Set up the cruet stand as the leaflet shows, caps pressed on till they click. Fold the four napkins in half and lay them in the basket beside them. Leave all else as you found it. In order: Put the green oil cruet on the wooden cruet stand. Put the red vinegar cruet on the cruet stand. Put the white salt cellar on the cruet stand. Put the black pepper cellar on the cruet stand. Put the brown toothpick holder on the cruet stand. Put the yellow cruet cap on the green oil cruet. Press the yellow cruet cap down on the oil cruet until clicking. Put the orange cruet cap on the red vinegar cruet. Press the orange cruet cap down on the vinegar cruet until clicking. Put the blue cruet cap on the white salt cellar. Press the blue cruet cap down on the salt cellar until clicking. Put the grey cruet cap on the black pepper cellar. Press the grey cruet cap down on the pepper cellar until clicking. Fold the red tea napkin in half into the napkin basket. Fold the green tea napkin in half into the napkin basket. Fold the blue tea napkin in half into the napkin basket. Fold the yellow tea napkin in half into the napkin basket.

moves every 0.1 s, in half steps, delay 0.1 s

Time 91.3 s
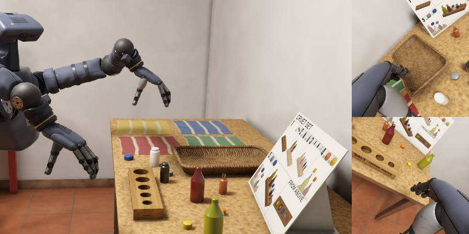C514 R439611516500600500600500501096t515488623i521606624m504606625r487607622l472604602e345530529 L484591643500600500400500499096t515512623i521394624m504394625r487393622l472396602e437566717

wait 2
R505498498500498496500
R513492497498496490500
R520488492497496483500e494512490
R528484489497494479500e491516487
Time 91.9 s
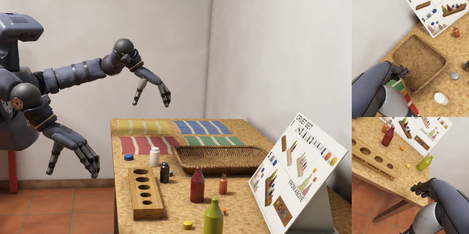C514 R441611515504600500600496502096t515488623i521606624m504606625r487607622l472604602e344531528 L484591643500600500400500499096t515512623i521394624m504394625r487393622l472396602e437566717

R534478486494494472500e488526480
R541472481492494467500e485532477
R547466474489496461500e485538472
R549460466486498457500e487544469
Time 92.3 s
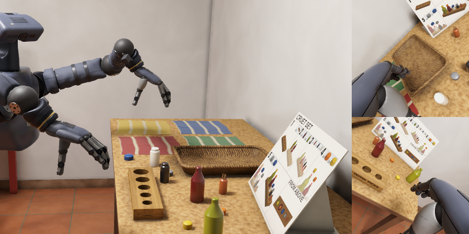C514 R449606512524597496597477507096t515488623i521606624m504606625r487607622l472604602e342536524 L484591643500600500400500499096t515512623i521394624m504394625r487393622l472396602e437567717

R548454459482502455500e488550467
R547452452479506453500e490556466
R544450444476512454500e495562466
R539450432474520458500e500568464
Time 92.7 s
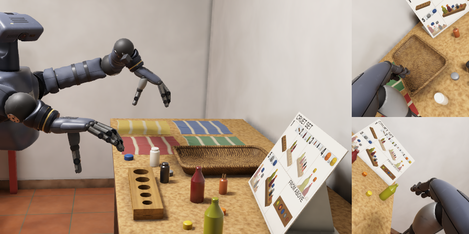C514 R461596503554583484584447511096t515488623i521606624m504606625r487607622l472604602e339547517 L484591643500600500400500499096t515512623i521394624m504394625r487393622l472396602e437566717

R535452428473526461500e507570465
R527462424472534470500e512570468
R520474425475540478500e522570471
R513484426478544486500e530570472
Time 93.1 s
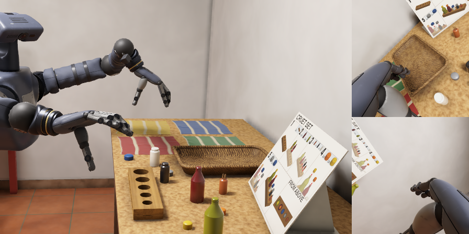C514 R468586488568562462570429510096t515488623i521606624m504606625r487607622l472604602e340562510 L484591643500600500400500499096t515512623i521394624m504394625r487393622l472396602e437567717

R509498429481546497500e535568475
R508512437487546509500e547566479
R509526446493544519500e554564483
R514538460503538529500e567556487
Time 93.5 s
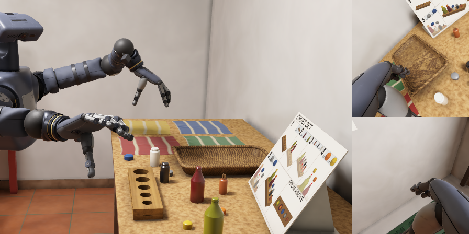C514 R470584469551551430567426496096t515488623i521606624m504606625r487607622l472604602e348576504 L484591643500600500400500499096t515512623i521394624m504394625r487393622l472396602e437567717

R519548476515532537500e578548493
R529558497526524542500e589542498
R541558521537510541500e595532503
R549548541544498536500e591516511 Le500500500
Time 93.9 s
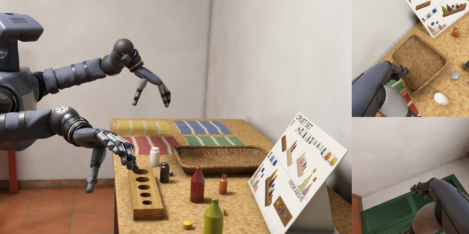C514 R473595464518567428580448471096t515488623i521606624m504606625r487607622l472604602e365587502 L484591643500600500400500499096t515512623i521394624m504394625r487393622l472396602e437567717

R551532555545490530500e585506514
R552516565545484523500e579498518
R550506573543480517500e569490519
R547494575539480511500e561484522 Le500496500
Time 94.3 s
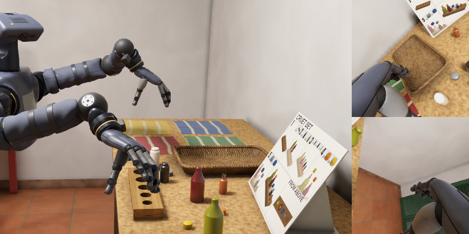C514 R484604476503590456591480464096t515488623i521606624m504606625r487607622l472604602e384589506 L484591643500600500400500499096t515512623i521394624m504394625r487393622l472396602e437566717

R541486575536478509500e553484523
R536480570532478507500e549484523
R530474565527478505500e539480520
R524472559523480503500e529478517
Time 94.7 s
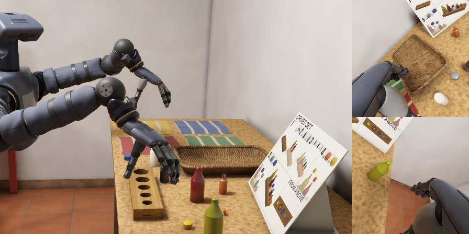C514 R493602493500598483597496477096t515488623i521606624m504606625r487607622l472604602e396586510 L484591643500600500400500499096t515512623i521394624m504394625r487393622l472396602e437566717

R518474549520484501500
R514480539515488501500
R511486528509490500500
R505490516504494500500
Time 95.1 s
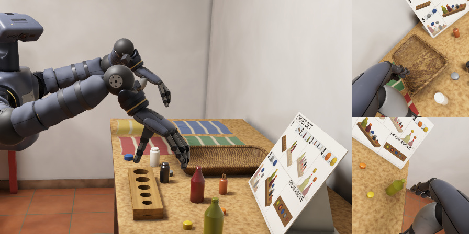C514 R498597505500600498599500489096t515488623i521606624m504606625r487607622l472604602e402582514 L484591643500600500400500499096t515512623i521394624m504394625r487393622l472396602e437566717

R501494507
hold
hold
hold
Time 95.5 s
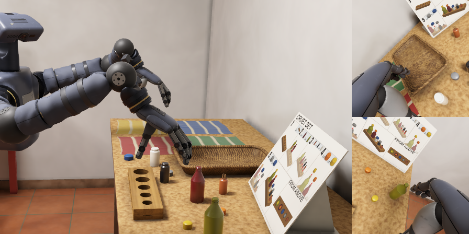C514 R498595507500600500600500492096t515488623i521606624m504606625r487607622l472604602e403582515 L484591643500600500400500499096t515512623i521394624m504394625r487393622l472396602e437566717

B503500500
B514500500
B529500500
B541500500
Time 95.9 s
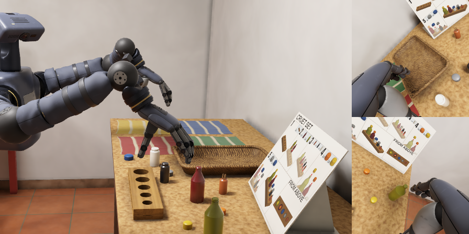C514 R501594507501600500600499492096t515488623i521606624m504606625r487607622l472604602e406582514 L486590643501600500400501499096t515512623i521394624m504394625r487393622l472396602e439566717

B544500500
B538500500
B525500500
R488492501501500498500
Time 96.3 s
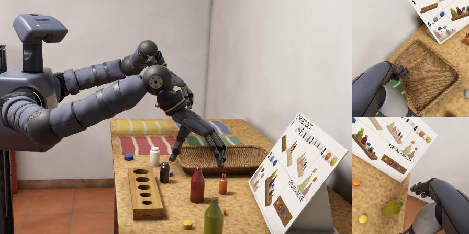C514 R521596507499600500600501492096t515488623i521606624m504606625r487607622l472604602e423582515 L506592643499600500400499499096t515512623i521394624m504394625r487393622l472396602e457566718

hold
hold
hold
hold
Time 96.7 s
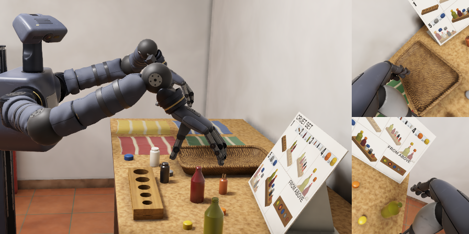C514 R520595507500600500600500492096t515488623i521606624m504606625r487607622l472604602e425582514 L505590643500600500400500499096t515512623i521394624m504394625r487393622l472396602e459566718

hold
hold
hold
hold
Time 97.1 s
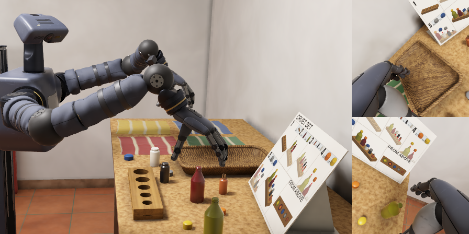C514 R520595507500600500600500492096t515488623i521606624m504606625r487607622l472604602e425582514 L506591643500600500400500499096t515512623i521394624m504394625r487393622l472396602e459566718

hold
hold
Ri501500500r500495501
Rm501500500r500472499l501485506
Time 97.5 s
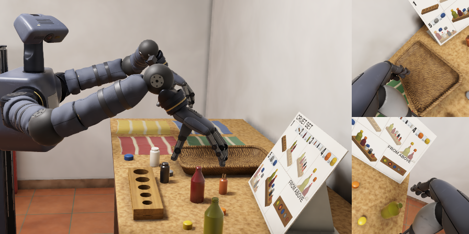C514 R520595507500600500600500492096t515488623i521606624m504606625r487607622l472604602e425582514 L506591643500600500400500499096t515512623i521394624m504394625r487393622l472396602e459566718

Ri502500500m502500500r501440477l505454502
Rr502441452l507436478
Rr504465447l506452454
Rr502491466
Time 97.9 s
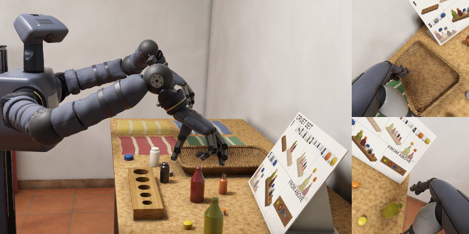C514 R520595507500600500600500492096t515488623i523606624m506606625r490542589l477547595e425582514 L506591643500600500400500499096t515512623i521394624m504394625r487393622l472396602e459566718

Rl501499479
Rr500500497l500502494
R502502501t500506501i501490501m500493500l500501496 L500500504
R505506498t500512501i501486501m500488500 L496500516500502500500
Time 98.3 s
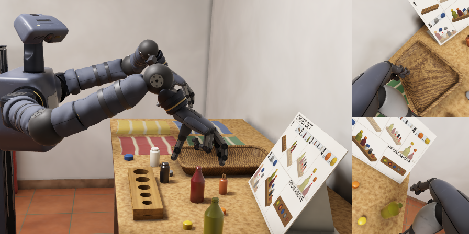C514 R520595507500600500600500492096t515488623i523606624m506606625r490540567l478539563e425582514 L506591643500600500400500499096t515512623i521394624m504394625r487393622l472396602e459566718

R512514495t500512501m500488500 L492498534
R519526494t500506500m500495500 L486498558500504500500
R526534493t500502500 L483498577500506500500
R530536490t500508501i499496501m500496500r500500499l501500499 L483498586500508500500
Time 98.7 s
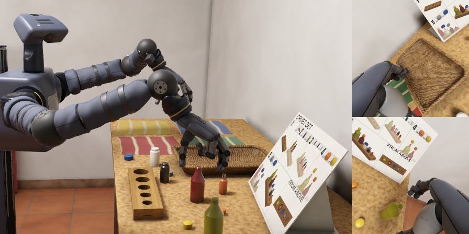C514 R524600506500600500600500492078t515500624i524592625m506594625r490540566l478539560e427583515 L504591652500600500400500502096t515512623i521394624m504394625r487393622l472396602e457568725

R528538489t500502500i499500500m500498500l501500500 L483496586499508502500
R525542490t500506500i500497500m500498500 L481496585499508502500e457508575
R523540489t500498500i500502500m501499500 L480496584500508500500
R519538494t500498500 L481496585500508500500
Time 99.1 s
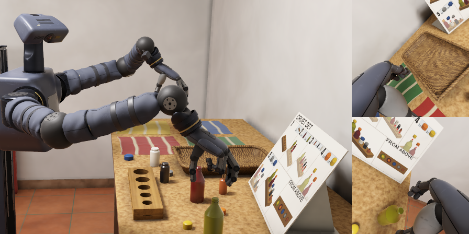C514 R530609503500600500600500492071t515505625i524589626m506592625r490540566l479539560e431585518 L500590671500600500400500508096t515512623i521394624m504394625r487393622l472396602e450571742

R513536496i500502500 L481498585502508501500
R508534497 L481498585502506501500
R505532498 L481498585500506500500
R504530497 L481496585500508500500
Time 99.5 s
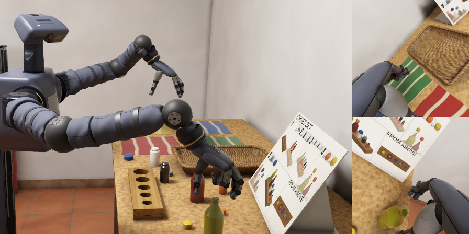C514 R532616503500600500600500492074t515502625i524591626m507591625r490540566l479539560e434588520 L496589690500600500401500513096t515512623i521394624m504394625r487393622l472396602e439575756

R501530498 L481496587500508500500
R500530500 L481496585500508500500
R500530500 L481498585500506500500e434510541
R500530500 L481498585499506502500
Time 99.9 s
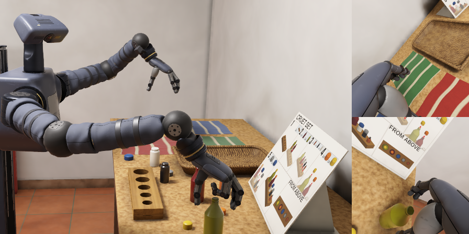C514 R533623502500600500600500492074t515502625i524591626m507591625r490540566l479539560e433591519 L492589708501600500402501519096t515512623i521394624m504394625r487393622l472396602e426579767

R498530499 L482496583499506502500
R500528500 L483496581502506501500
R500526500 L486498571502506501500
R500518500 L491498549500504500500
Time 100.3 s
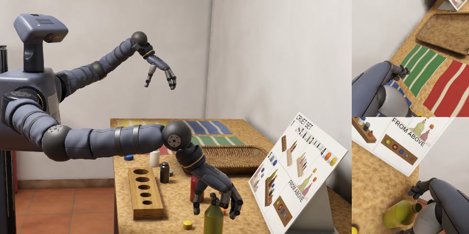C514 R533630502500600500600500492074t515502625i524591626m507591625r490540566l479539560e432594519 L488588726500600500403500524096t515512623i521394624m504394625r487393622l472396602e413582774

R498510499 L494500529500502500500
R500504500 L496500512
hold
hold
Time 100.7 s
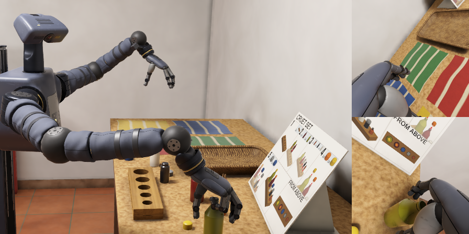C514 R533632502500600500600500492074t515502625i524591626m507591625r490540566l479539560e432595519 L487588732500600500403500525096t515512623i521394624m504394625r487393622l472396602e408583776

Rt500501500i500499500m500498500
Rt500504500i500496500m500495500
hold
Rt500504500i500496500m500495500
Rt500504500i500496500m500495500
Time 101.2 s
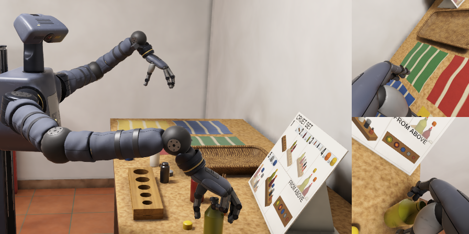C514 R533632502500600500600500492067t515506625i524588626m507587625r490540566l479539560e432595519 L487588732500600500403500525096t515512623i521394624m504394625r487393622l472396602e408583776

Ri500496500m500495500
Rt500504500i500496500m500495500
Rt500504500i500496500m500495500
Rt500504500i500496500m500495500
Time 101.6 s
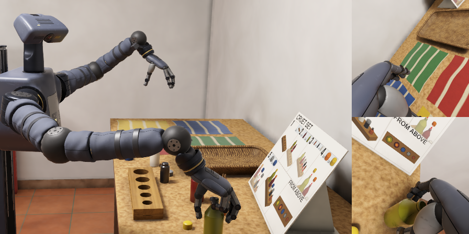C514 R533632502500600500600500492059t515509625i523584626m507582625r490540566l479539560e432595519 L487588732500600500403500525096t515512623i521394624m504394625r487393622l472396602e408583776

Rt500504500i500495500m500495500
Rt500504500i500495500m500495500
Rt500504500i500495500m500495500
Rt500504500i500495500m500499500
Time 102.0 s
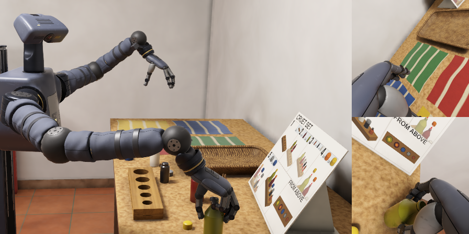C514 R533632502500600500600500492047t515514625i523577626m507576626r490540566l479539560e432595519 L487588732500600500403500525096t515512623i521394624m504394625r487393622l472396602e408583776

Rt500499500i500495500
Rt500502499i500499499m500498499
Rt500511498i500495499m499493498r500501499l500500498
Rt501520496i499492498m499490497r500500497
Rt502523496i499490498m499489497l501500497
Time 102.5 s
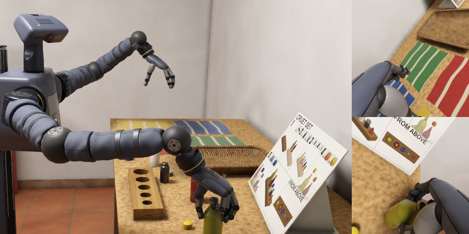C514 R533632502500600500600500492045t515515624i524575625m506574625r490540565l479539559e432595519 L487588732500600500403500525096t515512623i521394624m504394625r487393622l472396602e408583776

Rt502523496i499489498m500489497r500500497
Rr500500497l501501497
hold
Rr500500497l500500498
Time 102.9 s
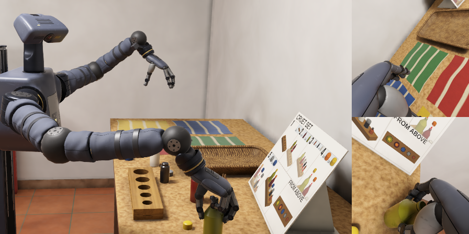C514 R533632502500600500600500492042t515516624i524574625m506573625r490540562l479540556e432595519 L487588732500600500403500525096t515512623i521394624m504394625r487393622l472396602e408583776

Rt501522496r500501497l500500498
hold
R500492500r500501498l500501498
R500482500
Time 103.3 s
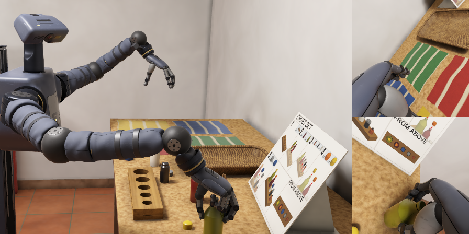C514 R533632502500600500600500492042t515516624i524574625m506574625r490541559l479540553e432595519 L487588732500600500403500525096t515512623i521394624m504394625r487393622l472396602e408583776

R500462500r500501498l500501498
R499444502e504472502
R495432506
R492432512r499501499
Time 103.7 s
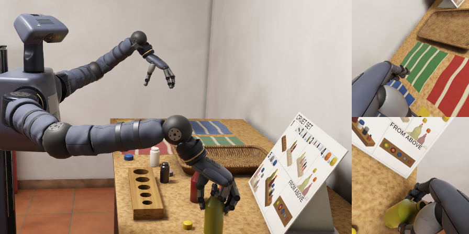C514 R533623502500600500600500492042t515516624i524574625m506574625r490542556l478541551e432592519 L487588732500600500403500525096t515512623i521394624m504394625r487393622l472396602e408583776

R483446529500496500500
R471462553500494500500
R461478568500494500500
R457490575500492500500
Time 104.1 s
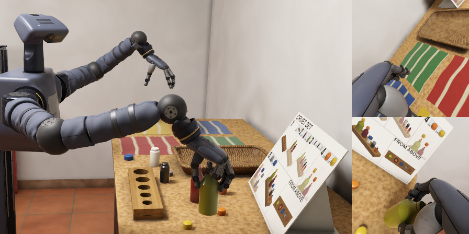C514 R528613511500600500600500494042t515516624i524574625m506574625r490542556l478541551e429588517 L487588732500600500403500525096t515512623i521394624m504394625r487393622l472396602e408583776

R458496578502492501500
R458498578501492503500
R456498577501492503500e474496485
R456496578502490501500
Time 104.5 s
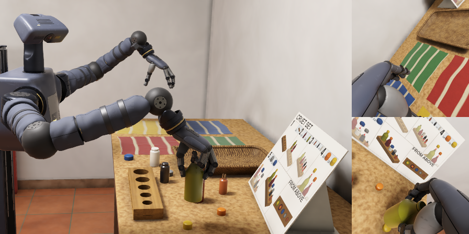C514 R519613527500600499600500500042t515516624i524574625m506574625r490542556l478541551e422590512 L487588732500600500403500525096t515512623i521394624m504394625r487393622l472396602e408583776

R457496579502492501500
R458498578500492500500
R459498576500492500500
R457496575502492501500
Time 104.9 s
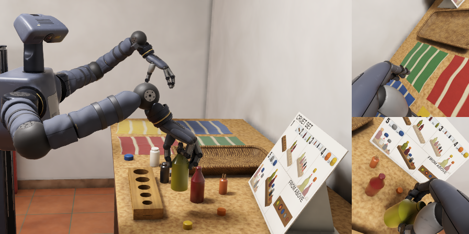C514 R510612544500600499600500507042t515516624i524574625m506574625r490542556l478541551e417590510 L487588732500600500403500525096t515512623i521394624m504394625r487393622l472396602e408583776

R457496575502492501500
R457496575500492500500
R458498578500492500500
R458496578502492501500e513492505
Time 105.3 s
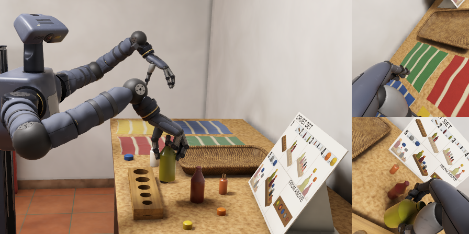C514 R501612561501600499599500512042t515516624i524574625m506574625r490542556l478541551e417590510 L487588732500600500403500525096t515512623i521394624m504394625r487393622l472396602e408583776

R458496578501492503500
R458496578500490500500
R457498575500492500500
R457498575502492501500
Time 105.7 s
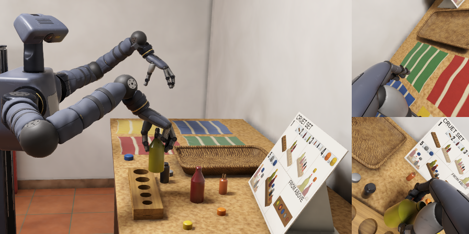C514 R493612576500600500598500518042t515516624i524574625m506574625r490542556l478541551e421589512 L487588732500600500403500525096t515512623i521394624m504394625r487393622l472396602e408583776

R458496578502492501500
R458496578500492500500
R465508565500492500500
R473520549e524502514
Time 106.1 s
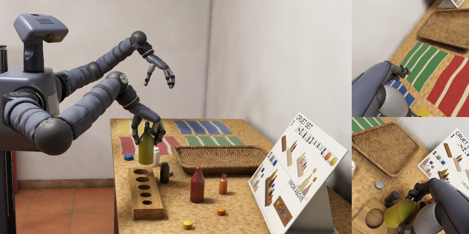C514 R484612592500600500597500523042t515516624i524574625m506574625r490542556l478541551e428589516 L487588732500600500403500525096t515512623i521394624m504394625r487393622l472396602e408583776

R484530528e509504505
R494534508500498500500
R498530499t503522496i498489498r500501500
R500520500
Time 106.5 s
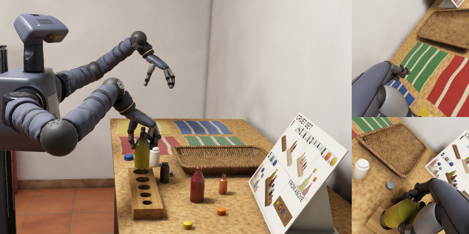C514 R480619599500600500597500526042t515516624i524574625m506574625r490542556l478541551e431590518 L487588732500600500403500525096t515512623i521394624m504394625r487393622l472396602e408583776

hold
R500500500
hold
hold
R498498499t500522496
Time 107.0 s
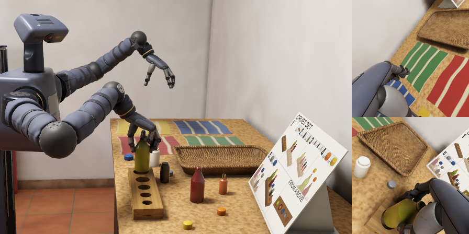C514 R480621599500600500596500526043t516516624i523574625m506573625r490543556l478541551e431591518 L487588732500600500403500525096t515512623i521394624m504394625r487393622l472396602e408583776

R497500501
R496500500
R496502500
R498506499
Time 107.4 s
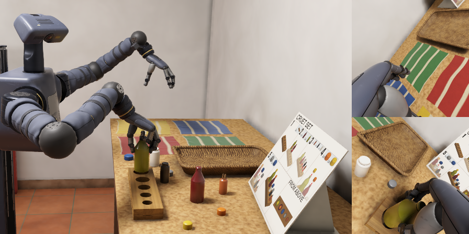C514 R480621599500600500596500526043t515516624i523574625m506573625r490543556l478541551e431591518 L487588732500600500403500525096t515512623i521394624m504394625r487393622l472396602e408583776

R500510500
R500512500
R498512499
R498512499
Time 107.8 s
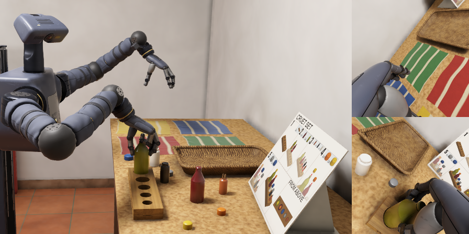C514 R480624599500600500596500526043t515516624i523574625m506573625r490543556l478541551e430592517 L487588732500600500403500525096t515512623i521394624m504394625r487393622l472396602e408583776

R500512500
R500512500
R500510500
R499506502
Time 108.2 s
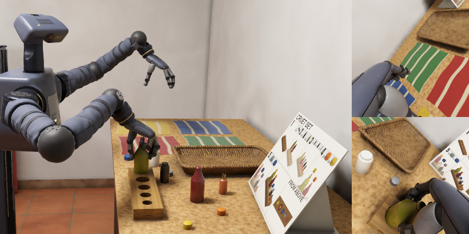C514 R480627599500600500596500526043t515516624i523574625m506573625r490543556l478541551e430594517 L487588732500600500403500525096t515512623i521394624m504394625r487393622l472396602e408583776

R499502502
hold
R498500499
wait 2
Rt501517497i499491499m500492498
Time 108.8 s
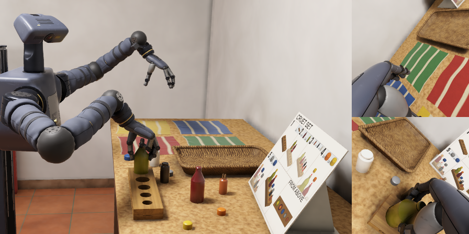C514 R480628599500600500596500526043t515516624i523574625m506573625r490543556l478541551e429594517 L487588732500600500403500525096t515512623i521394624m504394625r487393622l472396602e408583776

R500502500t500506499i500497499m500497499
Rt500499500i500501500m500501500
Rt500498500i500502500m500502500
Rt500497500i500503500m500503500
Rt500496500i500504500m500504500
Rt500489500i500512500m500513500r500498503l500500503
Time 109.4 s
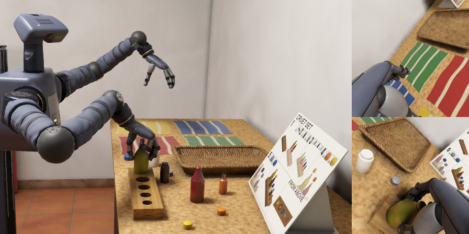C514 R480628599500600500596500526048t515514624i524577625m506576625r490543556l478541551e430594517 L487588732500600500403500525096t515512623i521394624m504394625r487393622l472396602e408583776

R500498500t500492500i500510500m500511500r500497504l500499503
Rr500499505l501498506
Rr500499503l500499504
Rr500500502l500500503
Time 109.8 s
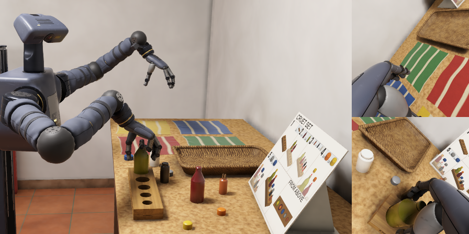C514 R479628599500600500596500526067t515505624i524587625m506587625r490541559l478541554e429594517 L487588732500600500403500525096t515512623i521394624m504394625r487393622l472396602e408583776

Rr500500502l500500502
Rr500500502
Rr500500502
Rr500500502l501500501
Rr500500502
R500490500r500500502l501500501
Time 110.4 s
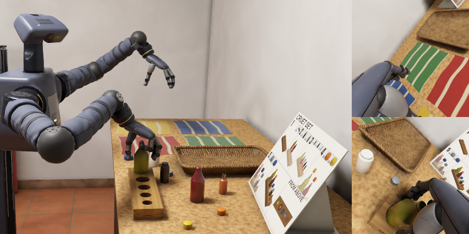C514 R480628599500600500596500526068t515505624i524588625m506588625r490540564l478540558e430594517 L487588732500600500403500525096t515512623i521394624m504394625r487393622l472396602e408583776

R500478500
R500460500
R500446500
R500436500
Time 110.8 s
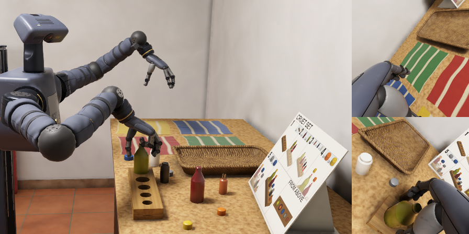C514 R480625599500600500596500526068t515505624i524588625m506588625r490540566l479539559e430593518 L487588732500600500403500525096t515512623i521394624m504394625r487393622l472396602e408583776

R501434498
R514436489500502500500
R529446479499504502500e504474505
R548470464499506502500e496484498
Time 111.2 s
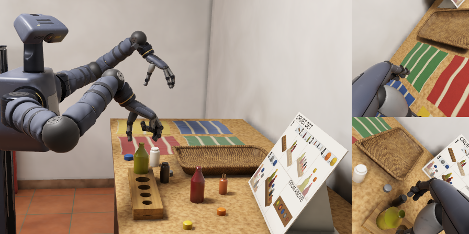C514 R481609598500600500597500526068t515505624i524588625m506588625r490540566l479539559e433587519 L487588732500600500403500525096t515512623i521394624m504394625r487393622l472396602e408583776

R565492452500508500500
R573504445501510498500
R573508445500510500500
R572508447500510500500
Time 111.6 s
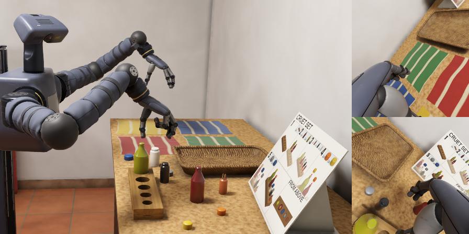C514 R491605591500600500598500521068t515505624i524588625m506588625r490540566l479539559e432586518 L487588732500600500403500525096t515512623i521394624m504394625r487393622l472396602e408583776

R572508447501510498500
R572508447499510497500
R569508448498510499500
R571510449500508500500
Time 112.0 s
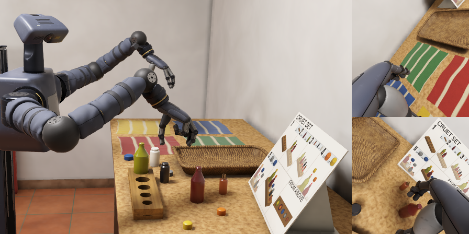C514 R509607577500600500599500513068t515505624i524588625m506588625r490540566l479539559e433588519 L487588732500600500403500525096t515512623i521394624m504394625r487393622l472396602e408583776

R568514450501508498500e515500514
R555528458499508497500e510504507
R537542472e506514505
R518552487498502499500e498520499
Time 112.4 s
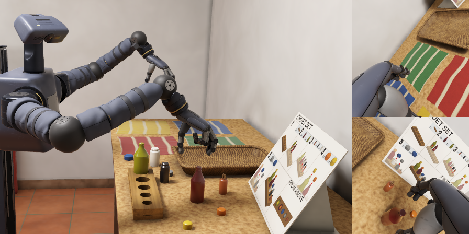C514 R524611566500600500600500507068t515505624i524588625m506588625r490540566l479539559e436589522 L487588732500600500403500525096t515512623i521394624m504394625r487393622l472396602e408583776

R507554495e492516494
R500556500e488520492
R497554501
R500552500
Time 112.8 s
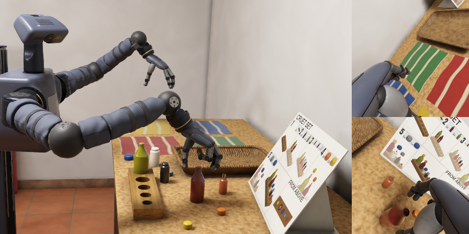C514 R526623565500600500600500506068t515505624i524588625m506588625r490540566l479539559e435593521 L487588732500600500403500525096t515512623i521394624m504394625r487393622l472396602e408583776

R500550500
R500536500
R500524500
hold
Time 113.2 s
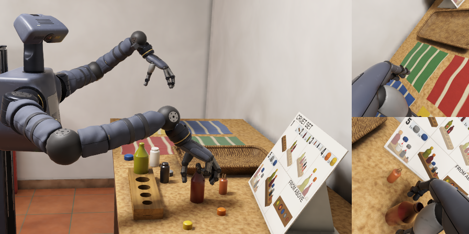C514 R526633565500600500600500506068t515505624i524588625m506588625r490540566l479539559e434597521 L487588732500600500403500525096t515512623i521394624m504394625r487393622l472396602e408583776

hold
hold
hold
R498500499t500505500i500495500m500496500
Rm500495500
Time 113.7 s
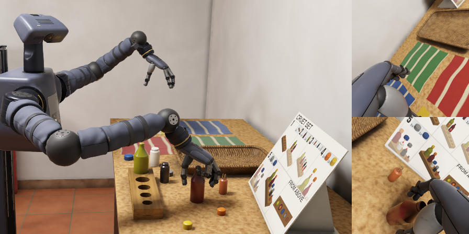C514 R526634565500600500600500506068t515505624i524588625m506588625r490540566l479539559e434597521 L487588732500600500403500525096t515512623i521394624m504394625r487393622l472396602e408583776

R500500500t500505500i500495500m500495500
Rt500505500i500495500m500495500
Rt500505500i500495500m500495500
Ri500495500m500495500
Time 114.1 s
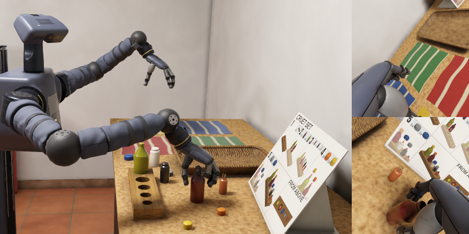C514 R526635565500600500600500506055t515511624i524581625m506582625r490540566l479539559e434597521 L487588732500600500403500525096t515512623i521394624m504394625r487393622l472396602e408583776

Rt500504500i500495500m500495500
Rt500504500i500495500m500495500
Rt500504500i500495500m500495500
Rt500504500i500495500m500495500
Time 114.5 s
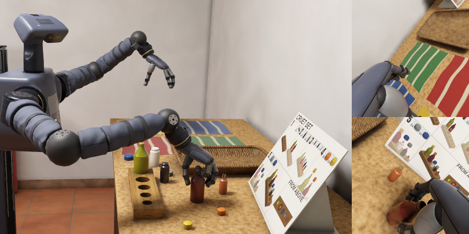C514 R526635565500600500600500506046t515515624i524576625m506576625r490540566l479539559e434597521 L487588732500600500403500525096t515512623i521394624m504394625r487393622l472396602e408583776

Rt500504500i500495500m500495500
Rt500499500i500501500m500495500
Rt500499500i500501500m500495500
Rt500508499i499496499m500497499
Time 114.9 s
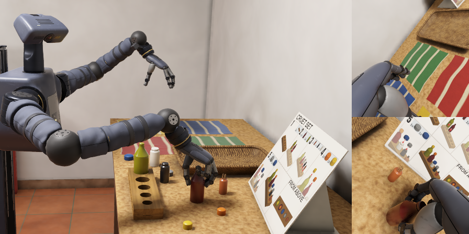C514 R526634565500600500600500506040t515517625i524572626m506571626r490540566l479539559e434597521 L487588732500600500403500525096t515512623i521394624m504394625r487393622l472396602e408583776

Rt501518497i499491499m500495498r500500497l500500497
Rt501515498i499493499m500497498
Rt501515497i500493499m500495498r500500497
Rt501515497i499492498m500494497r500500497l501501498
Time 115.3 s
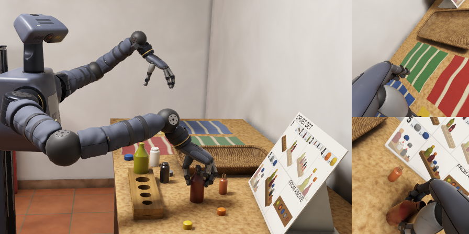C514 R526634565500600500600500506037t515519624i524572626m506570625r490540563l479540557e434597521 L487588732500600500403500525096t515512623i521394624m504394625r487393622l472396602e408583776

Rl501501498
Rt501516497m500493498r500500497l501501498
Rr500500497l500500498
R500498500t502517497l500500498
R500490500i499491498r500501497l500500498
R500480500l500501498
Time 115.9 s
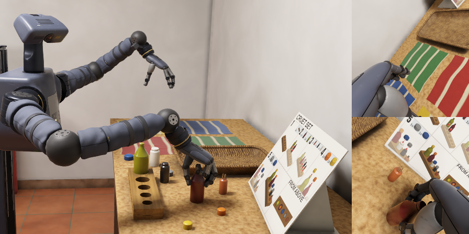C514 R526635564500600500600500506037t515519624i524572625m506570625r490540559l479540554e434597521 L487588732500600500403500525096t515512623i521394624m504394625r487393622l472396602e408583776

R499460502t502518496m500492497
R499446502t502521496i499490498m500491497r500501499l500501499
R497436501t502521495i499489498
R492438503r499501499
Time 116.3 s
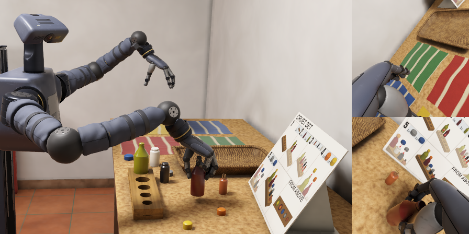C514 R526629565500600500600500506037t515519624i524572625m506570625r490541557l478541552e435595521 L487588732500600500403500525096t515512623i521394624m504394625r487393622l472396602e408583776

R472446511500498500500r499501499
R452460520500496500500e481480484
R434474525500496500500
R425488529502494501500
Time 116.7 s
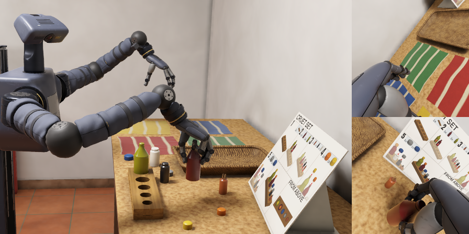C514 R520616567500600500600500507036t515519624i524572626m507570625r490542556l478542551e433591520 L487588732500600500403500525096t515512623i521394624m504394625r487393622l472396602e408583776

R422496530502494501500
R422498530499494502500
R422498530499494502500
R423496533502494501500
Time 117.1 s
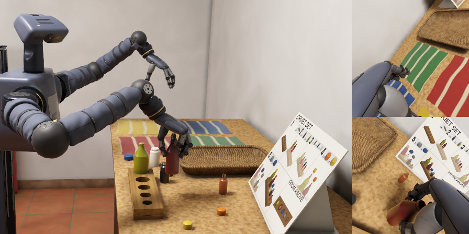C514 R506615572500600500599500511036t515519624i524572626m507570625r490542556l478542551e426590515 L487588732500600500403500525096t515512623i521394624m504394625r487393622l472396602e408583776

R421496532502492501500
R425500529
R443514523499496502500
R465528516499496502500e483500489
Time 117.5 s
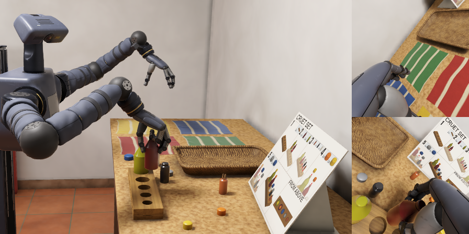C514 R487614580501600500599500516036t515519624i524572626m507570625r490542556l478542551e420590511 L487588732500600500403500525096t515512623i521394624m504394625r487393622l472396602e408583776

R483536507
R496534500
R500526500
R500516500
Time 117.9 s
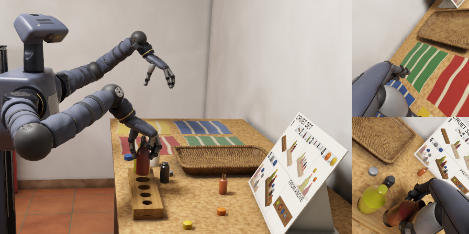C514 R482621582500600500598500517036t515520624i524572626m507570625r490542556l478542551e417591510 L487588732500600500403500525096t515512623i521394624m504394625r487393622l472396602e408583776

hold
R500500500
hold
hold
R500500500
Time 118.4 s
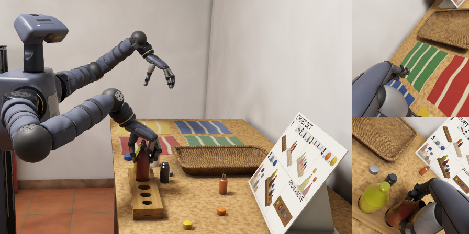C514 R482624582500600500598500518036t515520624i524572626m507570625r490542556l478542551e417592510 L487588732500600500403500525096t515512623i521394624m504394625r487393622l472396602e408583776

hold
R500504500
R500508500
R500512500t503521495i498488497m499491497r500501500
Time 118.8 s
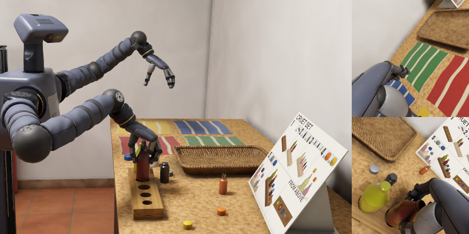C514 R482625582500600500598500518036t515520624i524572626m507570625r490542556l478542551e417592510 L487588732500600500403500525096t515512623i521394624m504394625r487393622l472396602e408583776

R497512501
R497512501
R500512500
R500514500
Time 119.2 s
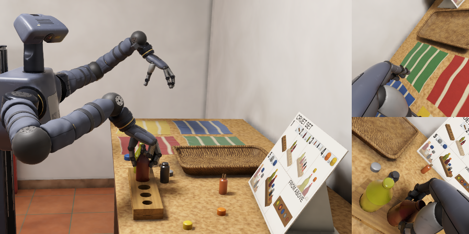C514 R482628582500600500598500518036t516519624i523572625m506570625r490543556l478542551e416593510 L487588732500600500403500525096t515512623i521394624m504394625r487393622l472396602e408583776

R500512500
R500508500
R500504500
hold
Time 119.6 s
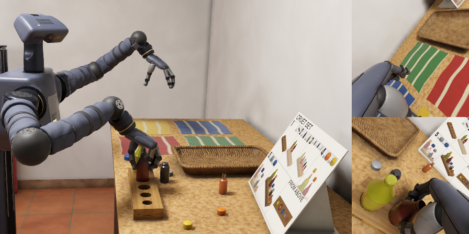C514 R482630582500600500598500518036t516519624i523572625m506570625r490543556l478542551e416594510 L487588732500600500403500525096t515512623i521394624m504394625r487393622l472396602e408583776

hold
R500500500t501516497i499491498m500494498
Rt500505499i500497499m500498499
Rt500499500i500501500m500501500
Rt500498500i500502500m500502500
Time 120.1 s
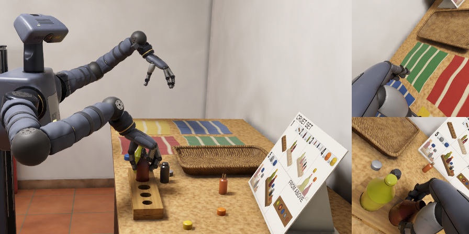C514 R482630582500600500598500518037t516519624i523572625m506570625r490543556l478542551e416594509 L487588732500600500403500525096t515512623i521394624m504394625r487393622l472396602e408583776

Rt500497500i500503500m500503500
Rt500496500i500504500m500504500
Rt500489500i500511500m500513500r500498503l501498502
Rt500492500i500510500r500499503l500499503
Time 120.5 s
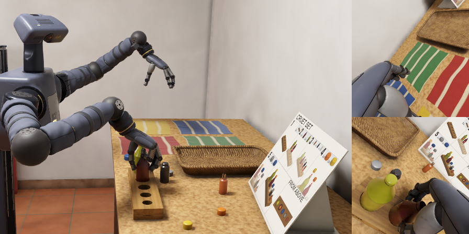C514 R482630582500600500598500518043t516516624i523575625m506573625r490543556l478542551e416594509 L487588732500600500403500525096t515512623i521394624m504394625r487393622l472396602e408583776

Rt500495500r500498507l501498506
Rr500500504
Rr500499503l500500503
Rr500500502l500500502
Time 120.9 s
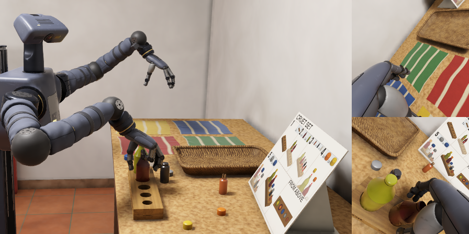C514 R482630582500600500598500518062t515508624i524585625m506585625r490541562l479539557e416594509 L487588732500600500403500525096t515512623i521394624m504394625r487393622l472396602e408583776

Rm501500500r500500502l500500502
Rr500500502
Rr500500502
hold
R500490500r500499501
R500478500
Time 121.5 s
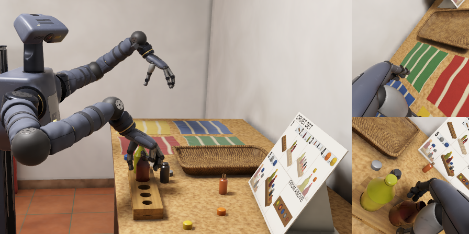C514 R482630582500600500598500518062t515508624i524585625m507585625r490541566l478539559e416594509 L487588732500600500403500525096t515512623i521394624m504394625r487393622l472396602e408583776

R500460500
R498444499
R500434500
R499434502
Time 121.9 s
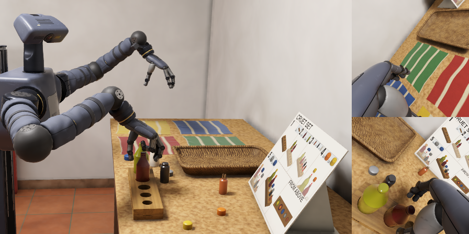C514 R482620582500600500598500517062t515508624i524585625m507585625r490540566l478539559e417592510 L487588732500600500403500525096t515512623i521394624m504394625r487393622l472396602e408583776

R501434507
R502438514500498500500e525476513
R506454541500492500500e542476524
R508474569500488500500
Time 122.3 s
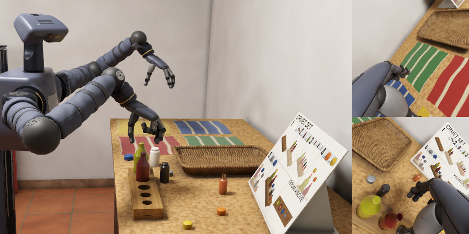C514 R483607585500600500598500519062t515508624i524585625m507585625r490540566l478539559e422587512 L487588732500600500403500525096t515512623i521394624m504394625r487393622l472396602e408582776

R511492584500486500500
R514500588500484500500
R511504589500484500500
R508504590500486500500
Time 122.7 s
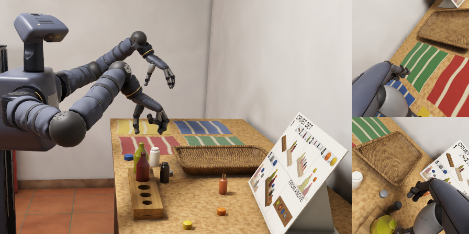C514 R485605603500600499595500530062t515508624i524585625m507585625r490540566l478539559e436585522 L487588732500600500403500525096t515512623i521394624m504394625r487393622l472396602e408582776

R510504590501486498500e556492562
R511504589503484499500e549490563
R511504589502484501500
R511504589500484500500 L500498500
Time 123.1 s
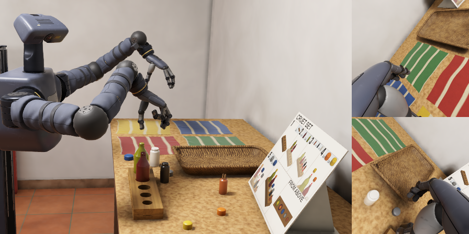C514 R487606622500600500591500541062t515508624i524585625m507585625r490540566l478539559e448583535 L487588732500600500403500525096t515512623i521394624m504394625r487393622l472396602e408583776

R509514583501486498500
R508528572501488498500
R504544545500492500500
R502556519
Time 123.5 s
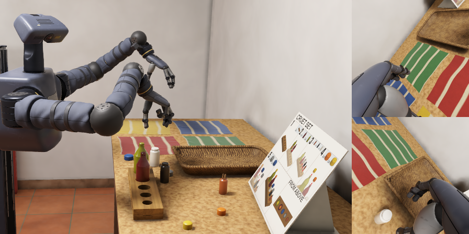C514 R490610639500600499587501549062t515508624i524585625m507585625r490540566l478539559e457584549 L487588732500600500403500525096t515512623i521394624m504394625r487393622l472396602e408583776

R500562504503498499500
R500564500
R501562498e495530493
R498562499e494526490
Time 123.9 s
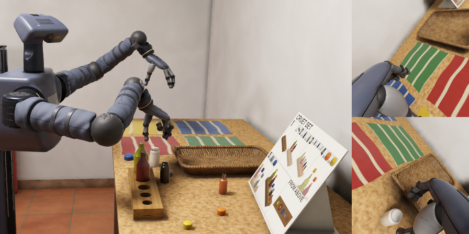C514 R490622641500600500586500550062t515508624i524585625m507585625r490540566l478539559e457592550 L487588732500600500403500525096t515512623i521394624m504394625r487393622l472396602e408583776

R498560499
R498556499
R501540498
R501524498
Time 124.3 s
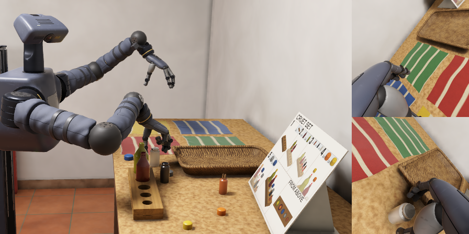C514 R490636641500600500586500551062t515508624i524585625m507585625r490540566l478539559e456598548 L487588732500600500403500525096t515512623i521394624m504394625r487393622l472396602e408583776

R500512500
hold
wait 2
Rt500505500i500495500m500495500
hold
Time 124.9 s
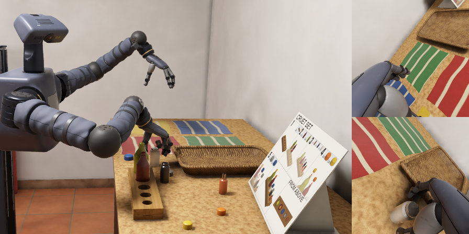C514 R490639641500600500586500550062t515508624i524585625m507585625r490540566l478539559e456600548 L487588732500600500403500525096t515512623i521394624m504394625r487393622l472396602e408583776

Rt500505500i500495500m500495500
Rt500504500i500495500m500495500
Rt499504500i500495500m500495500
Rt499504500i500495500m500495500
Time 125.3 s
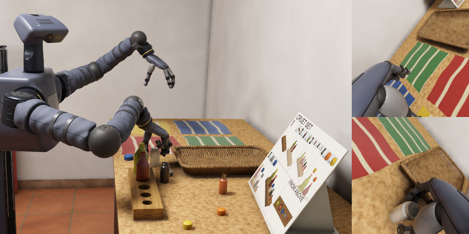C514 R490639641500600500586500550050t516514624i523578625m507578625r490540566l478539559e456600548 L487588732500600500403500525096t515512623i521394624m504394625r487393622l472396602e408583776

Rt500504500i500495500m500495500
Rt500504500i500495500m500495500
Rt500504500i500495500m500495500
Rt500504500i500495500m500495500
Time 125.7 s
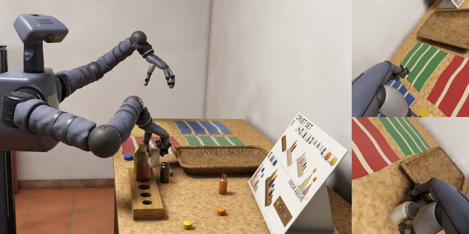C514 R490639641500600500586500550039t515518624i523572625m507572625r490540566l478539559e456600548 L487588732500600500403500525096t515512623i521394624m504394625r487393622l472396602e408583776

Rt500504500i500495500m500495500
Rt500505500i500495500m500495500
Rt500499500i500500499m500495500
Rt500504499i500497499m500499499
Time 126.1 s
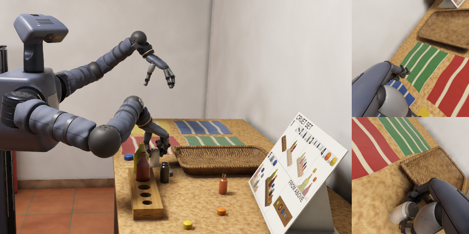C514 R490639641500600500586500550032t515521625i524568626m507567625r490540566l478539559e456600548 L487588732500600500403500525096t515512623i521394624m504394625r487393622l472396602e408583776

Rt501513497i499494498m499496498r500501498l501500498
Rt501518496i499492499m499495498r500500497
Rl501500497
Ri499492498m500494498r500500497
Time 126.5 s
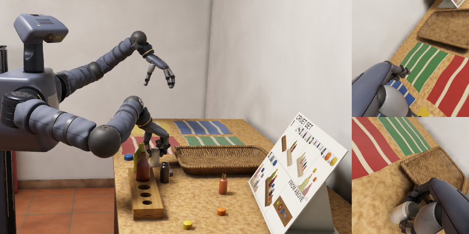C514 R490639641500600500586500550030t515522624i524568625m506566625r490540564l479540558e456600548 L487588732500600500403500525096t515512623i521394624m504394625r487393622l472396602e408583776

Ri499491498r500500497l500500498
Rl500500498
Rr500500497l500500498
R500494500
R500486500r500501497l500501498
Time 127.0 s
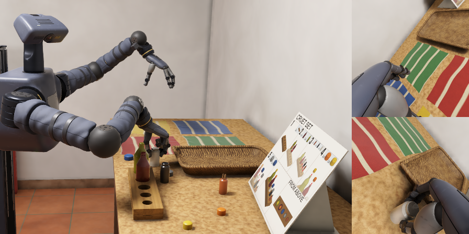C514 R490639641500600500586500550030t515522624i524568626m506566625r490540560l479540555e456600548 L487588732500600500403500525096t515512623i521394624m504394625r487393622l472396602e408583776

R500468500
R500450500
R500438500t502516497m500493498r500501498l500501498
R500432500t502518496i499490497m500492497
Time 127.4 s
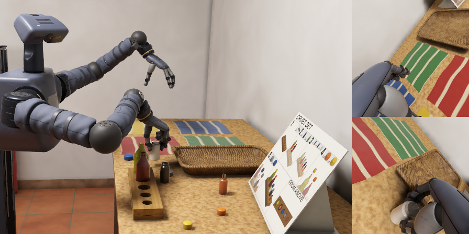C514 R490632641500600500586500550030t515522624i524568626m506566625r490541558l478541553e456597549 L487588732500600500403500525096t515512623i521394624m504394625r487393622l472396602e408583776

R498432499t502520495i499489497m500491497
R498434499t502521494i498488496m500491496r499502499e505458507
R499434502i498488497e503454511
R500432500 Le497500501
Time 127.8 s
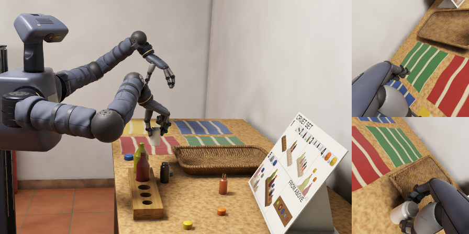C514 R490616640500600500586500550029t515523624i524567625m507566625r490542556l478541551e458589550 L487588732500600500403500525096t515512623i521394624m504394625r487393622l472396602e408582776

R501432498
R500430496500502500500
R497442479500504500500
R496456451500508500500
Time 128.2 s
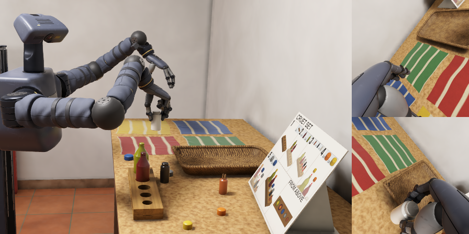C514 R490601640500600500587500550029t515523624i524568626m507566625r490543556l478541551e458580551 L487588732500600500403500525096t515512623i521394624m504394625r487393622l472396602e408582776

R495474426500510500500
R494490414500512500500
R494500411500512500500
R494502411499514502500
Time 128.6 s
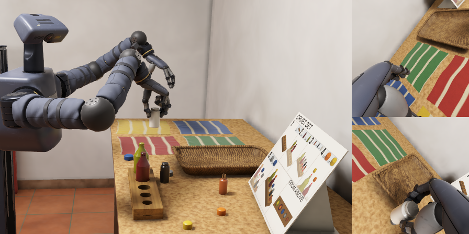C514 R489597624500600500590500543029t515523624i524568626m507566625r490543556l478541551e452579541 L487588732500600500403500525096t515512623i521394624m504394625r487393622l472396602e408582776

R495500412499514502500
R494500411500514500500
R494502410500514500500
R494500410498512499500
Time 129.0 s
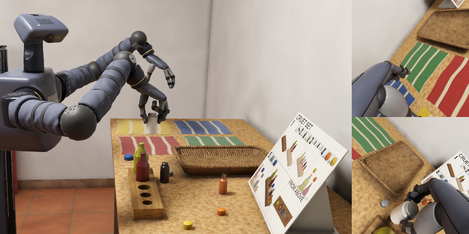C514 R487597604500600501594500533029t515523624i524568626m507566625r490543556l478541551e442582528 L487588732500600500403500525096t515512623i521394624m504394625r487393622l472396602e408582776

R494500411497512501500e439504449
R493500413499512502500e435502451
R495500412500514500500
R494502410500514500500
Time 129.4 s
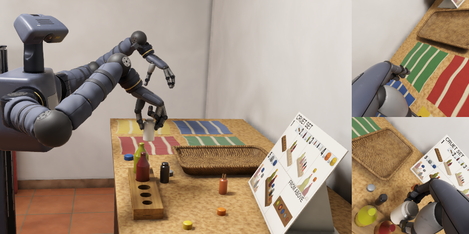C514 R486597585500600500597500524029t515523624i524568626m507566625r490543556l478541551e428583516 L487588732500600500403500525096t515512623i521394624m504394625r487393622l472396602e408582776

R495510417500512500500
R495524430500510500500
R497538453499508502500
R497548479
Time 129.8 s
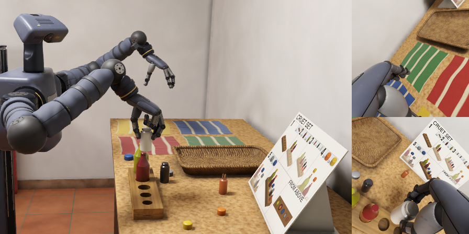C514 R485600569500600500599500516029t515523624i524568626m507566625r490543556l478541551e414586509 L487588732500600500403500525096t515512623i521394624m504394625r487393622l472396602e408582776

R500554496
R500556500
R500556500
R498554499
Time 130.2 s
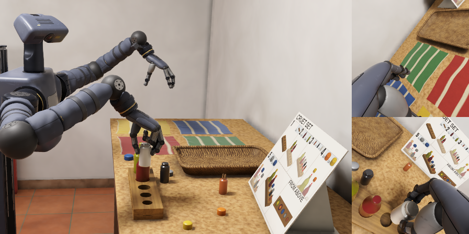C514 R485612567499600500599501514029t515523624i524568626m507566625r490543556l478541551e409589507 L487588732500600500403500525096t515512623i521394624m504394625r487393622l472396602e408582776

R500554500
R500552500
R499542502
R499528502t503521495m499491497
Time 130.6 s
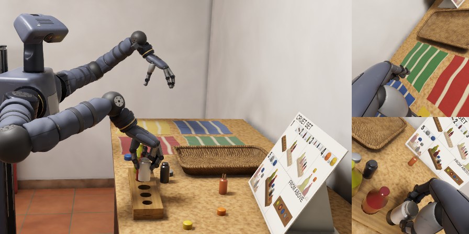C514 R485625566499600500599501514029t515523624i524568626m507566625r490543556l478541551e406591506 L487588732500600500403500525096t515512623i521394624m504394625r487393622l472396602e408582776

R500514500
hold
hold
hold
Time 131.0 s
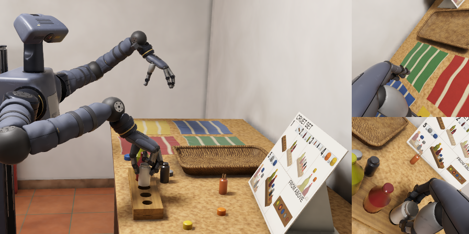C514 R485628567499600500599501514029t515523624i524568626m506566625r490543556l478541551e405592506 L487588732500600500403500525096t515512623i521394624m504394625r487393622l472396602e408582776

R498500499501500498500
R499502497
R499504497503500499500
R500506496505500498500
R499510497
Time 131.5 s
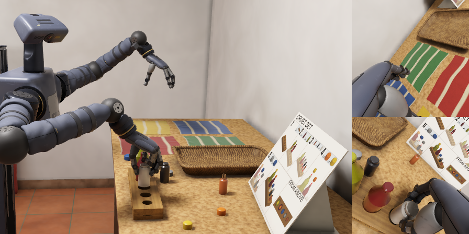C514 R485628566500600501599500514029t515523624i524568626m506566625r490543556l478541551e404592505 L487588732500600500403500525096t515512623i521394624m504394625r487393622l472396602e408582776

R500514500
R500514500
R500514500
R500514500
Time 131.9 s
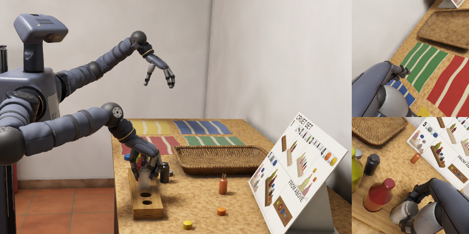C514 R485631566501600503599499514029t515523624i524568626m506566625r490543556l478541551e402592505 L487588732500600500403500525096t515512623i521394624m504394625r487393622l472396602e408582776

R500512500
R500510500
Rt501521495i498487496
R499502502
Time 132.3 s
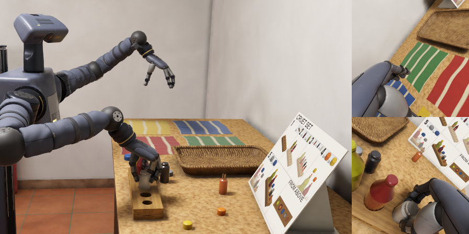C514 R485634566501600503599499514029t515523624i524568626m506566625r490543556l478541551e402593505 L487588732500600500403500525096t515512623i521394624m504394625r487393622l472396602e408582776

hold
hold
hold
Rt501511498i499494499m500496499
Rt501500500i500500501m500499500
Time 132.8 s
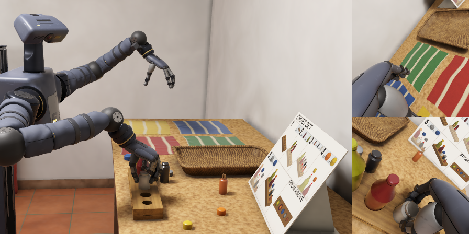C514 R485634566501600503599499514029t515522624i523567625m506566625r490543556l478541551e402593505 L487588732500600500403500525096t515512623i521394624m504394625r487393622l472396602e408582776

Rt500499500i500502500m500501500
Rt500497500i500502500m500503500
Rt500497499i500504499m500504499
Rt500493500i500508500m500510500r500499502l500499501
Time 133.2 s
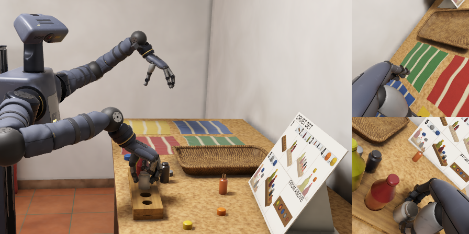C514 R485634566501600503599499514033t515520625i523570626m506567625r490543556l478541551e402593505 L487588732500600500403500525096t515512623i521394624m504394625r487393622l472396602e408582776

Rt500491500i500512500m500514500r501497503l501497503
Rt500493500r500499505l501498505
Rt500497500r500499503
Rr500501505
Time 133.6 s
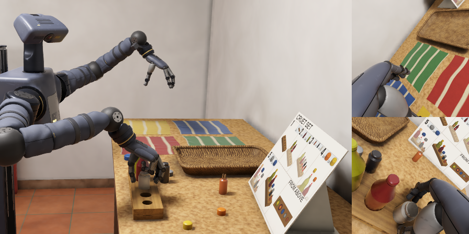C514 R485634566501600503599499514055t515511624i523581626m506582625r490541560l479539555e402593505 L487588732500600500403500525096t515512623i521394624m504394625r487393622l472396602e408582776

Rr500499505l500500502
Rr500499505
Rl500500502
hold
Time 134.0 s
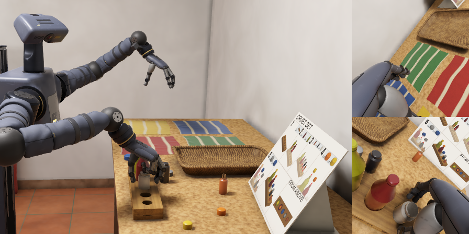C514 R485634566501600503599499514056t515511624i523582626m506583625r490540566l478539557e402593505 L487588732500600500403500525096t515512623i521394624m504394625r487393622l472396602e408582776

Rl501500502
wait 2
R500490500
R500478500
R500460500
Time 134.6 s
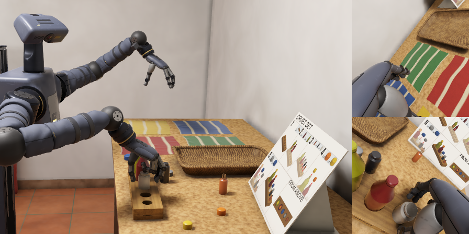C514 R485633566501600503599499514056t515511624i523582626m506583625r490540566l479539559e402593505 L487588732500600500403500525096t515512623i521394624m504394625r487393622l472396602e408582776

R500444500
R500436500
R500432500e514484503
R500432500e517484502
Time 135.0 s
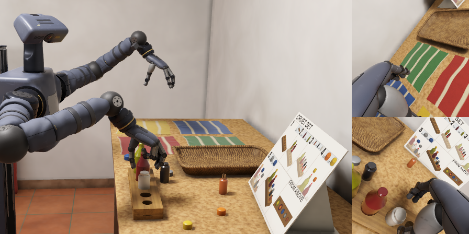C514 R485623566501600503599499514056t515511624i523582626m506583625r490540566l479539559e404591505 L487588732500600500403500525096t515512623i521394624m504394625r487393622l472396602e408582776

R503436504500496500500e521488504
R507448517500486500500e529492510
R513462527500476500500e535494511
R515482532499470502500e533498510
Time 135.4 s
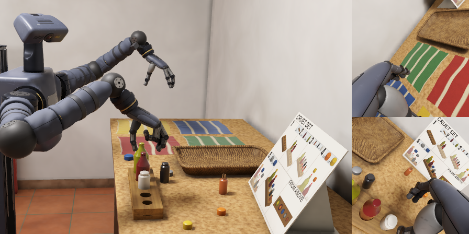C514 R486608568501600503598499521056t515511624i523582626m506583625r490540566l479539559e408588506 L487588732500600500403500525096t515512623i521394624m504394625r487393622l472396602e408582776

R516494535500470500500
R516500535498470499500
R514500534498468499500
R516500535500468500500
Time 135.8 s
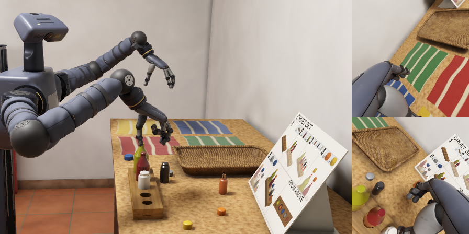C514 R489607575500600502591499540056t515511624i523582626m506583625r490540566l479539559e416588509 L487588732500600500403500525096t515512623i521394624m504394625r487393622l472396602e408582776

R516500535500470500500
R516500535500470500500
R516500535500468500500
R516500535500468500500
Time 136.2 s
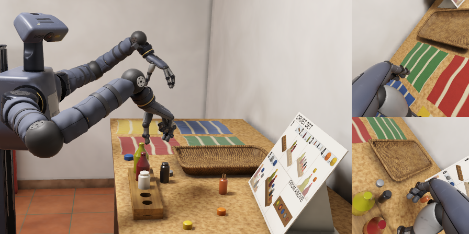C514 R493607584499600501577500563056t515511624i523582626m506583625r490540566l479539559e423590513 L487588732500600500403500525096t515512623i521394624m504394625r487393622l472396602e408582776

R514500534498470499500
R514500534499470497500e532496521
R516500535501468498500
R516498535500470500500
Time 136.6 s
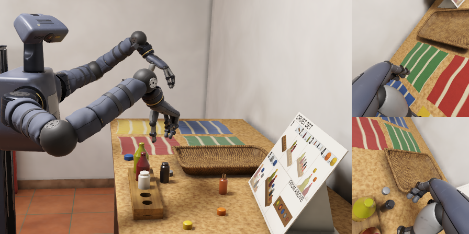C514 R496607591500600501560499580056t515511624i523582626m506583625r490540566l479539559e431590518 L487588732500600500403500525096t515512623i521394624m504394625r487393622l472396602e408582776

R516502535500470500500
R514512534500470500500
R513524531498472499500
R510540521498480499500
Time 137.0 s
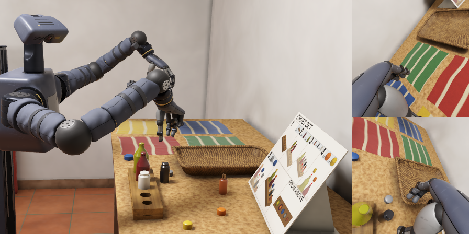C514 R499608599500600500540500592056t515511624i523582626m506583625r490540566l479539559e439591525 L487588732500600500403500525096t515512623i521394624m504394625r487393622l472396602e408583776

R504556509500490500500
R499564502
R498564499
R498562499
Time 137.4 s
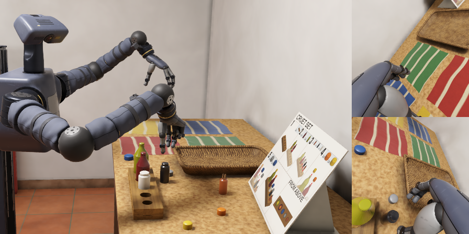C514 R500620601500600500534500594056t515511624i523582626m506583625r490540566l479539559e441596526 L487588732500600500403500525096t515512623i521394624m504394625r487393622l472396602e408583776

R498562499
R498560499e489520495
R498554499e491514495
R498540499
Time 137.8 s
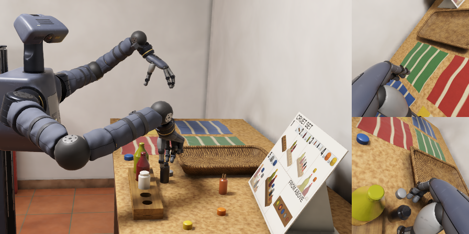C514 R500634601500600500534500594056t515511624i523582626m506583625r490540566l479539559e438602525 L487588732500600500403500525096t515512623i521394624m504394625r487393622l472396602e408582776

R497526501
R500512500
hold
hold
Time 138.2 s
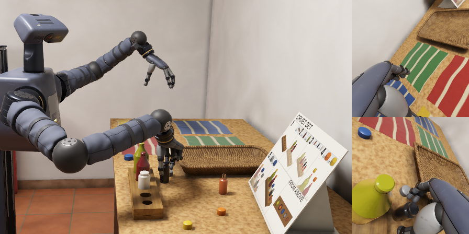C514 R500639601500600500534500594056t515511624i523582626m506583625r490540566l479539559e437604524 L487588732500600500403500525096t515512623i521394624m504394625r487393622l472396602e408582776

hold
Rt500505500i500496500m500495500
hold
Rt500505500i500495500m500495500
Rt500504500i500495500m500495500
Rt500504500i500494500m500495500
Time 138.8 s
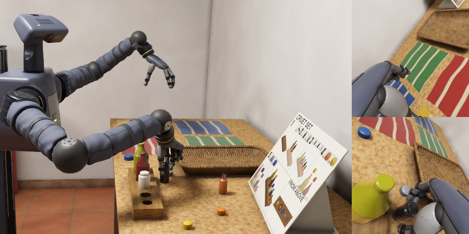C514 R500639600500600500534500594048t515516624i523578626m506578625r490540566l479539559e437604524 L487588732500600500403500525096t515512623i521394624m504394625r487393622l472396602e408582776

Rt500504500i500494500m500495500
Rt500504500i500494500m500495500
Rt500504500i500494500m500495500
Rt500504500i500494500m500495500
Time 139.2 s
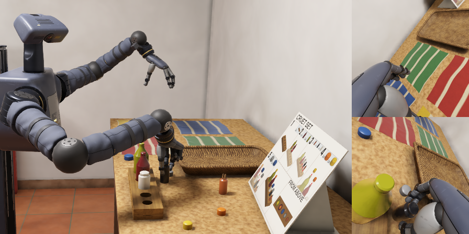C514 R500639600500600500534500594037t515520624i523571626m506572625r490540566l479539559e437604524 L487588732500600500403500525096t515512623i521394624m504394625r487393622l472396602e408582776

Rt500504500i500494500m500495500
Rt500505500i500493500m500495500
Rt499500500i500499499m500495500
Rm500495500
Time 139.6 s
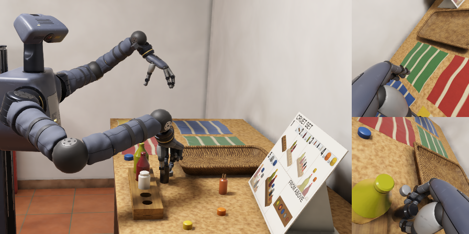C514 R500639601500600500534500594027t515523625i524566626m506566625r490540566l479539559e437604524 L487588732500600500403500525096t515512623i521394624m504394625r487393622l472396602e408582776

Rt500503499i500496499m501500500
Rt501513498i499492499m500498499r500500499l500500499
Rt502519496i499489498m500495497r500500497l500500497
Rm499493497
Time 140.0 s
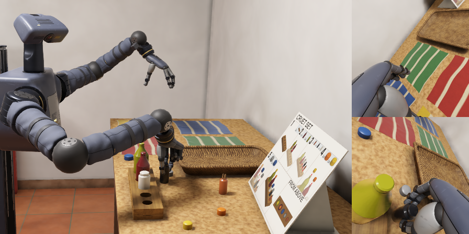C514 R500639601500600500534500594026t515523625i524565626m506564626r490540566l479539559e437604524 L487588732500600500403500525096t515512623i521394624m504394625r487393622l472396602e408582776

Rt502517496i498488497r500500497
Rt502517496r500500497l501501498
Rt503518495m500493497l501501498
Rt503519495r500500497l501501498
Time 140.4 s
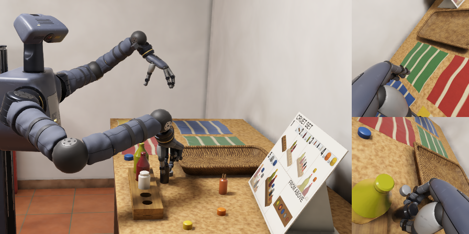C514 R500639600500600500534500594024t514524625i524564626m506563625r490540562l479540556e437604524 L487588732500600500403500525096t515512623i521394624m504394625r487393622l472396602e408582776

R500494500i498488496r500500497l500500498
R500486500t503519495i498487496l500500498
R500468500t503520495r500501497l500500498
R499450502m500492497l500501498
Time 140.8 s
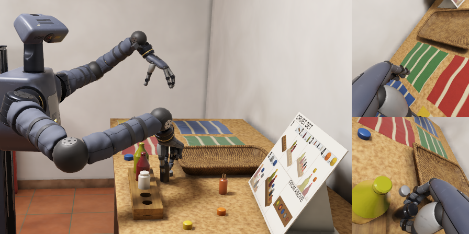C514 R500637600500600500534500594024t515525625i524564626m506563625r490540559l479540553e437603525 L487588732500600500403500525096t515512623i521394624m504394625r487393622l472396602e408582776

R499438502t503522494i498486496
R500434500t503523493i498485495m500491497r500501499
R501432498l500501499
R500432496500502500500r499501499
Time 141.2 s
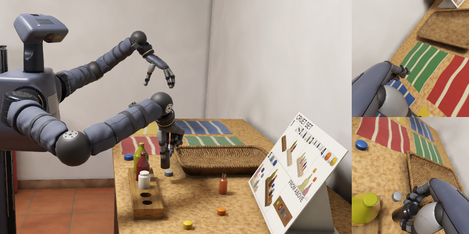C514 R500623600500600500534500594024t515525625i524564626m506563625r490541557l478541551e439599525 L487588732500600500403500525096t515512623i521394624m504394625r487393622l472396602e408582776

R502442479500510500500r499501499
R503456454500520500500e480474478
R502472434500526500500e464480466
R501486427500530500500e459492466
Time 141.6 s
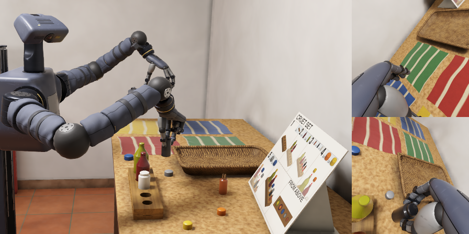C514 R500612594500600500543500590024t515525625i525564626m506563625r490542556l478542551e438593524 L487588732500600500403500525096t515512623i521394624m504394625r487393622l472396602e408582776

R504494426500530500500e458496467
R504498426500530500500e457496469
R502498429500532500500e458494472 Le503508499
R498498429500532500500e455490470
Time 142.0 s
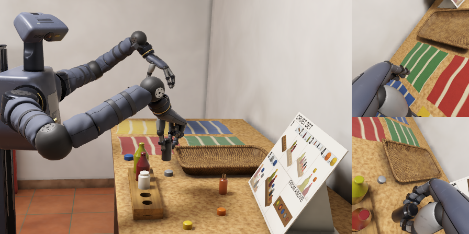C514 R501611578500600500563500578024t515525625i525564626m506563625r490542556l478542551e429592516 L487588732500600500403500525096t515512623i521394624m504394625r487393622l472396602e407582776

R491500435500530500500e453496474 Le500504500
R480502443498530499500
R469506451497530501500t504523493r500501500
R462510456499530502500
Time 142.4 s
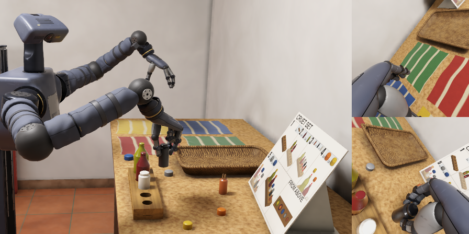C514 R498611564500600500579500561024t515525625i525564626m506563625r490542556l478542551e418591510 L487588732500600500403500525096t515512623i521394624m504394625r487393622l472396602e408582776

R460512459500532500500
R458514459500532500500
R464524464500526500500
R474538476500518500500
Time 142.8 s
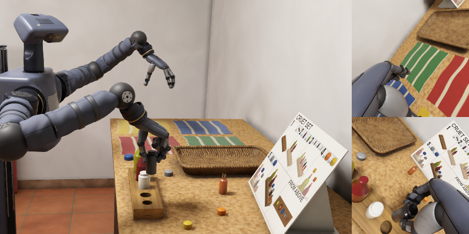C514 R490614556500600500590500543023t515525625i525564626m506563625r490543556l478542551e404590505 L487588732500600500403500525096t515512623i521394624m504394625r487393622l472396602e408582776

R485550486500510500500
R494552495
R498544499
R500530500t504523493i497484494
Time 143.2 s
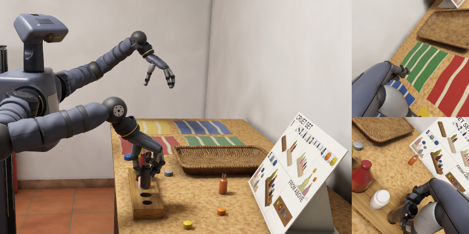C514 R486625552500600500594500535023t515525625i525564626m506563625r490543556l478542551e396590503 L487588732500600500403500525096t515512623i521394624m504394625r487393622l472396602e408582776

R500516500
hold
hold
hold
hold
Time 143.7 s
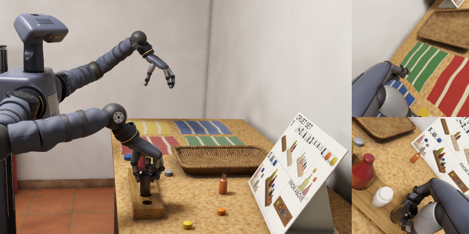C514 R486628552500600500594500535023t516524625i525564626m506563625r490543556l478542551e395590503 L487588732500600500403500525096t515512623i521394624m504394625r487393622l472396602e408582776

R502500501
R503504499
R503508499
R501510498
R500512500m499493497
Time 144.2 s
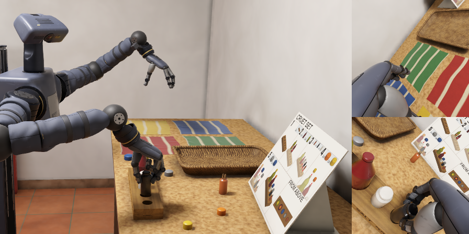C514 R487629552500600500594500535023t516524625i525564626m506562625r490543556l478542551e396590503 L487588732500600500403500525096t515512623i521394624m504394625r487393622l472396602e408582776

R500514500
R500516500
R500514500
R500512500
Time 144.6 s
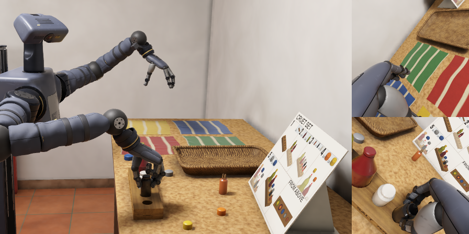C514 R487632552500600500594500535023t516525625i525564626m506562625r490543556l478542551e395591503 L487588732500600500403500525096t515512623i521394624m504394625r487393622l472396602e408582776

R500510500
R500506500
hold
hold
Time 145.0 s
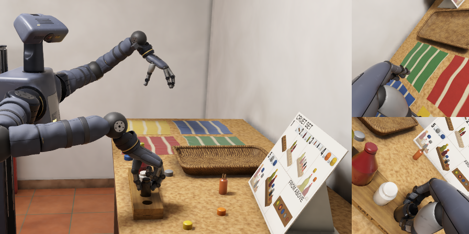C514 R487634552500600500594500535023t516525625i525564626m506562625r490543556l478542551e395591503 L487588732500600500403500525096t515512623i521394624m504394625r487393622l472396602e408582776

Rt502517496i497488496m500495498
Rt501506499i499496499m500498499
Rt500499500i500501500m500501500
Rt500498500i501502500m500502500
Rt500497500i500503500m500503500
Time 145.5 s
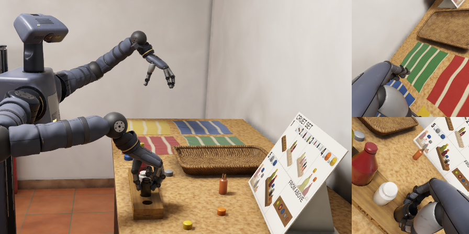C514 R487634552500600500594500535027t516523625i525565626m506564625r490543556l478542551e395591503 L487588732500600500403500525096t515512623i521394624m504394625r487393622l472396602e408582776

Rt500496500i500504500m500504500
Rt500490499i499513499m500513500r500499502l500498504
Ri499513499m500514500r500498506l500499503
Rt499495500r500499504l501498506
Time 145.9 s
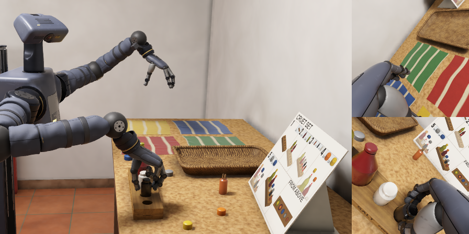C514 R487634552500600500594500535042t516516624i524574626m506572625r490542557l478541552e395591503 L487588732500600500403500525096t515512623i521394624m504394625r487393622l472396602e408582776

Rl501499503
Rr500500502l500500502
Rm501501500l500500502
Rr500500502
Rr500500502
Rr500500502l501500502
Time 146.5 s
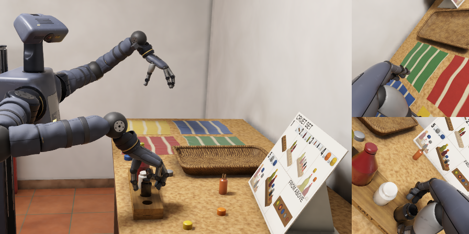C514 R487634552500600500594500535052t515513625i524581625m507580625r490541563l478539558e395591503 L487588732500600500403500525096t515512623i521394624m504394625r487393622l472396602e408582776

Rr500500502
hold
Rr500499501
R498490499r500499501
R498478499
R500460500
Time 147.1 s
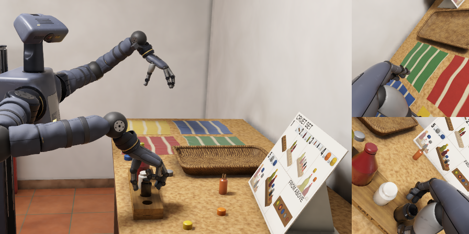C514 R487634552500600500594500535052t515513625i524581625m507580625r490541565l479539559e395591503 L487588732500600500403500525096t515512623i521394624m504394625r487393622l472396602e408582776

R502444501
R509438505500502500500
R521442511
R546462524500504500500
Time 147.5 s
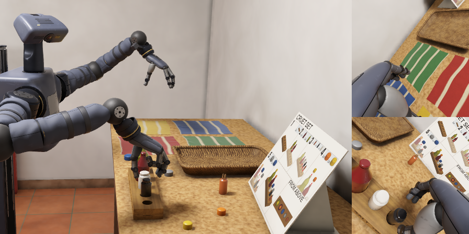C514 R488623552500600500594500534052t515513625i524581625m507580625r490540566l479539559e398590504 L487588732500600500403500525096t515512623i521394624m504394625r487393622l472396602e408582776

R570484534499508502500e587504524
R583498540499508502500
R583502540500508500500
R578506540501508498500
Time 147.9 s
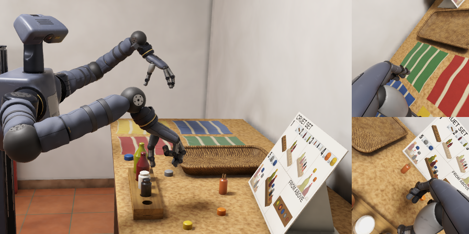C514 R501617559499600500595501530052t515513625i524581625m507580625r490540566l479539559e414591509 L487588732500600500403500525096t515512623i521394624m504394625r487393622l472396602e408583776

R579504538499508497500
R581504539498508499500
R583506540500508500500
R583506540501510498500
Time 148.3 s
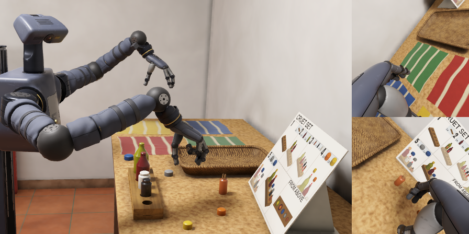C514 R517618566499600500597501525052t515513625i524581625m507580625r490540566l479539559e432593519 L487588732500600500403500525096t515512623i521394624m504394625r487393622l472396602e408583776

R581506539499510497500
R581506539499508497500
R579510538499508497500
R565526531e544498558
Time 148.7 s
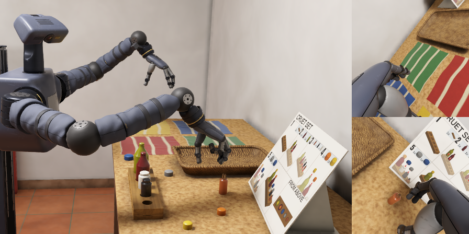C514 R537620576499600500598501518052t515513625i524581625m507580625r490540566l479539559e447593533 L487588732500600500403500525096t515512623i521394624m504394625r487393622l472396602e408583776

R549542523501504498500e529508544
R526554511501504498500e513520522
R508562502e501524503
R501562498
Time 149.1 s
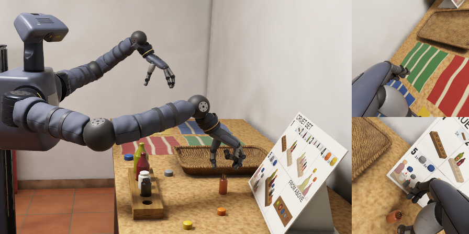C514 R548628581499600500599501514052t515513625i524581625m507580625r490540566l479539559e453594543 L487588732500600500403500525096t515512623i521394624m504394625r487393622l472396602e408582776

R498556499
R498540499
R498526499
R500512500
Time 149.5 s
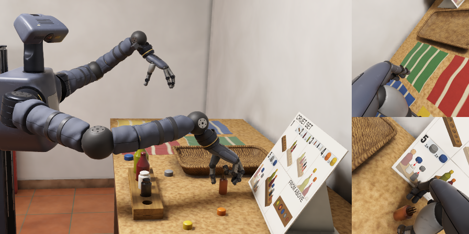C514 R548639581500600500599500514052t515513625i524581625m507580625r490540566l479539559e452600542 L487588732500600500403500525096t515512623i521394624m504394625r487393622l472396602e408582776

hold
hold
hold
Rt500505500i500495500m500495500
hold
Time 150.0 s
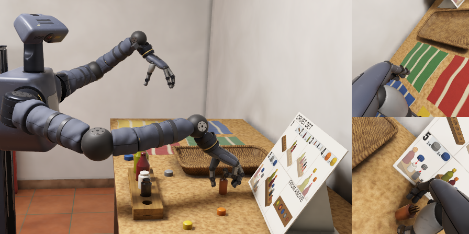C514 R548641581500600500599500514052t515513625i524580625m507580625r490540566l479539559e452601542 L487588732500600500403500525096t515512623i521394624m504394625r487393622l472396602e408582776

Rt500505500i500495500m500495500
Rt500505500i500495500m500495500
Rt500504500i500495500m500495500
Rt500505500i500496500m500495500
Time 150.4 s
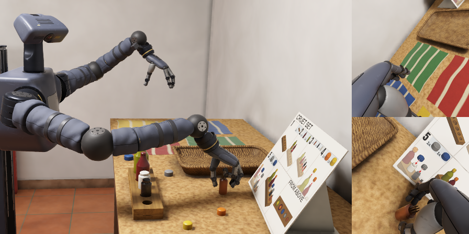C514 R548641581500600500599500514039t515519625i524574625m507574625r490540566l479539559e452601542 L487588732500600500403500525096t515512623i521394624m504394625r487393622l472396602e408582776

Rt500505500i500496500m500495500
Rt500505500i500496500m500495500
Rt500505500i500496500m500495500
Rt500505500i500496500m500495500
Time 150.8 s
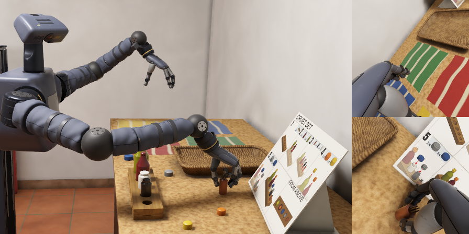C514 R548641581500600500599500514028t515525625i524569625m507567625r490540566l479539559e452601542 L487588732500600500403500525096t515512623i521394624m504394625r487393622l472396602e408582776

Rt500506499i500496500m500495500
Rt500501499i500496500m500498500
Ri500495500m500500499
Rt500505499i500499500m500497499
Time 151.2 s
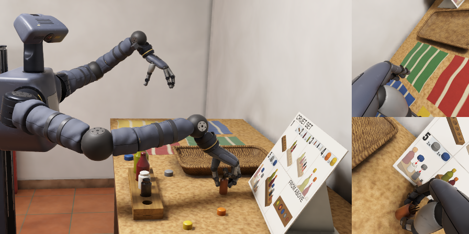C514 R548641581500600500599500514022t515527625i524565625m507564626r490540566l479539559e452601542 L487588732500600500403500525096t515512623i521394624m504394625r487393622l472396602e408582776

Rt501513497i499498499m499495498r500500498l500500498
Rt501515496i499497498m499493498r500500497
Rt501513497i499495498l501500497
Rr500500497
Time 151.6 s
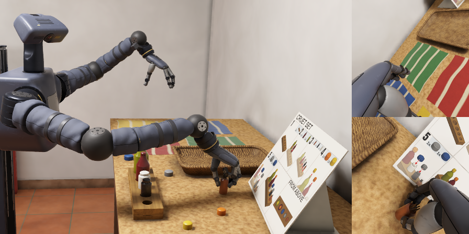C514 R548641581500600500599500514020t515530624i524565625m506564625r490540564l479540558e452601542 L487588732500600500403500525096t515512623i521394624m504394625r487393622l472396602e408582776

Rr500500497l501501498
Rl500500498
Rr500500497l500500498
R500494500
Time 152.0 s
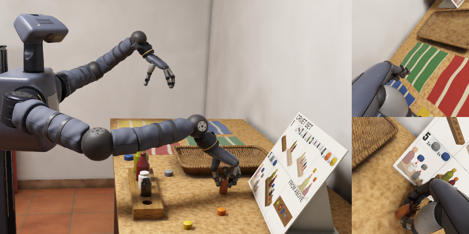C514 R548641581500600500599500514020t515529624i524565625m506564625r490540561l479540555e452601542 L487588732500600500403500525096t515512623i521394624m504394625r487393622l472396602e408582776

R500486500r500501497l500501498
R500470500
R500452500
R498440499t500511497r500501498l500501498
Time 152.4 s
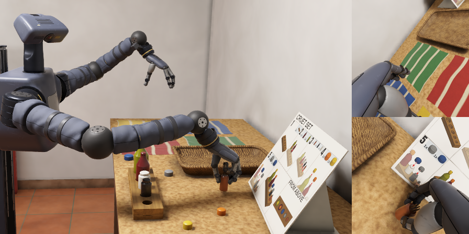C514 R548637581500600500599500514020t515529624i524565625m506564625r490541558l479541553e453599542 L487588732500600500403500525096t515512623i521394624m504394625r487393622l472396602e408582776

R496436498
R483442489
R462456474r499502499
R445472458
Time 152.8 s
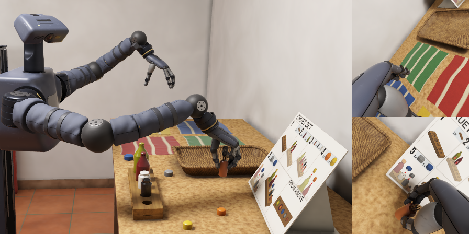C514 R547625580500600500599500514020t515529624i524565625m506564625r490541556l478542551e452594541 L487588732500600500403500525096t515512623i521394624m504394625r487393622l472396602e408582776

R435488451t500512497i499494499m500493497e449494433
R431498451t500514496i499493498m500492497
R431500451t501515495i499492498m500491496
R431500451t501516495
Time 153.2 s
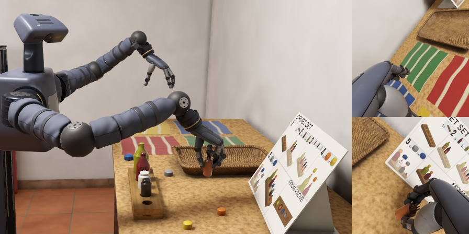C514 R531622569501600500599499514019t515529624i523564625m506564625r490543556l478542551e442593527 L487588732500600500403500525096t515512623i521394624m504394625r487393622l472396602e408582776

R429500450
R430500448
R430498448
R429500450
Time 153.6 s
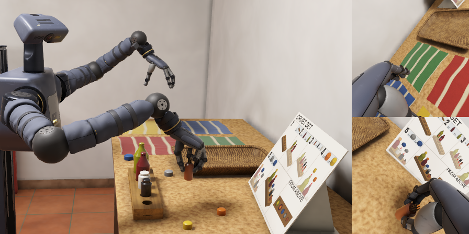C514 R518622560501600500599499514019t515529624i524564625m506563625r490543556l478542551e427594515 L487588732500600500403500525096t515512623i521394624m504394625r487393622l472396602e408582776

R431498451
R431500451
R431500451
R432502452
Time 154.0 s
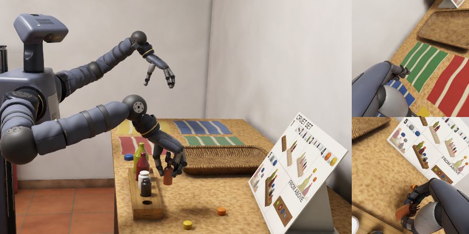C514 R502622549501600500599499514019t515529624i524564625m506563625r490543556l478542551e410592507 L487588732500600500403500525096t515512623i521394624m504394625r487393622l472396602e408582776

R434508453
R451522464
R476536481
R494540495
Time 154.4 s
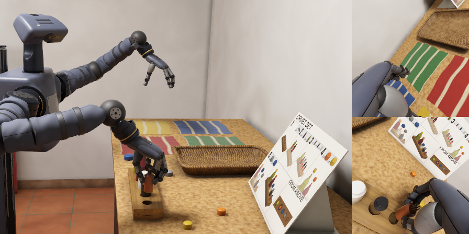C514 R488625539501600500599499514019t515529624i524564625m506563625r490543556l478542551e393589503 L487588732500600500403500525096t515512623i521394624m504394625r487393622l472396602e408582776

R500530500499500502500
R500516500
hold
R500500500
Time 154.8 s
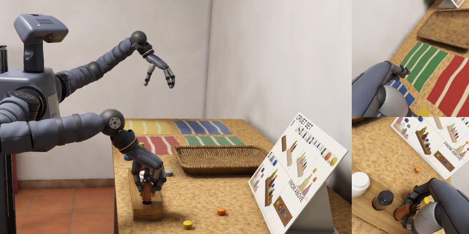C514 R488630539500600500599500514019t515529624i524564625m506563625r490543556l478542551e391589503 L487588732500600500403500525096t515512623i521394624m504394625r487393622l472396602e408582776

hold
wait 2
R500502500501500498500
R501504503
R501508503
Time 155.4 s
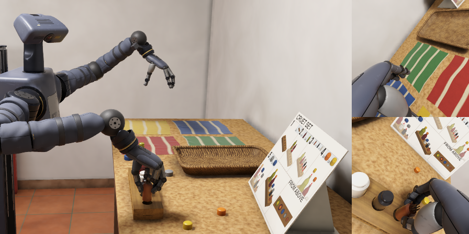C514 R488631539500600500599500514019t515529624i524564625m506563625r490543556l478542551e391589503 L487588732500600500403500525096t515512623i521394624m504394625r487393622l472396602e408582776

R502512501
R500516500499500497500
R498516499
R498514499500500500500
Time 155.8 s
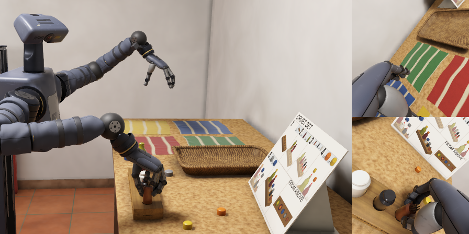C514 R488633539501600500599499514019t515529624i524564625m506563625r490543556l478542551e391589503 L487588732500600500403500525096t515512623i521394624m504394625r487393622l472396602e408582776

R500514500
R502514501
R500510500
hold
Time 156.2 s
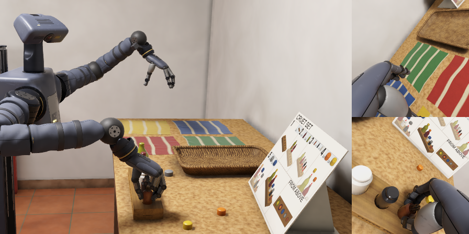C514 R488636539501600500599499514019t515529624i524564625m506563625r490543556l478542551e390590503 L487588732500600500403500525096t515512623i521394624m504394625r487393622l472396602e408582776

R500502500
hold
R500500500
hold
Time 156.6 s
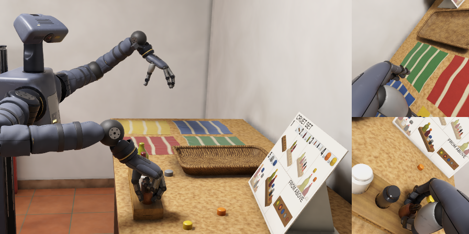C514 R488637539501600500599499514019t515529624i524564625m506563625r490543556l478542551e390590503 L487588732500600500403500525096t515512623i521394624m504394625r487393622l472396602e408582776

Rt501512497i499494498m500493497
Rt500504499i500498499m500498499
Rt500499500i500501500m500501500
Rt500498500i500502500m500502500
Rt500497500i500504500m500503500
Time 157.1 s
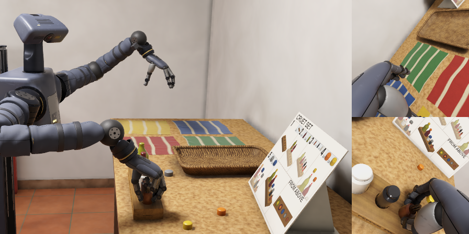C514 R488637539501600500599499514021t515528624i524565625m506564625r490543556l478542551e390590503 L487588732500600500403500525096t515512623i521394624m504394625r487393622l472396602e408582776

Rt500496500i500504500m500504500
Rt500489500i500512500m500512500r500498504l501498502
Rm500511500r500499504l501498505
Rr500498507l500499504
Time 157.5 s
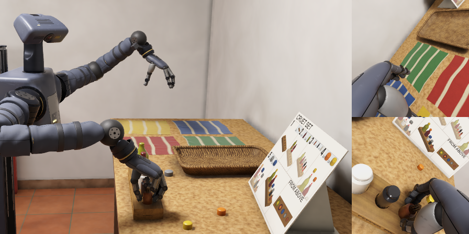C514 R488637539501600500599499514032t515523624i524571625m506570625r490543556l478541551e390590503 L487588732500600500403500525096t515512623i521394624m504394625r487393622l472396602e408582776

Rr500500504l500499503
Rm500501500r500500503l500500502
Rr500500502
Rr500500502l501500502
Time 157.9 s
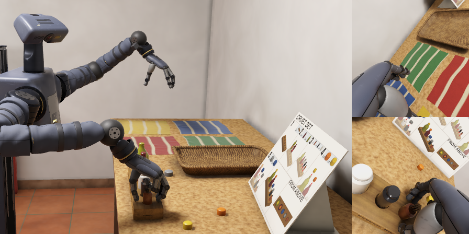C514 R488637539501600500599499514047t515516624i524578625m506578625r490541563l478540557e390590503 L487588732500600500403500525096t515512623i521394624m504394625r487393622l472396602e408582776

Rr500500502
Rr500500502l500500502
Rl500500502
Rr500499501
R499498502
R499490502
R500478500
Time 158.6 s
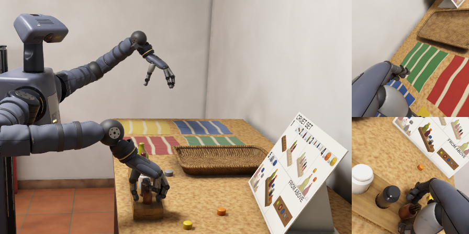C514 R488637539501600500599499514047t515516624i524578625m506578625r490540566l478539560e390590503 L487588732500600500403500525096t515512623i521394624m504394625r487393622l472396602e408582776

R500460500
R500446500
R504438497
R513442491500502500500
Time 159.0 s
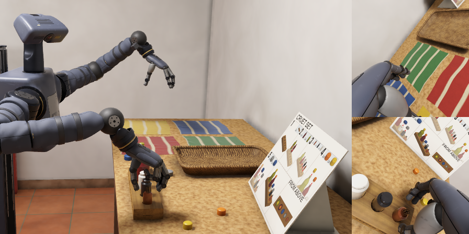C514 R488629539501600500599499514047t515516624i524578625m506578625r490540566l478539560e391589503 L487588732500600500403500525096t515512623i521394624m504394625r487393622l472396602e408582776

R537464476500506500500
R562490462500508500500
R574506452499510502500e557508511
R575514450499510502500e556508513
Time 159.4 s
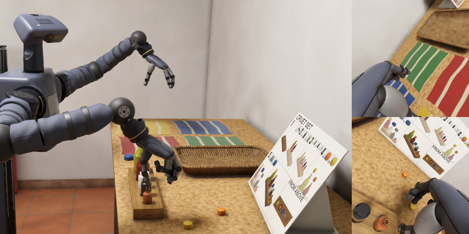C514 R498621533501600500600499510047t515516624i524578625m506578625r490540566l478539560e398591504 L487588732500600500403500525096t515512623i521394624m504394625r487393622l472396602e408582776

R574516452500510500500e559508517
R570520455500510500500
R557534464498508499500
R540550475498506499500
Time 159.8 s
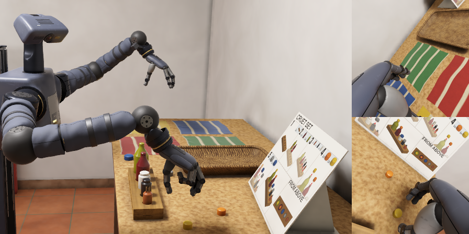C514 R513625523499600501600501502047t515516624i524578625m506578625r490540566l478539560e411592507 L487588732500600500403500525096t515512623i521394624m504394625r487393622l472396602e408583776

R518558487
R505560494
R500562500
R499558502
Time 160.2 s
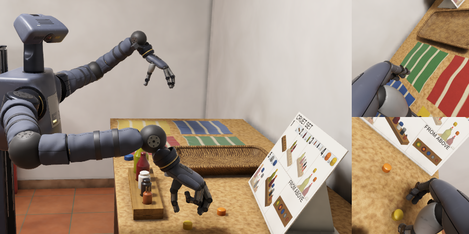C514 R517636520499600500600501501047t515516624i524578625m506578625r490540566l478539560e414596509 L487588732500600500403500525096t515512623i521394624m504394625r487393622l472396602e408583776

R498546499
R498530499
R500516500
R500508500
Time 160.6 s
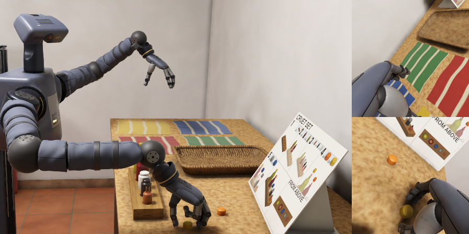C514 R517647520500600500600500500047t515516624i524578625m506578625r490540566l478539560e414598509 L487588732500600500403500525096t515512623i521394624m504394625r487393622l472396602e408583776

R500506500
hold
hold
R500502500t500505500i500495500m500495500
hold
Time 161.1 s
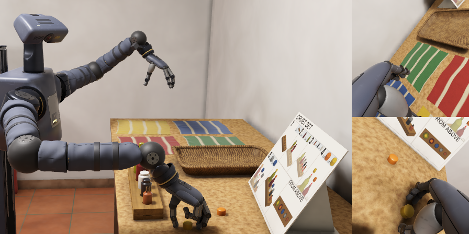C514 R517647520500600500600500500047t515516624i524578625m506578625r490540566l478539560e414599509 L487588732500600500403500525096t515512623i521394624m504394625r487393622l472396602e408582776

hold
Rt500505500i500496500m500495500
Ri500496500m500496500
Rt500505500i500496500m500496500
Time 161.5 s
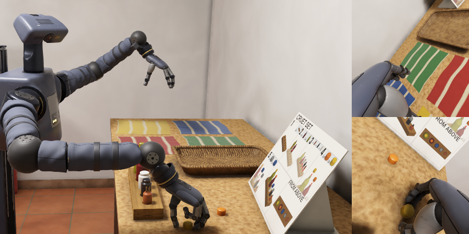C514 R517647520500600500600500500039t515518625i524572625m506572625r490540566l478539560e414599509 L487588732500600500403500525096t515512623i521394624m504394625r487393622l472396602e408583776

Rt500506500i500496500m500496500
Ri500496500m500496500
Rt500507499i500496500m500496500
Rt500507499i500496500m500496500
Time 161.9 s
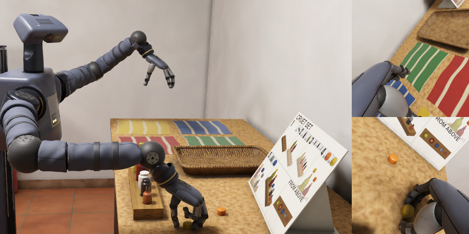C514 R517647520499600500600501500033t515520625i524568625m506567625r490540566l478539560e414599509 L487588732500600500403500525096t515512623i521394624m504394625r487393622l472396602e408583776

Rt500507499i500496500m500496500
Ri500496500m500496500
Rt500505500i500496500m500495500
Rt500505500i500496500m500495500
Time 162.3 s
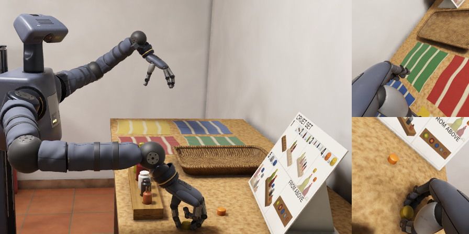C514 R517647520500600500600500500023t514524624i524563625m506562625r490540566l478539560e414599509 L487588732500600500403500525096t515512623i521394624m504394625r487393622l472396602e408583776

Rt501506500i500496500m500495500
Rt501503500i499500500m500499500
Rt502518495i499494497m500493496r500500499l501500499
Rt504533487i497486494m499486492r500500497l501500497
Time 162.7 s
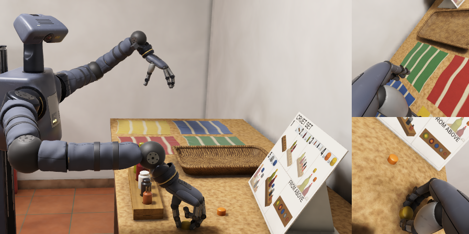C514 R517647520500600500600500500021t514525625i524561625m506560626r490540566l478539560e414599509 L487588732500600500403500525096t515512623i521394624m504394625r487393622l472396602e408582776

Rt505543480i497481492m499481489
Rt505541481r500500497
Ri497479491r500500497l501500498
Ri496477490m504487493l501501498
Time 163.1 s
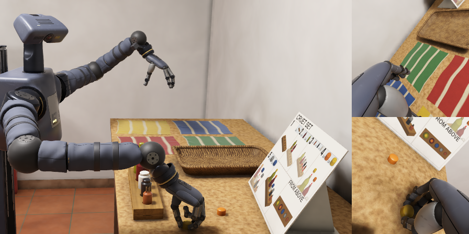C514 R517647520500600500600500500013t515530624i524561625m501554622r490540563l479539557e414599509 L487588732500600500403500525096t515512623i521394624m504394625r487393622l472396602e408583776

Rm504488494r500500497l501500498
Rt504537482r500500497l500500498
hold
R499498502t504536483m501485492r500501497l500500498
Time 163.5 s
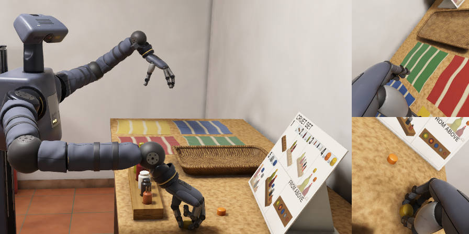C514 R517647520500600500600500500012t514531623i527561625m504556624r490540559l479540554e414599509 L487588732500600500403500525096t515512623i521394624m504394625r487393622l472396602e408582776

R499488502
R500470500t506535483i493475489m502484491l500501498
R500450500
R500438500t507531486m503486492r500501499
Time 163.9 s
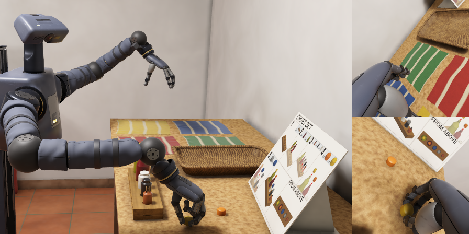C514 R517643520500600500600500500011t514533623i524564626m505554623r490541557l479540552e414598509 L487588732500600500403500525096t515512623i521394624m504394625r487393622l472396602e408583776

R500436500t505519493i499476490m498495498l500501499
R500434500t503521491i501491497m498494498r500501499
R500434500t500495504i503507503m500504505r500499509l501498508e508480502
R500434500t499495504i499503503m501503505e510478503
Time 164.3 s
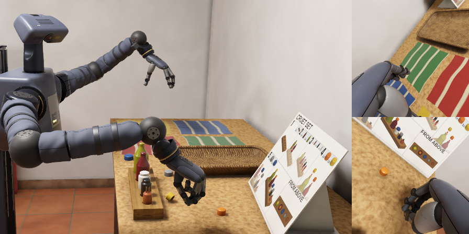C514 R517629520500600500600500500000t516544620i525550623m505547621r490542556l478541551e415595509 L487588732500600500403500525096t515512623i521394624m504394625r487393622l472396602e408582776

R500434500t498497504i499500502r500499508
R500444504t499501501
R497470505t499504500i500497500
Rt501514494i498493497m499493496r500500499l500500499
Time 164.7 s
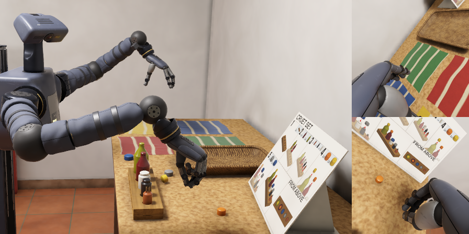C514 R517617521500600500600500501000t515540625i524552625m506550625r490540565l479539559e417591510 L487588732500600500403500525096t515512623i521394624m504394625r487393622l472396602e408582776

Rt503528487i497486494m498486492r500500497l500500498
Rt504532483i496485492m498484490l501500497
R500500500t503522489i497489495m499489493r500500497
Rt501512494i497495498m498495497r500500497l501501497
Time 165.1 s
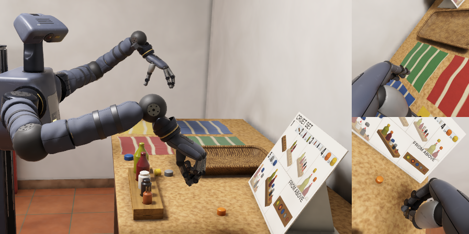C514 R517616521500600500600500501000t516546623i524550625m506548624r490540563l479539557e417591510 L487588732500600500403500525096t515512623i521394624m504394625r487393622l472396602e408582776

Rt501503498i500498499m500499499
Rt500496500i499500500m501503501r500500497l500500498
Rm501502501r500500497l500500498
Rr499501498l500501499
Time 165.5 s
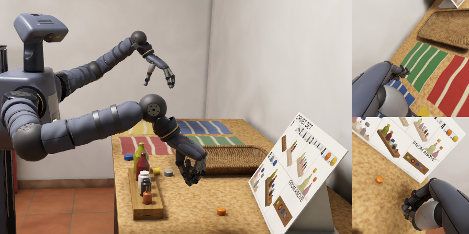C514 R517616521500600500600500500000t516544622i524552625m505548624r491540560l479539554e417591510 L487588732500600500403500525096t515512623i521394624m504394625r487393622l472396602e408582776

Ri500499500m500501501r499502500l500501500
hold
Rr500501501l500500501
Rr500500501
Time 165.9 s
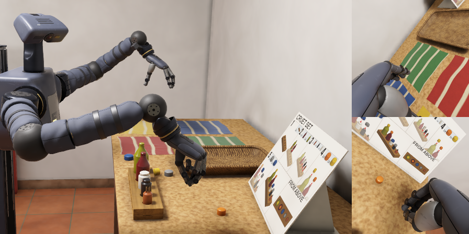C514 R517616521500600500600500501000t516543622i524552626m505549624r490541559l479540554e417591510 L487588732500600500403500525096t515512623i521394624m504394625r487393622l472396602e408582776

Rl500500501
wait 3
Ri499498499
Li499500500m500507500r500502500
Li497500500m500533494r500520501l501508504
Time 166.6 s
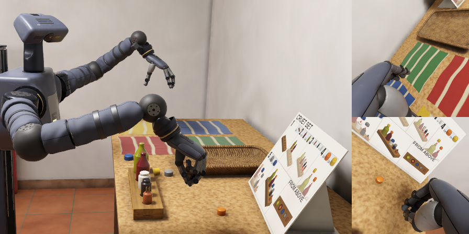C514 R517616521500600500600500501000t516543622i524552626m505549624r490541560l478540555e417591510 L487588732500600500403500525096t515512623i521394624m504394625r487393622l472396602e408582776

Li495500500m501556473r501552487l503537506
Rt499501500 Li495500500m502552457r502563457l507561486
Lm502529460r502543447l506555457
Lm501509477r502515460l505528453
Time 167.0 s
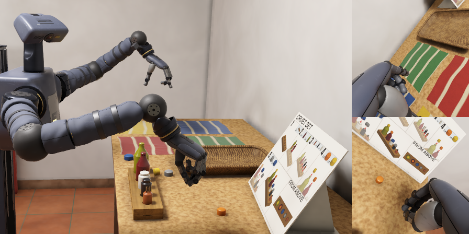C514 R517616521500600500600500501000t516543622i524551625m505549624r490541560l478540555e417591510 L487588732500600500403500525075t515512623i517395624m505448601r488445608l474433608e408582776

Lm501502491r501502486l501504471
Rt499501500 Lm500500494r500500498l500499491
Rm501500500 Lm500500496r500500498l500499497
Lr500499497l500500498
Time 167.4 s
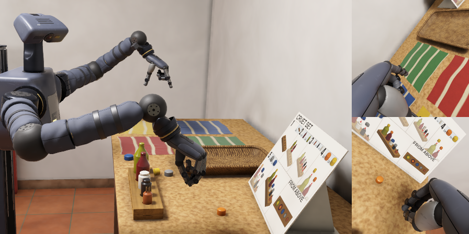C514 R517616521500600500600500501000t516543622i524551625m505549625r490541560l478540555e417591510 L487588732500600500403500525072t515512623i515395624m506457577r490460570l479461561e408582776

Lr500500498
L500500496t500495502i500511502r500500498
Rm499500500 L501504485500504500500t500488502i500517502
L501506467500508500500t500489501i500516501
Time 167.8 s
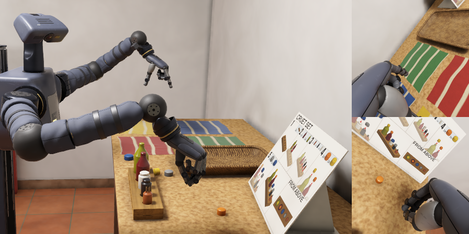C514 R517616521500600500600500501000t516543623i524552625m506549625r490541560l478540555e417591510 L487588732500600500403500525070t515512623i515397624m506456574r490460567l479461560e408582776

L501510445500512500500t500488500i500511500
L503514428500516500500t500491500i500511500
L504516421500518500500t500489500i500510500
L504516417500518500500t500488500i500504500
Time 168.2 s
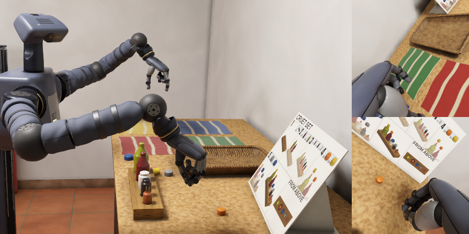C514 R517616521500600500600500500000t516543623i524552625m505549625r490541560l478540555e417591510 L488590721500600500406500534045t515497625i515416626m506456574r490460566l479461559e413582774

L503516414500518500500t500490500i500503500
L503518414500518500500i501509499m500500499r500500499e543492477
L504518417500518500500t500502500i500501500m500500499r500500499e545492473
L503516419498518499500t500497499i500505499
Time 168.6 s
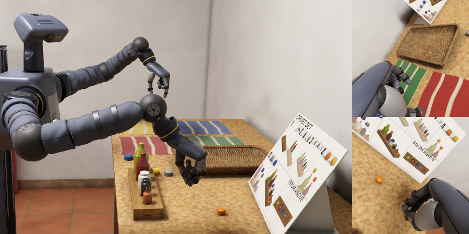C514 R517616521500600500600500500000t516543623i524552625m505549625r490541560l478540555e417591510 L488593704500600500411499545031t515485625i515421626m506456574r490460566l479461559e423582769

L503516419498518499500t500499499i499496500m500500501r500500501
L504516417500518500500t500498500
L503516414500518500500
L503516414498520499500
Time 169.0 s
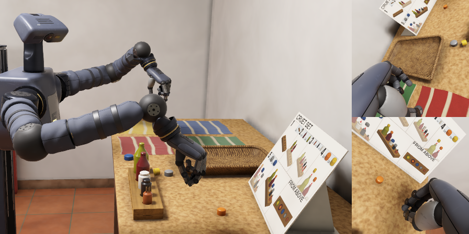C514 R517616521500600500600500501000t516543623i524552625m505549625r490541560l478540555e417591510 L489598684500600500419499558028t515484624i515424625m506457574r490460566l479461559e434582762

L504516417498520499500
L503516419500518500500e544496453
L503516419500518500500
Rm501500500 L504516417500518500500
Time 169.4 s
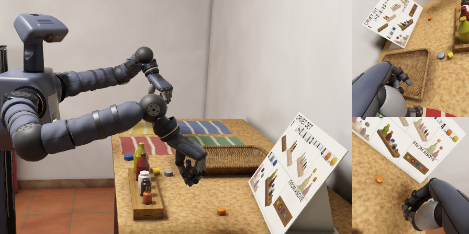C514 R517616521500600500600500500000t516543623i524552625m505549625r490541560l478540555e417591510 L490601668500600500427500568029t515484625i515422625m506457575r490460566l479461559e444582752

L503516414498518499500
L503518414498518499500
L504518417500518500500
L503516419500518500500
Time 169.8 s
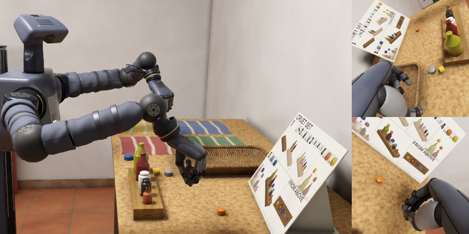C514 R517616521500600500600500500000t516543623i524552625m506549625r490541560l478540555e417592510 L491605647500600500438500578029t515484625i515422625m506457575r490460566l479461559e454583739

L503516419498518499500
L504520421498518499500e526504437
L504530426498516499500
L501542436500512500500
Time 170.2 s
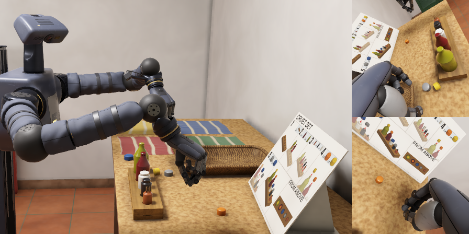C514 R517616521500600500600500501000t516543623i524552625m506549625r490541560l478540555e417591510 L492609629499600500450500586029t515484625i515422625m506457575r490460566l479461559e460584724

L500550455500508500500
Rm499500500 L502554474
L499556488499502497500
L499556493
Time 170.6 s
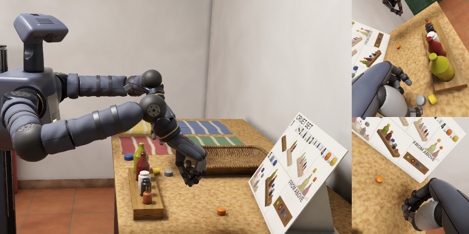C514 R517616521500600500600500501000t516543623i524552625m506549625r490541560l478540555e417591510 L492619618499600500455499590029t515484625i515422625m506457575r490460566l479461559e463589716

L500556496
L500552496
L499536497e498512504
L501520498
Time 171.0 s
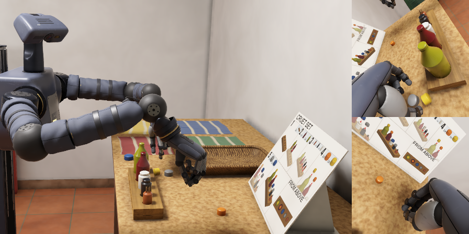C514 R517616521500600500600500501000t515543623i524552625m505549625r490541560l478540555e417591510 L492631617500600500456500590029t515484625i515422625m506457575r490460566l479461559e463596715

L500508500
hold
hold
Rm501500500 L500504500
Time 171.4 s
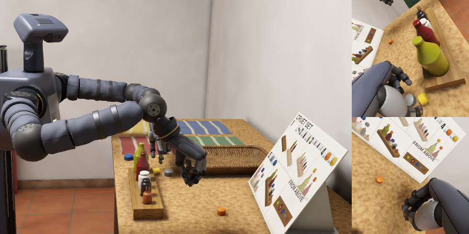C514 R517616521500600500600500500000t515543623i524552625m505549625r490541560l478540555e417591510 L492634617500600500456500590029t515484625i515422625m506457575r490460566l479461559e463596716

L500510500500498500500
L500518500499494502500
L500526500499492502500
L502530501500494500500
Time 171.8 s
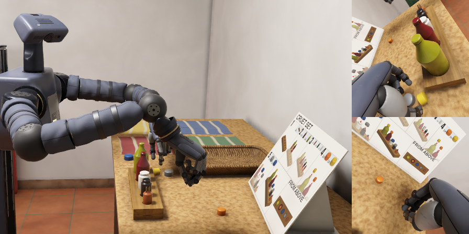C514 R517616521500600500600500501000t516543623i524552625m506549625r490541560l478540555e417591510 L492636616500600500455500589029t515484625i515422625m506457575r490460566l479461559e462598716

L500528500501496498500
L500524500
L500522500
L500520500
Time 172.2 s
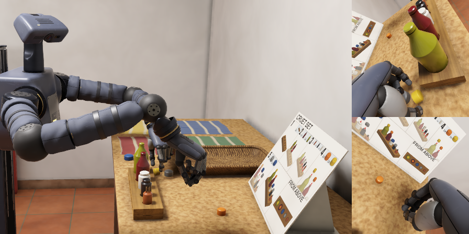C514 R517616521500600500600500501000t516543623i524552625m506550625r490541560l478540555e417591510 L492642616500600500451500587029t515484625i515422625m506457575r490460566l479461559e462601716

L500518500
L500514500
L500510500
hold
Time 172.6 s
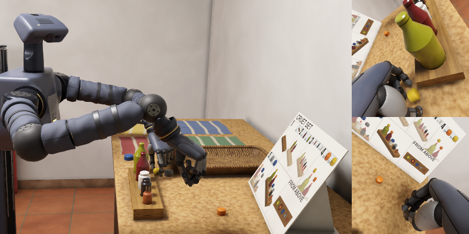C514 R517616521500600500600500501000t516543623i524552625m506550625r490541560l478540555e417591510 L492646616500600500451500587029t515484625i515422625m506457575r490460566l479461559e462603715

hold
hold
Lt500495500i500504500
Rm499500500
Lt500495500i500505500
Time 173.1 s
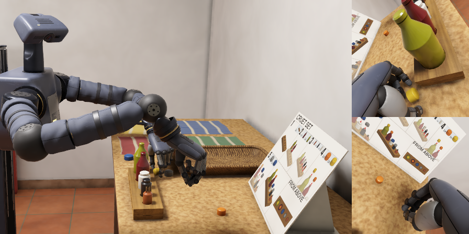C514 R517616521500600500600500501000t516543623i524552625m506550625r490541560l478540555e417591510 L492647616500600500451500587026t515482625i515424625m506457575r490460566l479461559e462603715

Lt500496500i500504500
Lt500496500i500504500
Lt500496500i500504500
Lt500495500i500504500
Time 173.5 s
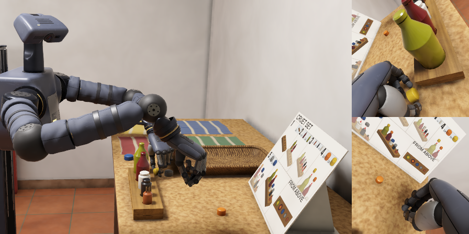C514 R517616521500600500600500501000t515543623i524552625m505550625r490541560l478540555e417591510 L492647616500600500451500587019t515477625i515429625m506457575r490460566l479461559e462603715

Lt500495500i500504500
Lt500495500i500504500
Rm501499500 Lt500495500i500504500
Lt499495500i500504500
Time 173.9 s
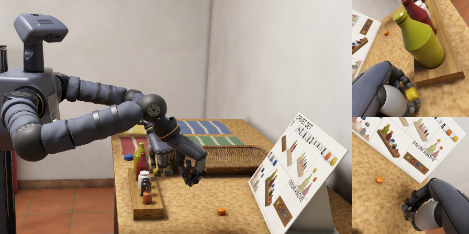C514 R517616521500600500600500501000t515543623i524552625m505550625r490541560l478540555e417591510 L492647616500600500451500587012t516472625i515433625m506457575r490460566l479461559e462603715

Lt500498499i500502499
Lt500494498i501506498m500500498r500500498l500500499
Lt501490496i501510497m500500497r500500497l501500497
Lt501490497i501509498
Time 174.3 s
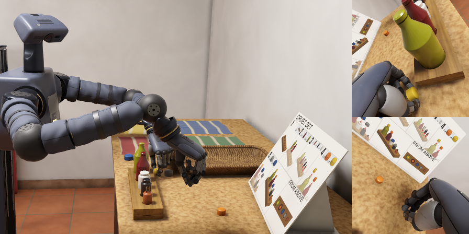C514 R517616521500600500600500501000t516543623i524552625m506549625r490541560l478540555e417591510 L492647616500600500451500587010t515470624i515434625m506456574r490460566l479461559e462603715

Lm500500497r500500497
Lm500500497r500500497l501500497
Li501509498m500500497
Lm500500497r500500497
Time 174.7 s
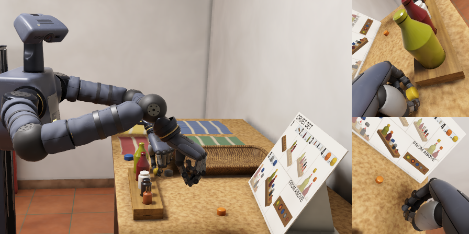C514 R517616521500600500600500501000t516543623i524552625m506549625r490541560l478540555e417591510 L492647616500600500451500587009t515469624i515434625m506456570r490460562l479461555e462603715

R500496500 L500498500m500500497r500500497l500500498
R500488500e500488500 L500490500e500486500
R499476502e500476500 L500476500m500500497r500499497l500499498e500474500
R499466502e498464499 L499464502e500464500
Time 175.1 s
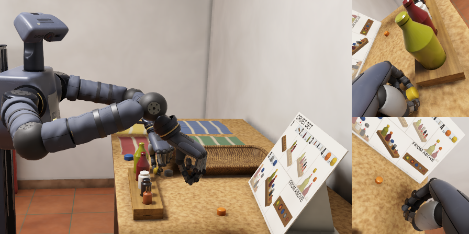C514 R517615521500600500600500500000t516543623i524552625m506549625r490541560l478540555e417590510 L492646616500600500451500587009t515470624i515434625m506456567r491460559l479461553e462602715

R497456501e500458500 L499456502m500500497l500499499e500458500
R500446500m499500500e502454501 L500448500e500452500
R500446500e502454501 L500446500m500499498r499499499l500499499e500450500
R500450500e502454501 L500450500e500452500
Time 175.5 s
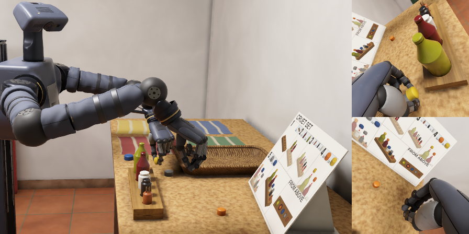C514 R517606521500600500600500500000t516543623i524552625m506549625r490541560l478540555e417581510 L492636616500600500451500587009t515470624i515434625m506456564r491459557l479460552e462593715

R500452500e500454500 L500452500e500454500
R500456500e500454500 L498456499t501492498r500498499l500499500e500456500
R499458502m501500499e500456500 L497458501e500456500
R499458502e500456500 L499458502e500456500
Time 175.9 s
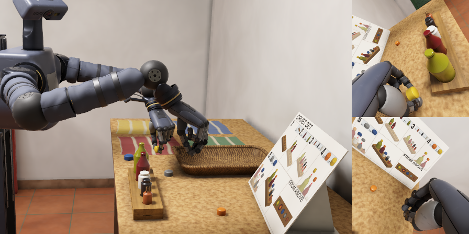C514 R517594521500600500600500501000t515543623i524552625m505549625r490541560l478540555e417571510 L492625616500600500451500587010t515470624i515434625m506455563r490458556l478458551e462583715

R500454500e500456500 L502456501e500456500
R500456500m500499500e500456500 L500458500e500458500
R500456500e500458500 L498456499e500458500
R500458500e500458500 L500456500e500458500
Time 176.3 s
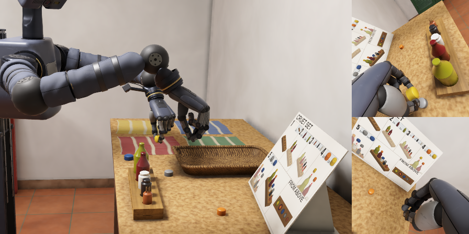C514 R517584521500600500600500501000t515543623i524552625m506550625r490541560l478540555e417562510 L492615616500600500451500587010t515470624i515434625m506455563r490457556l478458551e462573715

R499460502e500458500 L500460500e500458500
R499460502e500458500 L499460502e500458500
R500460500e498458499 L499460502e500460500
R500466500e498462499 L500466500e500464500
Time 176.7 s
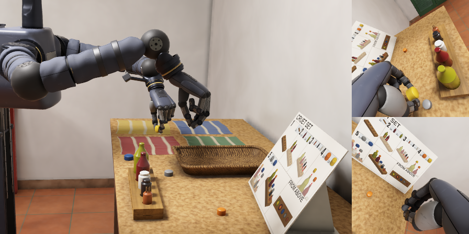C514 R517575521500600500600500501000t515543623i524552625m506550625r490541560l478540555e417552510 L492606616500600500451500587010t515470624i515434625m506455563r490457556l478458551e462564715

R500478500e496470498 L500478500e498472499
R500490500 L500490500e499486497
L500498500
hold
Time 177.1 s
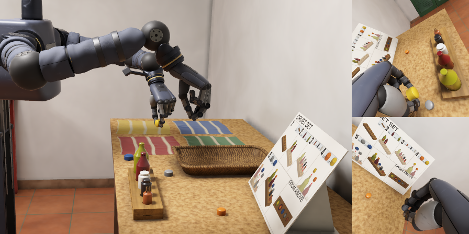C514 R517571521500600500600500501000t515543623i524552625m506550625r490541560l478540555e417546510 L492602616500600500451500587010t515470624i515434625m506455563r490457556l478458551e461558715

hold
hold
L499498502496498503500
L498498499491494504500
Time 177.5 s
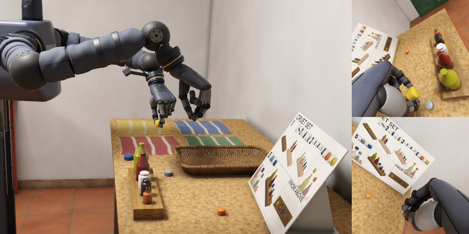C514 R517571521500600500600500501000t515543623i524552625m506550625r490541560l478540555e417546510 L492602616500600500451500587010t515470624i515434625m506455563r490457556l478458551e462558715

L496500498485490508500
L495500497481488511500
L492500498476486512500
L492500498476484512500
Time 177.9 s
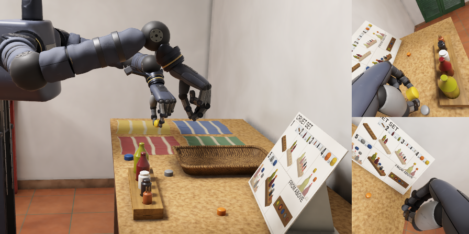C514 R517571521500600500600500501000t515543623i524552625m506550625r490541560l478540555e417546510 L491602615494599488444507583010t515470624i515434625m506455563r490457556l478458551e460562718

L492502498476484512500
L495500497476486512500
L493502496476486512500
L493502496476486512500
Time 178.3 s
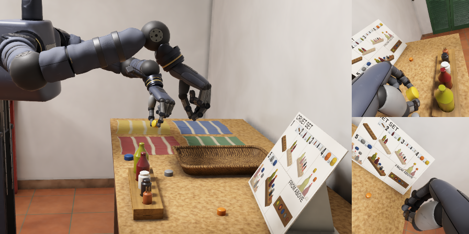C514 R517571521500600500600500501000t515543623i524552625m506550625r490541560l478540555e417546510 L490602614487594469434516574010t515470624i515434625m506455563r490457556l478458551e456569723

L492502498476486512500
L494500499474484511500
L492502498473484513500
L491502495475484514500e478534513
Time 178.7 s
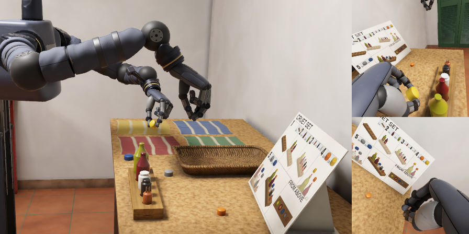C514 R517571521500600500600500501000t515543623i524552625m506550625r490541560l478540555e417546510 L488602613483585450424522562010t515470624i515434625m506455563r490457556l478458551e452577727

L491504495476486512500
L493502496476486512500
L493502496476486512500
L490504497476484512500
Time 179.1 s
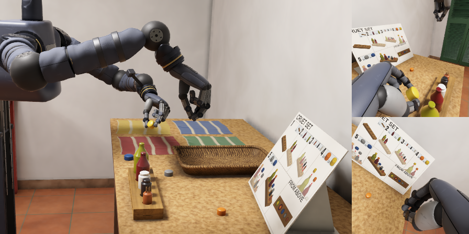C514 R517571521500600500600500500000t515543623i524552625m506550625r490541560l478540555e417546510 L486602611482572433416524549010t515470624i515434625m506455563r490457556l478458551e446585730

L490504497476484512500
L491504495476484512500
L489504495476486512500
L489504495474486511500
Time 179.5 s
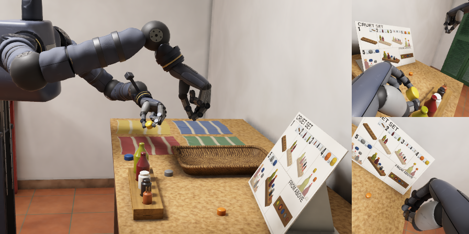C514 R517571521500600500600500501000t515543623i524552625m506550625r490541560l478540555e417546510 L484602610484559421410523536010t515470624i515434625m506455563r490457556l478458551e438596729

L491504495474484511500
L491504495476484512500
L490502493476486512500
L490504493476486512500
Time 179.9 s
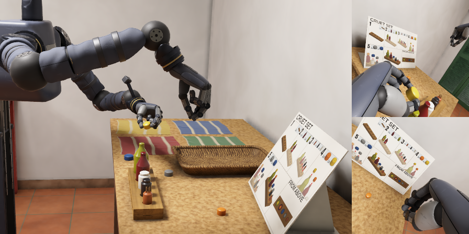C514 R517571521500600500600500501000t515543623i524552625m506550625r490541560l478540555e417546510 L482603608490540409404519519010t515470624i515434625m506455563r490457556l478458551e426608725

L489504495476484512500
L489506495476484512500t500492498i502510497
L490506493476486512500
L490508493475484514500
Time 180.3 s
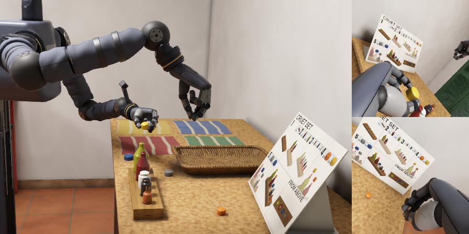C514 R517571521500600500600500501000t515543623i524552625m506550625r490541560l478540555e417546510 L480603607497522402401512506010t515470624i515435625m506455563r490457556l478458551e413618718

L489510490475484514500
L489514490476486512500
L493520487482488509500
L496526487487492507500
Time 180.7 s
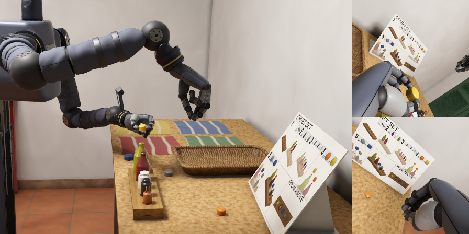C514 R517571521500600500600500501000t515543623i524552625m506550625r490541560l478540555e417546510 L479605605507504400400502494010t515470624i516435625m506455563r490457556l478458551e398624707

L496528487494496504500
L497528487497498501500
L500520491
L501512494
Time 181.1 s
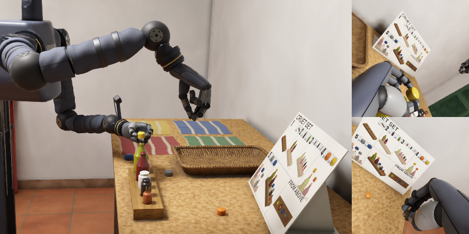C514 R517571521500600500600500501000t515543623i524552625m506550625r490541560l478540555e417546510 L478610602510500400400500490010t515470624i516435625m506455563r490457556l478458551e393626702

hold
hold
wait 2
L500502500501500503500
L500504500503500508500
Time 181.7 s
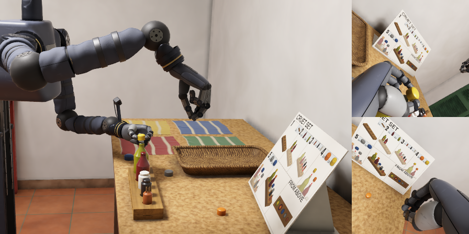C514 R517571521500600500600500501000t515543623i524552625m506550625r490541560l478540555e417546510 L478612601510500400400500490010t515470624i516435625m506455563r490457556l478458551e393626701

L501506498503500511500t502491498i501508498
L501506498504500513500
L501504498504500513500
L501504498504500509500
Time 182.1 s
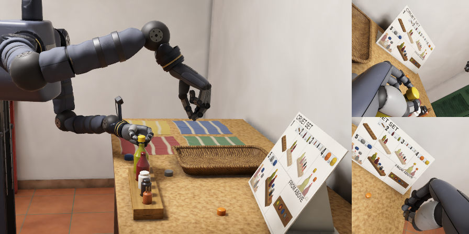C514 R517571521500600500600500500000t515543623i524552625m506550625r490541560l478540555e417546510 L479613601509503400401492490010t516470624i516435625m506455563r490457556l478458551e392626699

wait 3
L500500500
hold
L501502498
L501504498
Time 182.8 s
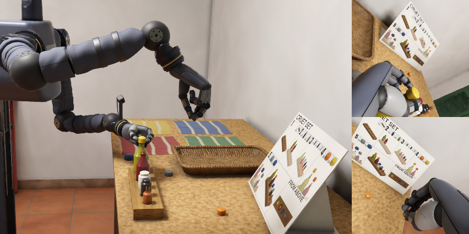C514 R517571521500600500600500501000t515543623i524552625m506550625r490541560l478540555e417546510 L479614601509505401401489490010t516470624i516435625m506455563r490457556l478458551e391626698

L500504500499500502500
L500506500
L500508500
L500506500
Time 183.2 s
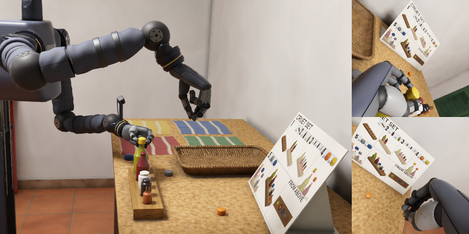C514 R517571521500600500600500501000t515543623i524552625m506550625r490541560l478540555e417546510 L479615600509505401401488490010t516470624i516435625m506455563r490457556l478458551e391626698

L499504502
hold
hold
L500500500
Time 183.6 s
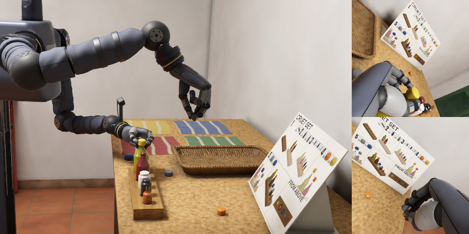C514 R517571521500600500600500501000t515543623i524552625m506550625r490541560l478540555e417546510 L479616600509505401401488490010t516470624i516435625m506455563r490457556l478458551e391626698

hold
hold
Lt500493498i500507498
Lt500498500i500502500
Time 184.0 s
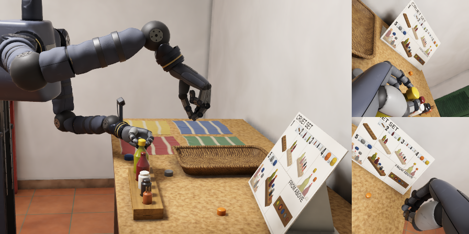C514 R517571521500600500600500501000t515543623i524552625m506550625r490541560l478540555e417546510 L479616600509505401401488490010t516470624i516435625m506455563r490457556l478458551e391626698

Lt500501500i500499500
Lt500502500i500498500
Lt500503500i500497500
Lt500504500i500496500
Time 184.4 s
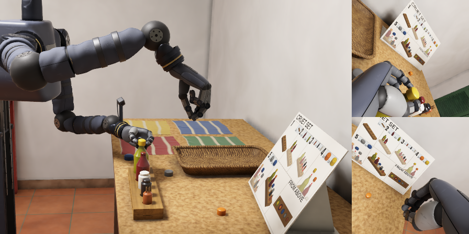C514 R517571521500600500600500501000t515543623i524552625m506550625r490541560l478540555e417546510 L479616600509505401401488490013t516472624i515433625m506455563r490457556l478458551e391626698

Lt500513500i500488500m500501505r500502504l501502502
Lt500514500i500488500m500501506r500501504l500501503
Li500490500m500499507r500502507l501502506
Lm500500506l500501504
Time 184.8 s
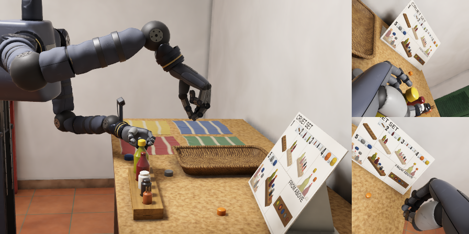C514 R517571521500600500600500501000t515543623i524552625m506550625r490541560l478540555e417546510 L479616600509505401401488490028t516482625i515423625m506456566r490459559l479459553e391626698

Lm500500505r500500504
Lm500501504r500500502l500500502
Lr500500502
Ll500500502
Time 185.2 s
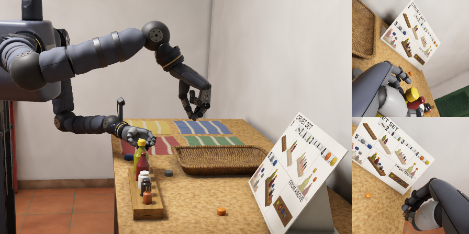C514 R517571521500600500600500501000t515543623i524552625m506550625r490541560l478540555e417546510 L479616600509505401401488490035t516488624i515419625m506456573r490459564l478460558e391626698

Lr500500502
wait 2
R495502509 L500498509t499508500i500492500
R490504520500498500500 L499496520t499517500i500483500
R484508532500496500500 L496494534t500523499i500480500
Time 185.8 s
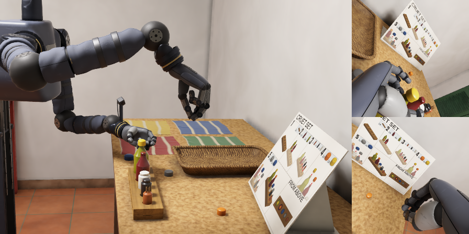C514 R516571522500600500600500501000t515543623i524552625m506550625r490541560l478540555e417546510 L479616601509505401401488490037t515489624i515417625m506457574r490459566l478460559e391626699

R477512545500496500500 L495492545i500484498
R474514552500494500500 L494488551e500494556
R473516553500494500500 L495488554501500498500
R473518553500494500500 L495486558505502498500
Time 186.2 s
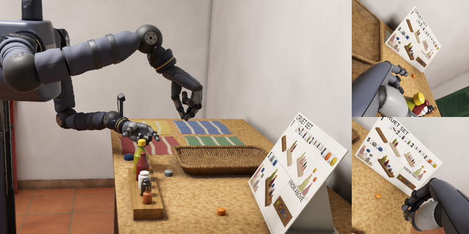C514 R511574532500600500600500505000t515543623i524552625m506550625r490541560l478540555e414547508 L478613611509505401401488490070t515511623i515395624m506457574r490459566l478460559e391625708

R473516553500494500500 L498482562513504497500t500501500
R473516553502494501500 L500478567520506497500
R475516554502494501500 L500476570525508495500
R474516556500494500500 L501474568528510494500
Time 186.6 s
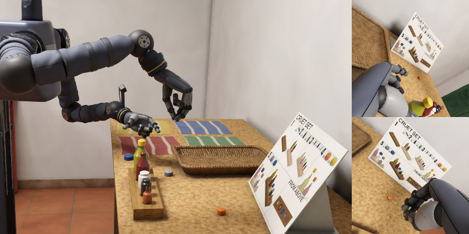C514 R505578544500600500600500509000t515543623i524552625m506550625r490541560l478540555e411548507 L477610625507516402401491492072t515513623i515395623m506457574r490459566l478460559e393622723

R472516555500494500500 L502474566530510495500
R473516553500494500500 L503474564530508495500
R474516552500494500500e504500502 L503474564530508495500
R473518553e505500503 L502474566530510495500
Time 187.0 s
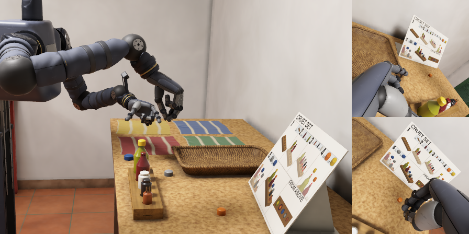C514 R500581556500600500599500513000t515543623i524552625m506550625r490541560l478540555e410549507 L478605640502537407400497497072t515512623i515395623m506457574r490459566l478460559e401612740

R472516555500494500500e509502505 L502472566530510495500
R472516555502494501500e511504505 L501474564530508495500
R473516553502494501500e514504507 L500476561527508496500
R473516553500494500500 L500476561527510496500
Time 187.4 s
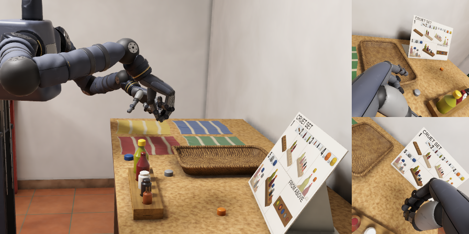C514 R494585566500600500599500517000t515543623i524552625m506550625r490541560l478540555e411549508 L478601653498555416400500503072t515512623i515395623m506457574r490459566l478460559e407597756

R474516552500494500500 L501476564530510495500
R475516554500494500500 L501474564530508495500
R474516556500494500500 L502474562530508495500
R472516555500494500500 L502476562530508495500
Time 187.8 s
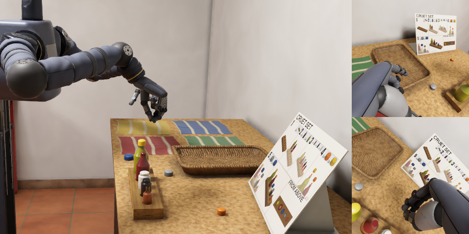C514 R488589579501600500598500522000t515543623i524552625m506550625r490541560l478540555e415551509 L478596669495574432401503510072t515512623i515395623m506457574r490459566l478460559e408582766

R474518552500494500500 L501476564530510495500
R475522548 L500476561527510496500
R479524541502498501500 L500478561527508496500
R486524531502498501500 L500478561530508495500
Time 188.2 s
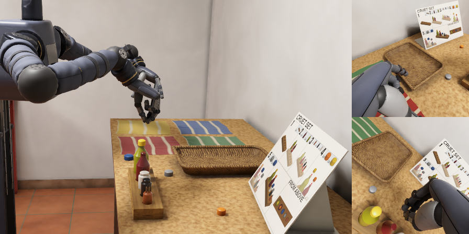C514 R483592589501600499597500525000t515543623i524552625m506550625r490541560l478540555e421554512 L479591682495585448402504517072t515512623i515395623m506457574r490459566l478460559e407570772

R491524522500498500500 L500476563530508495500
R494524517 L500476563530508495500
R494526517 L500478563530510495500
R495528515 L502478562530510495500
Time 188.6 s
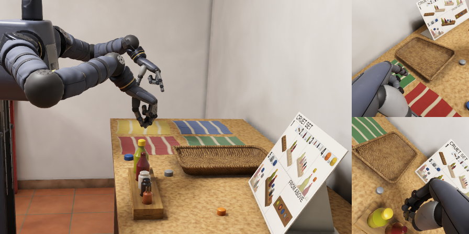C514 R481598595500600500597500526000t515543623i524552625m506550625r490541560l478540555e424558515 L479586698496596471403504525072t515512623i515395623m506457574r490459566l478460559e404562775

R495526513e508506506 L501478559530508495500
R495524513 L500480556527508496500
R495522513 L500482554524506497500
R495518511 L500486540520504497500
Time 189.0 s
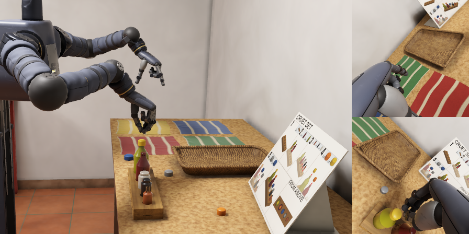C514 R480604598500600500597500526000t515543623i524552625m506550625r490541560l478540555e425560516 L479582710498599489405502531072t515512623i515395623m506457574r490459566l478460559e401556777

R497512505 L500490527514504498500
hold
L501498503
R500500500
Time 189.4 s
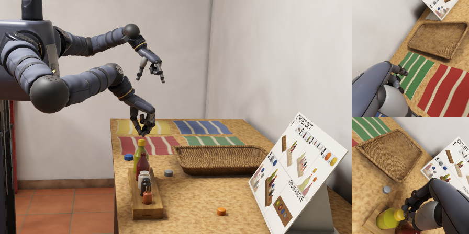C514 R479606600500600500597500526000t515543623i524552625m506550625r490541560l478540555e426561517 L479580717499600500406500533072t515512623i515395623m506457574r490459566l478460559e400554778

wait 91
R500502500
R500506500
R500510500
R500512500
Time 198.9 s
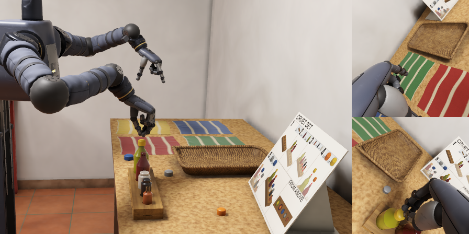C514 R479607600500600500597500526000t515543623i524552625m506550625r490541560l478540555e426562517 L479580717499600500406500533072t515512623i515395623m506457574r490459566l478460559e400554778

R500514500
R500516500
R500512500
R498508499
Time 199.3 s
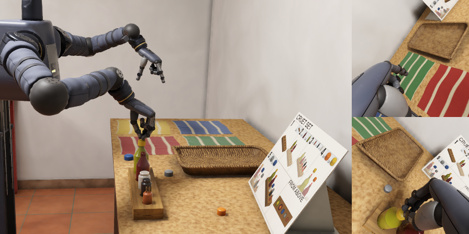C514 R479610600500600500597500526000t515543623i524551625m506550625r490541560l478540555e426563517 L479580717499600500406500533072t515512623i515395623m506457574r490459566l478460559e400554778

R498512499
R498514499
R498516499
R498516499t500508498i499496499m500497499
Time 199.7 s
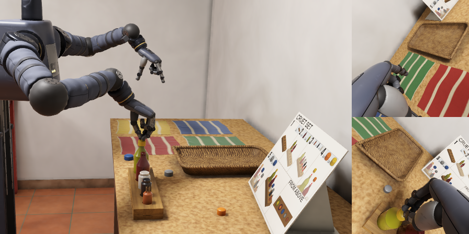C514 R479610600501600500597499526000t515542623i524551625m506549625r490541560l478540555e426563517 L479580717500600500406500533072t515512623i515395623m506457574r490459566l478460559e400554778

R498518499t502514495i498493497m500494496r500500499l500500499
R498520499t502515495m500493496r500501498l500501498
R496522498r500501497
Rm499494497l501501498
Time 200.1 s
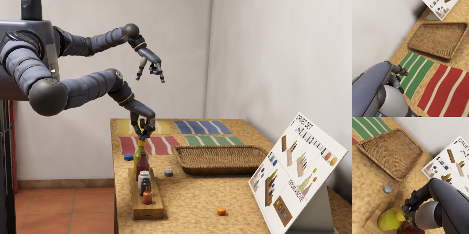C514 R480610600502600500597498526000t515544623i524550625m506548624r490542559l478541554e426564517 L479580717500600500406500533072t515512623i515395623m506457574r490459566l478460559e400554778

Rr500501498l500501498
hold
hold
hold
Rr500500499
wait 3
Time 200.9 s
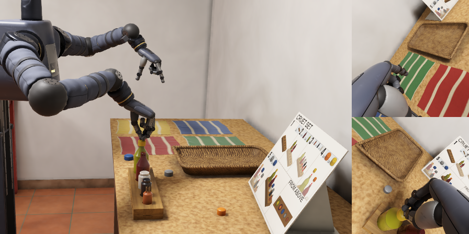C514 R479610600502600501597498526000t516545623i524551625m506548624r490543556l478542551e425564517 L479580717500600500406500533072t515512623i515395623m506457574r490459566l478460559e400554778

hold
hold
hold
hold
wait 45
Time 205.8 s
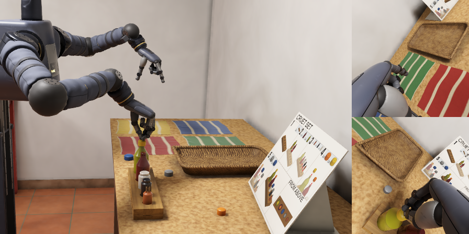C514 R480610600502600501597498526000t516545623i524551625m506548624r490543556l478542551e425564517 L479580717500600500406500533072t515512623i515395623m506457574r490459566l478460559e400554778

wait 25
R497524496
hold
R497528496
R496530495
R496532495
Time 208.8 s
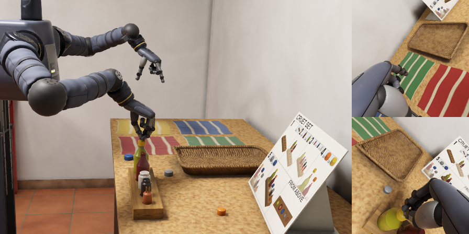C514 R479610600502600501597498526000t516545623i524551625m506548624r490543556l478542551e425564517 L479580717500600500406500533072t515512623i515395623m506457574r490459566l478460559e400554778

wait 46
R497530496
R497526496
R497518496
R497512496
R497504496
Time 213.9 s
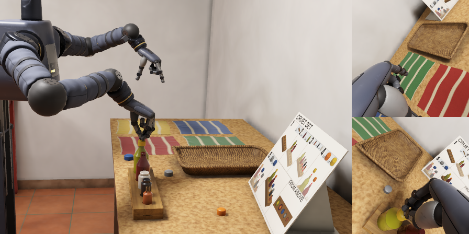C514 R479610600502600501597498526000t516545623i524551625m506548624r490543556l478542551e425564517 L479580717500600500406500533072t515512623i515395623m506457574r490459566l478460559e400554778

R499496497
R498494499
R500492500t501512495
hold
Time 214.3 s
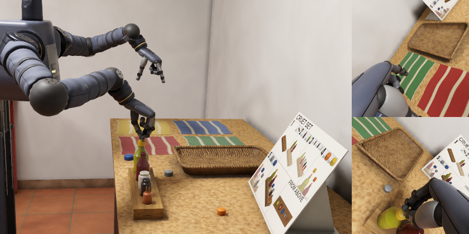C514 R479610599500600500597500526000t516545623i524551625m506548624r490543556l478542551e426563517 L479580717499600500406500533072t515512623i515395623m506457574r490459566l478460559e400554778

hold
R500500500
hold
Rt500505499i498496499m500498499r499501498l500501498
Rt499499500i499499500m500501500r499501499l500500499
Rr500499502l501499501
Rr500499504l501498502
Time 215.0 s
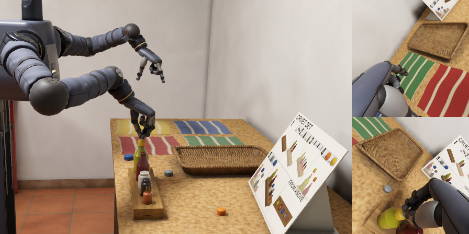C514 R479609600500600500597500526000t516544623i524552626m506550625r490544555l477543550e426563517 L479580717499600500406500533072t515512623i515395623m506457574r490459566l478460559e400554778

Rt500494500i501504500m500506501r500499504l501498503
Rt499482501i503518502m500518502r500499503l501498505
Rt499474501i502521501m500523501r500498506
Rt500477501i500521500m500522500r500499504l500499503
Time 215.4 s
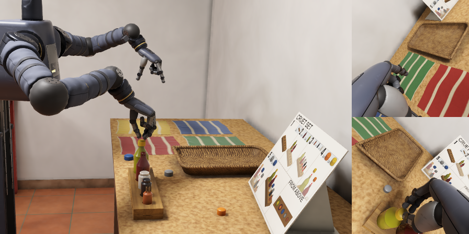C514 R479609600500600500597500526003t515538624i525557626m506556626r490542559l478540553e426563517 L479580717499600500406500533072t515512623i515395623m506457574r490459566l478460559e400554778

Rt500487500i498512498r500500502l500500502
Ri498506499r500500502l500500502
Rt500499500
Rr500500502l500500502
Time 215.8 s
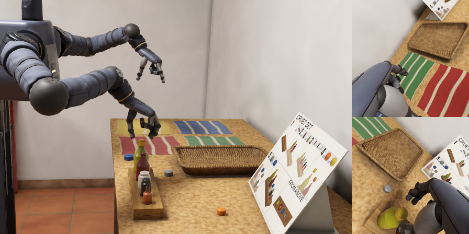C514 R479609600500600500597500526046t515516624i524578626m506578626r490541564l478539557e426563517 L479580717499600500406500533072t515512623i515395623m506457574r490459566l478460559e400554778

Rr500500502
Ri500499500l501500501
Rl501500501
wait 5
R500506500
R500514500
R500520500
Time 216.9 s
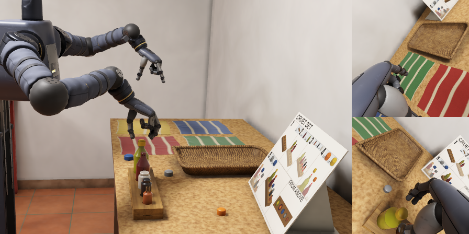C514 R479609600500600500597500526046t515516624i524577626m506578626r490541566l479539560e426563517 L479580717499600500406500533072t515512623i515395623m506457574r490459566l478460559e400554778

R500522500
R500520500
R500514500
R498508499
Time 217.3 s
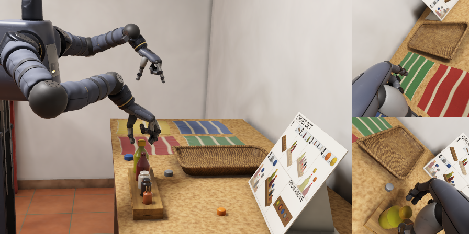C514 R479614600500600500597500526046t515516624i524577626m506578626r490541566l479539560e425565517 L479580717499600500406500533072t515512623i515395623m506457574r490459566l478460559e400554778

hold
R500500500
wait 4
Rt500505500i500494500m500494500
hold
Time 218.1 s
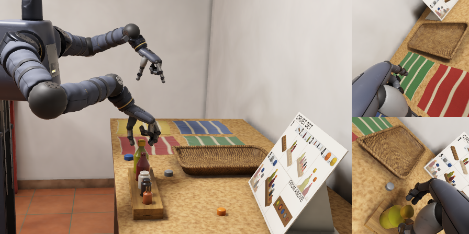C514 R479615600500600500597500526046t515516624i524577626m506578626r490541566l479539560e425565517 L479580717499600500406500533072t515512623i515395623m506457574r490459566l478460559e400554778

Rt500505500i500494500m500494500
Rt500504500i500494500m500494500
Rt500504500i500494500m500494500
Rt500504500i500494500m500494500
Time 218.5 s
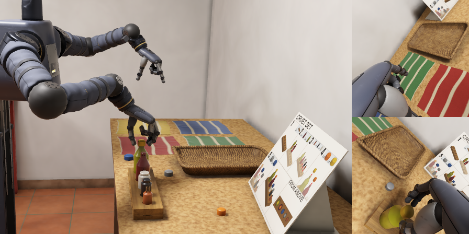C514 R479615600500600500597500526034t515521624i524570626m506571626r490541566l479539560e425565517 L479580717499600500406500533072t515512623i515395623m506457574r490459566l478460559e400554778

Rt500504500i500493500m500494500
Rt500505500i500493500m500494500
Rt500505500i500493500m500494500
Rt500501500i500499499m500494499
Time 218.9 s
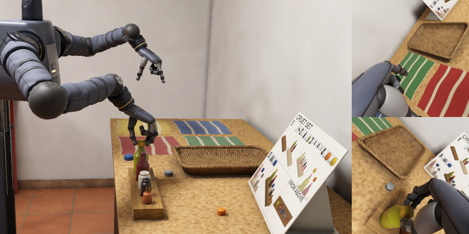C514 R479615600500600500597500526022t515526625i524563626m506563626r490541566l479539560e425565517 L479580717499600500406500533072t515512623i515395623m506457574r490459566l478460559e400554778

Rt500505498i499496498m500498498
Rt501511497i499494498m500496498r500500497l500500498
Rt501513497m500497498
Rt501511497m500496498r500500497l501500497
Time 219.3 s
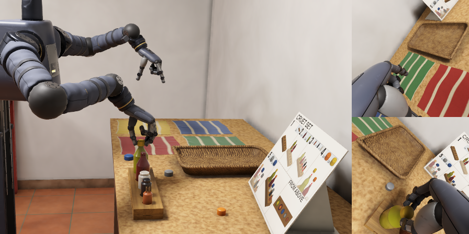C514 R479615600500600500597500526019t515526624i524561626m506561625r490541566l479539559e425565517 L479580717499600500406500533072t515512623i515395623m506457574r490459566l478460559e400554778

Rt500510498i499493498m500495498r500500497l501501497
Rr500500497
Rr500500497l500500498
Rt501511497i498493498r500500497l500500498
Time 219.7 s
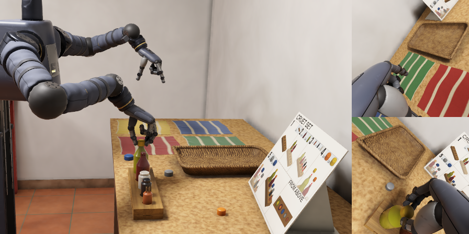C514 R479615600500600500597500526018t515527624i525561626m506561625r490541562l479540556e425565517 L479580717499600500406500533072t515512623i515395623m506457574r490459566l478460559e400554778

hold
Rr500501497l500501498
Rl500501498
Rr500501498
Rt501512497r500501498l500501498
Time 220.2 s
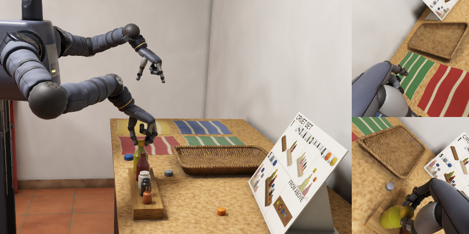C514 R479615600500600500597500526018t515527624i524561626m506561625r490541557l478541552e425565517 L479580717499600500406500533072t515512623i515395623m506457574r490459566l478460559e400554778

hold
Rt502512497r499501499
Ri498492497m500494498
Rt502513497
Rr500501500
hold
Rt502514496
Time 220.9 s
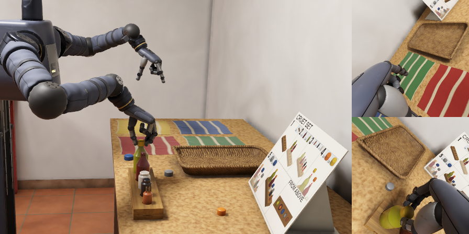C514 R479615600500600500597500526018t515527624i524560626m506561626r490542556l478542551e425565517 L479580717499600500406500533072t515512623i515395623m506457574r490459566l478460559e400554778

Rm500494497
hold
Rt502514496
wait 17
R500496500
R500494500
R500492500
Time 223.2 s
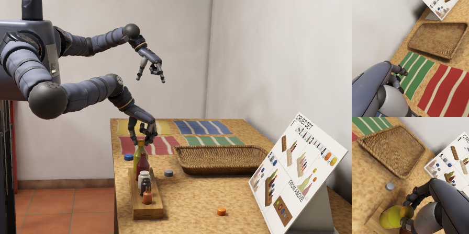C514 R479615600500600500597500526018t516527624i524561626m506561625r490543556l478542551e425565517 L479580717499600500406500533072t515512623i515395623m506457574r490459566l478460559e400554778

hold
R498494499
hold
hold
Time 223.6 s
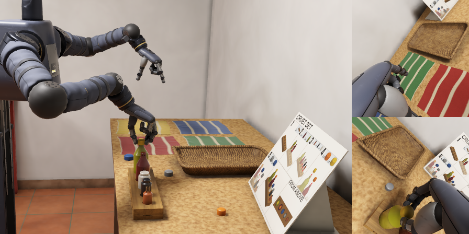C514 R479614599500600500597500526018t516527624i524561626m506561625r490543556l478542551e425565517 L479580717499600500406500533072t515512623i515395623m506457574r490459566l478460559e400554778

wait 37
Rt500515496i499492498
hold
hold
hold
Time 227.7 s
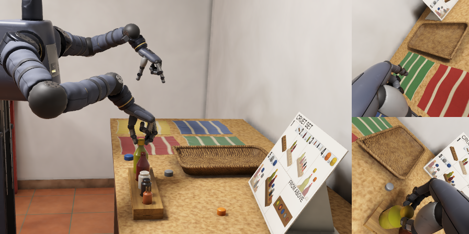C514 R479614599500600500597500526018t515528624i524561626m506561625r490543556l478542551e425565517 L479580717499600500406500533072t515512623i515395623m506457574r490459566l478460559e400554778

hold
hold
Rt503514496
hold
hold
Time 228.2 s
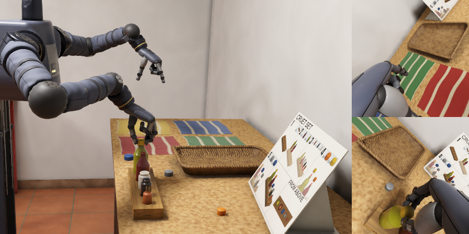C514 R479614599500600500597500526018t514528624i524560626m506561625r490543556l478542551e425565517 L479580717499600500406500533072t515512623i515395623m506457574r490459566l478460559e400554778

hold
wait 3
R500500500
R500502500
R499504502
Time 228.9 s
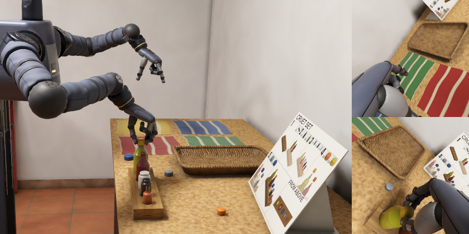C514 R479614599500600500597500526018t515528624i524561626m506561625r490543556l478542551e425565517 L479580717499600500406500533072t515512623i515395623m506457574r490459566l478460559e400554778

R499504502
hold
hold
hold
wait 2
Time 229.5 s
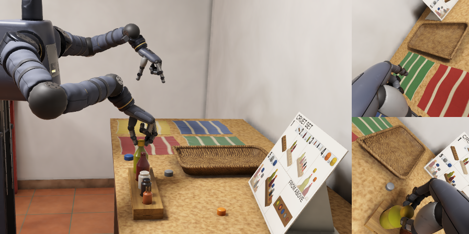C514 R479615600500600500597500526018t515528624i525560626m506561625r490543556l478542551e425566517 L479580717499600500406500533072t515512623i515395623m506457574r490459566l478460559e400554778

Rt502511497i499493497m499495498
Rt501504499i500497499m500498499
Rt500499500i500501500m500501500
Rt500498500i500502500m501502500
Rt500497500i499504500m500503500
Rt500496500i499504500m500504500
Rt500490500i499514500m500513500r500500503l500499501
Rt500491500i500514499m500515499r500499504l501498505
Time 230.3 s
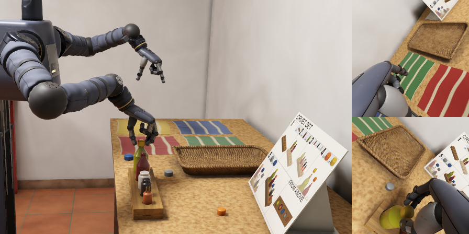C514 R479615600500600500597500526027t515523624i524565626m506566625r490543556l478542551e425566518 L479580717499600500406500533072t515512623i515395623m506457574r490459566l478460559e400554778

Rt500494500m500510499r500496505l500499504
Ri500504500m500504500r500498506l501499506
Rr500500504
Rr500501503l501499504
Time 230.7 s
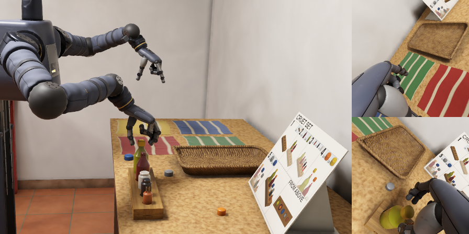C514 R479615600500600500597500526047t515516624i524578625m507578625r490540562l478540555e425566518 L479580717499600500406500533072t515512623i515395623m506457574r490459566l478460559e400554778

Rr500500502l500500502
hold
Rr500499501l500500501
hold
Rr500500501
hold
R501498498
R500490500
R500478500
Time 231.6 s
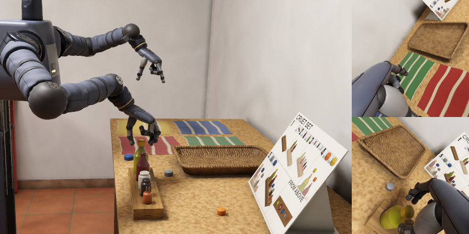C514 R479615600500600500597500526047t515516624i524578626m507578625r490540566l478539560e425565517 L479580717499600500406500533072t515512623i515395623m506457574r490459566l478460559e400554778

R501460498e506476496
R509450491
R532460473500504500500
R556478457500506500500
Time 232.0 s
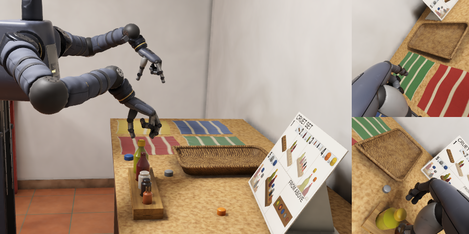C514 R480607599501600500597499526047t515516624i524578626m507578625r490540566l478539560e426561517 L479580717499600500406500533072t515512623i515395623m506457574r490459566l478460559e400554778

R568490445500506500500
R570498441500508500500
R569508443500508500500
R567516444500506500500
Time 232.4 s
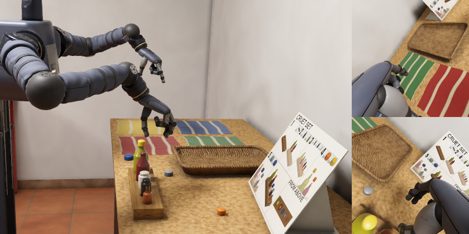C514 R492604589500600500598500522047t515516624i524578626m507578625r490540566l478539560e424559515 L479580717499600500406500533072t515512623i515395623m506457574r490459566l478460559e400554778

R565526443500506500500
R565532443501508498500
R562534444501508498500
R562532444498506499500
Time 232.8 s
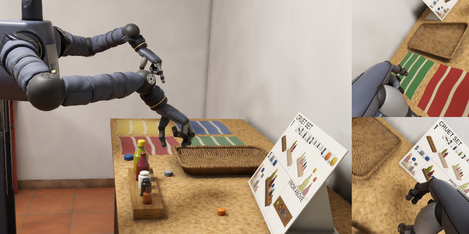C514 R508609575500600500599500516047t515516624i524578626m507578625r490540566l478539560e425560516 L479580717499600500406500533072t515512623i515395623m506457574r490459566l478460559e400554778

R562532444498506499500e518506514
R562532444500506500500e521504515
R563532442501506498500e522508518
R562532444499506497500e527512523
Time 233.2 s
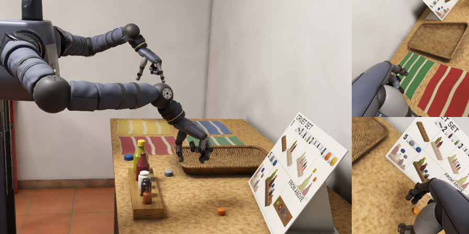C514 R522616563499600500599501511047t515516624i524578626m507578625r490540566l478539560e429562519 L479580717499600500406500533072t515512623i515395623m506457574r490459566l478460559e400554778

R562534444498508499500
R562534444500508500500
R559538447501506498500
R550546454499504497500
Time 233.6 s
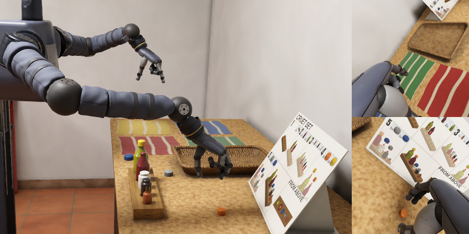C514 R534623552499600500600501507047t515516624i524578626m507578625r490540566l478539560e435564525 L479580717499600500406500533072t515512623i515395623m506457574r490459566l478460559e400554778

R532554472498504499500
R514558489
R504562497
R500560500
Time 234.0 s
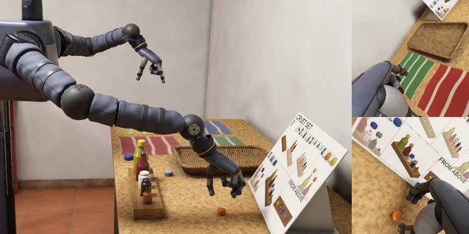C514 R543633544500600500600500504047t515516624i524578626m507578625r490540566l478539560e441570533 L479580717499600500406500533072t515512623i515395623m506457574r490459566l478460559e400554778

R500546500
R500530500
R500518500
R500510500
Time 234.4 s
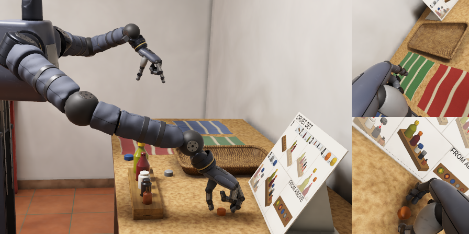C514 R543645543500600500600500504047t515516624i524578626m507578625r490540566l478539560e443574537 L479580717499600500406500533072t515512623i515395623m506457574r490459566l478460559e400554778

R500504500
hold
hold
hold
hold
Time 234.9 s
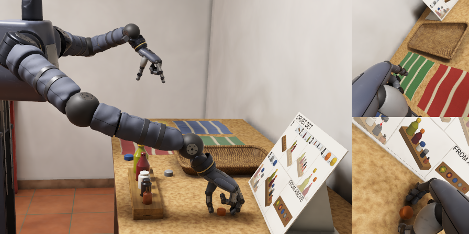C514 R543647544500600500600500504047t515516624i524578626m507578625r490540566l478539560e443575538 L479580717499600500406500533072t515512623i515395623m506457574r490459566l478460559e400554778

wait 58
Rt500505500i500494499m500495500
R500502500
Ri500494500m500495500
R500502500t500504500i500496500m500495500
R500502500i500496500m500495500
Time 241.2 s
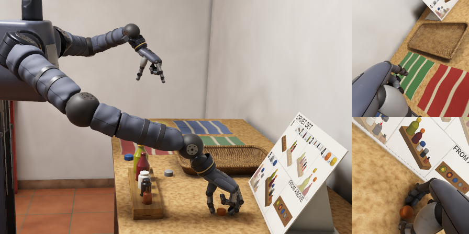C514 R543647544500600500600500504038t515520624i524572625m507573625r490540566l478539560e443575538 L479580717499600500406500533072t515512623i515395623m506457574r490459566l478460559e400554778

Rt500503500i500495500m500495500
Rt500504500i500496500m500495500
Ri500496500m500495500
Rt500504500i500495500m500495500
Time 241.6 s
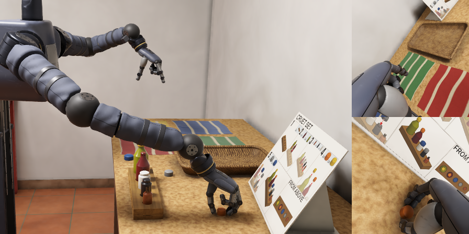C514 R543647543500600500600500504029t515523624i524567625m506567625r490540566l478539560e443575538 L479580717499600500406500533072t515512623i515395623m506457574r490459566l478460559e400554778

Rt500504500m500495500
Rt500505500i500495500m500495500
Rt499500500i500495500m500495500
Rt500502500i500499500m500499500
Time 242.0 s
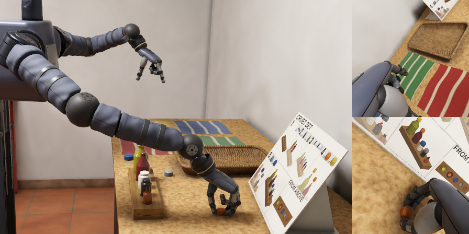C514 R543647544500600500600500504021t515526625i524562625m507562626r490540566l478539560e443575538 L479580717499600500406500533072t515512623i515395623m506457574r490459566l478460559e400554778

Rt500507498i499498499m500497498r500500499l501500499
Rt501514497i499497499m499496498r500500497l501500497
Rt502516496i499495498m499494497
Rr500500497
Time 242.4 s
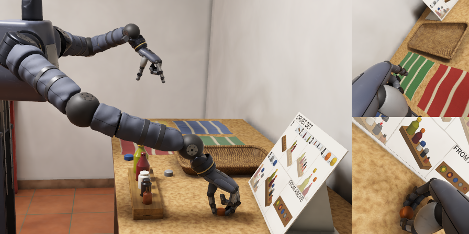C514 R543647544500600500600500504020t515526624i524561625m506561625r490540565l479539559e443575538 L479580717499600500406500533072t515512623i515395623m506457574r490459566l478460559e400554778

Ri499493498m500492497r500500497l501500497
Rt501513497
Rr500500497
Rm500493497r500500497l500500498
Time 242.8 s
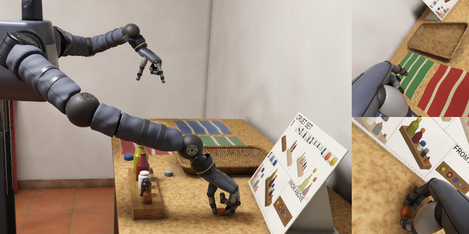C514 R543647544500600500600500504018t515528624i524561625m506561625r490540561l479539555e443575538 L479580717499600500406500533072t515512623i515395623m506457574r490459566l478460559e400554778

hold
hold
Rt501514496r500501498l500501498
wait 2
Rr499501499l500501499
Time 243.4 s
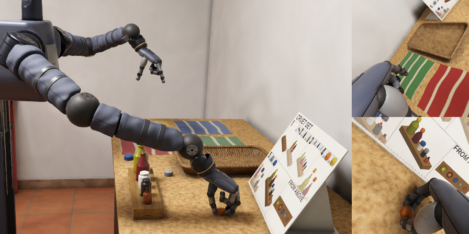C514 R543647544500600500600500504018t515527624i524561625m506561625r490540558l479540552e443575538 L479580717499600500406500533072t515512623i515395623m506457574r490459566l478460559e400554778

hold
hold
Rr500502499l500501500
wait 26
R500496500
R500492500
R498484499
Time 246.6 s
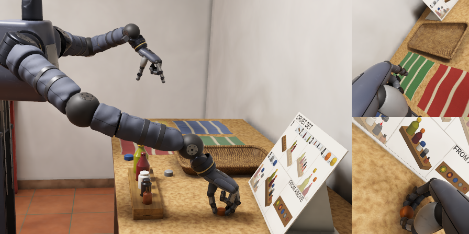C514 R543647544500600500600500504018t515527624i524561625m506561625r490543556l478542551e443575538 L479580717499600500406500533072t515512623i515395623m506457574r490459566l478460559e400554778

R498476499
R498460499e497476480
R500444500
R500436500
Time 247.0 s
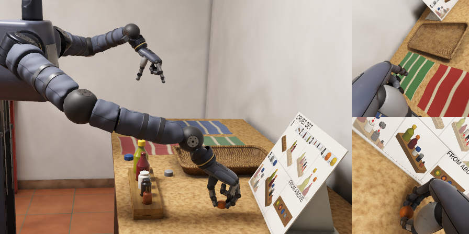C514 R543640544500600500600500504018t515527624i524561625m506561625r490543556l478542551e442572535 L479580717499600500406500533072t515512623i515395623m506457574r490459566l478460559e400554778

R499436502
R500436500
R497436501
R484440510500498500500
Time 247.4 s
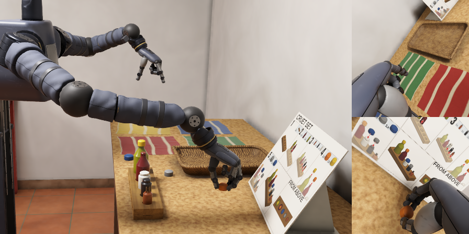C514 R543626544500600500600500503018t515527624i524561625m506561625r490543556l478542551e441566531 L479580717499600500406500533072t515512623i515395623m506457574r490459566l478460559e400554778

R468446519
R448460532500496500500
R434476541502496501500e458482459
R430486545502496501500
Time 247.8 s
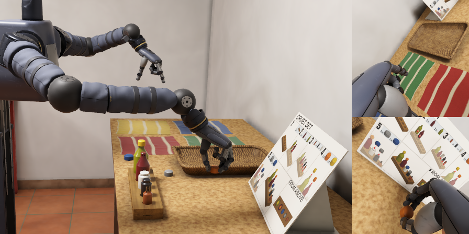C514 R535616549501600499600499506018t515527624i524561625m506561625r490543556l478542551e435562524 L479580717499600500406499533072t515512623i515395623m506457574r490459566l478460559e400554778

R430486545502496501500
R429486547501494503500
R427486546499494502500t502514497i498492498
R428486544500494500500
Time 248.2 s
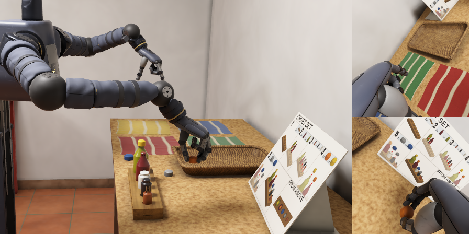C514 R519612559500600500600500509018t515527624i524561625m506561625r490543556l478542551e426560516 L479580717499600500406499533072t515512623i515395623m506457574r490459566l478460559e400554778

R430486545
R430486545501496503500
R430486545501494503500
R430486545500494500500
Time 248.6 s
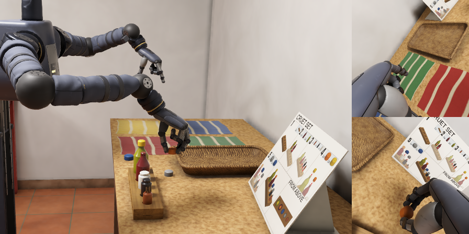C514 R503609569500600500599500512018t516527625i524561626m506561625r490543556l478542551e419558512 L479580717499600500406500533072t515512623i515395623m506457574r490459566l478460559e400554778

R430486545500496500500
R430486545501496503500e487488491
R433490544501494503500
R450504533
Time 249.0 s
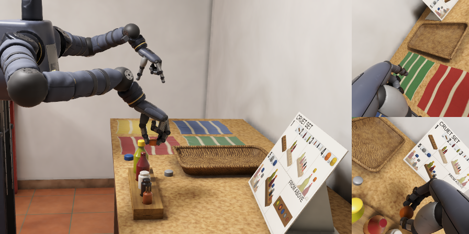C514 R488606579500600500599500516018t516527625i524561626m506561625r490543556l478542551e415556510 L479580717499600500406500533072t515512623i515395623m506457574r490459566l478460559e400554778

R469520520
R487528509
R496528503
R500522500
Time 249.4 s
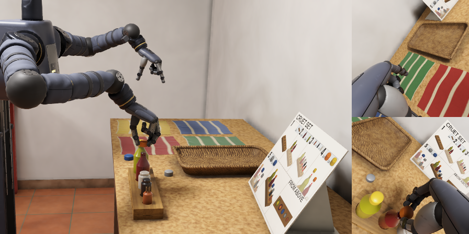C514 R482610583500600500599500517018t516527625i524561626m506561625r490543556l478542551e414557510 L479580717499600500406500533072t515512623i515395623m506457574r490459566l478460559e400554778

R500514500
hold
hold
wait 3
Rt500514496i499493497m500494498
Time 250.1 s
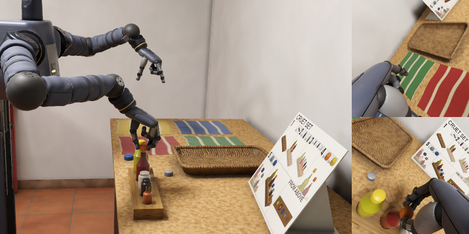C514 R482613583500600500599500517018t516527625i524561626m506561625r490543556l478542551e414559510 L479580717499600500406500533072t515512623i515395623m506457574r490459566l478460559e400554778

hold
hold
hold
hold
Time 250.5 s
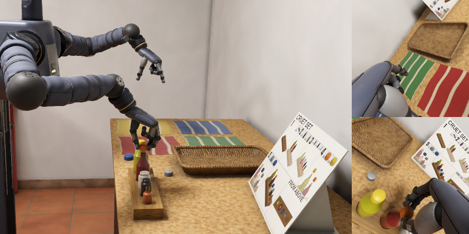C514 R482613583500600500599500517018t514527624i524561625m507561626r490543556l478542551e414559510 L479580717499600500406500533072t515512623i515395623m506457574r490459566l478460559e400554778

hold
hold
hold
Rt502514497
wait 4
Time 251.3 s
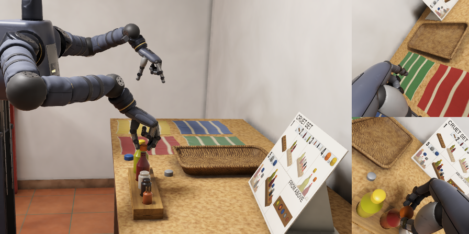C514 R482613583500600500599500517018t515527625i524561625m507561626r490543556l478542551e414559510 L479580717499600500406500533072t515512623i515395623m506457574r490459566l478460559e400554778

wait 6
Rt503514496m499493497
hold
hold
hold
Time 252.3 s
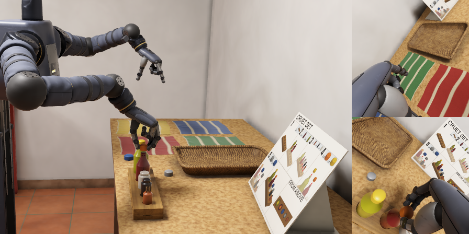C514 R482613583500600500599500517018t516528625i524561625m506561626r490543556l478542551e414559510 L479580717499600500406500533072t515512623i515395623m506457574r490459566l478460559e400554778

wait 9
Rt500514497
hold
hold
hold
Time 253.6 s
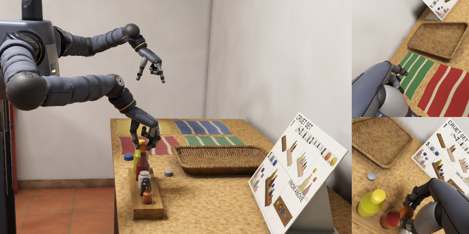C514 R482613583500600500599500517018t515527625i524561625m506561626r490543556l478542551e414559510 L479580717499600500406500533072t515512623i515395623m506457574r490459566l478460559e400554778

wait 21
R500502500
R500504500t502514496
R500506500
R500508500
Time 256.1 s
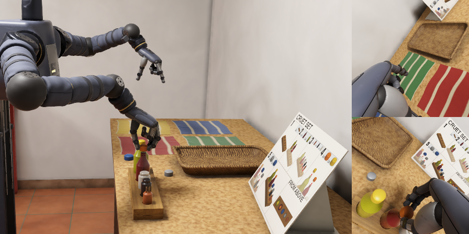C514 R482613583500600500599500517018t515527625i524561625m506561626r490543556l478542551e414559510 L479580717499600500406500533072t515512623i515395623m506457574r490459566l478460559e400554778

R500510500
R498510499
R500510500
R500510500
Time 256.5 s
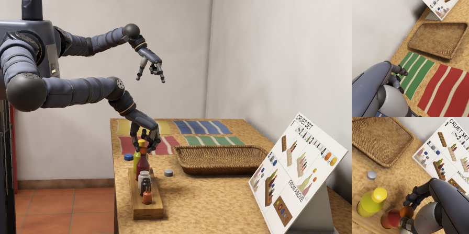C514 R482615583500600500599500517018t515528625i524561625m506561626r490543556l478542551e414559510 L479580717499600500406500533072t515512623i515395623m506457574r490459566l478460559e400554778

R500510500
hold
R498508499
L500500500
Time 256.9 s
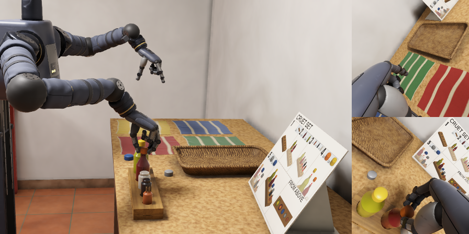C514 R483616583500600500599500517017t515528624i524561625m506561626r490543556l478542551e414560510 L479580717499600500406500533072t515512623i515395623m506457574r490459566l478460559e400554778

hold
hold
hold
hold
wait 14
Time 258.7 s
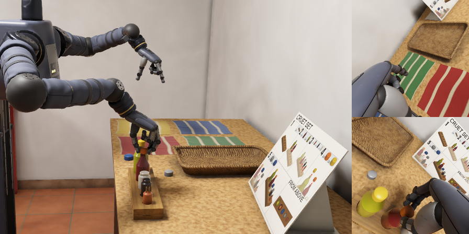C514 R483616583500600500599500517017t515529624i524561625m506561626r490543556l478542551e414560510 L479580717499600500406500533072t515512623i515395623m506457574r490459566l478460559e400554778

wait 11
Rt500512497i498492497
hold
hold
hold
hold
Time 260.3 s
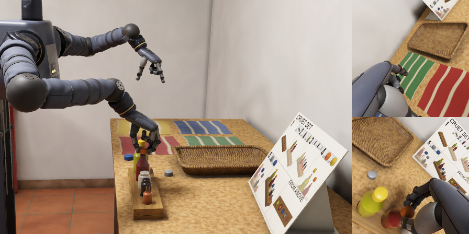C514 R483616583500600500599500517017t515528624i523561625m506561626r490543556l478542551e414560510 L479580717499600500406500533072t515512623i515395623m506457574r490459566l478460559e400554778

hold
hold
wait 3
R498504499
R498502499
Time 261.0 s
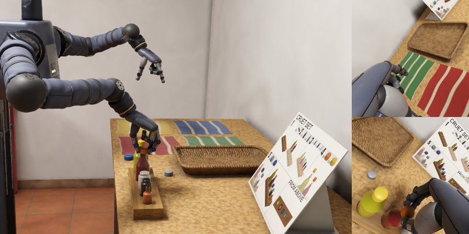C514 R482616583500600500598500517017t515528624i523561625m506561626r490543556l478542551e414560510 L479580717499600500406500533072t515512623i515395623m506457574r490459566l478460559e400554778

R500500500
R500498500
R500496500
hold
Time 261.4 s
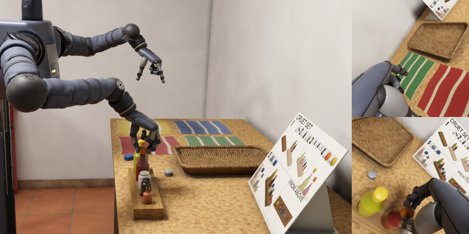C514 R482616583500600500599500517018t515528624i523561625m506561626r490543556l478542551e414560510 L479580717499600500406500533072t515512623i515395623m506457574r490459566l478460559e400554778

hold
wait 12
Rt502513496i499493498m500493497
hold
hold
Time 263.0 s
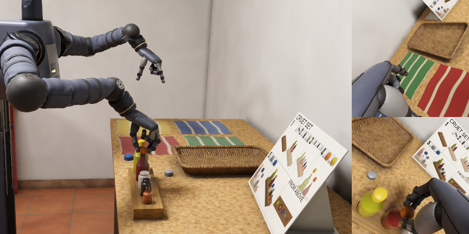C514 R482615583500600500599500517018t515528624i523561625m506561625r490543556l478542551e414560510 L479580717499600500406500533072t515512623i515395623m506457574r490459566l478460559e400554778

hold
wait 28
Rt500513497
hold
hold
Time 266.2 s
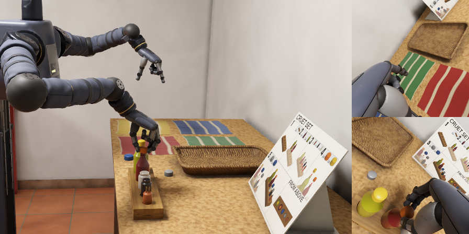C514 R482615583500600500599500517018t515528624i524561625m506561625r490543556l478542551e414560510 L479580717499600500406500533072t515512623i515395623m506457574r490459566l478460559e400554778

hold
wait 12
Rt502513497m500492497
hold
hold
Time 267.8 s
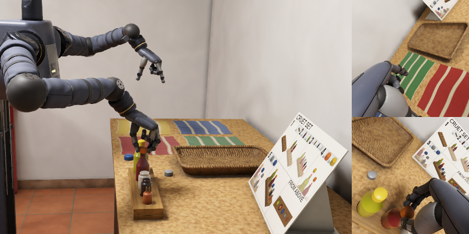C514 R482615583500600500599500517018t514528624i523560625m506561625r490543556l478542551e414560510 L479580717499600500406500533072t515512623i515395623m506457574r490459566l478460559e400554778

hold
hold
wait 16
Ri499494499
R497502501
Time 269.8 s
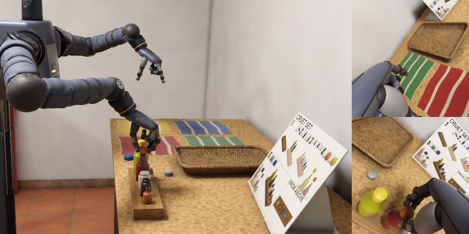C514 R482615583500600500599500517018t515527624i524560625m506560625r490543556l478542551e414560510 L479580717499600500406500533072t515512623i515395623m506457574r490459566l478460559e400554778

R497504501
R500504500
R500504500
R500504500
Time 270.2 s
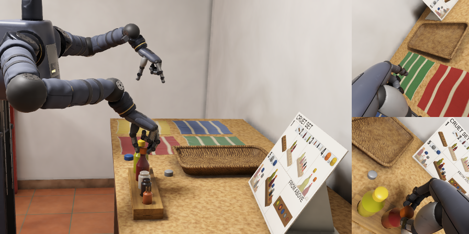C514 R482616583500600500599500517018t515527624i524560626m506560626r490543556l478542551e414560510 L479580717499600500406500533072t515512623i515395623m506457574r490459566l478460559e400554778

R500504500
hold
R500502500
hold
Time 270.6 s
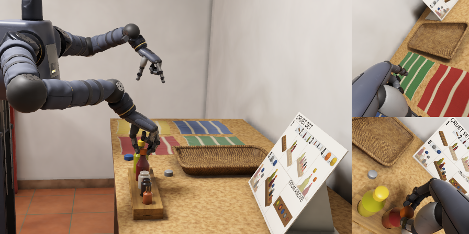C514 R482617583500600500599500517018t515527624i524560626m506560625r490543556l478542551e414560510 L479580717499600500406500533072t515512623i515395623m506457574r490459566l478460559e400554778

hold
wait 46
Rt501516496i499492497m499492496
R500502500t502525492i498488495m499488494
Rt502528490i498486494m499486493
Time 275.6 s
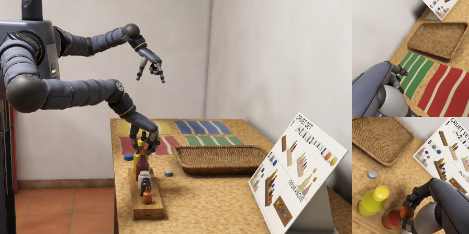C514 R482617583500600500599500517018t515527624i524560626m506560625r490543556l478542551e414560510 L479580717499600500406500533072t515512623i515395623m506457574r490459566l478460559e400554778

R500502500t503529490
R500502500
R500502500i497487495
R500504500
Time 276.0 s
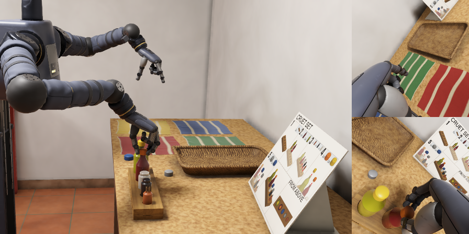C514 R482617583500600500599500517016t514528624i525559625m506559625r490543556l478542551e414560510 L479580717499600500406500533072t515512623i515395623m506457574r490459566l478460559e400554778

R498506499
R498508499
R498510499
R498512499
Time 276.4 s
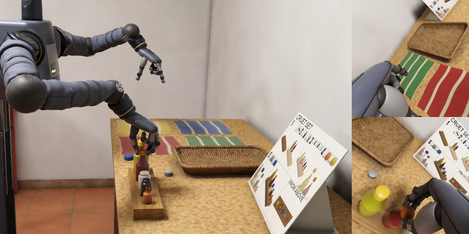C514 R482617583500600500598500517016t514528624i524558625m506559624r490543556l478542551e414560510 L479580717499600500406500533072t515512623i515395623m506457574r490459566l478460559e400554778

R498514499
Rt504530489m500488495
R499514497
hold
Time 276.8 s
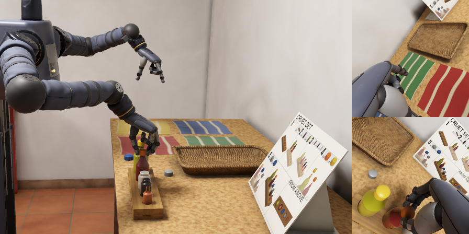C514 R482618583501600500598499517015t514528624i524558625m506559624r490543556l478542551e414561510 L479580717500600500406500533072t515512623i515395623m506457574r490459566l478460559e400554778

hold
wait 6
Rt505529489
hold
hold
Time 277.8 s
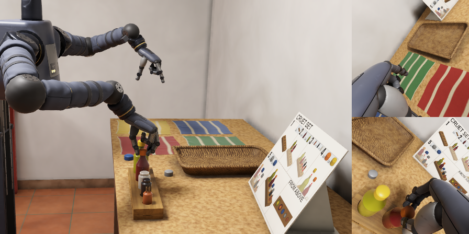C514 R482618583501600500598499517015t514528624i524558625m506559624r490543556l478542551e414561510 L479580717500600500406500533072t515512623i515395623m506457574r490459566l478460559e400554778

hold
hold
hold
hold
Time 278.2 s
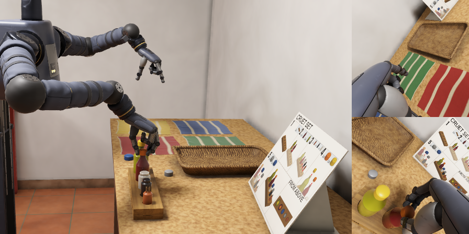C514 R482618583501600500598499517015t515528624i525558625m506559624r490543556l478542551e414561510 L479580717500600500406500533072t515512623i515395623m506457574r490459566l478460559e400554778

hold
hold
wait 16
Rt505530489i496486495m499489496
hold
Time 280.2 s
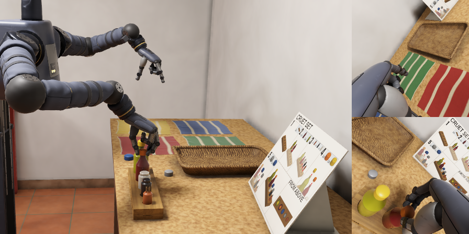C514 R482618583501600500598499517015t515528624i525559625m506559624r490543556l478542551e414561510 L479580717500600500406500533072t515512623i515395623m506457574r490459566l478460559e400554778

hold
hold
R501514498499500502500
hold
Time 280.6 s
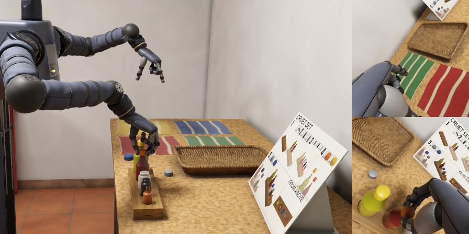C514 R482618583501600500598499517016t516528624i523559625m505559625r490543556l478542551e414561510 L479580717500600500406500533072t515512623i515395623m506457574r490459566l478460559e400554778

hold
hold
hold
Rt502529489
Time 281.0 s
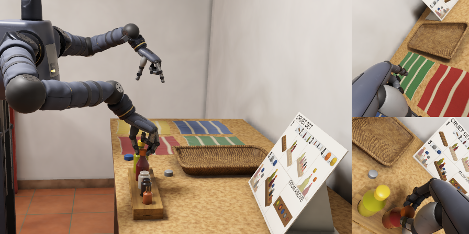C514 R482618583501600500598499518016t516528624i523559625m505559625r490543556l478542551e414561510 L479580717500600500406500533072t515512623i515395623m506457574r490459566l478460559e400554778

hold
hold
hold
hold
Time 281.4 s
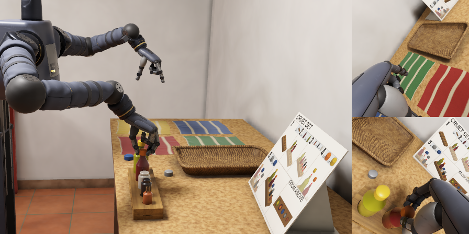C514 R482618583501600500598499518016t516528624i523559625m505559625r490543556l478542551e414561510 L479580717500600500406500533072t515512623i515395623m506457574r490459566l478460559e400554778

hold
hold
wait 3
Rt501529489
hold
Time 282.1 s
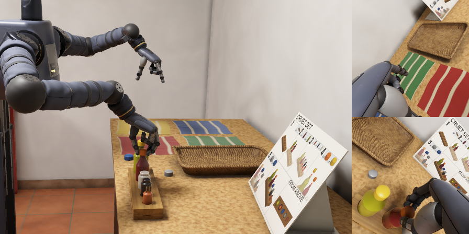C514 R482618583501600500598499518016t516528624i523559625m505559625r490543556l478542551e414561510 L479580717500600500406500533072t515512623i515395623m506457574r490459566l478460559e400554778

hold
hold
R499514497
hold
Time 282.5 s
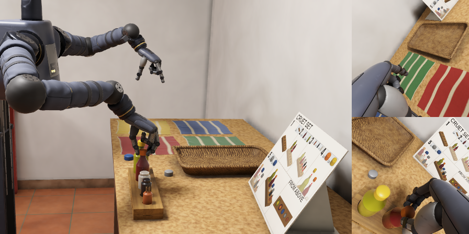C514 R482618583501600500598499517016t515528624i523559625m505559625r490543556l478542551e414561510 L479580717500600500406500533072t515512623i515395623m506457574r490459566l478460559e400554778

hold
hold
hold
Rt502528490i498486495m501490497
R499512497t501525491i498488495m501491497
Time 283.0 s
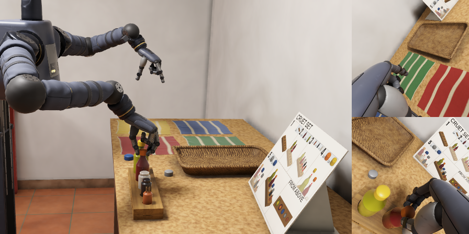C514 R482618583501600500598499518016t515528624i523559625m505559625r490543556l478542551e414561510 L479580717500600500406500533072t515512623i515395623m506457574r490459566l478460559e400554778

R499508497t501523492m500492497
R500506500t501522493i498489496m500492497
R500502500t502521493m500492497
R500500500t502520494i499490497
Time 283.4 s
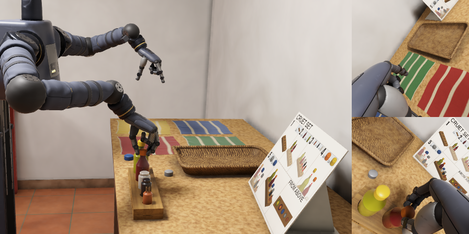C514 R482618583500600500598500517016t514528624i523559625m506560626r490543556l478542551e414561510 L479580717499600500406500533072t515512623i515395623m506457574r490459566l478460559e400554778

R501498498m500492497
R500496500t502519494
hold
R500498500
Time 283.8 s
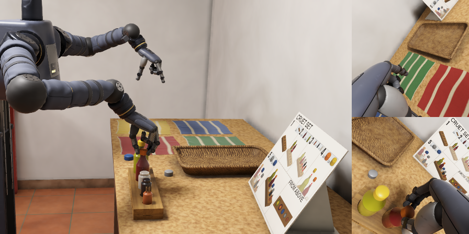C514 R482617583500600500598500517016t513529624i524560625m507561626r490543556l478542551e414560510 L479580717499600500406500533072t515512623i515395623m506457574r490459566l478460559e400554778

R500498500
Rt503518495
hold
hold
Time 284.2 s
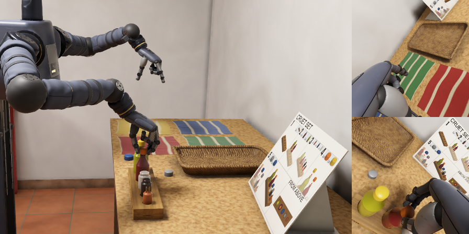C514 R482617583500600500598500517016t513529624i524560625m507561626r490543556l478542551e414560510 L479580717499600500406500533072t515512623i515395623m506457574r490459566l478460559e400554778

hold
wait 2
Rt504518495
hold
hold
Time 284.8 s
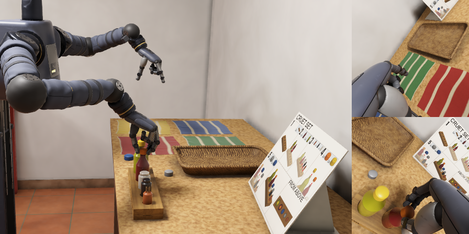C514 R482617583500600500598500517017t514528624i524560625m507561626r490543556l478542551e414560510 L479580717499600500406500533072t515512623i515395623m506457574r490459566l478460559e400554778

hold
hold
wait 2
Rt503519495
hold
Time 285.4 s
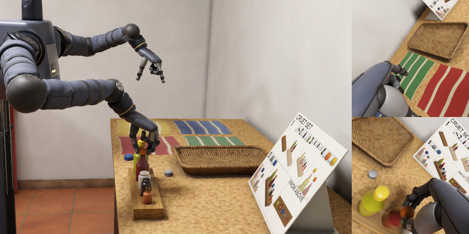C514 R482617583500600500598500517017t515528624i524560625m507560626r490543556l478542551e414560510 L479580717499600500406500533072t515512623i515395623m506457574r490459566l478460559e400554778

hold
hold
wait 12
Rt504518494
hold
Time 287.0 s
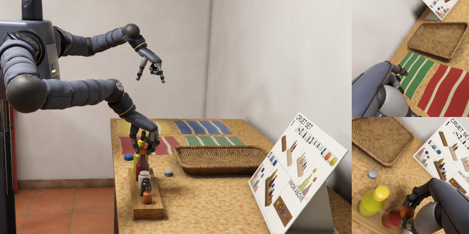C514 R482617583500600500598500517017t515528625i524560625m507560626r490543556l478542551e414560510 L479580717499600500406500533072t515512623i515395623m506457574r490459566l478460559e400554778

hold
hold
hold
hold
hold
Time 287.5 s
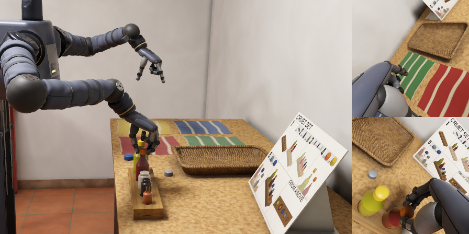C514 R482617583500600500598500517017t517528624i524560626m507560626r490543556l478542551e414560510 L479580717499600500406500533072t515512623i515395623m506457574r490459566l478460559e400554778

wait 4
Rt501511498i498493498m500495498
Rt500502500i500499500m500499500
Rt500499500i500501500m500501500
Rt500498500i500503500m500503500
Rt500497500i500504500m500504500
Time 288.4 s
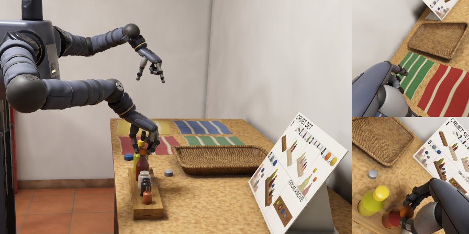C514 R482617583500600500598500517019t516527625i525561626m507561626r490543556l478542551e414560510 L479580717499600500406500533072t515512623i515395623m506457574r490459566l478460559e400554778

Rt500495500i500508500m500509500r500499501l500499501
Rt500489499i500513499m500514499r500499502l500500503
Rt499493499i499510499m500511499r500498506l500499504
Rt499497500r500499504l501497504
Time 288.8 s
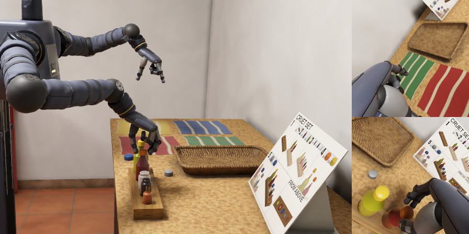C514 R482617583500600500598500517033t516521625i525569626m507570626r490542557l478541552e414560510 L479580717499600500406500533072t515512623i515395623m506457574r490459566l478460559e400554778

Rm500501500r500499507l501498505
Rr500499505
hold
Rl500500502
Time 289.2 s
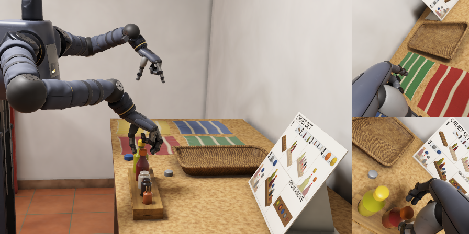C514 R482617583500600500598500517043t515518625i524575625m507576625r490540564l479539558e414560510 L479580717499600500406500533072t515512623i515395623m506457574r490459566l478460559e400554778

hold
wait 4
R500496500
R500490500
R500482500
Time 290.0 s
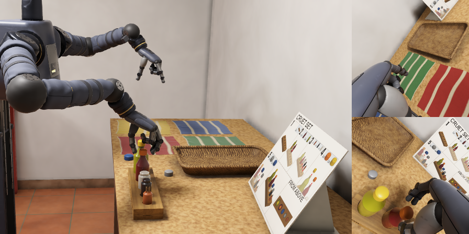C514 R482616583500600500598500517042t515518625i524575625m507575625r490540566l478539560e414560510 L479580717499600500406500533072t515512623i515395623m506457574r490459566l478460559e400554778

R500478500
R498480499
R496482498
R496486498
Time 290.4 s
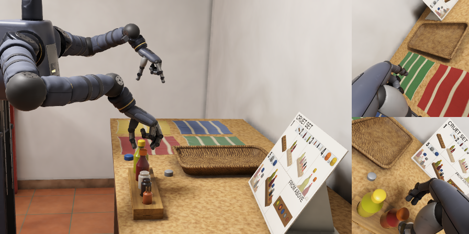C514 R482612583500600500598500517042t515518625i524575625m507575625r490540566l478539560e414559510 L479580717499600500406500533072t515512623i515395623m506457574r490459566l478460559e400554778

R498492499
hold
hold
hold
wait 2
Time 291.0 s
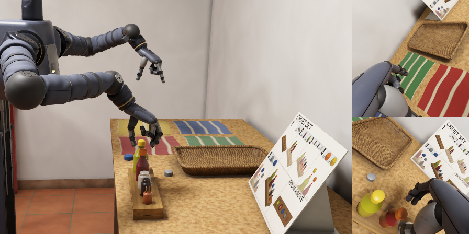C514 R482610583500600500598500517042t515518625i524575625m507575625r490540566l478539560e414558510 L479580717499600500406500533072t515512623i515395623m506457574r490459566l478460559e400554778

hold
Rt500506500i500496501m500495500
hold
Ri500496500m500495500
Rt500505500i500494500m500495500
Rt500505500i500494500m500495500
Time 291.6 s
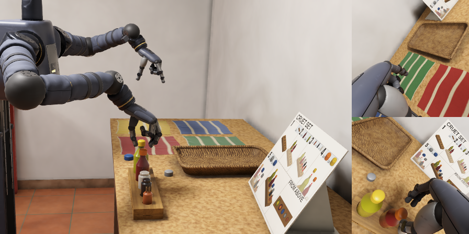C514 R482610583500600500598500517032t515524625i524571626m507570625r490540566l478539560e414558510 L479580717499600500406500533072t515512623i515395623m506457574r490459566l478460559e400554778

Rt500505500i500495500m500495500
Rt500505500i500494500m500495500
Rt500505500i500494500m500495500
Rt500505500i500494500m500495500
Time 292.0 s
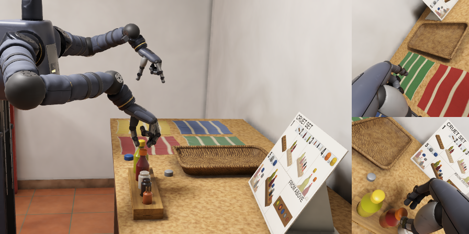C514 R482610583500600500598500517021t515529625i524565626m507565625r490540566l478539560e414558510 L479580717499600500406500533072t515512623i515395623m506457574r490459566l478460559e400554778

Rt500505500i500494500m500495500
Rt499505500i500494500m500495500
Rt499505500i500494500m500495500
Rt500505500i500493500m500494500
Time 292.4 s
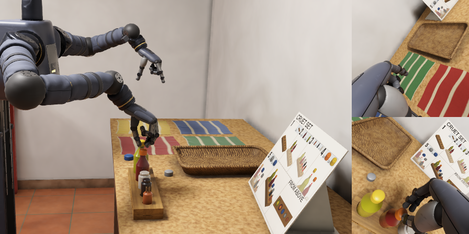C514 R482610583500600500598500517008t515535625i524557626m507559625r490540566l478539560e414558510 L479580717499600500406500533072t515512623i515395623m506457574r490459566l478460559e400554778

Rt500506500m500494500
Rt500506500m500495500
Rt500506498i499496498m499497498l501500499
Rt501509497i499495498m499496498r500501498l501500498
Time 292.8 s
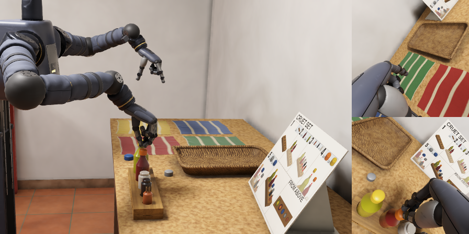C514 R482610583500600500598500517000t515541625i524551626m507552626r490540566l478539560e414558510 L479580717499600500406500533072t515512623i515395623m506457574r490459566l478460559e400554778

Rt501511496i498495498m499495498r500500497l501500497
Rt501506498i499497499m500497499r500500497
Rt501504499i499498499m500498499r500500497l500500497
Rr500500497
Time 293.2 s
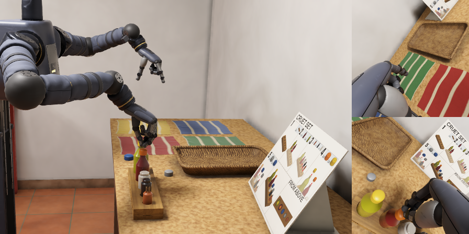C514 R482610583500600500598500517000t515543624i524550626m506551625r490540563l479539557e414558510 L479580717499600500406500533072t515512623i515395623m506457574r490459566l478460559e400554778

Rr500501498l500501498
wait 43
R500502500
R500504500
R500508500
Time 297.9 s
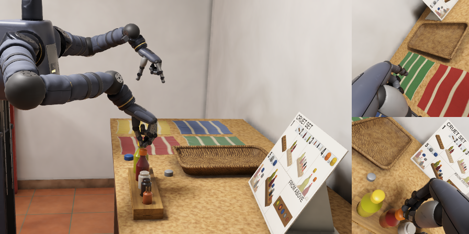C514 R482611583500600500598500517000t515542624i524551625m506551625r490541560l479540555e414558510 L479580717499600500406500533072t515512623i515395623m506457574r490459566l478460559e400554778

R497510501
R497510501
R500510500
R501512498t501507498i499496499m500497499
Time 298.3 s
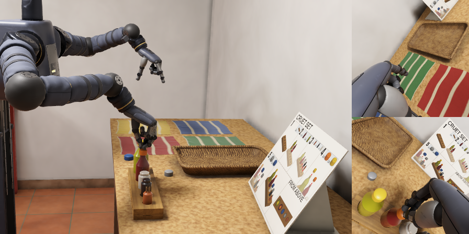C514 R481612583500600500598500517000t515542624i524551625m506551625r490541560l479540555e413559510 L479580717499600500406500533072t515512623i515395623m506457574r490459566l478460559e400554778

R501516498t502513495i498493498m500494497
R499518497t502517493i498492497m500492496r499501498l500501498
R499522497t501513495i498494497m500494497
R500524496t501511496i499495498m499496498
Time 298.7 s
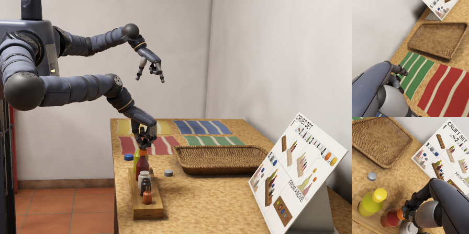C514 R481613583501600500598499518000t515543624i523549625m507549624r490541560l479540554e413559510 L479580717500600500406500533072t515512623i515395623m506457574r490459566l478460559e400554778

R498526495t501513495m499496498r500501499
R498530495t502514494i498494497m499495497r500501499
R500534496l500500499
hold
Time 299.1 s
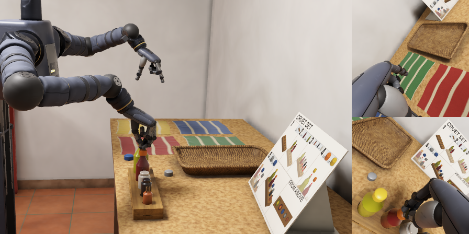C514 R481613583502600500598498518000t515543624i524549625m506549624r490542558l478541553e413559510 L479580717500600500406500533072t515512623i515395623m506457574r490459566l478460559e400554778

R499536493t502517493i498492497m499494497r500500499
hold
hold
hold
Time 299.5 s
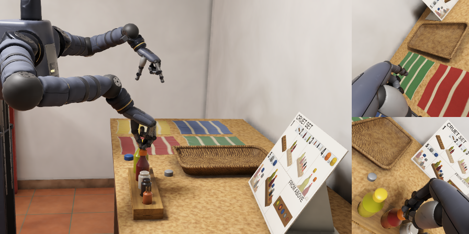C514 R481613583502600501598498518000t515543624i524549625m506549624r490542557l478541552e413559510 L478580717500600500406500533072t515512623i515395623m506457574r490459566l478460559e400554778

R498536495r500501499l500501499
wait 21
R498532495
R500528496
R500520496
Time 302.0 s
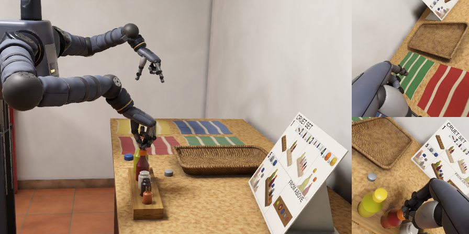C514 R481613583502600501598498518000t515543624i524549625m506549624r490543556l478542551e413559510 L478580717500600500406500533072t515512623i515395623m506457574r490459566l478460559e400554778

R500514496e503496499
R501506498t502516494
R501498498
R501494498
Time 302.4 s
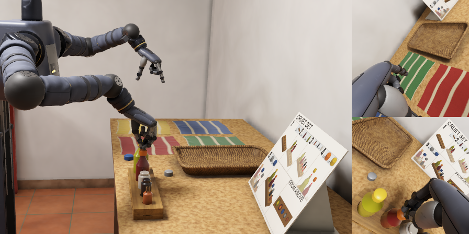C514 R482613583501600500598499517000t515544624i524549625m506549624r490543556l478542551e414558510 L479580717499600500406500533072t515512623i515395623m506457574r490459566l478460559e400554778

R500492500t502515494i498493497
hold
hold
R500500500
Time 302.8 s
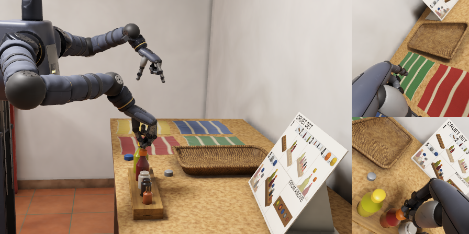C514 R482611583500600500598500517000t515544624i524549625m506549624r490543556l478542551e414558510 L479580717499600500406500533072t515512623i515395623m506457574r490459566l478460559e400554778

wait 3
Rt501506498i498497499m500498499r500501498l500501498
Rt501502499i499500500m500501501l500500499
Rt501493500i501507501m500509502r500499501l500499501
Rt500480500i503521502m500518501r500496505l501498504
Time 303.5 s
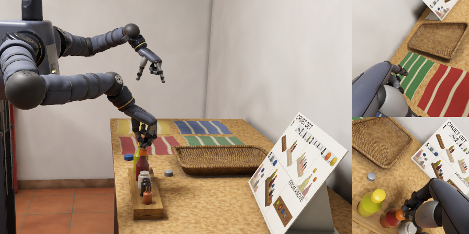C514 R482611583500600500598500517000t515544624i524550625m506550624r490544555l477543550e414558510 L479580717499600500406500533072t515512623i515395623m506457574r490459566l478460559e400554778

Rt500474500i501523500m500522500r500497509l501497507
Ri501520499m500520500r500499506l501498505
Rt500489500i498510498r500500503
Ri498504499m501505500r500500502l501500502
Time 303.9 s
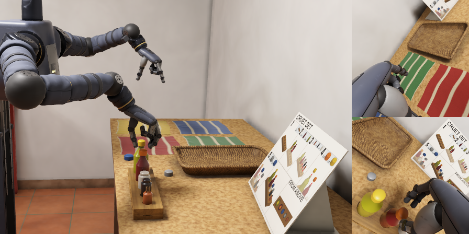C514 R482611583500600500598500517031t515523624i526570627m506569625r490540561l478540555e414558510 L479580717499600500406500533072t515512623i515395623m506457574r490459566l478460559e400554778

Rr500500502
Rr500500502
Rr500500502l500500502
hold
hold
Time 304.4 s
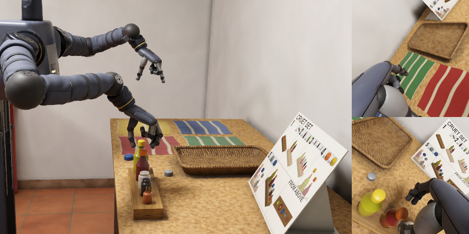C514 R482611583500600500598500517045t515517624i524576625m507577625r490540566l479539559e414558510 L479580717499600500406500533072t515512623i515395623m506457574r490459566l478460559e400554778

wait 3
R500506500
R500514500
R500520500
R500520500
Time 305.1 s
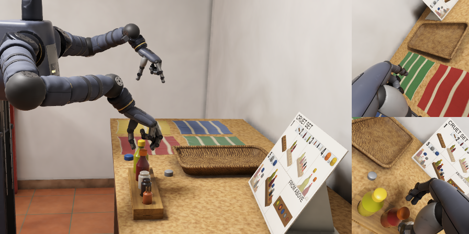C514 R482613583500600500598500517045t515517624i524576625m507577625r490540566l479539559e414558510 L479580717499600500406500533072t515512623i515395623m506457574r490459566l478460559e400554778

R500520500
R500516500
R500508500
hold
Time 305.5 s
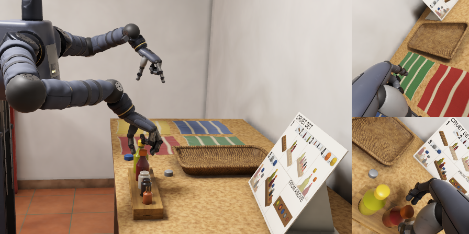C514 R482617583500600500598500517045t515517624i524576625m507577625r490540566l479539559e414560510 L479580717499600500406500533072t515512623i515395623m506457574r490459566l478460559e400554778

hold
R500500500
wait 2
Rt500505500i500496500m500495500
hold
Ri500496500m500495500
Rt500504500i500496500m500494500
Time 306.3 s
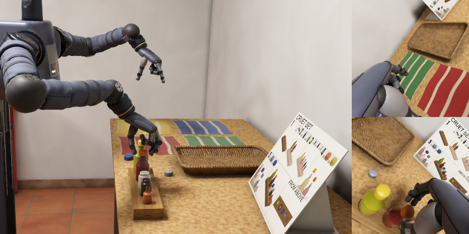C514 R482617583500600500598500517038t515520624i524573625m507573626r490540566l479539559e414560510 L479580717499600500406500533072t515512623i515395623m506457574r490459566l478460559e400554778

Ri500496500m500495500
Rt499503500i500496500m500494500
Rt499504500i500496500m500494500
Ri500496500m500494500
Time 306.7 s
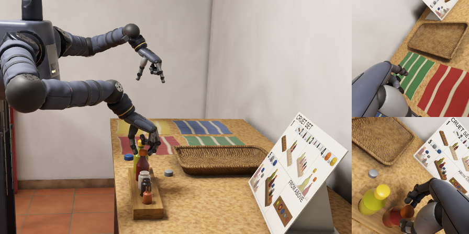C514 R482617583500600500598500517028t515524624i524568625m507566626r490540566l479539559e414560510 L479580717499600500406500533072t515512623i515395623m506457574r490459566l478460559e400554778

Rt500504500i500496500m500494500
Rt500504500i500496500m500497499
Rt500499500i500496500m500500499
Rt500499500i500496500
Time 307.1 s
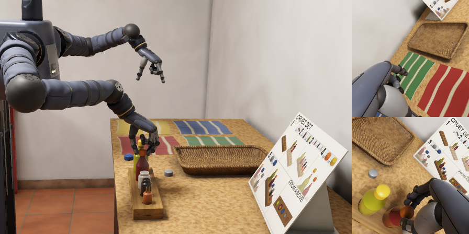C514 R482617583500600500598500517021t515527625i524564625m507562626r490540566l479539559e414560510 L479580717499600500406500533072t515512623i515395623m506457574r490459566l478460559e400554778

Rt500502500i500501500m499498500
Rt501509498i500499499m499496499r500500499
Rt501514497i499497499m499494498r500500497l501500497
Rt501512497
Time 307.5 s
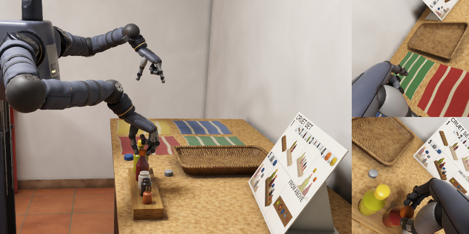C514 R482617583500600500598500517020t515528624i524563625m506562626r490540566l479539559e414560510 L479580717499600500406500533072t515512623i515395623m506457574r490459566l478460559e400554778

Rt501510498i499495499m500494498r500500497
Rr500500497l501500498
Rl500500498
Rr500500497l500500498
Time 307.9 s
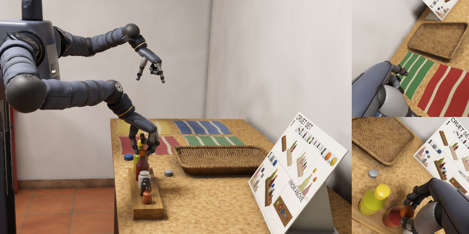C514 R482617583500600500598500517019t515528624i524563625m506562626r490540562l479539556e414560510 L479580717499600500406500533072t515512623i515395623m506457574r490459566l478460559e400554778

Rt500509498r500500497l500500498
hold
Rm500494497r500501497l500501498
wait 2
Rr499501499l500501499
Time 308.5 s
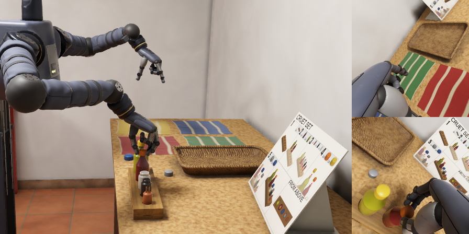C514 R482617583500600500598500517019t515528624i524563625m506561625r490541557l479540552e414560510 L479580717499600500406500533072t515512623i515395623m506457574r490459566l478460559e400554778

hold
hold
Rr500501499l500501499
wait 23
R500498500t499510498r500501500
R500496500
R500494500
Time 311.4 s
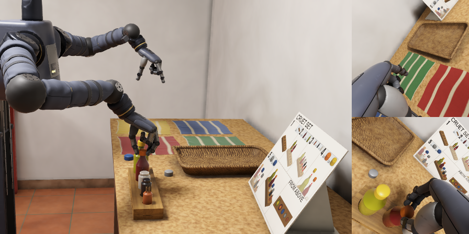C514 R482617583500600500598500517019t515528624i524563625m506561625r490543556l478542551e414560510 L479580717499600500406500533072t515512623i515395623m506457574r490459566l478460559e400554778

R500492500
R500492500
R500494500
Rt501512496i499495498m500493497
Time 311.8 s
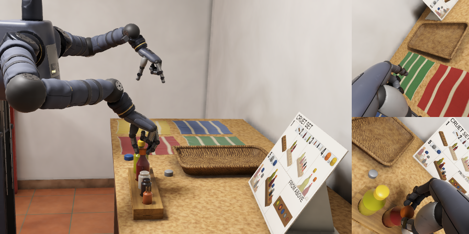C514 R482616583500600500598500517019t514528625i524562625m506561625r490543556l478542551e414560510 L479580717499600500406500533072t515512623i515395623m506457574r490459566l478460559e400554778

Rt501514496i499494498
Rm500492497
Rt502514496
hold
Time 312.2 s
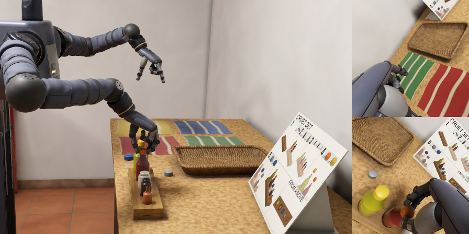C514 R482616583500600500598500517018t514528624i523562625m507561625r490543556l478542551e414560510 L479580717499600500406500533072t515512623i515395623m506457574r490459566l478460559e400554778

hold
hold
hold
hold
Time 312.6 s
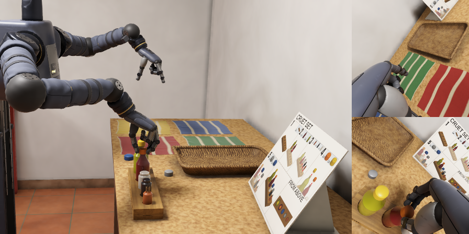C514 R482616583500600500598500517018t514528624i524562625m507561625r490543556l478542551e414560510 L479580717499600500406500533072t515512623i515395623m506457574r490459566l478460559e400554778

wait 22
Rt503514496m499491496
hold
hold
hold
hold
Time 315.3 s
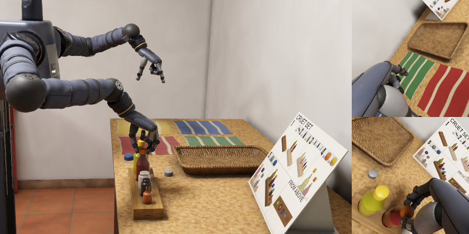C514 R482616583500600500598500517018t516528624i524562625m506561625r490543556l478542551e414560510 L479580717499600500406500533072t515512623i515395623m506457574r490459566l478460559e400554778

hold
hold
Rt500514496
hold
hold
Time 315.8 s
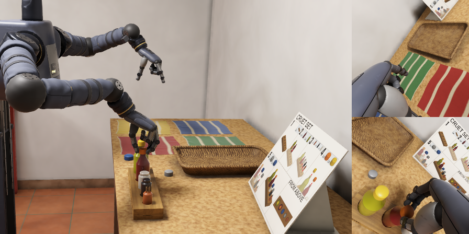C514 R482616583500600500598500517018t516528624i524562625m506561625r490543556l478542551e414560510 L479580717499600500406500533072t515512623i515395623m506457574r490459566l478460559e400554778

hold
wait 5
Rt499514496
hold
hold
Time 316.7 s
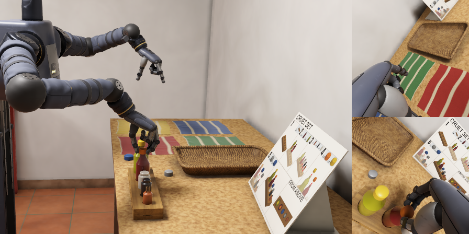C514 R482616583500600500598500517018t515528624i524562625m506561625r490543556l478542551e414560510 L479580717499600500406500533072t515512623i515395623m506457574r490459566l478460559e400554778

hold
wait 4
R500500500
R500504500
R499506502
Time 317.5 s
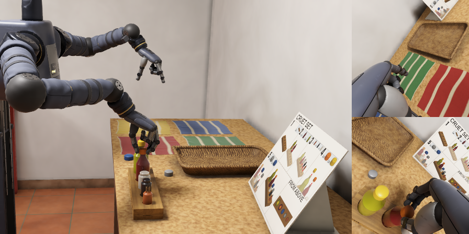C514 R482616583500600500598500517018t514528624i524562625m506561625r490543556l478542551e414560510 L479580717499600500406500533072t515512623i515395623m506457574r490459566l478460559e400554778

R497504501
R498502499
hold
R500500500
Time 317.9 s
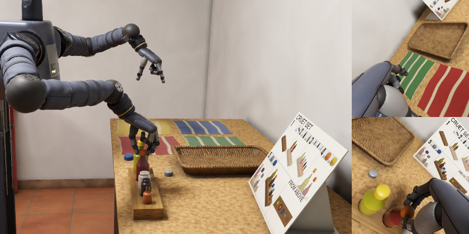C514 R482617583500600500598500517018t514528624i524562625m506561625r490543556l478542551e414560510 L479580717499600500406500533072t515512623i515395623m506457574r490459566l478460559e400554778

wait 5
Rt500508498i499497499m500495498
Rt500501500i500499500m500499500
Rt500499500i500501500m500501500
Rt500498500i500503500m500503500
Rt500497500i500504500m500504500
Rt500493500i500508500m500510500r500499502l500499501
Rt501491500i500511500m500515499r500497503l500498504
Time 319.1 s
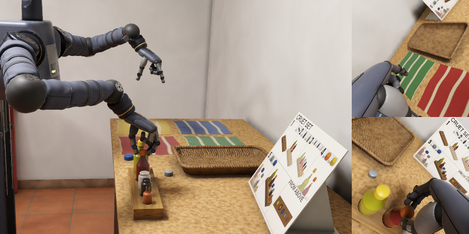C514 R482617583500600500598500517024t514526624i523565625m506564625r490543556l478542551e414560510 L479580717499600500406500533072t515512623i515395623m506457574r490459566l478460559e400554778

Rm500512500r500498506l501497504
Rm500505500r500500505l501499505
Rt500499500r500500504
Rl500500503
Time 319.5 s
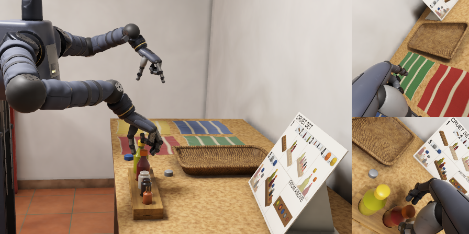C514 R482617583500600500598500517044t515517624i524576625m506578625r490541561l478539555e414560510 L479580717499600500406500533072t515512623i515395623m506457574r490459566l478460559e400554778

Rr500500502
Rr500500502l500500502
Rr500500502
hold
Rr500499501l501500501
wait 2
R500490500t500494500i500506500m500506500
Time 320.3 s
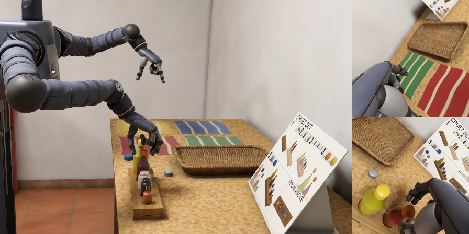C514 R482617583500600500598500517044t515517624i524576625m506577625r490540566l479539559e414560510 L479580717499600500406500533072t515512623i515395623m506457574r490459566l478460559e400554778

R500478500t500493500i500507500m500507500
R500458500
R498444504
R494444521500496500500
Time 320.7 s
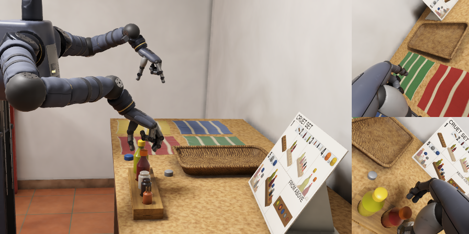C514 R482612583500600500598500517056t515511624i524582625m506583625r490540566l479539560e414559510 L479580717499600500406500533072t515512623i515395623m506457574r490459566l478460559e400554778

R490452542500492500500
R484472566500488500500e548502525
R481492582500484500500
R480500588500484500500
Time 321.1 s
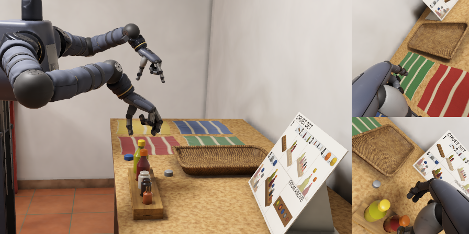C514 R479603591500600500597500523057t515511624i524583625m506583625r490540566l479539560e420557512 L479580717499600500406500533072t515512623i515395623m506457574r490459566l478460559e400554778

R480500588500484500500
R480500588500484500500
R478500587500484500500
R478500587500484500500e560516562
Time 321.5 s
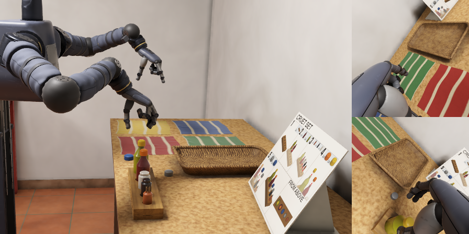C514 R475603611500600500594500535057t515511624i524583625m506583625r490540566l479539560e434563523 L479580717499600500406500533072t515512623i515395623m506457574r490459566l478460559e400554778

R480502588500484500500e559510568
R480510588500484500500
R478520583500484500500
R478534579502486501500
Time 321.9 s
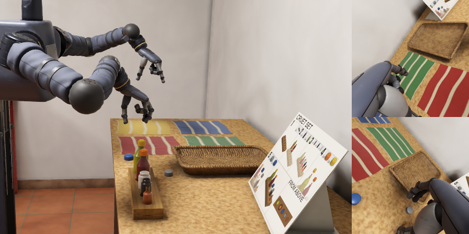C514 R471603628500600500590500544057t515511624i524583625m506583625r490540566l479539560e447566538 L479580717499600500406500533072t515512623i515395623m506457574r490459566l478460559e400554778

R480542575502490501500
R480546575500490500500
R480548571501490498500e515530564
R483556556501492498500
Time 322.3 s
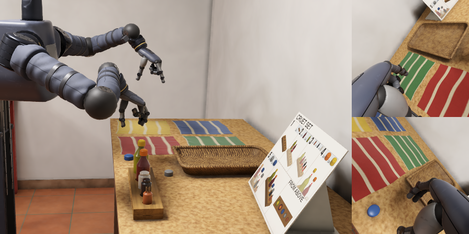C514 R467611645500600500585500553058t515511624i524583625m506583625r490540566l479539560e453574553 L479580717499600500406500533072t515512623i515395623m506457574r490459566l478460559e400554778

R488560537500494500500
R494562517
R498562504
R500564500
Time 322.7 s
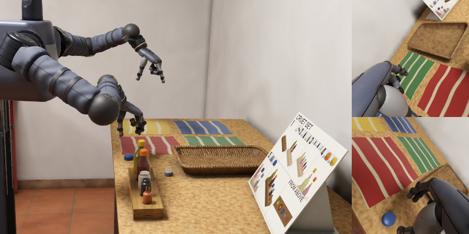C514 R464623656500600499582500557058t515511624i524583625m506584625r490540566l479539560e453581561 L479580717499600500406500533072t515512623i515395623m506457574r490459566l478460559e400554778

R501564498e484524496
R500562500e486522497
R500558500e485522499
R498546499
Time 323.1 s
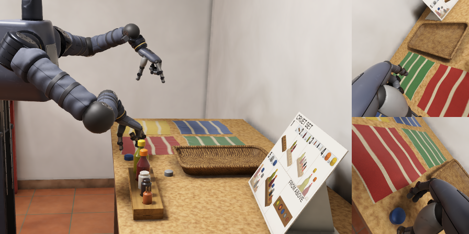C514 R464639656500600500582500557058t515511624i524583625m506584625r490540566l479539560e449587561 L479580717499600500406500533072t515512623i515395623m506457574r490459566l478460559e400554778

R501530498
R501518498
R500510500
hold
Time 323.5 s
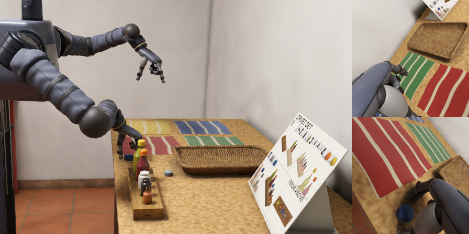C514 R464646656500600500582500557058t515511624i524583625m506584625r490540566l479539560e447590561 L479580717499600500406500533072t515512623i515395623m506457574r490459566l478460559e400554778

R500502500
hold
hold
hold
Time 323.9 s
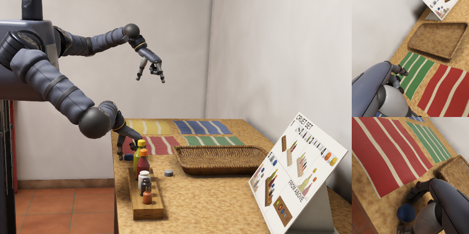C514 R464647656500600500582500557058t515511624i524583625m506584625r490540566l479539560e446590561 L479580717499600500406500533072t515512623i515395623m506457574r490459566l478460559e400554778

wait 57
Rt500504500i500497500m500498500
R498502499t500507500i500495500m500495500
Ri500495500
R500500500t500505500i500495500m500495500
Rt500504500i500495500m500495500
Rm500495500
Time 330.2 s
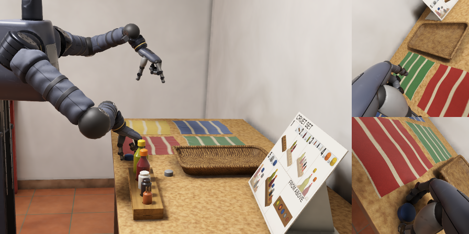C514 R464647656500600500582500557047t515517625i524578625m506579625r490540566l479539560e446590561 L479580717499600500406500533072t515512623i515395623m506457574r490459566l478460559e400554778

Rt500504500i500495500m500495500
Rt500504500i500496500m500495500
Rt500504500i500496500m500495500
Rt500505500i500496500m500495500
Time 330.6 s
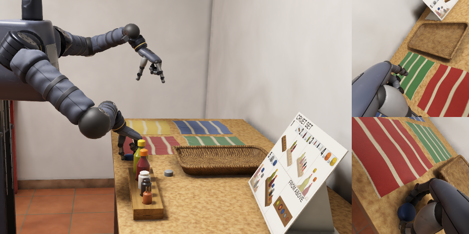C514 R464647656500600500582500557036t515521625i524572625m506572625r490540566l479539560e446590561 L479580717499600500406500533072t515512623i515395623m506457574r490459566l478460559e400554778

Rt500505500i500496500m500495500
Rt500501500i500495500m500499500
Rt500505499i500499500m500498499
Rt501511497i499497499m500496498r500501498l500500498
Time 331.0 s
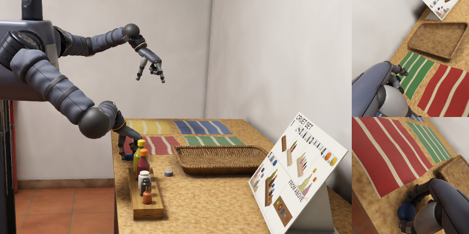C514 R464647656500600500582500557032t515521625i524568626m506569626r490540566l479539560e446590561 L479580717499600500406500533072t515512623i515395623m506457574r490459566l478460559e400554778

Rt501516497i499496499m500494498r500500497
Rt501514497i499494498l501500497
Ri499493498m500493498r500500497
Rr500500497l501500498
Rl500500498
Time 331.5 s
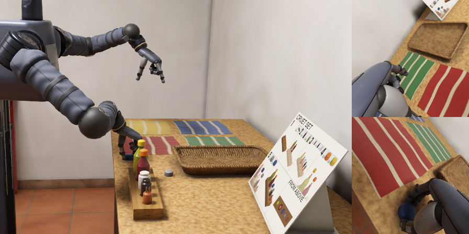C514 R464647656500600500582500557030t515524624i524569625m506569625r490540563l479540557e446590561 L479580717499600500406500533072t515512623i515395623m506457574r490459566l478460559e400554778

Rr500500497l500500498
hold
Rr500501497l500501498
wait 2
Rr499501498l500501498
hold
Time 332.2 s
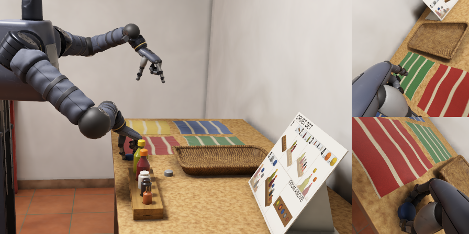C514 R464647656500600500582500557030t515524624i523569625m506569625r490541557l479541552e446590561 L479580717499600500406500533072t515512623i515395623m506457574r490459566l478460559e400554778

hold
Rr500502499
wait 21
R500496500
R500492500
R500484500
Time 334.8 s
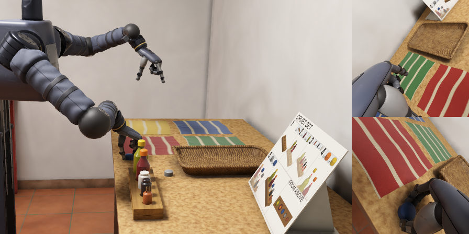C514 R464647656500600500582500557030t515524624i523569625m506569625r490543556l478541551e446590561 L479580717499600500406500533072t515512623i515395623m506457574r490459566l478460559e400554778

R498474499
R500458500
R500442500e519472498
R500434500e522466500
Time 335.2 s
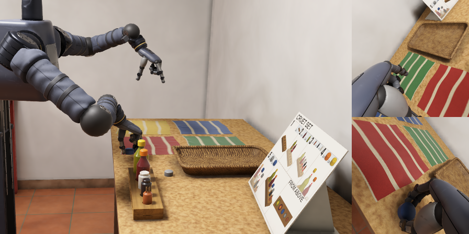C514 R464640656500600500582500557030t515524624i523569625m506568625r490543556l478541551e448588561 L479580717499600500406500533072t515512623i515395623m506457574r490459566l478460559e400554778

R500432500e521468502
R500432500
R500434500
R500434500
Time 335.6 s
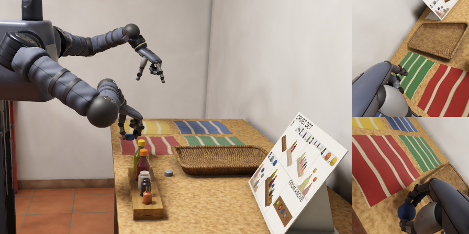C514 R464625656500600500582500557030t515524624i523569625m506568625r490543556l478541551e452581561 L479580717499600500406500533072t515512623i515395623m506457574r490459566l478460559e400554778

R500434500
R498434499e518464505
R501434494e516462499
R506444474500504500500e507466481
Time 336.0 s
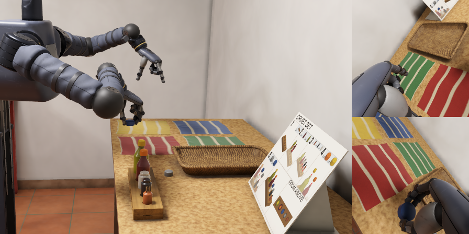C514 R464610656500600500582500557030t515524624i523569625m506568625r490543556l478541551e456575562 L479580717499600500406500533072t515512623i515395623m506457574r490459566l478460559e400554778

R512458450500508500500
R516476429500510500500
R519492418500512500500
R520500412500514500500
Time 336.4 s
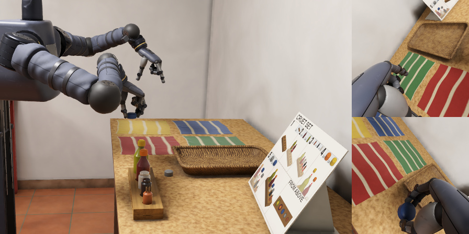C514 R466603644500600500585500552030t515524624i523569625m506568625r490543556l478541551e455569554 L479580717499600500406500533072t515512623i515395623m506457574r490459566l478460559e400554778

R520500412500514500500t499513497
R519500413500512500500e450482418
R519500413499512502500e447478424
R519500413499514502500e443478426
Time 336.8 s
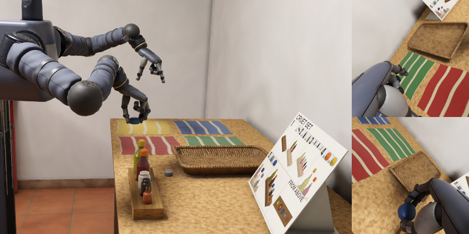C514 R471603625500600500590500544030t514524624i523569625m506569625r490543556l478541551e445567535 L479580717499600500406500533072t515512623i515395623m506457574r490459566l478460559e400554778

R519500413500514500500
R519500413498512499500
R520500416498512499500t502513497
R520500416500514500500
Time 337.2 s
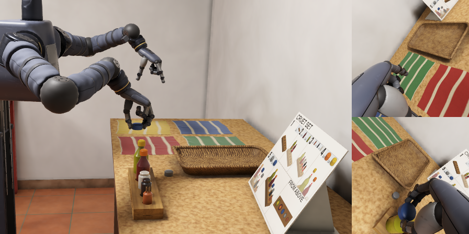C514 R475603606500600500594500535030t514524624i523569625m506569625r490543556l478541551e431562521 L479580717499600500406500533072t515512623i515395623m506457574r490459566l478460559e400554778

R519500413500514500500
R519500413500512500500
R521500414500512500500
R520500416500514500500
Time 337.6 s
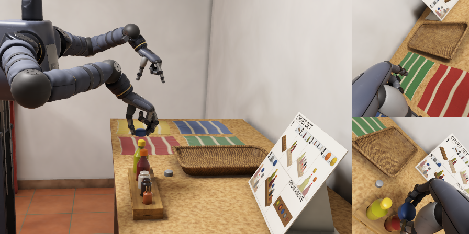C514 R479603587500600500597500525030t514524624i523569625m506569625r490543556l478541551e417557511 L479580717499600500406500533072t515512623i515395623m506457574r490459566l478460559e400554778

R519502418500514500500
R517512428500512500500
R515522440500508500500
R507528463500504500500
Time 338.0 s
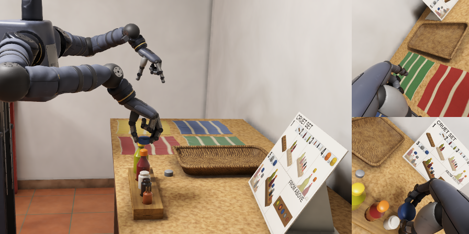C514 R483604570500600500599500516030t514524624i523569625m506569625r490543556l478541551e405553506 L479580717499600500406500533072t515512623i515395623m506457574r490459566l478460559e400554778

R504530484498504499500
R500534496498502499500
R500534500
R500532500
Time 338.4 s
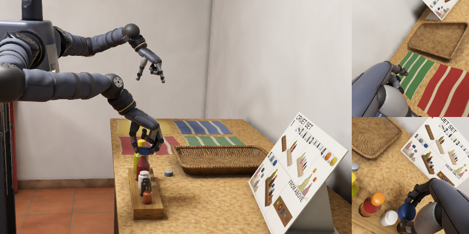C514 R484611566500600500599500514030t514524624i523569625m506569625r490543556l478541551e403553506 L479580717499600500406500533072t515512623i515395623m506457574r490459566l478460559e400554778

R500532500
R500534500
R500532500
R500530500e507504504
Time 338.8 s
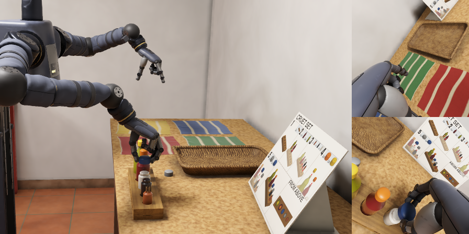C514 R484619566500600500599500514030t514524624i523569625m506569625r490543556l478541551e404556506 L479580717499600500406500533072t515512623i515395623m506457574r490459566l478460559e400554778

R500530500
R500522500
R500514500
hold
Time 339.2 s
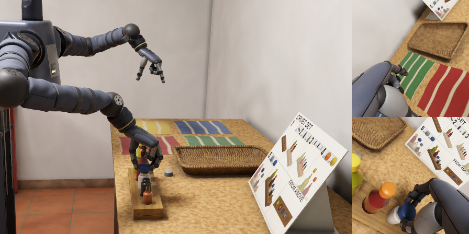C514 R484624566500600500599500514030t514524624i523569625m506569625r490543556l478541551e405557506 L479580717499600500406500533072t515512623i515395623m506457574r490459566l478460559e400554778

hold
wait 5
Rt502513497
hold
hold
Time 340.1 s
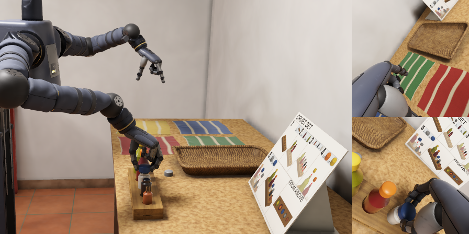C514 R484625566500600500599500514030t515524624i523569625m506569625r490543556l478541551e405557507 L479580717499600500406500533072t515512623i515395623m506457574r490459566l478460559e400554778

hold
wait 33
Rt500513497
hold
hold
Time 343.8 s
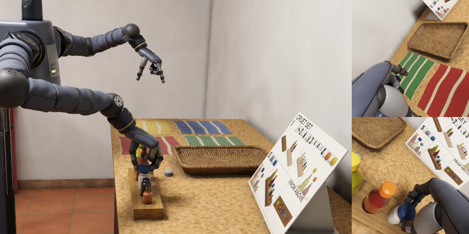C514 R484625566500600500599500514030t515524624i523569625m506568625r490543556l478541551e405557507 L479580717499600500406500533072t515512623i515395623m506457574r490459566l478460559e400554778

hold
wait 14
R499502502
hold
R498504499
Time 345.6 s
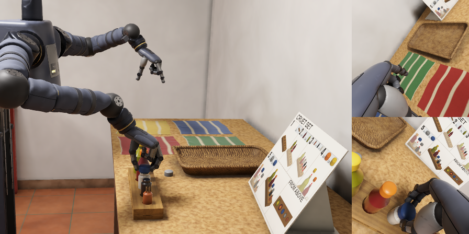C514 R484625567500600500599500514030t515524624i523569625m506568625r490543556l478541551e405557507 L479580717499600500406500533072t515512623i515395623m506457574r490459566l478460559e400554778

R498504499
R498504499
R500504500
R500504500
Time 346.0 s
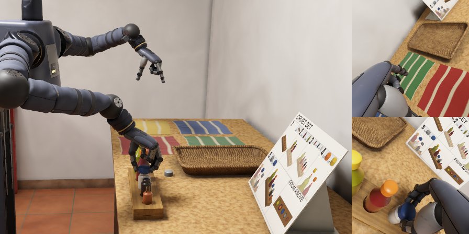C514 R484626566500600500599500514030t515524624i523569625m506568625r490543556l478541551e405557507 L479580717499600500406500533072t515512623i515395623m506457574r490459566l478460559e400554778

R500506500
R500506500
R500506500
R500508500
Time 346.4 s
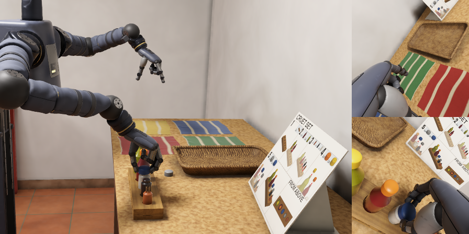C514 R484626567501600500599499514030t515524624i523568625m506568625r490543556l478541551e405558507 L479580717499600500406500533072t515512623i515395623m506457574r490459566l478460559e400554778

hold
R500504500
hold
R497500501
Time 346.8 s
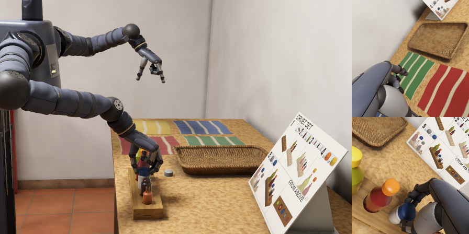C514 R484627567500600500599500514030t515524624i523568625m506568625r490543556l478541551e405558507 L479580717499600500406500533072t515512623i515395623m506457574r490459566l478460559e400554778

hold
hold
hold
hold
hold
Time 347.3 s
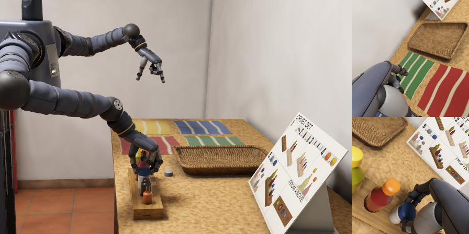C514 R484627567500600500599500514030t515524624i523568625m506568625r490543556l478541551e405558507 L479580717499600500406500533072t515512623i515395623m506457574r490459566l478460559e400554778

hold
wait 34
Rt501507499i500497500m500497499
Rt500501500i500499500m500499500
Rt500498500i500501500m500501500
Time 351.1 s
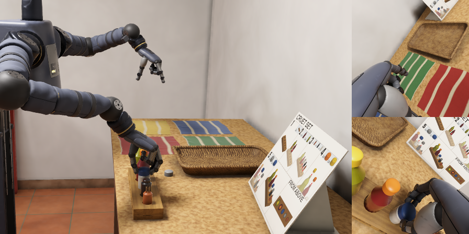C514 R484627567500600500599500514030t515524624i524569625m506568625r490543556l478541551e405558507 L479580717499600500406500533072t515512623i515395623m506457574r490459566l478460559e400554778

Rt500497500i500503500m500503500
Rt500497500i500504500m500504500
Rt500493500i500508500m500509500r500499502l500499501
Rt500492500i500508500m500509500r500497503l501497503
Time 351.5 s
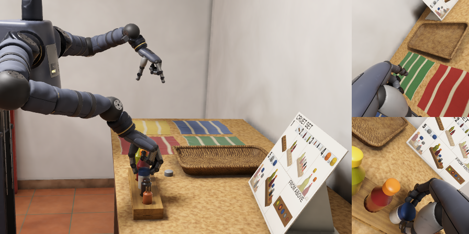C514 R484627567500600500599500514035t515521625i524571625m506571625r490543556l478541551e405558507 L479580717499600500406500533072t515512623i515395623m506457574r490459566l478460559e400554778

Rt500494500r500498506l500498505
Ri500503500r500499504l500499503
Rr500500503l500500502
Ri500501500r500500502l501500502
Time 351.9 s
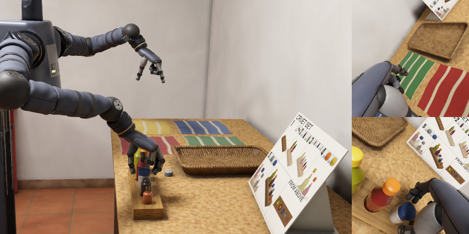C514 R484627567500600500599500514051t515513625i524579625m506580625r490541561l478539555e405558507 L479580717499600500406500533072t515512623i515395623m506457574r490459566l478460559e400554778

Rr500500502
Rr500500502
Rr500500502l500500502
Rr500500502
Rr500500502l500500502
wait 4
R500496500
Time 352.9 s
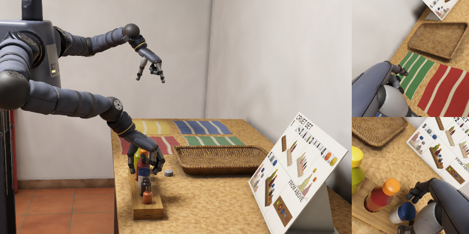C514 R484627567500600500599500514052t515513625i524580625m506580625r490541566l479539560e405558507 L479580717499600500406500533072t515512623i515395623m506457574r490459566l478460559e400554778

R500490500
R500484500
R500480500
R500480500
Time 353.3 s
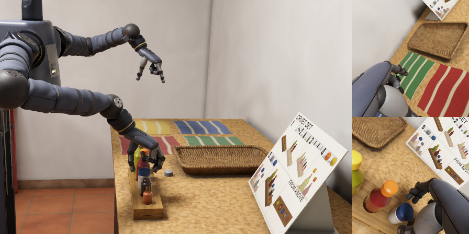C514 R484625567500600500599500514052t515513625i524580625m506580625r490541566l479539560e405557507 L479580717499600500406500533072t515512623i515395623m506457574r490459566l478460559e400554778

R499482502
R499486502
R499492502
R500496500
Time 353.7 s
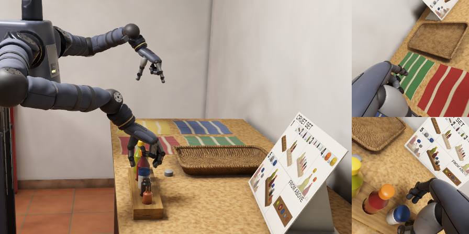C514 R484622567500600500599500514052t515513625i524580625m506580625r490541566l479539560e404556506 L479580717499600500406500533072t515512623i515395623m506457574r490459566l478460559e400554778

hold
hold
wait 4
Rt500505500i500495500m500495500
hold
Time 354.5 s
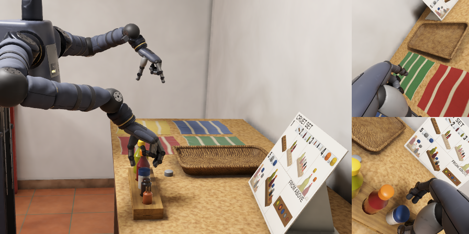C514 R484621567500600500599500514052t515513625i524580625m506580625r490541566l479539560e404556506 L479580717499600500406500533072t515512623i515395623m506457574r490459566l478460559e400554778

Rt500505500i500495500m500495500
Rt500505500i500495500m500495500
Rt500504500i500495500m500495500
Rt500505500i500495500m500495500
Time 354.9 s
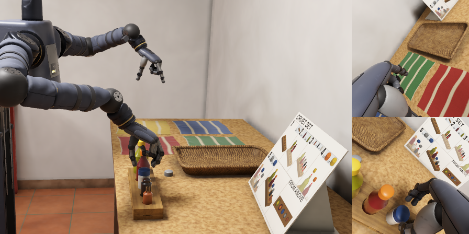C514 R484621567500600500599500514041t515518625i524574625m506574625r490541566l479539560e404556506 L479580717499600500406500533072t515512623i515395623m506457574r490459566l478460559e400554778

Rt500505500i500495500m500495500
Rt500505500i500495500m500495500
Rt500505500i500495500m500495500
Rt500505500i500495500m500495500
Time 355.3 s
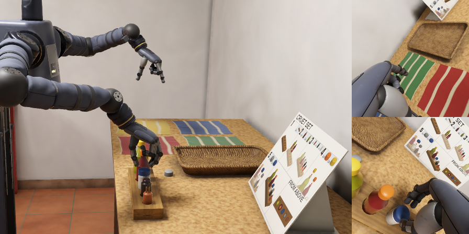C514 R484621567500600500599500514027t515525625i524567625m506567625r490541566l479539560e404556506 L479580717499600500406500533072t515512623i515395623m506457574r490459566l478460559e400554778

Rt500506500i500495500m500495500
Rt500506500i500495500m500495500
Rt500505500i500495500m500495500
Rt500506500i500495500m500495500
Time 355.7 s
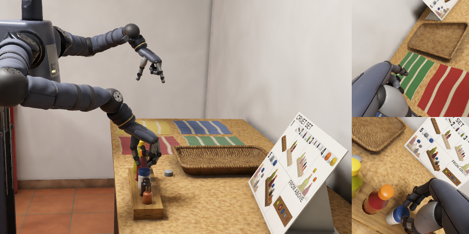C514 R484621567500600500599500514015t515531625i524561625m506561625r490541566l479539560e404556506 L479580717499600500406500533072t515512623i515395623m506457574r490459566l478460559e400554778

Rt500506500i500495500m500495500
Rt500506500i500495500m500495500
Rt500506500i500494500m500495500
Rt500506500i500494500m500495500
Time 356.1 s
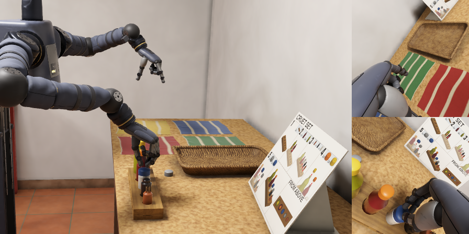C514 R484621567500600500599500514003t515537625i524556626m506556625r490541566l479539560e404556506 L479580717499600500406500533072t515512623i515395623m506457574r490459566l478460559e400554778

Rt500506498i499497499m500497499
Rt501511496i498494498m500495498r500500498l500501498
Rt501513495i498494497m500494497r500500497l501500497
Rt500504499i500497499m500497499l501501497
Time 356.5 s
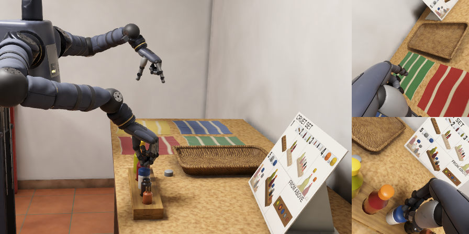C514 R484621567500600500599500514000t515543624i523551625m506551625r490541565l478539559e404556506 L479580717499600500406500533072t515512623i515395623m506457574r490459566l478460559e400554778

Rm500498499r500500497l501501498
Rr500500497l500500498
Rr500501498l500500498
hold
hold
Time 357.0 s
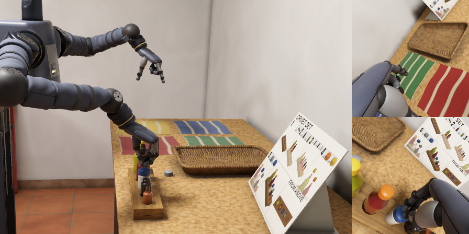C514 R484621567500600500599500514000t515543624i524551625m506551625r490541561l479540555e404556506 L479580717499600500406500533072t515512623i515395623m506457574r490459566l478460559e400554778

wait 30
Rt501504498
hold
hold
hold
Rt500505499
hold
hold
R500502500
R500504500
R500508500
R500512500
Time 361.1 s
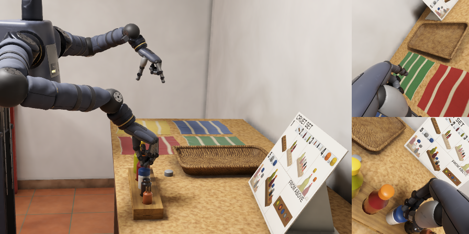C514 R484622567500600500599500514000t515543624i524551625m506551625r490541560l479540555e404556506 L479580717499600500406500533072t515512623i515395623m506457574r490459566l478460559e400554778

R499512502
R497510501
R498512499t501508497i498496498m499496498l500500501
R499516497t502514495i498493498m499493497r499500499l500501500
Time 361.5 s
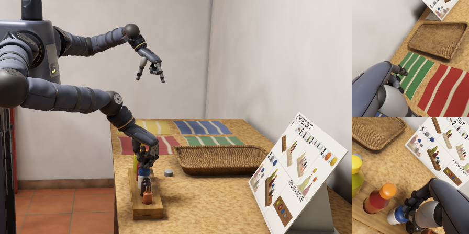C514 R484623567501600500599499514000t515543624i524551625m506551625r490541560l479540555e404557506 L479580717500600500406500533072t515512623i515395623m506457574r490459566l478460559e400554778

R499520497t502517493i497492497m499492496r499501498l500501498
R499522497r500501497
R497526496501500503500t502514494i498493497m500494497
R497530496t502515494r500501498l500501498
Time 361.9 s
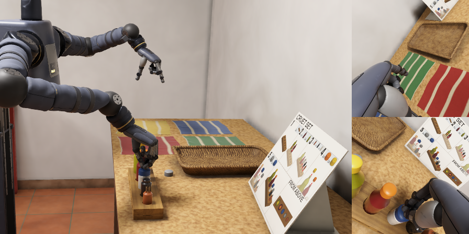C514 R484623567502600500599498514000t515544624i523550625m506550625r490542559l478541553e404557506 L479580717500600500406500533072t515512623i515395623m506457574r490459566l478460559e400554778

R498532495t502516494i498493497m500493497
R497532496
R497534496t502514495m499494497r500500499
R498536495t502512495i499494497
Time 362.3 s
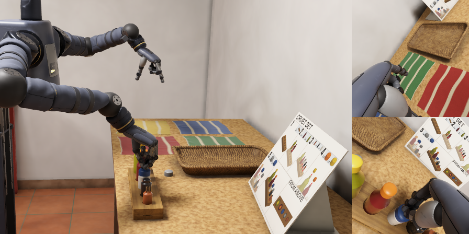C514 R484623567502600501599498514000t515545624i523550625m507550625r490543557l478542551e404557506 L478580717500600500406500533072t515512623i515395623m506457574r490459566l478460559e400554778

hold
Rt502514494i498493497
Rt502516494i498492497m499493496
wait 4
Rt501514494i497493497m500494497
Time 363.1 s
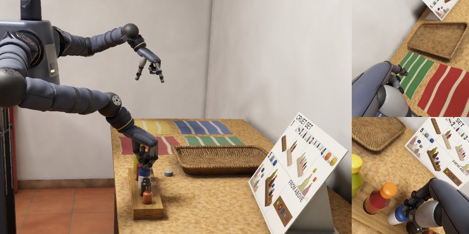C514 R484624567502600501599498514000t515545624i524550625m506550625r490543556l478542551e404557506 L478580717500600500406500533072t515512623i515395623m506457574r490459566l478460559e400554778

hold
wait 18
R498532495
R498528495
R498520495
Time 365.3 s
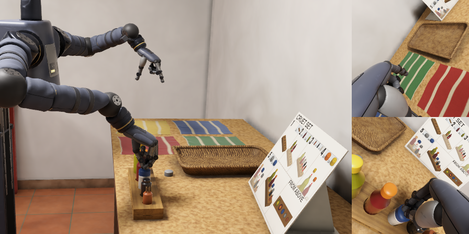C514 R484624567502600501599498514000t515545624i523550625m506550625r490543556l478542551e404557506 L478580717500600500406500533072t515512623i515395623m506457574r490459566l478460559e400554778

R500514496
R499506497t502515494i498492497
R499498497
R501494498
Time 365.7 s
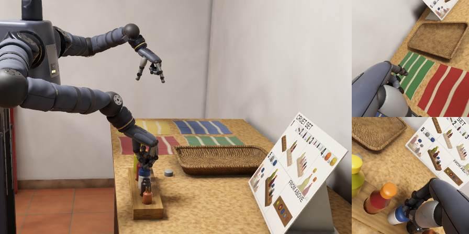C514 R484623567501600500599499514000t515545623i524550625m506550625r490543556l478542551e404557506 L479580717499600500406500533072t515512623i515395623m506457574r490459566l478460559e400554778

R502494501t502513495i498493497
Rm500494497
R500498500
R500498500
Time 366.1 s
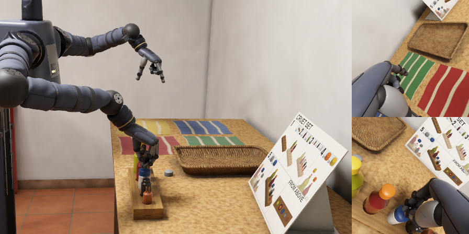C514 R484622567500600500599500514000t515545624i524551625m506550625r490543556l478542551e404557506 L479580717499600500406500533072t515512623i515395623m506457574r490459566l478460559e400554778

Rt501512495
hold
Rt500504498i499497499m499498499r500501498l500501499
Rt500500499i500499500m499500500r499500500l501500500
Rm499501500r500499502l501499501
Rt500493501i501506501m500508502r500498503l500500502
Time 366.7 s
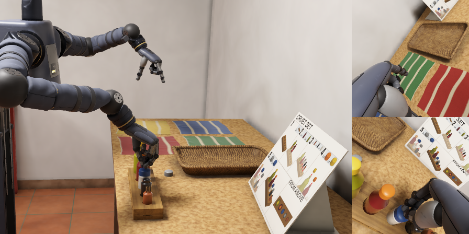C514 R484622567500600500599500514000t515544624i524551626m506550625r490543556l478542551e404557506 L479580717499600500406500533072t515512623i515395623m506457574r490459566l478460559e400554778

Rt500479502i501520502m501522502r500498505l501499504
Rt500470501i500528500m500526501r500498505l501498506
Rt500474499i501523499m500523499r500499507l500498504
Rt500485499i499514498m500513499
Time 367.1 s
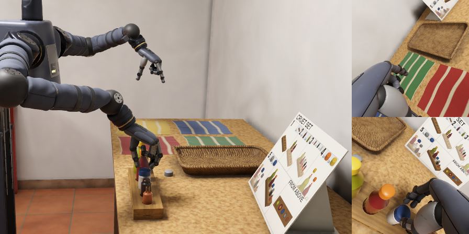C514 R484622567500600500599500514027t515527625i525568627m506569627r490540561l479541555e404557506 L479580717499600500406500533072t515512623i515395623m506457574r490459566l478460559e400554778

Ri499506499l500500502
Rt500499500m501502499
Ri499500500r500500501
Rl500500501
hold
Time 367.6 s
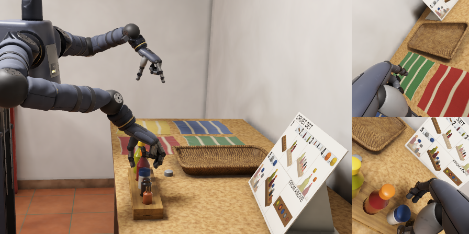C514 R484622567500600500599500514054t515512624i524581626m507582625r490540566l478539559e404557506 L479580717499600500406500533072t515512623i515395623m506457574r490459566l478460559e400554778

hold
Rl501499501
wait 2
R500508500
R500514500
R500518500
R500522500
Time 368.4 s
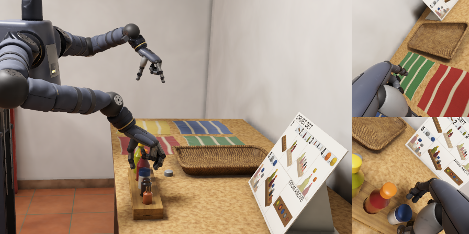C514 R484624567500600500599500514054t515512624i524581626m507582625r490540566l479539560e404557506 L479580717499600500406500533072t515512623i515395623m506457574r490459566l478460559e400554778

R498522499
R500516500
R500508500
hold
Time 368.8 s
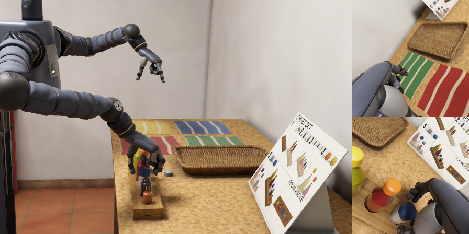C514 R484628567500600500599500514054t515512624i524581626m507582625r490540566l479539560e405559507 L479580717499600500406500533072t515512623i515395623m506457574r490459566l478460559e400554778

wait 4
Rt500501500i500499500
Rt500505500i500495500m500495500
hold
Rt500505500i500495500
Rt500504500i500495500m500495500
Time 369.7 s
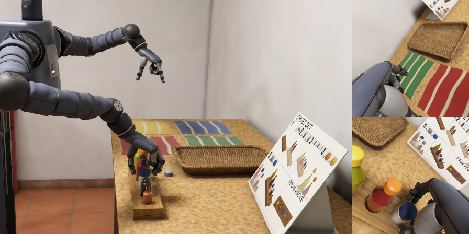C514 R484628567500600500599500514047t515516624i524577626m507578625r490540566l479539560e405559507 L479580717499600500406500533072t515512623i515395623m506457574r490459566l478460559e400554778

Rt500504500i500494500
Ri500494500m500496500
Rt500503500i500494500m500496500
Rt500504500i500494500m500496500
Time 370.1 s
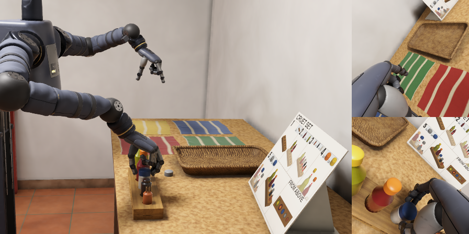C514 R484628567500600500599500514038t515520624i524572626m507574625r490540566l479539560e405559507 L479580717499600500406500533072t515512623i515395623m506457574r490459566l478460559e400554778

Ri500494499m500496500
Rt500499500i500499499m500496500
Rm500495500
Rt500501500m500501500
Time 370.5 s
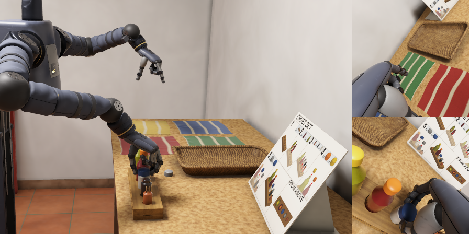C514 R484628567500600500599500514032t515521624i524567625m507569625r490540566l479539560e405559507 L479580717499600500406500533072t515512623i515395623m506457574r490459566l478460559e400554778

Rt500508499i499497500m500500499r500500499l500500499
Rt501513498i499494500m499498499r500500497l500500497
Rt500508499i499496500l501500497
Rt500507499i499495499r500500497
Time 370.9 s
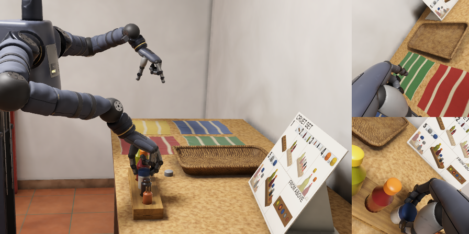C514 R484628567500600500599500514031t515522624i524567625m507569625r490540566l479539559e405559507 L479580717499600500406500533072t515512623i515395623m506457574r490459566l478460559e400554778

Rt500508498i499494498m500495498r500500497l501501497
Rt501510498r500500497
Rt501511498i500493499m500495499r500500497
Rt501512498i500493499r500500497l500500498
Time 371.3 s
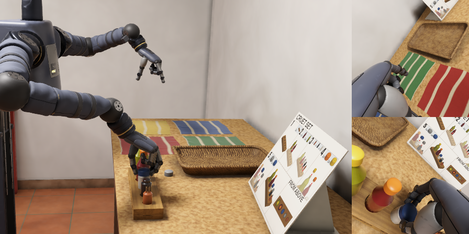C514 R484628567500600500599500514030t515522624i523566625m506568625r490540562l479540555e405559507 L479580717499600500406500533072t515512623i515395623m506457574r490459566l478460559e400554778

Rm500495499l500500498
Rt501512498i499493498r500501497l500500498
Rl500501498
Rt501513497
Rr499501499
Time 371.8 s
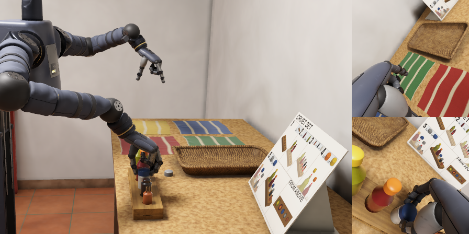C514 R484628567500600500599500514029t515522624i524566626m506568625r490540557l479540552e405559507 L479580717499600500406500533072t515512623i515395623m506457574r490459566l478460559e400554778

Ri499493498m500494498l500501499
Rr500501499
Rt502513497i498492498r500502499
hold
Rt502514497
hold
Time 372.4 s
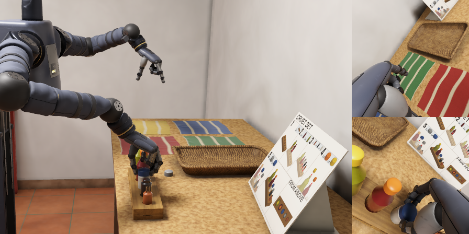C514 R484628567500600500599500514029t515523624i523566626m506568625r490543556l478542551e405559507 L479580717499600500406500533072t515512623i515395623m506457574r490459566l478460559e400554778

Rt501515497
Ri499491498
hold
hold
hold
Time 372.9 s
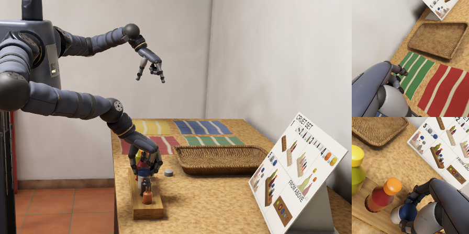C514 R484628567500600500599500514029t515523624i524566626m506568625r490543556l478542551e405559507 L479580717499600500406500533072t515512623i515395623m506457574r490459566l478460559e400554778

hold
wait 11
R500498500
R500496500
R500494500
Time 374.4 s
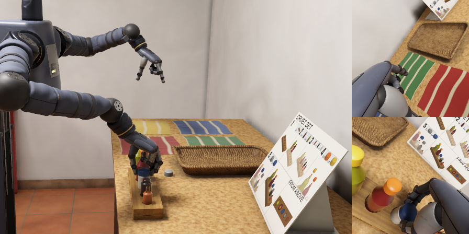C514 R484628567500600500599500514029t514523624i524566626m506568625r490543556l478542551e405559507 L479580717499600500406500533072t515512623i515395623m506457574r490459566l478460559e400554778

R500492500t503515497i499491497
hold
R500496500
hold
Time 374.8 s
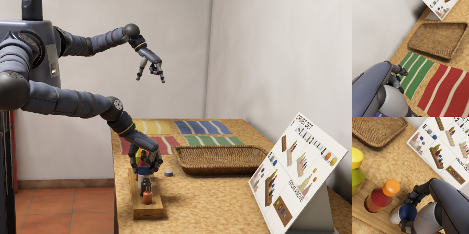C514 R484627567500600500599500514029t515523624i524565625m506568625r490543556l478542551e405558507 L479580717499600500406500533072t515512623i515395623m506457574r490459566l478460559e400554778

Rt502513498i498492498m500495499
R500498500
Rt502514497m500495498
hold
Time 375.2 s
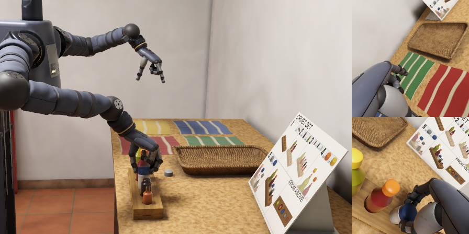C514 R484627567500600500599500514029t516522625i523566625m506567625r490543556l478542551e405558507 L479580717499600500406500533072t515512623i515395623m506457574r490459566l478460559e400554778

hold
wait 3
Rt501515496i499491497
hold
hold
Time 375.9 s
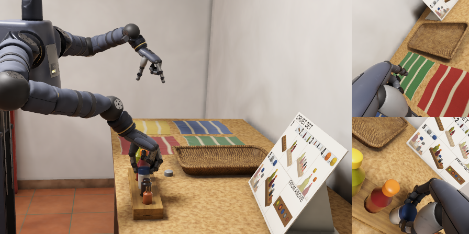C514 R484627567500600500599500514029t515523624i523565625m506568625r490543556l478542551e405558507 L479580717499600500406500533072t515512623i515395623m506457574r490459566l478460559e400554778

hold
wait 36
Rt501514497
hold
hold
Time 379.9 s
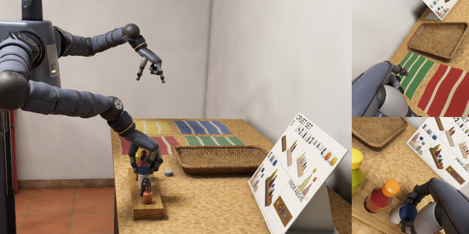C514 R484627567500600500599500514029t515523624i524565625m506568625r490543556l478542551e405558507 L479580717499600500406500533072t515512623i515395623m506457574r490459566l478460559e400554778

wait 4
R500502500
R500504500
R498506499
R498504499
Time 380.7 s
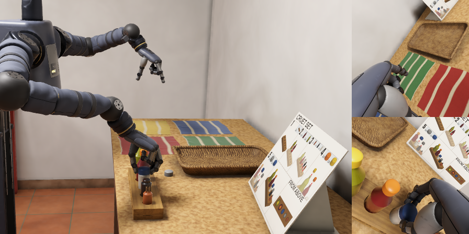C514 R484627567500600500599500514029t515523624i524565625m506568625r490543556l478542551e405559507 L479580717499600500406500533072t515512623i515395623m506457574r490459566l478460559e400554778

R500504500
hold
R499500502
hold
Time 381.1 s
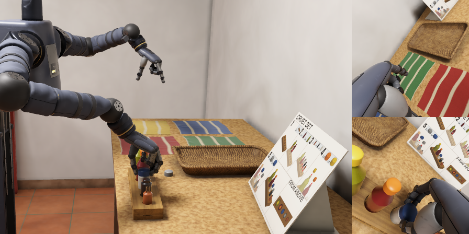C514 R484628567500600500599500514029t515523624i524565625m506568625r490543556l478542551e405559507 L479580717499600500406500533072t515512623i515395623m506457574r490459566l478460559e400554778

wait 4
Rt501509498i499494498m500496499
Rt500502500i500499500m500499500
Rt500499500i500501500m500501500
Rt500498500i500503500m500503500
Rt500497500i500504500m500504500
Rt500495500i500507500m500506500r500500501l500500501
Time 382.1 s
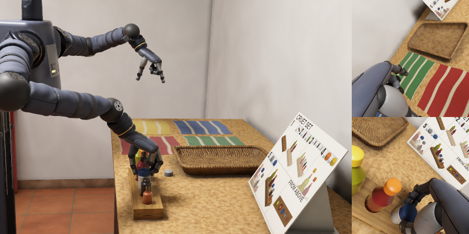C514 R484628567500600500599500514033t514520624i524568625m506570625r490543556l478542551e405559507 L479580717499600500406500533072t515512623i515395623m506457574r490459566l478460559e400554778

Rt500491500i500513500m500511500r500500503l500499504
Rt501493500r500499504l501497504
Rt501496500r500498507l501498505
Rl500500503
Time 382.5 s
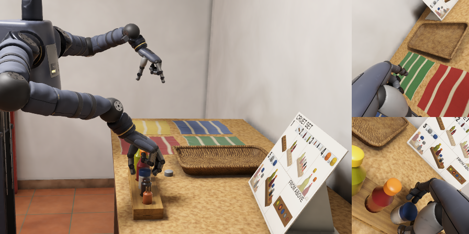C514 R484628567500600500599500514053t515512624i524580625m506580625r490542560l479540554e405559507 L479580717499600500406500533072t515512623i515395623m506457574r490459566l478460559e400554778

Rr500500503l500500503
Rr500500502
Rr500500502l501499502
hold
Rr500499501l500500502
Rl500500501
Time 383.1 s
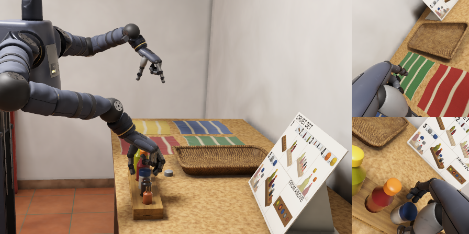C514 R484628567500600500599500514054t515512624i524581625m506581625r490541565l479539558e405559507 L479580717499600500406500533072t515512623i515395623m506457574r490459566l478460559e400554778

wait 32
R500490500t500501500
R498478499t500505500i500498500m500498500l500500499
R498460499t500502500l501500500
R500446500t500505500i500497500m500497500
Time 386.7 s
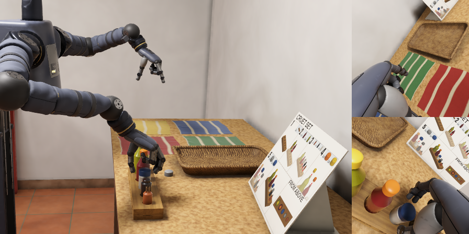C514 R484626567500600500599500514053t515513624i524581625m506581625r490540566l479539559e405558507 L479580717499600500406500533072t515512623i515395623m506457574r490459566l478460559e400554778

R502438501t500499500i500499500m500499500
R500436500
R501434503500502500500
R503438511500506500500t500499500e511486501
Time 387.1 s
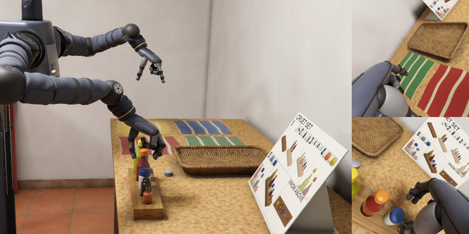C514 R484613567500600500599500514049t515515624i524579625m506579625r490540566l479539559e403554506 L479580717499600500406500533072t515512623i515395623m506457574r490459566l478460559e400554778

R510456525500516500500e537498512
R516474539499524502500
R518490548499528502500
R519498550500530500500
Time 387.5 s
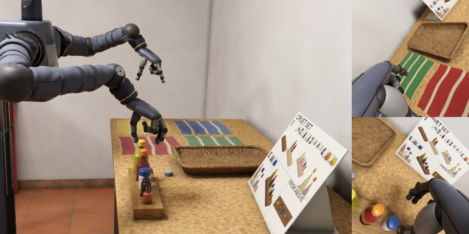C514 R486603572500600500600500503050t515514624i524579625m506579625r490540566l479539559e410554508 L479580717499600500406500533072t515512623i515395623m506457574r490459566l478460559e400554778

R518500548501530498500
R518500545500530500500
R517500547500530500500
R518502548500530500500
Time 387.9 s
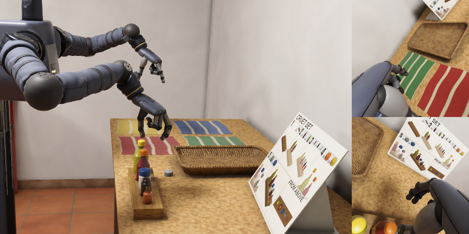C514 R490603582500600500598500481050t515514624i524579625m506579625r490540566l479539559e425560516 L479580717499600500406500533072t515512623i515395623m506457574r490459566l478460559e400554778

R520502548500530500500
R518502549500530500500e563510561
R518502549498530499500e559510564
R518500548498530499500e555512568
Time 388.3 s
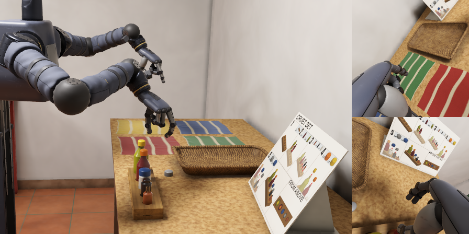C514 R494603593500600501591500459050t515514624i524579625m506579625r490540566l479539560e439564528 L479580717499600500406500533072t515512623i515395623m506457574r490459566l478460559e400554778

R518502549500530500500e550504566
R518500548500530500500e548488565
R517500547500530500500e544480563
R517500547500528500500e540478563
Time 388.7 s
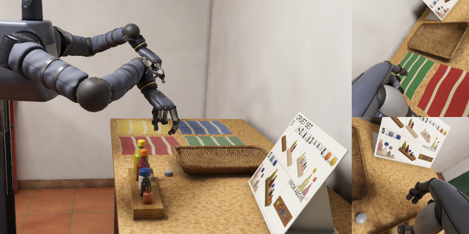C514 R498604603500600500579500439050t515514624i524579625m506579625r490540566l479539560e451564543 L479580717499600500406500533072t515512623i515395623m506457574r490459566l478460559e400554778

R517504547500528500500e536478566
R518510545500530500500e532480566
R515526537500524500500e523482552
R509544527500516500500e515484537
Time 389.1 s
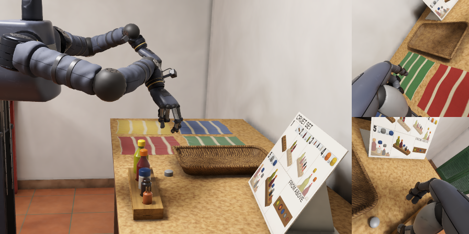C514 R502605613500600500564500423050t515514624i524579625m506579625r490540566l479539560e459560557 L479580717499600500406500533072t515512623i515395623m506457574r490459566l478460559e400554778

R504556513e509488522
R501558503e504490509
R499560497e500506504
R499560497e497522505
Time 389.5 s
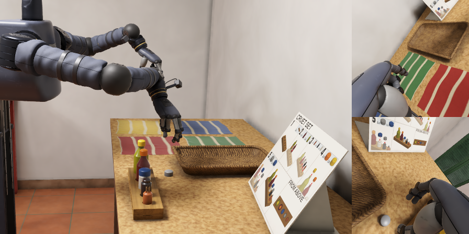C514 R503616617500600500558500418050t515514624i524579625m506579625r490540566l479539560e461557563 L479580717499600500406500533072t515512623i515395623m506457574r490459566l478460559e400554778

R500562500e496528507
R500560500e495530509
R500560500e495528509
R498560499
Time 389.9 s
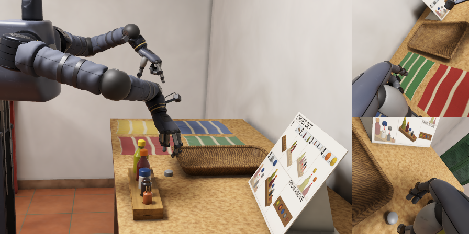C514 R503629617500600500558500418050t515514624i524579625m506579625r490540566l479539560e461563565 L479580717499600500406500533072t515512623i515395623m506457574r490459566l478460559e400554778

R500560500
R500554500
R498542499
R500528500
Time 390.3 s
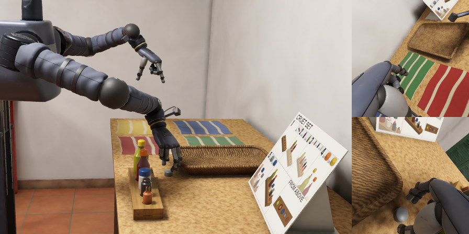C514 R503641617500600500558500418050t515514624i524579625m506579625r490540566l479539560e459569567 L479580717499600500406500533072t515512623i515395623m506457574r490459566l478460559e400554778

R500518500
R500510500
hold
hold
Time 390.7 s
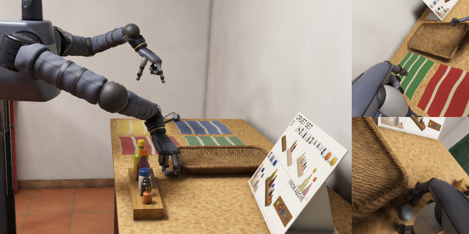C514 R503647617500600500558500419050t515514624i524579625m506579625r490540566l479539560e459572568 L479580717499600500406500533072t515512623i515395623m506457574r490459566l478460559e400554778

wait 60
R498502499t500505500i500495500m500495500
hold
R498502499t500505500i500495500m500495500
Rt500504500i500496500m500495500
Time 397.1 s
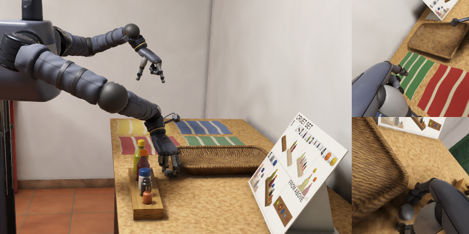C514 R503647617500600500558500418043t515517624i524575625m506575625r490540566l479539560e458572568 L479580717499600500406500533072t515512623i515395623m506457574r490459566l478460559e400554778

Rt500504500i500496500m500495500
Rt500504500i500496500m500495500
Rt500505500i500496500m500495500
Rt500505500i500496500m500495500
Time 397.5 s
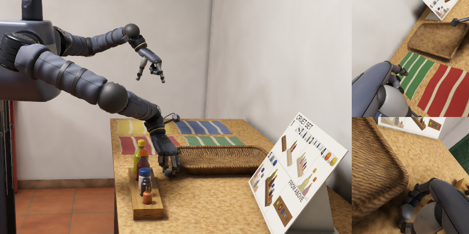C514 R503647617500600500558500419034t515521625i524571625m506570625r490540566l479539560e458572568 L479580717499600500406500533072t515512623i515395623m506457574r490459566l478460559e400554778

Rt500505500i500496500m500495500
Rt500505500i500496500m500495500
Rt500502500i499500500m500499500
Rt500507498i500498499m500498498
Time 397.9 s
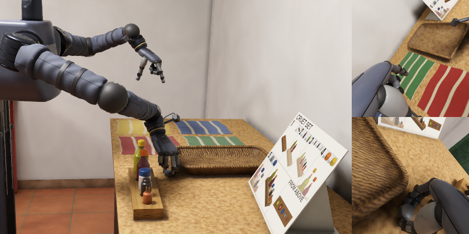C514 R503647617500600500558500419027t515524625i524567625m506566626r490540566l479539560e458572568 L479580717499600500406500533072t515512623i515395623m506457574r490459566l478460559e400554778

Rt500512497i499496499m500496498r500500497l500500498
Rt501515496i500494498m500493497l500500497
Rt501513497r500500497l501500497
Ri499493499r500500497l501500497
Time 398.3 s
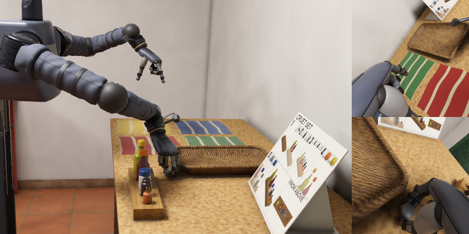C514 R503647617500600500558500418025t515526624i524567625m506566625r490540564l479539558e458572568 L479580717499600500406500533072t515512623i515395623m506457574r490459566l478460559e400554778

Rr500500497
Rr500500497l500500498
Ri499494498r500500497l500500498
hold
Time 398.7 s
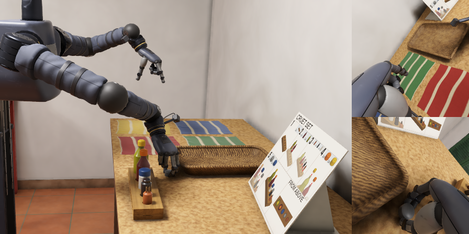C514 R503647617500600500558500418025t516526624i524566626m507565625r490540561l479539555e458572568 L479580717499600500406500533072t515512623i515395623m506457574r490459566l478460559e400554778

Rt501513497r500501498l500501498
hold
hold
Rr499501499l500501499
hold
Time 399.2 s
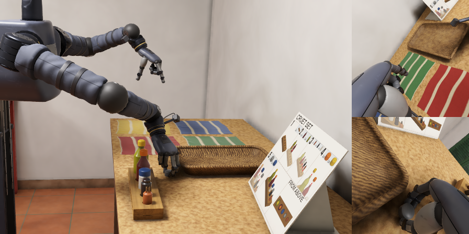C514 R503647617500600500558500419025t516526624i524566625m507565625r490541557l479540552e458572568 L479580717499600500406500533072t515512623i515395623m506457574r490459566l478460559e400554778

hold
Rr500501499l500501499
hold
hold
Rr500502499
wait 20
R500496500
R500492500
R500482500
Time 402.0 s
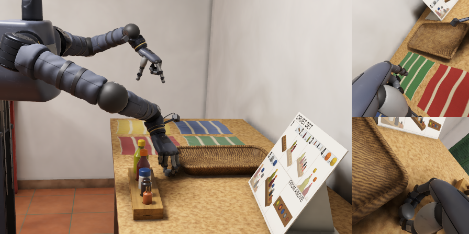C514 R503647617500600500558500419025t516526624i524566625m507565625r490543556l478541551e458572568 L479580717499600500406500533072t515512623i515395623m506457574r490459566l478460559e400554778

R498474499
R500456500e506474492
R500440500e509466491
R501432498e508464488
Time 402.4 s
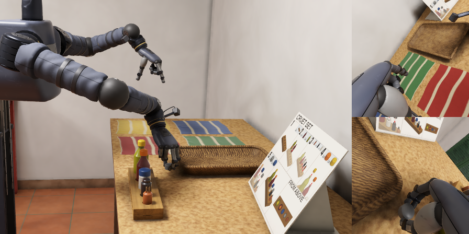C514 R503639617501600500558500419025t516526624i524566625m507565625r490543556l478541551e459569566 L479580717499600500406500533072t515512623i515395623m506457574r490459566l478460559e400554778

R499432497e506466488
R500430500e505466489
R500432500e505468491
R500432500e507456495
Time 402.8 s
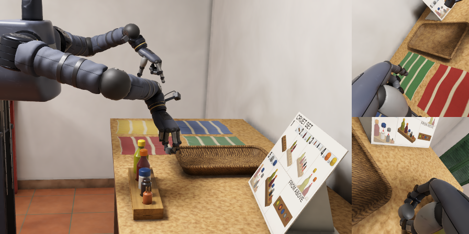C514 R503624617501600500558500419025t516526624i524566625m507565625r490543556l478541551e461561564 L479580717499600500406500533072t515512623i515395623m506457574r490459566l478460559e400554778

R500432500e509436496
R499432497e508430493 Le497496501
R498434490500496500500e500444487
R496448473500486500500
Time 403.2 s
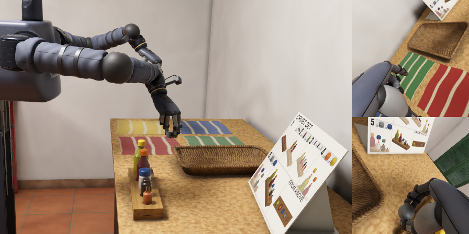C514 R503609616501600500558500419025t516526624i524566625m507565625r490543556l478541551e462549562 L479580717500600500406500533072t515512623i515395623m506457574r490459566l478460559e400554778

R495464453499476502500
R494480441499472502500
R493494438500470500500
R493500438500468500500
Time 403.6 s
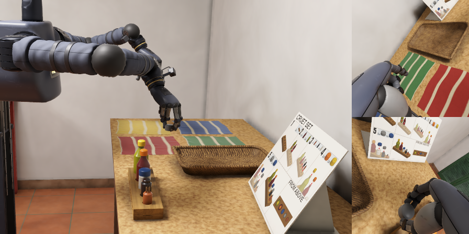C514 R502602606500600500572499430025t516526624i524566625m507565625r490543556l478541551e458543551 L479580717499600500406500533072t515512623i515395623m506457574r490459566l478460559e400554778

R493502438500468500500
R493500438500468500500e448490426
R492500437500470500500e442490425
R492500437500470500500e440494433
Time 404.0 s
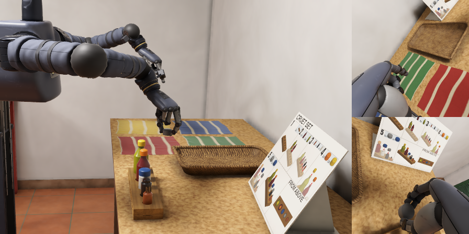C514 R500603594500600500585500447025t516526624i524566625m507565625r490543556l478541551e448541534 L479580717499600500406500533072t515512623i515395623m506457574r490459566l478460559e400554778

R492500437500468500500
R492500437500468500500
R489502438502470501500
R483506435502470501500
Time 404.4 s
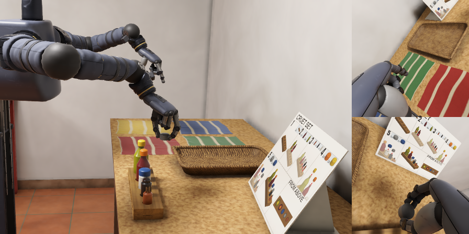C514 R498603579500600500596500472025t516526624i524566625m507565625r490543556l478541551e433541520 L479580717499600500406500533072t515512623i515395623m506457574r490459566l478460559e400553778

R477508435500468500500
R472512432500468500500
R467516429500468500500
R466522431500470500500
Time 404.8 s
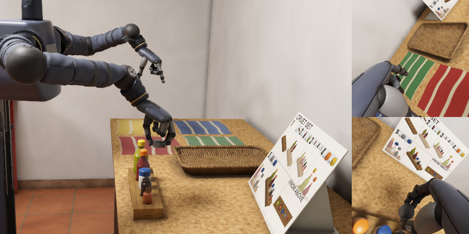C514 R493605564500600500600500495025t516526624i524566625m507565625r490543556l478541551e415542509 L479580717499600500406500533072t515512623i515395623m506457574r490459566l478460559e400553778

R467528436500472500500
R478532455500480500500
R489532477500490500500
R497532492500496500500
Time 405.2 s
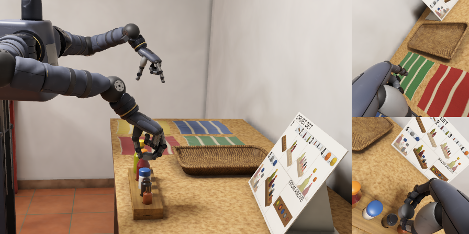C514 R487611553500600500599500513025t516526624i524566625m507565625r490543556l478541551e399544504 L479580717499600500406500533072t515512623i515395623m506457574r490459566l478460559e400553778

R499534497
R498534499
R500534500
R500532500
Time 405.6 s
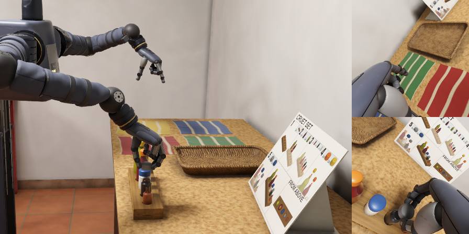C514 R486618552500600500599500514025t516526624i524566625m507565625r490543556l478541551e399545504 L479580717499600500406500533072t515512623i515395623m506457574r490459566l478460559e400553778

R500530500
R500522500
R500514500
R500506500498498499500
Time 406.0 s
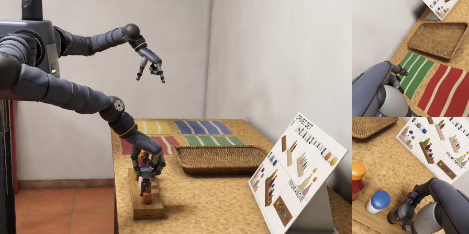C514 R487624552500600500599500514025t516526624i524566625m507565625r490543556l478541551e401547505 L479580717499600500406500533072t515512623i515395623m506457574r490459566l478460559e400553778

hold
R499498502500500500500
hold
hold
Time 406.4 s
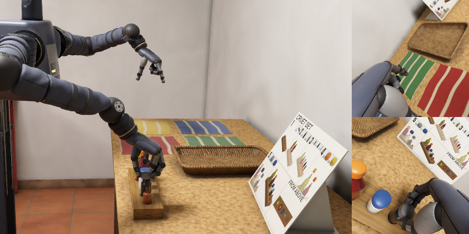C514 R487625552500600500599500514025t516526624i524566625m507565625r490543556l478541551e401547505 L479580717499600500406500533072t515512623i515395623m506457574r490459566l478460559e400553778

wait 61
R501502498
hold
R499504497
hold
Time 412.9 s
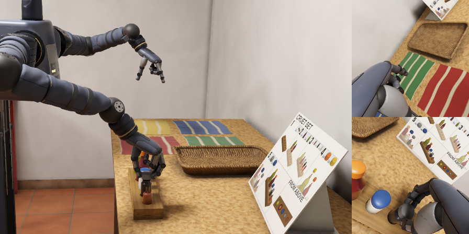C514 R487625552500600500599500514025t516526624i524566625m507565625r490543556l478541551e401547505 L479580717499600500406500533072t515512623i515395623m506457574r490459566l478460559e400553778

R499504497
R500504500
R500506500
R500506500
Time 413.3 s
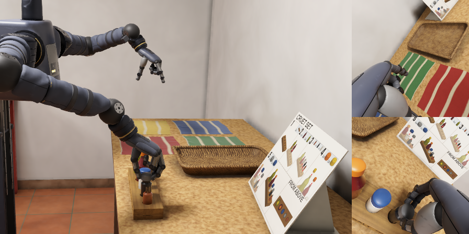C514 R487626552500600500599500514025t516526624i524566625m507565625r490543556l478541551e401547505 L479580717499600500406500533072t515512623i515395623m506457574r490459566l478460559e400553778

R500504500
R500504500
R500504500
R500504500
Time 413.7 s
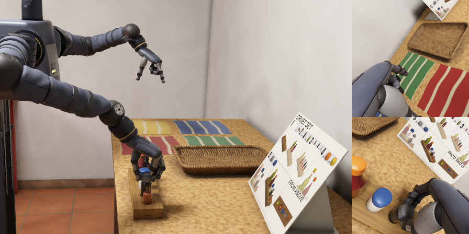C514 R487627552500600500599500514025t516526624i524566625m507565625r490543556l478541551e402547505 L479580717499600500406500533072t515512623i515395623m506457574r490459566l478460559e400553778

hold
hold
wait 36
Rt500507498i500497499m499497499
Rt500499500i500499500m500499500
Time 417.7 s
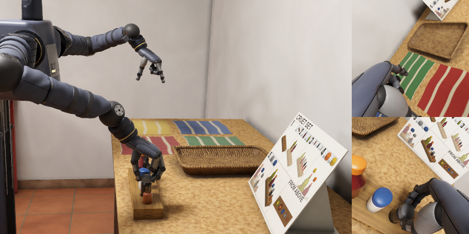C514 R487627552500600500599500514025t516526624i524566625m507565625r490543556l478541551e402547505 L479580717499600500406500533072t515512623i515395623m506457574r490459566l478460559e400553778

Rt500498500i500502500m500502500
Rt500498500i500503500m501503500
Rt500497500i500504500m500504500
Rt500493500i500508500m500509500r500499502l500499501
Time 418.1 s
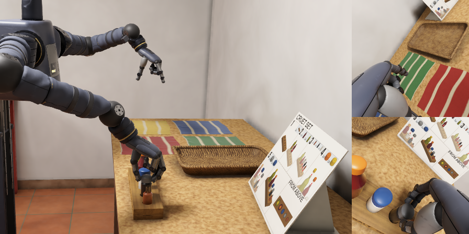C514 R487627552500600500599500514030t515523624i524569625m507568625r490543556l478541551e402547505 L479580717499600500406500533072t515512623i515395623m506457574r490459566l478460559e400553778

Rt500492500i500508500m500510500r500496504l501497503
Rt500494500r500499505l501498505
Rr500499503
Rr500501505
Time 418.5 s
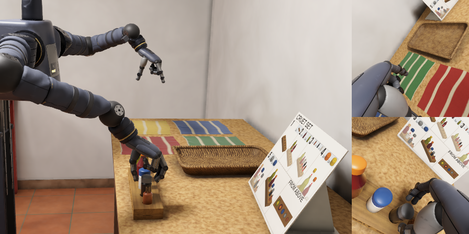C514 R487627552500600500599500514046t515516624i524577625m507578625r490541560l479539555e402547505 L479580717499600500406500533072t515512623i515395623m506457574r490459566l478460559e400553778

Rl500501503
Rl500500503
Rr500500502
Rt500501500
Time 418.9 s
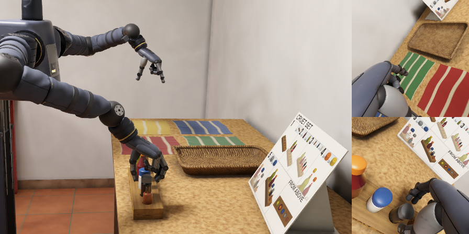C514 R487627552500600500599500514048t515515624i524577625m507578625r490541564l479539558e402547505 L479580717499600500406500533072t515512623i515395623m506457574r490459566l478460559e400553778

Rr500499501l500500501
Rr500499501
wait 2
R500496500
R500490500
R500482500
R497480501
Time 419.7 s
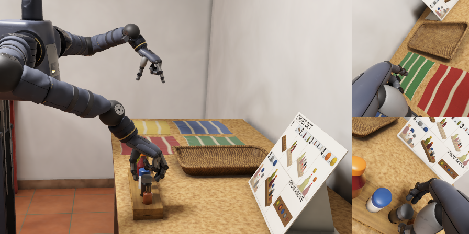C514 R487626552500600500599500514047t515516625i524577625m507578625r490540566l478539559e402547505 L479580717499600500406500533072t515512623i515395623m506457574r490459566l478460559e400553778

R499480502
R498482504
R500488504
R499494502
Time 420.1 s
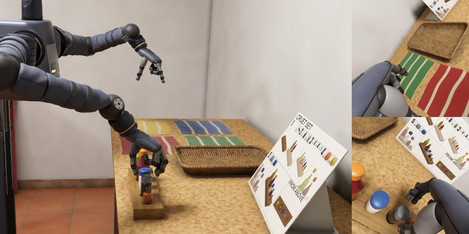C514 R486622552500600500599500514047t515516625i524577625m507578625r490540566l478539559e400546504 L479580717499600500406500533072t515512623i515395623m506457574r490459566l478460559e400553778

R499496502
hold
R500500500
hold
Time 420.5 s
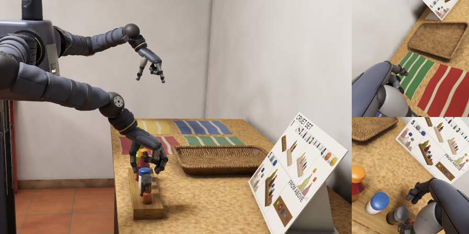C514 R486621552500600500599500514047t515516625i524577625m507578625r490540566l478539559e400546504 L479580717499600500406500533072t515512623i515395623m506457574r490459566l478460559e400553778

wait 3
Rt500501500m500499500
Rt500505500i500496500m500495500
hold
Rt500505500i500496500m500495500
Rt500504500i500496500m500495500
Rt500504500i500496500m500495500
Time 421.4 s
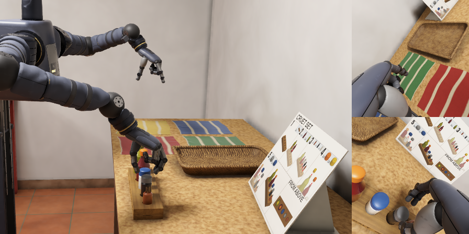C514 R486621552500600500599500514038t515520625i524574625m507573625r490540566l478539559e400546504 L479580717499600500406500533072t515512623i515395623m506457574r490459566l478460559e400553778

Rt500504500i500496500m500495500
Rt500505500i500496500m500495500
Rt499505500i500496500m500495500
Rt499505500i500496500m500495500
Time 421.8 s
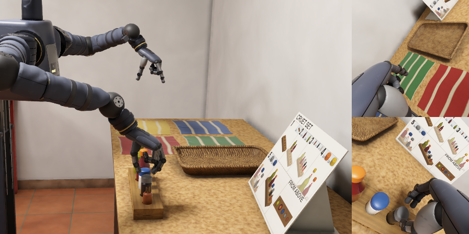C514 R486621552500600500599500514028t516525625i524569625m507567625r490540566l478539559e400546504 L479580717499600500406500533072t515512623i515395623m506457574r490459566l478460559e400553778

Rt500505500i500496500m500495500
Rt500505500i500496500m500495500
Rt500505500i500496500m500495500
Rt500505500i500496500m500495500
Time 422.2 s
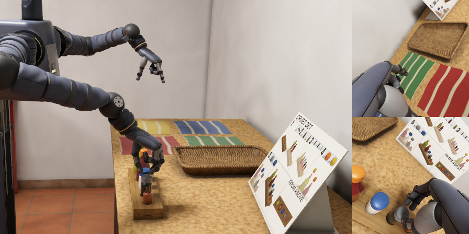C514 R486621552500600500599500514016t515531625i524564625m507561625r490540566l478539559e400546504 L479580717499600500406500533072t515512623i515395623m506457574r490459566l478460559e400553778

Rt500505500i500496500m500495500
Rt500505500i500496500m500495500
Rt500505500i500495500m500494500
Rt500505500i500495500
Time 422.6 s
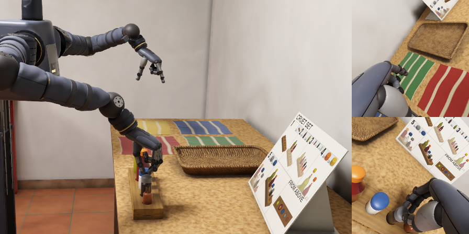C514 R486621552500600500599500514005t515537625i524559625m507555626r490540566l478539559e400546504 L479580717499600500406500533072t515512623i515395623m506457574r490459566l478460559e400553778

Rt500505500i500495500
Ri500495500
Rt500503499i500499500m499498499
Rt500508497i499498499m499496498r500500499l501500499
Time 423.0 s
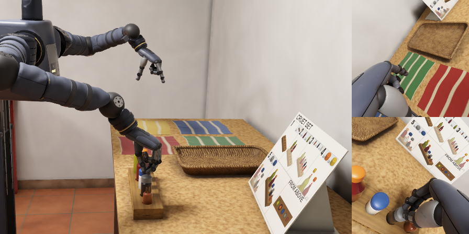C514 R486621552500600500599500514000t515541625i524553626m507551626r490540566l478539559e400546504 L479580717499600500406500533072t515512623i515395623m506457574r490459566l478460559e400553778

Rt500506498m499497498r500500497l501500497
hold
Rr500500497
Rr500501498l500501498
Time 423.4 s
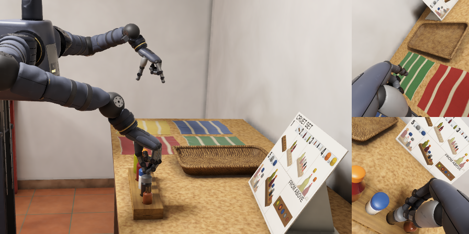C514 R486621552500600500599500514000t515543624i523553625m506551625r490540563l479539556e400546504 L479580717499600500406500533072t515512623i515395623m506457574r490459566l478460559e400553778

hold
Rr499501498
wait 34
R500502500
R500504500
R500508500
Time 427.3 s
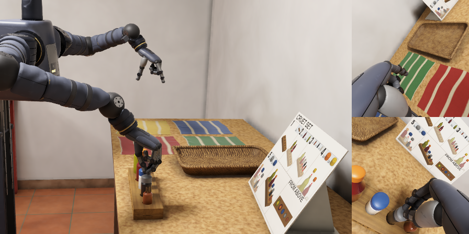C514 R486621552500600500599500514000t515543624i523553625m506551625r490541561l479540555e400546504 L479580717499600500406500533072t515512623i515395623m506457574r490459566l478460559e400553778

R500510500
R500510500
R500510500
R498512499t500507497i500498499m500496498e507494499
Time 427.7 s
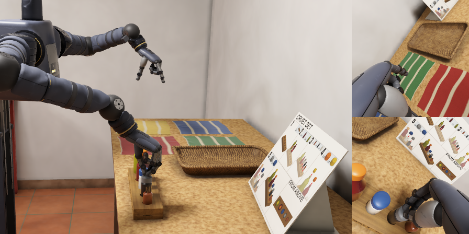C514 R486623552501600500599499514000t515543624i523553625m506551625r490541561l479540555e401547504 L479580717499600500406500533072t515512623i515395623m506457574r490459566l478460559e400553778

R498516499t501513495i499495498m500493497e506494501
R499518497t502518493i498493497m500492496r500501498l500500498e502502501
R499522497t502517493r500501497
R497524496l500501498
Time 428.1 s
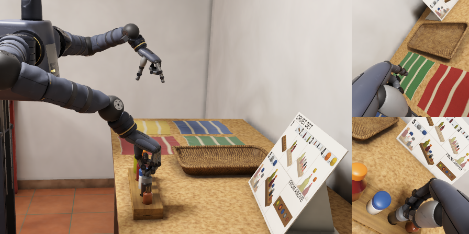C514 R486623553501600500599499514000t515544624i523552625m507550625r490541560l479540555e401546505 L479580717500600500406500533072t515512623i515395623m506457574r490459566l478460559e400553778

R497528496r500501497l500501498
R498530495
R498534495
hold
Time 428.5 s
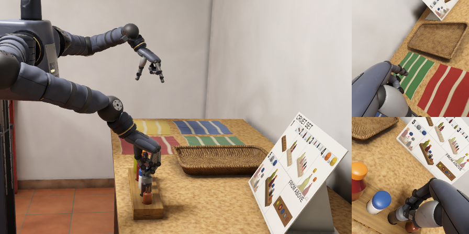C514 R486623552502600500599498514000t516544624i523552625m507550624r490543556l478541552e401546505 L478580717500600500406500533072t515512623i515395623m506457574r490459566l478460559e400553778

R498536495l500500499
hold
hold
hold
hold
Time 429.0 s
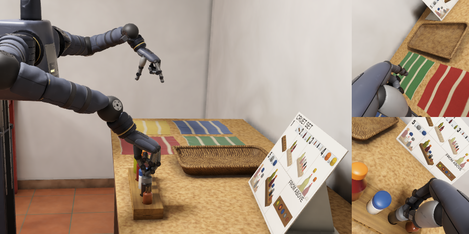C514 R486624553502600500599498514000t516544624i523552625m507549624r490543556l478541551e401546505 L478580717500600499406500533072t515512623i515395623m506457574r490459566l478460559e400553778

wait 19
R500532496
R500528496
R500520496
R500512496
R501506498
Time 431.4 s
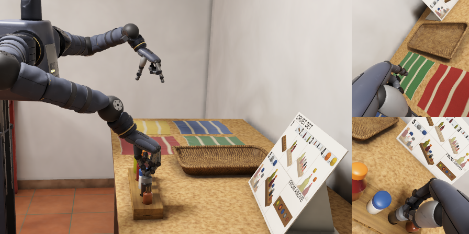C514 R486624553501600500599499514000t516544624i523552625m507549624r490543556l478541551e401546505 L478580717500600500406500533072t515512623i515395623m506457574r490459566l478460559e400553778

R503498499
R502494501
R502492501
R500494500
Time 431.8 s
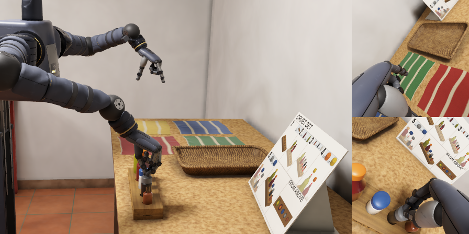C514 R487623552500600500599500514000t516545624i523552625m507550625r490543556l478541551e401546504 L479580717499600500406500533072t515512623i515395623m506457574r490459566l478460559e400553778

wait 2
R500500500
hold
Rt500512496i499495499m498495498r500501498l500501499
Rt500502499i501500500m498499500
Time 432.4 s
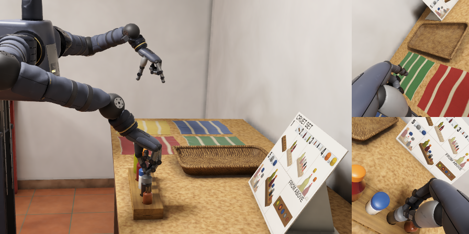C514 R487622552500600500599500514000t516545624i523552625m507550625r490543556l478541551e401546504 L479580717499600500406500533072t515512623i515395623m506457574r490459566l478460559e400553778

Rm499499500r500501500l500500501
Rt500496500i501504501m500505501r500499502l501499502
Rt500483501i502515501m501517501r500498504l501499503
Rt499473501i501524501m500523501r500498508l501498507
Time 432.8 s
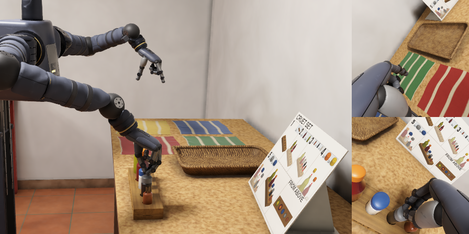C514 R487622552500600500599500514000t516543624i524554625m506551625r490543556l477542551e401546504 L479580717499600500406500533072t515512623i515395623m506457574r490459566l478460559e400553778

Rt500474500i500520500m500523500r500498509l501498507
Rt500484499i499513499m500515499
Rt500494499i499505499m500507499r500499503l501499503
Rr500500501
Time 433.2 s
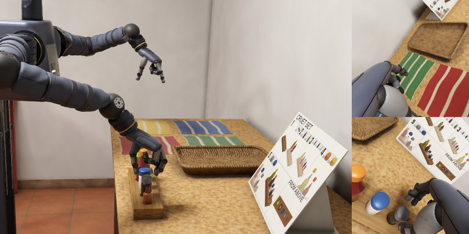C514 R487622552500600500599500514045t516516624i525577626m506577626r490540565l479539558e401546504 L479580717499600500406500533072t515512623i515395623m506457574r490459566l478460559e400553778

Rl500500501
hold
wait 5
R500506500
R500514500
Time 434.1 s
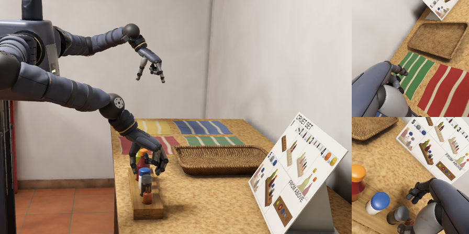C514 R487622552500600500599500514049t515515624i524579625m506579625r490540566l479539560e401546504 L479580717499600500406500533072t515512623i515395623m506457574r490459566l478460559e400553778

R500520500
R500522500
R498520499
R498516499
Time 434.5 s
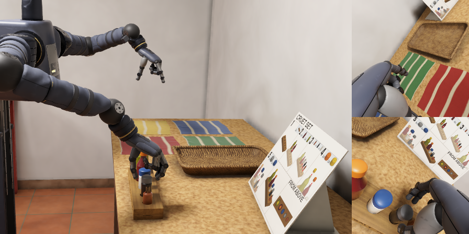C514 R487626552500600500599500514049t515515624i524579625m506579625r490540566l479539560e402547505 L479580717499600500406500533072t515512623i515395623m506457574r490459566l478460559e400553778

R500508500
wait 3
R500500500
hold
Rt500502500i500498500m500498500
Rt500505500i500495500m500495500
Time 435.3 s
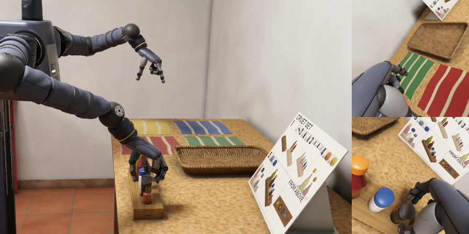C514 R487628552500600500599500514049t515515624i524579625m506579625r490540566l479539560e403547505 L479580717499600500406500533072t515512623i515395623m506457574r490459566l478460559e400553778

hold
Rt499504500i500495500m500495500
Rt499504500i500495500m500495500
Ri500495500m500495500
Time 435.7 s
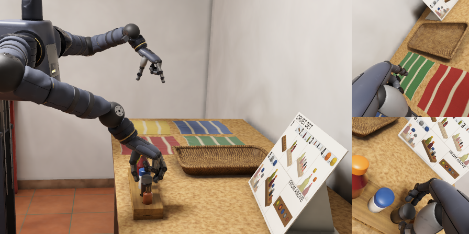C514 R487628552500600500599500514039t515520624i524573625m506573625r490540566l479539560e403547505 L479580717499600500406500533072t515512623i515395623m506457574r490459566l478460559e400553778

Rt500503500i500495500m500495500
Rt500503500i500495500m500495500
Rt500504500i500495500m500495500
Ri500495500m500495500
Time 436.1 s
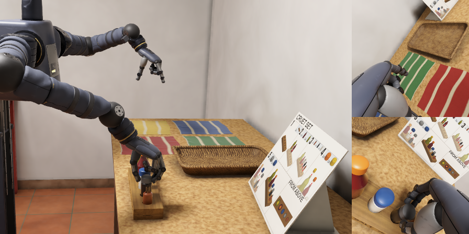C514 R487628552500600500599500514029t515523624i524567625m506567625r490540566l479539560e403547505 L479580717499600500406500533072t515512623i515395623m506457574r490459566l478460559e400553778

Rt500499500i500494500m500497500
Rt501503499i499498499m500498499
Rt501510498i499497499m500497498r500500498l500500498
Rt502517496i499496498m500495497r500500497l501500497
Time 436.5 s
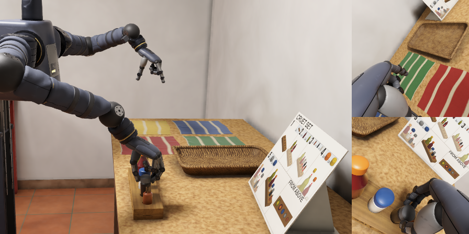C514 R487628552500600500599500514026t515523624i524564625m506564625r490540566l479539560e403547505 L479580717499600500406500533072t515512623i515395623m506457574r490459566l478460559e400553778

Ri499494498
Rt501514497i499493498m500493498r500500497l501501497
Rr500500497
Rl500500498
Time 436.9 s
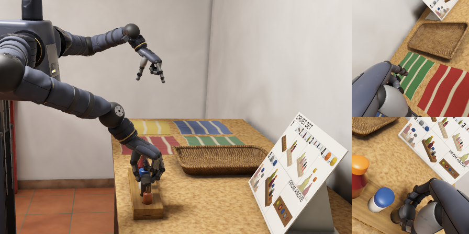C514 R486628552500600500599500514024t515525624i524565625m506564625r490540562l479540556e403547505 L479580717499600500406500533072t515512623i515395623m506457574r490459566l478460559e400553778

Rr500500497l500500498
hold
Rt500514497r500501497l500501498
hold
hold
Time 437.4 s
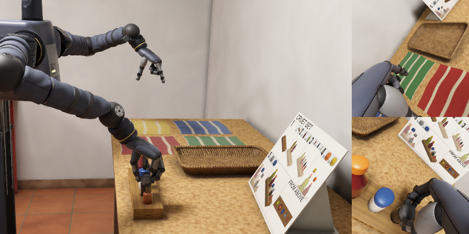C514 R487628552500600500599500514024t515525624i524564625m506564625r490541558l479540553e403547505 L479580717499600500406500533072t515512623i515395623m506457574r490459566l478460559e400553778

Rr500501498l500501498
hold
hold
Rr499501499
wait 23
R500498500
R500496500
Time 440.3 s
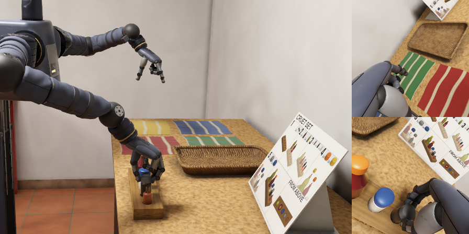C514 R487628552500600500599500514024t515525624i524564625m506564625r490542556l478541551e403547505 L479580717499600500406500533072t515512623i515395623m506457574r490459566l478460559e400553778

R500494500
R500492500
hold
R500496500
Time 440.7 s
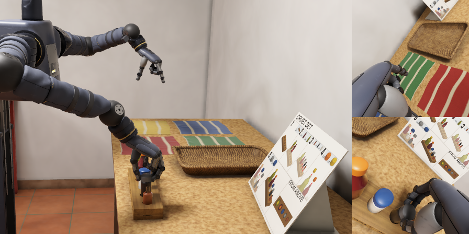C514 R487627552500600500599500514024t515525624i524564625m506564625r490542556l478541551e402547505 L479580717499600500406500533072t515512623i515395623m506457574r490459566l478460559e400553778

hold
R500498500
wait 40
Rt502514496i499494498r500501500
hold
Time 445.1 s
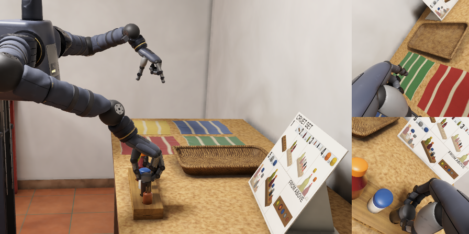C514 R487627552500600500599500514024t515525624i524564625m506564625r490542556l478541551e402547505 L479580717499600500406500533072t515512623i515395623m506457574r490459566l478460559e400553778

hold
hold
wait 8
Rt500513497
hold
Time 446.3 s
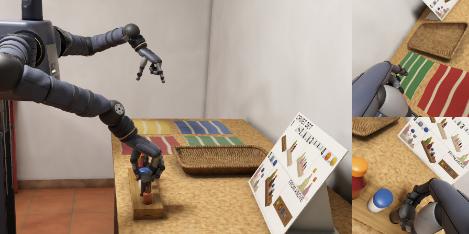C514 R487627552500600500599500514024t516526624i524565625m506564625r490543556l478541551e402547505 L479580717499600500406500533072t515512623i515395623m506457574r490459566l478460559e400553778

R500500500
R500502500
R500506500
R500506500
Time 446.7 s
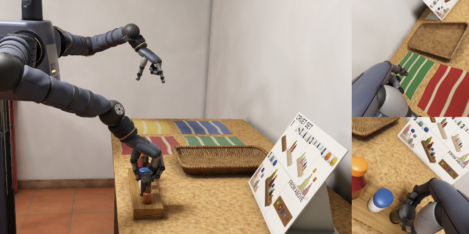C514 R487627552500600500599500514024t515525624i524565625m506564625r490543556l478541551e402547505 L479580717499600500406500533072t515512623i515395623m506457574r490459566l478460559e400553778

R500504500
hold
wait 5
R500500500t500510498i500496499m500495498
Rt500503500i500499500m500498500
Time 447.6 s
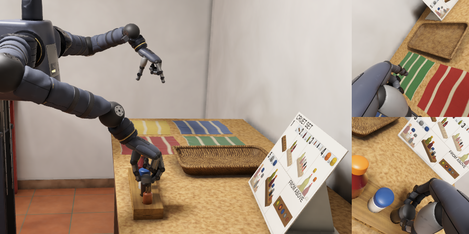C514 R487628552500600500599500514024t515525624i524565625m506564625r490543556l478541551e403547505 L479580717499600500406500533072t515512623i515395623m506457574r490459566l478460559e400553778

Rt500499500i500501500m500501500
Rt500498500i500503500m500502500
Rt500497500i500504500m500504500
Rt500496500i500506500m500505500
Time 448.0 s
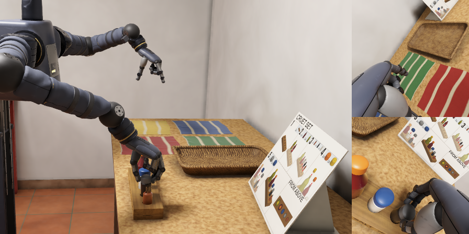C514 R487628552500600500599500514028t515523624i524566625m506566626r490543556l478541551e403547505 L479580717499600500406500533072t515512623i515395623m506457574r490459566l478460559e400553778

Rt500491500i500511500m500513500r500500503l501498503
Rt500493500i499509500r500499504l501498505
Rm500507499r500498507l500499504
Rr500499504l500499502
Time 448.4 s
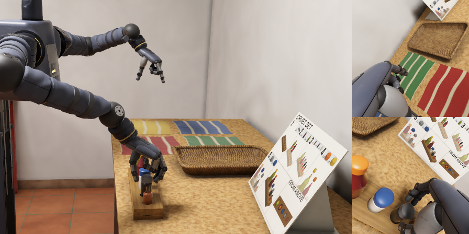C514 R487628552500600500599500514042t515517624i524575625m506575626r490543558l479540552e403547505 L479580717499600500406500533072t515512623i515395623m506457574r490459566l478460559e400553778

Ri500501500r500500503l500500502
Rr500500502
Rr500500502
Rl500500502
Rr500499501
Rr500499501
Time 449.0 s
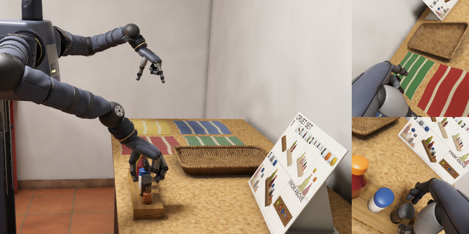C514 R487628552500600500599500514049t515514624i524579625m506579625r490541564l478539557e403547505 L479580717499600500406500533072t515512623i515395623m506457574r490459566l478460559e400553778

Rr500499501l501500501
Rl501500501
Rr500500501
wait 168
R499492502 L504502488
R499480502 L509506473501504498500
R500466500 L517512453501506498500
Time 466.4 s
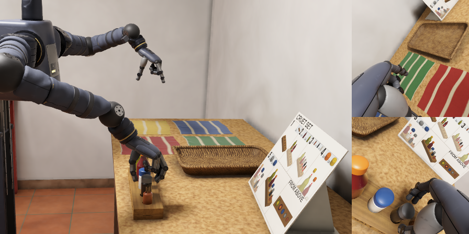C514 R486627552500600500599500514049t515514624i524579625m506579625r490540566l479539559e403547505 L479580716499600500406500533072t515512623i515395623m506457574r490459566l478460559e401554777

R500454500 L525516434500508500500
R501446498 L527518424500510500500
R501442498 L528518422500510500500
R500442500 L528518422500510500500
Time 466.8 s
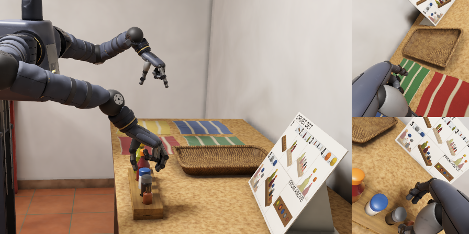C514 R487618552500600500599500514049t515514624i524579625m506579625r490540566l479539559e399546504 L484584703500600500408500539072t515512623i515395623m506457574r490459566l478460559e414563771

R499442502 L528518422500510500500
R497444510500504500500 L528520422500510500500
R496450521500510500500 L528520422500510500500
R493464539500516500500 L528520422498510499500
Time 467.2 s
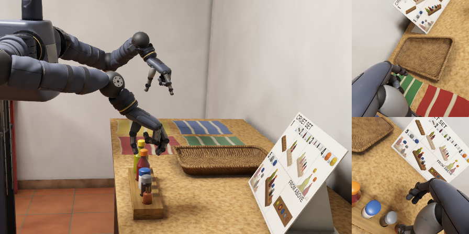C514 R486607553501600500599500514049t515514624i524579625m506579625r490540566l479539559e397544504 L490587688499600500411499545072t515512623i515395623m506457574r490459566l478460559e429571760

R492480556500522500500 L528518422499510497500
R491492563500526500500 L528518422501510498500
R491498563500528500500 L528520422500510500500
R489500562500528500500 L528520422498510499500
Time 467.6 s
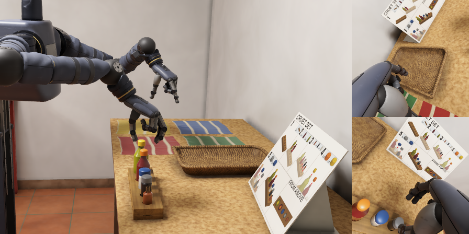C514 R485600562501600500600499500049t515514624i524579625m506579625r490540566l479539559e404543505 L496591671500600500415500552072t515512623i515395623m506457574r490459566l478460559e441575747

R487502561502526501500 L528518422498510499500
R489500562502526501500e578476535 L528518422500510500500e522506466
R489500562499526502500e585472545 L528518422501508498500e534500439
R491498558497526501500e581484548 L526516426501508498500
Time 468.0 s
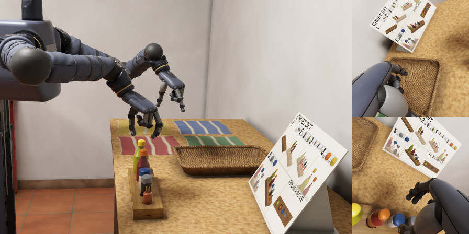C514 R482600577500600501597500477049t515514624i524579625m506579625r490540566l479539559e420542511 L503596651499600500419500559072t515512623i515395623m506457574r490459566l478460559e449576733

R491500554500524500500 L524516431500508500500
R493500541502518501500 L519510449498506499500
R494502526500512500500 L510508467498504499500
R495500513500506500500 L504504484
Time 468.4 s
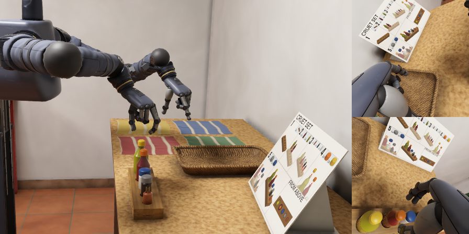C514 R481600588501600500592499462049t515514624i524579625m506579625r490540566l479539559e435540521 L508599638499600500423499563072t515512623i515395623m506457574r490459566l478460559e454577720

hold
hold
hold
hold
hold
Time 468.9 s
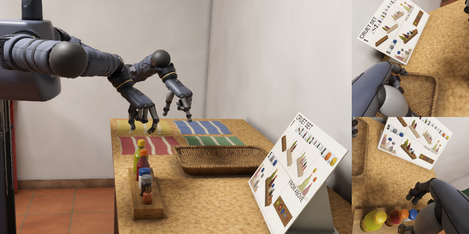C514 R480600590500600500591500458049t515514624i524579625m506579625r490540566l479539559e437540523 L508600635500600500423500564072t515512623i515395623m506457574r490459566l478460559e455577719

hold
Ri500501500
Rt500495501i500507501m500504501r500499503l500500501
Rt500486502i499513502m499512502r500498518l501497510
Rt500478500i498521500m498521501r498519546l500505533
Rt500479498i497520498m498523500r497550553l496533547
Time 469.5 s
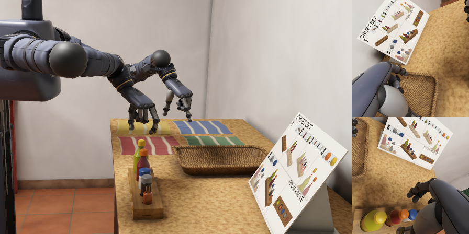C514 R480600590500600500591500458067t515505626i523589627m506586626r490538577l479537565e437540523 L508600635500600500423500564072t515512623i515395623m506457574r490459566l478460559e455577719

Rm498516498r497562536l490561534
Ri499506498m499508499r499549511l494554513
Rl497535495
Rr501510498l500514494
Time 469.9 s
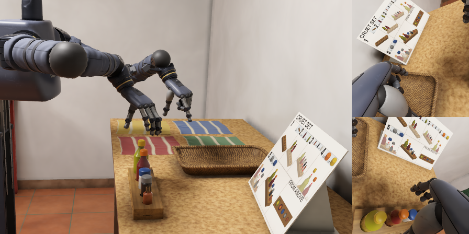C514 R480600590500600500591500458096t515489623i521605624m504605625r487597624l472590608e437540523 L508600635500600500423500564072t515512623i515395623m506457574r490459566l478460559e455577719

Rl500507496
Rr500503499
hold
Rl500501500 Li501500500m500500501
Li502500500m499499512r500502505l501501501
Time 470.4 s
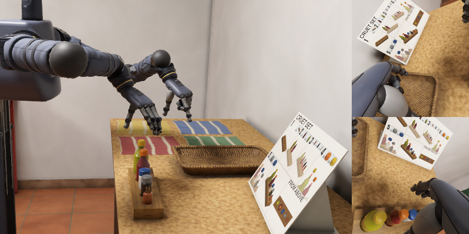C514 R480600590500600500591500458096t515488623i521606624m504606626r487607622l472604602e437540523 L508600635500600500423500564072t515512623i515395623m506457574r490459566l478460559e455577719

Li504499501m498491532r499501523l502504513
Li505499501m498463547r496473550l499491538
Lm498441538r497439549l493459547
Lm499447519r498439531l491437531
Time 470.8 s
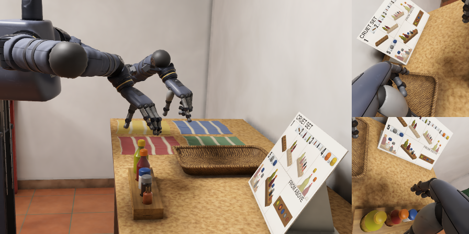C514 R480600590500600500591500458096t515488623i521606624m504606626r487607622l472605602e437540523 L508600635500600500423500564082t515512623i520393624m504437616r489451605l480461586e455577719

Lm500471503r500457506l493449509
Lm500489499r501483498l498471494
Lr500493498l501488494
hold
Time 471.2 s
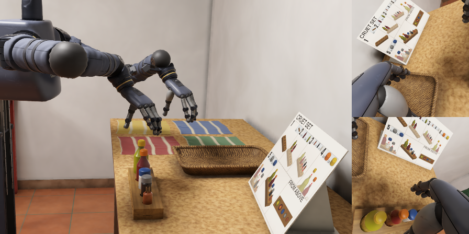C514 R480600590500600500591500458096t515488623i521606624m504606626r487607622l472605602e437540523 L508600635500600500423500564096t515512623i521396625m504396626r487396622l471402606e455577719

hold
hold
B500500502
B500500510
B500500522
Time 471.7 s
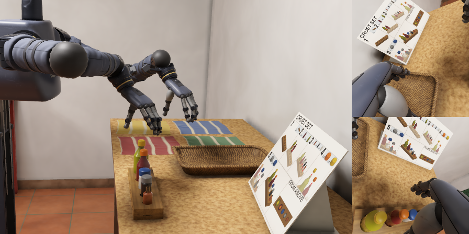C514 R480600590500600500591500459096t515488623i521606624m504606626r487607622l472605602e437540523 L508600635500600500423500564096t515512623i521396625m504394625r487394621l473397603e455577719

R501498503 L500500504 B500500534
R502498505 B500500545
B500500555
L501500503 B500500563
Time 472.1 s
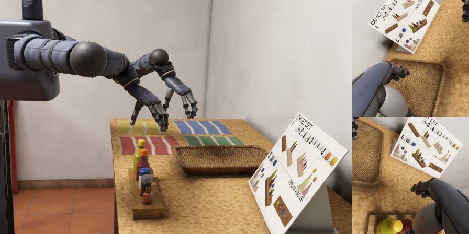C514 R484600601500600500594500467096t515488623i521606624m504606626r487607622l472605602e448540530 L508600649500600500418500557096t515512623i521396625m504394625r487394621l473397603e447577727

R499500502 B500500569
B500500573
B500500576
L497500501 B500500577
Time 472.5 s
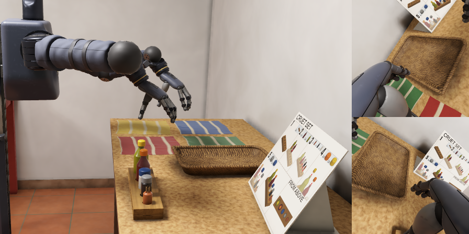C514 R490600627500600500599500487096t515488623i521606624m504606626r487607622l472605602e469540550 L504600678500600500408500539096t515512623i521396625m504394625r487394621l473397603e428577742

B500500576
B500500573
B500500568
B500500562
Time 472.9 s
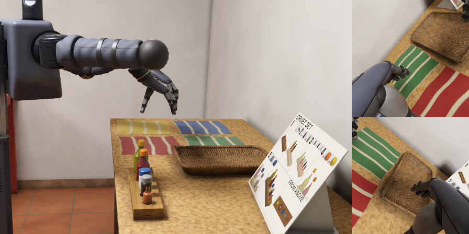C514 R490600659500600500599500513096t515488623i521606624m504606626r487607622l472605602e487540576 L490600713500600499401500514096t515512623i521396625m504394625r487394621l473397603e403577754

B500500553
L501498498 B500500543
R501500498 B500500532
B500500521
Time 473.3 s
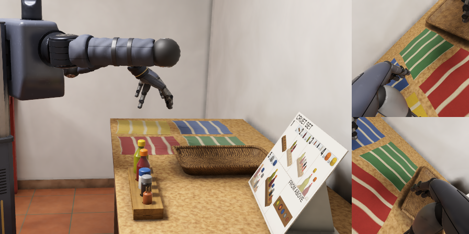C514 R486600676500600500596500526096t515488623i521606624m504606626r487607622l472605602e496540597 L479600729500600499400500500096t515512623i521396625m504394625r487394621l473397603e384577758

R502500496 L502500496
hold
hold
hold
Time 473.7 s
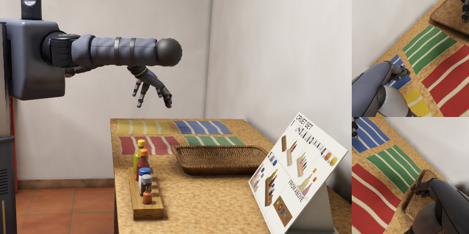C514 R485600680500600500595500530096t515488623i521606624m504606626r487607622l472605602e498540602 L476600733500600499400500496096t515512623i521396625m504394625r487394621l473397603e379577759

hold
hold
hold
hold
hold
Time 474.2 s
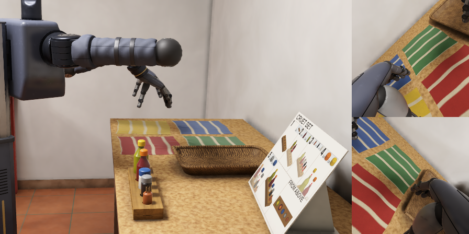C514 R485600680500600500595500530096t515488623i521606624m504606626r487607622l472605602e498540602 L476600733500600500400500496096t515512623i521396625m504394625r487394621l473397603e380577759

hold
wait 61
R500508500t500512501i500488501m500493499r500492500l500495503 L500508500t500493502i500507501m500508500r500509500l500506503
R499520497t500516501i500483501m500488499r500488500l500491505 L499520497t500488502i500512501m500512500r500513500l500510505
R499538497t500515501m500488500r500488500l500491504 L499540497t500488501m500512500r500513500l500510505
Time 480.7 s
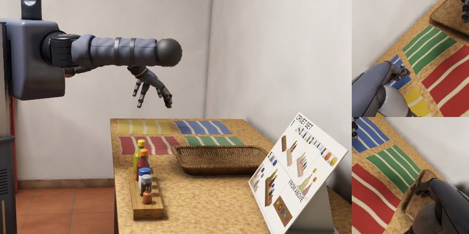C514 R485601680500600500595500530096t515490624i521603625m504605625r487605622l472604603e498540602 L476601733500600500400500496096t515511623i521398625m504395625r487395621l473399604e380577759

R499554497t500512500i500488500m500487500r500488500l501490504 L501554498t500489500m500512500r500513500l500511503
R499562497t500512500i500494500m500487500r500488500l501492503 L501562498t500491499i501506499m500512500r500513500l500511501
R500564496t500506500i500494500m500488500r500488500l500489502 L502562496500502500500t500489500i500509500m500512500r500511500l500506500
R500564496t500505500i500494500m500495500r500495500l500492501e499526506 L500564496t500489500i500510500m500505500r500505500l500504500
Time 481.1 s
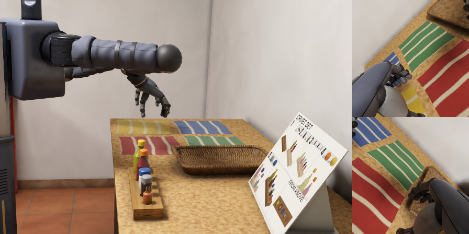C514 R485610680500600500595500530066t515507624i521586625m504590625r487591622l472593608e498546602 L476610732500600500400500496074t515498625i521408626m504409625r487411621l473412609e378582757

R500564496i500495500m500495500r500495500e499522511 L500564496t500495500i500503500m500505500r500503500l500501500
R499562497t501508499i500496500m500499500l500498500 L500564496t500497500i500503500
R499564497t500501500i500499500m500498500 L500564496t500498500m500502500
R500564496t501510499i500494500m500497500 L500564496t500486498i500508499m500504499
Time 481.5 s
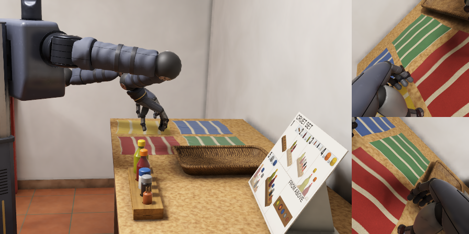C514 R485624679500600500595500530052t515513624i521580625m504581625r487582622l472583609e498552604 L476624732500600500400500497054t515487624i521417626m504418625r487419621l473418609e376588754

R500562496t500497500i500501500m500499500 L499564497t500497500i500501500m500502500
R500558496 L499560497t500502500i500501500m501500500
R499552497i500503500e495522513 L499550497501502498500i500498500m500499501
R499536497 L501534498m500499500
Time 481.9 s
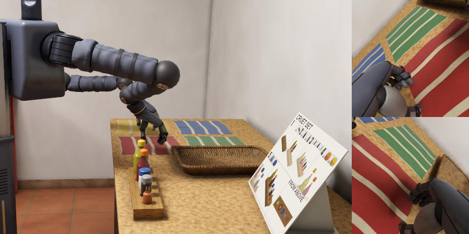C514 R485639678500600500595500530047t515517624i521578625m504579625r487580622l472582609e497559605 L476639731500600499400500497045t515482624i521421626m504422625r487420621l473418609e374594751

R498520499 L500520500
R500512500 L498514499
R500510500 L498512499
R500512500 L500512500
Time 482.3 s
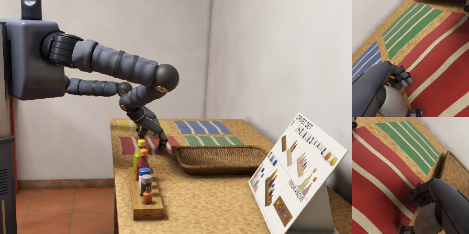C514 R485645678500600500595500530050t515514624i521579625m504579625r487580622l472582609e496562607 L476645731500600500400500498050t515486624i521421625m504421625r487420621l473418609e373596749

R500512500 L500510500
R500508500 L500508500
R498504499 L500506500
hold
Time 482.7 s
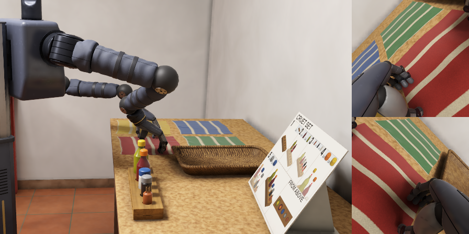C514 R485647678500600500595500530050t515514624i521579625m504579625r487580622l472582609e496563607 L476647731501600500400500498050t515486624i521421625m504421625r487420621l473418609e373596748

hold
Rt500500501
R500502500m500500501
hold
R500506500t500499500 L500506500
R500510500 L500508500t499500500
Lm500499501
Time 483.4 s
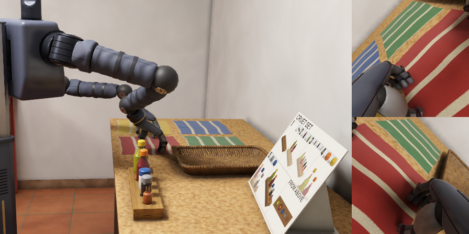C514 R485647678500600500595500530050t515515625i521579625m504579625r487580622l472582609e496563607 L476647730501600500400501498050t515486624i521421625m504421625r487420621l473418609e373596748

Rm501500500
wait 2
R500508500t500505500i500495500m500495500r500495500l500496500 Lt500495500i500505500m500505500r500505500l500505500
R500506500 L499506502500500500500
R500506500501500498500i500495500r500495500l500496500 Li500505500r500505500l500505500
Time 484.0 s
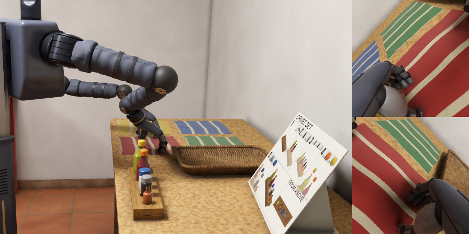C514 R485647678500600500595500530050t515515624i521579625m504580625r487580622l472582609e496563607 L476647730501600500400501498050t515486624i521421625m504421625r487420621l473418609e373597748

Rt500505500i500496500m500495500r500495500l500496500 Lt500495500i500505500m500505500r500505500l500505500
Ri500496500m500495500r500495500l500496500 Li500505500m500505500r500505500l500505500
R503506499498500499500t501505500i500496500m500495500r500495500l500496500 Lt500495500i500505500m500505500r500505500l500505500
Rt501505500i500496500m500495500r500495500l500496500 Lt500494500i500505500m500506500r500505500l500505500
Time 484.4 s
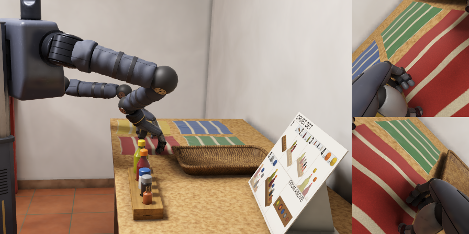C514 R484647678501600501595499530042t514516624i521572625m504574625r487572622l472576609e496563607 L476647730501600500400501498042t515484625i521429625m504426626r487428621l473426609e373597748

Rt500506500i500496500m500495500r500495500l500496500 Li500505500m500506500r500505500l500505500
Ri500496500m500495500r500495500l500495500 Lt500493500i500505500m500506500r500505500l500505500
Rt500507500i500496500m500495500r500495500l500495500 Lt500493500i500505500m500506500r500505500l500505500
Rt500502500i500496500m500495500r500495500l500495500 Lt500492499i500505500m500506499r500505500l500505500
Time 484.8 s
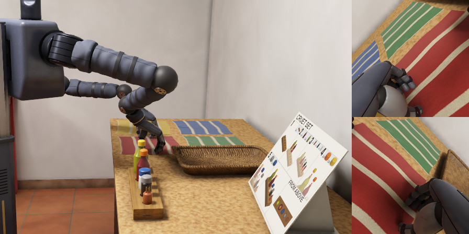C514 R484647678501600500595499530036t515517625i521568625m504568625r487567622l472571609e496563607 L476647730501600500400501498036t515483625i521434625m504430626r487433621l473431609e373597748

Ri500496500m500495500r500495500l500494500 Lt500491499i500505500m500507499r500505500l500505500
Ri500496500m500495500r500495500l500494500 Lt500492499i500505500m500507499r500505500l500505500
Ri500496500m500495500r500495500l501494500 Lt500497500i500505500m500505500r500505500l500505500
Ri500495500m500495500r500495500l501494500 L502506501i500506500m500505500r500505500l500505500
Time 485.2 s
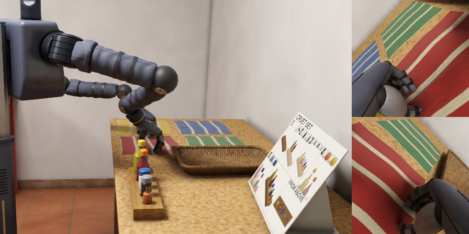C514 R484647678501600500595499530031t515517625i521563625m504562625r487561622l472565610e496563607 L476647730501600500400501498027t515480625i521440626m504437625r487439621l472438609e373597748

Ri500495500m500495500r500494500l500494500 Li500507499m500505500r500505500l500505500
Ri500495500m500494500r500494500l500494500 Li500507499m500505500r500505500l500505500
Ri500495500r500494500l500494500 Li500508499m500505500r500505500l500505500
Ri500495500r500494500l500494500 Lm500505500r500505500l500505500
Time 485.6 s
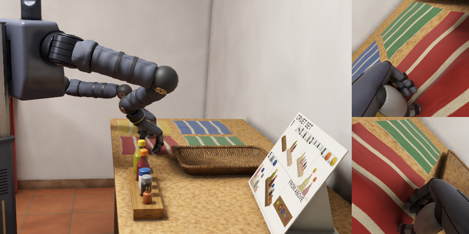C514 R485647678501600500595499530026t515515625i521557625m504557626r487553622l472556610e496563607 L476647730501600500400501498018t515478625i521446625m504444625r487446622l472444609e373597748

Ri500495500m500500499l500494500 Li500505499m500505500r500505500l501505500
Ri500495499 Lm500506500r500504500
Ri500494499 Lm500506499
Rt501515498m500497499l501500499 Lt502480496i499506498m501504498l500501500
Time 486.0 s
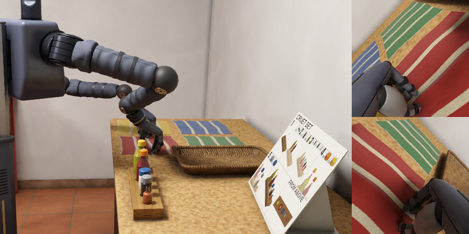C514 R485647678501600500595499530022t515516625i521552626m504555626r487548622l472550610e496563607 L476647730501600500400501498013t514478625i521452625m503448626r487451622l472450609e373597748

Rt502529494i499491496m500493498 Lt503467490i498513494m501507496
Rt504541487i498485493m501490496 Lt505459484i498517491m501508495
Rt504538485i498485492m501490496 Lm501508496
Rt504527488i498485493m501491497 Lt504467485
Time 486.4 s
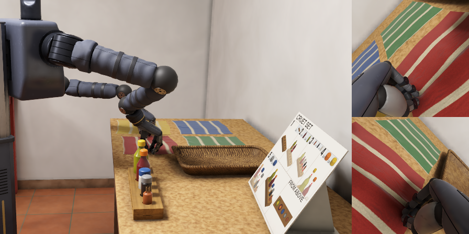C514 R484648678501600500595499530000t515535622i520544623m504550624r487547622l473549609e496563607 L476647730501600500400501498000t515467623i522455624m504454623r487453622l472451609e373597748

Rt504525489m500491497 Lt504467485m501507497
R500504500t505526488i497484491m500489496
Rt505527488 Li497519490m500508496
Rm502489496 Lt504467485
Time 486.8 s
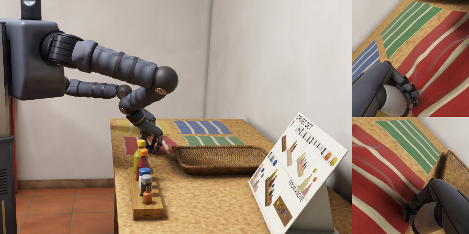C514 R485647678501600500595499530000t514539622i521544623m504549624r487547622l473549609e496563608 L476648730501600500400501498000t515465623i521453625m504455624r487453622l472451609e373597748

Rt506526488
Rm503490495
Rt506527487
hold
hold
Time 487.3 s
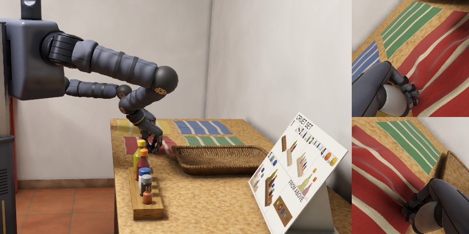C514 R485647678502600500595498530000t513541622i521545624m502547625r487547622l473549609e496563608 L476647730501600500400501498000t515465623i522452625m507455624r487453622l472451609e373597748

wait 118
R500504496 L499502502
R500502496 L499500502
R500498496 L499494502
R500492496 L499488502
R499486497 L499484502e502488510
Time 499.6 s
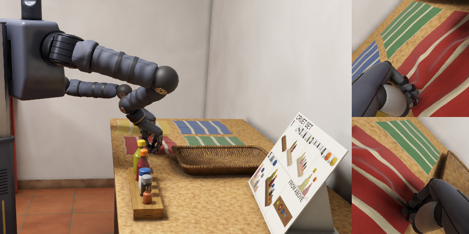C514 R485647678501600500595499530000t513542621i521546624m502547626r487547622l473549609e496563607 L476647730501600500400501498000t515464623i522452625m507454624r487453622l472451609e373597748

R500484500 L500484500
R502484501 L503484499
R500484500 L501484498
R500486500501500503500 L500484500
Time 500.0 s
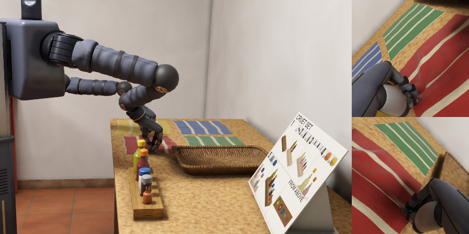C514 R485643678501600500595499530000t513543621i521546624m502547626r487547622l473549609e496562606 L476643731501600500400501498000t515464623i522452625m507454624r487453622l472451609e373595750

R500486500 L500486500499500502500
R500486500 L500486500
R500486500e503486504 L500486500
R500490500e503488504 L500490500
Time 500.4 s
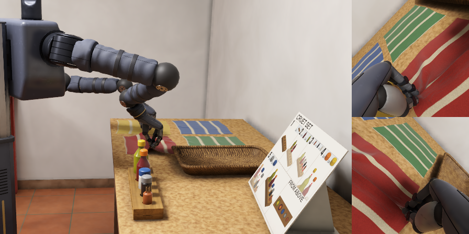C514 R485640678500600500595500530000t513543621i521546624m502547626r487547622l473549609e496560605 L476640731500600500400500498000t515464623i522452625m507454624r487453622l472451609e374594751

R497494501 L500494500
hold
hold
hold
hold
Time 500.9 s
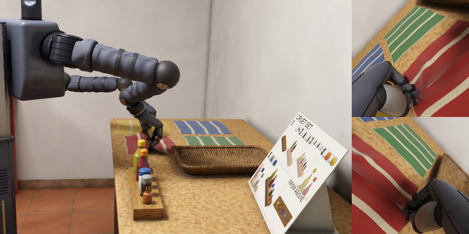C514 R484639678500600500595500530000t513543621i521546624m502547626r487547622l473549609e497558605 L476639731500600500400500498000t515464623i522452625m507454624r487453622l472451609e374593751

R500494500 L500494500
R500486500 L500486500
R500476500 L500474500
R500468500 L498468499
R500462500 L498462499
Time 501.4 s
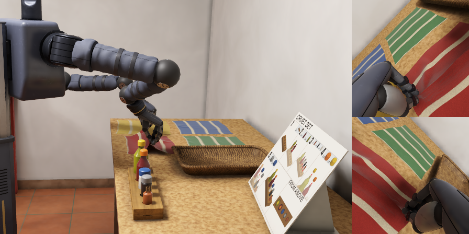C514 R485636678500600500595500530000t513543621i521546624m502547626r487547622l473549609e497557605 L476636731500600500400500498000t515464623i522452625m507454624r487453622l472451609e374592752

R500460500 L500460500
R500460500 L500460500
R500462500 L500462500
R500460500e501476498 L499460502
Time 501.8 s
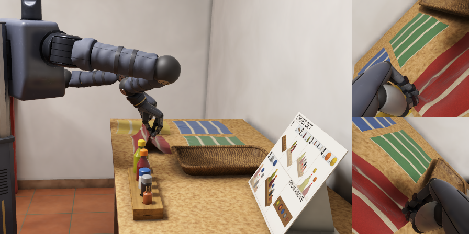C514 R485628678500600500595500530000t513543621i521546624m502547626r487547622l473549609e497554603 L476628730500600500400500498000t515464623i522452625m507454624r487453622l472451609e375589754

R498460499 L499460502
R498462499 L500460500
R500462500 L500460500
R502460501 L501460498
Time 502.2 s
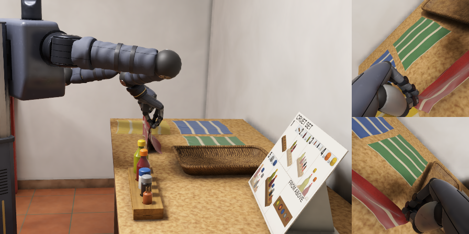C514 R484619678500600500595500530000t513543621i521546624m502547626r487547622l473549609e498549601 L476619731500600500400500498000t515464623i522452625m507454624r487453622l472451609e377586755

R500460500 L500462500
R498462499 L500462500
R500466500 L500464500
R500474500 L500472500
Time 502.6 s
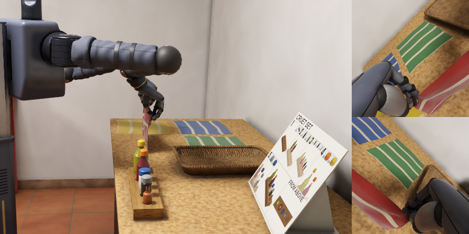C514 R484611678500600500595500530000t513543621i521546624m502547626r487547622l473549609e498546600 L476611731500600500400500498000t515464623i522452625m507454624r487453622l472451609e378583756

R500482500 L500484500
L500494500
hold
hold
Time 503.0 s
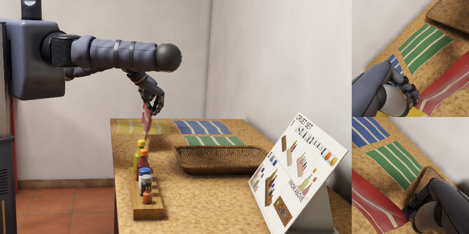C514 R485607678500600500595500530000t513543621i521546624m502547626r487547622l473549609e498544599 L476607731500600500400500498000t515464623i522452625m507454624r487453622l472451609e379581757

hold
hold
hold
hold
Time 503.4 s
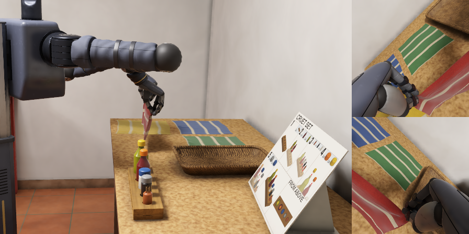C514 R485607678500600500595500530000t513543621i521546624m502547626r487547622l473549609e498544599 L476607731500600500400500498000t515464623i522452625m507454624r487453622l472451609e379581757

hold
hold
hold
hold
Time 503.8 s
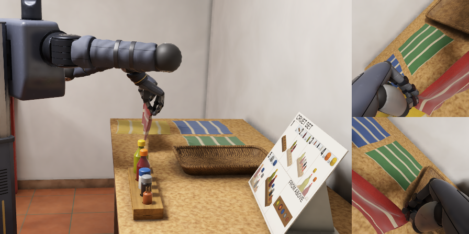C514 R485607678500600500595500530000t513543621i521546624m502547626r487547622l473549609e498544599 L476607731500600500400500498000t515464623i522452625m507454624r487453622l472451609e379581757

hold
R494498508500502500500e503494515 L496498507500502500500
R486496515500506500500e505494534 L495496515502504501500
R477496528498510499500e507498557 L491494531503508499500
R466494541500512500500e504500576 L489494544503512499500
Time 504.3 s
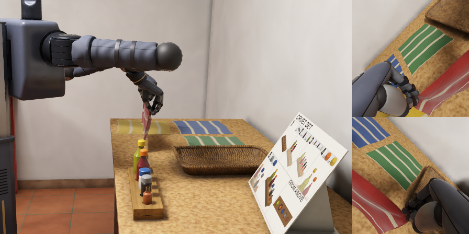C514 R483606679500600500596500528000t513543621i521546624m502547626r487547622l473549609e498543603 L475606732500600500400500499000t515464623i522452625m507454624r487453622l472451609e378580758

R459494549500512500500 L486494549503514499500
R459494549500514500500 L485494551502514501500
R459494549500516500500 L486494549502514501500
R459492549500514500500e484488588 L487492547504514500500
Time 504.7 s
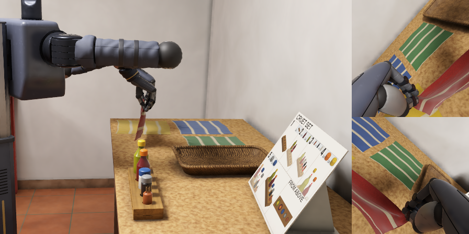C514 R475605689500600500598500519000t513543621i521546624m502547626r487547622l473549609e498544620 L473605742500600502400500509000t515464623i522452625m507454625r487453622l472451609e374578761

R458492551500514500500e477464589 L486494549504514500500
R458492551500514500500e472452587 L484492548503516499500
R458494551500514500500e464454585 L484494548503516499500
R460492552500514500500e460454578 L487492547503514499500
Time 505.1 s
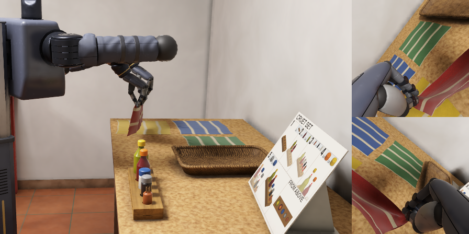C514 R468604699500600500600500509000t513543621i521546624m502547626r487547622l473549609e493538640 L470604752500600505402499519000t515464623i522452625m507454625r487453622l472451609e370576764

R460492552500514500500e455462576 L486492545504514500500
R460492552500514500500e457480568 L485494546504514500500
R460492552500514500500e457500563 L485492546503514499500
R460494552502514501500e458504557 L485492546503514499500
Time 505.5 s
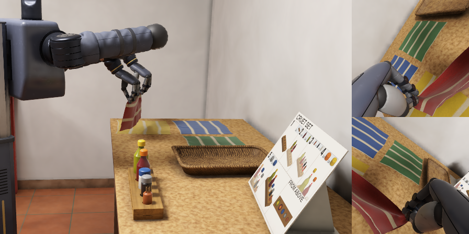C514 R458602711501600500600499497000t513543621i521546624m502547626r487547622l473549609e484531656 L467602763501600507405499531000t515464623i522452625m507454625r487453622l472451609e368573766

R461494550501514503500e458508552 L486494545503514499500
R465494547500514500500e457508550 L487494538503514499500
R473496536500510500500e467500535 L490496529503510499500
R483496520502506501500e475492523 L493496519502506501500
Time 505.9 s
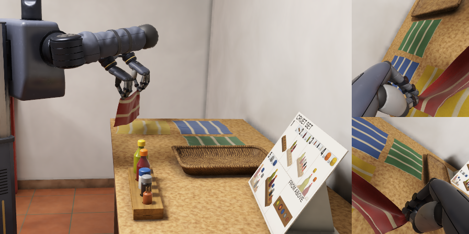C514 R450601721500600500599500487000t513543621i521546624m502547626r487547622l473549609e475532668 L464601772503600509408499540000t515464623i522452625m507454625r487453622l472451609e366571768

R494498508 L498498508
R499500502
R503500499500500500500
hold
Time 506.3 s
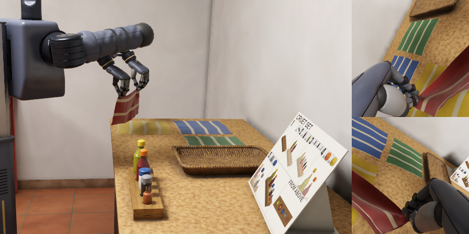C514 R447600726500600500599500483000t513543621i521546624m502547626r487547622l473549609e472531671 L463600776503600509410499543000t515464623i522452625m507454625r487453622l472451609e367570768

hold
hold
hold
hold
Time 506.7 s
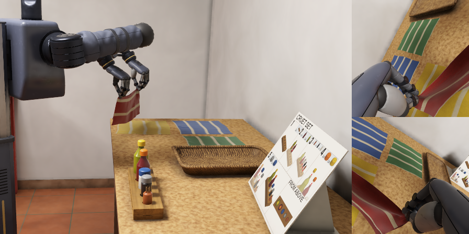C514 R447600726500600500599500483000t513543621i521546624m502547626r487547622l473549609e472531671 L463600776503600509410499543000t515464623i522452625m507454625r487453622l472451609e367570768

hold
hold
hold
hold
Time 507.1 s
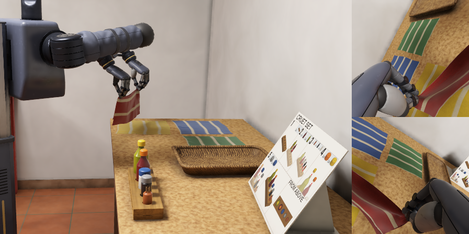C514 R447600726500600500599500483000t513543621i521546624m502547626r487547622l473549609e472531671 L463600776503600510410499543000t515464623i522452625m507454625r487453622l472451609e367570768

hold
hold
hold
B506500500
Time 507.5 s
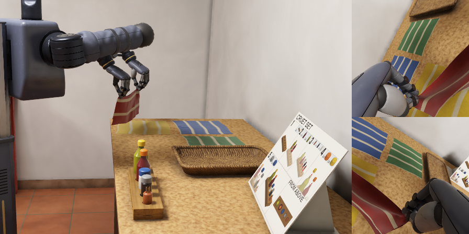C514 R447600726500600500599500483000t513543621i521546624m502547626r487547622l473549609e472531671 L463600776503600510410499543000t515464623i522452625m507454625r487453622l472451609e367570768

B516500500
B528500500
B539500500
B549500500
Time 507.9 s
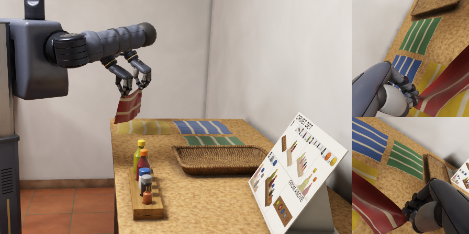C514 R450600728500600501599500483000t513543621i521546624m502547626r487547622l473549609e476531675 L466600778503599510410499543000t515464623i522452625m507454625r487453622l472451609e371570772

R503502504 B556500499
B560500499
B561500500
B560500500
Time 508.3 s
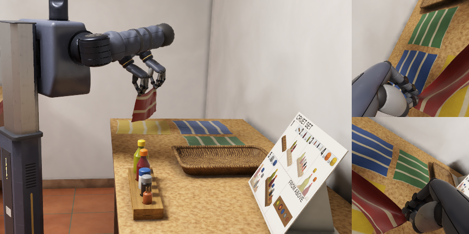C514 R467600743500600500598500483000t513543621i521546624m502547626r487547622l473549609e494531691 L483600793503599510410499543000t515464623i522452625m507454625r487453622l472451609e389570788

B557500499
B551500499
B543500500
B533500500
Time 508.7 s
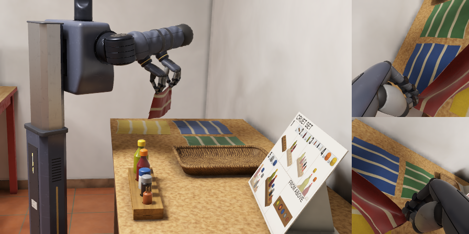C514 R488601763500600500598500483000t513543621i521546624m502547626r487547622l473549609e512531708 L505601813503600509410498543000t515464623i522452625m507454625r487453622l472451609e408570805

B522500500
L496496495501500498500
B501500496
L494494495 B499500489
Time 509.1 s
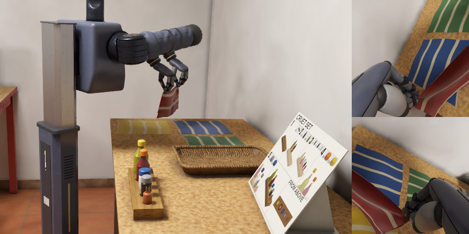C514 R496601770500600500598500483000t513543621i521546624m502547626r487547622l473549609e520531715 L513601820503600509410499544000t515464623i522452625m507454625r487453622l472451609e415570812

B500500479
R504502500 L504502500 B500500470
B500500462
R504500497 L504500497 B500500455
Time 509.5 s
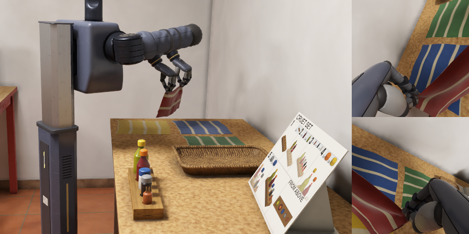C514 R500600764500600500597500477000t513543621i521546624m502547626r487547622l473549609e521531708 L519600813504599509412499548000t515464623i522452625m507454625r487453622l472451609e422570811

B500500448
B500500441
L501500498 B500500435
B500500430
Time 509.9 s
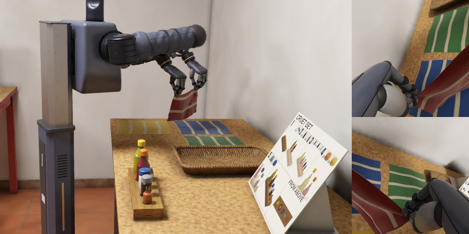C514 R511600750500600500593500462000t513543621i521546624m502547626r487547622l473549609e524531691 L538600795505599509421499561000t515464623i522452625m507454625r487453622l472451609e441570808

R501500498 L501500498500502500500 B500500426
B500500423
L499498497 B500500421
B500500419
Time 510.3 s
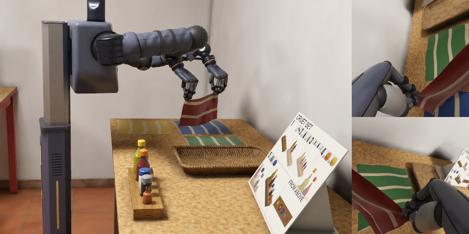C514 R522600730500600500584500445000t513543621i521546624m502547626r487547622l473549609e522531666 L557601769507599507435499576000t515464623i522452625m507454625r487453622l472451609e468570799

B500500418
B500500418
B500500420
B500500422
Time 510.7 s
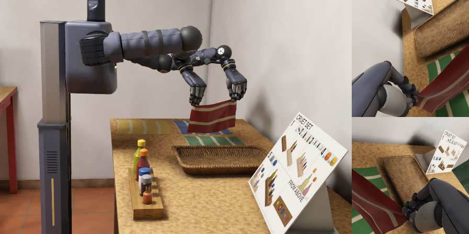C514 R530600698500600500565500424000t513543621i521546624m502547626r487547622l473549609e515531640 L574601726509599505458499591000t515464623i522452625m507454625r487453622l472451609e495570782

B500500425
B500500429
B500500434
B500500440
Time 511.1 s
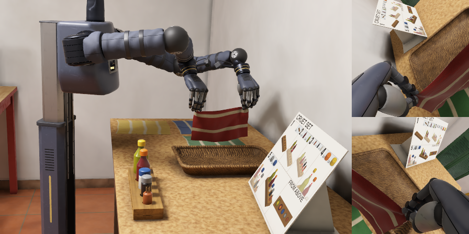C514 R530600674500600500549500413000t513543621i521547624m502547626r487547622l473549609e502531618 L579600693510599503478499597000t515464623i522452625m507454625r487453622l472451609e515570760

B500500447
B500500454
B500500462
R501500503 L500500504 B500500470
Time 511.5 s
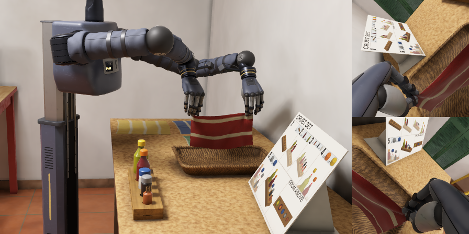C514 R526600653500600500533500406000t514543621i521547624m502547626r487547622l473549609e489531604 L578600663510599502495499600000t514464623i522452625m507454625r487453622l472451609e526570743

B500500478
B500500487
L501498503500498500500
hold
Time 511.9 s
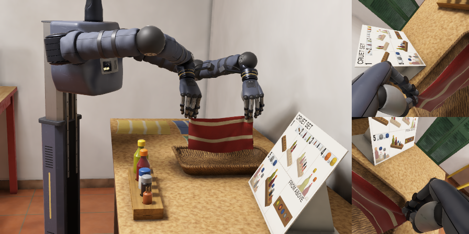C514 R523600644500600500524500403000t514543621i521547624m502547626r487547622l473549609e484531599 L576601649510599501504499600000t514464623i522452625m507453625r487453622l472451609e529570735

L499500502
R499500502
hold
hold
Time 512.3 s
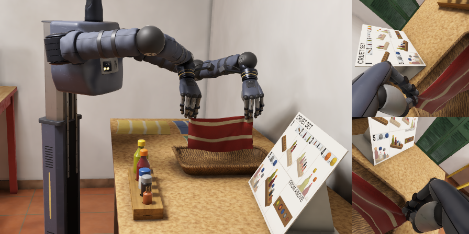C514 R523600644500600500524500403000t514543621i521547624m502547626r487547622l473549609e484531599 L576600650510599501503499600000t514464623i522452625m507453625r487453622l472451609e529570735

hold
hold
hold
hold
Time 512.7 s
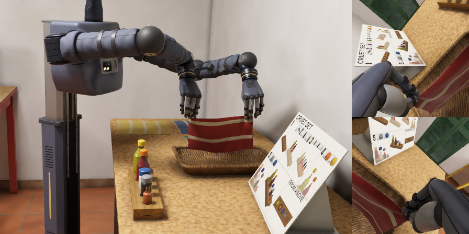C514 R523600644500600500524500403000t514543621i521547624m502547626r487547622l473549609e484531600 L576601650510599501503499600000t514464623i522452625m507453625r487453622l472451609e529570735

hold
hold
hold
hold
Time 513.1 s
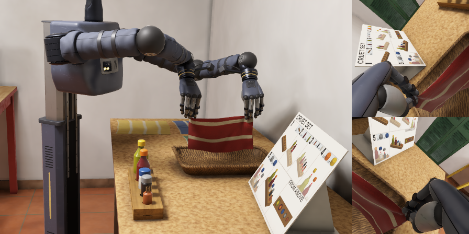C514 R523600644500600500524500403000t514543621i521547624m502547626r487547622l473549609e484531600 L576601650510599501503499600000t514464623i522452625m507453625r487453622l472451609e529570735

R501504503 L500502504
R504508506500498500500e504520505 L503508511501500498500
R508514515e506538505 L506514519501498498500
R510520521500498500500e508548511 L510520525501496498500
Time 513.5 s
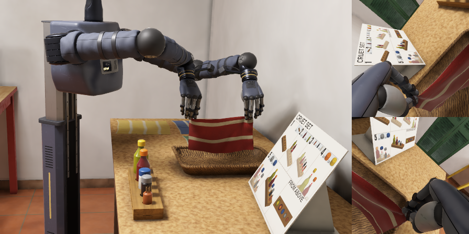C514 R524602645500600500525500403000t514543621i521547624m502547626r487547622l473549609e484533600 L576602651511599501503498600000t514464623i522452625m507453625r487453622l472451609e529571736

R511524523500496500500e508548515 L511524528499496497500
R513524522500496500500e507544517 L510524530499496497500
R511524522500496500500e504544518 L510524530e497510514
R510522521500496500500e504534518 L510524525501498498500e493508519
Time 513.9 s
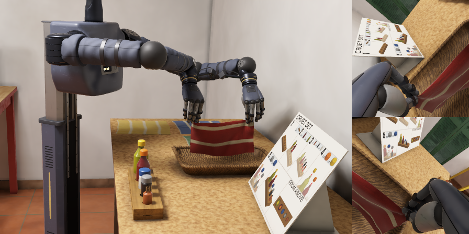C514 R527607650500600500527500404000t514543621i521547624m502547626r487547622l473549609e486543603 L579607657512599502499498600000t514464623i522452625m507454625r487453622l472451609e528573741

R508522515e501526512 L506522519
R504522509e499526506 L503522511501498498500
R502522501e497528501 L501520503
R499522497e498522499 L501520498
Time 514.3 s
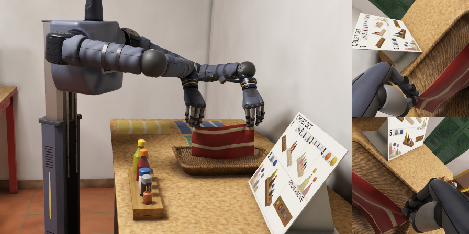C514 R528612653499600500529500404000t514543621i521547624m502547626r487547622l473549609e486550606 L580612661513599502498498600000t514464623i522452625m507454625r487453622l472451609e526574744

R500520496e497516496 L500518496
R502518496e497512496 L499520497
R501518498e496518498 L501520498
R499520497e497524501 L501520498
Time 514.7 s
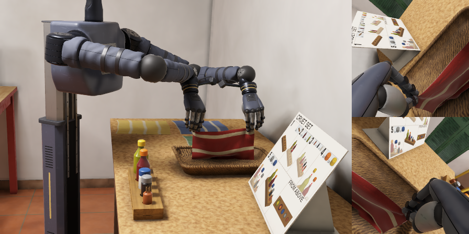C514 R528616652500600500529500404000t514543621i521547624m502547626r487547622l473549609e486554606 L580616660513599502498498600000t514464623i522452625m507454625r487453622l472451609e526576743

R499520497e495526497 L499518497
R499518497e495524497 L499518497
R499512497 L501514498
R500508500 L501508498
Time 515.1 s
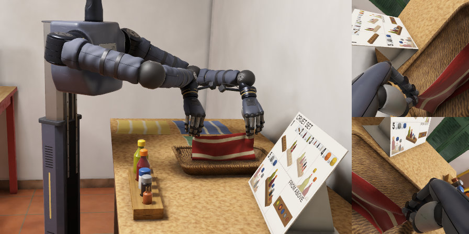C514 R528620651499600500529500404000t514543621i521547624m502547626r487547622l473549609e485559606 L580620660513599502498498600000t514464623i522452625m507454625r487453622l472451609e525578742

hold
R500500500
hold
hold
hold
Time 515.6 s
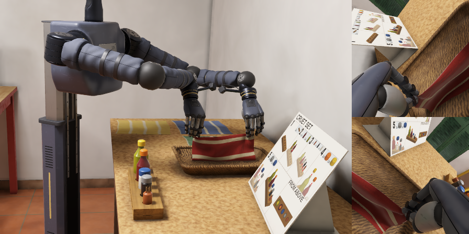C514 R528621651500600500529500404000t514543621i521547624m502547626r487547622l473549609e485560606 L580621660514599502498498600000t514464623i522452625m507454625r487453622l472451609e525578742

hold
R499502497 L499504497
R499508493 L499508493
R501514485 L501514485
R503518481 L503518481
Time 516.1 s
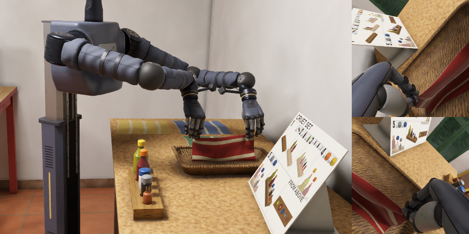C514 R528622650500600500529500404000t514543621i521547624m502547626r487547622l473549609e484560605 L580622659514599502498498600000t514464623i522452625m507454625r487453622l472451609e525579741

R503522477e490520484 L502520479
R503524477 L503522477
R503524477 L503522477
R503522477 L503522477
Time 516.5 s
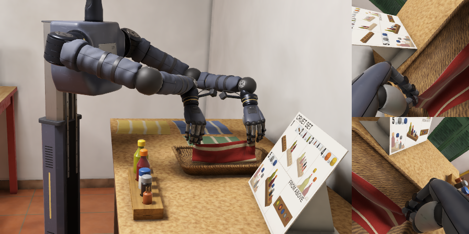C514 R529627646500600500529500404000t514543621i521547624m502547626r487547622l473549609e483564602 L581627654513599502498498600000t514464623i522452625m507454625r487453622l472451609e525580737

R502522479 L503524477
R502524479 L503524477
R503524477 L504524479
R502524479 L504524479
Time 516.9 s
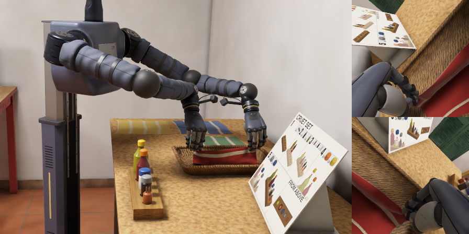C514 R530632641500600500529500404000t514543621i521547624m502547626r487547622l473549609e481566599 L582632649513599502498498600000t514464623i522452625m507454625r487453622l472451609e525581731

R504524479 L502524479
R504526479 L501524480
R502524479 L501524480
R501524480 L504524479
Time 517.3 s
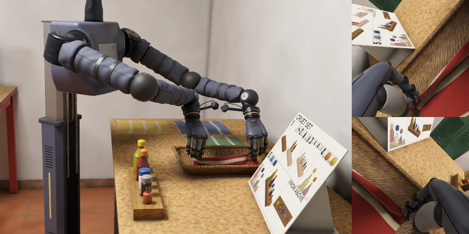C514 R531638636499600500529500404000t514543621i521547624m502547626r487547622l473549609e480568597 L582637644513599502498498600000t514464623i522452625m507454625r487453622l472451609e524583725

R504524479 L504522479
R503522481 L503522481
R501516485 L503516486
R500510491 L500510491
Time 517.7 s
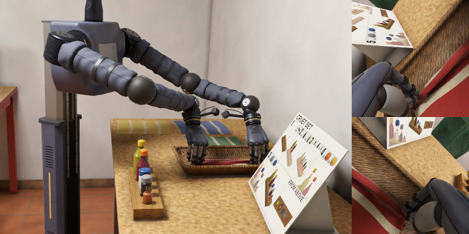C514 R531642632499600500529500404000t514543621i521547624m502547626r487547622l473549609e478570595 L583643640513599502498498600000t514464623i522452625m507454625r487453622l472451609e523583718

hold
hold
L500500500
hold
hold
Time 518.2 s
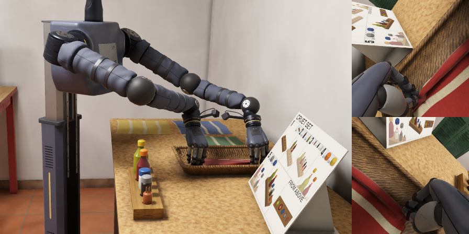C514 R531643631500600500529500404000t514543621i522547624m502547626r487547622l473549609e477571594 L583643639514599502498498600000t514464623i522452625m507454625r487453622l472451609e523583716

R501500498 L499500497
R500500496 L501500494
R501502489 L503500490
R503502486e499494493 L502502487
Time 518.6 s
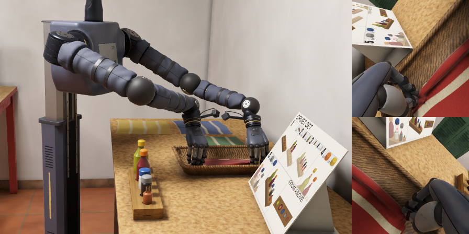C514 R531643631500600500529500404000t514543621i522547624m502547626r487547622l473549609e477571594 L583643639514599502498498600000t514464623i522452625m507454625r487453622l472451609e523583715

R502502487e499492493 L501502489
R502500492 L502500492
R499502497
L500500500
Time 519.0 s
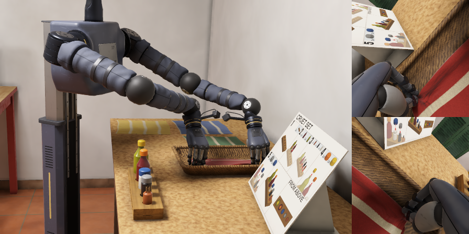C514 R532644628500600500529500404000t514543621i522547624m502547626r487547622l473549609e477570593 L583644636513599502498498600000t514464623i522452625m507454625r487453622l472451609e522582712

hold
hold
Rt505520490i497485492m503493495r500502500l499502501 Lt504472487i497516492m498508496r500498500l500498500
Rt503505497i499499498m501503498r499507501l499508501 Lt502486495i499502498m498497499r500491501l499493501
Rt501488502i500514501m501516499r500516501l499515501 Lt501504500i500485501m499483500r500484501l499481501
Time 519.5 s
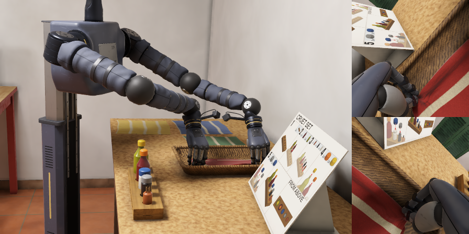C514 R532644628500600500529500404000t514543621i522547624m503547626r487548622l473550609e477570593 L584644636514599502498498600000t514464623i522452625m506453625r487453622l472451609e522582712

Rt500482504i499518501m499520500r500518501l500517500 Lt501511501i500481501m500479500r500482500l500483500
Rt501482504i500516501r501512499l500511500 Lt501515502i499479500m500481500r500487500
Rt500490502i499511501r500508499l501508499 Lt500510502i499489500m500491501r500492499l501493499
Ri500505500r500504499 Li499497500
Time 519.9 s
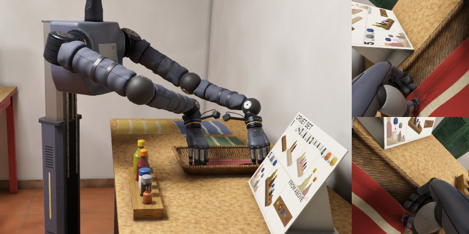C514 R532644628500600500529500404021t515529624i521564626m504566625r487565623l472567610e477570593 L584644636514599502498498600022t515471624i522435626m504434625r487434622l472433610e522582712

Li500501500
Lm500501500
hold
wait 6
R500496500 L500498500
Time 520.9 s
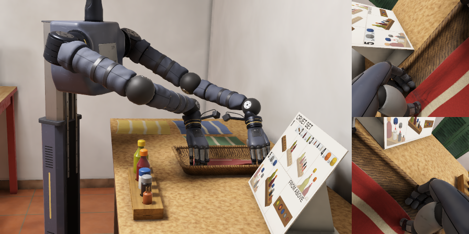C514 R532644628500600500529500404028t515525625i521569626m504568626r487569622l473570609e477570593 L584644636514599502498498600029t515475625i521431625m504432625r487431621l472429609e522582712

R500492500 L500494500
R501486498 L501486498
R499480497 L499478497
R499474497 L499472497
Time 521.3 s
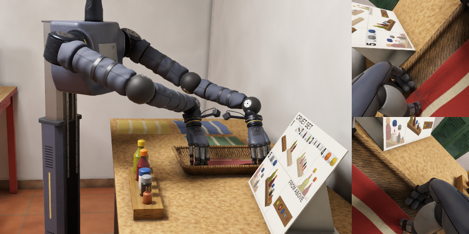C514 R532642628500600500529500404028t515525625i521569626m504568626r487569622l473570609e477569592 L584642636514599502498498600029t515475625i521431625m504432625r487431621l472429609e523582712

R500470496 L499470497
R501466498 L499466497
R501462503 L499462502
R498458508 L498458508
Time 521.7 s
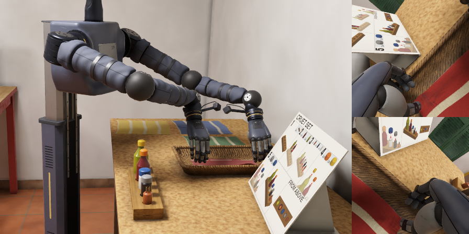C514 R532635627500600500529500404028t515525625i521569626m504568626r487569622l473570609e477566590 L583635636514599502498498600029t515475625i521431625m504432625r487431621l472429609e524580714

R497456510e507474499 L498458513
R497464510 L499462511
R498474508 L499474506
R500486504 L499486502
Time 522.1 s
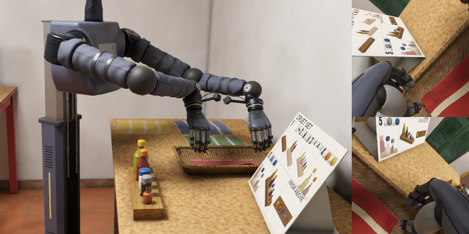C514 R531627630500600500529500404028t515525625i521569626m504568626r487569622l473570609e478562590 L583626638514599502498498600029t515475625i521431625m504432625r487431621l472429609e526578718

hold
L500498500
hold
hold
R500498504500494500500t500493500i500507500m500507500r500507500l500508500 L497498514500496500500t500507499i500493500m500492500r500493500l500492500
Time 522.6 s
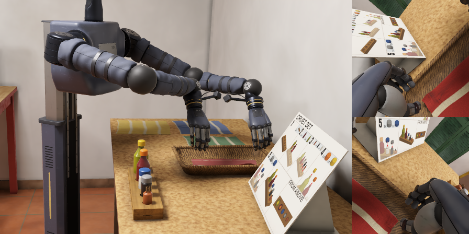C514 R531625630500600500529500404028t515525625i521569626m504568626r487569622l473570609e479561590 L583625638514599502498498600029t515475625i521431625m504432625r487431621l472429609e526577719

R502496510500488500500t500489500i500511500m500511500r500511500l500511500 L496498529500490500500t500511499i500489500m500489500r500489500l500490500
R503494520500480500500l500510500 L494496555499480502500l500490500e500508570
R503494529500472500500 L490494576498474504500
R505492534500468500500 L490492587498470504500
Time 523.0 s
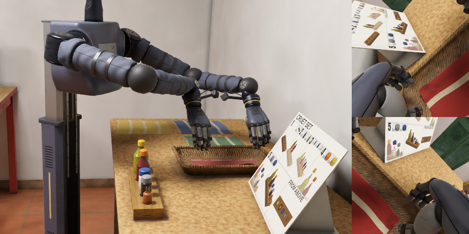C514 R532625633499600500540500408048t515515625i521579626m504579626r487579622l472581609e479560590 L582625647513599504487498599049t515485624i521421625m504421626r487421621l472419609e526579728

R508492538500468500500 L486494589498468504500
R510492537501466498500e507484508 L484492588498468504500
R510492537501466498500e507484508 L482492588500468504500
R512492538500466500500e505488507 L481492587501468503500
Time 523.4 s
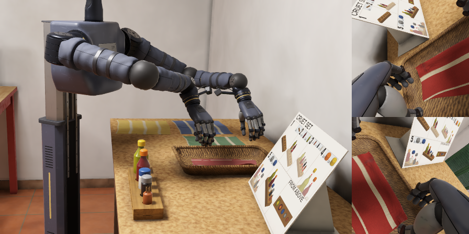C514 R534623641500600500561500421050t515514625i521579626m504579626r487580622l472582609e480558592 L579623666510599505464499593050t515486624i521421625m504421626r487420621l472418609e523581749

R514494539500466500500e506490510 L479494586499468502500
R518492539500466500500e506488510 L478494583498468504500
R519492541500466500500e507490513 L478492583498468504500
R518492543501468498500e508490515 L476492582498468504500
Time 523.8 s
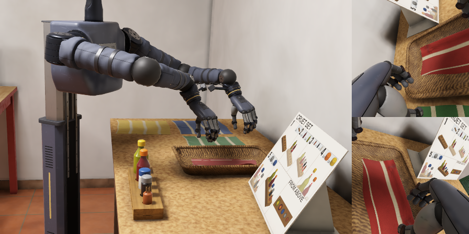C514 R538621649500600500580500440050t515514625i521579626m504579626r487580622l472582609e481555594 L575621685506600506443499582050t515486624i521420625m504421626r487420621l472418609e516579767

R518492543501468498500 L474492581498468504500
R521492547500466500500 L473492579499468502500
R523492548500466500500 L473492576499468502500
R522492549502466501500 L471494575496468503500
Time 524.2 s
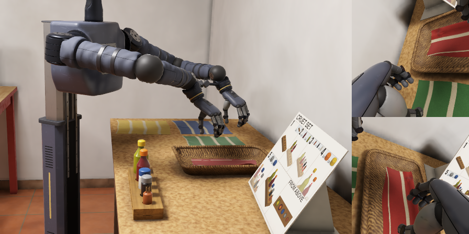C514 R542620658500600500591500458050t515514625i521579626m504579626r487580622l472582609e483553598 L570620701504600505427499568050t515486624i521420625m504421626r487420621l472418609e507574782

R524492550503466499500e503520517 L471494575496468503500
R523492552501466498500e501540521 L470492572499468502500
R523494552500468500500e500546527 L469492570499468502500
R526492554500468500500e502534532 L469492570497468501500
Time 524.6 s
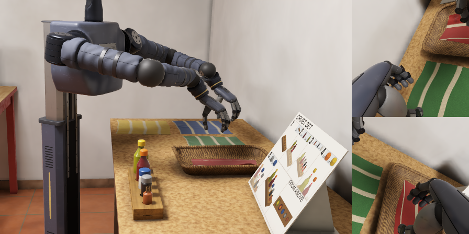C514 R547618671500600500599500486050t515514625i521579626m504579626r487580622l472582609e484557602 L562618719502600504411500545050t515486624i521420625m504421626r487420621l472418609e498563795

R526492558501466498500e506516537 L470494568496468503500
R525492560501466498500 L469494565497468501500
R524494559501466498500 L467492564497468501500
R524492559501468498500 L467492560497468501500
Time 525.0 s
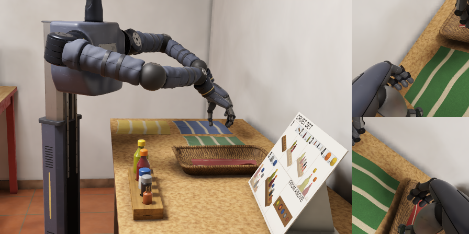C514 R553617683500600500599500512050t515514625i521579626m504579626r487580622l472582609e486561610 L556617733501600502403500523050t515486624i521420625m504421626r487420621l472418609e490547802

R522492558500470500500 L471494553497470501500
R516494544500478500500 L480496539497478501500
R511498528501486498500 L487496525499486502500
R505500512 L495498511
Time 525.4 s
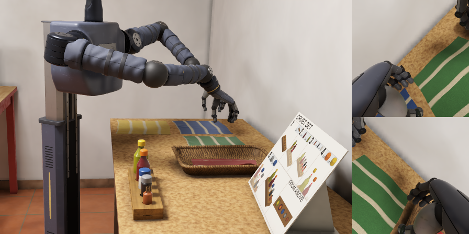C514 R558615694500600500595500531050t515514625i521579626m504579626r487580622l472582609e487561620 L551616744500600500400500503050t515486624i521420625m504421626r487420621l472418609e484532804

L496500503500498500500
R501498498 L498500499
hold
R500500500
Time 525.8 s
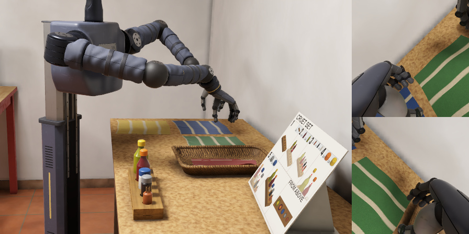C514 R558615695500600500595500532050t515514625i521579626m504579626r487580622l472582609e487561622 L550615744500600500400500502050t515486624i521420625m504421626r487420621l472418609e483531804

R498510499 L501510498
R498522499 L501522498
R498538499500502500500 L501538498500502500500
R496552500 L504552497500504500500
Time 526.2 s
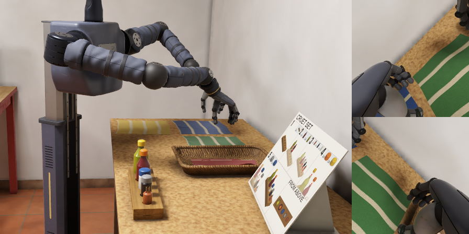C514 R558618695500600500595500532050t515514625i521579626m504579626r487580622l472582609e487562622 L550618744500600500400500502050t515486624i521420625m504421626r487420621l472418609e484533804

R496562500500504500500e487544509 L504562497501504498500
R496562498 L502562496501504498500
R496558498500502500500 L499556497
R498552499500502500500 L501550498
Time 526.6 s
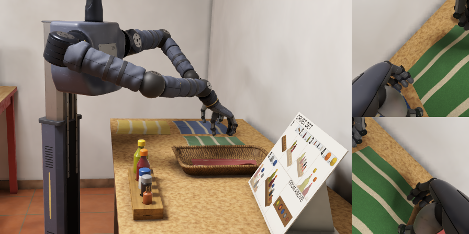C514 R557632695500600500595500530050t515514625i521579626m504579626r487580622l472582609e485570624 L551632744500600500400500505050t515486624i521420625m504421626r487420621l472418609e487541804

R498546499 L500548500
R500542500 L500544500
R499536502 L500536500
R500518500 L498528499
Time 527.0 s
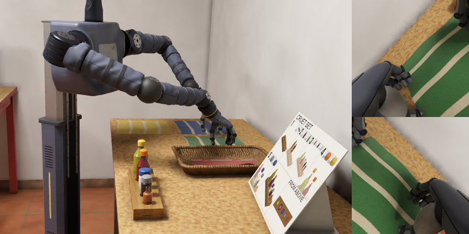C514 R557642695500600500596500529050t515514625i521579626m504579626r487580622l472582609e482576627 L551642744500600500400500505050t515486624i521420625m504421626r487420621l472418609e489549803

L500516500
hold
hold
R498500499
hold
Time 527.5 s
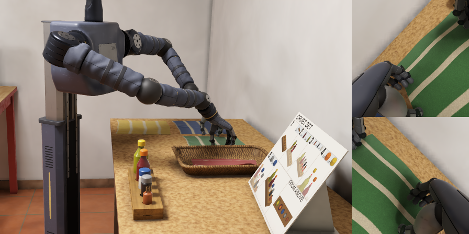C514 R557643695500600500596500529050t515514625i521579626m504579626r487580622l472582609e482577628 L551645744501600500400501505050t515486624i521420625m504421626r487420621l472418609e489553802

hold
R500498500 L498498499
Re505504496 Le499500502
Re507512490 L500498500e498504504
Re506516488 Le495508504
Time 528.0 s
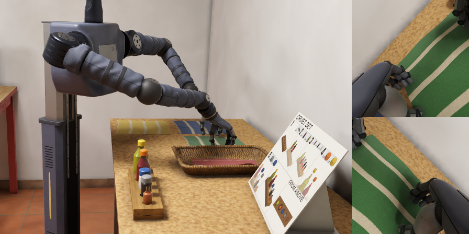C514 R557643695500600500596500529050t515514625i521579626m504579626r487580622l472582609e482577627 L551645744501600500400501505050t515486624i521420625m504421626r487420621l472418609e489552802

Re505516489 Le495508504
R500498500e504514493 L498500499e496508503
Re502510496 Le497506501
R500500500 L500500500
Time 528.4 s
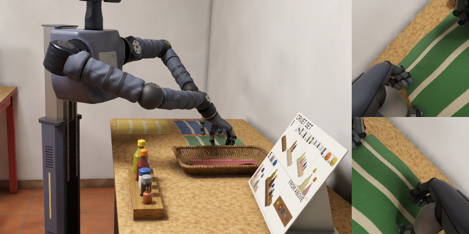C514 R557643695500600500596500529050t515514625i521579626m504579626r487580622l472582609e483581625 L551645744501600500400501505050t515486624i521420625m504421626r487420621l472418609e488554803

hold
hold
hold
R500504500 L498502499
R500506500 L500504500
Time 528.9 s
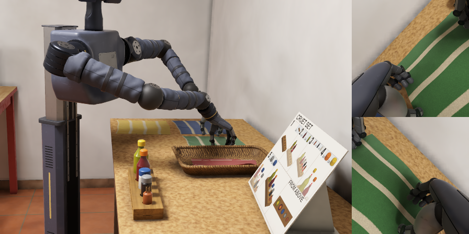C514 R557643695500600500596500529050t515514625i521579626m504579626r487580622l472582609e484581625 L551645744501600500400501505050t515486624i521420625m504421626r487420621l472418609e488555803

R498510499 L500508500
R497514501 L498510499
R500516500 L498510499
R499516502e493516505 L500510500
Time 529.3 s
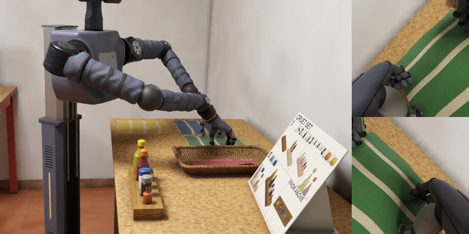C514 R557645695500600500596500529050t515514625i521579626m504579626r487580622l472582609e483582626 L551646744501600500400501505050t515486624i521420625m504421626r487420621l472418609e489556803

R500512500e491520504 L500508500
R500508500e492516503 L500506500
hold
R500508500500500500500 L500506500t500499501
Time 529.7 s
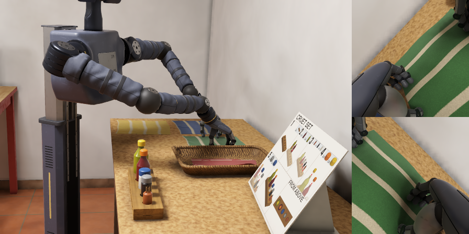C514 R557647695500600500596500529050t515514625i521579626m504579625r487580622l472582609e482585627 L551647743501600500400501505050t515486624i521421625m504421625r487420621l472418609e489557803

hold
Rt501500500m501500500
Rt501506500i500496500m501496500r500496500l500495500 Lt500496500i500504500m500504500r500504500l500503500
R501506498501500498500i500495500m500495500r500495500 Lt500495500i500505500m500505500r500505500l500504500
Ri500495500m500495500r500495500l500495500 Li500505500l500504500
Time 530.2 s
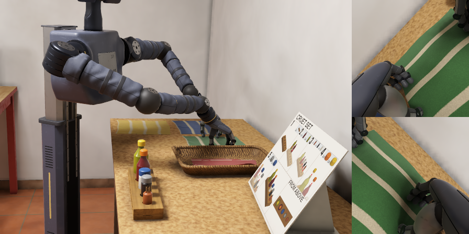C514 R557647695500600500596500529050t515514624i521579626m504579625r487580622l472582609e482586627 L551647743501600500400501505050t515486625i521421625m504421625r487420621l472418609e489557803

Ri500494500m500495500r500495500l500495500 Li500505500m500505500r500505500l500504500
R503508499i500494500m500495500r500495500l500495500 Lt500495500i500505500m500505500r500505500l500504500
Rt500505500i500494500m500495500r500495500l500495500 Lt500494500i500505500m500505500r500505500l500504500
Rt500506500i500494500m500495500r500495500l500495500 Li500505500m500506500r500505500l500504500
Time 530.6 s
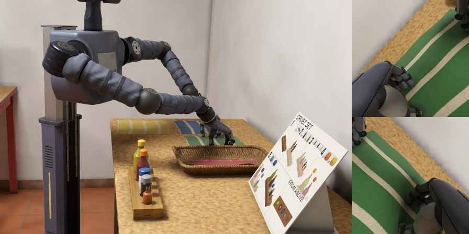C514 R556647695501600500596499530042t515516625i521573626m504573625r487573622l472575609e482586626 L550647743501600500400501505044t515485625i521427625m504425625r487426621l472423609e489557803

Ri500494500m500495500r500495500l500495500 Lt500498500i500505500r500505500l500504500
Rt501502500i500494500m500495500r500495500l500495500 Li500505500m500506500r500505500l500505500
Ri500494500m500495500r500495500l500495500 Li500505500m500506499r500505500l500505500
Ri500494500m500495500r500495500l500495500 Li500505500m500506499r500505500l501506500
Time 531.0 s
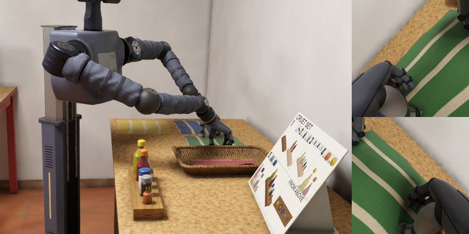C514 R556647695501600500596499530034t514516625i521564626m504566625r487566622l472568609e482586626 L551647743501600500400501505038t514485625i521434625m504429626r487433621l472429609e489557803

Ri500494500m500495500r500495500l500495500 Li500505500m500501499r500505500l501506500
Ri500493500m500495500r500495500l500495500 Li500505500m500498500r500505500l500506500
Ri500492499m500495500r500495500l500495500 Li500506499r500505500l500505500
Ri500496499m500495500r500494500l501495500 Li500507499r500505500l500506500
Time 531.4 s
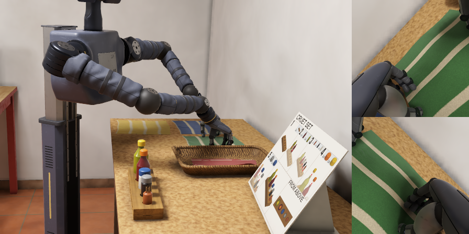C514 R557647695501600501596499530029t515515625i521559627m504560625r487560622l472562609e482586626 L551647743501600500400501505035t514485625i521438626m504432625r487440621l473436609e489557803

Rm500495500r500494500l501495500 Li500507499r500505500l500506500
Rm500494500r500494500l500495500 Li500505500r500505500l500506500
Rm500494500r500494500l500495500 Li500504500r500505500l500506500
Rm500494500r500494500l500495500 Li500504500r500505500l500506500
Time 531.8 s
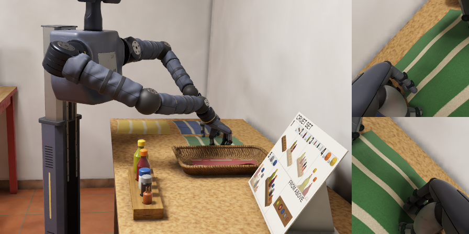C514 R557647695501600501596499530022t515518625i521555626m504554626r487553622l473555609e482586626 L551647743500600500400500505031t514485625i521446625m504431625r487446622l472443610e489557803

Rm500494500l500495500 Li500505499r500505500l500506500
Rt501520497i499492498m500496498 Li500505499r500504500
Rt503533491i498485494m501493495
Rt504541485i498480491m501490493 Lt501479496i499504498m500503499r500494500l501493499
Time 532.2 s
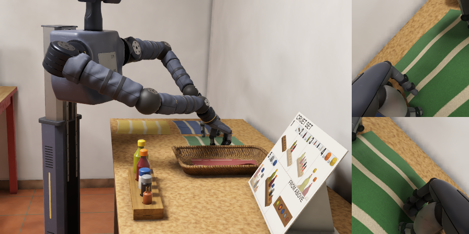C514 R557647695502600501595498530016t515521625i521554625m504550626r487548622l472550609e482586626 L551647743500600500400500505028t515485625i521451625m504431625r487451622l472450610e489557803

Ri499484493m501491496 Lt503466491i499510495m500507498l501493500
Rt503523490i499487494 Lt504456485i498515492m500510496r500495500
Rt503520491i499484493m501493498 Lt504470488m500509497r501500500l500499500
Rt504521490i498483492 Lt503477491i498514494m500507499r500503500l500503500
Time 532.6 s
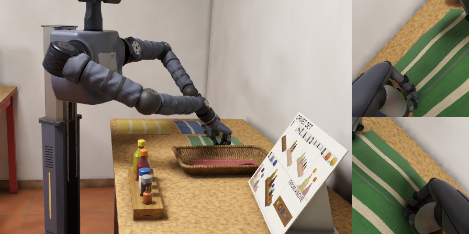C514 R557648695501600501596499530000t515542620i521547624m504542622r487547622l472549609e482586626 L551648743500600500400500505001t515462621i521456623m504437623r487446622l473444609e489557803

Li497516492m500505500r500504500l500504500
Rt504523490i498482491 Lt505479491m500504500r500504500l500505500
Rt504523489 Lt506478490m500505499r500504500l500504500
Lm500505499
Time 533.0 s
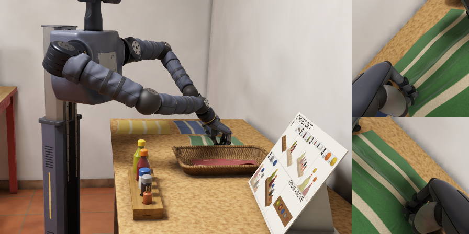C514 R557648695501600501596498530000t515541621i521546624m506542623r487547622l472549609e482586626 L551648743501600500400501505000t512458620i521455624m504444622r487450622l473448610e489557803

R502500501t504524488 L500500500t507479490
Lm501506498
Ri497481490 L502502501m501506498
hold
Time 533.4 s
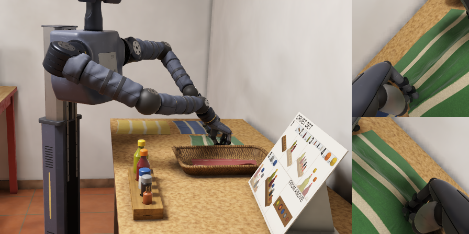C514 R557648695501600501596499529000t515542621i521547625m506542624r487547622l472549609e482586626 L551648743501600500400501505000t511452618i521458623m504445623r487453622l472451610e489557803

R500502500
hold
Lm500506497
hold
Rt504523489
R500502500t503517493i498488494m499500498r499505501l499505501 Lt506490496i499506497m500501499r499495501l498496501
R501504498t500492503i501512503m498520504r498520503l496521503 Lt504515506i502483505m500484503r498480503l495481503
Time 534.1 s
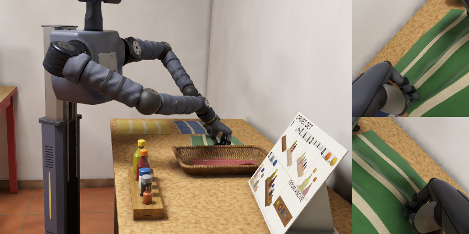C514 R557648695501600501596499529000t515542621i522547625m506542624r487547622l472549609e482586626 L551648743501600500400501505000t511451618i521458622m504445624r487453622l472451610e489557803

Rt500465504i502540503m499544503r499541501l498539500 Lt502541507i501455505m500471503r499459501l497462500
R504506497t500458503i501545500m499547503l500537498 Lt502546505i501454503m500467502l501465498
Rt500465501i500546498m500536500r502523498l503522496 Lt503540501i498452498m500469500r502477498l504474495
R506510501499500502500i498534494m500525496r502512497l502512496 L508510502t502520499i497463494m500480498r502487498l503487496
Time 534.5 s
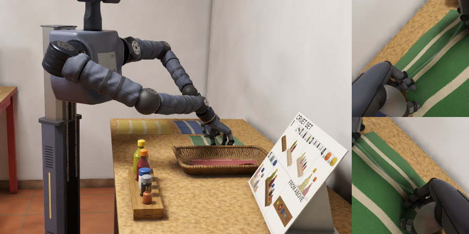C514 R556647695502600501595498530025t515524625i522561627m504568627r485575625l468577612e482586626 L550647743501600500400501505024t513473625i522440627m504428626r485425625l468424612e489556803

Rt500490499i499514497m501518496r501507498l502506497 Lt501508500i496474493m500490499l502493497
R499508497t500491498i500503499m501515496 Lt500503500i499492498m500492500
Rt501490498i500495502m500505499 Li500499500r500498499
Rt500490498i500493502m500500501r500501500l501500500 Lt500504499i501504502
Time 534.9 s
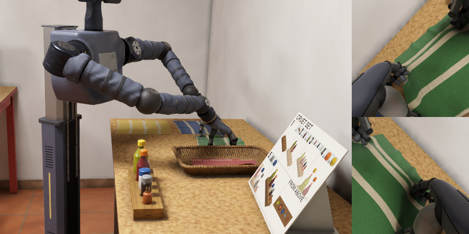C514 R557647695501600500595499530081t515505625i520603623m504600623r487593622l472594607e482586627 L551647743501600500400501505083t515499625i519396622m504404625r487406622l472406607e489557803

Rt500490499i500494502m499498502l501499501 Li501505502
Rt500490499m499497502 Li501507502m500499500
Rt500492499m499497501l500501500 Lt500504500i501506502
Rm500496501 Li501505501
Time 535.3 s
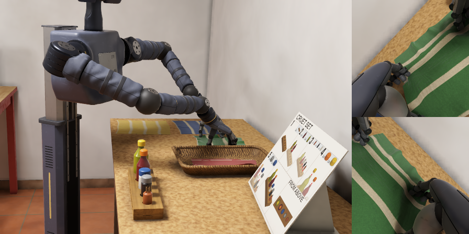C514 R557648695501600500596499530085t515497624i521595625m504600624r487595622l473595607e482586627 L551647743501600500400501505083t515500624i520401624m504404625r487405621l473408608e489557803

Rt500508501i500497500m500497501r500496500l500498501 Lm500499501
Rt501521502i500493501m500494501 Lm500500501
Rt501531501i500488501m500492501r500497500 Lt500504499
Rt501530500i500489501m500491501
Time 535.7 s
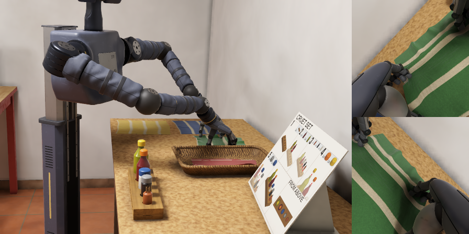C514 R557647695501600501595499530084t515497624i521592626m504599625r487592622l473594608e482586626 L551647743501600500400501505081t515501625i521406625m504404625r487405621l473408608e489557803

Rt501520500i500493500m500495500r500498500l500498501 Lt500495501i500504501m500502500r500506500l499501501
Rt501511499i500498499m500496499r500495500l500495501 Lt500485502i500509501m500505500
Rt501506499i500498499m500495499r500492500l500492501 Lt501480501i500511501m500507500
Rt501505499r500492500l500493500 Lt501480501r500502500l500501500
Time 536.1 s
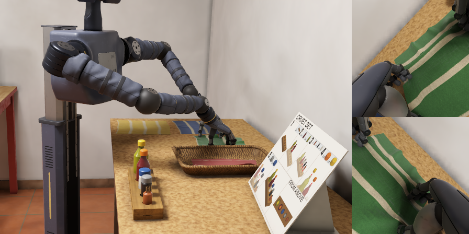C514 R556647695500600500595500530059t515513625i521582626m504591626r487590622l473592608e482586627 L551647743501600500400501505082t515502624i521408626m504403625r487408621l473408608e489557803

Rt501504499m500496500r500493500l500495500 Li500506500m500505500r500502500
Rr500495500l500496500 Lt501490500m500503500r500504500l500503501
Rt500503500 Lt501495499i500501499
Rr500498500 Lt500497499m500501500r500503500l500503500
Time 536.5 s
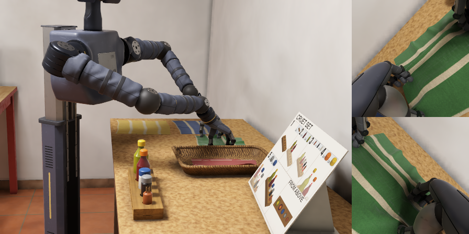C514 R556647695500600500595499530056t515512624i521581626m504586625r487581622l473583609e482586627 L550647743500600500400500505065t515493626i521416626m504410625r488412621l472410609e489557803

Lt500498499m500502500r500503500l500504500
Rt500503500l500499500 Li500501500m500503500r500505500l500505500
hold
Lr500503500l500503500
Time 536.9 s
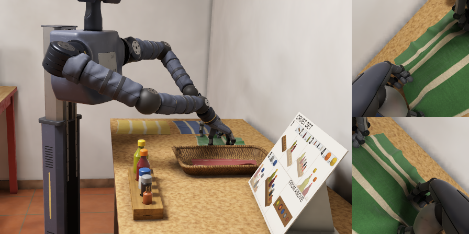C514 R556647695501600500595499530056t515512624i521581626m504585625r487578622l473580609e482586627 L551647743501600500400501505065t515494624i521417625m504411625r488417621l472415609e489557803

Rt500502500 Lt500497500r500502500
hold
Lt500498500
Ri500501500 L500506500
R499506497 L497506501
R495506497 L493506501
R492506498 L489506499
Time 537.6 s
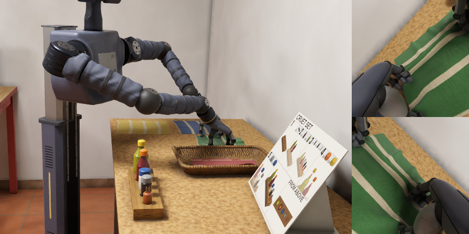C514 R556647695501600500596499530056t515512624i521581625m504585625r487578622l473580609e482586626 L551647743501600500400501505064t515494624i521417625m504412625r488420621l472418609e489557803

R488506496r500499500 L485506499500498500500m500503500r500501500l500501500
R487506495500498500500m500499501 L481506497t501500500i500501500
R484506496t501498501i500499500r500498500l500499500 L479506496t501501500i500502500m500504500r500502500l500502500
R484506496t501497501m500498500 L479506496i500503500r500503500l500502500
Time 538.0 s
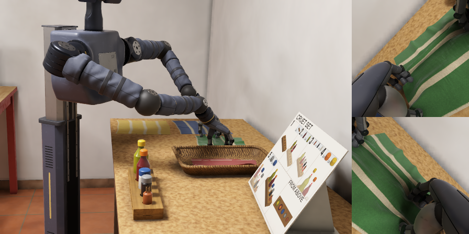C514 R555647695501600500595499530050t514518624i521582626m504585625r487578622l473580609e481587624 L548647743501600500400501504056t514487624i521418625m504414625r488421621l472419609e488556803

R481508497 L479506496500498500500t501502500m500504500l500502500
R481508497500498500500t501497500i500498500l500499500 L479506496i500503500r500502500l500502500
R481508497t501496500m500498500r500498500l500498500 L479506496m500503500r500502500l500502500
R484508496i500498500m500498500 L479506496t501503501m500503500
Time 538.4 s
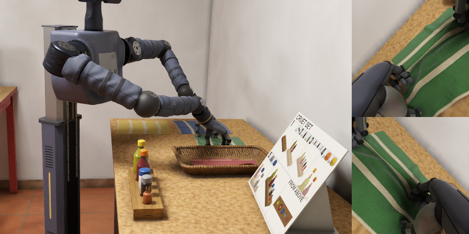C514 R552647694501600501595499531045t514522624i521581626m504583625r487577622l473579609e481588621 L545647743501600500400501503052t514485624i521419625m504416625r488424621l472421609e488555803

R484506496t501495501i500498500l500498500 L479506498499498502500t501503501i500503500r500502500l500502500
R482506495499498502500m500498500r500499500 L479506498t501503501m500503500
R482506495 L479506498t501504501i500503500m500503500r500502500l500502500
R483506498i501498500m500498500r500499500l500499500 L479506496t501504501i500503500m500503500
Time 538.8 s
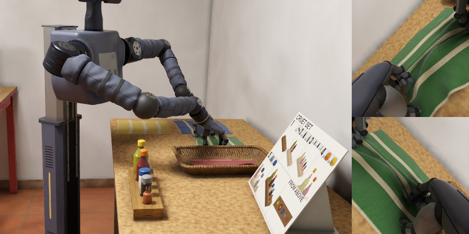C514 R549647694501600500595499532043t515523623i520579626m504582625r487575622l473577609e480588619 L541647742501600500400501502047t514482624i521421626m504417625r488426621l472424609e488554804

R486506497t500496501r500499500 L483506498500498500500t501504501m500503500r500502500l500502500
R490506497m500498500l500499500 L487506498t501504500i500503500m500503500r500502500
R492506498m500498500r500499500l500499500 L490506497t501504500i500503500m500503500r500503500l501503500
Rt500496501i500498500r500499500 Li500503500m500503500
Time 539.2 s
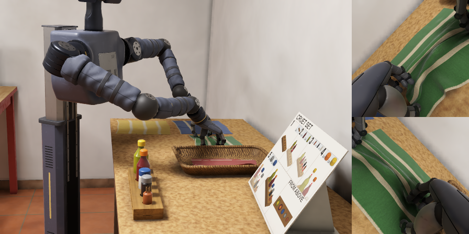C514 R546647694501600501595499532041t515523624i521578626m504581625r487574622l473576609e480589617 L539647742502600500400502502041t514478624i521424626m504420625r488428621l472426609e487553804

R496506498m500498500l500499500
Rr500499500l500499500 Lt501502501l500501500
Rt501496501i500498500m500498500r500499500
Rr500498500l500499500
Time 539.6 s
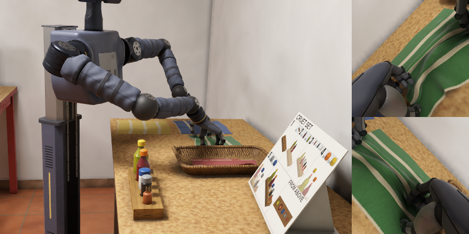C514 R546647694501600500595499532039t515524624i521577626m504580625r488573622l472575609e480589617 L538647742502600500400502501042t514480624i521424626m504422625r488430621l473428609e487553804

Rt501495501i500499500m500499500r500501500l500501500 L496504498t501504501i500501500m499500500r500498500l500498500
R498502499t500490501i500504500m500503500r500507500l500506501 L498500499t501508501i500496500m500496500r500492501l500492501
R498494499t500486501i500508500m500506500r500513500l501509501 L498492499t501512501i500492500m500493500r500486500l500489501
R498484499t500485500i500509500m500506500r500512500l500511500 L498482499t500512500i500491500m500493500r500486500l500487500
R498474499 L500476500500500500500
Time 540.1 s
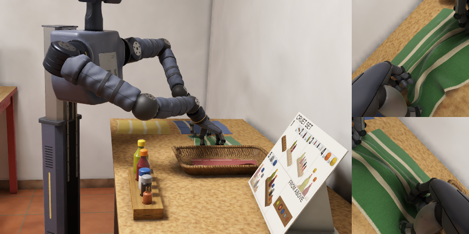C514 R546647693501600500595499532049t515517625i521580626m504581625r488578622l472580610e480589617 L538647742501600500400501502050t515485625i521421626m504419625r488423622l472421610e487553804

R498472499l500504499 L500474500m500498500
R504474500e508480497 L504474500r500499500
R513476502l500501500 L513474502
R521478504 L523476503
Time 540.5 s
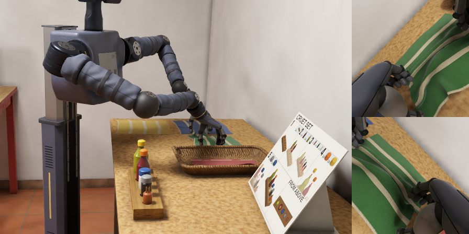C514 R546641693501600500595499532062t515508624i521586626m504585625r487586622l473587609e481586616 L538641742501600500400501501062t515492624i521415626m504415625r488414622l472412610e486548804

R529480506 L532480503500502500500
R536480505500502500500 L536482505
R534482504 L538482506500502500500
R528484503 L531484505
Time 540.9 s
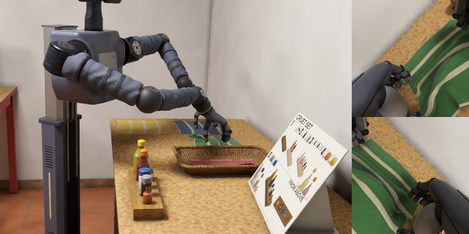C514 R552637694500600500595500532062t515508624i521586626m504585625r487586622l472588609e483582619 L545637743501600500400501502062t514492624i521415626m504415625r488414622l472412610e486547804

R519488503 L519490503
R509494500 L509494500
R503498499
R500500500
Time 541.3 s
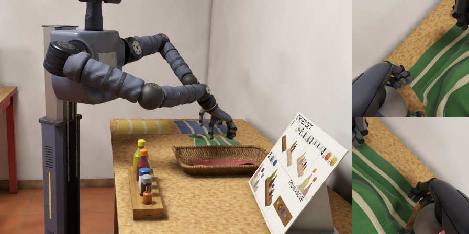C514 R556634695500600500595500532062t515508624i521586626m504585625r487586622l472588609e484580622 L549634743501600500400501503062t514492624i521415626m504415625r488414622l472412610e486547804

L500500500
hold
R500504500 L500504500
R500508500 L498510499
R500518500 L496518498500498500500
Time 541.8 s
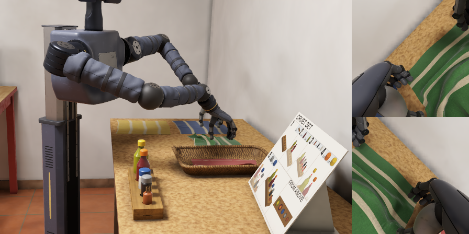C514 R556635695501600500595499532062t515508624i521586626m504585625r487586622l472588609e484580623 L550635743501600500400501503062t514492624i521415626m504415625r488414622l472412610e486547804

R500528500500496500500 L495528497500496500500
R500534500 L494534499500496500500
R500536500500496500500 L495536497500496500500
R500530500 L495530497
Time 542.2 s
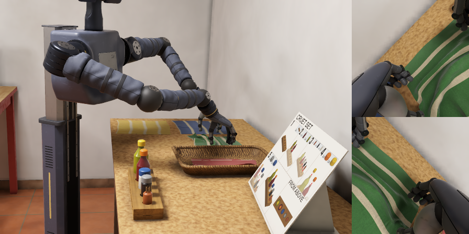C514 R557640695500600500594500533062t515508624i521586626m504585625r487586622l472588609e483583624 L549640743501600500400501501062t514492624i521415626m504415625r488414622l472412610e487551804

R501524498 L496522498500498500500
R500518500 L498516499
R500514500 L498514499
R500510500 L500512500
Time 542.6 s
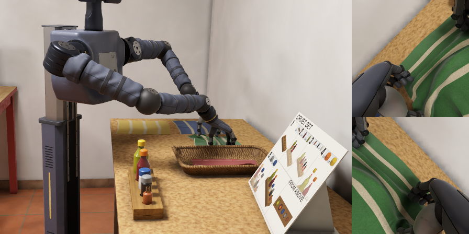C514 R557646695500600500594500534062t515508624i521586626m504585625r487586622l472588609e482586625 L548646743501600500400501499062t514492624i521415626m504415625r488414622l472412610e488556803

R498510499 L500510500
R498508499 L500508500
R499506497 L498506499
R501508498500498500500 Lt501499500
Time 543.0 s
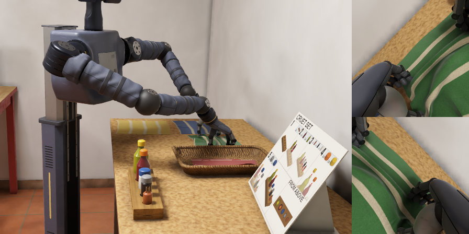C514 R557647695501600500594499534062t515508624i521586626m504585625r487586622l472588609e481587626 L548647743501600500400501499062t514492624i521415626m504415625r488414622l472412610e489557803

L500508500
Rt500500501
hold
Rt500502501r500499500 Lt501498500i500499499r500501500l500499500
Rt500504500i500496500m500495500r500495500l500496500 Lt501494500i500503499m500505500r500505500l500503500
Li500504500
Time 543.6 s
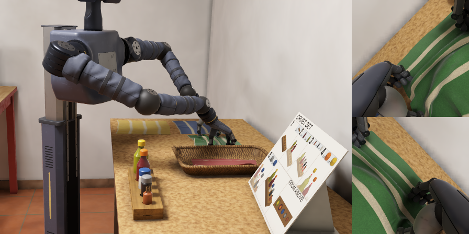C514 R557647695501600500594499535062t515508625i521586626m504585625r487586622l472588609e481586626 L548647743501600500400501499062t514492624i521415626m504415625r488414622l472412610e489557803

Ri500496500m500495500r500495500l500496500 Li500506500r500505500
Rt500504500i500495500m500495500r500495500l500497500 Li500506500m500505500r500505500l500502499
Rm500495500r500495500l500496500 Lt501499500i500505500m500505500r500505500l500503499
Rt500505500i500495500m500495500r500495500 Li500505500r500505500l500503500
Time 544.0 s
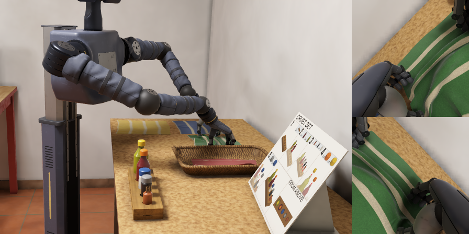C514 R557647695501600500594499535058t515509625i521582626m504581625r488579622l472583610e481586626 L548647743501600500400501499058t514492624i521421625m504417625r488420622l472416610e489557803

Ri500495500m500495500r500495500l500497500 Li500505500m500505500r500505500l500505500
Rm500495500r500495500l500496500 Li500505500m500505500r500505500l500506500
Rt500501500i500494500m500495500r500495500 Li500505500r500505500l500504500
Rm500495500r500495500l500496500 Li500504500m500505500r500505500l500505500
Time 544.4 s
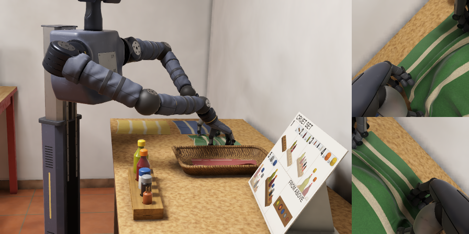C514 R557647695501600500594499535053t515509625i521580626m504575625r488573622l472578610e481587626 L548647743501600500400501500055t514493624i521427625m504419625r488426622l472422609e489557803

Ri500494500m500495500r500495500l500496500 Li500505500m500505500r500505500l500505500
Rt500501500i500494499m500495500r500495500 Li500504500m500501500r500505500l500505500
Ri500493499m500495500r500495500l500496500 Li500504500r500505500l500505500
Ri500498499m500495500r500495500l500495500 Li500505500r500505500l500505500
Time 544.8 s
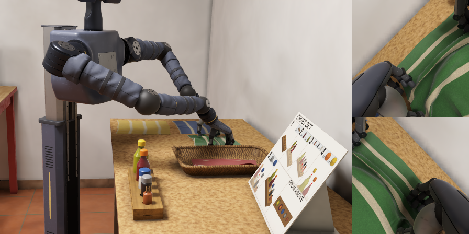C514 R557647695501600501594499535051t515508624i521578626m504569625r488568622l472574610e481587626 L548647743502600500400502500052t514493624i521431625m504420626r488432622l472427609e489557803

Rm500495500r500495500 Li500505500r500505500l500505500
Rm500495500r500495500l500495500 Li500506500r500505500l500505500
Rt500504500i500499500m500499499r500503500l500498500 Lt501489500i500505499m500502500r500496500l500498500
Rt501519498i499492499m500496498r500504500 L496508500t501475497i499512496m500506498l500498500
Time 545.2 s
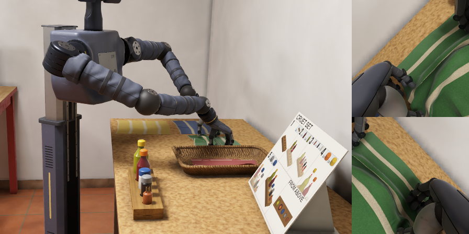C514 R557647695501600500593499536048t515508624i521575625m504566626r488561622l472568610e481586626 L548647743502600500400502499050t515492624i521434626m504420625r488439622l472434609e489557803

Rt502533495i499485498m500493497 Lt503463492i499519493m501511498r500496500l500498500
Rt503541491i499481496m500490497r500500499l500498500 Lt503462490i499519493m501511498r500501500l500502500
Rt503535490i500483496m500489498r500495500l500495500 Lt503474491i499514495m500510498r500505500l500505500
Rt502520492i500486496m501489498r500492500l501491500 Lt502483494i499513497m500509499r500507500l500507500
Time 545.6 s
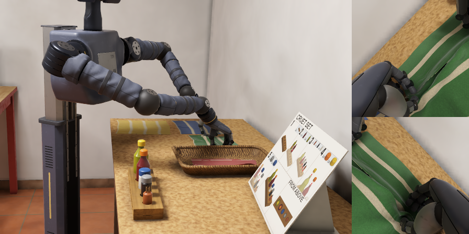C514 R556648695501600500594499535012t516534621i521562623m504559623r488564622l472567610e481587626 L548648743501600500400501499009t516463620i520448621m504429624r488435622l472432609e489558803

Ri500488497m501490498r500491500l501491500 Lt502482493i500514496m500507499r500506500l501506500
Rt501511496i499486496m501491498r500492500l500492500 Lt503480492i500515495m500506500r500506500l501506500
Rt501513495i499485496m500491498r500493500l500493499 Lt503477490i500517493m500506499r500506500l500506500
R500504500t501514494i499484495m500491497r500495500l500495499 Lt503478490i496517493m500506499r500506500l500506500
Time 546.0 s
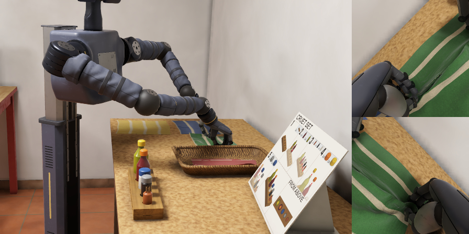C514 R557648695501600500594499535000t518544618i521557623m505551623r487556621l473558610e481587626 L548647742501600500400501499004t516463621i522450623m504438622r488441622l472439609e489557803

Rt501517493i499483494m500490497r500495500l500495500 Lt504482492i494516494m500506499r500505500l500505500
Rt501518492i499482493m501490497r500496500l500496500 Lt507482492i497520492r500504500l500504500
Rt501519491i499481492m501490496 Lt508481492i498521491m500506499r500504500l500504500
Rt501520490i498481492 Lt508480491m500507498r500504500l500504500
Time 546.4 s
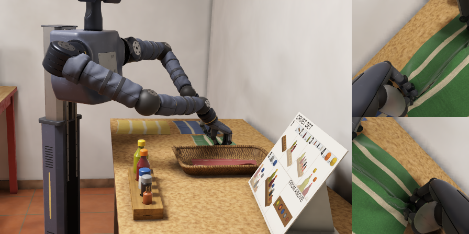C514 R557647695501600501594499535000t518543620i521556625m504547624r487549622l472551609e481587626 L548647742501600500400501499000t510456619i520451625m504442623r488448622l472446609e489557803

Rt499521490 Lt508479491m501508498
Rt499521490i491483494 Lt508478490m501508497
Rt501521490i494482493 Lm501509497
Rt501522489i497480491 Lt509478489
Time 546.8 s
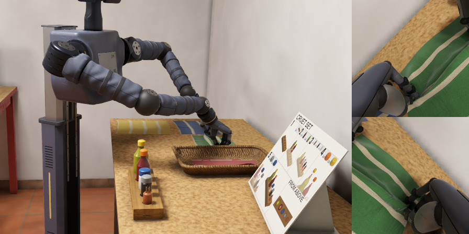C514 R556647695501600501593499535000t518544620i525554625m504543623r487547622l472549609e481587626 L548647742502600500400502499000t510455620i521455624m504442624r488452622l472450609e489557803

Ri502478491
Lm500510496
hold
Rt501523488m501495497
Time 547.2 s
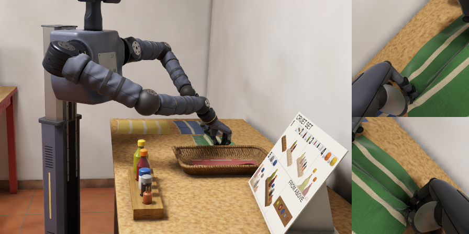C514 R556647695501600501593498536000t518543621i520555626m504542623r487547622l472549609e481587626 L548647742502600500400502499000t510455620i521455624m504442625r488452622l472451609e489557803

Rt501524488i499478490
hold
hold
hold
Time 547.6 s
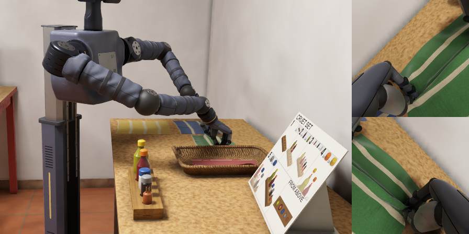C514 R557647695501600501594498535000t520543621i522554626m507545624r487547622l472549609e481587625 L548647742502600500400502499000t510455620i521455624m504442625r488452622l472451609e489557803

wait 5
R499508502 L497506501
R499504502 L497504501
R499498502 L499498502
R499492502e505490498 L498492504
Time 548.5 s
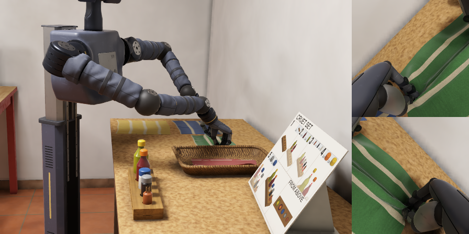C514 R557647695501600501594499535000t521543621i523555626m507545624r487547622l472549609e481587625 L548647742501600500400501499000t510455620i521455624m504442625r488452622l472451609e489557803

R500484500 L497486501t509477489
R501482498 L498482499
R501482498 L500480500t507481490i498511494m501510496
R500482500 L500482500
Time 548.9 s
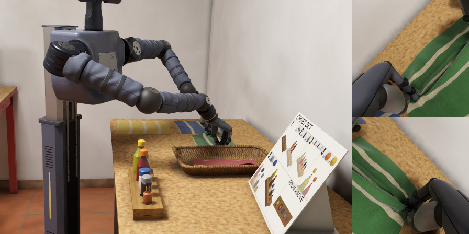C514 R557644695501600500594499535000t521543621i523555627m507545624r487547622l472549609e482585624 L548644743501600500400501499000t512451619i520460622m504442625r488452622l472451609e488555803

R500482500 L500482500
R500482500 L500482500
R500484500 L500484500
R500484500 L500486500
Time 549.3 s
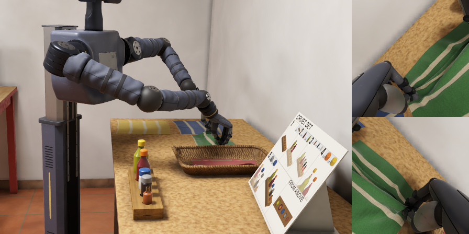C514 R557641695501600500594499535000t521543621i523555627m507545624r487547622l472549609e483583623 L548640743501600500400501499000t512451619i520460622m504442626r488452622l472451609e488552804

R498488499 L500488500
R498494499 L500492500
R500498500
hold
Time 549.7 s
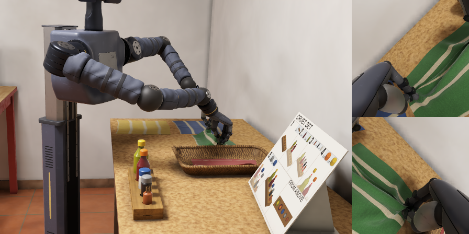C514 R557638695501600500594499535000t521543621i523555627m507545624r487547622l472549609e483582623 L548638743501600500400501499000t512451619i520460622m504442626r488452622l472451609e487550804

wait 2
R497494501 L500494500
R497486501 L498486499
R500476500 L499476497
R501466498 L501466498
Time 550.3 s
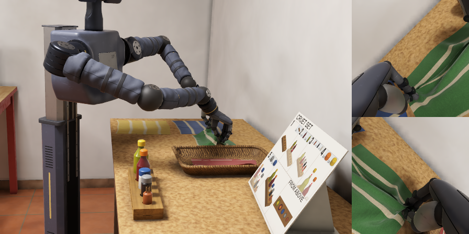C514 R556637695501600500594499535000t521543621i523555627m507545624r487547622l472549609e483582623 L548637743501600500400501499000t512451619i520460622m504442626r488452622l472451609e487549804

R501460498 L500460500
R500460500 L498460499
R498460499e508476493 L500460500
R500458500e510470494 L500458500
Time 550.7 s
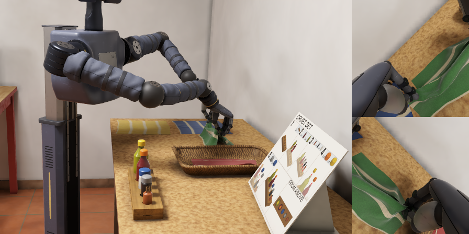C514 R557630695501600500594499535000t521543621i523555627m507545624r487547622l472549609e485578621 L548630743501600500400501499000t512451619i520460622m504442626r488452622l472451609e485544804

R501458498e510466494 L500458500
R500458500e510460494 L500460500
R498458499e508464493 L500460500
R498460499e506472496 L498458499
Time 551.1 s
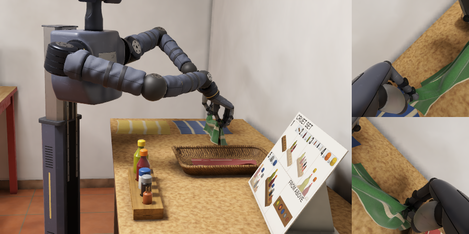C514 R557621695501600500594499535000t521543621i523555627m507545624r487547622l472549609e487571620 L548621743501600500400501499000t512450619i520460622m504442626r488452622l472451609e482538805

R500458500e503476495 L498458499
R500458500e505470498 L500458500
R500460500e506456496 L500460500
R500464500 L500464500
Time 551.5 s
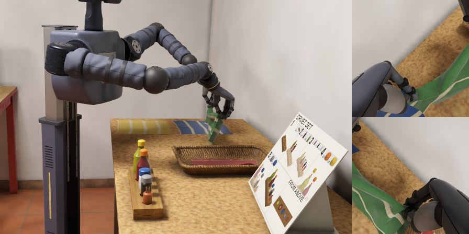C514 R557611695501600500594499535000t521543621i523555627m507545624r487547622l472549609e488564619 L548611743501600500400501499000t512450619i520460622m504442626r488452622l472451609e479533805

R500472500 L500472500
R500482500 L500482500
R500492500
hold
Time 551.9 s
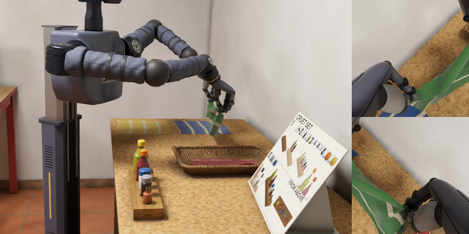C514 R557605695501600500594499535000t521543621i523555627m507545624r487547622l472549609e488559619 L548605743501600500400501499000t512450619i520460622m504442626r488452622l472451609e477530805

hold
hold
hold
hold
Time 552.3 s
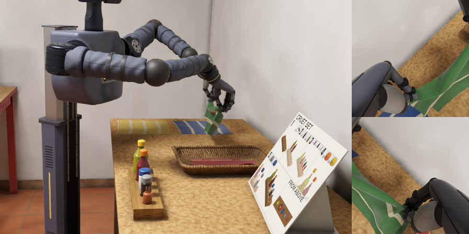C514 R557604695501600500594499535000t521543621i523555627m507545624r487547622l472549609e488559619 L548604743501600500400501499000t512450619i520460622m504442626r488452622l472451609e477530805

hold
hold
hold
hold
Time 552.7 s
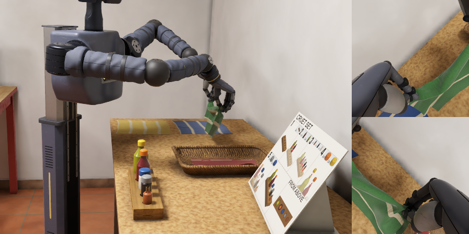C514 R557604695501600500594499535000t521543621i523555627m507545624r487547622l472549609e488559619 L548604743501600500400501499000t512450619i520460622m504442626r488452622l472451609e477530805

hold
hold
hold
hold
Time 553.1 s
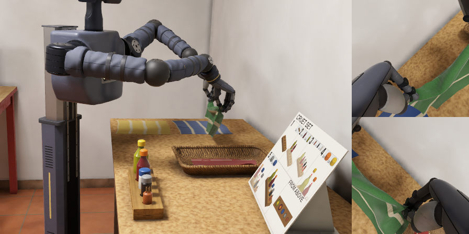C514 R557604695501600500594499535000t521543621i523555627m507545624r487547622l472549609e488559619 L548604743501600500400501499000t512450619i520460622m504442626r488452622l472451609e477530805

hold
hold
hold
hold
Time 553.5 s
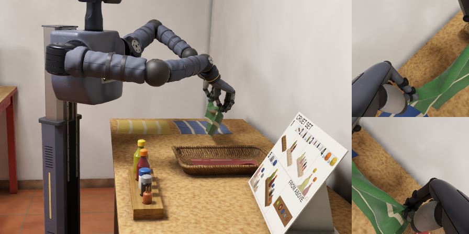C514 R557604695501600500594499535000t521543621i523555627m507545624r487547622l472549609e488559619 L548604743501600500400501499000t512450619i520460622m504442626r488452622l472451609e477530805

hold
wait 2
R496494494500504500500 L503494495500502500500
R496488487500508500500 L505486489500506500500
R491478478500512500500 L510478480500512500500
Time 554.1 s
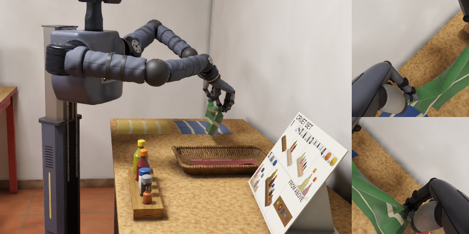C514 R556604695501600500594499534000t521543621i523555627m507545624r487547622l472549609e488559618 L548604742501600500400501500000t512450619i520460622m504442626r488452622l472451609e477531805

R486470470500516500500 L516470472500518500500
R483472462500522500500 L520474465500522500500
R482482460500524500500 L522482462500524500500
R482492457500526500500 L525492459503526499500
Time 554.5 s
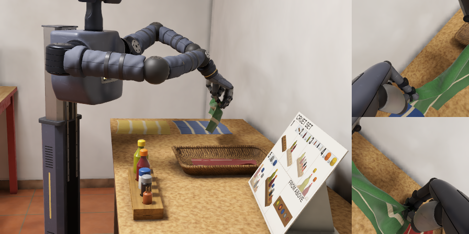C514 R554599689501600500597499522000t521543621i523555627m507545624r487547622l472549609e488556613 L551599737501600500401501512000t511451619i520460622m504442626r488452622l472451609e480535805

R482498457500528500500e496490473 L526498453503528499500
R482500457499528502500 L527500451500528500500
R481500459499526502500 L527500451501526498500
R480500460500526500500 L526498448503526499500
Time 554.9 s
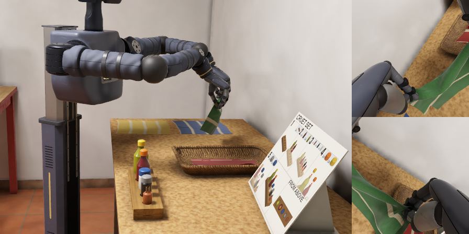C514 R550598679501600500600499502000t521543621i523555627m507545624r487547622l472549609e487554606 L557598727501600501405500532000t511451619i520460622m504442626r488452622l472451609e489552803

R482500461500528500500 L525498447503528499500e550580456
R482500461499528502500 L525500447503528499500e545558456
R481500463499528502500 L525500447501528498500e545546451
R482500464500528500500 L524500445501528498500
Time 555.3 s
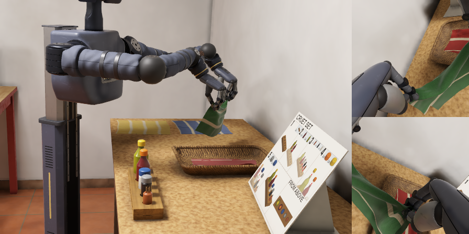C514 R546598671501600500598499481000t521543621i523555627m507544624r487547622l472549609e485554602 L563597716502600503414500551000t511450619i520460622m504442626r488452622l472451609e500571793

R484498465498528499500 L524500445501528498500
R483500467499528502500 L523500442502528496500
R484500469499526502500 L523500442502528496500
R484500469500526500500e497496492 L521500441503526499500
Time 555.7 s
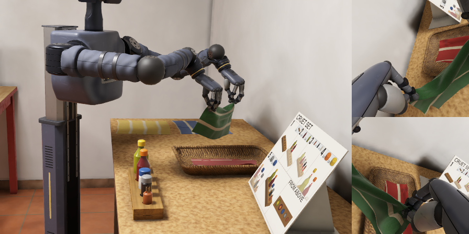C514 R542598663501600500592499461000t521543621i523555627m507544624r487547622l472549609e484555599 L568597704503600503427500568000t511450619i520460622m504442626r488452622l472451609e509579782

R486500470500528500500e497492492 L521500441503526499500
R486500470500528500500e500484496 L520498438501528498500
R488500471499528502500e499474497 L517500439501528498500e520508465
R489498474499528502500e499468497 L517500439501528498500e529502443
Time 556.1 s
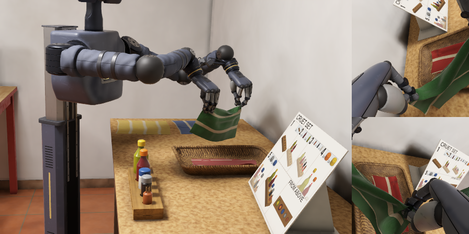C514 R539598657501600500582499443000t521543621i523555627m507544624r487547622l472549609e484553597 L573598691505600504443499582000t511450619i520460622m504442626r488452622l472451609e518582769

R489498474500528500500e497468496 L518498438501528498500
R489500474500528500500e499468502 L516500434501526498500
R491502473499526502500e496468498 L515500436501526498500
R492504476499524502500e498468504 L512502441499524497500
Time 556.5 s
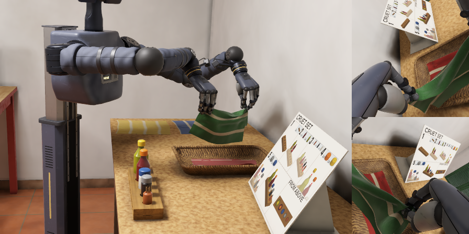C514 R536598651501600500568499427000t521544621i523555627m507544624r487547622l472549609e483546597 L577598677507600504461499592000t511450619i520460621m504442626r488452622l472451609e524582756

R494508481500522500500e498476504 L509508451499522497500
R497518489500516500500e502496505 L507520468501514498500
R498532495500508500500e503512504 L505532482500508500500
R499538497 L501538494
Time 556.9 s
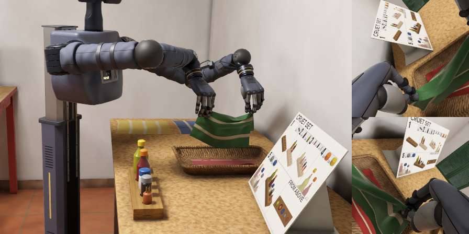C514 R535600647500600500556499417000t521544621i523555627m507544624r487547622l472549609e483542597 L579600666508600503476499597000t511450619i520460621m504442626r488452622l472451609e527582746

R500538500 L500538500
R499528502 L499528502
R499518502 L499518502
R500508500 L500508500
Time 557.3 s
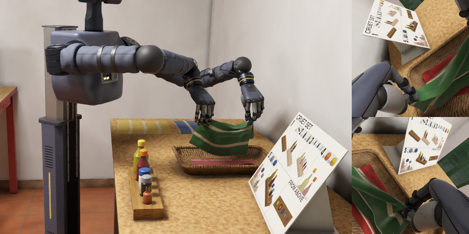C514 R535607646500600500555499416000t521544621i523555627m507544624r487547622l472549609e484546597 L579607665508600503477499597000t511450619i520460621m504442626r488452622l472451609e526585746

hold
hold
hold
hold
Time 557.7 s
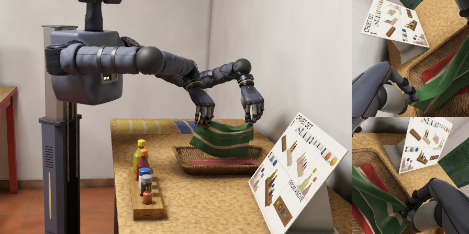C514 R535609646500600499555499416000t521544621i523555627m507544624r487547622l472549609e484547597 L579609665508600503477499597000t511450619i520460621m504442626r488452622l472451609e525586746

hold
hold
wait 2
R498502499 L498502499
R498506499500502500500 L499508497
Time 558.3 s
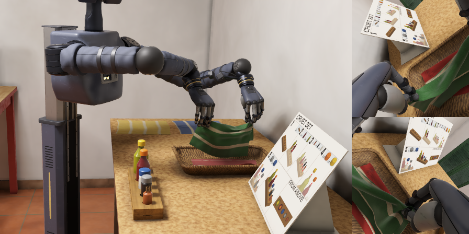C514 R535609646500600500555499416000t521544621i523555627m507544624r487547622l472549609e484547597 L579609665508600503477499597000t511450619i520460621m504442626r488452622l472451609e525586746

R500514500500504500500 L500514496500502500500
R500520500 L503520495500504500500
R498524499500504500500 L502522492500504500500
R498524499500504500500 L502524492500504500500
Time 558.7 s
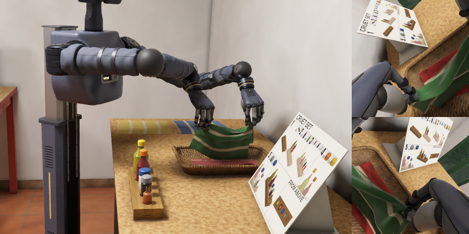C514 R535612646500600500553499415000t521544621i523555627m507544624r487547622l472549609e484548598 L579612664508600502479499598000t511450619i520460621m504442626r488452622l472451609e525587745

R498524499500504500500 L502522492500506500500
R498524499500504500500 L502522492
R498524499500506500500 L501524494500504500500
R501522498 L501524494501504498500
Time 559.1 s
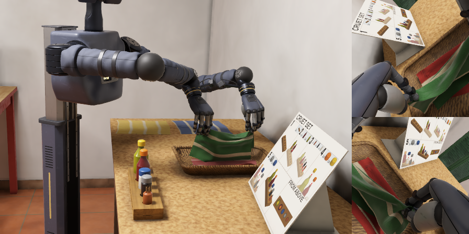C514 R534617646500600500550499414000t521544621i523555627m507544624r487547622l472549609e484552599 L580617662508600502482499598000t511450619i520460621m504442626r488452622l472451609e525588743

R500522500500504500500 L502524492500504500500
R498524499500504500500 L502524492500504500500
R498522499498504499500e500528504 L500522491500504500500
R498520499500504500500e500532504 L501520494500504500500
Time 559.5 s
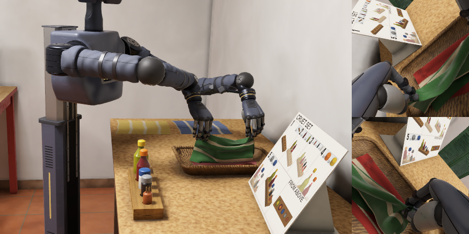C514 R534623646500600499547499412000t521544621i523555627m507544624r487547622l472549609e485555600 L580623661508600502486499599000t511450619i520460621m504442626r488452622l472451609e524590741

R498516499e499522502 L500514496
R501510498500502500500 L499510497500502500500
R500504500 L501504498
hold
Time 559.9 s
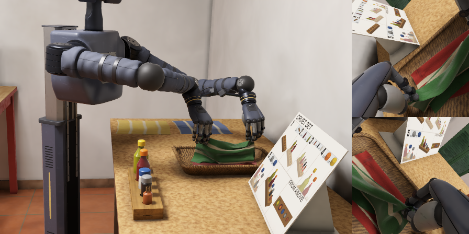C514 R534626646500600499546499411000t521544621i523555627m507544624r487547622l472549609e484560600 L580626660508600502488499599000t511450619i520460621m504442626r488452622l472451609e524591740

hold
hold
hold
hold
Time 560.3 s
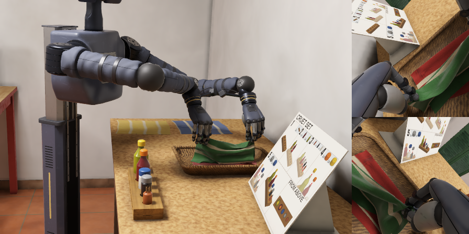C514 R534626646500600499546499411000t521544621i523555627m507544624r487547622l472549609e484560600 L580626660508600502488499599000t511450619i520460621m504442626r488452622l472451609e524591740

hold
hold
hold
hold
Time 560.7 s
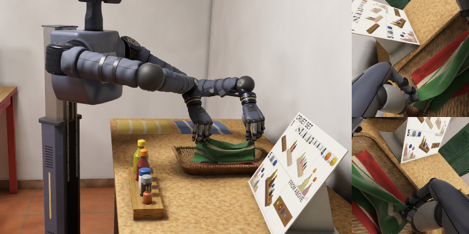C514 R534626646500600499546499411000t521544621i523555627m507544624r487547622l472549609e484560600 L580626660508600502488499599000t511450619i520460621m504442626r488452622l472451609e524591740

R500494500
R501488503e497508496
R501480507e499514502
R502474510e502502505
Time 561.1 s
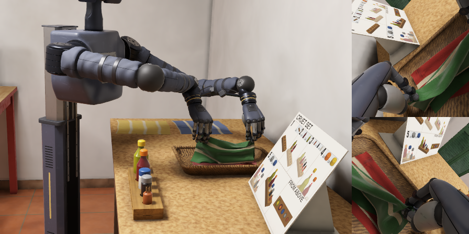C514 R534624646500600499546499411000t521544621i523555627m507544624r487547622l472549609e484561600 L580625660508600502488499599000t511450619i520460621m504442626r488452622l472451609e524591740

R502466510e504488506
R502464510
R502468514
R501474521
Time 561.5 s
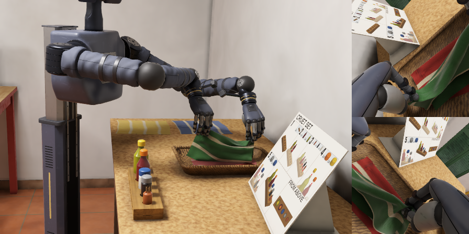C514 R535618648500600499546499411000t521544621i523555627m507544624r487547622l472549609e485560601 L580625660508600502488499599000t511450619i520460621m504442626r488452622l472451609e524591740

R499480524
R497486528e508484524
R497492523e507482522
R497496514
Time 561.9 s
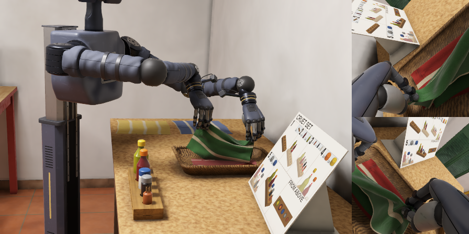C514 R535613654500600499546499411000t521544621i523555627m507544624r487547622l472549609e486557605 L580626660508600502488499599000t511450619i520460621m504442626r488452622l472451609e524591740

R499498506
R500498500
hold
hold
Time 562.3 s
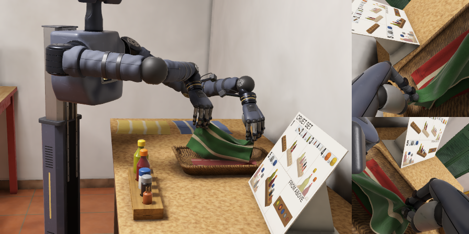C514 R535613655500600499546499411000t521544621i523555627m507544624r487547622l472549609e487556607 L580626660508600502488499599000t511450619i520460621m504442626r488452622l472451609e524591740

hold
hold
R500500500
hold
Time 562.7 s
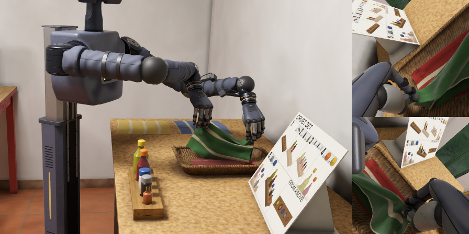C514 R535613655500600499546499411000t521544621i523555627m507544624r487547622l472549609e487556607 L580626660508600502488499599000t511450619i520460621m504442626r488452622l472451609e524591740

hold
hold
hold
hold
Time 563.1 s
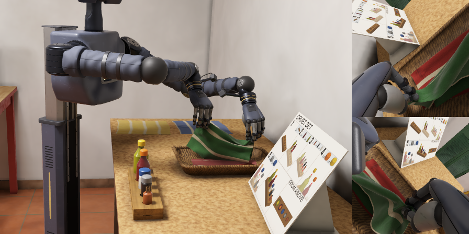C514 R535613655500600499546499411000t521544621i523555627m507544624r487547622l472549609e487556607 L580626660508600502488499599000t511450619i520460621m504442626r488452622l472451609e524591740

hold
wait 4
R499502497
R499506493 L498500499
R500510487 L499502497
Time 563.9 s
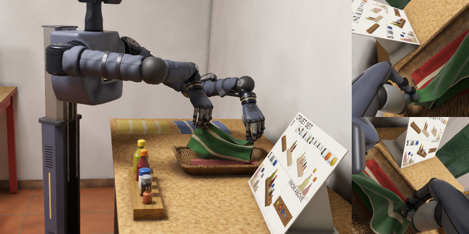C514 R535613655500600499546499411000t521544621i523555627m507544624r487547622l472549609e487556607 L580626660508600502488499599000t511450619i520460621m504442626r488452622l472451609e524591740

R502514483
R500516482 L499502497
R500516482 L499502497
R501516480 L499502497
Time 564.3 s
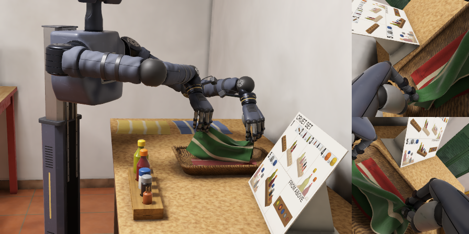C514 R535616652500600499546499411000t521544621i523555627m507544624r487547622l472549609e486557604 L580626659508600502488499599000t511450619i520460621m504442626r488452622l472451609e524591740

R501518480 L499502497
R501518480 L500502496
R499516479
R501516480 L501502498
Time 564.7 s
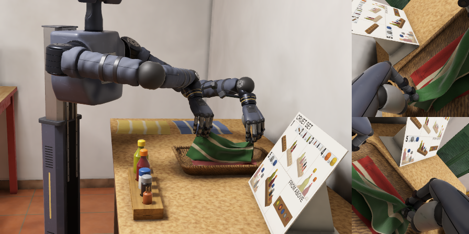C514 R535619648500600499546499411000t521544621i523555627m507544624r487547622l472549609e485559601 L580626659508600502488499599000t511450619i520460621m504442626r488452622l472451609e524592739

R501516480 L501502498
R501518480 L499502497
R501518480 L499502497
R500516482 L499502497
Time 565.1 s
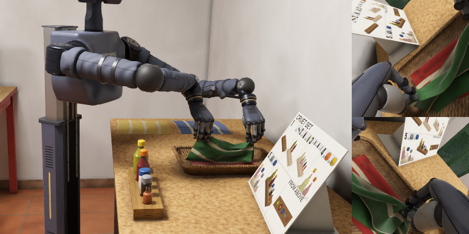C514 R535623643500600499546499411000t521544621i523555627m507544624r487547622l472549609e483561598 L580627658508600502487499599000t511450619i520460621m504442626r488452622l472451609e524592739

R502514483 L499502497
R502510487 L499502497
R500506491
hold
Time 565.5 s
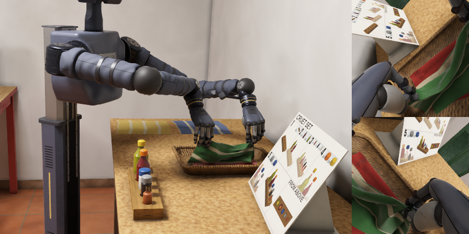C514 R536626640500600499546499411000t521544621i523555627m507544624r487547622l472549609e482562595 L580627658508600502488499599000t511450619i520460621m504442626r488452622l472451609e524592738

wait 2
R500500500
R500502500 L499500497
R500504496 L498502495
R498508490 L497508492
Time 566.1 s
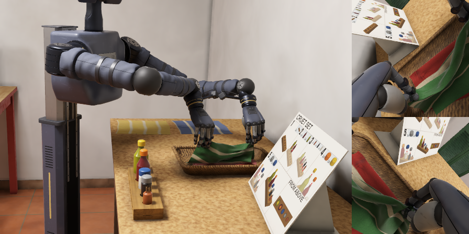C514 R536627639500600499546499411000t521544621i523555627m507544624r487547622l472549609e482563595 L580628657508600502488499599000t511450619i520460621m504442626r488452622l472451609e524592738

R497512485e495498488 L496512487
R496516482 L496516482
R497516480 L497518480
R497518480 L497518480
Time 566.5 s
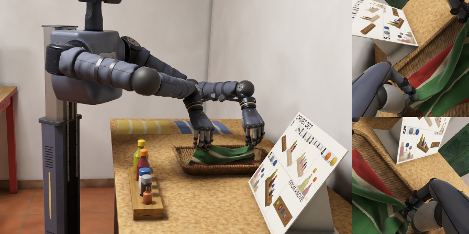C514 R535629636500600499546499411000t521544621i523555627m507544624r487547622l472549609e481563593 L580630655508600502488499599000t511450619i520460621m504442626r488452622l472451609e523593736

R497516480 L495518479
R497516480 L495518479
R496518482 L497518480
R496518482 L498518481
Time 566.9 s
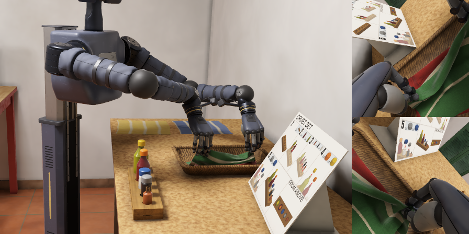C514 R535633632500600499546499411000t521544621i523555627m507544624r487547622l472549609e479565590 L579634651508600502488499599000t511450619i520460621m504442626r488452622l472451609e523594732

R498518481 L498518481
R500520482 L498518481
R497520483 L500516482
R498514486 L498514486
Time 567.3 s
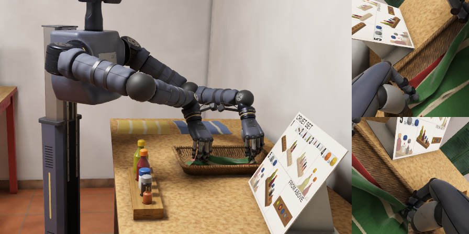C514 R534637628500600499546499411000t521544621i523555627m507544624r487547622l472549609e478567587 L578638646508600502488499599000t511450619i520461621m504442626r488452622l472451609e522595728

R500508491 L498508490
R500504496 L500506496
hold
hold
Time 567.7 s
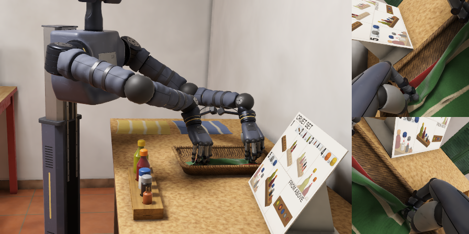C514 R534640626500600499546499411000t521544621i523555627m507544624r487547622l472549609e477568586 L578641644508600502488499599000t511450619i520461621m504442626r488452622l472451609e522595726

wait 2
Lt507486493i499507496m500509495r499498500l500498500
Lt505503501i501490503m500499498r499488501l498492501
Lt504523505i501472505m500488499r499478501l499480501
Lt504531506i502468504m500485500r500477501l500479500
Lt505534506i501469504m500485500r501486499
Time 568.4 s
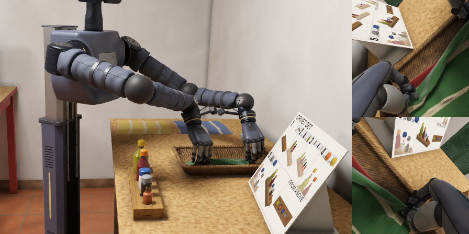C514 R534640626500600499546499411000t521544621i523555627m507544624r487547622l472549609e477568586 L578641644508600502488499599000t511451619i520456622m504439625r487442623l471442610e522595726

Lt502517502m500492500r501492498l501492499
Lt500504500i499495499m500498500l501494499
hold
Lr500499500
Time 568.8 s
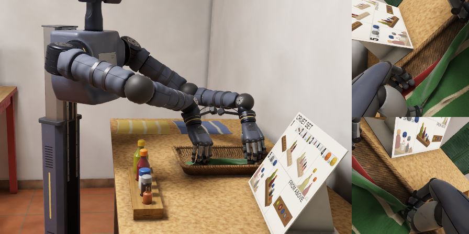C514 R534640626500600499546499411000t521544621i523555627m507544624r487547622l472549609e477568586 L578641644508600502488499599042t515482625i521426626m504425625r488426621l472426609e522595726

hold
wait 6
L500498500498500499500
L499498502495500497500
L498496504490500497500
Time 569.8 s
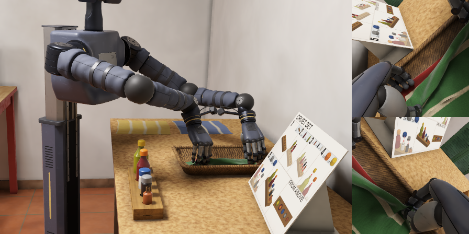C514 R534640626500600499546499411000t521544621i523555627m507544624r487547622l472549609e477568586 L578640644508600501488500599040t515481624i521426625m504426625r488425621l472423609e522596726

L500494504485500499500
L501494507483500498500
L499494506481500497500
L501494507479500498500
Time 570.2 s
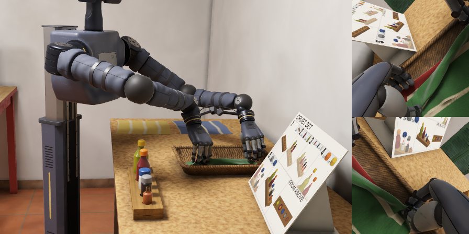C514 R534640626500600499546499411000t521544621i523555627m507544624r487547622l472549609e477568586 L578639644510599492488510599040t515481624i521426625m504426625r487425621l472423609e520598730

L501494507479500498500
L499494506479500498500
L499496506479500496500
L499500506483500498500
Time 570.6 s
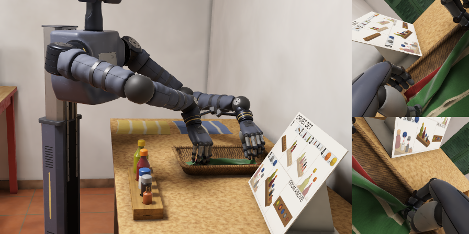C514 R534640626500600499546499411000t521544621i523555627m507544624r487547622l472549609e477568586 L578638645512596476488525596040t515481624i521426625m504426625r487425621l472423609e517602735

L498506504491500500500
L499512502496500500500
L500512500
L500510500
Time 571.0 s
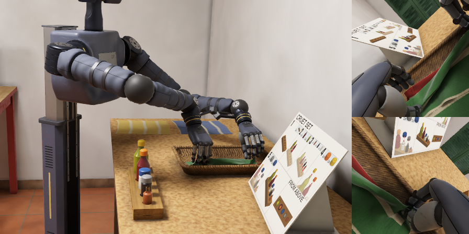C514 R534640626500600499546499411000t521544621i523555627m507544624r487547622l472549609e477568586 L578639646513594468488534593040t515481624i521426625m504426625r487425621l472423609e514605737

L500506500
hold
hold
L499502502
hold
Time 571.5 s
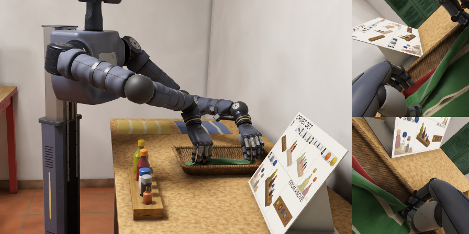C514 R534640626500600499546499411000t521544621i523555627m507544624r487547622l472549609e477568586 L578640646513594468488534593040t515481624i521426625m504426625r487425621l472423609e514606737

L498504504
L497504505
L498506504
L499506502
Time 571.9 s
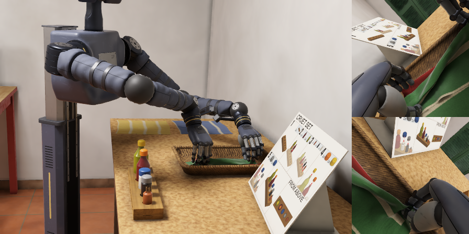C514 R534640626500600499546499411000t521544621i523555627m507544624r487547622l472549609e477568586 L578641646513594468488534593040t515481624i521426625m504426625r487425621l472423609e513606738

L497506501
L500504500
L500502500
L500502500
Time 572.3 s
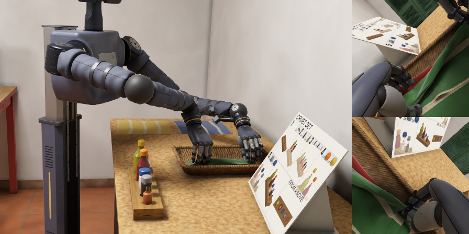C514 R534640626500600499546499411000t521544621i523555627m507544624r487547622l472549609e477568586 L578643647513594468488534593040t515481624i521426625m504426625r488425621l472423609e513607738

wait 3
L500502500
L500504500
L499506502
L496506503
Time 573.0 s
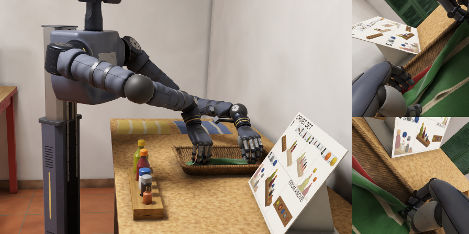C514 R534640626500600499546499411000t521544621i523555627m507544624r487547622l472549609e477568586 L578643647513594468488534593039t515480624i521426625m504426625r487425621l472423609e513607737

L495504506t500501500
L495504509
L495504509t501503501
L494502508
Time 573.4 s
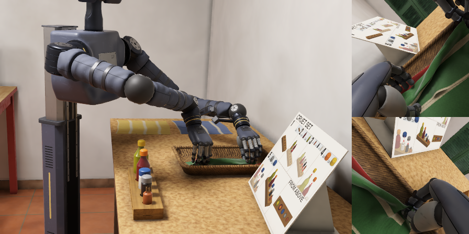C514 R534640626500600499546499411000t521544621i523555627m507544624r487547622l472549609e477568586 L577643648513594468488534593038t514478624i521426625m504426625r487425621l472423609e512607739

L494502508t501504501
L496504507t501504501
Lt501505500
hold
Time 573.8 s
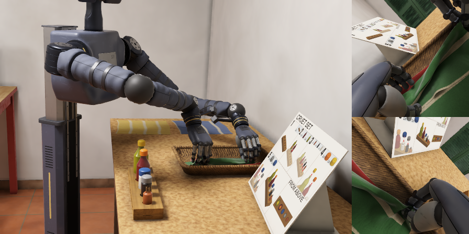C514 R534640626500600499546499411000t521544621i523555627m507544624r487547622l472549609e477568586 L576643649513594468488534593038t515479625i521426625m504426625r487425621l472423609e512608740

L499504502
hold
Lt501505501
Lt501499501i500503501m500504500r500504500l500505500
L499502502t500497500i500504500m500505500
L499498502t500496500i500504500r500504500
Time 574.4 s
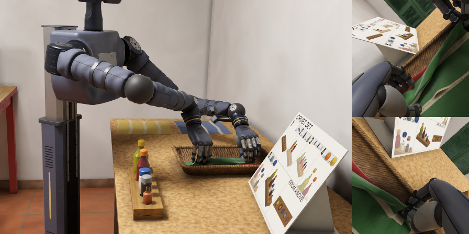C514 R534640626500600499546499411000t521544621i523555627m507544624r487547622l472549609e477568586 L576643650513594468488534593037t515479625i521427626m504427625r488427621l472426609e512608741

L500490500t500495499r500506500l500505500
L498482499502500501500t501485497i500507499m500503499
L494480504506498501500t500496499i500502499m500502499
L488486510512496504500t500503501i500500501m500499500r500497500l500497500e510484516
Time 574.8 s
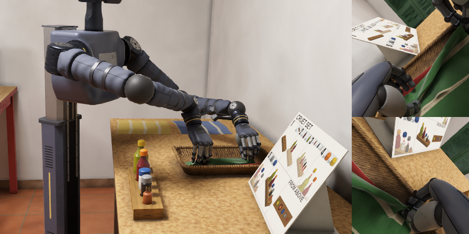C514 R534640626500600499546499411000t521544621i523555627m507544624r487547622l472549609e477568586 L576641650512594469488533594022t515469623i521433625m504432625r488433621l472431609e512607741

L483494516516496508500i500497501m500498501e511482519
L479502519521496511500
L479504519524494510500
L479504519522494509500
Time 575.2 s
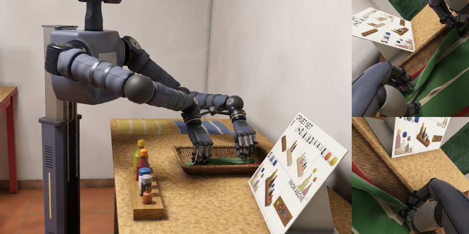C514 R534640626500600499546499411000t521544621i523555627m507544624r487547622l472549609e477568586 L572640654508598482483519597030t515475625i521431626m504430626r487430621l472428609e514604744

L481506515519496507500
L485508512515496505500
L492510507509498505500
L496512503
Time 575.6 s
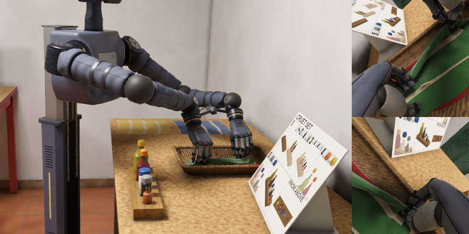C514 R534640626500600499546499411000t521544621i523555627m507544624r487547622l472549609e477568586 L568642657503600496479505598030t515475625i521431626m504430626r487430621l472428609e516602745

L500514500
L500514500
L498512499
L498512499
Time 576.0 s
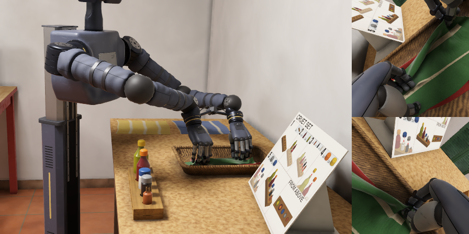C514 R534640626500600499546499411000t521544621i523555627m507544624r487547622l472549609e477568586 L568644658502600496479504598030t515475625i521431626m504430626r487430621l472428609e515602745

L500510500
hold
R500502500
L500508500
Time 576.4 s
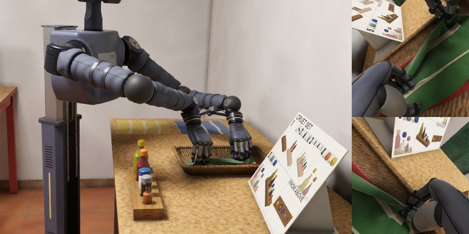C514 R534640626500600499546499411000t521544621i523555627m507544624r487547622l472549609e477568586 L568645658503600496479504598030t515475624i521431626m504430626r487430621l472428609e515603745

hold
hold
L499508502498500499500t500491500i500509500m500509500r500508500l500509500
L499508502494500499500t500487500i500513500m500513500r500511500l500512500
Lt500492500i500508500m500507500r500507500l500507500
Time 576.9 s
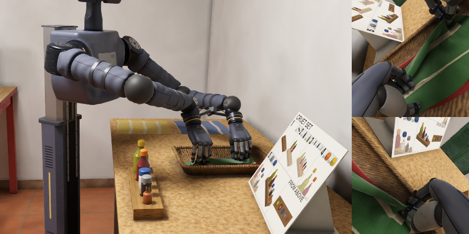C514 R534640626500600499546499411000t521544621i523555627m507544624r487547622l472549609e477568586 L568645658503600495479505598023t514473625i521435626m504434626r487434622l472432609e515603745

Lt502485496i500507498m500504498r500507500l501506500
L500508500t504473489i499513494m501507496r500507500l501506500
Lt505466483i499518492m501510495
L500504500t504473486m500508497l500504500
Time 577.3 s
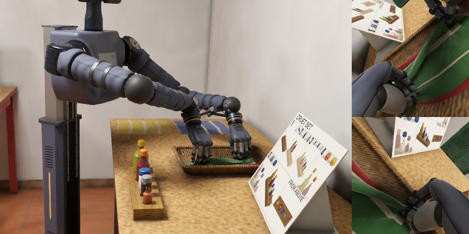C514 R534640626500600499546499411000t521544621i523555627m507544624r487547622l472549609e477568586 L568646658503600493479507598000t516457622i520443624m504443624r487444622l473442609e514603746

Lm500506498
hold
Lr500501500l500501500
Lt503477489i500517494
Lt503479490i500516494r500502500l500501500
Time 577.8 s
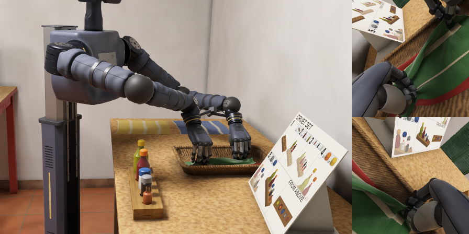C514 R534640626500600499546499411000t521544621i523555627m507544624r487547622l472549609e477568586 L568646658503600493479507598000t516456621i520442625m504445623r487446621l472445609e514603746

Lt502482492i499515495m500504499
Lt501485493i498513495l500501500
Lt501489495i498511496m500503499r500501500l500501500
Lt501492497i499509497m500502499
Lt501495499i499507498m500501500l500501500
Lt500497499i499506498
Lt500498499
Lt500499500i500505499m500501500
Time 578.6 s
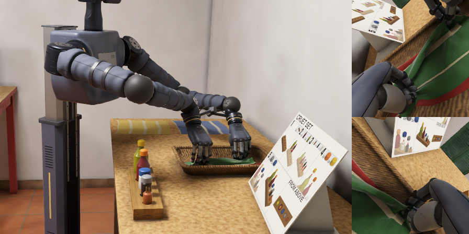C514 R534640626500600499546499411000t521544621i523555627m507544624r487547622l472549609e477568586 L568645657503600493479507598000t515456622i521443625m504445625r487448621l472447609e514603746

Lt500501501i500504499m501500500
Lt500499500i500504499
Lt500500501r500501500
Lt500501500i500503499m499500500
Li500502499
Lt500502500l500501500
hold
Lt500504501i500499500m500497500r500497501l500497500
Lt500510502i500493501m500492501r500490500l499491501
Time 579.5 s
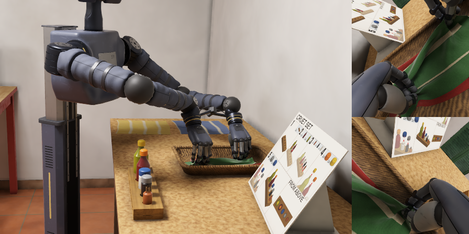C514 R534640626500600499546499411000t521544621i523555627m507544624r487547622l472549609e477568586 L568645657503600493479507598000t515459623i521444625m504445625r487449621l472447609e514603746

L500504504t500516502i500488501m500487501r500487500l500484500
Lt500516501i500487500m500489500r500484500
Lt500516501i500489500r500490500
L499506502t500514500i500496500r500494500l501494500
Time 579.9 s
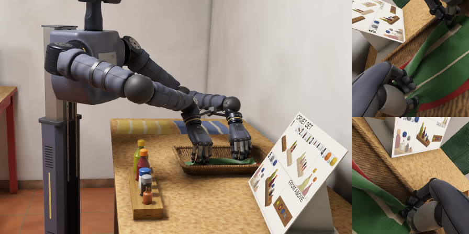C514 R534640626500600499546499411000t521544621i523555627m507544624r487547622l472549609e477568586 L568645658503600493479507598019t515468624i521434626m504433625r487437622l472434609e514603746

Lt500512500
Lt500510501i500501500r500499500
L498506504i500501500
L499504506t501499500i500504499m500501500r500504500l500505500
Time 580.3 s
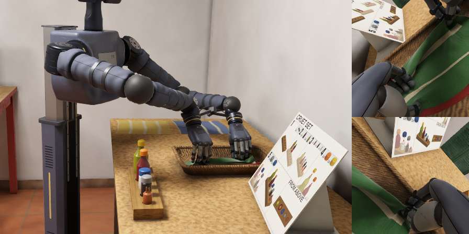C514 R534640626500600499546499411000t521544621i523555627m507544624r487547622l472549609e477568586 L568645658503600493479507598032t515477623i521430626m504431625r487431622l473428609e514603746

L498504508t502485497i499509498m501503499r500505500l500506500
L498504508t503474493i499513496m501506498
L499502506t502475493i499512497m500506498
L500498504t501487496i500507498m500505499r500503500l500503500
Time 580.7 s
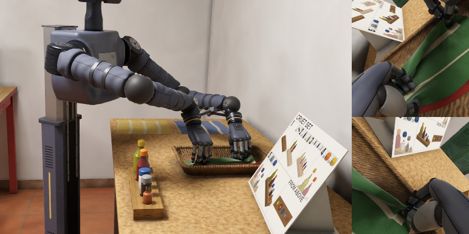C514 R534640626500600499546499411000t521544621i523555627m507544624r487547622l472549609e477568586 L568646659503600494479507598015t516466621i520438624m504434624r487435622l473433610e514603747

Lt499501502i500501501m500503501r500504500l500504500
L499496502t499506503i500500501m500501501r500505500l500504500
L501490503t499508503i500499501m500500501r500504500l500504500
L501480503t499507503m500501501r500504500l500504500
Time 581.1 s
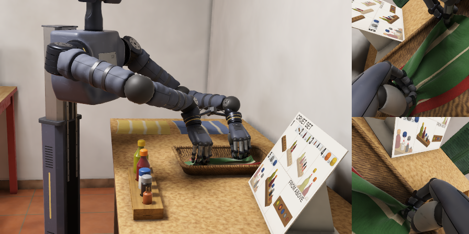C514 R534640626500600499546499411000t521544621i523555627m507544624r487547622l472549609e477568586 L568645660503600493479507598002t516458620i520443623m504439624r487439622l472437610e514603748

L502474501t499511503i501493501m500496501r500498500l500498500
L502474501t499513503i501489502m500492501r500491500l500492500
L504474500r500489500
L510474498503502499500l500492500
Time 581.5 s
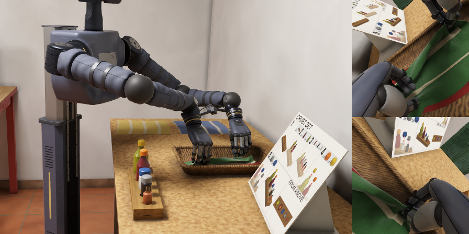C514 R534640626500600499546499411000t521544621i523555627m507544624r487547622l472549609e477568586 L568640660503600493479507598019t515470624i521436625m504435625r487439622l472437610e515602748

L517472493504506497500r500496500l500495500
L521470490505508496500
L524466488505510496500
L524468488505510496500
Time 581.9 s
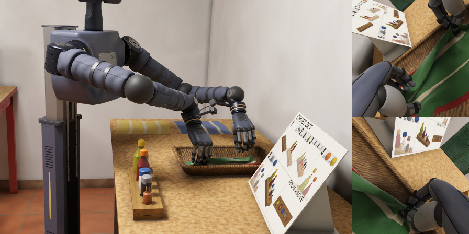C514 R534640626500600499546499411000t521544621i523555627m507544624r487547622l472549609e477568586 L572634659505600496483505598030t514476625i521431626m504431625r487430622l472429610e518598745

L523470489505510496500
L521472490505510496500
L515476492505508496500
L512484495504504497500
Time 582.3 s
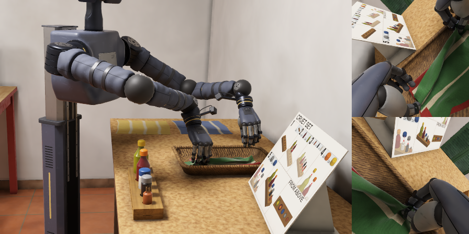C514 R534640626500600499546499411000t521544621i523555627m507544624r487547622l472549609e477568586 L577628656508600498491502600030t514476625i521431626m504431625r487430622l472428610e522593740

hold
L501498498
hold
hold
L501504498497498501500t501501500i500499500m500499500r500499500l500499500
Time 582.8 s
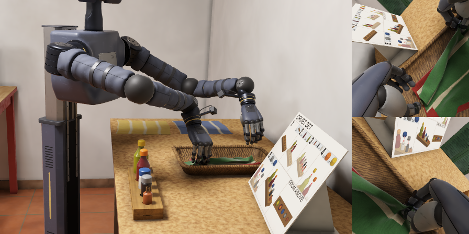C514 R534640626500600499546499411000t521544621i523555627m507544624r487547622l472549609e477568586 L578625656509600500493501600030t514476625i521431626m504431625r487430622l472428610e524592738

L502512496497492501500t501508500i500492500m500492500r500492500l500492500
L504522493495486502500
L505530489492480503500
L506534488489478503500
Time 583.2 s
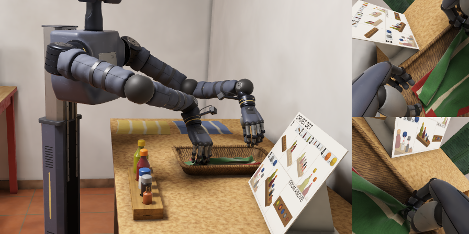C514 R534640626500600499546499411000t521544621i523555627m507544624r487547622l472549609e477568586 L579628655508600498487503599041t515481625i521425626m504425625r487424622l472422610e523593738

L506534488490478502500
L507530490493482501500
L504526493495488502500
L501522498497494501500
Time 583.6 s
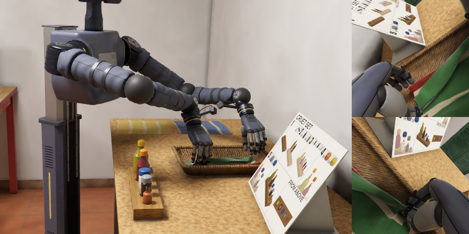C514 R534640626500600499546499411000t521544621i523555627m507544624r487547622l472549609e477568586 L580635652507599492472509595046t515483625i521423626m504423625r487422622l472421610e520598737

L500520500
L500518500
L498516499
L500516500
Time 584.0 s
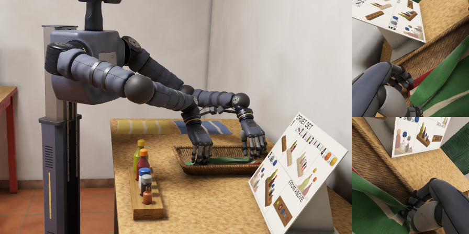C514 R534640626500600499546499411000t521544621i523555627m507544624r487547622l472549609e477568586 L581640652506599491469510595046t515483625i521423626m504423625r487422622l472421610e518600737

L500516500
L500512500
L500506500
L500502500
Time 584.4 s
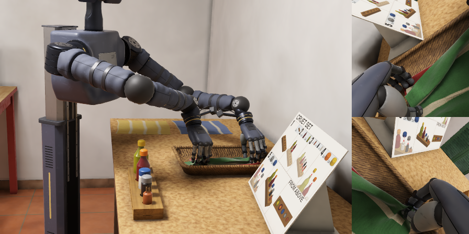C514 R534640626500600499546499411000t521544621i523555627m507544624r487547622l472549609e477568586 L581643652506599491469510595046t515483625i521423626m504423625r487422622l472421610e518601736

hold
hold
Lt500493500i500506500m500505500r500505500l500503500
hold
Lt500493500i500506500m500505500r500505500l500503500
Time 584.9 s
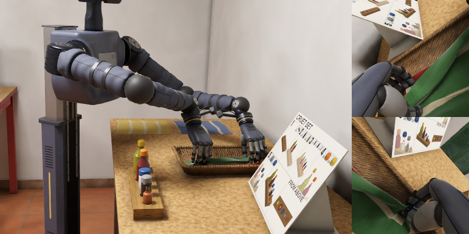C514 R534640626500600499546499411000t521544621i523555627m507544624r487547622l472549609e477568586 L581643652506599491469510595040t515481625i521425626m504425625r487424622l472422610e518601736

Lt500494500i500507500m500505500r500506500l500504500
Li500507500m500505500r500506500
Lt500495500i500507500m500505500r500506500l500504500
Lt499495500i500507500m500505500r500506500l500504500
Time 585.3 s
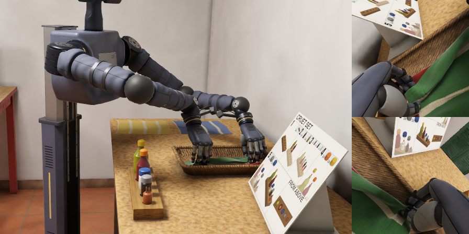C514 R534640626500600499546499411000t521544621i523555627m507544624r487547622l472549609e477568586 L581643652506599491469510595026t516474625i521434626m504431625r487432622l472426610e518601736

Lt499495500i500507500m500505500r500506500l500505500
Lt500495500i500507500m500505500r500506500l500505500
Lt500495500i500507500m500505500r500506500l501506500
Lt500494500i500507500m500505500r500506500l501506500
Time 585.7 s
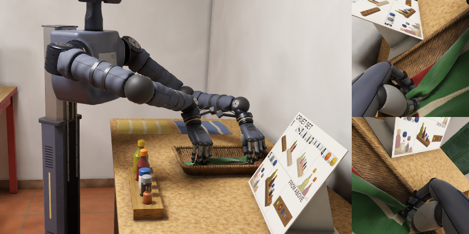C514 R534640626500600499546499411000t521544621i523555627m507544624r487547622l472549609e477568586 L581643652507599491469510595013t515468625i521442626m504437625r487439622l472432610e518601736

Lt500494500i500508499m500505500r500506500l500506500
Lt500494500i500508499m500505500r500506500l500506500
Lt500494499i500506498m500505499r500506500l500506500
Lt500492500m500505500r500506500l500506500
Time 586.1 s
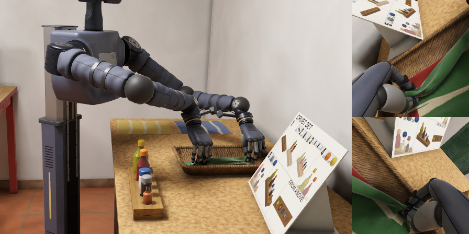C514 R534640626500600499546499411000t521544621i523555627m507544624r487547622l472549609e477568586 L581643652507599491469510595002t515463625i522449626m504443626r487446622l472440610e518601736

Lt501494499i499502499m500505500r500506499l500506500
Lt501495498m500505500l500506499
Lm500505500l500506499
Lt502494498i500502499l500505500
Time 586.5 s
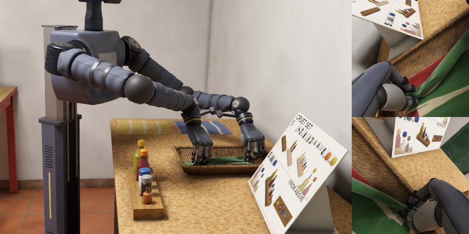C514 R534640626500600499546499411000t521544621i523555627m507544624r487547622l472549609e477568586 L581643652507599491469510595000t513464626i521452625m504449626r487453621l472447609e518601736

Lt504480494i499507497m500503498
Lt505467487i498514494m500505496
Lt507458479i497519490m501508494
hold
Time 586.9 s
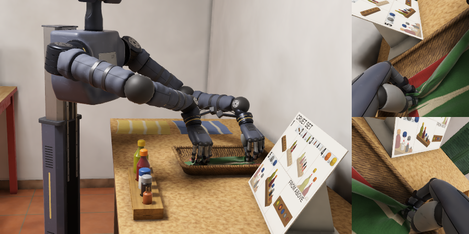C514 R534640626500600499546499411000t521544621i523555627m507544624r487547622l472549609e477568586 L581643652507599491469510595000t513463625i522453625m504450625r487453621l472451610e518601736

Lt507461480
Li496519490
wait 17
R499496502 L499496502
R499492506500502500500 L498492504500502500500
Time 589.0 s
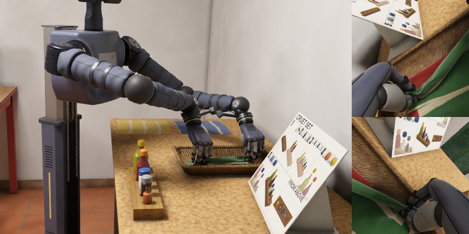C514 R534640626500600499546499411000t521544621i523555627m507544624r487547622l472549609e477568586 L581643652506599491469510595000t513460625i522452625m505449625r487453621l472451610e518601736

R499484511 L500484504503504499500
R497478514500502500500e507486508 L499476506503506499500
R495474518500504500500e510482512 L498472508503506499500
R497474519 L500470509502506501500
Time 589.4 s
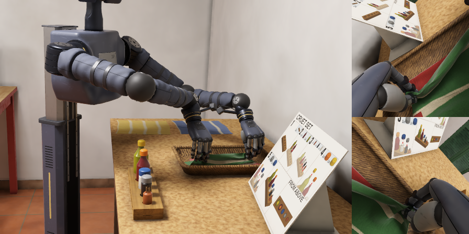C514 R533636628500600499544499410000t521544621i523555627m507544624r487547622l472549609e478566587 L580639653507600493472509596000t513460625i522452625m505449625r487453621l472451610e519600737

R497474519500502500500 L499468506504506502500
R497474519500504500500 L499470506504506500500
R495474518 L499472506503506499500
R495474518500504500500 L501470507503506499500
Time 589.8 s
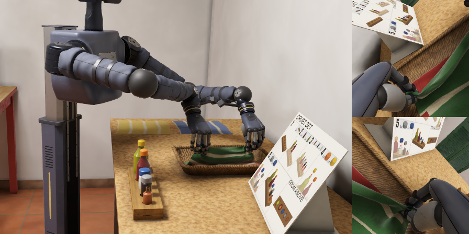C514 R533630633500600499542499409000t521544621i523555627m507544624r487547622l472549609e479564590 L580633654506600495477506597000t513460625i522452625m505449625r487453621l472451610e521597738

R496472521 L502468505503506499500
R496470521500504500500 L500468504503508499500
R497470519500504500500 L501466503503508499500
R497470519500504500500e507484513 L502466501503508499500
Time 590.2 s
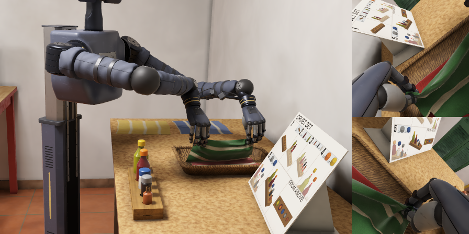C514 R532624637500600499539499408000t521544621i523555627m507544624r487547622l472549609e481562592 L580626656507600497482505598000t513460625i522452625m505449625r487453621l472451610e522593738

R495470518500504500500e509468513 L500464500503508499500
R495468518e510458516 L500466500503508499500
R497468519500504500500e511456519 L502466501503508499500
R496468521500504500500e508466520 L501466503503508499500e513478496
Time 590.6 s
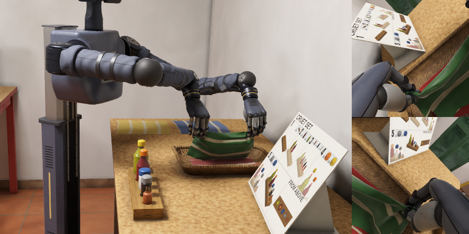C514 R531617641501600499537499407000t521544621i523555627m507544624r487547622l472549609e483556595 L581618656508600498488503599000t512460625i522452625m505449625r487453621l472451610e525589737

R494470520499504502500 L501466503503508499500
R497468519500504500500 L504464502503508499500
R497470519500504500500 L500468500503508499500
R496472516 L500470500503508499500
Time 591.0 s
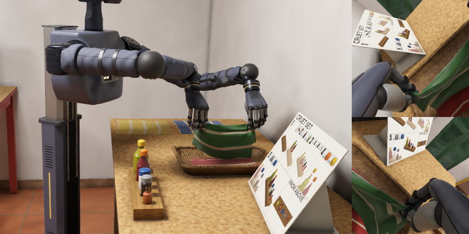C514 R530611645500600499534499406000t521544621i523555627m507544624r487547622l472549609e484550599 L581611657508600500494501600000t512460625i522452625m505449625r487453621l472451610e527585736

R496480512500502500500 L502478501503506499500
R498488508500502500500 L502486501
L500492500
R500498500
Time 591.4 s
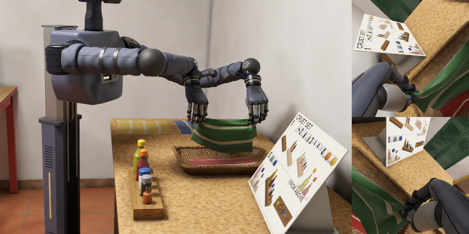C514 R530607647500600499533499406000t521544621i523555627m507544624r487547622l472549609e485549601 L582607657509600501498499600000t512460625i522452625m505448625r487453621l472451610e528582735

hold
hold
hold
hold
R498502504 L499504502500502500500
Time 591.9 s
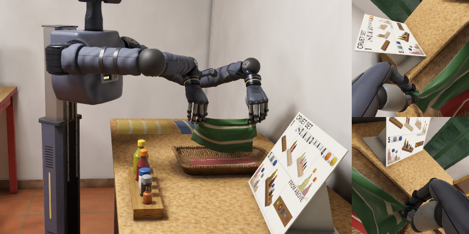C514 R530607647500600499533499406000t521544621i523555627m507544624r487547622l472549609e485549601 L582607657509600501498499600000t512460625i522452625m505448625r487453621l472451610e528582735

R498506508 L499508506
R497512514500502500500 L498512513
R497518519 L498516517
R498520521 L497518519500502500500
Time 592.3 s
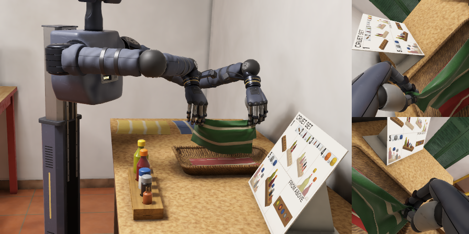C514 R530608649500600499532499405000t521544621i523555627m507544624r487547622l472549609e486550603 L581608658509600501498499600000t512460625i522452625m505448625r487453621l472451610e528583736

R496520521500502500500 L497520519
R495520518 L497520514
R498520513 L497520510
R500520504 L498520504
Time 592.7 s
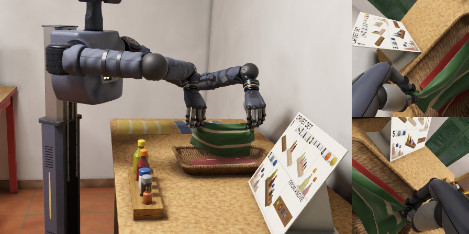C514 R529613653500600499531499405000t521544621i523555627m507544624r487547622l472549609e487553607 L581613662509600501499499600000t512460625i522452625m505448625r487453621l472451610e527585740

R498522499 L500522500
R499522497 L501522498
R499522497 L500522496
R501522498e498524499 L500522496
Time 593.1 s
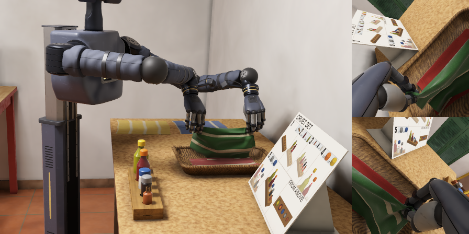C514 R529618654500600499531499405000t521544621i523555627m507544624r487547622l472549609e487556608 L581618662509600501499499600000t512460625i522452625m505448625r487453621l472451610e526587740

R501520498e498528499 L499522497
R500520496e497520496 L499520497
R500518496e497514496 L499518497
R499514497e498514499 L501512498
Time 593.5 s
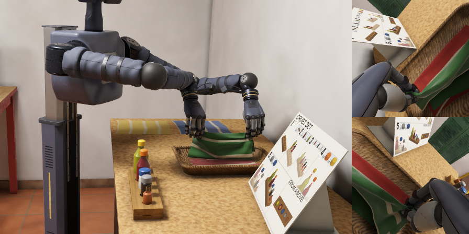C514 R529622653500600499531499405000t521544621i523555627m507544624r487547622l472549609e486560607 L581622662509600501499499600000t512460625i522452625m505448625r487453621l472451610e525589739

R498510499e499518502 L501510498
Re498512499
hold
hold
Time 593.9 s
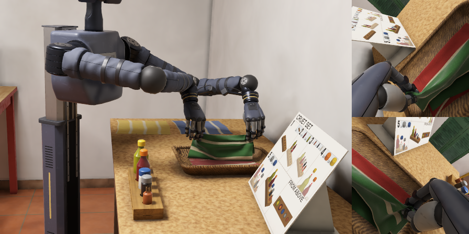C514 R529624653500600499531499405000t521544621i523555627m507544624r487547622l472549609e486563607 L581624661509600501499499600000t512460625i522452625m505448625r487453621l472451610e525590739

R500500500
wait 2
R499502497 L499502502
R499504497500498500500 L498504504500498500500
R500508496500494500500 L497508505500496500500
R501512494500492500500e496516491 L498510508500492500500
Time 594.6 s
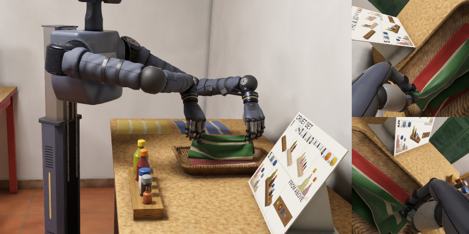C514 R529625653500600499532499405000t521544621i523555627m507544624r487547622l472549609e486564607 L581625661509600501499499600000t512460625i522452625m505448625r487453621l472451610e524590739

R501514494500492500500e493522487 L498512508500490500500
R501512494500492500500e494520490 L499512506500492500500
R500508496500494500500 L497510505500494500500
R500506496500496500500 L498506504
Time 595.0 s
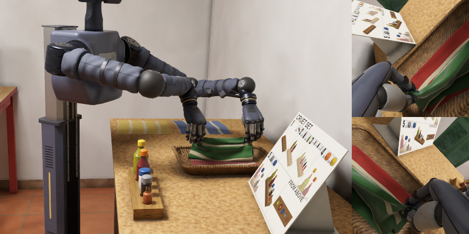C514 R529628651500600499538499407000t521544621i523555627m507544624r487547622l472549609e485567604 L581627663509600501493499600000t512460625i522452625m505448625r487453621l472451610e523592742

hold
hold
L500500500
hold
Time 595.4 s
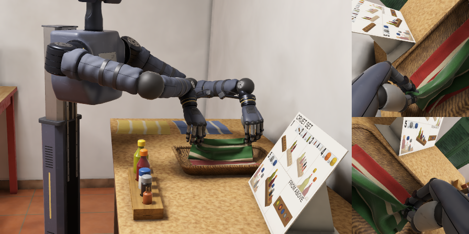C514 R529628651500600499539499408000t521544621i523555627m507544624r487547622l472549609e484568604 L580628664509600501491499600000t512460625i522452625m505448625r487453621l472451610e523592742

hold
hold
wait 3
R501500498 L499500497
R500500496 L501500494
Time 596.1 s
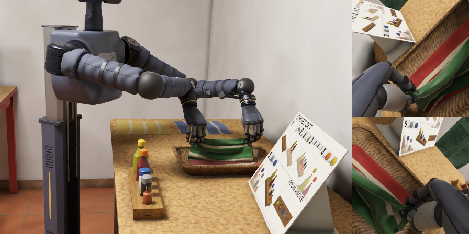C514 R530628651500600499539499408000t521544621i523555627m507544624r487547622l472549609e484568604 L580628664509600501491499600000t512460625i522452625m505448625r487453621l472451610e523592742

R501502489500502500500 L503502486500502500500
R502502483500504500500 L504502479
R503504481 L504502475500502500500
R503504481500502500500 L504502475500504500500
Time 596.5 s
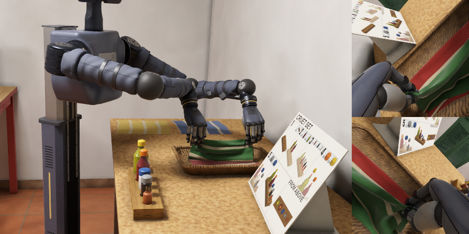C514 R530629648500600499538499407000t521544621i523555627m507544624r487547622l472549609e484568602 L581629660509600501493499600000t512460625i522452625m505448625r487453621l472451610e523592740

R502504483500504500500 L502504479
R501506485 L502506479500502500500
R501508485 L501508480
R501510485498502499500 L503510481498502499500
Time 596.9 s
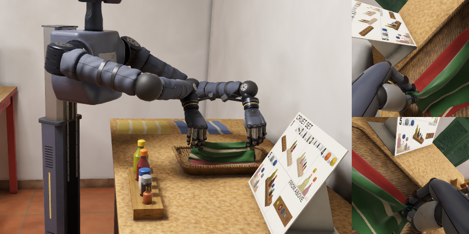C514 R530630645500600499536500407000t521544621i523555627m507544624r487547622l472549609e483568600 L582630656508600501494499600000t512460625i522452625m505448625r487453621l472451610e524591734

R501510485 L502510483
R502510487500502500500 L501510485500502500500
R502506492 L501508489
R501504494 L501504494
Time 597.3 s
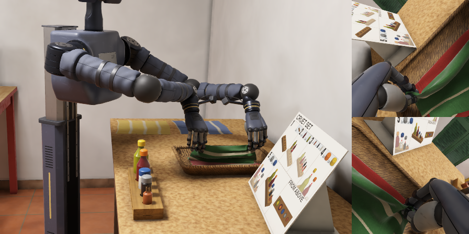C514 R531632642500600499535499406000t521544621i523555627m507544624r487547622l472549609e482569598 L582632652508600501496500600000t512460625i522452625m505448625r487453621l472451610e524592731

hold
hold
L500500500
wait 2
R498496504 L499496502
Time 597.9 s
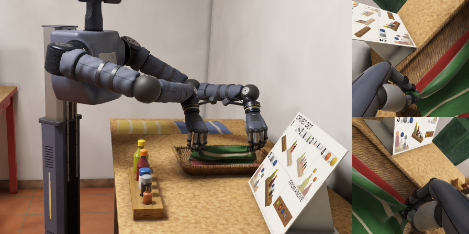C514 R531633641500600499535499406000t521544621i523555627m507544624r487547622l472549609e482570598 L582633651509600501496500600000t512460625i522452625m505448625r487453621l472451610e524592730

R498492508 L499492506
R498488513 L497488514
R497484519 L497484519
R496482521 L497482523
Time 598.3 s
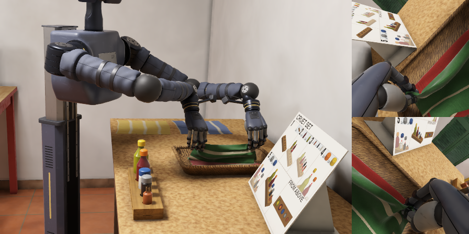C514 R531631643500600499535499406000t521544621i523555627m507544624r487547622l472549609e482569598 L582631653509600501496500600000t512460625i522452625m505448625r487453621l472451610e524591731

R496482521 L495482522
R496488521 L494488524
R494492520500498500500 L494492526500498500500
R493496519500496500500 L492496525500496500500
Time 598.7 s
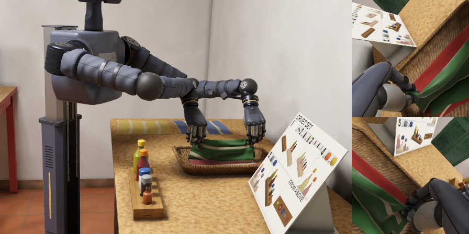C514 R530628648500600499535499406000t521544621i523555627m507544624r487547622l472549609e484568602 L581627658509600501496500600000t512460625i522452625m505448625r487453621l472451610e524591736

R494498517500494500500 L492498525500494500500
R494500517500494500500e503496508 L491500527500494500500
R494502517500494500500e503496508 L491500527500494500500
R494502517e503498508 L493502523
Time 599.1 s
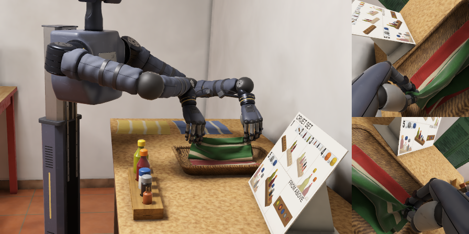C514 R529627651500600499539499408000t521544621i523555627m507544624r487547622l472549609e484568604 L579627664509600501492500600000t512460625i522452625m505448625r487453621l472451610e522592743

R495504513500496500500 L495504518502496501500
R497506505 L497506510
R499510502 L498510504
R499510497 L499512497
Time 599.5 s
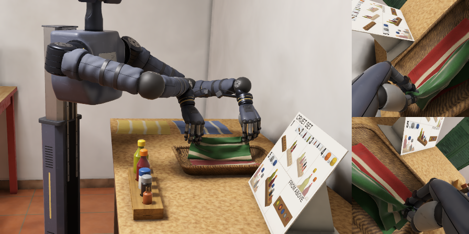C514 R528628654500600499541499409000t521544621i523555627m507544624r487547622l472549609e485568605 L578628667509600502489499599000t512460625i522452625m505448625r487453621l472451610e521593747

R500508496 L501510494
R501506489500502500500 L502506487500502500500
R503504486500504500500 L502504483498504499500
R501502485 L502502479
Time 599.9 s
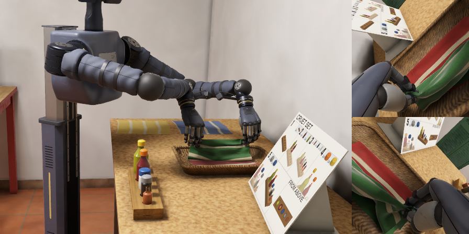C514 R528630653500600499541499409000t521544621i523555627m507544624r487547622l472549609e484569605 L579630666509600502490499599000t512460625i522452625m505448625r487453621l472451610e521594745

R501502485500502500500 L502502479500502500500
R501504485500504500500 L502502479500504500500
R502504483 L504504479
R502506483500502500500 L504504479500502500500
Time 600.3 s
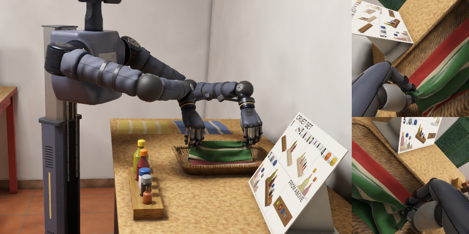C514 R528631649500600499538499408000t521544621i523555627m507544624r487547622l472549609e484569603 L579631662509600501492499600000t512460625i522452625m505448625r487453621l472451610e522594741

R501508485500502500500 L503506481
R502508487 L502508483500502500500
R502508487500502500500 L502508483
R501506489 L502506487
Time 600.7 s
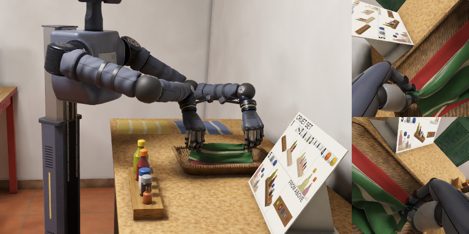C514 R529632646500600499537499407000t521544621i523555627m507544624r487547622l472549609e483570600 L580632657508600501494499600000t512460625i522452625m505448625r487453621l472451610e523594737

R499504493 L502504492
R500502496
hold
L500500500
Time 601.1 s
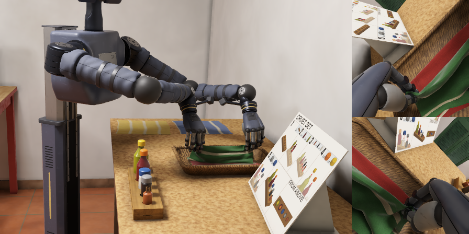C514 R529633644500600499536499407000t521544621i523555627m507544624r487547622l472549609e482571599 L580633655509600501494499600000t512460625i522452625m505448625r487453621l472451610e523594735

hold
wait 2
L499500497500502500500
R500500496500502500500 L501500494
R501502489 L502502487500502500500
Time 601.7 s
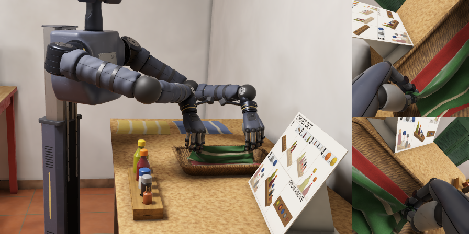C514 R529633644500600499536499407000t521544621i523555627m507544624r487547622l472549609e482571599 L580633655509600501495499600000t512460625i522452625m505448625r487453621l472451610e523594734

R501504485500502500500 L503504481500502500500
R501504485500504500500 L502504479500504500500
R502504483 L502504479
R502506483 L502504479500502500500
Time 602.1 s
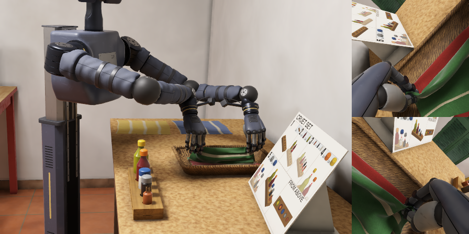C514 R529634641500600499534499406000t521544621i523555627m507544624r487547622l472549609e482571598 L581634651508600501497499600000t512460625i522452625m505448625r487453621l472451610e523593731

R503506486500502500500 L503506481
R502508487e498496495 L504508484
R502510487 L500510487
R501510489 L501512489
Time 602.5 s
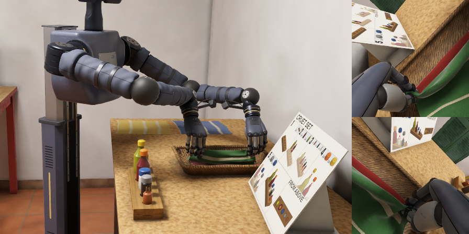C514 R530636638500600499533499406000t521544621i523555627m507544624r487547622l472549609e481571596 L581636647508600501497499600000t512460625i522452625m505448625r487453621l472451610e524592726

R500512491 L500512491
R502508492 L502508492
R501504494 L500504496
hold
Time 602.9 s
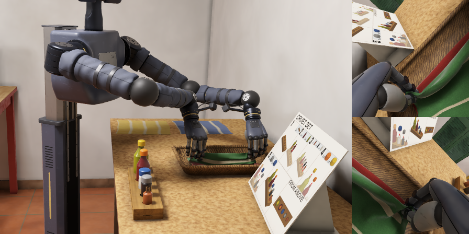C514 R530638636500600499533499406000t521544621i523555627m507544624r487547622l472549609e480572594 L582638645508600501497499600000t512460625i522452625m505448625r487453621l472451610e523592723

L500500500
hold
R500500500 L500500500500502500500
hold
hold
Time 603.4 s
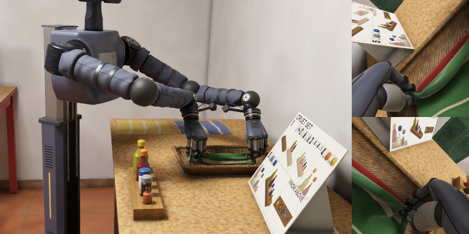C514 R530638636500600499533499406000t521544621i523555627m507544624r487547622l472549609e480572594 L582638645508600501498499600000t512460625i522452625m505448625r487453621l472451610e523592723

R499500502 L499498502
R498500504 L498498504
R498500508 L498500508500498500500
R497500510 L496502512
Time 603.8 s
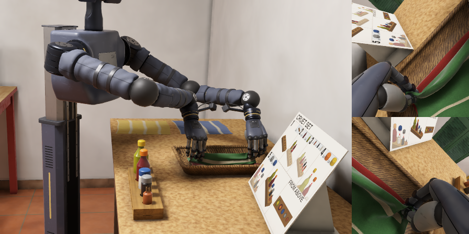C514 R530638636500600499533499406000t521544621i523555627m507544624r487547622l472549609e480572594 L581638646508600501498499600000t512460625i522452625m505448625r487453621l472451610e523592723

R497500510500498500500 L495502513
R496500512 L495500513500498500500
R496502512 L497500514
R496502512500498500500 L497500514
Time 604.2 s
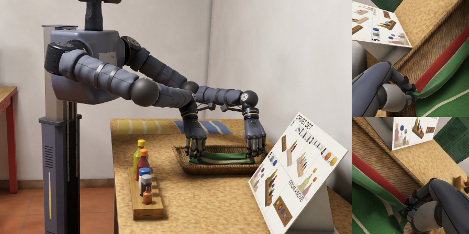C514 R529638639500600499534499406000t521544621i523555627m507544624r487547622l472549609e480572596 L581638648509600501497499600000t512460625i522452625m505448625r487453621l472451610e523594727

R497500510 L495500513500498500500e501500521
R495500509 L496500512
R496500507 L497502510
R497500505 L497502505
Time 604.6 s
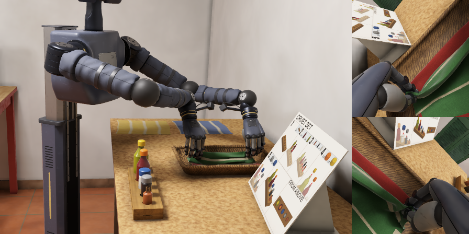C514 R529638641500600499535499406000t521544621i523555627m507544624r487547622l472549609e481573597 L580638651509600501496499600000t512460625i522452625m505448625r487453621l472451610e523594731

R499500502
hold
hold
R500496500 L499494502
R499490502 L499490502
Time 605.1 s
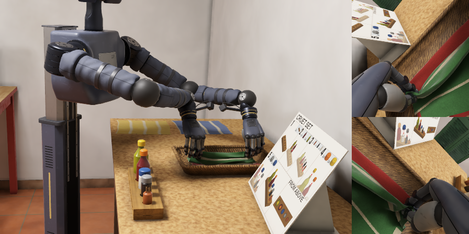C514 R529638641500600499535499406000t521544621i523555627m507544624r487547622l472549609e481573598 L580639652509600501496499600000t512460625i522452625m505448625r487453621l472451610e523594731

R499482506 L500482504
R498476508 L498476508
R498472508 L498472508
R498472508e505482503 L498472508
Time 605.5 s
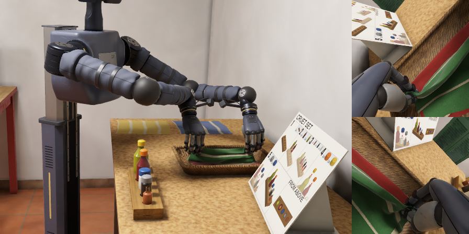C514 R528634642500600499535499406000t521544621i523555627m507544624r487547622l472549609e481572598 L580634653509600501496499600000t512460625i522452625m505448625r487453621l472451610e523593733

R499474511e508474506 L497472510
R497476514e509474509 L497476514
R496480521 L496480521
R497484523 L497484523
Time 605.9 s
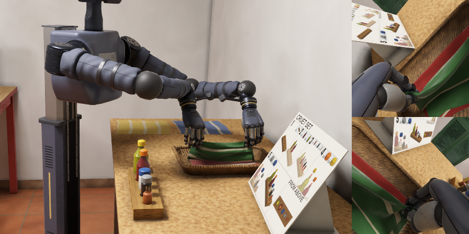C514 R528629645500600499535499406000t521544621i523555627m507544624r487547622l472549609e483567599 L579629656509600501496499600000t512460625i522452625m505448625r487453621l472451610e524592736

R496486525500498500500 L498486526500498500500
R497490523 L495490527
R498496521500498500500 L495496527500498500500
R498500521500496500500 L495500527500498500500
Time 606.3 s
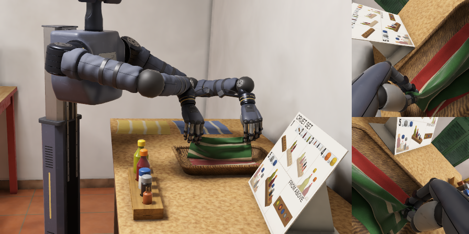C514 R527626650500600499536499407000t521544621i523555627m507544624r487547622l472549609e484566603 L579626662509600501495499600000t512460625i522452625m505448625r487453621l472451610e523592741

R498500521 L497500528500496500500
R498500521500496500500 L498500526499496502500
R498502517 L497504523
R498506513 L498504517500498500500
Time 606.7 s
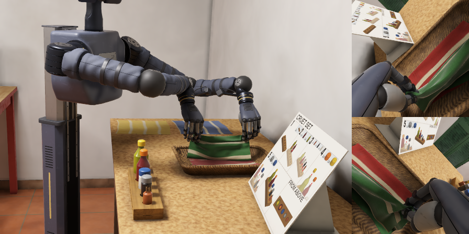C514 R527626655500600499539499408000t521544621i523555627m507544624r487547622l472549609e485566606 L578626667508600501492500600000t512460625i522452625m505448625r487453621l472451610e522592746

R500508504 L499506506
R502508496 L500508496
R501508489 L500510487
R501506485501502498500 L503506481500502500500
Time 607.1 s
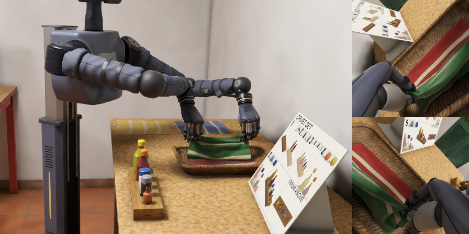C514 R527628656500600499539499408000t521544621i523555627m507544624r487547622l472549609e485567608 L578628668509600501491500600000t512460625i522452625m505448625r487453621l472451610e521593748

R501504480 L505504478500504500500
R501504480500504500500 L504502475
R503504481 L504504475500502500500
R503504481 L504504475500504500500
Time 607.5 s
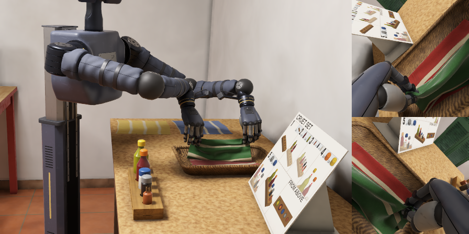C514 R528629652500600499537499407000t521544621i523555627m507544624r487547622l472549609e485568605 L579629663508600501493499600000t512460625i522452625m505448625r487453621l472451610e522593744

R502508483500502500500 L504508479
R501510485 L501510480
R502510487500502500500e493518492 L502510483
R502510487500502500500e494520495 L503510486501502498500
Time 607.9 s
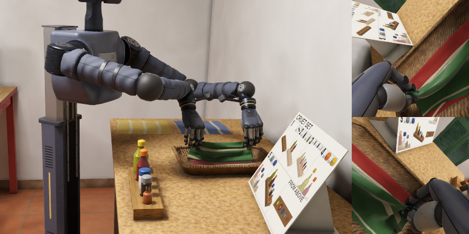C514 R528631648500600499536499407000t521544621i523555627m507544624r487547622l472549609e484569602 L579631659508600501495499600000t512460625i522452625m505448625r487453621l472451610e523593739

R501508489e496514495 L502508487
R501504494500502500500 L502504492
hold
R500500500 L498500499
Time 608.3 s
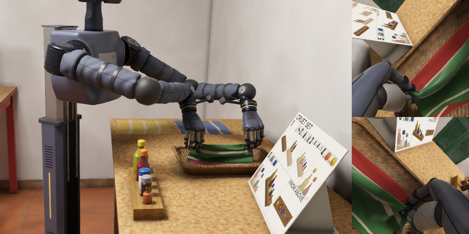C514 R528633646500600499534499406000t521544621i523555627m507544624r487547622l472549609e482572601 L580632656509600502496499600000t512460625i522452625m505448625r487453621l472451610e523593736

hold
hold
hold
R499500497502500501500 L501500498502500501500
R500502496504500500500 L501502498504500502500
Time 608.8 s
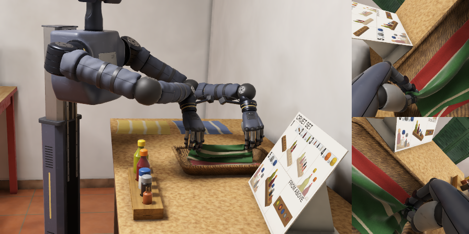C514 R528633646500600500534500406000t521544621i523555627m507544624r487547622l472549609e482572601 L580633656509600502496499600000t512460625i522452625m505448625r487453621l472451610e523593736

R501506494511500501500 L499504493510500503500
R501508489514500503500 L501508489514500503500
R500508487516500504500 L503508486517500502500
R502508487518500505500 L502508487518500505500
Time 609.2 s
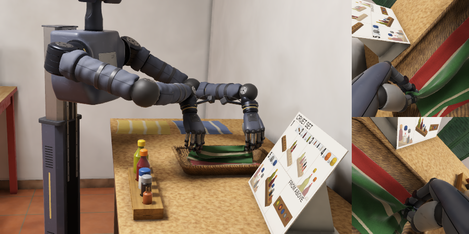C514 R529634645499600506534506406000t521544621i523555627m507544624r487547622l472549609e481573597 L580634655507599508496492600000t512460625i522452625m505448625r487453621l472451610e524591732

R502508487518500505500 L502506487518500505500
R502508487519500503500 L501508489519500503500
R502508487519500503500 L500508487517500502500
R501508489518500505500 L502508487517500502500
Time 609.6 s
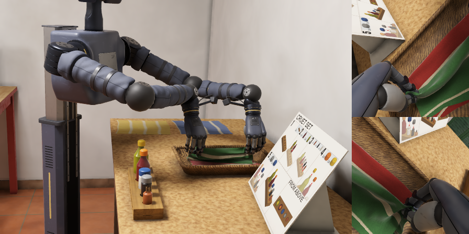C514 R529636643496598521534522408000t521544621i523555627m507544624r487547622l472549609e477575590 L580636653504597523497477597000t512459625i522451625m505448625r487453621l472451610e526587723

R501508489518500505500 L502508487518500505500
R502508487517500502500 L502508487518500505500
R502508487517500502500 L502508487517500502500
R501508489516500504500 L501506489515500501500
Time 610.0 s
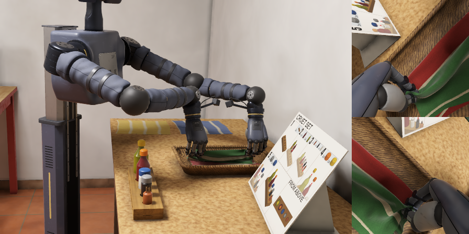C514 R529637641493594534533534412000t521544621i523555627m507544624r487547622l472549609e473577585 L581638651501593536498464593000t512459625i522451625m505448625r487453621l472451610e526582712

R500506491513500502500 L501504494513500502500
R500504496506500501500 L500502496508500502500
hold
R500500500502500501500 L500500500
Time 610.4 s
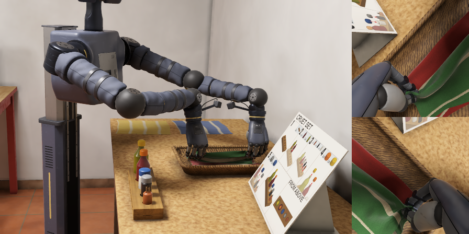C514 R529638639492591541533541415000t521544621i523555627m507544624r487547622l472549609e471579582 L581638649500590543498457590000t512459625i522451625m506448625r487453621l472451610e526578704

hold
hold
Rt498522488i496478490 Lt507464481m499510495
Rt497513494i497487494m498501499r499505501l499505501 Lt506475488i498511495m499504497r500495501l499495500
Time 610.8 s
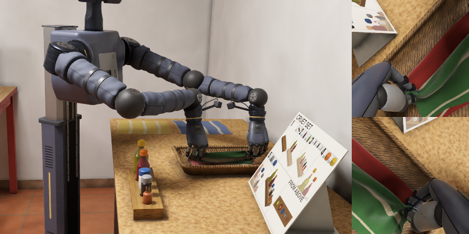C514 R529638639492590542533542415000t521544621i523555627m507544624r487547622l472549609e470579581 L581638649500590543498457590000t512459625i522451625m505448625r487453621l472451610e525578703

Rt495495501i498502498m498513501r500511500l499514501 Lt504498497i499491501m499492499r499485501l499486501
Rt494482504i499515500m498523502r500520500l500521501 Lt503515500i500482501m500484500r500482501l500479500
Rt494478504i500513499m499525502l501516500 Lt503519501i499480501m500484500r500481501l501484500
Rt496482503r500512500l501508499 Lt502520502i498484499r501490499l501492499
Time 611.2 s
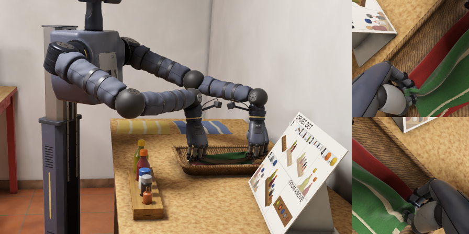C514 R529638639492591542533542415001t518540622i521559626m505555624r487557622l471561610e470579581 L581638649500590543498457590002t514459623i522444626m504441625r487441622l471439610e526578703

Rt499493500m499506500l501504499 Lt500508500i499493499m500496500l501496499
Rm500501500 Lt500502500i499499499r500499499
Ri500499500
Lt500499500l500499500
hold
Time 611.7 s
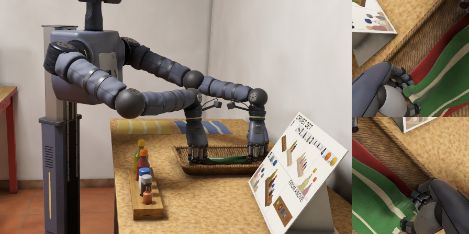C514 R529638639492591542533542415030t515524624i521569626m504570625r487569622l472572609e470579581 L581638649500590543498457590031t515476624i521430625m504430625r487430621l472429609e526578703

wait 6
R501500498498500499500 L499500497498500499500
R500500496496500498500 L500500496496500498500
R499500493492500498500e506486501 L501500494494500499500
R501500489489500499500e507488504 L501500489489500499500
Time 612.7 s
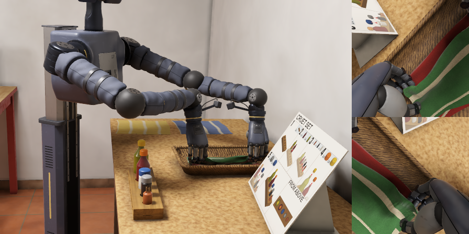C514 R529639638492591540533540414030t515524624i521569626m504570625r487569622l472572609e470579581 L581638649501591541498459591030t515476624i521430625m504430625r487430621l472428609e526579704

R504498488487500498500e505490503 L502502487487500498500
R502500487488500496500 L502502487487500498500
R500500487488500496500 L502500487488500496500
R501502485487500498500 L502500487488500496500
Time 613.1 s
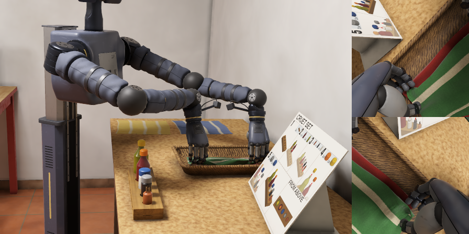C514 R530639636494594533534533412030t515524624i521569626m504570625r487569622l472572609e472576582 L581639646502594534497466594030t515476624i521430625m504430625r487430621l472428609e525581706

R503500486487500498500 L502502487487500498500
R502500487487500498500 L503502486487500498500
R502500487487500498500 L502500487488500496500
R501502489488500496500 L499500488488500496500
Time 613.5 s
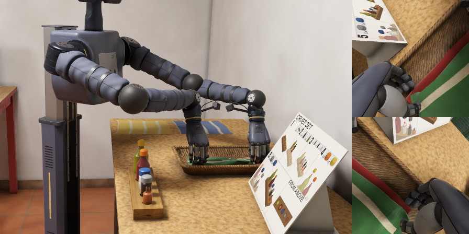C514 R530639632495597523534523409030t515524624i521569626m504570625r487569622l472572609e473575583 L582639642504597524497476597030t515476624i521430625m504430625r487430621l472428609e525583708

R502502492492500498500 L500500491492500498500
R500500496496500500500 L501502494496500500500
R499500497
L500500500
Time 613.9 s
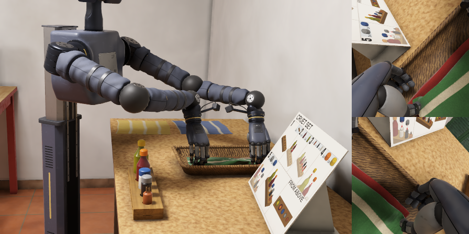C514 R531639630497598518534518408030t515524624i521569626m504570625r487569622l472572609e473575584 L582639640505598519496481598030t515476624i521430625m504430625r487430621l472428609e525584709

hold
hold
R499492502t500495500i500505500m500504500r500505500l500505500 L499492502t500505500i500495500m500496500r500495500l500495500
R499482502t500487500i500514500m500513500r500513500l500513500 L499482502t500513500i500487500m500487500r500486500l500486500
R500468504t500483500i500518500m500517500r501514500l500517500 L500468504t500517500i500483500m500483500r500483500l500483500
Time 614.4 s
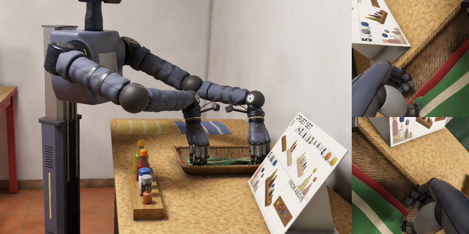C514 R531639630497598517534518408030t515524624i521569626m504570625r487569622l472572609e473575584 L582639640505598519496481598031t515476624i521430625m504430625r487430621l472428609e525584709

R499458506r500514500 L498458508
R502452510498498499500 L502452514498498499500
R508454511498492499500 L506454523497494501500t500503500
R520462513496484500500e514468512 L514462539495484502500e510494546
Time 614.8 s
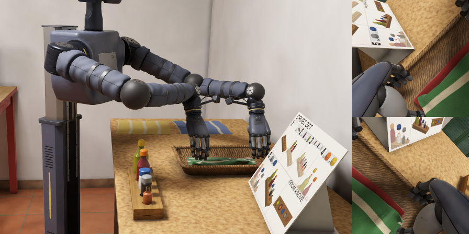C514 R531630632497598517535517408065t515507624i521587626m504587625r487587622l472590609e474571583 L582630642506598519496481598064t515493624i521413625m504413625r487413621l472410609e526583713

R531470514494478499500 L520470553495476502500e508498560
R538472517492474498500 L524474564493472501500
R543474517493472496500 L525476566493470501500
R545476518495472497500 L524476568491470500500
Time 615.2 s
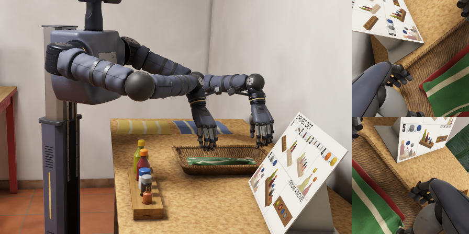C514 R537623634495599512548513413066t515506624i521587626m504587625r487588622l472589609e478565587 L586623653502599515480486597066t515494624i521413625m504413625r487413621l472410609e528583725

R544478516495472497500 L522476567491470500500
R547476517494470495500 L520478566491468500500
R549476518494470495500 L519476564491468500500
R548476520494472495500 L517476563492470498500
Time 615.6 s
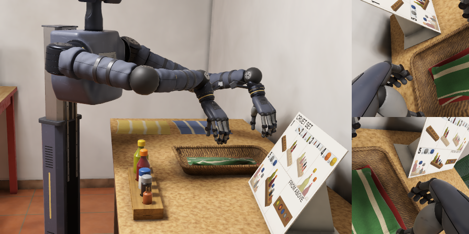C514 R547618638495600507567508426066t515506624i521587626m504587625r487588622l472589609e481561591 L591618667500600508458492590066t515494624i521413625m504413625r487413621l472410609e527584739

R548476520494472495500 L516476562494470499500
R548478520495472493500 L514478561494470499500
R547478517496474494500 L512480556495472497500
R536484514497480496500e507488517 L509484540495480497500
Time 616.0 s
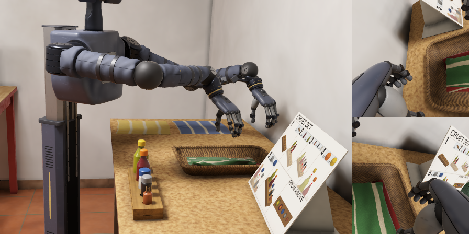C514 R558613642498600501581502442066t515506624i521587626m504587625r487588622l472589609e483558596 L595613681499600502438498579066t515494624i521413625m504413625r487413621l472410609e525585750

R522490509499488497500e505488512 L505488525496488498500
R511494505499494497500
L499500502
L501498498500500500500
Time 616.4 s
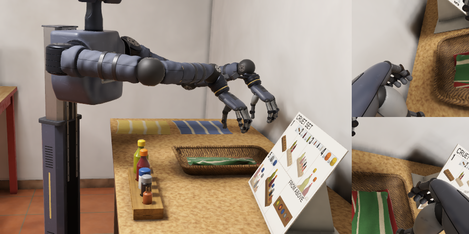C514 R564611645500600499587500451066t515506624i521587626m504587625r487588622l472589609e484556599 L596611687500600500430501571066t515494624i521413625m504413625r487413621l472410609e523585755

hold
hold
B500500506
B500500516
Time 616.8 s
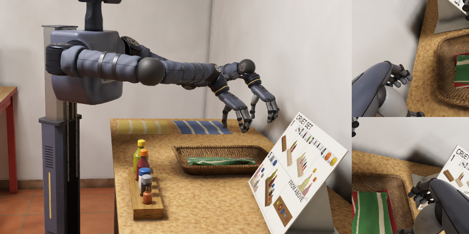C514 R564610644500600499587499451066t515506624i521587626m504587625r487588622l472589609e484556599 L596610687500600500430501571066t515494624i521413625m504413625r487413621l472410609e523585755

B500500529
R500500504 L499500506 B500500540
B500500550
B500500559
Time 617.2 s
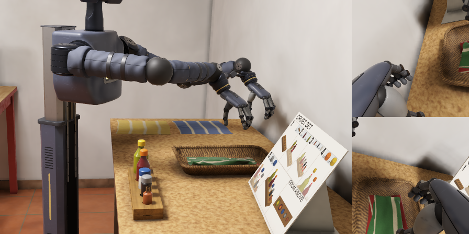C514 R567611659500600500591500459066t515506624i521587626m504587625r487588622l472589609e491556605 L595610705500600500423500564066t515494624i521413625m504413625r487413621l472410609e517585764

R499500502 L499500502 B500500566
B500500571
B500500575
R499498502 B500500577
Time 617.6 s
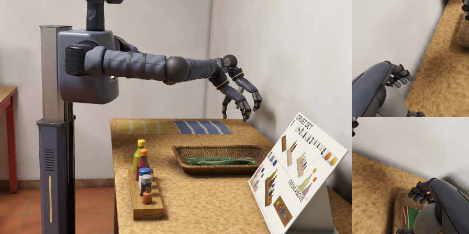C514 R569611691500600500598500479066t515506624i521587626m504587625r487588622l472589609e505556622 L587611741500600500412500548066t515494624i521413625m504413625r487413621l472410609e500585783

B500500578
B500500576
B500500573
B500500568
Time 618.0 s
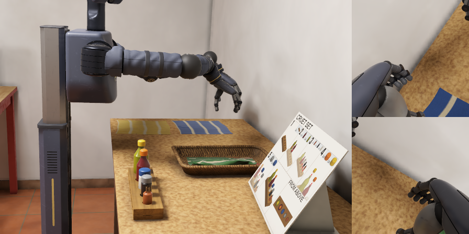C514 R563611728501600500600500502066t515506624i521587626m504587625r487588622l472589609e517556645 L569611781501600500403501526066t515494624i521413625m504413625r487413621l472410609e474585800

B500500562
B500500554
B500500544
R502500496 B500500533
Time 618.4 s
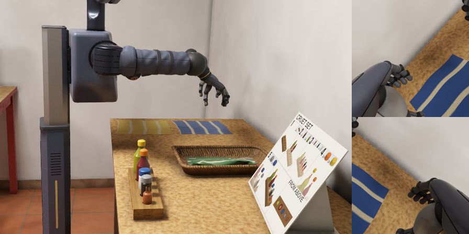C514 R553610754501600500598499520066t515506624i521587626m504587625r487588622l472589609e523556666 L549611807501600500400501508066t515494624i521413625m504413625r487413621l472410609e451585810

L502500496 B500500522
B500500511
R503500495 L503500495
hold
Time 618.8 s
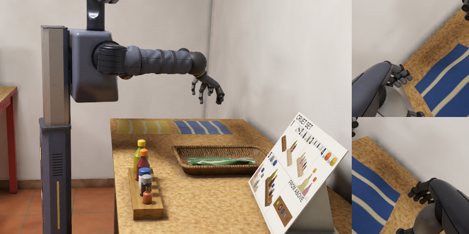C514 R549610762501600500597499526066t515506624i521587626m504587625r487588622l472589609e524556674 L542611815501600500400501502066t515494624i521413625m504413625r487413621l472410609e442585812

L501498498
L500498500
hold
hold
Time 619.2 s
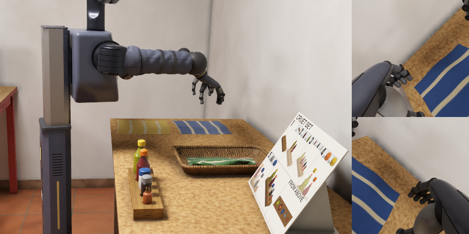C514 R549610761501600500597499526066t515506624i521587626m504587625r487588622l472589609e524556673 L543610814501600500400501502066t515494624i521413625m504413625r487413621l472410609e442585812

hold
R500508500 L497508501
R497520501500498500500 L495520502500498500500
R495538504 L493538505500496500500
R495550506500498500500 L490552506500496500500
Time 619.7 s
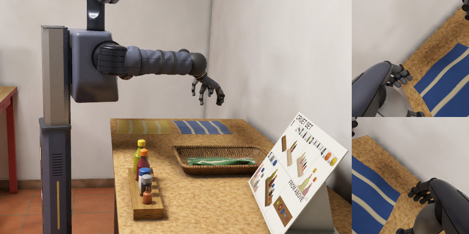C514 R549613761501600500597499526066t515506624i521587626m504587625r487588622l472589609e524557673 L542612814501600500400501502066t515494624i521413625m504413625r487413621l472410609e442586812

R495558506500496500500e493544501 L487560509500496500500
R495562506e489556503 L487560509
R493562505500498500500e486562502 L487560507500498500500
R493558505500496500500e486554502 L490558506500496500500
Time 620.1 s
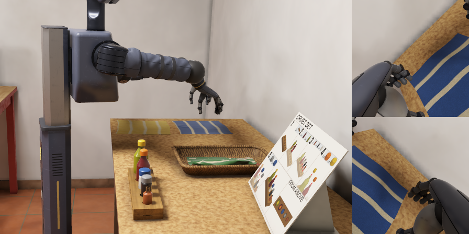C514 R548623762501600500596500528066t515506624i521587626m504587625r487588622l472589609e522566674 L540623816500600500400500499066t515494624i521413625m504413625r487413621l472410609e437590811

R496554503 L493554505
R499548502 L496548503
R500544500 L498544499
R500540500 L498542499
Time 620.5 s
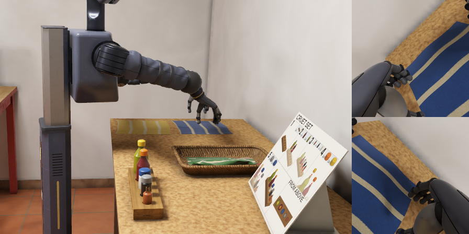C514 R547637763500600500595500530066t515506624i521587626m504587625r487588622l472589609e519575675 L538637817501600500400501498066t515494624i521413625m504413625r487413621l472410609e435594810

R500534500 L500536500
R498528499 L501528498
R500520500e490522497 L500518500
R500514500e490522497 L500514500
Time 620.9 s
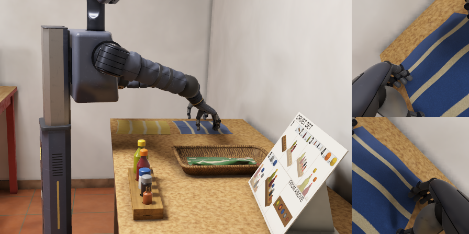C514 R547644763500600500595500530066t515506624i521587626m504587625r487588622l472589609e517580676 L538644817500600500400500498066t515494624i521413625m504413625r487413621l472410609e435597808

R498512499 L500512500
R500512500 L498512499
R500510500 L500508500
L501506498
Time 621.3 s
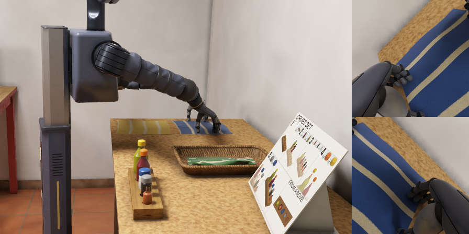C514 R547647763500600500595500530066t515506624i521587626m504587625r487588622l472589609e516583676 L538647817501600500400501498066t515494624i521413625m504413625r487413621l472410609e435598807

R501506498t500500501
hold
hold
hold
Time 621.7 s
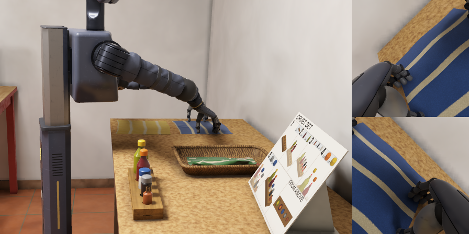C514 R547647763500600500595500530066t515506625i521587626m504587625r487588622l472589609e516583676 L538647817501600500400501497066t515494624i521413625m504413625r487413621l472410609e435598807

Rt500503500i500496500m500496501r500496500l500497500 Lt500495500i500505500m500504500r500504500l500503500
Rt500510500i500489500m500488500r500489500l500489500 Lt500487500i500513500m500512500r500512500l500511500
Ri500489500r500489500 Lr500512500l500511500
Rt500510500i500488500m500500499r500488500l500490500 L500506500i500512500m500512500r500512500l500511500
Rt500500499i500499500m500500499r500495500l500496500 Lt501489500i500505500m500511500r500505500l500505500
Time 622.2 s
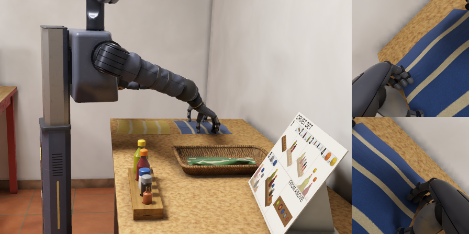C514 R547647763501600500595499530059t515508625i521581626m504583626r487581622l473582610e516583676 L538647817501600500400501497056t514491624i521421625m504418625r487420622l472418610e435598807

Rt501514499i499494499m500497500r500496500l500496500 Lt501489500i500505500m500505500r500505500l500504500
Rt502527495i499488497m500489499 Lt501501500i500504500m500505500r500504500l500504500
Rt503538491i499482496m500487498r500498500l500498500 Lt501492499i500504500m500501500r500506500l500507500
Rt503536490i500483496m500488498r500495500l500495500 Lt502477496i500511498m500506499r500506500l500507500
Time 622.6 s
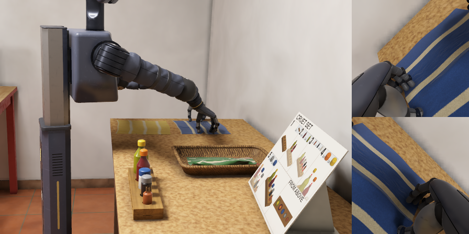C514 R546647763500600500595500530049t515511624i521573625m504579625r487573622l472575609e516583676 L538647817500600500400500497042t515486625i521429625m504429625r487429622l472426609e435598807

Rt502521493i500486497m500488498r500491500l500492500 Lt503463490i500517495m501508497
Rt501510497i500490498m500488499r500490500l500490500 Lt503463488i499519494m501510497r500504500l500504500
Rt500504499i500491498r500491499l500491500 Lt502477492i499513496m500510498r500506500l500506500
R498502499t500499501i500493499m500494500r500493499l500493500 Lt500496500i500506500m500507500r500507500l500507500
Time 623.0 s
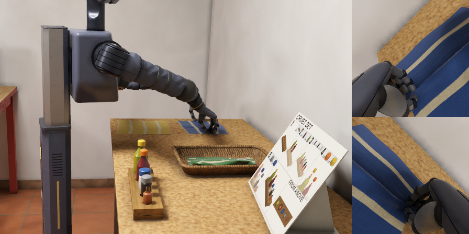C514 R547648763501600500595499530001t517545618i521558623m504564623r487565622l472567609e516583676 L538648817500600500400500498003t517458619i521444622m504436623r487436622l472434609e435598807

Rt499496502i500495499r500494500l500494500 Lt500501502i500504500m500503501r500507500l500506500
Rt499494503i499497500m500497500r500495500 Lt500503502i500504500m500502501r500506500l501506500
Rt499493503i499499500l501497500 Lt499505502i500503500m500501501r500505500l501505500
Rt499493503i500500501m500499501r500497500l501498500 Lt499505502i500502501m500501501r500504500l500504500
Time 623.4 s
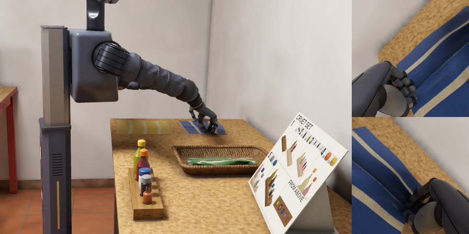C514 R547648763501600500595499530002t516541620i521555623m504560624r487557622l472559609e516583676 L538648817501600500400501498001t516460621i520445623m504443623r487444622l472441610e435598807

Rt500494502i500501501l500498500 Lt499505502i500501501r500503500l500503500
Ri500502501 Lt499508502i501489501m500492501r500492500l499495500
Rt500497501r500499500l500498500 Lt500511502i501482501m500488501r501486500l500488500
Rt500497501i500502501 Li501480501m500488501r501488500l500488500
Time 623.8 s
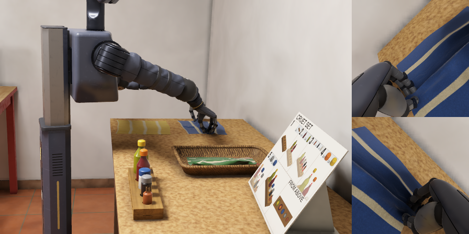C514 R547647763501600500595499530008t516534623i521554624m504560624r487554622l472556609e516583676 L538648817501600500400501497007t515466623i520446624m504443624r487446622l472445610e435598807

Rt500497501 Lt500509501i500483500m500491501r500491500
Lt500508501m500494501l501494500
R502502501500500500500r500499500 L502502501t500507501i500493500
Lt500508502i500503501m499496501
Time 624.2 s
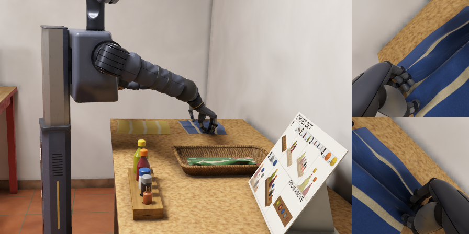C514 R547647763501600500595499530009t516534623i520555625m504560625r487553622l473555609e516583676 L538647817501600500400501497027t515471623i521427625m504432625r488433622l472433610e435598807

L500502500i500507501
Li500508501
Li500505500
Lt499505500m500502500
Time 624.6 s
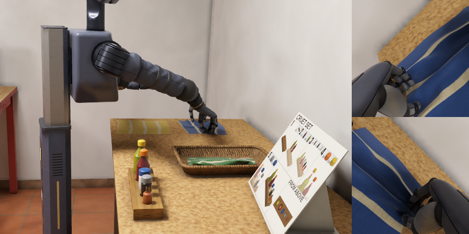C514 R548647763501600500595499530010t516533623i521555625m504559625r487553622l473555609e516583676 L539647817501600500400501498031t515475625i521429626m503429625r487432622l473430610e436598807

R498502499 Lm501503500
Rt500502500i500498500m500498500 Lt500496500i500506500m501505500r500505500l500505500
R497504501t501513496i500493498m500495499 L497506501m500506500
Rt502525490i499487494m500492497l500499500 L497508501i500506500m500506500r500505500l500505500
Rt503530486i499484493m500491496r500499500 Lt500493500i500506500m500506500r500506500l500506499
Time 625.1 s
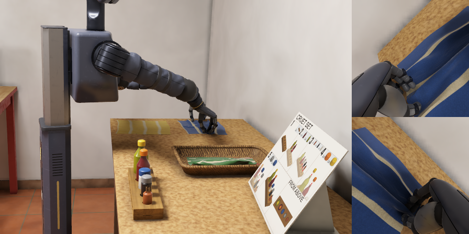C514 R547647763501600500595499530005t516535623i521553624m504558625r487553622l473555609e516583676 L538647817501600500400501497026t515475625i521435626m504433626r487435622l473433610e435598807

Rr500498500l500498500 Lt500493500i500506500m500506500r500505500l500506500
R502504501499500502500m500491497 Li500506500m500506500r500506500l500506500
Rt505527487i502483493r500498500l500498500 Lt500491499i500506500m500506500r500506500l500505500
R503504499i502482493m501491497r500498500l500498500 Lt500489499i500506500m500506500r500506500l500506500
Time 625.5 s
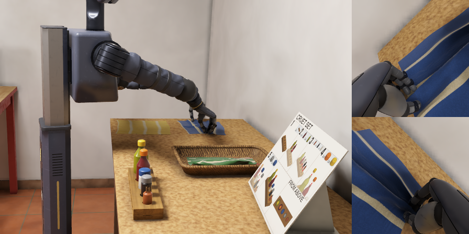C514 R547648763501600500595499530000t514539622i517553624m504555624r487551622l472553609e515583677 L538647817500600500400500497017t515473626i521442626m504440626r487441622l473440610e435598807

Rt505528486i502482492m501491496l500498500 Lt499491499i500507500m500506500r500506500l500506500
Rt505529486i501481492m501490496r500498500l500498500 Lt499494499i500507499m500506500r500506500l500505500
Lt500495498i500506498m500506499r500506500l500506500
Rr500498500 Lm500506499
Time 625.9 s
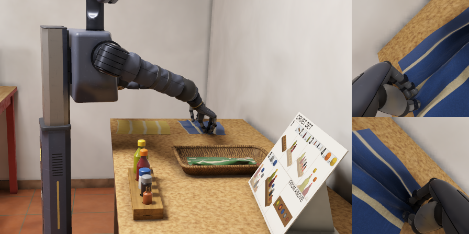C514 R547647763501600500595499530000t516538622i522552625m504555625r487549622l472551610e515583677 L538647817500600500400500497008t515472626i521449626m504447626r487449622l472447610e435598807

Rt503530485i497481491m501489495l500499500 Lt501482495i499504498m500502498
Rt503531485 Lt502469490i499509496m501504497
Lt504459482i498515493m501506496
Ri497481491 Lt504463482i498516492
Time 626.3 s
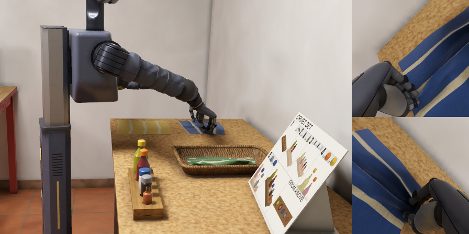C514 R547647763501600500595499530000t516538623i522552625m504555625r487547622l472550610e515583677 L538647817500600500400500497000t515467625i521453624m504452624r487453622l472451610e435598807

Ri497480491
hold
Rm501488495 Li498519491m500507496
Rt504532484
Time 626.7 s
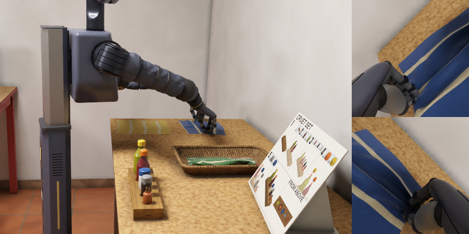C514 R547647763501600500595499530000t516538623i521551626m504555625r487547622l472549610e515583677 L538647817501600500400501498000t514459623i521451625m505452624r487453622l472451610e436598807

Lt506469484
Ri498480490 Li498520490
Lt506468484
hold
R500504500 L501504503
R500500500 L499502502m501508496
R502496501 L499498502
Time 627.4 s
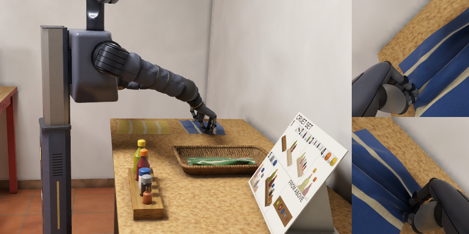C514 R547647763501600500595499530000t516538623i522551626m504554625r487547622l472549610e516583677 L538647817501600500400501498000t514459623i522450626m504451624r487453622l472451610e435598807

R502490501 L499492502
R500486500 L502486501
R500484500 L500484500
R501486498 L500484500
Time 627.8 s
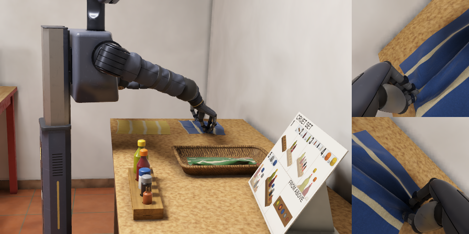C514 R547645763500600500595500530000t516538623i522552626m504554626r487547622l472549610e516582676 L538646817500600500400500498000t514458623i522450626m504451625r487453622l472451610e435598808

R500486500 L500484500
R500486500 L500484500
R500488500 L500488500
R501492498 L500492500
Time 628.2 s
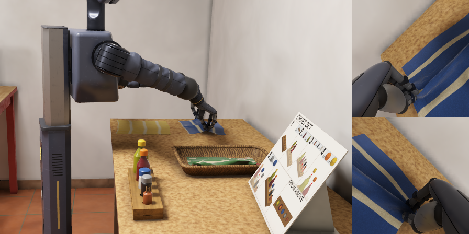C514 R547643763500600500595500530000t516538623i522552626m504554626r487547622l472549610e517581676 L538643817501600500400501498000t514457623i522450626m504451625r487453622l472451610e435597808

R500494500 L500494500
hold
hold
hold
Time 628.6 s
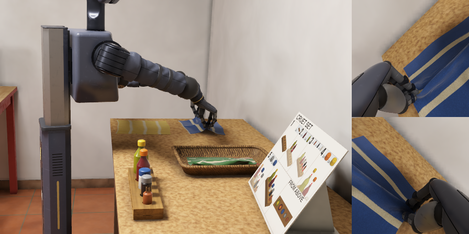C514 R547641764500600500595500530000t516538623i522552626m504554626r487547622l472549610e517580676 L538641817501600500400501498000t514457623i522450626m504451625r487453622l472451610e435596809

R499494497 L500494500
R499488497 L501488498
R500476500 L501476498
R500466500 L498466499
R500460500 L498460499
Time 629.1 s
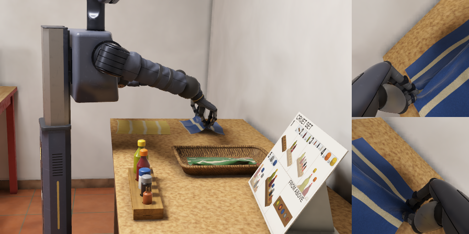C514 R547638763500600500595500530000t516538623i522552626m504554626r487547622l472549610e518579675 L538639817501600500400501498000t514458623i522450626m504451625r487453622l472451610e435595809

R500460500 L500460500
R500460500e509476496 L500458500
R500460500e509474496 L499460502
R500458500 L500460500
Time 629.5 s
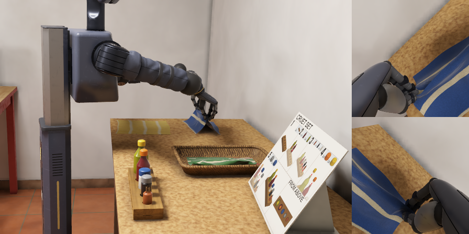C514 R547630763500600500595500530000t516538623i522552626m504554626r487547622l472549610e520575675 L538630817501600500400501498000t514458623i522450626m504451625r487453622l472451610e435592811

R500460500 L500458500
R500460500 L500458500
R498460499 L500460500
R501458498 L501460498
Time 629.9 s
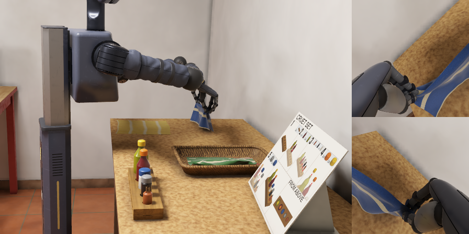C514 R547622764500600500595500530000t516538623i522552626m504554626r487547622l472549610e521571675 L538622817501600500400501497000t514458623i522450626m504451625r487453622l472451610e436589812

R501460498e508464497 L500458500
R500460500e508454502 L500460500
R498460499500502500500e505466498 L501462498500502500500
R491468491500506500500e505476494 L504466493500506500500
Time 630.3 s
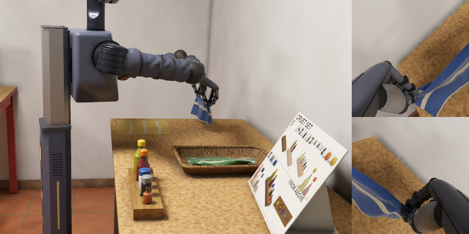C514 R547612763500600500596500530000t516538623i522552626m504554626r487547622l472549610e522564674 L538612817501600500400501498000t514458623i522450626m504451625r487453622l472451610e438586813

R484474483500512500500e505486496 L508472484500512500500
R478482473500520500500e505492491 L514482476502520501500
R472488468500526500500 L518488469504526500500
R468490466500528500500 L520490465503528499500
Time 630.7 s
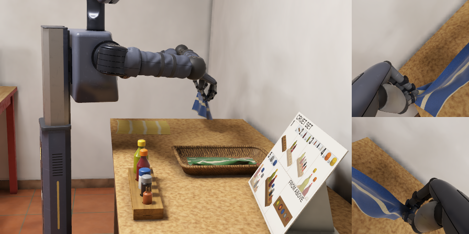C514 R544606760501600500598499521000t516538623i522552626m504554626r487547622l472549610e524560673 L540606814500600500400500507000t513457623i522450626m504451625r487453622l472451610e441584813

R465490467500528500500 L518492464503528499500
R466490469499528502500 L519492463503528499500
R468492470499528502500e498490508 L520490461503528499500
R467492472498528499500e499476506 L519490458503528499500
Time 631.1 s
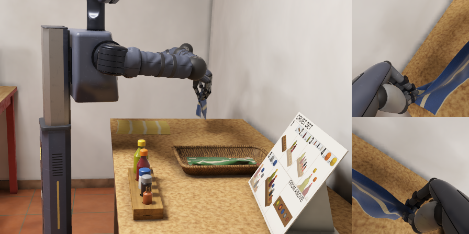C514 R537604753500600500600500500000t516538623i522552626m504554626r487547622l472549610e524561673 L544604807501600503404500528000t513457623i522450625m504451625r487453622l472451610e447583811

R467490472498528499500e499470506 L517492457503528499500
R466490474499528502500e497470510 L517492457503528499500
R468490475499528502500e496472512 L518490455503528499500
R470492476499528502500e496474512 L516490455503528499500
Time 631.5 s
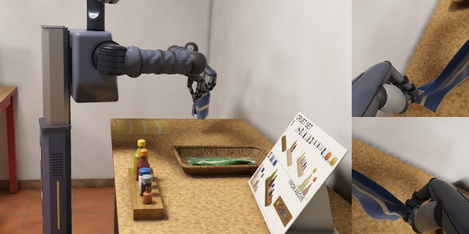C514 R530602747501600500598499478000t515538623i522552626m504554626r487547622l472549610e524555674 L548602797503600505412500548000t513457623i522450625m504450625r487453622l472451610e453581807

R471492478500528500500e494474512 L517490453504528497500e513492488
R472490481500528500500e494472512 L515490454504528497500e527490482
R473492482497526501500e492470512 L513492457503526499500e529494479
R480494486497518501500e495472506 L511492465500518500500
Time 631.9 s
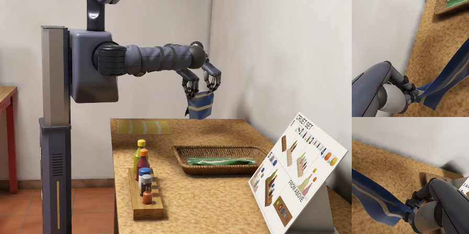C514 R524601742501600500592499461000t515538623i522552626m504554626r487547622l472549610e523549676 L552601789505600506422500563000t513456623i522451625m504450625r487453622l472451610e460579804

R488496492500512500500e496480503 L505498478500512500500
R495498497 L501498489
hold
hold
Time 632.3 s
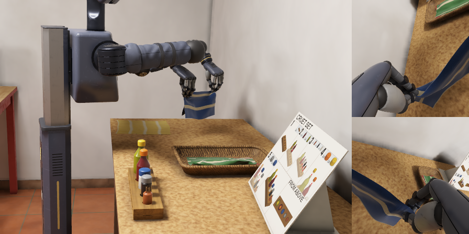C514 R520599740501600500586499449000t515538623i522552626m504554626r487547622l472549610e522545677 L553599782506600506431499573000t512456623i522451625m504449626r487453622l472451610e463578801

hold
hold
hold
hold
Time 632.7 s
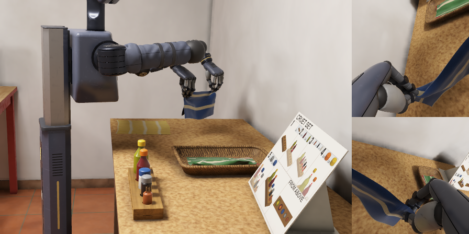C514 R520599740501600499586499449000t515538623i522552626m504554626r487547622l472549610e522545677 L553599782506600506431500572000t512456623i522451625m504449626r487453622l472451610e463578801

hold
hold
hold
hold
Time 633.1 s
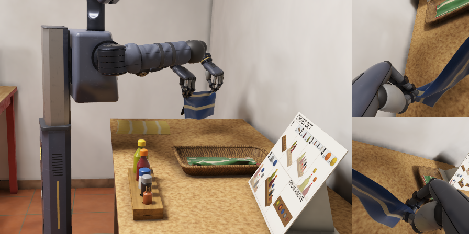C514 R520599740500600499586499449000t515538623i522552626m504554626r487547622l472549610e522545677 L553599782506600506431500572000t512456623i522451625m504449626r487453622l472451610e463578801

hold
hold
hold
hold
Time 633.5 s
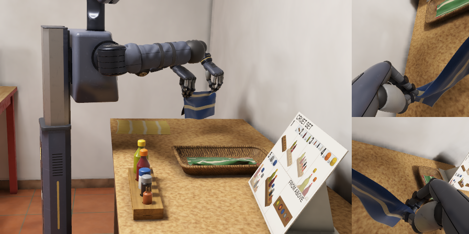C514 R520599740500600499586499449000t515538623i522552626m504554626r487547622l472549610e522545677 L553599782506600506431500572000t512456623i522451625m504449626r487453622l472451610e463578801

B500500495
B500500485
B500500472
L503500495 B500500461
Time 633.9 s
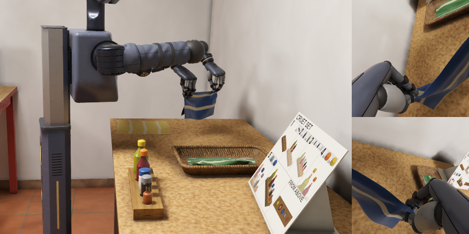C514 R521599738501600499585499448000t515538623i522552626m504554626r487547622l472549610e521545675 L555599780506600506432500574000t512456623i522451625m504449626r487453622l472451610e465578800

R503498495 B500500451
B500500442
R499500497 L501498498 B500500435
B500500429
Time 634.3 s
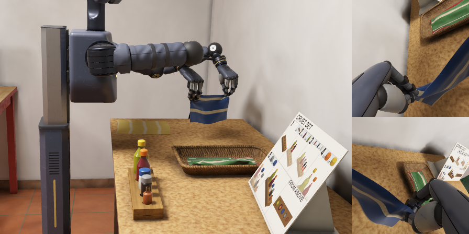C514 R529599719500600499575499434000t515538623i522551626m504554626r487547622l472549610e519545660 L569600754507600505445500584000t512456622i522451625m504449626r487453622l472451610e481578792

R499500497 Lm501511494 B500500425
L499500497 B500500423
Rt505532484 B500500423
B500500424
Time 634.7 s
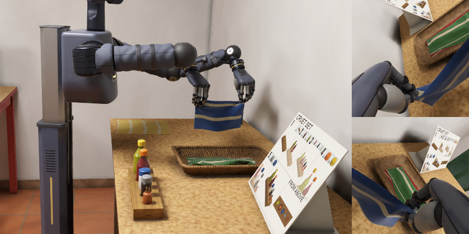C514 R534599692500600499558499419000t514538623i522551626m504554626r487547622l472549610e511545637 L581600717508600503466500594000t511456622i521452625m503449626r487453622l472451610e503578774

B500500427
Rm500488494 B500500432
B500500439
B500500448
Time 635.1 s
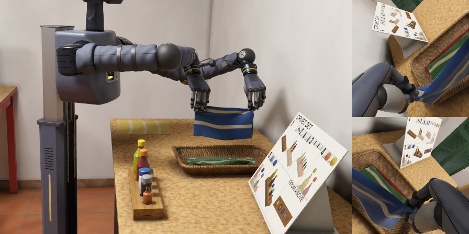C514 R532599666500600499540499408000t514539623i522551626m503554626r487547622l472549610e498545616 L584600680508600502487499599000t511456622i521452625m503449626r487453622l472451610e520578751

B500500457
R500500504 L500498504 B500500467
B500500479
Ri497480490 B500500491
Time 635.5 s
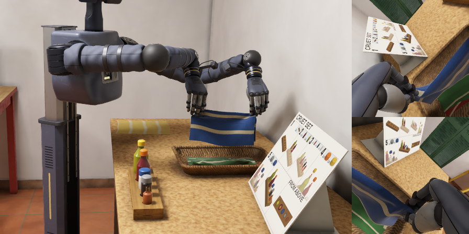C514 R529599651500600499528499404000t514539623i522551626m502554626r487547622l472549610e488545605 L582599659508600501499499600000t511455622i521452625m503449626r487453622l472451610e529578736

L500500504
hold
hold
R500498500
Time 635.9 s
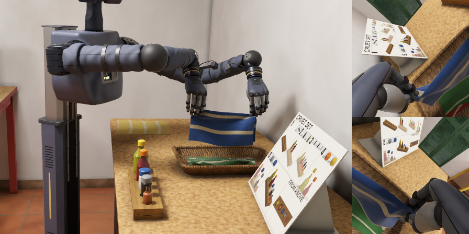C514 R529599651500600499527499404000t514539623i522551626m502554626r487547622l472549610e486545604 L582599659508600500500500600000t511455622i521452625m503449626r487453622l472451610e529578735

hold
L500500500
hold
hold
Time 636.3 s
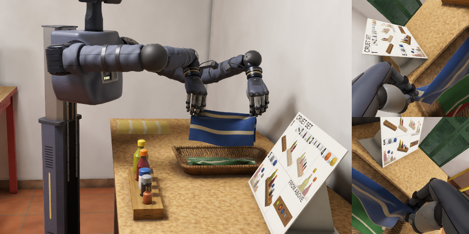C514 R529599651500600499527499404000t514539623i522551626m502554626r487547622l472549610e487545605 L582599659508600500500500600000t511455622i521452625m503449626r487453622l472451610e529578735

hold
hold
hold
hold
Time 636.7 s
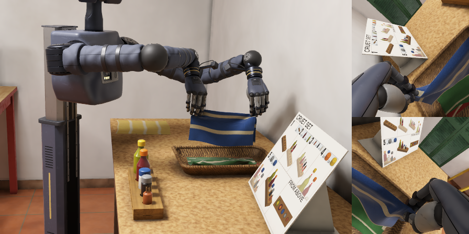C514 R529599651500600499527499404000t514539623i522551626m502554626r487547622l472549610e487545605 L582599659508600500500500600000t511455622i521452625m503449626r487453622l472451610e529578735

hold
hold
hold
hold
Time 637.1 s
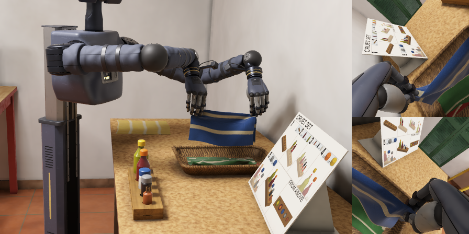C514 R529599651500600499527499404000t514539623i522551626m502554626r487547622l472549610e487545605 L582599659508600500500500600000t511455622i521452625m503449626r487453622l472451610e529578735

hold
hold
hold
R498504504502500501500 L498502504503500499500
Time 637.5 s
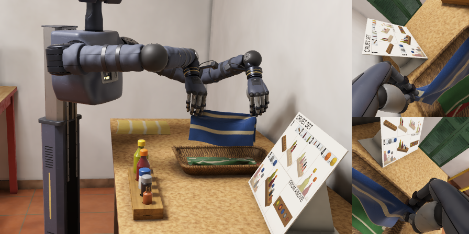C514 R529599651500600499527499404000t514539623i522551626m502554626r487547622l472549610e487545605 L582599659508600500500500600000t511455622i521452625m503449626r487453622l472451610e529578735

R498508508506500501500 L498504508506500501500
R497514514511500501500 L497508514509500500500
R496518516513500502500 L495512518513500502500
R494522520513500502500 L494516520514500503500
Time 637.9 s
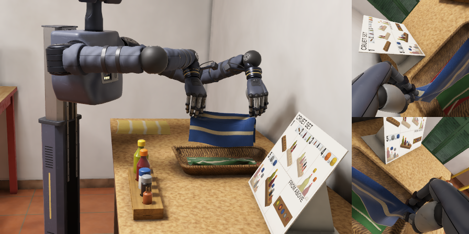C514 R528602653499600505527505404000t514539623i522551626m502554626r487547622l472549610e487547604 L581601661508599505500495600000t511455622i521452625m503448626r487453622l472451610e529578735

R494524521514500503500 L496516521514500503500
R494524524515498501500 L495518522515500501500
R495524522517500502500 L495516522515500501500
R495522522517500502500 L493516523516500504500
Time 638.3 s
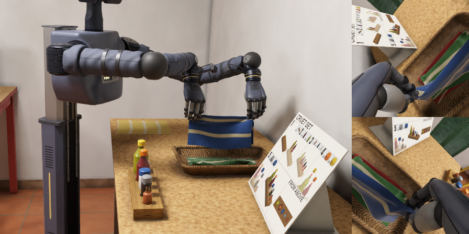C514 R527607659498599515528515405000t514539623i522551626m502554626r487547622l472549610e487551604 L580605666507598517500483599000t511455622i521452625m503448626r487453622l472451610e529577736

R494524521514500503500 L495516522516500504500
R494522521514500503500 L496516521515500501500
R494522520514500503500i497480491 L494516520513500500500
R497516514511500501500 L496512516511500501500
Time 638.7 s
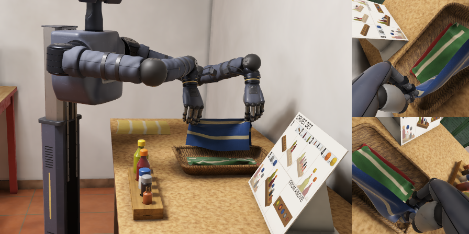C514 R526612664496596527527527408000t514541623i522551625m502552625r487547622l472549610e486556603 L579608671505596528500472596000t511455622i521452625m503448626r487453622l472451610e530577737

R498510508506500501500 L497506510506502501500
R498504504t506530485i497479490m502490495 L498502504
L500500500502500501500
L500500500
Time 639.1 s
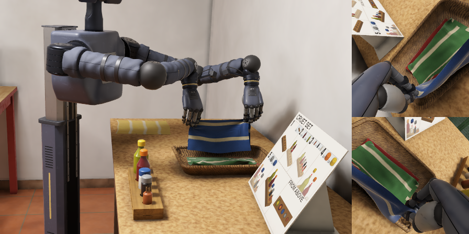C514 R526614666495595531527531409000t513541623i522551626m502552625r487547622l472549610e486559602 L579610673505595532501468595000t511455622i521452625m503448626r487453622l472451610e530577737

Rm502489495
hold
hold
Rt506531484i497478489
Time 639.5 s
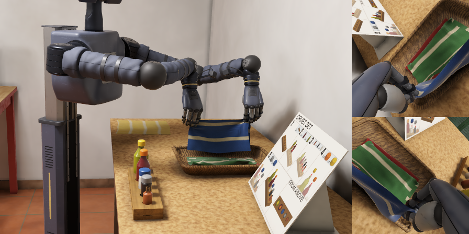C514 R526614666495595531527531409000t513541623i521551626m502551625r487547622l472549610e486559602 L579610673504595532501468595000t511455622i521452625m503448626r487453622l472451610e530577737

hold
hold
hold
hold
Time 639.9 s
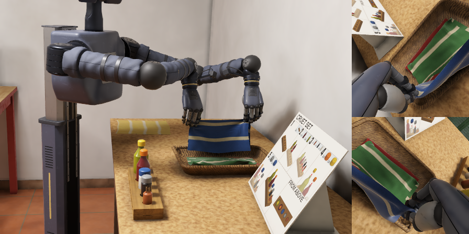C514 R526614666495595531527531409000t513542623i522551626m502551626r487547622l472549610e486559602 L579610673504595532501468595000t511455622i521452625m503448626r487453622l472451610e530577737

hold
hold
hold
hold
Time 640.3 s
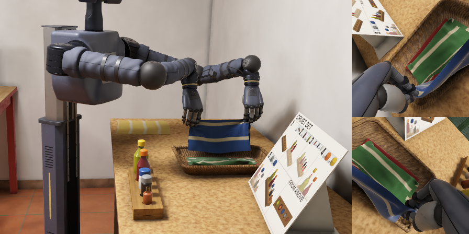C514 R526614666495595531527531409000t513542623i523551626m502551626r487547622l472549610e486559602 L579610673504595532501468595000t511455622i521452625m503448626r487453622l472451610e530577737

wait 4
R501502498 L499500497
R500504496 L500502496
R499508493 L502506492
R501510489 L501506489
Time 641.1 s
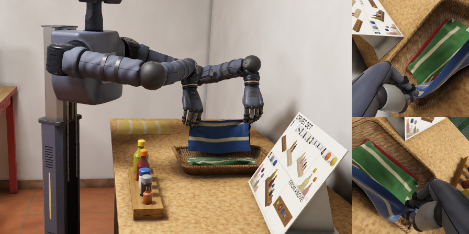C514 R526614665495595531527531409000t513542623i523551626m502551626r487547622l472549610e486559602 L579610673504595532501468595000t511455622i521452625m503448626r487453622l472451610e530577736

R502512487 L500508487
R502512487 L502508487
R502512487 L502508487
R502512487 L503508486
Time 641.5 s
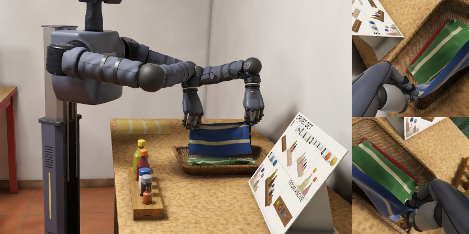C514 R526617663495595531527531409000t513542623i523551626m502551626r487547622l472549610e485561600 L579612670504595532501468595000t511455622i521452625m503448626r487453622l472451610e530577734

R501512485 L502510483
R502512483e496496487 L502510483
R502510483500502500500e497498489 L502510483500502500500
R502510483 L501512480
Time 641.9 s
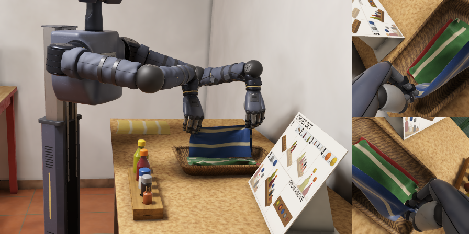C514 R527620659495595531527531409000t513542623i523551626m502551626r487547622l472549610e484561598 L580614667504595532501468595000t511455622i521452625m503448626r487453622l472451610e530578731

R502512483 L503512481
R502512483 L503512481
R502510483500502500500 L503510481498502499500
R501510485 L502510483
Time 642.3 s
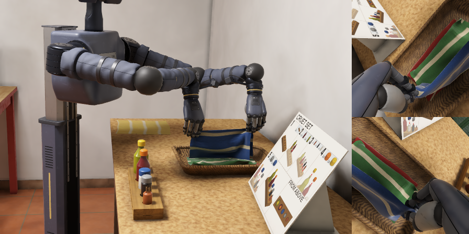C514 R527622655495595531526531409000t513542623i523551626m502551626r487547622l472549610e483562595 L580617662505595532502468595000t511455622i521452625m503448626r487453622l472451610e530578727

R501508489 L502508487
R501504494 L499504493
L499500497
hold
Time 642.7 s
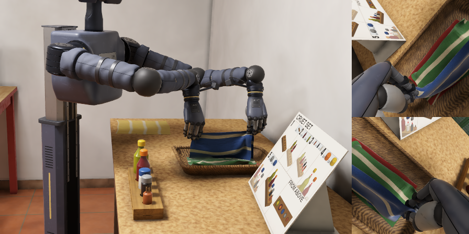C514 R528624653496595531526531408000t513542623i523551626m502551626r487547622l472549610e482563593 L581618660505595531502469595000t511455622i521452625m503448626r487453622l472451610e529578724

hold
L500500500
hold
hold
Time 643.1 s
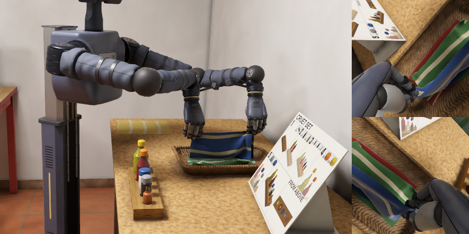C514 R528624653496595531525531408000t513542623i523551626m502551626r487547622l472549610e482563593 L581618660505595531502469595000t511455622i521452625m503448626r487453622l472451610e529578724

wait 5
L501500498
R499502497500502500500 L500500496502502501500
R501502494 L501500489
R500502491500504500500 L501502485500504500500
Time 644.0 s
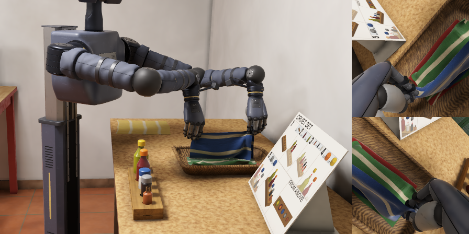C514 R528624653496595531525531408000t513542623i523551626m502551626r487547622l472549610e482563593 L581618660505595532503468595000t511455622i521452625m503448626r487453622l472451610e529578723

R501502489500504500500 L502502483
R500504491500504500500 L501500485500504500500
R502504492500504500500 L502500483501506498500
R500502491500504500500 L502502483
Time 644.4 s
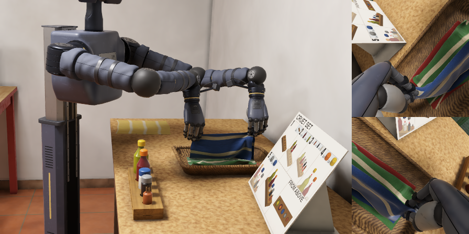C514 R528624651497595531523531408000t513542623i522551626m502551626r487547622l472549610e482564592 L581619657505595532504468595000t511455622i521452625m503448626r487453622l472451610e529577719

R501502489500504500500 L502502483500504500500
R502502492500504500500 L501502485
R501502494 L501500489500504500500
R500502496500502500500 L501500494
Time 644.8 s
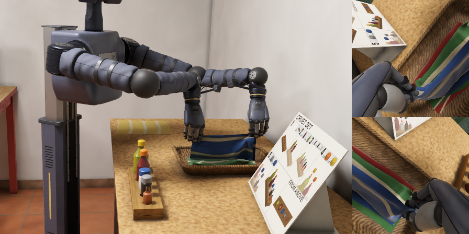C514 R528625649498595531520531407000t513542623i523551626m502551626r487547622l472549610e481564591 L582619653507595532508468594000t511455622i521452625m503448626r487453622l472451610e529575715

hold
hold
hold
L499502497
R500502496 L500504496
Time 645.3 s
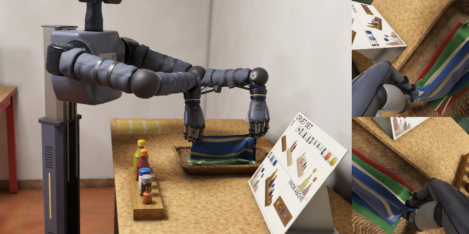C514 R528625649498595531519531407000t513542623i523551626m502551626r487547622l472549610e481564591 L582619652507595532509468594000t511455622i521452625m503448626r487453622l472451610e529575714

R500504491 L502508492
R501506489 L501510489
R501508489 L500512487
R502510487 L502514487
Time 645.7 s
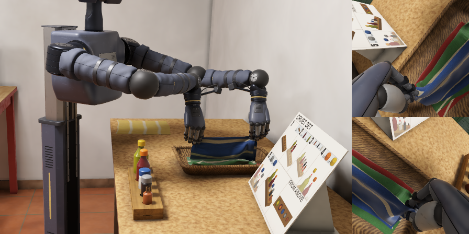C514 R529626647498595531519531407000t513542623i523550626m502551626r487547622l472549610e480565590 L582621650507595532509468594000t511455622i521452625m503448626r487453622l472451610e529575712

R501510489 L503514490
R501510489 L500516491
R500510491503500499500 L500516491
R502512492 L502516492503500499500
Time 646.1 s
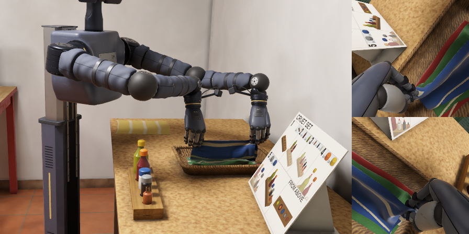C514 R529628645498595531519531407000t513542623i523550626m502551626r487547622l472549610e479566588 L582624648507595532509468594000t511455622i521452625m503448626r487453622l472451610e528575709

R502512492 L502516492
R500512491502500501500 L500516491503500499500
R499512493 L499518493
R501510494503500499500 L500514491502500501500
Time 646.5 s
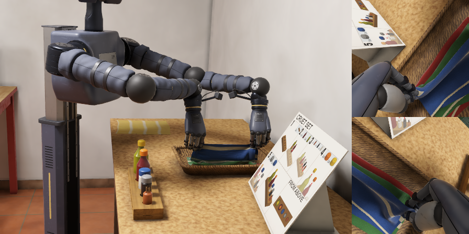C514 R529631643498594533519533407000t513542623i523551626m502551626r487547622l472549610e478567587 L583628646507594533509466594000t511455622i521452625m503448626r487453622l472451610e527575705

R501508494 L501512494
R500504496 L502506496
hold
hold
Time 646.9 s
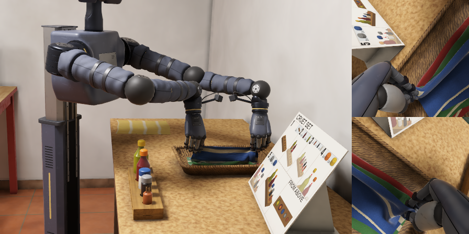C514 R529633642498594534519534408000t513542623i523551626m502551626r487547622l472549610e477568586 L583630644507594534509465593000t511455622i521452625m503448626r487453622l472451610e526574702

R500500500 L499500502
Re502494501
hold
hold
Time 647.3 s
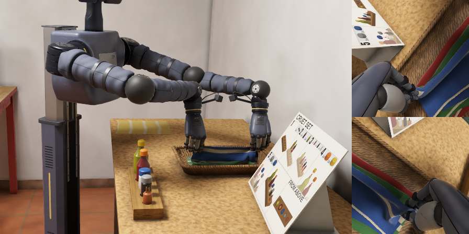C514 R529633642498594534519534408000t513542623i523551626m502551626r487547622l472549610e477568585 L583630645507594534509465593000t511455622i521452625m503448626r487453622l472451610e526574702

hold
R500502500 L499502497
R499502497502502501500 L501502494502502501500
R499504493 L501504489
R501506489500502500500 L501508485501504498500
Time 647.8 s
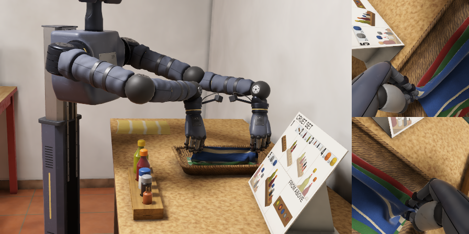C514 R529633642498594534519534408000t513542623i523551626m502551626r487547622l472549610e477568585 L583631644507594534509465593000t511455622i521452625m503448626r487453622l472451610e525573700

R501508489500504500500 L502510483
R501506489500504500500 L501510485500504500500
R501506489500504500500 L501506489
R501506489
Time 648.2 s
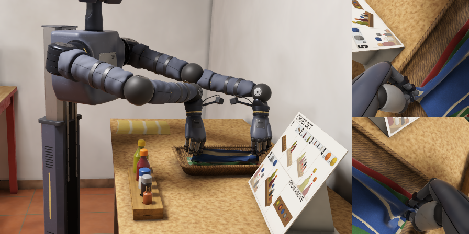C514 R530635639499594535516534408000t513542623i523550626m502551626r487547622l472549610e476569584 L583633641508594535511465593000t511455622i521452625m503448626r487453622l472451610e522569691

R501504494500502500500
hold
hold
hold
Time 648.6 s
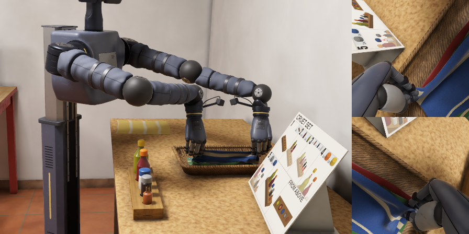C514 R530636638499594535515534407000t513542623i523550626m502551626r487547622l472549610e476569584 L583633640508594534512465593000t511455622i521452625m503448626r487453622l472451610e521566688

R500500500500498500500 L499502497501500498500e502506505
R501502498500496500500 L499504493502498496500e501512512
R500504496 L500506491501502494500e506514514
R501504494500502500500 L501508489500506491500e507516517
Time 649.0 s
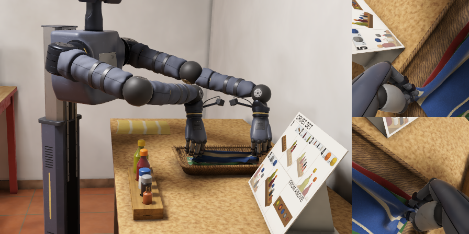C514 R530636638499594535516534408000t513542623i523550626m502551626r487547622l472549610e476569584 L583634640509593535511464593000t511455622i521452625m503448626r487453622l472451610e521568689

R501506494500506500500 L498508486499508488500
R500506496500506500500 L499508484499510488500
R500506496498504499500 L500510487498510490500
R501504494498504499500 L500508487500508491500
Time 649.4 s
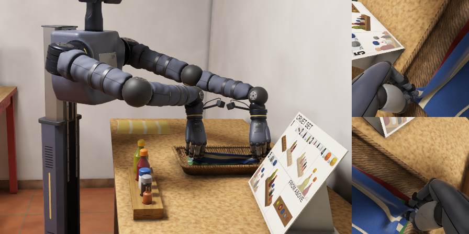C514 R530637637500594535514534407000t513542623i523550626m502551626r487547622l472549610e475570583 L584635637518592534513463592000t511455622i521452625m503448626r487453622l472451610e523571693

R500504496500504500500 L499508488499506493500
R501502498 L499504493498504495500
R500502500 L501502498
hold
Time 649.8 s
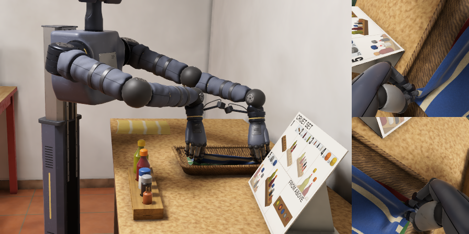C514 R530638635501594534512534407000t513542623i523550626m502551626r487547622l472549610e475570583 L584637634525591532516463592000t511455622i521452625m503448626r487453622l472451610e522573694

hold
hold
Rt506526487i497482492m503491495r500502500l500502500 Lt507477488i498515493m502510495r500498500l500498500
R499498497t504510495i498496497m502501498r500509500l499507500 Lt505493496i499501498m501499497r500491500l498492501
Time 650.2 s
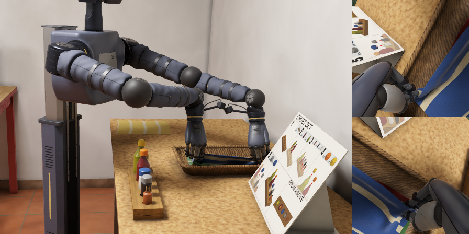C514 R530638636501594534512534407000t513542623i522550626m502551626r487547622l472549610e475570583 L584637634525591532515463592000t511455622i521452625m503448626r487453622l472451610e522573694

R500498496498498499500t503490501i499513500m501514500r499519500l499518500 L500500500500498500500t504513502i500485501m501488499r500482500l499482500
R502498492498496499500t503482502i500517501r499520500l500520500 L500498500498496499500t504521502i500480500m500488498r499480500l500481500
R500500491497496501500t503479503i500520500m501516500r501514500l501514500 L500498500498496499500t506524503i500479500m500486499r500486500
R500500491497496501500t500487501i500511499m501508499r501507500l501507499 L501500503497496501500t502514501i500488499m500491500l501492499
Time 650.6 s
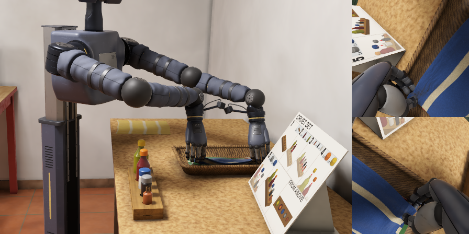C514 R531638634500594533514533407017t515532624i521564626m503564626r486566622l471567610e475570583 L584637634525591532514464592016t515468624i521437625m504437625r487434622l471433610e523574694

R501498494497496501500t500496500i500503499m500504500 L500500500497496501500t500504500i500497500m500496500
R501498494498496499500 L500498500497496501500t499499500
R501498494498496499500 L500498500498496499500
hold
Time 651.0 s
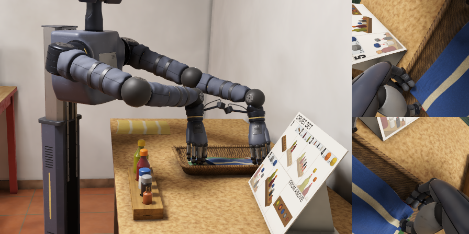C514 R531638633499595532516531407031t515524624i521570625m504570626r487570622l472571609e475570582 L584637634523592531511466593031t515476624i521430625m504430625r487431622l472428609e523574696

R501500498
hold
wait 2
R499500497498498499500 L500500500497498501500
R500500496496496500500 L500498500496496500500
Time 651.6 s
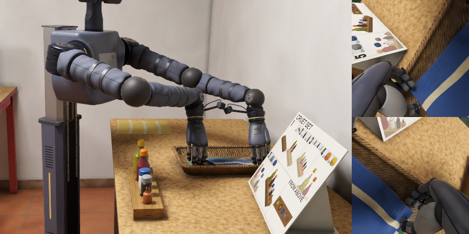C514 R531638632499595531517531406031t515524624i521570625m504570626r487570622l472571609e475569582 L584637634523592531510466593030t515476624i521431625m504431625r487431622l472428609e523575697

R500498491493496501500 L500496500494494499500
R501498489489494499500 L502496501491494500500
R503498486489492499500 L501496503489492499500
R503498486489490499500 L500494500487492498500
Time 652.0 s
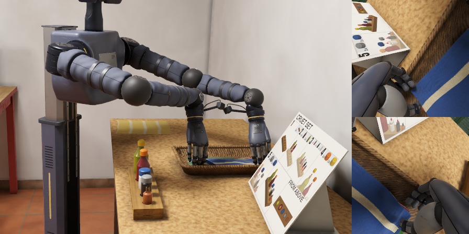C514 R531638631498596528519527406031t515524624i521570625m504570626r487570622l472571609e475568582 L584636634522593528507469595030t515476624i521431625m504431625r487431622l472428609e524576700

R500498487487492498500 L501494503487492498500
R501494489487494498500e505482503 L499490502488492501500
R501484494490496497500 L500484500489496503500
R501476498492498498500 L502480501490498506500
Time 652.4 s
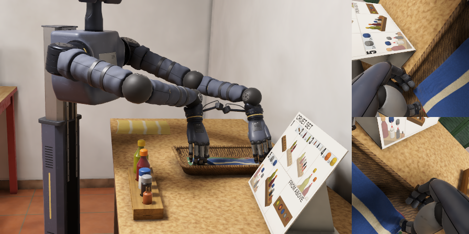C514 R531637627498598518526518405031t515524624i521570625m504570626r487570622l472571609e476566582 L584635634521595521500479598030t515476624i521431625m504431625r487431622l472428609e526579707

R500472500491498500500 L501478503490498506500
R499470502491500500500 L499476502490498506500
R499470502494500499500 L501478503492500507500
R499472502494500499500 L502480501492500507500
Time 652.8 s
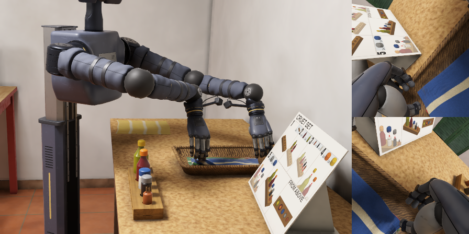C514 R531631626499599511527511404031t515524624i521570625m504570626r487570622l472571609e477562584 L584630634517598513500486599030t515476624i521431625m504431625r487431622l472428609e527579710

R500480500494500499500 L500484500
R499488502 L500490500496500503500
L500494500
hold
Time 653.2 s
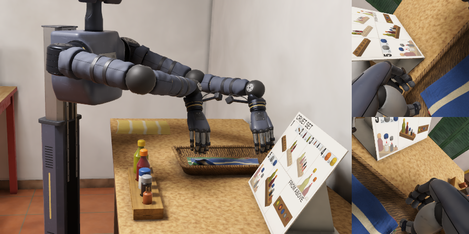C514 R531627627499600507528507404031t515524624i521570625m504570626r487570622l472571609e478560584 L584627634513599509500491600030t515476624i521431625m504431625r487431622l472428609e527578711

hold
hold
R499492502t500492500i500508500m500508500r500508500l501508500 L500492504t500509500i500491500m500491500r500490500l501492500
R498482508t500484500i500516500m500516500r500517500l500517500 L497482510500498500500t500518500i500482500m500482500r501486500l501482500
R492470516498498499500t500483500i500516500m500516500r500516500l501514501 L490470520499496502500r501486500l501484500
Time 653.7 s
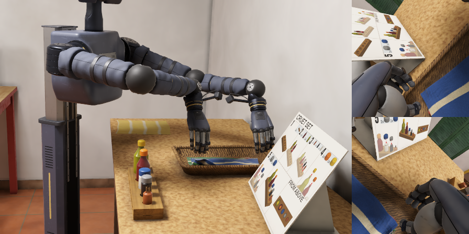C514 R531627627499600508528507404031t515524624i521570625m504570626r487570622l472572609e478560584 L584626634513599509500491600030t515476624i521430625m504430625r487430622l472428609e527578711

R481464524498494499500t500489500 L481464533499494502500m500490500r500489500
R469466529497490501500i500504500e502478501 L469468547496490503500l500498500
R460474534497488501500l500502499e505476507 L455474558495488504500
R457478536498486499500e507464508 L448480563497486505500
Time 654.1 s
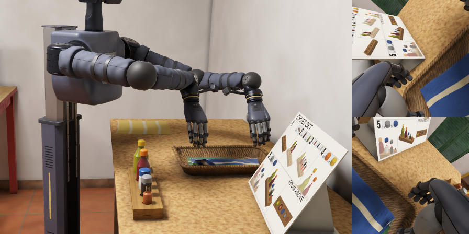C514 R529620630499600507531507405064t515507624i521586625m504586626r487587622l473587610e479556585 L581620639512599509496492600065t515493624i521413625m504413625r488414622l473410609e529580723

R455480535498484499500 L447482565497484505500
R455480535497484501500e505472512 L447480565495484506500
R452482536496484500500e508462520 L445482564495484506500
R454480537496484498500e509454522 L447480565496484507500e480500584
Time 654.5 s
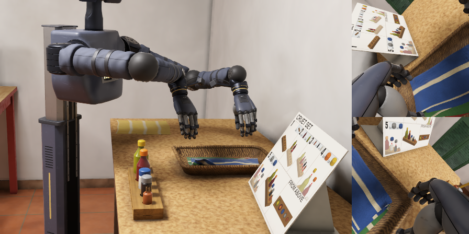C514 R518615639499600504542504409066t515506624i521587626m504587626r487587622l472590609e480550587 L569615655508600506484495599066t515494624i521413625m504413625r487412622l473412609e526584743

R457480536498484499500e508468524 L447480565496484507500
R457480536497484501500e509472527 L446480562495484504500
R457482536497484501500e508462529 L444482561495484504500
R459482535498484499500e507462535 L447480560495484504500
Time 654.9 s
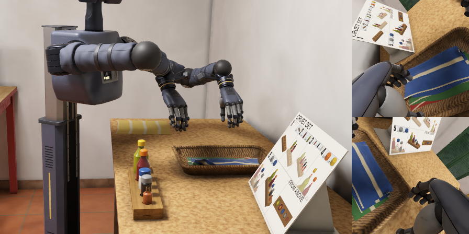C514 R508611647500600502553501415066t515506624i521587626m504587626r487587622l472590609e482542592 L557611669504600503472498596066t515494624i521413625m504413625r487412622l473412609e521583762

R461482532498486499500e506476528 L450482558495486504500
R471486526498490499500e505484521 L463488542496490503500
R483492516500494500500e502480519 L477492524498494504500
R493498505500496500500e500486509 L488498510
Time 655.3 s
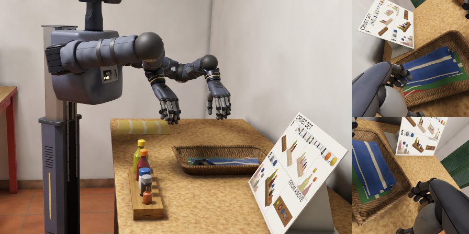C514 R501607654501600500561500421066t515506624i521587626m504587626r487587622l472590609e483535598 L547607680501600500463500593066t515494624i521413625m504413625r487412622l473412609e513580776

Re499492502
L500500500500500500500
hold
hold
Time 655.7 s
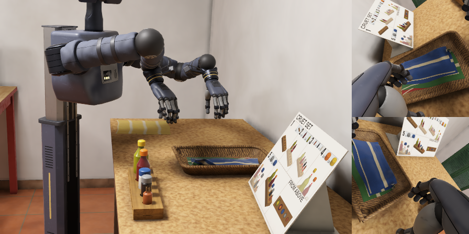C514 R499607655501600500563499422066t515506624i521587626m504587626r487587622l472590609e483533599 L545607682500600500461500592066t515494624i521413625m504413625r487412622l473412609e512579778

B500500504
B500500512
B500500522
L501500503 B500500531
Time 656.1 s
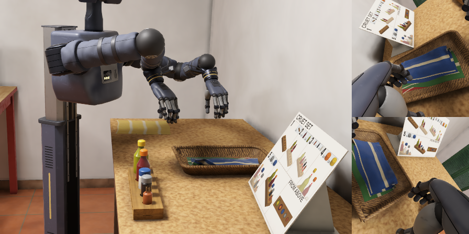C514 R500607656501600500564499423066t515506624i521587626m504587626r487587622l472590609e484533600 L545607684500600500460500592066t515494624i521413625m504413625r487412622l473412609e511579780

B500500538
B500500546
R499500502 L499498502 B500500553
B500500559
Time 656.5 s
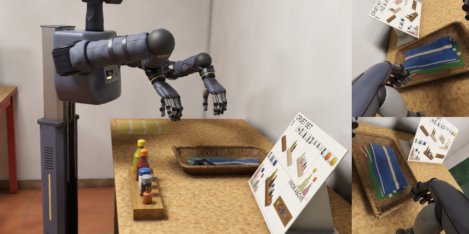C514 R502607664501600500571499429066t515506624i521587626m504587626r487587622l472590609e493533609 L545607696500600500452501587066t515494624i521413625m504413625r487412622l473412609e500579790

L499500502 B500500564
R499498502 B500500570
B500500574
B500500578
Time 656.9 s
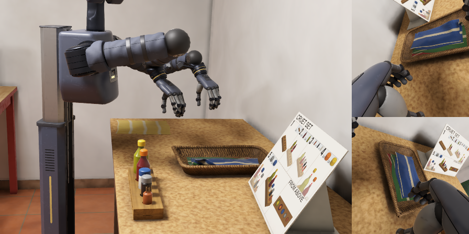C514 R504607684501600500584499446066t515506624i521587626m504587626r487587622l472590609e506533626 L539607724500600500434501575066t515494624i521413625m504413625r487412622l473412609e478579805

B500500580
B500500582
L497500501 B500500582
B500500582
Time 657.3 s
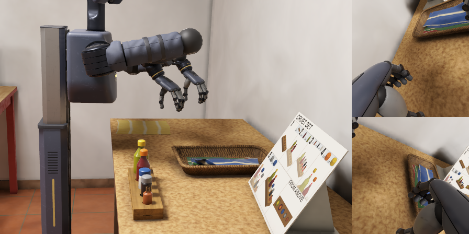C514 R502607706501600500595499468066t515506624i521587626m504587626r487587622l472590609e518533650 L526607753500600500418501557066t515494624i521413625m504413625r487412622l473412609e447579817

B500500581
B500500578
L501498498 B500500575
B500500571
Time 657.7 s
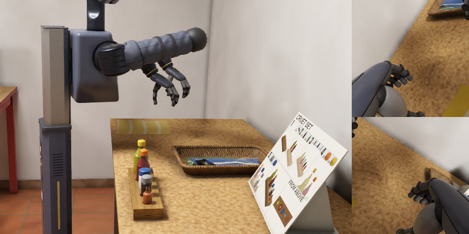C514 R494607727501600500600499492066t515506624i521587626m504587626r487587622l472590609e523533677 L506607779501600500407501536066t515494624i521413625m504413625r487412622l473412609e413579821

B500500567
B500500561
B500500554
B500500547
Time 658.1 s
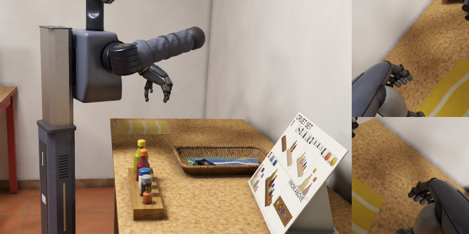C514 R484607743501600500599499512066t515506624i521587626m504587626r487587622l472590609e522533699 L485607796501600500401501516066t515494624i521413625m504413625r487412622l473412609e386579819

B500500540
L503500499 B500500532
R501500498 B500500523
B500500515
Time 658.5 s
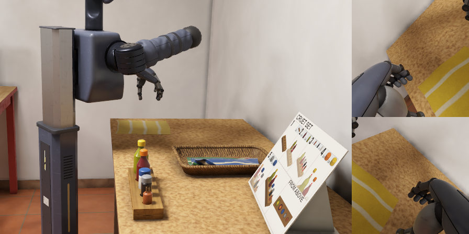C514 R476607751501600501597499524066t515506624i521587626m504587626r487587622l472590609e520533713 L470607804501600500400501503066t515494624i521413625m504413625r487412622l473412609e369579814

R504500497 L504500497
hold
hold
hold
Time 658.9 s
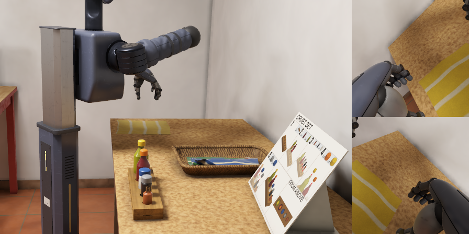C514 R474607752501600501596499527066t515506624i521587626m504587626r487587622l472590609e519533716 L467607805501600500400501500066t515494624i521413625m504413625r487412622l473412609e366579813

hold
R498510499 L500510500
R498524499 L500524500500502500500
R496544498498502499500e495540515 L498544499
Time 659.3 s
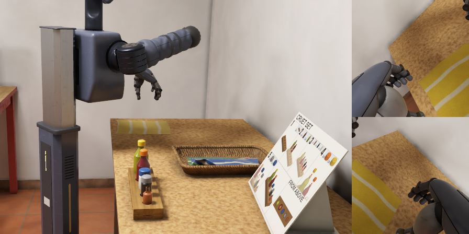C514 R474607752501600501596499527066t515506624i521587626m504587626r487587622l472590609e519534716 L467607805501600500400501501066t515494624i521413625m504413625r487412622l473412609e366579813

R495560497e502570514 L497560501500502500500
R492570498500504500500e503596511 L497570501500502500500
R493574496e504604502 L497574501500502500500e493512492
R493574496e499596497 L498574499500502500500e491522487
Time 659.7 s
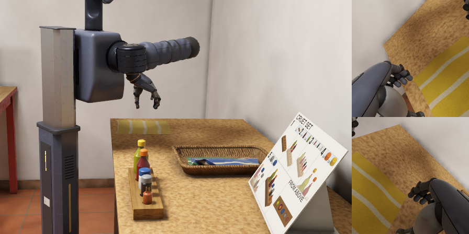C514 R473619752501600500597499525066t515506624i521587626m504587626r487587622l472590609e519548718 L467620805500600500400500502066t515494624i521413625m504413625r487412622l473412609e364583811

R494574495500502500500e496584495 L497574501500502500500
R493572496500504500500e495576493 L496570498500504500500
R495566497e492572489 L497564501
R496552498e495556488 L498554499
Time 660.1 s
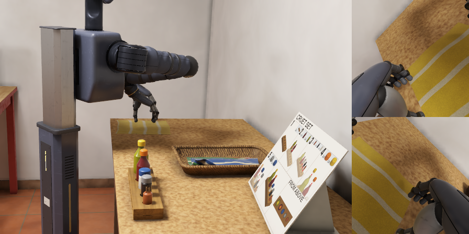C514 R472634751501600499597500524066t515506624i521587626m504587626r487587622l472590609e518567718 L467634805500600500400500504066t515494624i521413625m504413625r487412622l473412609e363588808

R498538499e497542489 L500540500
R498528499 L500528500
R501522498 L500520500
R500516500 L500516500
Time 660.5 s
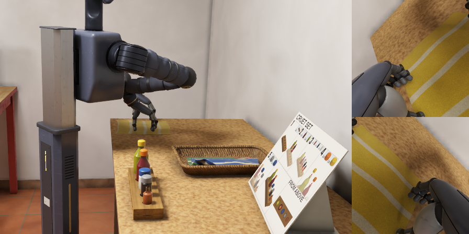C514 R471644751501600500597499523066t515506624i521587626m504587626r487587622l472590609e517577716 L466644806500600500400500505066t515494624i521413625m504413625r487412622l473412609e363591806

R500512500 L501512498
R500508500 L501508498
hold
R500506500m501501500
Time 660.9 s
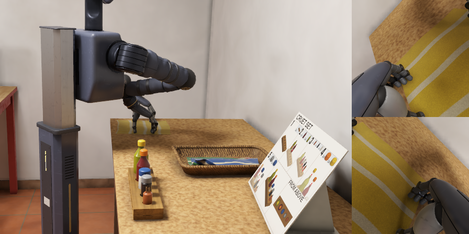C514 R471647751501600500597499523066t515506624i521587626m503587625r487587622l472590609e516578715 L466647806501600500400501505066t515494624i521413625m504413625r487412622l473412609e363592806

Lm501499501
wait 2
Rt500505500i500496500m500495500r500495500l500493501 Lt500493500i500506500m500505500r500504500l500502500
hold
Ri500496500l500494500 L498506499i500506500r500504500
Rt500506500i500495500m500495500r500495500l500496500 Lt500494500i500505500m500505500r500505500
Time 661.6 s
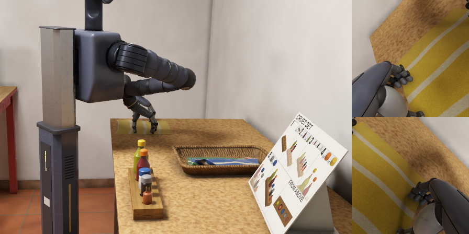C514 R471647751501600500597500523064t515507624i521585626m504587625r487585622l472586609e517578715 L467647806501600500400501505063t515493624i521416625m504414625r487414622l473414610e363592806

Rr500495500l500496500 Li500505500r500505500
Rt500501500i500495500m500499500r500495500l500495500 Li500505500r500505500l499495498
Ri500495500r500495500 Lt501494500i500505500m500505500r500505500l499492498
Ri500495500r500495500l500496500 Li500505500r500505500
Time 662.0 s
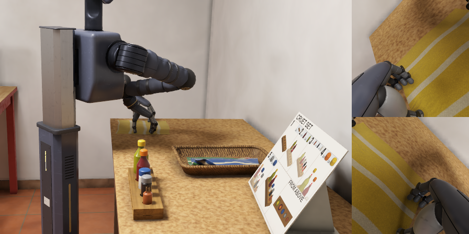C514 R471647751501600500597499523061t515507624i521580626m504585625r487578622l472579609e516578715 L466647805501600500400501505056t514490624i521422625m504416625r487420622l474417611e363592806

Ri500495500m500501500r500494500l500496500 Lt501494500i500505500r500506500
Rr500494500l500495500 Li500505500m501505500r500506500
Ri500495499r500494500l500496500 Lt500495500i500505500r500506499
Rr500494500l500495500 Lt500495500i500505500m500505500r500506500
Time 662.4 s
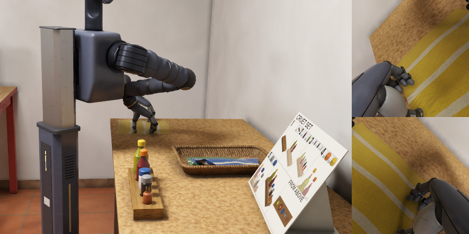C514 R471647751501600500597499523061t515506624i521579626m504585625r487572622l472574609e516578715 L467647805501600500400501505050t515487624i521425626m504419625r487427622l473410609e363592806

Rr500494500l500495500 Lt500495500i500506500m500505500r500506500
Ri500496500r500494500l500495500 Lt500495500i500501499m500505500r500505500
R501506498i500496500r500494500l500495500 Lm500505500r500506500
Rr500494500l500495500 Lt500496500m500505500r500506500
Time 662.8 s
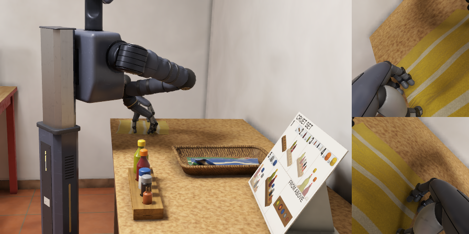C514 R471647751501600500597500523058t515507624i521574625m504586625r487564622l472568609e516578715 L467647805501600500400501505043t515484624i521426626m504425625r487434622l473410609e363592806

Ri500496500r500494500l500494500 Lt500496500m500505500r500505500
Ri500496500r500494500l500494500 Lt500495500i500499500r500506500
Rr500494500l500494500 Lm500502500r500506500
Ri500495500r500494499l501494500 Lt500495500m500500499r500506500
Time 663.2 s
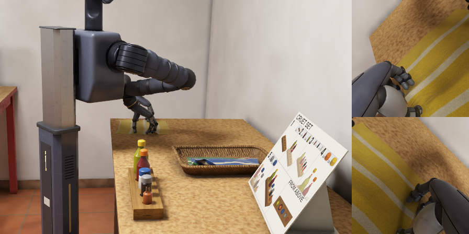C514 R471647751501600500597499523058t515506624i521573625m504586625r487558622l472562609e517578715 L467647805501600500400501505041t515482624i521426625m504427625r488440622l473410609e363592806

Rr500494499l501494500 L499506502500500500500t501494500i500499501r500506500
Ri500498500r500494500l500494500 Lt501498500r500501500
Rt501518499i499493498m500496500r500522500l499517500 Lt501486497i500506499m500504499r500486500
Rt502531496i499486497m500492500l500522500 Lt502472492i500514497m500508499l500501500
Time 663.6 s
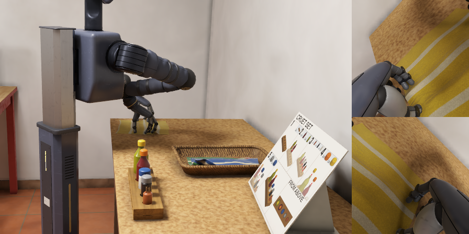C514 R471647751501600500597499523058t515506624i521572626m504586625r487550622l472554610e516578715 L466647805501600500400501505039t515481625i521425626m504427625r488447622l472410609e363592806

Rt503542491i499480495m500489499r501520499l501519499 Lt504463487i499519495m500510498l500502501
R504506500500502500500t503538490i500483495m500488498r501504500l501504499 L500504500t503473489i499516496m500509498r500498499
Rt502523492i500486496m500486498r500494500l500494499 Lt502485494i500512497m500508498r500504500l500502501
R496504498i500488497m500486498r500491500l500492500 Lt501491497i500511497m500506499r500505500l500501500
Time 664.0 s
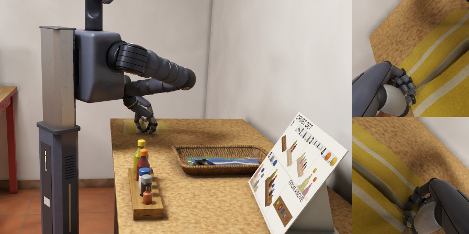C514 R472648751501600500597499523010t517542618i520556622m504579624r488572621l472573609e517578715 L467648805501600500400501505000t517451616i520438623m504437623r488433622l472411609e363593806

Rt501510496i499487496m500489499r500492500l500492500 Lt501490497i500512497m500506500r500505500
Rt501511496i499485495m500492499r500493500l501493500 Lt501489495i499513496m500505499r500504500l500499500
Rt501511496i499485495m500494500r500494500l500494500 Lt501488495i499514496m500506499r500504500
Ri499486495r500495500l500495500 Lt501487494i500515495m500506498
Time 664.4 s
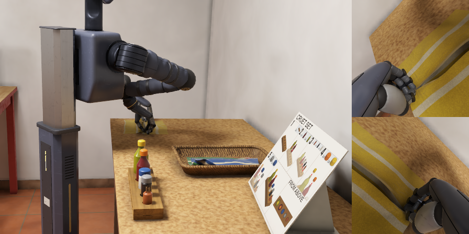C514 R471648751501600500597499522000t516548617i521552622m504565623r488563622l472565609e516579715 L466648805501600500400501505000t518451617i521438624m504441623r488438622l473415610e363592806

Rt503513494i498484494m500496499r500495500l500495500 Lr500503500
Rt504514494i497484494m500496500r500495500l500495500 Lt501486493i500517494m501507498r500503500
Ri498482493m500496499r500496500 Lt501485492
Rt503490507i502498501m500501503r500494500l500495500
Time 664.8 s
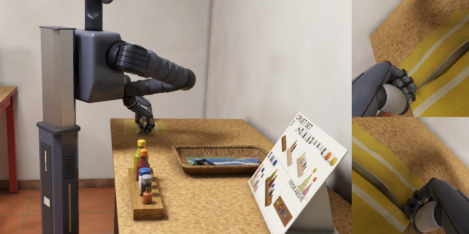C514 R471648751501600501598499522000t513548618i520551624m504560622r487556622l472558609e516578715 L467648805501600500400501505000t518450618i522438624m504443623r488442622l472412610e363592806

Rt503492506i501497500m500500503r500494500l500495500 Lr500501500
Rt503494505r500494500l501495500 Li499517494m500506498r500501500
R501500503t502501502i500497499m500496501l501496500 L501502503m500506497
Rt503502501m500495500 L501502503500500500500t500484491
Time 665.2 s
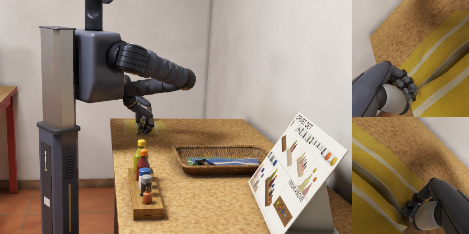C514 R471647751501600500597499522000t512543623i521550625m504559625r487549622l472551609e516578715 L466647805501600500400501505000t519451619i522439625m504444624r488444622l472412610e363592806

Rt503503501m500495500 L500502500t500483491i498518493m500507497r500501500
Rt503504500m500494500
Rm500495500
R500504500i499497499m500494499 Lt501482491r500501500
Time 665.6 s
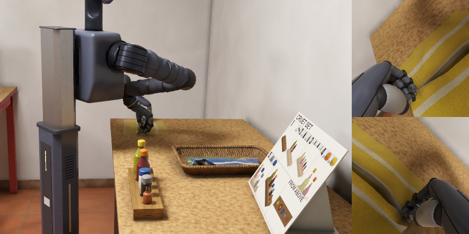C514 R471647751501600500597499522000t512544625i522550626m504554626r487547622l473549609e517578715 L467647805501600500400501505000t518451619i521439625m503445624r488445622l472412610e363592806

R500504500t503507497i499494497m500497498
Rt505520491i498487494m501494496 Li500519493
Rt507532484i497480491m501491495 Lm501507497r500501500
Rt507533482i496480490m501490494 Lt501482490
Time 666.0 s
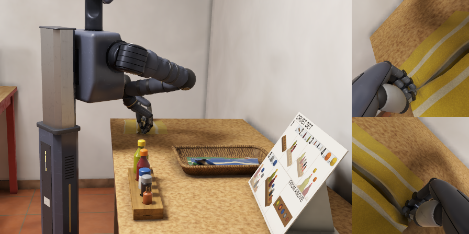C514 R471647751501600500597499522000t513547623i522549625m504551625r487547622l473549609e517578715 L467647805501600500400501505000t519451619i521438625m503445624r488446622l472412610e363592806

Rm501490495 Li498520492r500501500
hold
Lm501505498
hold
Lr500501500
L499504502499500502500
R502504501 L499506502
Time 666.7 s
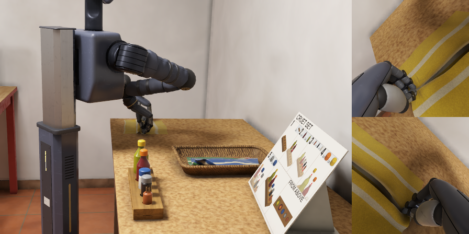C514 R471647751501600500597499522000t513550622i522546624m504552625r487547622l473549609e516578715 L467647805501600500400501505000t519451620i520438626m504448623r488447622l472412610e363592806

R502506501 L500506500499502502500i500521492
L500508500
Lm500504498
Lt499481489
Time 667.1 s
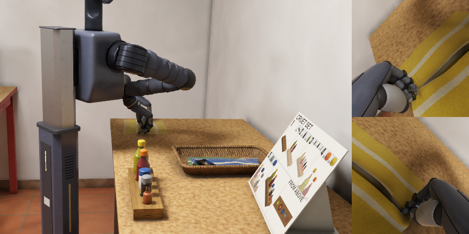C514 R471647751501600500597499522000t513550622i522546624m504551625r487547622l473549609e516578715 L467647805501600500400501506000t520451620i522439626m504449623r488447622l472412610e363592806

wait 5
Lm501502499
hold
hold
L499504502
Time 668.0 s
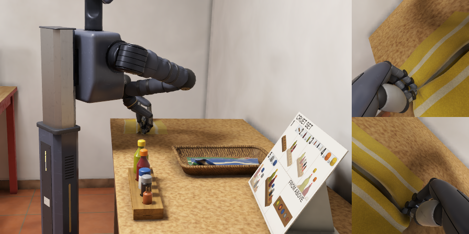C514 R471647751501600500597499522000t513550622i522546624m504551625r487547622l473549609e516578715 L467647805501600500400501506000t520450619i523439626m504451622r488447622l472412610e363592806

R499502502 L499502502
R499496502 L498498504
R502490501 L498492504
R502486501 L499486502
R500484500 L503484499m500503499r500501500
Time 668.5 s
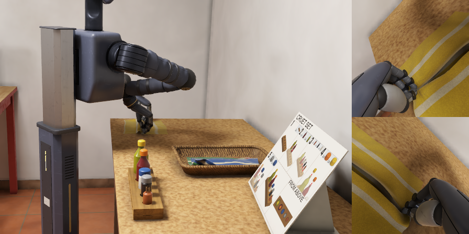C514 R471646751501600500597499522000t513550622i522546624m504552626r487547622l473549609e517578715 L466647806500600500400500506000t520450619i523439626m505451622r488447622l472412610e363592806

R500484500 L501484498i497521492
R500486500 L501484498
R500486500t502496501i499502500m500498499r500504500l500504500 L500486500t500481489
R500486500 L500486500t500480489
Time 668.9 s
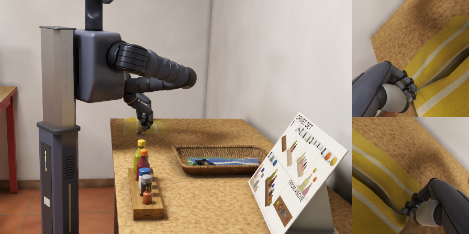C514 R471643751501600500597499522000t513550622i522546624m504552626r487547622l473549609e517577715 L466644805500600500400500506000t520450620i522439626m505452622r488448622l472412610e363591807

R501490498t504510495i498495497m500494497 L500488500i499521491
R501494498t506522489i498487494m501491495 Li499522491r499501500
Rt505518491i499489495m501493496 L500498500m500503499
Rt503509496i499495498m500495498
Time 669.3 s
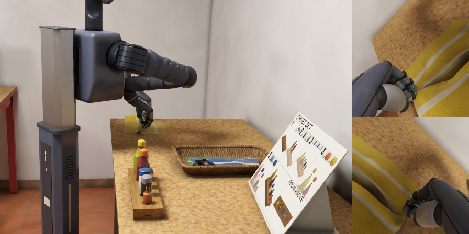C514 R471641751500600500597499522000t513549622i522548624m503552626r487551622l473553609e518576715 L467641805500600500400501506000t519450620i521439626m505452622r488448622l472412610e363590807

Rt500499500i498502501m500498499
Rt500496501i498503502m500498500
hold
Ri500501500m500498499
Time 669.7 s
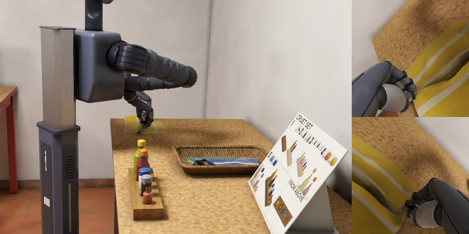C514 R471641751501600500597499522000t512548622i523549625m503553626r487551622l473553609e518576715 L467641805500600500400500506000t519450620i521439626m504452622r487449622l472412610e363590807

Rt501496500i501502500m500499499
Ri501503501
Rt501498500i501503501
Ri502503501r500501500l500501500
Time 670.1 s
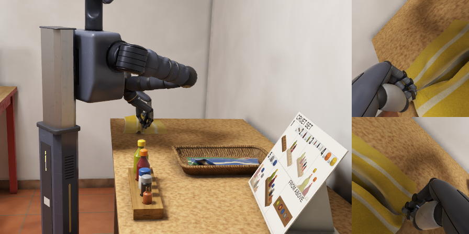C514 R471641751501600500597499522000t512546622i522547625m503552626r487551622l473553609e518576715 L467641805500600500400500506000t519450620i521439626m504452622r487449622l472412610e363590807

R496502503t500489502i502511503m499509502r499509501l498509502
R494502504t500474503i502526504m498523503r499521501l498519502
R494502504t500466501i501532502m499530502r500524500l500524501
R495504504t501474500i500525500m501520499r501523499l501519499e494514499
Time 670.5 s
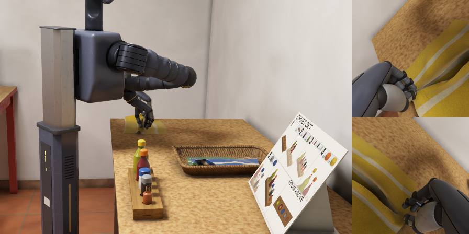C514 R470641751501600500597499522019t512530624i525562629m502567628r486564623l471566611e517576716 L467641805500600500400500506000t519450620i521439626m504452622r487449622l472412610e363590807

R495504506i499516498m502511497e495518497
R495504504t501495500i498507498l501508498e493522496
R495502504t501499500i498502498e493520496
R494502504e493520496
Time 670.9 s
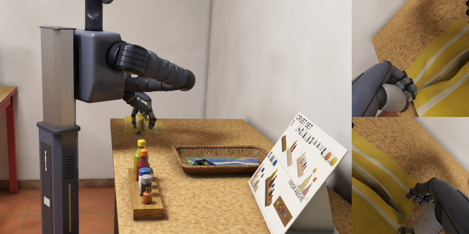C514 R469642753501600500598499522057t513511624i523583627m503583626r488582622l472582610e516579715 L467641805500600500400500506000t519450620i521439626m504452622r487449622l472412610e363590807

R493502505m500499500e493518496
R494504504i499500500e492516498
R495504504t501501501i499499500m501499500
R495504504
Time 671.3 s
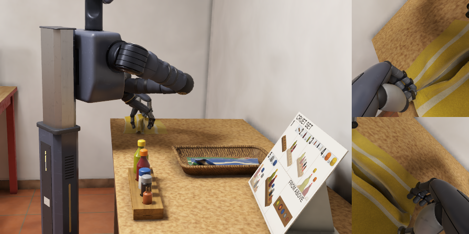C514 R468643754501600500598499522057t514511624i522583626m503582626r488583622l472585609e514583715 L467641805500600500400500506000t519450620i521439626m504452622r487449622l472412610e363590807

R496506503
R500510500e496514494
R501512498e497518492
R501512498e496516494
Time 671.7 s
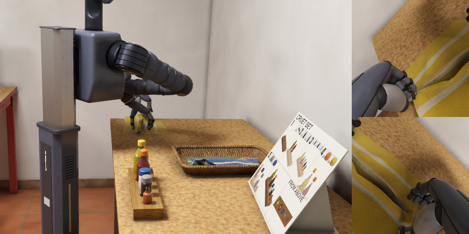C514 R468644754501600500597499522055t514512624i521582626m504582626r488583622l472585609e514585714 L466641806500600500400501506000t519450620i521439626m504452622r487449622l472412610e363590807

R500512500e496516494
R500512500e496514494
R500510500e498512495
R500508500e497510496
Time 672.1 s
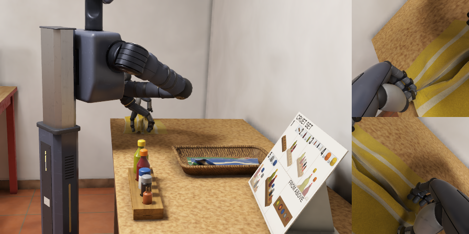C514 R468647754501600500597499522055t514512624i521582626m504582626r488583622l472585609e513588713 L467641805500600500400500506000t519450620i521439626m504452622r487449622l472412610e363590807

R500508500
R500510500t501500500
hold
hold
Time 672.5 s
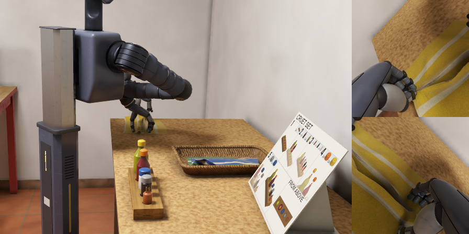C514 R468647754500600500597500522055t514512624i521582626m504582625r488583622l472585609e513589712 L466641805501600500400501506000t519450620i521439626m504452622r487449622l472412610e363590807

R498510499t501495500i500505499m499505500r500505500l500505500
R496510498t502484500i499516499m499516500r500513500l500508499
Rt502477499i499522498m499523499r500516500l500511497
R495508497t502474498i500514500m500524499l500509496
R490510497t503473496i500504500m500517498l500507497
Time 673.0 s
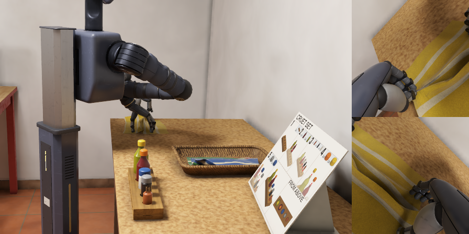C514 R468647754500600500598500522079t514506626i521600625m503599625r487596622l472594607e513589712 L467641805500600500400500506000t519450620i521439626m504452622r487449622l472412610e363590807

R490508497t502480495i500497501m501501500r500502500
R494506499t500497499r500499500l500500501
Rt499521505i500491502m501492502r500497500l500497501
R496504498t499538506i500484503m501487502
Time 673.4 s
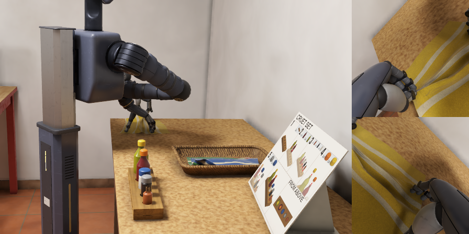C514 R466648754501600500598499522096t516484622i521601625m503607624r487599622l472598605e512590713 L466641805500600500400501506000t519450620i521439626m504452622r487449622l472412610e363590807

R495504497t499504501i500499500m501494501r500502500l500502499e498496504
Rt500507502i500496500m500495501r500497500l500499501e498496504
Rt500517502i500491500m500494501r500496500l500497502
Rt501524501i500486500m500493500 L502500501
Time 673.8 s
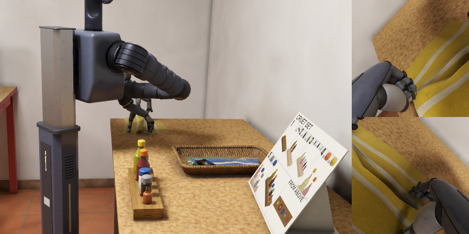C514 R466647754500600500598499522083t515498626i521594626m504599625r488597622l472598606e512589713 L466641805501600500400501506000t519450620i521439626m504452622r487449622l472412610e363590807

Rt500518501i500492500m500494500
Rt500510501i500498500m500496500r500498500
R503510499t500502500i500501500r500497500l500498501
Rt500498499i500503500
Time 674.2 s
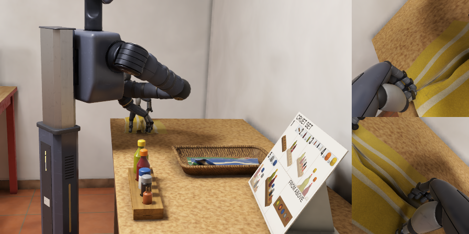C514 R465647754500600500597500522068t515507627i521585626m504594625r488593622l472594607e512589713 L466641805501600500400501506000t519450620i521439626m504452622r487449622l472412610e363590807

Rt500497499m500501500r500498500l500498501
Rt500497499m500501500r500498500l500498501
Rt500496499i500504499r500497500l500498501
R501508498499500493500t500496499e490486515
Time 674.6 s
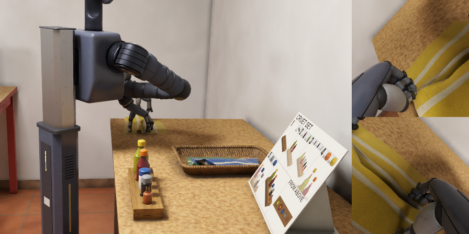C514 R465647754500600500597500522070t515505626i521586626m504594625r488590622l472591609e512589713 L466641805501600500400501506000t519450620i521439626m504452622r487449622l472412610e363590807

R499504497502500487500m500501500r500498500l500498500e482468531
R492502498504500484500m500499500r500498500e475460541
R490502497502500483500t500490499i500510500m500505500r500512500l500510496e467462542
R488504496502500487500t501487499e471476530
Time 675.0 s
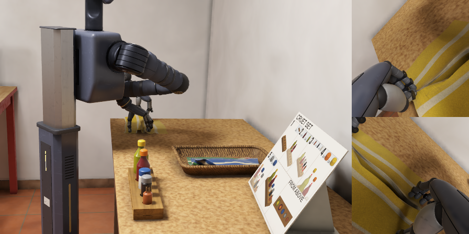C514 R465646754508600502597492522072t514504625i521589625m504594625r488587622l473586610e509583718 L467641805500600500400500506000t519450620i521439626m504452622r487449622l472412610e363590807

R485508495t501485498i500508500e477488520
R479510494t502482497e478500513
R476510494t502479495e476504512
R474510494t502478495e476504512
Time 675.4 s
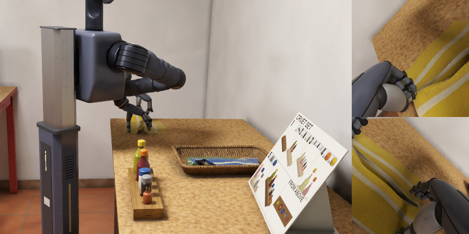C514 R463646753511599503597489521081t514503626i521599626m504599625r488600622l472599605e506579723 L467641805500600500400500506000t519450620i521439626m504452622r487449622l472412610e363590807

R474510494t502479494e475502514
R478508495t502484495e476500512
R478508495e476500512
R479506496e476500512
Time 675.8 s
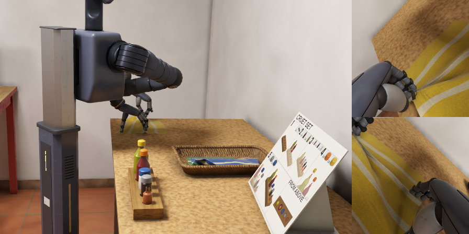C514 R459646753511599503597489522095t516489623i521599626m504600625r488600622l472599605e502579725 L467641805500600500400500506000t519450620i521439626m504452622r487449622l472412610e363590807

R479504496t501494498e479502510
R486504497t500495499e483502507
Rt499498500
Rt499499500
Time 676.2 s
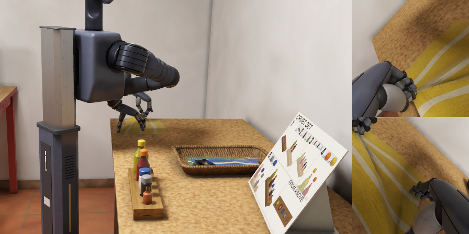C514 R456646752511599503597489522096t516487623i521599626m504600625r488600622l472599605e499578727 L467641805500600500400500506000t519450620i521439626m504452622r487449622l472412610e363590807

Rt499500499
Rt499505501i500497500m500496500r500497500l500497502
R501494498500502500500t499512501i500489500m500488500r500489500l500490504
R509484500499504502500t499514501i500489500m500488500r500489500
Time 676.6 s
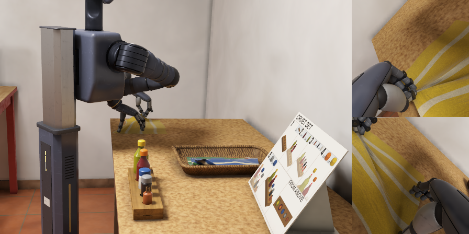C514 R456646752511599503597489522092t516490623i521597626m504597625r488598622l472598606e499578727 L466641805500600500400500506000t519450620i521439626m504452622r487449622l472412610e363590807

R522482500497504505500i500491500m500495500r500491500
R534488499497504510500t499508499m500497500e544502475
R539498502499504511500t500505501i500496500m500496500r500493500l501494500e548520464
R539508502498504508500t500502500i500500499m500498500r500499500l501498500e541524463
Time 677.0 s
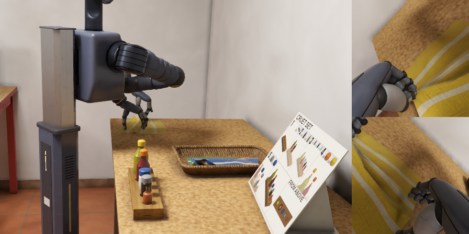C514 R460643752506600501598494519069t515504624i521587626m504589625r488588622l472590609e505577724 L466641806501600500400501506000t519450620i521439626m504452622r487449622l472412610e363590807

R529512501499502506500t500510500i500496500m500498500l500501500e529522470
R515514501500502504500t501522497i500490499m500496499e517520480
R506514501t500501500i500499500m500499500e507520486
R502512501t500492500i500505500m500502500e501520489
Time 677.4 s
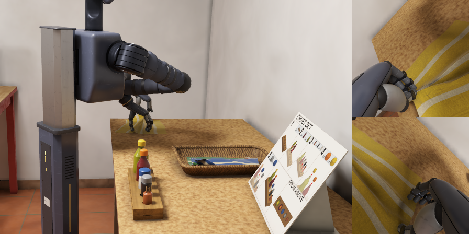C514 R466646753501600500599499517047t515520624i521579625m504584625r488586622l472589609e512582717 L467641805500600500400500506000t519450620i521439626m504452622r487449622l472412610e363590807

R501510498e498520490
R501508498i500504500m500502500e498518490
R498510499t500495500e497516492
Rt500494500e496514495
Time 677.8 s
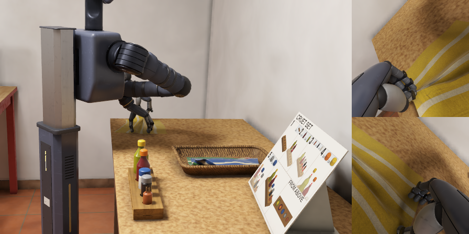C514 R466647753501600500599499516060t515511624i521586625m504586625r488586622l472589609e512586715 L467641805500600500400500506000t519450620i521439626m504452622r487449622l472412610e363590807

hold
Rt500493500
Rt500492500
Rt500491500
Rt500501500i500496500m500496500r500496500l500496500
R496510498t500510500i500488500m500488500r500488500l500488500
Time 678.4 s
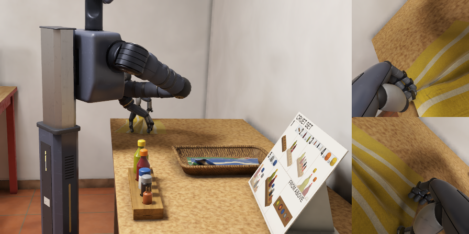C514 R467647753500600500599500516060t515511624i521587625m504586625r488586622l472589609e512587714 L467641805500600500400500506000t519450620i521439626m504452622r487449622l472412610e363590807

Rt500511500i500488500
Rt500511500i500488500m500499500r500488500l500489500
Rt500506500i500498500m500499500r500497500l500498500
Rt501521496i500492498m500496499r500498500l500498500
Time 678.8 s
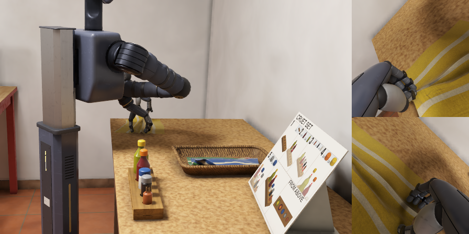C514 R466647753500600500599500517047t515514625i521574625m504579625r488574622l472577609e511588714 L466641805501600500400501506000t519450620i521439626m504452622r487449622l472412610e363590807

Rt503533491i500486496m501490498l500499500
Rt503537489i500484496m501488498r500499500
Rt503528490i499487497m500488498r500496500l500495500
Rt501513495i499490498m500488499r500493500l500493500
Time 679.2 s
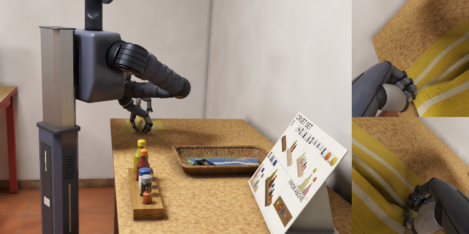C514 R466648753501600500599499516011t517542618i521561622m504575623r488572622l472574609e511588714 L467641805500600500400500506000t519450620i521439626m504452622r487449622l472412610e363590807

Rt501508498i499490498m500489499r500492500l500493500
Rt501504500i500491498r500494500l500494500
Rt500498502i500492499m500497501r500494500l500494500
Rt499494503i500494499r500495500l500495500
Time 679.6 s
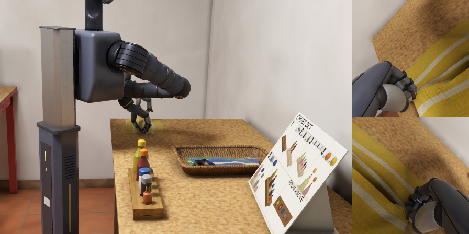C514 R467648753502600500599498516000t517548617i520561623m504564622r488565622l472567609e511588715 L467641805500600500400500506000t519450620i521439626m504452622r487449622l472412610e363590807

Rt499492504i500495500m500500502l501496500
Rt499491504i500497500m500501501r500497499l501497500
Rt500493503i500498500m500501501
Rt500495502r500498500l500498500
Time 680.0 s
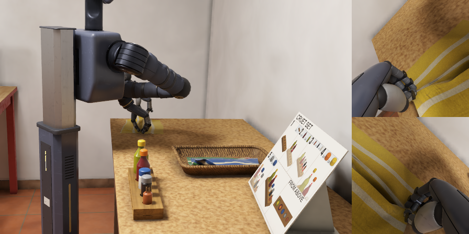C514 R467648753502600501599498516005t516541621i520559624m504562624r488559622l473561609e511588715 L467641805500600500400500506000t519450620i521439626m504452622r487449622l472412610e363590807

Rt500496501i501499500r500498500
Rt500496502
Rt499495502i500500501
Rt499498501i500499500
Rt500508497i500493498m500497499r500499500l500499500
Rt502520491i500486495m500493498
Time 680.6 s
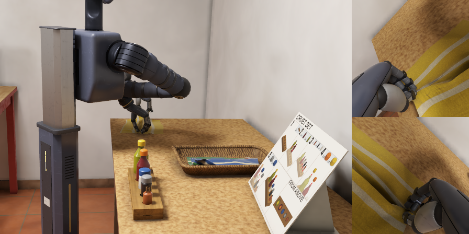C514 R467647753502600501599498516008t516538623i521559625m504562624r488557621l472559609e511588715 L467641805500600500400500506000t519450620i521439626m504452622r487449622l472412610e363590807

Rt503527486i499482493m500491497
Rt503522489r500499500l500499500
R496508500i499482493
Rm500494498r500499500l500498500
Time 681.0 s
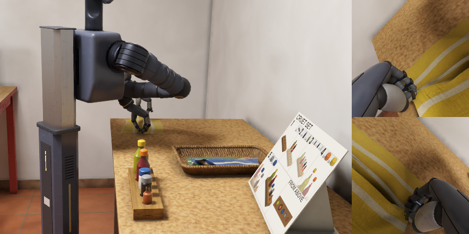C514 R467648753502600501599498516000t515545621i520558625m504559624r488556621l472558609e511588715 L467641805500600500400500506000t519450620i521439626m504452622r487449622l472412610e363590807

Rt503522489i500481493m501493498r500498500
Rt503522488i498480492l500498500
Rt503523488m501492497r500498500l500498500
Ri498480492r500498500
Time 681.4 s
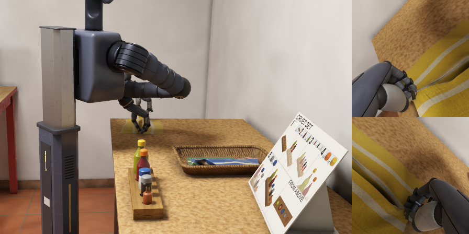C514 R467647753501600501599498516000t515545621i519558625m505558624r488554621l472556609e511588714 L467641805500600500400500506000t519450620i521439626m504452622r487449622l472412610e363590807

Ri502479492m500492497
Rt506524488l500499500
hold
Rt506525487i503479492m500492497r500499500l500499500
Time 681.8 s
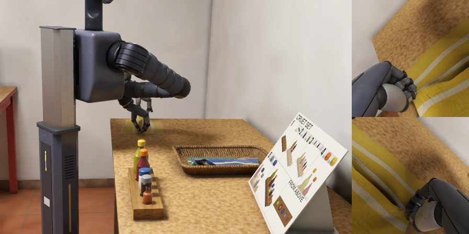C514 R466647753501600501599498517000t513544621i517558625m504557624r488552622l472554609e511587715 L466641805500600500400500506000t519450620i521439626m504452622r487449622l472412610e363590807

hold
R498506495i503478491
R498500495t506526486r500499500l500499500e503492504
R497496496i502478491m501492496e504486506
R498490499r500499500e501484507
R498486499e501484507
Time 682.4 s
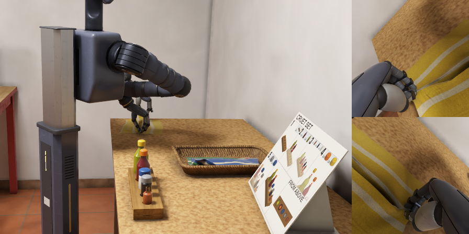C514 R466647753501600500599499516000t515545622i520557626m504555624r488551622l472553610e512586715 L467641805500600500400500506000t519450620i521439626m504452622r487449622l472412610e363590807

R500486500t505525487i498479491r500499500l501499500e504484506
R500486500e504484506
R500484500m500493497e504482506
R500484500t505525487m500492497r500499500l500499500e504482506
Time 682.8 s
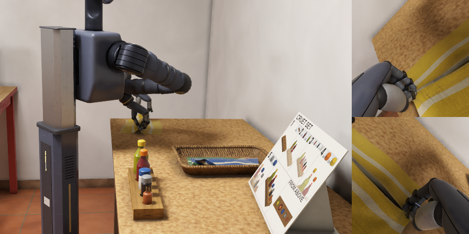C514 R466644753501600500599499517000t514546621i522554626m505555624r488550622l472552610e512583717 L467641805500600500400500506000t519450620i521439626m504452622r487449622l472412610e363590807

R500486500i497481491e502484505
R501490498t505525486
Ri497480491
hold
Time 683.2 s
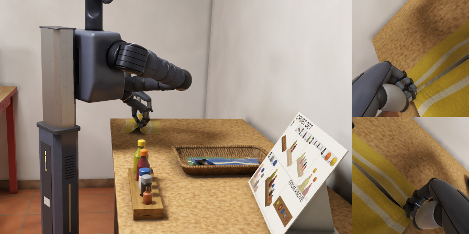C514 R466641753501600500599499517000t513547621i520554626m504555625r488549622l472551610e512579718 L467641805500600500400500506000t519450620i521439626m504452622r487449622l472412610e363590807

Rm501491496
Rr500499500l500499500
R498500499
hold
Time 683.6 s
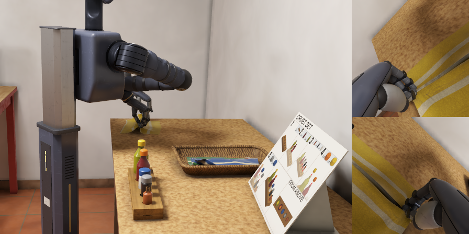C514 R466641753501600500599499517000t514547621i523552626m505555625r488549622l472551610e513579718 L467641805500600500400500506000t519450620i521439626m504452622r487449622l472412610e363590807

R500498500500504500500e500492504 L500496500500510500500
R500492500500508500500e498486508 L500492500500518500500
R500486500e500480509 L500486500500514500500
R500480500e501478507 L500482500
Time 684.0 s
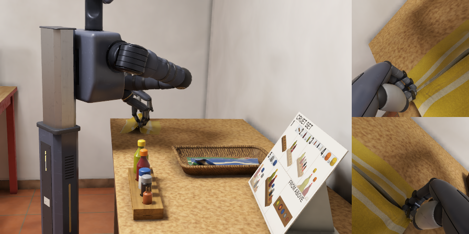C514 R466640753501600500599499513000t514547621i523552626m505555625r488548622l472550610e512578719 L467640805500600500401500514000t519450620i521439626m504452622r487449622l472412610e363589808

R498478499e501478507 L500478500
R499476497e504476506 L500476500
R500472500e504474506 L500472500
R502470501e504468506 L502468501
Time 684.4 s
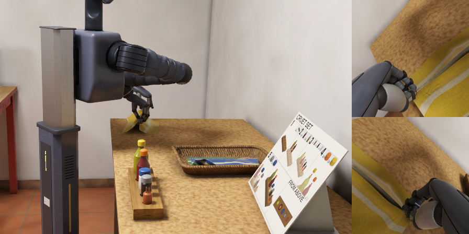C514 R466635753501600500599499513000t514547621i523552626m505555625r488548622l472550610e512573720 L467636805500600500401500515000t519450620i521439626m504452622r487449622l472412610e364588809

R504464500e506462505 L504464500
R504460500e506458505 L504460500
R504458500e504458505 L506458501
R504458500e506464501 L506458501
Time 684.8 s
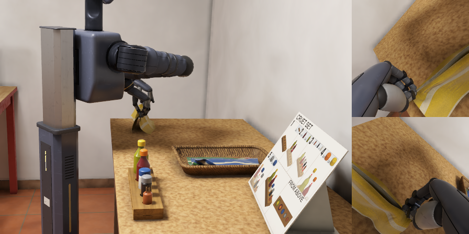C514 R467627753501600500599499513000t514547621i523552625m505555625r488548622l472550610e514565722 L467626806500600500401501515000t519450620i521439626m504452622r487449622l472412610e364585810

R504458500e506460501 L504456500
R504458500e507460499 L504456500
R504456500e505464498 L504458500
R504456500e505462498 L506458501
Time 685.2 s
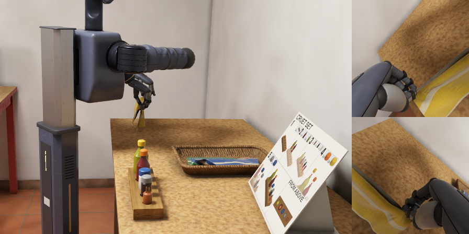C514 R468617753501600500599499513000t514547621i523552625m505555625r488548622l472550610e515557722 L468617806501600500401501515000t519450620i521439626m504452622r487449622l472412610e366583812

R504460500e504462497 L504460500e506492505
R504462500e505462496 L504460502e512490508
R503472499e502474496 L504472500
R503482499e505484496 L503482499
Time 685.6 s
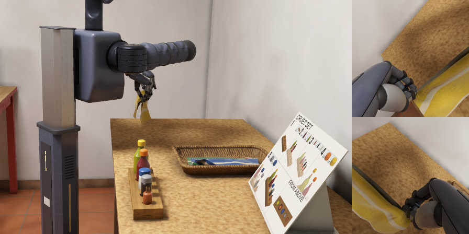C514 R469609753501600500599499513000t514547621i523552626m505555625r488548622l472550610e515548721 L469609806501600500401501515000t519450620i521439626m504452622r487449622l472412610e368580813

R503492499 L502490501
hold
R500500500
hold
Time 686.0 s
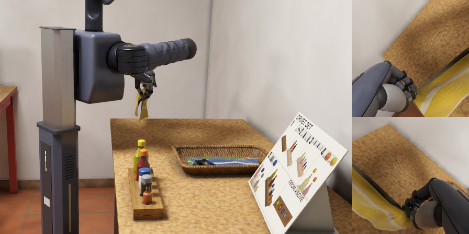C514 R469607753501600500599499513000t514547621i523552626m505555625r488548622l472550610e516546721 L470607806500600500401500515000t519450620i521439626m504452622r487449622l472412610e370580814

hold
hold
hold
hold
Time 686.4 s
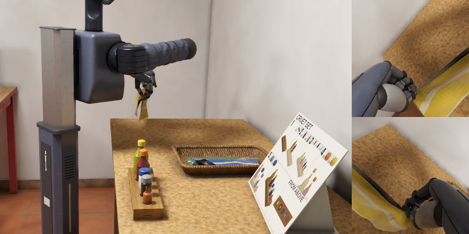C514 R469607753501600500599499513000t514547621i523552626m505555625r488548622l472550610e516546721 L470607806500600500401501515000t519450620i521439626m504452622r487449622l472412610e370580814

hold
hold
hold
hold
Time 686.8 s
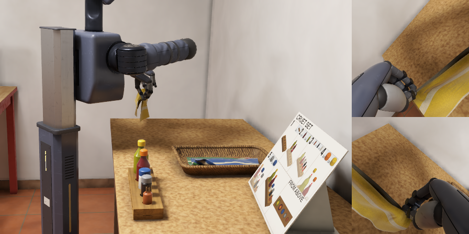C514 R469607753501600500599499513000t514547621i523552626m505555625r488548622l472550610e516546721 L470607806500600500401501515000t519450620i521439626m504452622r487449622l472412610e370580814

hold
hold
hold
hold
hold
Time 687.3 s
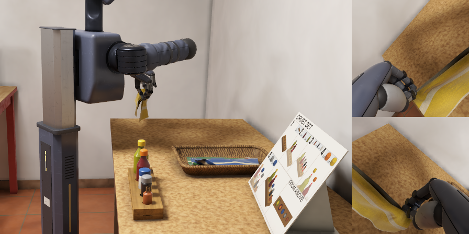C514 R469607753501600500599499513000t514547621i523552626m505555625r488548622l472550610e516546721 L470607806500600500401500515000t519450620i521439626m504452622r487449622l472412610e370580814

hold
hold
R499498506499502502500 L502500505502502501500
R497498514501504503500 L503500513503504504500
R494498524500506504500 L505498525504506505500
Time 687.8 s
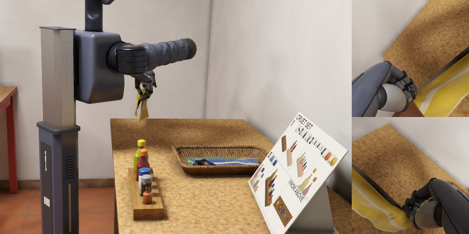C514 R469607753501600500599499513000t514547621i523552626m505555625r488548622l472550610e516546721 L470607806500600500401500515000t519450620i521439626m504452622r487449622l472412610e370580814

R493498535499508506500 L509496536504508505500
R492496543501510507500 L510496541505510507500
R492496543501510507500 L510496541505510507500
R492496543501510507500 L510496541506510505500
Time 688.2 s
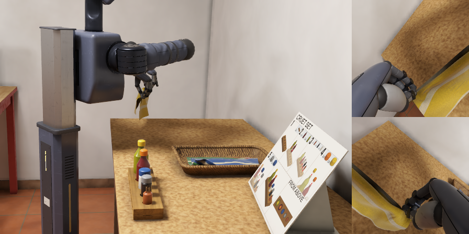C514 R468607759497600500600503508000t514547621i523552626m505555625r488548622l472550610e513547723 L471607812497600503402496520000t519450620i521439626m504452622r487449622l472412610e374579815

R490496542503510508500 L510496541508510506500
R489496544503510508500 L510496541508510506500
R491496545502512505500 L510496541508512506500
R491496545502512505500 L509496540508512506500
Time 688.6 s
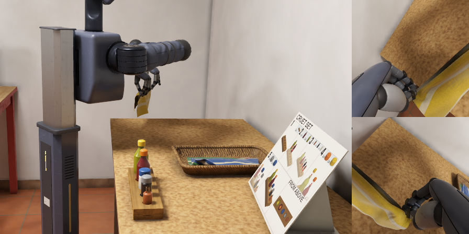C514 R465606770491600501600509499000t514548621i523552626m505555625r488548622l472550610e510548725 L473606823492599509405490528000t519450620i521439626m504452622r487449622l472412610e381578816

R492498543503510508500 L509496540508510506500
R492498543503510508500 L510496539508510506500
R492496538504508506500 L509496536506510505500
R494496529502506505500e481492511 L506498528505508503500
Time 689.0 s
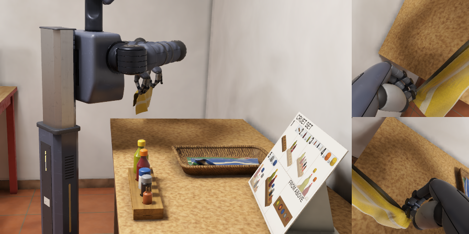C514 R463605780486599503599515491000t514548621i523552626m505555625r488548622l472550610e504550729 L475605832488598515408483535000t519450620i521439626m504452622r487449622l472412610e387576817

R495498518501504503500t505525486e487496507 L503500517504504502500
R498498508e494500504 L503498508502502501500
L502498501
hold
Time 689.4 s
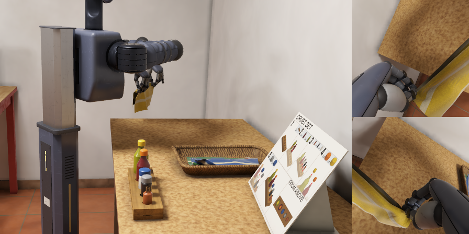C514 R462605785484599504598517488000t514548621i523552626m505555625r488548622l472550610e502549730 L476605836487598518410481539000t519450620i521439626m504452622r487449622l472412610e390574817

hold
hold
R498500499
hold
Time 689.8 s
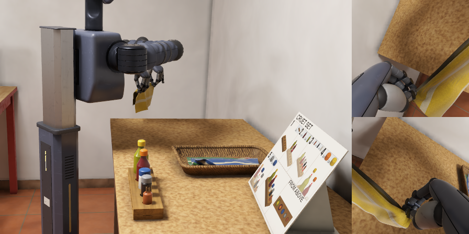C514 R462605785484599504598517488000t514548621i523552626m505555625r488548622l472550610e502549730 L476604836487598518410481539000t519450620i521439626m504452622r487449622l472412610e390574817

B500500499
B500500494
B500500485
B500500476
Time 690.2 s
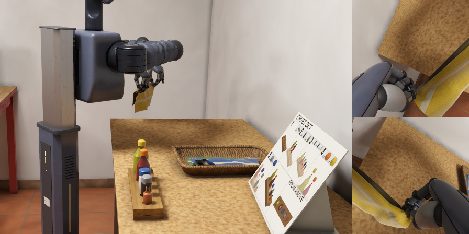C514 R462605785484599504598517488000t514548621i523552626m505555625r488548622l472550610e502549730 L476605836487598518410481539000t519450620i521439626m504452622r487449622l472412610e391574817

R504500497 L504500497 B500500468
B500500460
R501500498500502500500 B500500452
R501500498 L503500499r500501500 B500500446
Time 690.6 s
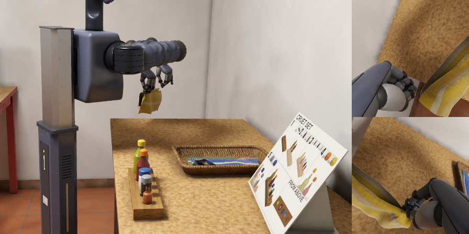C514 R470605781484599506597517480000t514548621i523552626m505555625r488548622l472550610e506549721 L488605831488598519413481546000t518446618i520442625m504453622r487449622l472412610e403574819

Lt498514506i501502500m500495504r500503500 B500500440
L502498496t498511506i501506500m500499504r500504500l501502499 B500500434
R503498499 Lm500496503r500499500l501502499 B500500429
Lt498505503i500508499l501501499 B500500425
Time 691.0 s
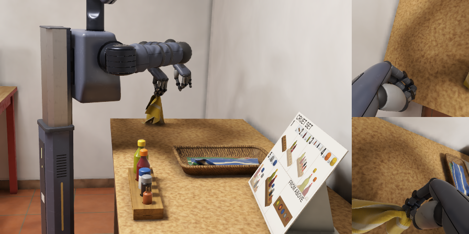C514 R488605768486599509590517461000t514548621i523552626m505555625r488548622l472550610e511549704 L516605813492598521424481562000t517452621i521441626m504452624r487452622l472413610e428574818

R501498498 Lt499499500i499507498m500499500r500496500l500506499 B500500422
Lt499499499i499505498l500513498 B500500517
R498500499 Lt499499499l500520498
R486500515 L486500520l500523499
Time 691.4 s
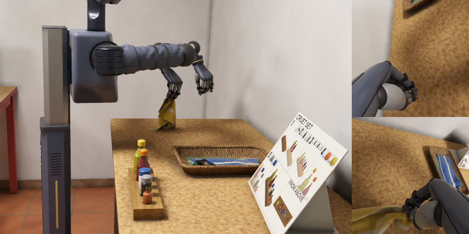C514 R502605752487598512583518447000t514548621i523552626m505555625r488548622l472550610e513549687 L537605792495597523436480574000t516455624i521445626m504451625r487449622l472423610e450574814

Ll501518500
R508500493 L508500493
hold
hold
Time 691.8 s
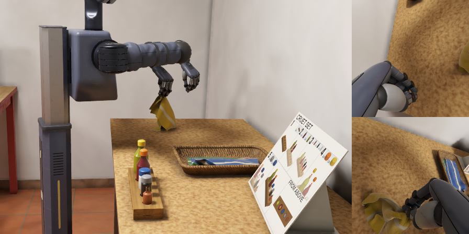C514 R493605764487599509587515454000t514548621i523552626m505555625r488548622l472550610e512549695 L524605807494598520429482568000t516456623i521445626m504451625r487449622l472446610e439574816

hold
hold
hold
R499502511 L497504510i500503499 B500500500
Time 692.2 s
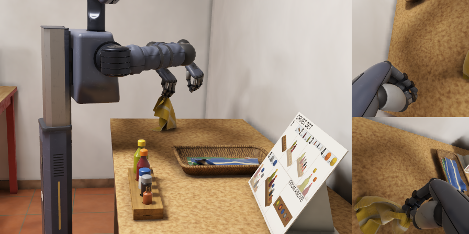C514 R496604759486598511587517453000t514548621i523552626m505555625r488548622l472550610e512549695 L527604801494597522430480568000t516456623i521445626m504451625r487449622l473447609e440574816

hold
hold
hold
hold
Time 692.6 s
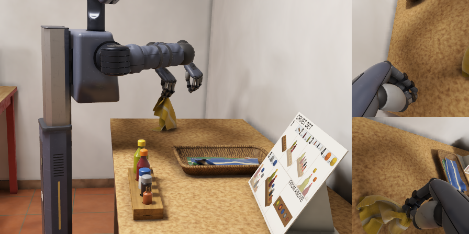C514 R496604760486599510587517453000t514548621i523552626m505555625r488548622l472550610e512549695 L527604802494597521430481568000t516456623i521445626m504451625r487449622l473447609e440574816

hold
hold
hold
hold
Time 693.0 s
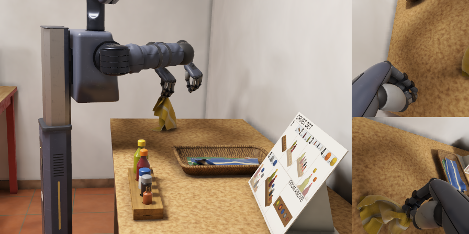C514 R495605761486599510587517453000t514548621i523552626m505555625r488548622l472550610e512549695 L526605803494598521430481568000t516456623i521445626m504451625r487449622l473447609e440574816

R498500499
hold
hold
hold
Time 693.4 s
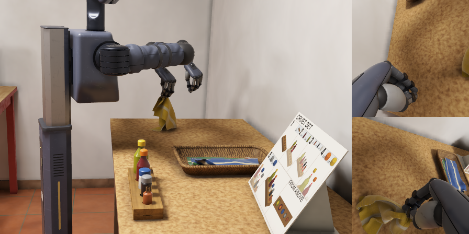C514 R495605761486599510587517453000t514548621i523552626m505555625r488548622l472550610e512549695 L527604803494598521430481568000t516456623i521445626m504451625r487449622l473447609e440574816

hold
hold
hold
hold
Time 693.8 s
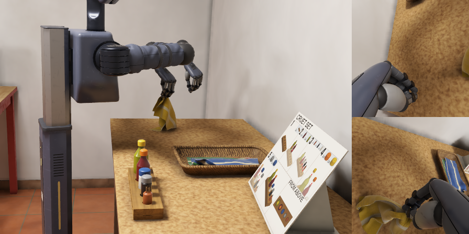C514 R495605760486599510587517453000t514548621i523552626m505555625r488548622l472550610e512549695 L527604803494597521430481568000t516456623i521445626m504451625r487449622l473447609e440574816

Lt499500500
hold
R499500497 L498500499t499502500i500501499m500497500r500498500l499498500
R501500494500496500500 L496500500498498499500t499513502i500490501m499486502r499487501l498491502
R502502487498490499500 L489502499496492498500t499527502i501477501m499474503r500475501l498479502
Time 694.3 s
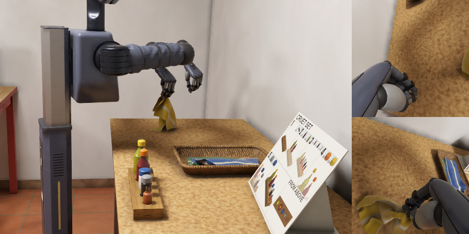C514 R495605760486599510587517453000t514548621i523552626m505555625r488548622l472550610e512549695 L527604803494598521430481568000t516456623i521445626m504451625r487449622l473447609e440574816

R502504479497484496500 L481502497495484497500t499530501i500474500m500474501r500473500l499475500
R503506472498480495500 L476502494495480497500m500483499r501482499l501482499
R504506471498480495500 L472504493493478496500m500489498r501491499l502488498
R505508469496478495500 L471504492493478496500r500496499l502493499
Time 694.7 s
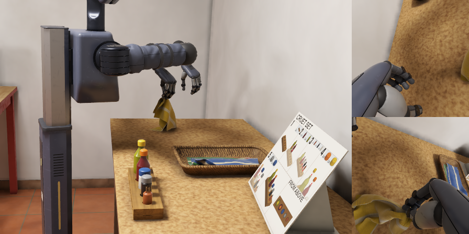C514 R496606756488599507592514463000t514548621i523552625m505555625r488548622l472550610e515549692 L523605802494598517423484561048t515485625i521420626m504424626r487421622l471423611e434575818

R506508470496478495500 L470504494493478496500
R506508471498478495500 L470504494495478497500
R506508474498478495500 L471504492495478497500
R507508472496478494500 L470502489493478496500
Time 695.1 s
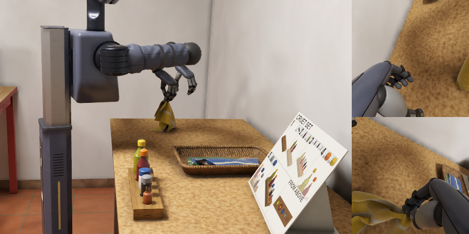C514 R497607750491599504597510478000t514549621i523552625m505555625r488548622l472550610e519548686 L516606800494599512413489548056t514489625i521418626m504418625r487417621l473416610e425577820

R507508472498478495500 L470504489493478496500
R507512472498480495500 L471506485496480495500
R507518472498482495500e515518474 L475508478496482495500
R506522471500484496500e516530472 L477512475495484497500e471494503
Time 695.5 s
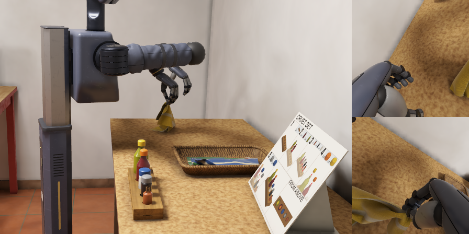C514 R499610743495600501600505494000t514549621i523552625m505556625r488548622l472550610e523547681 L510607798496600506406494534056t514489625i521418626m504418625r487417621l473416610e415577822

R506526471499486497500 L479514471495486497500e472496502
R508528471499488497500 L481512468496486495500
R506530471500486496500 L481516468497486496500
R507528472500486496500 L482514469497486496500
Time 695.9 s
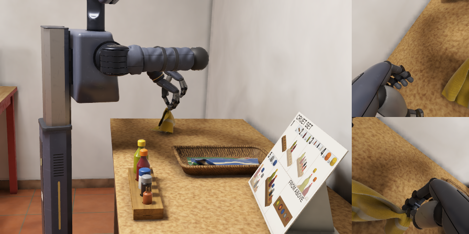C514 R500615737497600500600503505000t514549621i523552625m504556625r488548622l472550610e526552675 L505610791498600502403498523056t514489625i521418626m504418625r487417621l473416610e409576822

R507528472499488497500 L482514469496488498500
R506528474501490498500 L484514469496490498500
R504528475501492498500 L489512474498492499500
R505528478500492500500 L494510477498494499500
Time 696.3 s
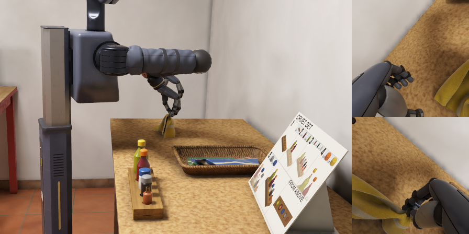C514 R502621731500600500599500514000t514549621i523551625m504556625r488548622l472550610e528554669 L502613785500600500401500513056t514489625i521418626m504418625r487417621l473416610e406577822

R506528480500494500500 L496510478500494500500
R506526480500496500500 L495512479500496500500
R504526479500496500500e505504485 L497512480500496500500
R504526479500496500500 L497510480500496500500
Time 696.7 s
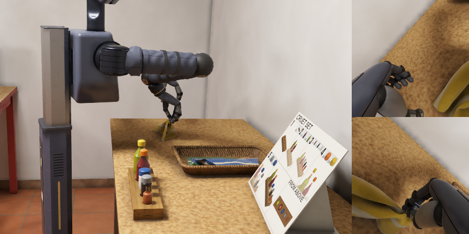C514 R503627727500600500598500519000t514549621i523551625m504556625r488548622l472550610e530557665 L500615780501600500400501509056t514489625i521418626m504418625r487417621l473416610e406579822

R503526481500496500500 L497510480500496500500e506506496
R502522483500496500500 L497508483
R502516487 L497506487500498500500
R502510492 L499506493
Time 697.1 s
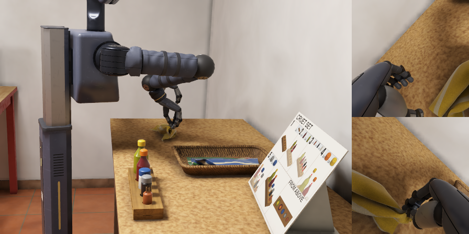C514 R504633723500600500598500522000t514549621i523551625m504556625r488548622l472550610e530558662 L500617776501600500400501506056t514489625i521418626m504418625r487417621l473416610e408581821

L499502497
hold
hold
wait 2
L480514494501496503500
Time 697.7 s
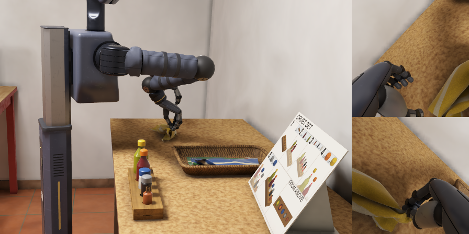C514 R504634722500600500598500522000t514549621i523551625m504556625r488548622l472550610e531559661 L499618775501600500400501506056t514489625i521418626m504418625r487417621l473416610e408582821

L459528488500492504500
L445536485499490506500
L441540483499490506500
L439542483501490507500
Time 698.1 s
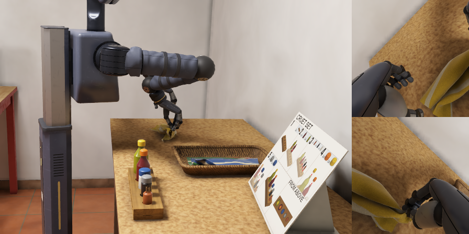C514 R504634722500600500598500522000t514549621i523551625m504556625r488548622l472550610e531559661 L492623773498600499400498501056t514489625i521418626m504418625r487417621l473416610e403582821

L442540482500490509500
L446538483500490509500
L451536486499490506500
L463536490500492504500
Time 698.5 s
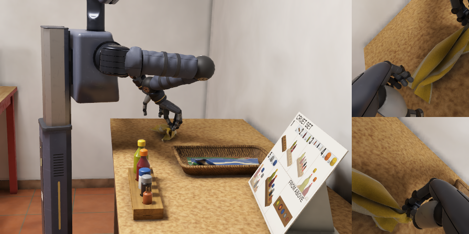C514 R504634722500600500598500522000t514549621i523551625m504556625r488548622l472550610e531559661 L479632769492600499401492493056t514489625i521418626m504418625r487417621l473416610e396582820

L475536492
L488536496499498502500
L497536501
L503532499
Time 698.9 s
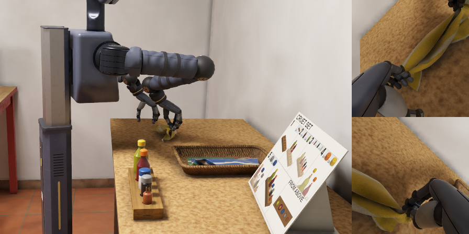C514 R504634722501600500598500522000t514549621i523551625m504556625r488548622l472550610e531559661 L473640768490600498401490489056t514489625i521418626m504418625r487417621l473416610e392583819

L504526500
L504518500
L502514501
L500510500
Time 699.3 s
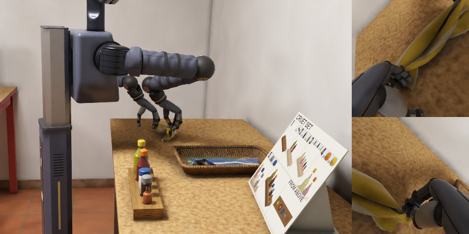C514 R504634722501600500598500522000t514549621i523551625m504556625r488548622l472550610e531559661 L474646768490599498401490489056t514489625i521418626m504418625r487417621l473416610e392585818

L498506499
L495506497500500504500
L490504497501500507500
L482504495500500509500i500501500
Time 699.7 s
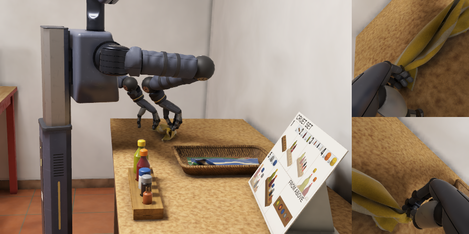C514 R504634722501600500598499522000t514549621i523551625m504556625r488548622l472550610e531559661 L474646768490599498401490489056t514489625i521417626m504418625r487417621l473416610e392586818

L477504493498500508500m501501500
L473504491498500508500i500506500
L471504492499500511500i500508500
L472504493499500511500i500509500
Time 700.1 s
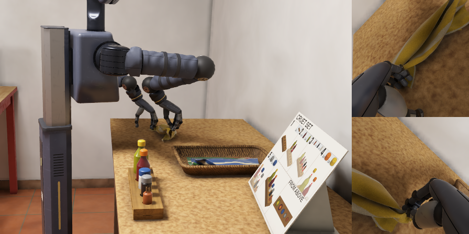C514 R504634722500600500598500522000t514549621i523551625m504556625r488548622l472550610e531559661 L470646767487599498402487489058t515489625i521413625m504418625r487417621l473416610e391585818

L472506493499500511500i500509500
L472506493499502511500i500509500
L470504494499502511500i500510499
L468506493497500510500i500511499
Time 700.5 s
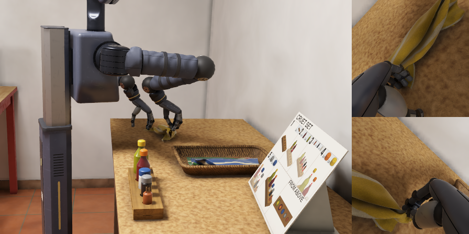C514 R504634722500600500598500522000t514549621i523551625m504556625r488548622l472550610e531559661 L466646765482598498402482489057t515489625i521414625m505418625r487417621l473416610e390584818

L472504493498500508500
L474504494499500511500i500499501
L476504494499500511500i500495501m499504501
L482504495i500494501
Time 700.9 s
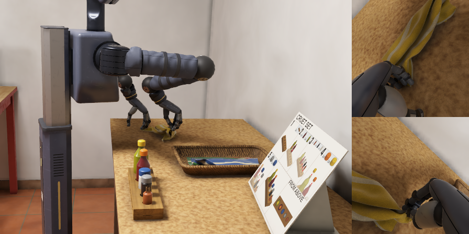C514 R504634722500600500598500522000t514549621i523551625m504556625r488548622l472550610e531559661 L461645764478597497403477489054t515489625i521424625m504415625r487417621l473416610e389582818

Lm500505501
hold
Lm500506500
Lm500506500
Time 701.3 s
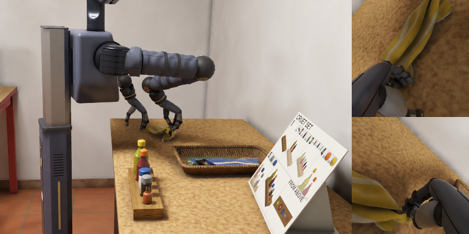C514 R504634722500600500598500522000t514549621i523551625m504556625r488548622l472550610e531559661 L459645764476597497404476490056t515489625i521419626m504416625r487417621l473416610e389582819

hold
hold
Li501501500m500498500
L500500500500500509500t500496500i501505500m500502500r500505500l500504500
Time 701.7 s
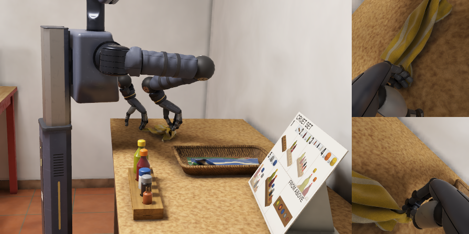C514 R504634722501600500598500522000t514549621i523551625m504556625r488548622l472550610e531559661 L459645764476597497404476490054t515489625i520417625m504421625r487417621l473416610e389582819

L505488503498498521500
L516474504496498521500t500495500i500505500
L531464509499498511500t501495500m500502500r500506500l500506500
L541470512502496496500t501485498i499507499m500505499r500506500l500506500e529502504
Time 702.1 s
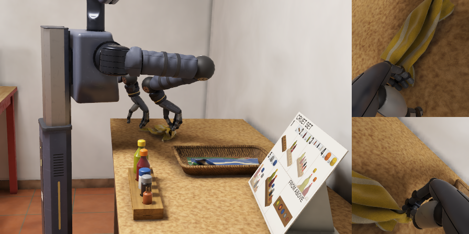C514 R504634722501600500598500522000t514549621i523551625m504556625r488548622l472550610e531559661 L461641764465594495407465489047t515484625i521422625m504423625r487422621l473420610e394584819

L549484509503492481500t500499500i500501500m500499500r500499500l500500499
L544500507504492471500t500503500m500498500r500497500l500497500
L534512504506494467500l500496500
L519512503504496475500m500499500
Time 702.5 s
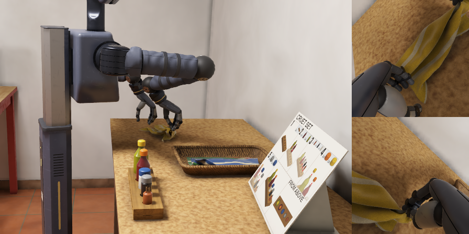C514 R504634722501600500598500522000t514549621i523551625m504556625r488548622l472550610e531559661 L471639766480598496404480484042t515481624i521424625m504423625r487423621l473421609e397585819

L506506501502498487500
hold
hold
L502510496501502494500
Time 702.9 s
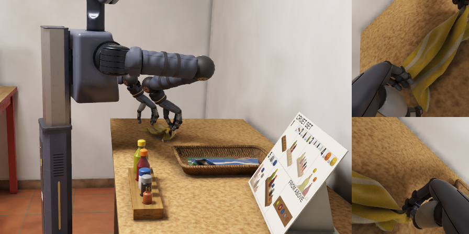C514 R504634722501600500598500522000t514549621i523551625m504556625r488548622l472550610e531559661 L473641766488599497402488482045t515483624i521424625m504423625r487423621l473420609e394586818

L505520494503502486500
L503526495504502484500
L502524496503502486500
L501520498501502489500
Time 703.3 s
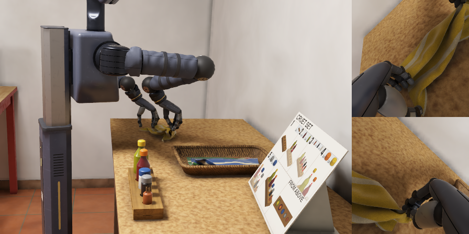C514 R504634722501600500598500522000t514549621i523551625m504556625r488548622l472550610e531559661 L474645766498600499401497483045t515483624i521424625m504423625r487423621l473420609e392587817

L500516500
L500512500
L501508498
hold
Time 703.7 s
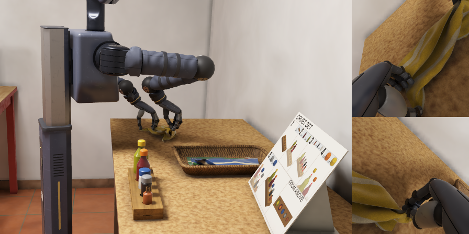C514 R504634722501600500598499522000t514549621i523551625m504556625r488548622l472550610e531559661 L474647765501600500401501484045t515484624i521424625m504423625r487423621l473420609e390588816

hold
Lt501495500i500504500m500504500r500504500l500503500
Lt501488500i500512500m500512500r500512500l500511500
hold
Lt501487500i500506500m500505500r500505500l500509500
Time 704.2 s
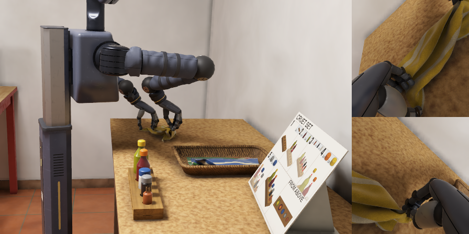C514 R504634722501600500598499522000t514549621i523551625m504556625r488548622l472550610e531559661 L474647765501600500401501484039t514483625i521429626m504429625r487430622l472427610e390588816

Lt501492499i500505499m500504500r500503500
Lt501491499i500502500
Lt501494499i500501500m501500500r500504500l500502500
Lt502481496i500507498m501502499r500505500l500504500
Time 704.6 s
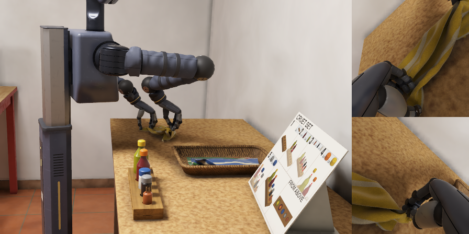C514 R504634722501600500598499522000t514549621i523551625m504556625r488548622l472550610e531559661 L474647765500600499401500484031t514481625i521435625m504435625r487435621l472433610e390588816

Lt504467490i499514495m501506497l500505500
Lt505458485i499518494m500509497
Lm500508497r500502500
Lt502486495i500510497m500505499r500503500l500502500
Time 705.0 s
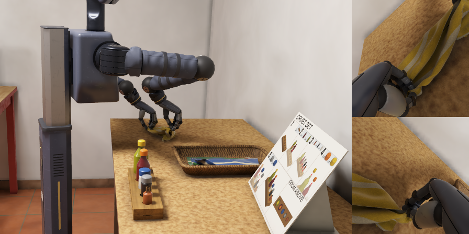C514 R504634722500600500598500522000t514549621i523551625m504556625r488548622l472550610e531559661 L475648765501600500401501484000t516456619i521443623m504440623r487439621l472438610e390588816

Lt501492498i500507498m500502500r500503500l500503500
Lt501498500i500506499m500502501r500504500l500504500
Lt500501501i499505499r500504500l500504500
Lt500504502i500503500m500501501
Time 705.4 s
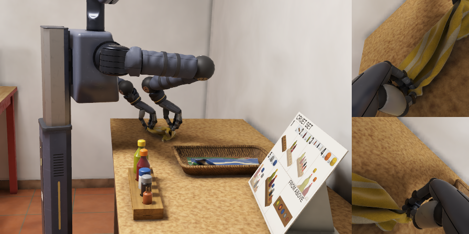C514 R504634722501600500598499522000t514549621i523551625m504556625r488548622l472550610e531559661 L475648765501600500401501484000t516456620i521443624m504441624r487442622l472441610e390588816

Lt500505502i500502500r500502500l500502500
Lt500505502i500501500
Lt500504502r500501500l501501500
Lt500504502i500500501
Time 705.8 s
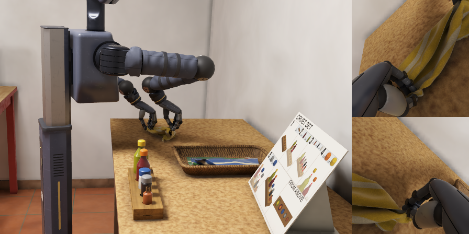C514 R504634722501600500598500522000t514549621i523551625m504556625r488548622l472550610e531559661 L475648765502600500401502484003t516462622i521444624m504442624r487446622l472444610e390588816

Li500499501r500501500
Lt500501500i500501500m500501500r500501500l500501500
Lt501489496i500507498m500504499r500502500l500502500
Lt502478490i499513495m500507498
L496506500t503472486i499517493m500508497
Lm500506497
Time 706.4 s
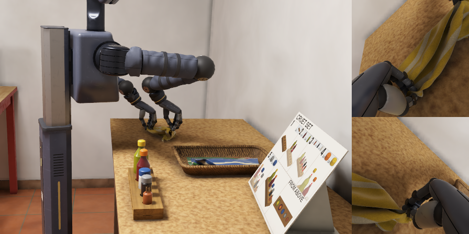C514 R504634722500600500598500522000t514549621i523551625m504556625r488548622l472550610e531559661 L475647765502600500401502484000t516458622i521445625m504445624r487448622l473446610e390588816

Li498518492m500506497r500501500l500501500
Lt504476487
Li498519492m501506498r500502500l500502500
Lt506476488
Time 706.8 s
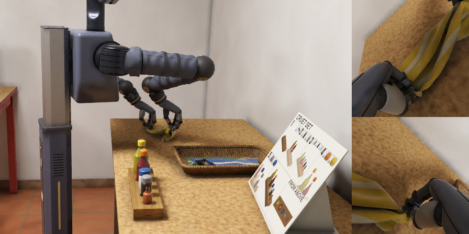C514 R504634722501600500598500522000t514549621i523551625m504556625r488548622l472550610e531559661 L475647765502600499401502484000t514456621i519444625m504447623r487449622l473447610e390588816

hold
Li503520492m501506498
Lt505475487
Lm501507497r500501500l500501500
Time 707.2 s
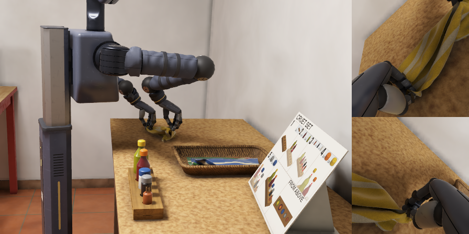C514 R504634722501600500598499522000t514549621i523551625m504556625r488548622l472550610e531559661 L475647765502600499401502484000t513455621i517444625m504447624r487450622l473448610e390588816

Li503521491
hold
hold
Lt504474487
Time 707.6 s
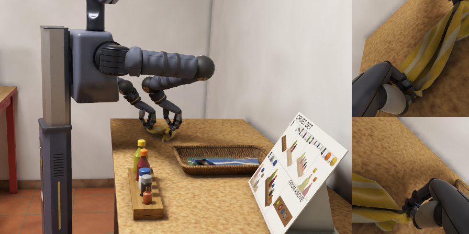C514 R504634722501600500598499522000t514549621i523551625m504556625r488548622l472550610e531559661 L475647766502600500401502484000t515456621i519444626m504447624r487451622l472449610e390588816

hold
hold
L499502497t504474486m500508496r500501500
L499496497500500504500l500501500
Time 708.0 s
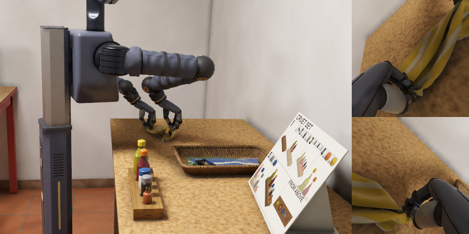C514 R504634722501600500598499522000t514549621i523551625m504556625r488548622l472550610e531559661 L475647766502600500401502484000t515455622i520444626m504447624r487451622l472449610e390588816

L501490498499500506500i499522490
L503484499
L504480500500500504500
L506480501500500504500
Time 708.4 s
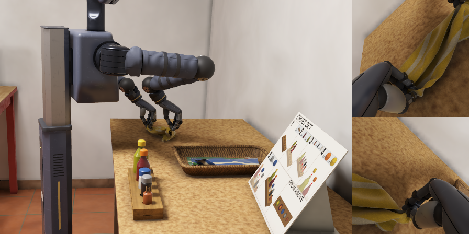C514 R504634722500600500598500522000t514549621i523551625m504556625r488548622l472550610e531559661 L475645765499600499401499484000t516455622i521444626m504448624r487452622l472450610e391588816

L511480501500500504500
L513480502499500506500
L514480503
L514482503498500504500
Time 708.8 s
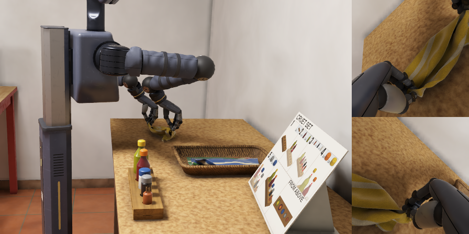C514 R504634722501600500598500522000t514549621i523551625m504556625r488548622l472550610e531559661 L477640766495600499401494484000t516455622i522444626m504449624r487452622l472450610e394588817

L508488502
hold
hold
hold
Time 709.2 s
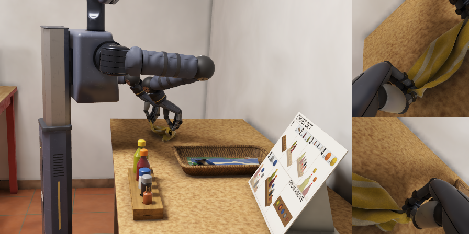C514 R504634722501600500598500522000t514549621i523551625m504556625r488548622l472550610e531559661 L478638766493600498402493484000t516455622i522444626m504449624r487452622l472450610e397588817

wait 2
R502496501 L503496499
R503492499500498500500 L506490501
R505486498 L514482503501502503500
R507482499500498500500 L519476503500502504500
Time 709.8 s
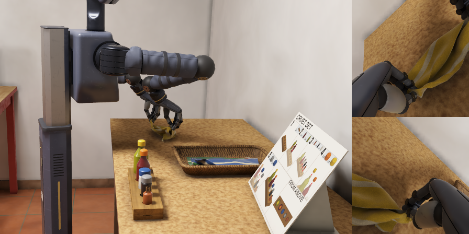C514 R504633722501600500597500522000t514549621i523551625m504556625r488548622l472550610e531558661 L479637766493600498402493484000t516455622i522444626m504449624r487452622l472450610e397588817

R509480500500496500500 L521472504
R509478500 L522468505499500502500
R509478500500498500500 L522468505499502502500
R512478499500498500500 L521468504499502502500
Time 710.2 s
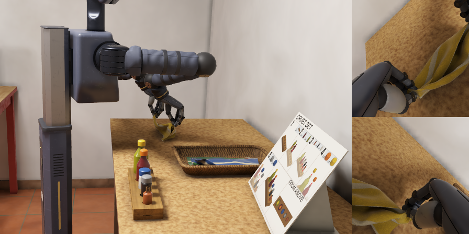C514 R506628722501600500597499524000t514549621i523551625m504556625r488548622l472550610e532555658 L484631767491600498402491485000t516455622i522444626m504449624r487452622l472450610e402588818

R513480500 L521470504
R513482500500498500500 L521470504
R513482500500496500500 L521468504
R513480500 L521468504
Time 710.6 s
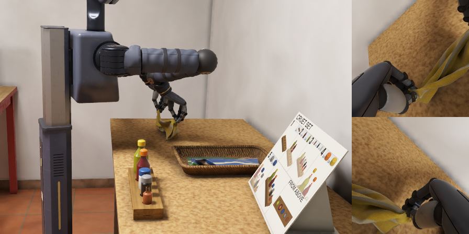C514 R509625722501600500597499526000t514549621i523551625m504556625r488548622l472550610e532552656 L488625768490599498402490486000t516455622i522444626m504449624r487452622l472450610e408588818

R515480501500498500500e502478487 L521468504
R515480501500498500500 L521470504
R514480498500498500500 L521468504
R513482500 L521468504e528488503
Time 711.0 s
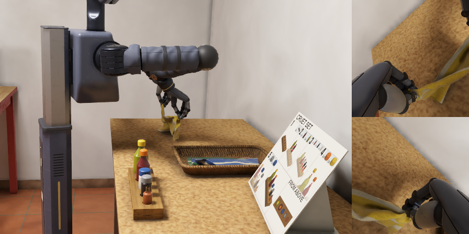C514 R512620722501600500596500528000t514549621i523551625m504556625r488548622l472550610e532548653 L493617769490599498402490486000t516455622i522444626m504449624r487452622l472450610e414587818

R513482500500498500500 L521470504
R515480501 L519470503
R515480501500498500500 L519470503
R515482501 L521470504
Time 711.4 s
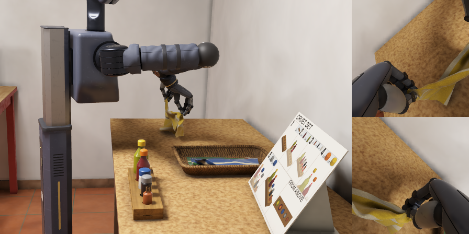C514 R516616722501600500596499529000t514549621i523551625m504556625r488548622l472550610e533545650 L497610770490599498402490486000t516455622i522444626m504449624r487452622l472450610e419585818

R515482501500498500500 L522468505
R515480501 L522468505
R515480501 L521470504501500498500
R515482501500498500500 L521470504
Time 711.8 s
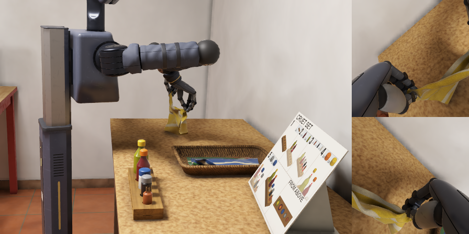C514 R519612722501600500595500530000t514549621i523551625m504556625r488548622l472550610e533543647 L502604771490599498402490486000t516455622i522444626m504449624r487452622l472450610e425584818

R515482501 L521470504501500498500
R515482501e499484488 L521470504
R515482501e499482488 L521470504501500498500
R515482501 L522470505
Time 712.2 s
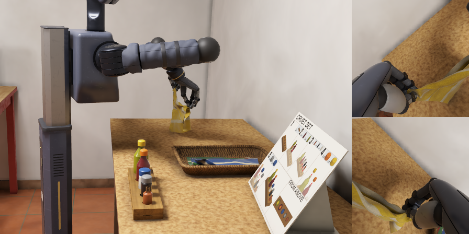C514 R522608723501600499595500531000t514549621i523551625m504556625r488548622l472550610e533540645 L506598771491600498401491486000t516455622i522444626m504449624r487452622l472450610e431582817

R515482501500498500500 L522470505
R517482502 L522470505499500497500
R515484501 L521470502
R513484502 L519472503501500498500
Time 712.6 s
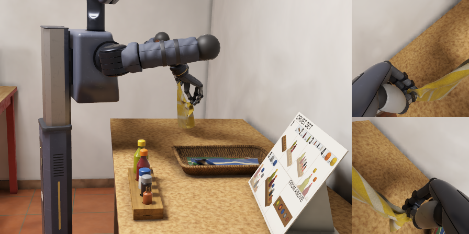C514 R525604723501600499595500531000t514549621i523551625m504556625r488548622l472550610e532538642 L511591772492600498401492485000t516455622i522444626m504449624r487452622l472450610e436579816

R510488503 L514480503
R506492501 L508488502
hold
hold
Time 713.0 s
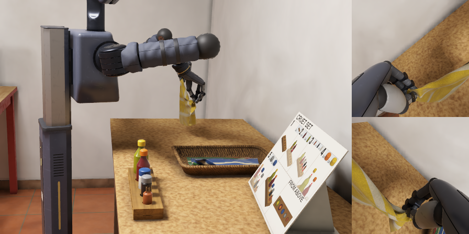C514 R528602723501600499595500531000t514549621i523551625m504556625r488548622l472550610e532536641 L514587773493600499401493485000t516455622i522444626m504449624r487452622l472450610e440577815

R500500500
L500500500
hold
hold
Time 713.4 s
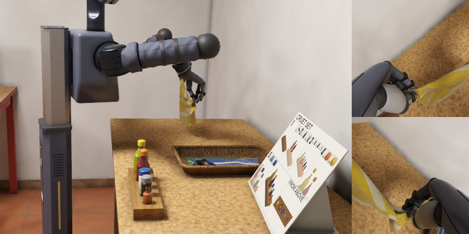C514 R528602723501600499595500531000t514549621i523551625m504556625r488548622l472550610e532536641 L514587773493600499401493485000t516455622i522444626m504449624r487452622l472450610e440577815

hold
hold
hold
hold
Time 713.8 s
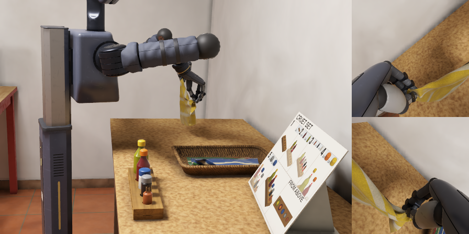C514 R528602723501600499595500531000t514549621i523551625m504556625r488548622l472550610e532536641 L514587773493600499401493485000t516455622i522444626m504449624r487452622l472450610e440577815

hold
hold
hold
hold
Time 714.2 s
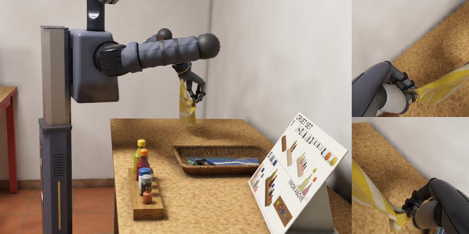C514 R528602723501600499595500531000t514549621i523551625m504556625r488548622l472550610e532536641 L514587773493600499401493485000t516455622i522444626m504449624r487452622l472450610e440577815

R504500500 L504500500
R508502502 L513500502
R517504502 L523502503
R525506504 L531504505
R533508506 L540504505
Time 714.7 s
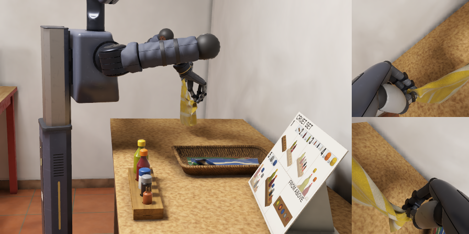C514 R530602724501600499595500531000t514549621i523551625m504556625r488548622l472550610e532537641 L517587773493600499401493485000t516455622i522444626m504449624r487452622l472450610e442577815

R536508505 L546504506
R538508506e501502494 L548506507
R538508506e501500494 L547506508
R538506506 L546504507
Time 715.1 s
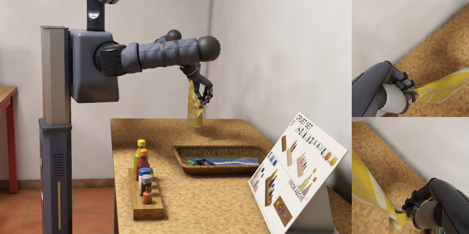C514 R536604725500600499595500531000t514549621i523551625m504556625r488548622l472550610e532538640 L525588774493600499401493485000t516455622i522444626m504449624r487452622l472450610e447577812

R536508505 L546504507
R534510504 L544506507
R531510505 L540508505
R519512503 L523510503501500498500
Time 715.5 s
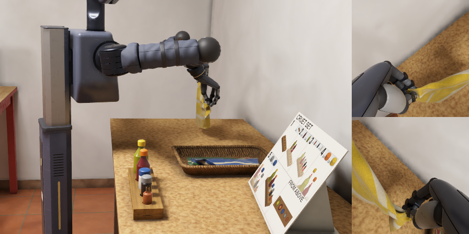C514 R545606726500600499595500531000t514549621i523551625m504556625r488548622l472550610e533540639 L537589776493600499401493486000t516455622i522444626m504449624r487452622l472450610e453576808

R504516502 L504514500500500496500
R487520500 L481518497500500496500
R475524496 L466522496501500494500
R469526495 L460524495501500494500
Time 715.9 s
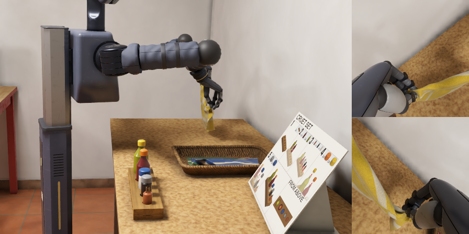C514 R547609726500600499595500531000t514549621i523551625m504556625r488548622l472550610e533542640 L538592776495600499401494486000t516455622i522444626m504449624r487452622l472450610e453578808

R467526494e501508507 L458524494500500496500
R467526494e501508507 L459524493500500496500
R471524496e501512507 L459526493500500496500
R471524496e501512507 L461528493
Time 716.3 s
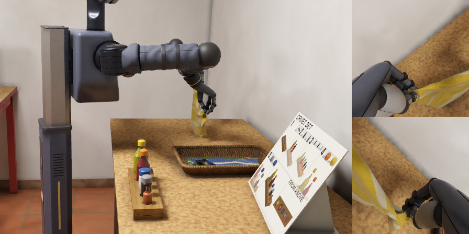C514 R540615725501600500595499531000t514549621i523551625m504556625r488548622l472550610e533545641 L530598775499600500401499486000t516455622i522444626m504449624r487452622l472450610e444582811

R475522496 L461530493
R475522496 L462532494
R475522496 L462532494
R477520497 L464530495
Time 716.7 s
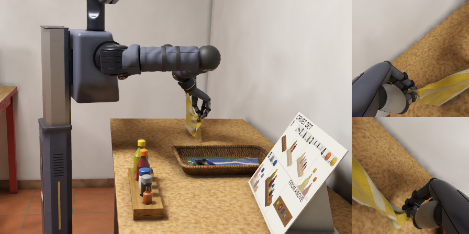C514 R534620724501600500595500531000t514549621i523551625m504556625r488548622l472550610e533548643 L521604774500600499401500486000t516455622i522444626m504449624r487452622l472450610e435586814

R477520497 L462530494
R477520497 L463532493e464504509
R475520496 L465532493e464502509
R475520496 L464532495
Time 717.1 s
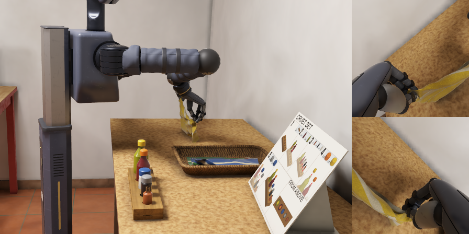C514 R529625724501600499595500531000t514549621i523551625m504556625r488548622l472550610e534551645 L513611773500600499401500486000t516455622i522444626m504449624r487452622l472450610e427588815

R477520497 L462532494
R479518498 L462532494
R479516498 L465532493
R477514497e500506509 L465532493501500503500
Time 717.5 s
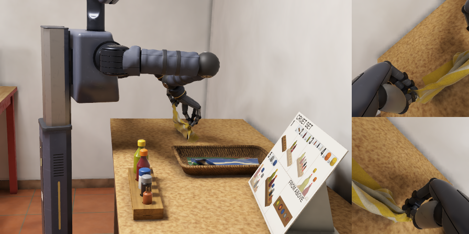C514 R524629723501600500595499531000t514549621i523551625m504556625r488548622l472550610e533554647 L505618771500600499401500485000t516455622i522444626m504449624r487452622l472450610e419589817

R479512498e499506511 L466532496
R481510497e499504511 L465532493499500502500
R479512496 L464534495499500502500
R480510499 L465532493498500504500e468494502
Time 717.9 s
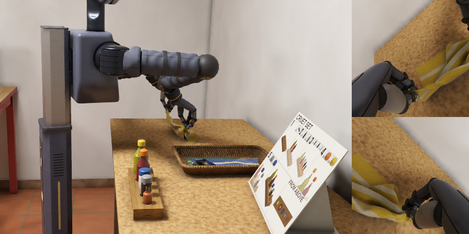C514 R519632723501600500595500531000t514549621i523551625m504556625r488548622l472550610e533556649 L498626770499600500401499485000t516455622i522444626m504449624r487452622l472450610e411590817

R480512499 L466532496
R479512496 L465534493501500503500
R479512496 L465534493
R480510499 L467532494499500502500
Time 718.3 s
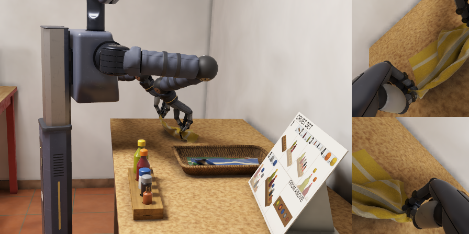C514 R515634722501600499595500531000t514549621i523551625m504556625r488548622l472550610e533558651 L490633769497600499401497485000t516455622i522444626m504449624r487452622l472450610e404589817

R479512498 L464532495
R481512497 L469530495499500502500
R485510499 L473526495501500503500
R489506499 L482518495
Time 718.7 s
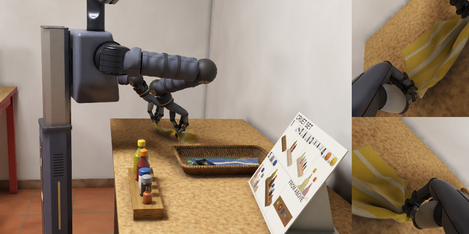C514 R511637722501600499595500531000t514549621i523551625m504556625r488548622l472550610e532561654 L483639768496600499401496485000t516455622i522444626m504449624r487452622l472450610e398588817

R494504499 L489510499
L494504499
hold
hold
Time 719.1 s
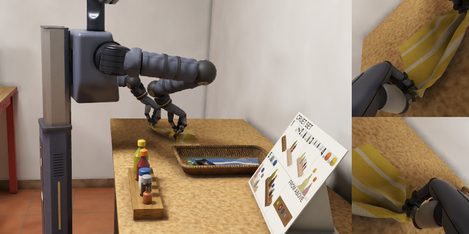C514 R509638722501600500595500531000t514549621i523551625m504556625r488548622l472550610e532562655 L480642768495600499401495485000t516455622i522444626m504449624r487452622l472450610e396588817

hold
R498500499 L498500499
R496500500 L496502498
R491500500 L492504498499500502500
R487500498 L487504498499500506500
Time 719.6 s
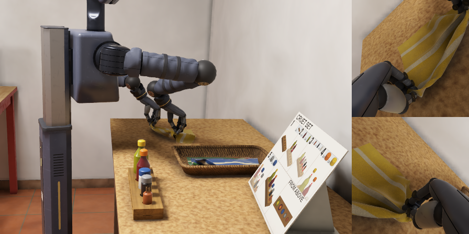C514 R509638722501600499595500531000t514549621i523551625m504556625r488548622l472550610e532562655 L479643767495600499401495485000t516455622i522444626m504449624r487452622l472450610e396588817

R486498497500502500500 L487504495498500508500
R487498498 L488504496499500506500
R491500500500502500500 L490504497
R494500499 L494504499
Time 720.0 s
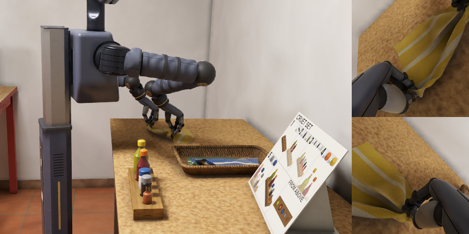C514 R506638721501600499595500530000t514549621i523551625m504556625r488548622l472550610e531563656 L476644767490600498402490485000t516455622i522444626m504449624r487452622l472450610e395588817

L496502498
L498500499
hold
hold
hold
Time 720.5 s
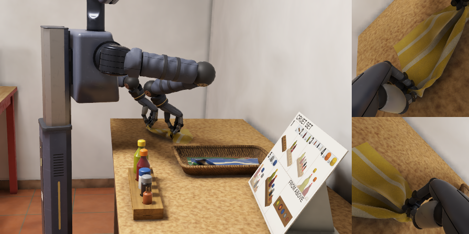C514 R505638721501600499595500530000t514549621i523551625m504556625r488548622l472550610e531564657 L476644767490599498402490485000t516455622i522444626m504449624r487452622l472450610e395588817

L500498500t502479489i498518492m501503498r500497501l499497501
R500500500 L498496499t500501499i499500498m500488501r499487502l497486502
L498492499t499527503i500479500m500475502r498468502l498470501
L498490499t499537503i500477500m500470502r499469500l500471500
L500488500499500502500t500536502i500473499r501480498l501479499
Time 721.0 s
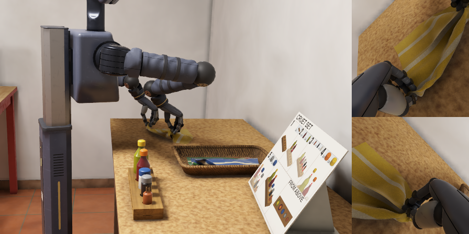C514 R505638721501600499596499530000t514549621i523551625m504556625r488548622l472550610e531564657 L475643767490599498402490485018t515466623i521434626m504432626r486432624l469430612e395587817

L502486501500500504500t500518500i500486499m500487499r502490498l501488498
L506482501r501494499l502494498
L512480499500502500500
L524478501500504496500
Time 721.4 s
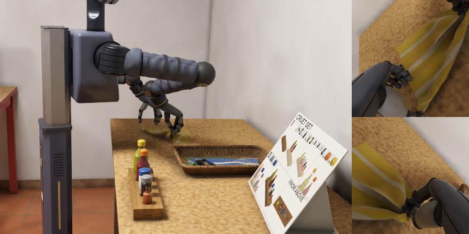C514 R505638721501600499596500530000t514549621i523551625m504556625r488548622l472550610e531564657 L476640767488599498402488486063t515492624i521414625m504414625r487415622l472413610e396587818

L536478505501508494500t500499500
L548484507501510489500m500501500
L557492507500512487500
L557504507502512487500
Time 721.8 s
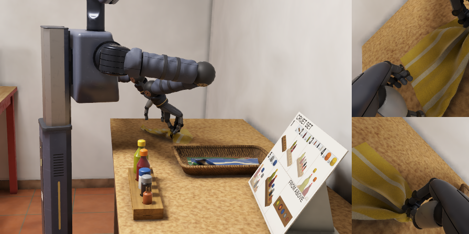C514 R505638721501600499596499530000t514549621i523551625m504556625r488548622l472550610e531564657 L485636768494600499401494492062t515492624i521414625m504414625r487414622l472413609e400588818

L553512507501510489500
L540518505499508493500
L526520502
L511514501501502498500
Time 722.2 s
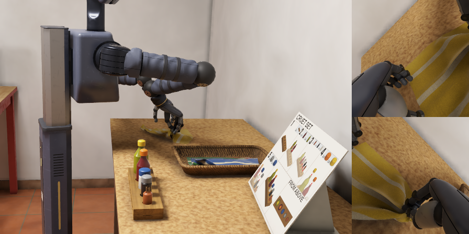C514 R505638721501600499596500530000t514549621i523551625m504556625r488548622l472550610e531564657 L495639769500600499400500499062t515492624i521414625m504415625r487414622l472412609e405591816

L503504499
hold
hold
hold
L493512496500496500500
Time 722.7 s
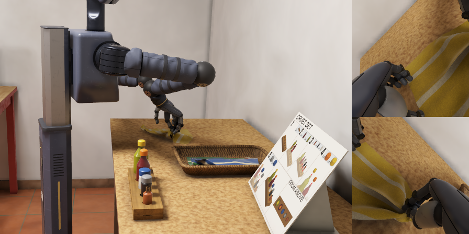C514 R505638721501600499595500530000t514549621i523551625m504556625r488548622l472550610e531564657 L496640769501600500400501499062t515492624i521414625m504415625r487414622l472412609e405592816

L487522491500492500500
L488528489500492500500e495510493
L490526493500492500500
L495522497
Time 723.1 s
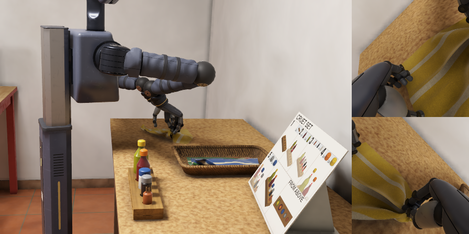C514 R505638721501600499596499530000t514549621i523551625m504556625r488548622l472550610e531563657 L494644767501600500400501494062t515492624i521414625m504415625r487414622l472412609e404594815

L498518499
L500512500
L500508500
hold
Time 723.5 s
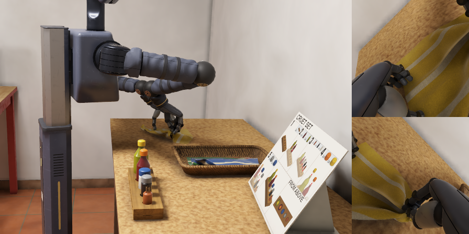C514 R505638721501600499596499530000t514549621i523551625m504556625r488548622l472550610e531563657 L494647767501600500400501493062t515492624i521414625m504415625r487414622l472412609e404595814

hold
Lt500495500i500505500m500504500r500504500l500505500
Lt500487500i500513500m500512500r500512500l500513500
hold
Lt500499500i500512500m500512500r500512500l500511500
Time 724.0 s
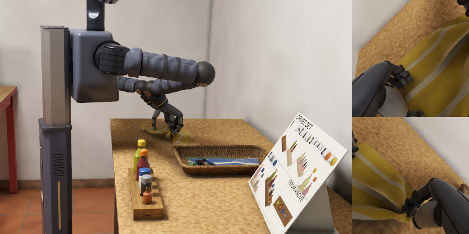C514 R505638721501600499596499530000t514549621i523551625m504556625r488548622l472550610e531563657 L494647767501600500400501493058t515491624i521419625m504417625r487418622l472418609e404596814

Lt501493500i500502500m501500500r500504500l500502500
Lt502478497i500508498m500502499r500503500l500502500
Lt503464492i499514496m500505498r500502500l500501500
L502506501t504460490i499516496m500508498
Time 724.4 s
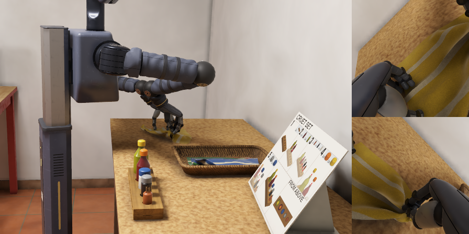C514 R505638721501600500595499530000t514549621i523551625m504556625r488548622l472550610e531563657 L494647767501600500400500493047t514490624i521429625m504426625r487428622l472427609e404595814

Lt503470490i499514496m500510498r500506500l500505500
Li500510498m500511499r500508500l500508500
Lt500494499r500508500l500508500
Lt499500501i500507499r500507500l501507500
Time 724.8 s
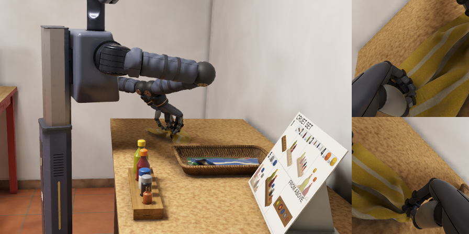C514 R505638721501600499596500530000t514549621i523551625m504556625r488548622l472550610e531563657 L494648767501600500400501493001t517455617i520442622m504437622r487434622l472432609e404596814

Lt499504503i500505500m500501501r500506500l501506500
Lt499506503i500503500r500505500l500505500
Lt499507503i500500501m500500502r500504500l500504500
Lt499507503r500503500l500503500
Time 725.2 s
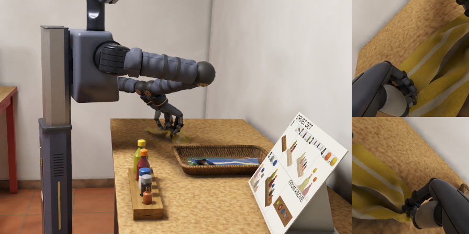C514 R505638721501600499596499530000t514549621i523551625m504556625r488548622l472550610e531563657 L494648767501600500400501493000t517458620i521445623m504441623r487442622l473440609e404596814

Lt499506502i500499501
Lt499504502r500502500l500502500
Lt499504501i500499501
hold
Lt499504501l500501500
Li500498501
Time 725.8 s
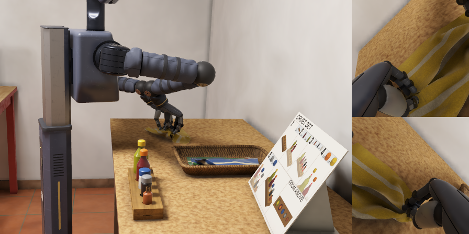C514 R505638721501600499596499530000t514549621i523551625m504556625r488548622l472550610e531563657 L494648767501600500400501493007t516465623i520445624m504441624r487446622l472444609e404596814

Lt499509502i501491502m500492502r500492501l499493502
Lt499521502i501477502m500482502r500480501l498480503
Lt500528501i500470501m500477501r500469500l501472501
Lt500527500i500470500m500474500r501476499l501478499
Lt500523499i500476498m500478499l501486497
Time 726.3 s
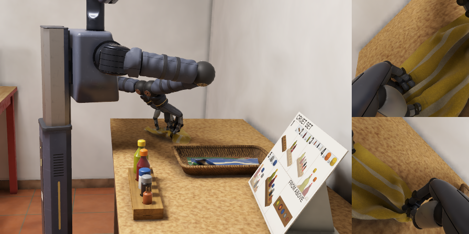C514 R505638721501600500595499530000t514549621i523551625m504556625r488548622l472550610e531563657 L494647767501600500400501493043t515482624i521424626m504424625r487422623l471421612e404596814

Lt500519499m500483499r500493499l501491497
Lt500517499i500498500m500489499
Lt500514499i500504501m500499500
Lt500504500i500506501m500501501r500501500l499498499
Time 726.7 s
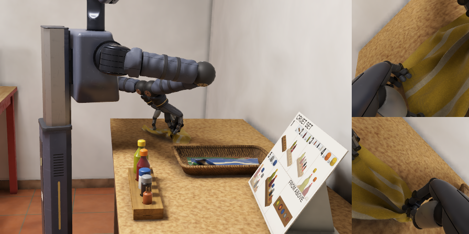C514 R505638721501600499596500530000t514549621i523551625m504556625r488548622l472550610e531563657 L494647767501600500400501493075t515496624i521406624m504405624r487412622l473414610e404596814

Lt501483501i500511501m500506501r500502500
Lt502467498i500516500m500510501
Lt503459494i499518499m500513500
Li499514498m500511499r500503500l499499499
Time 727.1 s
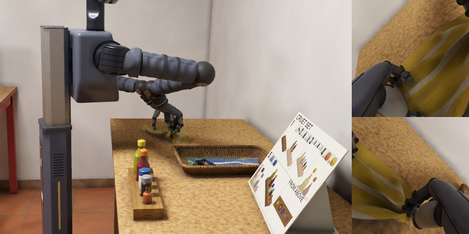C514 R505638721501600500595499530000t514549621i523551625m504556625r488548622l472550610e531563657 L494647767501600500400501493056t515487625i521421626m504410625r487413622l473415610e404596814

Li500512498m500514499r500511500l499508499
Lt499500500i500506499r500515500l499512499
L496504500499498502500t498508503i500502500r500513500l500511498
Lt498510504i500499501m500508500r500509500l500507499
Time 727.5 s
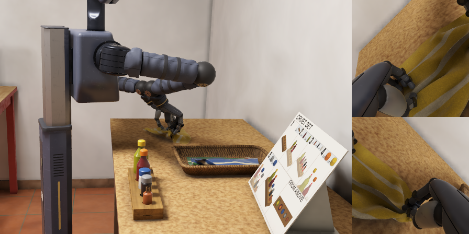C514 R505638721501600499596500530000t514549621i523551625m504556625r488548622l472550610e531563657 L494648767502600500400502493017t517460619i521435624m504421625r487425622l472425610e404596814

Lt499508503i500498501r500505500
Lt500506502m500504500r500503500
Lt500504501m500504500r500502500l500502500
Lt500504501i500499500
Lr500501500
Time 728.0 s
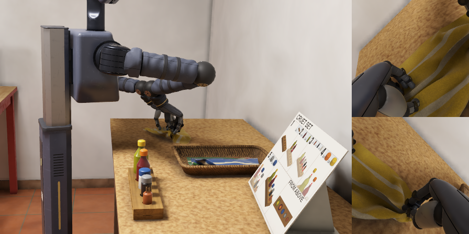C514 R505638721501600499596500530000t514549621i523551625m504556625r488548622l472550610e531563657 L494647767502600500400502492027t515470623i520433625m504423625r487433622l472431609e404596814

Lt500504501i500499501
Lm500503500
Li500499500
Lr500501500l500501500
Li501500500m500502500
hold
hold
L496504500
hold
hold
L498502499
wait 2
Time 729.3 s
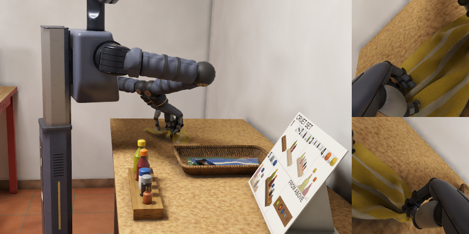C514 R505638721501600499596500530000t514549621i523551625m504556625r488548622l472550610e531563657 L494647767501600500400501492029t515473624i521432625m504426625r487434622l472432609e404596814

hold
L498500499
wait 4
L497500501501500494500i500499500
L496500500501500485500t500503500i500498500r500497500l500497500
L494500499502500479500t500505500i500495500r500493500l500493500
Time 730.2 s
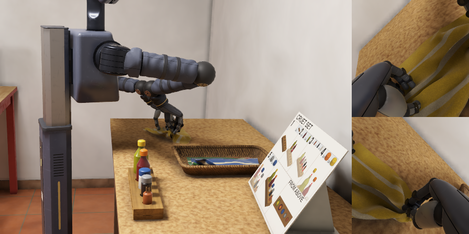C514 R505638721501600499596500530000t514549621i523551625m504556625r488548622l472550610e531563657 L494647767503600500400503492029t515474624i521432625m504427625r487434622l472432609e403596814

L493500501502500474500t500506500m500499500r500492500l500492500
L493500501502500474500t500507501
L491502500503500477500t499507501
L487502498503500481500t499508501
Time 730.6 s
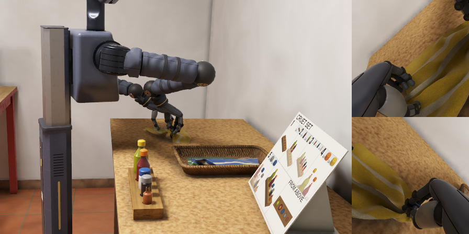C514 R505638721501600499596500530000t514549621i523551625m504556625r488548622l472550610e531563657 L493646767520598501402520492033t516475623i521427625m504426625r487427622l472425609e395595813

L486504497501500485500t499509501
L483504498500500491500t499511501
L481504497t499512502
L479504496t499513502
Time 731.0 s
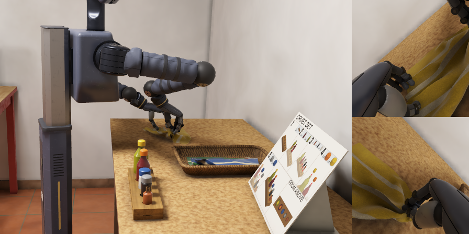C514 R505638721501600499596500530000t514549621i523551625m504556625r488548622l472550610e531563657 L492646767531595502405531493033t515475623i521427625m504426625r487426622l472424609e389595812

L479506496t499513502
L479506498t499513501
L480506499t499514501
Lt499515501
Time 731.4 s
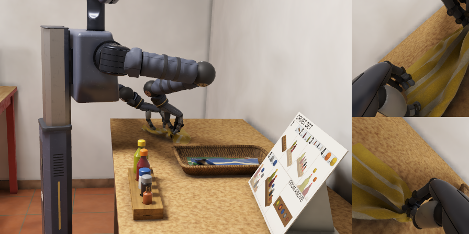C514 R505638721501600499596500530000t514549621i523551625m504556625r488548622l472550610e531563657 L488646766531595502405531493034t515475624i521427625m504426625r487426622l472424609e386593812

L494508499t499515501
Lt500515501
Lt500516501
hold
Lt500516501
Lt500516501
Lt500516501
Lt501516501
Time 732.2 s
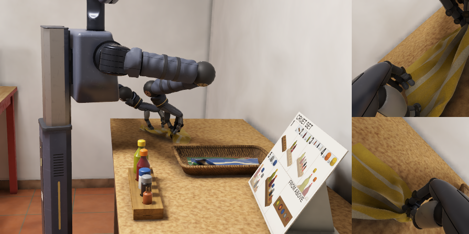C514 R505638721501600500596499530000t514549621i523551625m504556625r488548622l472550610e531563657 L487645766531595502405531493036t514478624i521427625m504426625r487426622l472424609e385592812

Lt501516501
Lt501516501
Lt501516501
L496510500
L497500501500500504500
L499490502499500511500t501516500
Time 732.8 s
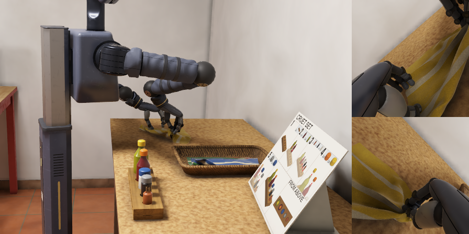C514 R505638721501600500596500530000t514549621i523551625m504556625r488548622l472550610e531563657 L487645766531595502405531493038t515480625i521427625m504426625r487426622l472424609e385592812

L512488504499498520500
L526490506497500528500t500501499
L533498506496500529500t500489500
L532504507499500529500t500486500
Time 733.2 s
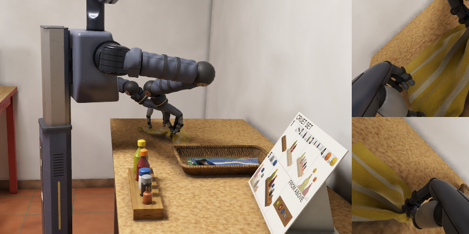C514 R505638721501600499595499530000t514549621i523551625m504556625r488548622l472550610e531563657 L489643767515599501401515492051t516493625i521427625m504426625r487426622l472424609e392592814

L523508503498502521500
L513514502498502513500
L504516500e513504500
L502514501e506500501
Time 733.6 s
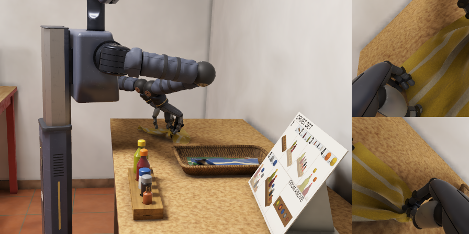C514 R505638721501600499596500530000t514549621i523551625m504556625r488548622l472550610e531563657 L493646767501600499400501493039t516481625i521427625m504426625r487426622l472424609e402595814

L502510501500498500500
L500508500
hold
L499508502t500498499
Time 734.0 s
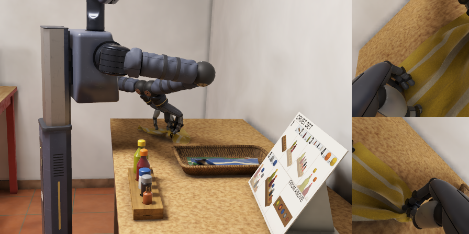C514 R505638721501600500595499530000t514549621i523551625m504556625r488548622l472550610e531563657 L493647767501600500400501492039t515481625i521427625m504426625r487426622l472424609e403595814

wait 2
Lt500497500i500502500m500502500r500503500l500502500
Lt500489500i500509500m500510500r500505500l500510500
Lt500492499i499504499m500501500r500505500l500505500
Lt502478496i499510498m500504499r500505500l500504500
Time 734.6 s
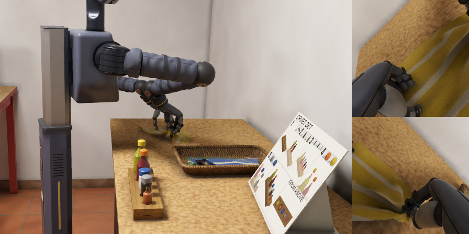C514 R505638721501600500596499530000t514549621i523551625m504556625r488548622l472550610e531564657 L493647767501600499400501492034t515480625i521431626m504431625r487429622l472430610e403595814

Lt503465488i499515495m500507497r500506500l500503500
Lt504464487i500516495m500509497
Li500512496m500509498r500504500l501504500
Lt502487495i500510497m500506499r500504500l501504500
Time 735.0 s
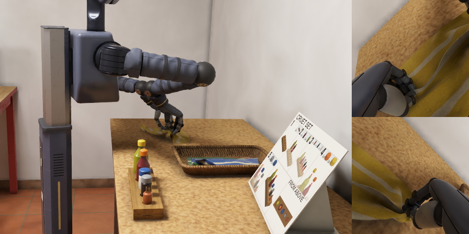C514 R505638721501600499596500530000t514549621i523551625m504556625r488548622l472550610e531564657 L494648768501600500400501492000t517454618i521442622m504437622r487436622l472433610e403595814

Li499511497m500505500r500504500l500504500
Li499512497r500504500l500504500
Lt501491496i499511497r500504500l500504500
Lt500497499i500508498m500501501r500504500l500504500
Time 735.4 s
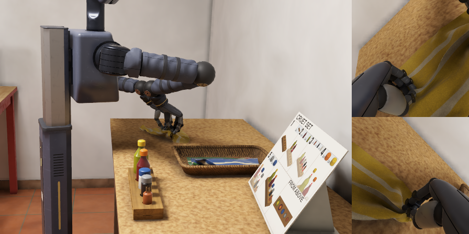C514 R505638721501600499596499530000t514549621i523551625m504556625r488548622l472550610e531564657 L493648768501600500400501492000t517454619i521441624m504443622r487440622l472438610e403595814

Lt500501501i500505499m500499501r500504500l500504500
Lt499504503i500503500m500499502
Lt499506503i500502500m500498501
Lt499506502
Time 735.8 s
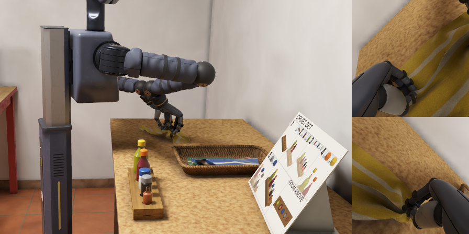C514 R505638721501600499596499530000t514549621i523551625m504556625r488548622l472550610e531564657 L494648768501600500400501492000t516457621i521443624m504442624r487444622l472443610e403595814

Lt500505502i500501501m500499501r500501500l500501500
Li500500501
Lt500503501
L498504499r500501500l500501500
L498496499
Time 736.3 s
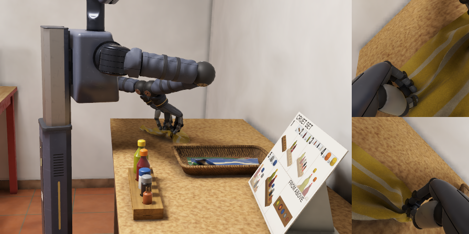C514 R505638721501600499596499530000t514549621i523551625m504556625r488548622l472550610e531564657 L494647768501600500400501492005t516462623i521443625m504442625r487445622l472444610e403595814

L496490498r500501500
L498486499502500496500
L498488499t500506501i500494500m500495500r500490500l500494499
L498494499
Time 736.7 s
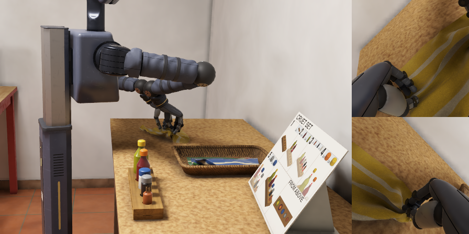C514 R505638721501600499596500530000t514549621i523551625m504556625r488548622l472550610e531564657 L493646768501600500400501492007t515464623i521443625m504441625r487446622l472444610e403595814

Ll500494500
Ll500494500
hold
L498498499499500497500t500507500i500493500m500493500r500493500l500490500
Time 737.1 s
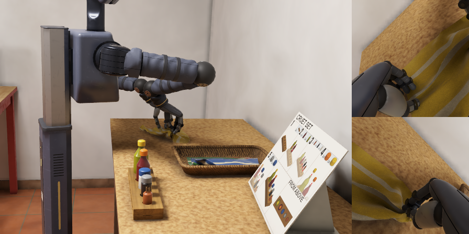C514 R505638721501600499596500530000t514549621i523551625m504556625r488548622l472550610e531564657 L493645768502600500400502492018t515470624i521437625m504437625r487436622l472437609e403595814

L496496500t500514500i500486500m500486500r500486500l500487500
L496496500500500496500r500489500l500488500
L498498499r500492500l501492500
hold
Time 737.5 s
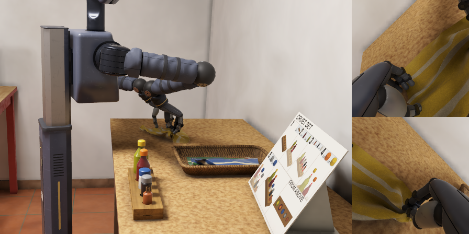C514 R505638721501600499596500530000t514549621i523551625m504556625r488548622l472550610e531564657 L493644768504600500400504492040t515481624i521425625m504425625r487425622l472424609e401594815

hold
hold
L498502499
L498506499
L500510500
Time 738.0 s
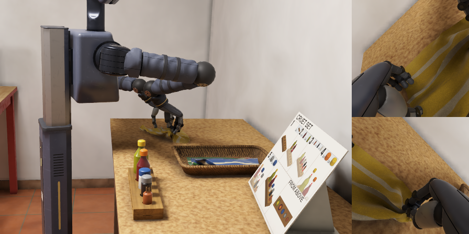C514 R505638721501600499596500530000t514549621i523551625m504556625r488548622l472550610e531564657 L492645767505600500400505492046t515484624i521423625m504423625r487422622l473420609e401594815

L500512500
L500512500
L500510500
L500508500
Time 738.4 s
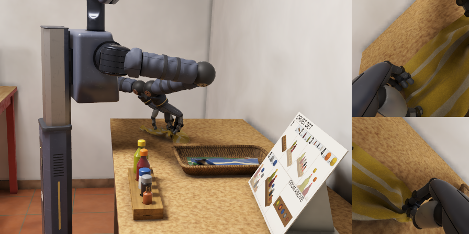C514 R505638721501600499596500530000t514549621i523551625m504556625r488548622l472550610e531564657 L492647768505600500400505492046t515484624i521423625m504423625r487422622l473420609e401595814

L500510500
hold
hold
Lt500492500i500507500m500507500r500508500l500508500
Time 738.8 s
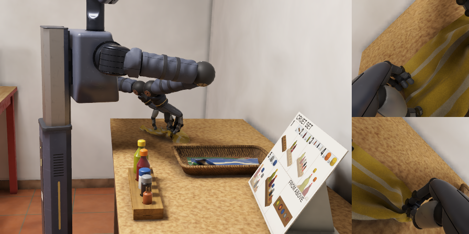C514 R505638721501600500596499530000t514549621i523551625m504556625r488548622l472550610e531564657 L493647767505600500400505492046t515484624i521423625m504423625r487422622l473420609e401595814

Lt500487500i500511500m500511500r500513500l500512500
Li500511500m500511500l500511500
Lt501492499i500501500m501500500r500503499l500503500
Lt503477495i500508498m500503499r500502499l500503500
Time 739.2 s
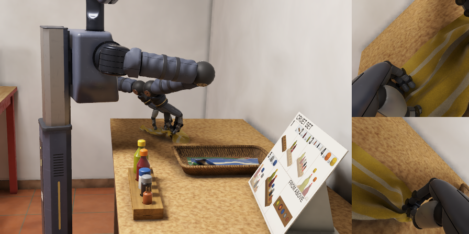C514 R505638721501600500595499530000t514549621i523551625m504556625r488548622l472550610e531564657 L492647767504600500400504492033t514481625i521434625m504433625r487434622l473432609e401595814

Lt504464488i500514495m500506497r500502500l500503500
L504510502t504462486i499517494m500509497l500503500
Lt503476490i499512496m500508498r500504500l500503500
Lt502486494i499510497m500506499r500504500l500503500
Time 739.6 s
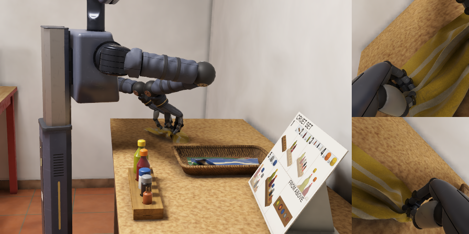C514 R505638721501600499596500530000t514549621i523551625m504556625r488548622l472550610e531564657 L493648767505600500400505492001t516455618i520442622m504437623r487436622l473434609e401595814

Lm500506499r500504500l500504500
Lt501489496i500510498m500505500r500504500l500504500
Lt501496499i500507499m500502500
Lt500500502i501505500m500501501r500503500l500503500
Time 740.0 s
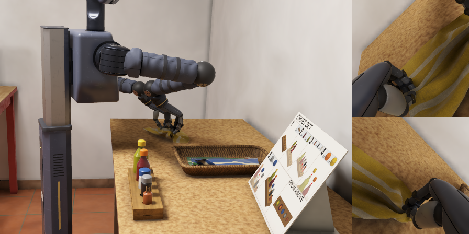C514 R505638721501600499596499530000t514549621i523551625m504556625r488548622l472550610e531564657 L493648767505600500400505492000t516455619i520442624m504441624r487441622l472439609e401595814

Lt500503502i500503500r500503500l500503500
Lt499504502l500503500
Lt499505502i500502500r500503500l500503500
Lt499506502i500501500m500500501
Lt499506502i501500500
hold
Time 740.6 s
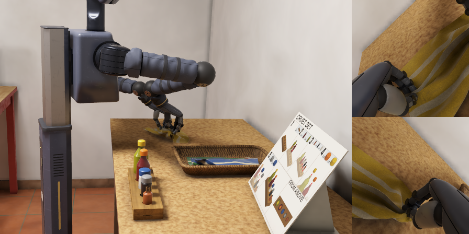C514 R505638721501600499596499530000t514549621i523551625m504556625r488548622l472550610e531564657 L493648767506600500400506492002t516460622i520443624m504442624r487446622l472444609e401595814

Li500499501
Lt499504502
Lt500498500i500502500m500501500
L497504501t501486495i500508497m501504499r500501500l500501500
Lt503475488i499515494m501508497
L498504499t503473486i499517493m501509496r500502500l500502500
Lm500509496
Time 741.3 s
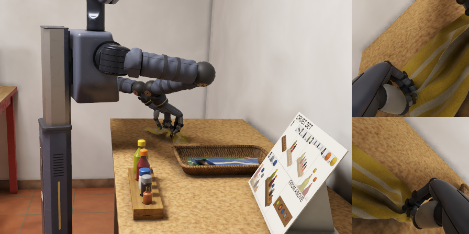C514 R505638721501600499596500530000t514549621i523551625m504556625r488548622l472550610e531564657 L493647768506600500400506492000t516457622i521444625m504442625r487447622l472445609e401595814

Li499518492m500509496
Lt503475487r500501500l500501500
Li498519492r500501500
hold
Lm501508497r500501500l501501500
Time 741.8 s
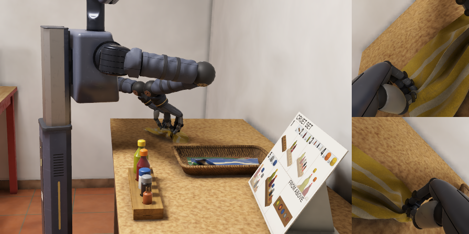C514 R505638721501600499596499530000t514549621i523551625m504556625r488548622l472550610e531564657 L493647767505600500400505492000t516455621i523443625m504445624r487448622l472446609e401595814

Lt502476487m501509497r500501500
Ll500501500
Lr500501500l500501500
Lt501475487m500509496
hold
L498504499
L497498501t501475486r500501500l500501500
L497494501
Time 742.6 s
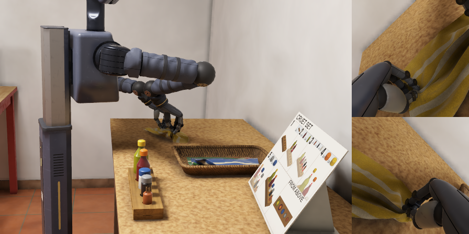C514 R505638721501600499596499530000t514549621i523551625m504556625r488548622l472550610e531564657 L493647767505600500400505492000t518454622i528445625m504445625r487450622l472448609e401595814

L500488500501500503500t501475486i492518492m501509496
L502484501500500504500
L502482501
L504482502t501474486m501509496
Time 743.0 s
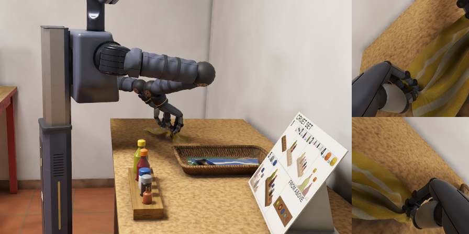C514 R505638721501600499596500530000t514549621i523551625m504556625r488548622l472550610e531564657 L492646768504600500400504492000t519454622i528445625m504446625r487451622l472449609e402594814

L503482504499500502500
L502482505
L504482506501500503500r500501500l500501500
L505484507
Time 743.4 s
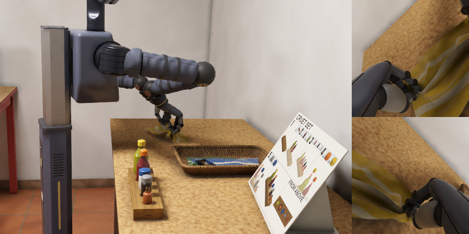C514 R505638721501600499596500530000t514549621i523551625m504556625r488548622l472550610e531564657 L493642768502600500400502492000t519454622i529446625m504447625r487451622l472449609e403593815

L505486507499500502500
L503488508i490518492
hold
Lt500473485
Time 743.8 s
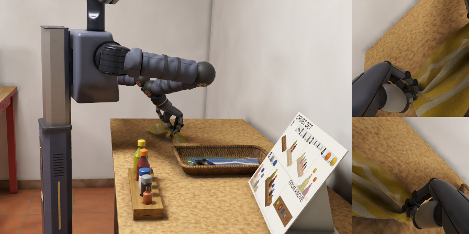C514 R505638721501600499596500530000t514549621i523551625m504556625r488548622l472550610e531564657 L494638770501600500400501492000t520454622i530446625m504447625r487452622l472450609e404591816

Lm501509495
R500500500
R500498500500498500500 L500498500i490518492
R498496499500494500500 L500496500500494500500
R498490499500492500500 L502490501500492500500
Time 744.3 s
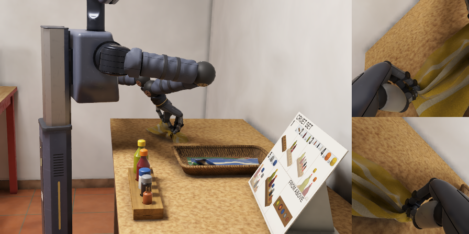C514 R505638722501600499595500531000t514549621i523551625m504556625r488548622l472550610e531563657 L494638770501600500400501491000t518453621i526445626m505448625r487452622l472450609e403591816

R499484497500496500500 L502484501500498500500i495521490
R499480497 L502480501i496522490
R496478498500502500500e502484501 L502478501500502500500
R496476498500504500500e500484504 L503476504500504500500
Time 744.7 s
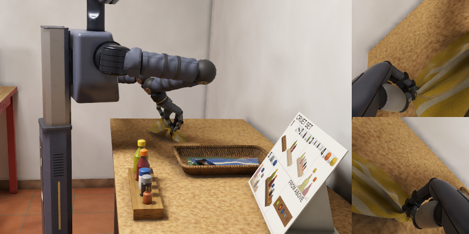C514 R505634721501600500594499533000t514549621i523552625m504556625r488548622l472550610e532561656 L494634770501600499401501489000t517452621i524444626m505448624r487452622l472450609e404591817

R498474499500504500500e502484501 L504474506502504501500
R499472502500504500500e501484503 L506472505502504501500
R500468504500504500500 L509468509500506500500
R501466507500504500500 L510466512500508500500
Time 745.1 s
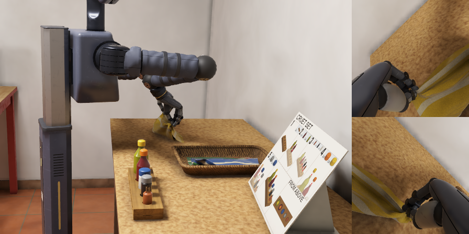C514 R505628722501600500595499530000t514549621i523552625m504556625r488548622l472550610e532558656 L495628771501600500400501493000t517452621i524444626m505447624r487452622l472450609e406588818

R501466507500504500500 L510466512500508500500
R499466506500504500500 L510464512500506500500
R499466506500504500500 L510464512500506500500
R500464509500504500500 L510464512500506500500t502476486
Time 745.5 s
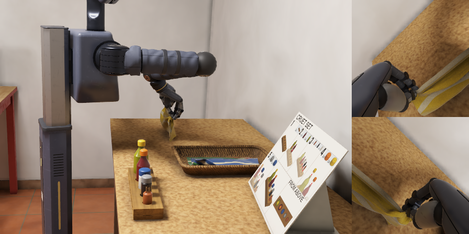C514 R505621723501600500596499527000t514549621i523552625m504556625r488548622l472550610e532554657 L498621774501600500400501498000t517452621i524444626m505447625r487452622l472450609e407585819

R501466507500504500500e496474507 L509466513500506500500
R501466507500504500500e495474509 L509466513500506500500
R501464507500504500500 L510464512500506500500e508482506
R501464507499504502500 L510464512500506500500
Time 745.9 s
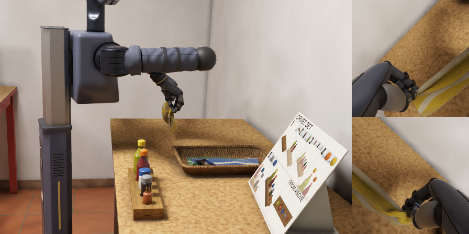C514 R505613725501600500597499523000t514549621i523552625m504556625r488548622l472550610e531550659 L500613776501600499400501503000t517452621i524444626m505447625r487452622l472450609e409582821

R501466507500506500500 L510466512500506500500
R500474504 L507474508500506500500
R500480504500502500500 L507480508
R501490503 L504490506502502501500
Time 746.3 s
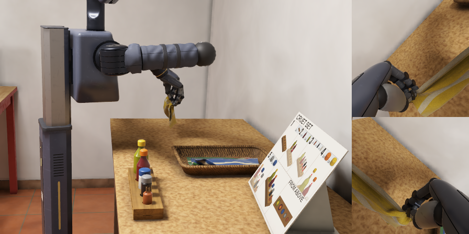C514 R505606727501600500598499520000t514549621i523552625m504556625r488548622l472550610e531545661 L501606778501600499400501507000t517452621i524444626m505447625r487452622l472450609e410578822

R501496498 L501496503
hold
hold
hold
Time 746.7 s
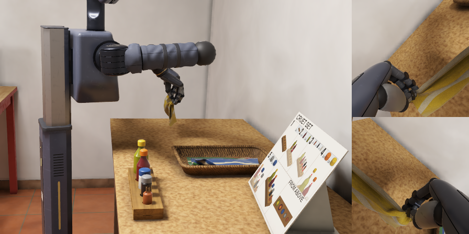C514 R505605727501600500598499520000t514549621i523552625m504556625r488548622l472550610e531545661 L502605778500600500400500508000t517452621i524444626m505447625r487452622l472450609e411578822

hold
hold
hold
hold
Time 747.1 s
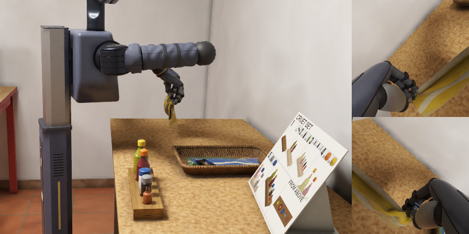C514 R505605727501600500598499520000t514549621i523552625m504556625r488548622l472550610e531545661 L502605778500600500400500508000t517452621i524444626m505447625r487452622l472450609e411578822

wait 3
R497502501499502502500 L504502505500502500500
R497502505499506502500 L507502508502506501500
R496502512499510502500 L512500515502510501500
R494502517499514502500e489492530 L516500522503512504500
R492502521498514504500e488486532 L519502525504514505500
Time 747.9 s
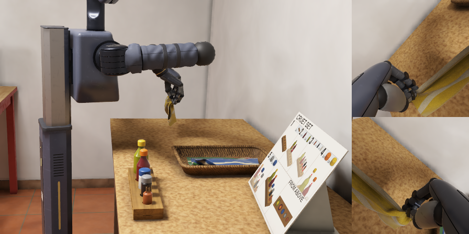C514 R504605728500600500599500517000t514549621i523552626m504556625r488548622l472550610e530545663 L503605779500600500401500511000t517452621i524444626m505447625r487452622l472450609e412578822

R491500522500516504500e485484533 L519502525504516505500
R491500522500516504500e486488531 L520502523504516505500
R491502522500516504500e486492531 L520502522504516505500
R492500525500516504500e487496529 L522500523505516503500
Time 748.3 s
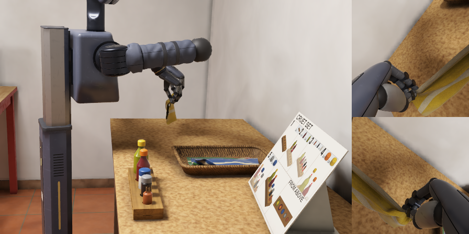C514 R502605733497600500600503506000t514549621i523552626m505556625r488548622l472550610e527542670 L507605784497600502402497522000t517452621i524444626m505447625r487452622l472450609e416578822

R492502525500516504500 L520502522504516502500
R492502525503516504500 L520502523505516503500
R490502524503516504500 L520500523505516503500
R490502524500516504500 L520502519505516503500
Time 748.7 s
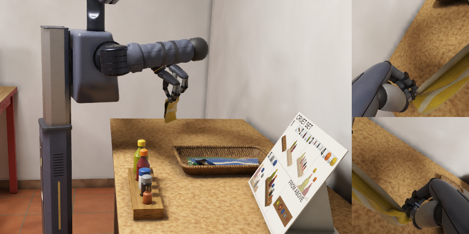C514 R500605739494600501600506493000t514549621i523552626m505556625r488548622l472550610e524542676 L511605790495600506406493535000t517452621i524444626m505447625r487452622l472450609e420578821

R490502524500516504500 L520502519505516503500
R491500527501516503500 L519502521505516503500
R491500527503516504500 L520500519505516503500
R491502527502516505500 L520500519505516503500
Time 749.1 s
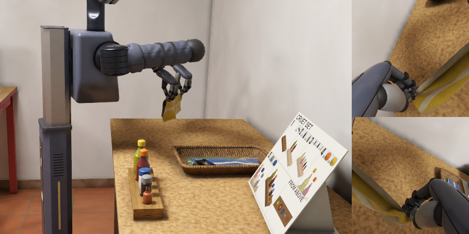C514 R498605745491600503598509481000t514549621i523552626m505556625r488548622l472550610e521544682 L515605794494599510412490546000t517452621i524444626m505447625r487452622l472450609e425578820

R491502527500516504500 L520502519505518503500
R493502528501516503500e483504525 L520502519505516503500
R493502528503516504500e480490526 L518502518506516501500
R491502527503516504500e481494524 L518502518506516501500
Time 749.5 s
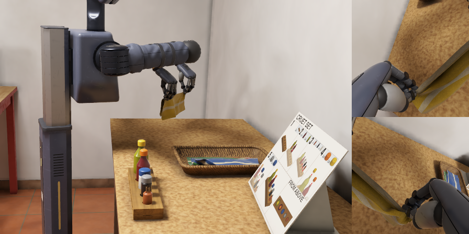C514 R497605751489599505594512469000t514549621i523552626m505556625r488548622l472550610e518546688 L519605797493599514418486556000t517452621i524444626m505447625r487452622l472450609e430577819

R491500527503516504500e481502524 L519502516505516503500
R493502528503516504500 L518502514505516503500
R494502526503514504500 L517502515506516501500
R494502520501512503500 L512502511504512500500
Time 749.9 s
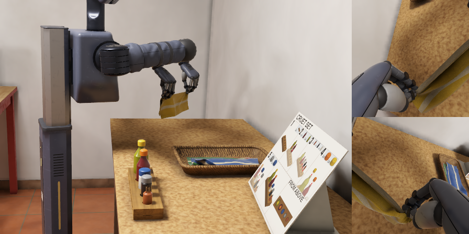C514 R495605758487599508590515459000t514549621i523552626m505556625r488548622l472550610e514545693 L523605801493598518426483565000t517451621i524444626m505447625r487452622l472450609e435576817

R494500512 L507500508504506500500
R495500504502504501500 L504500505
hold
R499502497500500500500
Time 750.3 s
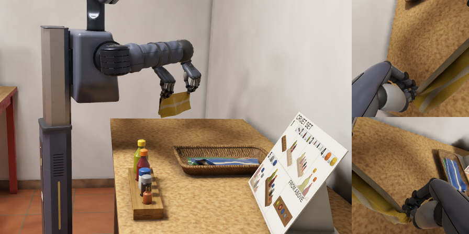C514 R494605761486599510587517453000t514549621i523553626m505556625r488548622l472550610e511546696 L525605803494598521430481568000t517451621i524444626m505447625r487452622l472450609e438575817

R498502499
hold
hold
hold
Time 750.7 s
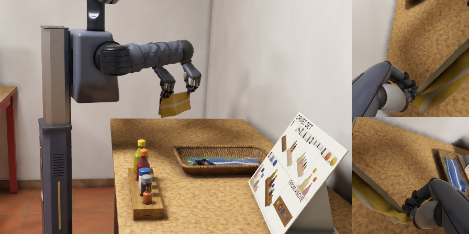C514 R494605761486599510587517453000t514549621i523553626m505556625r488548622l472550610e511546696 L525605803494598521430481568000t517451621i524444626m505447625r487452622l472450609e438575817

hold
B500500494
B500500484
B500500472
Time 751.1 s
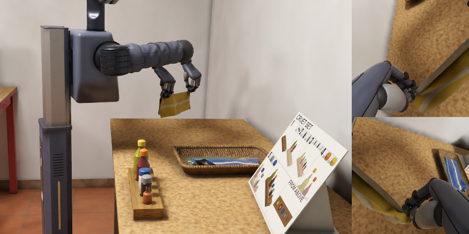C514 R495605761486599510587517453000t514549621i523553626m505556625r488548622l472550610e511546696 L525605802495598521430481569000t517451621i524444626m505447625r487452622l472450609e438575817

R503500495 L504502497500502500500 B500500462
L505502496 B500500452
B500500443
L503502499 B500500435
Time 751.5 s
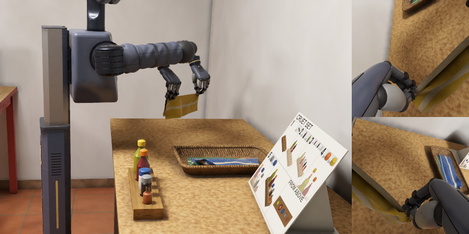C514 R503605752487599512581517444000t514549621i523553626m505556625r488548622l472550610e512546685 L538605789497598521438482577000t517451621i524444626m505447625r487452622l472450609e453575813

L503502499 B500500430
B500500426
R497502496 B500500423
L501500498 B500500421
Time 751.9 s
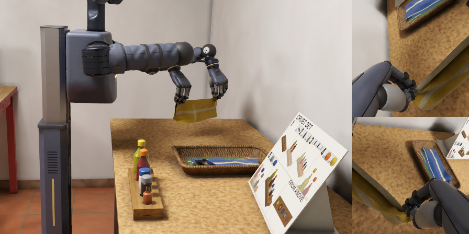C514 R515605731490599514567517428000t515549621i523553626m505556625r488548622l472550610e510546664 L557605761501598521456482588000t516451621i524444626m505447625r487452622l472450609e479575802

B500500421
B500500424
R498500499 B500500428
B500500434
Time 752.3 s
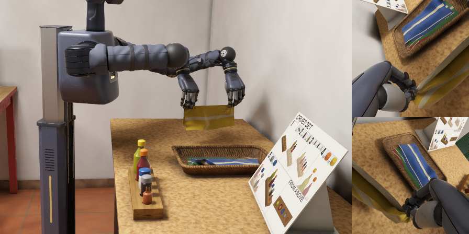C514 R522605709493599516551517416000t515549621i523553626m505556625r488548622l472550610e502546642 L570605729506598520475482595000t516451621i524444626m505446625r487452622l472450609e505575783

R497500501 B500500441
L501502503 B500500449
B500500458
B500500468
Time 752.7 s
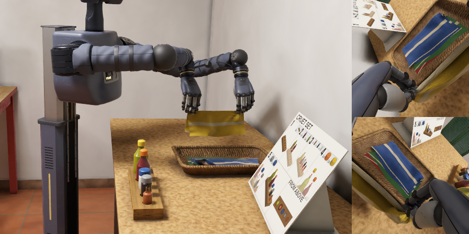C514 R525605685497598517532517407000t515549621i523553626m505556625r488548622l472550610e493546626 L575605695510598519496481598000t516451621i524445626m505446625r487452622l472450609e521575764

L501502503 B500500479
R498500504 L500502504 B500500491
R497500505
hold
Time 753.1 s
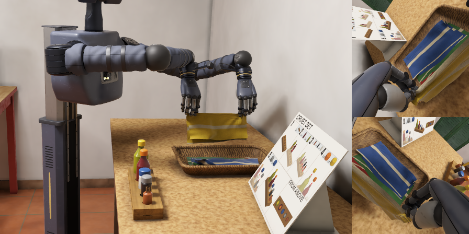C514 R525605677498598517526517405000t515549621i523553626m505556625r488548622l472550610e489546621 L576605684511598518503481598000t516451621i524445626m505446625r487452622l472450609e526575757

L501502503
hold
L501502498
R498502499
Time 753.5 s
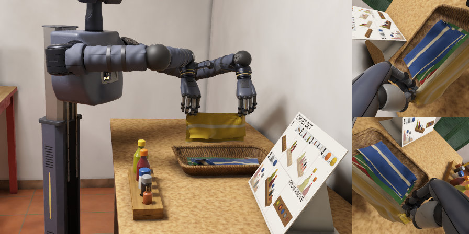C514 R525605678498599517526517405000t515549621i523553626m505556625r488548622l472550610e489546621 L576605685511598518502482598000t516451621i524445626m505447625r487452622l472450609e526575757

hold
hold
hold
R500500500 L500500500
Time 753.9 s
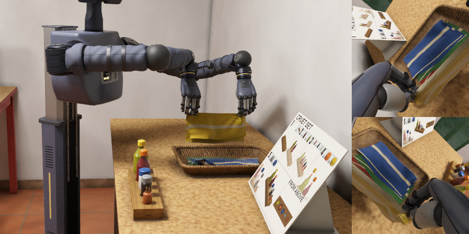C514 R525605678498599517526517405000t515549621i523553626m505556625r488548622l472550610e489546621 L576605685511598518502482598000t516451621i524445626m505447625r487452622l472450609e526575757

hold
L500500500
R498500499
hold
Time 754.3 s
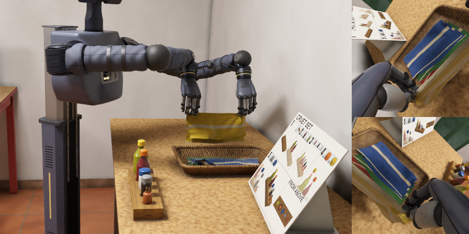C514 R525605678498599517526517405000t515549621i523553626m505556625r488548622l472550610e489546621 L576605685511598518502482598000t516451621i524445626m505447625r487452622l472450609e526575758

hold
hold
hold
hold
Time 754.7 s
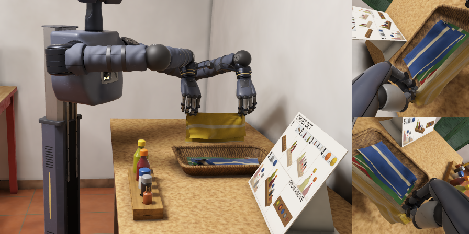C514 R525605678498599517526517405000t515549621i523553626m505556625r488548622l472550610e489546621 L575605685511598518502482598000t516451621i524445626m505447625r487452622l472450609e526575758

hold
hold
hold
hold
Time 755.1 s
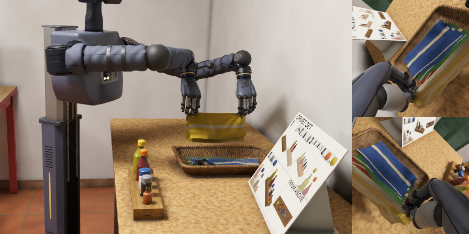C514 R525605678498599517526517405000t515549621i523553626m505556625r488548622l472550610e489546621 L575605685511598518502482598000t516451621i524445626m505447625r487452622l472450609e526575758

R500502496 L501502494
R501502489 L502504487
R502504479 L506506476
R505506469 L507506468503500499500
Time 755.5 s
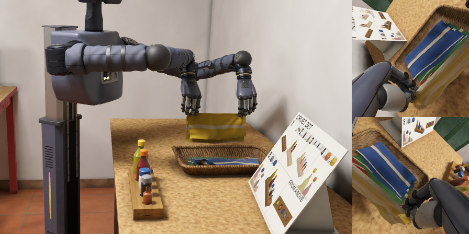C514 R525605677498599517526517405000t515549621i523553626m505556625r488548622l472550610e489546620 L576605683511598518502482598000t516451621i524445626m505447625r487452622l472450609e526575757

R506506462 L507506463
R506506462 L507506463
R505508464 L508506466
R504508466 L507508468
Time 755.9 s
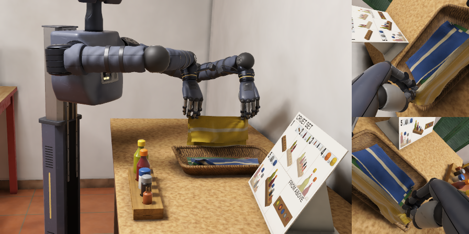C514 R526606670498599517526517405000t515549621i523553626m505556625r488548622l472550610e488547614 L577607676511597519502480598000t516451621i524445626m505447625r487452622l472450609e528576750

R504512471 L506512470
R503514472 L505516473
R501518476 L505518478
R502518479 L506520480
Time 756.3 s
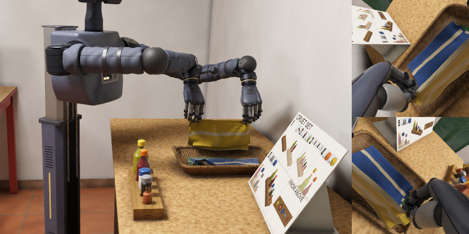C514 R527609663498599517526517405000t515549621i523553626m505556625r488548622l472550610e487548608 L578610669511597519502480598000t516451621i524445626m505447625r487452622l472450609e529576744

R500518482 L504520484
R499518484 L503520486
R499516488 L503520490
R499516493 L501518494
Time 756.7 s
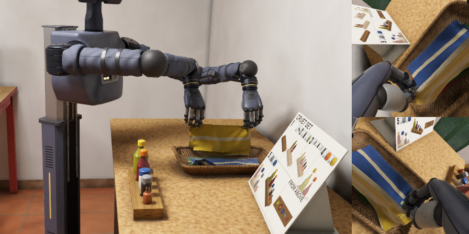C514 R528613659498599517526517405000t515549621i523553626m505556625r488548622l472550610e486550605 L579614665511597519502480598000t516451621i524445626m505447625r487452622l472450609e530578740

R500516496e499522493 L501518498
R500516496e498530495 L501518498e498506499
R498514495 L501516498e497504501
R497514496 L501514498
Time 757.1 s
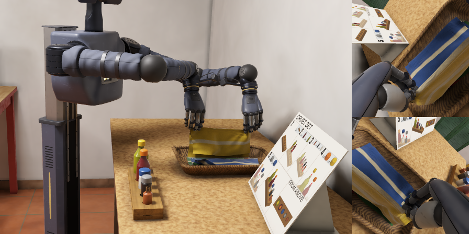C514 R528616658498599517526517405000t515549621i523553626m505556625r488548622l472550610e486554604 L579617664512597519502480598000t516451621i524445626m505447625r487452622l472450609e529579739

R498512499 L500512500
R498508499 L502508501
hold
hold
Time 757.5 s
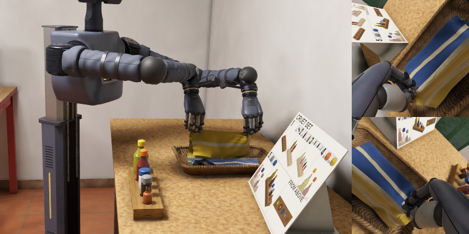C514 R528617658498599517526517405000t515549621i523553626m505556625r488548622l472550610e486555604 L579619664512597519502480598000t516451621i524445626m505447625r487452622l472450609e529580739

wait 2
R499502497 L500502500
R499504493 L502504496
R499508488 L502506492
R500510487 L502506487
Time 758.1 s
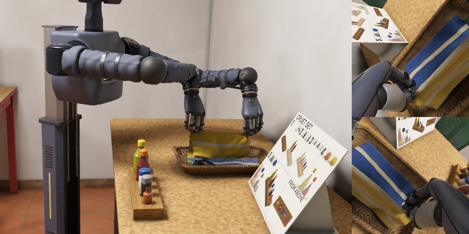C514 R528618657498599517526517405000t515549621i523553626m505556625r488548622l472550610e486555603 L579620663512597519502480598000t516451621i524445626m505447625r487452622l472450609e529580738

R499510484 L503508486
R500510482 L504510484
R502510483 L504510484
R501512485502500501500 L503510486
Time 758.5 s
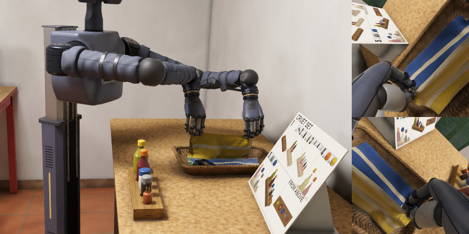C514 R529619654498599517526517405000t515549621i523553626m505556625r488548622l472550610e485556601 L580622660511597519502480598000t516451621i524445626m505447625r487452622l472450609e529581735

R499512484 L503510486502500496500
R499512484 L503512486
R499512484503500499500 L503512486502502496500
R501512485 L502512487502502496500
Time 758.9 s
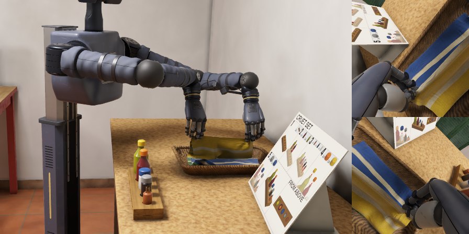C514 R529622650498598518526518405000t515549621i523553626m505556625r488548622l472550610e484557598 L580624656513597520502480598000t516451621i524445626m505447625r487452622l472450609e529581732

R501512485502500501500 L503510486502500496500
R501514485 L503512486502500496500
R498514486502500501500 L502512487
R498512486 L503510490504500497500
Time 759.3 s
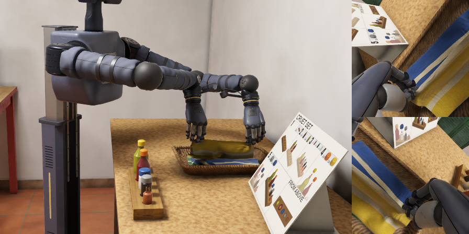C514 R530624647498598520526519405000t515549621i523553626m505556625r488548622l472550610e483559595 L580627653515597521502478598000t516451621i524445626m505447625r487452622l472450609e529582728

R499508488 L502508492
R499506493 L503506495
R499504497
R498502499500500500500 L502500501
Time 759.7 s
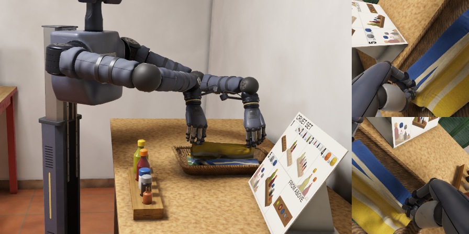C514 R530626645498598520526520406000t515549621i523553626m505556625r488548622l472550610e482560593 L581628651516596523502477597000t516451621i524445626m505447625r487452622l472450609e529582726

R498502499
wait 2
R499502497 L503502499
R497504496 L504504497
R499508493 L503506495
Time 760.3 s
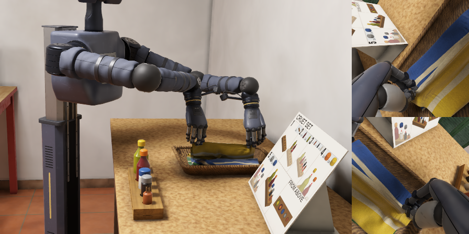C514 R530626645498598520526520406000t515549621i523553626m505556625r488548622l472550610e482560593 L581628651516596523502477597000t516451621i524445626m505447625r487452622l472450609e529582726

R499512488 L502508492
R500514487 L503510490
R499514488 L503512490
R499514488 L503512490
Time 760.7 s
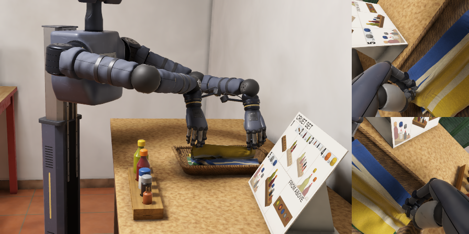C514 R530628643498598520526520406000t515549621i523553626m505556625r488548622l472550610e481561592 L581630649516596523502477597000t516451621i524445626m505447625r487452622l472450609e528582723

R500512487502500501500 L503512490501500498500
R500512487504500500500 L504512488503500499500
R500512487504500500500 L504512488505500498500
R500512487506500501500 L502512487505502498500
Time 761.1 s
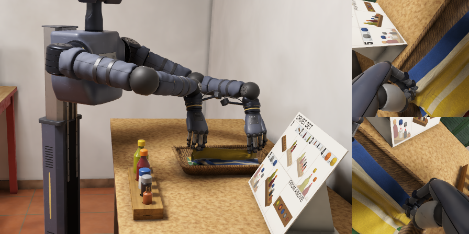C514 R531630641498598522526522406000t515549621i523553626m505556625r488548622l472550610e480562590 L581633647516596524502476597000t516451621i524445626m505447625r487452622l472450609e528582720

R500510487506500501500 L504512488507502499500
R499510488506500501500e492500485 L503512490507500499500
R499510488506500501500 L503512490507500499500
R498508490506500501500 L503510495505500498500
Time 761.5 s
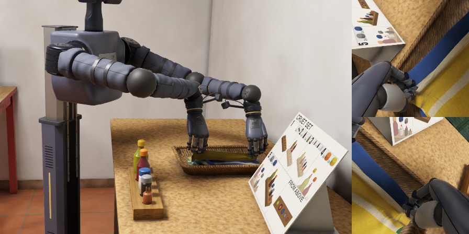C514 R531632638497596526526526407000t515549621i523553626m505556625r488548622l472550610e478563587 L582635644517594528502471596000t516451621i524445626m505447625r487452622l472450609e528582714

R498506495 L502506496
hold
hold
hold
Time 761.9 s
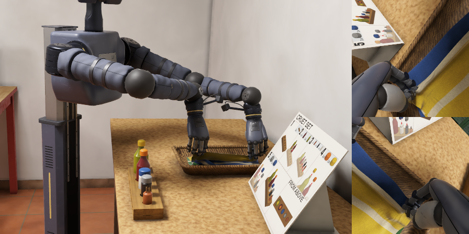C514 R531633637497596529526529408000t515549621i523553626m505556625r488548622l472550610e477563585 L582637643517594531502469595000t516451621i524445626m505447625r487452622l472450609e527581712

hold
R496502498 L501500498
R497504496
R498504495 L502500496
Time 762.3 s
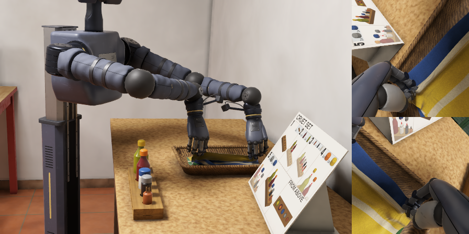C514 R531633637497596529526529408000t515549621i523553626m505556625r488548622l472550610e477563585 L582637643517594530502469595000t516451621i524445626m505447625r487452622l472450609e527581712

R499504493 L503502495
R498506490 L504502493
R498506490 L504502493
R499504493 L503500495
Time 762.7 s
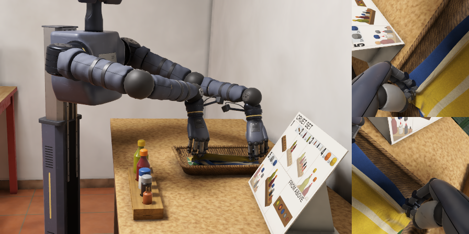C514 R531634635497596529526529408000t515549621i523553626m505556625r488548622l472550610e477564584 L582637641517594530502469595000t516451621i524445626m505447625r487452622l472450609e527581710

hold
L502500501
R498502499
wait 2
Rt504523487 L500500500t503478487i495520491
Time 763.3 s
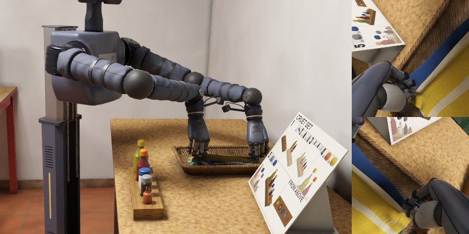C514 R532634635497596529526529408000t515549621i523553626m505556625r488548622l472550610e476564584 L582637641517594530502469595000t516451621i524445626m505447625r487452622l472450609e527581708

R497502496t503512493i497488494m500496497r499505501l499505500 L501500498t502488493i496513494m499503497r500495500l499495501
R498502495t501492501i498503499m499506499r499515501l499512501 L502500496t500508501i497499498m499492499r500485501l498487501
R498502495497500501500t500477503i499514500m499513500r500519500l499519500 L502500496498500499500t499523503i498488499m499485500r500482500l499481500
R499500493t501473504i499516499m500513500r501514500l500514500 L502500496t500526504i498486499m500485500r501487500l501483500
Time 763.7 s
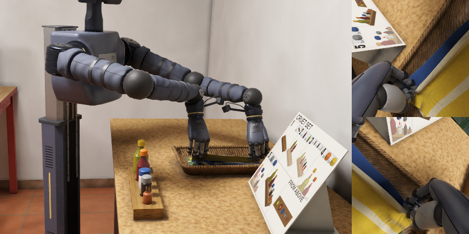C514 R532634634497596529526529408000t514547621i523556626m504559625r487557622l471558610e476564583 L582637640517594530502469595000t515454621i523443625m504442624r487443622l471442610e526580708

R501498494496500498500i499514500r501510499l501507499 L500500496497500501500t500522503i498487500m500490501r500490499l502491499
R501500494t500492501i499506500m500503500l501505499 L501498494496500500500t500508501i499494500l501496499
R501500494497500501500 L501498494i500499500m500499500
R501500494t500501500r500501500 L500500496r500499500
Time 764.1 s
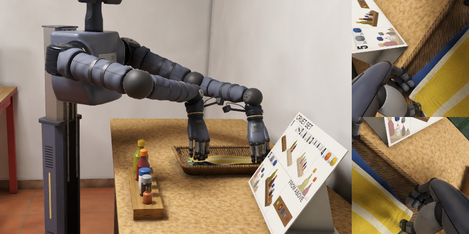C514 R532634633497596527526526407032t515523624i521570625m504570625r488570621l472570609e476564583 L583637639518594528502471596032t515477624i521430625m504430625r487430621l472429609e526580707

Ri500499500 Lt500499500
L499500497
hold
hold
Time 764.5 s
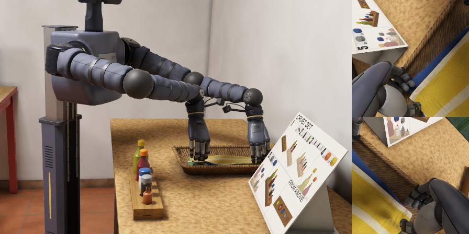C514 R532634632497596526526526407030t515524624i521569625m504570625r488570621l472572609e476563583 L583637638518594528502471596031t515476624i521430625m504430625r487430621l472429609e526580707

hold
R499500497496500498500 L500498500497500501500
R500498496 L499496497494500499500
R501498494492500498500 L501494494492500498500
R502496492489500499500 L502492492489500499500
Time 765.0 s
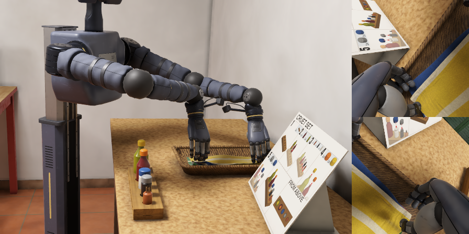C514 R532634631497597525526524407030t515524624i521569625m504570625r488570621l472572609e476563583 L583636638518595526502473596031t515476624i521430625m504430625r487430621l472429609e526581707

R502494492487500498500 L502488492489500499500
R501490494487500498500 L501486494489500499500
R499484497489500499500 L500480496490500502500
R498478499493500501500 L501474498491500504500
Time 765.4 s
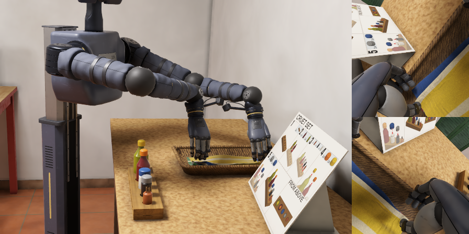C514 R532633629499599515526515405030t515524624i521569625m504570625r488570621l472572609e478562585 L583634635518597518502482598031t515476624i521430625m504430625r487430621l472429609e527582710

R500476500494500499500 L502472501491498504500
R500474500494500499500 L501472503492498503500
R499474502494500499500e505480507 L499472502494500504500
R499476502494500499500e505480507 L500474500494500504500
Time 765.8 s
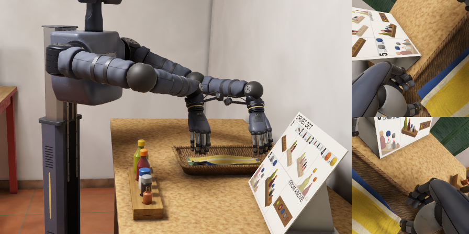C514 R532627629499599510526510404030t515524624i521569625m504570625r488570621l472572609e479559586 L583628635515598512502488599031t515476624i521430625m504430625r487430621l472429609e527581712

R499484502e503486504 L500480500495500504500
R500490500497500501500 L500488500496500503500
hold
R500498500
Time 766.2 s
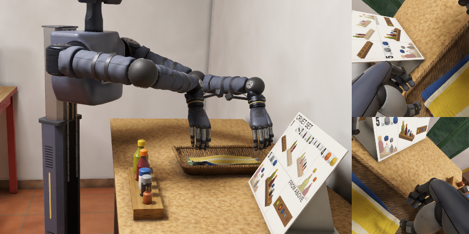C514 R532624629499600507526507404030t515524624i521569625m504570625r488570621l472572609e479556587 L583624635513599508502491600031t515476624i521430625m504430625r487430621l472429609e528580713

hold
hold
R499492506t500495500i500505500m500505500r500504500l500505500 L499492506t500505500i500495500m500495500r500495500l501494500
R498482513t500487500i500513500m500513500r500513500l501510500 L498482513t500513500i500487500m500487500r500486500l501488500
R496468521t500479500i500521500m500520500r500516501l501518500 L497466523t500521500i500479500m500479500r500483501l500480499e511486528
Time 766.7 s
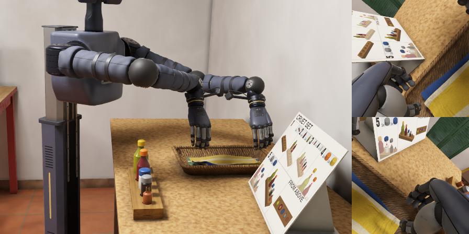C514 R532623630499600507526507404035t515522624i521572625m504572625r488572622l472574609e480555588 L583623636513599508502491600035t515478624i521428625m504428625r487428621l472425609e528580714

R494456530t500475500i500525500m500523500r500522500l500521497 L494454530t500526500i500475501m500476501r500478501l500478496
R488452537500498500500t500475498i500522499m500525500r500526500l500520494 L490452542499498502500t500525498i500479500m500476500r500478500l500480493
R480456539498494499500t500483498e508462520 L484458550499494502500
R472462542498490499500i500508499r500511499l499508496e507450522 L479464559498490504500i500493498r500489499
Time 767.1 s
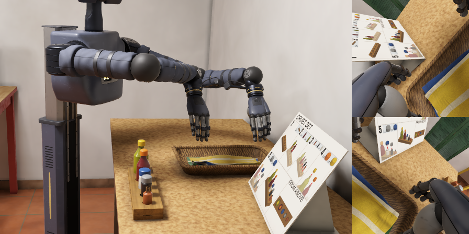C514 R530614636499600507527507404092t515493624i521600625m504601626r488601622l473599605e481551591 L582614643513599508501492600093t515507624i522399626m504399626r487401623l472399604e530578722

R465470543498488499500e504458518 L470468568497486505500
R460472543497486501500e504456522 L467470573497484505500t500501500
R458472544497486501500e503456524 L466474575497486505500
R460472543498486499500e503468524 L467474573497486505500
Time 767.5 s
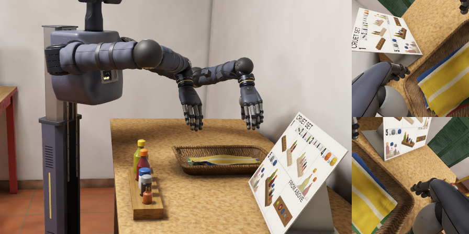C514 R522607646499600505536505407096t515488623i521606624m504606625r488607622l472604603e482541595 L575607658510599507491494599096t515512623i522394624m504394625r487393622l472396603e529579739

R460474543498484499500e502468523 L465474574497484505500
R460474543497484501500e503474524 L465472574495484504500
R460472543497486501500e505488525 L465472574495486504500
R461472541498486499500 L464472576495486504500
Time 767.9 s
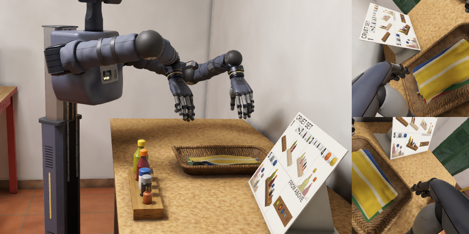C514 R514601655499600503547503412096t515488623i521606624m504606625r488607622l472604602e483534600 L568601675506600505479496598096t515512623i522394624m504394625r487393622l472396603e525579757

R463474542498484499500 L462474575497484505500
R463474542498484499500 L463474573497484505500
R463474542498486499500 L463474573495486504500
R466474541498486499500 L463474573495486504500
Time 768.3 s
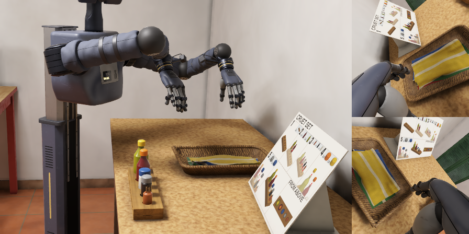C514 R505595664500600501556501417096t515488623i521606624m504606625r488607622l471604602e484532606 L559595691503600502468499595096t515512623i522394624m504394625r487393622l472396603e517576775

R468476537498486499500e496466534 L465476570496486503500
R476482526498490499500e493460528 L474480552496490503500
R486488515498494499500e494470517 L482488531
R495494506e497486510 L492496512501498503500
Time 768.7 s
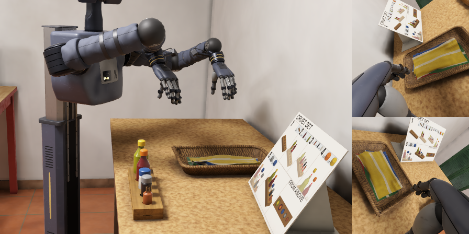C514 R499591671501600500563499423096t515488623i521606624m504606625r488607622l471604602e483525613 L553590704501600499460501592096t515512623i522394624m504394625r487393622l472396603e506569790

Re499494502 L500500500
hold
L500500500
hold
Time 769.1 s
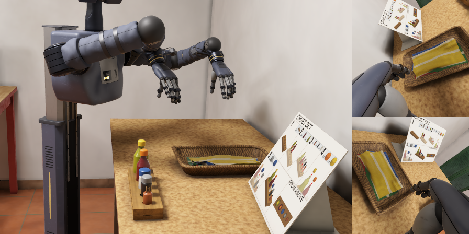C514 R499590672501600499564499423096t515488623i521606624m504606625r488607622l472604602e483523614 L552590705500600500460500591096t515512623i522394624m504394625r487393622l472396603e504567791

hold
hold
hold
hold
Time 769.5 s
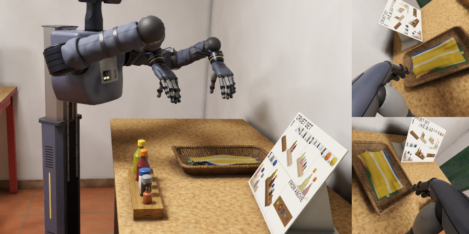C514 R499590672501600499564499423096t515488623i521606624m504606625r488607622l471604602e483523614 L552590705500600500460500591096t515512623i522394624m504394625r487393622l472396603e504567791

hold
hold
hold
hold
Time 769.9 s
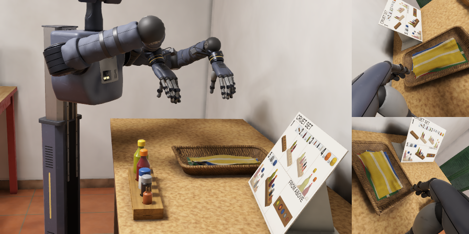C514 R499590672501600499564499423096t515488623i521606624m504606625r488607622l472604602e483523614 L552590705500600500460500591096t515512623i522394624m504394625r487393622l472396603e504567791

hold
hold
hold
hold
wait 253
done
